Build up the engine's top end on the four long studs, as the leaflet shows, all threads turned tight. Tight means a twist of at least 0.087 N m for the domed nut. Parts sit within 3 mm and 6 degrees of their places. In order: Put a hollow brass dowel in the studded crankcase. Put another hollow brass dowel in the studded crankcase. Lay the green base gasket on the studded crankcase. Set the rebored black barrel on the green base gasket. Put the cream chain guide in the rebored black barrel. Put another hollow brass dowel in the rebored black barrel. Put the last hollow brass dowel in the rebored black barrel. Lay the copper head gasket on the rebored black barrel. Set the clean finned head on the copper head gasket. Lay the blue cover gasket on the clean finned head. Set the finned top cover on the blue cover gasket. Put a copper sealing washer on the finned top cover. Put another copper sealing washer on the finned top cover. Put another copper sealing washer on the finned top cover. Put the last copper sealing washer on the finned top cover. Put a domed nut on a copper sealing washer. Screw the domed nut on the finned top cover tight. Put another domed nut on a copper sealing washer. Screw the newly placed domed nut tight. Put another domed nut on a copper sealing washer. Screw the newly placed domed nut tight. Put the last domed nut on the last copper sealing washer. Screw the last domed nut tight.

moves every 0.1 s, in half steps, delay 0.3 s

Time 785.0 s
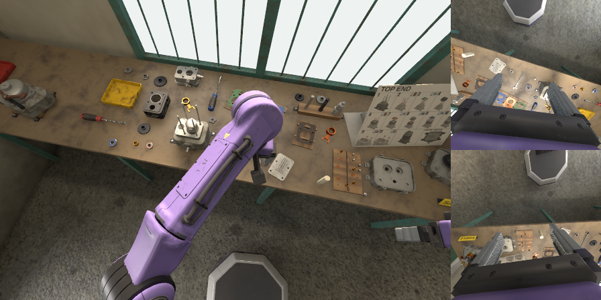C567 R619641249500600500400500508094e659624186 L516637297500600500400500508094e468599230

hold
R505514512502492498500
R513534529504478494500
R522564551507458488500
R529586565511442481490
R531600573513430475500
R531600573513422469488
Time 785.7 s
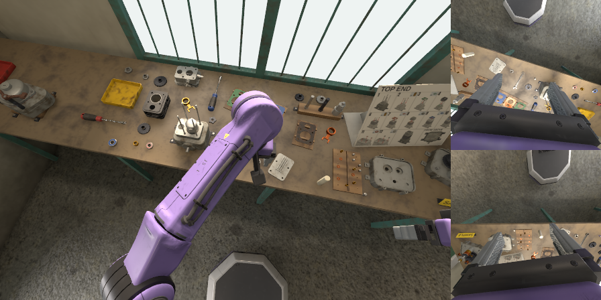C567 R620644251502600501400502502094e660625187 L516637297500600500400500508094e468599230

R531596569510420465500
R529590565508420462490
R529588563506420460500e507548518
R527584561504422458489e507548516
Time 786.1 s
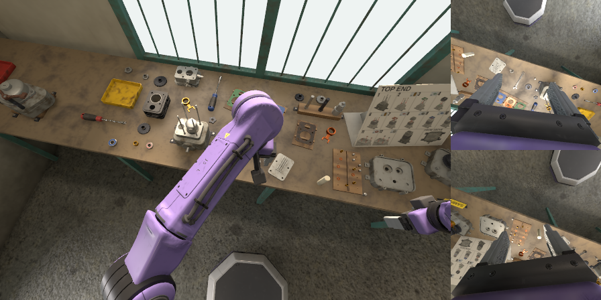C567 R625660263513599510408516464072e662634192 L516637297500600500400500508094e468599230

R527582559502422454500
R527580559498424452490
R527580559496426448500
R525580559494428446488
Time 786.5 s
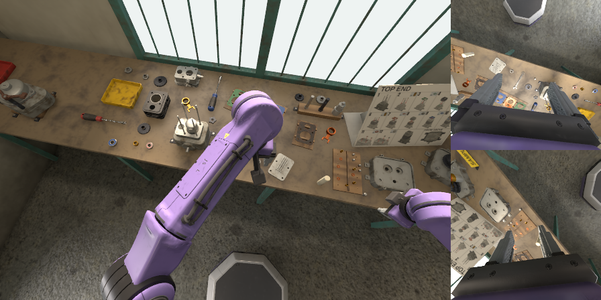C567 R630674273528593522438535429051e663642196 L516637297500600500400500508094e468599230

R525582559489430444500
R525584559487432443490
R527586559483436441500
R527588561481438439500
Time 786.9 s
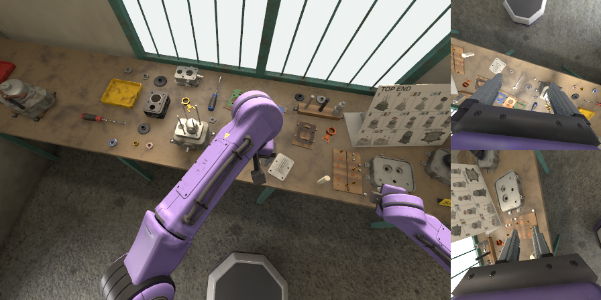C567 R634687283542584534484544412029e663647198 L516637297500600500400500508094e468599230

R527592563479442439500e486532539
R525594563477446441500e482534545
R523592559480452447500
R520586553480460453500
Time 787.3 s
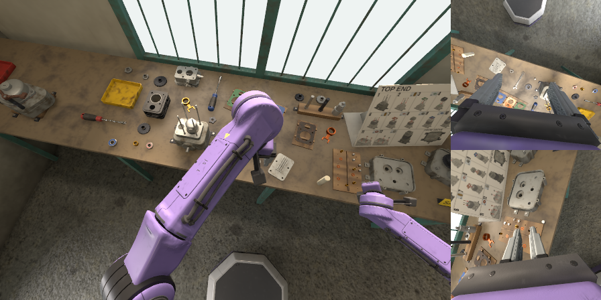C567 R639702293554572544530532410019e662651203 L516637297500600500400500508094e468599230

R516574541484470465500
R511562528491480476500
R507542514495490488500
R502524506
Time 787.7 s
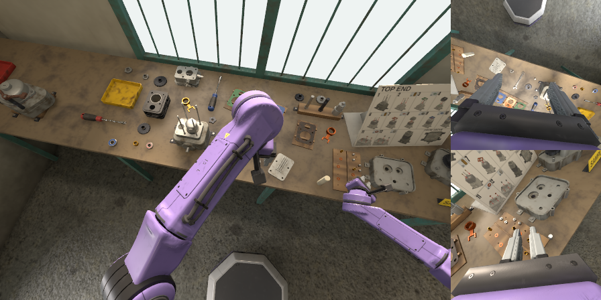C567 R643717302561561551559508420019e659657211 L516637297500600500400500508094e468599230

hold
hold
hold
hold
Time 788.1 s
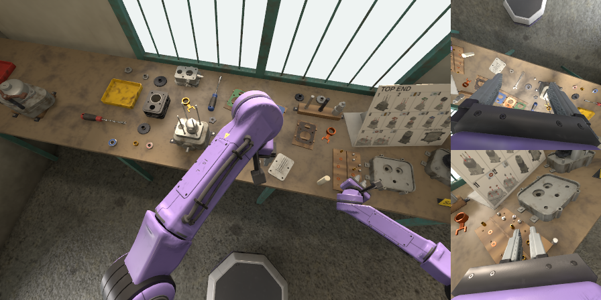C567 R644724305562558553564500423019e656659215 L516637297500600500400500508094e468599230

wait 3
R500510498
R500522498
R500528498500500498500
R500526500
R500516500
hold
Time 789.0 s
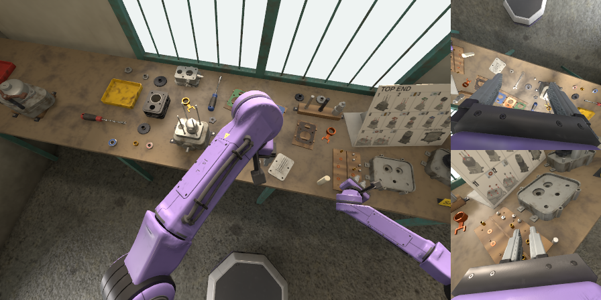C567 R644725305562558553564500423019e656659215 L516637297500600500400500508094e468599230

hold
hold
R500500500500500500481
hold
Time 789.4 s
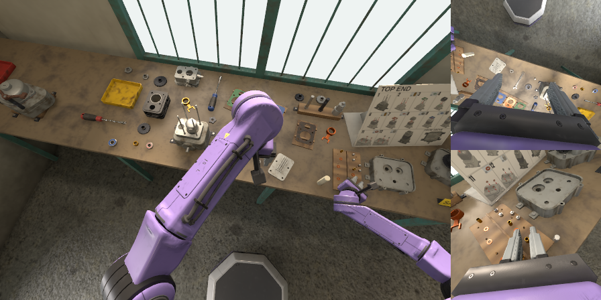C567 R644728305563557553564500423019e655660216 L516637297500600500400500508094e468599230

hold
hold
hold
hold
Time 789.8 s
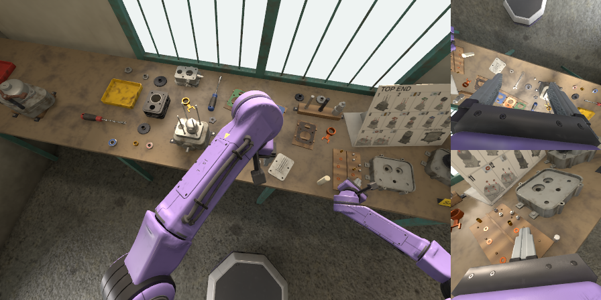C567 R644729305563557553564500423000e655660216 L516637297500600500400500508094e468599230

R498482500e506500492
R498466500500500500518
R500456498
R500460498
R500482500
R498504500
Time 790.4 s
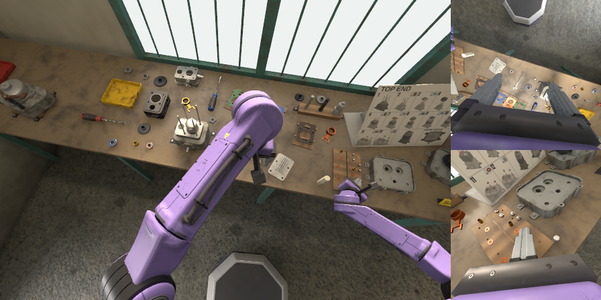C567 R644727305563557553564500424000e655660215 L516637297500600500400500508094e468599230

R500514500
R500510500
hold
hold
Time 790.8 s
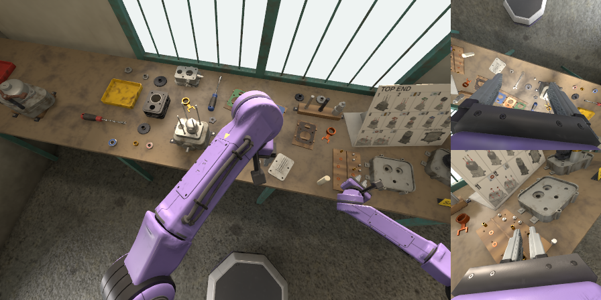C567 R644722305563557553564500423018e656659214 L516637297500600500400500508094e468599230

hold
hold
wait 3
R498472504500502500500
R499444512500506502500
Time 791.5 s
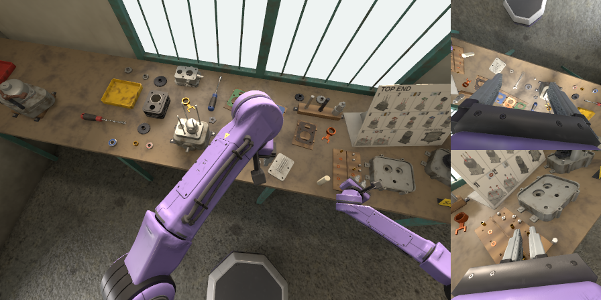C567 R644724305563557553564500423018e656659215 L516637297500600500400500508094e468599230

R494418540500512502500e485478527
R489418569500518500500e460480554
R484446599500522500500e432494585
R481482619498524500500e403506602
R480520625500522500500e381524609
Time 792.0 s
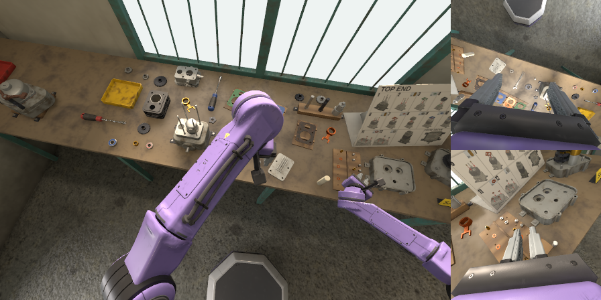C567 R644717307564557551562500422018e656657215 L516637297500600500400500508094e468599230

R479542621500522500500e366538598
R481554603502518500500
R484556583502514500500
R488554555
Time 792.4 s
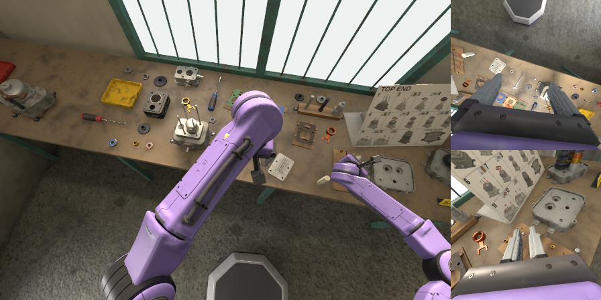C567 R641711325570558542552499414018e642657231 L516637297500600500400500508094e468599230

R493546530
R499530512502500500500
hold
hold
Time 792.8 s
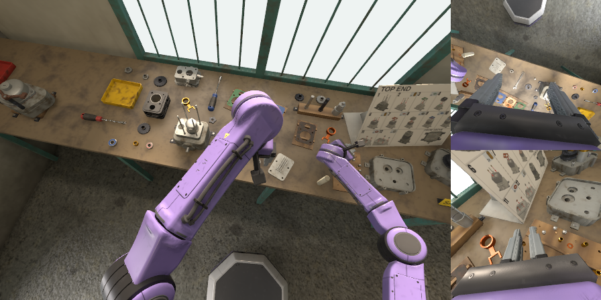C567 R639720340574558535543500410018e620665243 L516637298500600500400500508094e468599230

hold
hold
hold
hold
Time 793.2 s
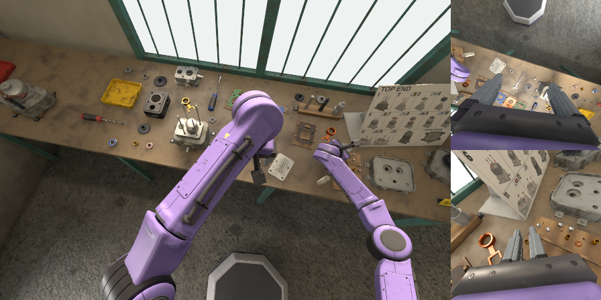C567 R638723341574558535543500410018e616667244 L516637297500600500400500508094e468599230

R500500500
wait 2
R500512502
R500524504
R500530506
R500526506
R498516504
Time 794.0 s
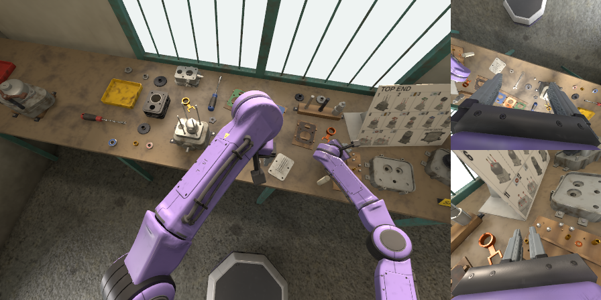C567 R638724342574557535543500410018e616667244 L516637297500600500400500508094e468599230

hold
R500502500
hold
R500500500500500500482
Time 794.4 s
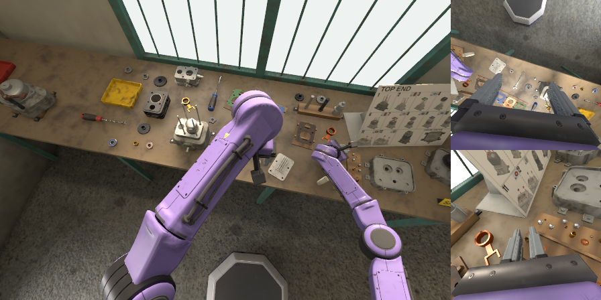C567 R638728343574557535543500410018e612670245 L516637298500600500400500508094e468599230

hold
hold
hold
hold
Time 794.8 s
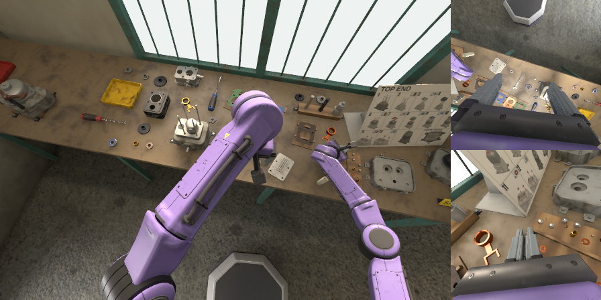C567 R638729343574557535543500410008e611670245 L516637297500600500400500508094e468599230

hold
R496474496
R487450489e540472496
R460428466
R435422441500498500500
R412420422500496500500
R402422412e555452480
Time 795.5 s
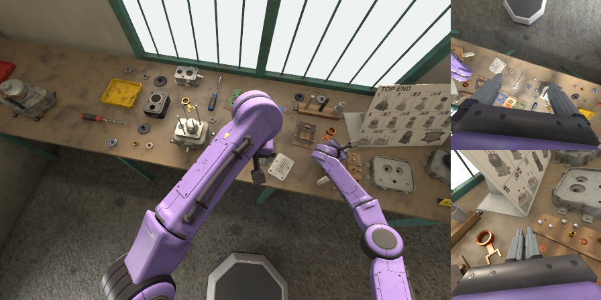C567 R638726342574557536543500410008e614668244 L516637298500600500400500508094e468599230

R396424409498496498500e537460486
R394426409498496498500e522464489
R394426409498494498500e512462493
R396426409498496500500
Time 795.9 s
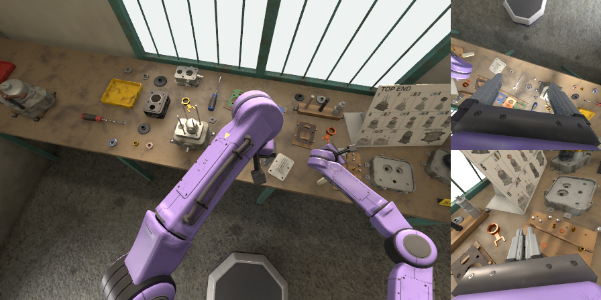C567 R625713331573558537545501411008e626660241 L516637297500600500400500508094e468599230

R394426409498496500500
R392426409498494500500
R390428409498494500500e452398504
R392428407500494500500e440384499
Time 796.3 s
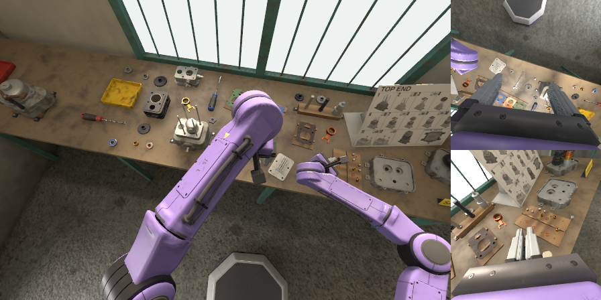C567 R608701316572557540548500412008e629653239 L516637297500600500400500508094e468599230

R394428407500496500500e423366487
R394428405498496500500
R396430407498496500500
R394430407498496500500
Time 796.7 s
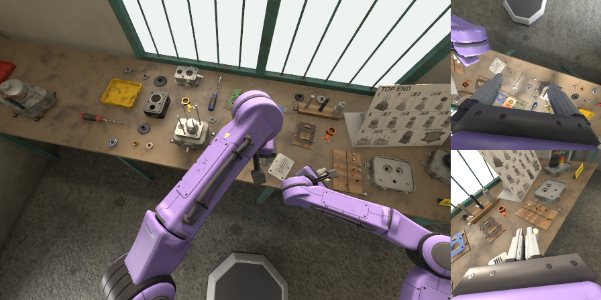C567 R590689302570558543552501414008e624639240 L516637297500600500400500508094e468599230

R394430407498496500500
R394432409498496500500e408418456
R402436414500496500500e414432454
R412444424e424444455
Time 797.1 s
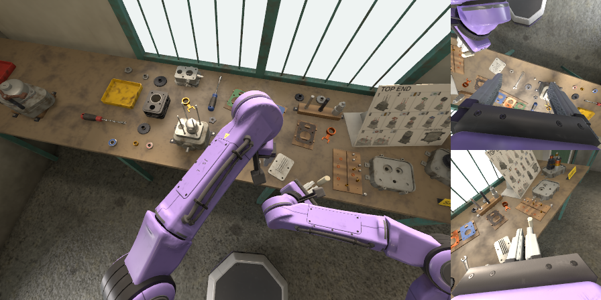C567 R573677287569557545554500416008e610619236 L516637297500600500400500508094e468599230

R433458441500498500500
R450470456
R471482475
hold
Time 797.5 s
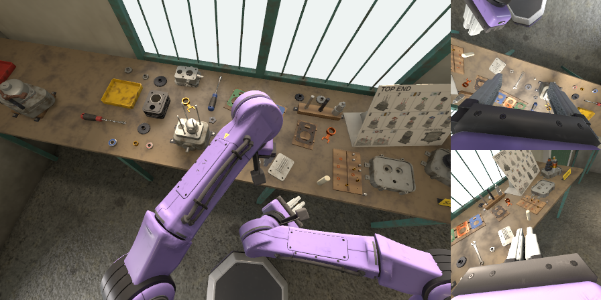C567 R556666272568557546556500417008e596607229 L516637297500600500400500508094e468599230

hold
R500500500
hold
hold
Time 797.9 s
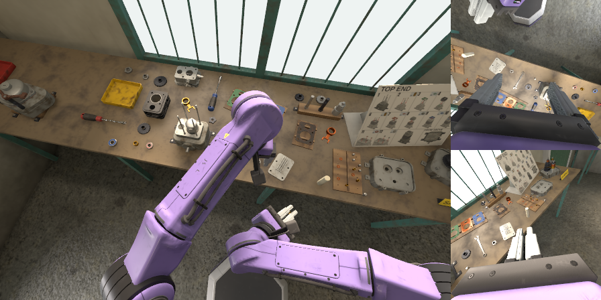C567 R550662267567557547557500418008e590603224 L516637297500600500400500508094e468599230

B500500503
B500500510
B500500522
B500500535
L494500498 B500500547
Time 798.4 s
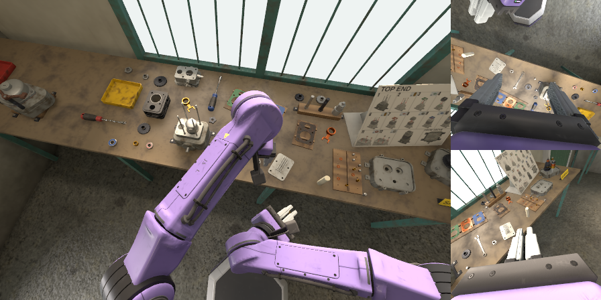C567 R550662267567558547557500418008e590603224 L515637297500600500400500508094e468599230

R496500498 B500500557
B500500565
B500500573
R498498500500498500500 B500500579
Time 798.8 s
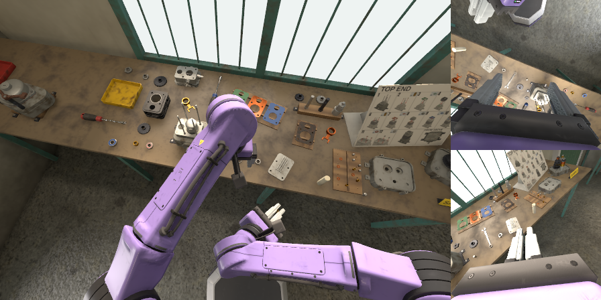C567 R539662268562558553565500424008e585603229 L502637295500600500400500498094e463599225

B500500583
L498500498 B500500585
R500500498 B500500585
B500500584
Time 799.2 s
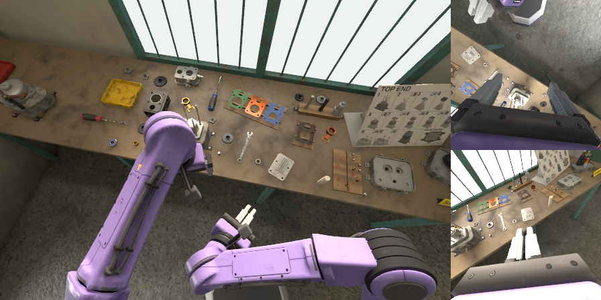C567 R517662267550558565580500439008e570603238 L475637286500600500403500477094e451599210

B500500581
L502498500 B500500576
B500500569
B500500561
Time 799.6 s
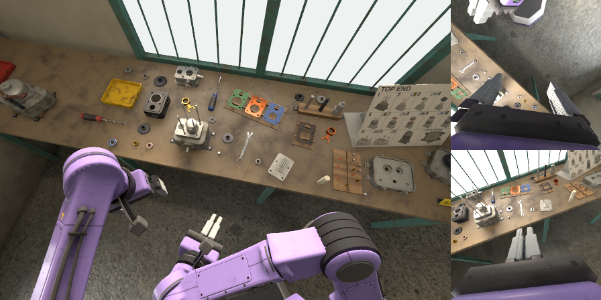C567 R493662261533558575592500460008e552603245 L448638269500600500411500455094e443599189

B500500552
R502500502 L502500502 B500500541
B500500528
B500500516
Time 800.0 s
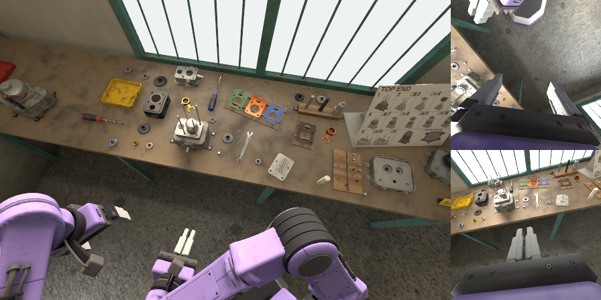C567 R475662252518557580598500478008e535603247 L429637251500600500421500439094e439599171

R504500504500502500500 L504500504 B502500506
B507500500
L502500504 B516500499
B526500499
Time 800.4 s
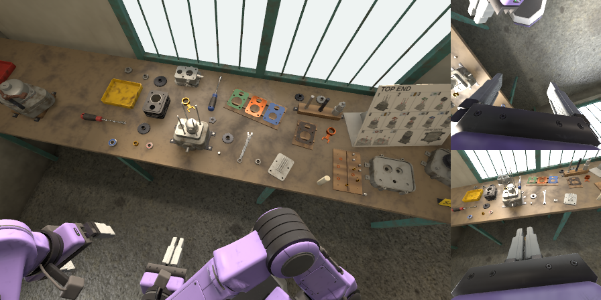C567 R469662247512557581599500485008e528603247 L423637244500600500425500434094e439599163

B535500499
B544500499
B552500499
B559500499
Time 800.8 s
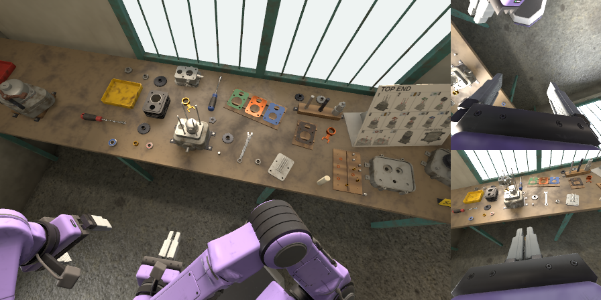C567 R465662253513557581599500484008e524602251 L420637249500600500425500434094e436599167

B564500499
B569500499
B572500499
B575500499
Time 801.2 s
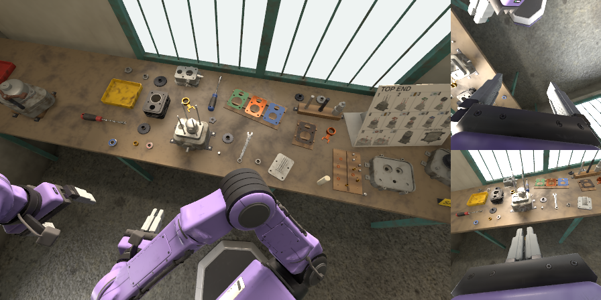C567 R451662269513557581599500484008e511602266 L406637266500600500425500434094e423599182

B576500499
B576500499
B574500499
B572500499
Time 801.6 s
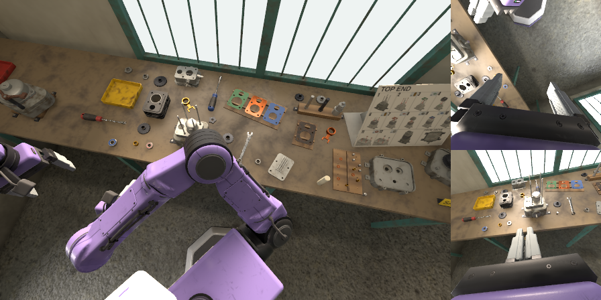C567 R432662291513557581599500484008e493602287 L386637288500600500425500434094e404599204

B568500499
B563500499
B557500500
B550500500
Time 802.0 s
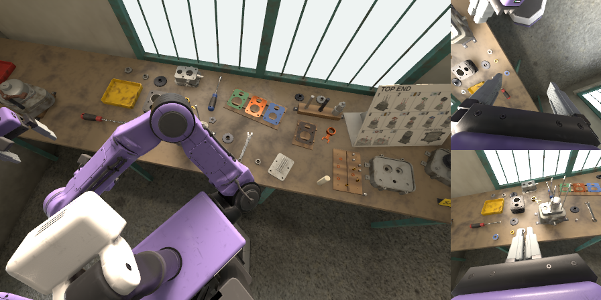C567 R413662314514557581599500483008e473602310 L367637311500600500425500434094e384599227

B542500500
B533500499
B524500499
B515500500
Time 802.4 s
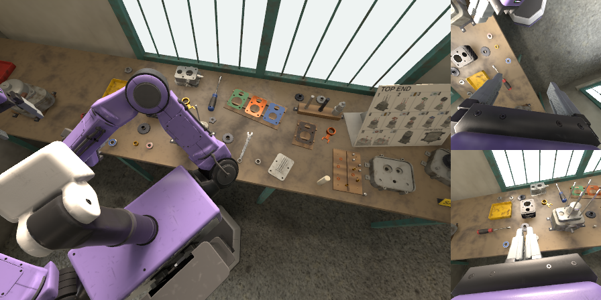C567 R398663331514558581599500483008e458602328 L352638328500600500425500434094e369599245

B506500499
B501500492
B499500480
L504498500 B500500465
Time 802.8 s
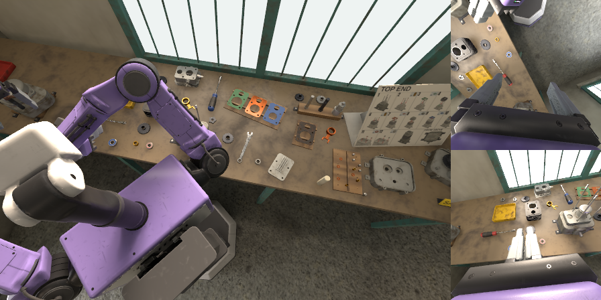C567 R392663338514558581599500483008e451602336 L347638335500600500424500435094e362599253

B500500452
R502502506 B500500440
L502500504 B500500431
L504498500 B500500424
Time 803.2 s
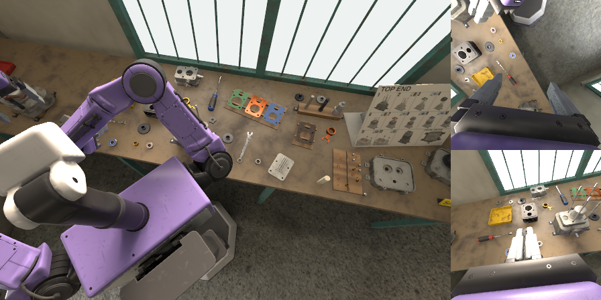C567 R398662340519557580597500477008e455602336 L352637340500600500420500439094e362599257

B500500420
B500500417
R502500500 B500500417
B500500419
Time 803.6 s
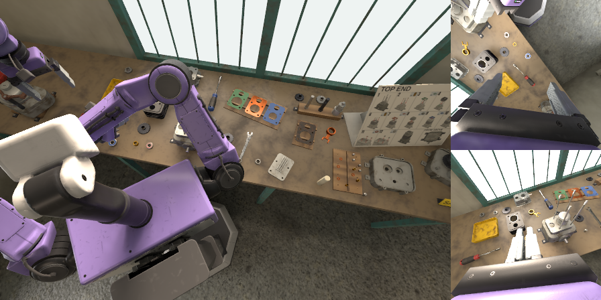C567 R417662350534557574591500458008e471602335 L372637359500600500410500456094e365599274

B500500424
B500500431
B500500441
B500500452
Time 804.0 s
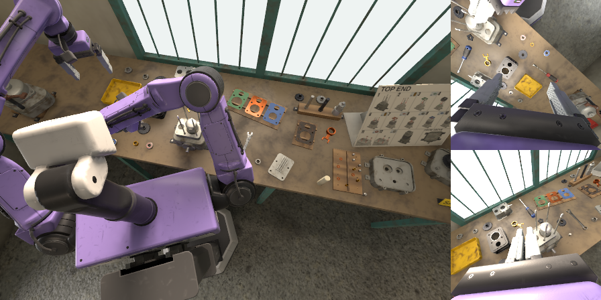C567 R440663356550557565579500439008e489602329 L399637375500600500403500478094e372599294

B500500464
R496500500 L496500498 B500500477
hold
L494500498
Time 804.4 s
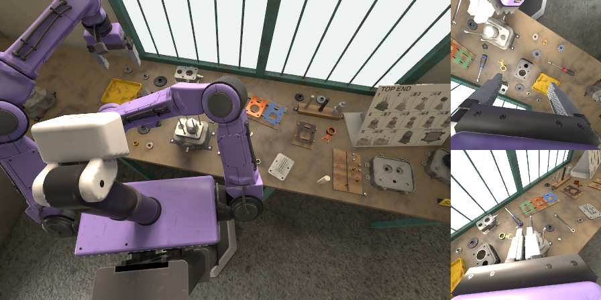C567 R457662357560558556569500427008e502602322 L419637382500600500400500493094e381599308

R496498500
hold
hold
hold
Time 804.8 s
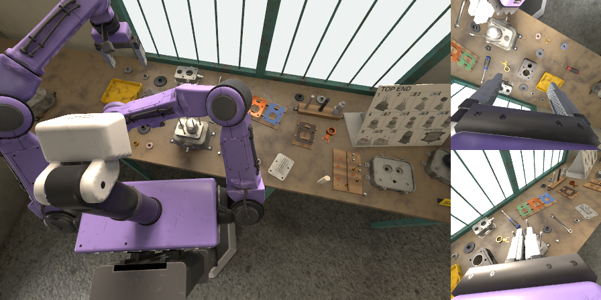C567 R460662357561557554566500425008e505602320 L422637383500600500400500496094e383599311

R498500500
R496502498
R494512498500498500500
R498522498
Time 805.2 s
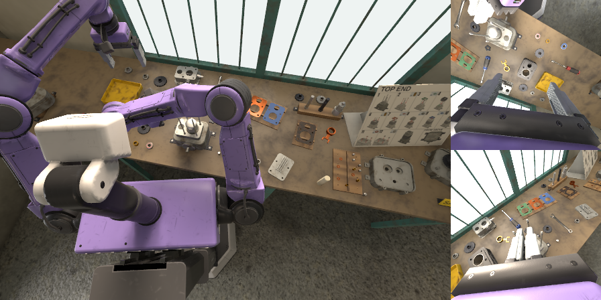C567 R459662357561557554567500425008e504602320 L422637383500600500400500496094e382599311

R500520500
hold
R500504500
hold
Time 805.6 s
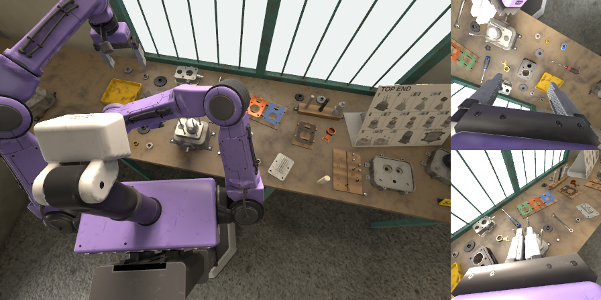C567 R459664357561557555567500426008e504603320 L421637383500600500400500496094e383599311

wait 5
R500502500
R498506502
R496510502
R496512504
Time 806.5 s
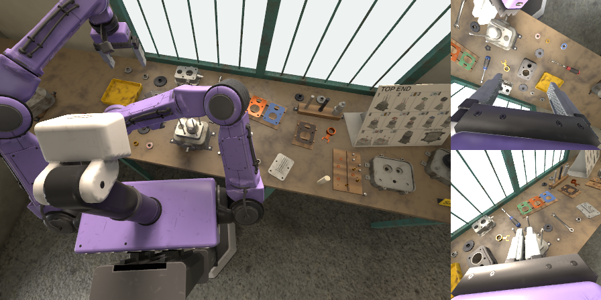C567 R459665357561557555567500426008e503604321 L422637383500600500400500496094e383599311

R496514502
R496514502
R496514502
R498514502
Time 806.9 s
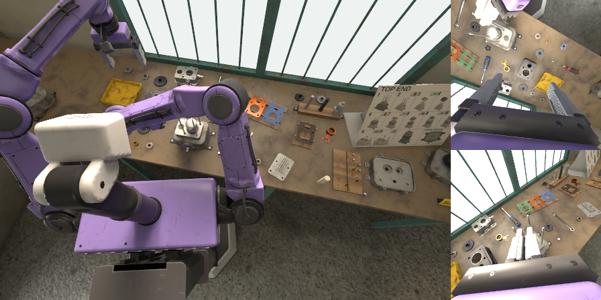C567 R458667357561557555567500426008e503604321 L422637383500600500400500496094e383599311

R498514502
R500514500
R500512500
hold
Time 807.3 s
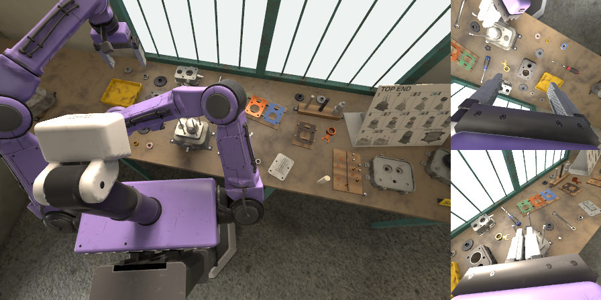C567 R458669358561557555567500426008e502606322 L422637383500600500400500496094e383599311

hold
hold
hold
R500526500e497516514
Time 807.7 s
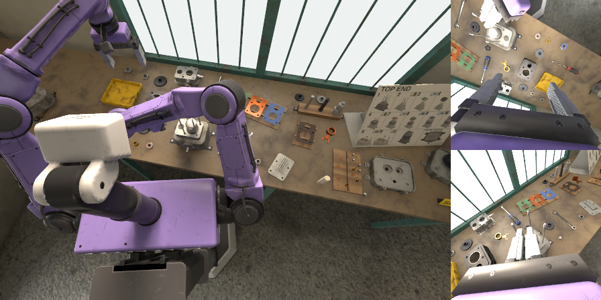C567 R458671358561557555567500426008e501606323 L422637383500600500400500496094e383599311

R500552500e489528523
R500578500e483540531
R500586500e479544531
R500588500e479548531
R500590500e479550529
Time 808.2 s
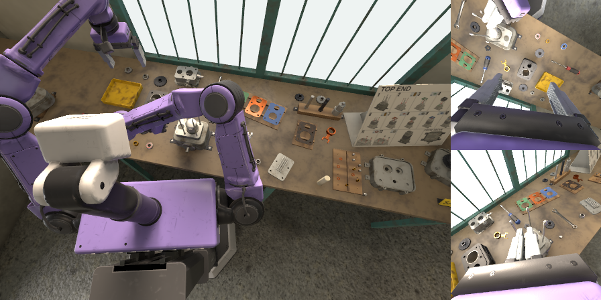C567 R458676358561557555567500426008e501608325 L422637383500600500400500496094e383599311

R498588500e479552527
R500588500e479552525
R500580500e481550523
R500570502e483544519
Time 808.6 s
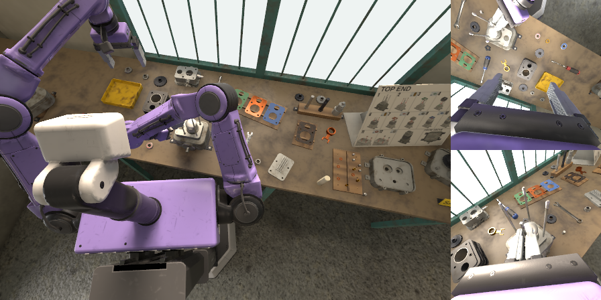C567 R458691358561557555567500426008e497616330 L422637383500600500400500496094e382599311

R498552500e489534515
R500536500
R500524500
R500520502
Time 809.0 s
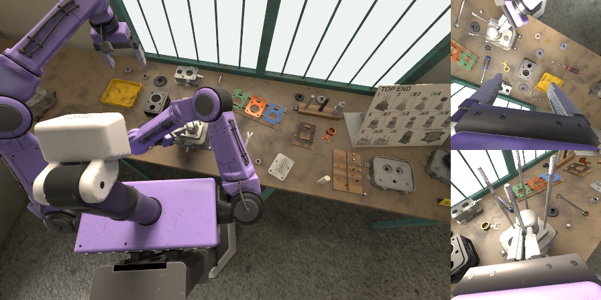C567 R458704358561557555567500426008e494624333 L422637383500600500400500496094e383599311

R500518502
R500520502
R500518502
hold
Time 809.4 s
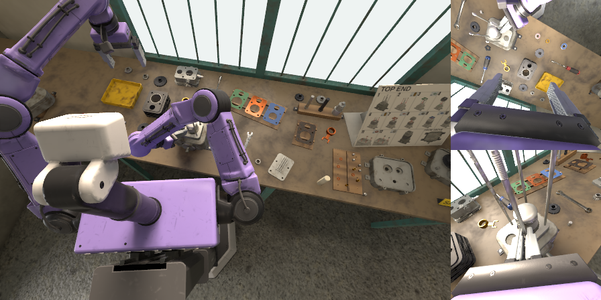C567 R458707358561557555567500426008e492627335 L422637383500600500400500496094e382599311

hold
hold
hold
R500506502
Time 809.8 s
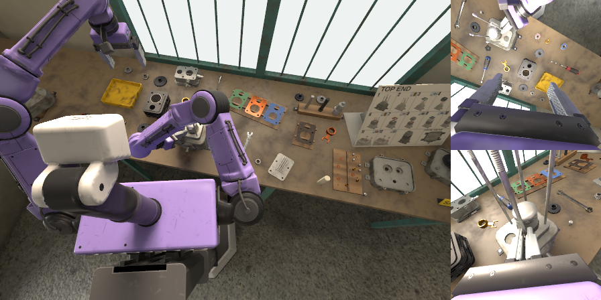C567 R458708358561556556567500426008e491628335 L422637382500600500400500496094e382599311

R500500502498500502510
R500500502498500502505
hold
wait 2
R500494498
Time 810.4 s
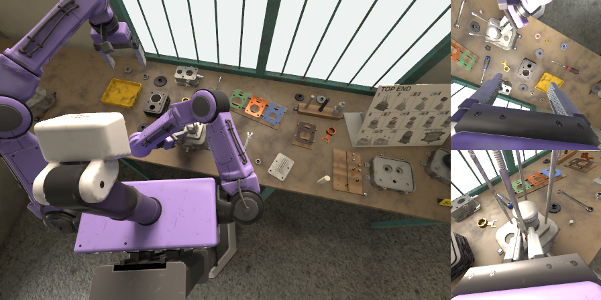C567 R458709358561557555567500426013e491628335 L422638383500600500400500496094e382599311

R500492500
hold
hold
hold
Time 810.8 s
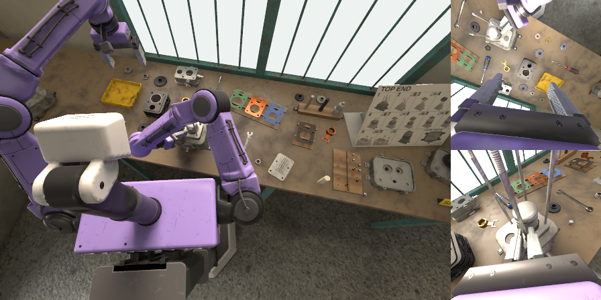C567 R458708358561557555567500426013e492628335 L422637383500600500400500496094e382599311

R500500500500502500495
hold
hold
hold
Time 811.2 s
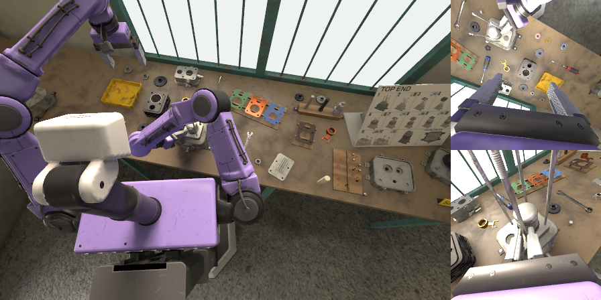C567 R458708358561557555567500426013e492627334 L422637383500600500400500496094e382599311

hold
R500502502
R500506502
R500508502
R500510502
R500514502
R500520504
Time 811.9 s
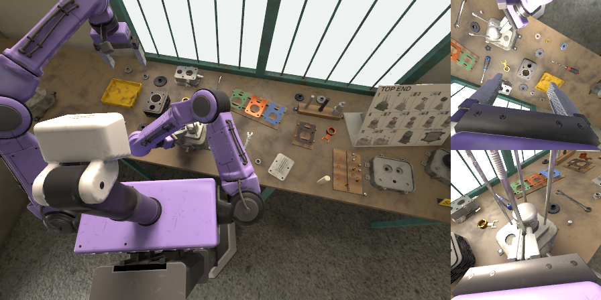C567 R458708358561557555566500425006e492627334 L422637383500600500400500496094e382599311

R502526504
R502530504e505524512
hold
hold
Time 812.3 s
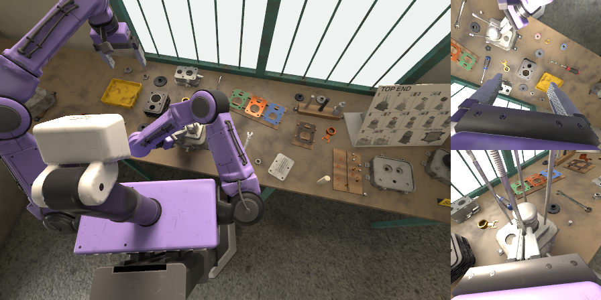C567 R458708358562556555566500425006e491627334 L422637382500600500400500496094e382599311

hold
hold
hold
R502508504
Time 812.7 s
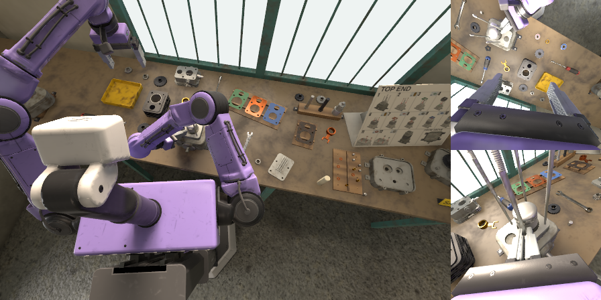C567 R458708358562555556567500425006e491629335 L422637382500600500400500496094e382598311

R502486502
R502454502
R500418502498498504503e531446485
R498386500e535432474
R498372498e537428468
R500370500e534426460
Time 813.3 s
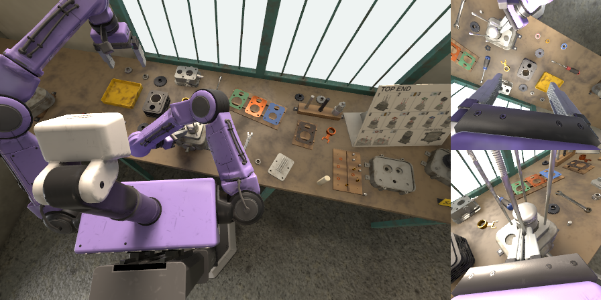C567 R458707358562557554566500425007e492627334 L421638383500600500400500496094e382599311

R504370502e532428457
R512372499500502500500e536432454
R526382495500504500505e546436454
R567418487500510504500e572448463
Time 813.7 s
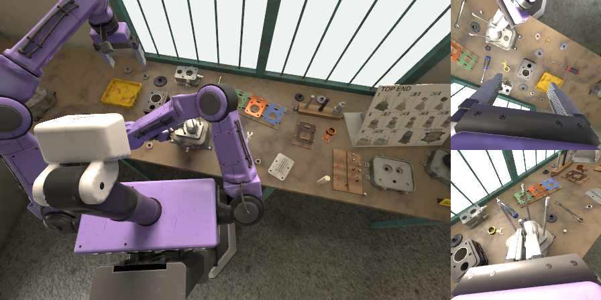C567 R458687358560558555567501426009e498615329 L422637383500600500400500496094e383599311

R613462479500518506500e601462473
R647502475498524508497e623478480
R661524473498528510500e631490482
R661536471498530510500e631502478
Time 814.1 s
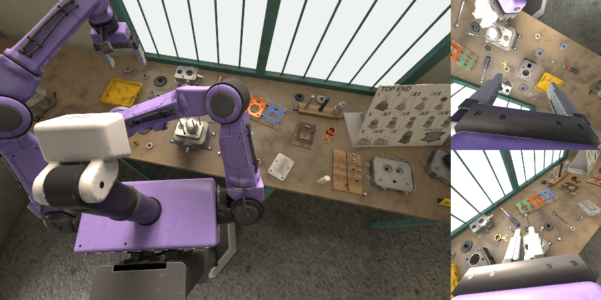C567 R461668357561558554566501425014e506604322 L421637383500600500400500496094e383599311

R659540467496532510500e633512474
R657544467496534508500e631522468
R657546467496538510500e632532460
R659548467496540508500e630540452
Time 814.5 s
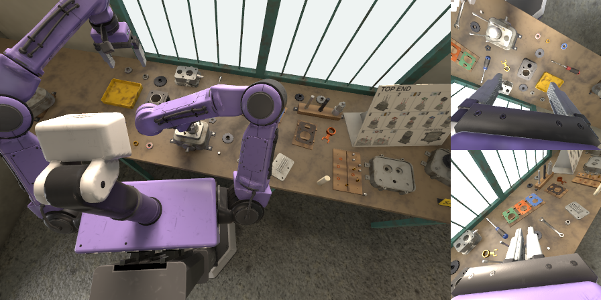C567 R486669353564562545555504417011e527602319 L422637383500600500400500496094e382599311

R659548465494542508503e628550444
R657548465494544506500e623558436
R654550463492546506500e617568427
R654550463492548504500e607576421
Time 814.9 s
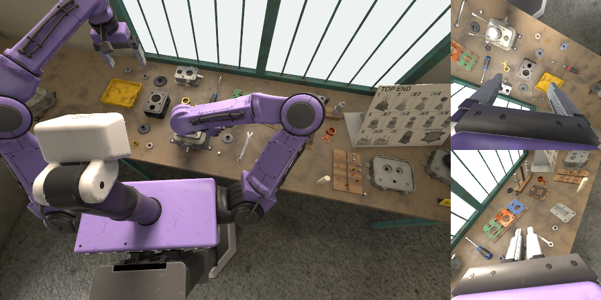C567 R512676348568567531537506407011e549606313 L422637383500600500400500496094e383599311

R654550463492550502500e596584416
R653550465494550500500
R648548463492548498500e574602415
R619542473494540496500e557606437
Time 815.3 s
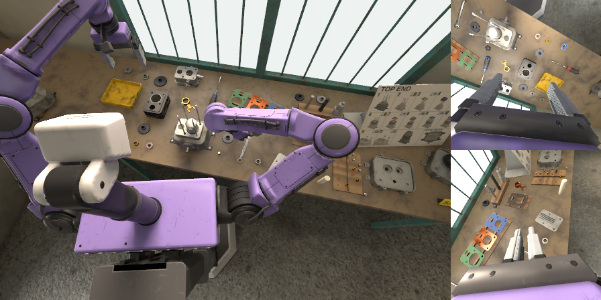C567 R537684342570571511513503401014e570617301 L422637383500600500400500496094e382599311

R573528483e533576467
Re514540489
R508504500
hold
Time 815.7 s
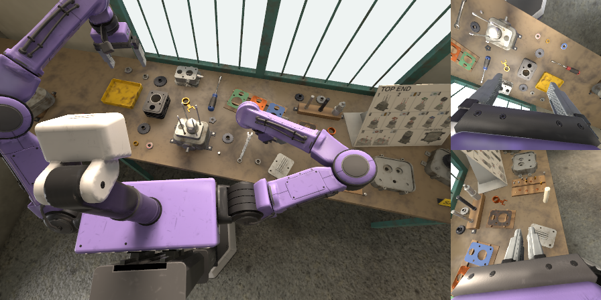C567 R561691336569571489486499401014e583634286 L422637383500600500400500496094e383599311

R500500500500502500500
hold
hold
R502502500500500500504
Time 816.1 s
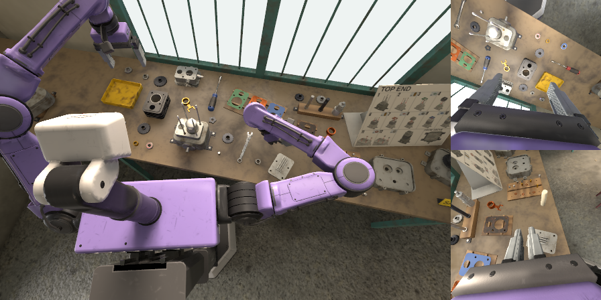C567 R565693336570570486481499402014e585639285 L421637383500600500400500496094e383599311

hold
hold
hold
hold
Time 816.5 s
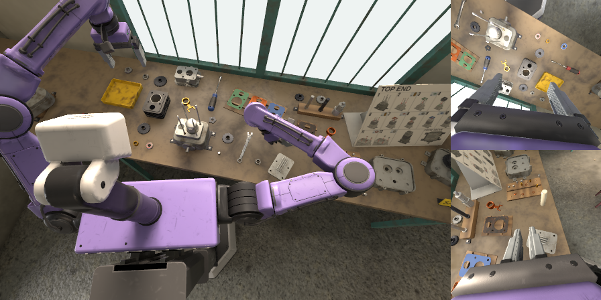C567 R565693336569571485481498402018e585639285 L422637383500600500400500496094e383599311

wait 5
R502500500
hold
hold
hold
R502498502498502500540
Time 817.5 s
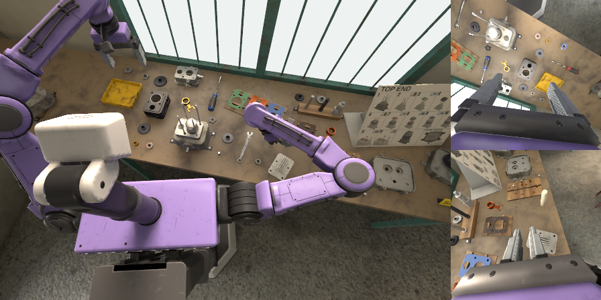C567 R565694336569571485481498402018e585639285 L422637383500600500400500496094e383599311

R502498502498502500540
R502500502500502498540
R502500500500500498540
R500500500500500500536
hold
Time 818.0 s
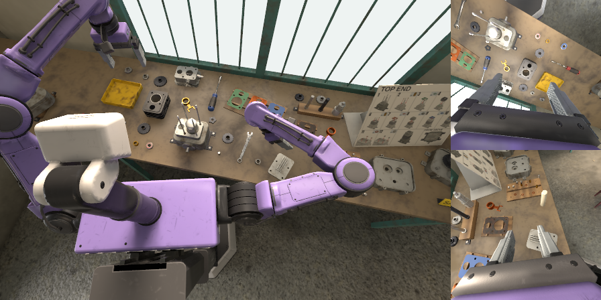C567 R566693336569570484480498402058e585639285 L422637383500600500400500496094e383599311

hold
hold
hold
hold
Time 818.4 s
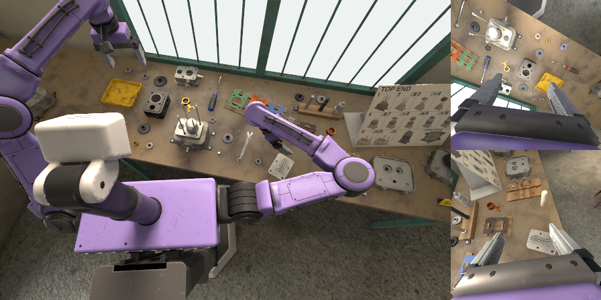C567 R566693336569570484480498402094e585639285 L422637383500600500400500496094e383599311

R511494530500504498500e493488520
R525486561500508498500e484474539
R550478594500514498500e474460553
R571476605500516498490e472462553
R602478588500520498500e485488533
R629484554500522498486e504520508
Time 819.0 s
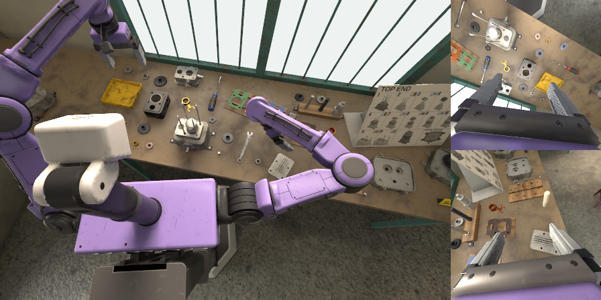C567 R568692341569570482477498403094e584637288 L422637383500600500400500496094e383599311

R646496507500524498500e523550475
R645504473498524496500e530560457
R603508467498518496500e520534461
R555504478e501488482
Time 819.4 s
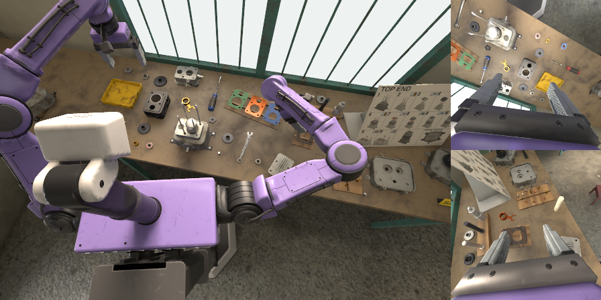C567 R585689355567569473466497406070e581634295 L421637383500600500400500496094e382599310

Re484444501
Re470418509
R498498500e461408516
Re451402520
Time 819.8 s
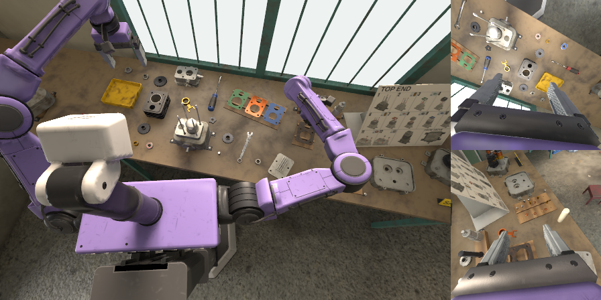C567 R601690351565568466457497410070e584640289 L422637383500600500400500496094e383599311

Re439402527
Re429404531
Re420410536
Re410416540
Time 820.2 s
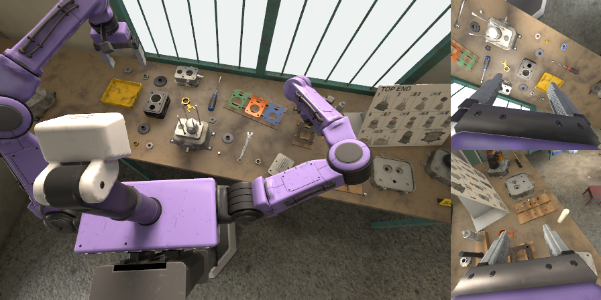C567 R601690351566567466457497410070e578626291 L422637383500600500400500496094e383599311

Re402426544
Re396436549
Re390448551
Re386460555
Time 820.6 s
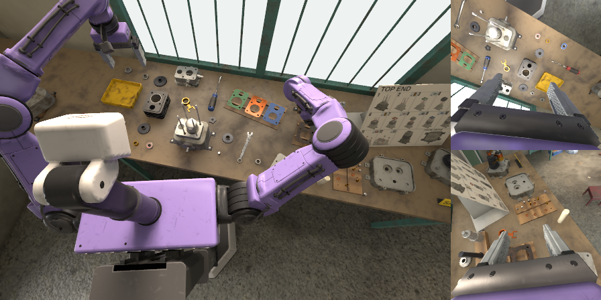C567 R601690350566567466457497410070e566610297 L422637383500600500400500496094e383599311

Re384472555
Re386484555
R500500500500500500487e388498555
R529506481500506500500e430510545
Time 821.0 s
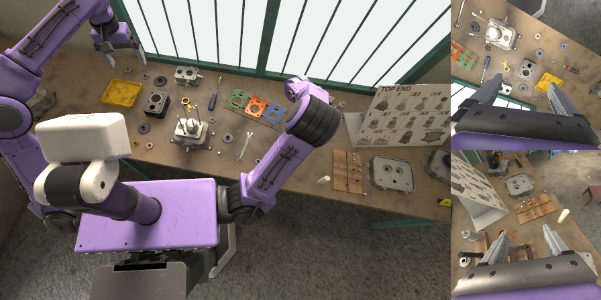C567 R601690350566567466456497410070e548601306 L422637383500600500400500496094e383599311

R570514455500516498487
R605524425498524496500
R622532406498528494487
R622540398496528492500
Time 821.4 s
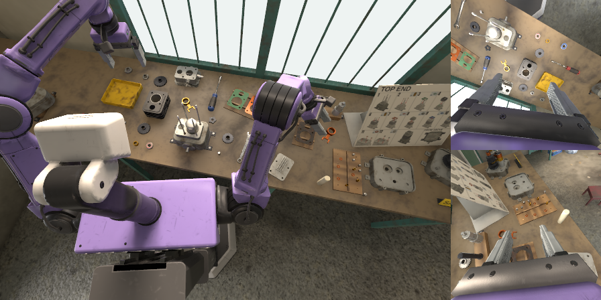C567 R603690349565567465455497411045e530600315 L421637383500600500400500496094e383599311

R615542395496528490489
R607548393496526490500
R601556391496526490500
R597570394498524492500e580568504
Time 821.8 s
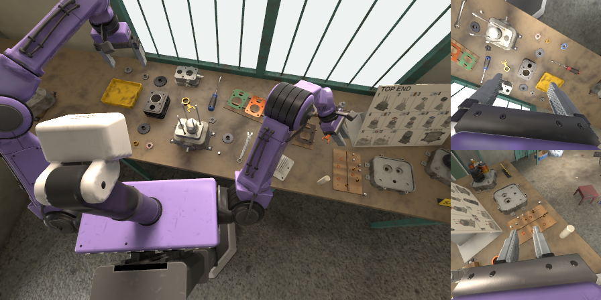C567 R622696335561565454442497419020e538605318 L422637383500600500400500496094e382599311

R591582396498522492500e582578502
R576590410498518492500e576582501
R557594429498516492497
R534586454498510494500
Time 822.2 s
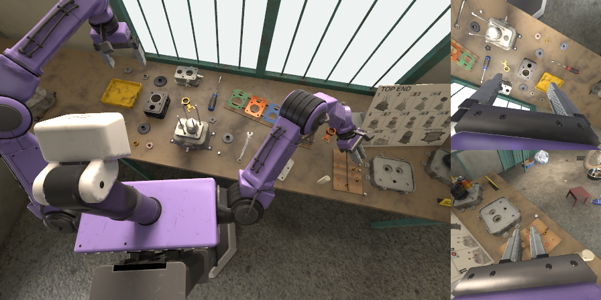C567 R639705317556561444430499428020e550614320 L422637383500600500400500496094e382599311

R517572475498506496500
R506548490
hold
R500508498
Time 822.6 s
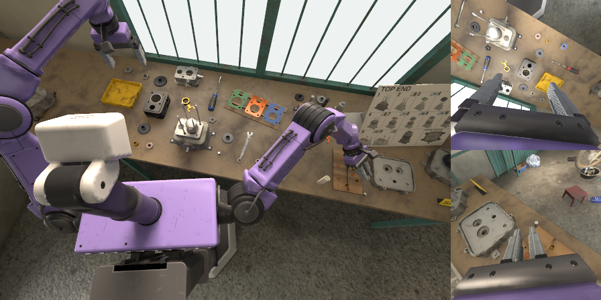C567 R648720306553558438424500435017e561628321 L422637383500600500400500496094e382599311

hold
hold
hold
hold
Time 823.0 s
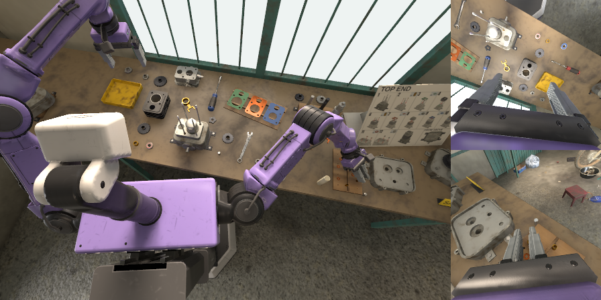C567 R649724305553557438424500435017e563633322 L422637383500600500400500496094e382599311

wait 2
R498512500
R498524500
R496532498500502500500
R498528498
R498518498
hold
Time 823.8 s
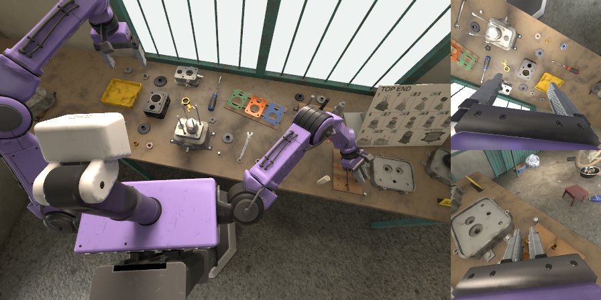C567 R649726305553557438424500435017e563634322 L422637383500600500400500496094e383599311

R498502500
hold
R500500500500500500483
hold
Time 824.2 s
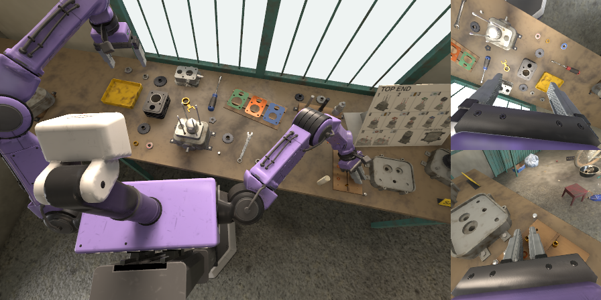C567 R648730305553557437423500436017e564637322 L422637383500600500400500496094e383599311

hold
hold
hold
hold
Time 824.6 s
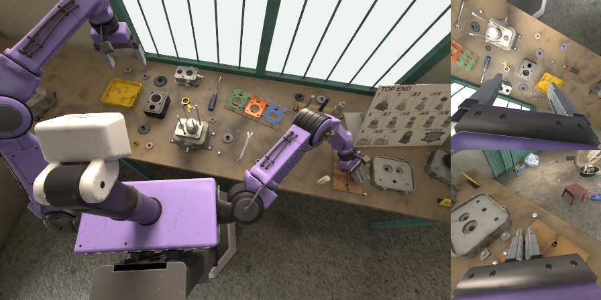C567 R648730305553557437423500436008e564637323 L422637383500600500400500496094e383599311

R492474502502500500500
R476452507502504502500
R439434521506510502500
R401434532508518502500
R372440544510524500500e430420509
R358444548510528500500e428424505
R350446549512532501500
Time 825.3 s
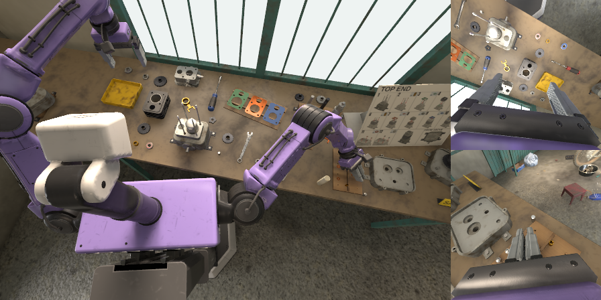C567 R645724306552558437422501437008e561631322 L422637383500600500400500496094e383599311

R348448549512536503500
R346448549512540505500
R346450549510544506500
R344450551510546506500
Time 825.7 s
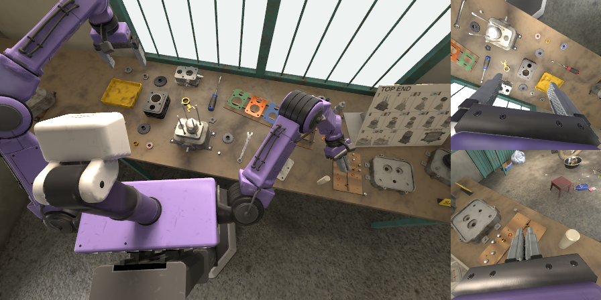C567 R623714314543562435415505448008e549618324 L422637383500600500400500496094e383599311

R344452551510550508500
R342450553508552508500
R342450553506554510500
R342450553504556510500e457476488
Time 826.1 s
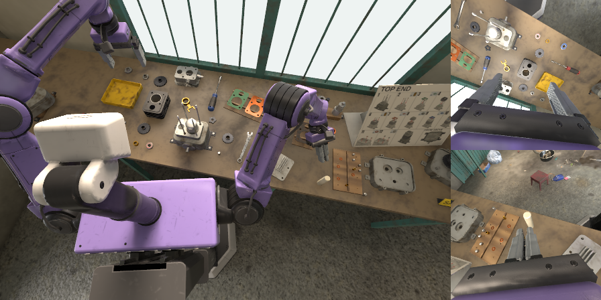C567 R598706322527568432405506469008e538609323 L422637383500600500400500496094e383599311

R342450553505556512500e463478486
R340450555503556512500e467480485
R340450555501556512500
R340450555496556510500
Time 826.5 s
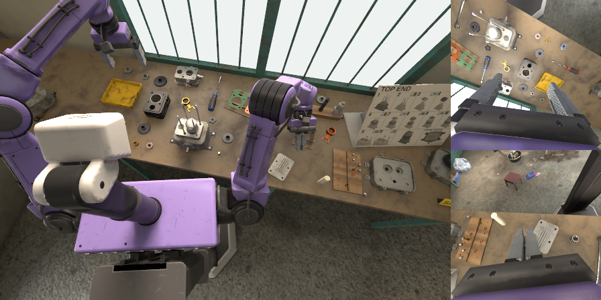C567 R573698330504572430400503498008e528604321 L422637383500600500400500496094e383599311

R340450555494554510500
R342448557492554510500
R342448557492552510500
R344448557490548510500
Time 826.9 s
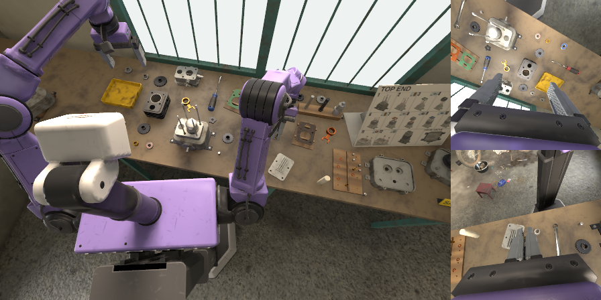C567 R547690339478572434404498529008e522601319 L422637383500600500400500496094e383599311

R344448557490546510500
R344448557488542509500e486494491
R344448557488540509500e480496495
R344450557488536507500e476500499
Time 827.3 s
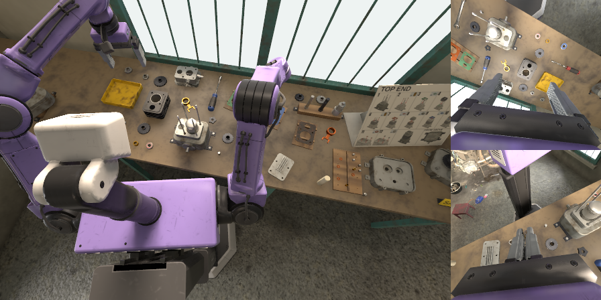C567 R522681349457568441417496555008e519598316 L422637383500600500400500496094e382599311

R346452555488532507500e476502503
R358458550490528506500e476506507
R376466544490522506500e474510511
R409486534494516504500
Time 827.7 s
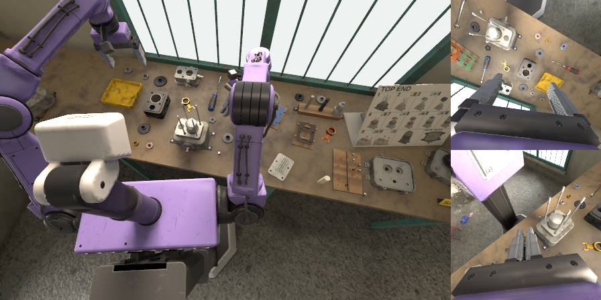C567 R497673358442563448431497573008e516597315 L422637383500600500400500496094e383599311

R441504523496510502500
R469512513
hold
hold
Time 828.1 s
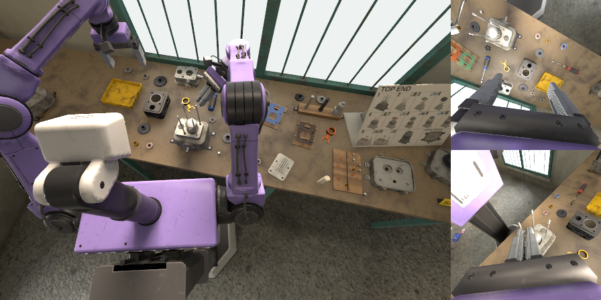C567 R476667366434558453442499581008e512599316 L422637383500600500400500496094e383599311

hold
R500500498
hold
hold
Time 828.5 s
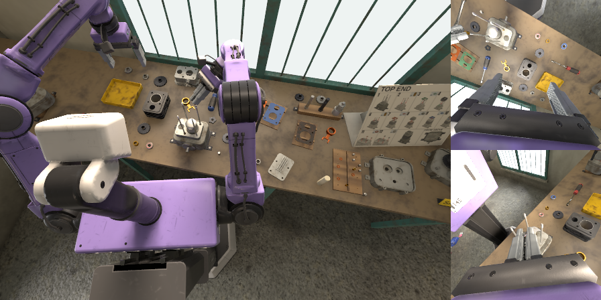C567 R472669367433558454444500583008e510600317 L422637383500600500400500496094e383599311

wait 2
R500502500
R500506500
R500510500
R500512500
R500514500
R500514500
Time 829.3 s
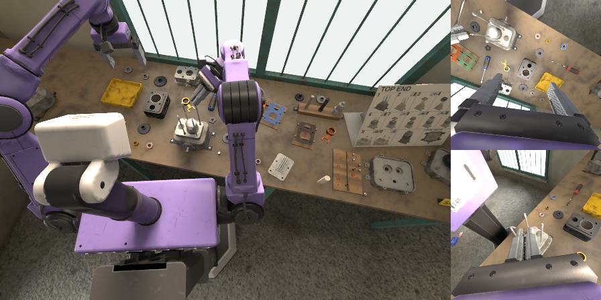C567 R472669367433558454443500582008e510600318 L422637383500600500400500496094e383599311

R500512500
hold
hold
hold
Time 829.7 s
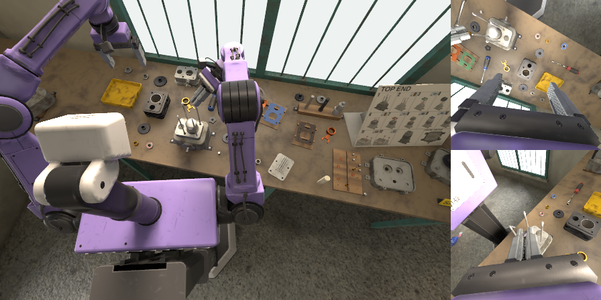C567 R472671367433558454443500582008e510601318 L422637383500600500400500496094e383599311

hold
R500526500
R500552500
R500578498e481530529
R498586498e477534533
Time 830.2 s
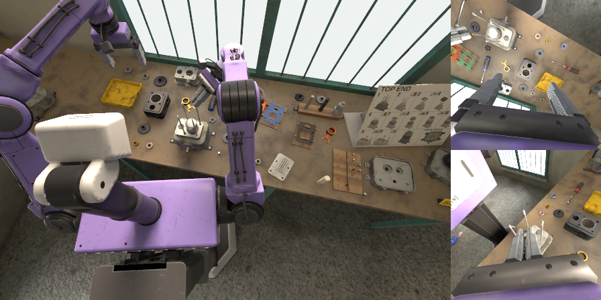C567 R472672367433558454443500583008e510601319 L422637383500600500400500496094e383599311

R498588498e477538533
R498588498500500500500e482540535
R500588498e484544535
R500588498e486544535
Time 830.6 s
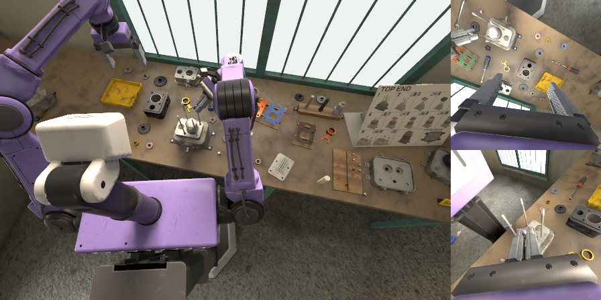C567 R472684367432558454443500582008e508605323 L422637383500600500400500496094e383599311

R500582500e487542531
R500570498e491538526
R500552500e493530518
R500536498e495520512
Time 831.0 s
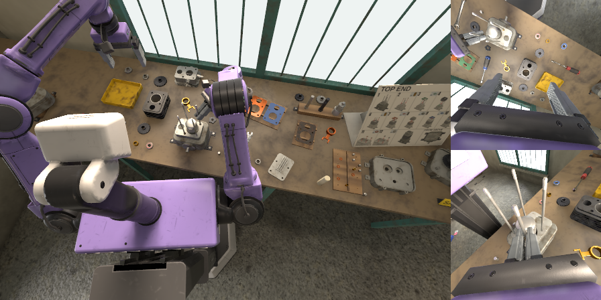C567 R472699367432557454443500582008e505612328 L422637383500600500400500496094e383599311

R500524500
R500520498
R500518498
R500520498
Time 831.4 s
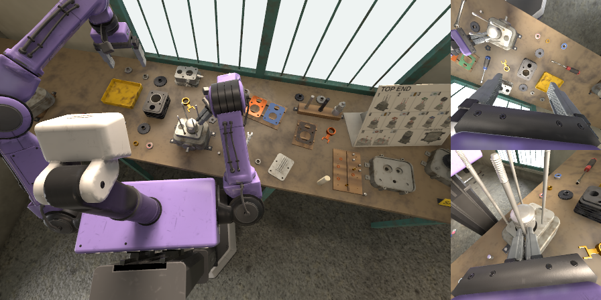C567 R472707367433558454443500582008e504617332 L422637383500600500400500496094e382599310

R500520498
hold
hold
hold
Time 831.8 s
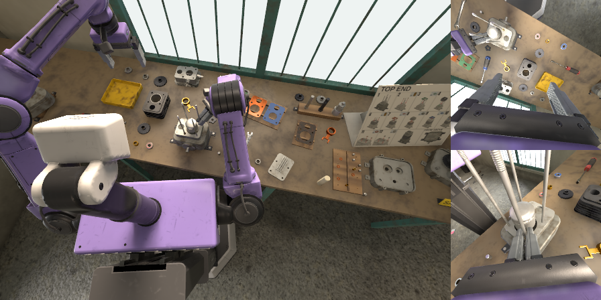C567 R472709367432557454444499583008e504619333 L422637383500600500400500496094e382599311

hold
R500506500
R500502500500500498510
R500500500500500498504
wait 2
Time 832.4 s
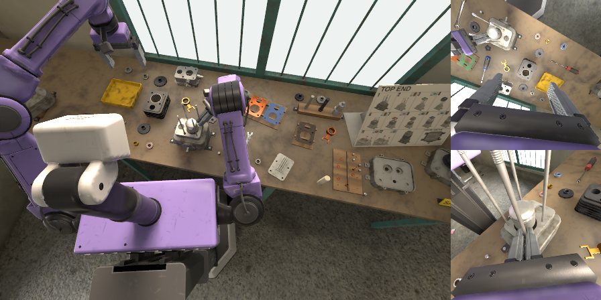C567 R472710367432557454443499582008e504619334 L422637383500600500400500496094e382599311

hold
R498492500
R498486500
R500484498
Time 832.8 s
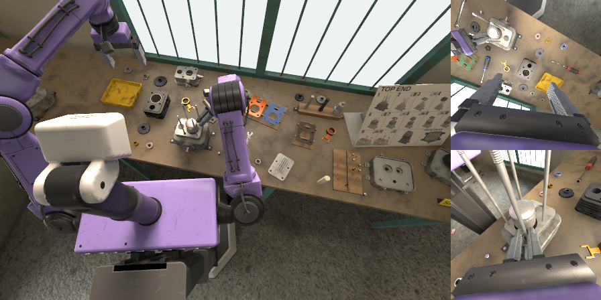C567 R472710367432557454443500582012e504619333 L422637383500600500400500496094e383599311

hold
hold
R500500500
R500502500500500500496
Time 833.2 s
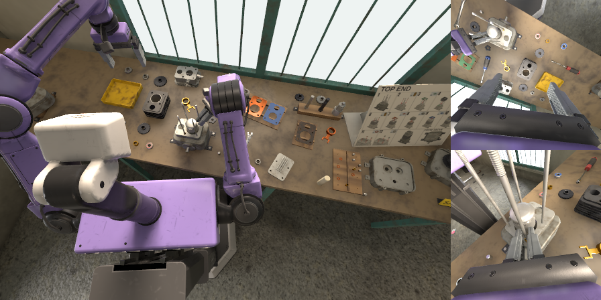C567 R472708367432558454443500582012e504618333 L422637383500600500400500496094e383599311

hold
hold
R500504500
R500506500
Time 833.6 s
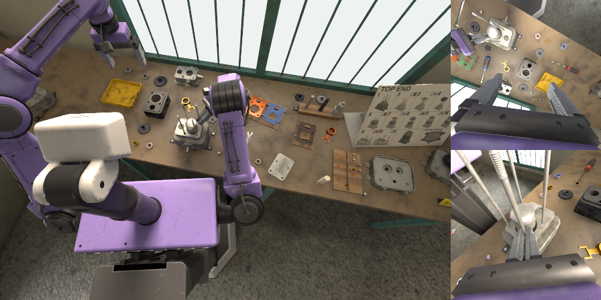C567 R472707367432558454443500582006e504618333 L422637383500600500400500496094e382599311

R500508500
R500510500
R500514500
R500520498
R500526498
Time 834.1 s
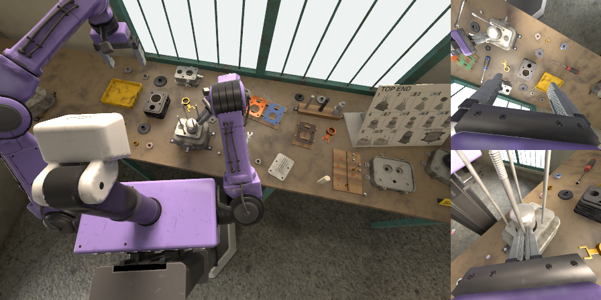C567 R472708367432557454443499582006e504618333 L422637383500600500400500496094e382599311

R500530498
hold
hold
hold
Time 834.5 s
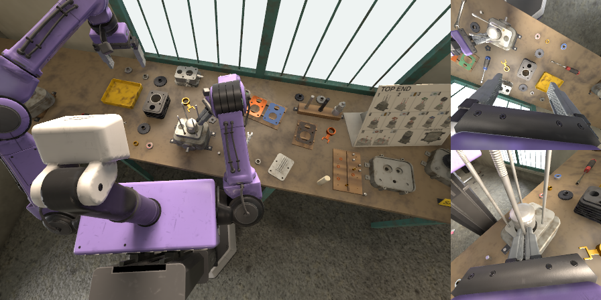C567 R471708367432557454443499582006e505618333 L421637382500600500400500496094e382599311

hold
hold
R502510500e484498495
R502490500e485486489
R502458500e491466476
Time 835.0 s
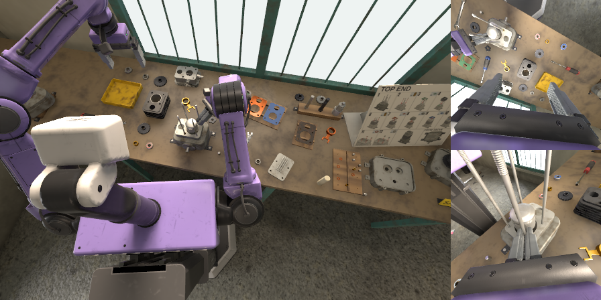C567 R471708367431556454443498582006e505619334 L421637382500600500400500496094e382599311

R502422500500500496503e500448466
R500388498502500498500e510436456
R500374498e516434451
R500370500e522438449
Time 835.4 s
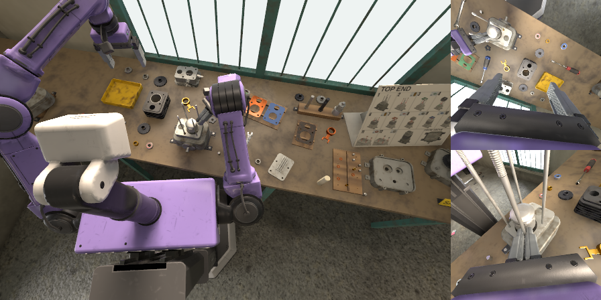C567 R472707367432557454444500583006e504618332 L422638383500600500400500496094e383599311

R502372502e524444451
R506376502502498500500e528452455
R514388503506492502505e528462461
R538424508524476503500
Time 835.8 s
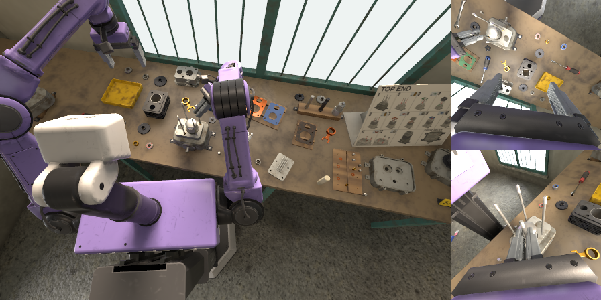C567 R472688367432558454444500583009e506607324 L422637383500600500400500496094e383599311

R563466515540458504500
R581500522552444502500
R585514524556434497513
R581518522556430491500e472502499
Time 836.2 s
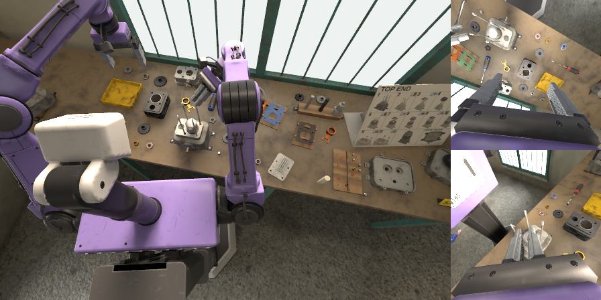C567 R474669368434560454440496580014e510600317 L422637383500600500400500496094e383599311

R575518519553428488510e460500494
R569516517547426482500e450500492
R567516519543424478508e451500488
R565516519539422472500e461496484
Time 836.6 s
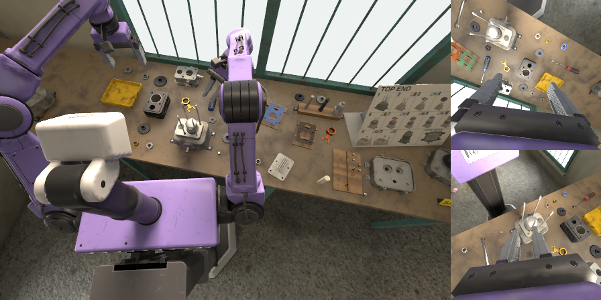C567 R487669371450574455418476551027e510600317 L422637383500600500400500496094e383599311

R565514519535422468509e475490479
R563512519528422465500e489486476
R563510519524422461509e493484476
R563510519518420457500e495486478
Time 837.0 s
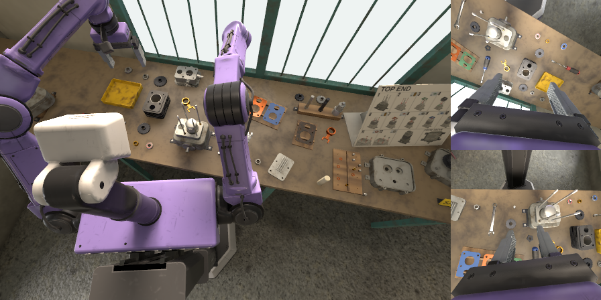C567 R499672374478589461403478506045e503600316 L422637383500600500400500496094e383599311

R561508521514420455509e491486478
R561508521508420454500e497488482
R561506521502422454509e497490484
R561504521496422454500e493494486
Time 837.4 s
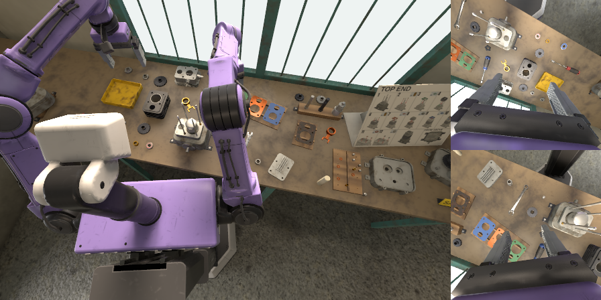C567 R509674377513595472408501461063e501597312 L422637383500600500400500496094e383599311

R563504523490424454512e496496490
R565504523484424455500e498500496
R567506525478426453500e500502502
R571508525470430455500
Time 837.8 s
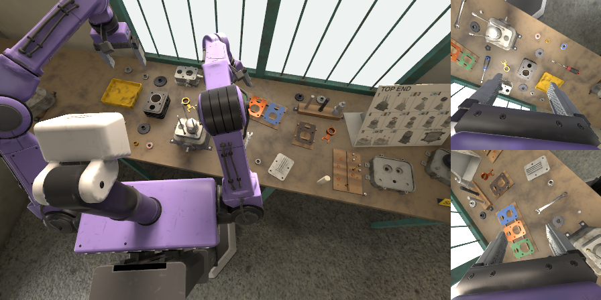C567 R520675381546588488438522425081e501596310 L422637383500600500400500496094e382599311

R571508525466436457500
R569508521466446463500
R563510519469456469500
R551508516475468477500
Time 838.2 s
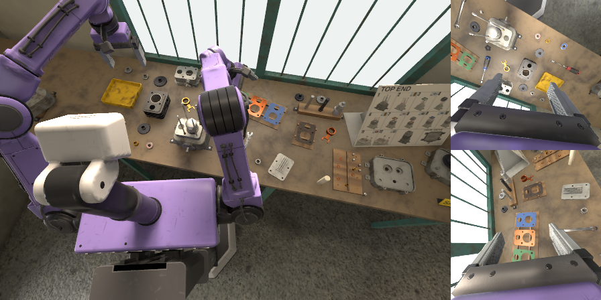C567 R531675385569572504481523405093e501596310 L422637383500600500400500496094e383599311

R539508510481478485500
R522504507490486490500
hold
hold
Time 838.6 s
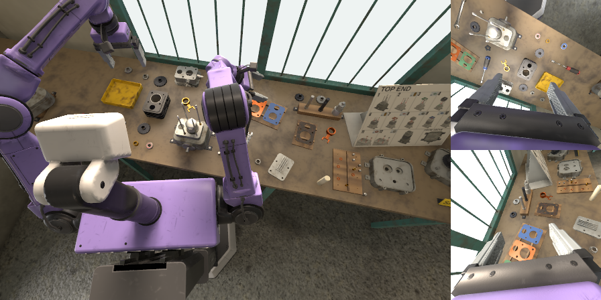C567 R542677388579560512511505401093e503597312 L422637383500600500400500496094e383599311

R500500498500500500500
hold
hold
R500500500 B496500504
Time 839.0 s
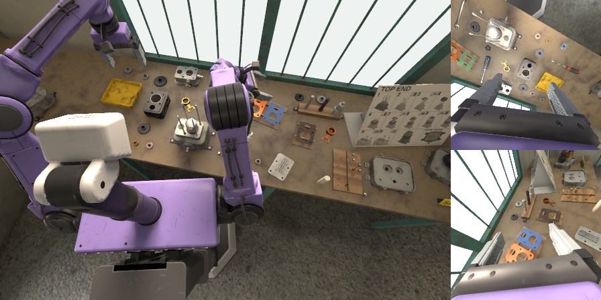C567 R544677389581557514517500401093e504597313 L422637383500600500400500496094e383599311

B485500514
B468499530
R496494492 L496496490 B453498544
B444497553
R495490488 L495492484 B442497553
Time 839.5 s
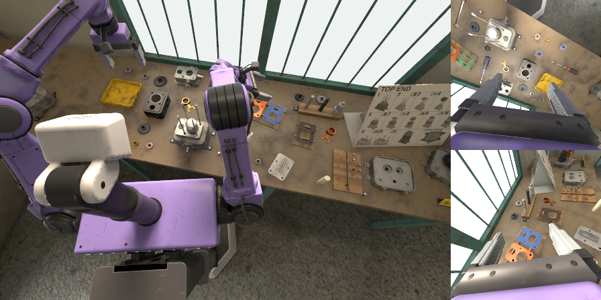C567 R543678389581558514518500402093e503597312 L420638382500600500400500495094e382599308

B446498549
B456498539
B471499526
hold
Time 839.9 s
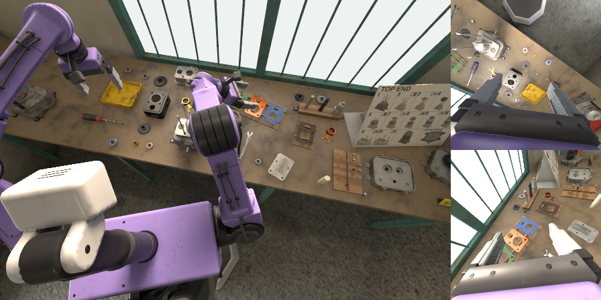C567 R525677378578557526531500405093e496598297 L404637354500600500402500481094e377599277

R500504506 L500504508
hold
hold
hold
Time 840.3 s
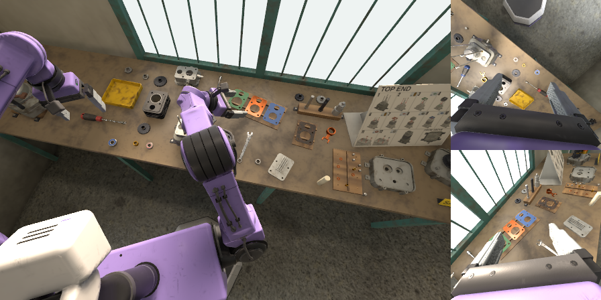C567 R516677370576557532539500408093e494598288 L398637336500600501404500473094e376599257

hold
hold
hold
hold
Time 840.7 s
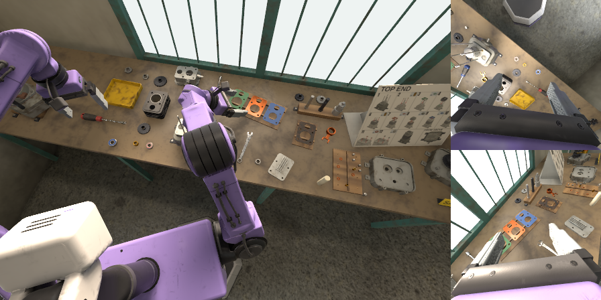C567 R517678371576557531538500408093e494598288 L399638338500600500404500474094e377599258

hold
hold
R501498526500488502500
R501506558498472502500
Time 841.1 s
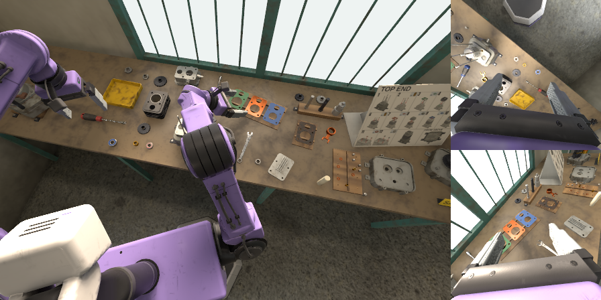C567 R517678371576557531538500408093e494597288 L398637338500600500404500474094e377599258

R502536596496450504500
R501574616498432504500
R500602624500420502500e541542564
R495616620502418500500e529556571
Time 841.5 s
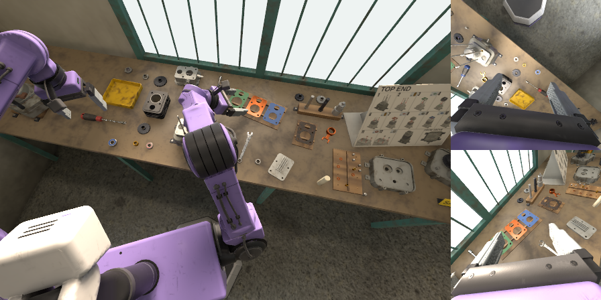C567 R517677374574558535543500410093e496598289 L398637337500600500404500474094e377599258

R495622612504428498500e519572577
R495626604504444498500e512590582
R500622592502466498500
R502610578
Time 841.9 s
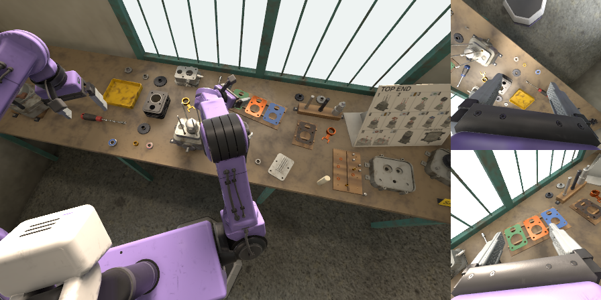C567 R517691394554559560575500433093e502604299 L398637338500600500404500474094e377599258

R503588558
R502564538
R501536520
R500516508
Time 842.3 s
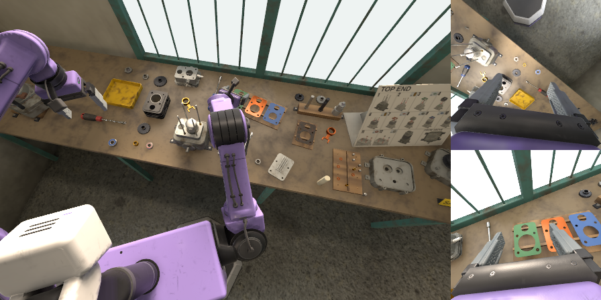C567 R517710410539557572588499453093e503619312 L398637338500600500404500474094e377599258

hold
hold
hold
hold
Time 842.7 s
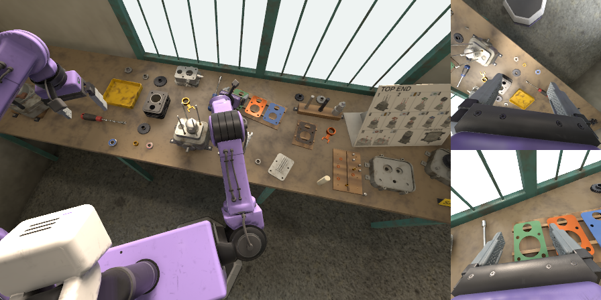C567 R517719415538557573589499454093e503628316 L398637338500600500404500474094e377599258

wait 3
R500520500500500502496
R502540502
R502554502
R502552504
R500542502e501534512
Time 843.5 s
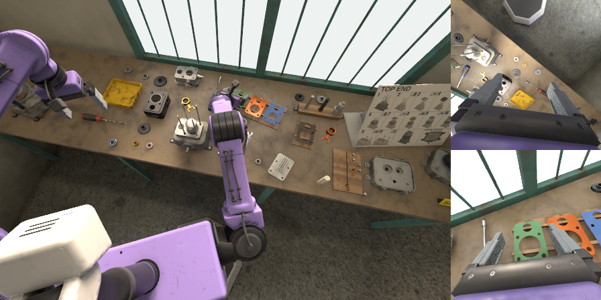C567 R517719415538557573589500454089e503628316 L398637338500600500404500474094e377599258

R500532500e504526510
R500520498500500500497
hold
hold
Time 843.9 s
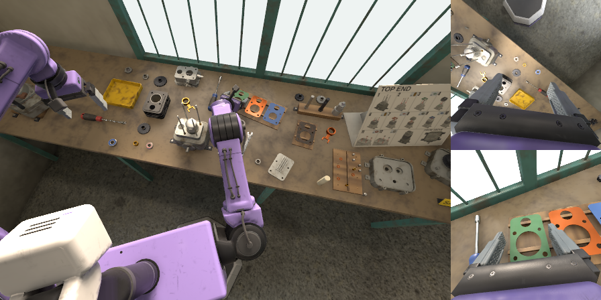C567 R518728416538557573589500454089e502635319 L398637338500600500404500474094e377599258

hold
R500500500500500500495
hold
R500500500500500500495
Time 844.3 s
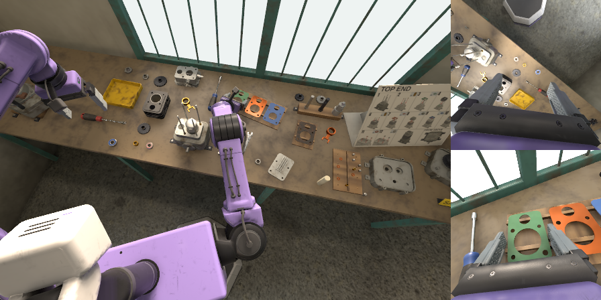C567 R518730416538557573589500454086e503637319 L398637338500600500404500474094e376599258

hold
hold
hold
hold
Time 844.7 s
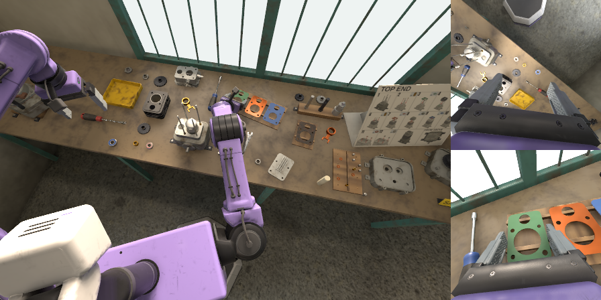C567 R518730416538557573589500454081e503637319 L398637338500600500404500474094e376599258

Re480500495
Re464504494
R500490498500498500500e460496490
R498468498498496500500
R492436494496488498500
R483404487488478497500
R471382473482464495500
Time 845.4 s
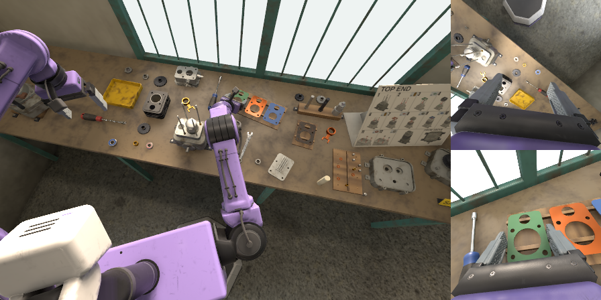C567 R518730415537558573589500454081e499637319 L398637338500600500404500474094e377599258

R456372462478450495500e515374435
R442372451474438497500e504380422
R431378443474426499500e488394414
R425384437476420503500e494410416
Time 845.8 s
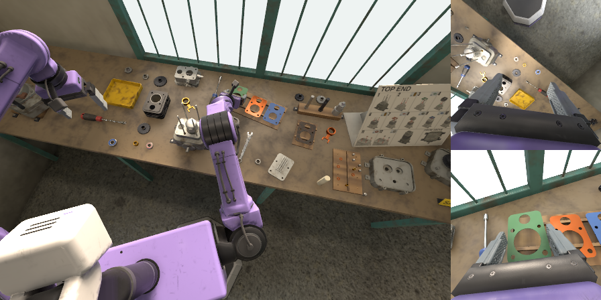C567 R516717414531561573593497464081e498625314 L399637338500600500404500474094e377599258

R425394429480416507500e519420423
R423402425482414511500e551430434
R422408423487412515500e572442445
R418408422491410516500e582454454
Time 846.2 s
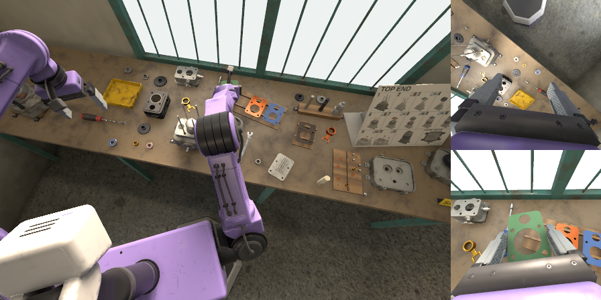C567 R505697406503570571600493502081e498607301 L398637338500600500404500474094e377599258

R416410418497412518500e588466460
R410412414503412520500
R406414406507416522500e573482467
R399422398511420522500e551484468
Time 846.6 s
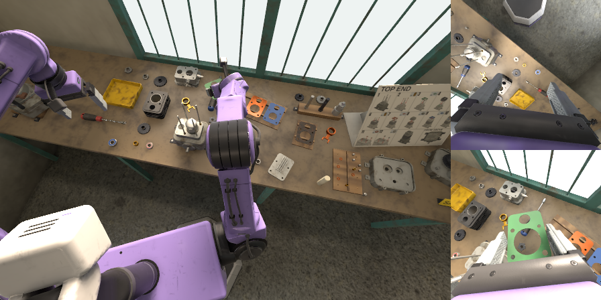C567 R492681393467575558587501549081e507596290 L398637338500600500404500474094e377599258

R395438393515426519500
R401470400517438517500
R422512419517450515500
R450544446513464511500
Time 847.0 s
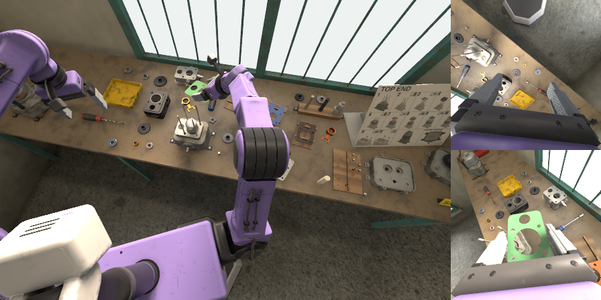C567 R477667379436568537555507583081e519592284 L399637338500600500404500474094e377599258

R475556471508478508500
R489546488
R496528496502496502500
hold
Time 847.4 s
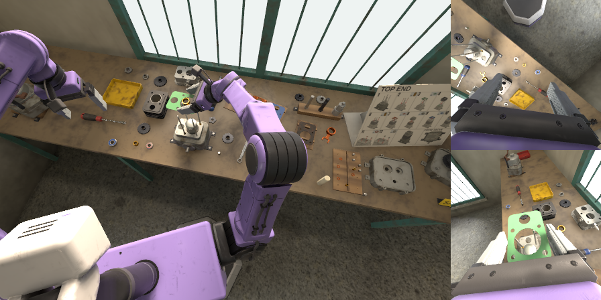C567 R463666364422559520526501596081e526592283 L398637337500600500404500474094e377599258

hold
hold
hold
hold
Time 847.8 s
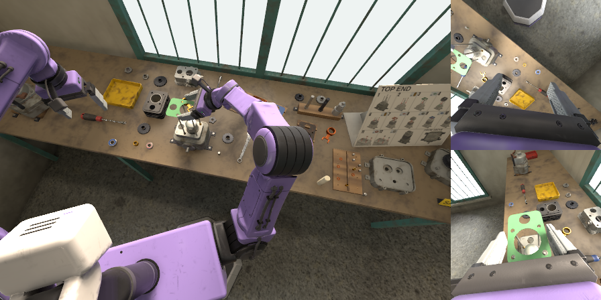C567 R462672363420557518522500598081e528595287 L398637338500600500404500474094e377599258

hold
hold
hold
hold
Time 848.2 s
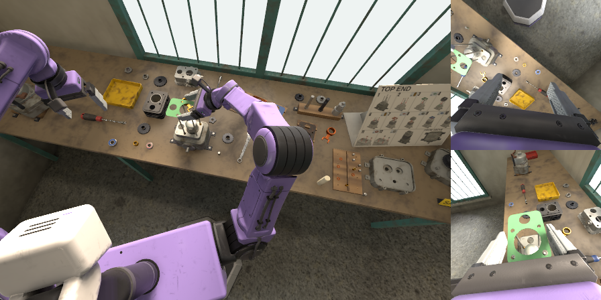C567 R462672363420557518522500598081e529595287 L398637338500600500404500474094e377599258

R500504500
R500508500
R500510500
R500510498
R500510498
R500510498
hold
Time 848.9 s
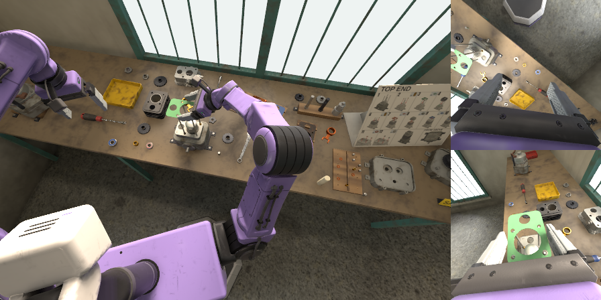C567 R462673363420557518522500598081e529595287 L398637338500600500404500474094e377599258

hold
hold
hold
R500526500
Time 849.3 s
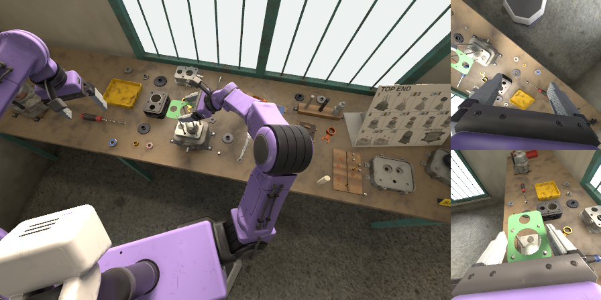C567 R462674363420557518522500598081e529596288 L398637338500600500404500474094e377599258

R500554500
R500578500
R500588502
R500590500
R500590500
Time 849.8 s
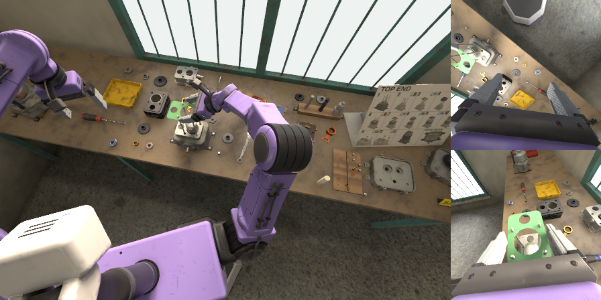C567 R462678363420557518521500598081e530597290 L398637337500600500404500474094e377599258

R500588498
R500586500
R502576500
R502560500
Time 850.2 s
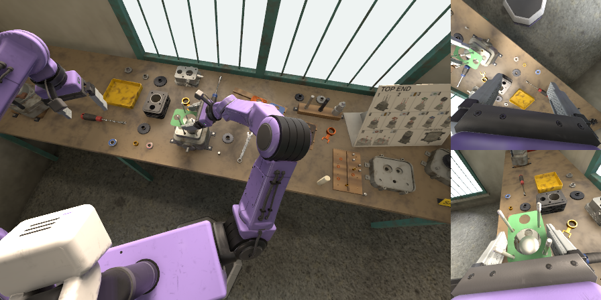C567 R462692363420557518521500598081e533604298 L398637338500600500404500474094e377599258

R502536500
R500518498
hold
hold
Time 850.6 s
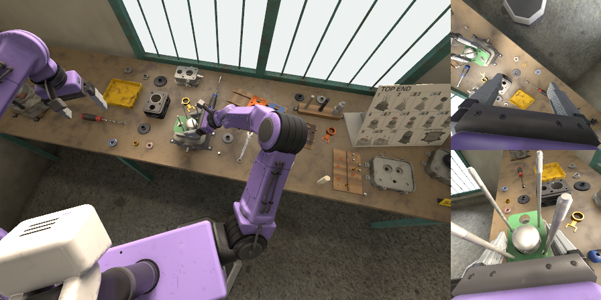C567 R462706363420557518521500598081e535612305 L398637338500600500404500474094e377599258

hold
hold
hold
R500498500
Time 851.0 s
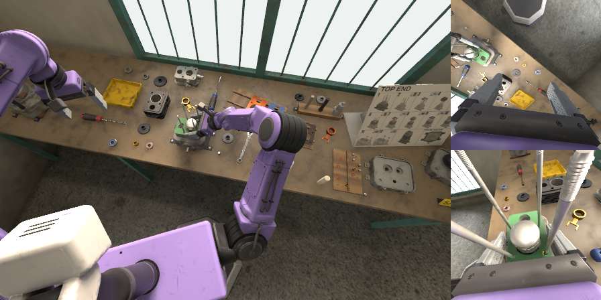C567 R462708363420557518522500598081e535614306 L398637338500600500404500474094e377599258

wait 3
R500500500
R500502500500500502500
R500504500500500504500
R500504500
R500504500
hold
hold
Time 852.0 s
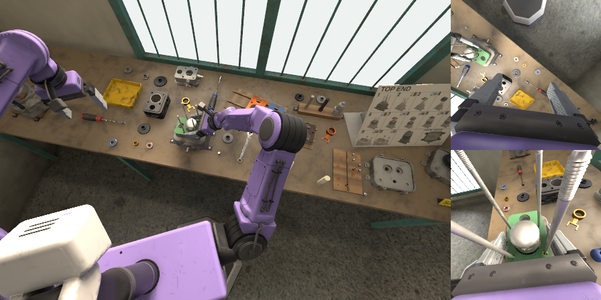C567 R462708363420557518522500598081e536614306 L398637338500600500404500474094e377599258

R500502498
hold
hold
R502502500
hold
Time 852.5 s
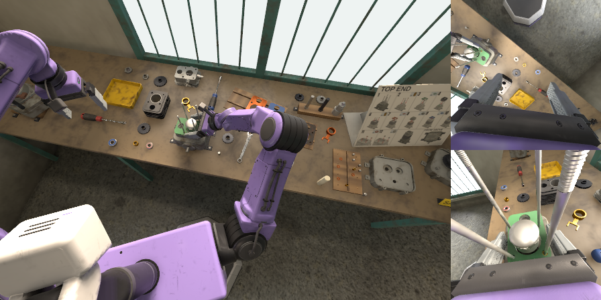C567 R462708363419556518522500598081e536615306 L398637338500600500404500474094e377599258

R500502502
hold
R498502500
R498502500
hold
R498502500500500498500
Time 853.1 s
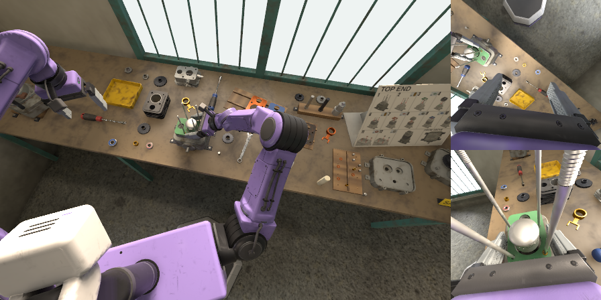C567 R462709363419556518521500598081e537615306 L398637338500600500404500474094e377599258

R500502500500500496500
hold
R500502500
hold
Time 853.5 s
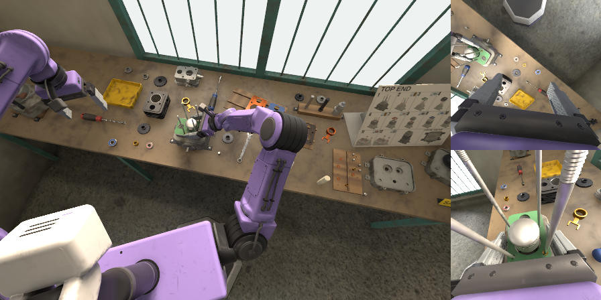C567 R462709363419556518521500598081e536616307 L399637338500600500404500474094e377599258

hold
R500502500
R500504500500500500510
hold
hold
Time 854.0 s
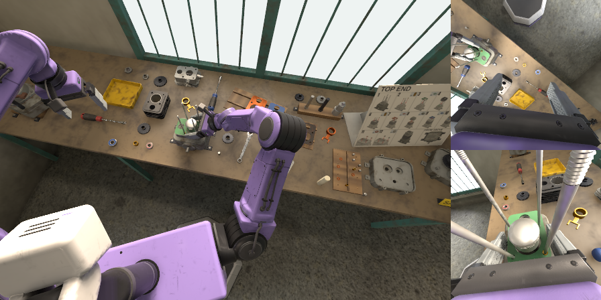C567 R462710363420557518521500598081e535615307 L398637338500600500404500474094e377599258

hold
hold
hold
Re508504500
Re520512499
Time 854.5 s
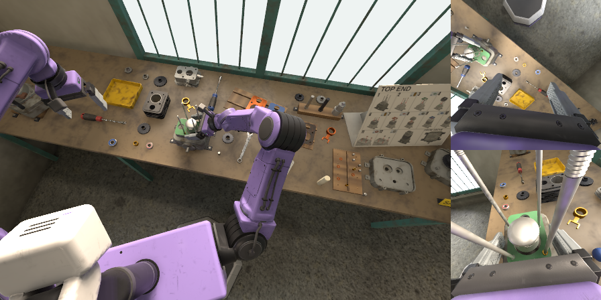C567 R462710363420557518521500598091e536615307 L398637338500600500404500474094e377599258

Re532518499
R500482500
R500454500
R500422500
R498400498
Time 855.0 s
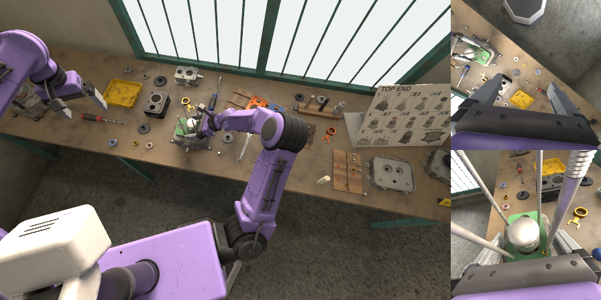C567 R462710363420557518521500598091e538617307 L398637338500600500404500474094e377599258

R498388500
R500384500
R500382500
R500382500
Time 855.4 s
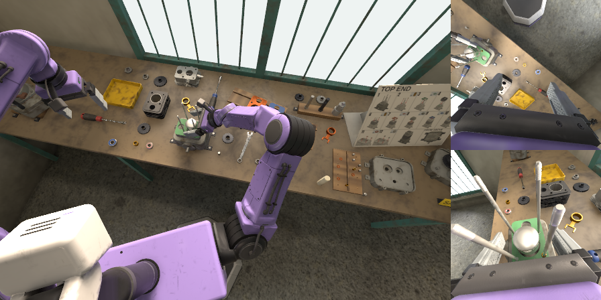C567 R462700363420557518521500598091e538611302 L398637338500600500404500474094e377599258

R498386500
R498390500
R501402528500516506500
R505418570503542514500
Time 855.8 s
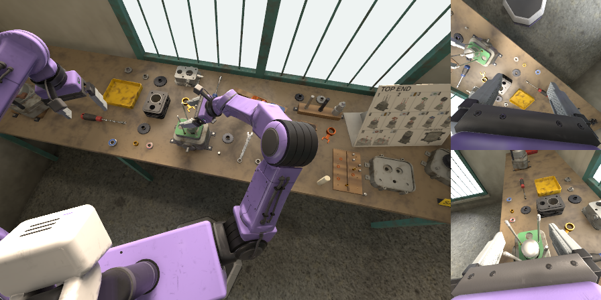C567 R462681363420557518521500598091e534600292 L398637338500600500404500474094e377599258

R515432605501564522500
R527442621499576526500
R541446618495580528500
R555452608491582530500e510500500
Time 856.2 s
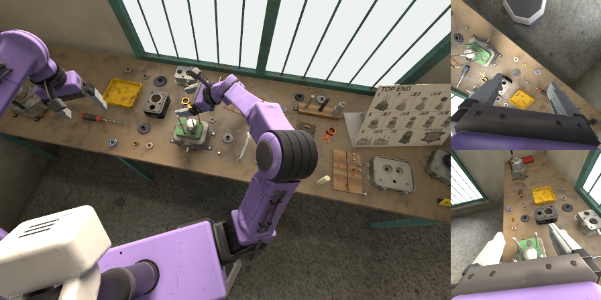C567 R462664367420555524529500596091e530594284 L398637337500600500404500474094e377599258

R566460597487582531500e512500499
R578468585481580531500e510500500
R585478572477580531500e510502498
R591486560475578533500e512502497
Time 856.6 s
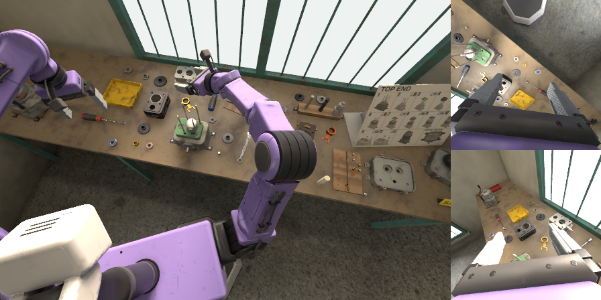C567 R468655386430545556566509575091e529593283 L398637338500600500404500474094e377599258

R592494546473578533500e514502497
R594504532469574533500e508500496
R595514516465572532500e504498494 L496516510500502500500
R594522502461572532500e502498494 L489544529500506500500
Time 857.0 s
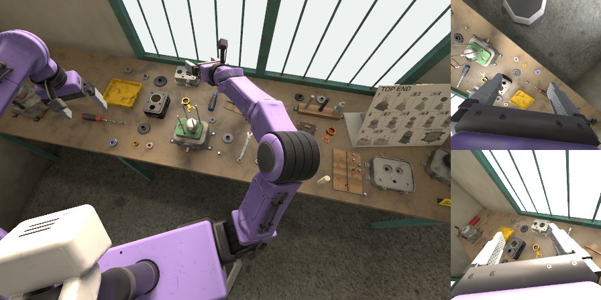C567 R481650399453542578588530537091e531593283 L398637338500600500404500474094e376599258

R588528488459570530500 L480580549500514500500
R581536476455568530500 L473612565500520500500
R574542463453566530500 L471630573500526500500
R570546447449564528500 L471640575500528500500
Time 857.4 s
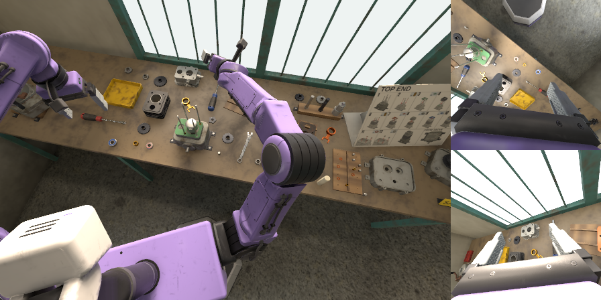C567 R496651402478550584586550493091e533593282 L398639339500600500403500475094e376600259

R561546429445562528500 L473634569502528500500e489574561
R552542416441558527500 L475622561502524500500e490572554
R542538402437556525500 L478600549502518500500
R535532390433552523500 L484576537502512500500
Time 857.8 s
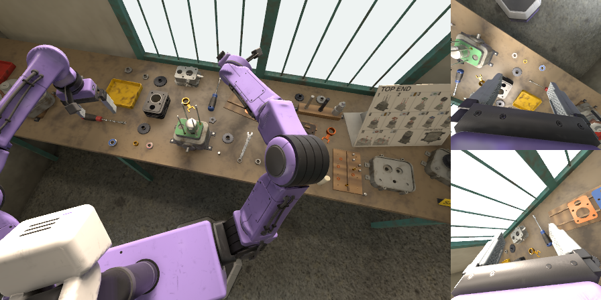C567 R509657397498568573566556449091e534594281 L394659350500600499401500487094e375609269

R529524381433546521500 L491548524502508500500
R522512377433538517500 L497524512
R519502383437528515500
R515494395442518511500
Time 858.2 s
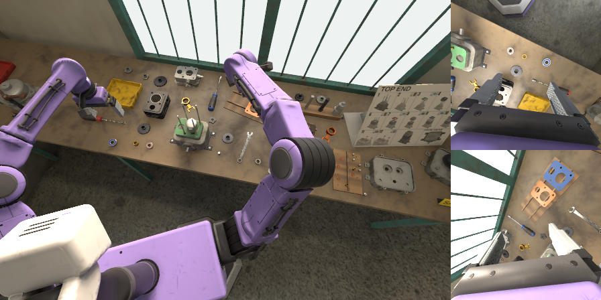C567 R517664383506589545536541416091e536593280 L390677359500600499400500499094e374620277

R511492423458510508500
R506494456
R503498482488502503500
hold
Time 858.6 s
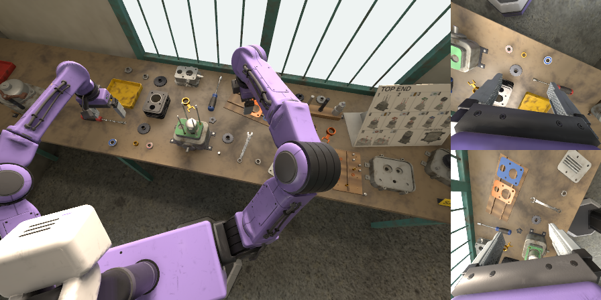C567 R520665364502599511515510402091e538593278 L389680361500600500400500501094e374622278

R502500500498500500500
R500500500
B501500499
B510500491
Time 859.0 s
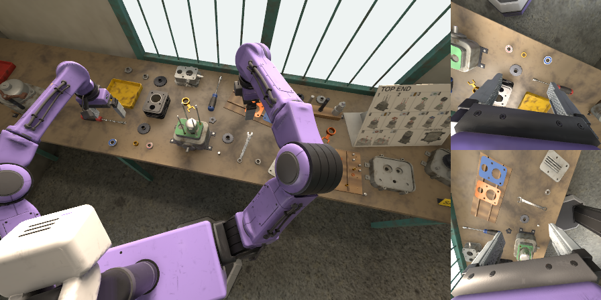C567 R521664358500600500513500401091e539593278 L389680361500600500400500501094e374622278

B525500478
L502502506 B542499466
R505508512 B553499462
L501508514 B558499456
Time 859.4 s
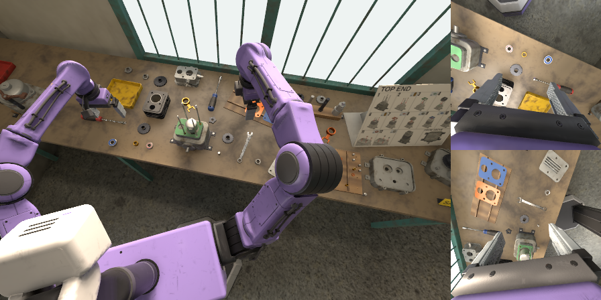C567 R522664358500600500512500401091e539593278 L391680362500600500400500502094e374622280

B555499457
B546499462
B531500473
R500496492 B514501488
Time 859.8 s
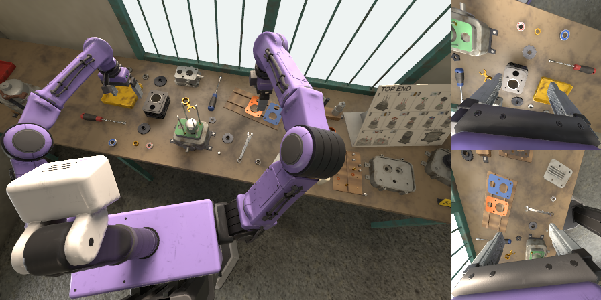C567 R535664369500600500500500400091e542593287 L405680389500600500401500514094e379622309

R496496494 L496496492
L492496490
hold
hold
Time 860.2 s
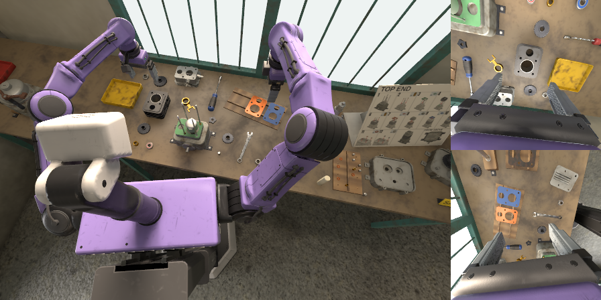C567 R545665377499600500493500400091e544593294 L416681407500600499402500522094e384622329

hold
hold
hold
hold
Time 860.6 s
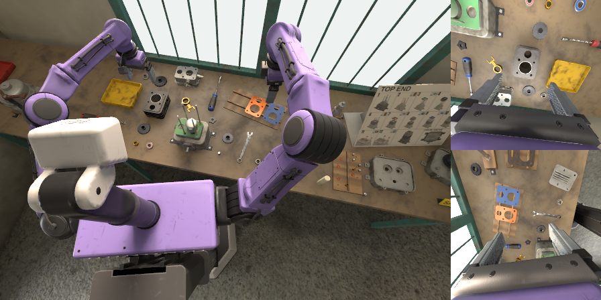C567 R543664376500600500493500400091e544593294 L415680405500600500402500521094e383622328

hold
hold
hold
L498526500 B500500500
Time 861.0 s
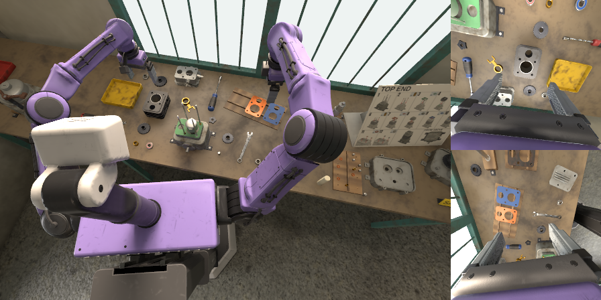C567 R544664376500600500492500400091e544593293 L415680406500600500402500522094e383622328

L498556500
L496594500
L496614502
L496618502
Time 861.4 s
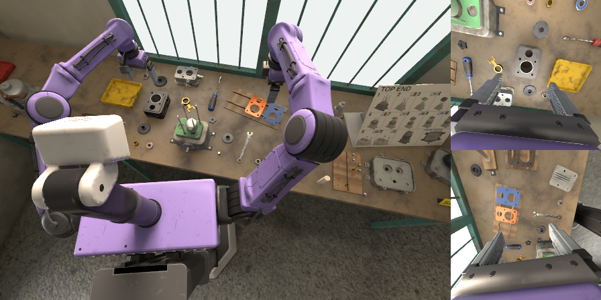C567 R544664376500600500492500400091e544593293 L416681406500600500402500522094e383622328

L498604502
L498580500e495534512
L500558500e494528510
L500534500
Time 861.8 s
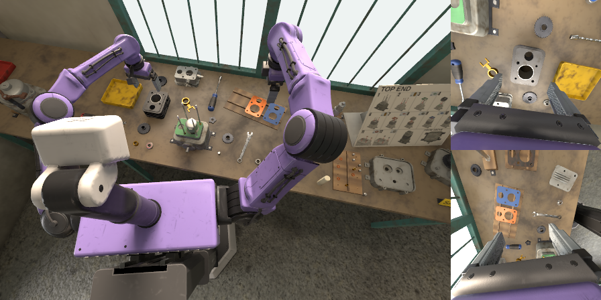C567 R544664376500600500492500400091e544593293 L415697406500600500402500522094e382627330

hold
hold
hold
hold
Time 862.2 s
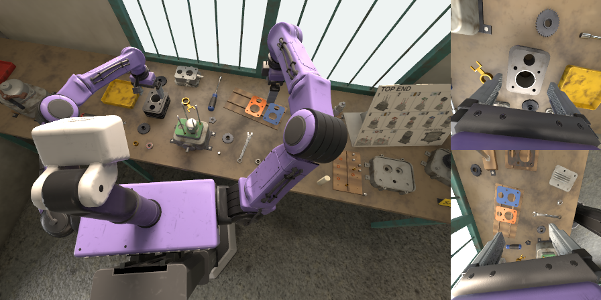C567 R544664376500600500492500400091e544593293 L415709406500600500402500522094e381632332

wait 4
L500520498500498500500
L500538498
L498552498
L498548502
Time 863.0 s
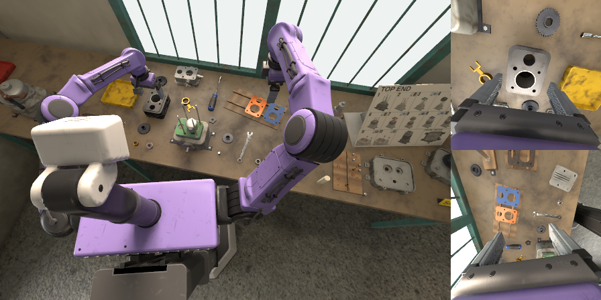C567 R544664376500600500492500400091e544593293 L415709406500600500402500522094e381632332

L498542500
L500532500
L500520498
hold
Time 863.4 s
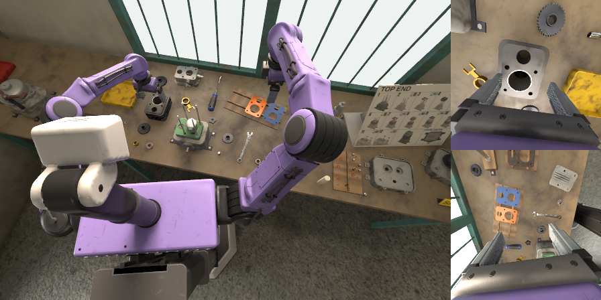C567 R544664376500600500492500400091e544593293 L415717406500600500402500521094e382635333

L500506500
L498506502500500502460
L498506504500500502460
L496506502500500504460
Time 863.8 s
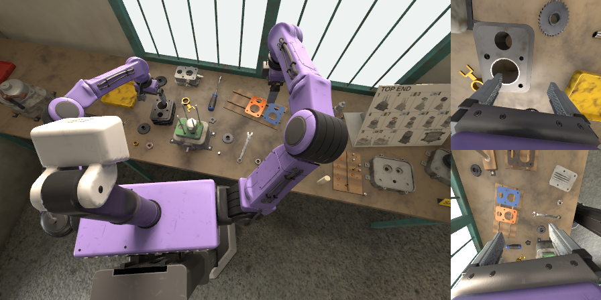C567 R544664375500600500492500400091e544593293 L415720406501600500402501521094e382636334

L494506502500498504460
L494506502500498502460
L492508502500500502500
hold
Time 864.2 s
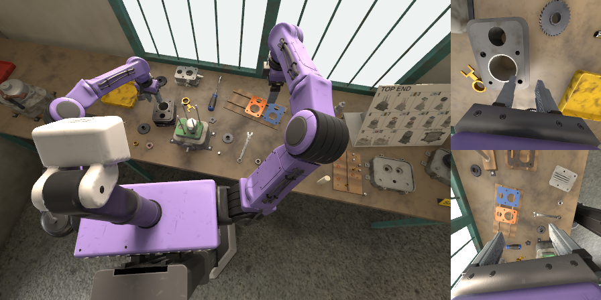C567 R544664375500600500492500400091e544593293 L416720406501600500402501521027e382637334

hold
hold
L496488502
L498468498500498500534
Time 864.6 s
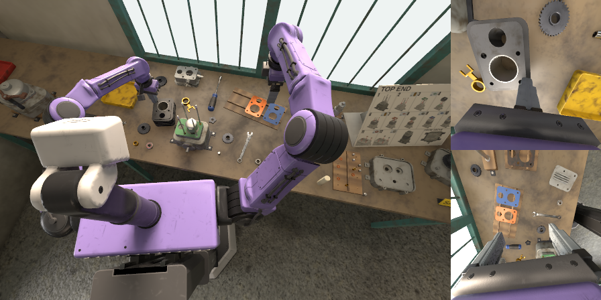C567 R544664375500600500492500400091e544593293 L415720406500600500402500521000e382637334

L513446485500488500500
L531438467500478500540
L548446448500468500540e503440478
L553462442500464500540e505444476
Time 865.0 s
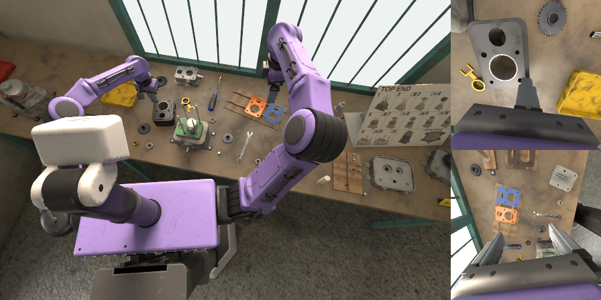C567 R544664376500600500493500400091e544593293 L415717406500600500402500521012e382636334

L546482450500470500527e507460482
L534498462500478500500e510474490
L519504479
hold
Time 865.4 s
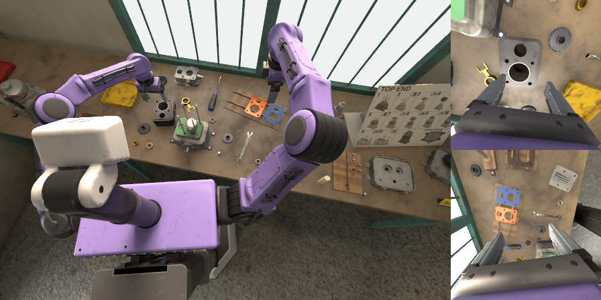C567 R544664375500600500492500400091e544593293 L422709398500600500400500503093e382626330

hold
hold
hold
hold
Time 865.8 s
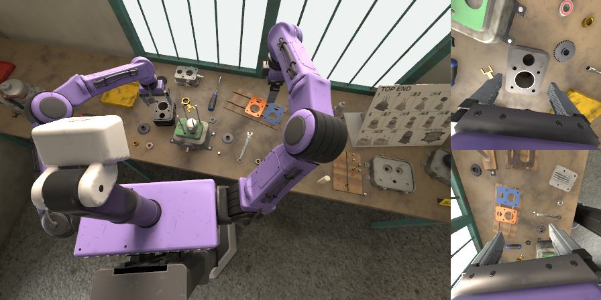C567 R544664376500600500492500400091e544593293 L425709394500600500400500496094e384623329

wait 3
L500522500
L500540500500498500500
L500554500
L502550500
L502542500
L500532498
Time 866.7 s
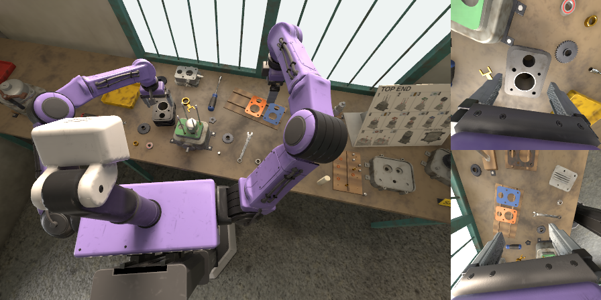C567 R544664376500600500492500400091e544593293 L425713394500600500400500496094e384624329

L498520498
L500510500
L500504500
hold
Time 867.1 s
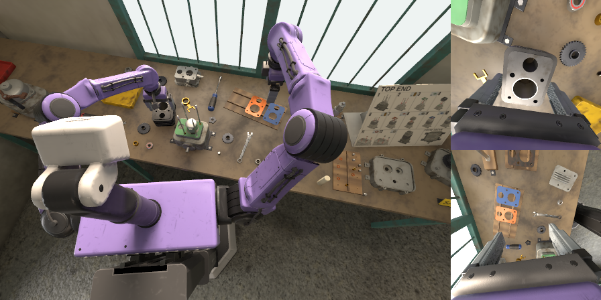C567 R544664376500600500492500400091e544593293 L426720394500600500400500496094e385627331

hold
L500500500500500500460
L500500500500500500460
L500500500500500500460
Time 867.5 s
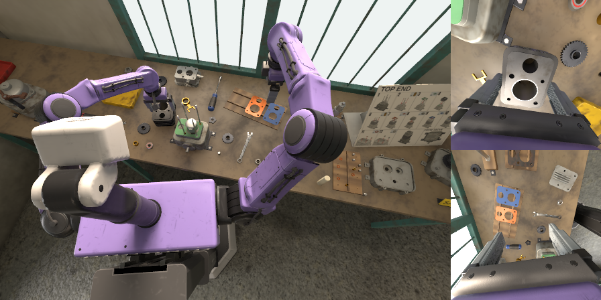C567 R544664376500600500492500400091e544593293 L426721394500600500400500496094e385628331

L500500500500500500490
L500500500500500500490
L500500500500500500490
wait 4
L500474500500504500500
L502446500500510500500
L504404498500526500500e483464481
L506370496502540500500e477456477
L510346492502556500500
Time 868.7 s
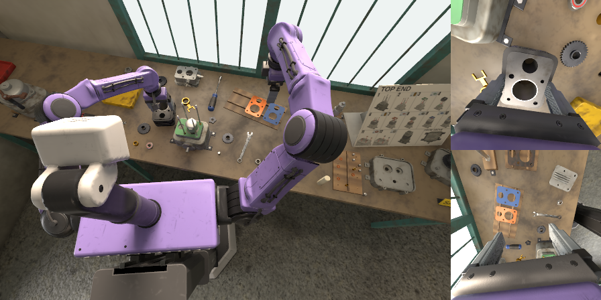C567 R544664376500600500492500400091e544593293 L425721394500600500400500496082e385628331

L514342489502566500500
L517346487502572500500
L523356483502574498500
L527364477502574498500e493472480
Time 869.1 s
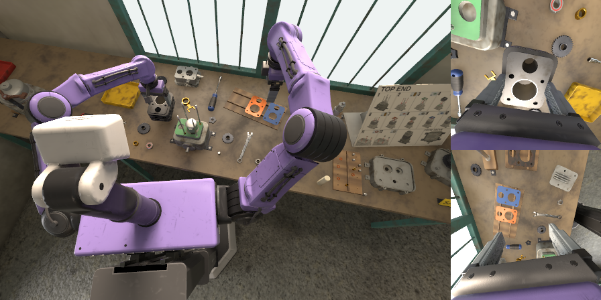C567 R544664376500600500492500400091e544593293 L426705394500600499401500515082e382622328

L533370472502576498500e499474482
L537376466502576500500e505476484
L542380462502576500500
L552386456502576500500
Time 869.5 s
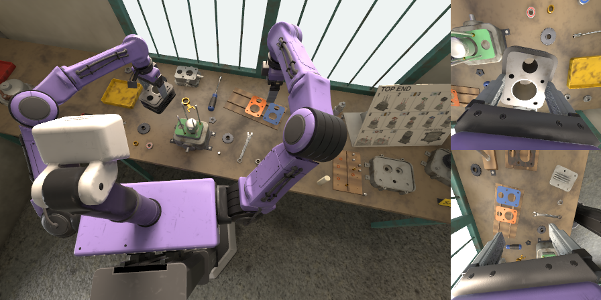C567 R544664376500600500492500400091e544593293 L429682391500600499416500554082e381615324

L560392449502576498500
L569404439502576498500
L579414430502574498500
L590436420500574500500e534484488
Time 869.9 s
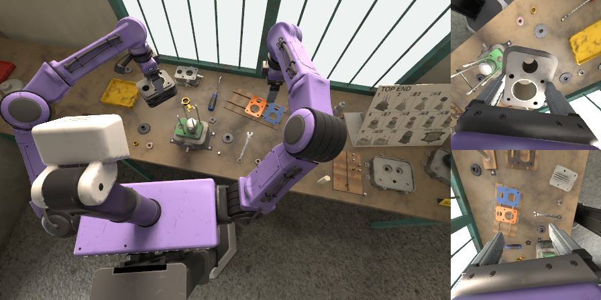C567 R544664376500600500492500400091e544593293 L435664386499600499446500584082e382612321

L596458414500570500500
L588496420500562500500
L573528435500550500500
L544544458500534500500
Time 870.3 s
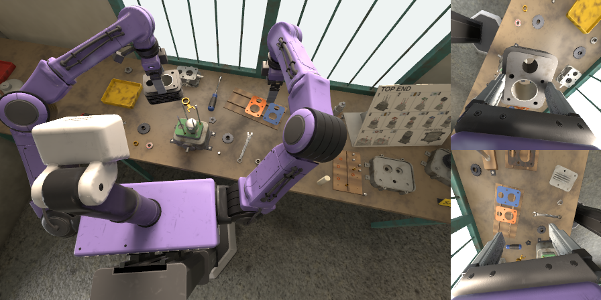C567 R544664376500600500492500400091e544593293 L447651375500600500486500599082e387608319

L521544477500520500500
L506526490
hold
hold
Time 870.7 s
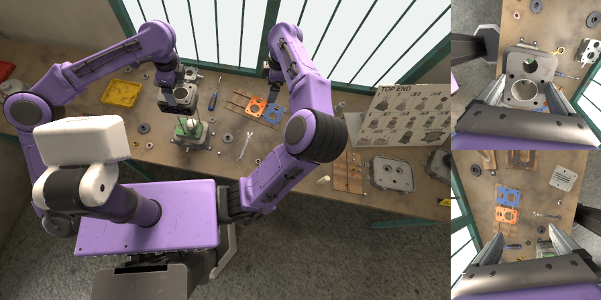C567 R544664376500600500492500400091e544593293 L461654364499600500518500598082e390608319

hold
hold
hold
hold
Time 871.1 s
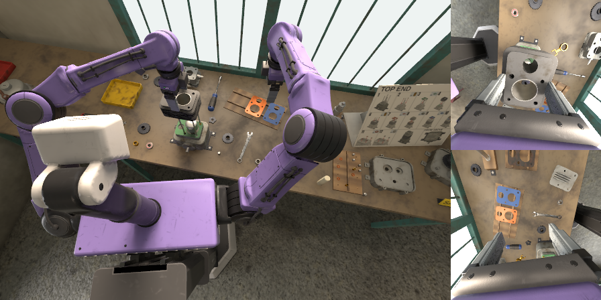C567 R544664376500600500492500400091e544593293 L461658363500600500522500598082e389609320

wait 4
L498492496
hold
hold
L500490496
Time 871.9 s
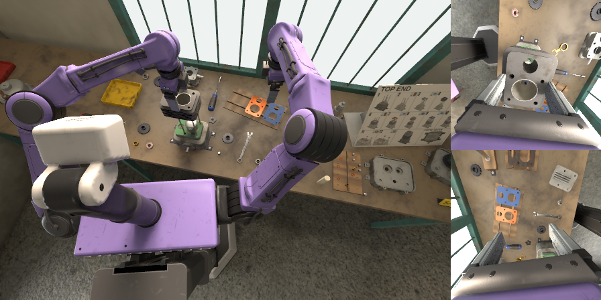C567 R544664376500600500492500400091e544593293 L461658363500600500522500598082e389609320

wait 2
L500494498
L500498498
L500500496
L500502496
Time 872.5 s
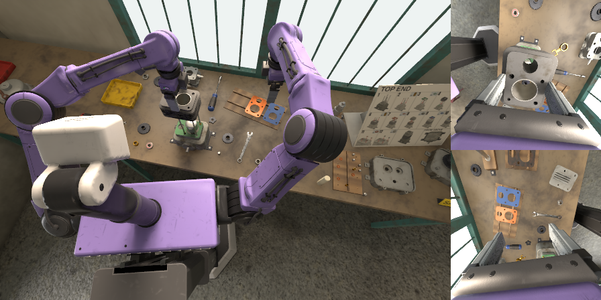C567 R544664376500600500492500400091e544593293 L461658363500600500522500598082e389609320

L498502496
L498502498
L500500498
L500496498
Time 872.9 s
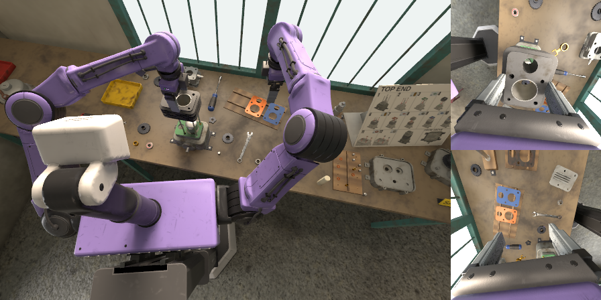C567 R544664376500600500492500400091e544593293 L461659363500600500522500598082e389610320

hold
hold
hold
L500516496e492514510
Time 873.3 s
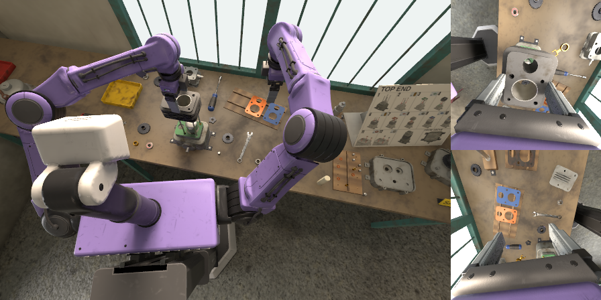C567 R544664376500600500492500400091e544593293 L461661363500600500522500598082e389610321

L500542496
L500568496
L500578496
L500576496
L500570496
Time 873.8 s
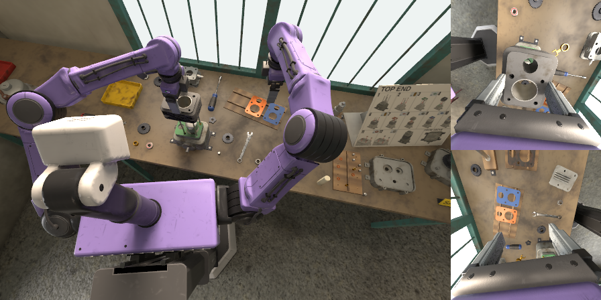C567 R544664376500600500492500400091e544593293 L461663363500600501521499598082e388611322

L500558494
L500546496e497524514
L500540496
L500542496
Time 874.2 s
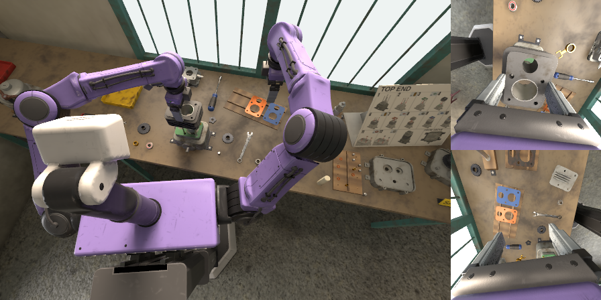C567 R544664376500600500492500400091e544593293 L461677363500600500521500598082e387616325

L500546496
L500550496
L500542496
L500530496
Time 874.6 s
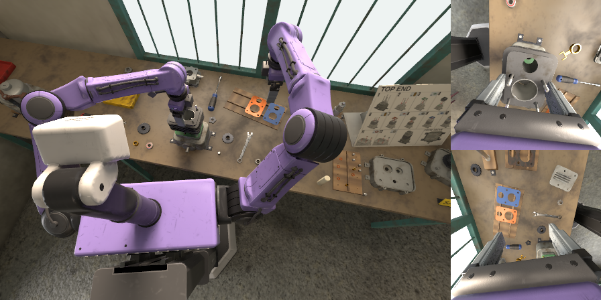C567 R544664376500600500492500400091e544593293 L461686363500600500521500598082e386620327

L500516496
L498512496
hold
hold
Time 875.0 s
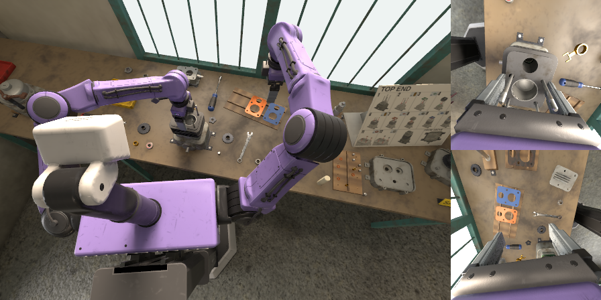C567 R544664376500600500492500400091e544593293 L461694363500600500521500598082e386623329

hold
L500494496
L500492496
hold
L500498496500500500510
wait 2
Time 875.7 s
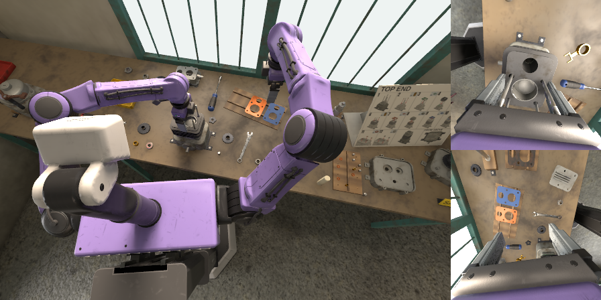C567 R544664376500600500492500400091e544593293 L461697363500600500521500598082e386624329

L498502498
hold
hold
hold
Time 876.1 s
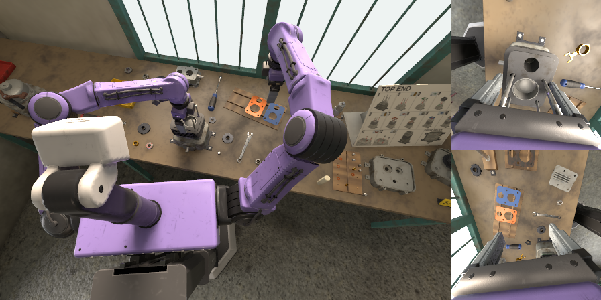C567 R544664375500600500492500400091e544593293 L461696362500600500521500598092e386624329

hold
R515502481498510500500e426470495 L500474500
R534500464500520500500e382458493 L500446500
R559502441500538500500e353454489 L500414500
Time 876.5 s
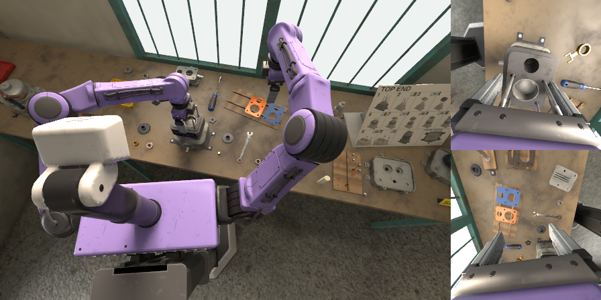C567 R544664376500600500492500400091e544593293 L461696362500600500521500598092e386624329

R577502420502556500495e375472488 L496394498e501464480
R590510406500570500500e396486495 L488388497
R598518404500580498500e412496508 L474394493
R596520406500584498500e425506525 L437416489
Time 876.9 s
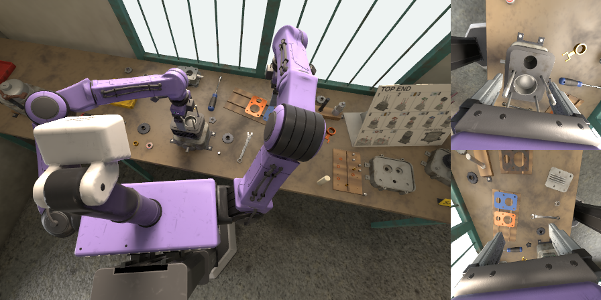C567 R548665371500600499483499401091e530588292 L461690363500600500521500598092e386621328

R590520410498586498500e436516543 L397442483
R584518412498586498495e458518546 L365464476
R582518414498584498500e486516539 L349478473
R582520414498584498495e500516540 L347484471
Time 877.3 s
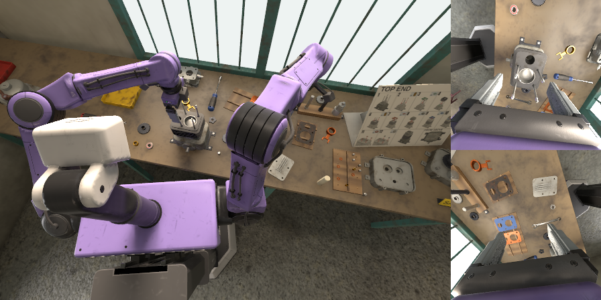C567 R564667356499600500444500417086e514586293 L458672362500600500521500598092e383614323

R584522414500586500500e512518542 L349488471
R586522414500586500495e524518539 L349488471
R584522414500586500500e539514532 L347490471
R586524412498586498495 L345490471
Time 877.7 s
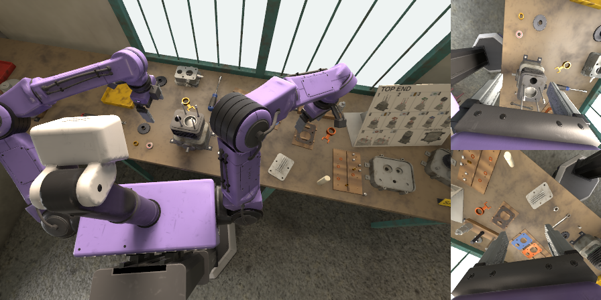C567 R577670342500600500412500453076e510589299 L435667358501600501521499598092e362613315

R588524410498586498500 L346492469
R590526408498582500495 L349494471
R590526408498578500500 L349496471e426560415
R586526414498570500495 L359498472e436564423
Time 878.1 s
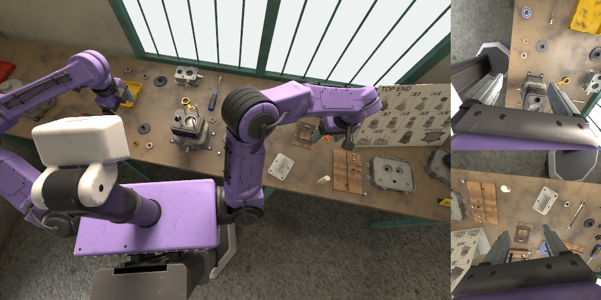C567 R591673327499600501400499501066e515591305 L410665353501600501521499598092e343618302

R578524420498560500500 L371500476
R565520435498546500495 L395504481
R550516450498532498500 L421508486
R533512469498518498500 L452510490
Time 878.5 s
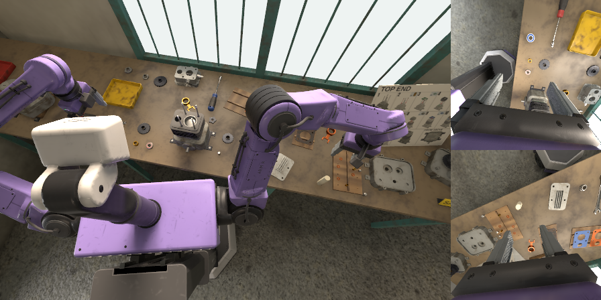C567 R606677312499600501411499545056e527594307 L385664348501600501521499598092e329627288

R517506483 L474508495
R506502494500504500500
hold
R500500500500500500500 L500500500
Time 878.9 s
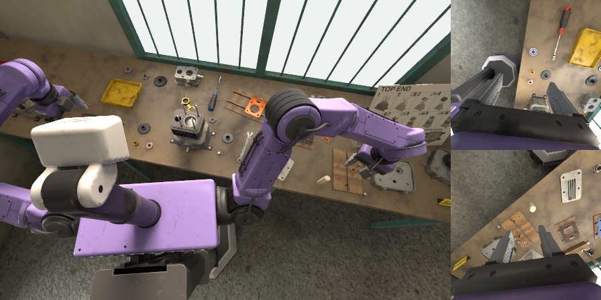C567 R615680303500600500423500564051e537596306 L370664346500600501521499598092e324635280

hold
hold
hold
L500500502
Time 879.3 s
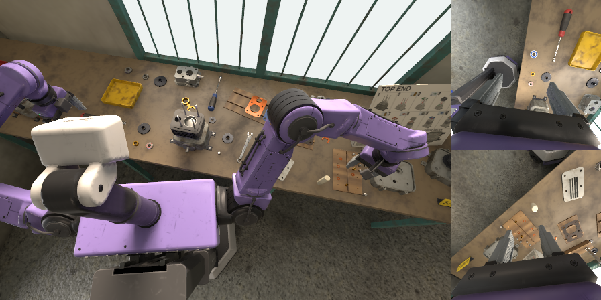C567 R616680302500600500424500565051e537596306 L369665346500600500521500598092e324636279

L500500504
hold
hold
hold
hold
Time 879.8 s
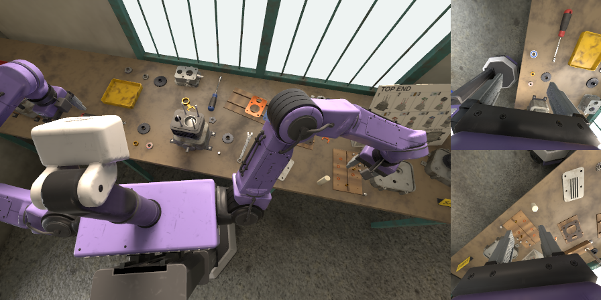C567 R616680302500600500424500565051e537596306 L369665346500600500521500598092e324635280

B499500501
B490500510
B474499525
R500500496e498504506 L498498492 B458498543
R498496490e498504508 B447497553
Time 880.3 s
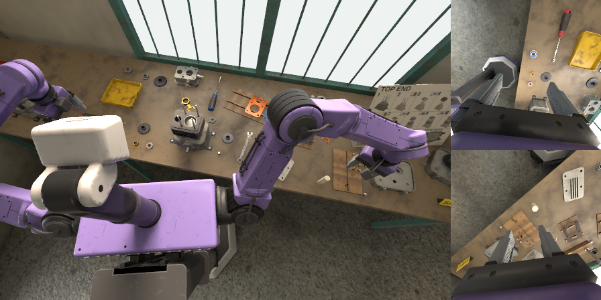C567 R616680302500600500424500564051e537596306 L369665346500600500521500598092e324635280

B443497555
B445498552
B456498543
B471499529
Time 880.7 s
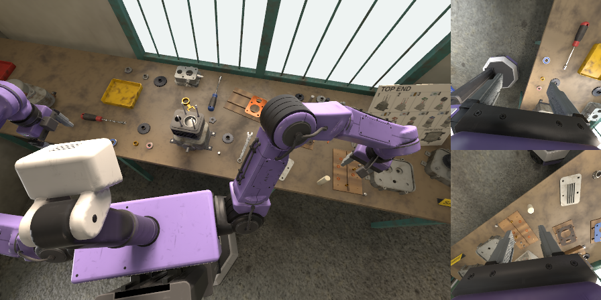C567 R611681305500600500417500556051e533596301 L361665323500600500511500599092e323635252

hold
R500502506 L499504512
R500502506
hold
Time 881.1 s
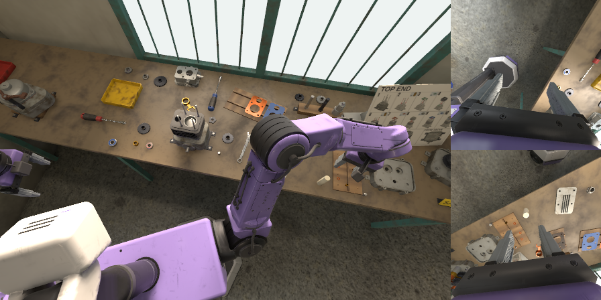C567 R606680305500600500411500546051e528597292 L355664291500600501499499600092e326635217

hold
hold
hold
hold
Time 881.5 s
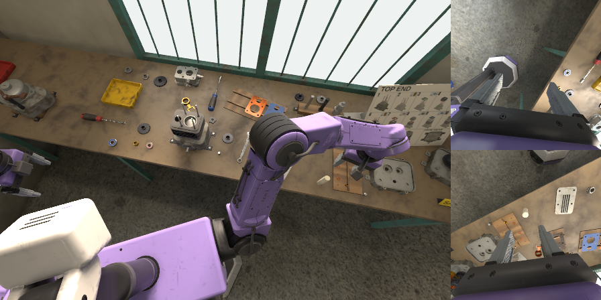C567 R606681306500600500411500546051e528597292 L355665293500600500499500600092e326635218

hold
hold
hold
R500524500
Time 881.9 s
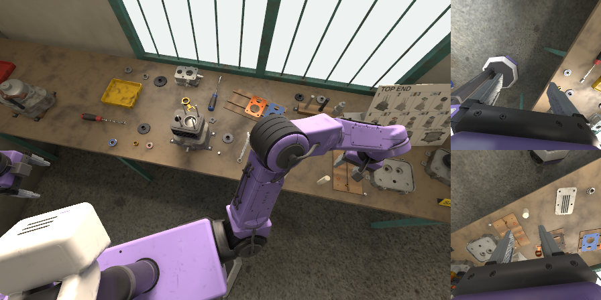C567 R606680305500600500411500546051e528596292 L355665292500600500499500600092e326635218

R500554502
R502590502
R504610502
R502612500e537534528
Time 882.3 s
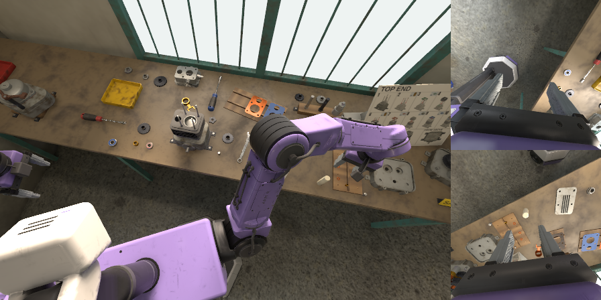C567 R606681305500600500411500546051e528597292 L355665292500600500499500600092e326635218

R502600500e533534527
R500576500
R500554500
R500530500
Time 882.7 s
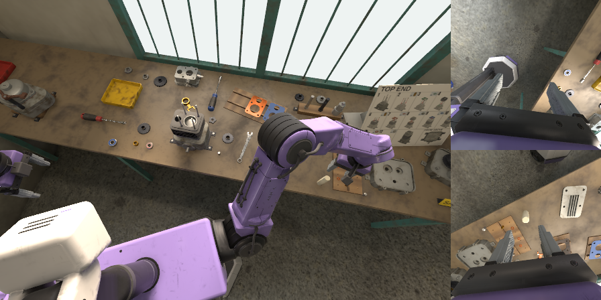C567 R606697305500600500411500546051e534601295 L355665292500600500499500600092e326635218

R500514500
R500504500
hold
hold
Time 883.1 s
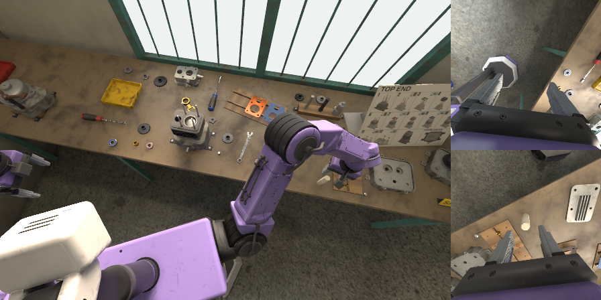C567 R606708305500600500411500546051e538605298 L355665292500600500499500600092e326635218

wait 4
R500520498500502500492
R500540498
R500552498500502500492
R502548500500500500492
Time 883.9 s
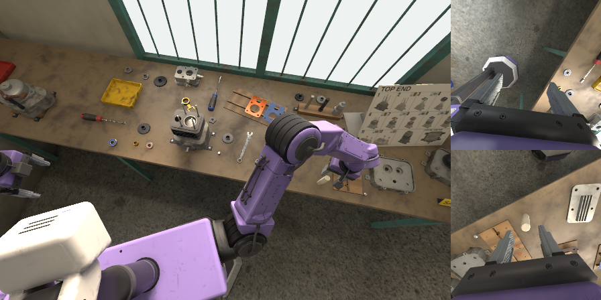C567 R606709305500600500411500546051e538605298 L355665292500600500499500600092e326635218

R502530500500500500492
hold
hold
hold
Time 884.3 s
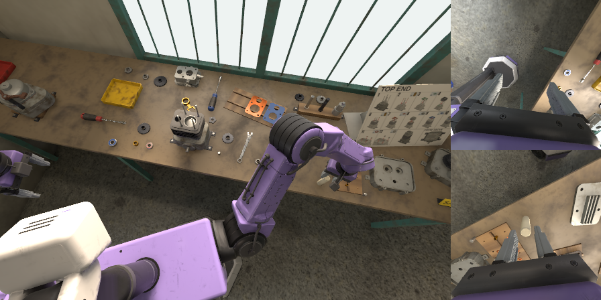C567 R606715305500600500412500547035e541607299 L355665292500600500499500600092e326635218

R500500498502500500492
hold
R500500500500500500492
hold
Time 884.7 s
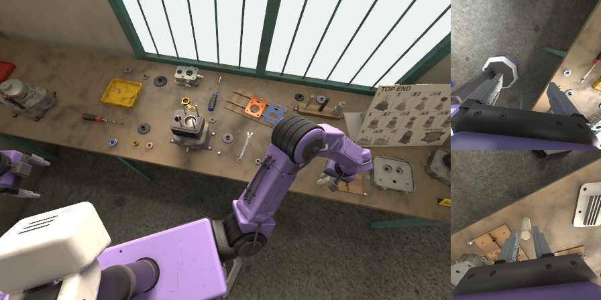C567 R606717305500600500411500546031e542608299 L355665292500600500499500600092e326635218

hold
hold
R500500500500500500492
hold
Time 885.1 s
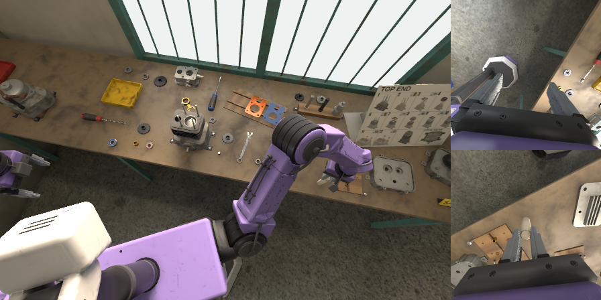C567 R606717305500600500411500546021e542608299 L355665292500600500499500600092e326635218

hold
R498482510
R497464528
R489448565500498500500
R476442597500496500500e451496520
R451438614e435494523
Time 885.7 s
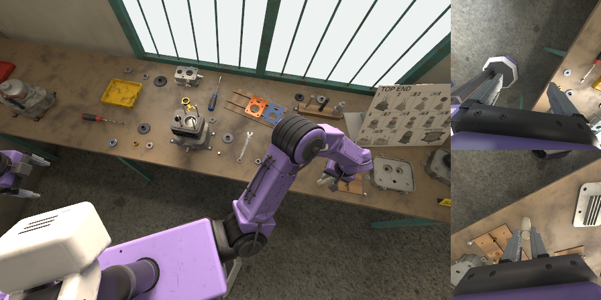C567 R606717305500600500411500546021e542608299 L355665292500600500499500600092e326635218

R429434615500494500500e421488518
R407430602
R392426589500494500500
R381424577502494500500
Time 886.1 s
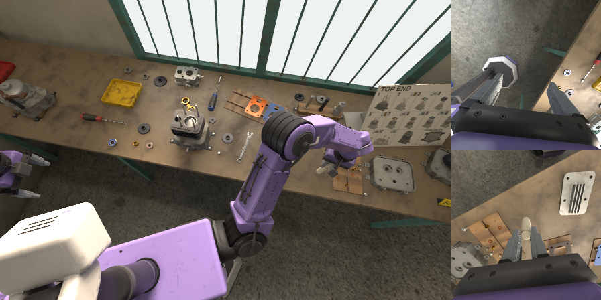C567 R603708318500600500411500545021e535607302 L355665292500600500499500600092e326635218

R375426570500494502500
R371428562500494502500e403476470
R368428556500492502500e404482466
R366430548500492502500e406484460
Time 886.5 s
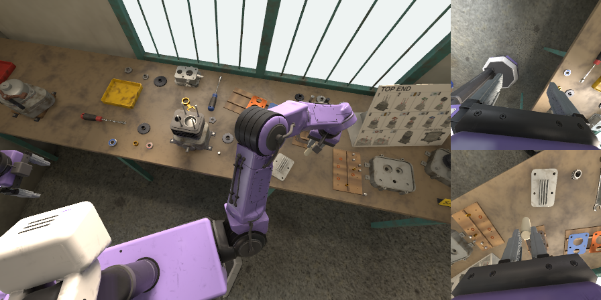C567 R587696334501600500409501542021e519603302 L355665292500600500499500600092e326635218

R362430544500492502500e414486456
R360432540500494502500e420488454
R360432538500492502500e426492451
R357434536500492502500e446486446
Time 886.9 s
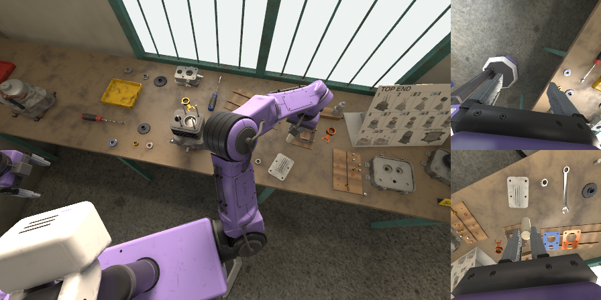C567 R566684344501600500408501539021e503599296 L355665292500600500499500600092e326635218

R357436534500492502500e469478441
R355438533500492500500e489472440
R355438531e502472446
R355438529500492502500e510476456
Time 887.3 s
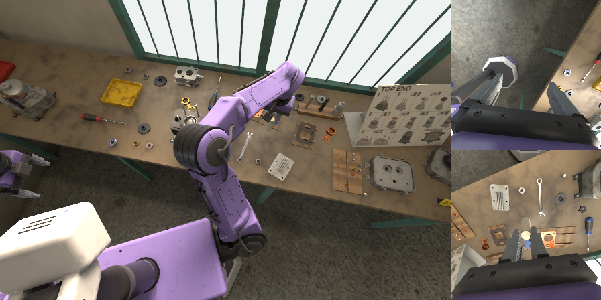C567 R542673351500600500406500535021e490598289 L355665292500600500499500600092e326635218

R353440527e517478467
R351444525500492502500e523482479
R349446525500492502500e516490491
R349450523e514496505
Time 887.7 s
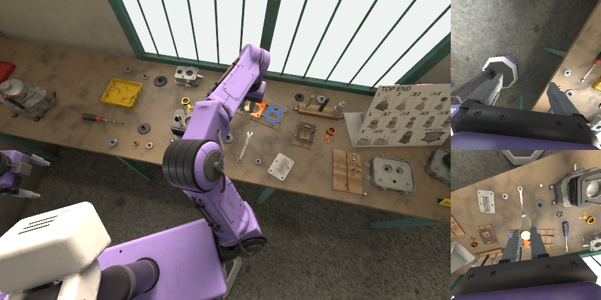C567 R519663356501600500405501531021e488594280 L355665292500600500499500600092e326635218

R347452523502494502500e513504517
R345460521502494502500e507510530
R345466519502494502500e498520540
R345482517500494502500e488528551
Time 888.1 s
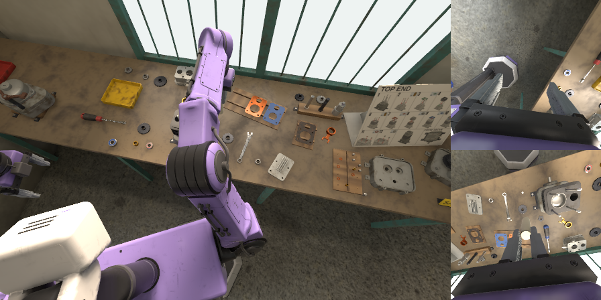C567 R494654361501600500404501527021e490592277 L355665292500600500499500600092e326635218

R351506515e478538553
R380552511500496504500e482534547
R420596510e490528537
R462618506e501516526
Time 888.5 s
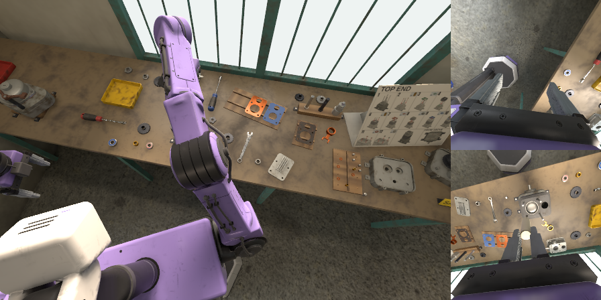C567 R468649364501600500403501524021e490595283 L355665292500600500499500600092e326635218

R486614503e503512518
R498592500
R502566498
R500538498
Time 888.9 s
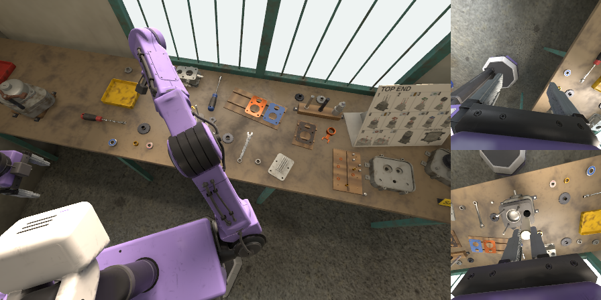C567 R452660366501600500402501522021e488600290 L355665292500600500499500600092e326635218

hold
hold
hold
R502500500
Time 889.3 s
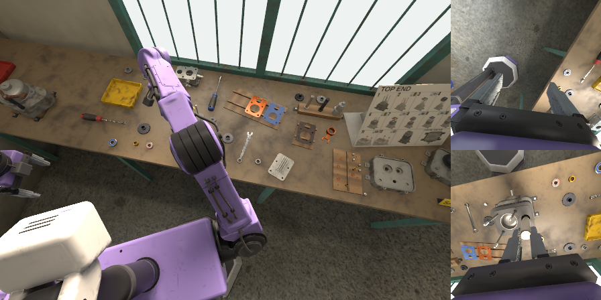C567 R452673366500600500402500522021e487601291 L355665292500600500499500600092e326635218

hold
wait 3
R500506500
R500514500
R500520500
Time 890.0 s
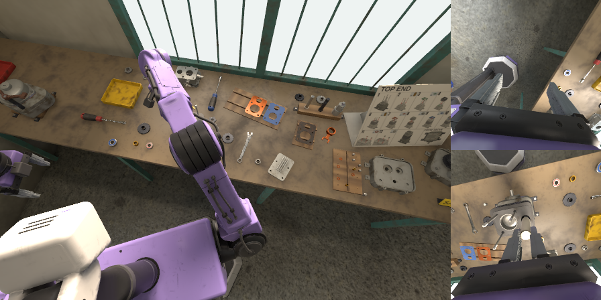C567 R452674365500600500402500522021e487601292 L355665292500600500499500600092e326635218

R502524500
R502534500
R502544500
R500556500
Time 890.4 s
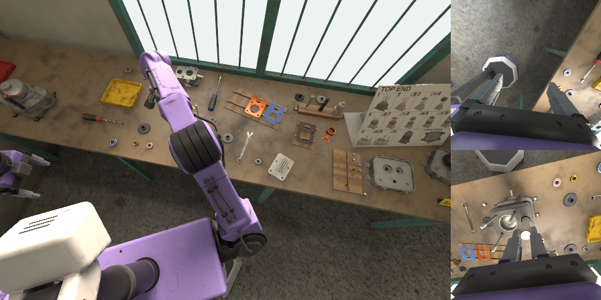C567 R452676365500600500402500522021e487602292 L355665292500600500499500600092e326635218

R500560500e499514518
R500560500e505512522
R500554500e507512520
R500540500e503510514
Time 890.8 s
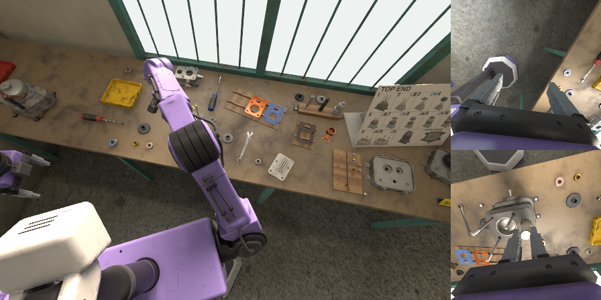C567 R452684366500600500402500522021e486603293 L355665292500600500499500600092e326635218

R500528498
R500520498
R500516498
R500512500
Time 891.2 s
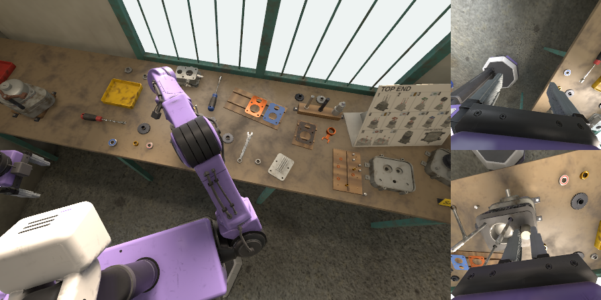C567 R452692366500600500402500522021e487605296 L355665292500600500499500600092e326635218

hold
hold
R502502500500500500510
R500502500500500500508
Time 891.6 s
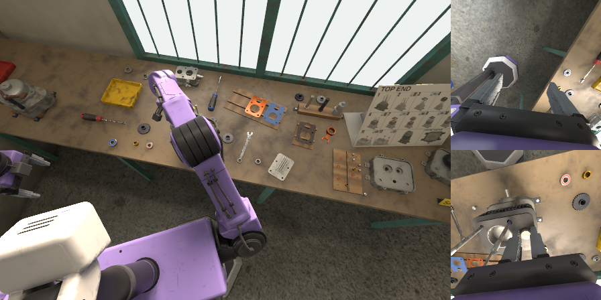C567 R452695365500600500402500522021e486606297 L355665292500600500499500600092e326635218

hold
R500500500
hold
hold
R500468500
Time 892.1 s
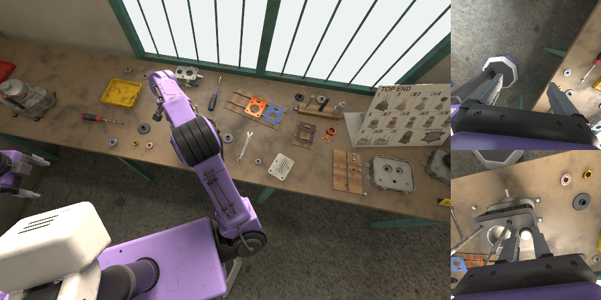C567 R452695365500600500402500522029e486606297 L355665292500600500499500600092e326635218

R500434500
R500400502
R504386500500498500500
R522386501500492500500
R548396502500482500500
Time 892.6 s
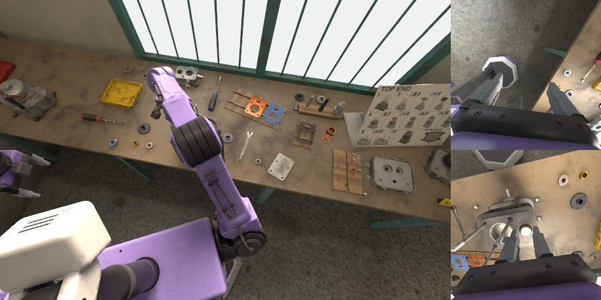C567 R452689366500600500402500522029e487605296 L355665292500600500499500600092e326635218

R588424504500470500500
R622454507498458500500
R646480507498448498500
R654496507498442498497
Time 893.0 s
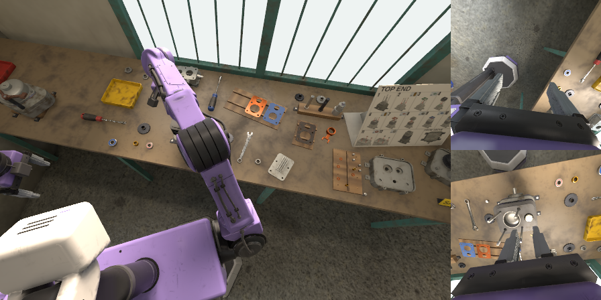C567 R456671366500600501401500516029e491600292 L355665292500600500499500600092e326635218

R656504507500436498500
R654508507500434500500
R654512507500430500500
R654514507500428498497
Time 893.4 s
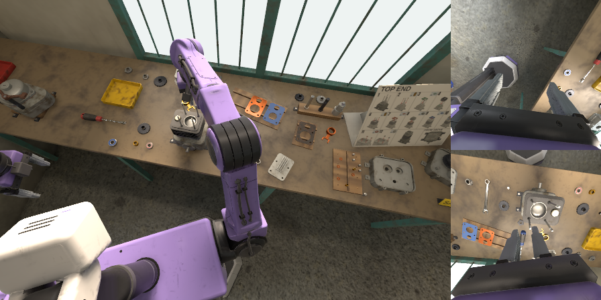C567 R479667367500600500401500487026e506595290 L355665292500600500499500600092e326635218

R655516509500426498500
R653516509500424498500e614530495
R652518507500424498500e614540495
R652518507500424498496
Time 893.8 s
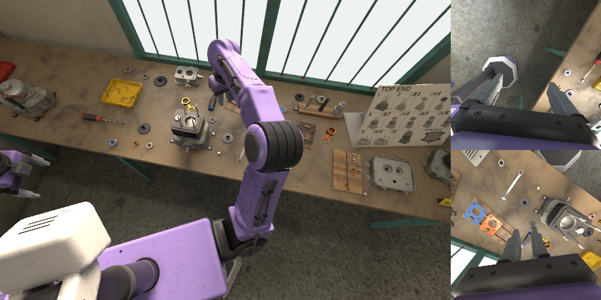C567 R505669368499600500414500450023e525594289 L355665292500600500499500600092e326635218

R654520507500426498500
R654520507500428498500
R654522507500430498500
R652522507500432498500
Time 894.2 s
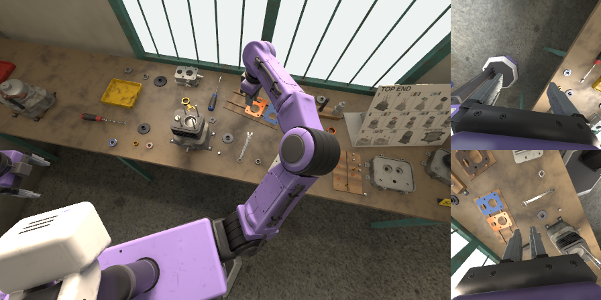C567 R530672369500600500443500418019e544600288 L355665292500600500499500600092e326635218

R652522507500436500500e570568499
R650522507500442500500e560568503
R638522506500450498500e548564506
R622520507500460498500
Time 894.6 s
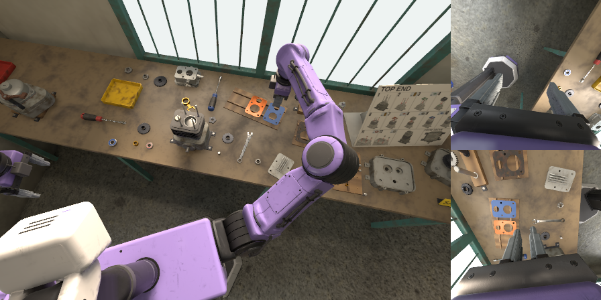C567 R555676370500600500480500402019e558610287 L355665292500600500499500600092e326635218

R594514504500470498500
R568508503500480498500
R538504502
hold
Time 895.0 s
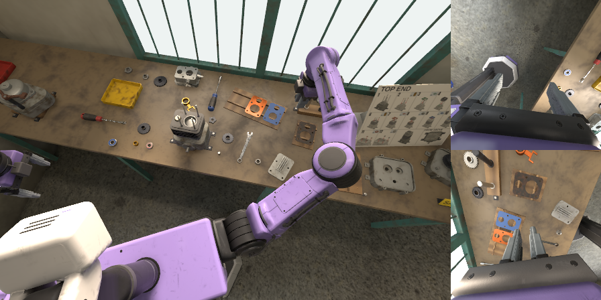C567 R577679371499600500509500400019e567620288 L356665292500600500499500600092e326635217

R506500502
hold
hold
hold
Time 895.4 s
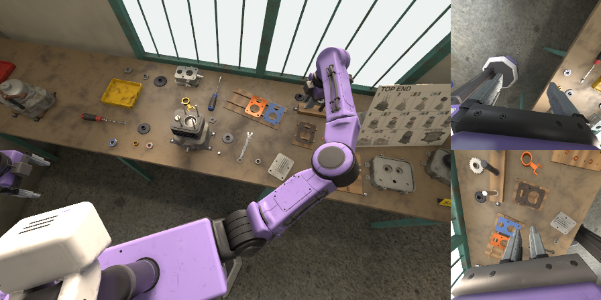C567 R584680371500600500515500401019e568624289 L355665292500600500499500600092e326635218

B500500496
B500500484
B500500466
R504500498 L502500502 B500500449
B500500436
R506502496 L506498502 B500500429
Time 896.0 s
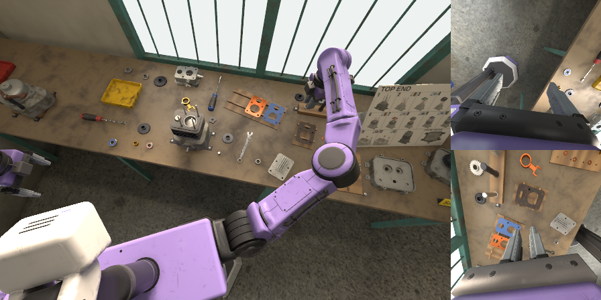C567 R586680370500600500514500401019e569624288 L356665293500600500500500600092e326635219

B500500426
B500500429
B499500437
R500498500 L498500500 B499500449
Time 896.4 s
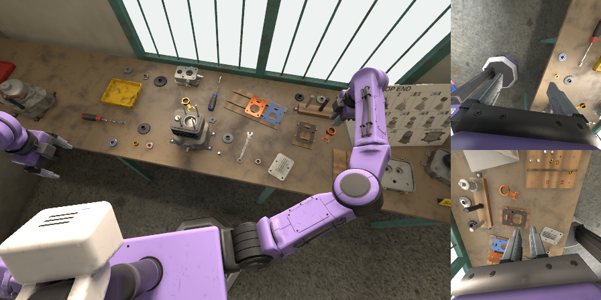C567 R609680347500600500497500400019e579624269 L370665310500600500517500599092e328635241

B499500466
R498498502 B500500483
R496498504 L496502500 B508500492
R494498506 L494502500 B523500487
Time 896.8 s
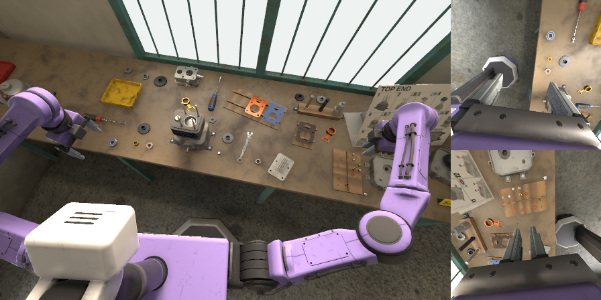C567 R630681318500600500480500402019e586624247 L388665324500600500534500594092e335635265

B540499478
R503508512 B550499475
L507504512 B552499474
B546500477
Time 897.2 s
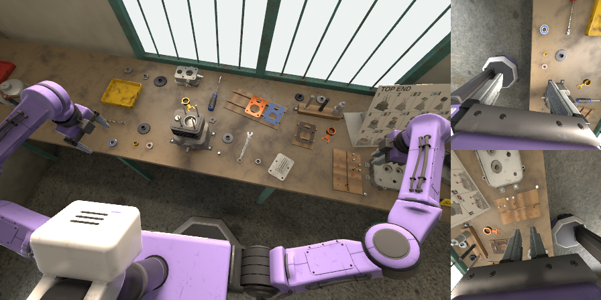C567 R635679312500600500474500403019e588624244 L393664330500600501539499592092e337635274

B532500483
L495496488 B514500493
hold
hold
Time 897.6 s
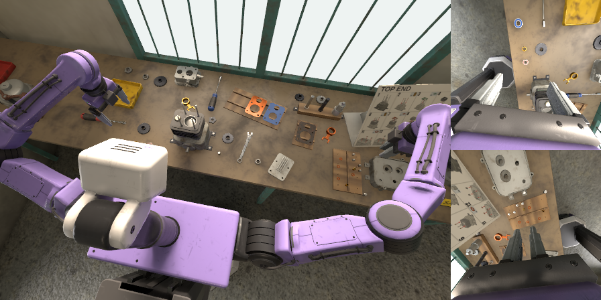C567 R645681320500600499467499406019e592624254 L406665357500600500546501589092e345635303

hold
hold
hold
hold
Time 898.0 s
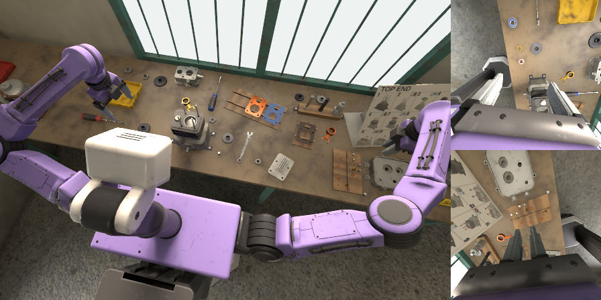C567 R646680321500600500466500406019e593624256 L407665359500600500546500589092e346635307

hold
hold
hold
hold
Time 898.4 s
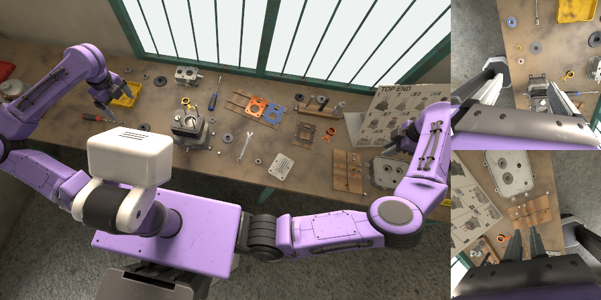C567 R646681321500600500466500406019e593624256 L408665360500600500547500588092e346635308

R500532500500496500500
R500566498500490500500
R500610498500482500500
R502636500500476500500
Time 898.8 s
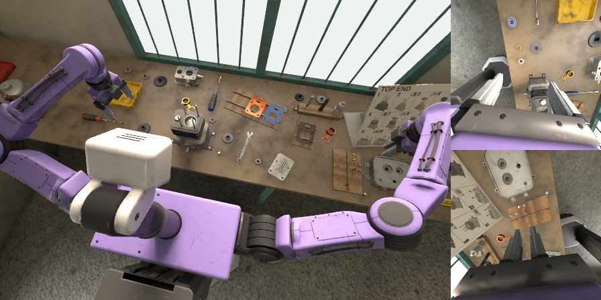C567 R646680320500600500466500406019e593624255 L408665359500600500547500588092e346635308

R502652500500474500500
R500654500500472500500
R498640498500476500500e516558509
R498622498502478500500
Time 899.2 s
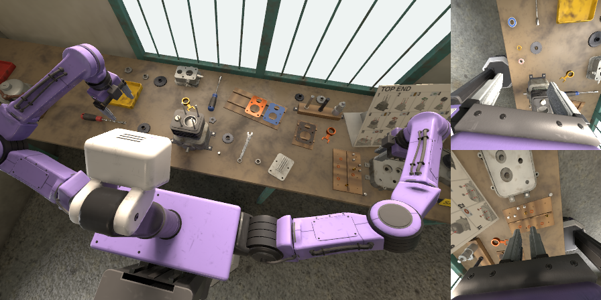C567 R646694320500600500474500404019e595629255 L408665359500600500547500588092e346635308

R500594500502486500500
R500570500
R500540502
hold
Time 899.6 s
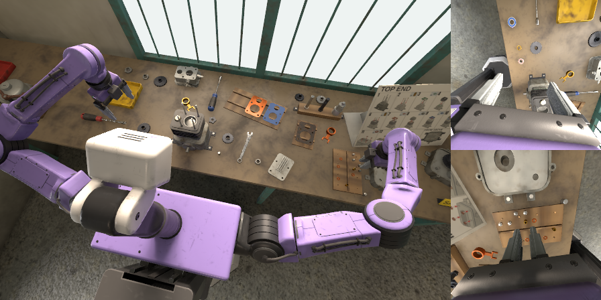C567 R646718320500600499488499401019e598638257 L408665359500600500547500588092e346635308

hold
hold
hold
hold
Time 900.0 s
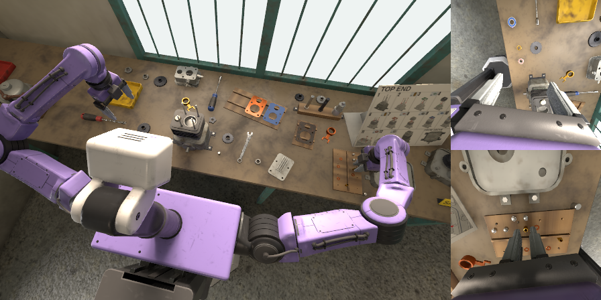C567 R646728320500600500491500400019e599641259 L408665359500600500547500588092e346635308

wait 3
R500510498500498500500
R502522498
R502530498
R502526500
R500516500
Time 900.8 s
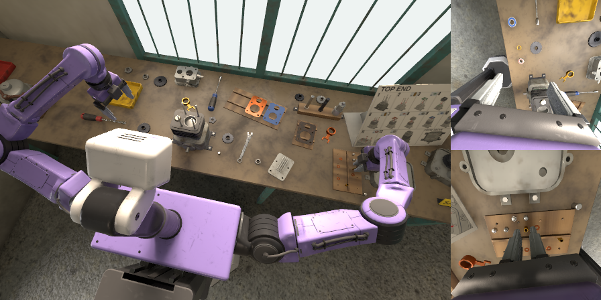C567 R646728320500600500491500400019e599641259 L408665359500600500547500588092e346635308

hold
R500502500
hold
R500500500500500500481
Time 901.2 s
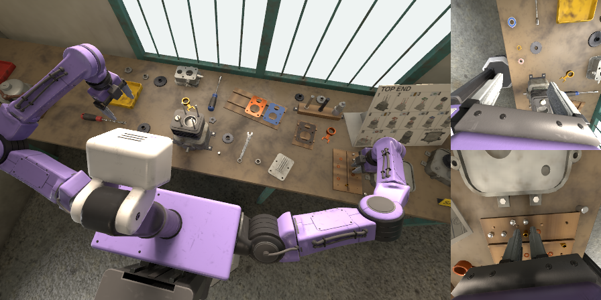C567 R646732320500600500492500400019e599643260 L408665359500600500547500588092e346635308

hold
hold
hold
hold
hold
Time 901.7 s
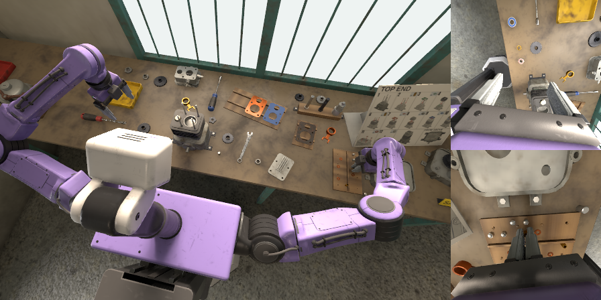C567 R646732320500600500492500400008e599643260 L408665359500600500547500588092e346635308

R492476502500498500500
R480452505500496500500
R444436511500490500500
R409434516500482500500
R377440522500476500500e496466450
R363442524498472500500e492464460
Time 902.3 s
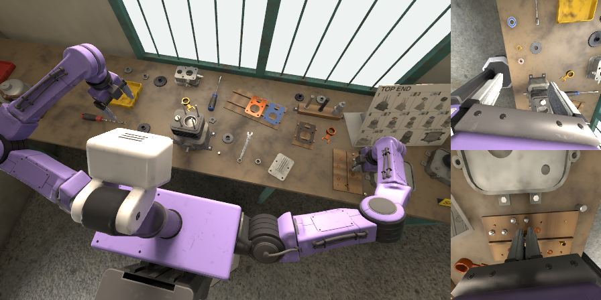C567 R645730320500600500493500400008e599642259 L408665360500600500547500588092e346635308

R359444524498468500500e489460472
R357444526498466502500e487460487
R355446527500464502500
R355446527500462502500
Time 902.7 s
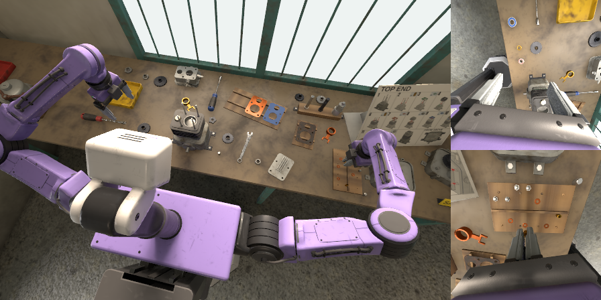C567 R628719324500600500504500400008e598636250 L408665359500600500547500588092e346635308

R355448525500460502500
R355448527498460502500e479456523
R353450527498458502500e477458531
R353450527498458502500e474456539
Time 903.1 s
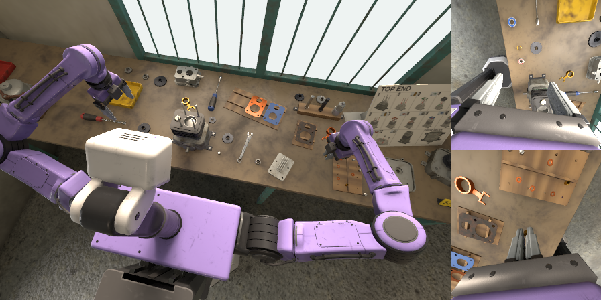C567 R605710328501600500524500403008e596629249 L408665359500600500547500588092e346635308

R353450529500456502500e468452545
R351450527500454502500e464452552
R351452527500454502500e458454556
R351452527500454502500e453454560
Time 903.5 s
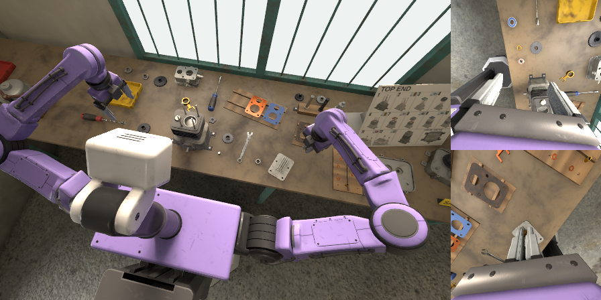C567 R582701332501600500546499411008e592621253 L408665359500600500547500588092e347635308

R351452529500454502500e447456564
R351452529500454502500e443460567
R349454529500454504500
R349454529498454504500
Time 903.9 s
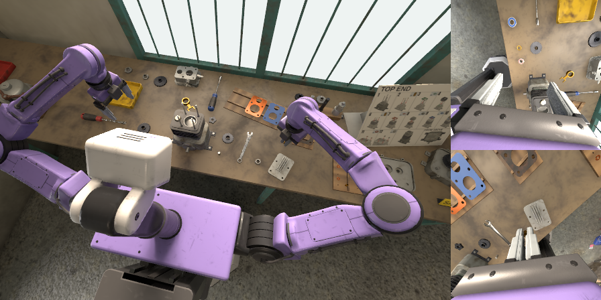C567 R558693337501600500567499425008e585613262 L408665359500600500547500588092e346635308

R349454529498456504500
R349454527500456502500
R347456527500458502500
R347458527500458502500
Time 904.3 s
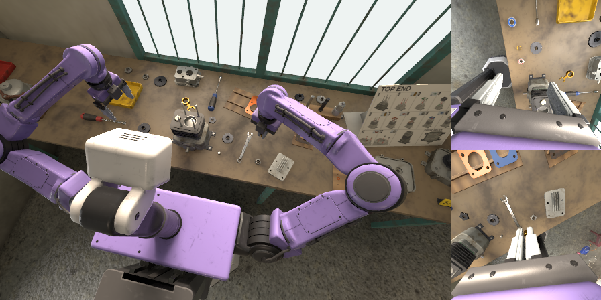C567 R534685342501600500583499445008e575606273 L408665359500600500547500588092e346635308

R345460527500458504500
R347460527500460504500
R345462527500462504500
R347464527500464502500
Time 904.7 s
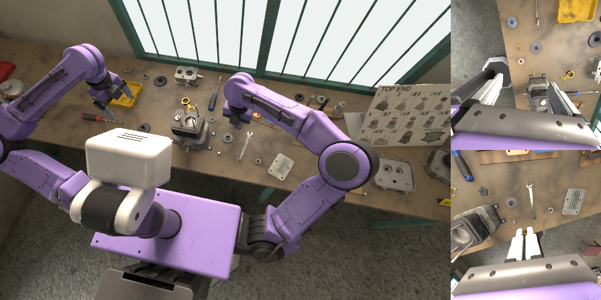C567 R510678346501600500594499466008e561601284 L408665359500600500547500588092e346635308

R345468527500466502500
R347474527500468502500
R359486524500472502500
R379500519498478504500
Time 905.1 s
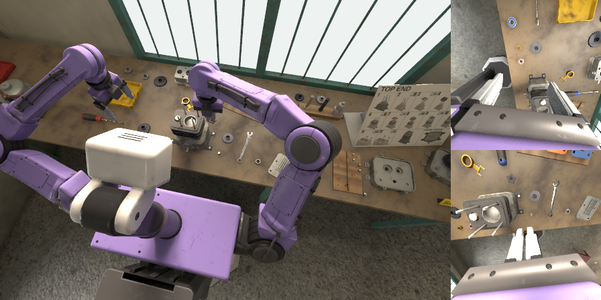C567 R486671351501600500599499488008e544601293 L408665359500600500547500588092e346635308

R415516514498484504500
R448528508
R476526503
Re498510510
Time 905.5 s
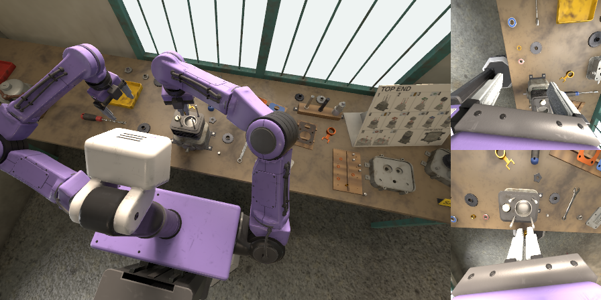C567 R463668355501600500600499504008e526605301 L407665359500600500547500588092e346635308

hold
hold
hold
hold
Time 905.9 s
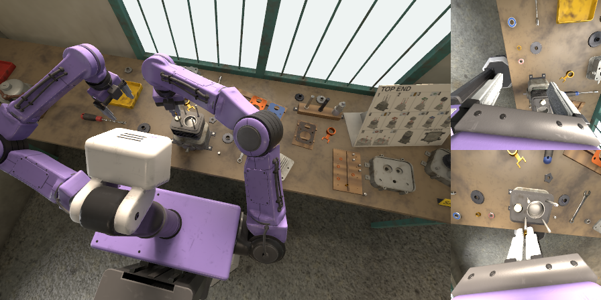C567 R457671357500600500600500508008e521609303 L408665359500600500547500588092e346635308

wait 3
R500502500
R500506502
R500510502
R500512502
R502512500
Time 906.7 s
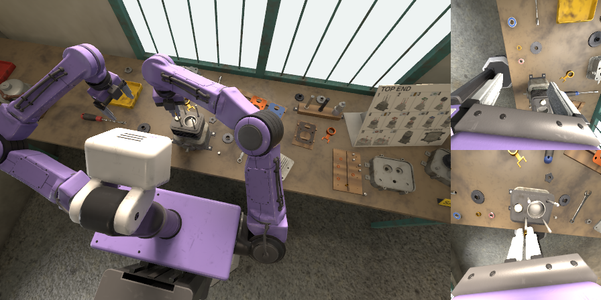C567 R456671356500600500600500508008e521609304 L408665359500600500547500588092e346635308

R502514500
hold
R500508500
hold
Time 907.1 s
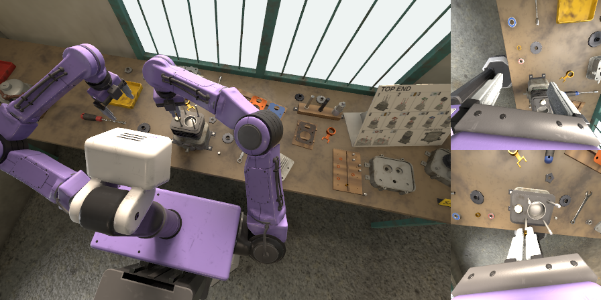C567 R456673357500600500600500508008e521610304 L408665359500600500547500588092e346635308

hold
hold
hold
R500524498
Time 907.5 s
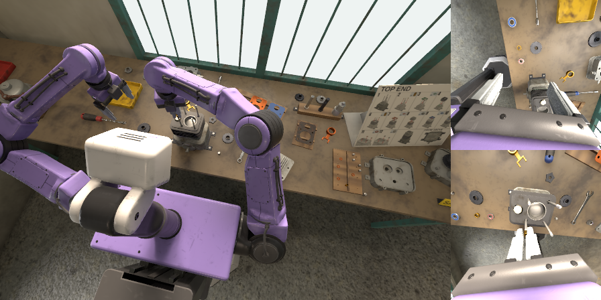C567 R456675357500600500600501508008e521610305 L408665359500600500547500588092e346635308

R500548498
R500572498
R500576500
R500570500502500500500
R500558500
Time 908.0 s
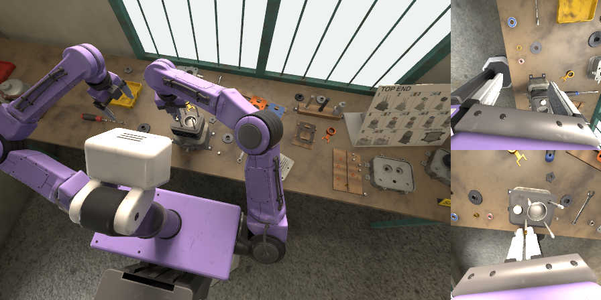C567 R456678357500600500600500508008e521611305 L408665359500600500547500588092e346635308

R502542500
R500528500
R502520500
R500518498
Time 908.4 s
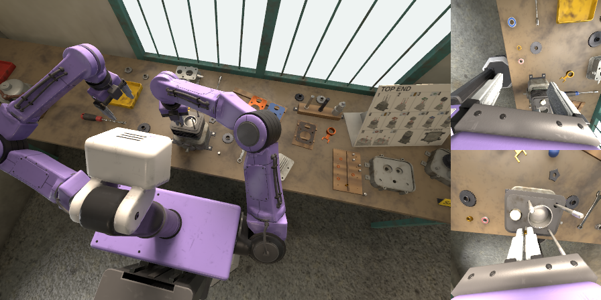C567 R456690357500600500600500508008e521614308 L408665359500600500547500588092e346635308

hold
R500508500
hold
hold
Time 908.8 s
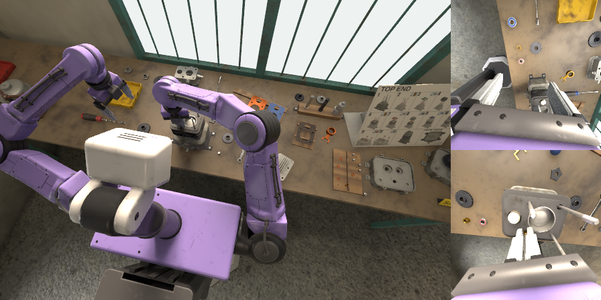C567 R457694357500600500600500508008e521615308 L408665359500600500547500588092e346635308

R500500500500500500510
R500500500500500500504
hold
hold
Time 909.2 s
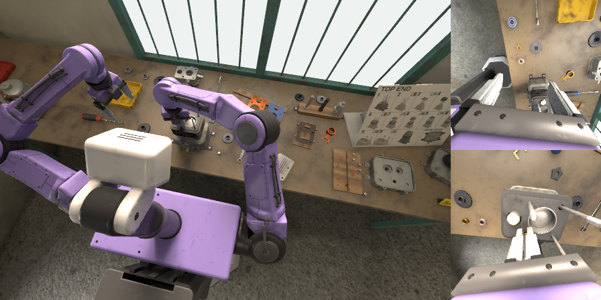C567 R456695357500600500600500508008e521616309 L408665359500600500547500588092e346635308

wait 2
R500466500
R500432500
R500396500
R506382498
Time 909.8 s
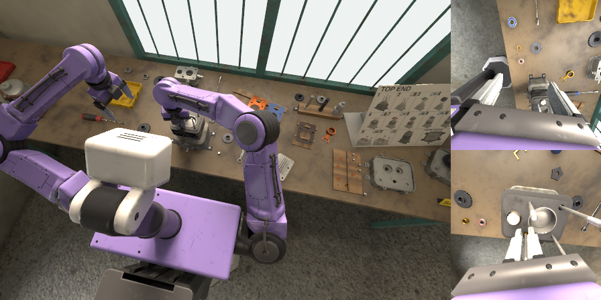C567 R456695357500600500600500508012e521616309 L408665359500600500547500588092e346635308

R530390491500506496500
R563412481500512494500
R603452469500520490500e570454459
R634486460499526488500e590458454
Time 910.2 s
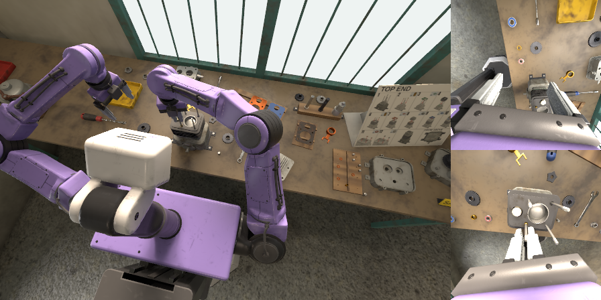C567 R457679357500600500600500508012e521611305 L408665359500600500547500588092e346635308

R652516453499532484500e594462450
R656530453499536480500e588466446
R654538453501538478500
R654542451503540476500
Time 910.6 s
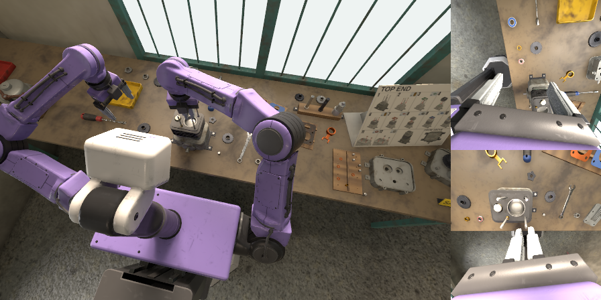C567 R473671352505600501600495497012e531603299 L408665359500600500547500588092e346635308

R656544451505542474500
R658544451507544474503
R658544453509546472500
R656546453509546472500
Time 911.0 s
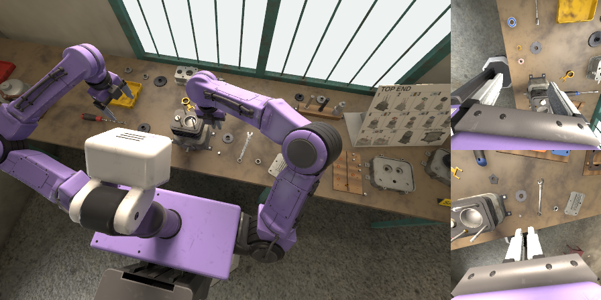C567 R498677344516599500596484475012e545598289 L407665359500600500547500588092e346635308

R656546453511546469500
R654546451513546469500e522488455
R656546451517546467500e514490459
R654548451519546467500e510490465
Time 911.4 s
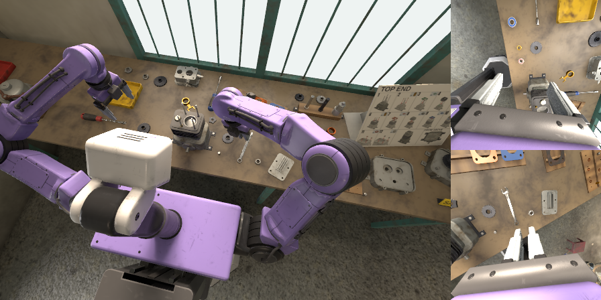C567 R523684336531595498583472451015e552594279 L408665359500600500547500588092e346635308

R656548453521544467500
R654548453523544467500
R654548453525542467500
R652548451525540467503e494500506
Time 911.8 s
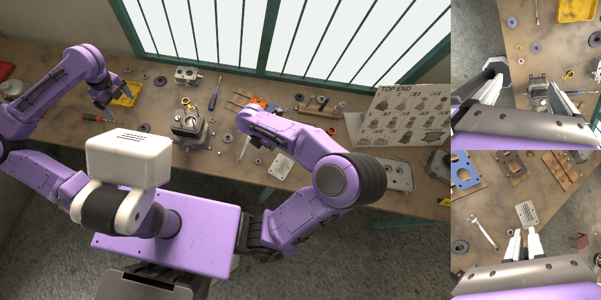C567 R549691329546589496562465429015e555593272 L408665359500600500547500588092e346635308

R652548453527538469500e501506516
R652548453527536471500e507512528
R652550453529534471500e510518538
R650550451529532471500e518526543
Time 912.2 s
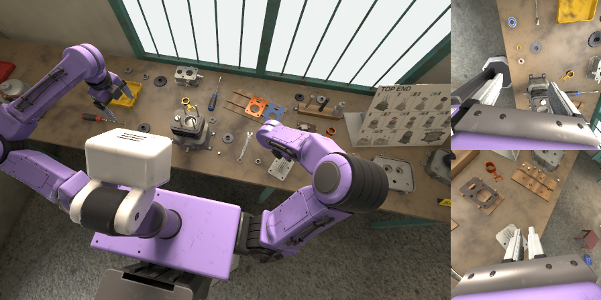C567 R573699321560580495536467413018e555592270 L408665359500600500547500588092e346635308

R648552451529528473500e530536545
R648552451527526475500e546546540
R648554453527524479500e560554533
R644556453525522479500e569560525
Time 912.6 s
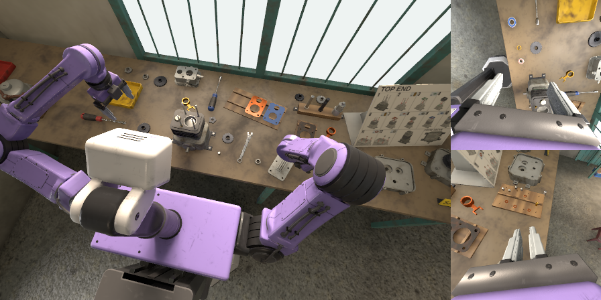C567 R598707314571570494513478403018e557595275 L408665359500600500547500588092e346635308

R632554456523518483500e569562515
R614550461519514485500e564560509
R583544470514510489500e552552506
R551540482
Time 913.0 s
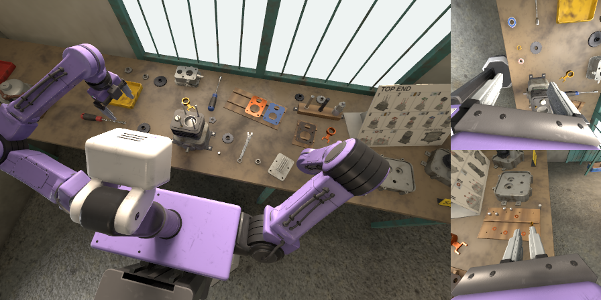C567 R622716306578562493498492400018e566603281 L408665359500600500547500588092e346635308

R526528489
hold
hold
hold
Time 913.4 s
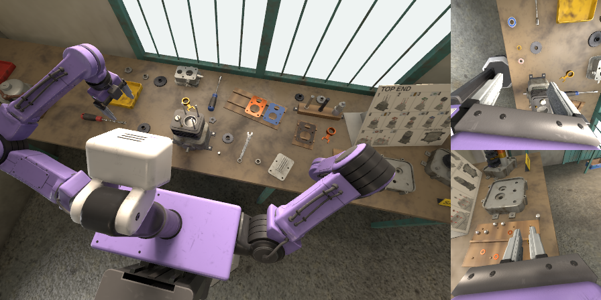C567 R635723302581558493492500400018e575612282 L408665359500600500547500588092e346635308

hold
hold
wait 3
R498512500
R498524500
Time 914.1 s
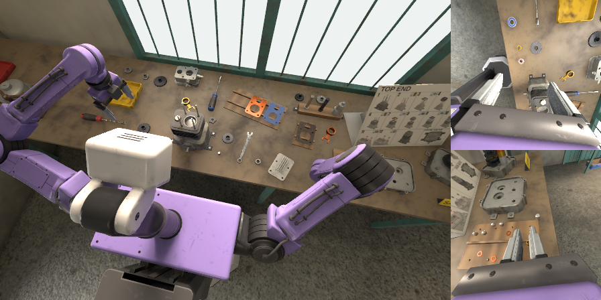C567 R636724301581558493492500400018e576613283 L408665359500600500547500588092e346635308

R498530500
R498528500
hold
hold
hold
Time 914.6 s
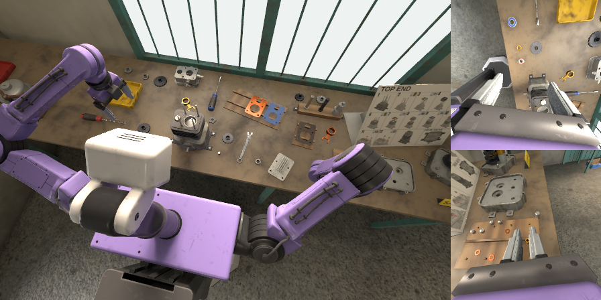C567 R636727301582557493492500400018e577616284 L408665359500600500547500588092e346635308

R500500500
R500500500500500500482
hold
hold
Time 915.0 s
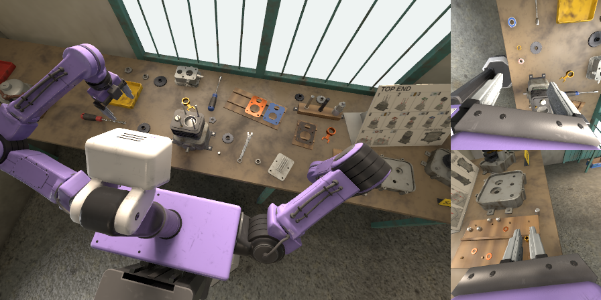C567 R636729301582557493492500400018e578617285 L408665359500600500547500588092e346635308

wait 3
R492476502504502500500
R480452507506506502500e479458479
R445436522518514505500e465438474
R410436538529524511500e455436476
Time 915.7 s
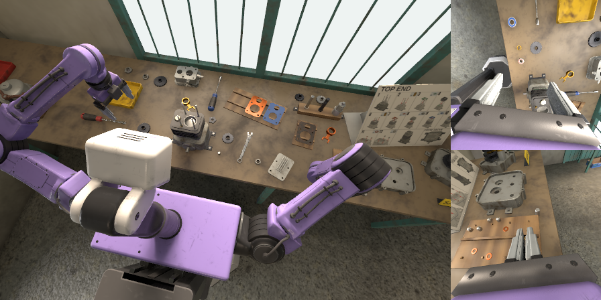C567 R636729301582557493492500400008e578617285 L408665359500600500547500588092e346635308

R380442549539534516500e447436478
R366446556543540520500e445440476
R360450556545548524500e449446472
R358452556547552528500e457454470
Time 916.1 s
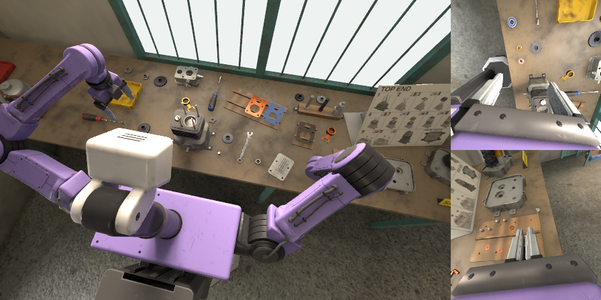C567 R629721304580560493485508401008e573609282 L408665359500600500547500588092e346635308

R358452556548558534500e464460466
R358454556546562538500e474468465
R360458554542566542500e484478467
R366460552536570546500e495486472
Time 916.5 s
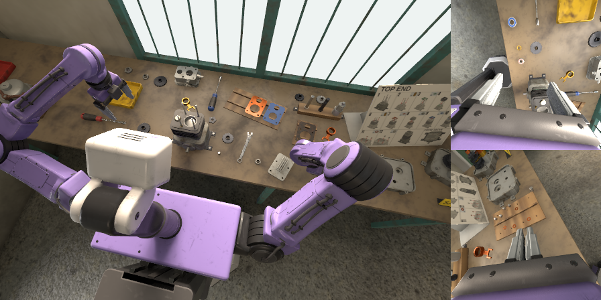C567 R606712314570571491460528413008e564600278 L408665359500600500547500588092e346635308

R370462550530572549500e505494478
R374462550526572551500e511500483
R376464548520572553500e516506491
R378464548515572555500e518508495
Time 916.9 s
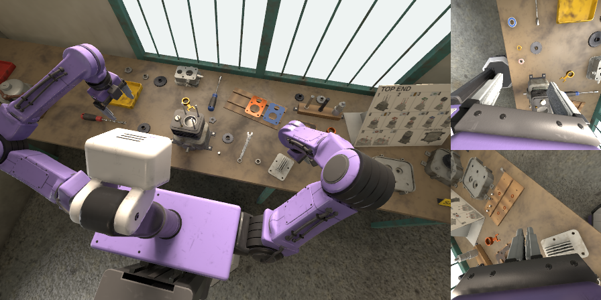C567 R584705322549586489426535442008e560595272 L408665359500600500547500588092e346635308

R378462546509574556500e520512503
R378462546503574556500
R380460545497574556500
R380460547491572556500
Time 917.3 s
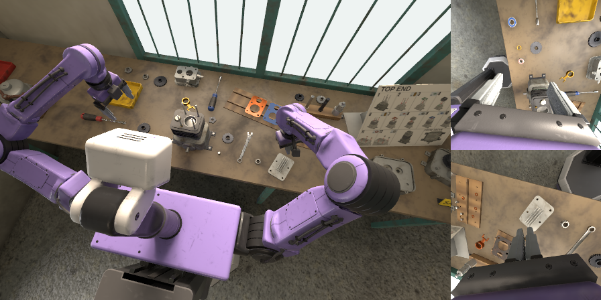C567 R564699330518598487403515481008e562595270 L408665359500600500547500588092e346635308

R378456550484574555500
R376454550480572553500
R372452552474572551500
R370450552470570549500e502520538
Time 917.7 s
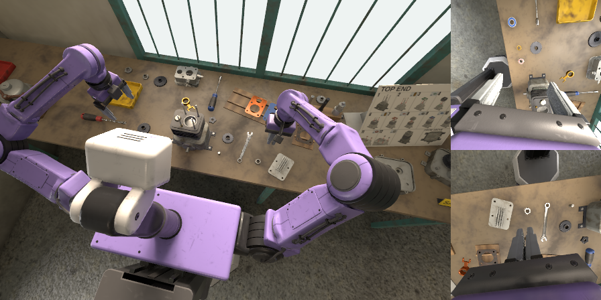C567 R544692338482598487404485522008e564597272 L408665359500600500547500588092e346635308

R364448554462570546500e490520546
R358444558456568542500e480518551
R355444561454564536500
R355444563451558532500
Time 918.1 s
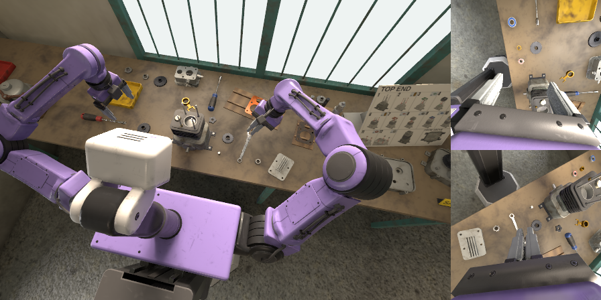C567 R523685346451586489428466560008e564600278 L408665359500600500547500588092e346635308

R355446563453552528500
R359448560453546524500
R368454556459540520500
R384464549465532516500
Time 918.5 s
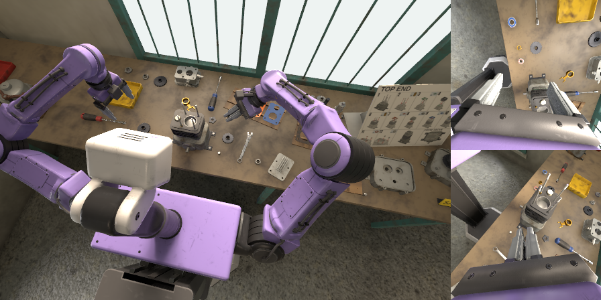C567 R500676355430571491462474588008e559602287 L408665359500600500547500588092e346635308

R416484536476522511500
R447504524484514509500
R475512513
hold
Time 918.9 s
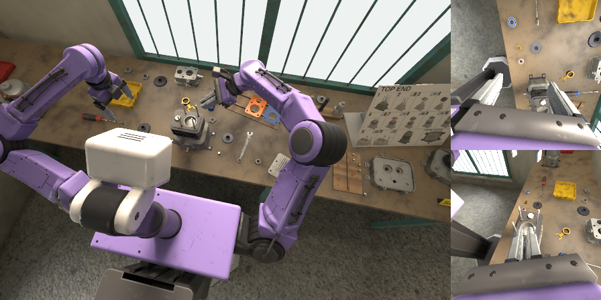C567 R478668365421561492486494599008e549604295 L408665359500600500547500588092e346635308

hold
hold
hold
hold
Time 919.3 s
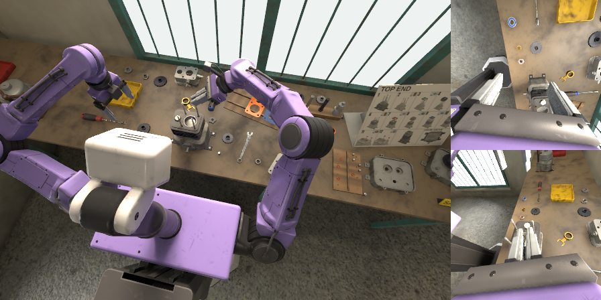C567 R472669368418557493492500600008e546607299 L408665359500600500547500588092e346635308

hold
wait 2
R500502500
R500506502
R502510502
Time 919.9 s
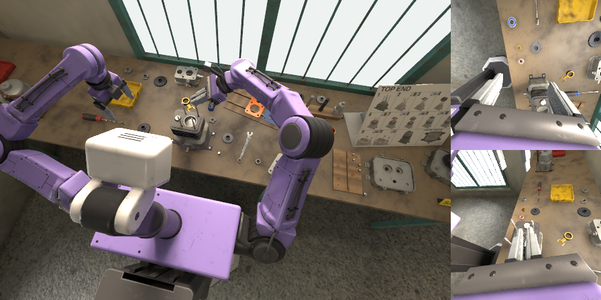C567 R472669368418557493492500600008e546607299 L408665359500600500547500588092e346635308

R502512502
R502514500
R500514500
hold
R500506500
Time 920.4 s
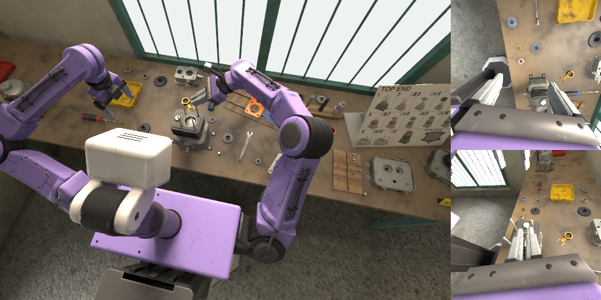C567 R472670368418557493492500600008e546608300 L408665359500600500547500588092e346635308

hold
hold
hold
R500524500
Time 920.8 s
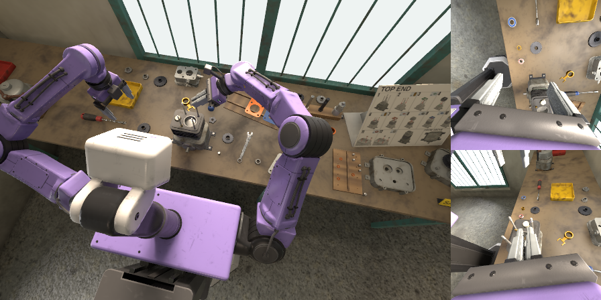C567 R472672368418557493492500600008e546608300 L408665359500600500547500588092e346635308

R500550500
R500574500
R500578500
R502570500
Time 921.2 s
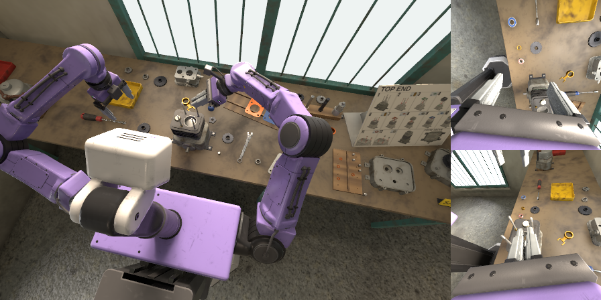C567 R472673368418557493492500600008e546608301 L408665359500600500547500588092e346635308

R502558500
R500542500
R500530500
R500520500
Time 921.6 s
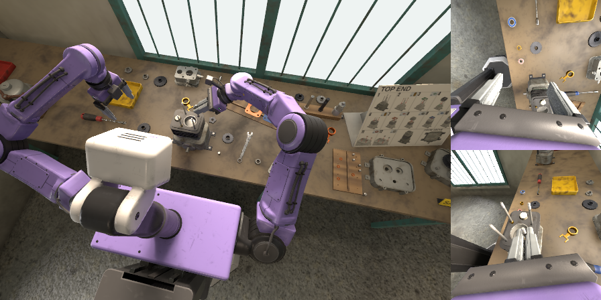C567 R472686368418557493492500600008e546613304 L408665359500600500547500588092e346635308

R500518500
hold
R500516500
hold
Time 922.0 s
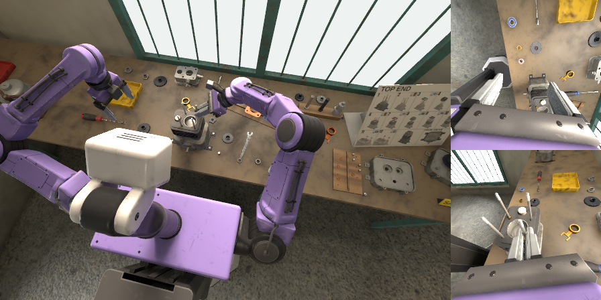C567 R472690368418557493492500600008e547616306 L408665359500600500547500588092e346635308

hold
R500512500
R500508500
R500506502
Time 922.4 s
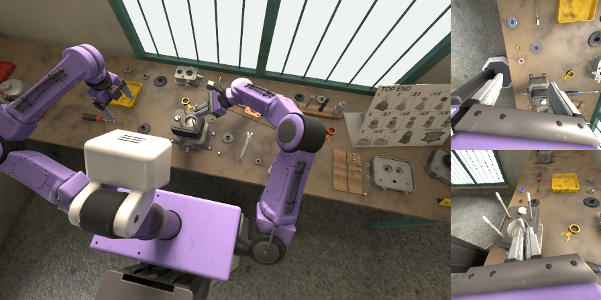C567 R472690368417556494492499600008e547617307 L408665359500600500547500588092e346635308

hold
hold
R498506502
hold
hold
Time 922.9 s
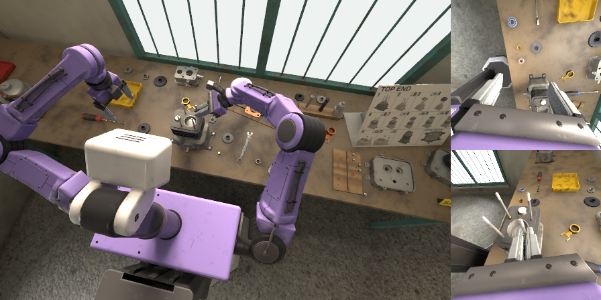C567 R472690368418557493492500600008e547616307 L408665359500600500547500588092e346635308

R498506500
hold
R500506498
hold
hold
R502506500
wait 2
R502506502
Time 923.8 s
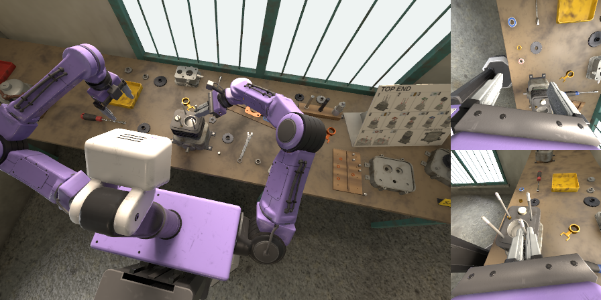C567 R472690368418557494492499600008e547616306 L408665359500600500547500588092e346635308

hold
hold
R500506502
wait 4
R500506500
hold
hold
hold
R500506502
R498504502
hold
R498504500
R498504498
hold
R500504498
R502504498
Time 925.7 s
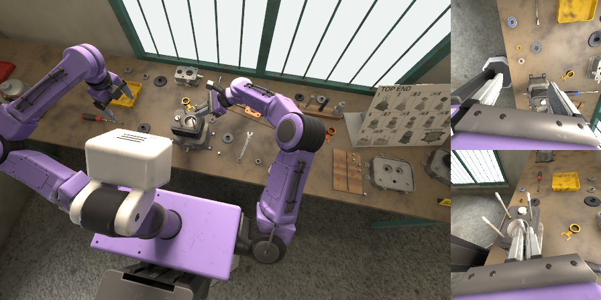C567 R472690368418557493492500600008e547616307 L408665359500600500547500588092e346635308

hold
R504504500
hold
R502504502
hold
R500504502
hold
R498504502
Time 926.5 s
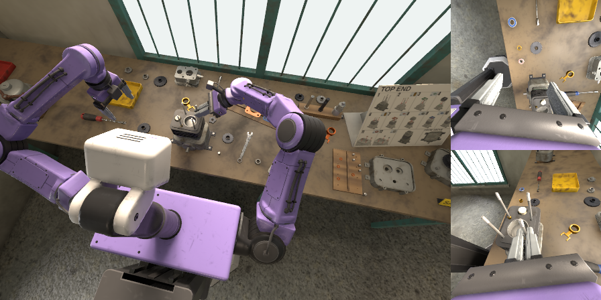C567 R472690368418557493492500600008e547616306 L407665359500600500547500588092e346635308

hold
R498504500
hold
hold
R500504498
hold
R502504498
R502504500
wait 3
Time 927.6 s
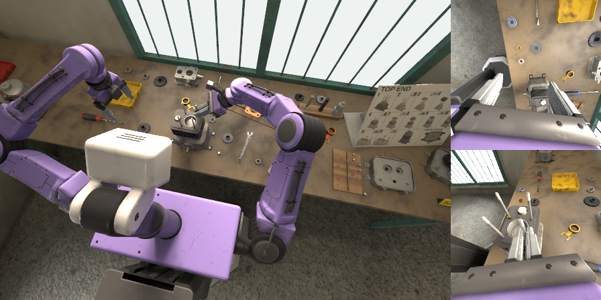C567 R472690368418557494492499600008e547616306 L407665359500600500547500588092e346635308

R500504502
hold
hold
R500504500
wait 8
R500502500
R500500500500500498510
R500500500500500498508
hold
hold
hold
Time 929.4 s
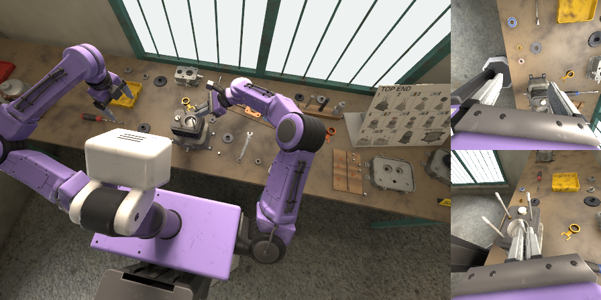C567 R472690368418557493492500600017e547616306 L408665359500600500547500588092e346635308

hold
hold
hold
hold
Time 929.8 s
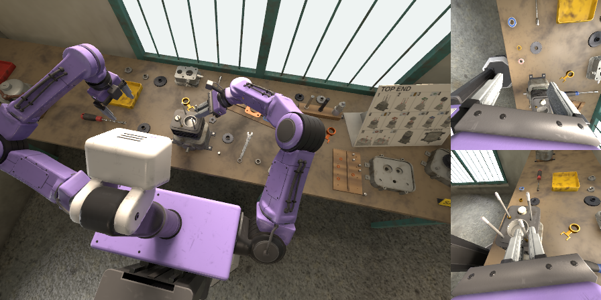C567 R472690368419558493492500600016e546616306 L408665359500600500547500588092e346635308

hold
R500504500
R500510500
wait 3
R500500500500500500484
hold
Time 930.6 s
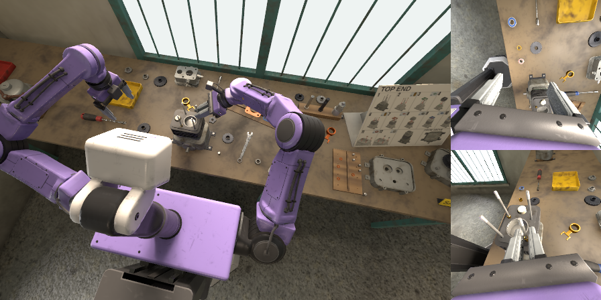C567 R472691368418558493492500600016e546616307 L408665359500600500547500588092e346635308

hold
hold
hold
hold
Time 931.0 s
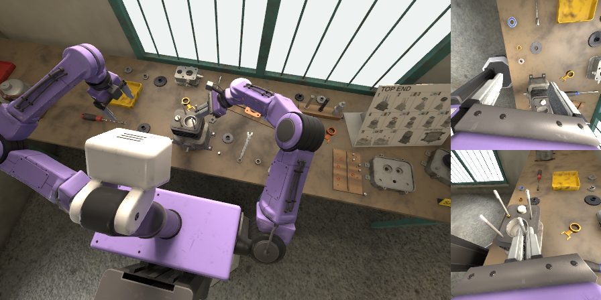C567 R472691368419558493492500600008e546616307 L408665359500600500547500588092e346635308

R500502498
R502504498
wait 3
R500500498
R502500498
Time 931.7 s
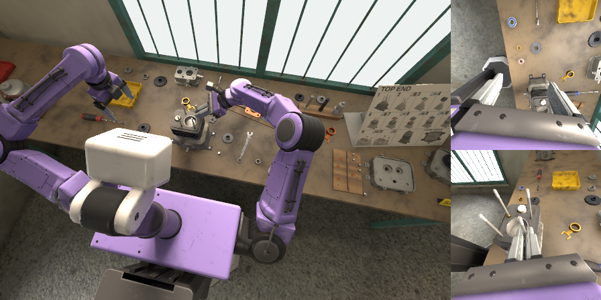C567 R472692368418557493492500600008e547617307 L408665359500600500547500588092e346635308

R502500500
hold
R500500502
R500500500
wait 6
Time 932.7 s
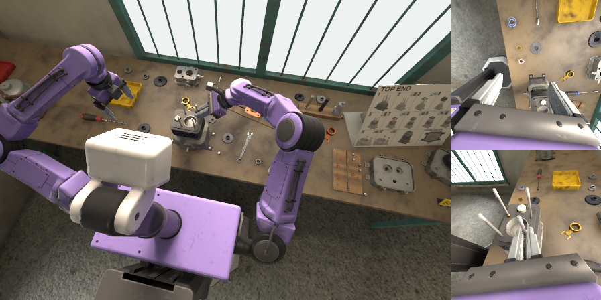C567 R472692368419558493492500600008e547617307 L408665359500600500547500588092e346635308

R500498500500500500510
R500500500500500500508
hold
hold
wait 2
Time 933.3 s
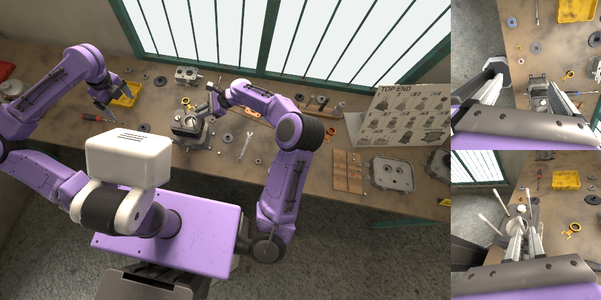C567 R472692368419558493492500600016e547617307 L408665359500600500547500588092e346635308

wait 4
R500466500
R500434500
R500398500
R506386498e496450460
R528396503504498496500
R560420509508494490500
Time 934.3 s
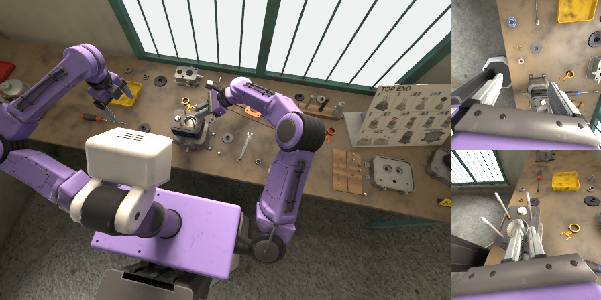C567 R472688368418558493492500600016e547615306 L408665360500600500547500588092e346635308

R601458519515488481500
R631488526523482473518
R653510529526478465500
R659518529528474459518
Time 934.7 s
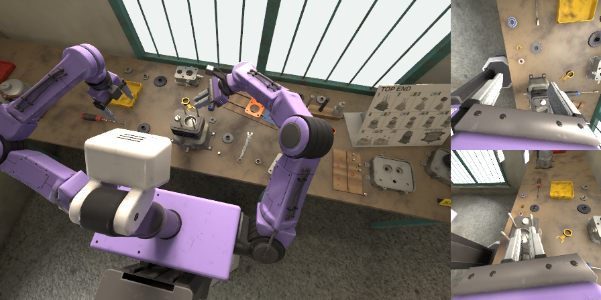C567 R475671369420559494491498600016e547607299 L407665359500600500547500588092e346635308

R663524529530470455500
R663524529530466451517
R665526529528462447500
R668524530524460445518
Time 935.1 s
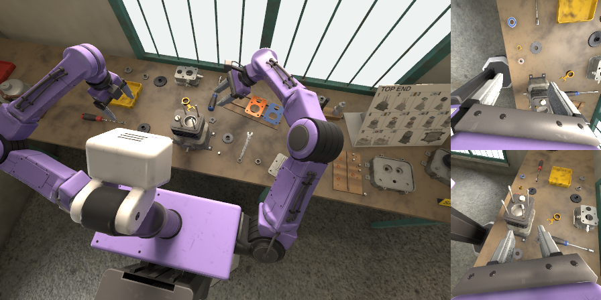C567 R498670373432573495479487597051e550606297 L408665359500600500547500588092e346635308

R668524530522460445500
R668524530518460447508
R665522529516462449500
R661522529512462453500
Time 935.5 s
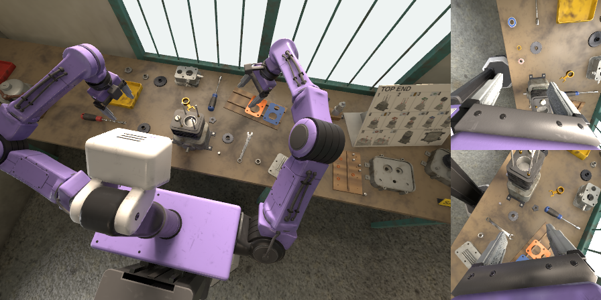C567 R525674377456590496456482588086e551607297 L408665359500600500547500588092e346635308

R647518527508468462500
R629518524505474470500
R601514517503482478500
R573512513503486484500
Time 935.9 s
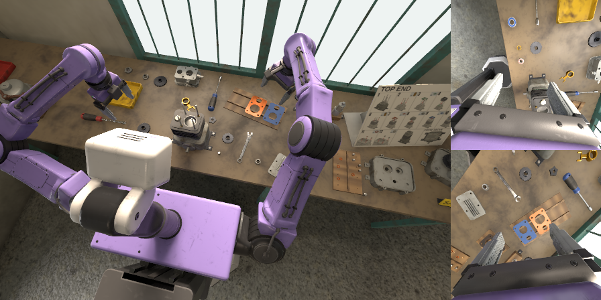C567 R552677382484599499434490574094e552611300 L408665359500600500547500588092e346635308

R540508508
R518504505
hold
hold
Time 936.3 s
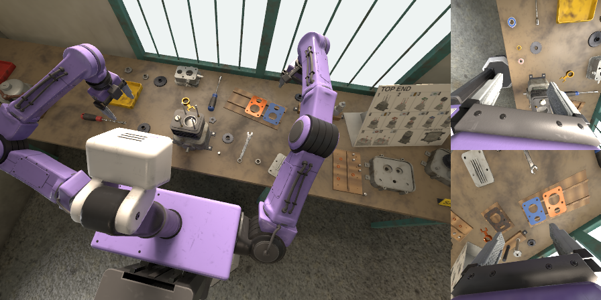C567 R571680385498600500424499565094e554617304 L408665360500600500547500588092e346635308

R500500500
hold
B500500505
B500500519
R498500500 B500500538
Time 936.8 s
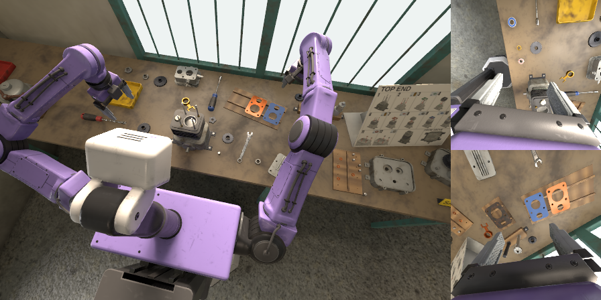C567 R573680386500600500423500564094e554618304 L408665359500600500547500588092e346635308

L496500498 B500500554
R492498502 B500500560
L494500498 B500500556
B500500543
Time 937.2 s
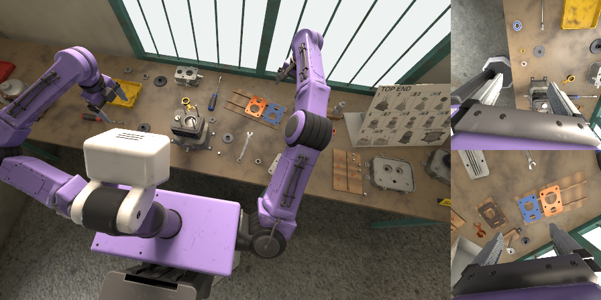C567 R564680393500600500419499559094e552618308 L401665355499600500541500591092e344635302

B500500522
R506502498 L506498502
R508502498
hold
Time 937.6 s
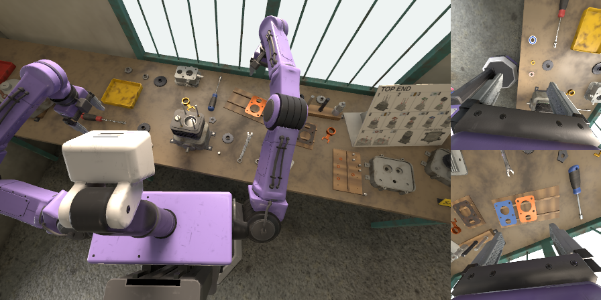C567 R541680406500600500411500546094e540618321 L384665345500600500527500596092e336635283

hold
hold
hold
L502500500
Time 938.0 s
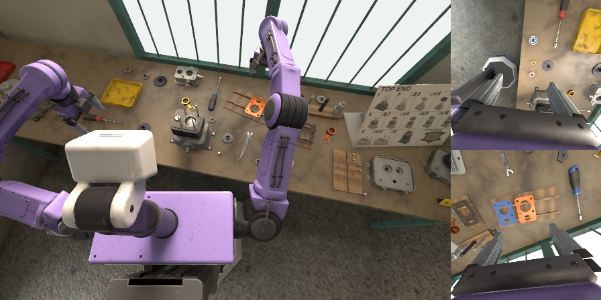C567 R542680405500600500411500546094e540618322 L385665345500600500527500596092e336635282

hold
hold
hold
R500526500
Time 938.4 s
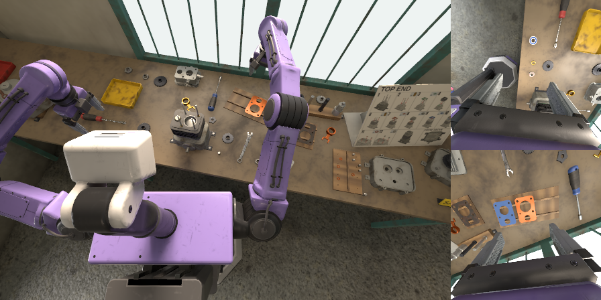C567 R542680405500600500411500546094e540618322 L385665345500600500527500596092e336635282

R500558500
R500598500
R498622502
R498634502
R498634500
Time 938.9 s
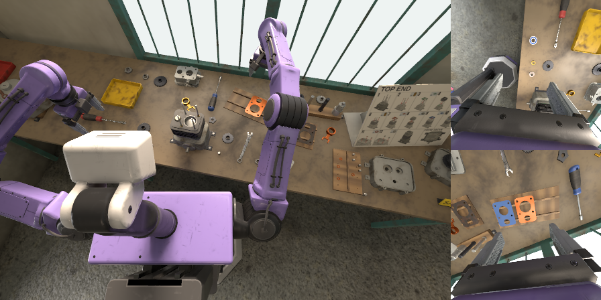C567 R542683405500600500411500546094e540618322 L385665345500600500527500596092e336635282

R500622500
R500606500
R500582500
R500558500
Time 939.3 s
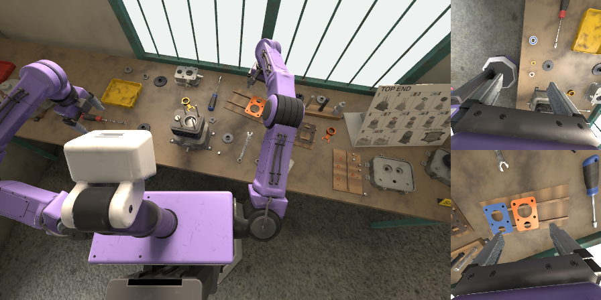C567 R541704406500600500411500546094e540624326 L385665345500600500527500596092e336635282

R498532500
R500514500
hold
hold
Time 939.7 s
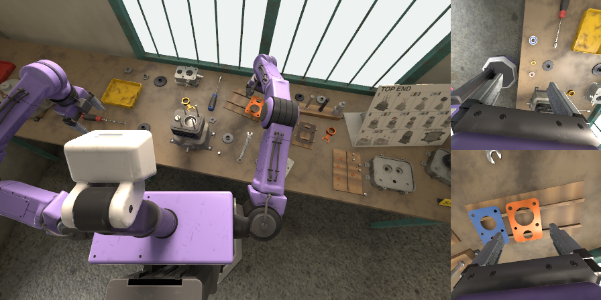C567 R541720406500600500411500546094e540631329 L385665345500600500527500596092e336635282

hold
hold
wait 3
R500520500500500500496
R500538498
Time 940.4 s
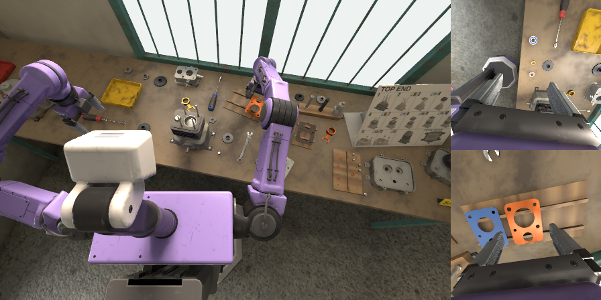C567 R541722406500600500411500546094e540632329 L385665345500600500527500596092e336635282

R500552498500498500497
R500550500
R500542498
R500534498500500500500
hold
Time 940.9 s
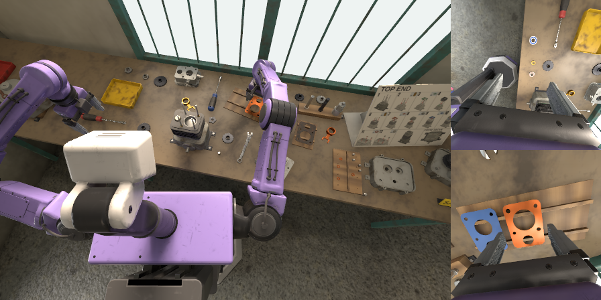C567 R541726406500600500411500546087e540635330 L385665345500600500527500596092e336635282

R500510500
hold
hold
hold
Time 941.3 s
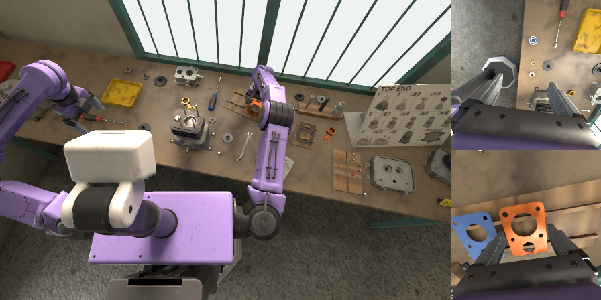C567 R541732405500600500411500546087e539639331 L385665345500600500527500596092e336635282

R500500500500500500495
hold
hold
R500500500500500500495
hold
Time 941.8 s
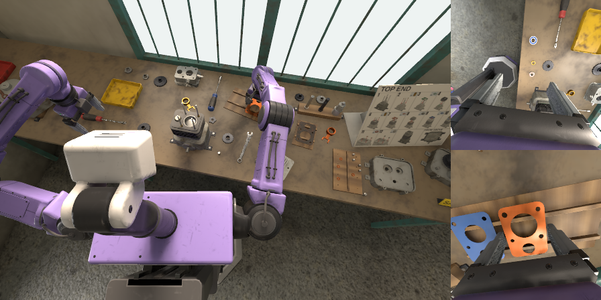C567 R541733406500600500411500546087e539639331 L385665345500600500527500596092e336635282

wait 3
R498476498500498500500
R496450496500494500500
R484414493500482500500
R469392483500468500500
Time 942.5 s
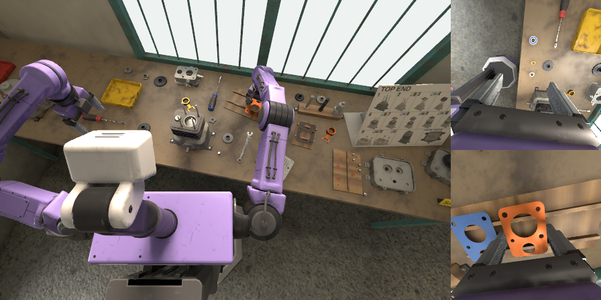C567 R541733406500600500411500546081e539639331 L385665345500600500527500596092e336635282

R449378474500456500500e502412464
R432374463498446500500
R420378456498440500500
R412384452498434500500
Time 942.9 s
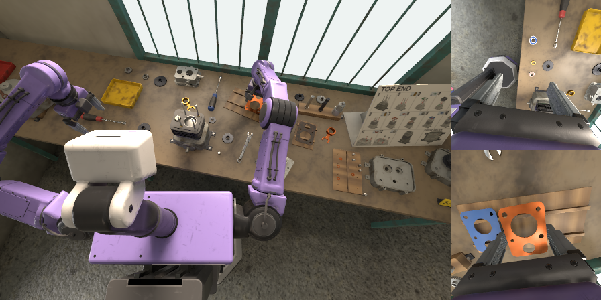C567 R539722405500600501408500538081e539631329 L385665345500600500527500596092e336635282

R404392448498430500500
R397396447498426500500
R393402445498424500500
R391406443498422500500
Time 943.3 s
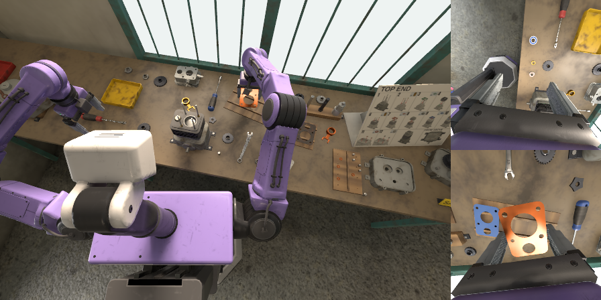C567 R527702398500600501400500507081e539616321 L385665345500600500527500596092e336635282

R389412441498422500500
R387416439500422500500
R383422437500424500500e483474473
R379426435500426500500
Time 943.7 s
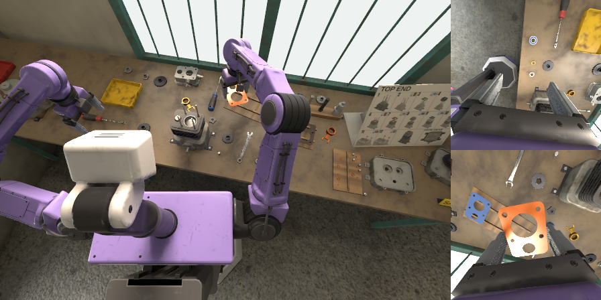C567 R510685390500600500406500465081e536606313 L385665345500600500527500596092e336635282

R377434433498428500500
R375444434498432500500
R373462434498436500500
R375484434498442502500
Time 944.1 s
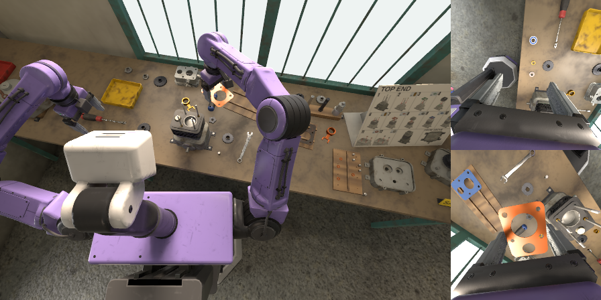C567 R491672380501600501430501429081e533601308 L385665345500600500527500596092e336635282

R397518445498452502500
R426546459500462502500
R459558478500476500500
R482552491
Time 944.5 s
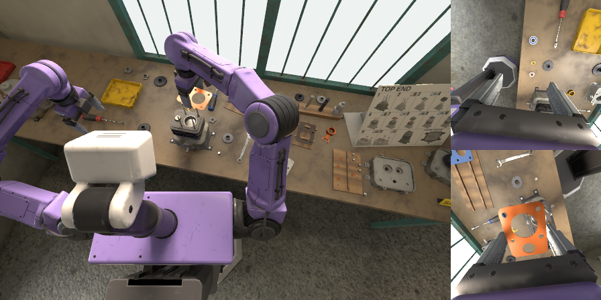C567 R471665369501600500461501408081e525599306 L385665345500600500527500596092e336635282

R494534496
R498516498500498502500
hold
hold
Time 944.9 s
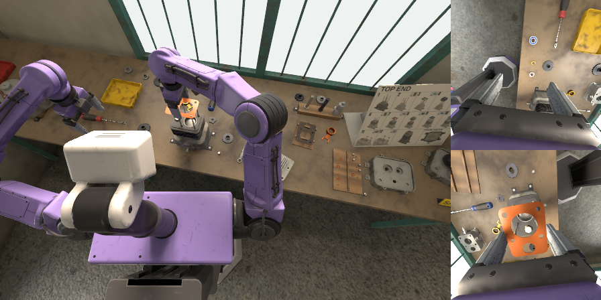C567 R461672363501600500478500402081e521600308 L385665345500600500527500596092e336635282

hold
hold
hold
hold
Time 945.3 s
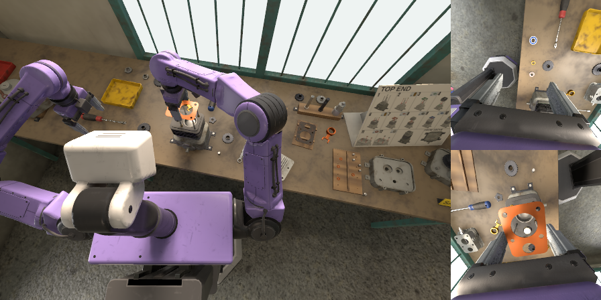C567 R460674363500600500479500402081e521601309 L385665345500600500527500596092e336635282

hold
R502502500
R502506502
R502508502
R502510502
R502510500500500498500
R502512500
Re502506508
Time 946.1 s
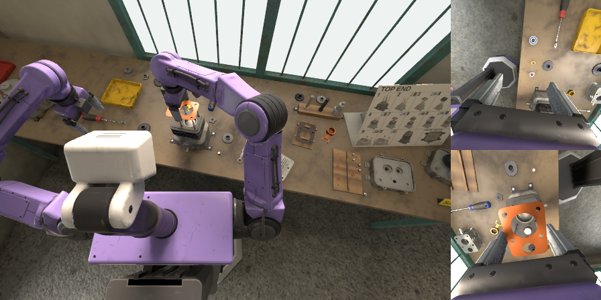C567 R461675363500600500479500402081e521601309 L385665345500600500527500596092e336635282

R500506500
hold
hold
hold
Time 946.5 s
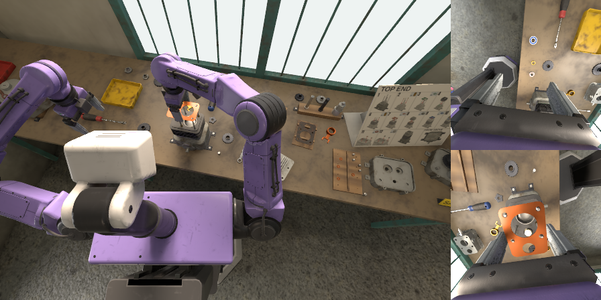C567 R461677364501600500479500402081e521602309 L385665345500600500527500596092e336635282

R500522498
R500546498
R500568498
R500572500
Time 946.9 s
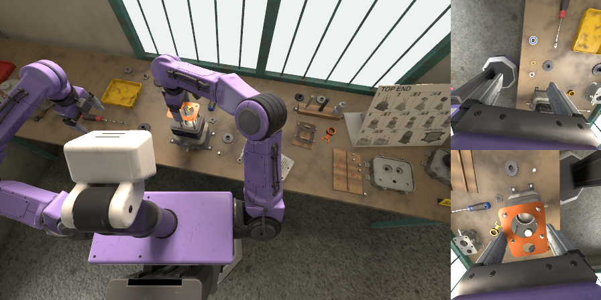C567 R461677364501600500479500402081e522602310 L385665345500600500527500596092e336635282

R500564500
R500552500
R500532500
hold
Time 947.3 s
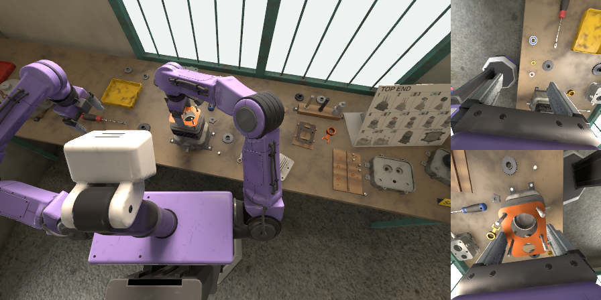C567 R461688364501600500479500402081e521604312 L385665345500600500527500596092e336635282

hold
hold
hold
hold
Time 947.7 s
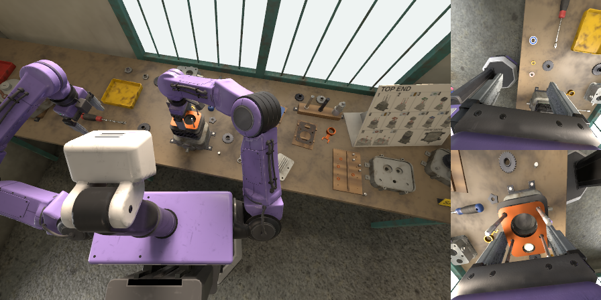C567 R461693364501600500479500402081e520606314 L385665345500600500527500596092e336635282

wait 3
R500500498500500502500
R500502498500500506500
hold
R500504500
hold
hold
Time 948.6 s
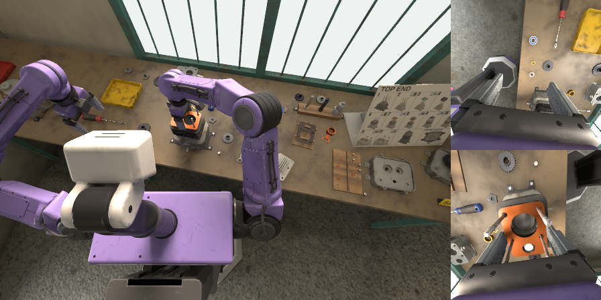C567 R460693363499600500479500402081e520606314 L385665345500600500527500596092e336635282

R500502500
hold
R502502498
hold
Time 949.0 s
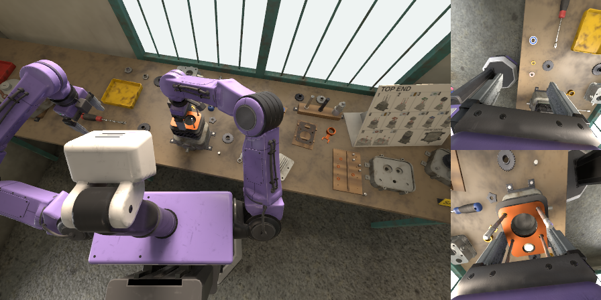C567 R460694363498600500479500402081e521606314 L385665345500600500527500596092e336635282

hold
R500500500
R500502502
hold
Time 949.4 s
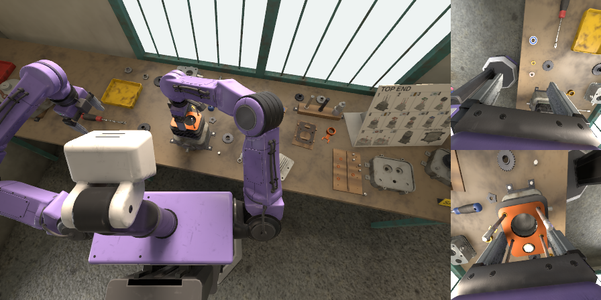C567 R461694363498600500479500402081e521606314 L385665345500600500527500596092e336635282

R498502500
hold
R498502498
R500504498498502498500
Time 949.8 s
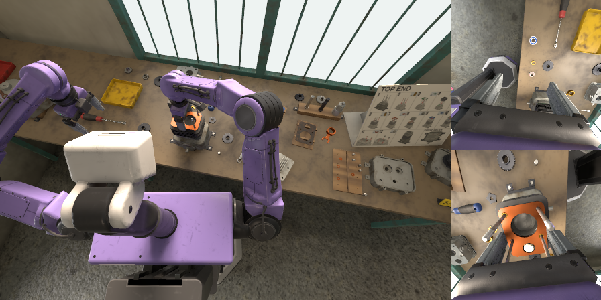C567 R461694364498600500479500402081e521606314 L385665345500600500527500596092e336635282

R502506500498502496500
R502504500
R502502500500500498500
hold
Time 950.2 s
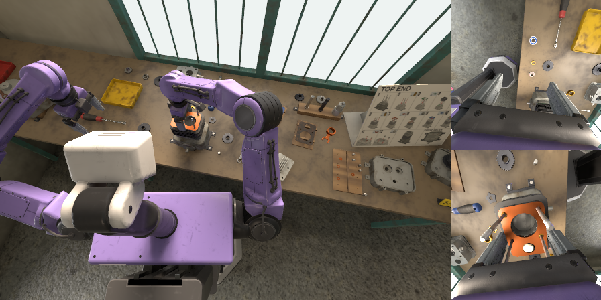C567 R460695363499600500478499402081e521606314 L385665345500600500527500596092e336635282

hold
hold
hold
hold
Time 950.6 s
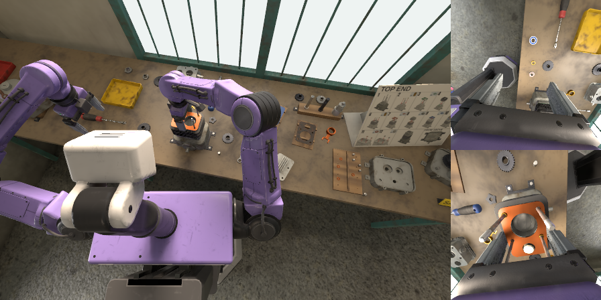C567 R460695363500600499478499402081e520607315 L385665345500600500527500596092e336635282

R500500500
R500500500500500498510
hold
hold
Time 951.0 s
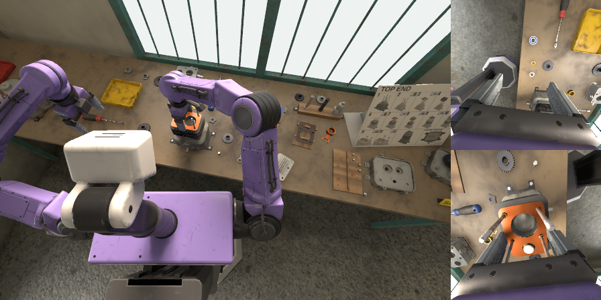C567 R461695363500600499478499402081e520607315 L385665345500600500527500596092e336635282

hold
hold
hold
R500466500 L472502511500490500500
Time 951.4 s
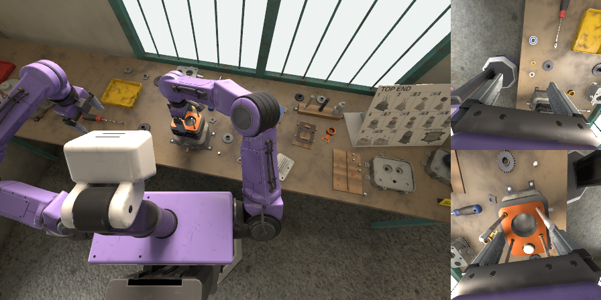C567 R461695363501600499478500402091e519607315 L385665345500600500527500596092e336635282

R500432500 L439506523500476500500
R500394500 L402516536500458500500
R504382498500498500500 L378528544500444500500
R530388493500488500500e541470470 L368536548500432500500
R561406487500474500500 L364542550500426500500
R603434479500454500500 L364544552500424502500
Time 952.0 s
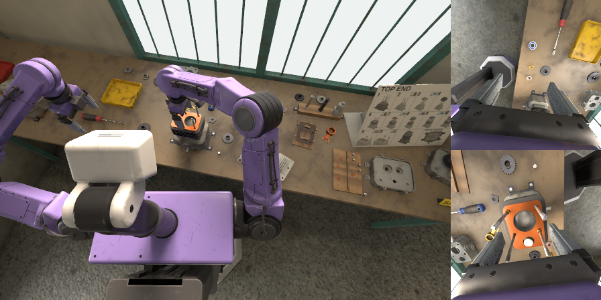C567 R461687363500600499478500402091e520604312 L378666348500600500517500599092e335637281

R635458474500436500500 L368544550500426502500
R651474469498422500500 L378540546502436502500
R657484467498412500500e659528465 L394536539502448502500
R655486467498408500500e654544463 L417528532502462502500
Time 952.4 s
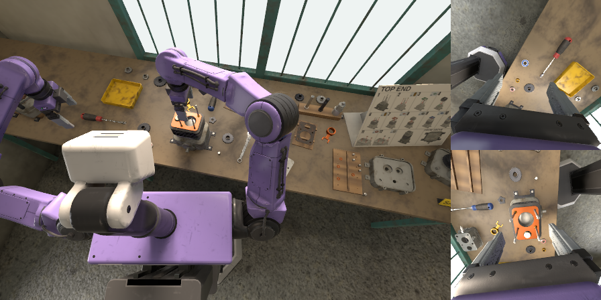C567 R468670362500600500490500401091e530599307 L356672357501600500478501597092e334641279

R653490467500406498500e648558457 L439520523500474502500
R651490467500406498500 L467512514
R653492465500406498500 L484504507
R653494465498410498500
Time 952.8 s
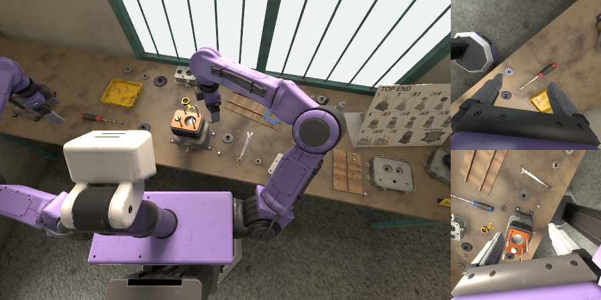C567 R493666356499600500536500407091e555602301 L337679363501600500448501585092e334641282

R651496467498414498500
R641500470498426498500
R625502472500438498500
R599506478500454498500
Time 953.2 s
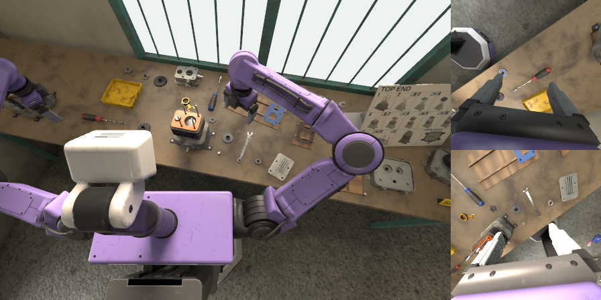C567 R517664351499600500578501437091e577613291 L333680365500600500443500582092e335641283

R571508483500468498500
R542508490498482498500
hold
hold
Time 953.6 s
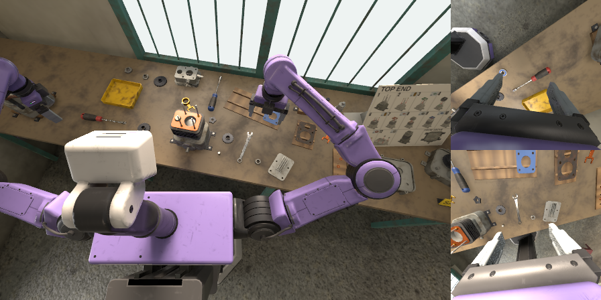C567 R539664346499600501596501471091e589626281 L333680365500600500443500582092e335641283

hold
hold
hold
B500500497
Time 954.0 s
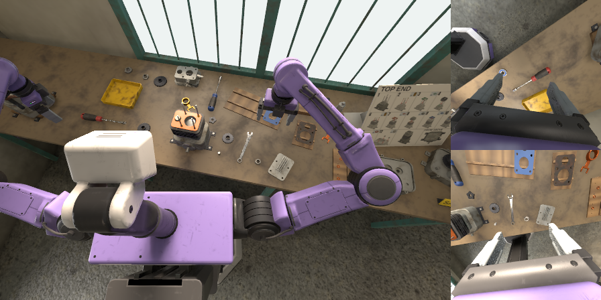C567 R544665345500600500598500478091e592630279 L333680365500600500443500582092e335641283

B501500489
B501500477
R502500500 L502500502 B502500463
R504502500 B502500452
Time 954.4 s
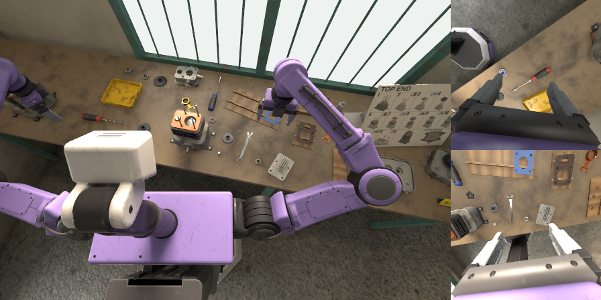C567 R544665345500600500598500478091e592630279 L333680366500600500443500582092e335641283

L506498502 B503500441
R504502498 L504500502 B503500433
L504500502 B504500425
B504500420
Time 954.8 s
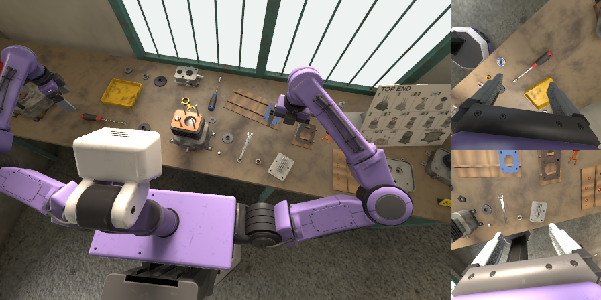C567 R554665336500600500595500468091e594630268 L347680380500600500452500588092e339641295

B504500416
R502500498 B504500415
B505500416
B505500418
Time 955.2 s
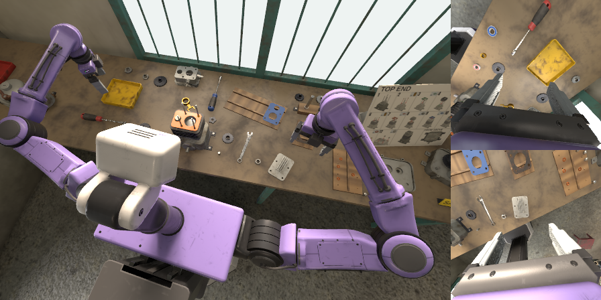C567 R572665317500600500586500449091e597630243 L378680403500600500471500596092e352641321

B504500423
B503500429
B503500438
R498498500 B503500448
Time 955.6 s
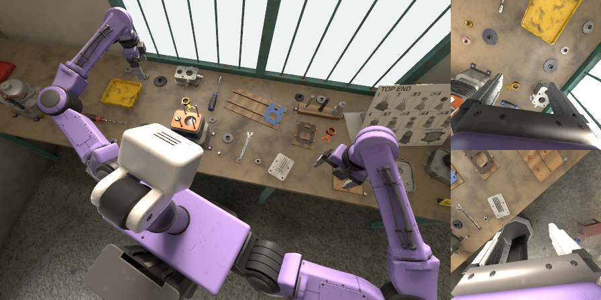C567 R586665292500600500572500430091e593630214 L418680420500600500494500600092e373641347

L498500500 B502500459
L496500500 B502500472
R498500502 B501500484
R498500504 L494500500
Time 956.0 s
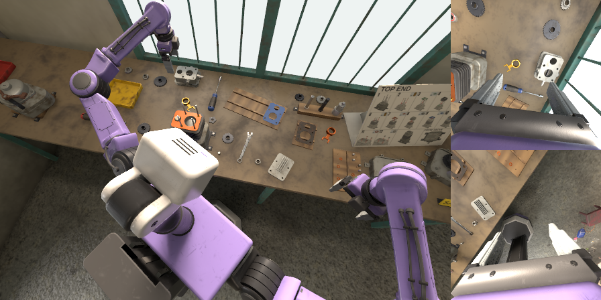C567 R592665272500600500559500419091e585630192 L448680427500600500511500599092e393641363

hold
L496500500
hold
hold
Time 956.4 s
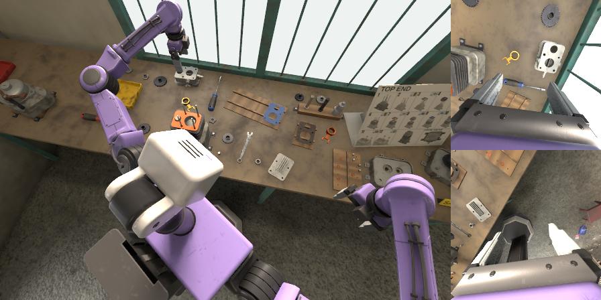C567 R593665267500600500556500417091e582630186 L455680428500600500515500599092e399641367

hold
hold
L493516520
L488536543
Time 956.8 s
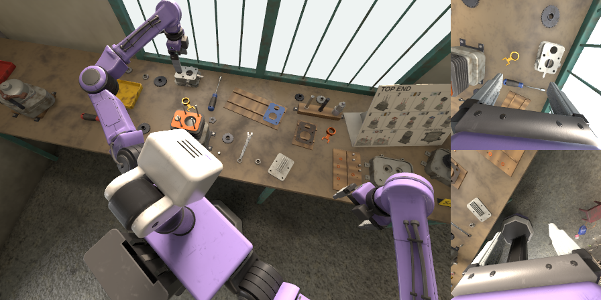C567 R593665268500600500556500417091e582630187 L454680428500600500515500599092e399641367

L481564567
L478584579500502500500
L476598585
L476602583
L479594573
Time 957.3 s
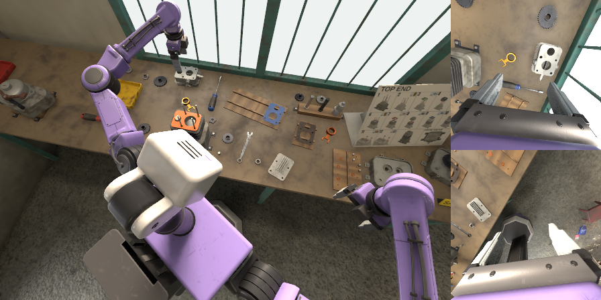C567 R593665267500600500556500417091e582630187 L453684433500600499515501599092e401641368

L483584561
L488566545
L491550530
L495528516502502500500
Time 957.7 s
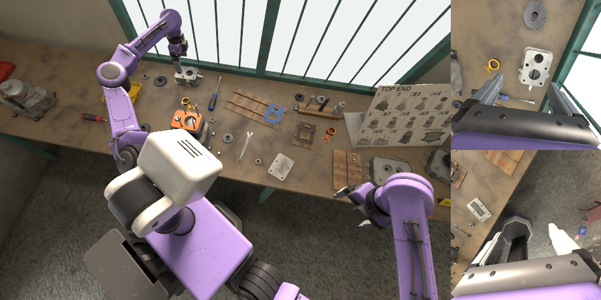C567 R593665268500600500556500417091e582630187 L449701446500600499515501599092e410643372

L498512508
hold
hold
L500500500
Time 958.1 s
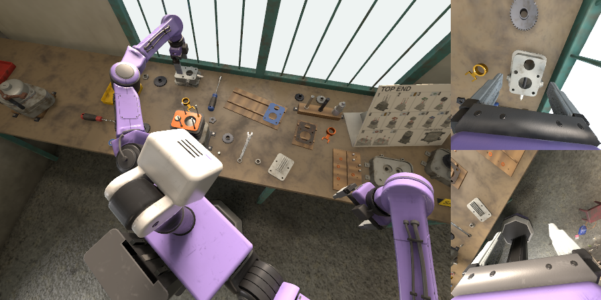C567 R593665268500600500556500417091e582630187 L447710452500600499516501599092e417646375

hold
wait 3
L500524500
L500546500
L500562502
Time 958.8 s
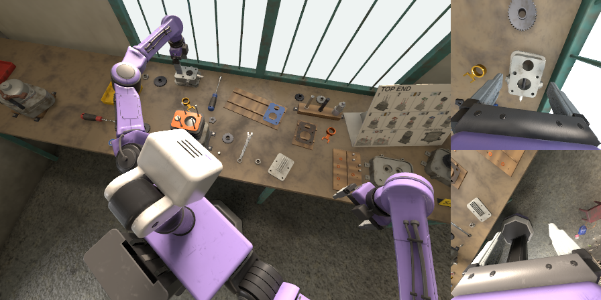C567 R593665268500600500556500417091e582630187 L447711453500600500516500599092e417646375

L500558502
L500550502
L500542500
L500538498
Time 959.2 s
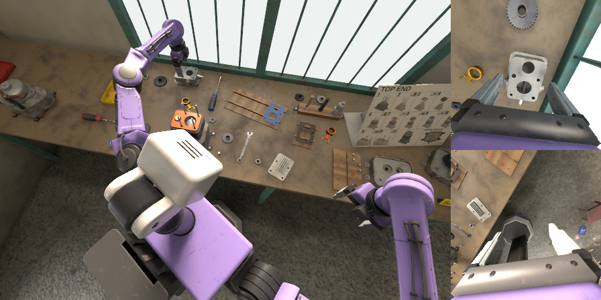C567 R593665268500600500556500417091e582630187 L447716453500600500516500599092e418648375

L500534498
L500524500
hold
hold
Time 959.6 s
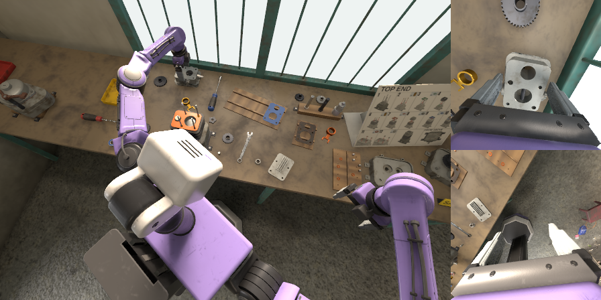C567 R593665268500600500556500417091e582630187 L447724453500600500516500599092e419651376

hold
L500498500502500500460
L500498500502500500460
L500500500500500500460
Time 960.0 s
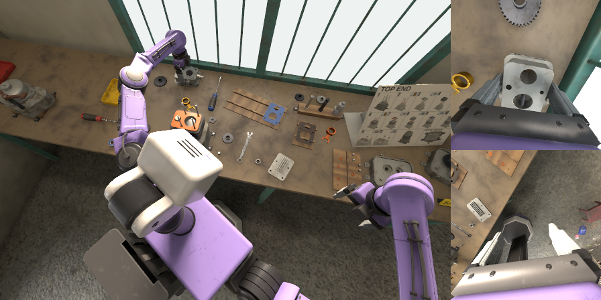C567 R593665268500600500556500417091e582630187 L447727453500600500516500599092e420652376

L500500500500500500490
L500500500502500500490
L500500500500500500490e494506496
hold
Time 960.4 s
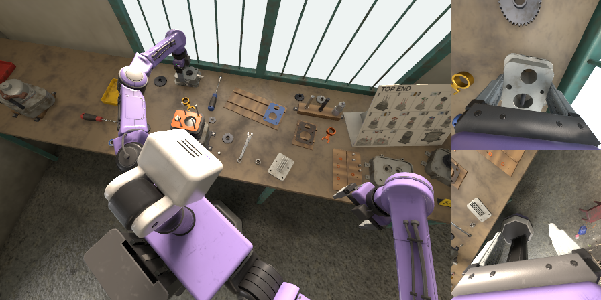C567 R593665268500600500556500417091e582630187 L447727453500600500516500599082e420652376

hold
hold
hold
hold
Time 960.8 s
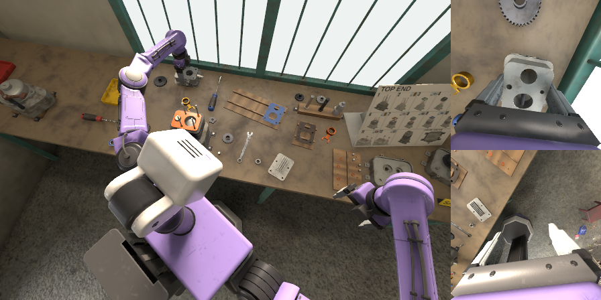C567 R593665268500600500556500417091e582630187 L447727453500600500516500599082e419653376

hold
L504478494
L511456483500502500500
L530432459500506498500
L551416432502508498500
L564406409502512498500
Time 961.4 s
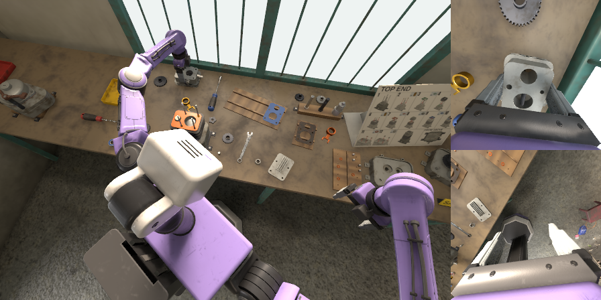C567 R593665268500600500556500417091e582630187 L447727453500600500516500599082e419653376

L572408401500514498500
L574412401500516496500
L574418401500516498500e465490484
L574420399500518498500e475490487
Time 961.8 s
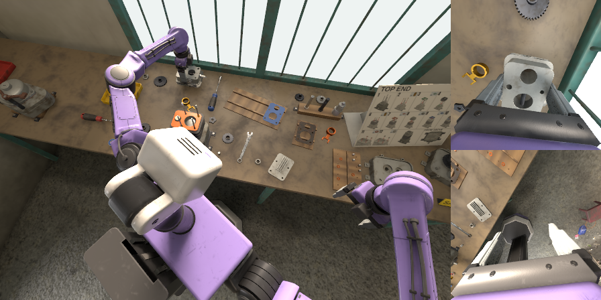C567 R593665268500600499556499417091e582630187 L453717444499600500520500598082e410647373

L573418397500518498500
L573418397500520498500
L575418397500520498500
L575420397500520498500
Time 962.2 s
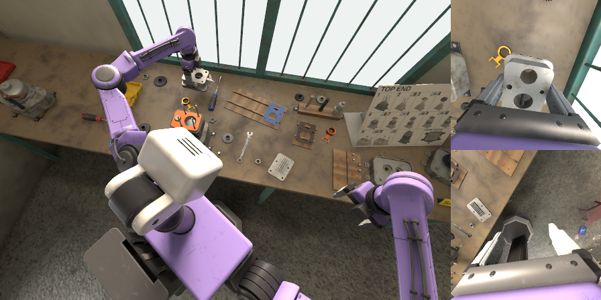C567 R593665268500600499556499417091e582630187 L465705428499600500529500596082e404644370

L573422397500520498500
L573422397500520498500
L573420397500520498500
L573420395500520498500e538454500
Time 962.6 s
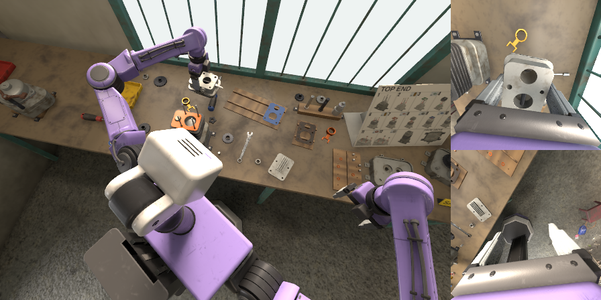C567 R593665268500600499556500417091e582630187 L476693411499600500539500592082e404640369

L573420395500520498500e544452498
L573422395500520498500e550448496
L573424397500520498500
L575422397500520498500
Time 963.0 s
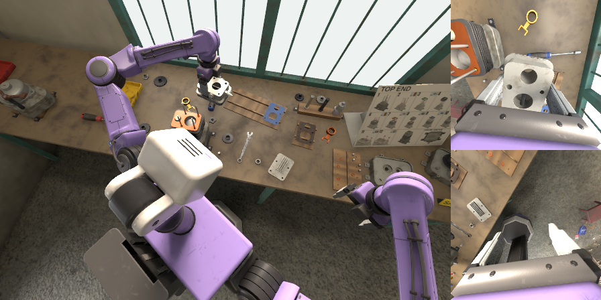C567 R593665268500600499556500417091e582630187 L488682395500600500549500587082e408633369

L575422395500518498500
L575422395500516498500
L571424397500516498500e569442475
L568428401500514498500
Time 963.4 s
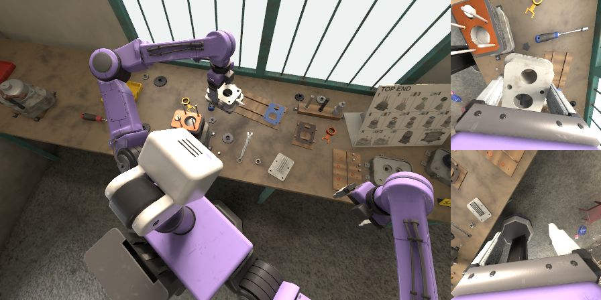C567 R593665268500600499556500417091e582630187 L500671378499600500559500581082e417624368

L562434411500512498500
L549446428498510498500
L538456446
L521472467
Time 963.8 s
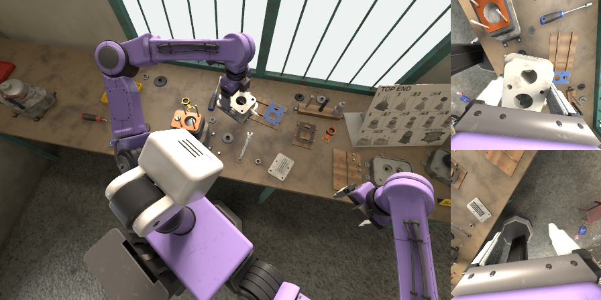C567 R593665268500600500556500417091e582630187 L512659362500600501566500575082e428614364

hold
hold
hold
hold
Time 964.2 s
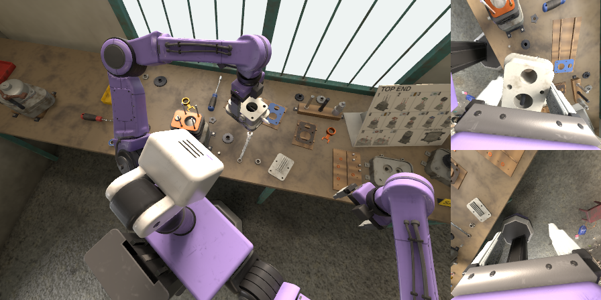C567 R594665268500600500556500417091e582630187 L519653352500600500569500572082e436608359

hold
hold
hold
L498490496
hold
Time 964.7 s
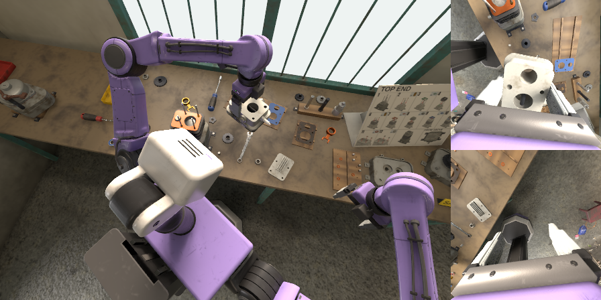C567 R593665268500600500556500417091e582630187 L519653351500600500569500572082e436608359

hold
hold
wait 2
B500500503
B500500513
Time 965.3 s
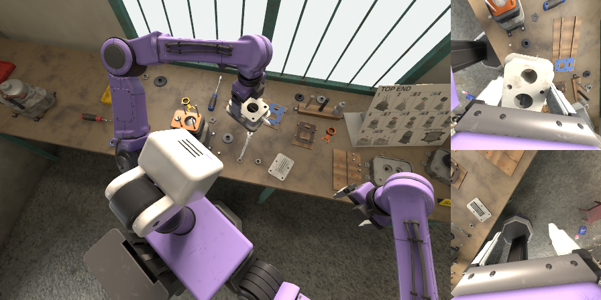C567 R593665268500600500556500417091e582630187 L519652351500600500569500572082e436608359

B500500528
L496494500 B500500544
R496498504 L494494502 B500500557
B500500568
B500500575
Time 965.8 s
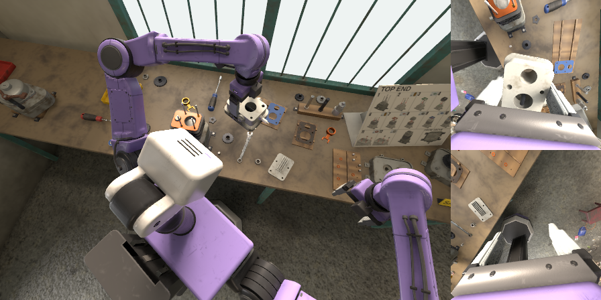C567 R593666272500600500558500419091e584630191 L516652352500600500567500574082e432608358

L496492498 B500500579
B500500580
B500500578
B500500573
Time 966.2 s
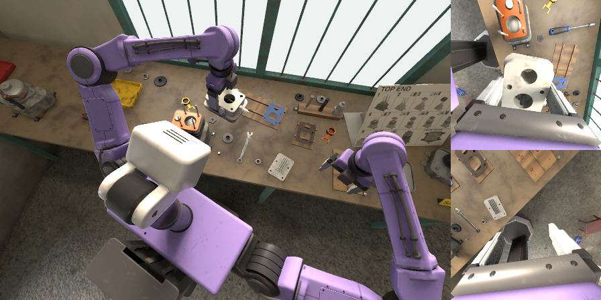C567 R587665294500600500572500431091e593630213 L496653360500600500552500585082e414608350

B500500564
L502492496 B500500553
L504492496 B500500539
B500500524
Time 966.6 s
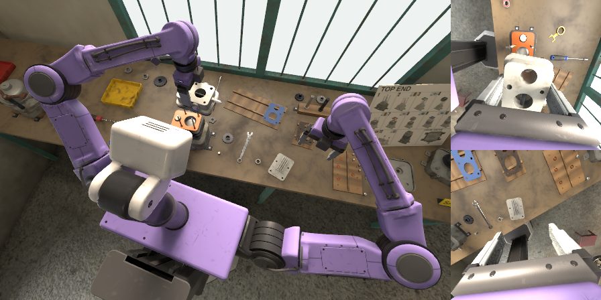C567 R574665319500600500585500448091e598630241 L471652364500600500533500594082e393608337

R504500496 L506492496
R504500494 L506492498
hold
hold
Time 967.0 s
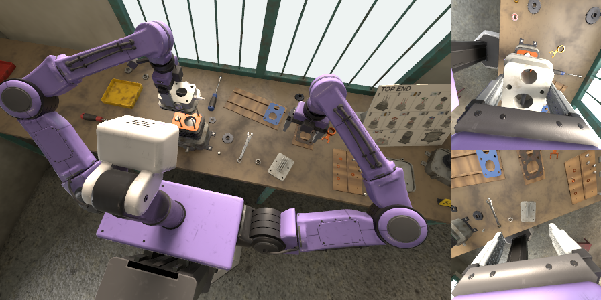C567 R565665332500600500591499458091e598630257 L458652364500600500521500598082e383608327

hold
hold
L498508498
L498524496
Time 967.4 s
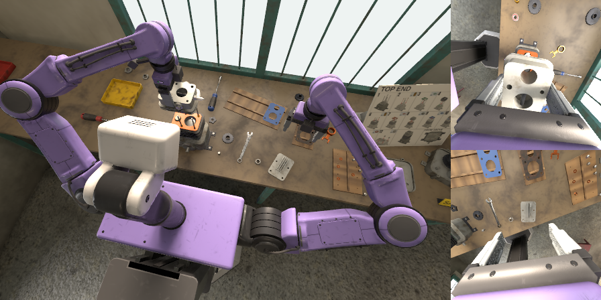C567 R565665331500600500591500458091e598630257 L458652364500600500521500598082e383608327

L498540496
L498548496
L498542498
L498532498
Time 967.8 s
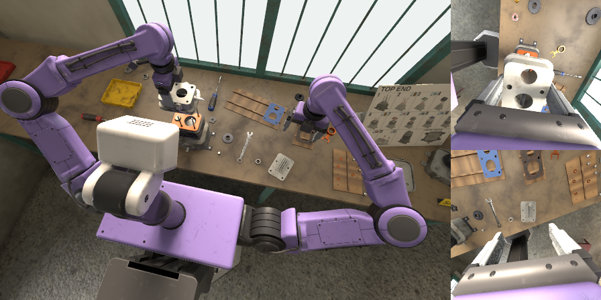C567 R565665331500600500591500458091e598630257 L458654364500600500521500598082e383608328

L500516498
hold
hold
hold
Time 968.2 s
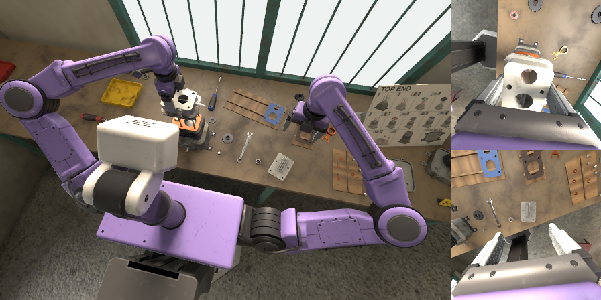C567 R565665331500600500591500458091e598630257 L458663364500600500521500598082e381611329

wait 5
L500496498
L500498496
L500502496
L500504496
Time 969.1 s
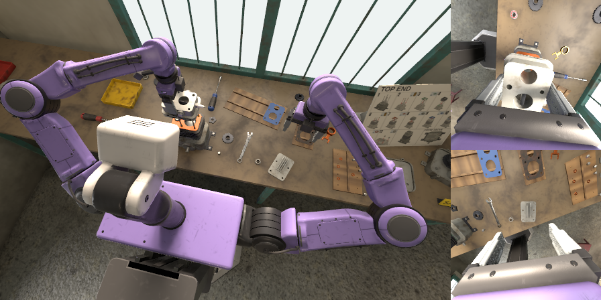C567 R565665331500600500591500458091e598630257 L458664364500600500521500598082e381611330

L500504498
L500504498
L500502498
hold
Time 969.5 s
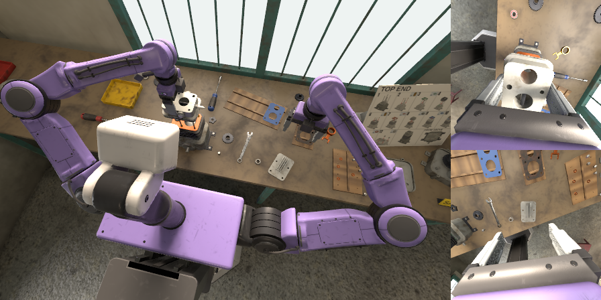C567 R565665331500600500591500458091e598630257 L458666363500600500521500598082e381612330

hold
hold
hold
L500516496e496514510
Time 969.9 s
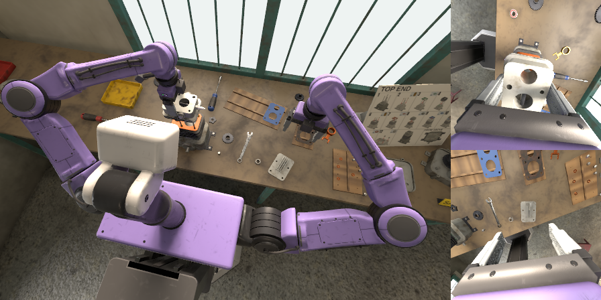C567 R565665331500600500591500458091e598630257 L458667364500600500521500598082e381612330

L500538498
L500560498
L500566498
L500560496
L500548496
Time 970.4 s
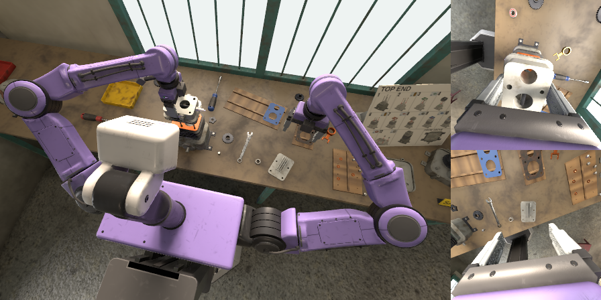C567 R565665331500600500591500458091e598630257 L458671364500600501521500598082e380614331

L500532496
L500520496
L500514498
L500510498
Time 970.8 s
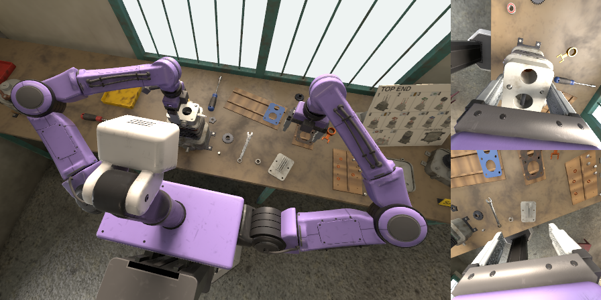C567 R565665331500600500591500458091e598630257 L458682364500600500521500598082e380618334

hold
hold
hold
L500496498500502498500
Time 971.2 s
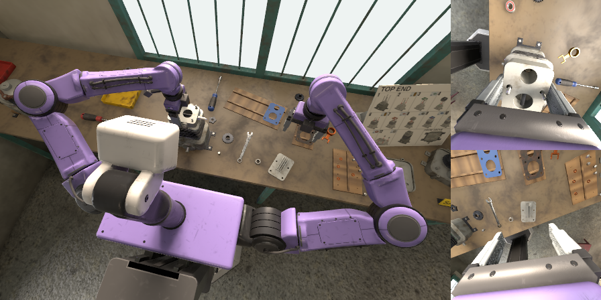C567 R565665331500600500591500458091e598630257 L458685364500600500521500598082e379619335

hold
hold
L500494498
Le496508502
L500500498500502500510
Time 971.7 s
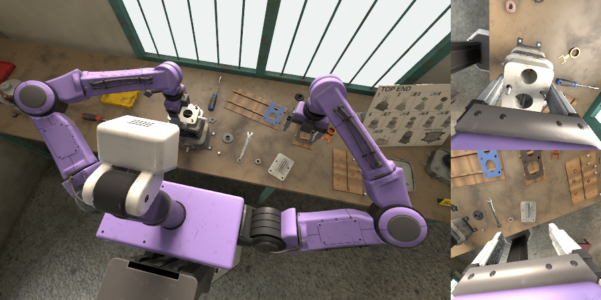C567 R565665331500600500591500458091e598630257 L458686364500600500521500598082e380619335

hold
hold
hold
hold
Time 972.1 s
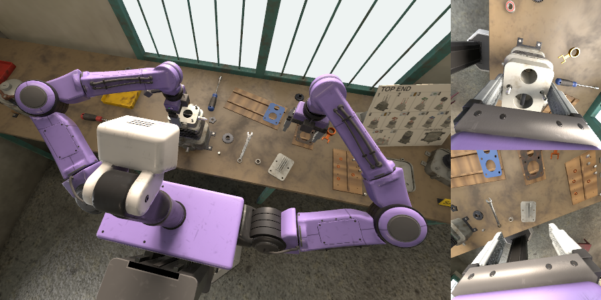C567 R565665331500600500591500458091e598630257 L458685364500600500521500598092e379620335

L500500500
hold
hold
R499516526 L500472498
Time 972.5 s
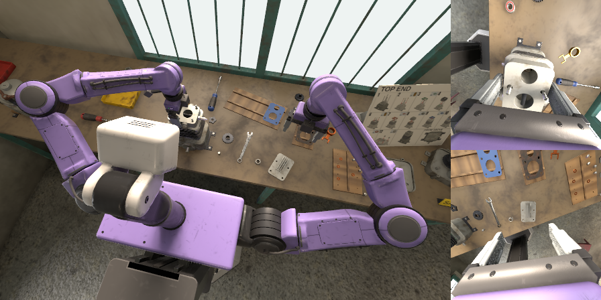C567 R565665331500600500591500458091e598630257 L458686363500600500522500598092e379620335

R497536556 L498444500
R496562588500502500500 L488416501
R495582606 L472410501
R495594616 L436422501e450492460
R493600618502502500500 L400442501e424514453
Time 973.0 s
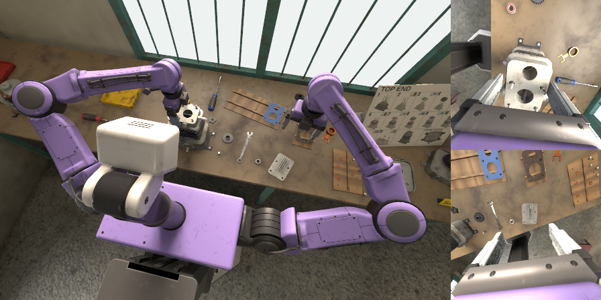C567 R565669336500600499591500458091e597629259 L458680363500600500522500598092e379619334

R493602618 L374462502e403534446
R491602619502504500500 L362474502e401544442
R493604616 L360480502500500500500
R495606616 L366484500
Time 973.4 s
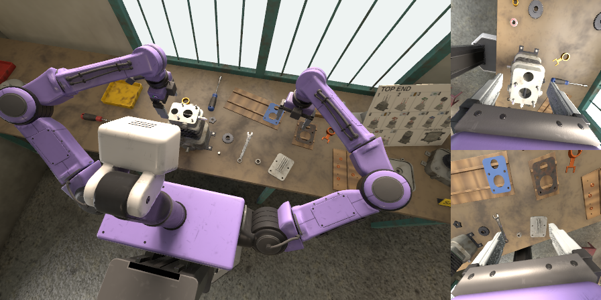C567 R565684354500600499590499457091e594627274 L447668363500600500522500598092e373616328

R495606614504502500500 L378490499
R495604610 L396496501
R495598600504502500500e438566589 L420502502
R496588586e441570575 L442508501
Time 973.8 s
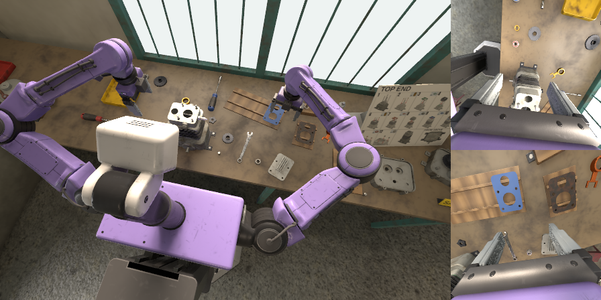C567 R564700374500600498590499456091e586631292 L425664364501600501522499598092e357624318

R497570566 L466508502
R498554546
R499530526
R499516512502502498500 L500500498
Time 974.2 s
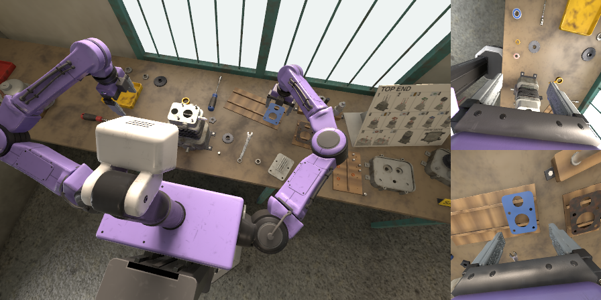C567 R563716390500600499589500455091e576641308 L411665364501600501522499598092e350631312

R500504504
hold
hold
hold
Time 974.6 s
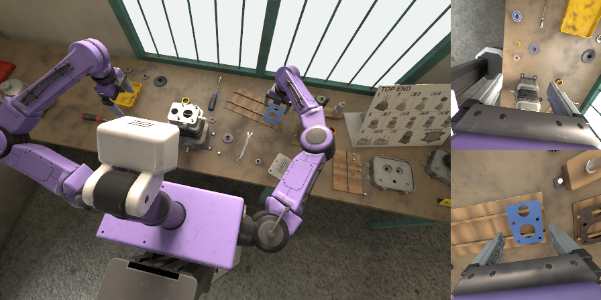C567 R563721394500600500589500454091e571647313 L410665364500600500522500598092e349633311

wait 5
L500500502
hold
hold
hold
hold
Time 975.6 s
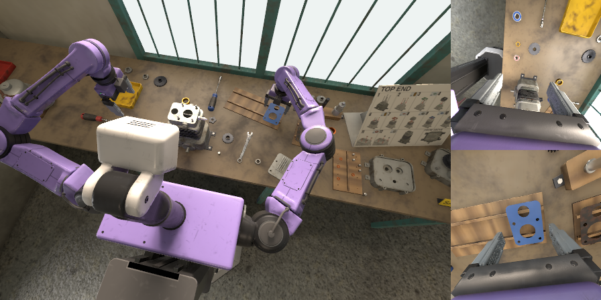C567 R563722394501600500589499454091e571647313 L410665364500600500522500598092e349633311

R500518500
R502538500500500502495
R502552498
R502550500
R500542498 L500500500
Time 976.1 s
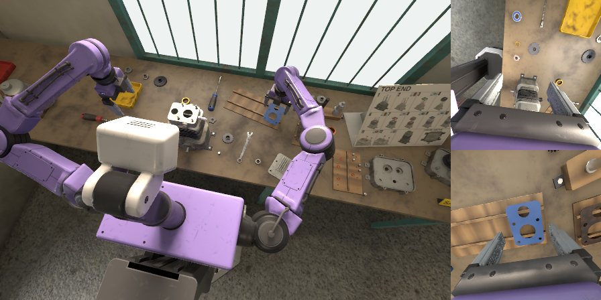C567 R563723394501600500589499454091e571647313 L410665364500600500522500598092e349633311

R500532500
R500522500
R500510500
hold
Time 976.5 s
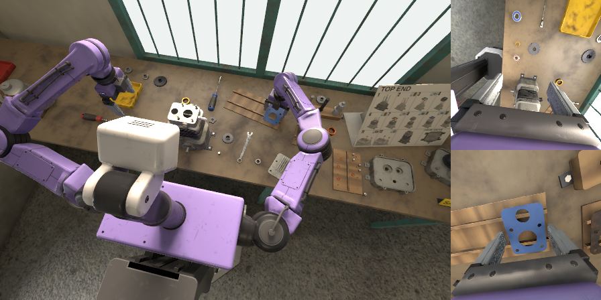C567 R563731394500600500589500454086e570651314 L410665364500600500522500598092e349633311

hold
hold
R500500500500500500495
hold
R500500500500500500495
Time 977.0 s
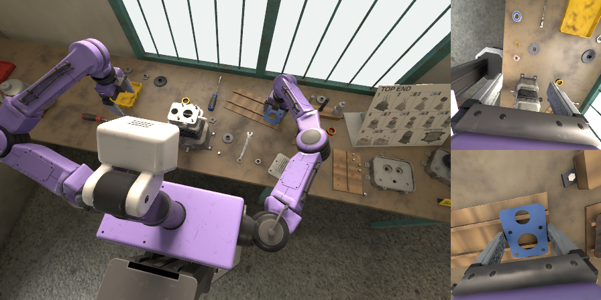C567 R563733394500600500589500454086e570653314 L410665364500600500522500598092e349633311

hold
hold
hold
R496478498 L498478500
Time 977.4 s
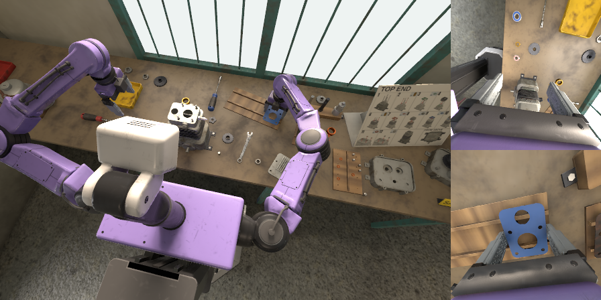C567 R563733394500600500589500454082e570653314 L410665364500600500522500598092e349633311

R486454495 L494454500
R457428488 L492434502
R429416477e509444486 L488432501
R403408470e503438486 L488448501
R388404465 L490468500
R382404463498498500500 L494486502
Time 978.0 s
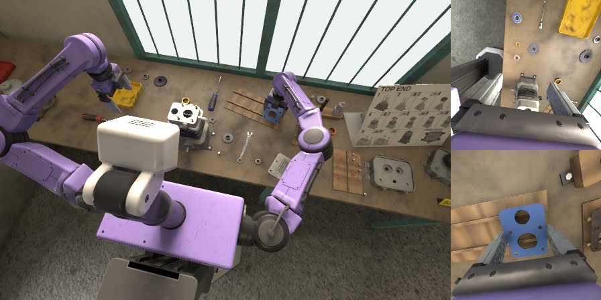C567 R561727394500600500589500454081e571649313 L410660365500600500522500598092e350630311

R380406463498492500500
R378408463498476500500
R378408463500454500500
R378410463500436500500e468464503
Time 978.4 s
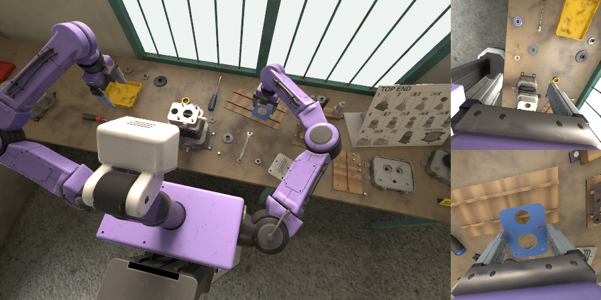C567 R544712389500600501589500454081e571638311 L408653365500600500522500598092e351627310

R382414463500424500500
R386420465498416500500
R388424465498412500500 L500500500
R390428467498410502500
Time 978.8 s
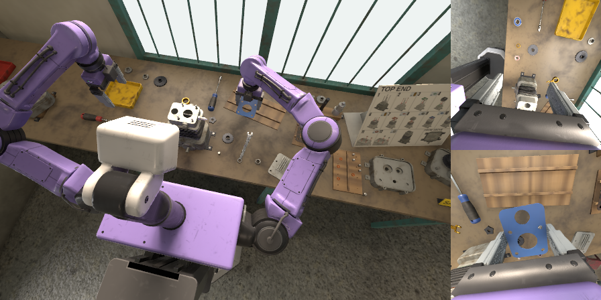C567 R524697383501600501596500473081e565629311 L408653365500600500522500598092e351627310

R390430467500412502500
R390432467500412502500e447492518
R388436465500412500500e441494519
R384440463500410500500e431496521
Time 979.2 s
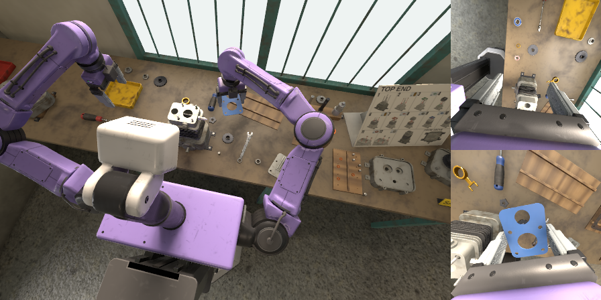C567 R506684377501600500598499522081e559625313 L408653365500600500522500598092e351627310

R380444463500412500500e423496519
R378452461500416500500
R378466461498424500500
R394498467498434500500
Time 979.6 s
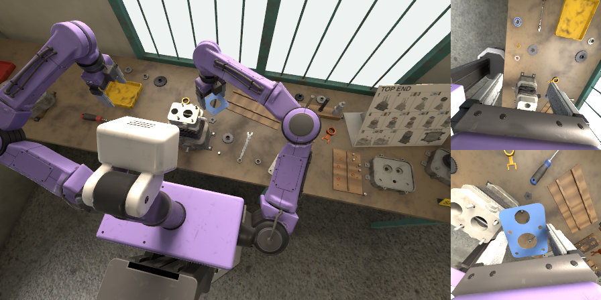C567 R487673371500600500574500567081e549623315 L408653365500600500522500598092e351627310

R417528474500448502500
R449548484500466502500
R476548493500482502500
R492532496500492500500
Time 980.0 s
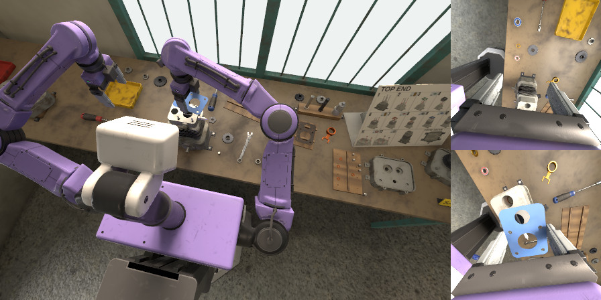C567 R467666365501600500537500593081e535623318 L408653365500600500522500598092e351627310

R498516498
hold
hold
hold
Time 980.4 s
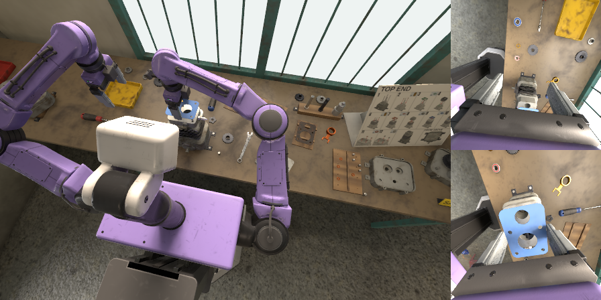C567 R461674364500600500522500598081e532628320 L408653365500600500522500598092e351627310

hold
hold
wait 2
R502502500
R502504500500500502500
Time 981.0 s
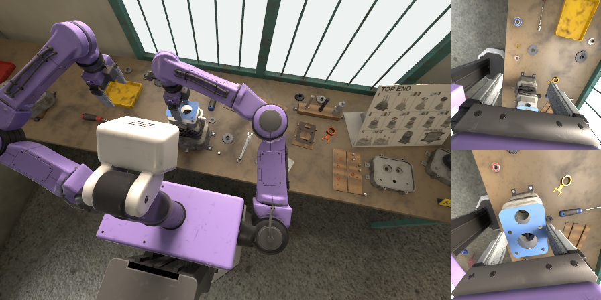C567 R460674363501600500522500598081e532628320 L408653365500600500522500598092e351627310

R502508500
R500510500
R500510498
R500510498
R500508500
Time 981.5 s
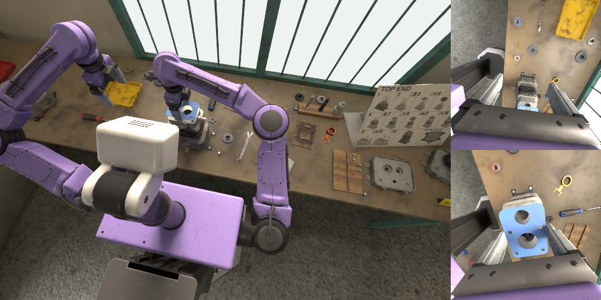C567 R461675363500600500522500598081e532628321 L408653365500600500522500598092e351627310

hold
hold
hold
R500500498
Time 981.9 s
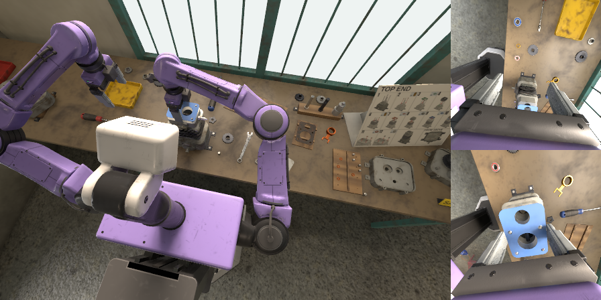C567 R461677363500600500522500598081e533629321 L408653365500600500522500598092e351627310

hold
hold
R502506500
R500512500
R500518500
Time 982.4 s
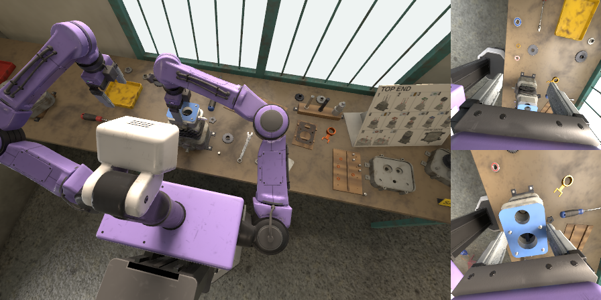C567 R461677363500600500521500598081e533629321 L408653365500600500522500598092e351627310

R500518500
R500514500e502516506
Re502510504
hold
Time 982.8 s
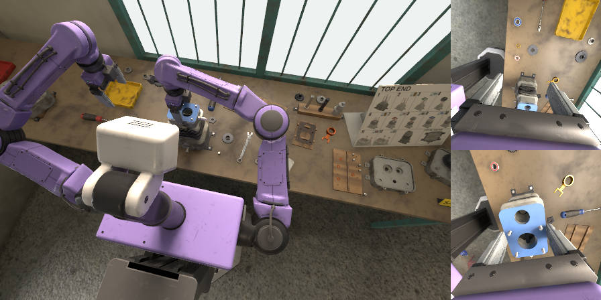C567 R461679363500600500522500598081e533630321 L408653365500600500522500598092e351627310

hold
hold
hold
R502500498500500500510
hold
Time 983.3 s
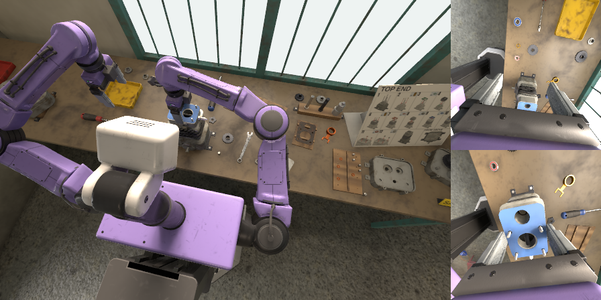C567 R460680363500600500522500598081e533632322 L408653365500600500522500598092e351627310

hold
R500500500
hold
hold
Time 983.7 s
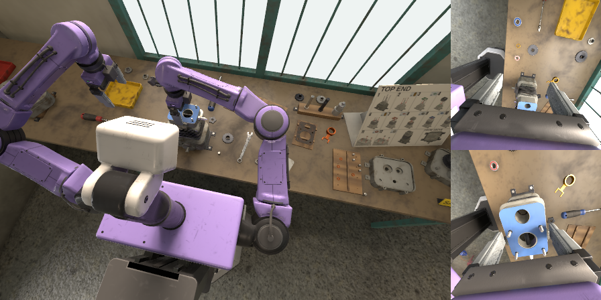C567 R461680363500600500521500598091e534632322 L408653365500600500522500598092e351627310

hold
R500468500
R508440498500504500500
R539434484500516500500
R577456471500530500500
R612494459500544500500e617476469
R632524454500554500500
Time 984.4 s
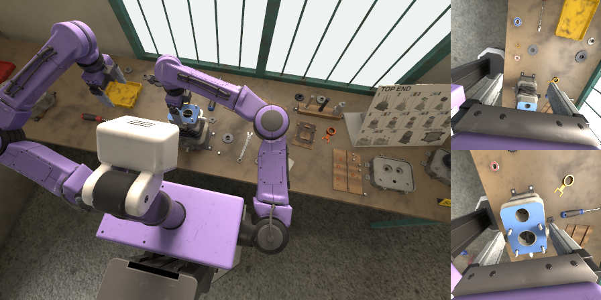C567 R461677363500600500522500598091e533629321 L408653365500600500522500598092e351627310

R638548450498562500500
R636558450498568500500
R632564450498574500500
R632568450498576498500e615514431
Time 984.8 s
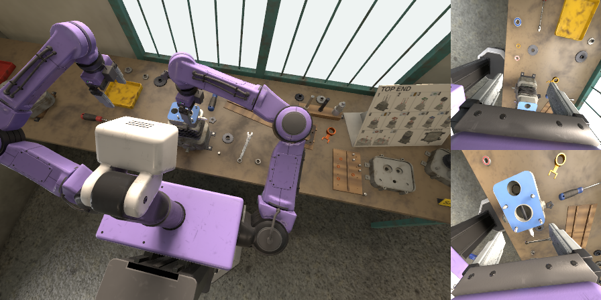C567 R475673358500600501541499591091e548624316 L408653365500600500522500598092e351627310

R632570450498580498500e609520425
R632572450498580500500
R630572450498582500500
R630574450498582500500
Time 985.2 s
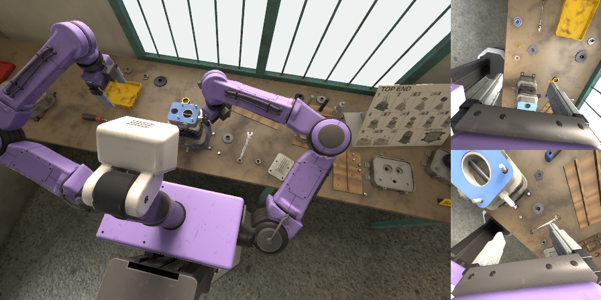C567 R497683350499600501574500568091e569624306 L408653365500600500522500598092e351627310

R628574450498582498500
R628576452500580498500e576550399
R626576452500578498500e567562397
R626578452500574498500
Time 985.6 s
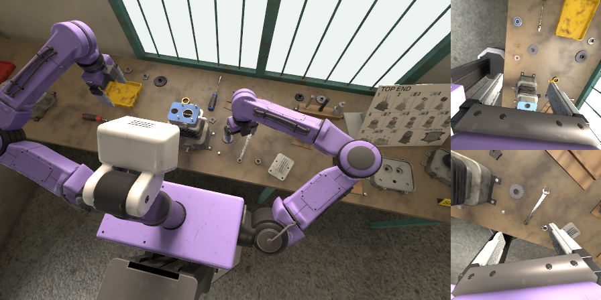C567 R519694342499600500596501528091e586629292 L408653365500600500522500598092e351627310

R626580452498570498500
R624580452498564498500
R612576457500556498500
R596568462500546498500
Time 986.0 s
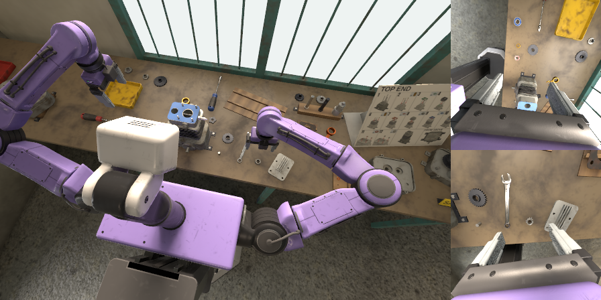C567 R539707334499600500599501483091e597638275 L408653365500600500522500598092e351627310

R575556471500532498500
R553544480500522498500
R532526489500512498500
hold
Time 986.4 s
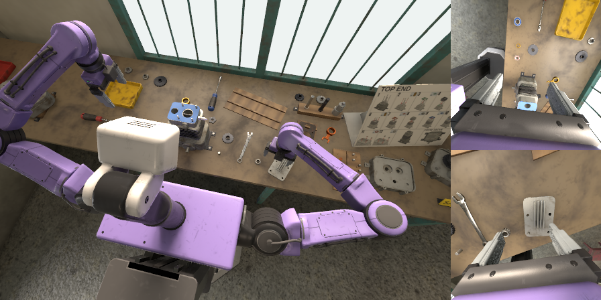C567 R558719327499600500588501452091e603650257 L408653365500600500522500598092e351627310

hold
hold
hold
hold
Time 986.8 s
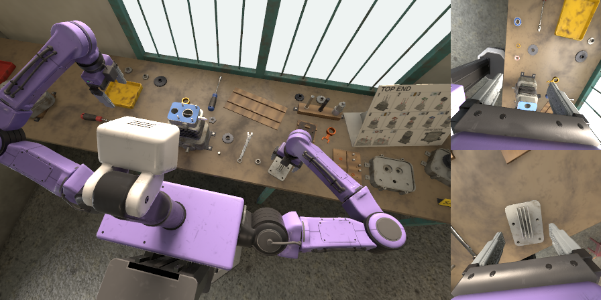C567 R565724324500600500582500443091e603654251 L408653365500600500522500598092e351627310

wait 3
R498522500
R498540498
R498554498
R498550498
R498540498
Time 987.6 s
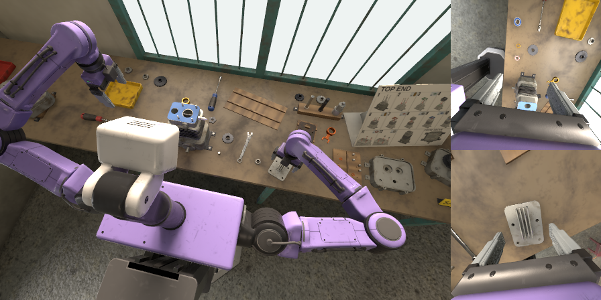C567 R565726324500600500582500443091e603654251 L408653365500600500522500598092e351627310

R500532498
R500520498
hold
hold
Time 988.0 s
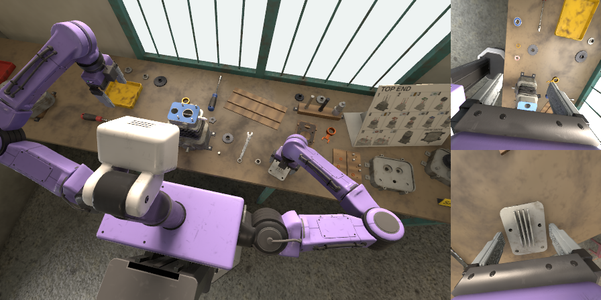C567 R565734324500600500582500443091e603654254 L408653365500600500522500598092e351627310

hold
R500500500500500500460
R500500500500500500460
R500500500500500500460
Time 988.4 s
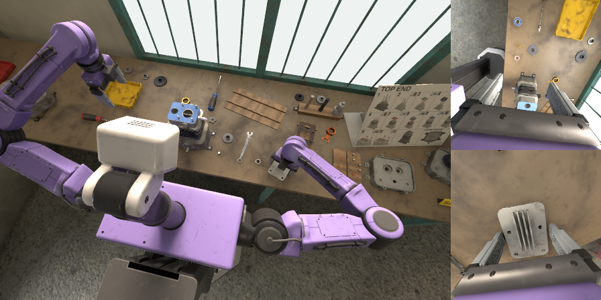C567 R565736324500600500582500443091e603654254 L408653365500600500522500598092e351627310

R500500500500500500490
R500500500500500500490
R500500500500500500490
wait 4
R496476502500498500500
R490452504500492500500
R471422513500482500500
R449406518500472500500
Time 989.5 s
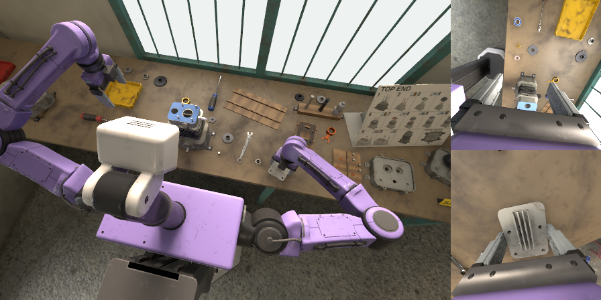C567 R565736324500600500582500443082e603654254 L408653365500600500522500598092e351627310

R425398527500462500500e493454556
R411400532500454500500e487442571
R404406536498448500500e480438585
R402410536498444502500e470434589
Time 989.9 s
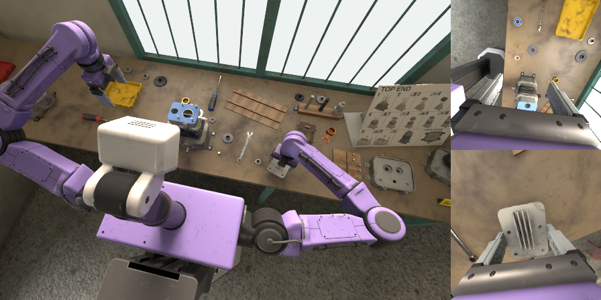C567 R561726325500600500587500450082e603652255 L408653365500600500522500598092e351627310

R398412539500442502500
R396412539500440502500
R394416539500438500500
R394418539500436500500
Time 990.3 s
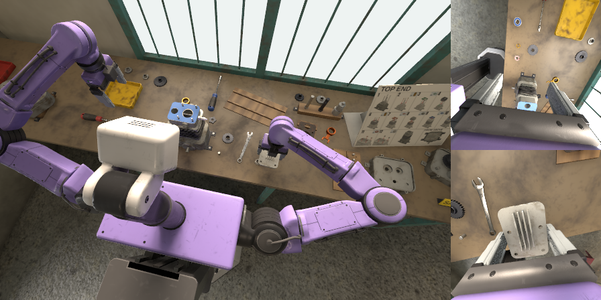C567 R546710331501600500597499476082e600642268 L408653365500600500522500598092e351627310

R392420541500434502500
R392420541502434502500e431460577
R390422541500432502500
R390426541500434502500
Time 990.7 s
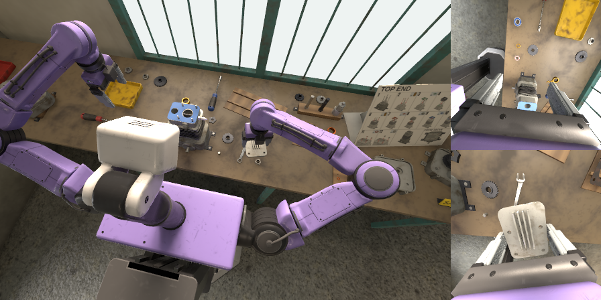C567 R529696337501600499599499511082e591630283 L408653365500600500522500598092e351627310

R388428543500434502500
R386432543502436502500
R384434543502436502500
R384436543502438502500e399492563
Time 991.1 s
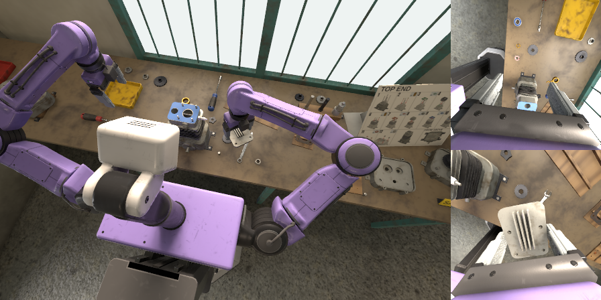C567 R511683344501600499588500547082e579624296 L408653365500600500522500598092e351627310

R382442543500440502500
R380448545500444500500
R378460548500446500500
R380474545502450500500
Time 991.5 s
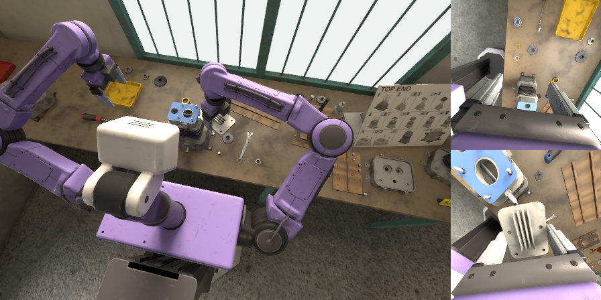C567 R492672351500600500565500576082e563620307 L408653365500600500522500598092e351627310

R394504539502458502500
R417532532502466502500
R451548522502478502500
R477548513502488502500e483536519
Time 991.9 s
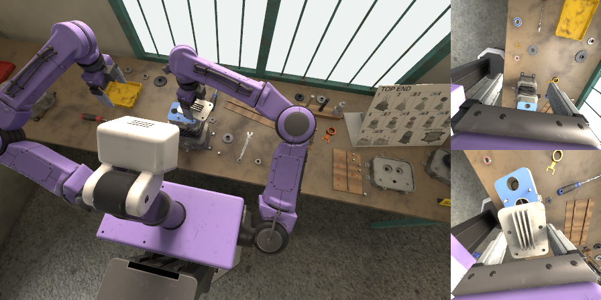C567 R472665359501600499538501593082e543620315 L408653365500600500522500598092e351627310

R494534506
hold
R502504500500500500500
hold
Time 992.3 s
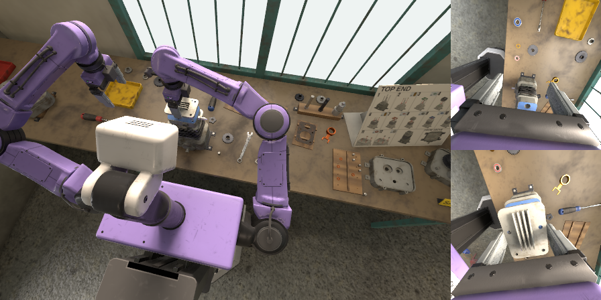C567 R461671363500600500522500597082e532626319 L408653365500600500522500598092e351627310

hold
hold
hold
hold
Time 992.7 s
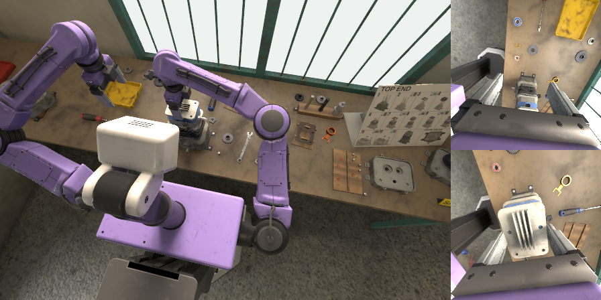C567 R461673363500600500522500598082e533628320 L408653365500600500522500598092e351627310

hold
R500500500
R500504500502500500500
R500506500
R500508498
R500508498
R500510498
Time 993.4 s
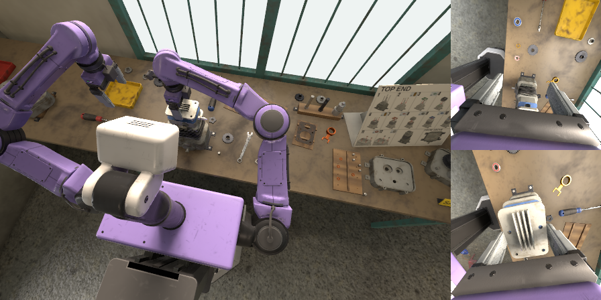C567 R461674363500600500522500598082e533628320 L408653365500600500522500598092e351627310

hold
R502504500
hold
hold
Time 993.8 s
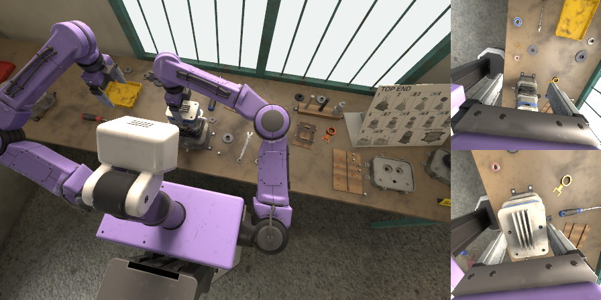C567 R461675363500600501522499598082e533628320 L408653365500600500522500598092e351627310

hold
R500504500
R500508500
R500514498
R500514498
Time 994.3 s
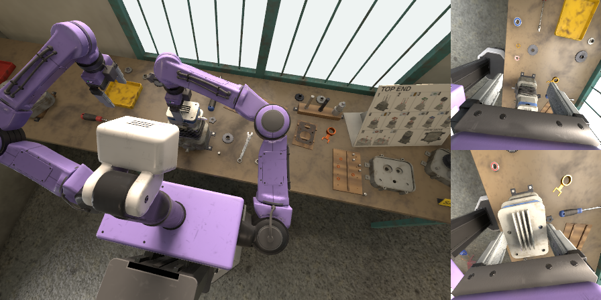C567 R461676363500600501522499598082e533629321 L408653365500600500522500598092e351627310

R500516498
R500514500
R500510500
hold
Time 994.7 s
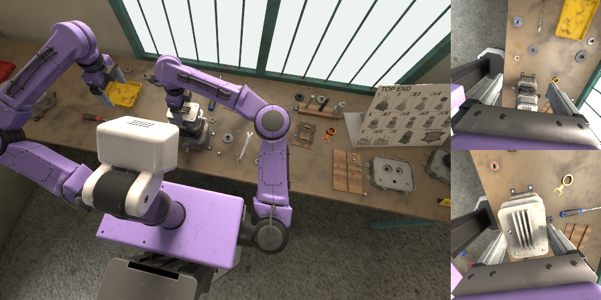C567 R461678363500600501522499598082e534629321 L408653365500600500522500598092e351627310

hold
hold
R500502500
R500498500
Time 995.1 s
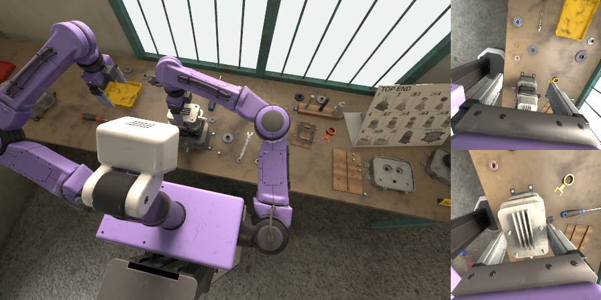C567 R461679363500600501522499598082e534630321 L408653365500600500522500598092e351627310

hold
R500500500500500500510
hold
hold
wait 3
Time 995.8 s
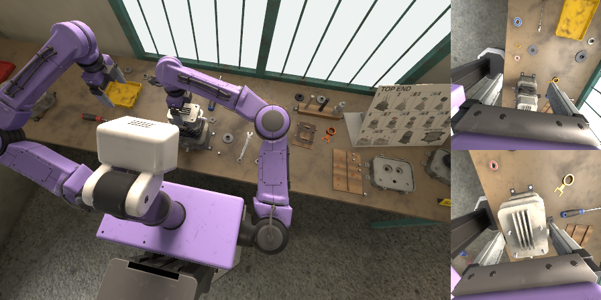C567 R461680363500600501522499598092e534630321 L408653365500600500522500598092e351627310

R504466498
R514440493500502500500
R553436482500512500500e549464480
R597462468500520500500e599472474
R634496456500530500500e639486464
R650518451500534500497
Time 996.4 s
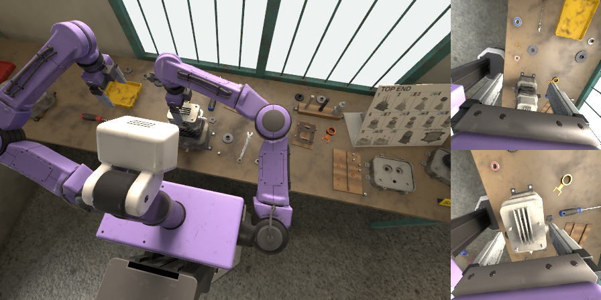C567 R462674363500600501522499598092e534628320 L408653365500600500522500598092e351627310

R654534449498538500500
R650540449498538498491
R648544449498540498500e631520424
R646546449498542498492e622526416
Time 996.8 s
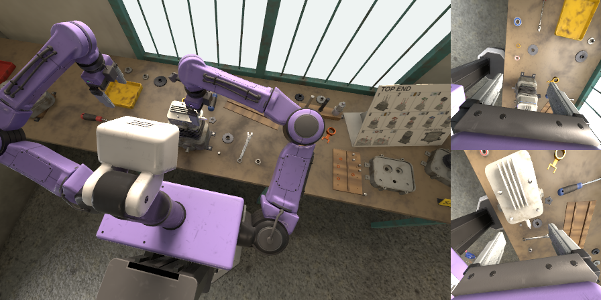C567 R483673356499600502538499593089e552624315 L408653365500600500522500598092e351627310

R648548449498546500500e616536409
R648550449498548500491
R648550449498550500500
R646552449498550498492
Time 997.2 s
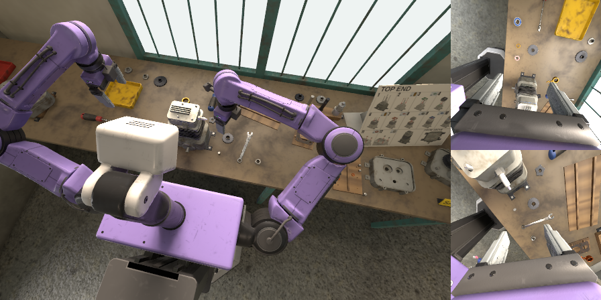C567 R507680348500600501558499582072e575627303 L408653365500600500522500598092e351627310

R646552449498550498500
R646554449498550498491
R646556449498550498500
R646556449498552498492
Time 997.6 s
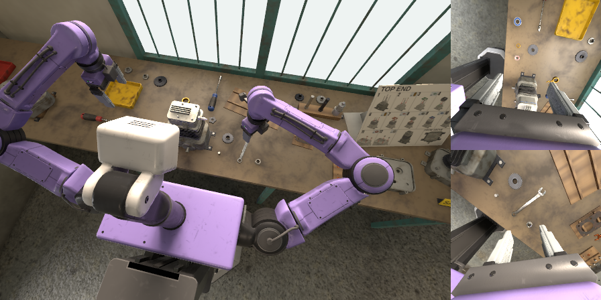C567 R531688340499600501578500563055e592633285 L408653365500600500522500598092e351627310

R646556449498550498500
R646556449498550500491
R646558449498548498500
R644558449498548498491
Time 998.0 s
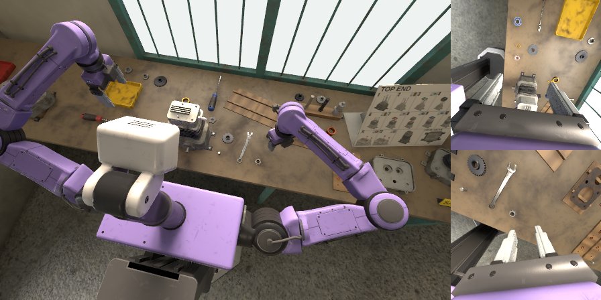C567 R554696332499600501592500538038e601643265 L408653365500600500522500598092e351627310

R644560449500548498500
R644560449500546498500
R646562449500544498500e483534427
R646562449498542498500e481528441
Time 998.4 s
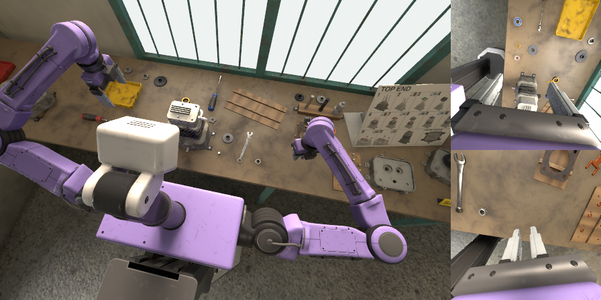C567 R578706324499600500599501512020e603655245 L408653365500600500522500598092e351627310

R646562449498540498500e484522453
R640560452498536498500e486520465
R628560454500532498500e491512478
R612556459500526498500
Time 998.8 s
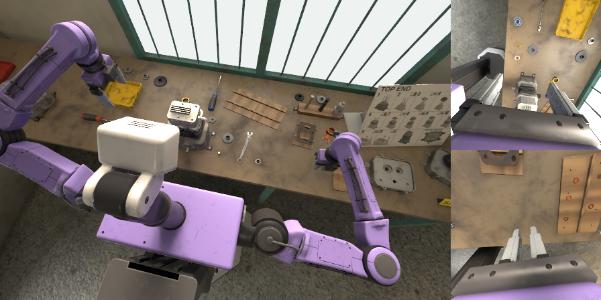C567 R601715316499600500599501487020e600662233 L408653365500600500522500598092e351627310

R583550470500518498500
R553542482
R528528491500506498500
hold
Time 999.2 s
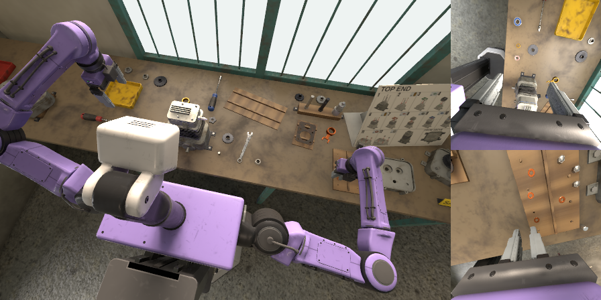C567 R621725309499600500595501469020e598665228 L408653365500600500522500598092e351627310

hold
hold
hold
hold
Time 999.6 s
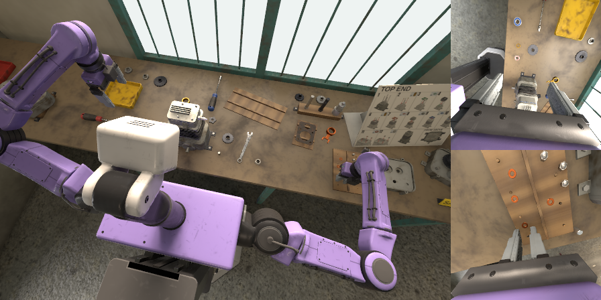C567 R626729307500600500594500466020e598665228 L408653365500600500522500598092e351627310

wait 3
R498516502
R498530504
R498536504
R500530502
hold
hold
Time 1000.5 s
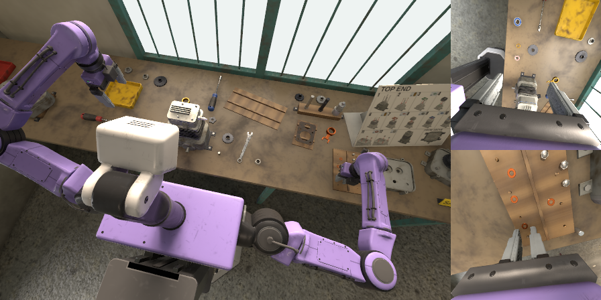C567 R626731307500600500594500466020e598665229 L408653365500600500522500598092e351627310

hold
hold
R500504498500500500497
hold
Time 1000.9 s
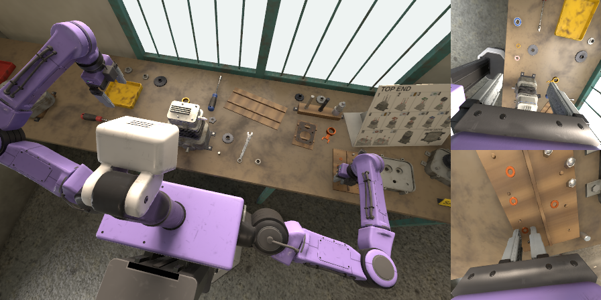C567 R626735308500600500594500466020e599665230 L408653365500600500522500598092e351627310

R500504498498500500497
hold
R502504498498498500497
hold
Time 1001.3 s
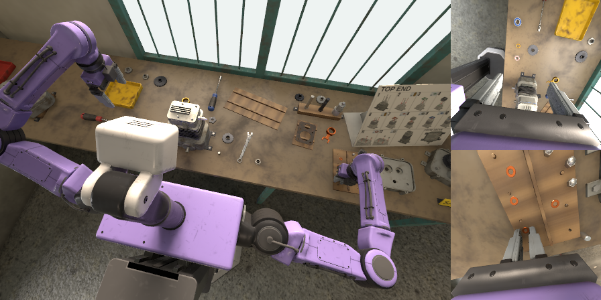C567 R626735308500600501594500466015e598665230 L408653365500600500522500598092e351627310

R502504498500500500497
hold
hold
R500504500500500500497
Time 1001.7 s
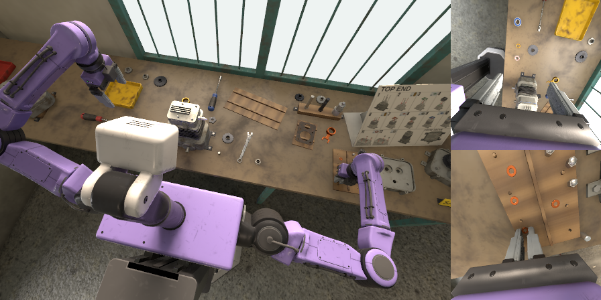C567 R626735308500600500594500467013e599665230 L408653365500600500522500598092e351627310

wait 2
R506486500500498500500
R514472497500494500500
R536470494500486500500
R554482490500478500500
R556498489500476500500
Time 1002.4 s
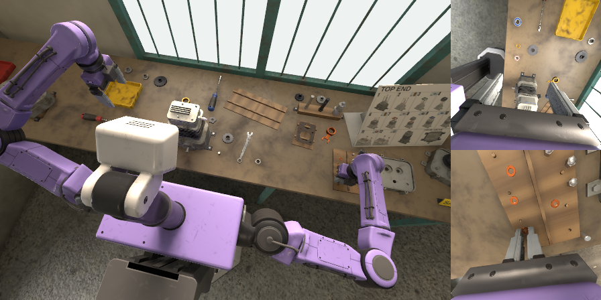C567 R626735307500600500594500466012e599665230 L408653365500600500522500598092e351627310

R546512492500480500500
R526518497
R512520497
hold
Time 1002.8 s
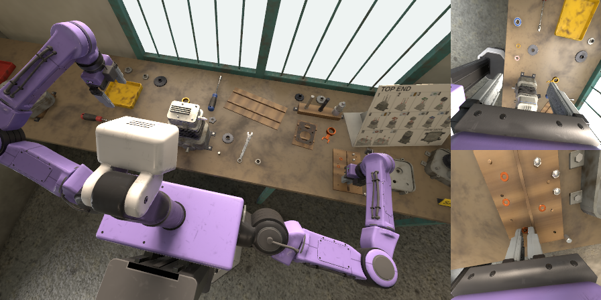C567 R633731306500600500597500476012e599664231 L408653365500600500522500598092e351627310

R500510498
hold
hold
hold
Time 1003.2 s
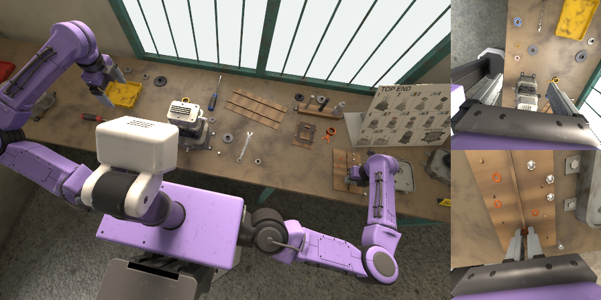C567 R637733306500600501598500481013e599664232 L407653365500600500522499598092e351627310

hold
R492482500498500500504
R478458505
R443438517500498500500
R407432524
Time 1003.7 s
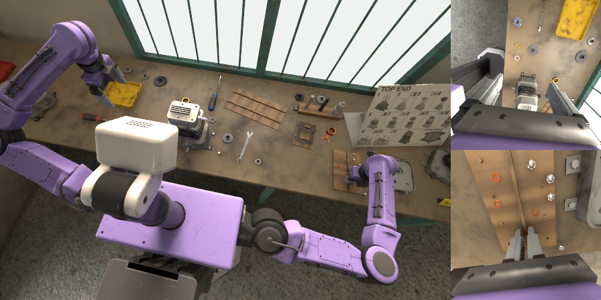C567 R637733306500600501598500481012e599664232 L408653365500600500522500598092e351627310

R375434532500496500500
R361436536498496500500
R358440538498494502500
R356442539498494502500
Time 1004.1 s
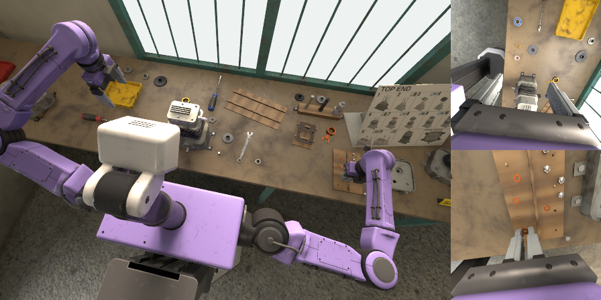C567 R627724308500600501598500482012e599665230 L408653365500600500522500598092e351627310

R356442539500494502500
R354442539500494502500
R352444539500492502500
R352444539500492502500
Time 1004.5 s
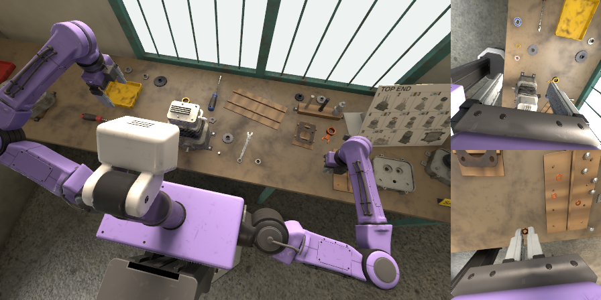C567 R604714315501600500599499485012e599663230 L408653365500600500522500598092e351627310

R352446539500492502500
R352444539500494502500
R352446539500494502500
R352446539500492502500
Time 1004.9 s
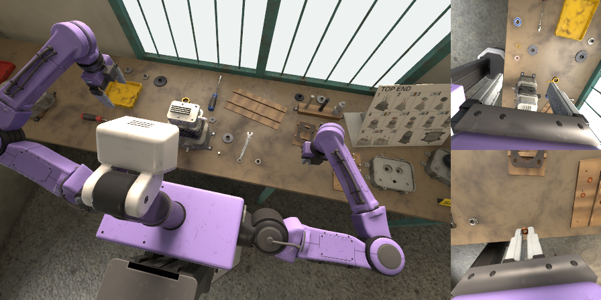C567 R580705321500600500599500489012e601659239 L408653365500600500522500598092e351627310

R352446539500492502500
R350446539500492502500
R350446539500492502500e454422628
R350448539500492502500e440424627
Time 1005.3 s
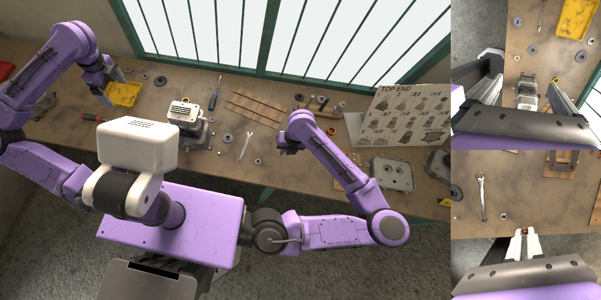C567 R556696327500600500600500493012e603649255 L408653365500600500522500598092e351627310

R350450539500492502500e425430623
R350450539500494502500e413430616
R348450539500494502500e403436608
R348450541500494502500e392442601
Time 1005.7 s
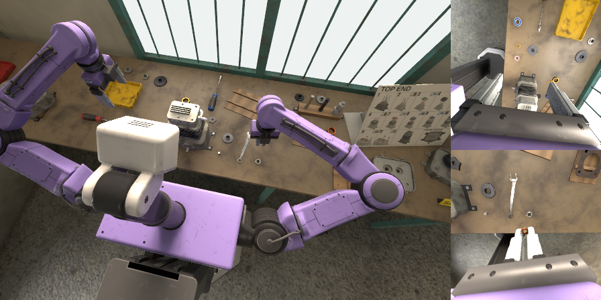C567 R532687334501600500600499497012e596636276 L408653365500600500522500598092e351627310

R348452539500492502500
R348454541
R348456539502494502500
R346458539502494502500e365472562
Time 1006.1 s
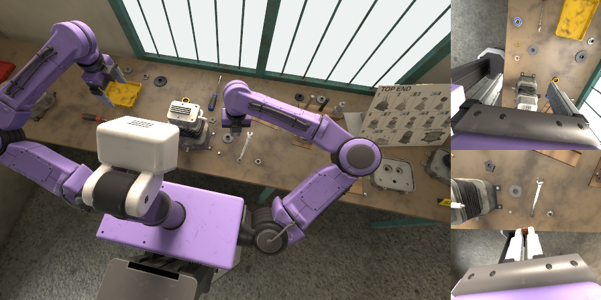C567 R508679341501600500600499501012e581625295 L408653365500600500522500598092e351627310

R346462539502494502500e360482554
R348468539500494502500e356492547
R359480536e363500536
R379494531500496502500
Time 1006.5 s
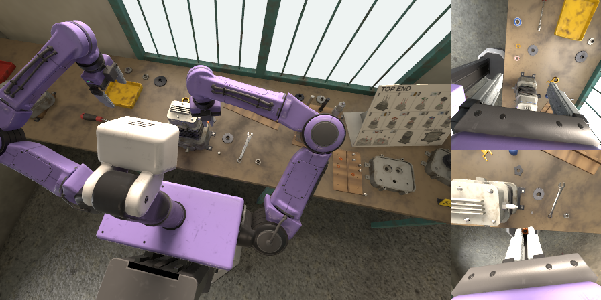C567 R483672347501600500600499505012e560617307 L408653365500600500522500598092e351627310

R413514522
R449526514
R476526507
hold
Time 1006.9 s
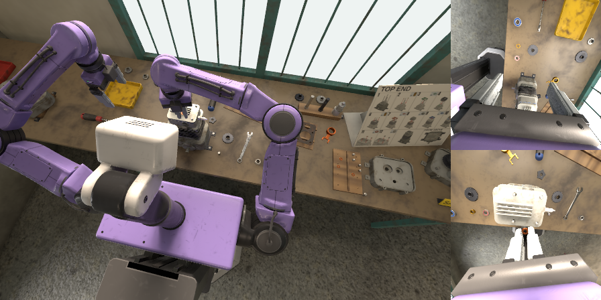C567 R461669353501600499600499508012e537617314 L408653365500600500522500598092e351627310

hold
hold
hold
hold
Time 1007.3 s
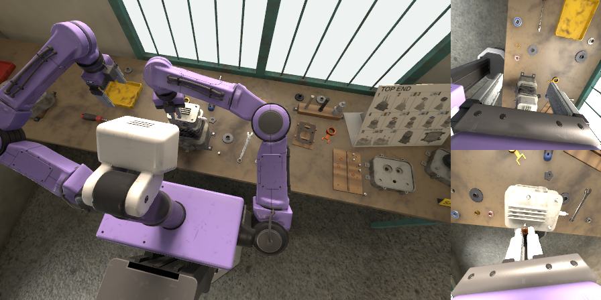C567 R457672354500600500600500508012e531619316 L408653365500600500522500598092e351627310

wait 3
R500502500
R500506500
R500512500
R502514500
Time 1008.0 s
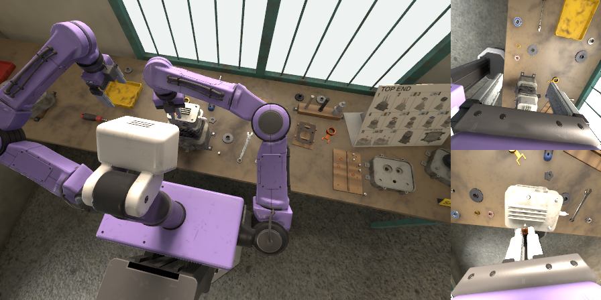C567 R457672354500600500600500508012e531619316 L408653365500600500522500598092e351627310

R502514502
R502514502
R500514502
R500514500
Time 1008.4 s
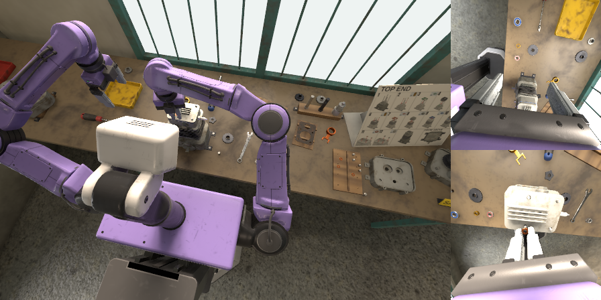C567 R457674354500600500600500508012e531619316 L408653365500600500522500598092e351627310

R500514500
R500514500
R500512500
hold
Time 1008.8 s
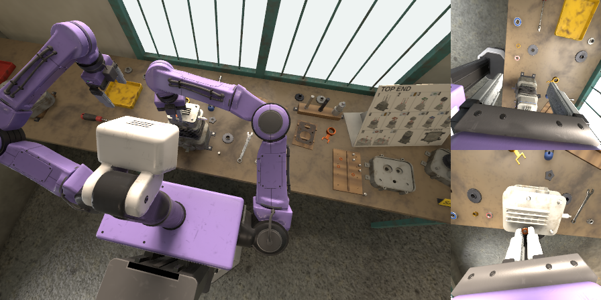C567 R457676355500600500600500508012e531620317 L408653365500600500522500598092e351627310

hold
hold
R500502500500500500510
R500502500500500500506
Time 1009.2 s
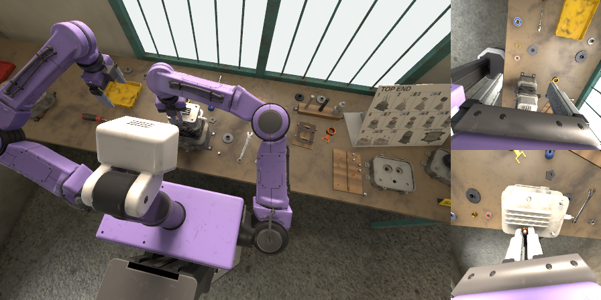C567 R457678355500600500600500508012e532621317 L408653365500600500522500598092e351627310

hold
hold
hold
hold
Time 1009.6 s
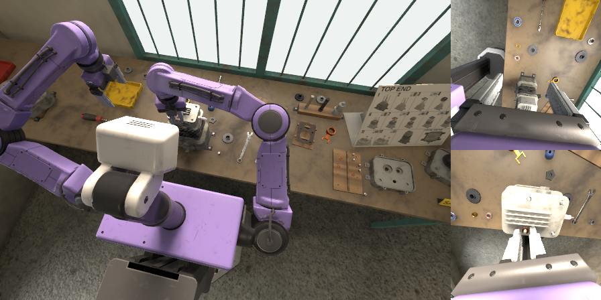C567 R457678355500600500600500508018e532621317 L408653365500600500522500598092e351627310

R502474500
R510448498
R540428494500502500500e535472480
R578432490500504500500
R618456487500506500500
R641484484500508500500
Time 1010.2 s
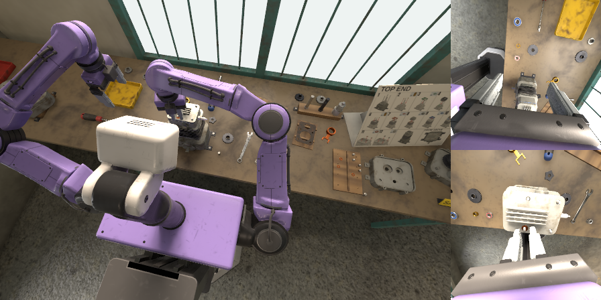C567 R457673355500600500600500508018e532620316 L408653365500600500522500598092e351627310

R655510483500508500500e638506460
R657526481500510500500e638520454
R655534481498510500500e632530450
R653540481498510498500e624536442
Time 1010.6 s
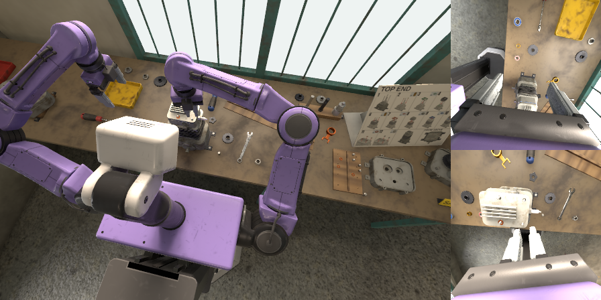C567 R475667352500600501600500505018e546615312 L408653365500600500522500598092e351627310

R653544481498510498500e615540437
R653548481498512498500e609546429
R653550481500512498500e601552423
R651552481498512498500
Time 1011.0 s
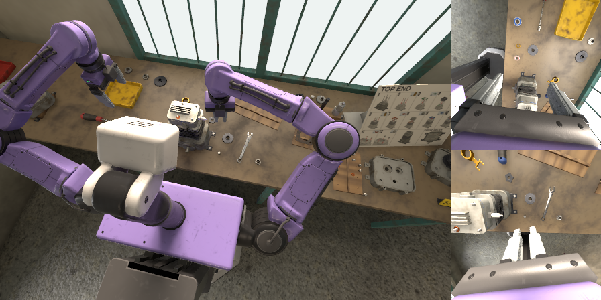C567 R501672349499600501600501499018e568619303 L408653365500600500522500598092e351627310

R651554481500512498500
R651556481498512498500
R649556481500512498500
R649558481500512498500
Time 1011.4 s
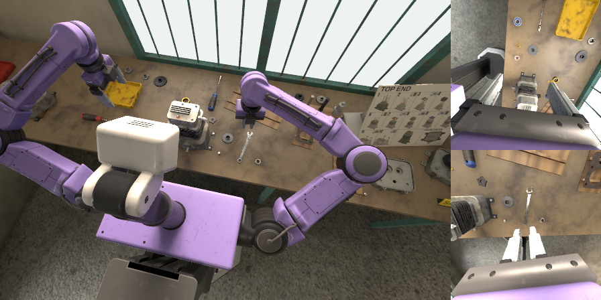C567 R526680346499600500600501492018e586628291 L408653365500600500522500598092e351627310

R649560481500512498500e544566414
R649560481498512498500
R649562481498512498500
R649562481498512498500
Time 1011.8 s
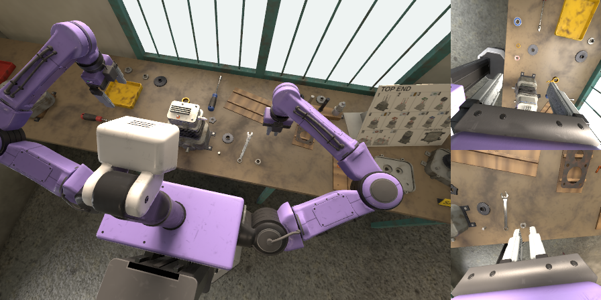C567 R550689344500600501599501486018e597637276 L408653365500600500522500598092e351627310

R647564481500512500500
R647564481500510500500
R647564481500510498500
R647564481500510498500
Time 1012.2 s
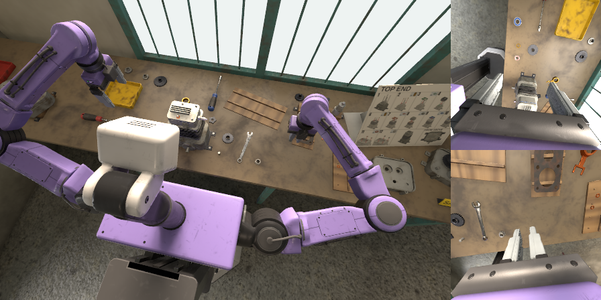C567 R574698341500600500598500479018e602647263 L408653365500600500522500598092e351627310

R645566483500510498500
R645566483500510498500
R643568482500510498500
R639568482500508498500
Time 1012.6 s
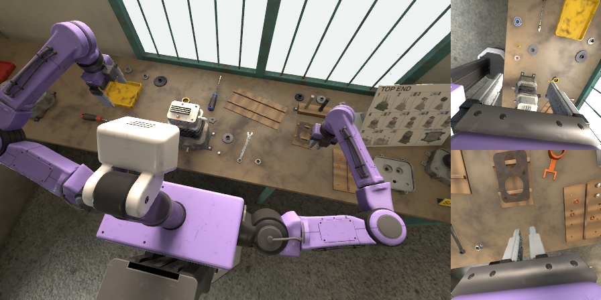C567 R598709338499600500596501473018e603652255 L408653365500600500522500598092e351627310

R627564484500508498500
R612560487
R582552490502504498500
R552544494
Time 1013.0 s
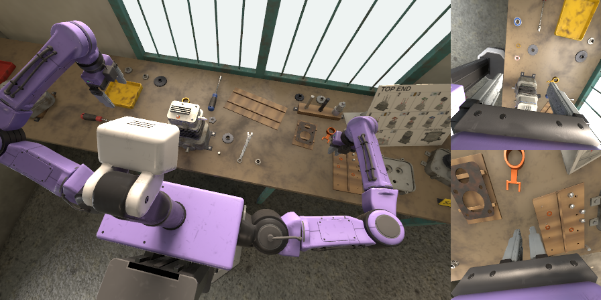C567 R621720335499600499595501468018e603654254 L408653365500600500522500598092e351627310

R524528497
R510514500
hold
hold
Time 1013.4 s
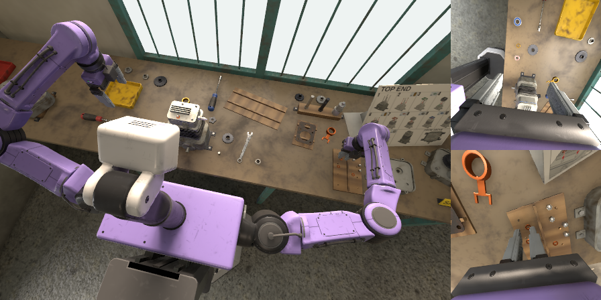C567 R634728333499600500594501466018e603655257 L408653365500600500522500598092e351627310

hold
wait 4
R500514500
R500528500
R500536500
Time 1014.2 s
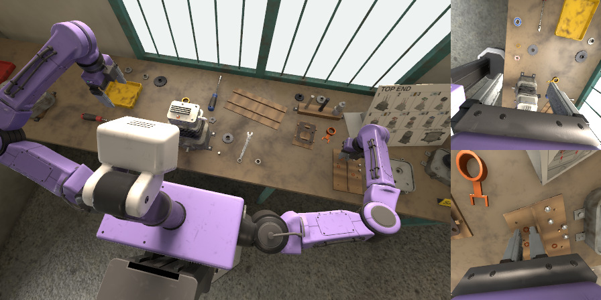C567 R635730333500600500594500466018e603655258 L408653365500600500522500598092e351627310

R500528500
R500518498
hold
hold
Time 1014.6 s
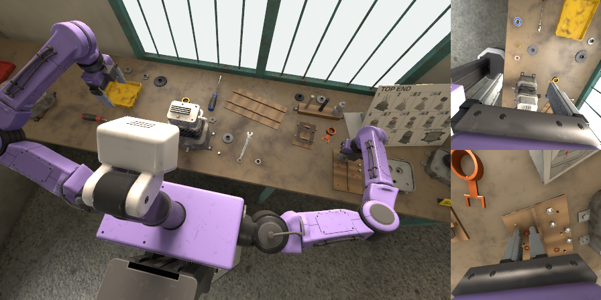C567 R635734333500600500594500466018e603655259 L408653365500600500522500598092e351627310

R500504498498500500503
R500504498498500500497
R500504500500500500497
R502504500500500500497
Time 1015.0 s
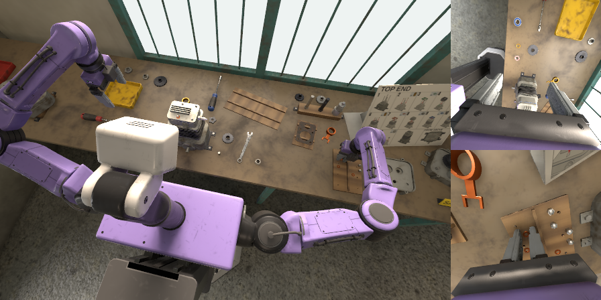C567 R635735333500600500594500466020e603656259 L408653365500600500522500598092e351627310

R500504500500500500497
R502504500500500500497
hold
R502504498500500500497
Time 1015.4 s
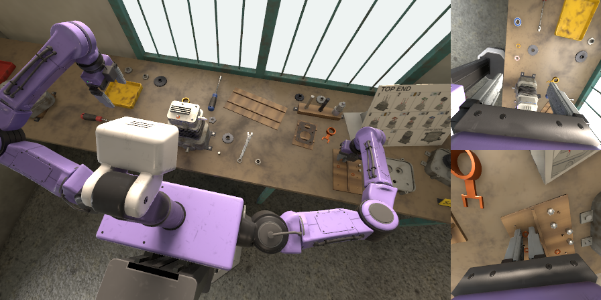C567 R635735333500600500594500466014e603656259 L408653365500600500522500598092e351627310

hold
R500504498500500500497
R500504498500500500497
R500504500500500500497
R500504500500500500497
R500504500500500500497
R500504500500500500497
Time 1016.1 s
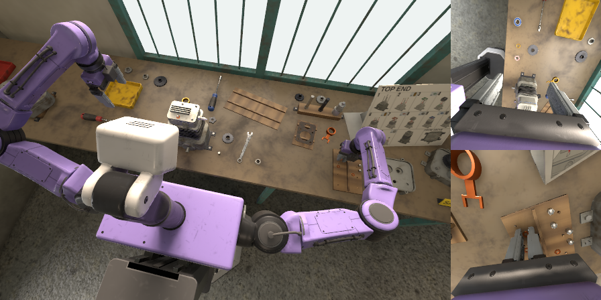C567 R635735333500600500594500466013e603656259 L408653365500600500522500598092e351627310

R500504500500500500497
R502494498500500500497
R504478498500498500497
R516470495500490500500
R530474493500480500500
R538490490498476500500e500506508
R536506492500478500500
R524518495500486500500
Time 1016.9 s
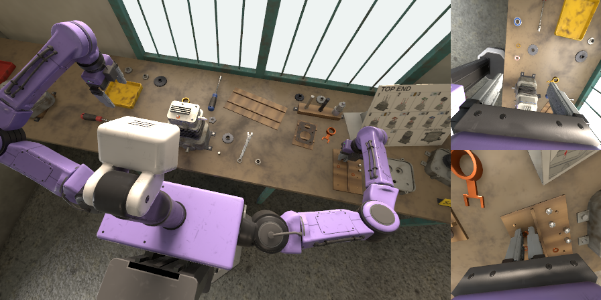C567 R636732333500600501595500467013e603655258 L408653365500600500522500598092e351627310

R512522497500492500500
R504516500
R500510500
hold
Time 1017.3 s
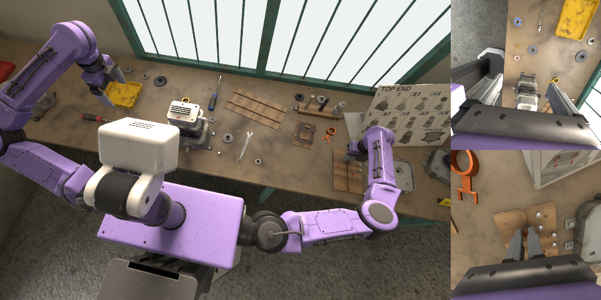C567 R641732331500600500598500479013e603656260 L408653365500600500522500598092e351627310

hold
R500508498
hold
hold
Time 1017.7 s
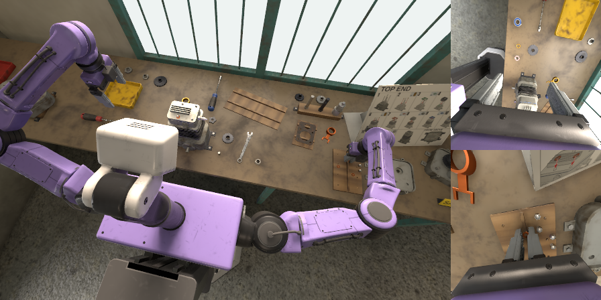C567 R642733332500600500598500481014e603656261 L407653365500600500522499598092e351627310

R492482500500500500504
R478458503
R443438513500502500500
R407434520500504500500
R375438528
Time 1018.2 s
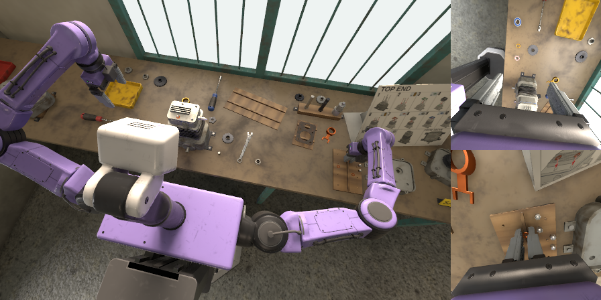C567 R642733331500600500598500481013e603656260 L408653365500600500522500598092e351627310

R361442530498506500500
R355444533
R353444531498506502500
R353444531500506502500
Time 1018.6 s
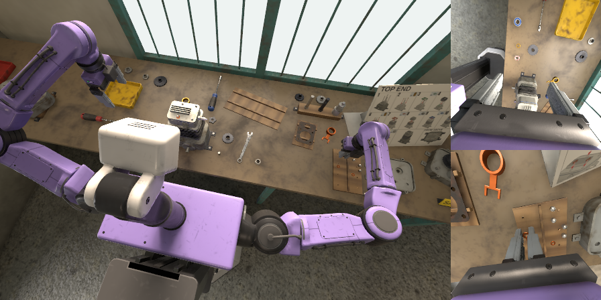C567 R629723334500600501598500479013e603655255 L408653365500600500522500598092e351627310

R351444531500508502500
R351446533500508500500e496478544
R351446531500508500500e494478550
R351448533500506502500e489470563
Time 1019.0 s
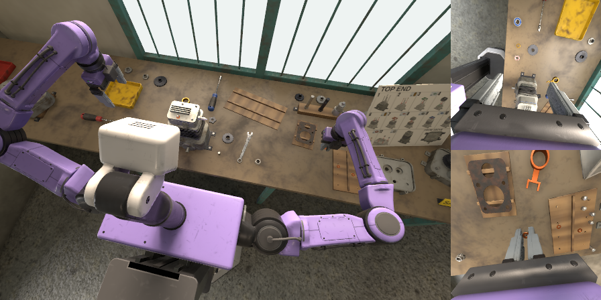C567 R606714339500600500597500477013e603653256 L408653365500600500522500598092e351627310

R351448531500506502500e485464567
R353448531500506502500
R353448531500508502500
R353448531500508502500
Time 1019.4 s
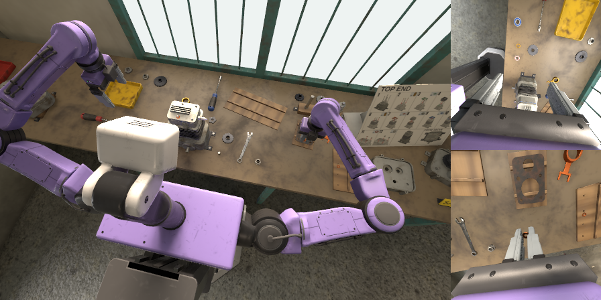C567 R582705345501600500596499472013e602649263 L408653365500600500522500598092e351627310

R353448533500508500500
R353448533500508500500e442444591
R353450533500508500500e434448589
R353450531500506502500
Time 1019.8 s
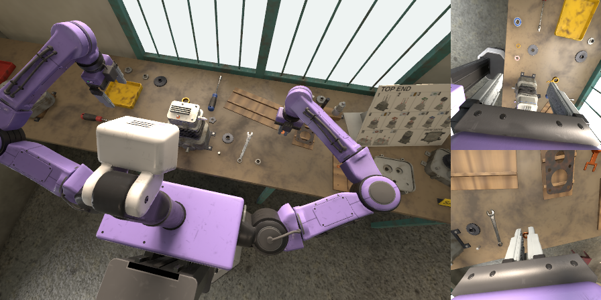C567 R557697350500600500595500468013e598641276 L408653365500600500522500598092e351627310

R353450531500506502500
R353450531500506502500
R351450531502506502500e399454573
R351452531502506502500e393460567
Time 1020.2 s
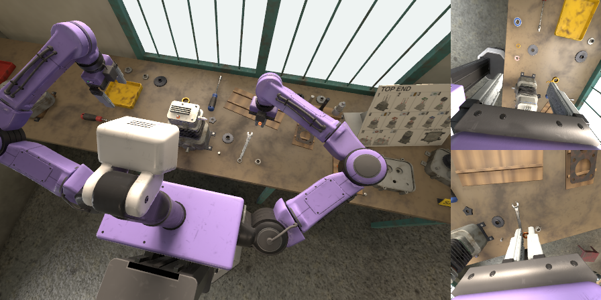C567 R533688355501600500593499464013e587632291 L408653365500600500522500598092e351627310

R351452533502506502500e385466561
R353452533500506502500e376470556
R355454533500506500500e372476546
R367460528e378484538
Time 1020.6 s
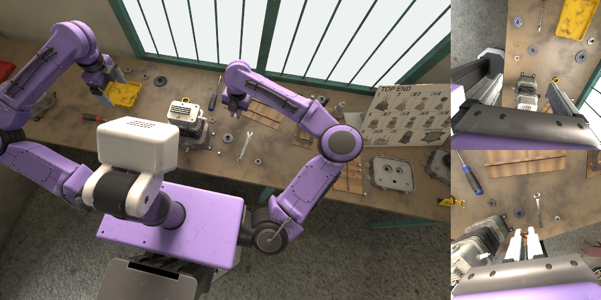C567 R509680360501600500592499461013e571623304 L408653365500600500522500598092e351627310

R383470525502504500500e389492527
R417488518502502502500
R447506512
R476512507
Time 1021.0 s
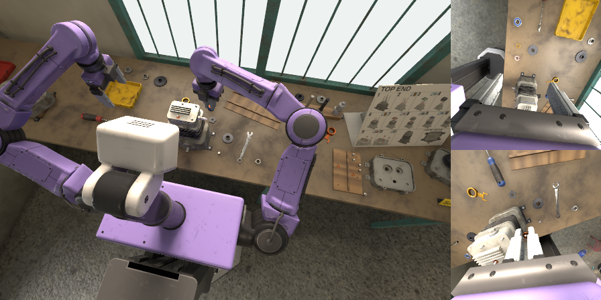C567 R485672366501600499591499458013e549618313 L408653365500600500522500598092e351627310

hold
hold
hold
hold
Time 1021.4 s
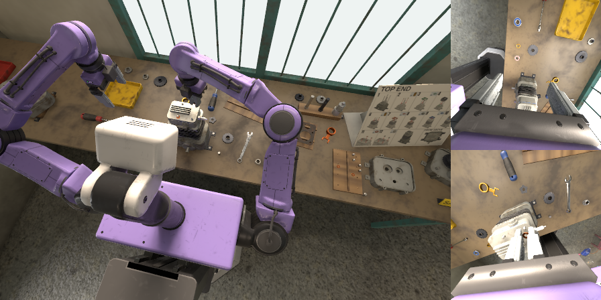C567 R473672368500600500590500457013e539619315 L408653365500600500522500598092e351627310

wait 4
R500502500
R500508502
R502512502
R502514502
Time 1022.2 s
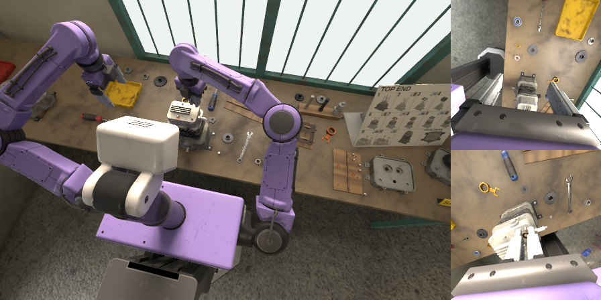C567 R473672368500600500590500457013e539619315 L408653365500600500522500598092e351627310

R502514502
R500514502
R500514500
R500514500
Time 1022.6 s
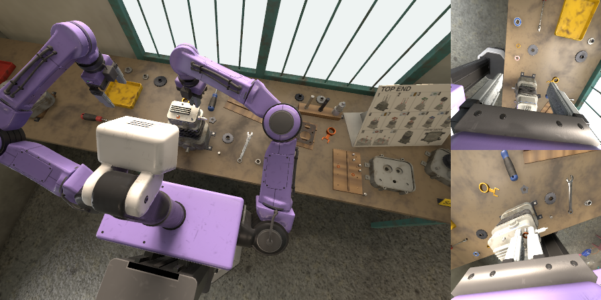C567 R473674368500600500590500457013e539620316 L408653365500600500522500598092e351627310

R500514500
R502514500
R502512500
hold
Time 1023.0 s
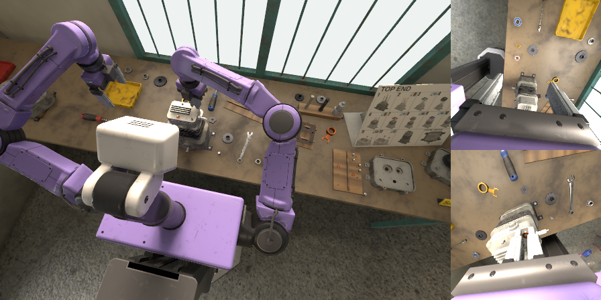C567 R473676369500600500590500457013e539621316 L408653365500600500522500598092e351627310

hold
hold
R500502500500500500510
R500502500500500500505
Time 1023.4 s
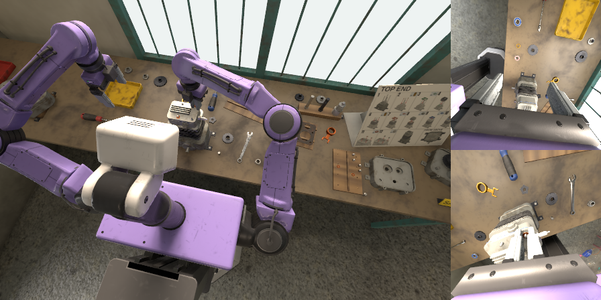C567 R474678369500600500590500457013e539621317 L408653365500600500522500598092e351627310

hold
R500502500
hold
hold
R502476500
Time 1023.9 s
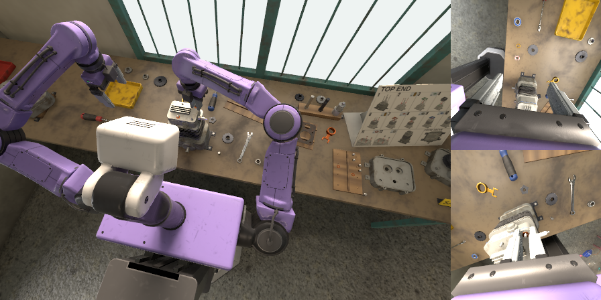C567 R474678369500600500590500457018e539621317 L408653365500600500522500598092e351627310

R512454497
R544446488
R583462474e579482470
R619486465500498500500e614492463
R640508460e630506454
R646522457e632514446
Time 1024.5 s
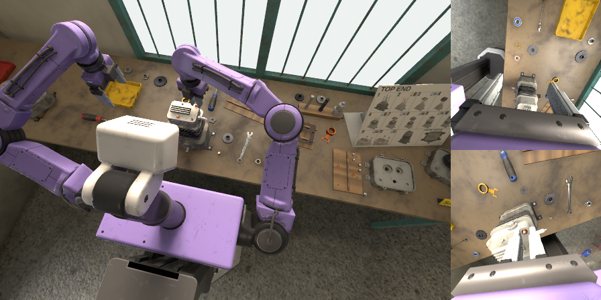C567 R475673368500600500590500457018e540619315 L408653365500600500522500598092e351627310

R646532455498498500500
R644536455
R644540455498496498500
R644542455e605544421
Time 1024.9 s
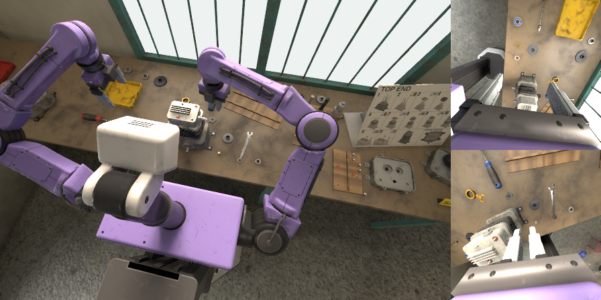C567 R496672362500600501591501458018e560618308 L408653365500600500522500598092e351627310

R644544457e598552417
R644546457500498500500e590558412
R642546458e580560408
R642548458500496498500e570562405
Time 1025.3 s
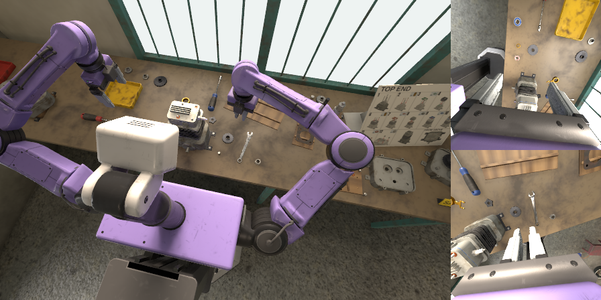C567 R520678355500600500591500459018e579624296 L408653365500600500522500598092e351627310

R642550458e560566405
R642552458498496498500
R642552458
R642554456
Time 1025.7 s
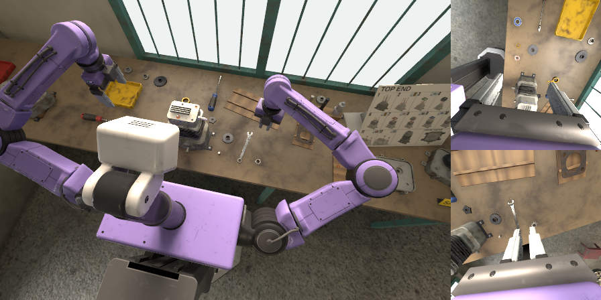C567 R543686348499600501592501460018e594633281 L408653365500600500522500598092e351627310

R642554456500498498500
R640556456500496498500
R640556458
R640560458
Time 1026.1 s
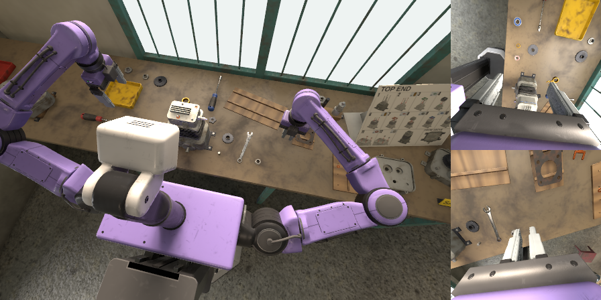C567 R566694341499600500593501462018e601644265 L408653365500600500522500598092e351627310

R638562458498498498500
R636564458
R634564460498496498500
R634568460
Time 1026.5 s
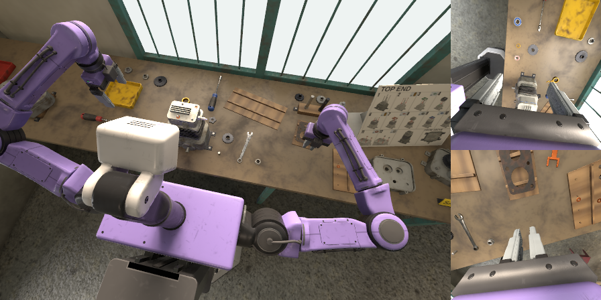C567 R589703334499600501593501464018e603652251 L408653365500600500522500598092e351627310

R628572462
R615574465
R593570472
R563562481502498498500
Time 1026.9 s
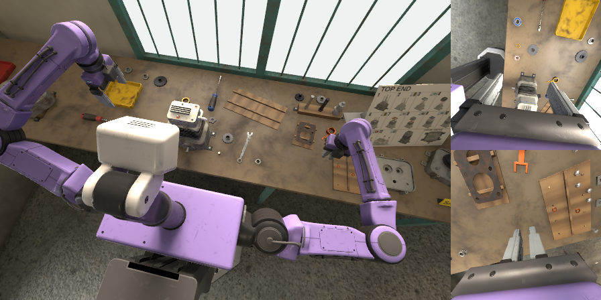C567 R611714328500600500594500465018e602657244 L408653365500600500522500598092e351627310

R538552490
R518532495
R506516498
R502504500500500500500
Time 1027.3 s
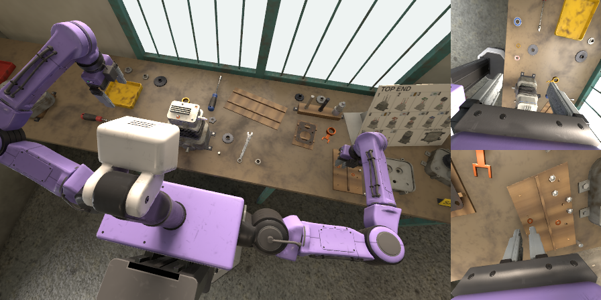C567 R627725322500600499594500466018e602658244 L408653365500600500522500598092e351627310

hold
hold
hold
hold
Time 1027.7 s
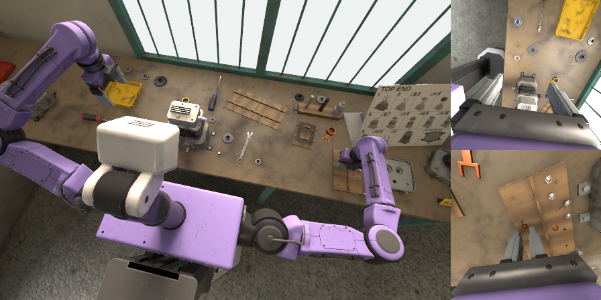C567 R630730322500600500594500466018e602658244 L408653365500600500522500598092e351627310

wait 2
R498514500
R498528500
R498534500
R500528500
R500516500
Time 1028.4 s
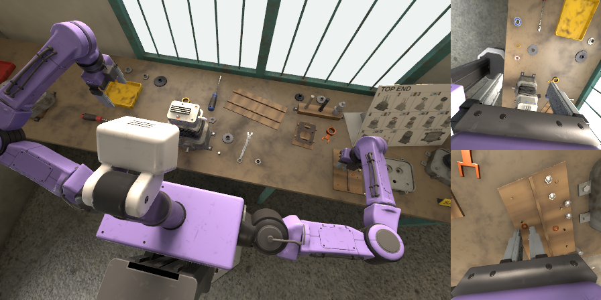C567 R630730322500600500594500466018e602658244 L408653365500600500522500598092e351627310

hold
hold
R500504500500500500503
R500504500500500500497
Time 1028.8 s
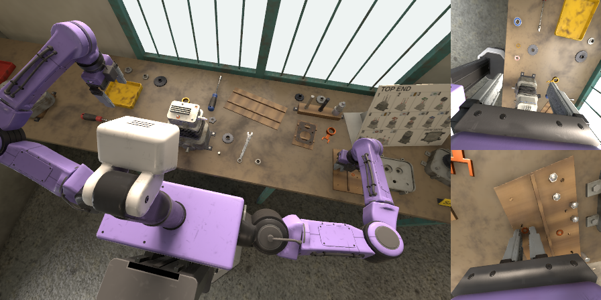C567 R629735322500600500594500466018e603658246 L408653365500600500522500598092e351627310

R500504500500500500497
R500504498500500500497
R500504498500500500497
R500504498500500500497
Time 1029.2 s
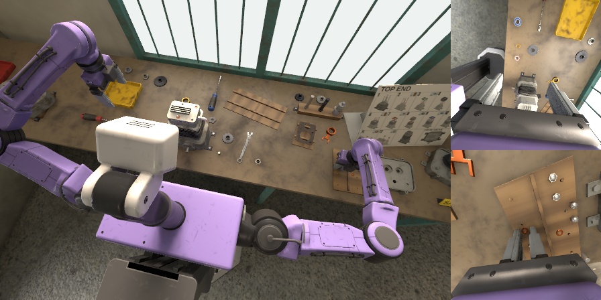C567 R629735322500600500594500466015e603658246 L408653365500600500522500598092e351627310

hold
R500504500500500500497
hold
hold
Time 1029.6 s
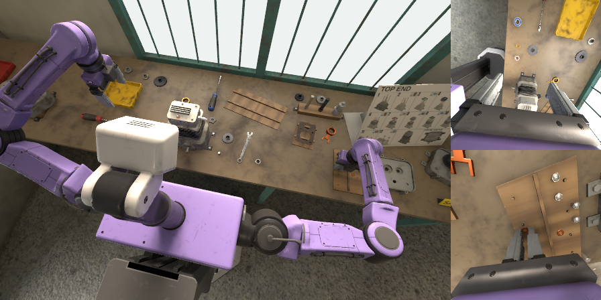C567 R629735322500600500594500466012e603658245 L408653365500600500522500598092e351627310

hold
R506486498
R514472497500496500500
R536470494500488500500
R556480493500480500500
R558498491498478500500
R548512496500482500500
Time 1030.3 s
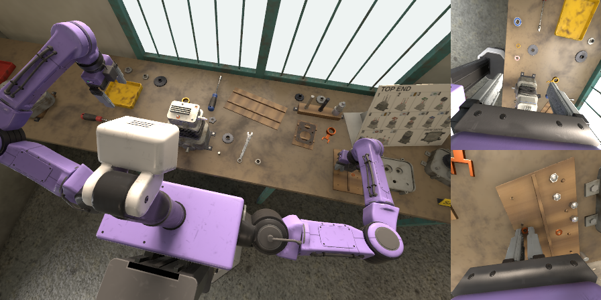C567 R630733322500600500594500467012e602658245 L408653365500600500522500598092e351627310

R528520497
R512520497
R502514498
hold
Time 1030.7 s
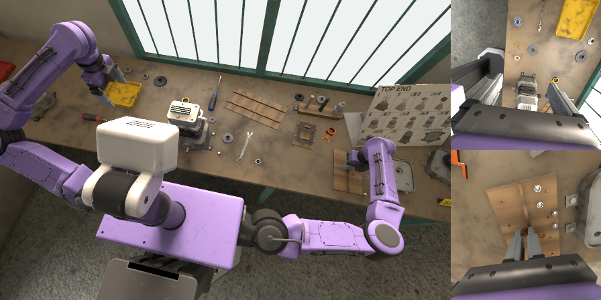C567 R638731321499600500597501477012e603657247 L408653365500600500522500598092e351627310

hold
hold
R492484500498500500504
R478460503
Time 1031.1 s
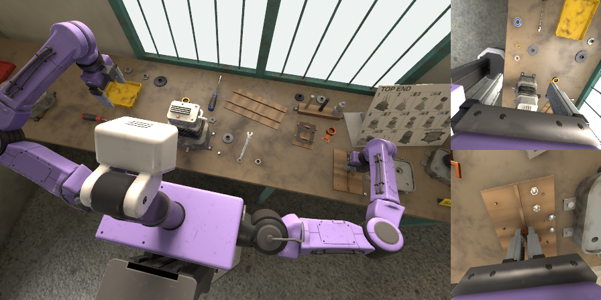C567 R640733321500600501598500479013e603657248 L407653365500600500522499598092e351627310

R442440511500498500500
R405434516500494500500
R375436522500492500500
R361440526498490500500
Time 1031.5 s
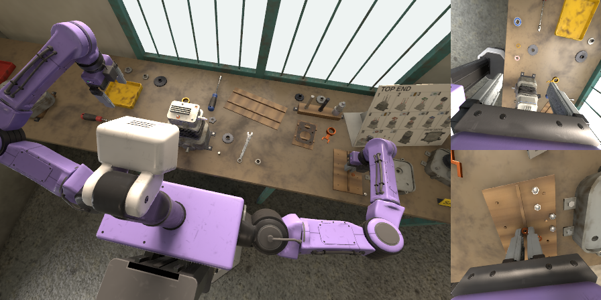C567 R639731321500600500598500479012e603657247 L408653365500600500522500598092e351627310

R355444527498490502500
R353446527498488502500
R353444527500488502500
R351444527500488502500
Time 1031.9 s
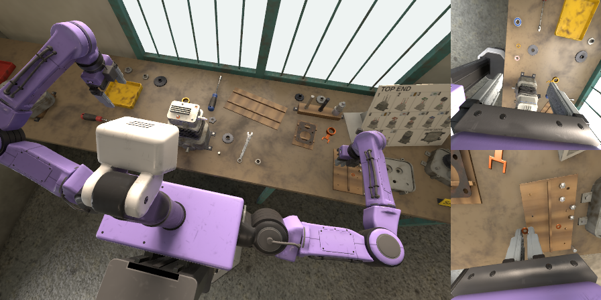C567 R622721324501600501599499483012e602658242 L408653365500600500522500598092e351627310

R351446525500488502500
R351446527500486502500
R351446527500486502500e501464566
R351446527500486500500e497458576
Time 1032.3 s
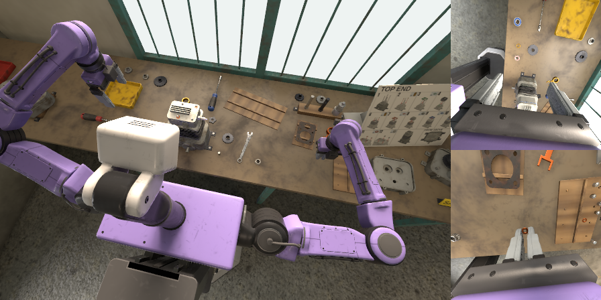C567 R598712328501600500599499489012e602656245 L408653365500600500522500598092e351627310

R349448525498486500500e492452586
R349448527500486502500e484444593
R349450527500486502500e474436599
R349448527500486502500e465436604
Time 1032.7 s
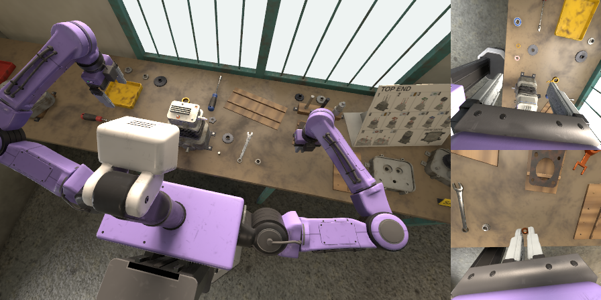C567 R574703333501600500600499497012e603651254 L408653365500600500522500598092e351627310

R349448525500486502500
R347448525500486502500
R347450525500486502500
R347450527500486502500
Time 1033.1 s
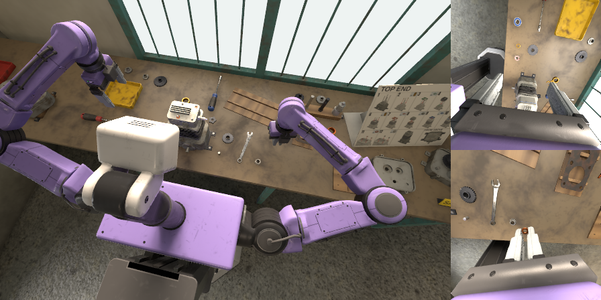C567 R550694337501600500600499505012e599641270 L408653365500600500522500598092e351627310

R349450527500486502500e410444598
R349450527500486502500e400450593
R347450525500488502500e394456585
R347452525500488502500
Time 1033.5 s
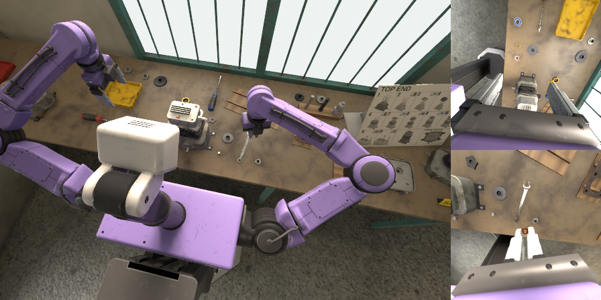C567 R525686342501600500599499513012e589629287 L408653365500600500522500598092e351627310

R347452525500488502500
R349454525500490502500
R361460522500492502500
R379468519500494502500e394488537
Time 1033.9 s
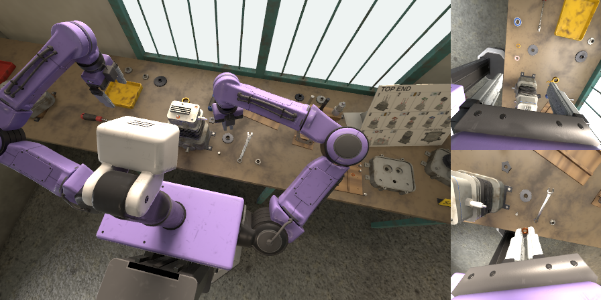C567 R501678346501600500598499520012e572621302 L408653365500600500522500598092e351627310

R411488514
R442506511502496502500
R472514505
hold
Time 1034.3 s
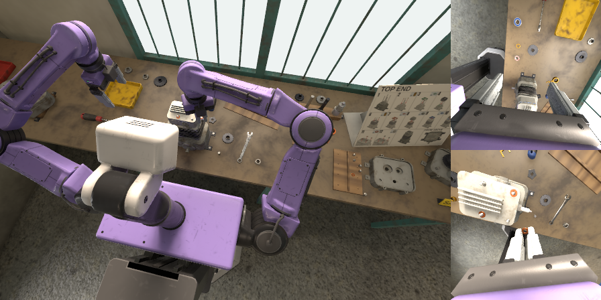C567 R478671350501600499597499525012e551616310 L408653365500600500522500598092e351627310

hold
hold
hold
hold
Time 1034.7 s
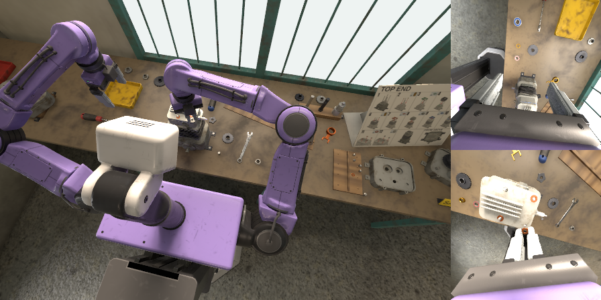C567 R471672352500600500596500527012e545617313 L408653365500600500522500598092e351627310

R500500500
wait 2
R500502500
R500508500
R500512500
R500514500
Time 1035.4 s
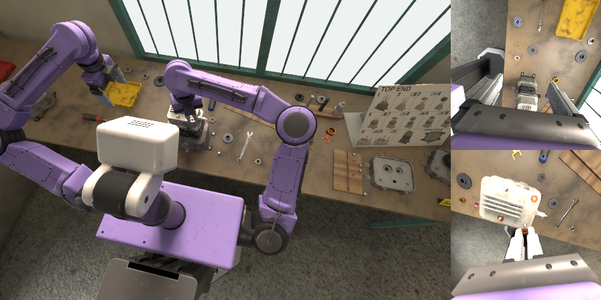C567 R471672352500600500596500527012e545617313 L408653365500600500522500598092e351627310

R500514500
R500516500
R500516500
R500516500
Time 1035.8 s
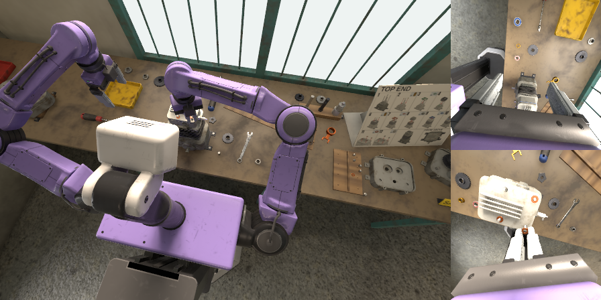C567 R471674352500600500596500527012e545617313 L408653365500600500522500598092e351627310

R500514500
R500514500
R500512500
hold
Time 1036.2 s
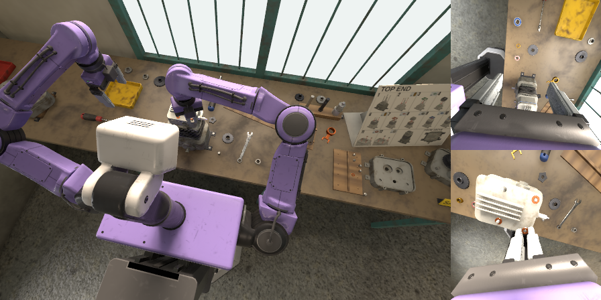C567 R471676352500600500596500527012e545619314 L408653365500600500522500598092e351627310

hold
hold
R500502500500500500510
R500502500500500500506
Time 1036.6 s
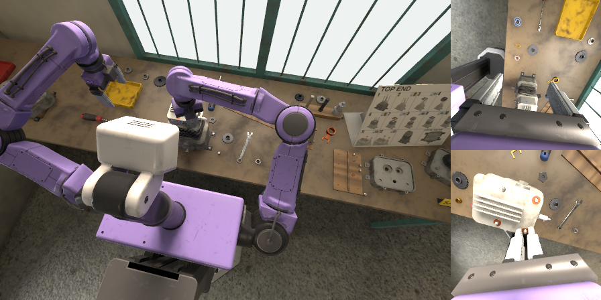C567 R471678352500600500596500527012e545619314 L408653365500600500522500598092e351627310

hold
hold
hold
hold
R504476500500502500500
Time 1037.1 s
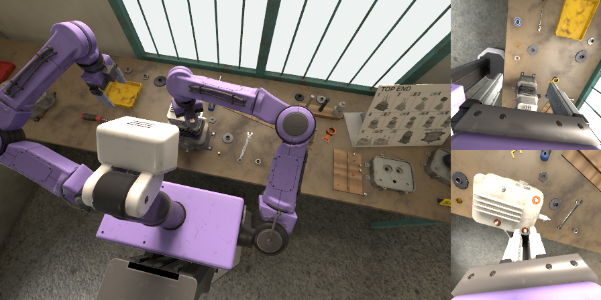C567 R471678352500600500596500527018e546619314 L408653365500600500522500598092e351627310

R514454497500504500500
R548448490500514500500
R587466480500524500500e574480461
R625492472500536500500e608492449
R643514470498542500500
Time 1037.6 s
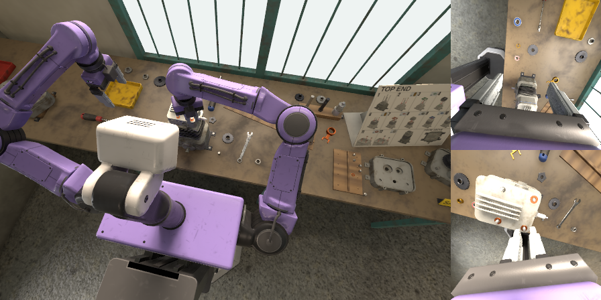C567 R472674352500600500597500526018e546618313 L408653365500600500522500598092e351627310

R651528469498548500500
R651536467498550500500
R649538467500554498500
R647542465500558498500e602530411
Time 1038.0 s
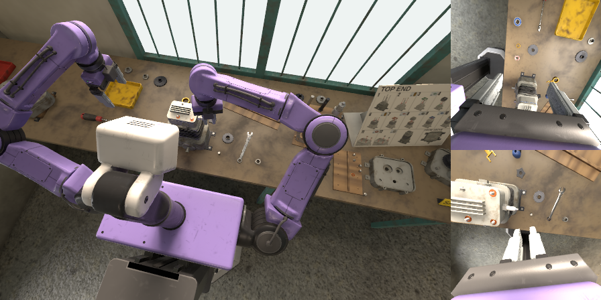C567 R491672347500600501600500507018e560615306 L408653365500600500522500598092e351627310

R647544467498562498500e594540410
R647546467498564500500e588548404
R649546467498564498500e580554400
R647546467500566498500
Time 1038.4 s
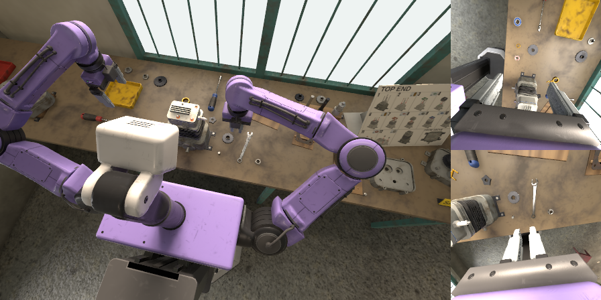C567 R515679342500600501597501476018e579618292 L408653365500600500522500598092e351627310

R647548465500566498500
R647548467500568498500
R647550467498568498500
R647550467498570498500
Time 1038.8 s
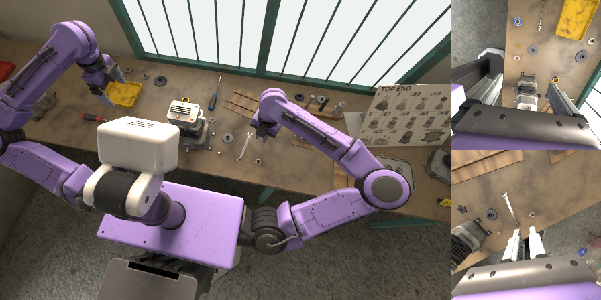C567 R539686337499600500582501443018e593627275 L408653365500600500522500598092e351627310

R647552467498570498500
R647552467500570498500
R647554467498568498500
R647554467498566498500
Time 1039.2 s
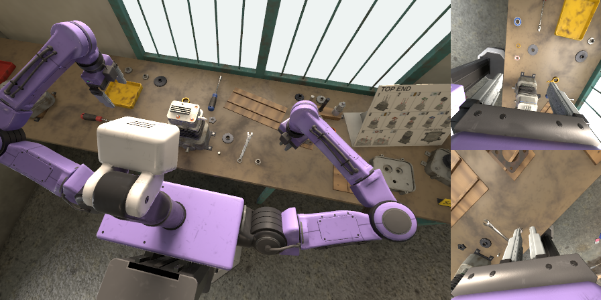C567 R563694331499600500554501416018e601640259 L408653365500600500522500598092e351627310

R645556467498566498500
R645554467500564498500
R647556465500564498500
R647556465498562498500e491532468
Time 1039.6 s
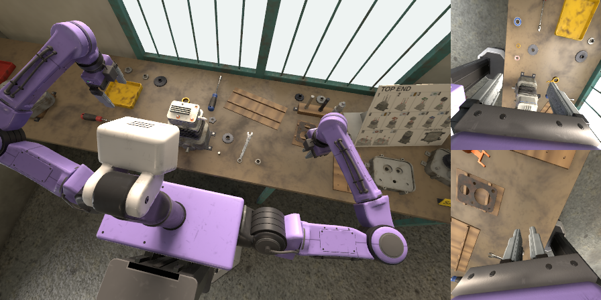C567 R586703326499600500519500402018e603655245 L408653365500600500522500598092e351627310

R647556465498560498500e495514484
R645556467498556496500
R645558467500552496500
R643556470500548496500
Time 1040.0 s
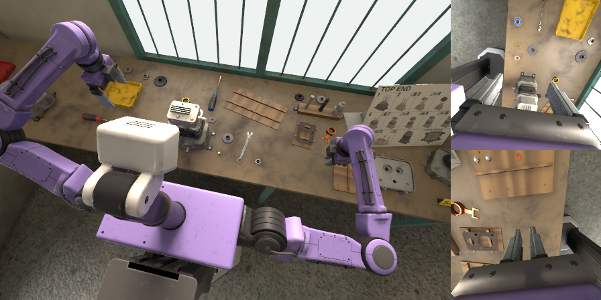C567 R610712321498600500483500401018e601665238 L408653365500600500522500598092e351627310

R631554470500542498500
R613550475500534498500
R581544480500522498500
R553538488500514496500
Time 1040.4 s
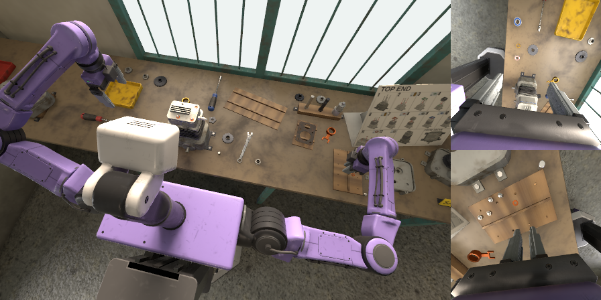C567 R633721316499600500455500411018e601664238 L408653365500600500522500598092e351627310

R528524495
hold
R504504500
hold
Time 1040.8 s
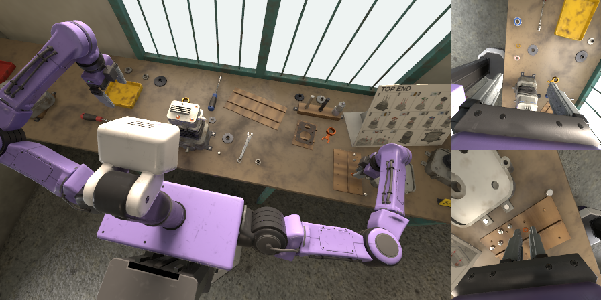C567 R646728313499600500444499417018e602660242 L408653365500600500522500598092e351627310

hold
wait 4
R498514498
R498528498
R498534498
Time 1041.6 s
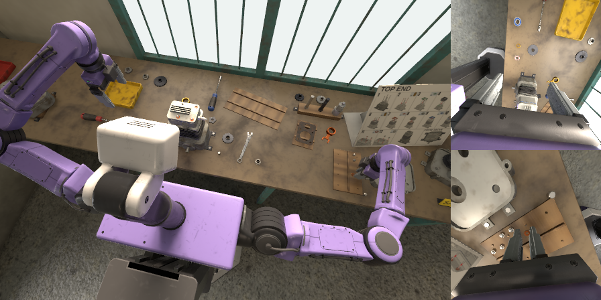C567 R647730313500600500443500418018e602659243 L408653365500600500522500598092e351627310

R498528500
R498518500
hold
R500504500500500500503
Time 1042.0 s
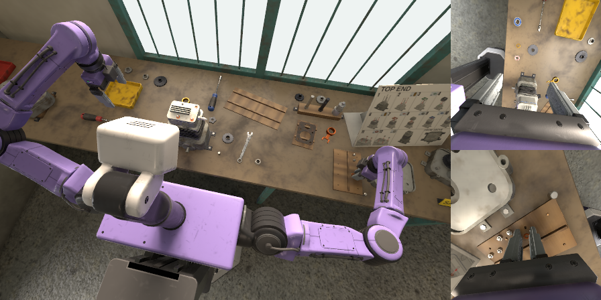C567 R646734313500600500443500418018e602659244 L408653365500600500522500598092e351627310

hold
hold
hold
R500504500500500500497
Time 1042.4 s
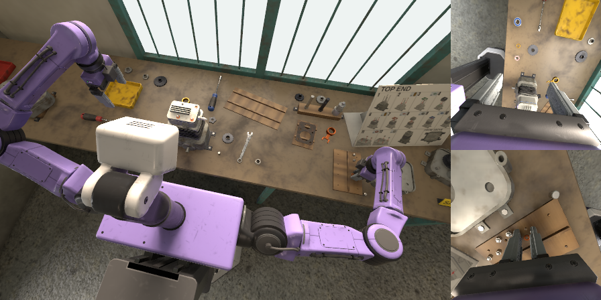C567 R646735313500600500443500418021e602659244 L408653365500600500522500598092e351627310

hold
R500504500500500500497
hold
R500504498500500500497
hold
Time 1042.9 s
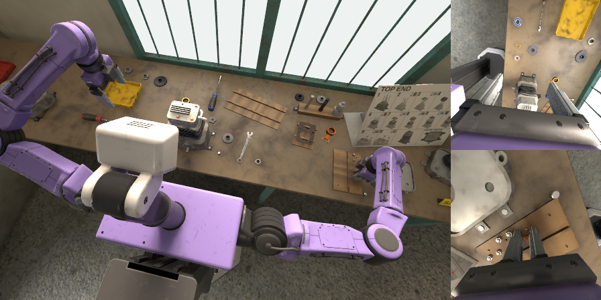C567 R646735313500600500443500418018e602659244 L408653365500600500522500598092e351627310

R500504498500500500497
hold
R500504500500500500497
hold
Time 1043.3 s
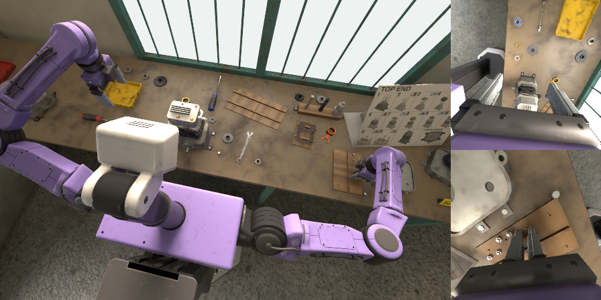C567 R646735313500600500443500418013e602659244 L408653365500600500522500598092e351627310

hold
R500488500500504500500
R498474500500512500500
R494470500500528500500
R488478501500546500500
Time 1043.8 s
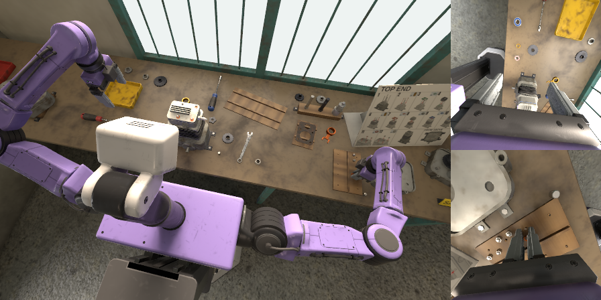C567 R646735313500600500443500418012e602659244 L408653365500600500522500598092e351627310

R484490503500564500500
R482498505500578500500
R482500505500584500500
R480500503500586500500
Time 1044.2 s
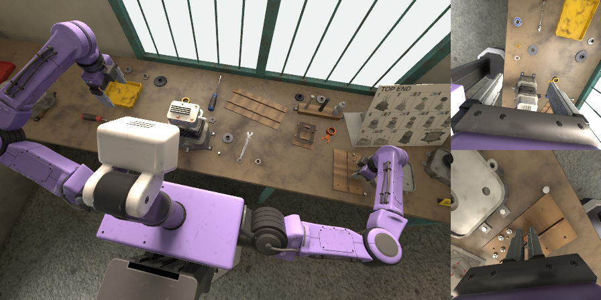C567 R645731313500600500430500429012e602660242 L408653365500600500522500598092e351627310

R480500503500584500500
R480500503500582502500
R482502503500574502500
R486502503500564502500
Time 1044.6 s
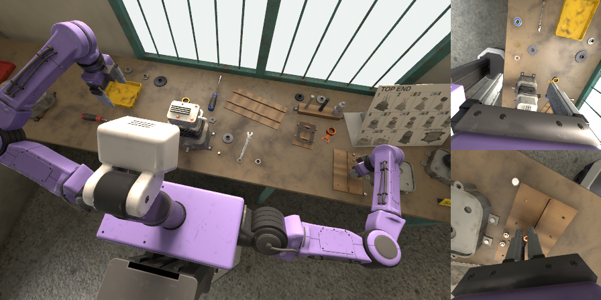C567 R642731314501600500405501468012e602661241 L408653365500600500522500598092e351627310

R490506502500548500500
R492510502500534500500
R494516502
R498520500500508500500
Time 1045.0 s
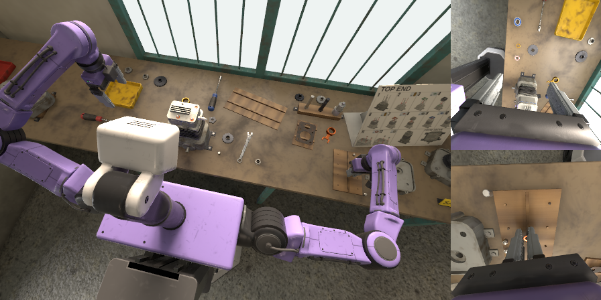C567 R639731314500600500400500509012e602662240 L408653365500600500522500598092e351627310

R500516500
hold
hold
hold
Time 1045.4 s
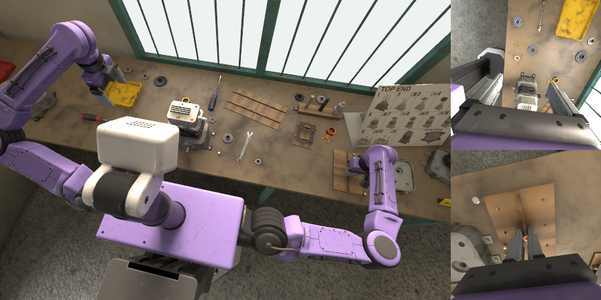C567 R638733314500600500402500520013e602661241 L408653365500600500522500598092e351627310

R492484500498498500504
R478458505500492500500
R445438519500480500500
R407432530500468500500
R378434540500456500500
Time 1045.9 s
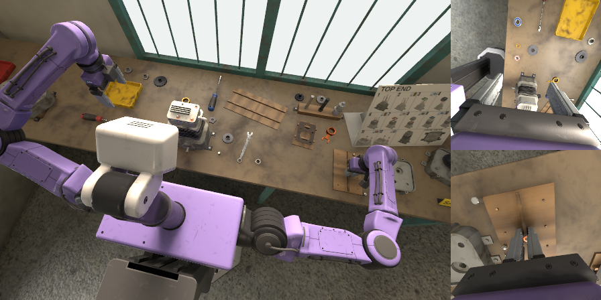C567 R638733314500600500402500521013e602661241 L408653365500600500522500598092e351627310

R364436546498450500500
R360440546498444502500
R358442546498440502500
R356442547500436502500
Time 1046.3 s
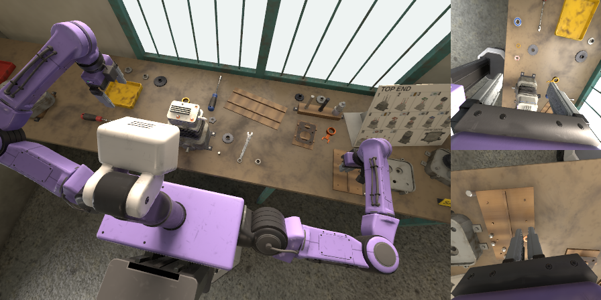C567 R626723318501600500400501506012e601663238 L408653365500600500522500598092e351627310

R354442547500432502500
R354442547500428502500
R354444547500426502500
R354444549500426502500
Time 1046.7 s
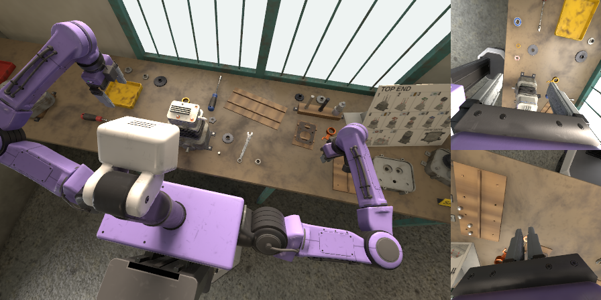C567 R603713326501600500404501474012e602659242 L408653365500600500522500598092e351627310

R354444549500424502500
R354444549500424502500
R354446547500422502500
R352448547500420502500
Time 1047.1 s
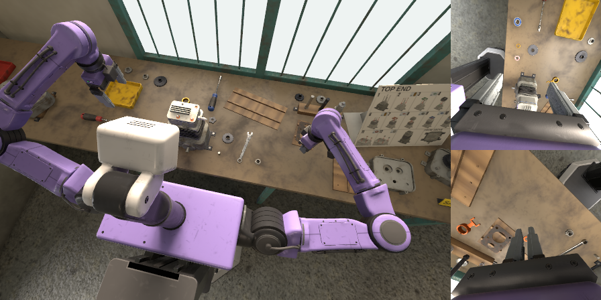C567 R580704334501600500422500437012e603648253 L408653365500600500522500598092e351627310

R352448547500420502500
R352448549500420502500e437438605
R352448549500420502500e431452605
R352448549500422502500e423462604
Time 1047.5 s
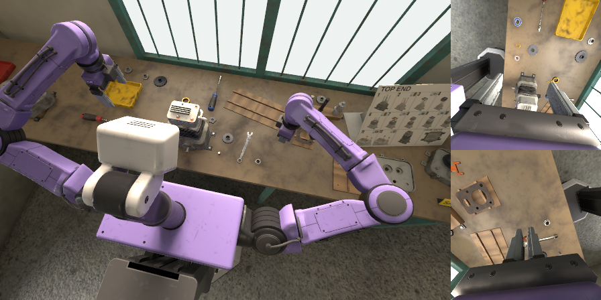C567 R556695342501600500456500410012e598634269 L408653365500600500522500598092e351627310

R350450549500422502500e416468600
R350452549500424502500e408474596
R348452547500426502500e400480593
R350452547500428502500e392488587
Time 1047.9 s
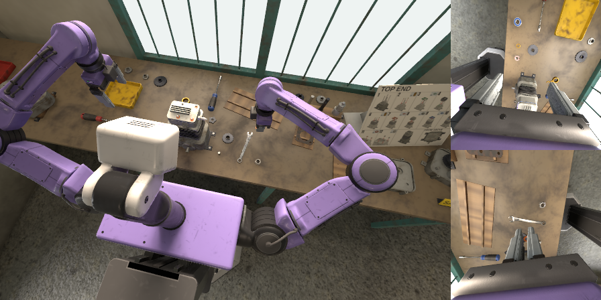C567 R533686350501600500499500400012e587624286 L408653365500600500522500598092e351627310

R348454547500430502500e386494581
R350456549500432502500e377502576
R348458549500436502500
R348464549500440502500
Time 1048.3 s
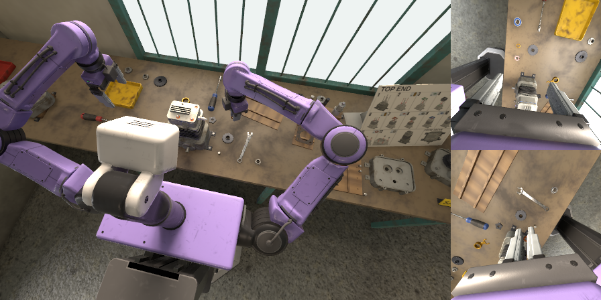C567 R508678357501600500540499408012e571620302 L408653365500600500522500598092e351627310

R350468549502446504500
R362482544502452504500e358526538
R380494537502460502500e371534526
R413514526502472502500
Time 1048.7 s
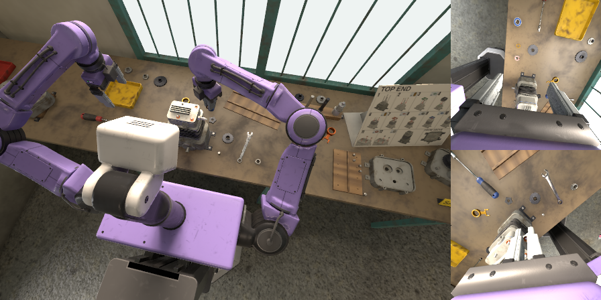C567 R484671366501600499571499429012e549620314 L408653365500600500522500598092e351627310

R447526516
R476526509502494502500
hold
R500506500500498500500
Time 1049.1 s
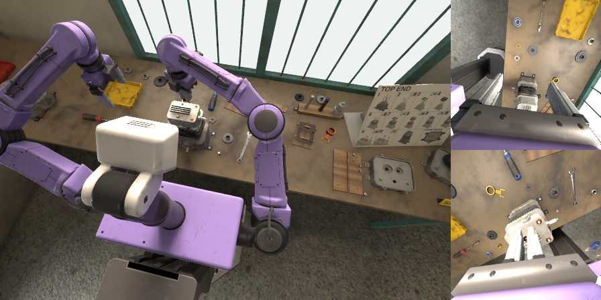C567 R464669372501600500586499448012e527625319 L408653365500600500522500598092e351627310

hold
hold
hold
hold
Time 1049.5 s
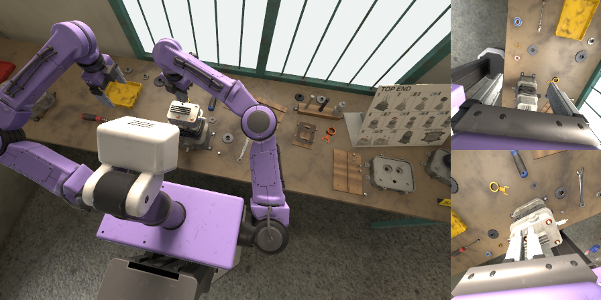C567 R461672373500600500587500451012e525627320 L408653365500600500522500598092e351627310

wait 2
R500502500
R500506502
R500510502
R500514502
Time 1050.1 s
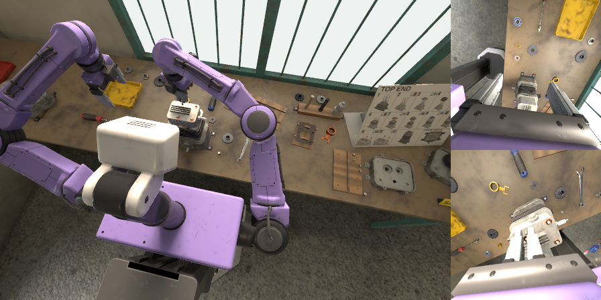C567 R461672373500600500587500451012e525627320 L408653365500600500522500598092e351627310

R500514502
R502514502
R502514502
R502514500
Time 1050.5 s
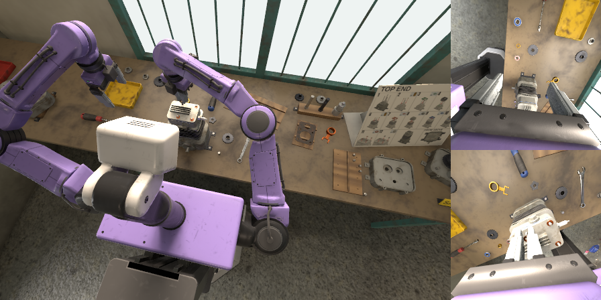C567 R461674373500600500587500451012e525628320 L408653365500600500522500598092e351627310

R500514500
R500514500
R500512500
R500508500
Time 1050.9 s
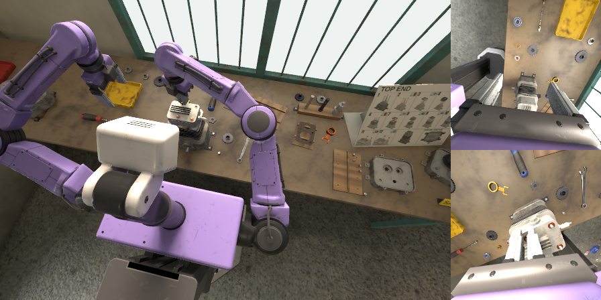C567 R461676374500600500587500451012e525629320 L408653365500600500522500598092e351627310

hold
hold
R500502500500500500510
R500502500500500500506
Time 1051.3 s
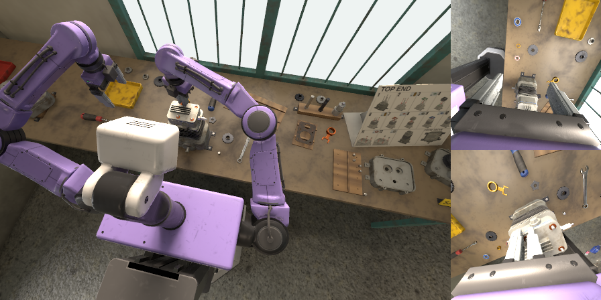C567 R461678374500600500587500451012e526629321 L408653365500600500522500598092e351627310

hold
hold
hold
hold
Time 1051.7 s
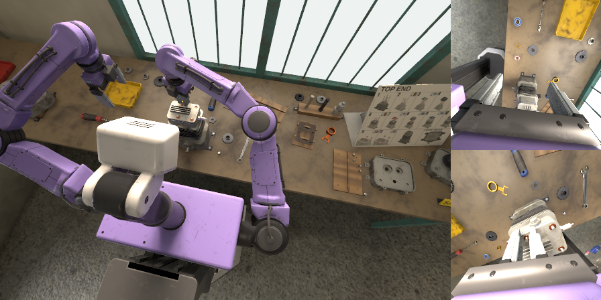C567 R461678374500600500587500451018e526629321 L408653365500600500522500598092e351627310

R504474498500502500500
R516452495500504500500
R551444486500516500500e549466486
R591460472500528500500e595464482
R628484462500538500500e637468472
R648504457500546500500e648472461
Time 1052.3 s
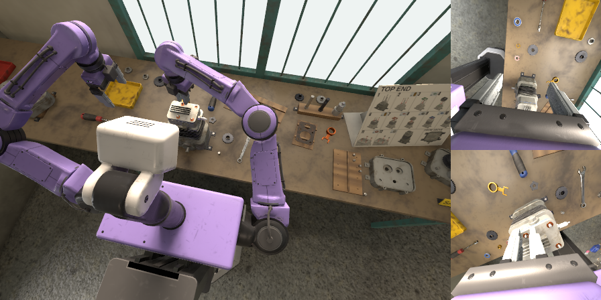C567 R462674373500600500587500450018e526628320 L408653365500600500522500598092e351627310

R654518455498552500500e648480449
R654524453498556500500e639486440
R652528451498560500500e631492430
R652530453498562498500e623500422
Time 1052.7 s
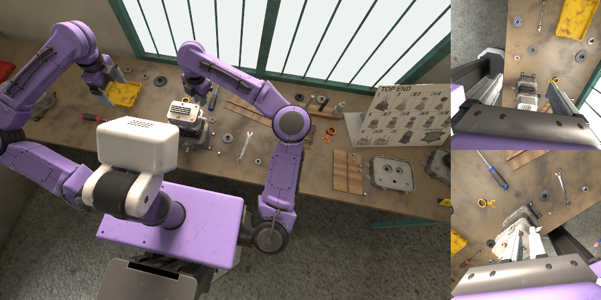C567 R482671368500600501574501433018e544622316 L408653365500600500522500598092e351627310

R654534453498564498500e614506417
R654536453498566498500e606512411
R652536453498570500500e598518406
R650538453498572500500e590526402
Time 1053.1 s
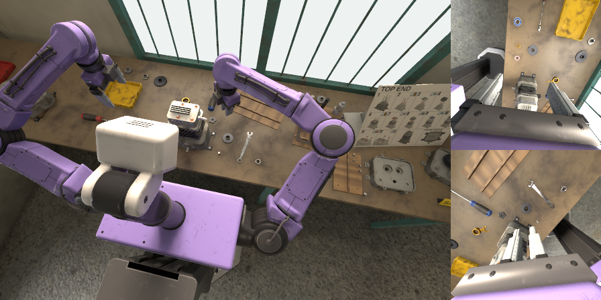C567 R507675360500600501548501412018e567620305 L408653365500600500522500598092e351627310

R650538453500572500500e582532398
R652540453500574498500e574540399
R652540453500574498500e566546399
R652542453498576498500e558554399
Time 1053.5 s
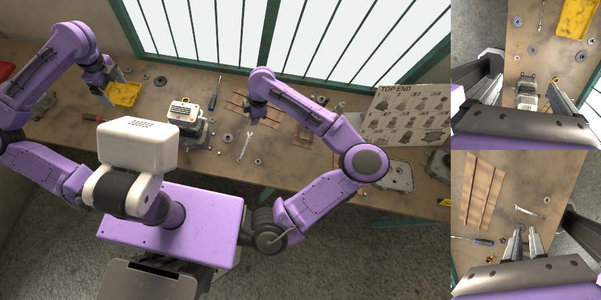C567 R531681352499600500510500401018e584623290 L408653365500600500522500598092e351627310

R650544455498574498500e550562402
R650544455498576498500
R650546455498574498500
R650546453498576498500
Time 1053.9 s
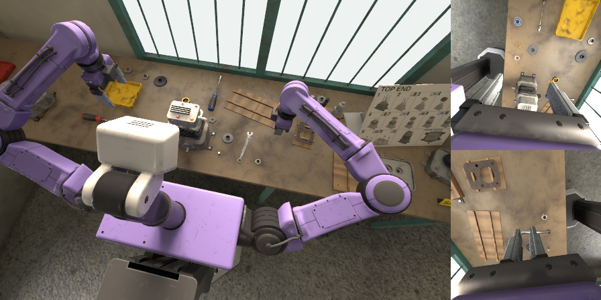C567 R556688345499600501469500405018e596631273 L408653365500600500522500598092e351627310

R650548453500574498500
R650548453500574498500
R650550453500572498500
R650550453498570498500
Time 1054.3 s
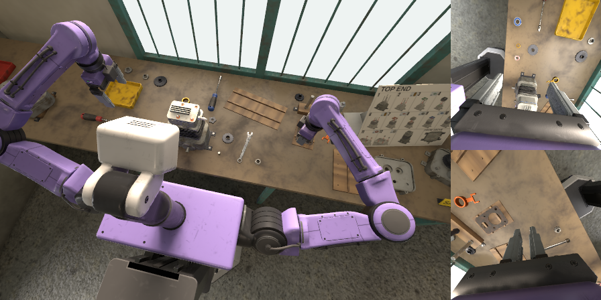C567 R580695337499600500433500426018e601642258 L408653365500600500522500598092e351627310

R648554453498566500500
R648554455498564498500
R648556455500562498500
R648558453500560498500
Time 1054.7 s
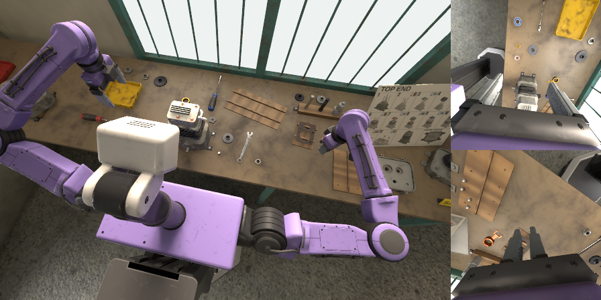C567 R604703330499600500409500459018e603653247 L408653365500600500522500598092e351627310

R646562453500556498500
R640566456500552498500
R626566460500546498500
R609566467500538496500
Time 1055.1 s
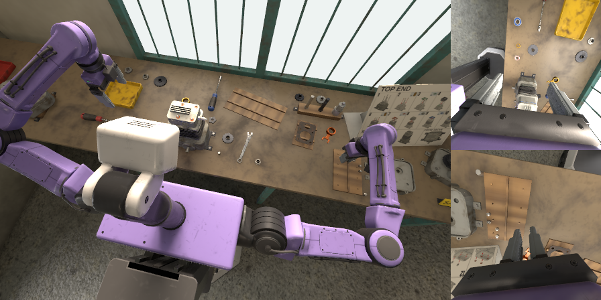C567 R628712323499600500400499492018e602659243 L408653365500600500522500598092e351627310

R577558477500526496500
R547550486500516496500
R524532493500508498500
hold
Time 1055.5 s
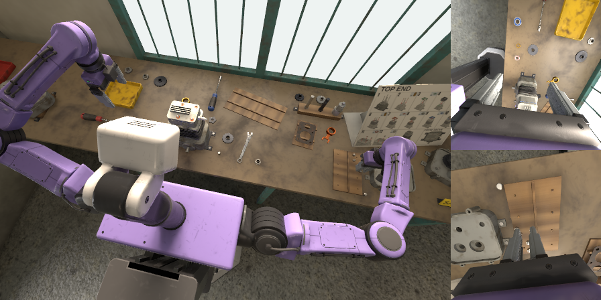C567 R648723316499600500402499518018e603656246 L408653365500600500522500598092e351627310

hold
hold
hold
R500500500
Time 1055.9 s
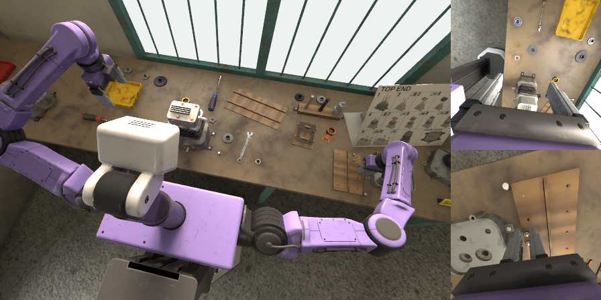C567 R652729315500600500403500523018e603654250 L408653365500600500522500598092e351627310

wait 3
R500512500
R500524500
R500530500
R500528500
hold
hold
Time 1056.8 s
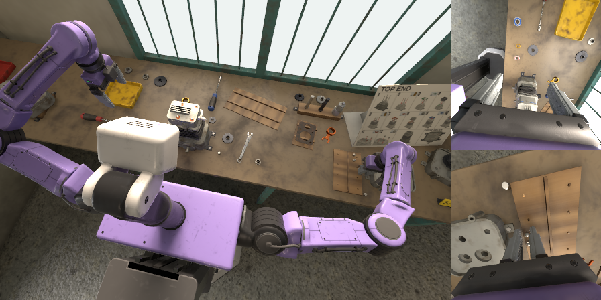C567 R652730315500600500403500523018e603654251 L408653365500600500522500598092e351627310

hold
hold
R500500500500500500482
hold
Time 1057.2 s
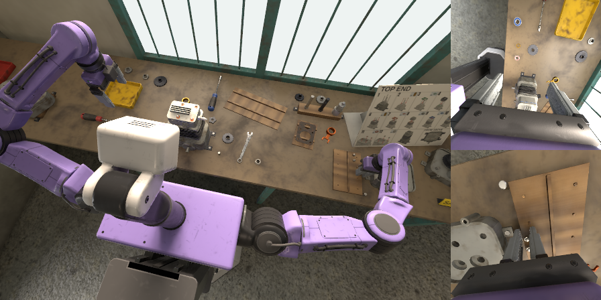C567 R652734315500600500403500523018e603653252 L408653365500600500522500598092e351627310

hold
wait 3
R492476502
R478454505500498500500
R441436513500494500500
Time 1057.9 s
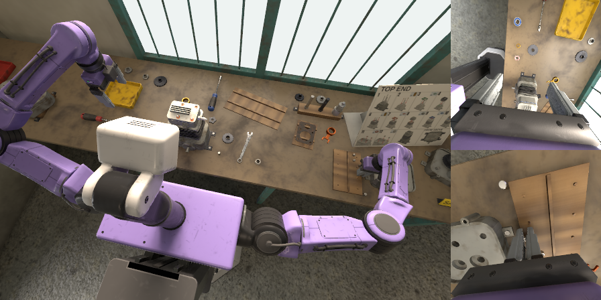C567 R652734315500600500403500523009e603653252 L408653365500600500522500598092e351627310

R405436516500490500500
R375438524500484500500
R361442528500482500500
R357444528498480500500
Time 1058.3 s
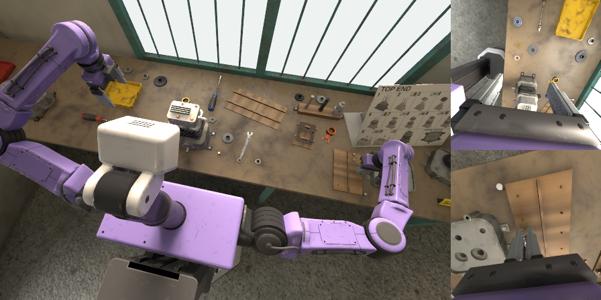C567 R647727316500600500402500521009e603655248 L408653365500600500522500598092e351627310

R353446529498480502500
R353446529498478502500
R351446529500476502500
R351448529500476502500
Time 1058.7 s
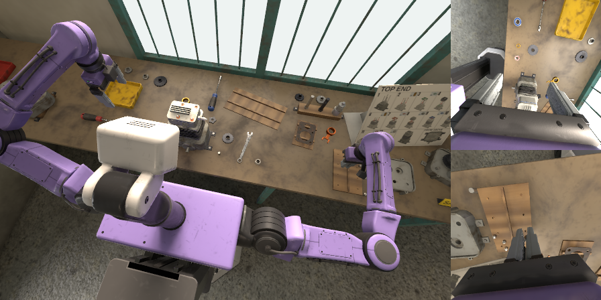C567 R625717321501600500401501511009e602662240 L408653365500600500522500598092e351627310

R351448529500474502500
R351450529498474502500
R349450529498474502500
R349450529498474502500
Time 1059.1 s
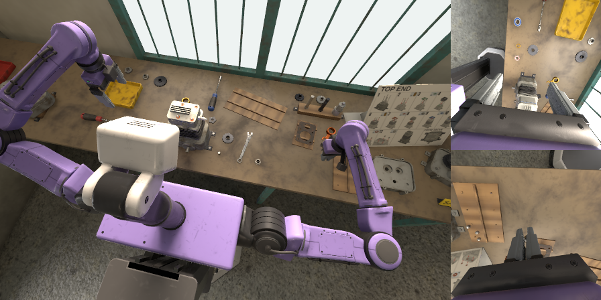C567 R601708326501600501400501498009e602660241 L408653365500600500522500598092e351627310

R349450529500472502500e493420572
R349450529500472502500e484416583
R349452529500472504500e474414589
R347454531498472504500e464412596
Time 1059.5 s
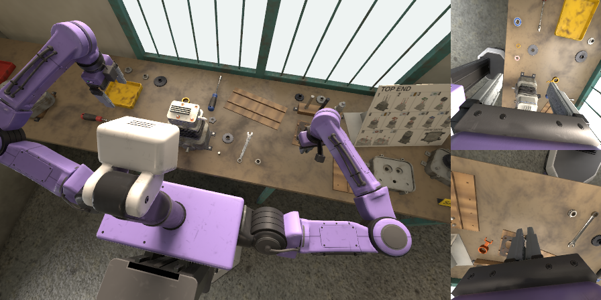C567 R577700331501600500401501484009e603650250 L408653365500600500522500598092e351627310

R347454531498472502500e452412600
R347454529500472502500e442418599
R347454529500472502500e432424597
R347454529500472504500e422430596
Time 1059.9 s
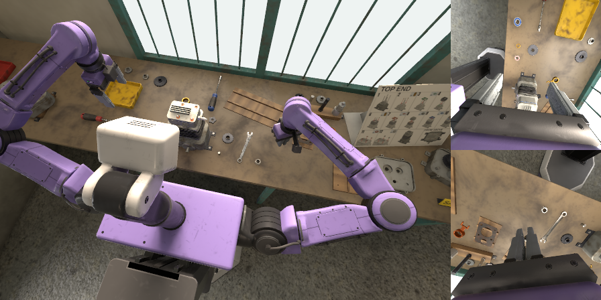C567 R553691336501600500405501468009e599635264 L408653365500600500522500598092e351627310

R347456529500472504500e414438594
R345456529500474502500e406446590
R345458529500474502500e398454587
R345460529498474502500e390462583
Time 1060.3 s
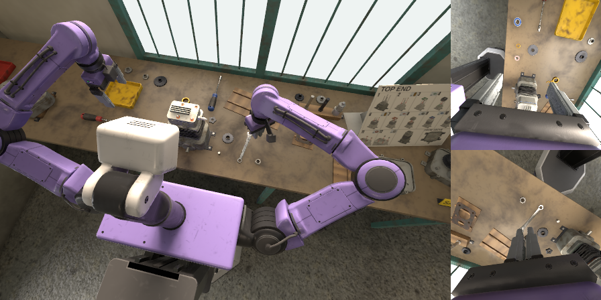C567 R529684341501600500411501454009e589622280 L408653365500600500522500598092e351627310

R345460529498476502500e385468575
R343462529500476502500e379478570
R343464529500478502500e375486564
R343468529500478504500e368494556
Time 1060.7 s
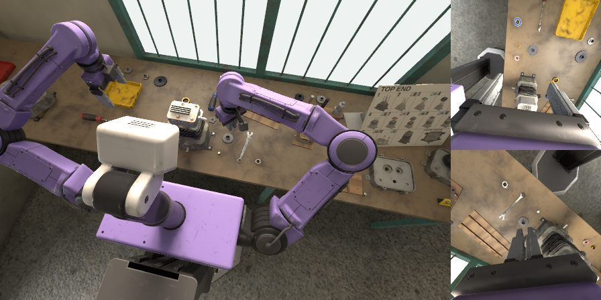C567 R504676346501600500419501441009e573613294 L408653365500600500522500598092e351627310

R347474529500480504500e366502550
R359486526500484504500e374510540
R377500522500486502500e389518533
R413518516
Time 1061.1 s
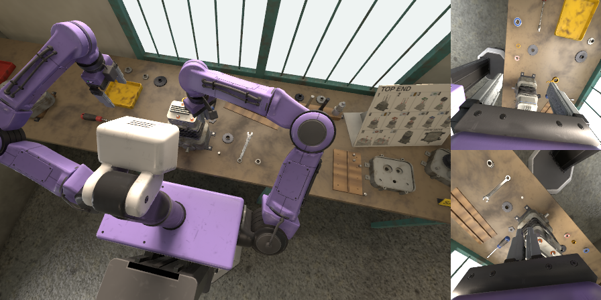C567 R479670351501600500427501432009e552610305 L408653365500600500522500598092e351627310

R446528508500494502500
R474526505
hold
R498506500
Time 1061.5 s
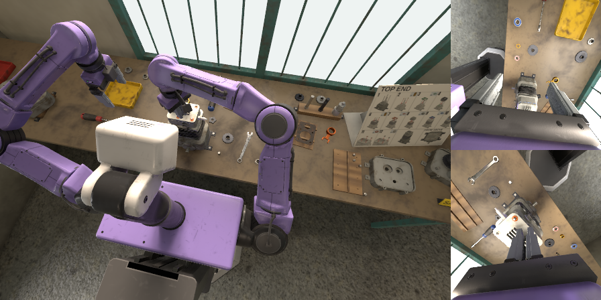C567 R460670355501600500432501427009e533612311 L407653365500600500522500598092e351627310

hold
hold
hold
hold
hold
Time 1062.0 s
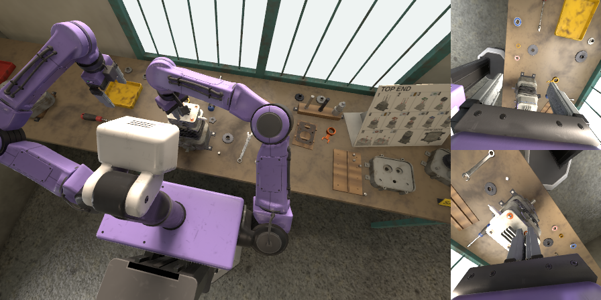C567 R458673355500600500433500426009e531614312 L408653365500600500522500598092e351627310

hold
R500502500
R500506498
R500510498
R500514498
R500514500
R500514500
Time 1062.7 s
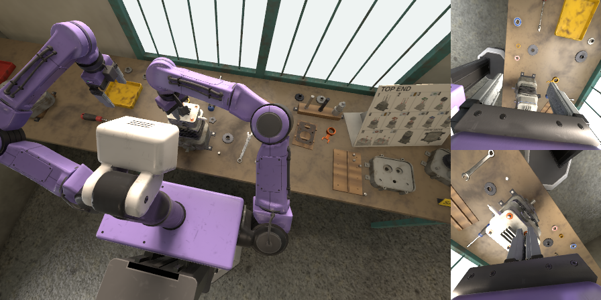C567 R458674355500600500433500426009e531614313 L408653365500600500522500598092e351627310

R500510500
R500500500
hold
hold
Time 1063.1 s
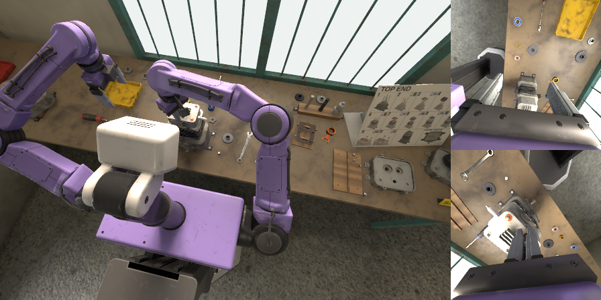C567 R458675355500600500433500426009e531614313 L408653365500600500522500598092e351627310

hold
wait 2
R496502498500546500500
R492502494500594500500e475468475
R490502494500632500500e462456464
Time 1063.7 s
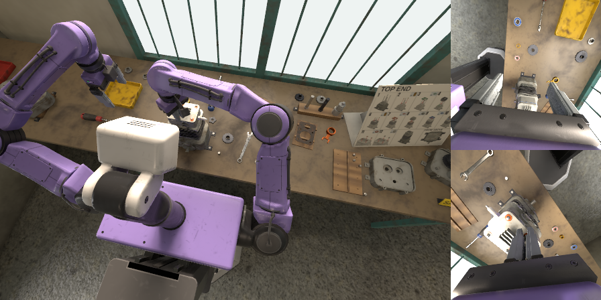C567 R458675355500600500433500426009e531614313 L408653365500600500522500598092e351627310

R488502497500644500500e458458460
R486502499500646500500e452460458
R486502501500646500500e446464458
R488502505500646500500e444470460
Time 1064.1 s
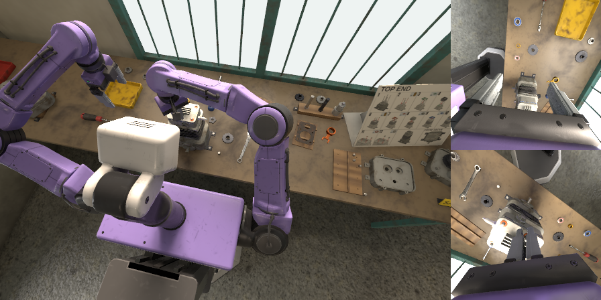C567 R458675354500600500409500458009e528610310 L408653365500600500522500598092e351627310

R488502507500646500500e459484476
R490502508500646500500e476500493
R492502510500638500500e492510510
R496502508500600500500e501512512
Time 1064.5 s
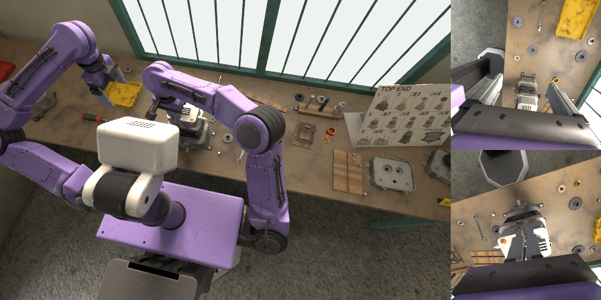C567 R455675354500600500408500539009e520604303 L408653365500600500522500598092e351627310

R498502504500546500510e507508512
R502502498500472500505
R504502492500412500500e533518527
R508502490500372500500e546526534
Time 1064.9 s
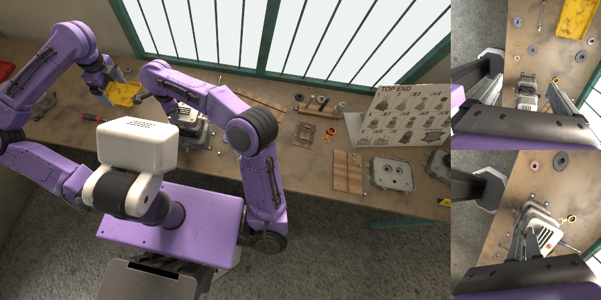C567 R454675356500600500462500593009e517604302 L408653365500600500522500598092e351627310

R512500491500356500500e552534538
R512500493500354500500e550538538
R514500495500354500500e546544540
R512500497500354500500e542548538
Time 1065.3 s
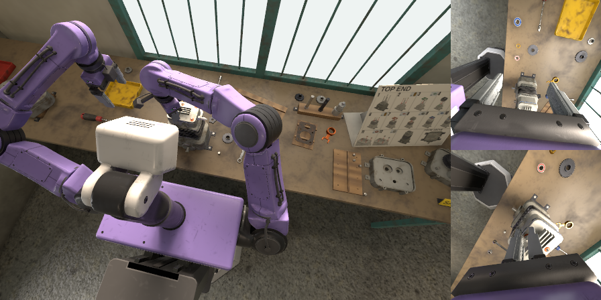C567 R454676355500600500436500576014e521607306 L408653365500600500522500598092e351627310

R514500501500354500500e538552538
R514500505500354500500e532556537
R512500507500362500500e526556533
R508500506500400500500
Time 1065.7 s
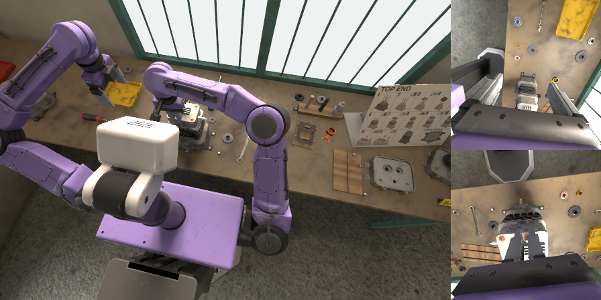C567 R456676354500600500400500503014e529613312 L408653365500600500522500598092e351627310

R504500502500454500492
R498500498500528500500
R494500494500588498500e483464481
R490500494500628500500
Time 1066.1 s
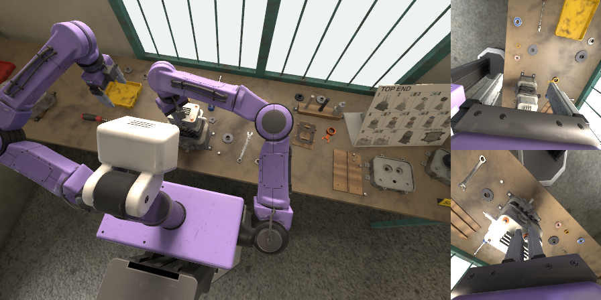C567 R458676355500600500427500432014e534622318 L408653365500600500522500598092e351627310

R488500495500642500500e469448467
R486500499500646500500e462448464
R486500501500646500500e458454464
R488500503500646500500e454456462
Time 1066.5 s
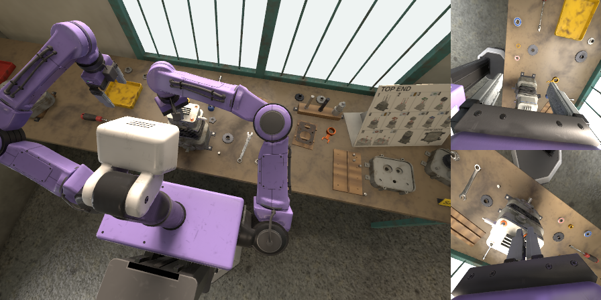C567 R458676354500600500409500458009e532618315 L408653365500600500522500598092e351627310

R488500507500646500500e454462462
R490500508500646500500e452466462
R492500510500640500500e452472464
R494500508502600500500e467480473
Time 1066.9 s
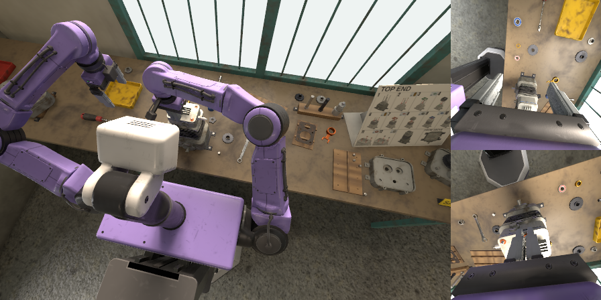C567 R455676354500600500408500539009e525610309 L408653365500600500522500598092e351627310

R498500504502548500510
R502500496502472500505
R504500492500412500500
R508500492500372500500e545526532
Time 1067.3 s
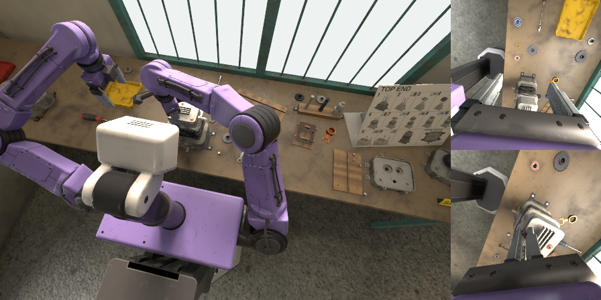C567 R454676356500600499462501593009e518605304 L408653365500600500522500598092e351627310

R510500492500356500500e550536540
R512500493500354500500e552542542
R514500495500354500500e548544540
R514500499500354500500e542548538
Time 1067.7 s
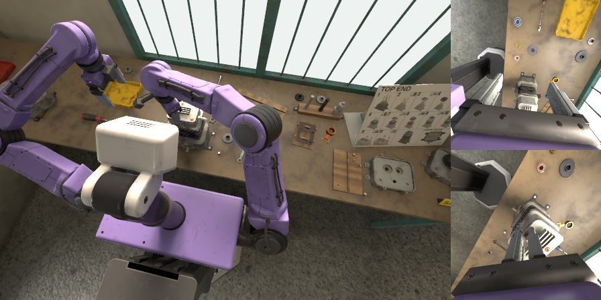C567 R454676355500600500436500576014e520606305 L408653365500600500522500598092e351627310

R514500501500354500500e538552536
R512500503500354500500e532556537
R512500505500362500500e526554533
R508500506500400500500e515540523
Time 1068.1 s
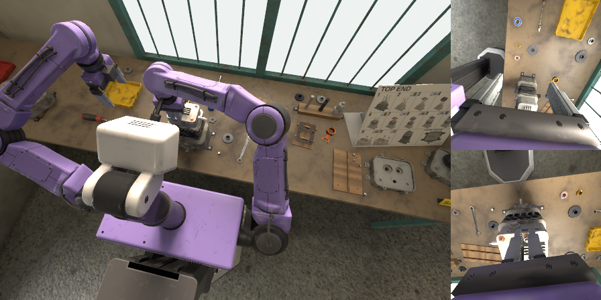C567 R456676354500600500400500503014e529613312 L408653365500600500522500598092e351627310

R504500504500452500492e506520510
R498500498500528500500
R494500494500588500500e483464481
R490500494500628500500
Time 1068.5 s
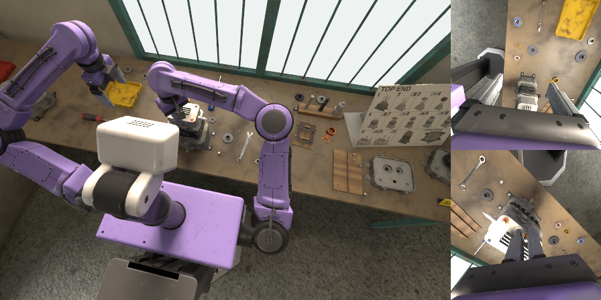C567 R458676354500600500427500432014e534622317 L408653365500600500522500598092e351627310

R488500497500642500500e469448467
R486500499500646500500e462448464
R486500501500646500500e458454464
R488500503500646500500e454456462
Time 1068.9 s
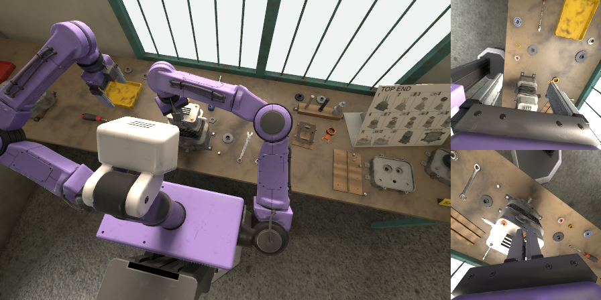C567 R458676354500600500409500458009e532618315 L408653365500600500522500598092e351627310

R488500507500646500500e452460462
R490500508500646500500e450466462
R492500510500640500500e452472464
R496500508502600500500e467482473
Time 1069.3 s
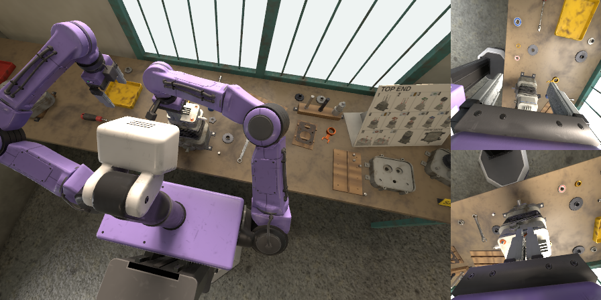C567 R455676354500600500408500539009e525610309 L408653365500600500522500598092e351627310

R498500504502548500510
R502500498500472500505
R504500492500412500500e531514523
R508500492500372500500e546524534
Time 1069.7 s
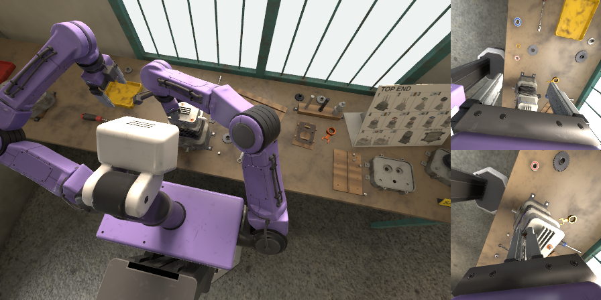C567 R454676356500600500462500593009e518605304 L408653365500600500522500598092e351627310

R510500492500356500500e550532538
R512498493500354500500e548538538
R514498495500354500500e546544538
R514500497500354500500e544548538
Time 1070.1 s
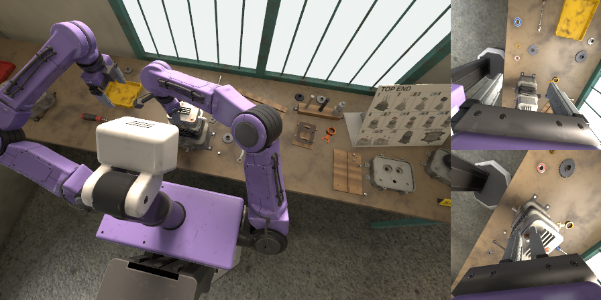C567 R454676355500600500435500576018e521607306 L408653365500600500522500598092e351627310

R514500501500354500500e540554538
R514500503500354500500e534556537
R512500507500362500500e526556533
R508500506500400500500
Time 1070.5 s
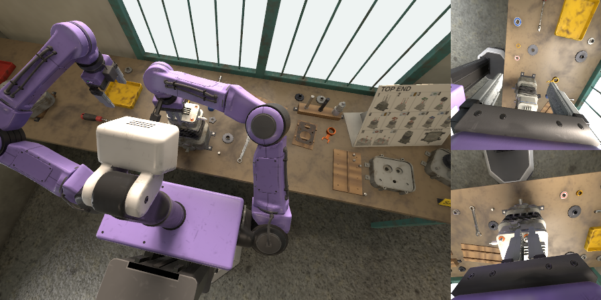C567 R456676354500600500400500503014e529613312 L408653365500600500522500598092e351627310

R504500504500446500500
hold
hold
R500500498500500500500
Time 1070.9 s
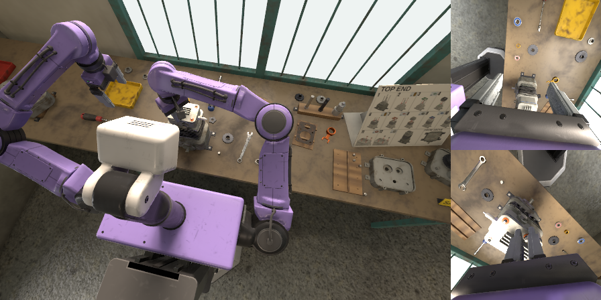C567 R458676355500600500427500432014e534622318 L408653365500600500522500598092e351627310

hold
R498500498500524500492
R494500496500570500500e487472485
R490500494500612500500
R488500495500638500500e471448469
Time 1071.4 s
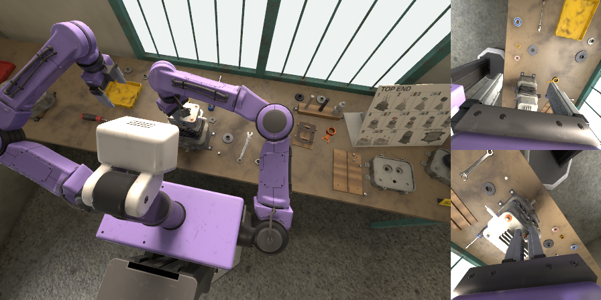C567 R458676355500600500433500426014e534623318 L408653365500600500522500598092e351627310

R488500497500644500500e466448465
R486500501500646500500e462452466
R486500503500646500500e456454462
R488500507500646500500e452458462
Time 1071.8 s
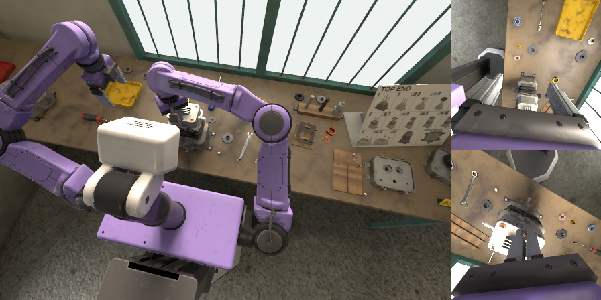C567 R457676354500600500405500468009e531617314 L408653365500600500522500598092e351627310

R490500508500646500500e452464462
R492500510500646500500e452468462
R494500508502622500500e459476468
R498500506502578500500
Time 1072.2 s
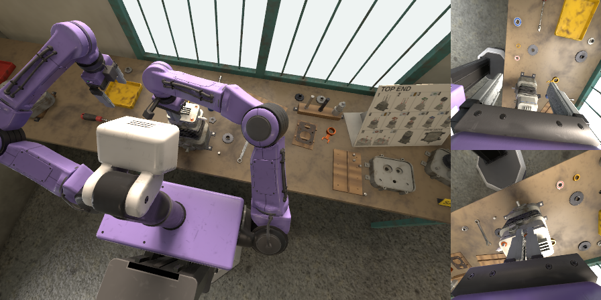C567 R455676354500600500413500548009e524609309 L408653365500600500522500598092e351627310

R500500500502510500505
R504500494500440500500
R506500492500388500500e537520530
R510500492500362500500e548530538
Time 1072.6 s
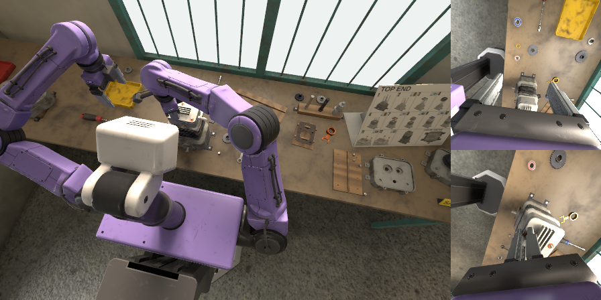C567 R454676356500600500466500594009e517605303 L408653365500600500522500598092e351627310

R512500493500354500500e552538542
R514500495500354500500e548542540
R512500497500354500500e544546538
R514500499500354500500e540550536
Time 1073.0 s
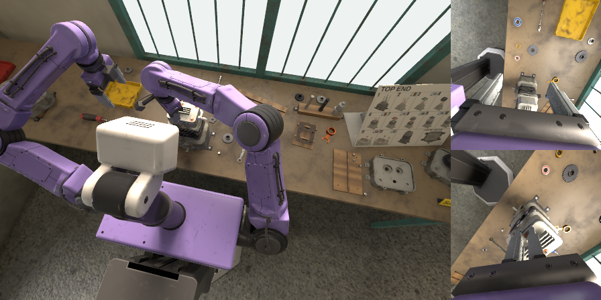C567 R454676354500600500428500569014e522607307 L408653365500600500522500598092e351627310

R512500501500354500500e536554536
R512500503500354500500e532558535
R510500506500378500500e521550529
R506500504500422500500
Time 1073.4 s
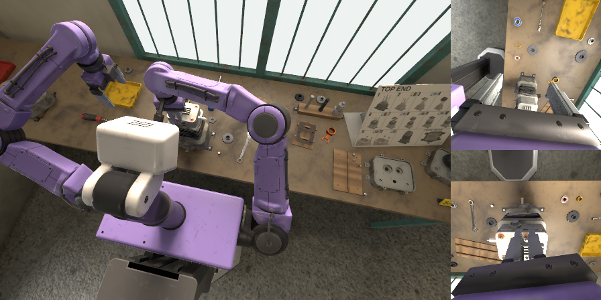C567 R457676354500600500400500493014e529614313 L408653365500600500522500598092e351627310

R502500502500490500492
R496500498500560500500
R492500494500612500500e479454475
R488500495500638500500e470446467
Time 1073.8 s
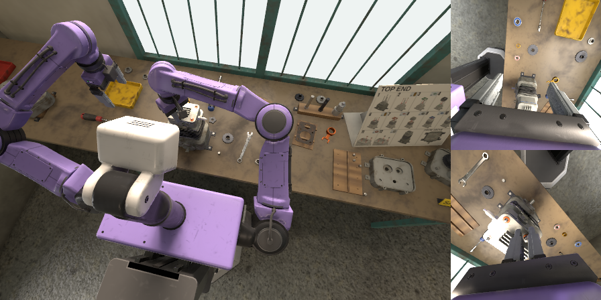C567 R458676355500600500430500429014e534623318 L408653365500600500522500598092e351627310

R488500497500646500500e466448465
R486500501500648500500e460450462
R488500503500646500500e456454462
R488500505500646498500e452458462
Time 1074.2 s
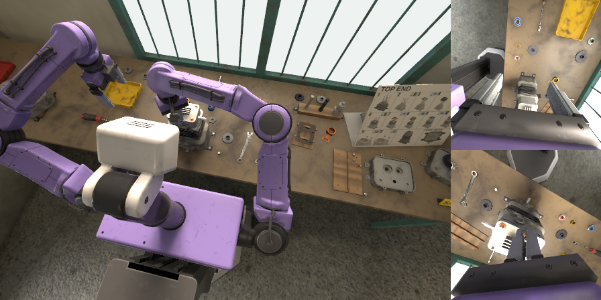C567 R457676354500600500406500467009e531617315 L408653365500600500522500598092e351627310

R490500508500646500500e450462462
R490500510500646500500e450468462
R494500508502622500500e459476468
R496500506502578500500
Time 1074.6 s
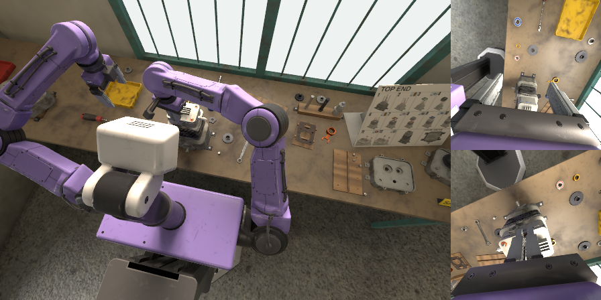C567 R455676354500600500412500548009e524609309 L408653365500600500522500598092e351627310

R500500500502510500510
R504500494500440500505
R506500492500388500500e539522530
R510500492500362500500e548530538
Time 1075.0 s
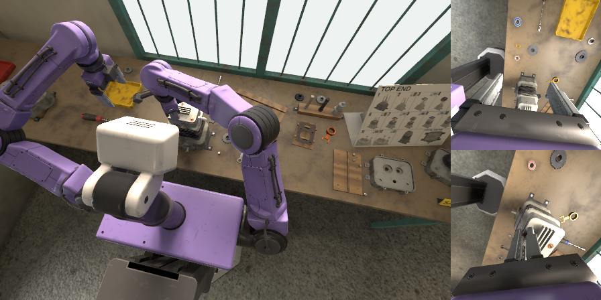C567 R454676356500600500466500594009e517605303 L408653365500600500522500598092e351627310

R512500493500354500500e552538542
R514500495500354500500e548542540
R512500495500354500500e544546538
R512498499500354500500e540552538
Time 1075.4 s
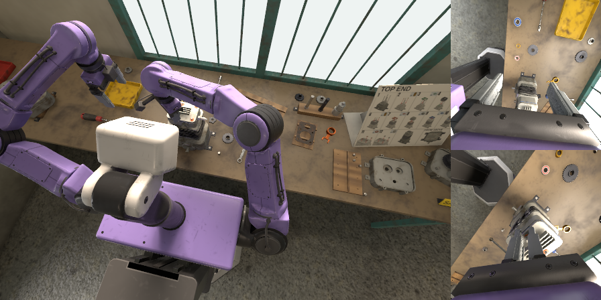C567 R454676354500600500428500569014e522607307 L408653365500600500522500598092e351627310

R512500501500354500500e536554536
R512500505500354500500e530558535
R510500508500378500500e521548527
R506500506500422500500
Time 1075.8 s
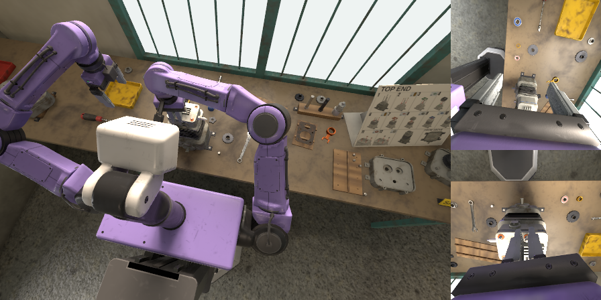C567 R457676354500600500400500493014e529614313 L408653365500600500522500598092e351627310

R502500502500490500492
R496500496500560500500e491474486
R492500494500612500500
R490500494500638500500e472446467
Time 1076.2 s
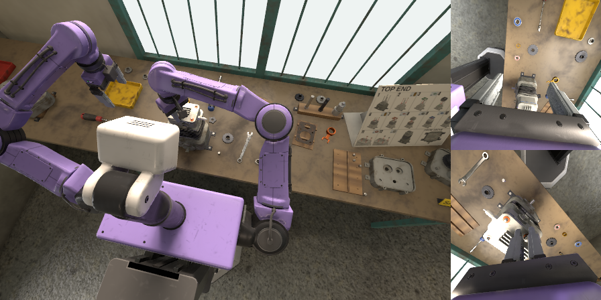C567 R458676355500600500430500429014e534623318 L408653365500600500522500598092e351627310

R488500497500646500500e464446464
R486500499500646498500e460452464
R488500501500648500500e456454462
R488500505500648500500e454458462
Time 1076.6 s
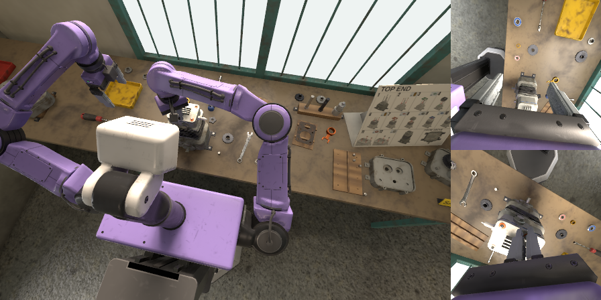C567 R457676354500600500406500467009e531617315 L408653365500600500522500598092e351627310

R488500507500648500500e452464462
R490500508500646500500e450468462
R492500508500620500500e459476468
R496500504502576500500e473486479
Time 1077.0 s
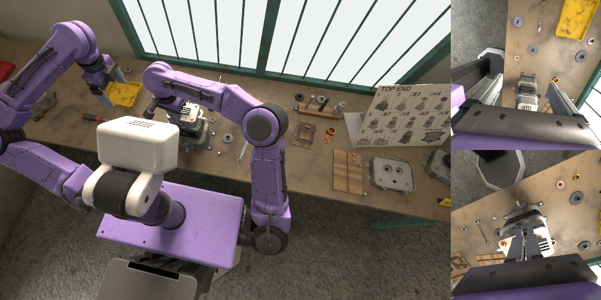C567 R455676354500600500413500549009e524609309 L408653365500600500522500598092e351627310

R498500500502508500505
R502500494500440500500
R506500492500388500500e539520528
R512500491500362500500e550530538
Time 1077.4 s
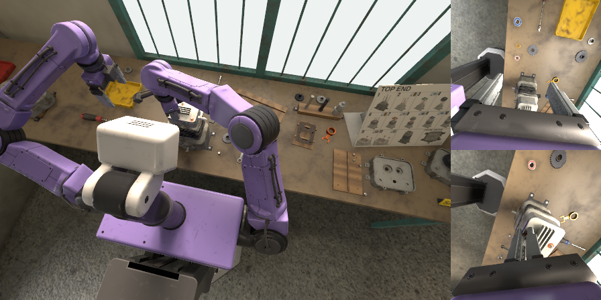C567 R454676356500600500466500594009e517605303 L408653365500600500522500598092e351627310

R512500493500354500500e552536540
R514500495500354500500e548542540
R512500497500354500500e544546538
R514500499500354500500e542550538
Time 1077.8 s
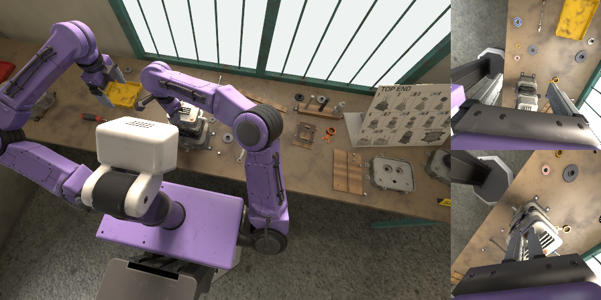C567 R454676354500600500428500569014e522607307 L408653365500600500522500598092e351627310

R514500501500354500500e536554536
R514500503500354500500e530556535
R510500506500380500500e521550527
R504500504500424500500
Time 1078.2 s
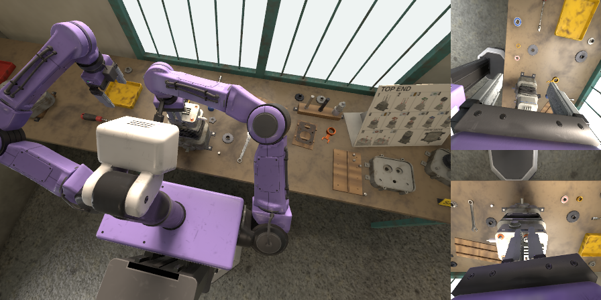C567 R456676354500600500400500493014e530615313 L408653365500600500522500598092e351627310

R502500504500466500500
hold
hold
hold
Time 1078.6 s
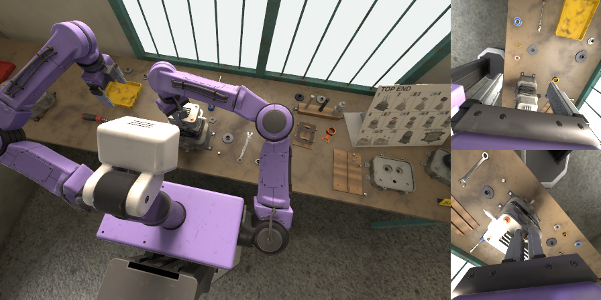C567 R458676355500600500430500429014e534623318 L408653365500600500522500598092e351627310

R498500496500548500492
R494500494500594500500e483460479
R490500492500632500500
R488500495500644500500e469446467
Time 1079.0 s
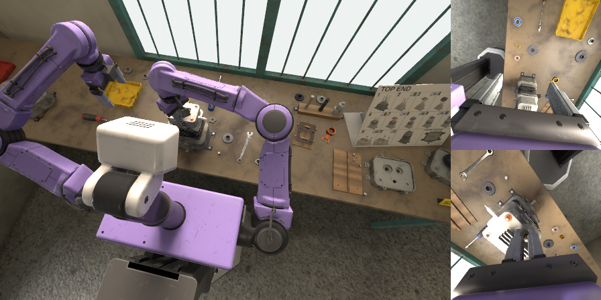C567 R458676355500600500433500426014e534623318 L408653365500600500522500598092e351627310

R488500499500646500500e462448464
R486500501500646500500e458454464
R488500503500646500500e454456462
R488500507500646500500e452460462
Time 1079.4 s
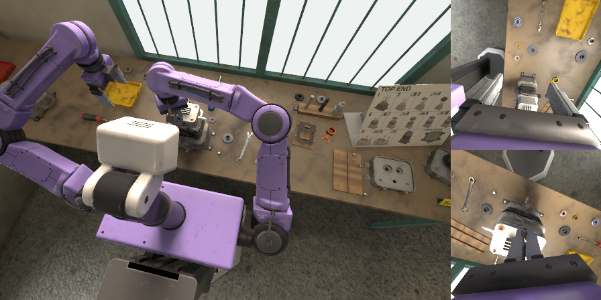C567 R457677354500600500403500477009e531616314 L408653365500600500522500598092e351627310

R490500508500648500500e450466462
R492500510500640500500e452472464
R496500508500600500500e465482474
R498500502502546500510e483490489
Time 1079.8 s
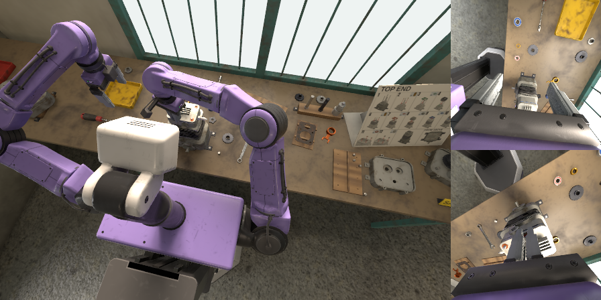C567 R455677354500600500418500557009e524609308 L408653365500600500522500598092e351627310

R502500496502472500505
R504500492502412500500
R508500492500372500500e544526534
R510500492500356500500e548536540
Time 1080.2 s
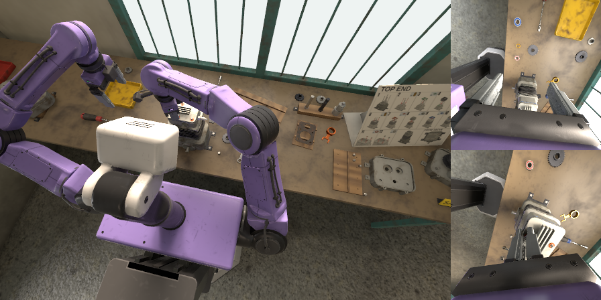C567 R454677356500600499468500595014e517605303 L408653365500600500522500598092e351627310

R514498493500354500500e550542542
R514498495500354500500e546544540
R514498499500354500500e542548538
R514500501500354500500e536552538
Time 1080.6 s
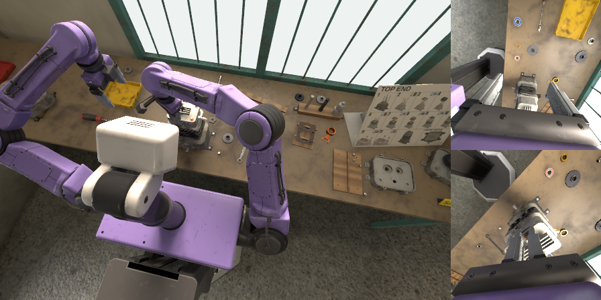C567 R455677354500600500421500561014e523608307 L408653365500600500522500598092e351627310

R512502505500354500500e532556537
R510500506500362500500e526556533
R508500506500400500500
R504500502500452500492
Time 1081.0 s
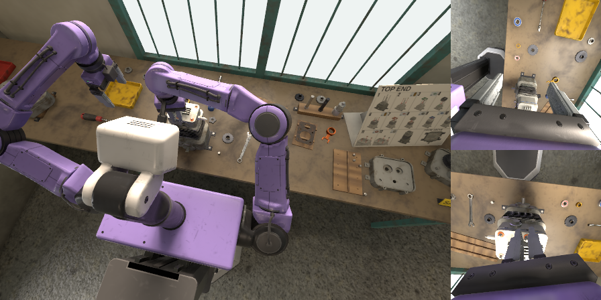C567 R457676354500600500402500482014e530616314 L408653365500600500522500598092e351627310

R498500498500528500500
R494500494500588498500e483464481
R490500494500628498500
R488500495500644500500e469448467
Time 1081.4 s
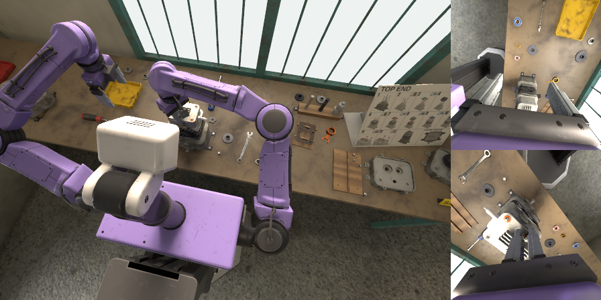C567 R458676355500600500431500428014e534623318 L408653365500600500522500598092e351627310

R488500499500646500500e464448464
R486500501500646500500e460454464
R488500503500646500500e454456462
R488500507500646500500e452460462
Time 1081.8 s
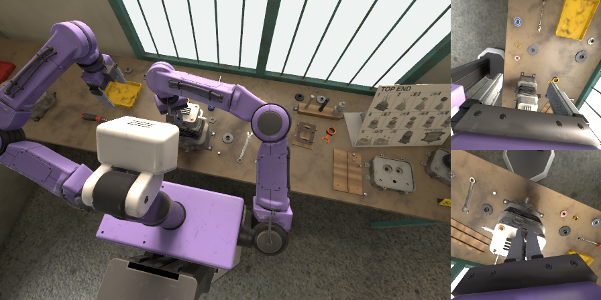C567 R457676354500600500403500477009e530616314 L408653365500600500522500598092e351627310

R490500508502646500500e450464460
R492500510502640498500e452472464
R494500508502600498500e465482474
R498500504500548500510
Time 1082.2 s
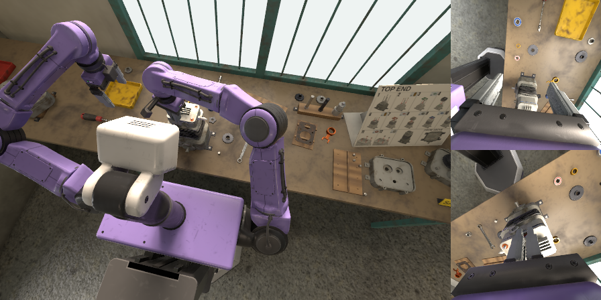C567 R455676354500600499418500557009e524609308 L408653365500600500522500598092e351627310

R500500498500472500505
R504500492500412502500
R508500490500372500500e545524532
R512500491500356500500e554532538
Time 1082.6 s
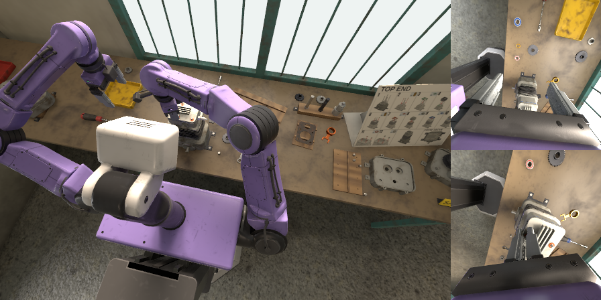C567 R454676356500600500468500595009e517605303 L408653365500600500522500598092e351627310

R512500493500354500500e552540540
R514500497500354502500e548544540
R514500497500354500500e544548538
R514500501500354500500e540552536
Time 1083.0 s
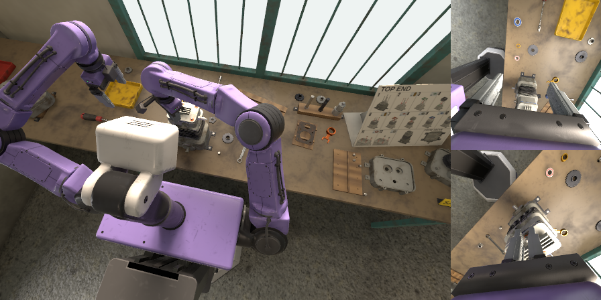C567 R455677354500600500421500561014e523608307 L408653365500600500522500598092e351627310

R514500503500354500500e532556535
R510500508500362500500e526558533
R508500506500400500500
R504500504500452500492
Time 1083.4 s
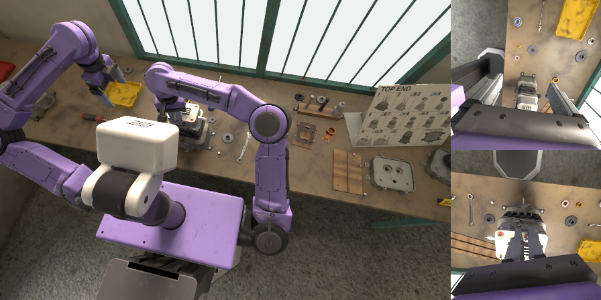C567 R457677354500600500402500482014e530616314 L408653365500600500522500598092e351627310

R498500498500528500500
R494500494500588500500e483462479
R490500494500628500500
R488500495500642500500e468446465
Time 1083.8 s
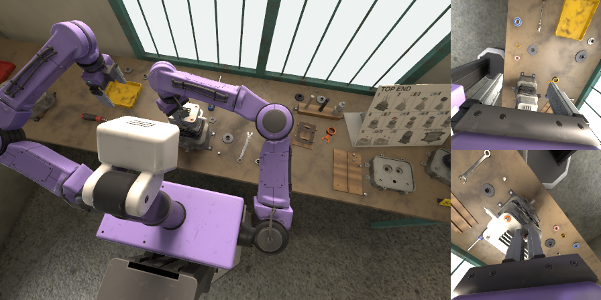C567 R458677355500600500431500428009e534623318 L408653365500600500522500598092e351627310

R488500497500646500500e462448466
R486500501500648500500e458454466
R488500503500648500500e454456464
R488500505500646500500e452462462
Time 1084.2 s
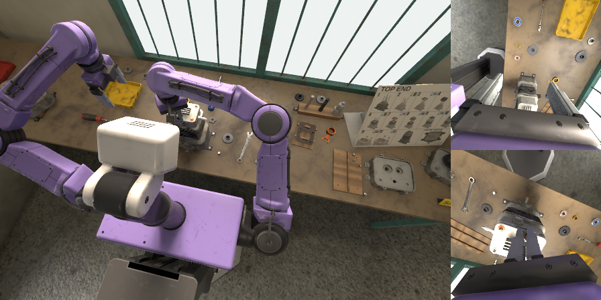C567 R457677354500600500403500477009e530616314 L408653365500600500522500598092e351627310

R490500508500646500500e450466462
R492500508500638500500e452472464
R494500508500600500500
R498500504500548500505
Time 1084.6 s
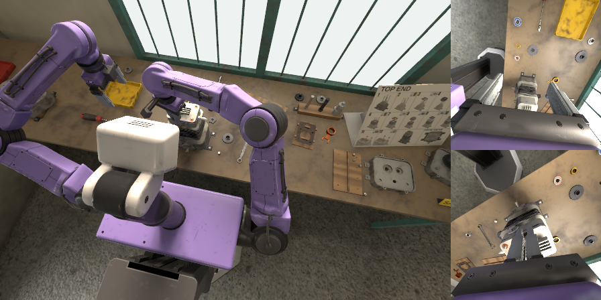C567 R455677354500600500418500558009e524609308 L408653365500600500522500598092e351627310

R502500496502472500500
R504500492502412500500e531514523
R508500490500372500500e546526534
R510500492500356500500e550536540
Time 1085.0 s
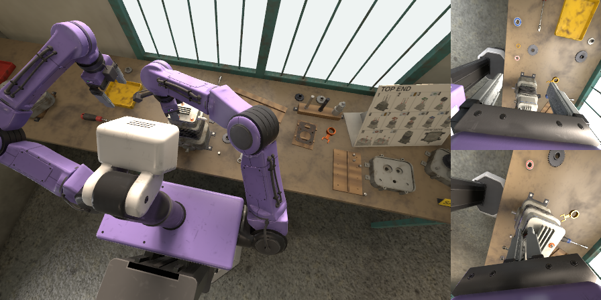C567 R454677356500600499468500595014e517605303 L408653365500600500522500598092e351627310

R514500493500354500500e548540540
R514500497500354500500e546544538
R514498499500354500500e542548538
R514500501500354500500e538552538
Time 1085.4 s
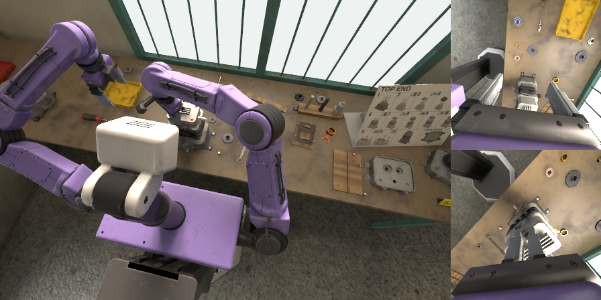C567 R455677354500600500421500561014e523608308 L408653365500600500522500598092e351627310

R514500503500354500500e532556537
R512500505500362500500e526556533
R508500506500400500500
R504500504500446500500
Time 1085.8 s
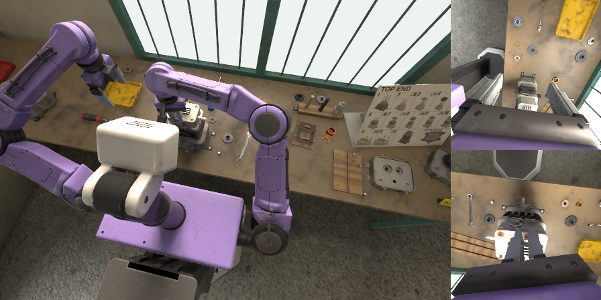C567 R457677354500600500402500482014e530616314 L408653365500600500522500598092e351627310

hold
hold
hold
R500500500500500500500
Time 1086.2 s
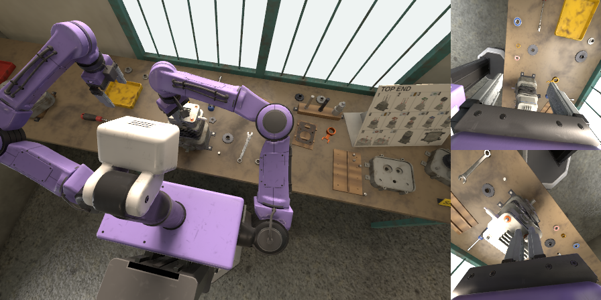C567 R458677355500600500431500427014e534623318 L408653365500600500522500598092e351627310

R500500500
hold
R498500498500524500492
R494500494500570500500e487470485
R492500494500612500500
R488500495500638500500e473446469
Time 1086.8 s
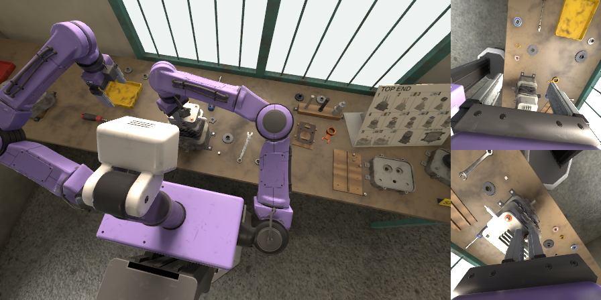C567 R458677355500600500433500426014e534623318 L408653365500600500522500598092e351627310

R488498497500644500500e466448465
R488498499500646500500e462450464
R488498503500646500500e456454462
R488500505500646500500e454458462
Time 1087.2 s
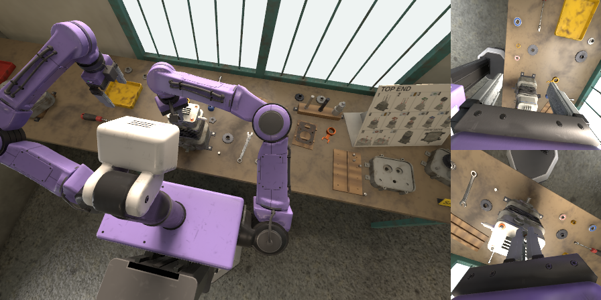C567 R457677354500600500405500468010e531617315 L408653365500600500522500598092e351627310

R488500507500646500500e450464462
R490500508500646500500e450468462
R494500508502622500500e457474468
R496500506502578498500
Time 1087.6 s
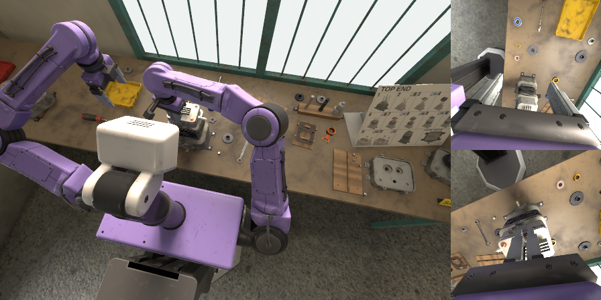C567 R455677354500600499413500549010e525609309 L408653365500600500522500598092e351627310

R500500500502508498510
R502498494500440500504
R506498490500388500500e541522530
R510500492500362502500e552530538
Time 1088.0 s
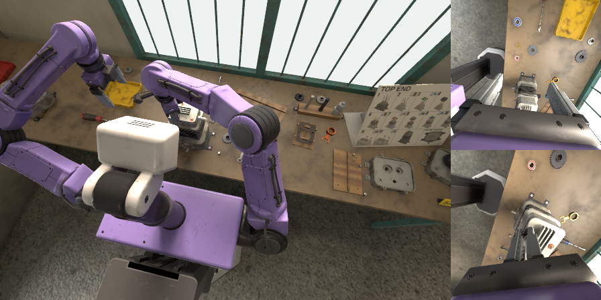C567 R454677356500600500466500594010e517605303 L408653365500600500522500598092e351627310

R512500493500354500500e554538542
R514500495500354500500e548542540
R512500497500354500500e544548540
R512500499500354500500e540550536
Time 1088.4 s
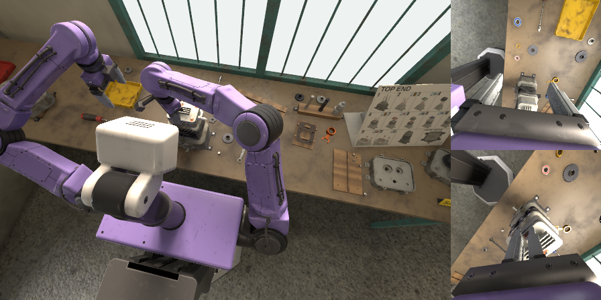C567 R454677354500600500428500569014e522607307 L408653365500600500522500598092e351627310

R512500503500354500500e536554536
R514500505500354500500e530558535
R512500505500378500500e521550529
R506500504500422500500
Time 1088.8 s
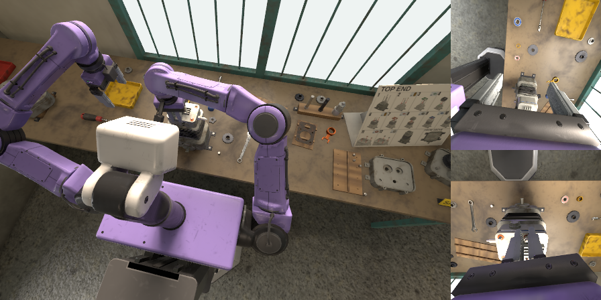C567 R456677354500600500400500493014e530615313 L408653365500600500522500598092e351627310

R500500500500490500492
R496500496500560500500e487474487
R492500494500612498500
R488500495500638500500e470446467
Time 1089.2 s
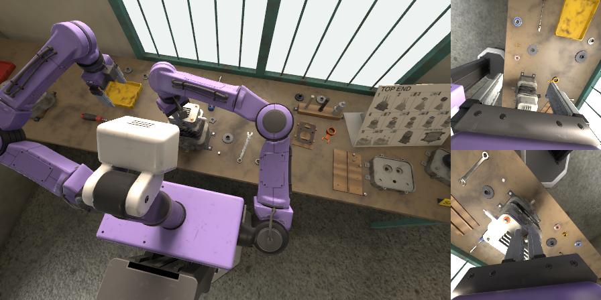C567 R458677355500600500430500429014e534623318 L408653365500600500522500598092e351627310

R488500497500646500500e464446466
R486500501500648500500e462452466
R486500503500646500500e456454464
R488500505500646500500e452458462
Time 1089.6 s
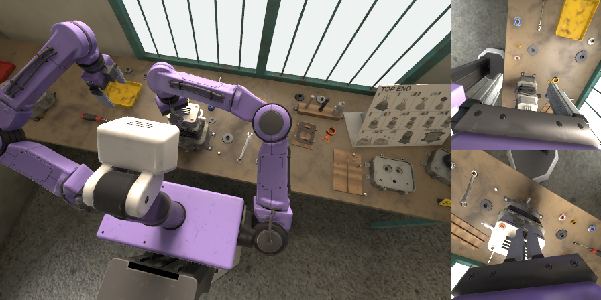C567 R457677354500600500406500467010e531617315 L408653365500600500522500598092e351627310

R490500508500646500500e452462460
R490500510500646500500e450468462
R494500508502622500500e459476468
R496500506502578498500
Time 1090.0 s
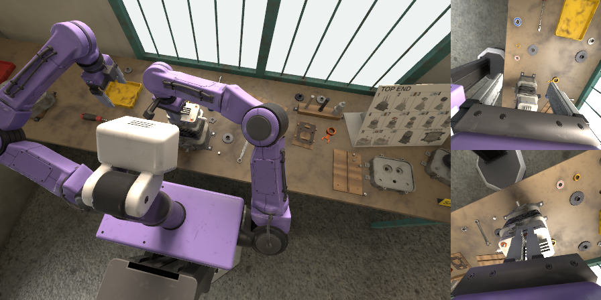C567 R455677354500600500413500548010e524609309 L408653365500600500522500598092e351627310

R500500500502510500510
R504500494500440500504
R506500492500388500500e541520530
R510500492500360500500e550530538
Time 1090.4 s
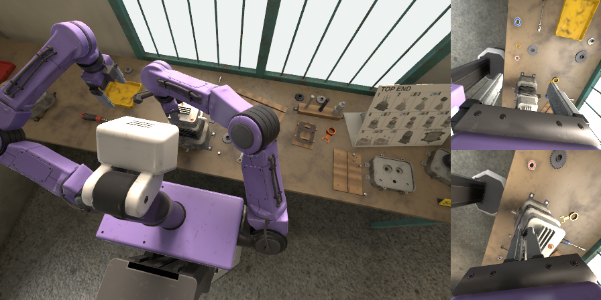C567 R454677356500600500466500594010e517605303 L408653365500600500522500598092e351627310

R510500494500354500500e552538542
R512500495500354500500e548542538
R512500497500354500500e544546538
R514500499500354500500e540550536
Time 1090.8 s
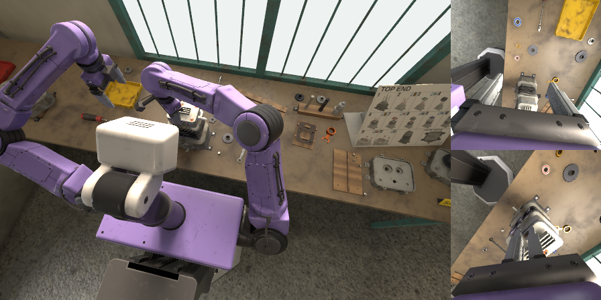C567 R455677354500600500428500569014e522607307 L408653365500600500522500598092e351627310

R514500501500354500500e538554536
R514500505500354500500e532558535
R510500508500378500500e521548527
R506500504500422500500e511532518
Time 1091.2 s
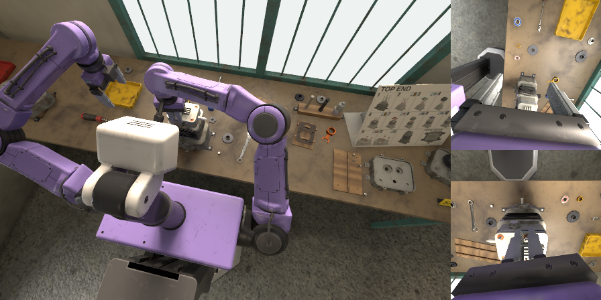C567 R456677354500600500400500493014e529615313 L408653365500600500522500598092e351627310

R500500500500490500492
R496500496500560500500e489474486
R492500494500612500500
R488500495500638500500e470446467
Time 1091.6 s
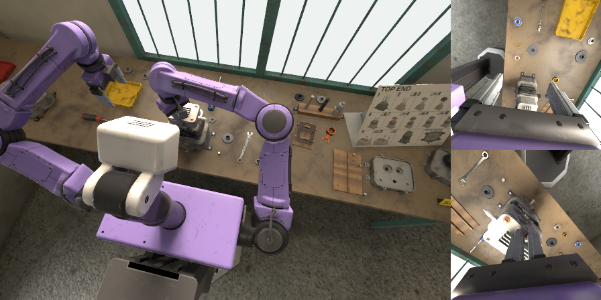C567 R458677355500600500430500429014e534623318 L408653365500600500522500598092e351627310

R488500497500646500500e464448466
R486500499500648500500e460452466
R486500503500646500500e456454464
R488500505500646500500e452458462
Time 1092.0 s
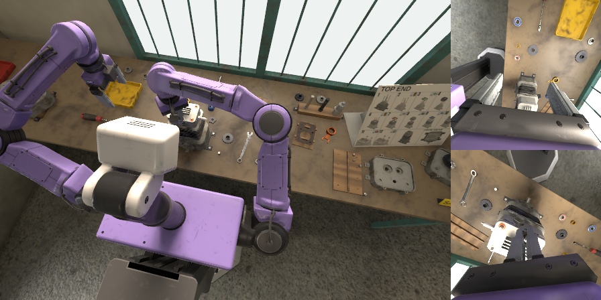C567 R457677354500600500406500467010e531617315 L408653365500600500522500598092e351627310

R488500507500646500500e450464462
R490500508500646500500e450468462
R494500508500622500500e459476468
R496500506500578500500e473486479
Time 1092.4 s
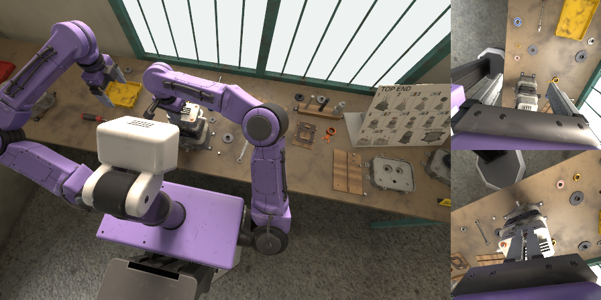C567 R455677354500600500413500548010e524609309 L408653365500600500522500598092e351627310

R500500500502510500510
R502500494500440500504
R506500492502388500500e539520528
R510500492500360500500e550532540
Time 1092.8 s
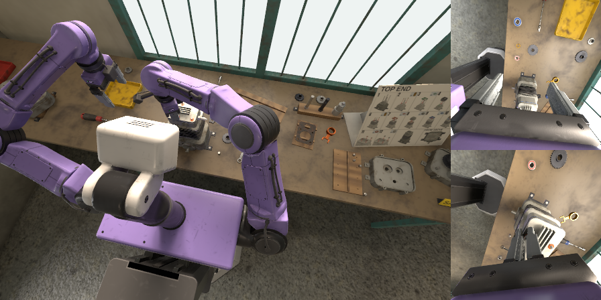C567 R454677356500600500466500594010e517605304 L408653365500600500522500598092e351627310

R512500493500354500500e552538542
R514500495500354500500e548542540
R514500497500354500500e544546538
R514500499500354500500e540550538
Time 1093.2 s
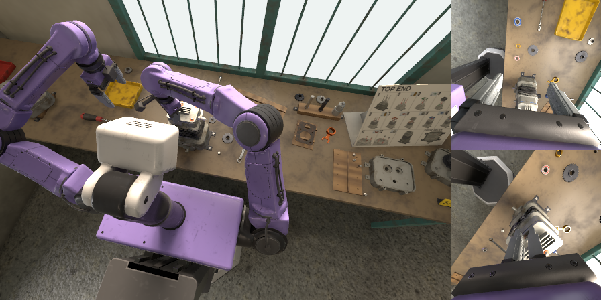C567 R454677354500600500428500569014e522607307 L408653365500600500522500598092e351627310

R512500503500354500500e536554536
R512500505500354500500e530558535
R510500508500378500500e521550527
R506500504500422500500
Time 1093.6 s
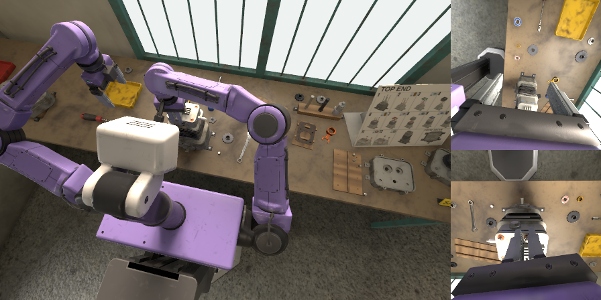C567 R457677354500600500400500493014e530615313 L408653365500600500522500598092e351627310

hold
hold
hold
hold
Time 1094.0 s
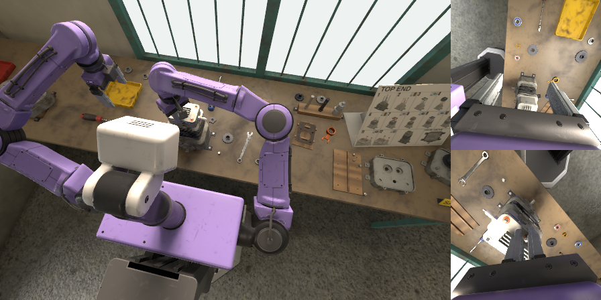C567 R458677355500600500430500429014e534623318 L408653365500600500522500598092e351627310

R498500498500548500492
R494500496500594500500e485462479
R490500494500632500500
R488500495500644500500e469448467
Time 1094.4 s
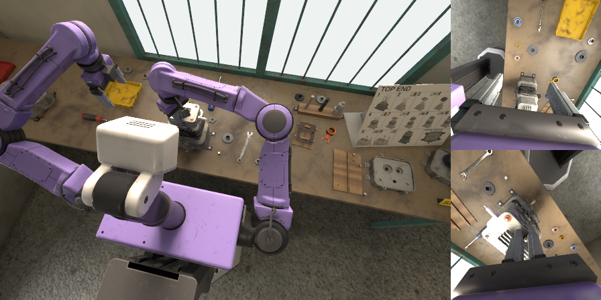C567 R458677355500600500433500426014e534623318 L408653365500600500522500598092e351627310

R488500499500646500500e462448466
R486500501500646500500e458452464
R488500503500646500500e454456462
R488500507500646500500e452460462
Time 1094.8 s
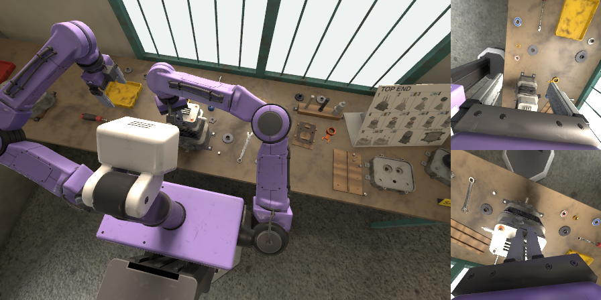C567 R457677354500600500403500477010e531616314 L408653365500600500522500598092e351627310

R490500508500648500500e450466462
R492500510500640500500e450472464
R494500508502600498500e465482474
R498500504502546498510e483492489
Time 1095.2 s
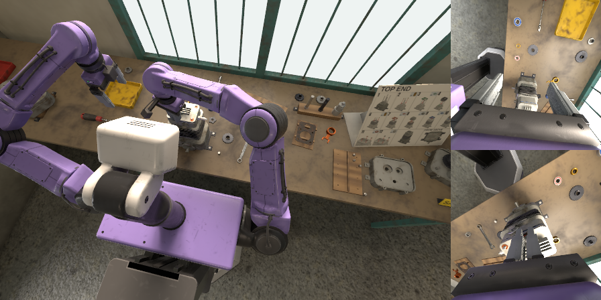C567 R455677354500600500418500557010e524609308 L408653365500600500522500598092e351627310

R502500496502472500504
R504500492500412502500
R508500492500372502500e545524532
R510500494500356500500e550534538
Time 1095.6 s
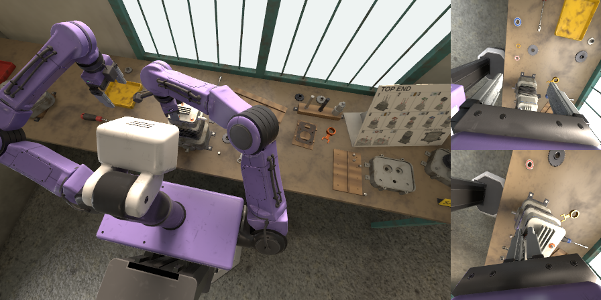C567 R454677356500600500468500595019e517605304 L408653365500600500522500598092e351627310

R514500493500354500500e550542542
R514500495500354500500e546546540
R514500497500354500500e542550538
R514500501500352500500e538552536
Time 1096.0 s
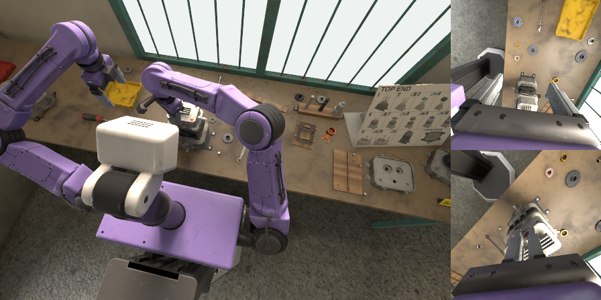C567 R455677354500600500421500562014e523608308 L408653365500600500522500598092e351627310

R512500505500352500500e532556535
R510500508500362500500e526556533
R508500506500402500500
R504500502500454500492
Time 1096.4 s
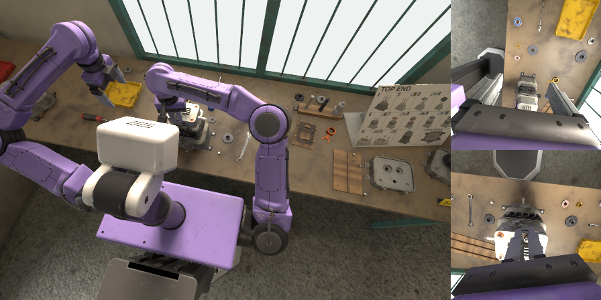C567 R457677354500600500402500482014e530616314 L408653365500600500522500598092e351627310

R500500498500524500500
R494500494500582498500e485466481
R492500494500620500500
R490500494500634500500e471450469
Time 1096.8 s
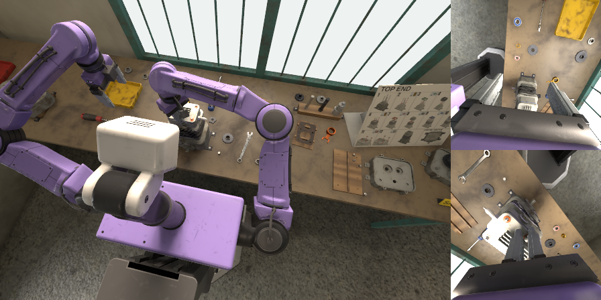C567 R458677355500600500431499428011e534623318 L408653365500600500522500598092e351627310

R488500497500638500500e466450465
R488500501500638498500e460454466
R488500503500638498500e456456464
R490500504500630500500e458462466
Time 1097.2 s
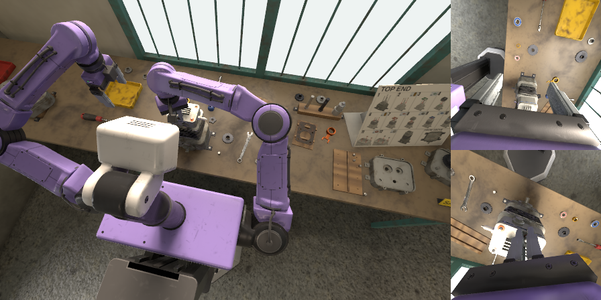C567 R457677354500600500404500474010e531617314 L408653365500600500522500598092e351627310

R492500504502594500500e471474475
R496500502502544500510
R502500498500478500504
R506500498500426500500
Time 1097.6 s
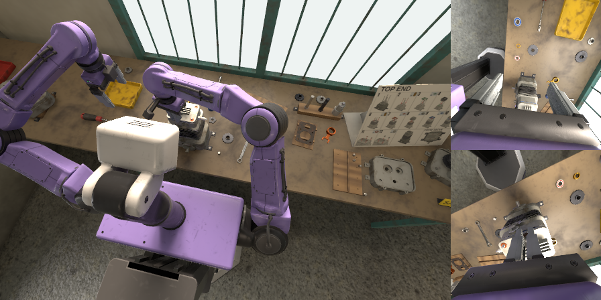C567 R455677354500600500413500550010e524609309 L408653365500600500522500598092e351627310

R510500498500394500500e535530528
R510500500500380500500e537538532
R512500501500378500500e538544534
R510500502500384500500e531542531
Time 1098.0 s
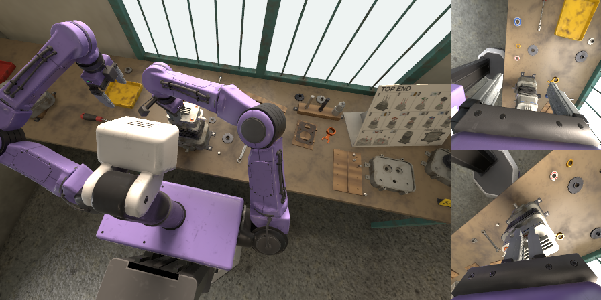C567 R455677354500600500416500554014e524609308 L408653365500600500522500598092e351627310

R508500502500418500500
R502500500500462500491
R498500500500524500500
R494498500500574500500e481474481
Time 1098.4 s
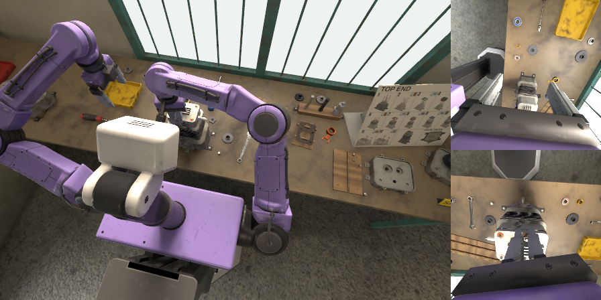C567 R457677354500600500401500489014e530615314 L408653365500600500522500598092e351627310

R492500500500606500500
R492498500500618500500e471462469
R492498502500622500500e467464469
R492498504500616500500e467468471
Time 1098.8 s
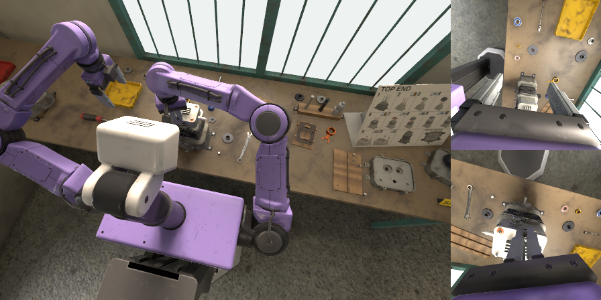C567 R457677354500600500401500486010e530615314 L408653365500600500522500598092e351627310

R494498504500584500500
R498498502502538500510
R502498498502476500504
R506500496502426500500e523520519
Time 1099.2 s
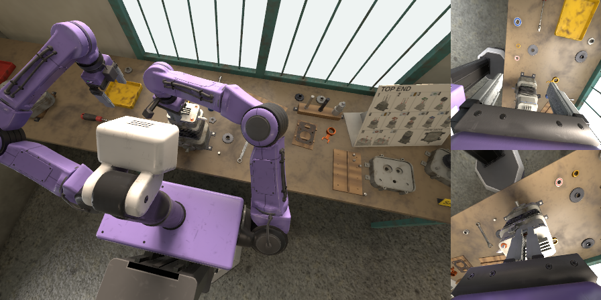C567 R455677355500600499414500552010e524610309 L408653365500600500522500598092e351627310

R508500496500394500500
R510500498500380500500e534540535
R510500500500378500500e531542533
R510500500500384500500e529542531
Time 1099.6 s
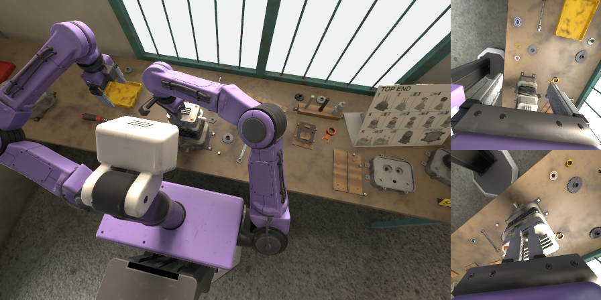C567 R455677355500600500416500554014e524609308 L408653365500600500522500598092e351627310

R506500502500418500500e519530521
R504500500500462500492
R498500500500524498500
R494500498500574498500e481474483
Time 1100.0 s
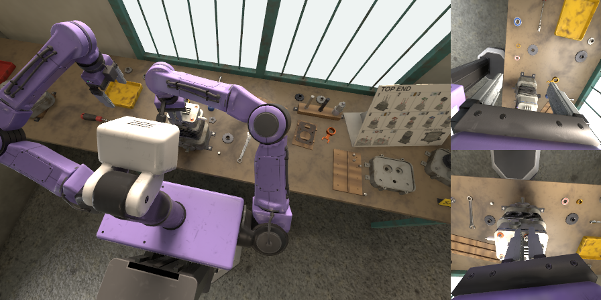C567 R457677354500600500401500489014e530615313 L408653365500600500522500598092e351627310

R492500498500606498500
R492500500500618500500
R492500502500622500500e467464467
R492500502500616500500e467470469
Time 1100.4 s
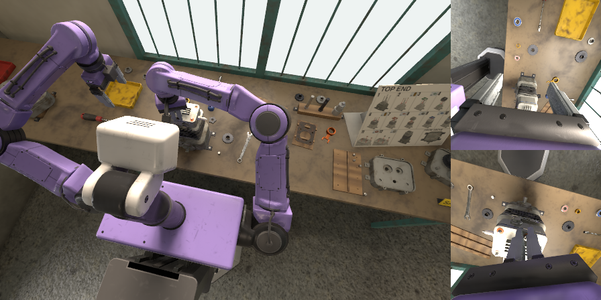C567 R457677354500600500401500486010e530615314 L408653365500600500522500598092e351627310

R494500502502584500500e475480479
R498500500502538500510
R502500498500476500503
R504500496500426500500
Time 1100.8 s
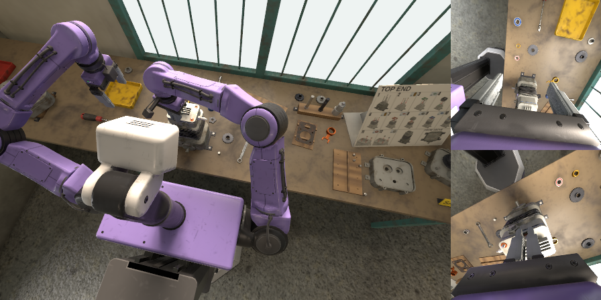C567 R455677355500600499414500552010e524609309 L408653365500600500522500598092e351627310

R508500496500394500500e533532529
R508500498500382500500e537538532
R510500500500378500500e536544534
R510500502500384500500e529542531
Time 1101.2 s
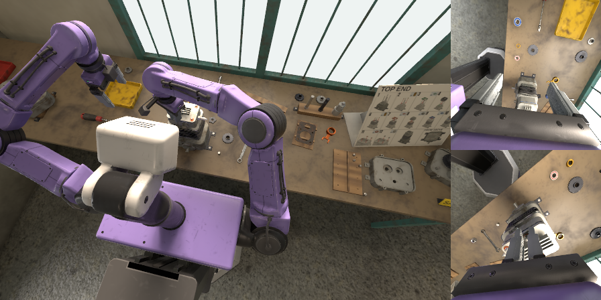C567 R455677355500600500416500554013e524609308 L408653365500600500522500598092e351627310

R508500502500416500500
hold
hold
hold
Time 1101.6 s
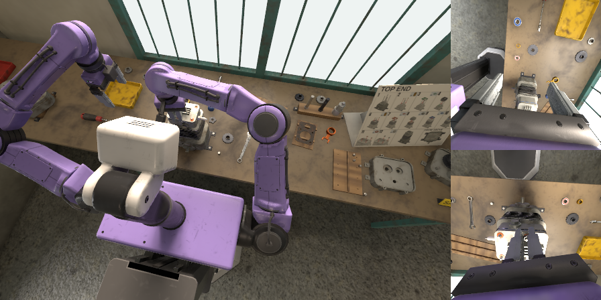C567 R457677354500600500401500489013e530615314 L408653365500600500522500598092e351627310

hold
R496500498500538500492
R494500498500578500500e481472481
R492500500500610500500
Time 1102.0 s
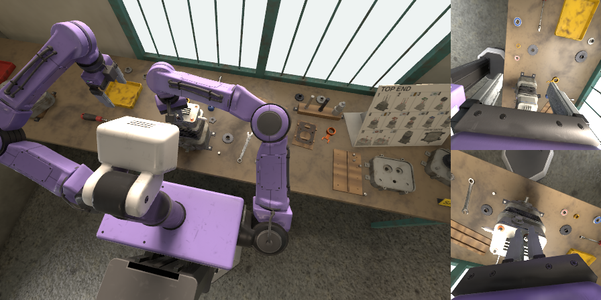C567 R457677355500600500405500470013e531617315 L408653365500600500522500598092e351627310

R492500500500620500500e469462471
R492500502500622500500e465462470
R492500504500616500500e467468471
R496500504500584500500
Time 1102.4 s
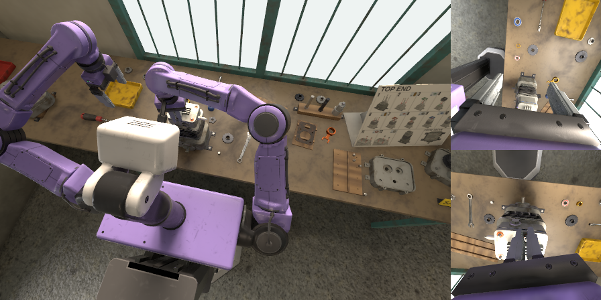C567 R456677354500600500400500502010e529614313 L408653365500600500522500598092e351627310

hold
R500500500502516500500
hold
hold
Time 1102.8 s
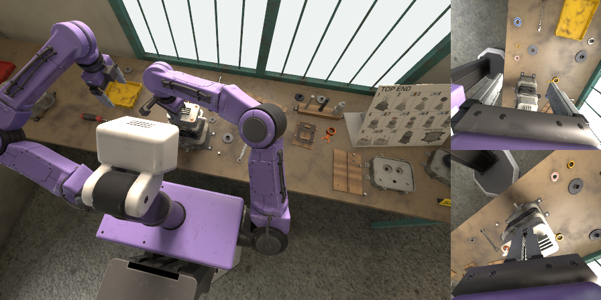C567 R455677355500600500422500562009e523609308 L408653365500600500522500598092e351627310

R500498500500498500510
R502498500500486500505
R502498498500474500500
R504500498500464500500
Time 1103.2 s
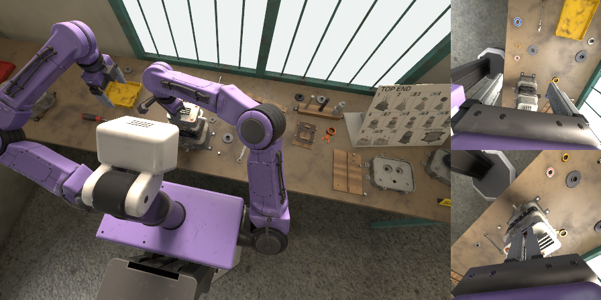C567 R455677355500600500426500568009e523608307 L408653365500600500522500598092e351627310

R502500498500460500500
R502500498500460500500e513514513
R502500498500456500500
R506500498500434500500
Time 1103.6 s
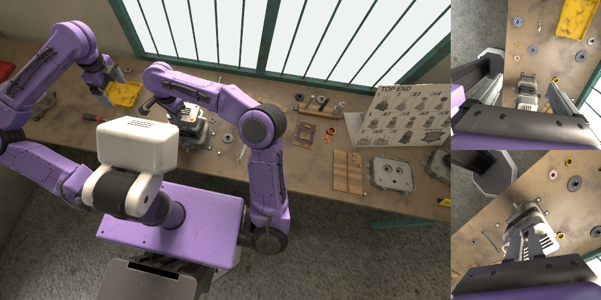C567 R455677355500600500419500559014e524608308 L408653365500600500522500598092e351627310

R508500498500408500500e527532527
R510500500500388500500e529540531
R508500500500388500500e528544533
R508500502500418500500
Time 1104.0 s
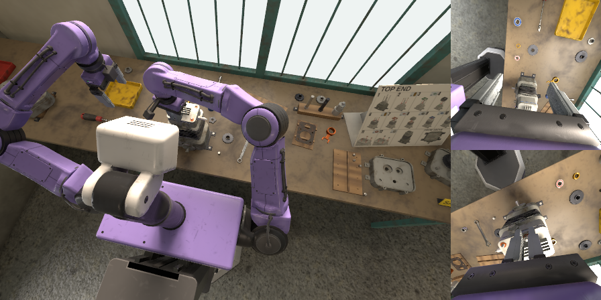C567 R456677354500600500407500536014e526611310 L408653365500600500522500598092e351627310

R504500500500462500492
R498500500500524500500
R494500498500574498500e479472481
R492500498500606498500
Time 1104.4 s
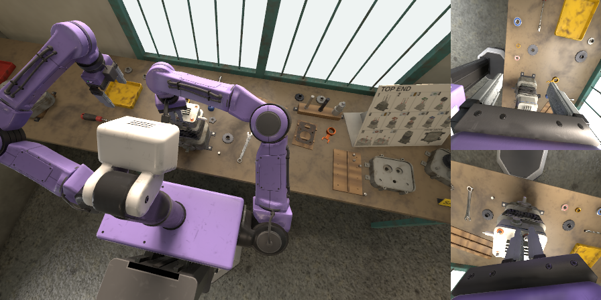C567 R457677354500600500403500476014e531617315 L408653365500600500522500598092e351627310

R492500500500614498500e469464471
R494500500500596500500
R502500500500470500500
hold
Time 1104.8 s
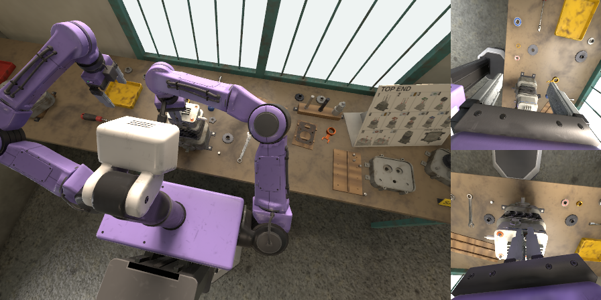C567 R456677354500600500400500502009e529614313 L408653365500600500522500598092e351627310

hold
hold
hold
R500500502500506500500
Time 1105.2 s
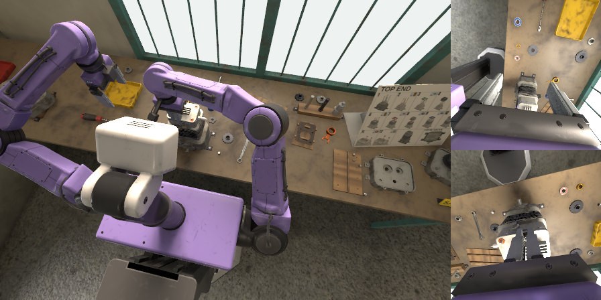C567 R456677354500600500401500514010e527612311 L408653365500600500522500598092e351627310

R498500502500512500500
R498500502502514500500
Re502502502
hold
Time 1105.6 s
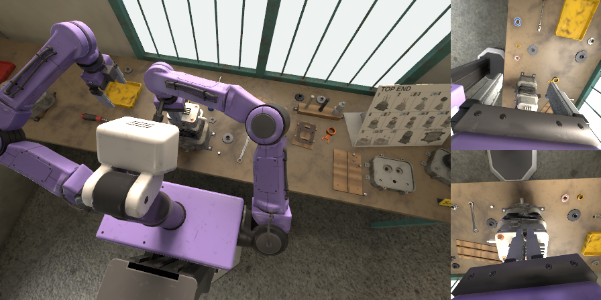C567 R456677354500600500400500507009e528613312 L408653365500600500522500598092e351627310

R500500502
R500500502500500502500
hold
hold
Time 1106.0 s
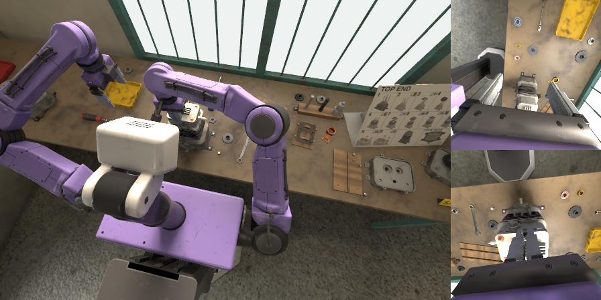C567 R456677354501600500401500513009e528613312 L408653365500600500522500598092e351627310

hold
R500500502500500500510
R500500502500500500505
hold
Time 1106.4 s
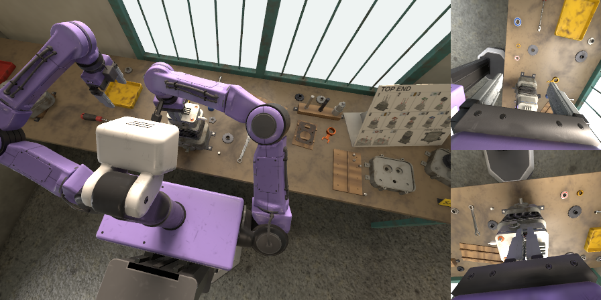C567 R456677354500600500401500513009e528613312 L408653365500600500522500598092e351627310

hold
hold
hold
hold
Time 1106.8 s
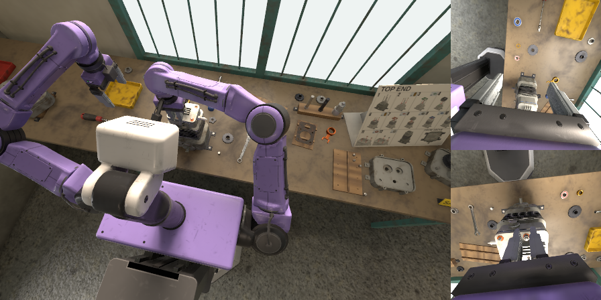C567 R456677355500600500401500513019e528613312 L408653365500600500522500598092e351627310

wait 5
R500500498500506500500
R500500498500510500500
R500500498500510500500
R500500498
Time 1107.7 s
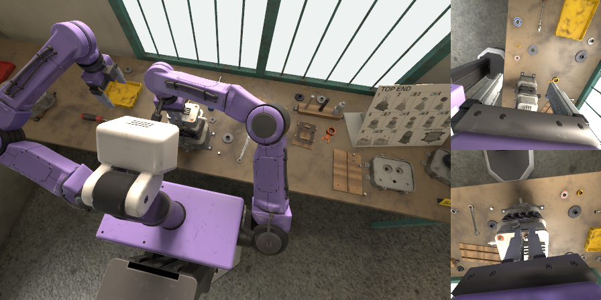C567 R456677355500600500401500513014e528613312 L408653365500600500522500598092e351627310

hold
hold
hold
R500500500500500500486
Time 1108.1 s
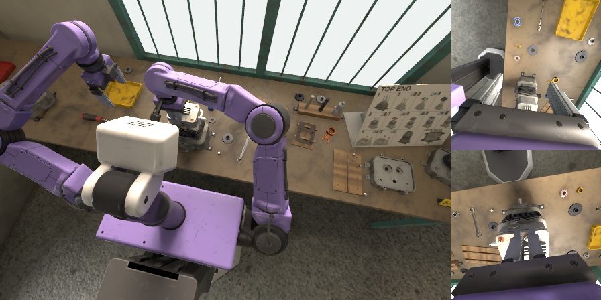C567 R456677354500600500401500517014e528612311 L408653365500600500522500598092e351627310

R500500500500504500500
R500500500498516500500
R498500502498532500500
R498500502500544500500
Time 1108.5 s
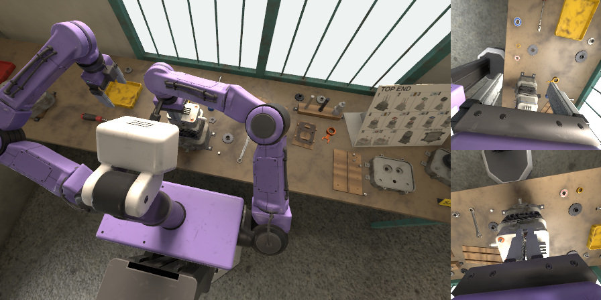C567 R456677354500600500402500517009e528612311 L408653365500600500522500598092e351627310

R498500502500546498500
R498500502500534498500
hold
hold
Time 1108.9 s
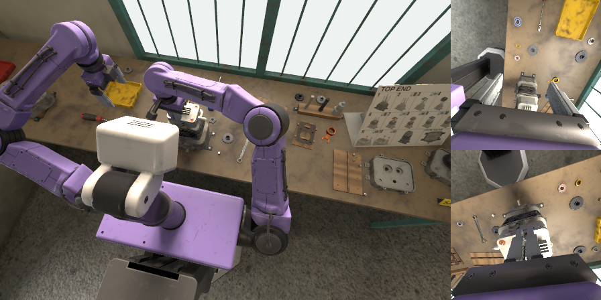C567 R456677354500600500406500534009e526611310 L408653365500600500522500598092e351627310

hold
hold
R502500500502502500510
R502500500502502500504
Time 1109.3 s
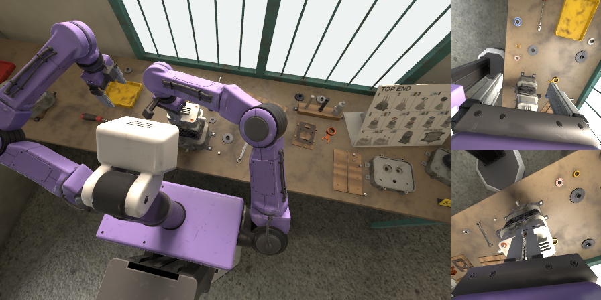C567 R455677355500600499410501544009e524610309 L408653365500600500522500598092e351627310

hold
R500498500500500500500
hold
hold
hold
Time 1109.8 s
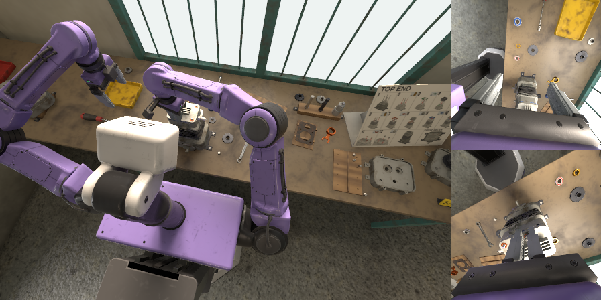C567 R456677355500600500411500545013e525609309 L408653365500600500522500598092e351627310

hold
R506476498e508496498
R518454497500498500500
R556448493500494500500
R598464488500488500500e591478478
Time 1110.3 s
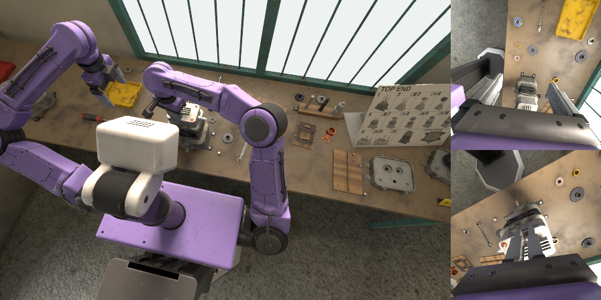C567 R456677355500600500410500544013e524609309 L408653365500600500522500598092e351627310

R633488482500484500500e625486474
R651506481500480500500e639498472
R657518481500478500500e641508466
R655526481498478500500e638518462
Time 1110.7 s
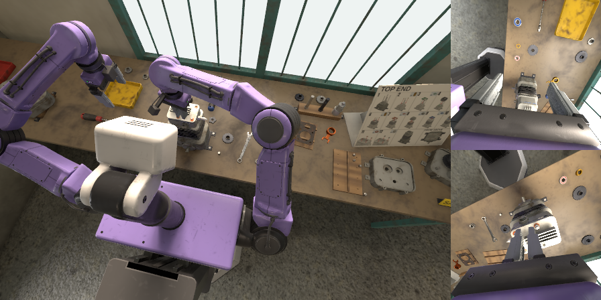C567 R465670353500600500409500541013e531606307 L407653365500600500522500598092e351627310

R653530479498476500500e634530456
R655532479498474498500e628538450
R657536479498474498500e622548442
R657536479500472498500e615554437
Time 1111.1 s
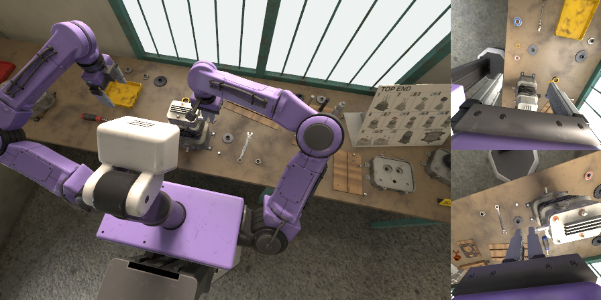C567 R490672350499600500404499530013e554607301 L408653365500600500522500598092e351627310

R655538479500472498500e609562431
R653538479500470498500e599566425
R653542479498470498500e589572422
R653542479498470498500e578574418
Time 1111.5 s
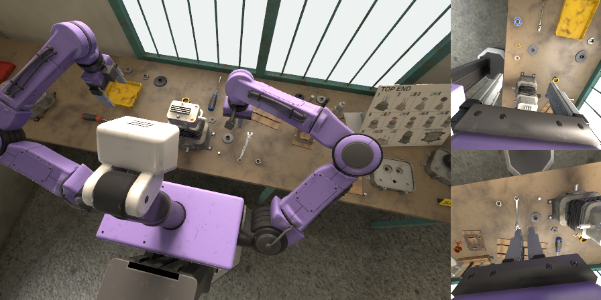C567 R516678347499600500401499515013e575614292 L408653365500600500522500598092e351627310

R653544479498470498500e568578419
R653542479500470498503e558578417
R653544479500470498500e548578418
R653546479500470498500
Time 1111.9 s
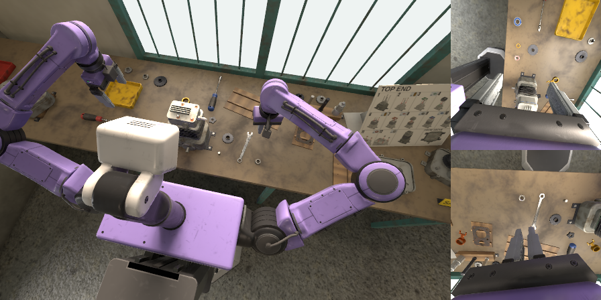C567 R540684344499600500400499498013e591626279 L408653365500600500522500598092e351627310

R653546479498470498500
R653548479498470498500
R653548479498470498500
R653550479500470498500
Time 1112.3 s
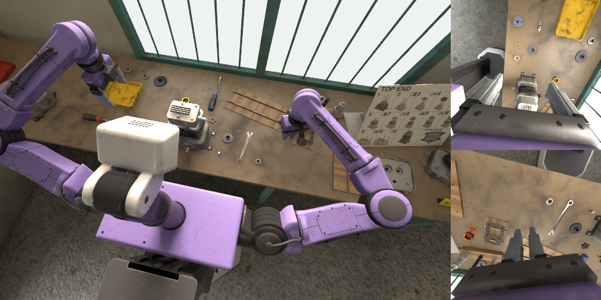C567 R565691340499600500402499481016e600638265 L408653365500600500522500598092e351627310

R653550479500470498500
R651552479500472498500
R651554479500472498500
R651554479500474498500
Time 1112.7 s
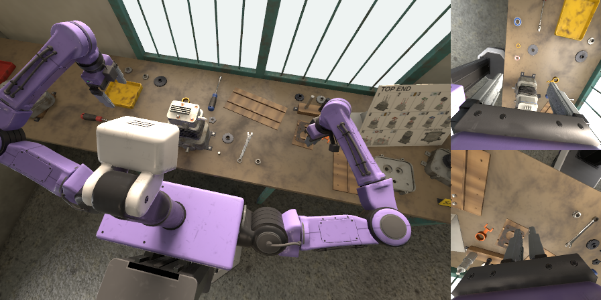C567 R590699337499600500407499464016e602648255 L408653365500600500522500598092e351627310

R649558479500474498500
R649558479500476498500
R647562481500478498500
R643564482500480498500
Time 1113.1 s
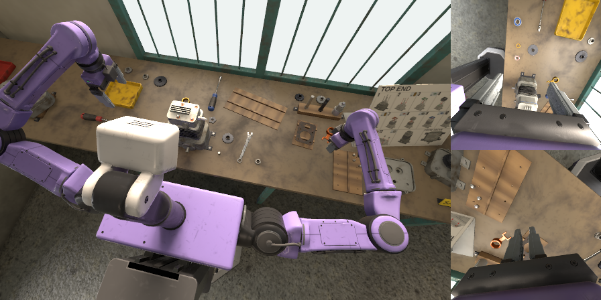C567 R614708334499600500413499450016e603652251 L408653365500600500522500598092e351627310

R627566484500482498500
R607566485502484498500e498508550
R574560491502488496500
R546550494
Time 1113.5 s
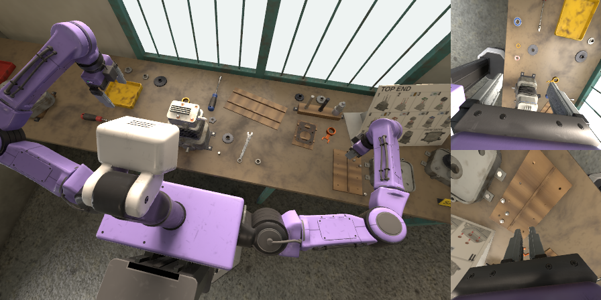C567 R638718330499600499420499440016e603652255 L408653365500600500522499598092e351627310

R522532499
R508516500
R502506500
hold
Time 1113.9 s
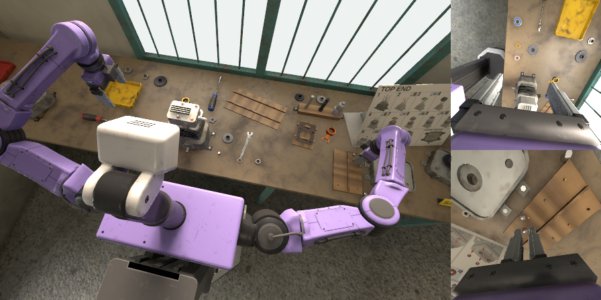C567 R650727329499600500424499435016e602653262 L408653365500600500522500598092e351627310

R502500500500500500500
R500500500
hold
hold
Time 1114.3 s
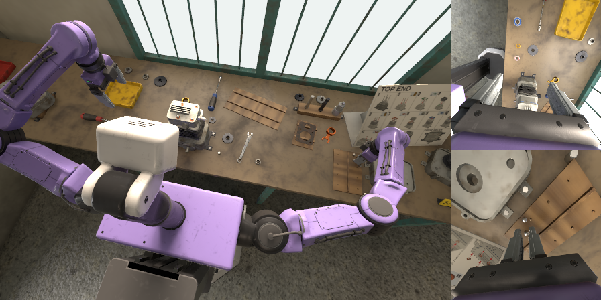C567 R651729329500600500424500435016e602653263 L408653365500600500522500598092e351627310

hold
R500512500500498500500
R500524500500496500500
R500530500500494500500
R500526502500494500500
R500516502
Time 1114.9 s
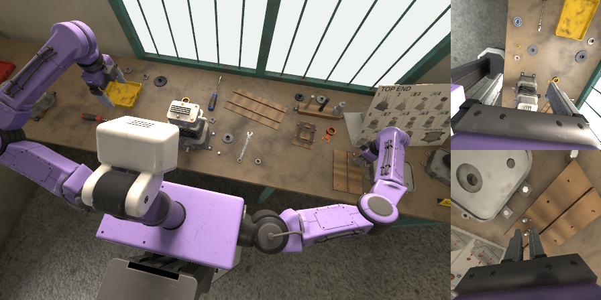C567 R651729329500600500424500435016e602653263 L408653365500600500522500598092e351627310

hold
hold
hold
R500500500500500500484
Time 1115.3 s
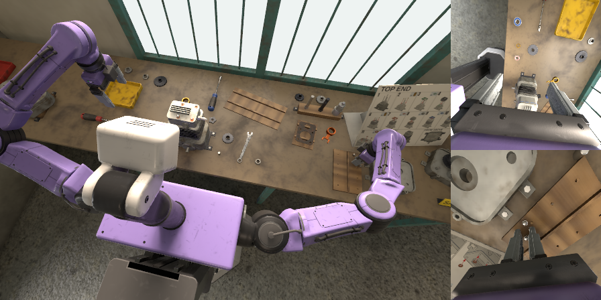C567 R651733329500600500426500432016e602654265 L408653365500600500522500598092e351627310

hold
hold
hold
hold
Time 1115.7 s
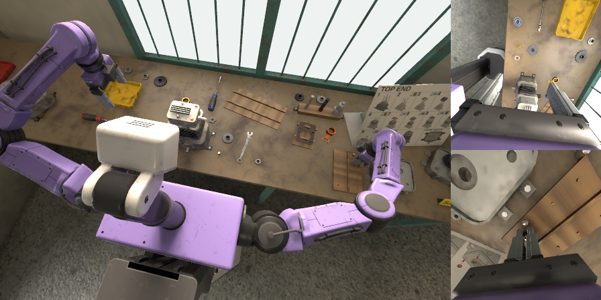C567 R651734329500600500426500432009e602654265 L408653365500600500522500598092e351627310

hold
R492476502500498500500
R480452505500492500500
R445434513500480500500
R409432520500468500500
R377436528500456500500
R363438530500448502500
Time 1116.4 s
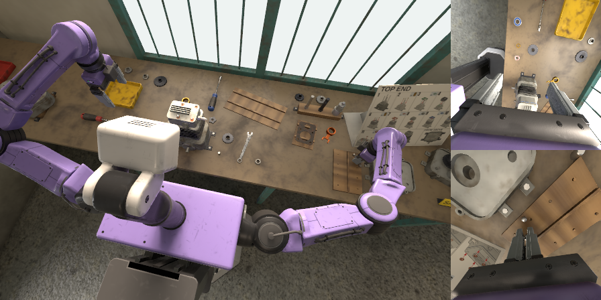C567 R649729330500600500428500431009e602654264 L408653365500600500522500598092e351627310

R357440532498440502500
R357442530498436502500
R355442533498432502500
R355444533498430502500e499486514
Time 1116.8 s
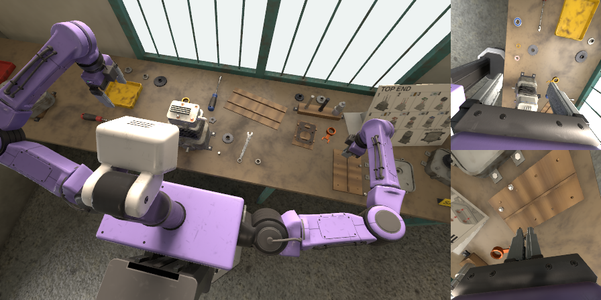C567 R630719334501600501447501415009e603652256 L408653365500600500522500598092e351627310

R353444533500426502500e497482526
R353446533500424500500e496478536
R353446533500422502500e492470548
R353446533498422502500e489464559
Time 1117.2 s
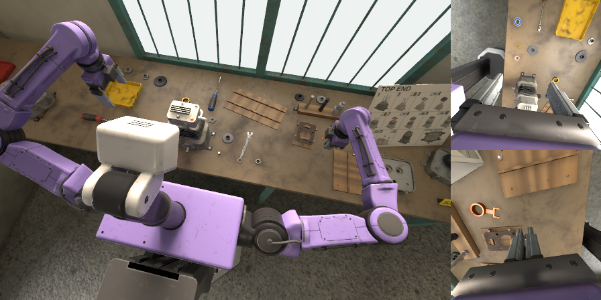C567 R606709339500600500483500402009e603650255 L408653365500600500522500598092e351627310

R353446533498420502500e485462565
R353448533498418502500
R353448533500416502500
R353448533500416502500
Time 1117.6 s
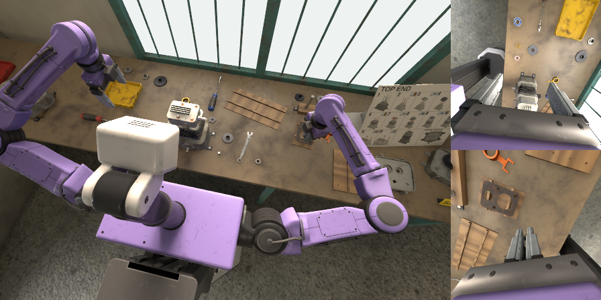C567 R583700345500600500526500404009e602646262 L408653365500600500522500598092e351627310

R351448533500418502500
R353450533500418502500e450458588
R353450533500420502500e444466591
R353452533500420502500e436472591
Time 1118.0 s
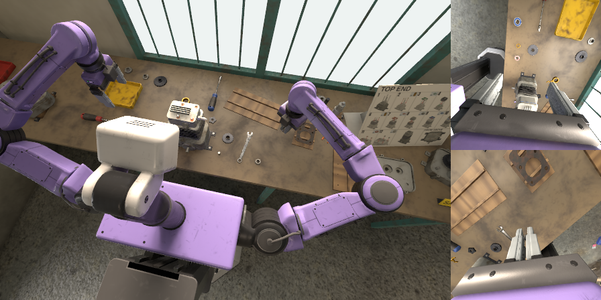C567 R559691350500600500568500426009e598639274 L408653365500600500522500598092e351627310

R351452533500422502500e426472591
R351454533500424502500e418474590
R351454533500426502500e410478586
R351454533502428502500e402482583
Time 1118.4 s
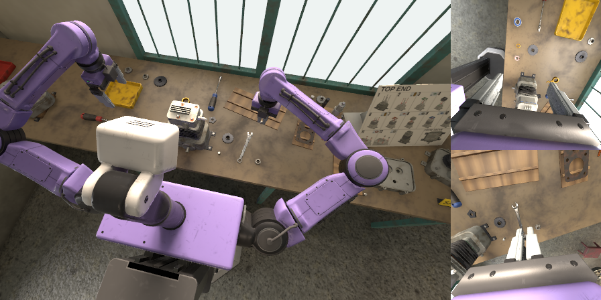C567 R535683356500600500593499464009e589632289 L408653365500600500522500598092e351627310

R351458533502432502500e393486577
R351460535502434502500e383492573
R351464535500440502500e375496566
R351468535500444502500e368502558
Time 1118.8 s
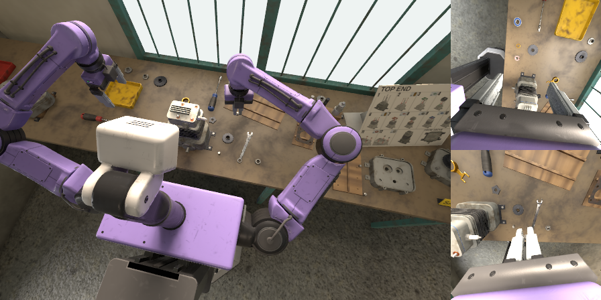C567 R510676361500600499600500506009e574628304 L408653365500600500522500598092e351627310

R363482530500452502500e376508548
R383496525502460500500e391514535
R419514518502474502500
R452526512502484502500
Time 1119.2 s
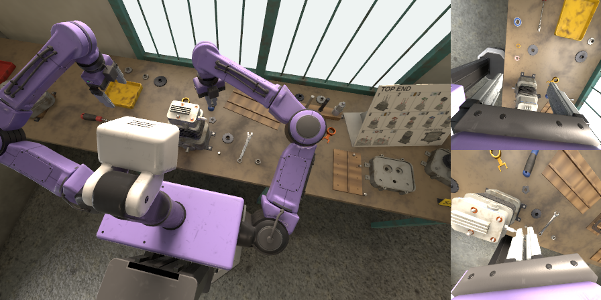C567 R486670367500600499592500540009e554626315 L408653365500600500522500598092e351627310

R480524507
hold
hold
hold
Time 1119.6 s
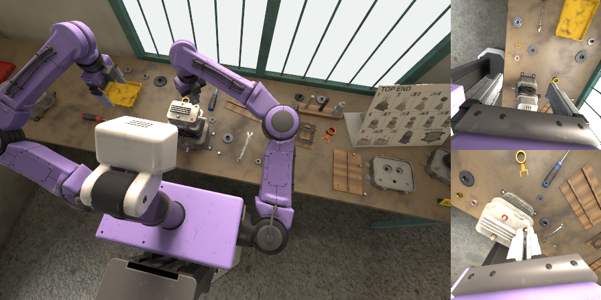C567 R472672370500600500584500554009e540629320 L407653365500600500522500598092e351627310

hold
hold
hold
hold
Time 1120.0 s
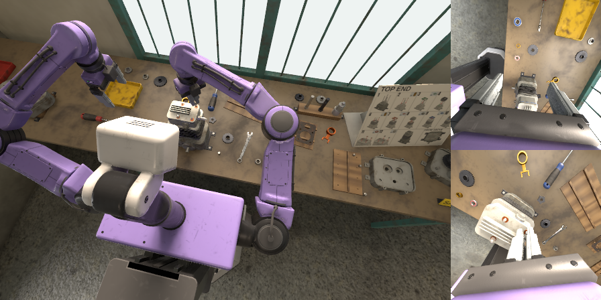C567 R472673370500600500584500554009e539630321 L408653365500600500522500598092e351627310

hold
R500502500
R500506500
R500510500
R502512500
R502514500
R502514500
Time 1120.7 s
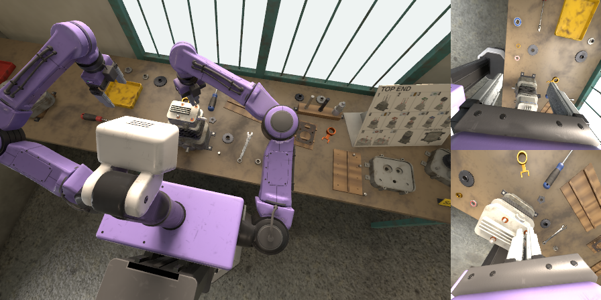C567 R472673370500600500584500554009e539630321 L408653365500600500522500598092e351627310

R500514500
hold
hold
R502500500
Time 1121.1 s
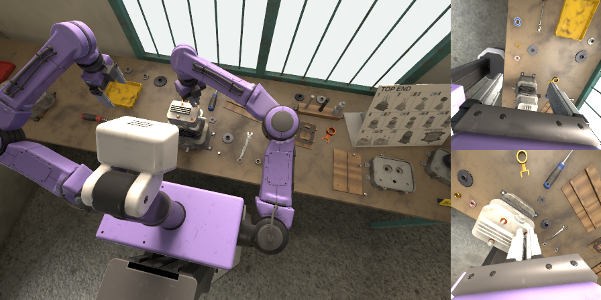C567 R472675370499600500584501554009e540631321 L408653365500600500522500598092e351627310

hold
hold
hold
hold
hold
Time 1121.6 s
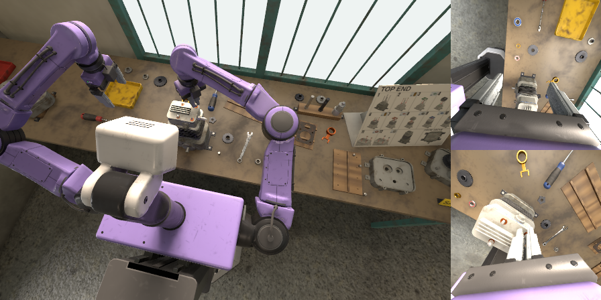C567 R472675370500600500584500554009e540631321 L408653365500600500522500598092e351627310

R504502502500550498500
R506502502500600498500
R510502502500642498500e495452480
R512504499500654500500
R512504497500656500500
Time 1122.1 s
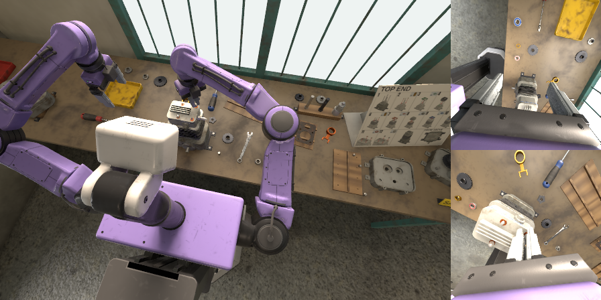C567 R472675370500600500590500544009e540631321 L408653365500600500522500598092e351627310

R512502495500656498500
R510502494498656498500e483446469
R508502492498656498500e480448467
R506502490498658498500e476450467
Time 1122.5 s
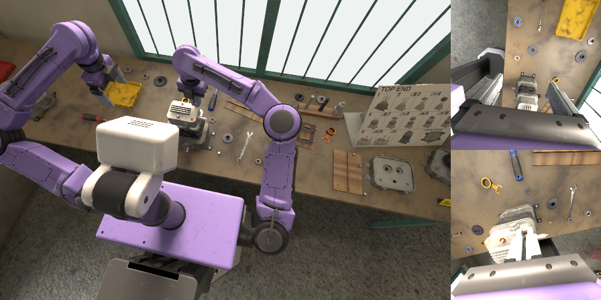C567 R474675370499600500591501460009e539622317 L408653365500600500522500598092e351627310

R503502488500658498500e470448463
R501502486500658498500
R497502486500656498500
R495504488498656500500
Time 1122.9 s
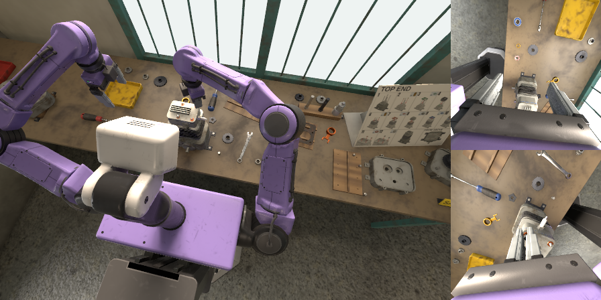C567 R475676369499600500526500403009e536613312 L408653365500600500522500598092e351627310

R494504490498648500500
R496502492498606500500
R498502496500550498510
R502502500500470498505e515510511
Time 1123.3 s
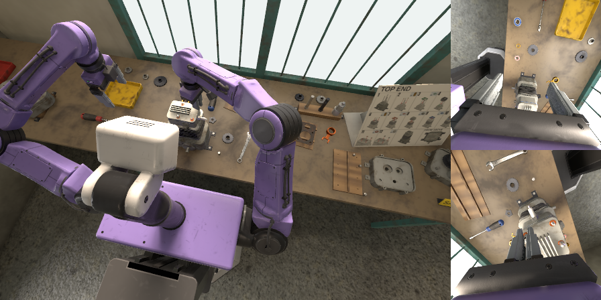C567 R475676367500600500440500420009e530605305 L408653365500600500522500598092e351627310

R506502504500406500500
R506500508498364500500
R506500510500348500500
R503500512500344500500
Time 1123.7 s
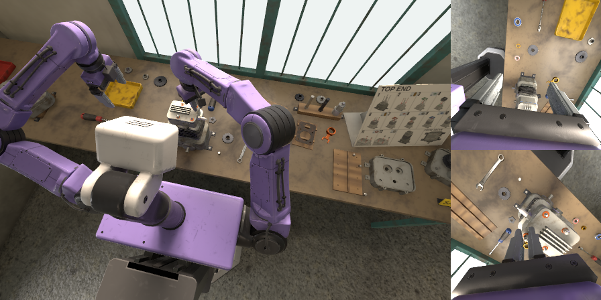C567 R475676366500600500423501436014e525602302 L408653365500600500522500598092e351627310

R499500512500342500500e540552540
R497500512500342500500e534556541
R497500512500342500500e528558539
R496500510500344502500e522556535
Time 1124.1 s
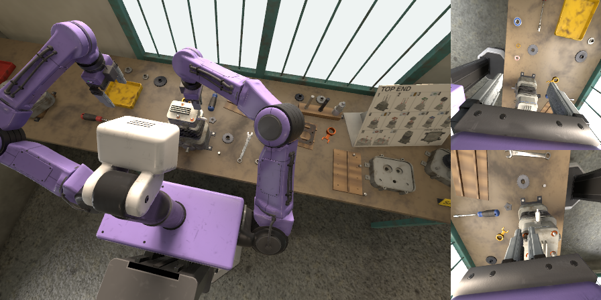C567 R475676368500600500498500400014e533608308 L408653365500600500522500598092e351627310

R492500506500344502500e517554531
R490500504500344500500e511556530
R488500503500344500500e507556528
R488500501500344500500e503556526
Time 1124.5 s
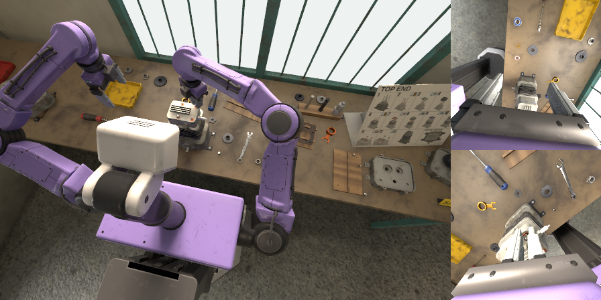C567 R475676370500600500577500436014e538617314 L408653365500600500522500598092e351627310

R490500498500352500500e503552522
R492500496500392500500
R496500498500448500492
R502500500500530500500
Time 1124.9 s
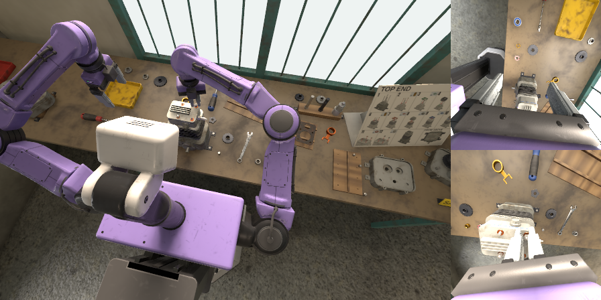C567 R473676370500600500598500520014e539627319 L408653365500600500522500598092e351627310

R506500502500594500500e501468486
R510500502500638500500
R512500499500654500500
R512500497500658500500e495444472
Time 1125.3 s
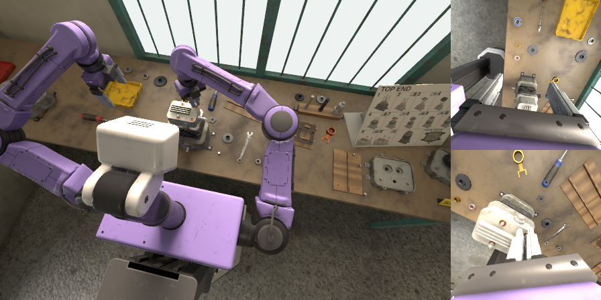C567 R472676370500600500590500543009e539631321 L408653365500600500522500598092e351627310

R510500494500656498500e491446470
R510500492500656498500e487448471
R508500490500656498500e480446467
R505502488500658500500e474446465
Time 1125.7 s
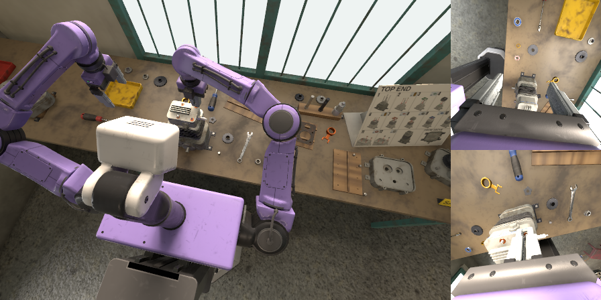C567 R474676370499600500591501459009e539622317 L408653365500600500522500598092e351627310

R503502488500658500500e468448463
R499502488498656500500e462450462
R497500488498656498500e456454462
R495500488498656498500e450458462
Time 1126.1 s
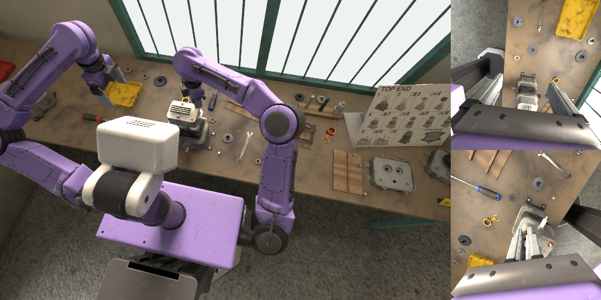C567 R475676369500600500525501403009e536613312 L408653365500600500522500598092e351627310

R494500490500648498500
R494500492500608500500
R498500496500550500510
R502500500500470500505
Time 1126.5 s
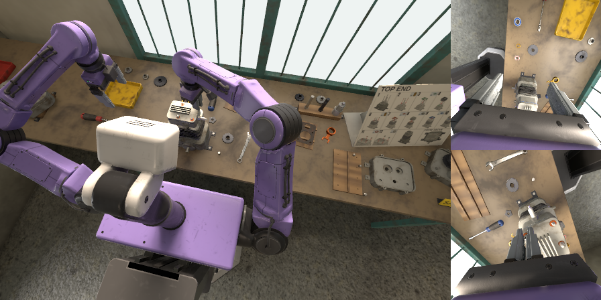C567 R475676367500600500440500420009e530605306 L408653365500600500522500598092e351627310

R506500504500406500500
R506500508500364500500
R507500512500348500500e550544542
R503500512500342500500e546550544
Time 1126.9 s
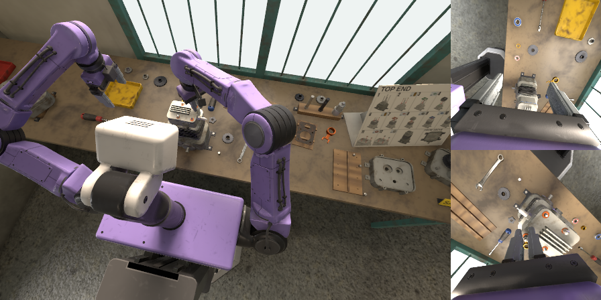C567 R475676366500600500423500436014e525602302 L408653365500600500522500598092e351627310

R501500512500342500500e542554542
R499500512500342500500e532554539
R496500510500344500500e526554535
R494500510500344500500e520556533
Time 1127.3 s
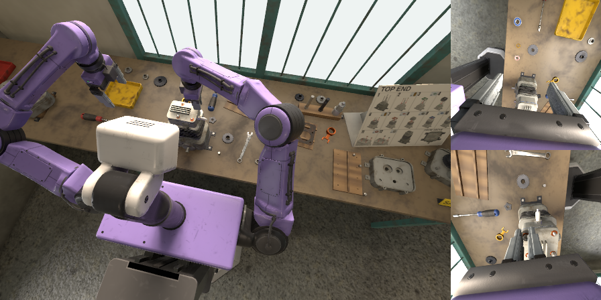C567 R475676368500600500498500400014e533608308 L408653365500600500522500598092e351627310

R492500508500344502500e515554531
R490500504500344500500e511556530
R490500502500344500500e509556528
R488500499500342500500e505556526
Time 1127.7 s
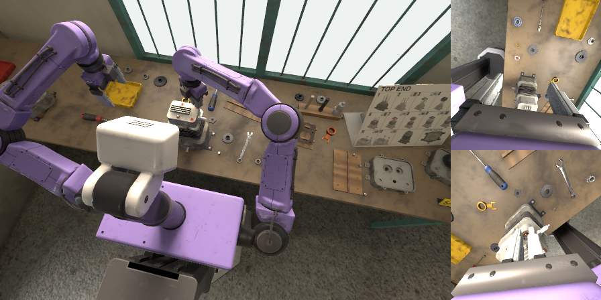C567 R475676370500600500577500436014e538617315 L408653365500600500522500598092e351627310

R490500498500350500500e503554522
R492500498500392502500
hold
hold
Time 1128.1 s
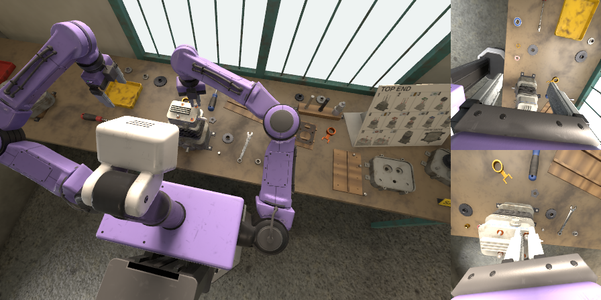C567 R473676370500600500598500520014e539627319 L408653365500600500522500598092e351627310

R500500498500496500500
hold
hold
R504500502500550500492
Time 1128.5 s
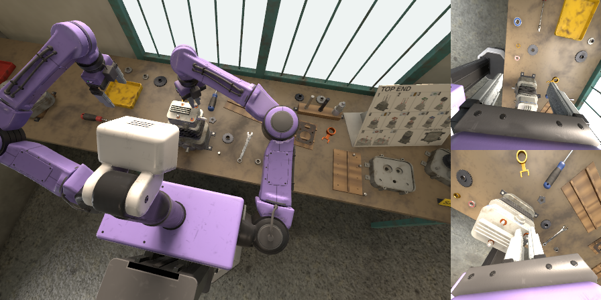C567 R472676370500600500584500554014e540632321 L408653365500600500522500598092e351627310

R508500502500600500500
R510500502500642500500e497448480
R512500499500654498500e495448476
R512500497500658498500e493448474
R510500494500658498500e489444470
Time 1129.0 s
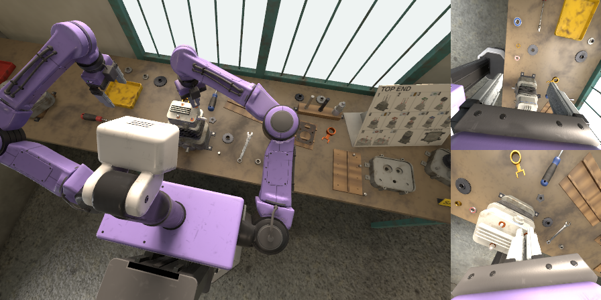C567 R472676370500600500594500535009e540629320 L408653365500600500522500598092e351627310

R510500492500658498500e485444469
R508500490500656500500
R505500488500656500500
R503500488498656500500
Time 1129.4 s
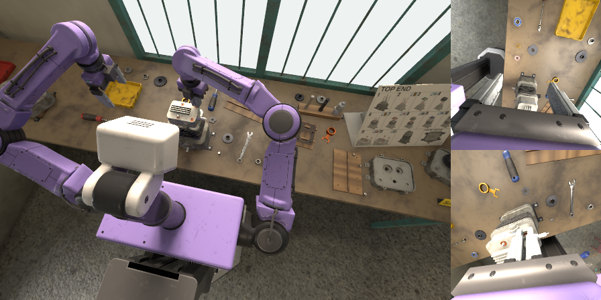C567 R474676370500600500586500450009e539620316 L408653365500600500522500598092e351627310

R499500488498656498500e462452464
R497500488498658498500e458458464
R495500488500658498500
R494500490500650500500
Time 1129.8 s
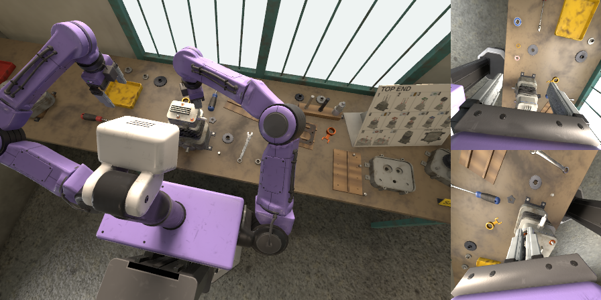C567 R475676369500600501515501401009e535611310 L408653365500600500522500598092e351627310

R496500492500606500500
R498500496500550500510
R502500500500470500505
R506500504500406500500
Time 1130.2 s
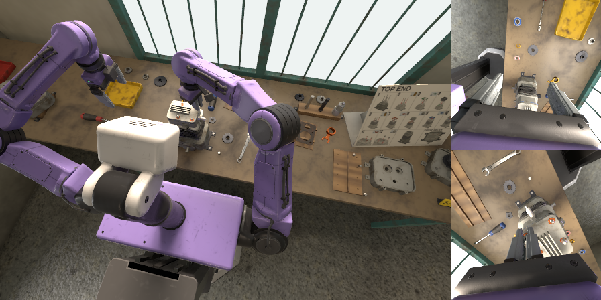C567 R475676367500600500432500427009e528604304 L408653365500600500522500598092e351627310

R506500508500362500500e550536538
R507500512500346500500
R503500512500344500500
R501500512500344500500
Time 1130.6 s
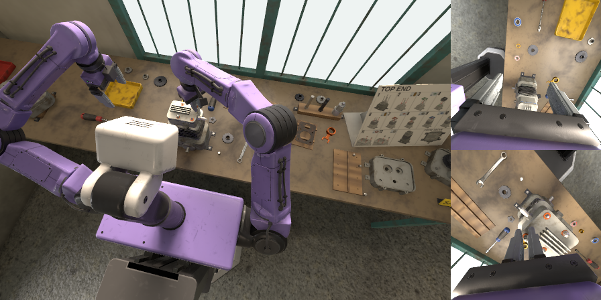C567 R475676366500600500429500430014e527603303 L408653365500600500522500598092e351627310

R499498512500344500500e532554539
R496500510500342500500e528556539
R494500510500342500500e522558537
R492500508500344500500e515556531
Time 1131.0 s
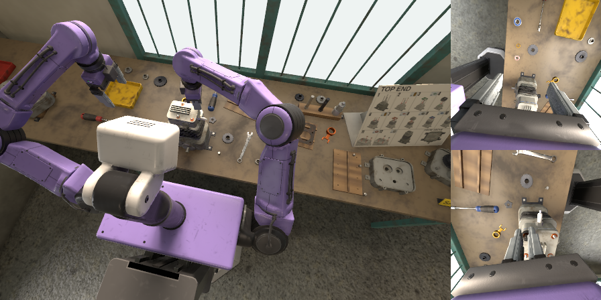C567 R475676368500600500509500400014e534611310 L408653365500600500522500598092e351627310

R490500504500344502500e511556530
R488500503500344500500e509558526
R488500501500344502500e505556526
R490500498500352500500e503552522
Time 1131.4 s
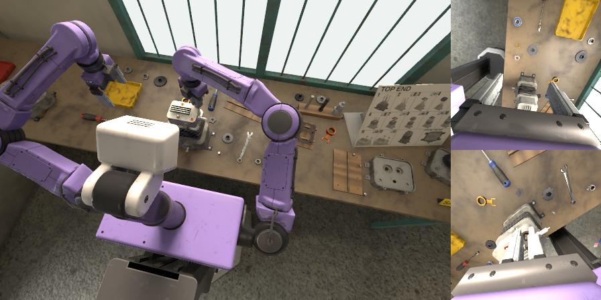C567 R474676370500600500584500445014e538620316 L408653365500600500522500598092e351627310

R494500498500392500500
R498500498500448500492
R502500500500530500500
R506500500500594500500e499468486
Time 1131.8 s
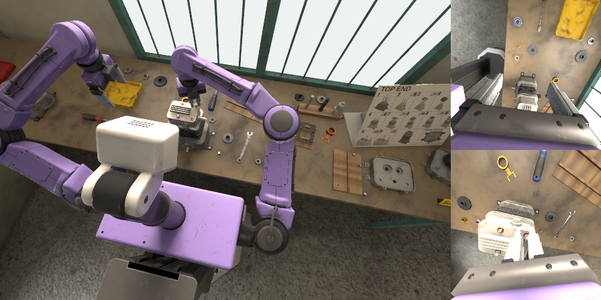C567 R473676370500600500595500530014e539629320 L408653365500600500522500598092e351627310

R510500502500638500500
R512500499500654500500
R512500495500658500500e495442472
R510500494500658498500e491446472
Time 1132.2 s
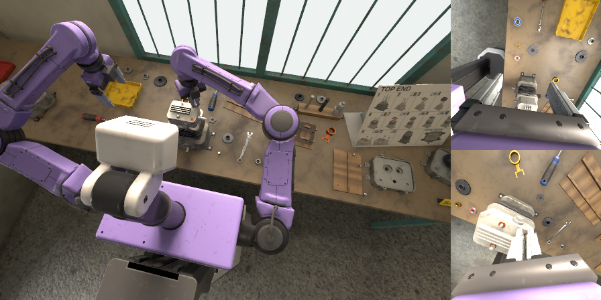C567 R472676370500600500594500535009e539629320 L408653365500600500522500598092e351627310

R510500492500656498500
R508500490498656498500
R505500488500656498500
R503500488498656500500e470450463
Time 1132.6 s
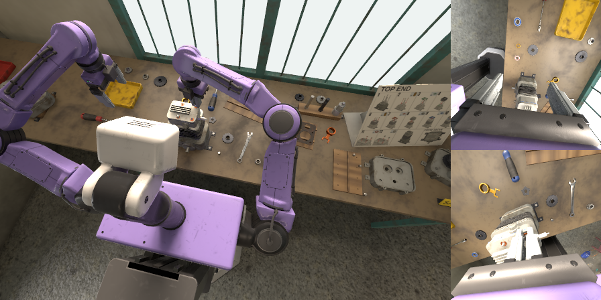C567 R474676370499600500586501449009e539620316 L408653365500600500522500598092e351627310

R499500488500656498500e464454464
R497502486500658500500
R495500488500658498500
R494502490500650500500
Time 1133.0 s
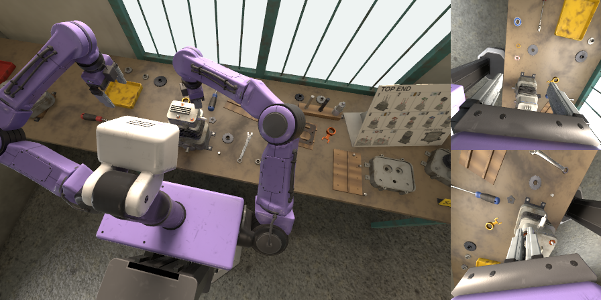C567 R475676369500600500515500401009e535611310 L408653365500600500522500598092e351627310

R494500492498606500500
R498500496500550500510
R502500500498470500505
R504500504500406500500e537524528
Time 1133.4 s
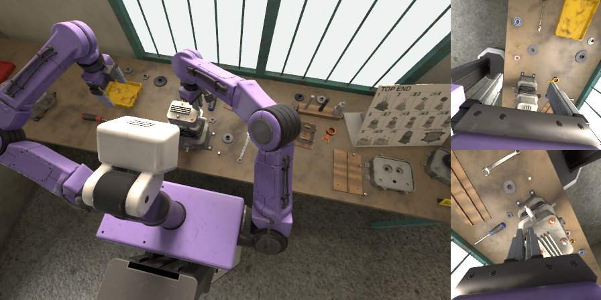C567 R475676367500600500432500427009e527604304 L408653365500600500522500598092e351627310

R506500508500362500500
R507500512500346500500
R505500512500342500500
R501500512500344500500e540552540
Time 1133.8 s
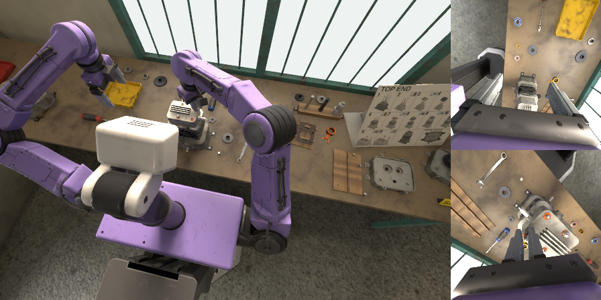C567 R475676366500600500429500430014e527603303 L408653365500600500522500598092e351627310

R497500512500344500500e534556541
R494500510500344500500e528558539
R494500510500344500500e520556533
R492500508500344502500e515556531
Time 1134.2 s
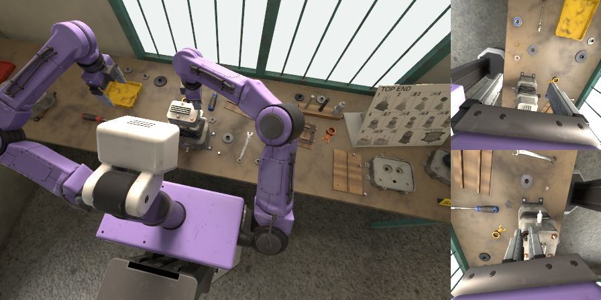C567 R475676368500600500510500400014e535611310 L408653365500600500522500598092e351627310

R492500504500342502500e511556530
R490500502500342500500e509556528
R488500501500342500500e505556524
R490500498500352500500e501552522
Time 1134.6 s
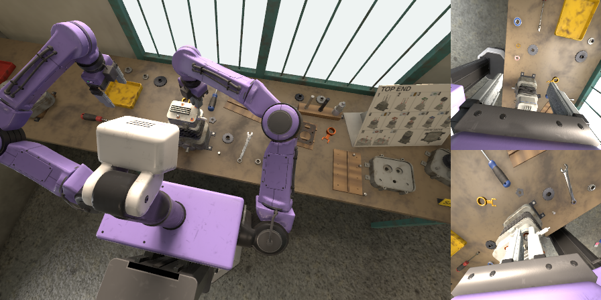C567 R474676370500600500584500445014e538620316 L408653365500600500522500598092e351627310

R492502496500394500500
R496500498500442500500
hold
hold
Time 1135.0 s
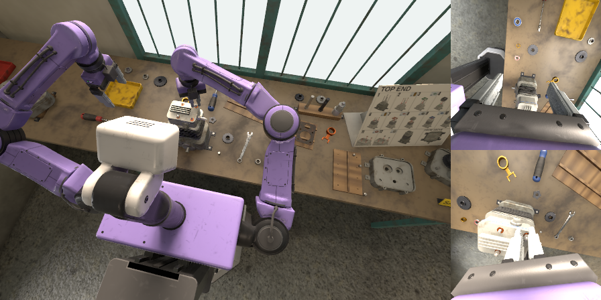C567 R473676370500600500595500531014e539629320 L408653365500600500522500598092e351627310

hold
hold
R504500500500550500492
R508500502500600500500e501466486
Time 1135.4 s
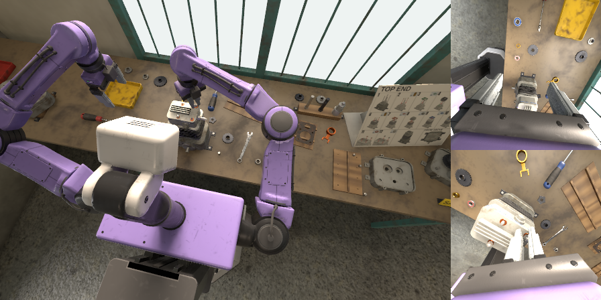C567 R472676370500600500584500554014e539632321 L408653365500600500522500598092e351627310

R510500502500642500500e501450478
R512500499500654500500e497446476
R512500497500656500500e495444474
R510500494500658498500e491444470
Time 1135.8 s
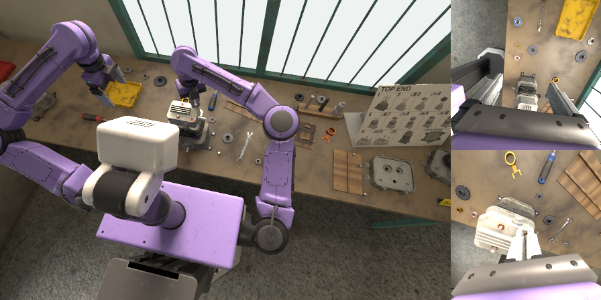C567 R473676370500600500597500525009e539629320 L408653365500600500522500598092e351627310

R510500492500658498500e485444469
R508500490500658498500e478444467
R505500488500656498500e474446465
R503500488498656500500
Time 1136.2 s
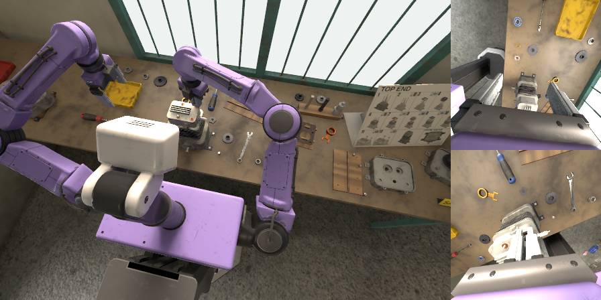C567 R475677370499600500580501440009e539621316 L408653365500600500522500598092e351627310

R499500488498656500500
R497500488498656500500
R495500488500656498500
R494500490500648498500e450464462
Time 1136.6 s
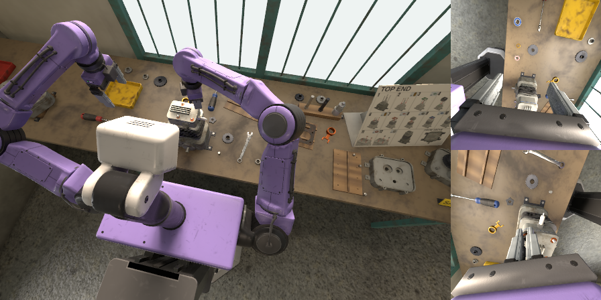C567 R475677368500600500503500400009e535612311 L408653365500600500522500598092e351627310

R494500492500608498500
R498500496500552500510
R502500500500470500505
R506500504500406500500
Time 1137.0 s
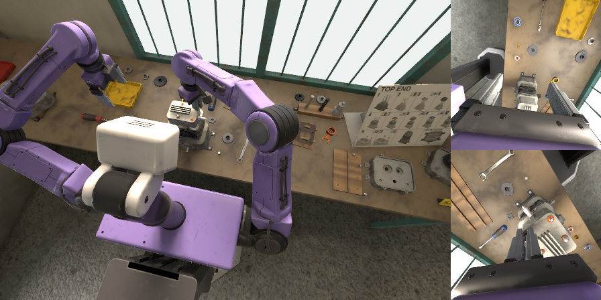C567 R475677367500600500426500433009e527604304 L408653365500600500522500598092e351627310

R506498508500362500500
R505498512500346500500e550544542
R503500512500342500500e546550544
R501500512500344500500e542554542
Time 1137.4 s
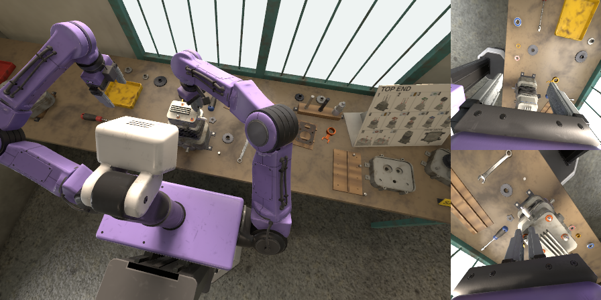C567 R475677367500600500437500423014e527604304 L408653365500600500522500598092e351627310

R499500512500344500500e532554539
R496500510500344500500e526554535
R494500508500344500500e520556533
R492500508500344500500e515556531
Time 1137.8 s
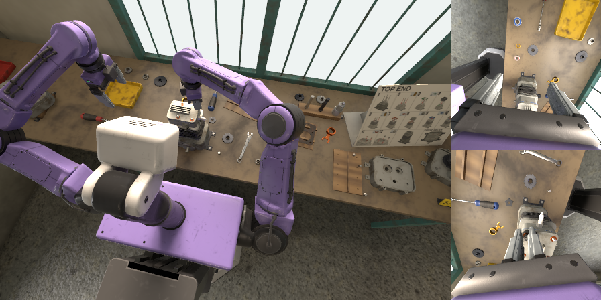C567 R475677368500600500521500402014e535611310 L408653365500600500522500598092e351627310

R490500506500344500500e511556530
R490500502500342500500e507556528
R490500500500342502500e505556526
R490500496500350500500e503554522
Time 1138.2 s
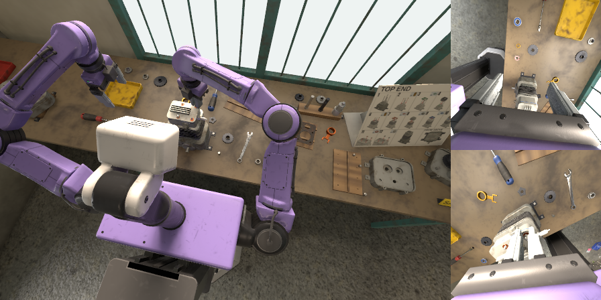C567 R474676370500600500589500455014e539620316 L408653365500600500522500598092e351627310

R494500498500394500500
R496500498500450500492
R502500500500530500500
R506502502500594500500
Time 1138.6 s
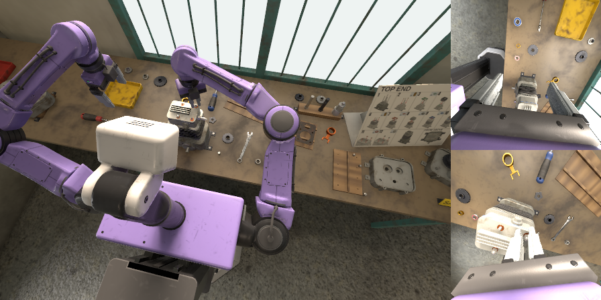C567 R473676370500600500592500540014e540629320 L408653365500600500522500598092e351627310

R510502502500638500500e499452480
R512502499500654500500e497448476
R512500497500658500500e495448474
R510500496500656498500e489444470
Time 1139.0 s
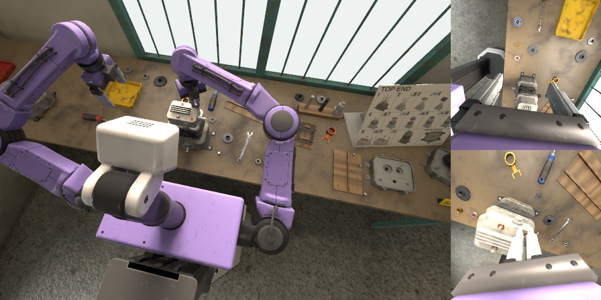C567 R473676370500600500597500525009e540629320 L408653365500600500522500598092e351627310

R510500492500656498500e485444469
R508500490500656498500
R505500488500658500500
R503502488498658500500
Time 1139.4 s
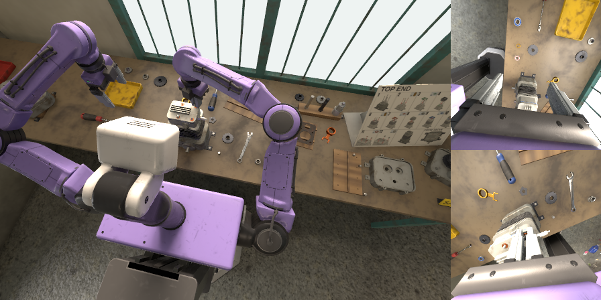C567 R474677370500600500580500440009e539621316 L408653365500600500522500598092e351627310

R501502488498658500500e464450464
R497500488498656498500e458456464
R495500488498656498500e454460464
R494500490500648498500e450464464
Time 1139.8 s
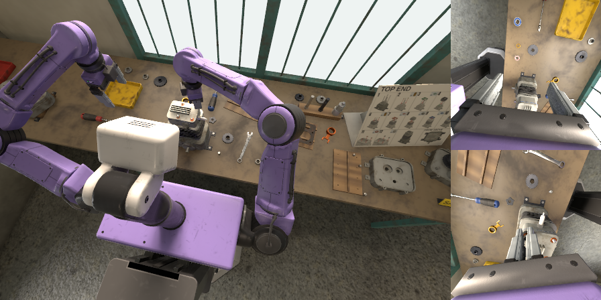C567 R475677368499600500503500400009e535611310 L408653365500600500522500598092e351627310

R496500492500606500500e463476474
R498500496500550500505
R502500500500470500500
R504500504500406500500
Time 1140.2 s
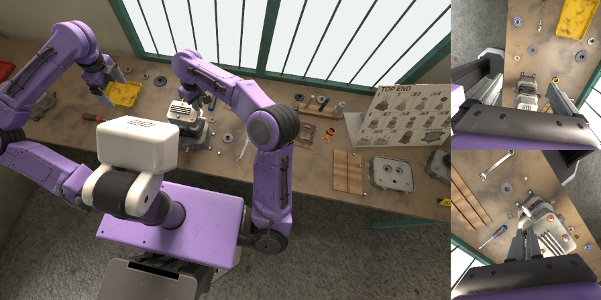C567 R475677367500600500425500434009e528604304 L408653365500600500522500598092e351627310

R506500506500362500500
R504500508500346500500e550544542
R505500512500342500500
R501500512500344500500
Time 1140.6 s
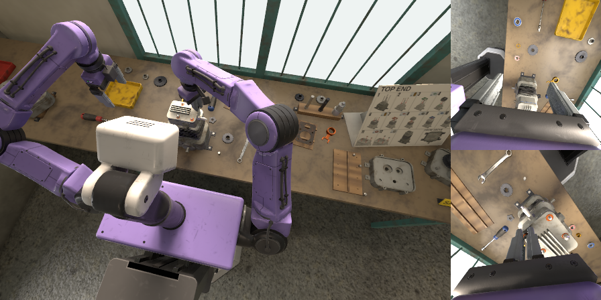C567 R475677367500600500436500423014e527604304 L408653365500600500522500598092e351627310

R499500512500344500500
R494500510500344500500e526556537
R494500508500342500500e522558537
R492500508500342500500e518562535
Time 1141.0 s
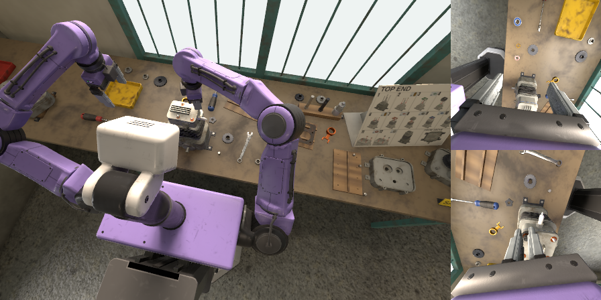C567 R475677369500600500520500402014e535611310 L408653365500600500522500598092e351627310

R492500506500344500500
R490500502500344500500
R488500501500344502500e505556524
R490500498500352502500e505554522
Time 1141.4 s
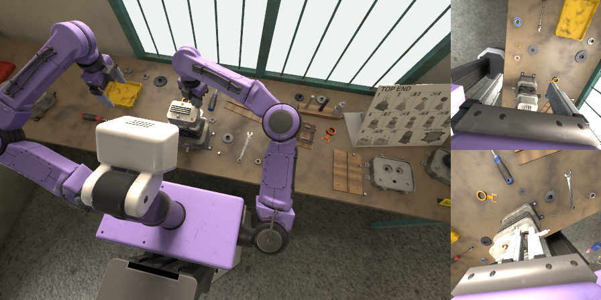C567 R474677370500600500589500455014e539620316 L408653365500600500522500598092e351627310

R492502498500392500500e503542516
hold
R498500498500480500500
hold
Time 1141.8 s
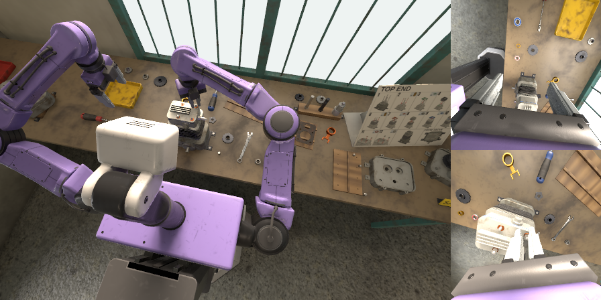C567 R472677370500600500592500540014e540629320 L408653365500600500522500598092e351627310

hold
hold
R504500502500550500492
R508500502500600500500
R510500502500642500500e497450480
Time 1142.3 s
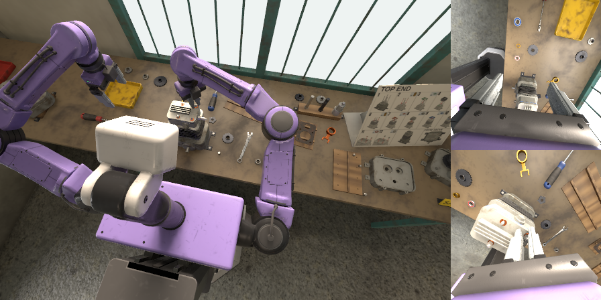C567 R472677370500600500584500554014e540632321 L408653365500600500522500598092e351627310

R512500499500654498500e495448476
R512500497500656498500e493448474
R510500494500656498500e489444470
R510500492500656498500e485444469
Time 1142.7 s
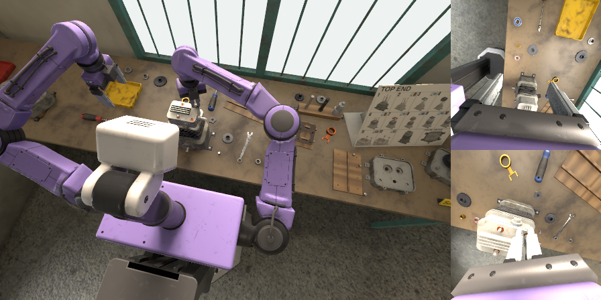C567 R473677370500600500599500514010e540627320 L408653365500600500522500598092e351627310

R508500490500658500500e480444467
R505500488500658500500e476446465
R503500488498658500500
R501500488498656500500
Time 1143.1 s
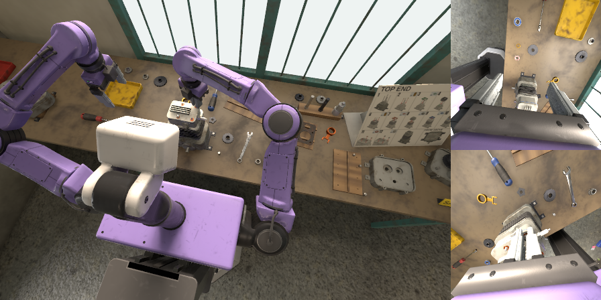C567 R475677370500600500573500432010e538618315 L408653365500600500522500598092e351627310

R497500488498656498500
R495500488500656498500e450456462
R494500490500648498500
R496500492500608500500
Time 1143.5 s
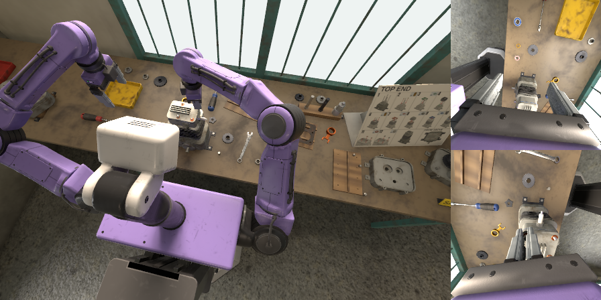C567 R475677368499600500492500400009e534610309 L408653365500600500522500598092e351627310

R498500496500550500510
R502500500500470500505
R506498504500406500500
R506500508498364500500
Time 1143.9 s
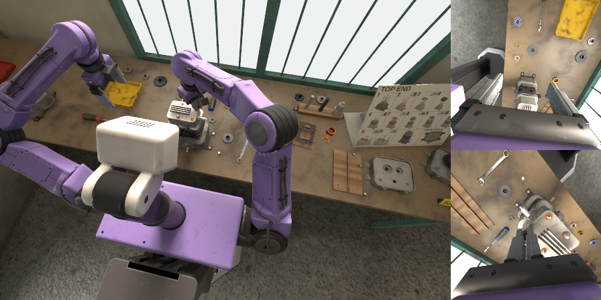C567 R475677367500600500421500439009e526603303 L408653365500600500522500598092e351627310

R506500510500348500500e550544542
R503500512500342500500e546552542
R501500512500342500500e542554540
R499498512500342500500e532554539
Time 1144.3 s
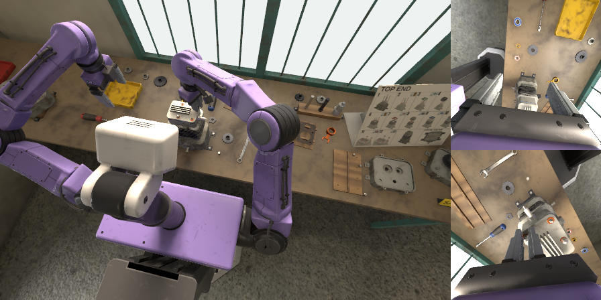C567 R475677367500600500445500416014e529605305 L408653365500600500522500598092e351627310

R496500510500344500500e526554537
R494500508500344500500e520554533
R492500508500344502500e515556531
R490500506500344502500e511556528
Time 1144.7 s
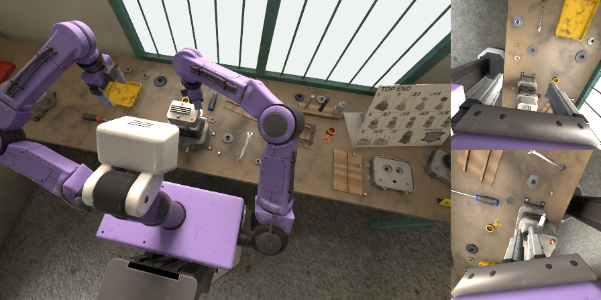C567 R475677369500600500531500405014e536614312 L408653365500600500522500598092e351627310

R490500502500344500500e507556528
R488500501500344500500e505558524
R490500496500350500500
R492502496500392500500
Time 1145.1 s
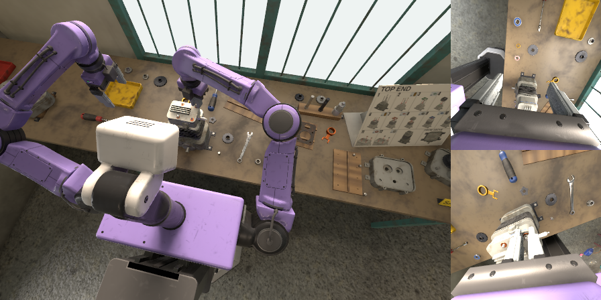C567 R474677370500600500594500465014e539623317 L408653365500600500522500598092e351627310

R496500498500448500492
R502500500500530500500
R506500502500594500500e501468486
R510500502500638500500
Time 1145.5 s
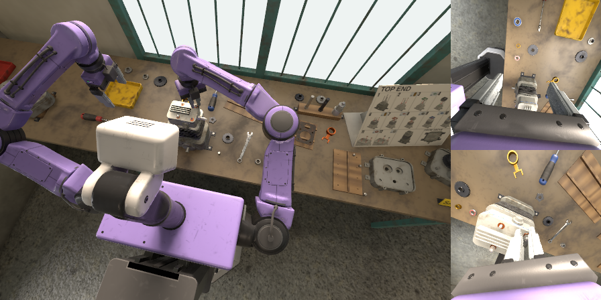C567 R472677370500600500589500546014e540631321 L408653365500600500522500598092e351627310

R512500499500654500500
R512500497500658500500e495444474
R510500496500656498500e491446472
R510500492500656498500e487448471
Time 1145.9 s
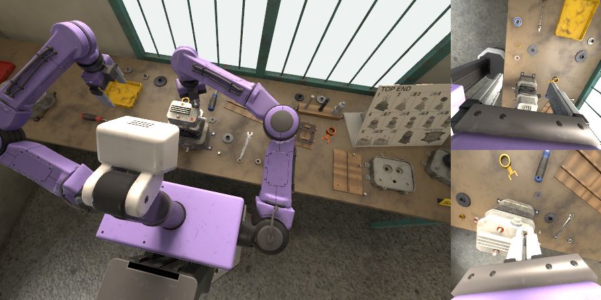C567 R473677370500600500599500515009e540628320 L408653365500600500522500598092e351627310

R508500490500656498500e480446467
R505500488500658498500e476446465
R503500488498658500500
R501500488498658500500
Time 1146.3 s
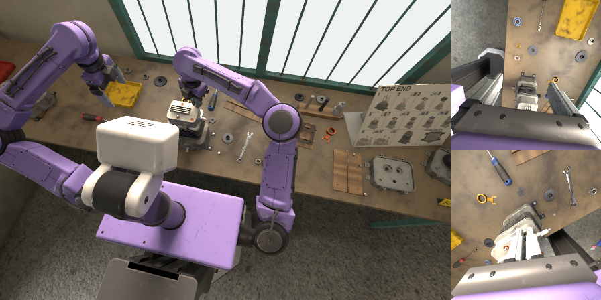C567 R475677370500600500573500432009e538619315 L408653365500600500522500598092e351627310

R497500488498656500500
R495500488500656498500
R494500490500648498500e448464462
R496500492500606498500
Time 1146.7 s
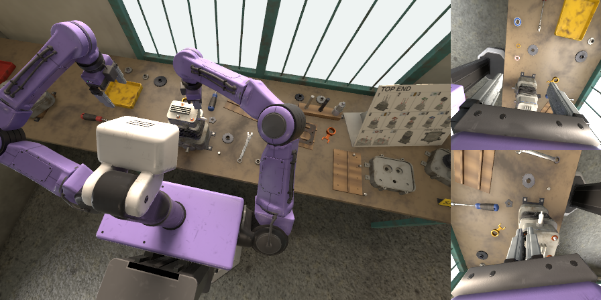C567 R475677368499600500492500400009e534610309 L408653365500600500522500598092e351627310

R498500496500550500510
R502500500500470500505
R504500504500406500500
R506500508498364500500
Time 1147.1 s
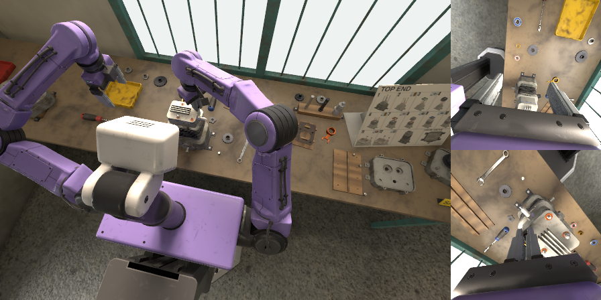C567 R475677367500600500421500439009e526603303 L408653365500600500522500598092e351627310

R506498510500348500500e550544542
R505500512500344500500
R501500512500342500500
R499500512500342500500
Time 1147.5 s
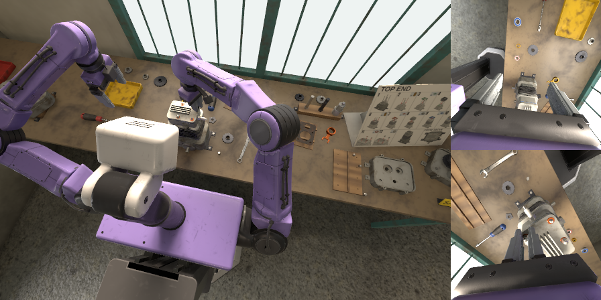C567 R475677367500600500445500416014e529605305 L408653365500600500522500598092e351627310

R494500510500342500500e526556537
R494500508500344500500e524558535
R492500508500344502500e518558533
R492500506500344502500e511556530
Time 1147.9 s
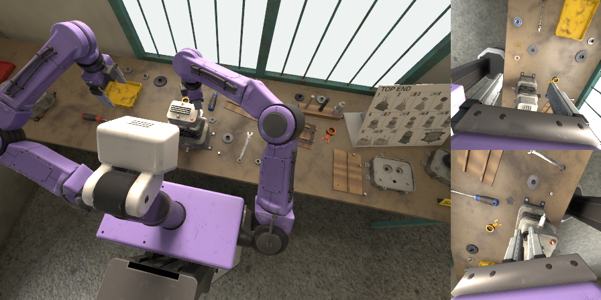C567 R475677369500600500531500405014e536613312 L408653365500600500522500598092e351627310

R490500502500344500500e507556526
R488500499500344500500e505556524
R490500498500352500500e503554522
R492500498500392500500
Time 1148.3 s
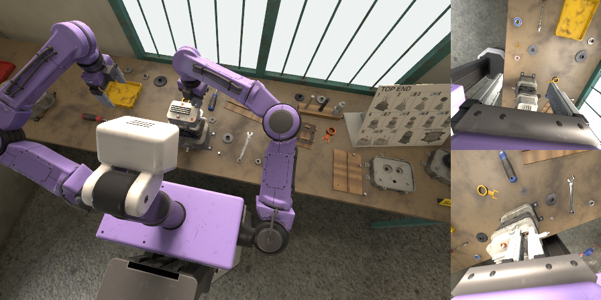C567 R474677370500600500594500465014e539623317 L408653365500600500522500598092e351627310

hold
R498500498500480500500
R500500498
hold
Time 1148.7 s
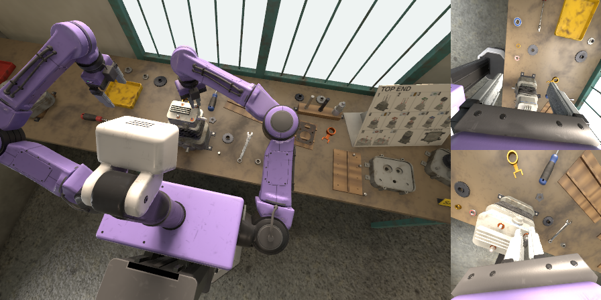C567 R472677370500600500589500546014e540631321 L408653365500600500522500598092e351627310

hold
R504500502500550500492
R506500502500600500500
R510500502502642500500e499450480
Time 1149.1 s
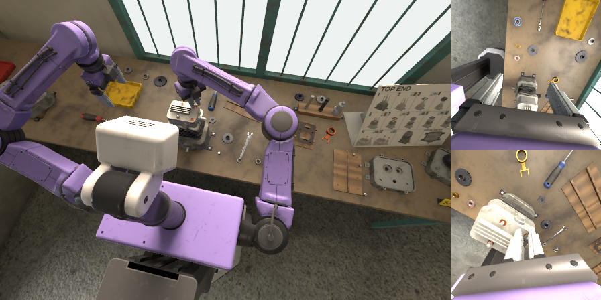C567 R472677370500600500584500554014e540632322 L408653365500600500522500598092e351627310

R512500499500654500500e497448476
R512500497500656500500e495448474
R510500496500656500500e489444470
R510498494500658498500e485444471
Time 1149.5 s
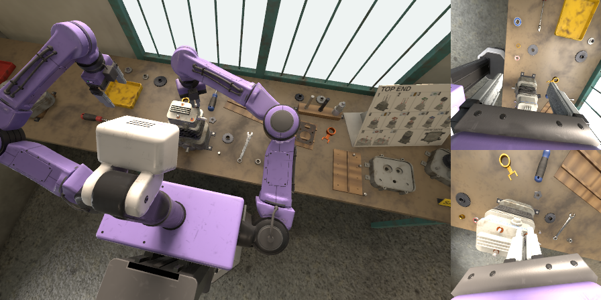C567 R473677370500600500599500514009e540627320 L408653365500600500522500598092e351627310

R508498490500658498500e480444467
R506500490498658498500e474444465
R503500488498656500500e470446463
R501500488500656500500e462448462
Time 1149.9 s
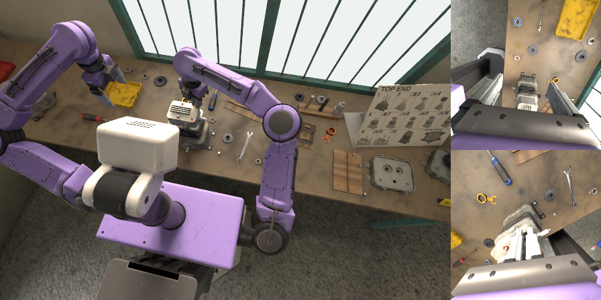C567 R475677370499600500573501432009e539619315 L408653365500600500522500598092e351627310

R497500488500656498500e458454462
R495500488500656498500
R494498490498648498500
R496498492500608500500
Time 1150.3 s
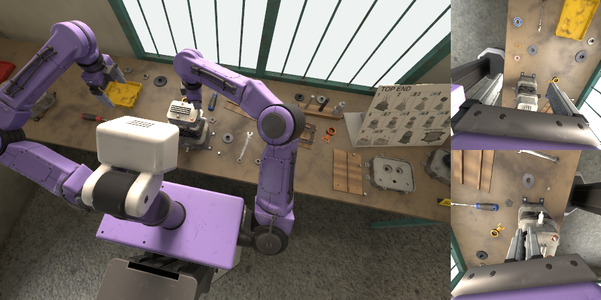C567 R475677368499600500492500400009e534610309 L408653365500600500522500598092e351627310

R498498496500550500510
R502498500500470500505
R506500504500406500500
R506500508500364500500e550536538
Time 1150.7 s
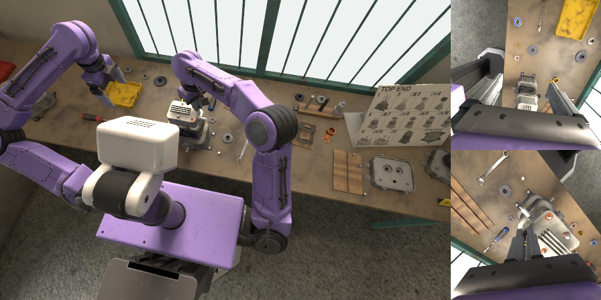C567 R475677367500600500421500439009e526603303 L408653365500600500522500598092e351627310

R507500512500348500500
R503500512500342500500
R501500512500342500500
R498500510500342500500e532556539
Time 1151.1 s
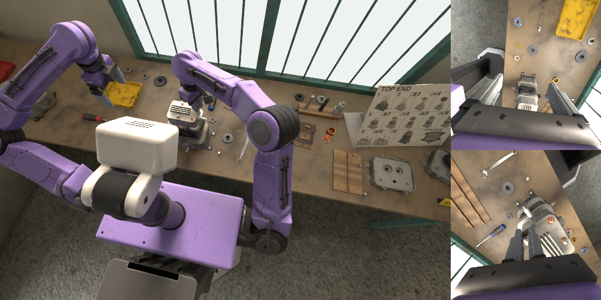C567 R475677367500600500445500416014e529605305 L408653365500600500522500598092e351627310

R496500510500344500500e528558537
R494500508500344500500e522560535
R492500508500344500500e515556531
R490500506500344500500e511556528
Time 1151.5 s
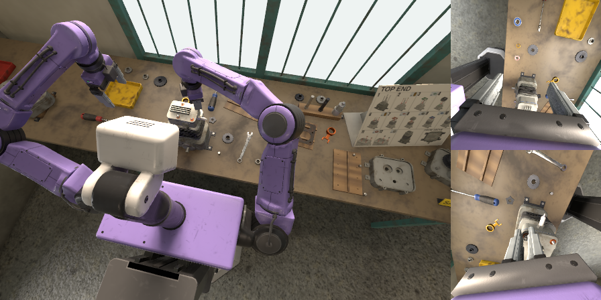C567 R475677369500600500531500405014e536613312 L408653365500600500522500598092e351627310

R488500503500344500500e507556526
R488500501500344502500e505556524
R490500498500350502500e503554522
R494500496500392500500
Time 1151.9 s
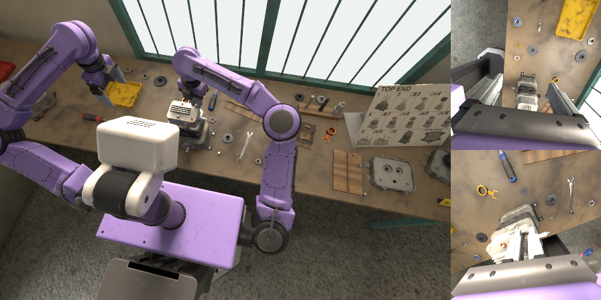C567 R474677370500600500594500465014e539623318 L408653365500600500522500598092e351627310

R498500498500448500492
R502500500500518500500
R506500502500572500500
R508500502500606500500e499462486
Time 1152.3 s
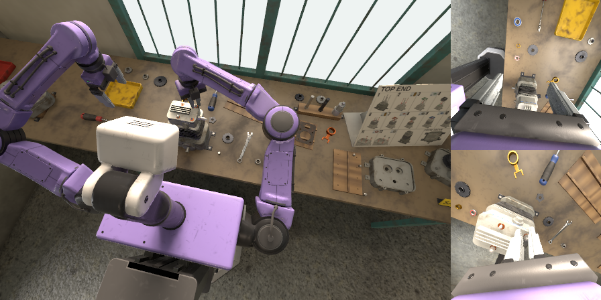C567 R472677370500600500589500546014e540632321 L408653365500600500522500598092e351627310

R510500500500620500500e497460486
R510500500500624500500e497458482
R508500498500622498500e493456478
R508500496500622498500e491456478
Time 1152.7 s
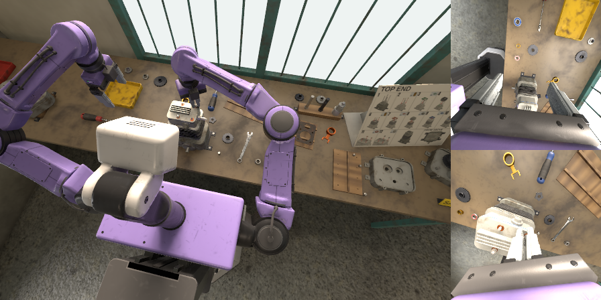C567 R473677370500600500597500524009e540629320 L408653365500600500522500598092e351627310

R508500494500622498500
R508500494500622500500
R506500492500622500500
R506500492500622500500e483458473
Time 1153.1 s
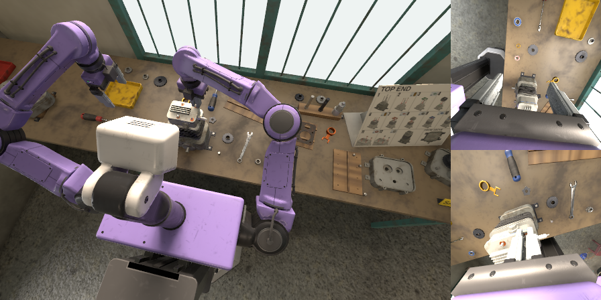C567 R474677370500600500590500456009e539622317 L408653365500600500522500598092e351627310

R504500490498622500500e479462473
R502500490498622500500e475464473
R500500490498622498500e469462471
R498500490500622498500e465464472
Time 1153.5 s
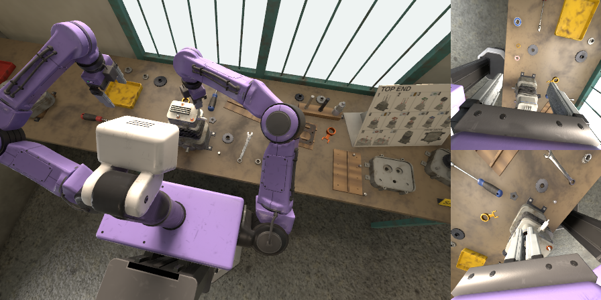C567 R475677369500600501540501408009e537614313 L408653365500600500522500598092e351627310

R498500490500622498500
R496500490500620500500
R496500492500614500500
R496500494500582500500
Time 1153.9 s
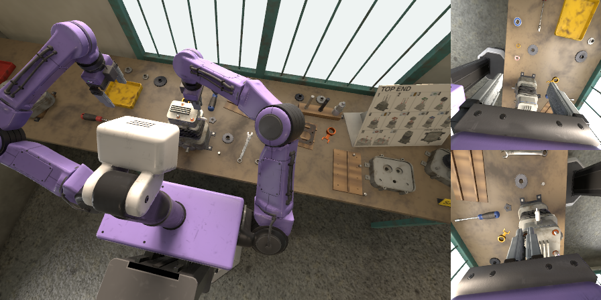C567 R475677368500600500472500404009e533608308 L408653365500600500522500598092e351627310

R498500496500544500510
R500500500500500500505
hold
hold
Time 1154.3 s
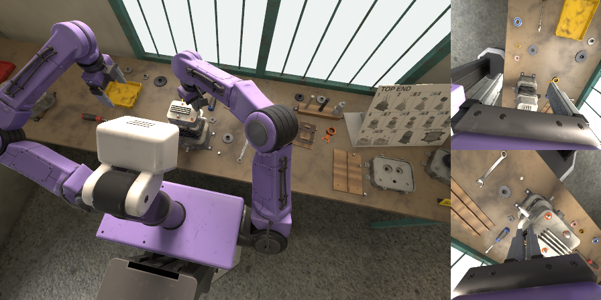C567 R475677367500600500420500440009e526603303 L408653365500600500522500598092e351627310

hold
hold
hold
hold
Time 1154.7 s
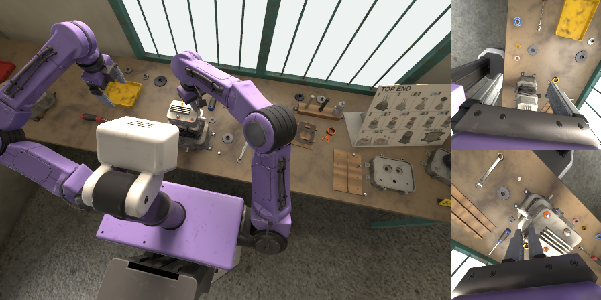C567 R475677367500600500420500441014e526603303 L408653365500600500522500598092e351627310

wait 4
R504498500500456500500
R506498502500410500500
R506498506500372500500
R506500510500360500500e544540538
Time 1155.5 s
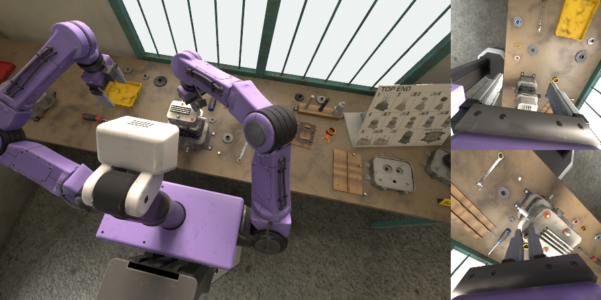C567 R475677367500600500420500440014e526603303 L408653365500600500522500598092e351627310

R502500510500358500500e540546538
R500500510500366500500e536546536
R500500508500404500500
R500500504500448500500
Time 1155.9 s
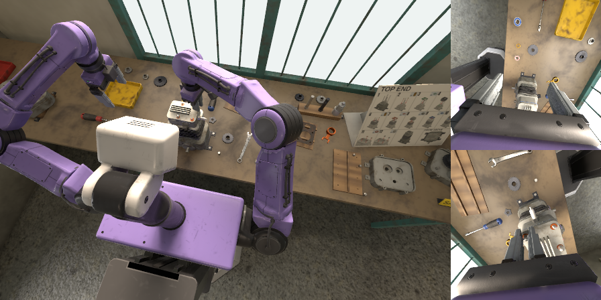C567 R475677367500600500466500406014e532607307 L408653365500600500522500598092e351627310

hold
hold
hold
hold
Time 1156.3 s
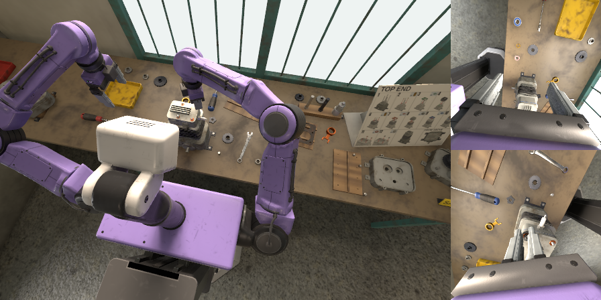C567 R475677369500600500527500404014e536613312 L408653365500600500522500598092e351627310

R500500500500500500486
R500500500500502500500
R500500500500514500500
R500500498500530500500
R502500496500542500500
R502500496500546500500
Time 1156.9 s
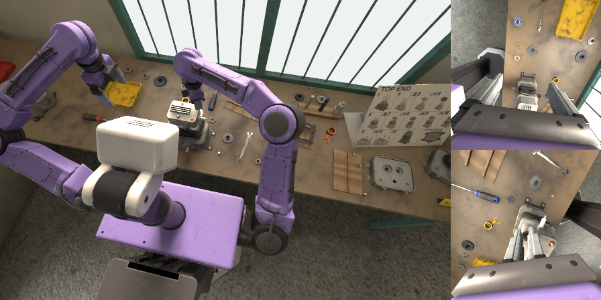C567 R475677369500600500528500404014e536613312 L408653365500600500522500598092e351627310

R502498496500534500500
hold
hold
hold
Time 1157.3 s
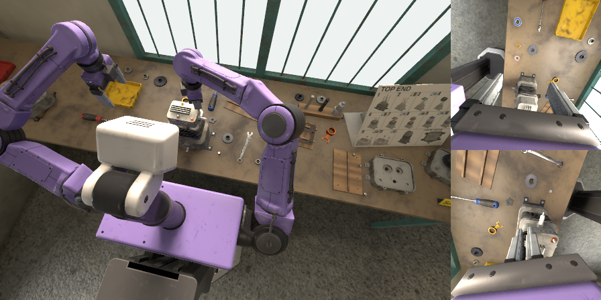C567 R475677368500600500510500400009e535611310 L408653365500600500522500598092e351627310

hold
R502498498500500500510
R502498498500500500504
hold
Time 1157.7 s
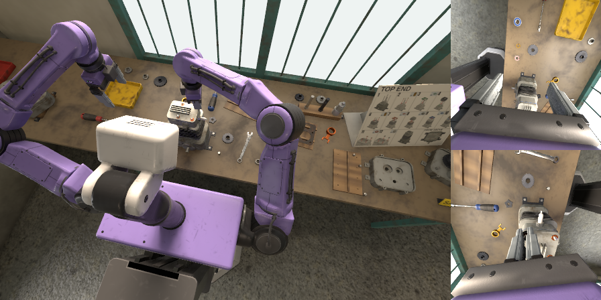C567 R475677368500600500501500400009e534610310 L408653365500600500522500598092e351627310

R500500500
hold
hold
hold
hold
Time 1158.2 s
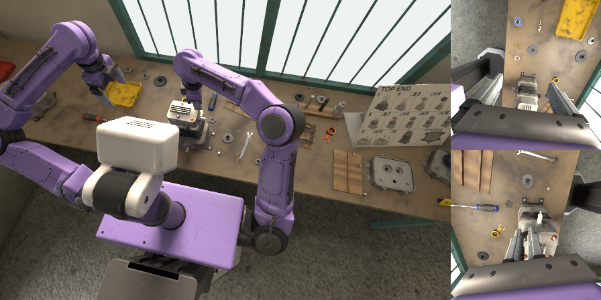C567 R476677368500600500501500400013e535610310 L408653365500600500522500598092e351627310

R508478498
R522462495
R559470485500502500500e551482478
R597496476e587484470
R631522468e612492463
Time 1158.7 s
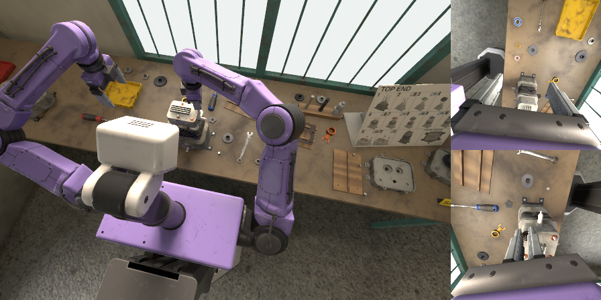C567 R476677368500600500501500400013e534610309 L408653365500600500522500598092e351627310

R645532465500502500500e620498455
R648538463e620506449
R648540463500504498500e616514445
R648542463
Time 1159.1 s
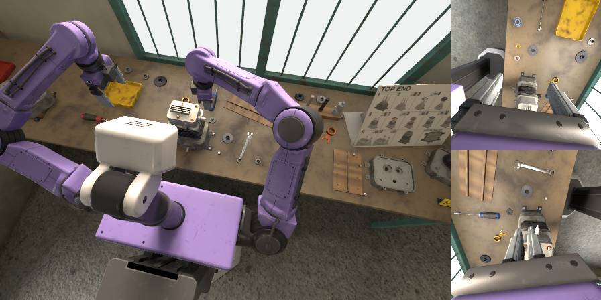C567 R488674365500600500501500400013e546607305 L407653365500600500522500598092e351627310

R648542463498504498500
R650544463
R648542463e595542430
R648544463500502498500e591550426
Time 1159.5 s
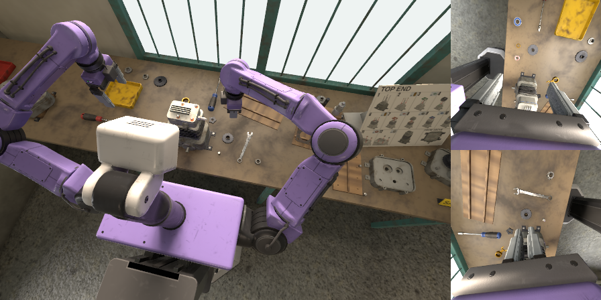C567 R513680359500600501499501400013e566609296 L408653365500600500522500598092e351627310

R648544463500504498503e585556424
R648544463e577560422
R648544463498504498500
R650544463498504498500
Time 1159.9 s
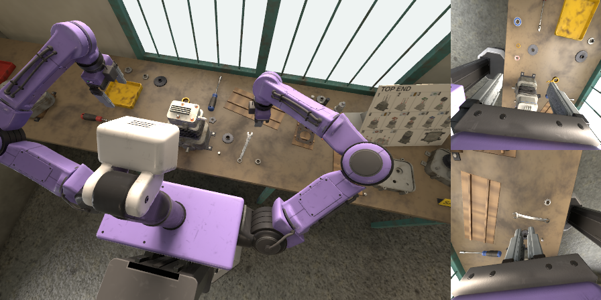C567 R537687353500600500498500400013e582615284 L408653365500600500522500598092e351627310

R650546463
R650546463500504498500
R648546463500504498500e537578430
R651546465e529578437
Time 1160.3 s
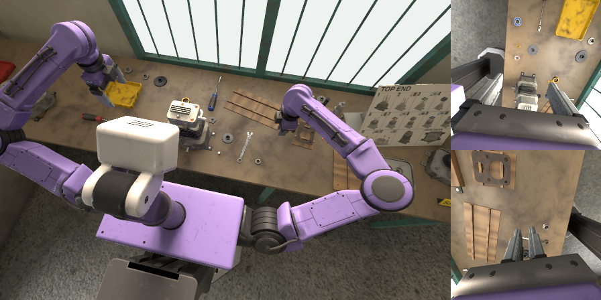C567 R561694347500600500496500400016e594625271 L408653365500600500522500598092e351627310

R650546463500504498500
R650546463
R650546463498504498500
R650548463
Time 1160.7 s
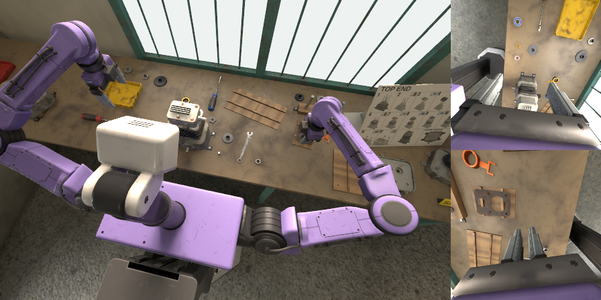C567 R585702341499600501494501400016e600638259 L408653365500600500522500598092e351627310

R650548463498504498500
R650548463
R648548463500504498500
R648548463
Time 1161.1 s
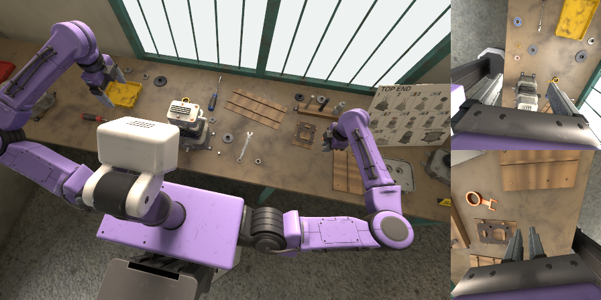C567 R609710335499600500492500400016e602647252 L408653365500600500522500598092e351627310

R647548463
R635544468
R617540473500502496500
R585538482
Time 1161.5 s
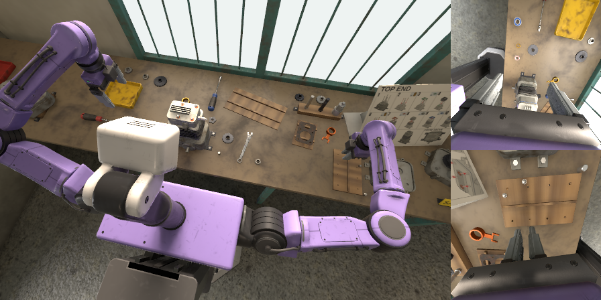C567 R633718329499600500490500401016e603649253 L408653365500600500522500598092e351627310

R556534489
R528524497
hold
hold
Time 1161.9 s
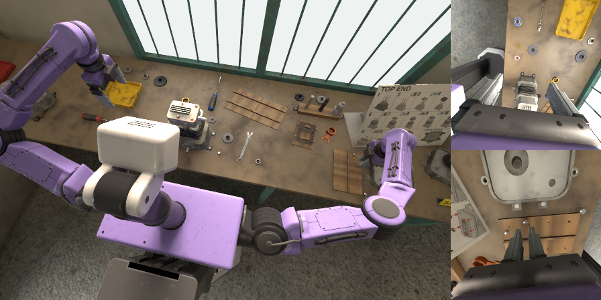C567 R653725324499600500489499401016e602648262 L408653365500600500522500598092e351627310

R502500500
hold
hold
hold
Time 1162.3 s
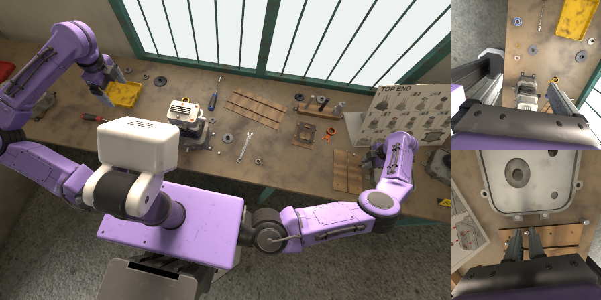C567 R656728324501600500489500401016e602648265 L408653365500600500522500598092e351627310

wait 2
R500512500
R500524500
R502530500
R502528500
R500518502
hold
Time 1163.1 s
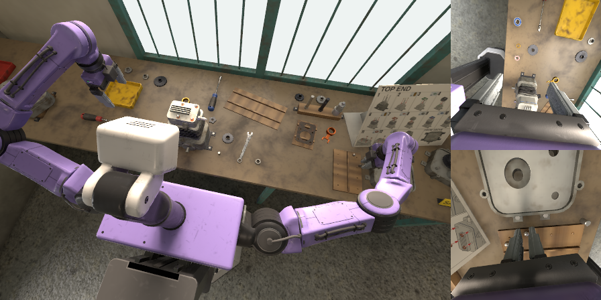C567 R656730324501600500489500401016e602649265 L408653365500600500522500598092e351627310

R500502500
hold
R500500500500500502484
R500500500
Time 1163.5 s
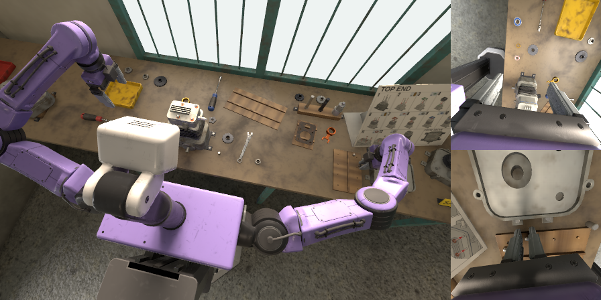C567 R657734324501600500489500401016e601650267 L408653365500600500522500598092e351627310

hold
hold
hold
hold
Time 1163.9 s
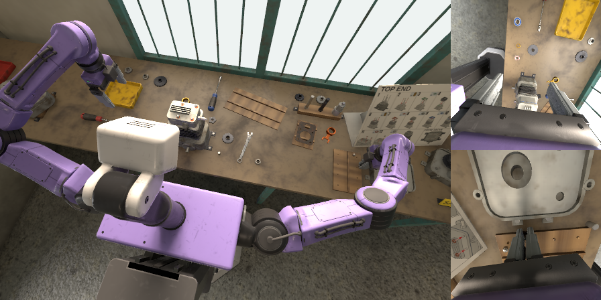C567 R657734324500600500489500401009e601650268 L408653365500600500522500598092e351627310

R492476500
R478452503500498500500
R440436509500496500500e507486432
R403436514500492500500
R373442520500490500500
R359446524500488500500
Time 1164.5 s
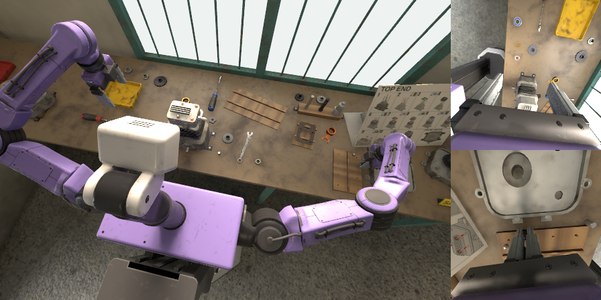C567 R656731324500600500489500401009e602649265 L408653365500600500522500598092e351627310

R353448525500486500500
R351450525500486500500
R349450525500484502500
R349450523498484502500
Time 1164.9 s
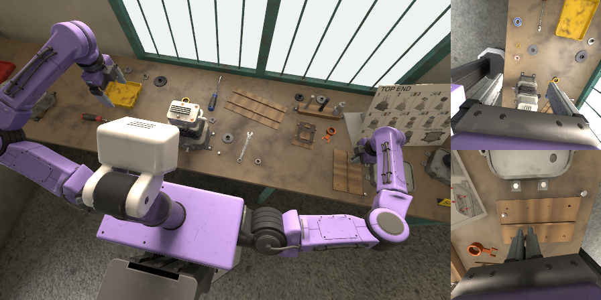C567 R638721327500600500494500400009e603650252 L408653365500600500522500598092e351627310

R349450523498484502500
R349452523498482502500
R349452525500482502500e496450536
R347452525500482502500e492440544
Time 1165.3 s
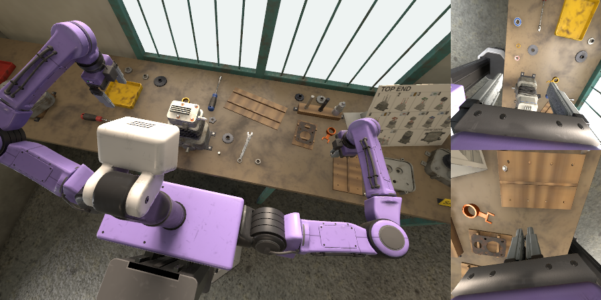C567 R613712331501600501503501400009e603653248 L408653365500600500522500598092e351627310

R347452525500482502500e486432555
R347454523498482502500
R347454523498480502500
R347454523498480502500
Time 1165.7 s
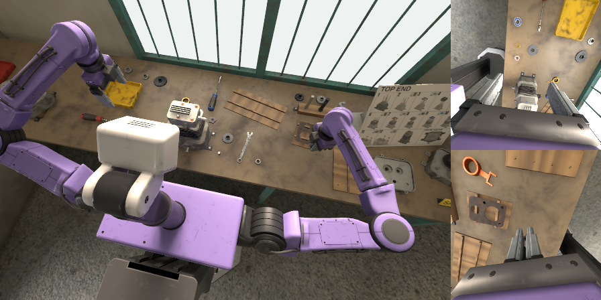C567 R589704335501600501513500401009e602645252 L408653365500600500522500598092e351627310

R345454525500480504500
R345454525500482504500e446424583
R345456525500482504500e440430583
R347456523500482502500e430436585
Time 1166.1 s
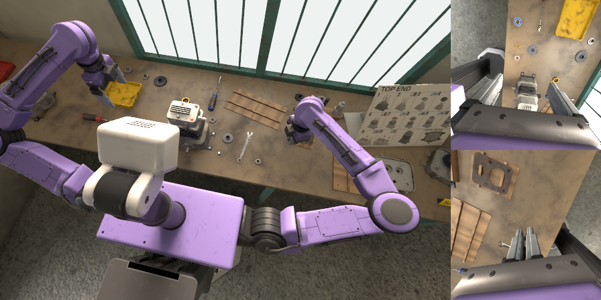C567 R565696339502600500523500403009e598631263 L408653365500600500522500598092e351627310

R345456523500482502500e420440584
R345456525498482502500e412446582
R343456525498482502500e405452578
R345456525498482504500e399458575
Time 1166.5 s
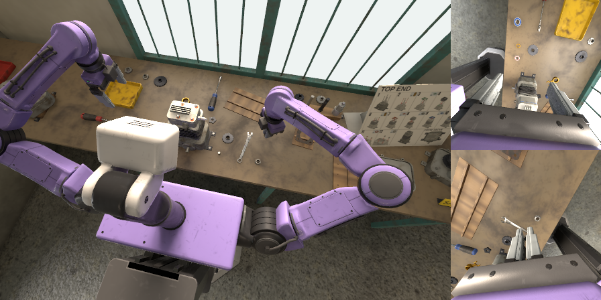C567 R540689343501600501533500406009e588619277 L408653365500600500522500598092e351627310

R343456523500484504500e395464569
R343456523500484504500e391472565
R343458523500486502500e385480561
R347462523500486502500
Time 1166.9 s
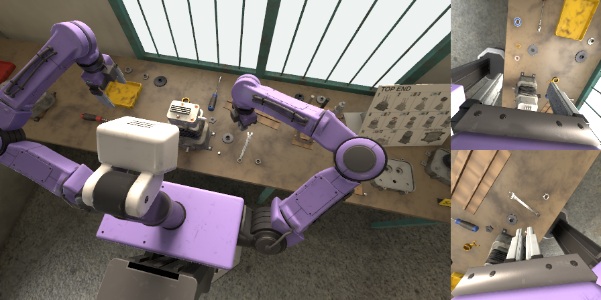C567 R515681348501600500542499409009e573610290 L408653365500600500522500598092e351627310

R357466522500488502500
R375474520500490502500
R407492514
R440510509500496502500
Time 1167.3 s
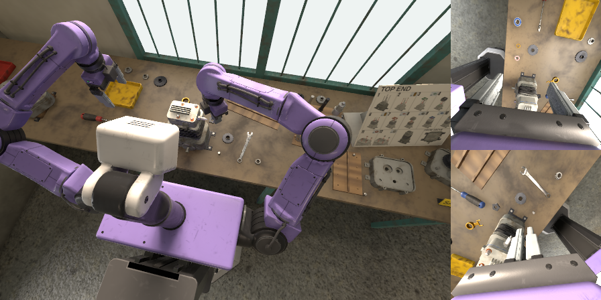C567 R491674352501600500549500413009e554605300 L408653365500600500522500598092e351627310

R468516503
hold
hold
hold
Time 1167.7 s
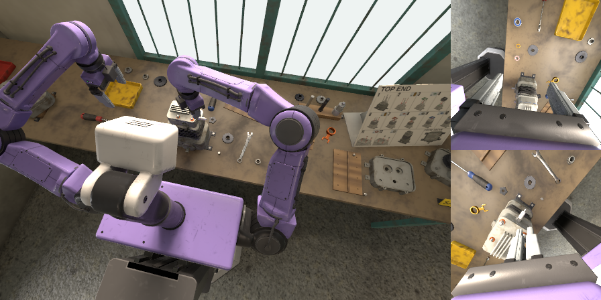C567 R474671355501600500553500415009e540605305 L407653365500600500522500598092e351627310

hold
hold
hold
hold
hold
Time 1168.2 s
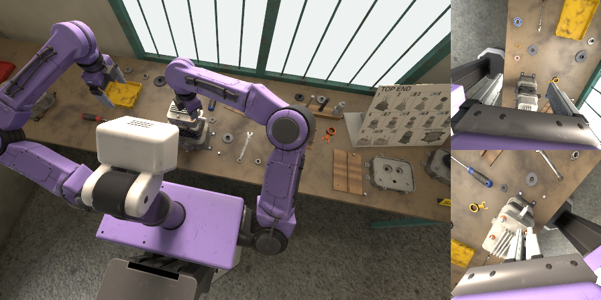C567 R472673355501600500554500416009e539606305 L408653365500600500522500598092e351627310

R500502498
R500506500
R500510500
R500514500
R500514500
R500514500
R500512500
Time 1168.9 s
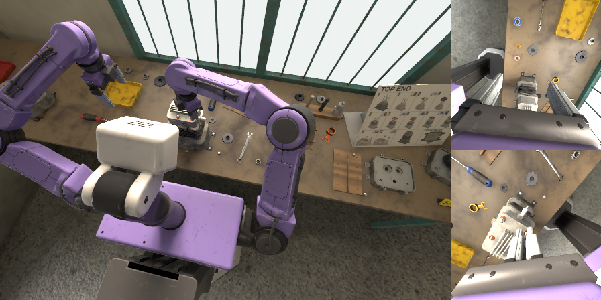C567 R472674355500600500554500416009e539606306 L408653365500600500522500598092e351627310

hold
R500500500
hold
hold
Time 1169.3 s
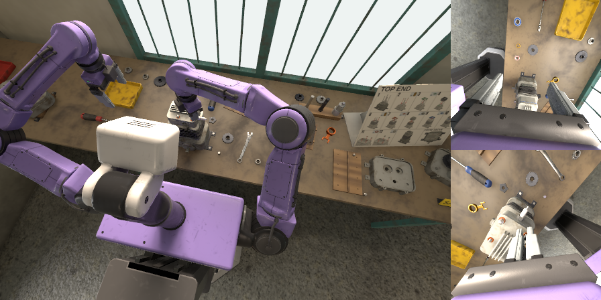C567 R472675355501600501554500416009e539607306 L408653365500600500522500598092e351627310

hold
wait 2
R502502496500550502500
R502502492500600502500
R501502488500642500500
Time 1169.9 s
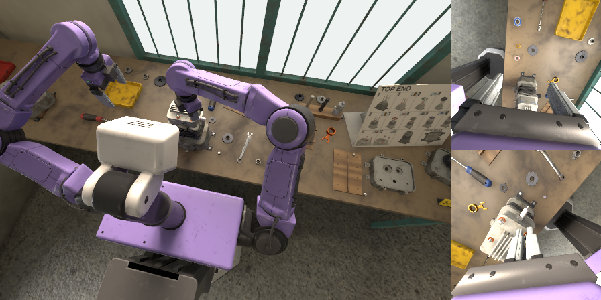C567 R472675355501600500554500416009e539607306 L408653365500600500522500598092e351627310

R499502486500654500500e450452450
R497502488498656498500
R495502488498656500500
R494502490498656500500
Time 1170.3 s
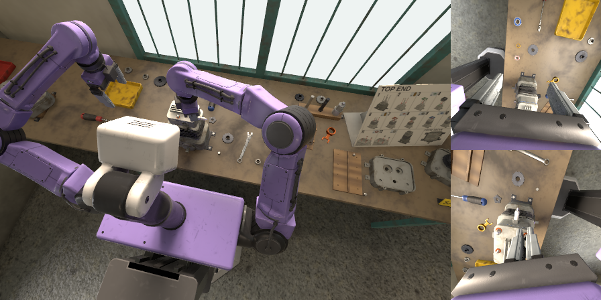C567 R472675354500600501503501400009e536602302 L408653365500600500522500598092e351627310

R492502492500656500500e450480464
R490502494500658498500e471494483
R488502497500658500500e490502500
R488502499500656500500e498506508
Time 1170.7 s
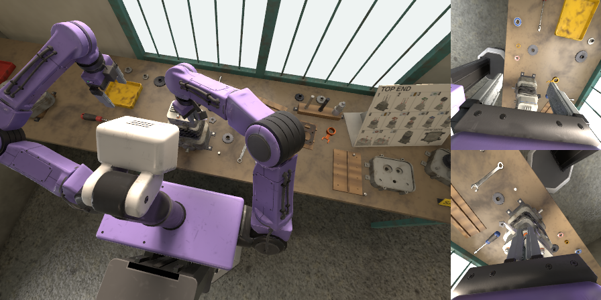C567 R472675352500600500424500435009e526595293 L408653365500600500522500598092e351627310

R488502503500656500500e501506512
R488502505500656500500e501508514
R490502506500648500500e492506506
R494502506500606502500e492502500
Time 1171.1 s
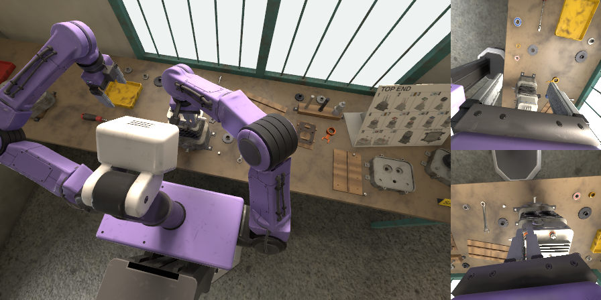C567 R470675351500600500402500519009e522594291 L408653365500600500522500598092e351627310

R498502502500550502510
R502502498500470500505
R506502496500406500500e545514528
R510500496500364500500
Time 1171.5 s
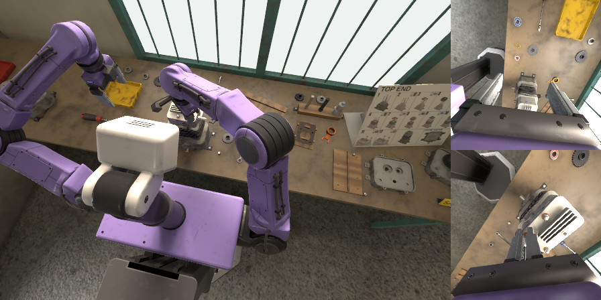C567 R468675352500600500442500582009e521595292 L408653365500600500522500598092e351627310

R512500495500348500500e574532547
R512498497500344500500e570538549
R512500499500342500500e566546551
R512498503500342500500e560550549
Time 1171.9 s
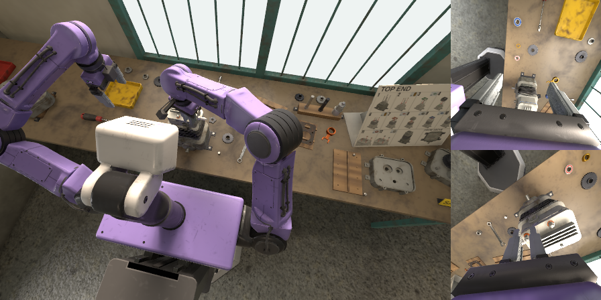C567 R469676352500600500411500545016e526597295 L408653365500600500522500598092e351627310

R510500506500344500500e554556548
R510500508500344500500e546560546
R508500510500344500500e538564544
R507500512500344500500e532568543
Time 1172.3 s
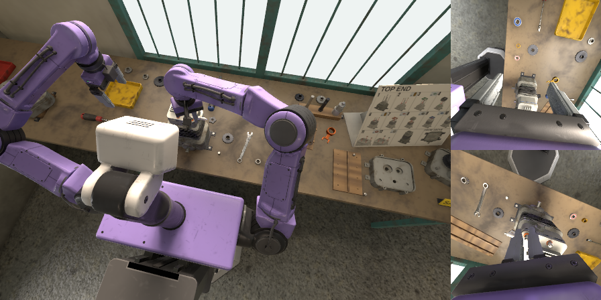C567 R471676351500600500409500458014e537604303 L408653365500600500522500598092e351627310

R503500512500344500500e524568541
R501502512500344500500e516570539
R498500510500352500500e510566536
R498500508500392500500
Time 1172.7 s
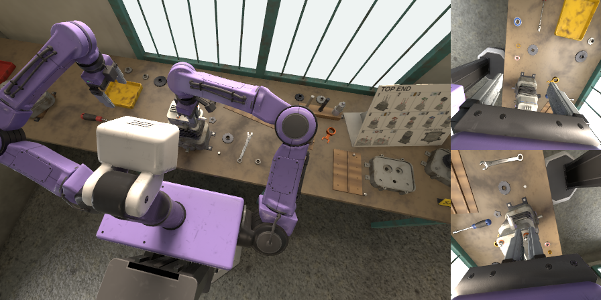C567 R472676353500600500476500403014e545614311 L408653365500600500522500598092e351627310

R498500504500450500492
R500500498500530500500
R502500492500594500500e495456478
R501500488500636500500e491438468
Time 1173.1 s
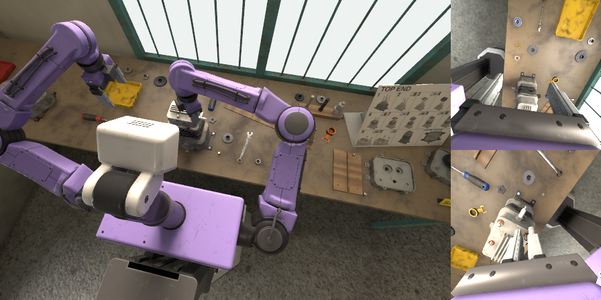C567 R472676355500600500550500413014e547625317 L408653365500600500522500598092e351627310

R501500486500652500500e484434463
R497500488500658500500e476432459
R495500488500658500500e468434457
R494500490500658498500e460436456
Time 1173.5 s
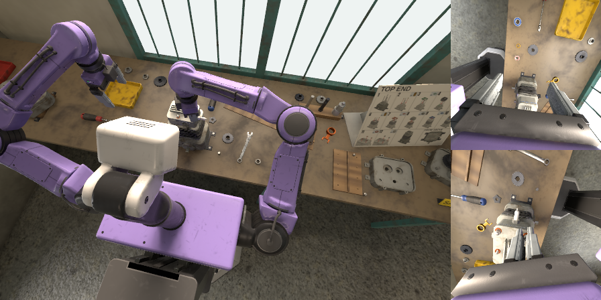C567 R472676354500600500504500400009e546620315 L408653365500600500522500598092e351627310

R492500492500656500500e454440454
R490500494500656500500e448444454
R488500497500656500500e442448453
R488500499500658500500e436454453
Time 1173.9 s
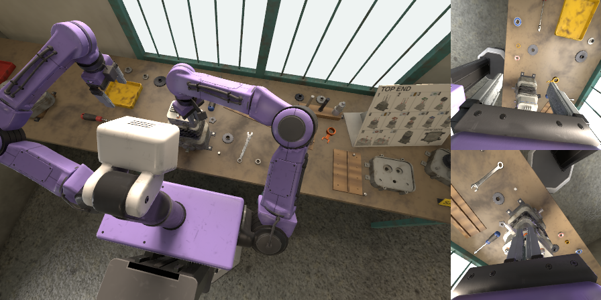C567 R472676352500600500424500435009e542609308 L408653365500600500522500598092e351627310

R488500503500658500500e434460453
R490500504500658500500e432468453
R492500506500648500500e434474457
R494500506500606500500e451484468
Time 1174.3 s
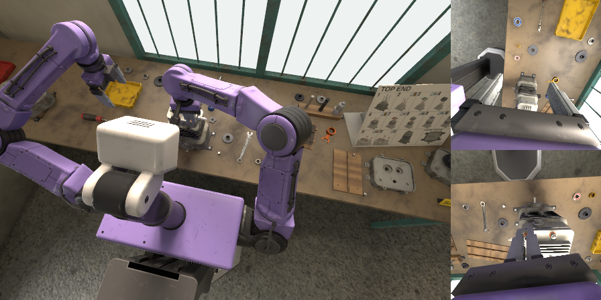C567 R470676351500600500402500519009e533600300 L408653365500600500522500598092e351627310

R498500502502550500510
R502500498502470500505
R506500496500406500500e545514526
R510500494500362500500
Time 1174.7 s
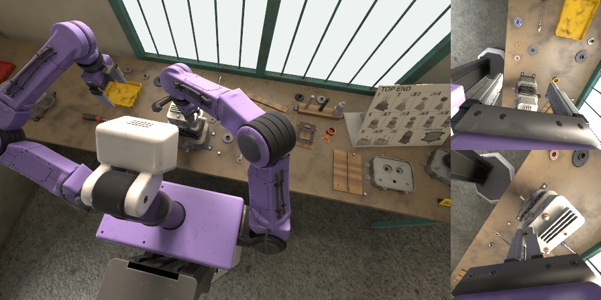C567 R468676352500600500443500582009e522596293 L408653365500600500522500598092e351627310

R512500495500346500500e572532549
R512500497500344500500e570538549
R512500501500344500500e564546551
R510498504500344500500e558552549
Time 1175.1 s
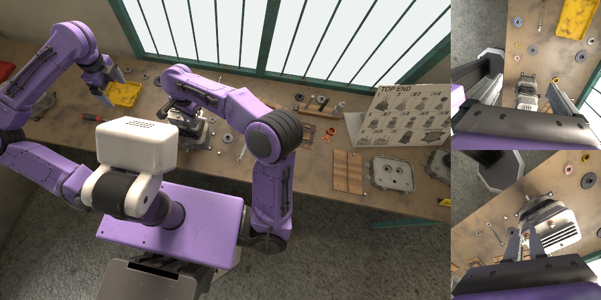C567 R469676352500600500411500545014e526597296 L408653365500600500522500598092e351627310

R510500506500342500500e552556548
R510500508500342500500e546560546
R508500510500344500500e538564544
R506500510500344500500e532568543
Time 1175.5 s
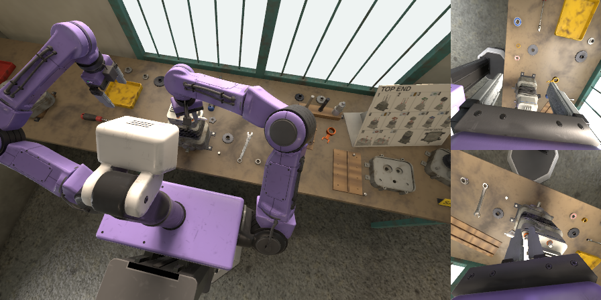C567 R471676352500600500409500458014e537604304 L408653365500600500522500598092e351627310

R503500512500344500500e524568541
R501500512500344500500e518570539
R498500510500352500500e510566536
R498500506502394500500
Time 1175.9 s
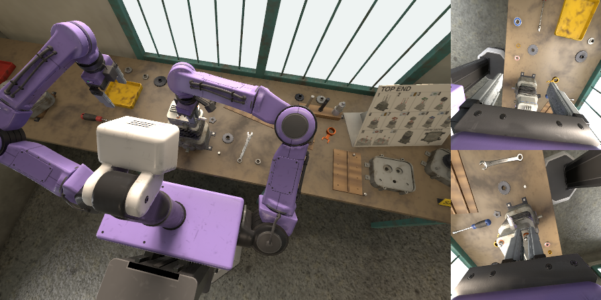C567 R472676353500600500476500403014e545614311 L408653365500600500522500598092e351627310

R498500504502442500500
hold
R500500500500496500500
hold
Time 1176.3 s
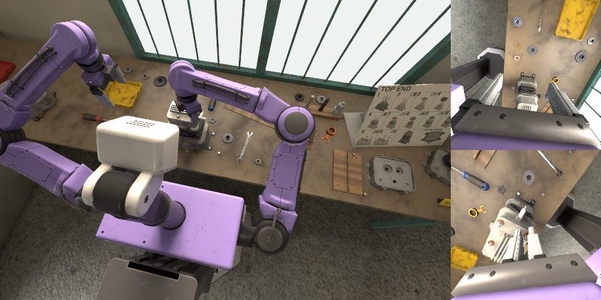C567 R472676355500600500550500413014e547625317 L408653365500600500522500598092e351627310

hold
R502500496500550500492
R502500492500600500500e495456478
R501500488500642500500e490436466
R499500488500654500500e484434463
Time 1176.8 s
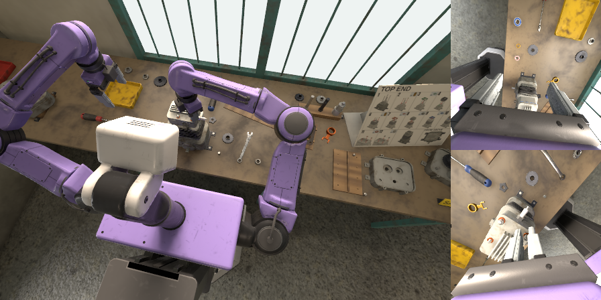C567 R472676355500600500554500416014e547626317 L408653365500600500522500598092e351627310

R497500488500656500500e476432459
R495500488500656500500e468434457
R492500490500656500500e462436456
R490500492500658500500e454438454
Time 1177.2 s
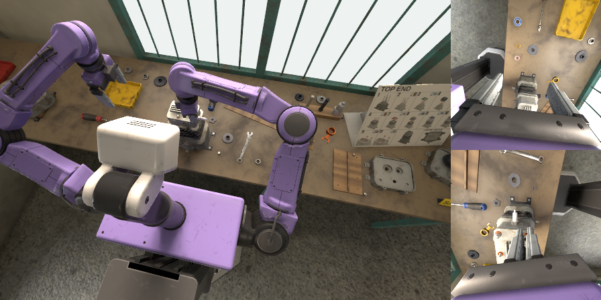C567 R472676353500600500492500400009e546618313 L408653365500600500522500598092e351627310

R490500494500658500500e448442454
R488500497500658500500e442448453
R488500501500656500500e438454453
R488500503500656500500e434462453
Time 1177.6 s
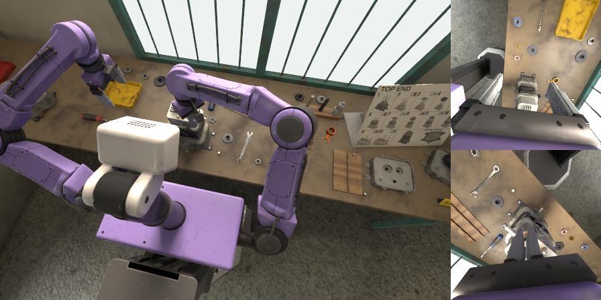C567 R471676352500600500417500444009e540607306 L408653365500600500522500598092e351627310

R490500504500656500500e432468453
R492500506500648500500e434474457
R494500506502606500500e453484468
R498500502502550500510
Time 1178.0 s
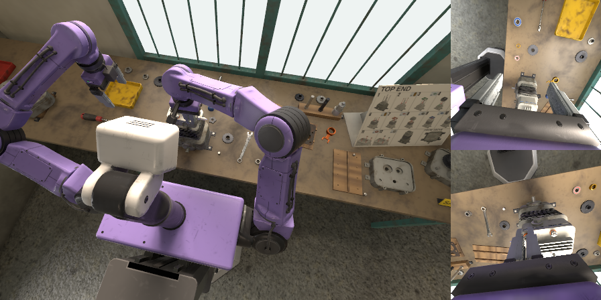C567 R469676351500600500405500530009e530599298 L408653365500600500522500598092e351627310

R502500498502470500505
R506500496500406500500
R510500496500364500500e562522539
R512500495500348500500e570532547
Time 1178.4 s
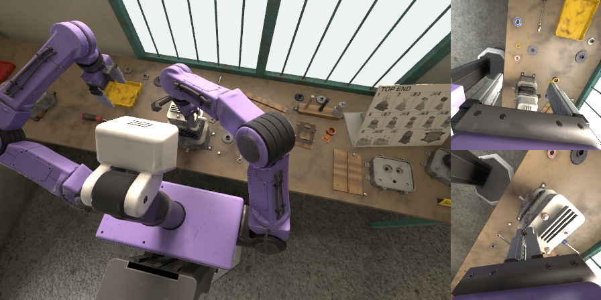C567 R468676352500600500444500583014e521596293 L408653365500600500522500598092e351627310

R512500497500344500500e570540549
R512500499500342500500e564546549
R512498503500342500500e558550549
R510498506500342500500e552556548
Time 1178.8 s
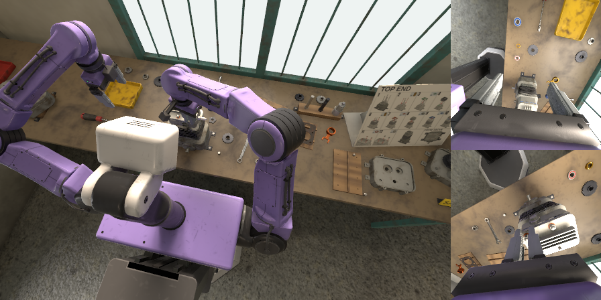C567 R469676352500600500406500535014e529598298 L408653365500600500522500598092e351627310

R510500508500344500500e546560548
R508500510500344500500e538564546
R507500512500344500500e532566543
R503500512500344500500e524568541
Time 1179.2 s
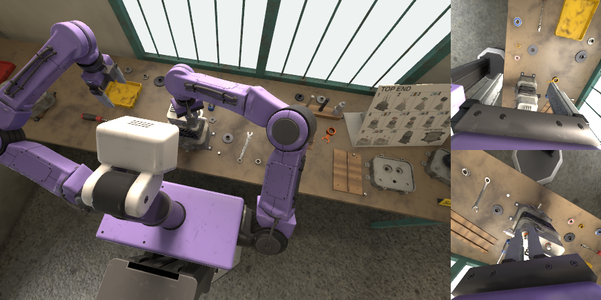C567 R471676352500600500415500448014e540606306 L408653365500600500522500598092e351627310

R500502510500344500500e516570539
R498500510500352500500e510566536
R498500506502394500500e505548524
R500500504502450500492
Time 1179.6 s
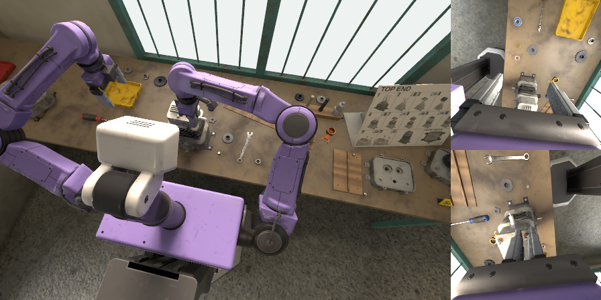C567 R472676353500600500487500401014e546617313 L408653365500600500522500598092e351627310

R500500496500530500500
R502500492500594500500e495458478
R502500490500636500500e489438468
R499500488500652500500e482434465
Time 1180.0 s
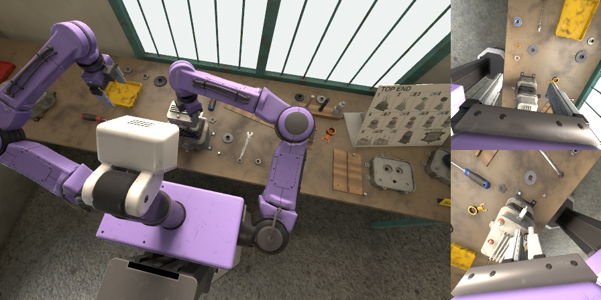C567 R472676355500600500552500414009e547626317 L408653365500600500522500598092e351627310

R497500488500658500500e476430459
R493500488500658500500e468432457
R492500490500658500500e460436456
R490500492498656500500e454440454
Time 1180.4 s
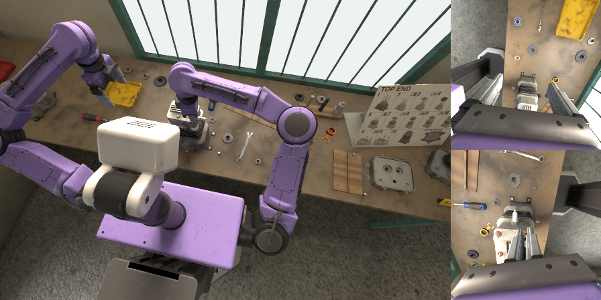C567 R472676353500600500492500400009e546618313 L408653365500600500522500598092e351627310

R490500494498656500500e448444454
R488500497500656500500e442448453
R488502501500656500500e438454453
R488502503500656500500e434460453
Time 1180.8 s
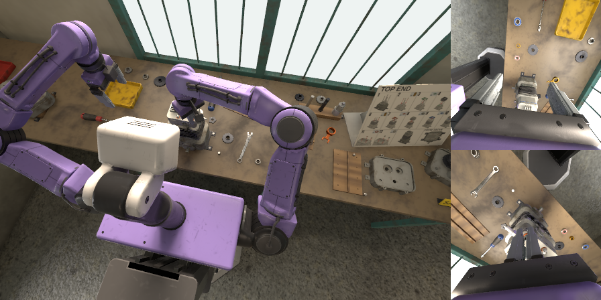C567 R471676352500600500417500444009e540607306 L408653365500600500522500598092e351627310

R490502504500658500500e430468453
R492502506500650500500e432474457
R496502506500608500500e451484470
R498502502502550500510
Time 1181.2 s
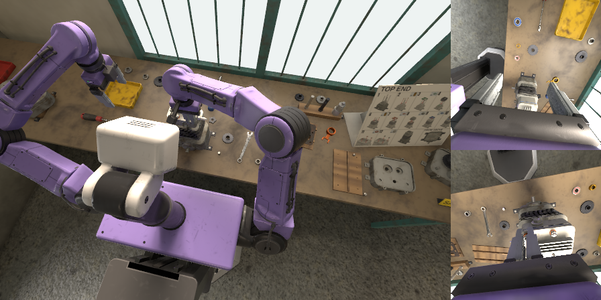C567 R469676351500600500405500530009e530599298 L408653365500600500522500598092e351627310

R502502498502470500505
R506500496500404500500e543514528
R510498496500362500500
R512498495500346500500e572534549
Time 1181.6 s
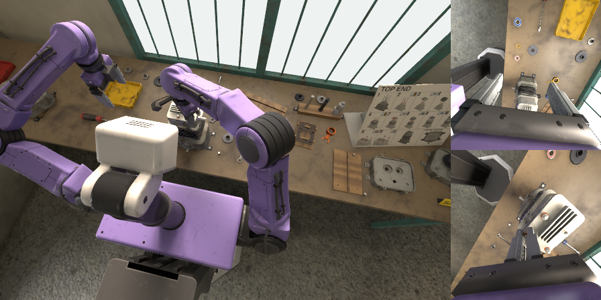C567 R468676352500600500445500583017e521595293 L408653365500600500522500598092e351627310

R512500497500344500500e568540549
R512500499500344500500e564548551
R512500503500344500500e558552549
R510500506500344500500e552556548
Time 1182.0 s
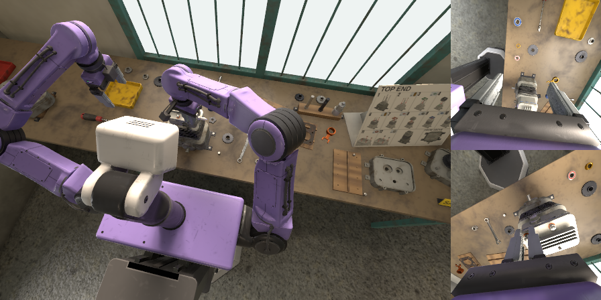C567 R469676352500600500406500535014e529598297 L408653365500600500522500598092e351627310

R510500508500342500500e546560546
R506500510500342500500e538564544
R507500512500344500500e532566543
R503500512502344500500e524568541
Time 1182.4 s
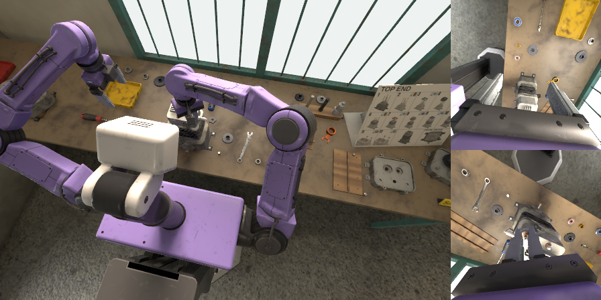C567 R471676352500600500414500448014e540606306 L408653365500600500522500598092e351627310

R500500510502344500500e518570539
R498500510500352500500e512568536
R498500506500394500500
R500500504500442500500
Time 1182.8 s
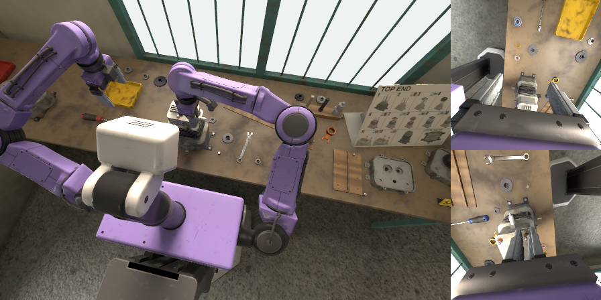C567 R472676353500600500487500401014e546617313 L408653365500600500522500598092e351627310

hold
R500500500
hold
hold
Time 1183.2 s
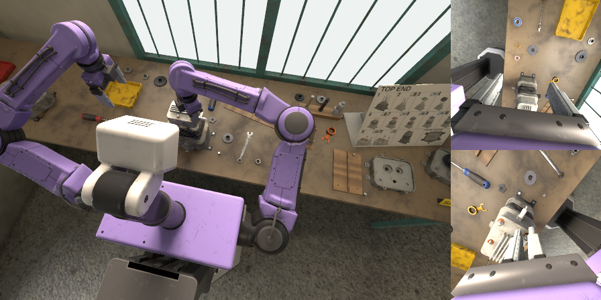C567 R472676355500600500552500415014e547626318 L408653365500600500522500598092e351627310

R502500496500550500492
R502500492500600500500e495454476
R502500490500642500500e490436466
R499500488500654500500e482434463
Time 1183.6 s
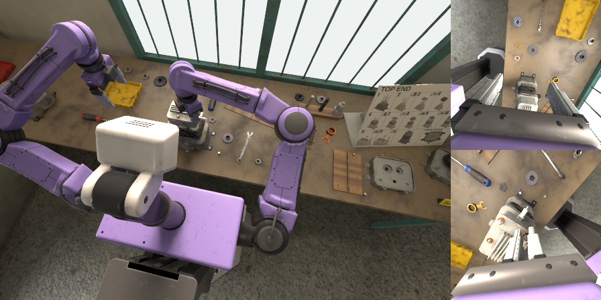C567 R472676355500600500554500416014e547626318 L408653365500600500522500598092e351627310

R497500488500656500500e476432459
R495500488500656498500e468432457
R494500490500656500500e460436458
R492500492500658500500e454438456
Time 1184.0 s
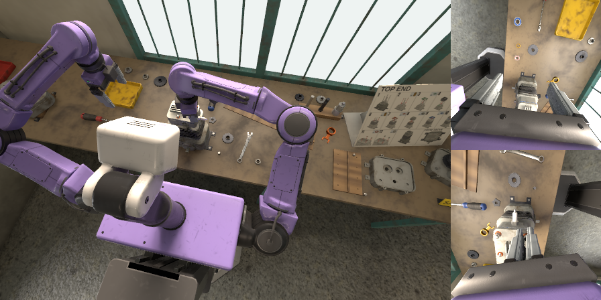C567 R472676353500600500492500400009e546618313 L408653365500600500522500598092e351627310

R490500494500658500500e448444454
R488500497500658500500e442448453
R488500499500656500500e436454453
R488500503500656500500e434460453
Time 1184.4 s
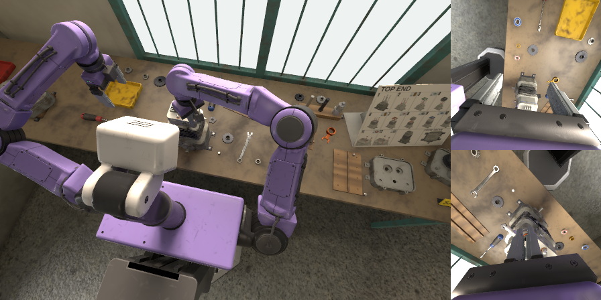C567 R471676352500600500417500444009e540607306 L408653365500600500522500598092e351627310

R490500504500656500500e430466453
R492500506500648500500e432474457
R494500504502606500500e451484468
R498500502502550500510
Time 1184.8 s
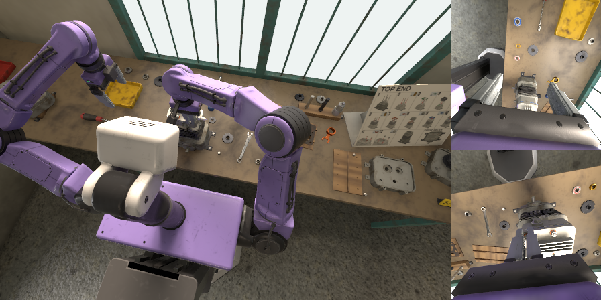C567 R469676351500600500405500530009e530599298 L408653365500600500522500598092e351627310

R502500498502470500505
R506500496500406500500
R510500494500364500500e562524541
R512500495500348500500e570532549
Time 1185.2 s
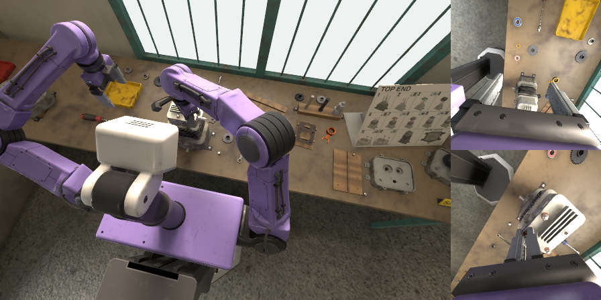C567 R468676352500600500444500583014e522596293 L408653365500600500522500598092e351627310

R512500497500344500500e570540551
R512500501500342500500e564546549
R512500503500342500500e558552547
R510500506500342500500e552556548
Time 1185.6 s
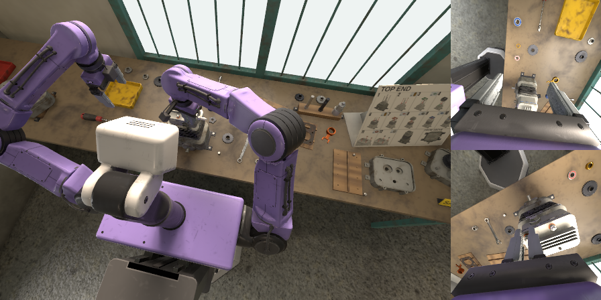C567 R469677351500600500406500535014e530598298 L408653365500600500522500598092e351627310

R510500508500344500500e546560546
R508500510500344500500e538564544
R507500512500344500500e532568543
R503500512500344500500e524570541
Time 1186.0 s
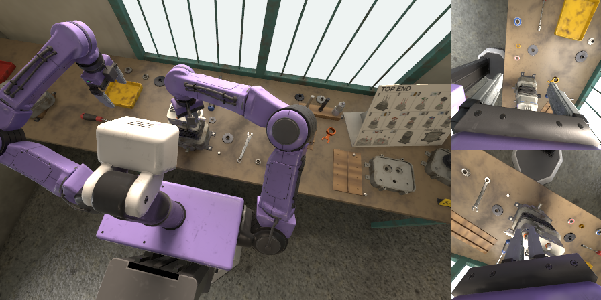C567 R471676352500600500415500448014e540607306 L408653365500600500522500598092e351627310

R500500510500344500500e516570539
R498500510500352500500e510566536
R498500506502392500500
R498500504502450500492
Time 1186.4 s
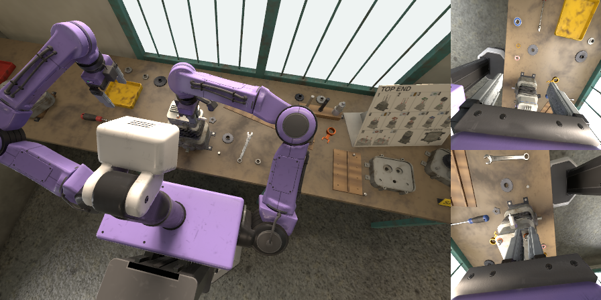C567 R472676353500600500487500401014e546617313 L408653365500600500522500598092e351627310

R500500496500530500500
R502500492500594500500e495458478
R502500490500636500500e491440468
R499500488500654500500e484434463
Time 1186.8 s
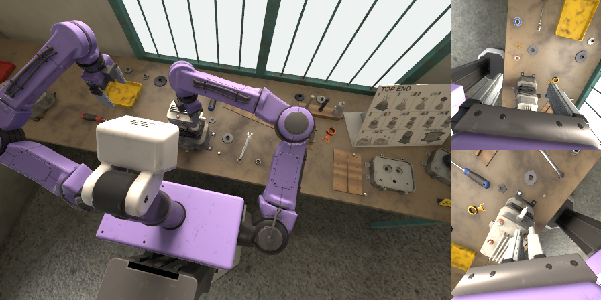C567 R472677355500600500552500415013e547626317 L408653365500600500522500598092e351627310

R497500488500658500500e476430459
R495500488500658500500e468432457
R494500490500656500500e460436456
R492500492498656500500e454440456
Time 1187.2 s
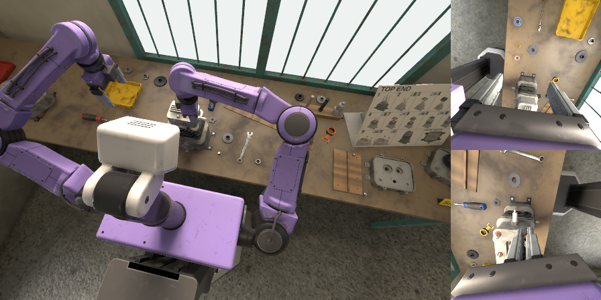C567 R472677353500600500492500400009e546618313 L408653365500600500522500598092e351627310

R490500494498656500500e446444454
R488500497500658500500e442448455
R488500501500658498500e436454453
R488500503500658498500e434460453
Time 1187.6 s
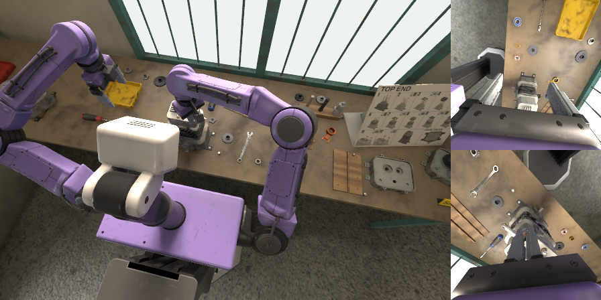C567 R471677352500600500417500444009e540607306 L408653365500600500522500598092e351627310

R490500504500656500500e430466453
R492500506502648500500e434472455
R494500506502606500500
R498500502502550500510
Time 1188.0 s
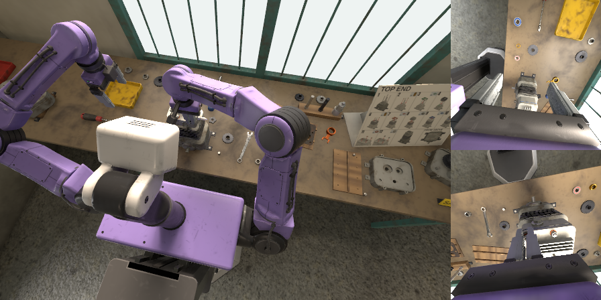C567 R469677351500600499405500530009e530599299 L408653365500600500522500598092e351627310

R502500498502470500505
R508500496500406500500
R510500496500362500500e564524541
R512500495500346500500e572534549
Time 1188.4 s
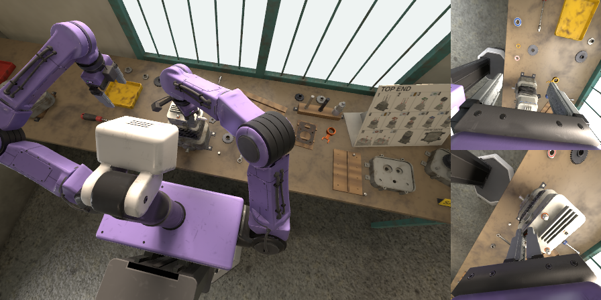C567 R468677352500600500444500583019e521596293 L408653365500600500522500598092e351627310

R512500497500344500500e570542551
R512498499500344500500e564546549
R512498503500344500500e558552547
R510500506500344500500e552556548
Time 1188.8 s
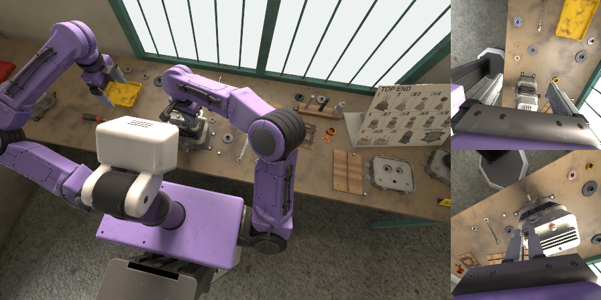C567 R469677352500600500406500535014e530599298 L408653365500600500522500598092e351627310

R510502508500344500500e544562546
R506500510500344500500e538564544
R507500512500342500500e530566543
R503500512500342500500e524568541
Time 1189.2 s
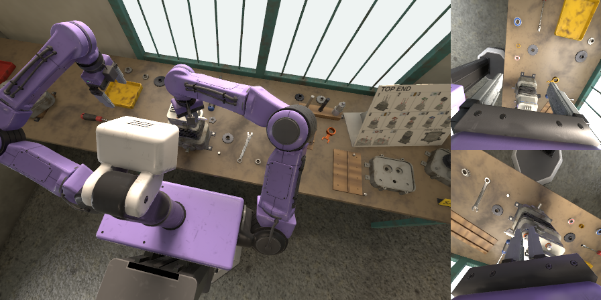C567 R471676352500600500414500448014e540607306 L408653365500600500522500598092e351627310

R500500510500344500500e518570539
R498500510500352500500e510568536
R498500506502394500500
R498500504502442500500
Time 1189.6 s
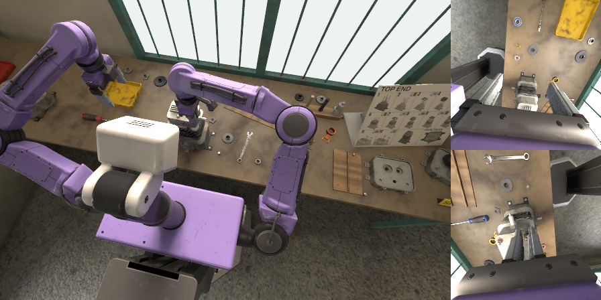C567 R472676353500600500487500401014e546617313 L408653365500600500522500598092e351627310

hold
R500500500500496500500
hold
hold
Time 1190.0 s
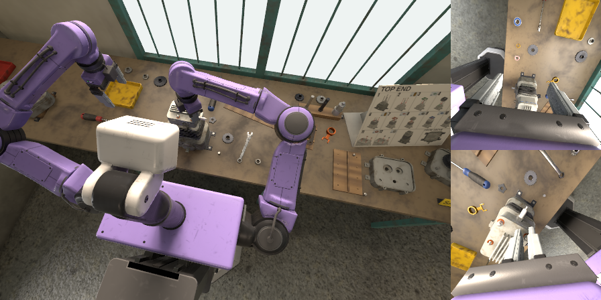C567 R472677355500600500552500415014e547626318 L408653365500600500522500598092e351627310

hold
R502500496500550500492
R502500492500600500500e495454478
R502498490500642500500e490436466
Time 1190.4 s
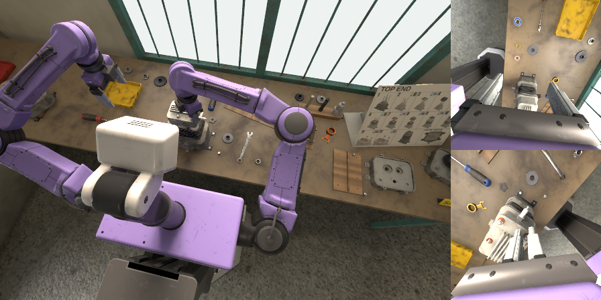C567 R472677355500600500554500416014e547627318 L408653365500600500522500598092e351627310

R499498488500654500500e484434463
R497498488500656500500e476430459
R495498488500656500500e468432457
R492498490500658500500e460434456
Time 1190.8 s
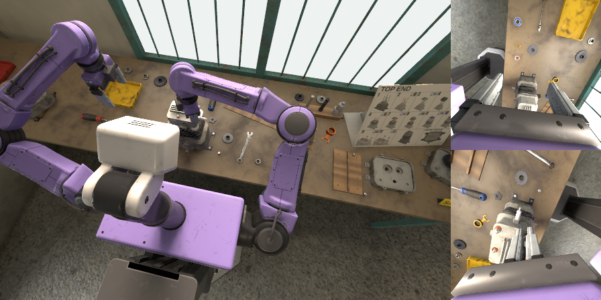C567 R472677354500600500514500401009e547621315 L408653365500600500522500598092e351627310

R492498492500658500500e454438454
R490500494500658500500e448442454
R488500497500656500500e442448453
R488500501500656500500e438454453
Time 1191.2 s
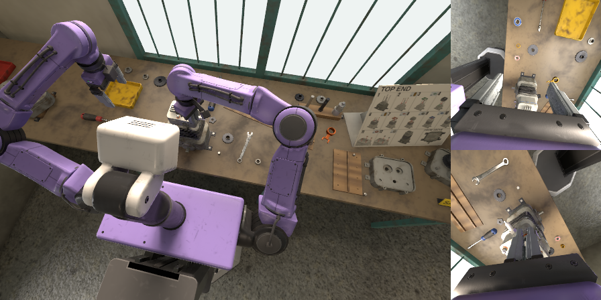C567 R472677352500600500432500427009e542610308 L408653365500600500522500598092e351627310

R488500503500656500500e434460453
R490500504500656500500e432466453
R492500506500648500500e434474457
R494500506502608500500e451484468
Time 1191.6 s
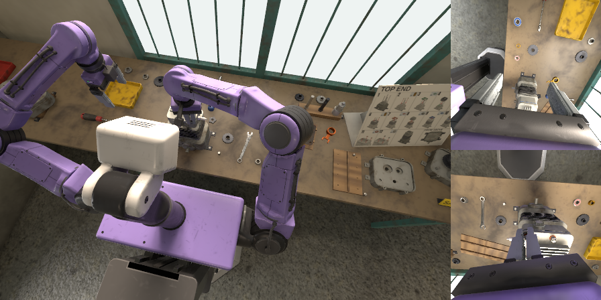C567 R470677351500600500400500508009e533601300 L408653365500600500522500598092e351627310

R498500502502552500510
R502500498502470500505
R506500496500406500500
R510500496500362500500e562524541
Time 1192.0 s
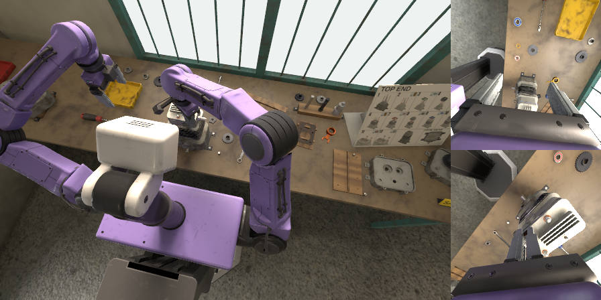C567 R468677352500600500439500579009e522596294 L408653365500600500522500598092e351627310

R512500495500346500500e570532549
R514500497500344500500e570540551
R512498499500344500500e564546549
R512498503500344500500e558552547
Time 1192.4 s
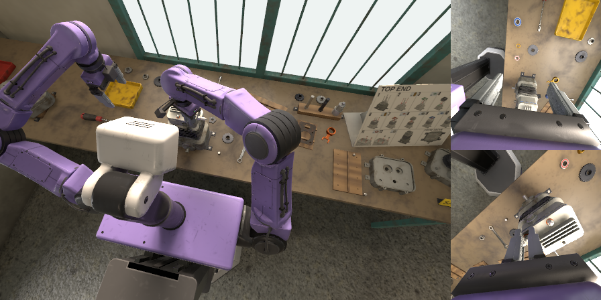C567 R469677352500600500416500555014e526597296 L408653365500600500522500598092e351627310

R510500506500342500500e552558548
R510500508500342500500e544562546
R506500510500344500500e538564544
R507500512500344500500e530566543
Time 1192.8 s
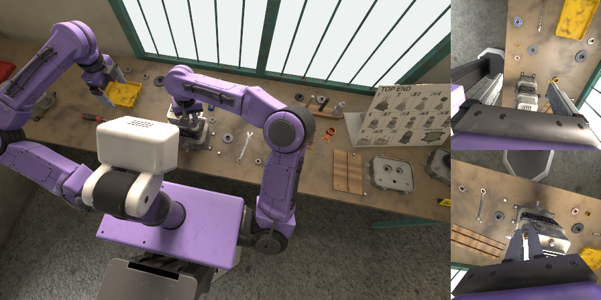C567 R471677351500600500405500469014e538604304 L408653365500600500522500598092e351627310

R503500512500344500500e524568541
R500502510502344500500e518570539
R498500508502352500500e510564534
R498500506502394500500e505548524
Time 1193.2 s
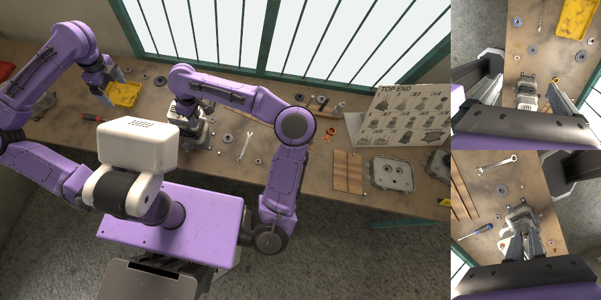C567 R472677353500600500465500406014e545615311 L408653365500600500522500598092e351627310

R500500504500450500492
R500500498500530500500
R502500492500594500500e493456478
R502500490500636500500e489438468
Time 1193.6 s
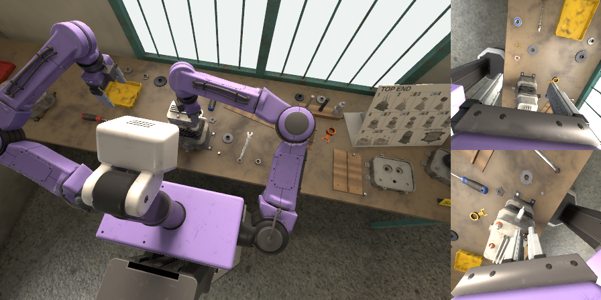C567 R472677354500600500546500411014e547625317 L408653365500600500522500598092e351627310

R499500488500652500500e484432463
R497500488500656500500e476430461
R495500488500658500500e468432457
R494500490498658500500e460436456
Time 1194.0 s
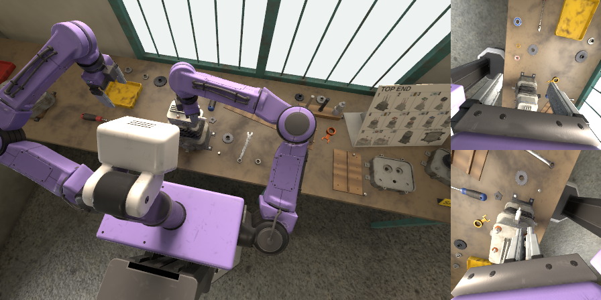C567 R472677354500600500514500401009e547621315 L408653365500600500522500598092e351627310

R492500492498658500500e454440454
R490500494500656500500e448442454
R488500497500656500500e442448455
R488500501500656500500e438452453
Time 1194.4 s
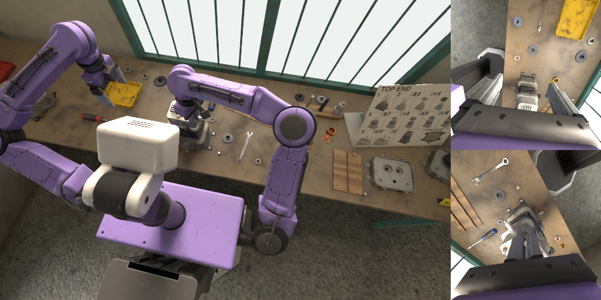C567 R472677352500600500432500427009e542610308 L408653365500600500522500598092e351627310

R488500503500656500500e434460453
R490500504500658500500e430466453
R492500506500648498500e432474457
R494500506502608500500e451482470
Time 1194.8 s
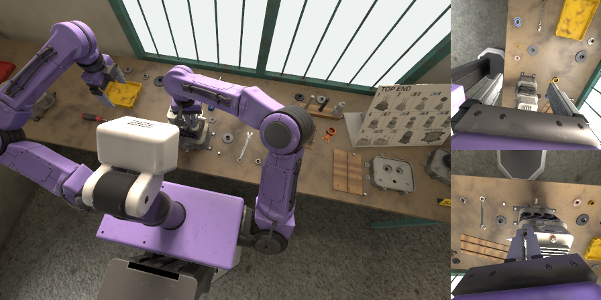C567 R470677351500600500400500508009e533601301 L408653365500600500522500598092e351627310

R498500502502550500505
R502500498502470500500
R506500496500406500500
R510500496500362500500e562526539
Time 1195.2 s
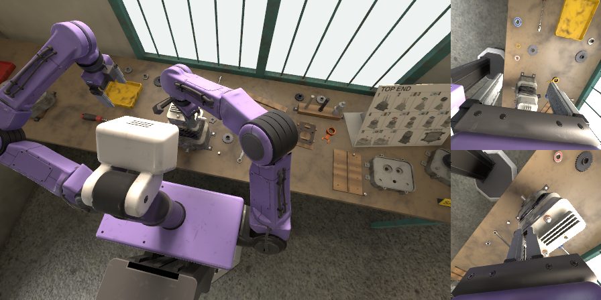C567 R468677352500600499439500579009e522596294 L408653365500600500522500598092e351627310

R512500495500346500500e570534547
R514500497500344500500e570542549
R512498499500344500500e564546549
R512500503500344500500e558552549
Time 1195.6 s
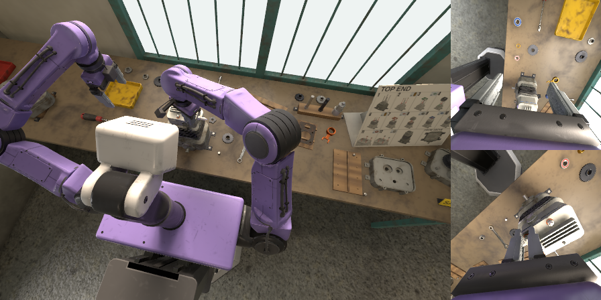C567 R469677352500600500416500555014e526597296 L408653365500600500522500598092e351627310

R510500506500342500500e552558548
R510500508500342500500e544562546
R506500510500344500500e538564544
R506500510500344500500e530566543
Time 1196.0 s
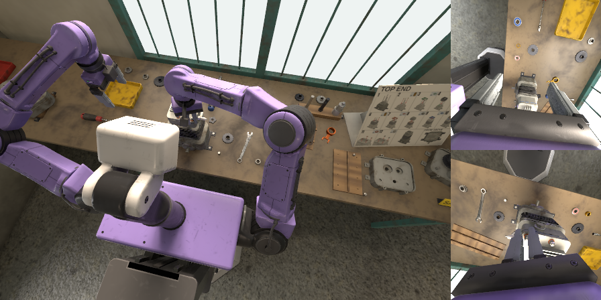C567 R471677351500600500405500469014e538604304 L408653365500600500522500598092e351627310

R503500512500344500500e524568541
R501500512500344500500e516570537
R498500510500352500500e510566534
R498502506500394500500e505548524
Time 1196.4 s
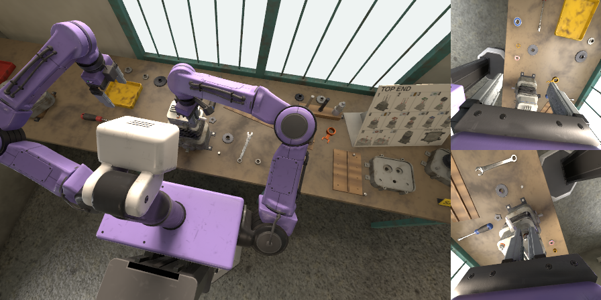C567 R472677353500600500465500406014e545615312 L408653365500600500522500598092e351627310

R498500504502442500500
hold
hold
R500500498
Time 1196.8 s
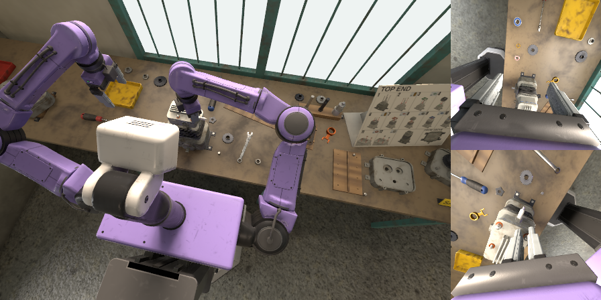C567 R472677355500600500546500411014e547626317 L408653365500600500522500598092e351627310

R500500498500500500500
R502500498500526500492
R504500494500574500500e497468484
R504500492500620500500
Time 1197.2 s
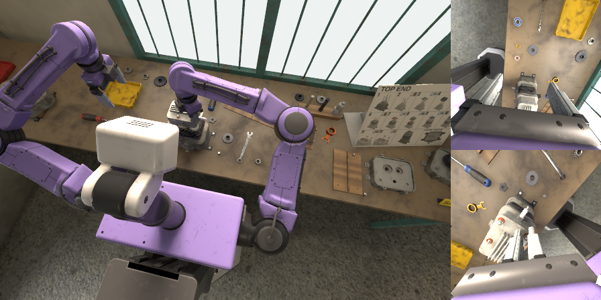C567 R472677355500600500554500416014e547627318 L408653365500600500522500598092e351627310

R501500488500648500500e486436467
R499500488500656500500e480430461
R497500488498658500500e472432459
R496500490498656500500e464434458
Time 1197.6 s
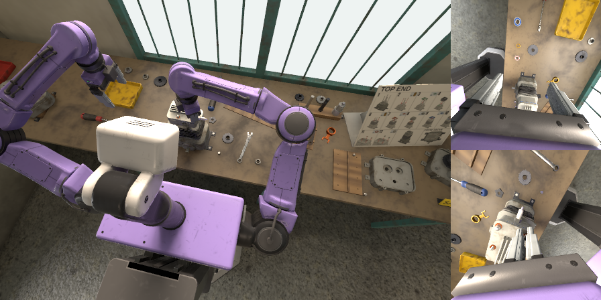C567 R472677354500600501525501403009e547623316 L408653365500600500522500598092e351627310

R494500490498656500500e458436456
R492500492500656500500e452440454
R490500494500656500500e446444452
R488500499500658498500e440450453
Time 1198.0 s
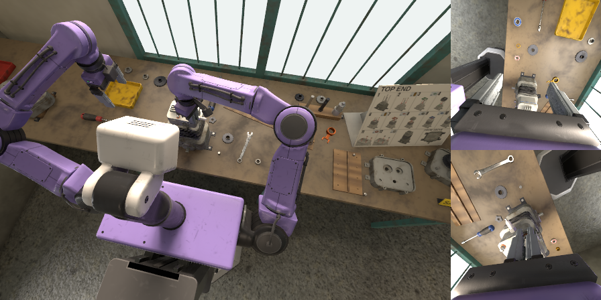C567 R472677352500600500440500420009e543611309 L408653365500600500522500598092e351627310

R488500501500658500500e434456453
R490500502500658500500e432462453
R490500504500656500500e430470453
R492500504500630500500e442478463
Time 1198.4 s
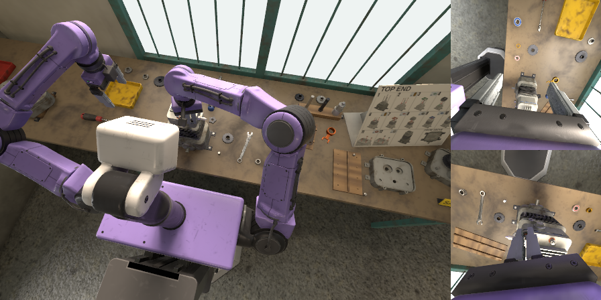C567 R470677351500600500400500496009e535602302 L408653365500600500522500598092e351627310

R496500504502582498500
R500500500502510500510
R504500496500434500505
R508500494500380500500e556520536
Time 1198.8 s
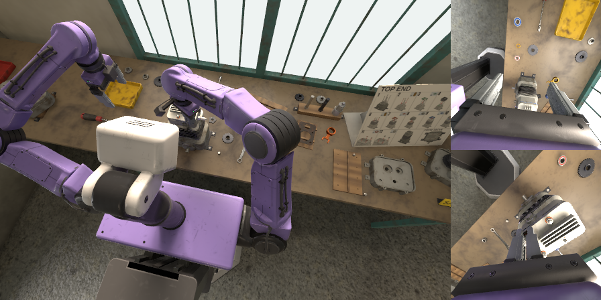C567 R469677352500600500434500575009e524596294 L408653365500600500522500598092e351627310

R510500496500352500500e568530545
R512500497500344500500e570538549
R512500499500344500500e566544549
R512500501500344500500e560550547
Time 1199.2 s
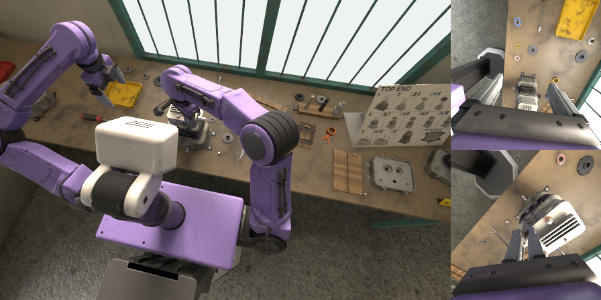C567 R469677352500600500423500563014e525597295 L408653365500600500522500598092e351627310

R510500504500344500500e556554548
R510500506500344500500e548560546
R508500508500344500500e542562544
R506500510500344500500e534566543
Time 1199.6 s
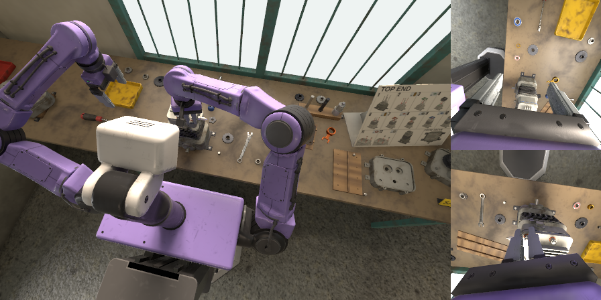C567 R471677351500600500402500480014e537603303 L408653365500600500522500598092e351627310

R505500512500342500500e528568541
R503500512500342500500e520568539
R501500512500342500500e514570537
R498500510500370500500e507558530
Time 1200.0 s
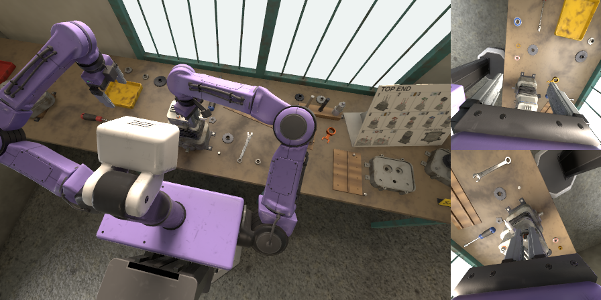C567 R472677352500600500455500411014e544614311 L408653365500600500522500598092e351627310

R498500506500418500500e503538518
R500500500502486500492
R502500494502548500500
R502500492502592500500e497458480
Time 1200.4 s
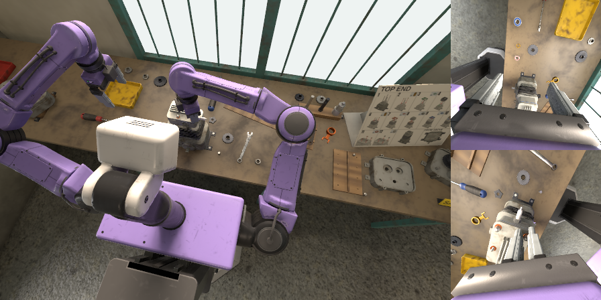C567 R472677354500600500540500408014e547625317 L408653365500600500522500598092e351627310

R502500490500616500500e491448474
R500500490498622500500e487448473
R498500490498622500500e483446471
R496500490500622500500e479448469
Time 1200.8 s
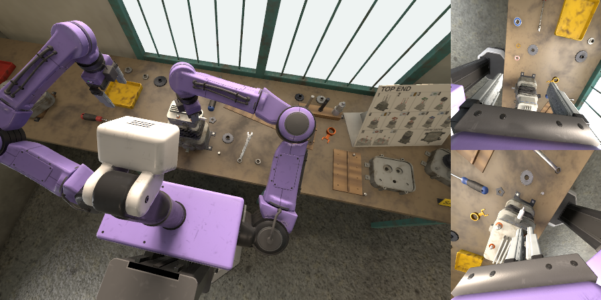C567 R472677354500600501532501405009e547623316 L408653365500600500522500598092e351627310

R496500492500622500500e474448467
R494500492500622500500e470450465
R492500494500622500500e466452465
R492500496500622500500e462454466
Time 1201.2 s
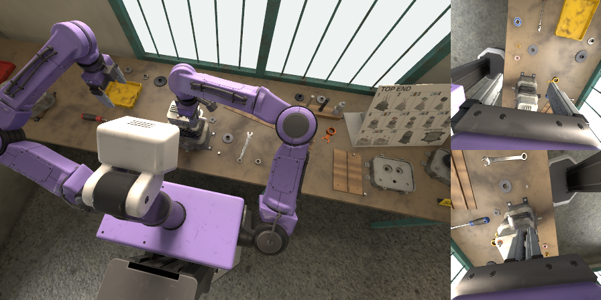C567 R472677353500600500464500407009e545615311 L408653365500600500522500598092e351627310

R492500496500622500500e458456464
R490500498500622500500e454458464
R490500500500622500500e452462464
R490500502500622500500e448466464
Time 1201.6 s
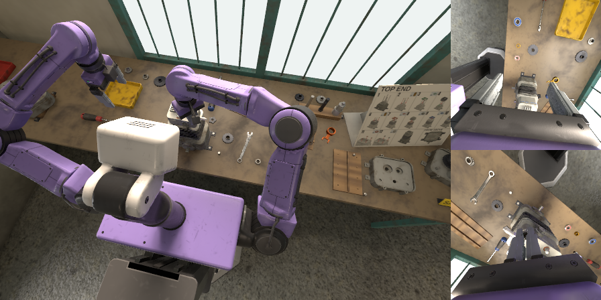C567 R471677352500600500412500452009e540607306 L408653365500600500522500598092e351627310

R492500504500620500500e446470462
R492500504500620500500e446474462
R494500506500620500500e446478464
R496500506502602500500
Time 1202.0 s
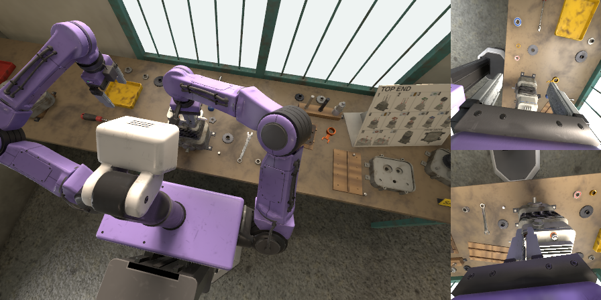C567 R470677351500600500402500520009e532600300 L408653365500600500522500598092e351627310

R498500504502564500500
R502500500502502498505
R506500496500432500500e531510521
R508498496500398500500
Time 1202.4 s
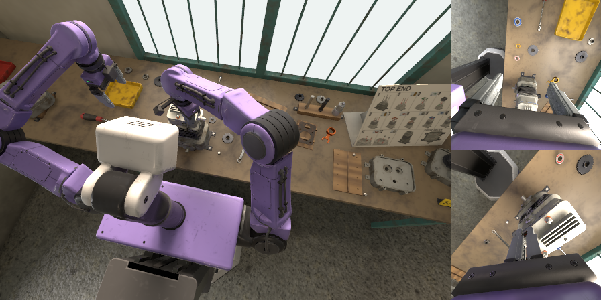C567 R468677352500600500436500577009e523596294 L408653365500600500522500598092e351627310

R506498496500402500500
R506500498500424500500
R504500498500442500500e527516521
R502500498500448500500
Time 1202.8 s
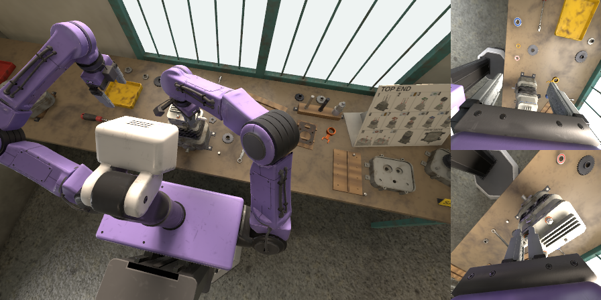C567 R469677352500600500424500564014e525597295 L408653365500600500522500598092e351627310

R502500500500448500500
R506500500500430500500
R508500500500398500500e541532532
R510500502500368500500e552544542
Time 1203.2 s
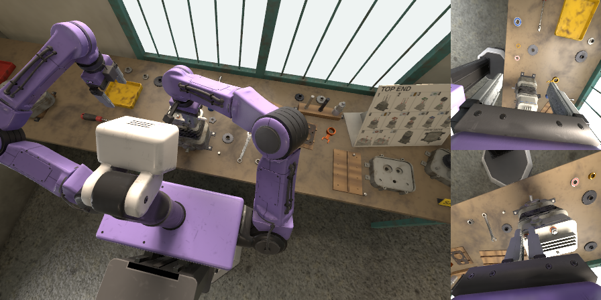C567 R469677351500600500404500530014e531599299 L408653365500600500522500598092e351627310

R512500503500352500500e556556548
R510500508500346500500e550560548
R510500508500344500500e542564546
R506500510500344500500e534566545
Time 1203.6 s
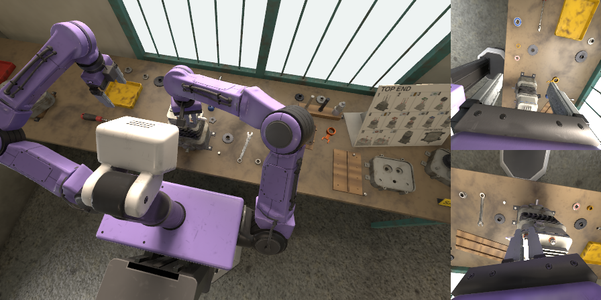C567 R470677351500600500402500479014e537604303 L408653365500600500522500598092e351627310

R504500510500344500500e526568541
R501500512500344500500e520568539
R499500512500342500500e512570538
R498500510502370500500e507558530
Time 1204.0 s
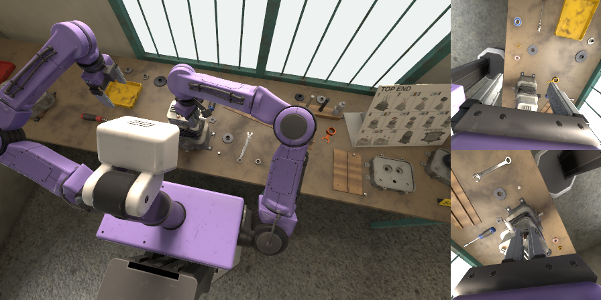C567 R472677352500600500455500411014e544614311 L408653365500600500522500598092e351627310

R498500506502418500500
R500500502502464500500
R500500500500490500500
hold
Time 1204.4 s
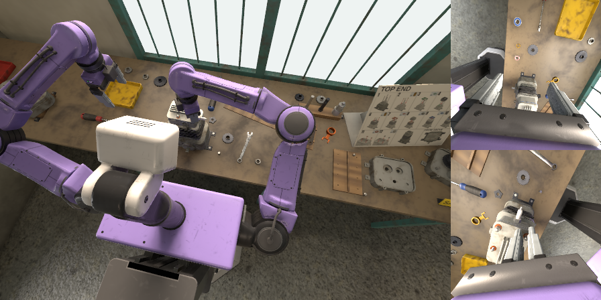C567 R472677354500600500540500408014e547625317 L408653365500600500522500598092e351627310

hold
R502500496500540500492
R502500494500578500500e497464482
R502498492500610500500
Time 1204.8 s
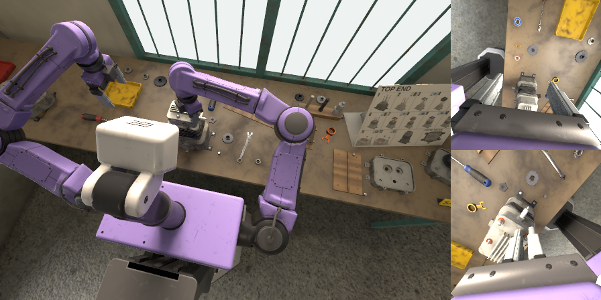C567 R472677355500600500554500416014e547627318 L408653365500600500522500598092e351627310

R502498490500616500500e491450474
R500500500500500500500
hold
hold
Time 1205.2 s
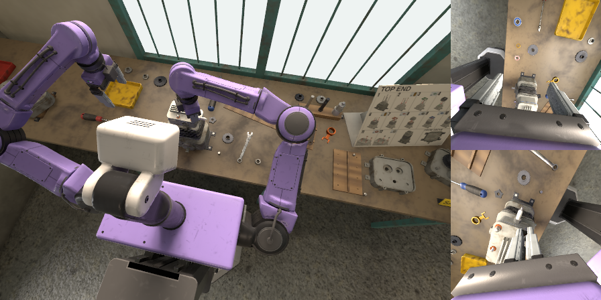C567 R472677354500600500524500403010e547623316 L408653365500600500522500598092e351627310

hold
hold
hold
R502500500500508500500
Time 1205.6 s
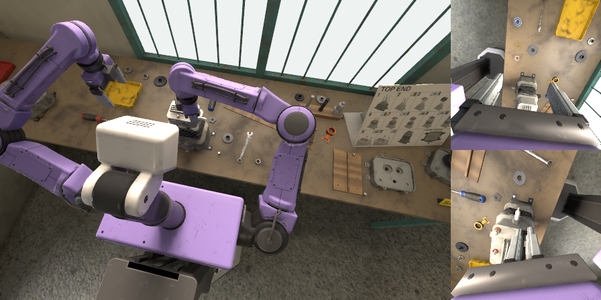C567 R472677354500600500523500403010e547622315 L408653365500600500522500598092e351627310

R502500500500514500500
R502500500500514500500
hold
R500498500500504498500
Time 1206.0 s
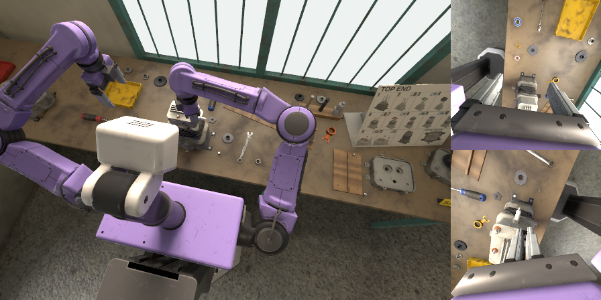C567 R472677354500600500523500403010e547622316 L408653365500600500522500598092e351627310

hold
hold
hold
R500500502500500500510
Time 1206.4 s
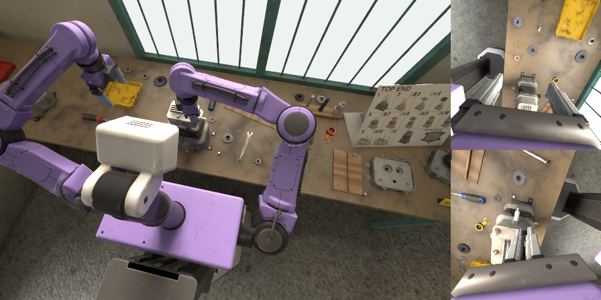C567 R472677354500600500518500402010e547621315 L408653365500600500522500598092e351627310

R500500502500500500504
hold
hold
hold
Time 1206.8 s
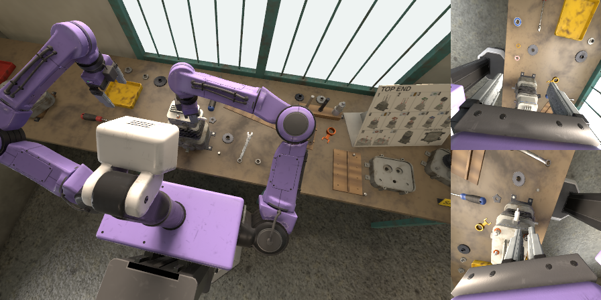C567 R472677354500600500518500402018e546621315 L408653365500600500522500598092e351627310

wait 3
R500498500500466502500e508522510
R500498502500436502500
R500498502500436502500
hold
hold
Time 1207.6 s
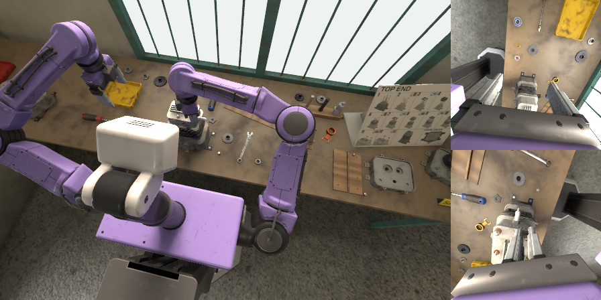C567 R472677354500600500520500402014e546621315 L408653365500600500522500598092e351627310

hold
hold
R500500500500500500486
R502502500500502500500
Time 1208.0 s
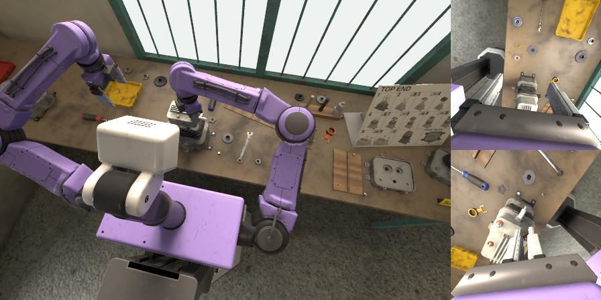C567 R472677355500600500547500412014e547625317 L408653365500600500522500598092e351627310

R502502498500514500500
R502502496500530500500
R502502496500542498500e498484492
R502502496500546500500
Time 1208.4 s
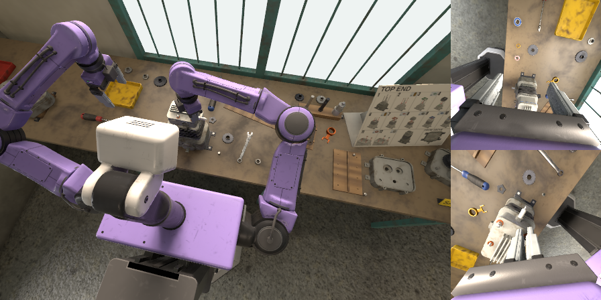C567 R472677355499600500547500411009e547625317 L408653365500600500522500598092e351627310

R502502496500534500500
hold
hold
hold
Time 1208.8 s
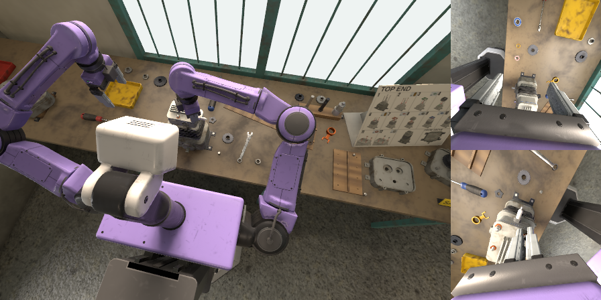C567 R472677354500600500529500404009e547623316 L408653365500600500522500598092e351627310

hold
R502500498500500498510
R502500498500500498504
hold
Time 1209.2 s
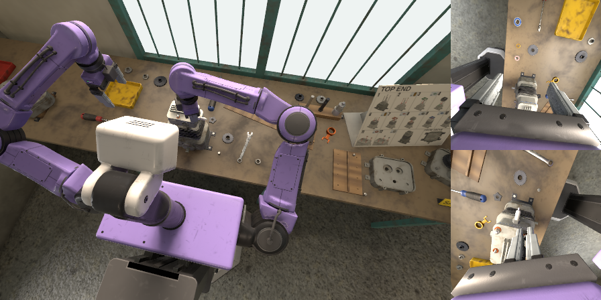C567 R472677354499600501521501402009e547622315 L408653365500600500522500598092e351627310

R500500500
hold
hold
hold
hold
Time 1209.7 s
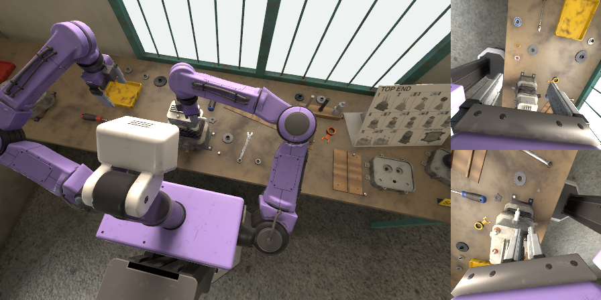C567 R472677354500600501521500402013e547622315 L408653365500600500522500598092e351627310

R510478500500502500500
R524464497500504500500
R564470495500514502500
R604498491500522502500e589500466
R640524490498530500500e616516457
R654538489498534500500e622524446
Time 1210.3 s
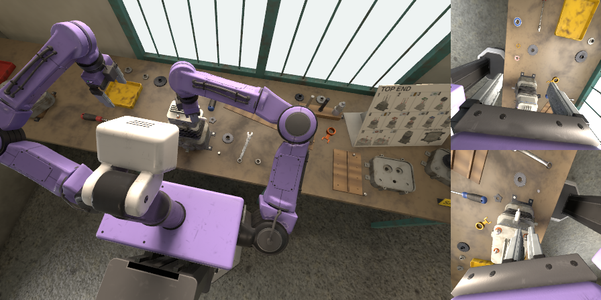C567 R474675354500600501520500402013e548620314 L408653365500600500522500598092e351627310

R658544489498540500500e617526437
R656546487500542498500e611528429
R656544487500544498500e603532423
R656544487500546498500e594536420
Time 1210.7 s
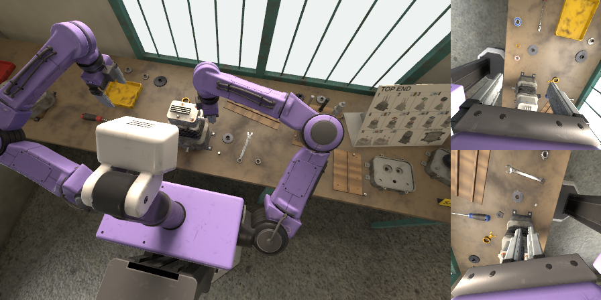C567 R493676352499600500506500400013e564621308 L408653365500600500522500598092e351627310

R658546487498548500500e586542416
R658548487498552500500e576544414
R658548487498552498500e568546413
R656548487500554498503e558550415
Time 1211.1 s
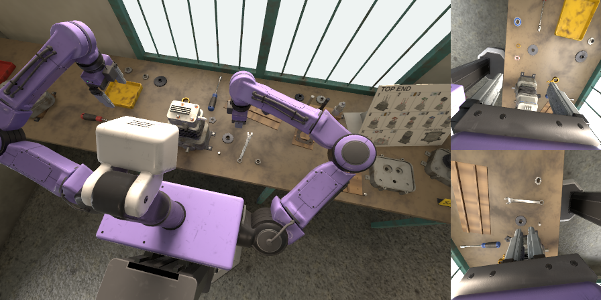C567 R518683350500600501482501402013e582627295 L408653365500600500522500598092e351627310

R656548489500554498500
R658548489500554498500
R658548489500554498500
R658548487500554498500
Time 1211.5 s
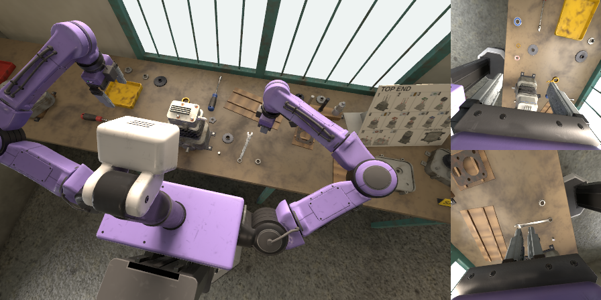C567 R544691348499600500454500411013e594634281 L408653365500600500522500598092e351627310

R658550487498554498500
R658550487498554498500
R658550489498554498500
R658550489500552498500e509534468
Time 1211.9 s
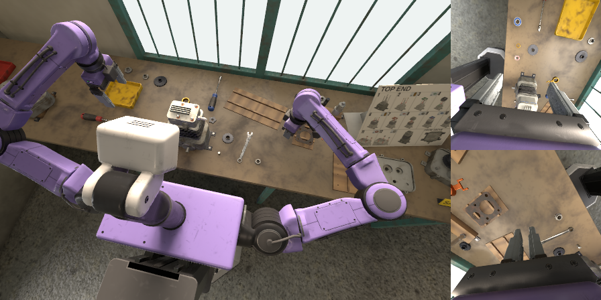C567 R569699346499600500429500429016e600642268 L408653365500600500522500598092e351627310

R658550489500550498500
R658550487500548498500
R658552487500546498500
R656552487500546498500
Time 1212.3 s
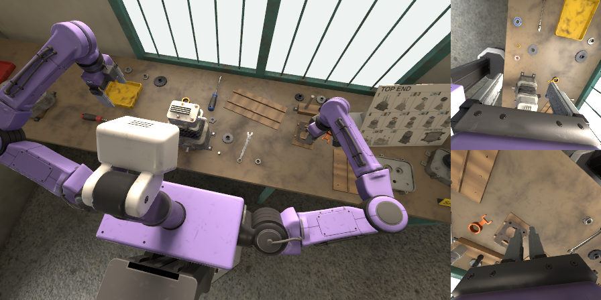C567 R594707344499600500411499454016e602647261 L408653365500600500522500598092e351627310

R656552489500542498500
R654552489500540498500
R642550490502534498500
R624546492502528496500
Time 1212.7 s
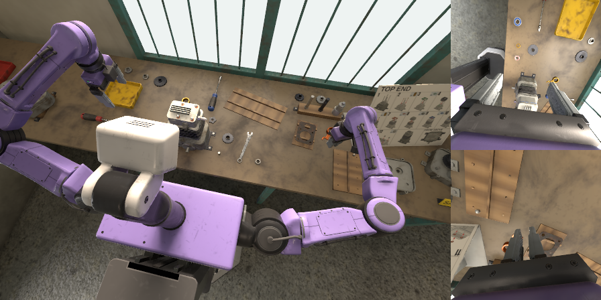C567 R620716342499600499402499479016e602650261 L408653365500600500522500598092e351627310

R590542494502518496500
R558538497500512496500
R528526501
R512514501
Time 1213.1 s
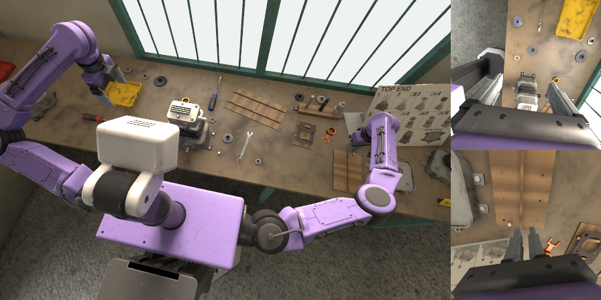C567 R643724340498600500400498499016e601651271 L408653365500600500522500598092e351627310

hold
hold
hold
hold
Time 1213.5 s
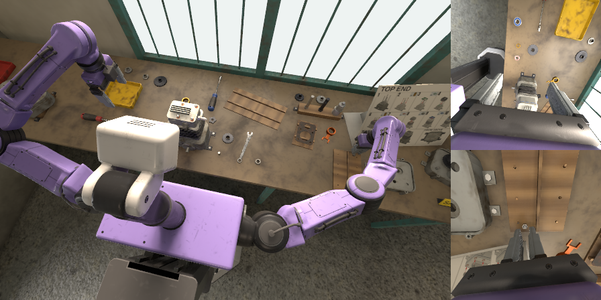C567 R651729340500600499400500505016e599654277 L408653365500600500522500598092e351627310

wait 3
R500510500502498500500
R498520502502494500500
R498528502
R498524502500494500500
R500516500
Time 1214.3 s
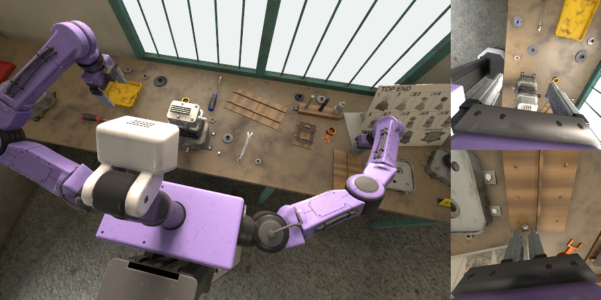C567 R651729340500600500400500504016e599654277 L408653365500600500522500598092e351627310

hold
hold
hold
R500498500500500500484
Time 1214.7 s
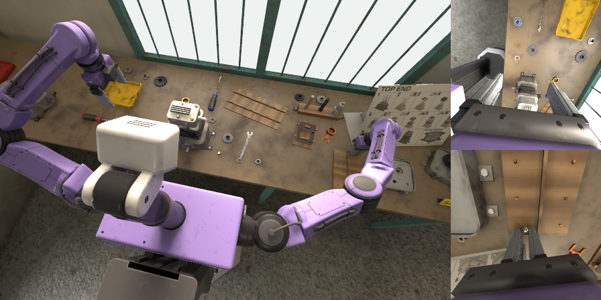C567 R651734340500600500400500501016e599656278 L408653365500600500522500598092e351627310

hold
hold
hold
hold
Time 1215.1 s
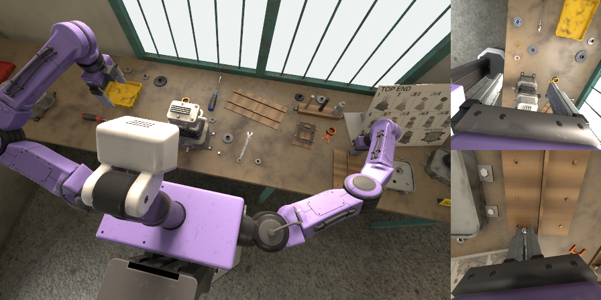C567 R651734340500600500400500501010e599656278 L408653365500600500522500598092e351627310

hold
R492476502
R478452505500498500500e509480472
R442436511500494500500e516474451
R407436514500490500500
R377438520500488500500
R363440522500486500500
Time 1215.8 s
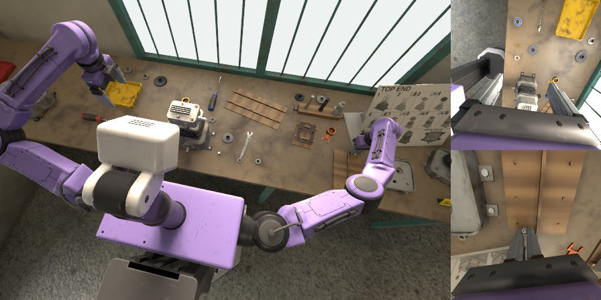C567 R650731340500600500400500501010e599654276 L408653365500600500522500598092e351627310

R357444522498486502500
R355446523498484502500
R353446523498482502500
R353446523500482502500e498486504
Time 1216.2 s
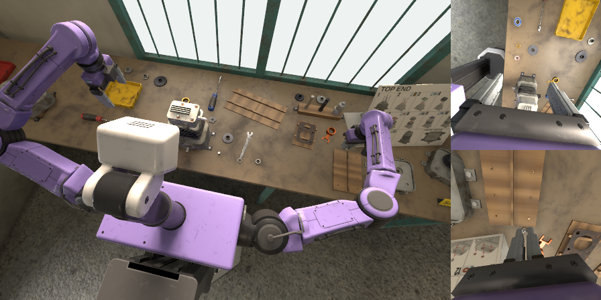C567 R633720343501600501400501495010e602650266 L408653365500600500522500598092e351627310

R351448523500480502500
R351450525498480502500
R351450525498480502500
R351450525498480502500
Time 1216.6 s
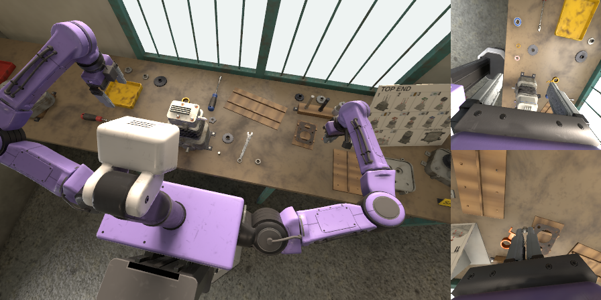C567 R609711347501600501401501485010e602647264 L408653365500600500522500598092e351627310

R353450525500478502500
R353450523500478500500e474460555
R351450523500478500500e467458564
R351452523500478502500e459456570
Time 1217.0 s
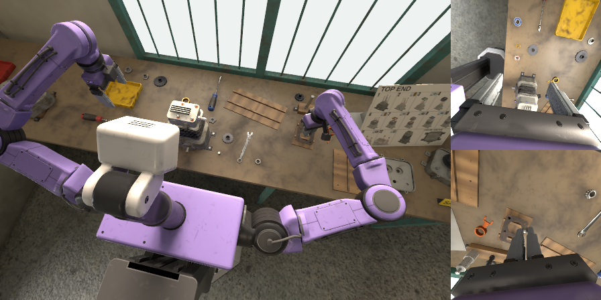C567 R585703351500600500403500474010e600642269 L408653365500600500522500598092e351627310

R351452525500478502500e451452572
R351452525500478502500e443452575
R351452525500478502500e435454575
R353452525500478502500e427456575
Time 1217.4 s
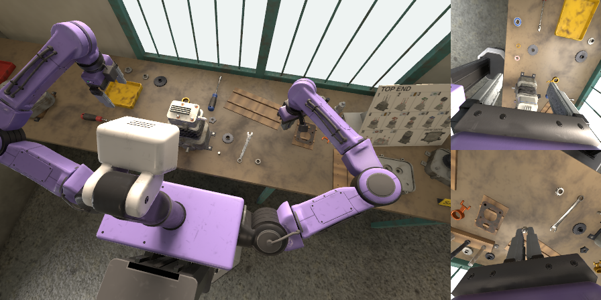C567 R560694355501600500407501463010e595635279 L408653365500600500522500598092e351627310

R353454525500478502500e419458574
R353456525500480500500e413462572
R351456525500480500500e405466570
R351456525500480502500e399472565
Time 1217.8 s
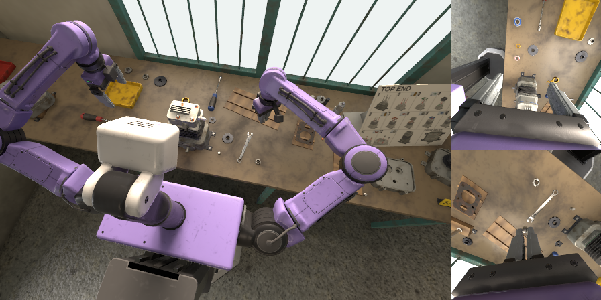C567 R536686360500600500413500451010e585627292 L408653365500600500522500598092e351627310

R351458525500480502500e393476559
R351458525500482502500e384482555
R351460525502482502500e378486550
R349462525502484502500e372494544
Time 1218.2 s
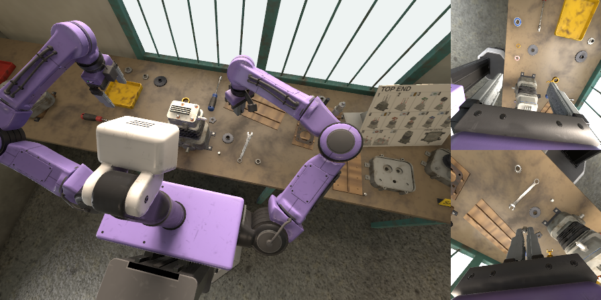C567 R512679364501600500419500441010e569620303 L408653365500600500522500598092e351627310

R349466525502484502500e364502538
R353472525502486500500e357512532
R365484522502486500500
R383498519502490502500
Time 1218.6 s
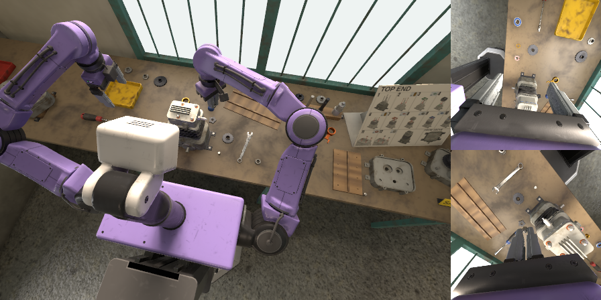C567 R487672368500600500426500433010e549618312 L408653365500600500522500598092e351627310

R419516516500492502500
R452526510
R482524507
hold
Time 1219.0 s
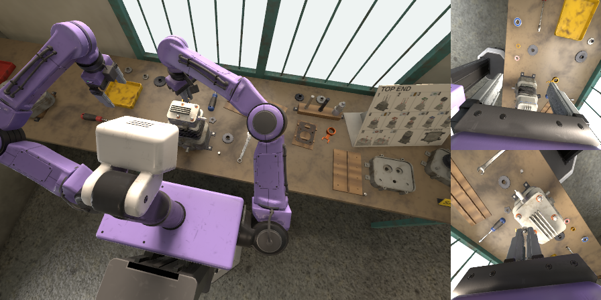C567 R464669371501600500431500427010e527620317 L408653365500600500522500598092e351627310

hold
hold
hold
hold
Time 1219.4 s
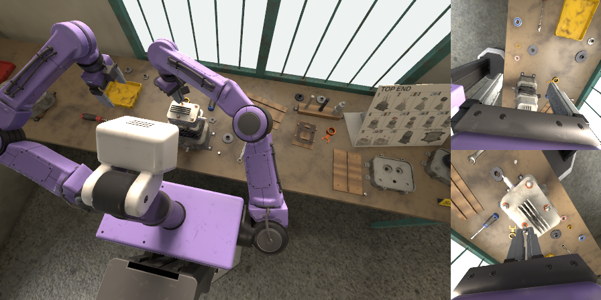C567 R458673373500600500433500426010e520623317 L408653365500600500522500598092e351627310

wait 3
R500502500
R500508502
R500512502
R500514502
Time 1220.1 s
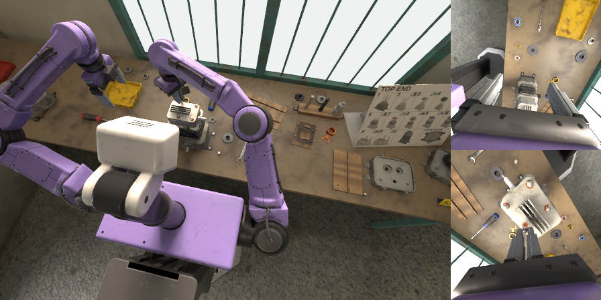C567 R458673373500600500433500426010e520623317 L408653365500600500522500598092e351627310

R500514502
R500516500
R502514500
hold
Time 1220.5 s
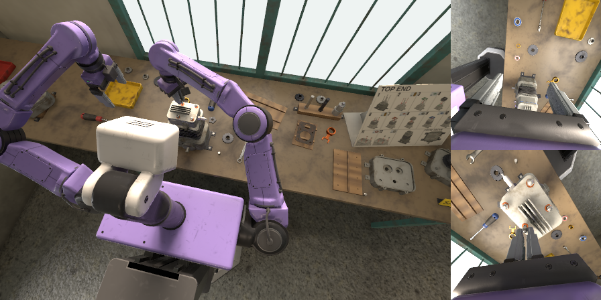C567 R458674373500600500432500426010e520624318 L408653365500600500522500598092e351627310

R500500502500500500500
hold
hold
hold
hold
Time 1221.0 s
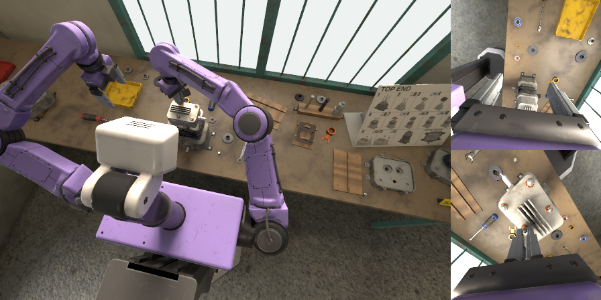C567 R458676373500600500432500426009e521624318 L408653365500600501522499598092e351627310

hold
R504502504502546500500
R506502504502592500500
R510504506502632498500e489470482
R512504503500642498500e489470480
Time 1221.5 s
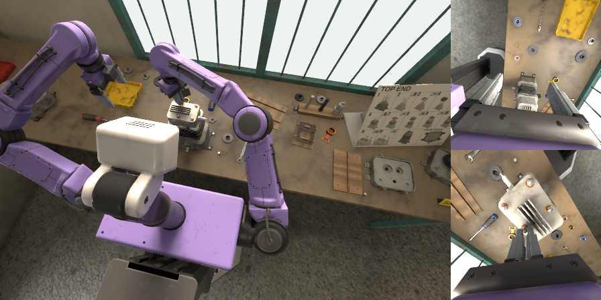C567 R458676373500600499432499427009e521624318 L408653365500600500522500598092e351627310

R512504501500646500500e489470480
R512504497500646500500e487466477
R512504495500648500500e485466473
R512504493500646500500e485464471
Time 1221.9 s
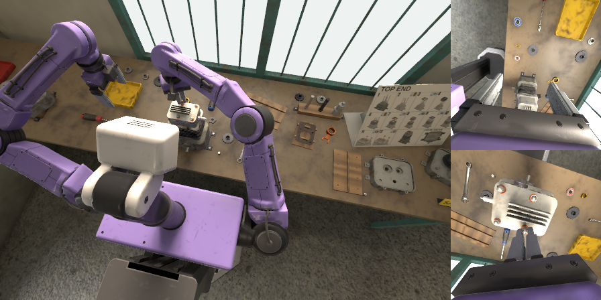C567 R459676374500600500401500487009e519620316 L408653365500600500522500598092e351627310

R510504492500648500500e489472478
R508504490500640500500e495478484
R504504492498600500500e500490492
R502504496498546500510e502498498
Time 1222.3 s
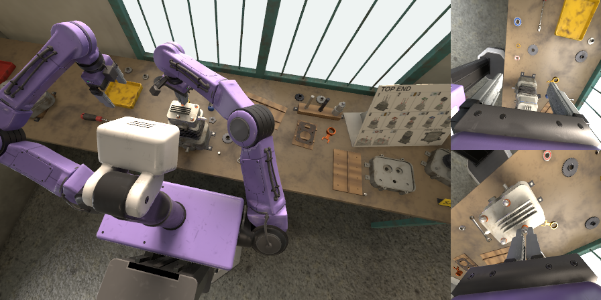C567 R461676373499600500424499565009e517614311 L408653365500600500522500598092e351627310

R498504502498472500505
R496502506500412498500
R494500506500372500500e517534529
R492498506500356500500
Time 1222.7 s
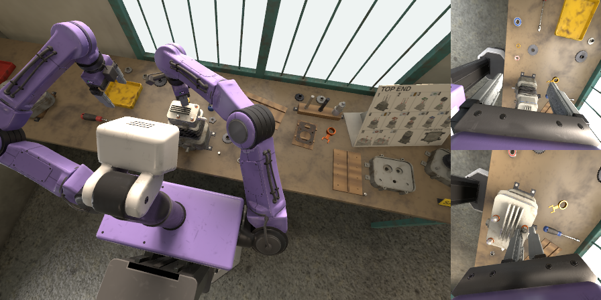C567 R462676373499600500468499595018e517611309 L408653365500600500522500598092e351627310

R490500506500354500500
R488502507500354500500e513540525
R488500503500354500500e511540526
R488500499500354500500e511542526
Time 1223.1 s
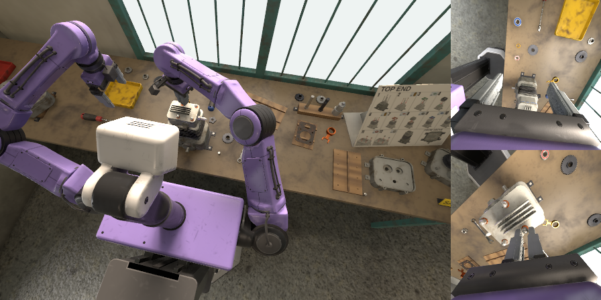C567 R461676373500600500415500553014e519616313 L408653365500600501522499598092e351627310

R490500496500354500500e509538520
R490500494500362500500e509534516
R494500496500400500500
R496500498500452500492
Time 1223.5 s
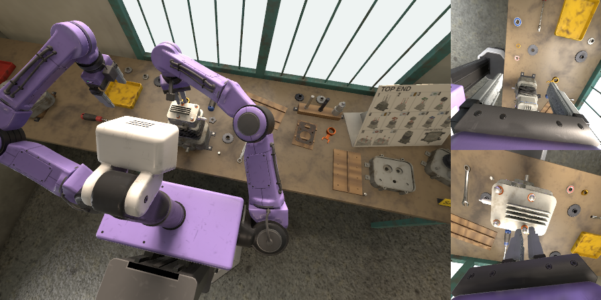C567 R459676374500600500404500472014e521622317 L408653365500600500522500598092e351627310

R502500500500528500500
R506500502500588500500e496478490
R512500503500628500500
R514500503500642500500
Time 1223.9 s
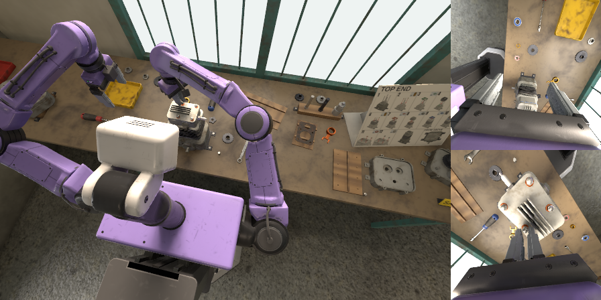C567 R458676373500600500431500428009e522627319 L408653365500600500522500598092e351627310

R514500499500646500500e493464478
R514500497500648498500e491466478
R512500493500648498500e491466476
R512500491500646498500e487462473
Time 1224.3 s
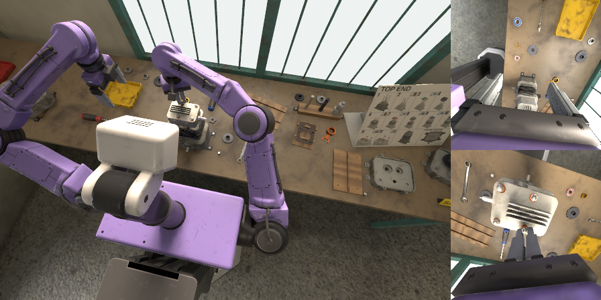C567 R459676374499600500401499487009e521622317 L408653365500600500522500598092e351627310

R510500490500646500500e485462471
R507500488500638500500e481464471
R504500490500600500500
R502500494500548500510
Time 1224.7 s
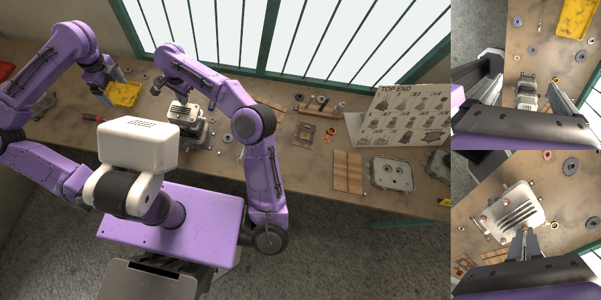C567 R461676373500600500424500566009e520616313 L408653365500600500522500598092e351627310

R498500502500472500505
R494500506500412500500
R494500506500370500500e519534529
R494498508500356500500
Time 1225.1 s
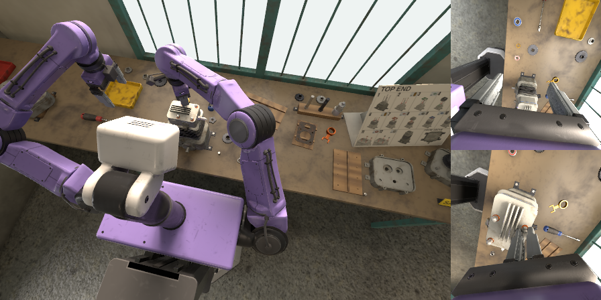C567 R462676372500600501468499595017e517612309 L408653365500600500522500598092e351627310

R490500508500354500500
R488500507500354500500e509542530
R486500503500354500500e509542526
R488500499500354500500e509542526
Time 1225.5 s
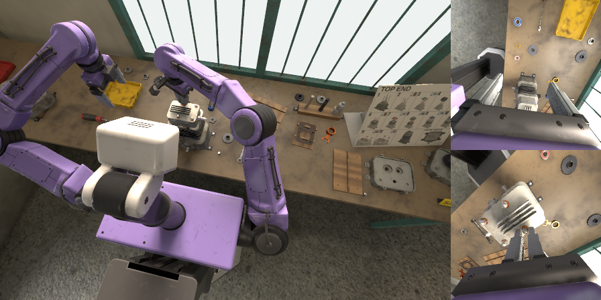C567 R461676373500600500415500553014e519616313 L408653365500600501522499598092e351627310

R490500496500354500500e507538520
R490500494500362500500e507534518
R494500494502400500500
R496500496502452500492
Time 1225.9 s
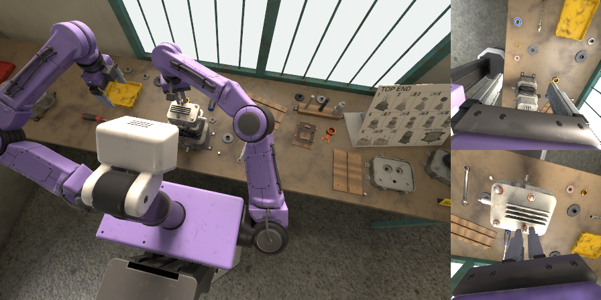C567 R459676374500600500404500472014e521622317 L408653365500600500522500598092e351627310

R502500500500528500500
R508500504500588500500e494480490
R512500503500628500500e491470484
R512500503500642498500e491468480
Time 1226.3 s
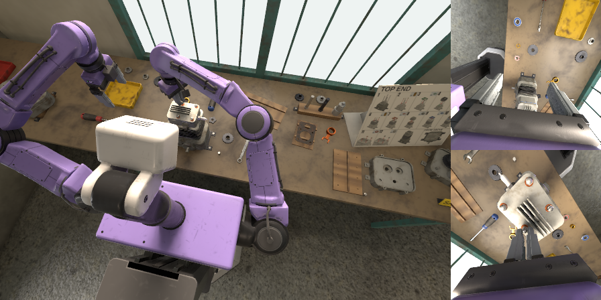C567 R458676373500600500431500428009e522627319 L408653365500600500522500598092e351627310

R514500499500646498500e489464478
R514500497500646500500e489460476
R512500493500646500500e491460474
R512500491500646500500e487462473
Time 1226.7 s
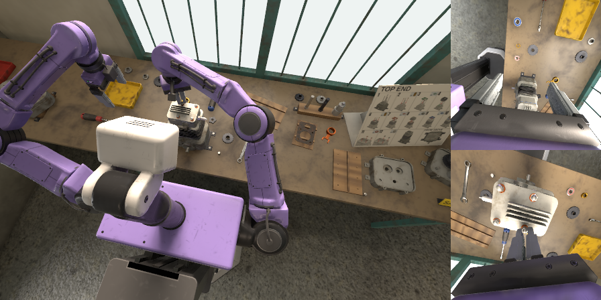C567 R459676374500600500401500488009e521623317 L408653365500600500522500598092e351627310

R510500490500648500500e483462471
R507500488500640500500e481464471
R504500490500600500500
R500500494500546500510
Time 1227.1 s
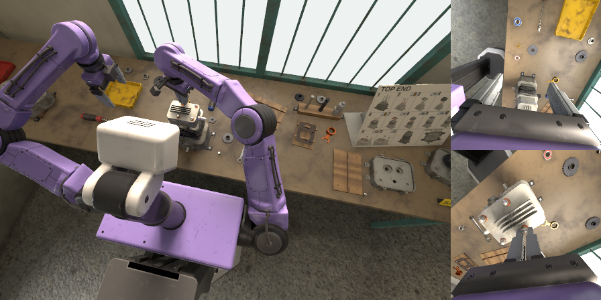C567 R461676373500600500424500565009e520616313 L408653365500600500522500598092e351627310

R498500502498472500505
R496500506498412500500
R494498508500372500500e517536529
R492498508500356500500e517540531
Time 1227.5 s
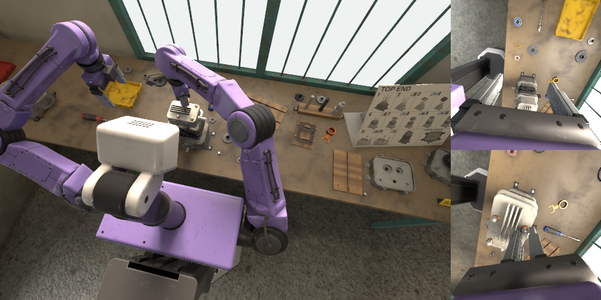C567 R462676372500600501468499595017e517612309 L408653365500600500522500598092e351627310

R490500508500354500500e515540529
R488500507500354500500e511538526
R488500503500354500500e509538524
R488500499500354500500e509538520
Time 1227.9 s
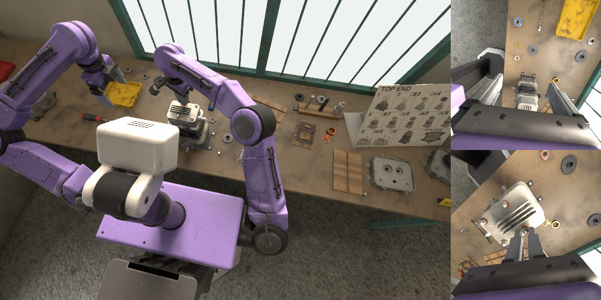C567 R461676373500600500415500553014e519616313 L408653365500600500522500598092e351627310

R488500495500354500500e509538520
R490500494500362500500e509534516
R494500496500400500500
R496500498500444500500
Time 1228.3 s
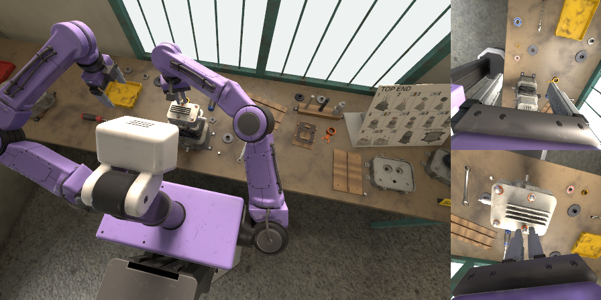C567 R459676374500600500404500472014e521622317 L408653365500600500522500598092e351627310

hold
R500500498
hold
hold
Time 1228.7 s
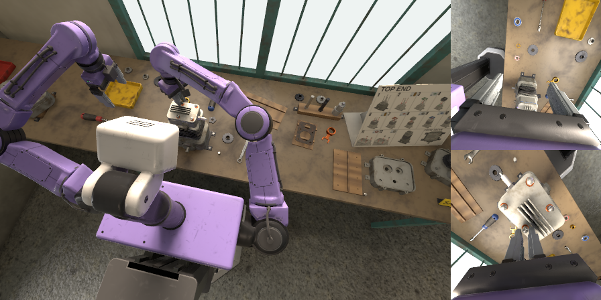C567 R458676373500600500432500427014e522627319 L408653365500600500522500598092e351627310

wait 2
R504498502500546500492
R508500504500594500500e495478488
R512500505500632500500e493468484
R512500503500644500500e493466482
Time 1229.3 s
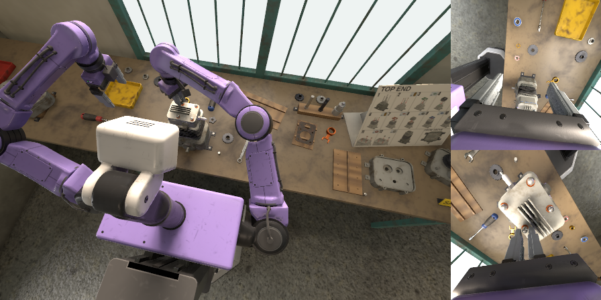C567 R458676373500600500433500426014e522627320 L408653365500600500522500598092e351627310

R514500501500646500500e493462480
R514500497500646500500e493460476
R514500495500648500500e491462474
R512500491500646498500e487462473
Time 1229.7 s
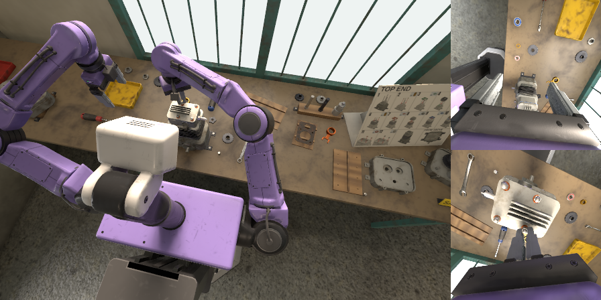C567 R459677374500600500403500477009e521623317 L408653365500600500522500598092e351627310

R510500490500646498500e483462471
R507500488500638500500e481462471
R504500492500600500500e485476479
R502500496500548500510
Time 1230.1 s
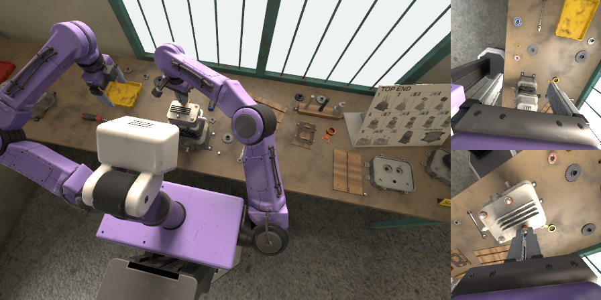C567 R461677374500600500418500557009e520616313 L408653365500600500522500598092e351627310

R498500502500472500505
R494498506500412500500
R494498506500372500500e517534529
R494498508500356500500
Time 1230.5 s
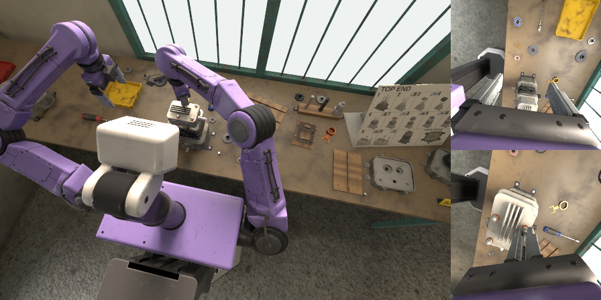C567 R462677372500600500468500595011e517612309 L408653365500600500522500598092e351627310

R492500508500354500500
R488500507500354500500e511540528
R486500503500354500500e509540526
R488500499500354500500e509540524
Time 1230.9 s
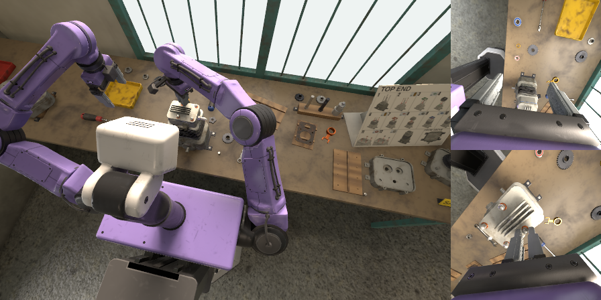C567 R461676373500600500421500562014e519616313 L408653365500600500522500598092e351627310

R490500496500352500500e507538520
R490500494502360500500e507534518
R492500494502400500500
R496500496500454500492
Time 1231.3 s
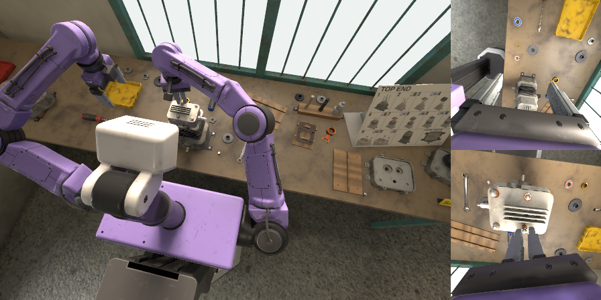C567 R459676374500600500402500483014e521622317 L408653365500600500522500598092e351627310

R502500500500528500500
R508500502500588500500e496478490
R512500503500628500500e493470486
R514500501500644500500e493466482
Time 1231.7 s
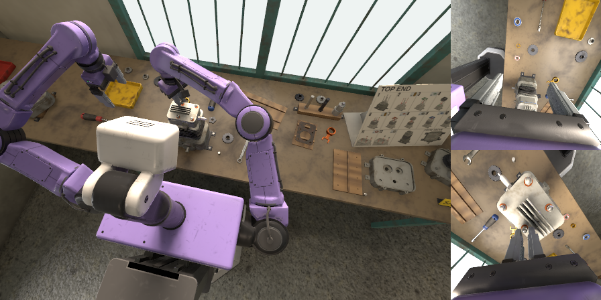C567 R458676373500600500431500428013e522627319 L408653365500600500522500598092e351627310

R514500499500648500500e493464480
R514500497500648498500
R514500493500646500500
R512500491500646500500e485460473
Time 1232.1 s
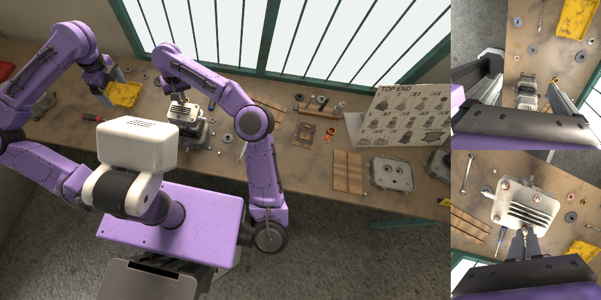C567 R459677374500600500403500477009e521623317 L408653365500600500522500598092e351627310

R510500490500646500500e485462471
R507500488498638500500e481468473
R504500490498600500500e485476479
R500500494500548500505e492488490
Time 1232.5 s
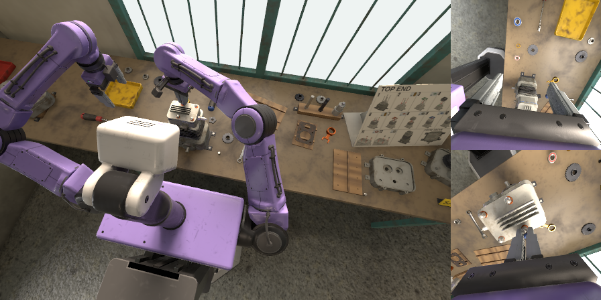C567 R461677374500600501418499557009e520616313 L408653365500600500522500598092e351627310

R498500502500472500500
R494500506500412500500
R490500508500370500500e515536529
R488500509500356500500e515540531
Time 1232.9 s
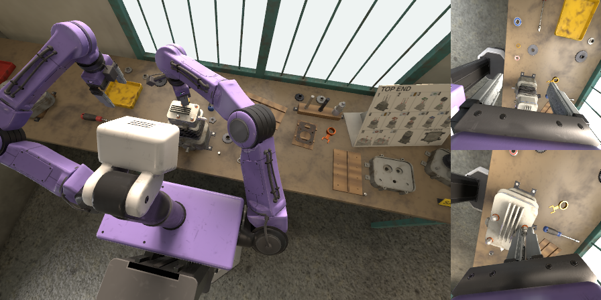C567 R462677372500600500468500595009e517612310 L408653365500600500522500598092e351627310

R488500507500352500500e515542531
R490498506500354500500e511540528
R490500502500354500500e509538524
R488500501500354500500e507538522
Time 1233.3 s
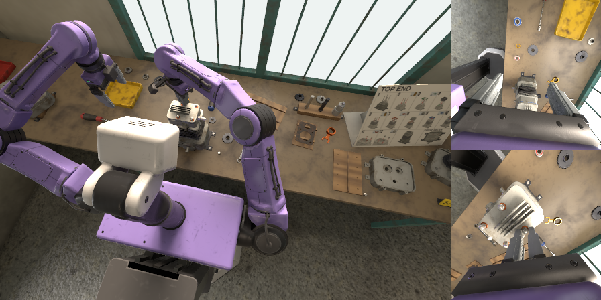C567 R461677373500600500421500562014e519616313 L408653365500600500522500598092e351627310

R488500497500352500500e507536520
R490500494500360500500e507534518
R494500494500400500500e507524512
R498500496500454500492
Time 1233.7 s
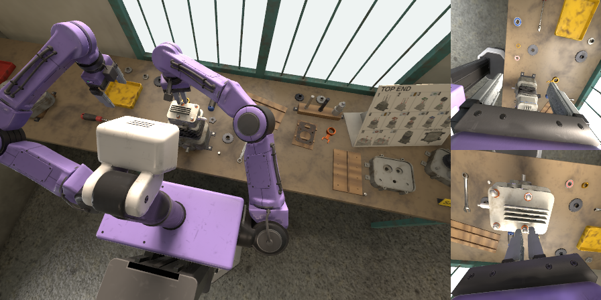C567 R459677374500600500402500483014e521622317 L408653365500600500522500598092e351627310

R502500500500528500500
R508500504500588500500e495478488
R510500506500628500500e493470484
R514500503500644500500e493466482
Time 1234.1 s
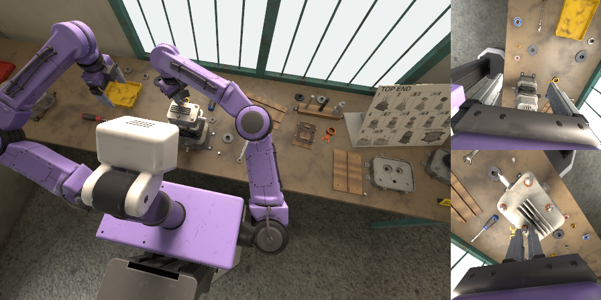C567 R458677373500600500431500428010e522627320 L408653365500600500522500598092e351627310

R514500499500646500500e491462480
R514500497500646498500e491462476
R512500495500646498500e489462474
R512500491500646498500e487462473
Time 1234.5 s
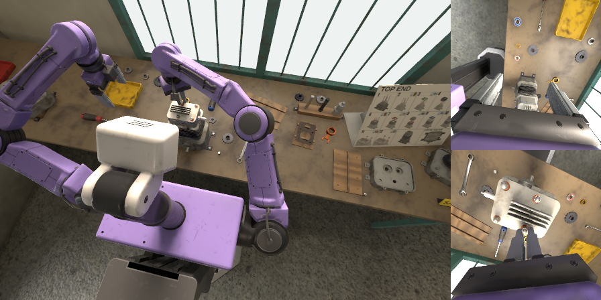C567 R459677374500600500403500478010e521623317 L408653365500600500522500598092e351627310

R510500490500646500500e485462471
R508500490500638500500e483464469
R504500492500600500500e485474477
R502500496500548500510e492488490
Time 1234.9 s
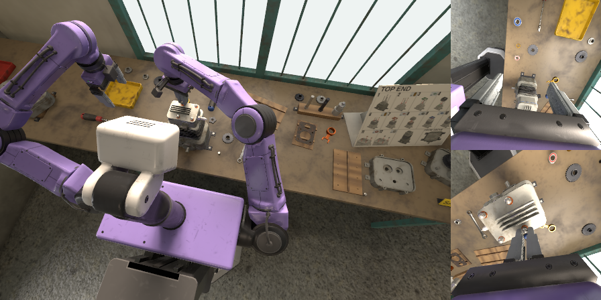C567 R461677374500600500418500557010e520617314 L408653365500600500522500598092e351627310

R498500502500474500504
R496500504500412498500
R494500504500370500500e517534529
R492498508500356500500
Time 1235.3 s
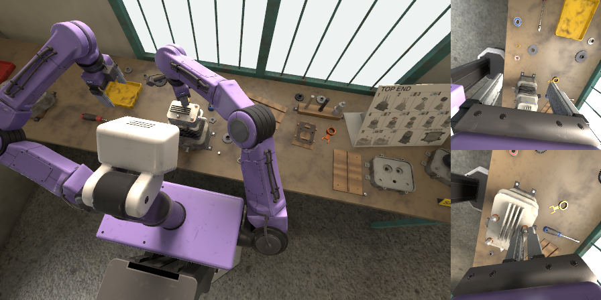C567 R462677372500600501468499595019e517612310 L408653365500600500522500598092e351627310

R490500508500354500500
R488500509500354500500e511540526
R488500503500354500500e509542526
R488500499500354500500e509542526
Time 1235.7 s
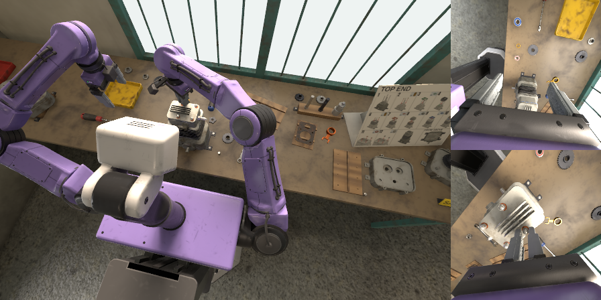C567 R461677373500600500421500561014e519616313 L408653365500600501522499598092e351627310

R490500494500354500500e509538522
R490500494500360500500e507534518
R494500496500400500500e505524512
R496500498500444500500
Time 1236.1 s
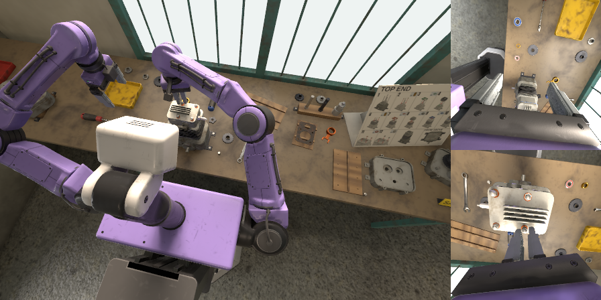C567 R459677374500600500402500483014e521623317 L408653365500600500522500598092e351627310

hold
hold
hold
hold
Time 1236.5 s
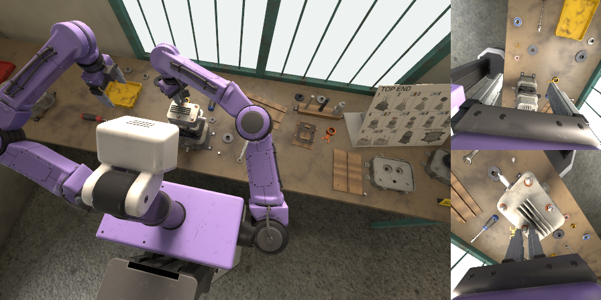C567 R458677373500600500431500427014e522627320 L408653365500600500522500598092e351627310

R504500502500548500492
R506500504500594500500e495476488
R512500505500634500500
R514500503500644500500e493466482
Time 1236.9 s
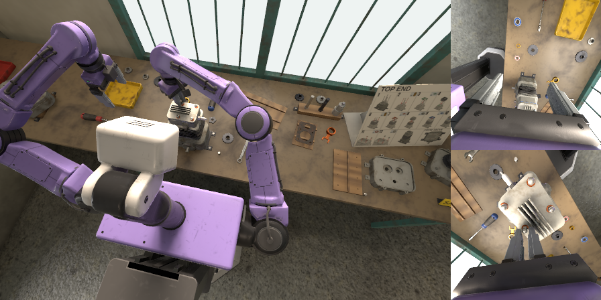C567 R458677373500600500433500426014e522627320 L408653365500600500522500598092e351627310

R514500499500646498500e493464478
R514500497500646498500e493466478
R512500493500646498500e489462474
R512500491500646500500e487460473
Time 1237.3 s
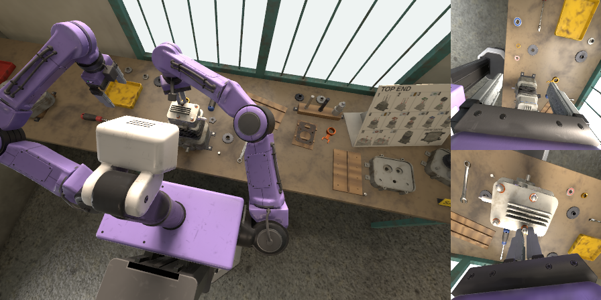C567 R459677374499600500401499488010e521623317 L408653365500600500522500598092e351627310

R510500490500646500500e483460471
R507500488500640500500e483464471
R504500490500600500500
R502500494500548500510
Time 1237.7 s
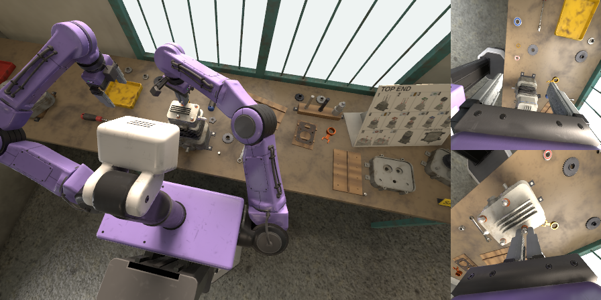C567 R461677373500600500424500565010e520617314 L408653365500600500522500598092e351627310

R498500502500472500504
R496498506500412498500
R494498506500370498500e515534529
R492498508500356500500
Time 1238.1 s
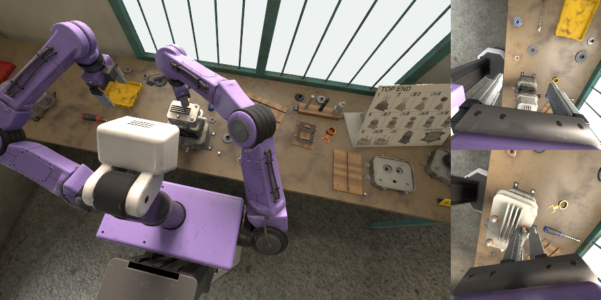C567 R462677373499600501468499595019e518612310 L408653365500600500522500598092e351627310

R490502508500354500500
R488502507500354500500e511540526
R488500503500354500500e509542524
R488498499500354500500e509542524
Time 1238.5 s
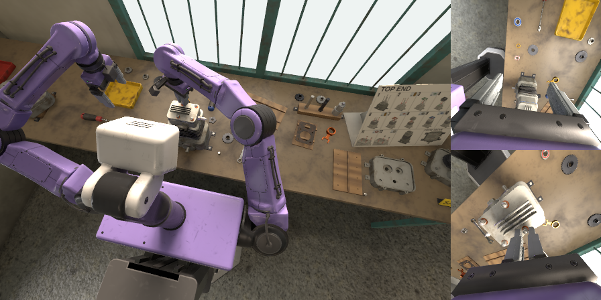C567 R461677373500600500415500553014e519616313 L408653365500600501522499598092e351627310

R490498496500354500500e507538522
R490500494500360500500e507534518
R492500496500400500500e505526512
R496500496500452500492
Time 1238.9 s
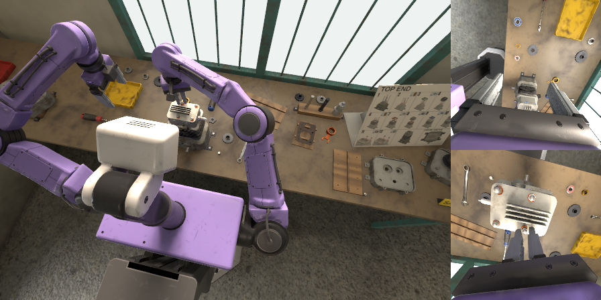C567 R459677374500600500404500472014e521623317 L408653365500600500522500598092e351627310

R502500500500528500500
R508500502500588500500
R510500504500628500500e493468484
R512500503500642500500e493466482
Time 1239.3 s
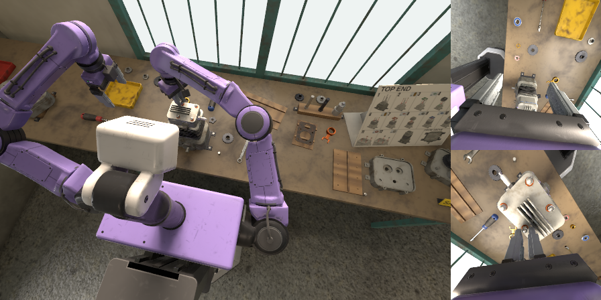C567 R458677373500600500431500428014e522627320 L408653365500600500522500598092e351627310

R512500501500646500500e493466480
R512500499500646500500e491462476
R512500495500646500500e489460474
R512500493500646500500e489460472
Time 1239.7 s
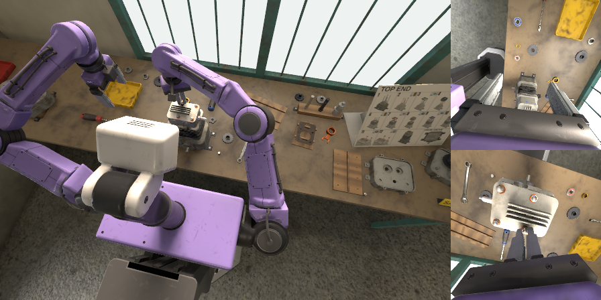C567 R459677374500600500401500488009e521623317 L408653365500600500522500598092e351627310

R510500492500646500500e485462471
R508500490500640500500e485464471
R506500492500600498500
R502500496500548498505
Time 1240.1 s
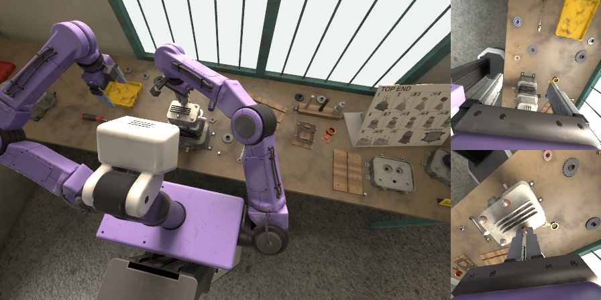C567 R461677373500600500424500565009e520617313 L408653365500600500522500598092e351627310

R498500502500472498500
R496500506500412500500
R494500508500372500500e519534529
R492498510500358500500e519540531
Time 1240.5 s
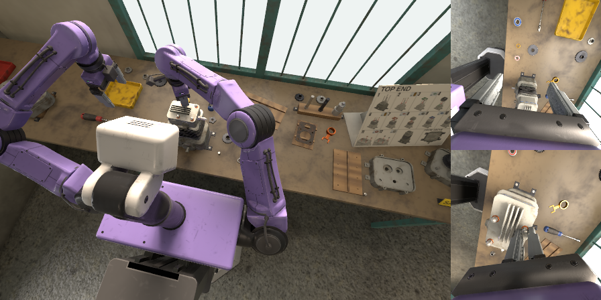C567 R462677372500600500468500595014e517612310 L408653365500600500522500598092e351627310

R490500508500354500500e515542531
R488500507500354500500e511540526
R488500503500352500500e509538524
R488500499500354500500e509538522
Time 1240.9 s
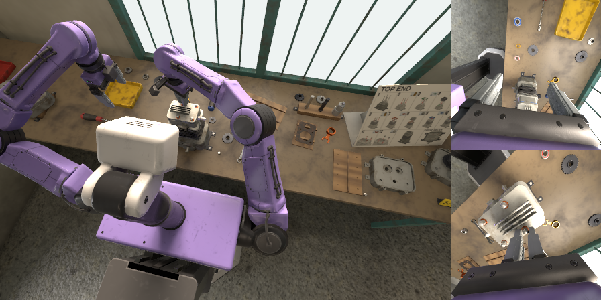C567 R461677373500600500415500553014e519616313 L408653365500600500522500598092e351627310

R490500496500354500500e509536520
R490500494500362500500e507534518
R494500494500400500500
R496500496500452500492
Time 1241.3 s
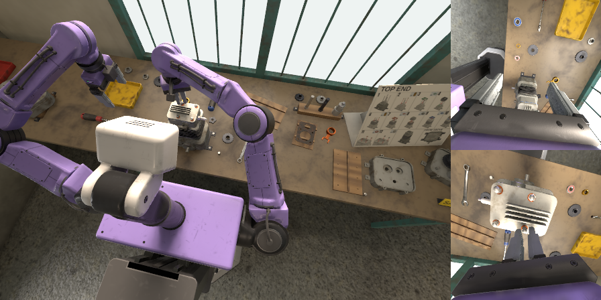C567 R459677374500600500404500472014e521623317 L408653365500600500522500598092e351627310

R502500500500528500500
R508500504500588500500e493478488
R510500504500628500500e493470484
R512500503500642500500e493468482
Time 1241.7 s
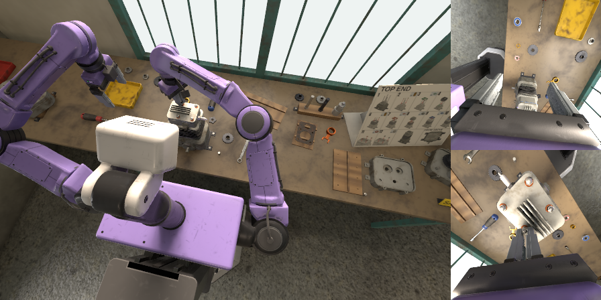C567 R458677373500600500431500428009e522627320 L408653365500600500522500598092e351627310

R514500499500646500500e493464480
R514500497500646500500e491460476
R512500495500646500500e489460474
R512500491500646500500e487460473
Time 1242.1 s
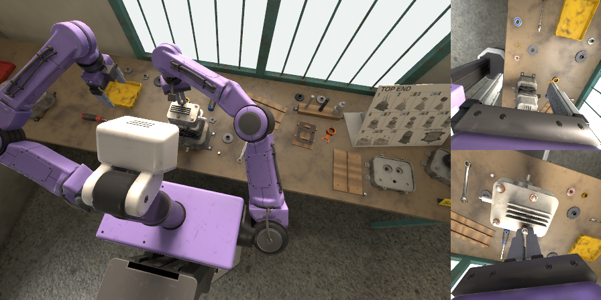C567 R459677374500600500401500488009e521623318 L408653365500600500522500598092e351627310

R510500490500646500500e485462471
R507500488500640500500e483464471
R504500492500600500500
R502500496500548500505
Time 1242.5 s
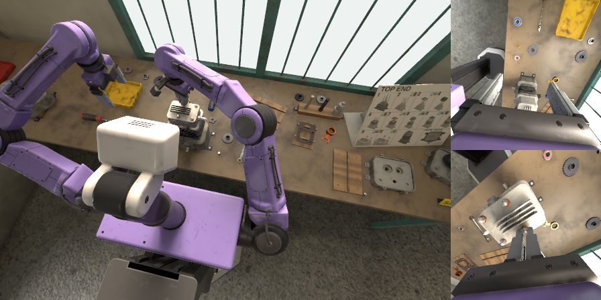C567 R461677373500600500424500565009e520617314 L408653365500600500522500598092e351627310

R498500502500472500500
R496500506500412500500
R492500508500372500500e515534529
R492498510500358500500e515540531
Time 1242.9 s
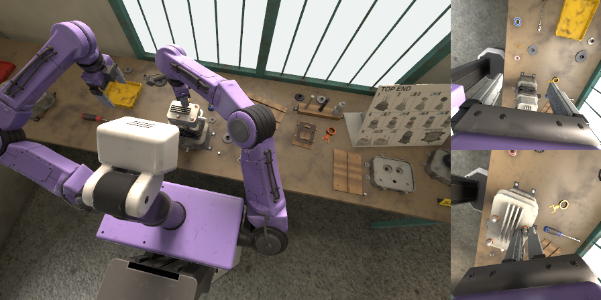C567 R462677372500600500468500595014e518612310 L408653365500600500522500598092e351627310

R490500508500354500500e513542531
R490500506500354500500e511540526
R488500503500352500500e509538524
R488500499500354500500e507538522
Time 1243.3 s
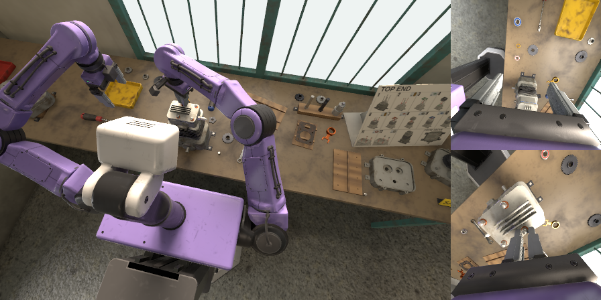C567 R461677373500600500415500553014e519616313 L408653365500600500522500598092e351627310

R488500495502354500500e507536522
R490500492502362500500e507532518
R492500494500400500500e505526512
R496498498500444500500
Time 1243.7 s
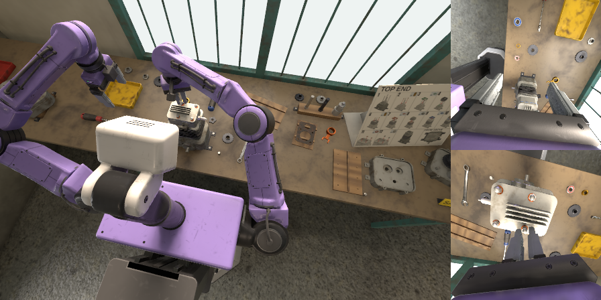C567 R459677374500600500404500472014e521623317 L408653365500600500522500598092e351627310

hold
hold
R502500498
hold
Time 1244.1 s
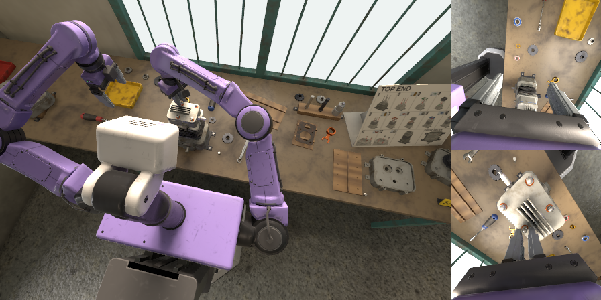C567 R457677373500600500432500426014e522627320 L408653365500600500522500598092e351627310

hold
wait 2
R504500502500548500492
R508500504500594500500
R510500504500632500500e493466482
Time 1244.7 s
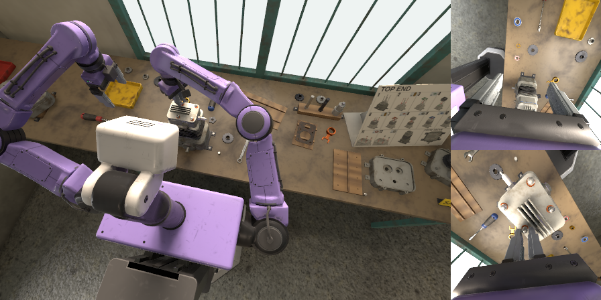C567 R458677373500600500433500426014e522627320 L408653365500600500522500598092e351627310

R512500503500644500500e491466482
R514500501500646500500e491466480
R514500497500646500500e491462478
R512500495500646498500e489464476
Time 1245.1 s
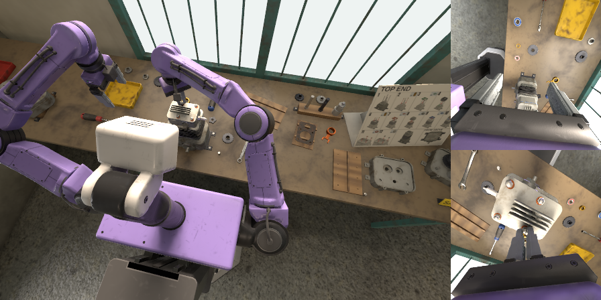C567 R459677374500600500405500467009e522624318 L408653365500600500522500598092e351627310

R512500493500646498500
R510500490500646500500
R508500490500640500500
R504500492500600500500e487476479
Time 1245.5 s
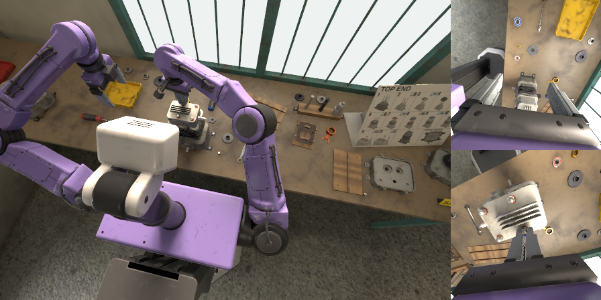C567 R461677374500600500413500548009e521618315 L408653365500600500522500598092e351627310

R502500496500548500510
R498500502500472500505
R496500504500412498500
R494498506500370500500e515534529
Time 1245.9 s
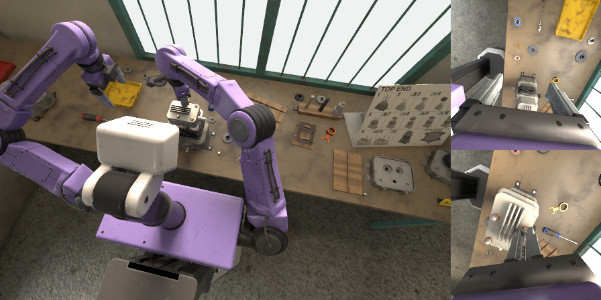C567 R462677372500600500466500594011e517612310 L408653365500600500522500598092e351627310

R492498508500356500500
R490500508500354500500e515542531
R490500506500354500500e511542528
R488500503500354500500e509542526
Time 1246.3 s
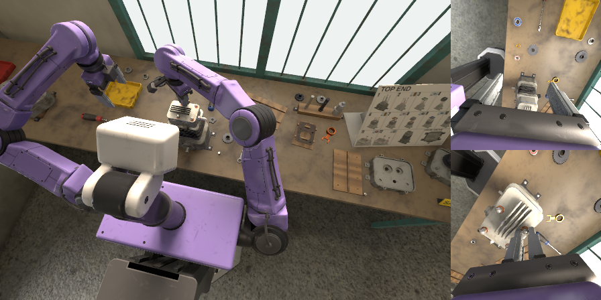C567 R461677373500600500428500569014e519614312 L408653365500600500522500598092e351627310

R488500499500354500500e507540524
R488500497500354500500e507536520
R490500494500360500500e507534518
R494500496500400500500e505524512
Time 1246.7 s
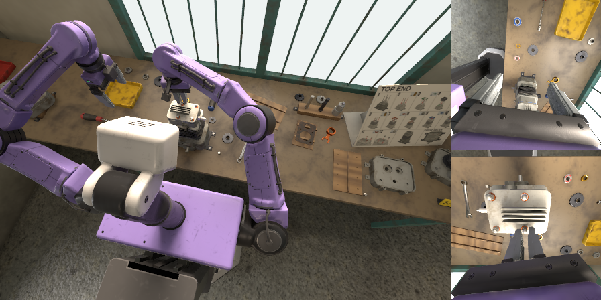C567 R459677374500600500400500493014e521621316 L408653365500600500522500598092e351627310

R498500498500452500492
R502500500500528500500
R508500504500588500500e496478490
R512500503500628500500e493468484
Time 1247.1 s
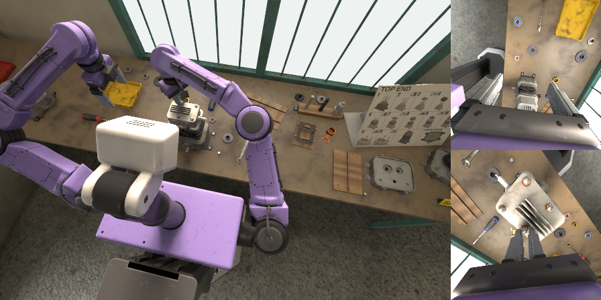C567 R458677373500600500430500429012e522627320 L408653365500600500522500598092e351627310

R514500503500644500500e493466482
R514500499500646498500e491462478
R514500497500648498500e491460476
R512500493500646498500e489460474
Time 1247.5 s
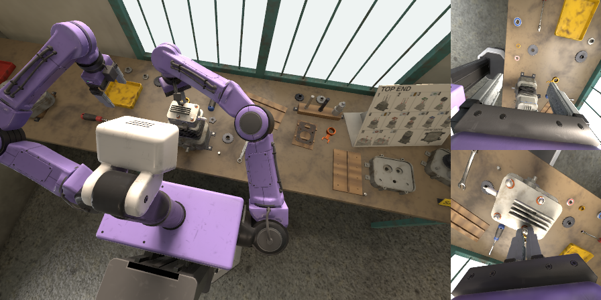C567 R459677374499600500406499467009e522625318 L408653365500600500522500598092e351627310

R512500491500646500500e487460473
R510500490500646500500e485462471
R507500488500640500500e483464471
R504500490500600500500
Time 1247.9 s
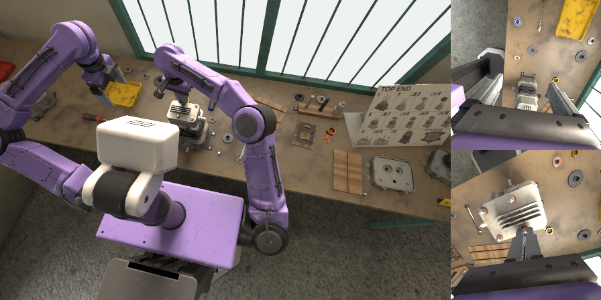C567 R461677374500600500413500549009e520618315 L408653365500600500522500598092e351627310

R502500494500548500505
R498500502500472500500
R496498506500412500500
R492498508500372498500e513536529
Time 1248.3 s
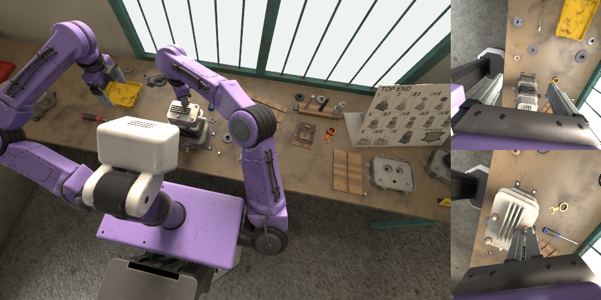C567 R462677372500600500466499594011e518612310 L408653365500600500522500598092e351627310

R492498510500356500500e515540531
R490500508500354500500e513544531
R490500506500354500500e511540526
R488500503500354500500e507540524
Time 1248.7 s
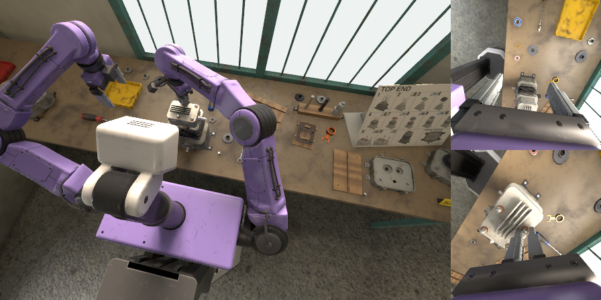C567 R461677373500600500428500569014e519614312 L408653365500600500522500598092e351627310

R488500499500354500500e507538522
R488500497500354500500e507536520
R490500494500360500500e507534518
R492500494500400500500
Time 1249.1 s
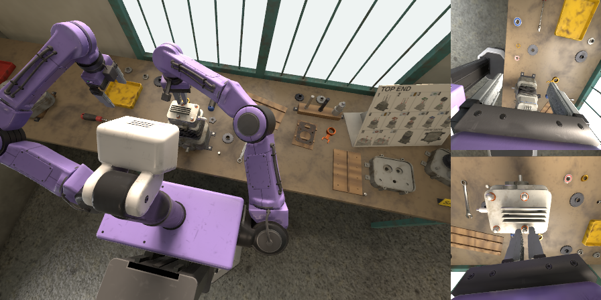C567 R459677374500600500400500493014e521621317 L408653365500600500522500598092e351627310

R496500496500452500492
R502500500500528500500
R508500504500588500500e496478490
R510500506500628500500e495470484
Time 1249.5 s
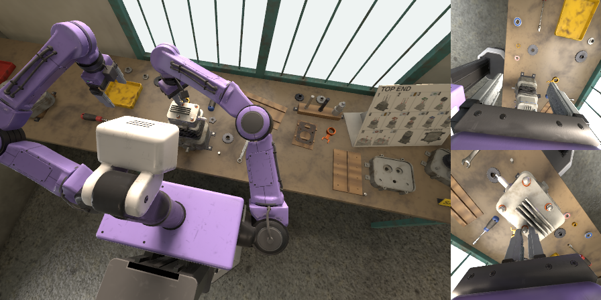C567 R458677373500600500430500429011e522627320 L408653365500600500522500598092e351627310

R512500503500644500500e493466482
R514500501500646500500e493462478
R514500497500646500500e493460476
R512500495500646500500e491460474
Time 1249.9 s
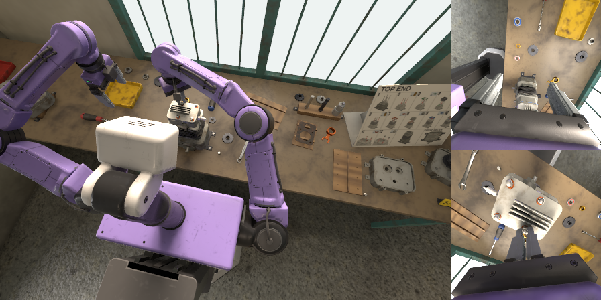C567 R459677374500600500406500467009e522625318 L408653365500600500522500598092e351627310

R512500491500646498500e489462472
R510500490500646498500e485462471
R508500490500640498500e483464471
R504500492500600500500e485474479
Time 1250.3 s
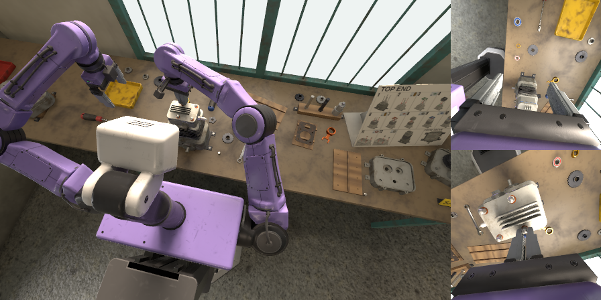C567 R461677374500600500412500548009e520618315 L408653365500600500522500598092e351627310

R502500496500548500505
R498500502500472500500
R496500506500412500500
R492500508500372500500e517534527
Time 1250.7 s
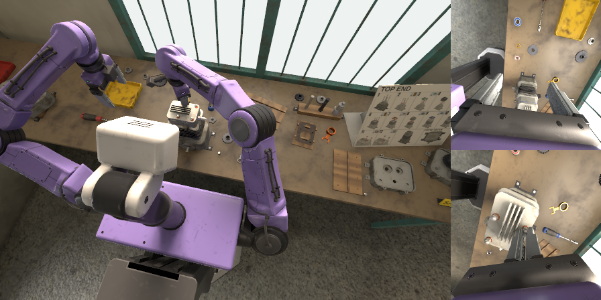C567 R462677372500600500466500594009e518613310 L408653365500600500522500598092e351627310

R492498510500356500500e517542531
R490500508500354500500e515544529
R490500506500354500500e511540526
R488500503500354500500e509538524
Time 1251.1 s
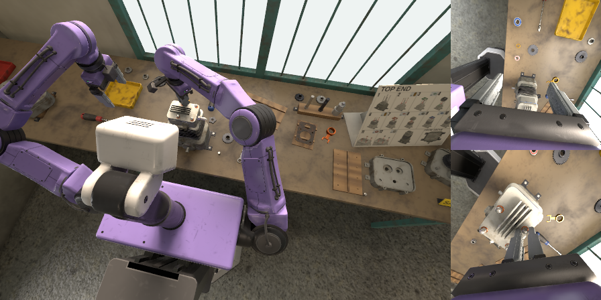C567 R461677373500600500428500569014e519614312 L408653365500600500522500598092e351627310

R488500499500354500500e507536522
R488500495500354500500e507536520
R490500494500362500500e507534516
R492500494500400500500e506526510
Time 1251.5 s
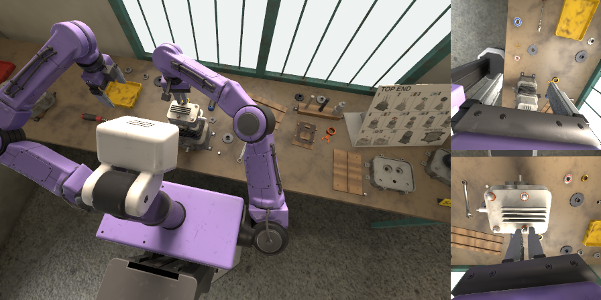C567 R459677374500600500400500493014e521621317 L408653365500600500522500598092e351627310

R496500498500444500500
hold
hold
hold
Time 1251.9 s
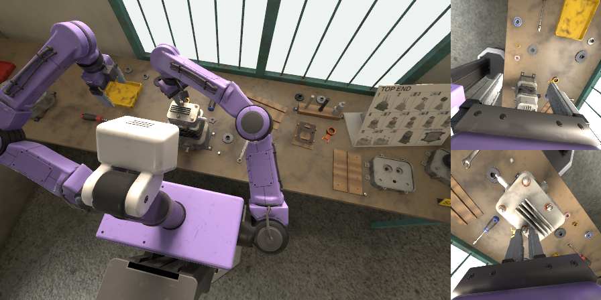C567 R458677373500600500429500429014e522627320 L408653365500600500522500598092e351627310

hold
R504500502500548500492
R506500504500594500500e495476488
R512498503502632500500
R514500503500644500500e495464482
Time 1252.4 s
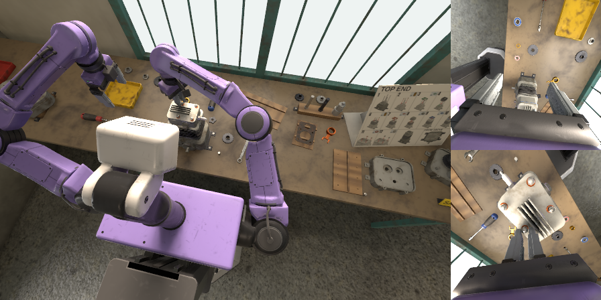C567 R458677373500600500433500426014e522628320 L408653365500600500522500598092e351627310

R514498499500646500500e495462478
R514498497500648500500e491464478
R512498493500646498500e489462474
R512498491500646498500e487460473
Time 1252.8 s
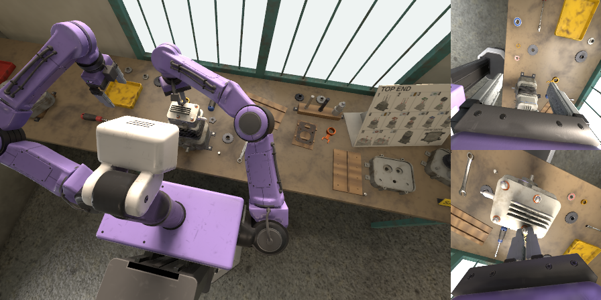C567 R459677374500600500403500477009e521623318 L408653365500600500522500598092e351627310

R510498490500646500500e485460471
R507498488500638500500e483464471
R504498490500600500500e485474479
R500498494500548500510
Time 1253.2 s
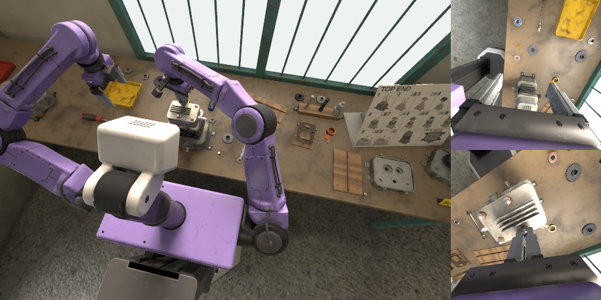C567 R461677374500600500418500557009e520617314 L408653365500600500522500598092e351627310

R498498502500472500505
R496498504500412500500
R494498506500372500500e517536529
R492500508500356500500
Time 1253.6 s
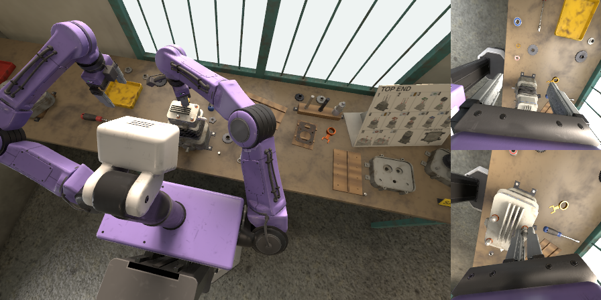C567 R462677372500600501468499595018e518612310 L408653365500600500522500598092e351627310

R490502508500354500500
R488500509500354500500e509542528
R488500503500354500500e507542528
R488500499500354500500e507542524
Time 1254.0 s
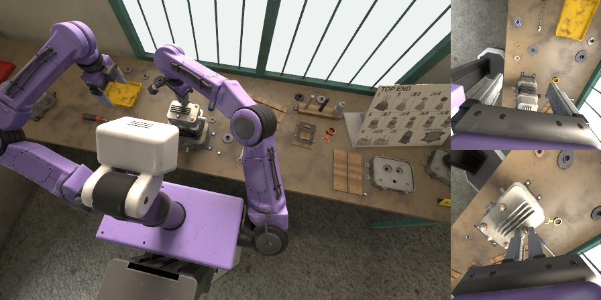C567 R461677373500600500421500561014e520616313 L408653365500600501522499598092e351627310

R490500494500354500500e507536520
R490500494500360500500e507536518
R492500494500400500500
R496500498500452500492
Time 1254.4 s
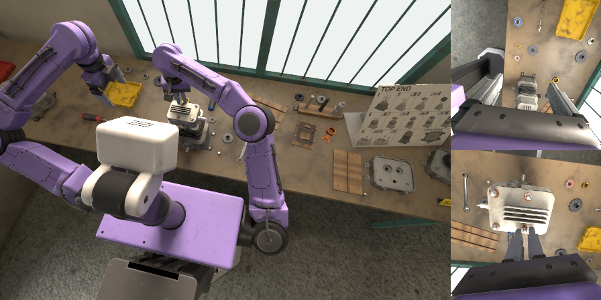C567 R459677374500600500402500483014e521623318 L408653365500600500522500598092e351627310

R502500502500526500500
R508500504500582500500
R510500504500620500500e493468484
R512500503500634498500e493468482
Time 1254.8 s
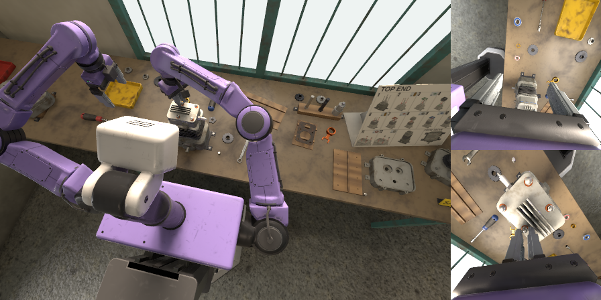C567 R458677373500600500431500428009e522628320 L408653365500600500522500598092e351627310

R512500499500638498500e493468482
R512500497500638498500e493466478
R512500495500636500500e493462476
R510500494500630500500e491464476
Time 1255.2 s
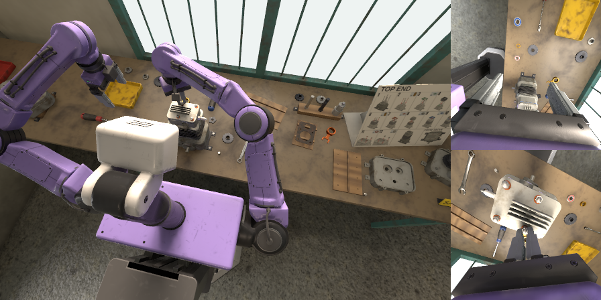C567 R459677374500600500403500474009e521623318 L408653365500600500522500598092e351627310

R508500494500594500500
R504500496500546500510
R498500500500478500505
R494498502500426500500
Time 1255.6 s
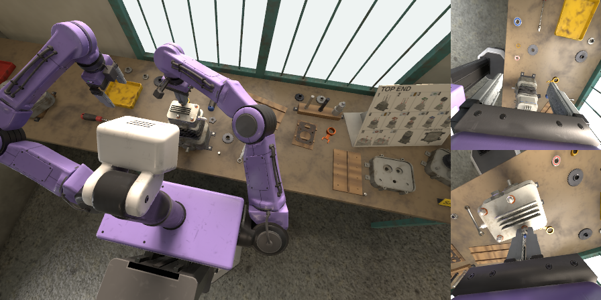C567 R461677374500600500413500549009e520618314 L408653365500600500522500598092e351627310

R492498504500392500500e507530520
R490498502500380500500e509534522
R490500500500378500500e511534520
R492500498500386500500e509530518
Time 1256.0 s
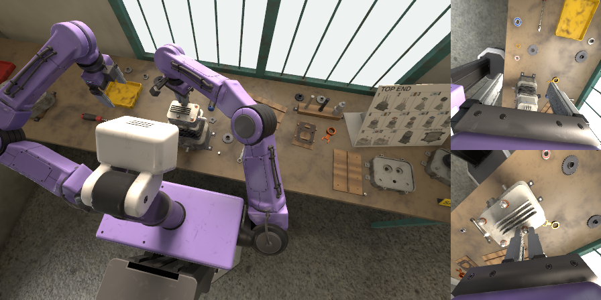C567 R461677373500600500416500554014e520617314 L408653365500600500522500598092e351627310

R494500496500418500500e507522512
R498500498500462500492
R502500500500522500500
R506500500500574500500
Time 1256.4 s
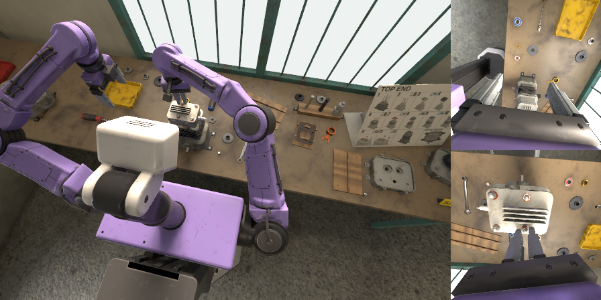C567 R459677374500600500401500489014e521622317 L408653365500600500522500598092e351627310

R508500500500606500500e493470484
R508500498500620500500e493470482
R508500496500622500500e491470480
R508500496500616500500e489470478
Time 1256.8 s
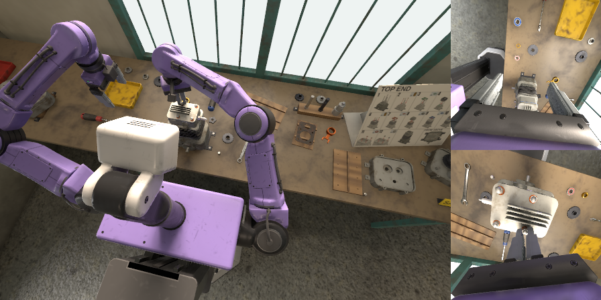C567 R459677373500600500401500486009e521622317 L408653365500600500522500598092e351627310

R504500496500582498500e489480484
R502500498500538498510
R498500500500476500505
R496500502500426500500
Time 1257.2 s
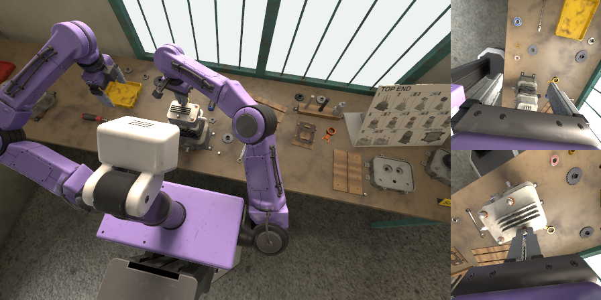C567 R461677373499600500414499552009e520617314 L408653365500600500522500598092e351627310

R494498504500394500500
R494500504500382500500e511532522
R492500502500378500500
R492500500500384500500
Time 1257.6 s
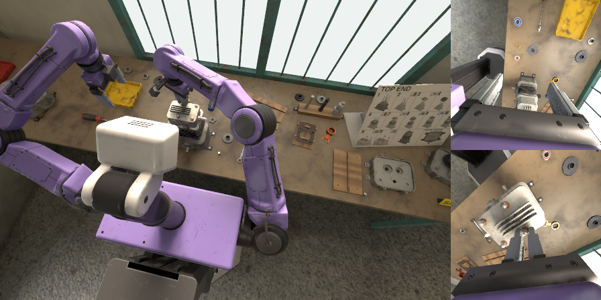C567 R461677373500600500416500554014e520617314 L408653365500600500522500598092e351627310

R494500500500416500500
R498500500500462500492e504514508
R502500498500524500500
R506500500500574500500
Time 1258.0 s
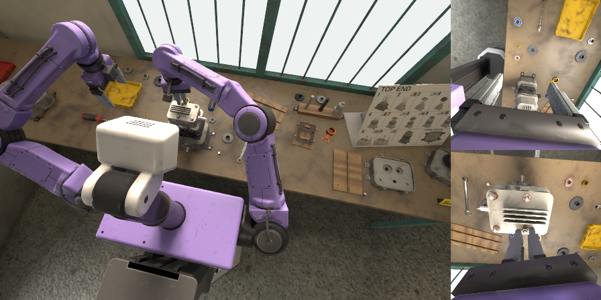C567 R459677373500600500401500489014e521622317 L408653365500600500522500598092e351627310

R508500498500606500500e493472484
R508500498500618500500e491470480
R508500496500622500500e491470480
R508500494500616500500e489470478
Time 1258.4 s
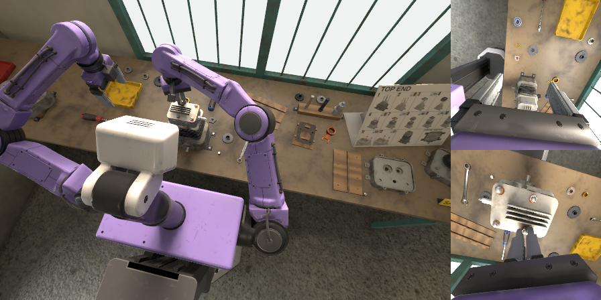C567 R459677374500600500401500486009e522622317 L408653365500600500522500598092e351627310

R504500496500584500500e491478484
R502500496500540500510
R498500500500476500505
R496498504500426500500
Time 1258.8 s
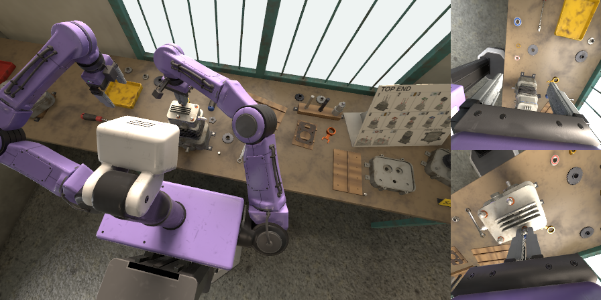C567 R461677373500600500414500552009e520617314 L408653365500600500522500598092e351627310

R494498506500394500500e511530520
R494500504500382500500
R492500500500378500500
R492500500500384500500e509532518
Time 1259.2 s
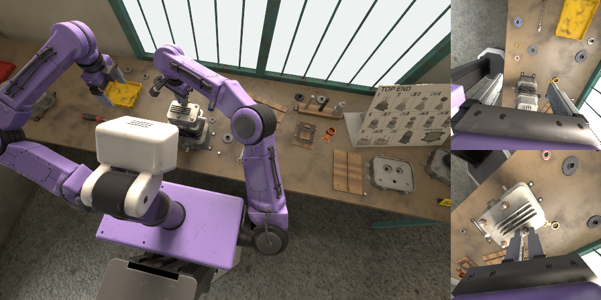C567 R461677373500600500416500554014e520617314 L408653365500600500522500598092e351627310

R494498498500416500500e507526514
hold
R500500500
hold
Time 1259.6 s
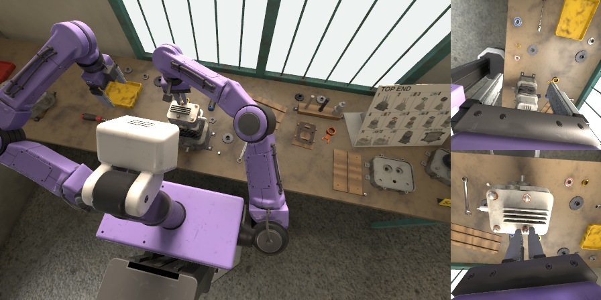C567 R459677373500600500401500489014e521622317 L408653365500600500522500598092e351627310

hold
R500500498500500500500
R502500500500520500492
R504500500500558500500
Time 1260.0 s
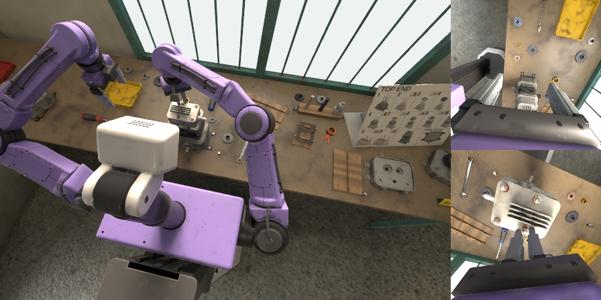C567 R459677373500600500405500470014e522624318 L408653365500600500522500598092e351627310

R508500500500594500500
R508500498500614500500e493470482
R508500498500620500500e493470482
R508500496500622500500e491472480
R506500496500602500500e489474482
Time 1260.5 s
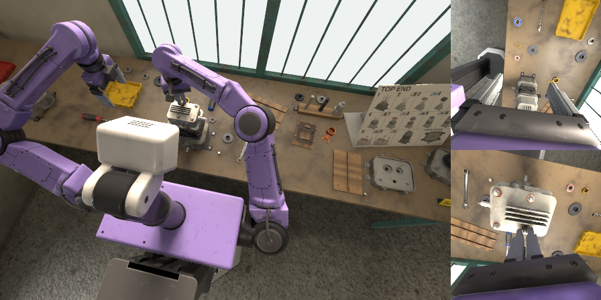C567 R459677373500600500400500494009e521622317 L408653365500600500522500598092e351627310

R504500496500564498500
R500500498500508498510
R496500502500450500505
R494500504500406500500e511526518
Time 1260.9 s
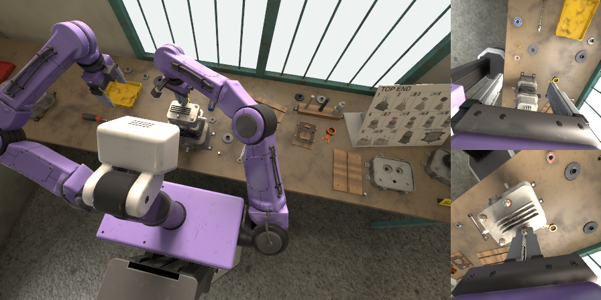C567 R461677373499600500419500558009e520617314 L408653365500600500522500598092e351627310

R494498504500384500500
R494500502500378500500
R492500500500378500500e511534520
R492500500500400500500
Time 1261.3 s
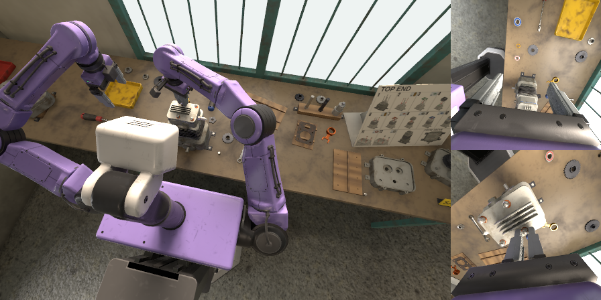C567 R460677373500600500412500548014e520617314 L408653365500600500522500598092e351627310

R496500500500436500500
R500500500500492500492
R504500500500550500500
R508500498500594500500e495474486
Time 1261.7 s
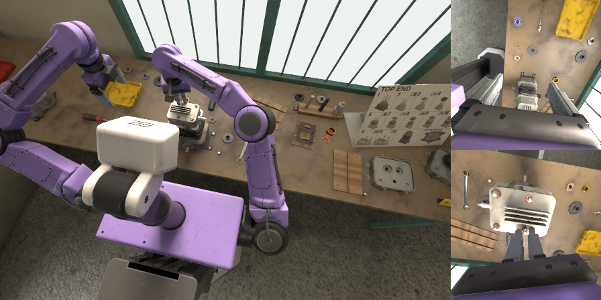C567 R459677373500600500402500482014e522623317 L408653365500600500522500598092e351627310

R508500498500616500500e493470482
R508500496500622500500e493470482
R508500494500622500500e491468478
R500500500500496500500
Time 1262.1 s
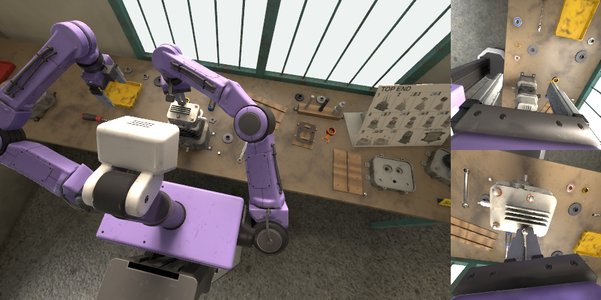C567 R459677374500600500400500494009e521622317 L408653365500600500522500598092e351627310

hold
hold
hold
hold
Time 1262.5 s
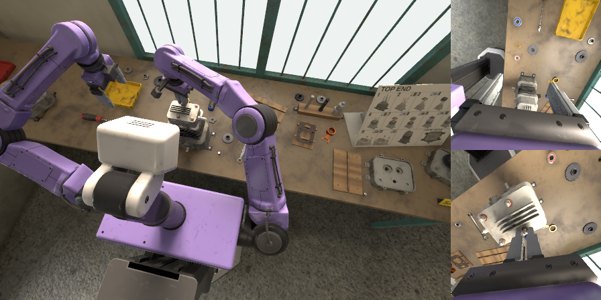C567 R461677373500600500414500550010e520617314 L408653365500600500522500598092e351627310

R500498502500506500500
R502498502502514500500
R502498502502514500500
R500498502502510500500
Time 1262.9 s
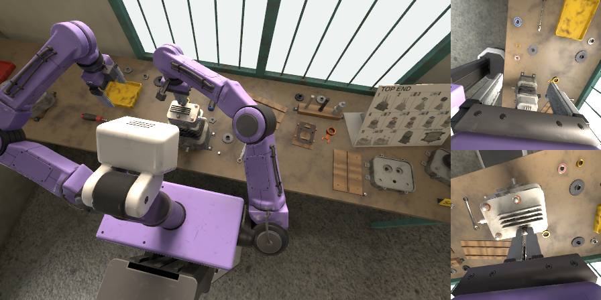C567 R460677373500600500404500526009e521619315 L408653365500600500522500598092e351627310

R500498502
hold
hold
R500498502500500500510
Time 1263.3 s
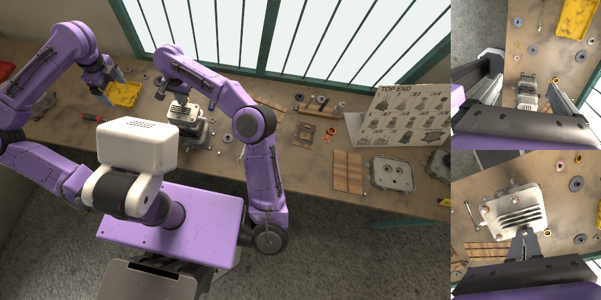C567 R460677373500600500405500532009e520618315 L408653365500600500522500598092e351627310

R500498502500500500504
hold
hold
hold
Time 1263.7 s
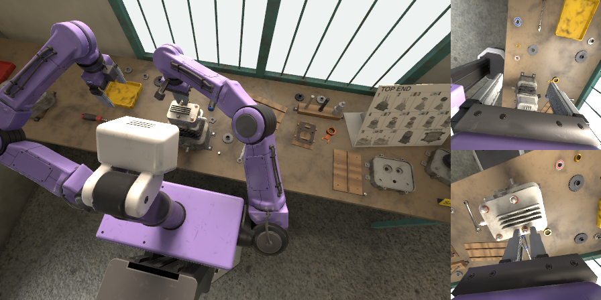C567 R460677374500600500406500533019e520618315 L408653365500600500522500598092e351627310

hold
R502476498
R506450496500500500518
R527424479e527464481
R550414460500500500540e557450471
R573412441500500500540e584438458
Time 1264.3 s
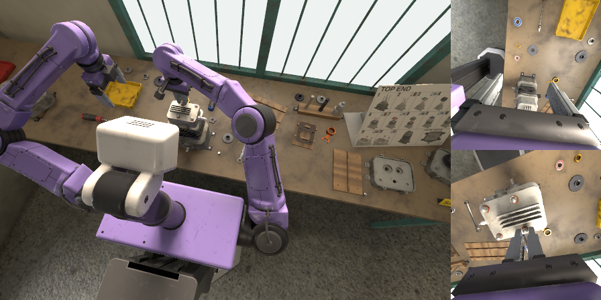C567 R460676373500600500405500533016e520618315 L408653365500600500522500598092e351627310

R583414434500500500533e592436448
R581422434e586444446
R571434441
R556450453
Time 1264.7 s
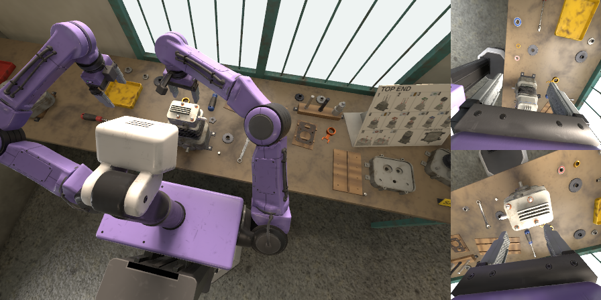C567 R468662367500600501405500533086e527611310 L408653365500600500522500598092e351627310

R541464468
R525480481
hold
hold
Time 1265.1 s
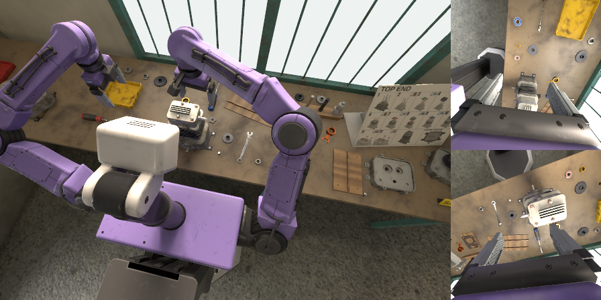C567 R479651358500600501406499533094e540603302 L408653365500600500522500598092e351627310

hold
hold
hold
hold
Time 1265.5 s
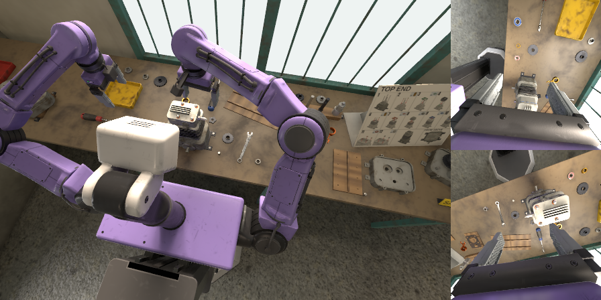C567 R482649356500600501405500533094e543601299 L408653365500600500522500598092e351627310

hold
hold
hold
hold
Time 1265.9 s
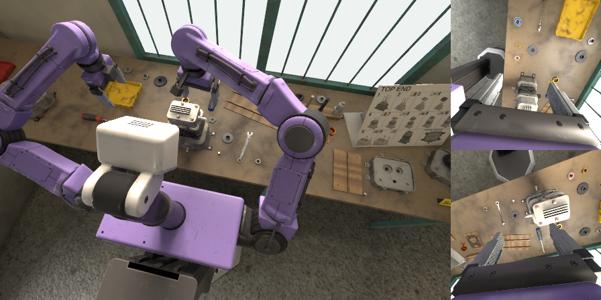C567 R482649356500600501406500533094e543601299 L408653365500600500522500598092e351627310

hold
hold
hold
hold
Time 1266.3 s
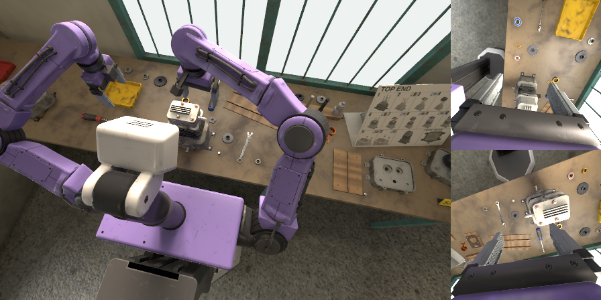C567 R482649356500600500406500533094e543601299 L408653365500600500522500598092e351627310

done
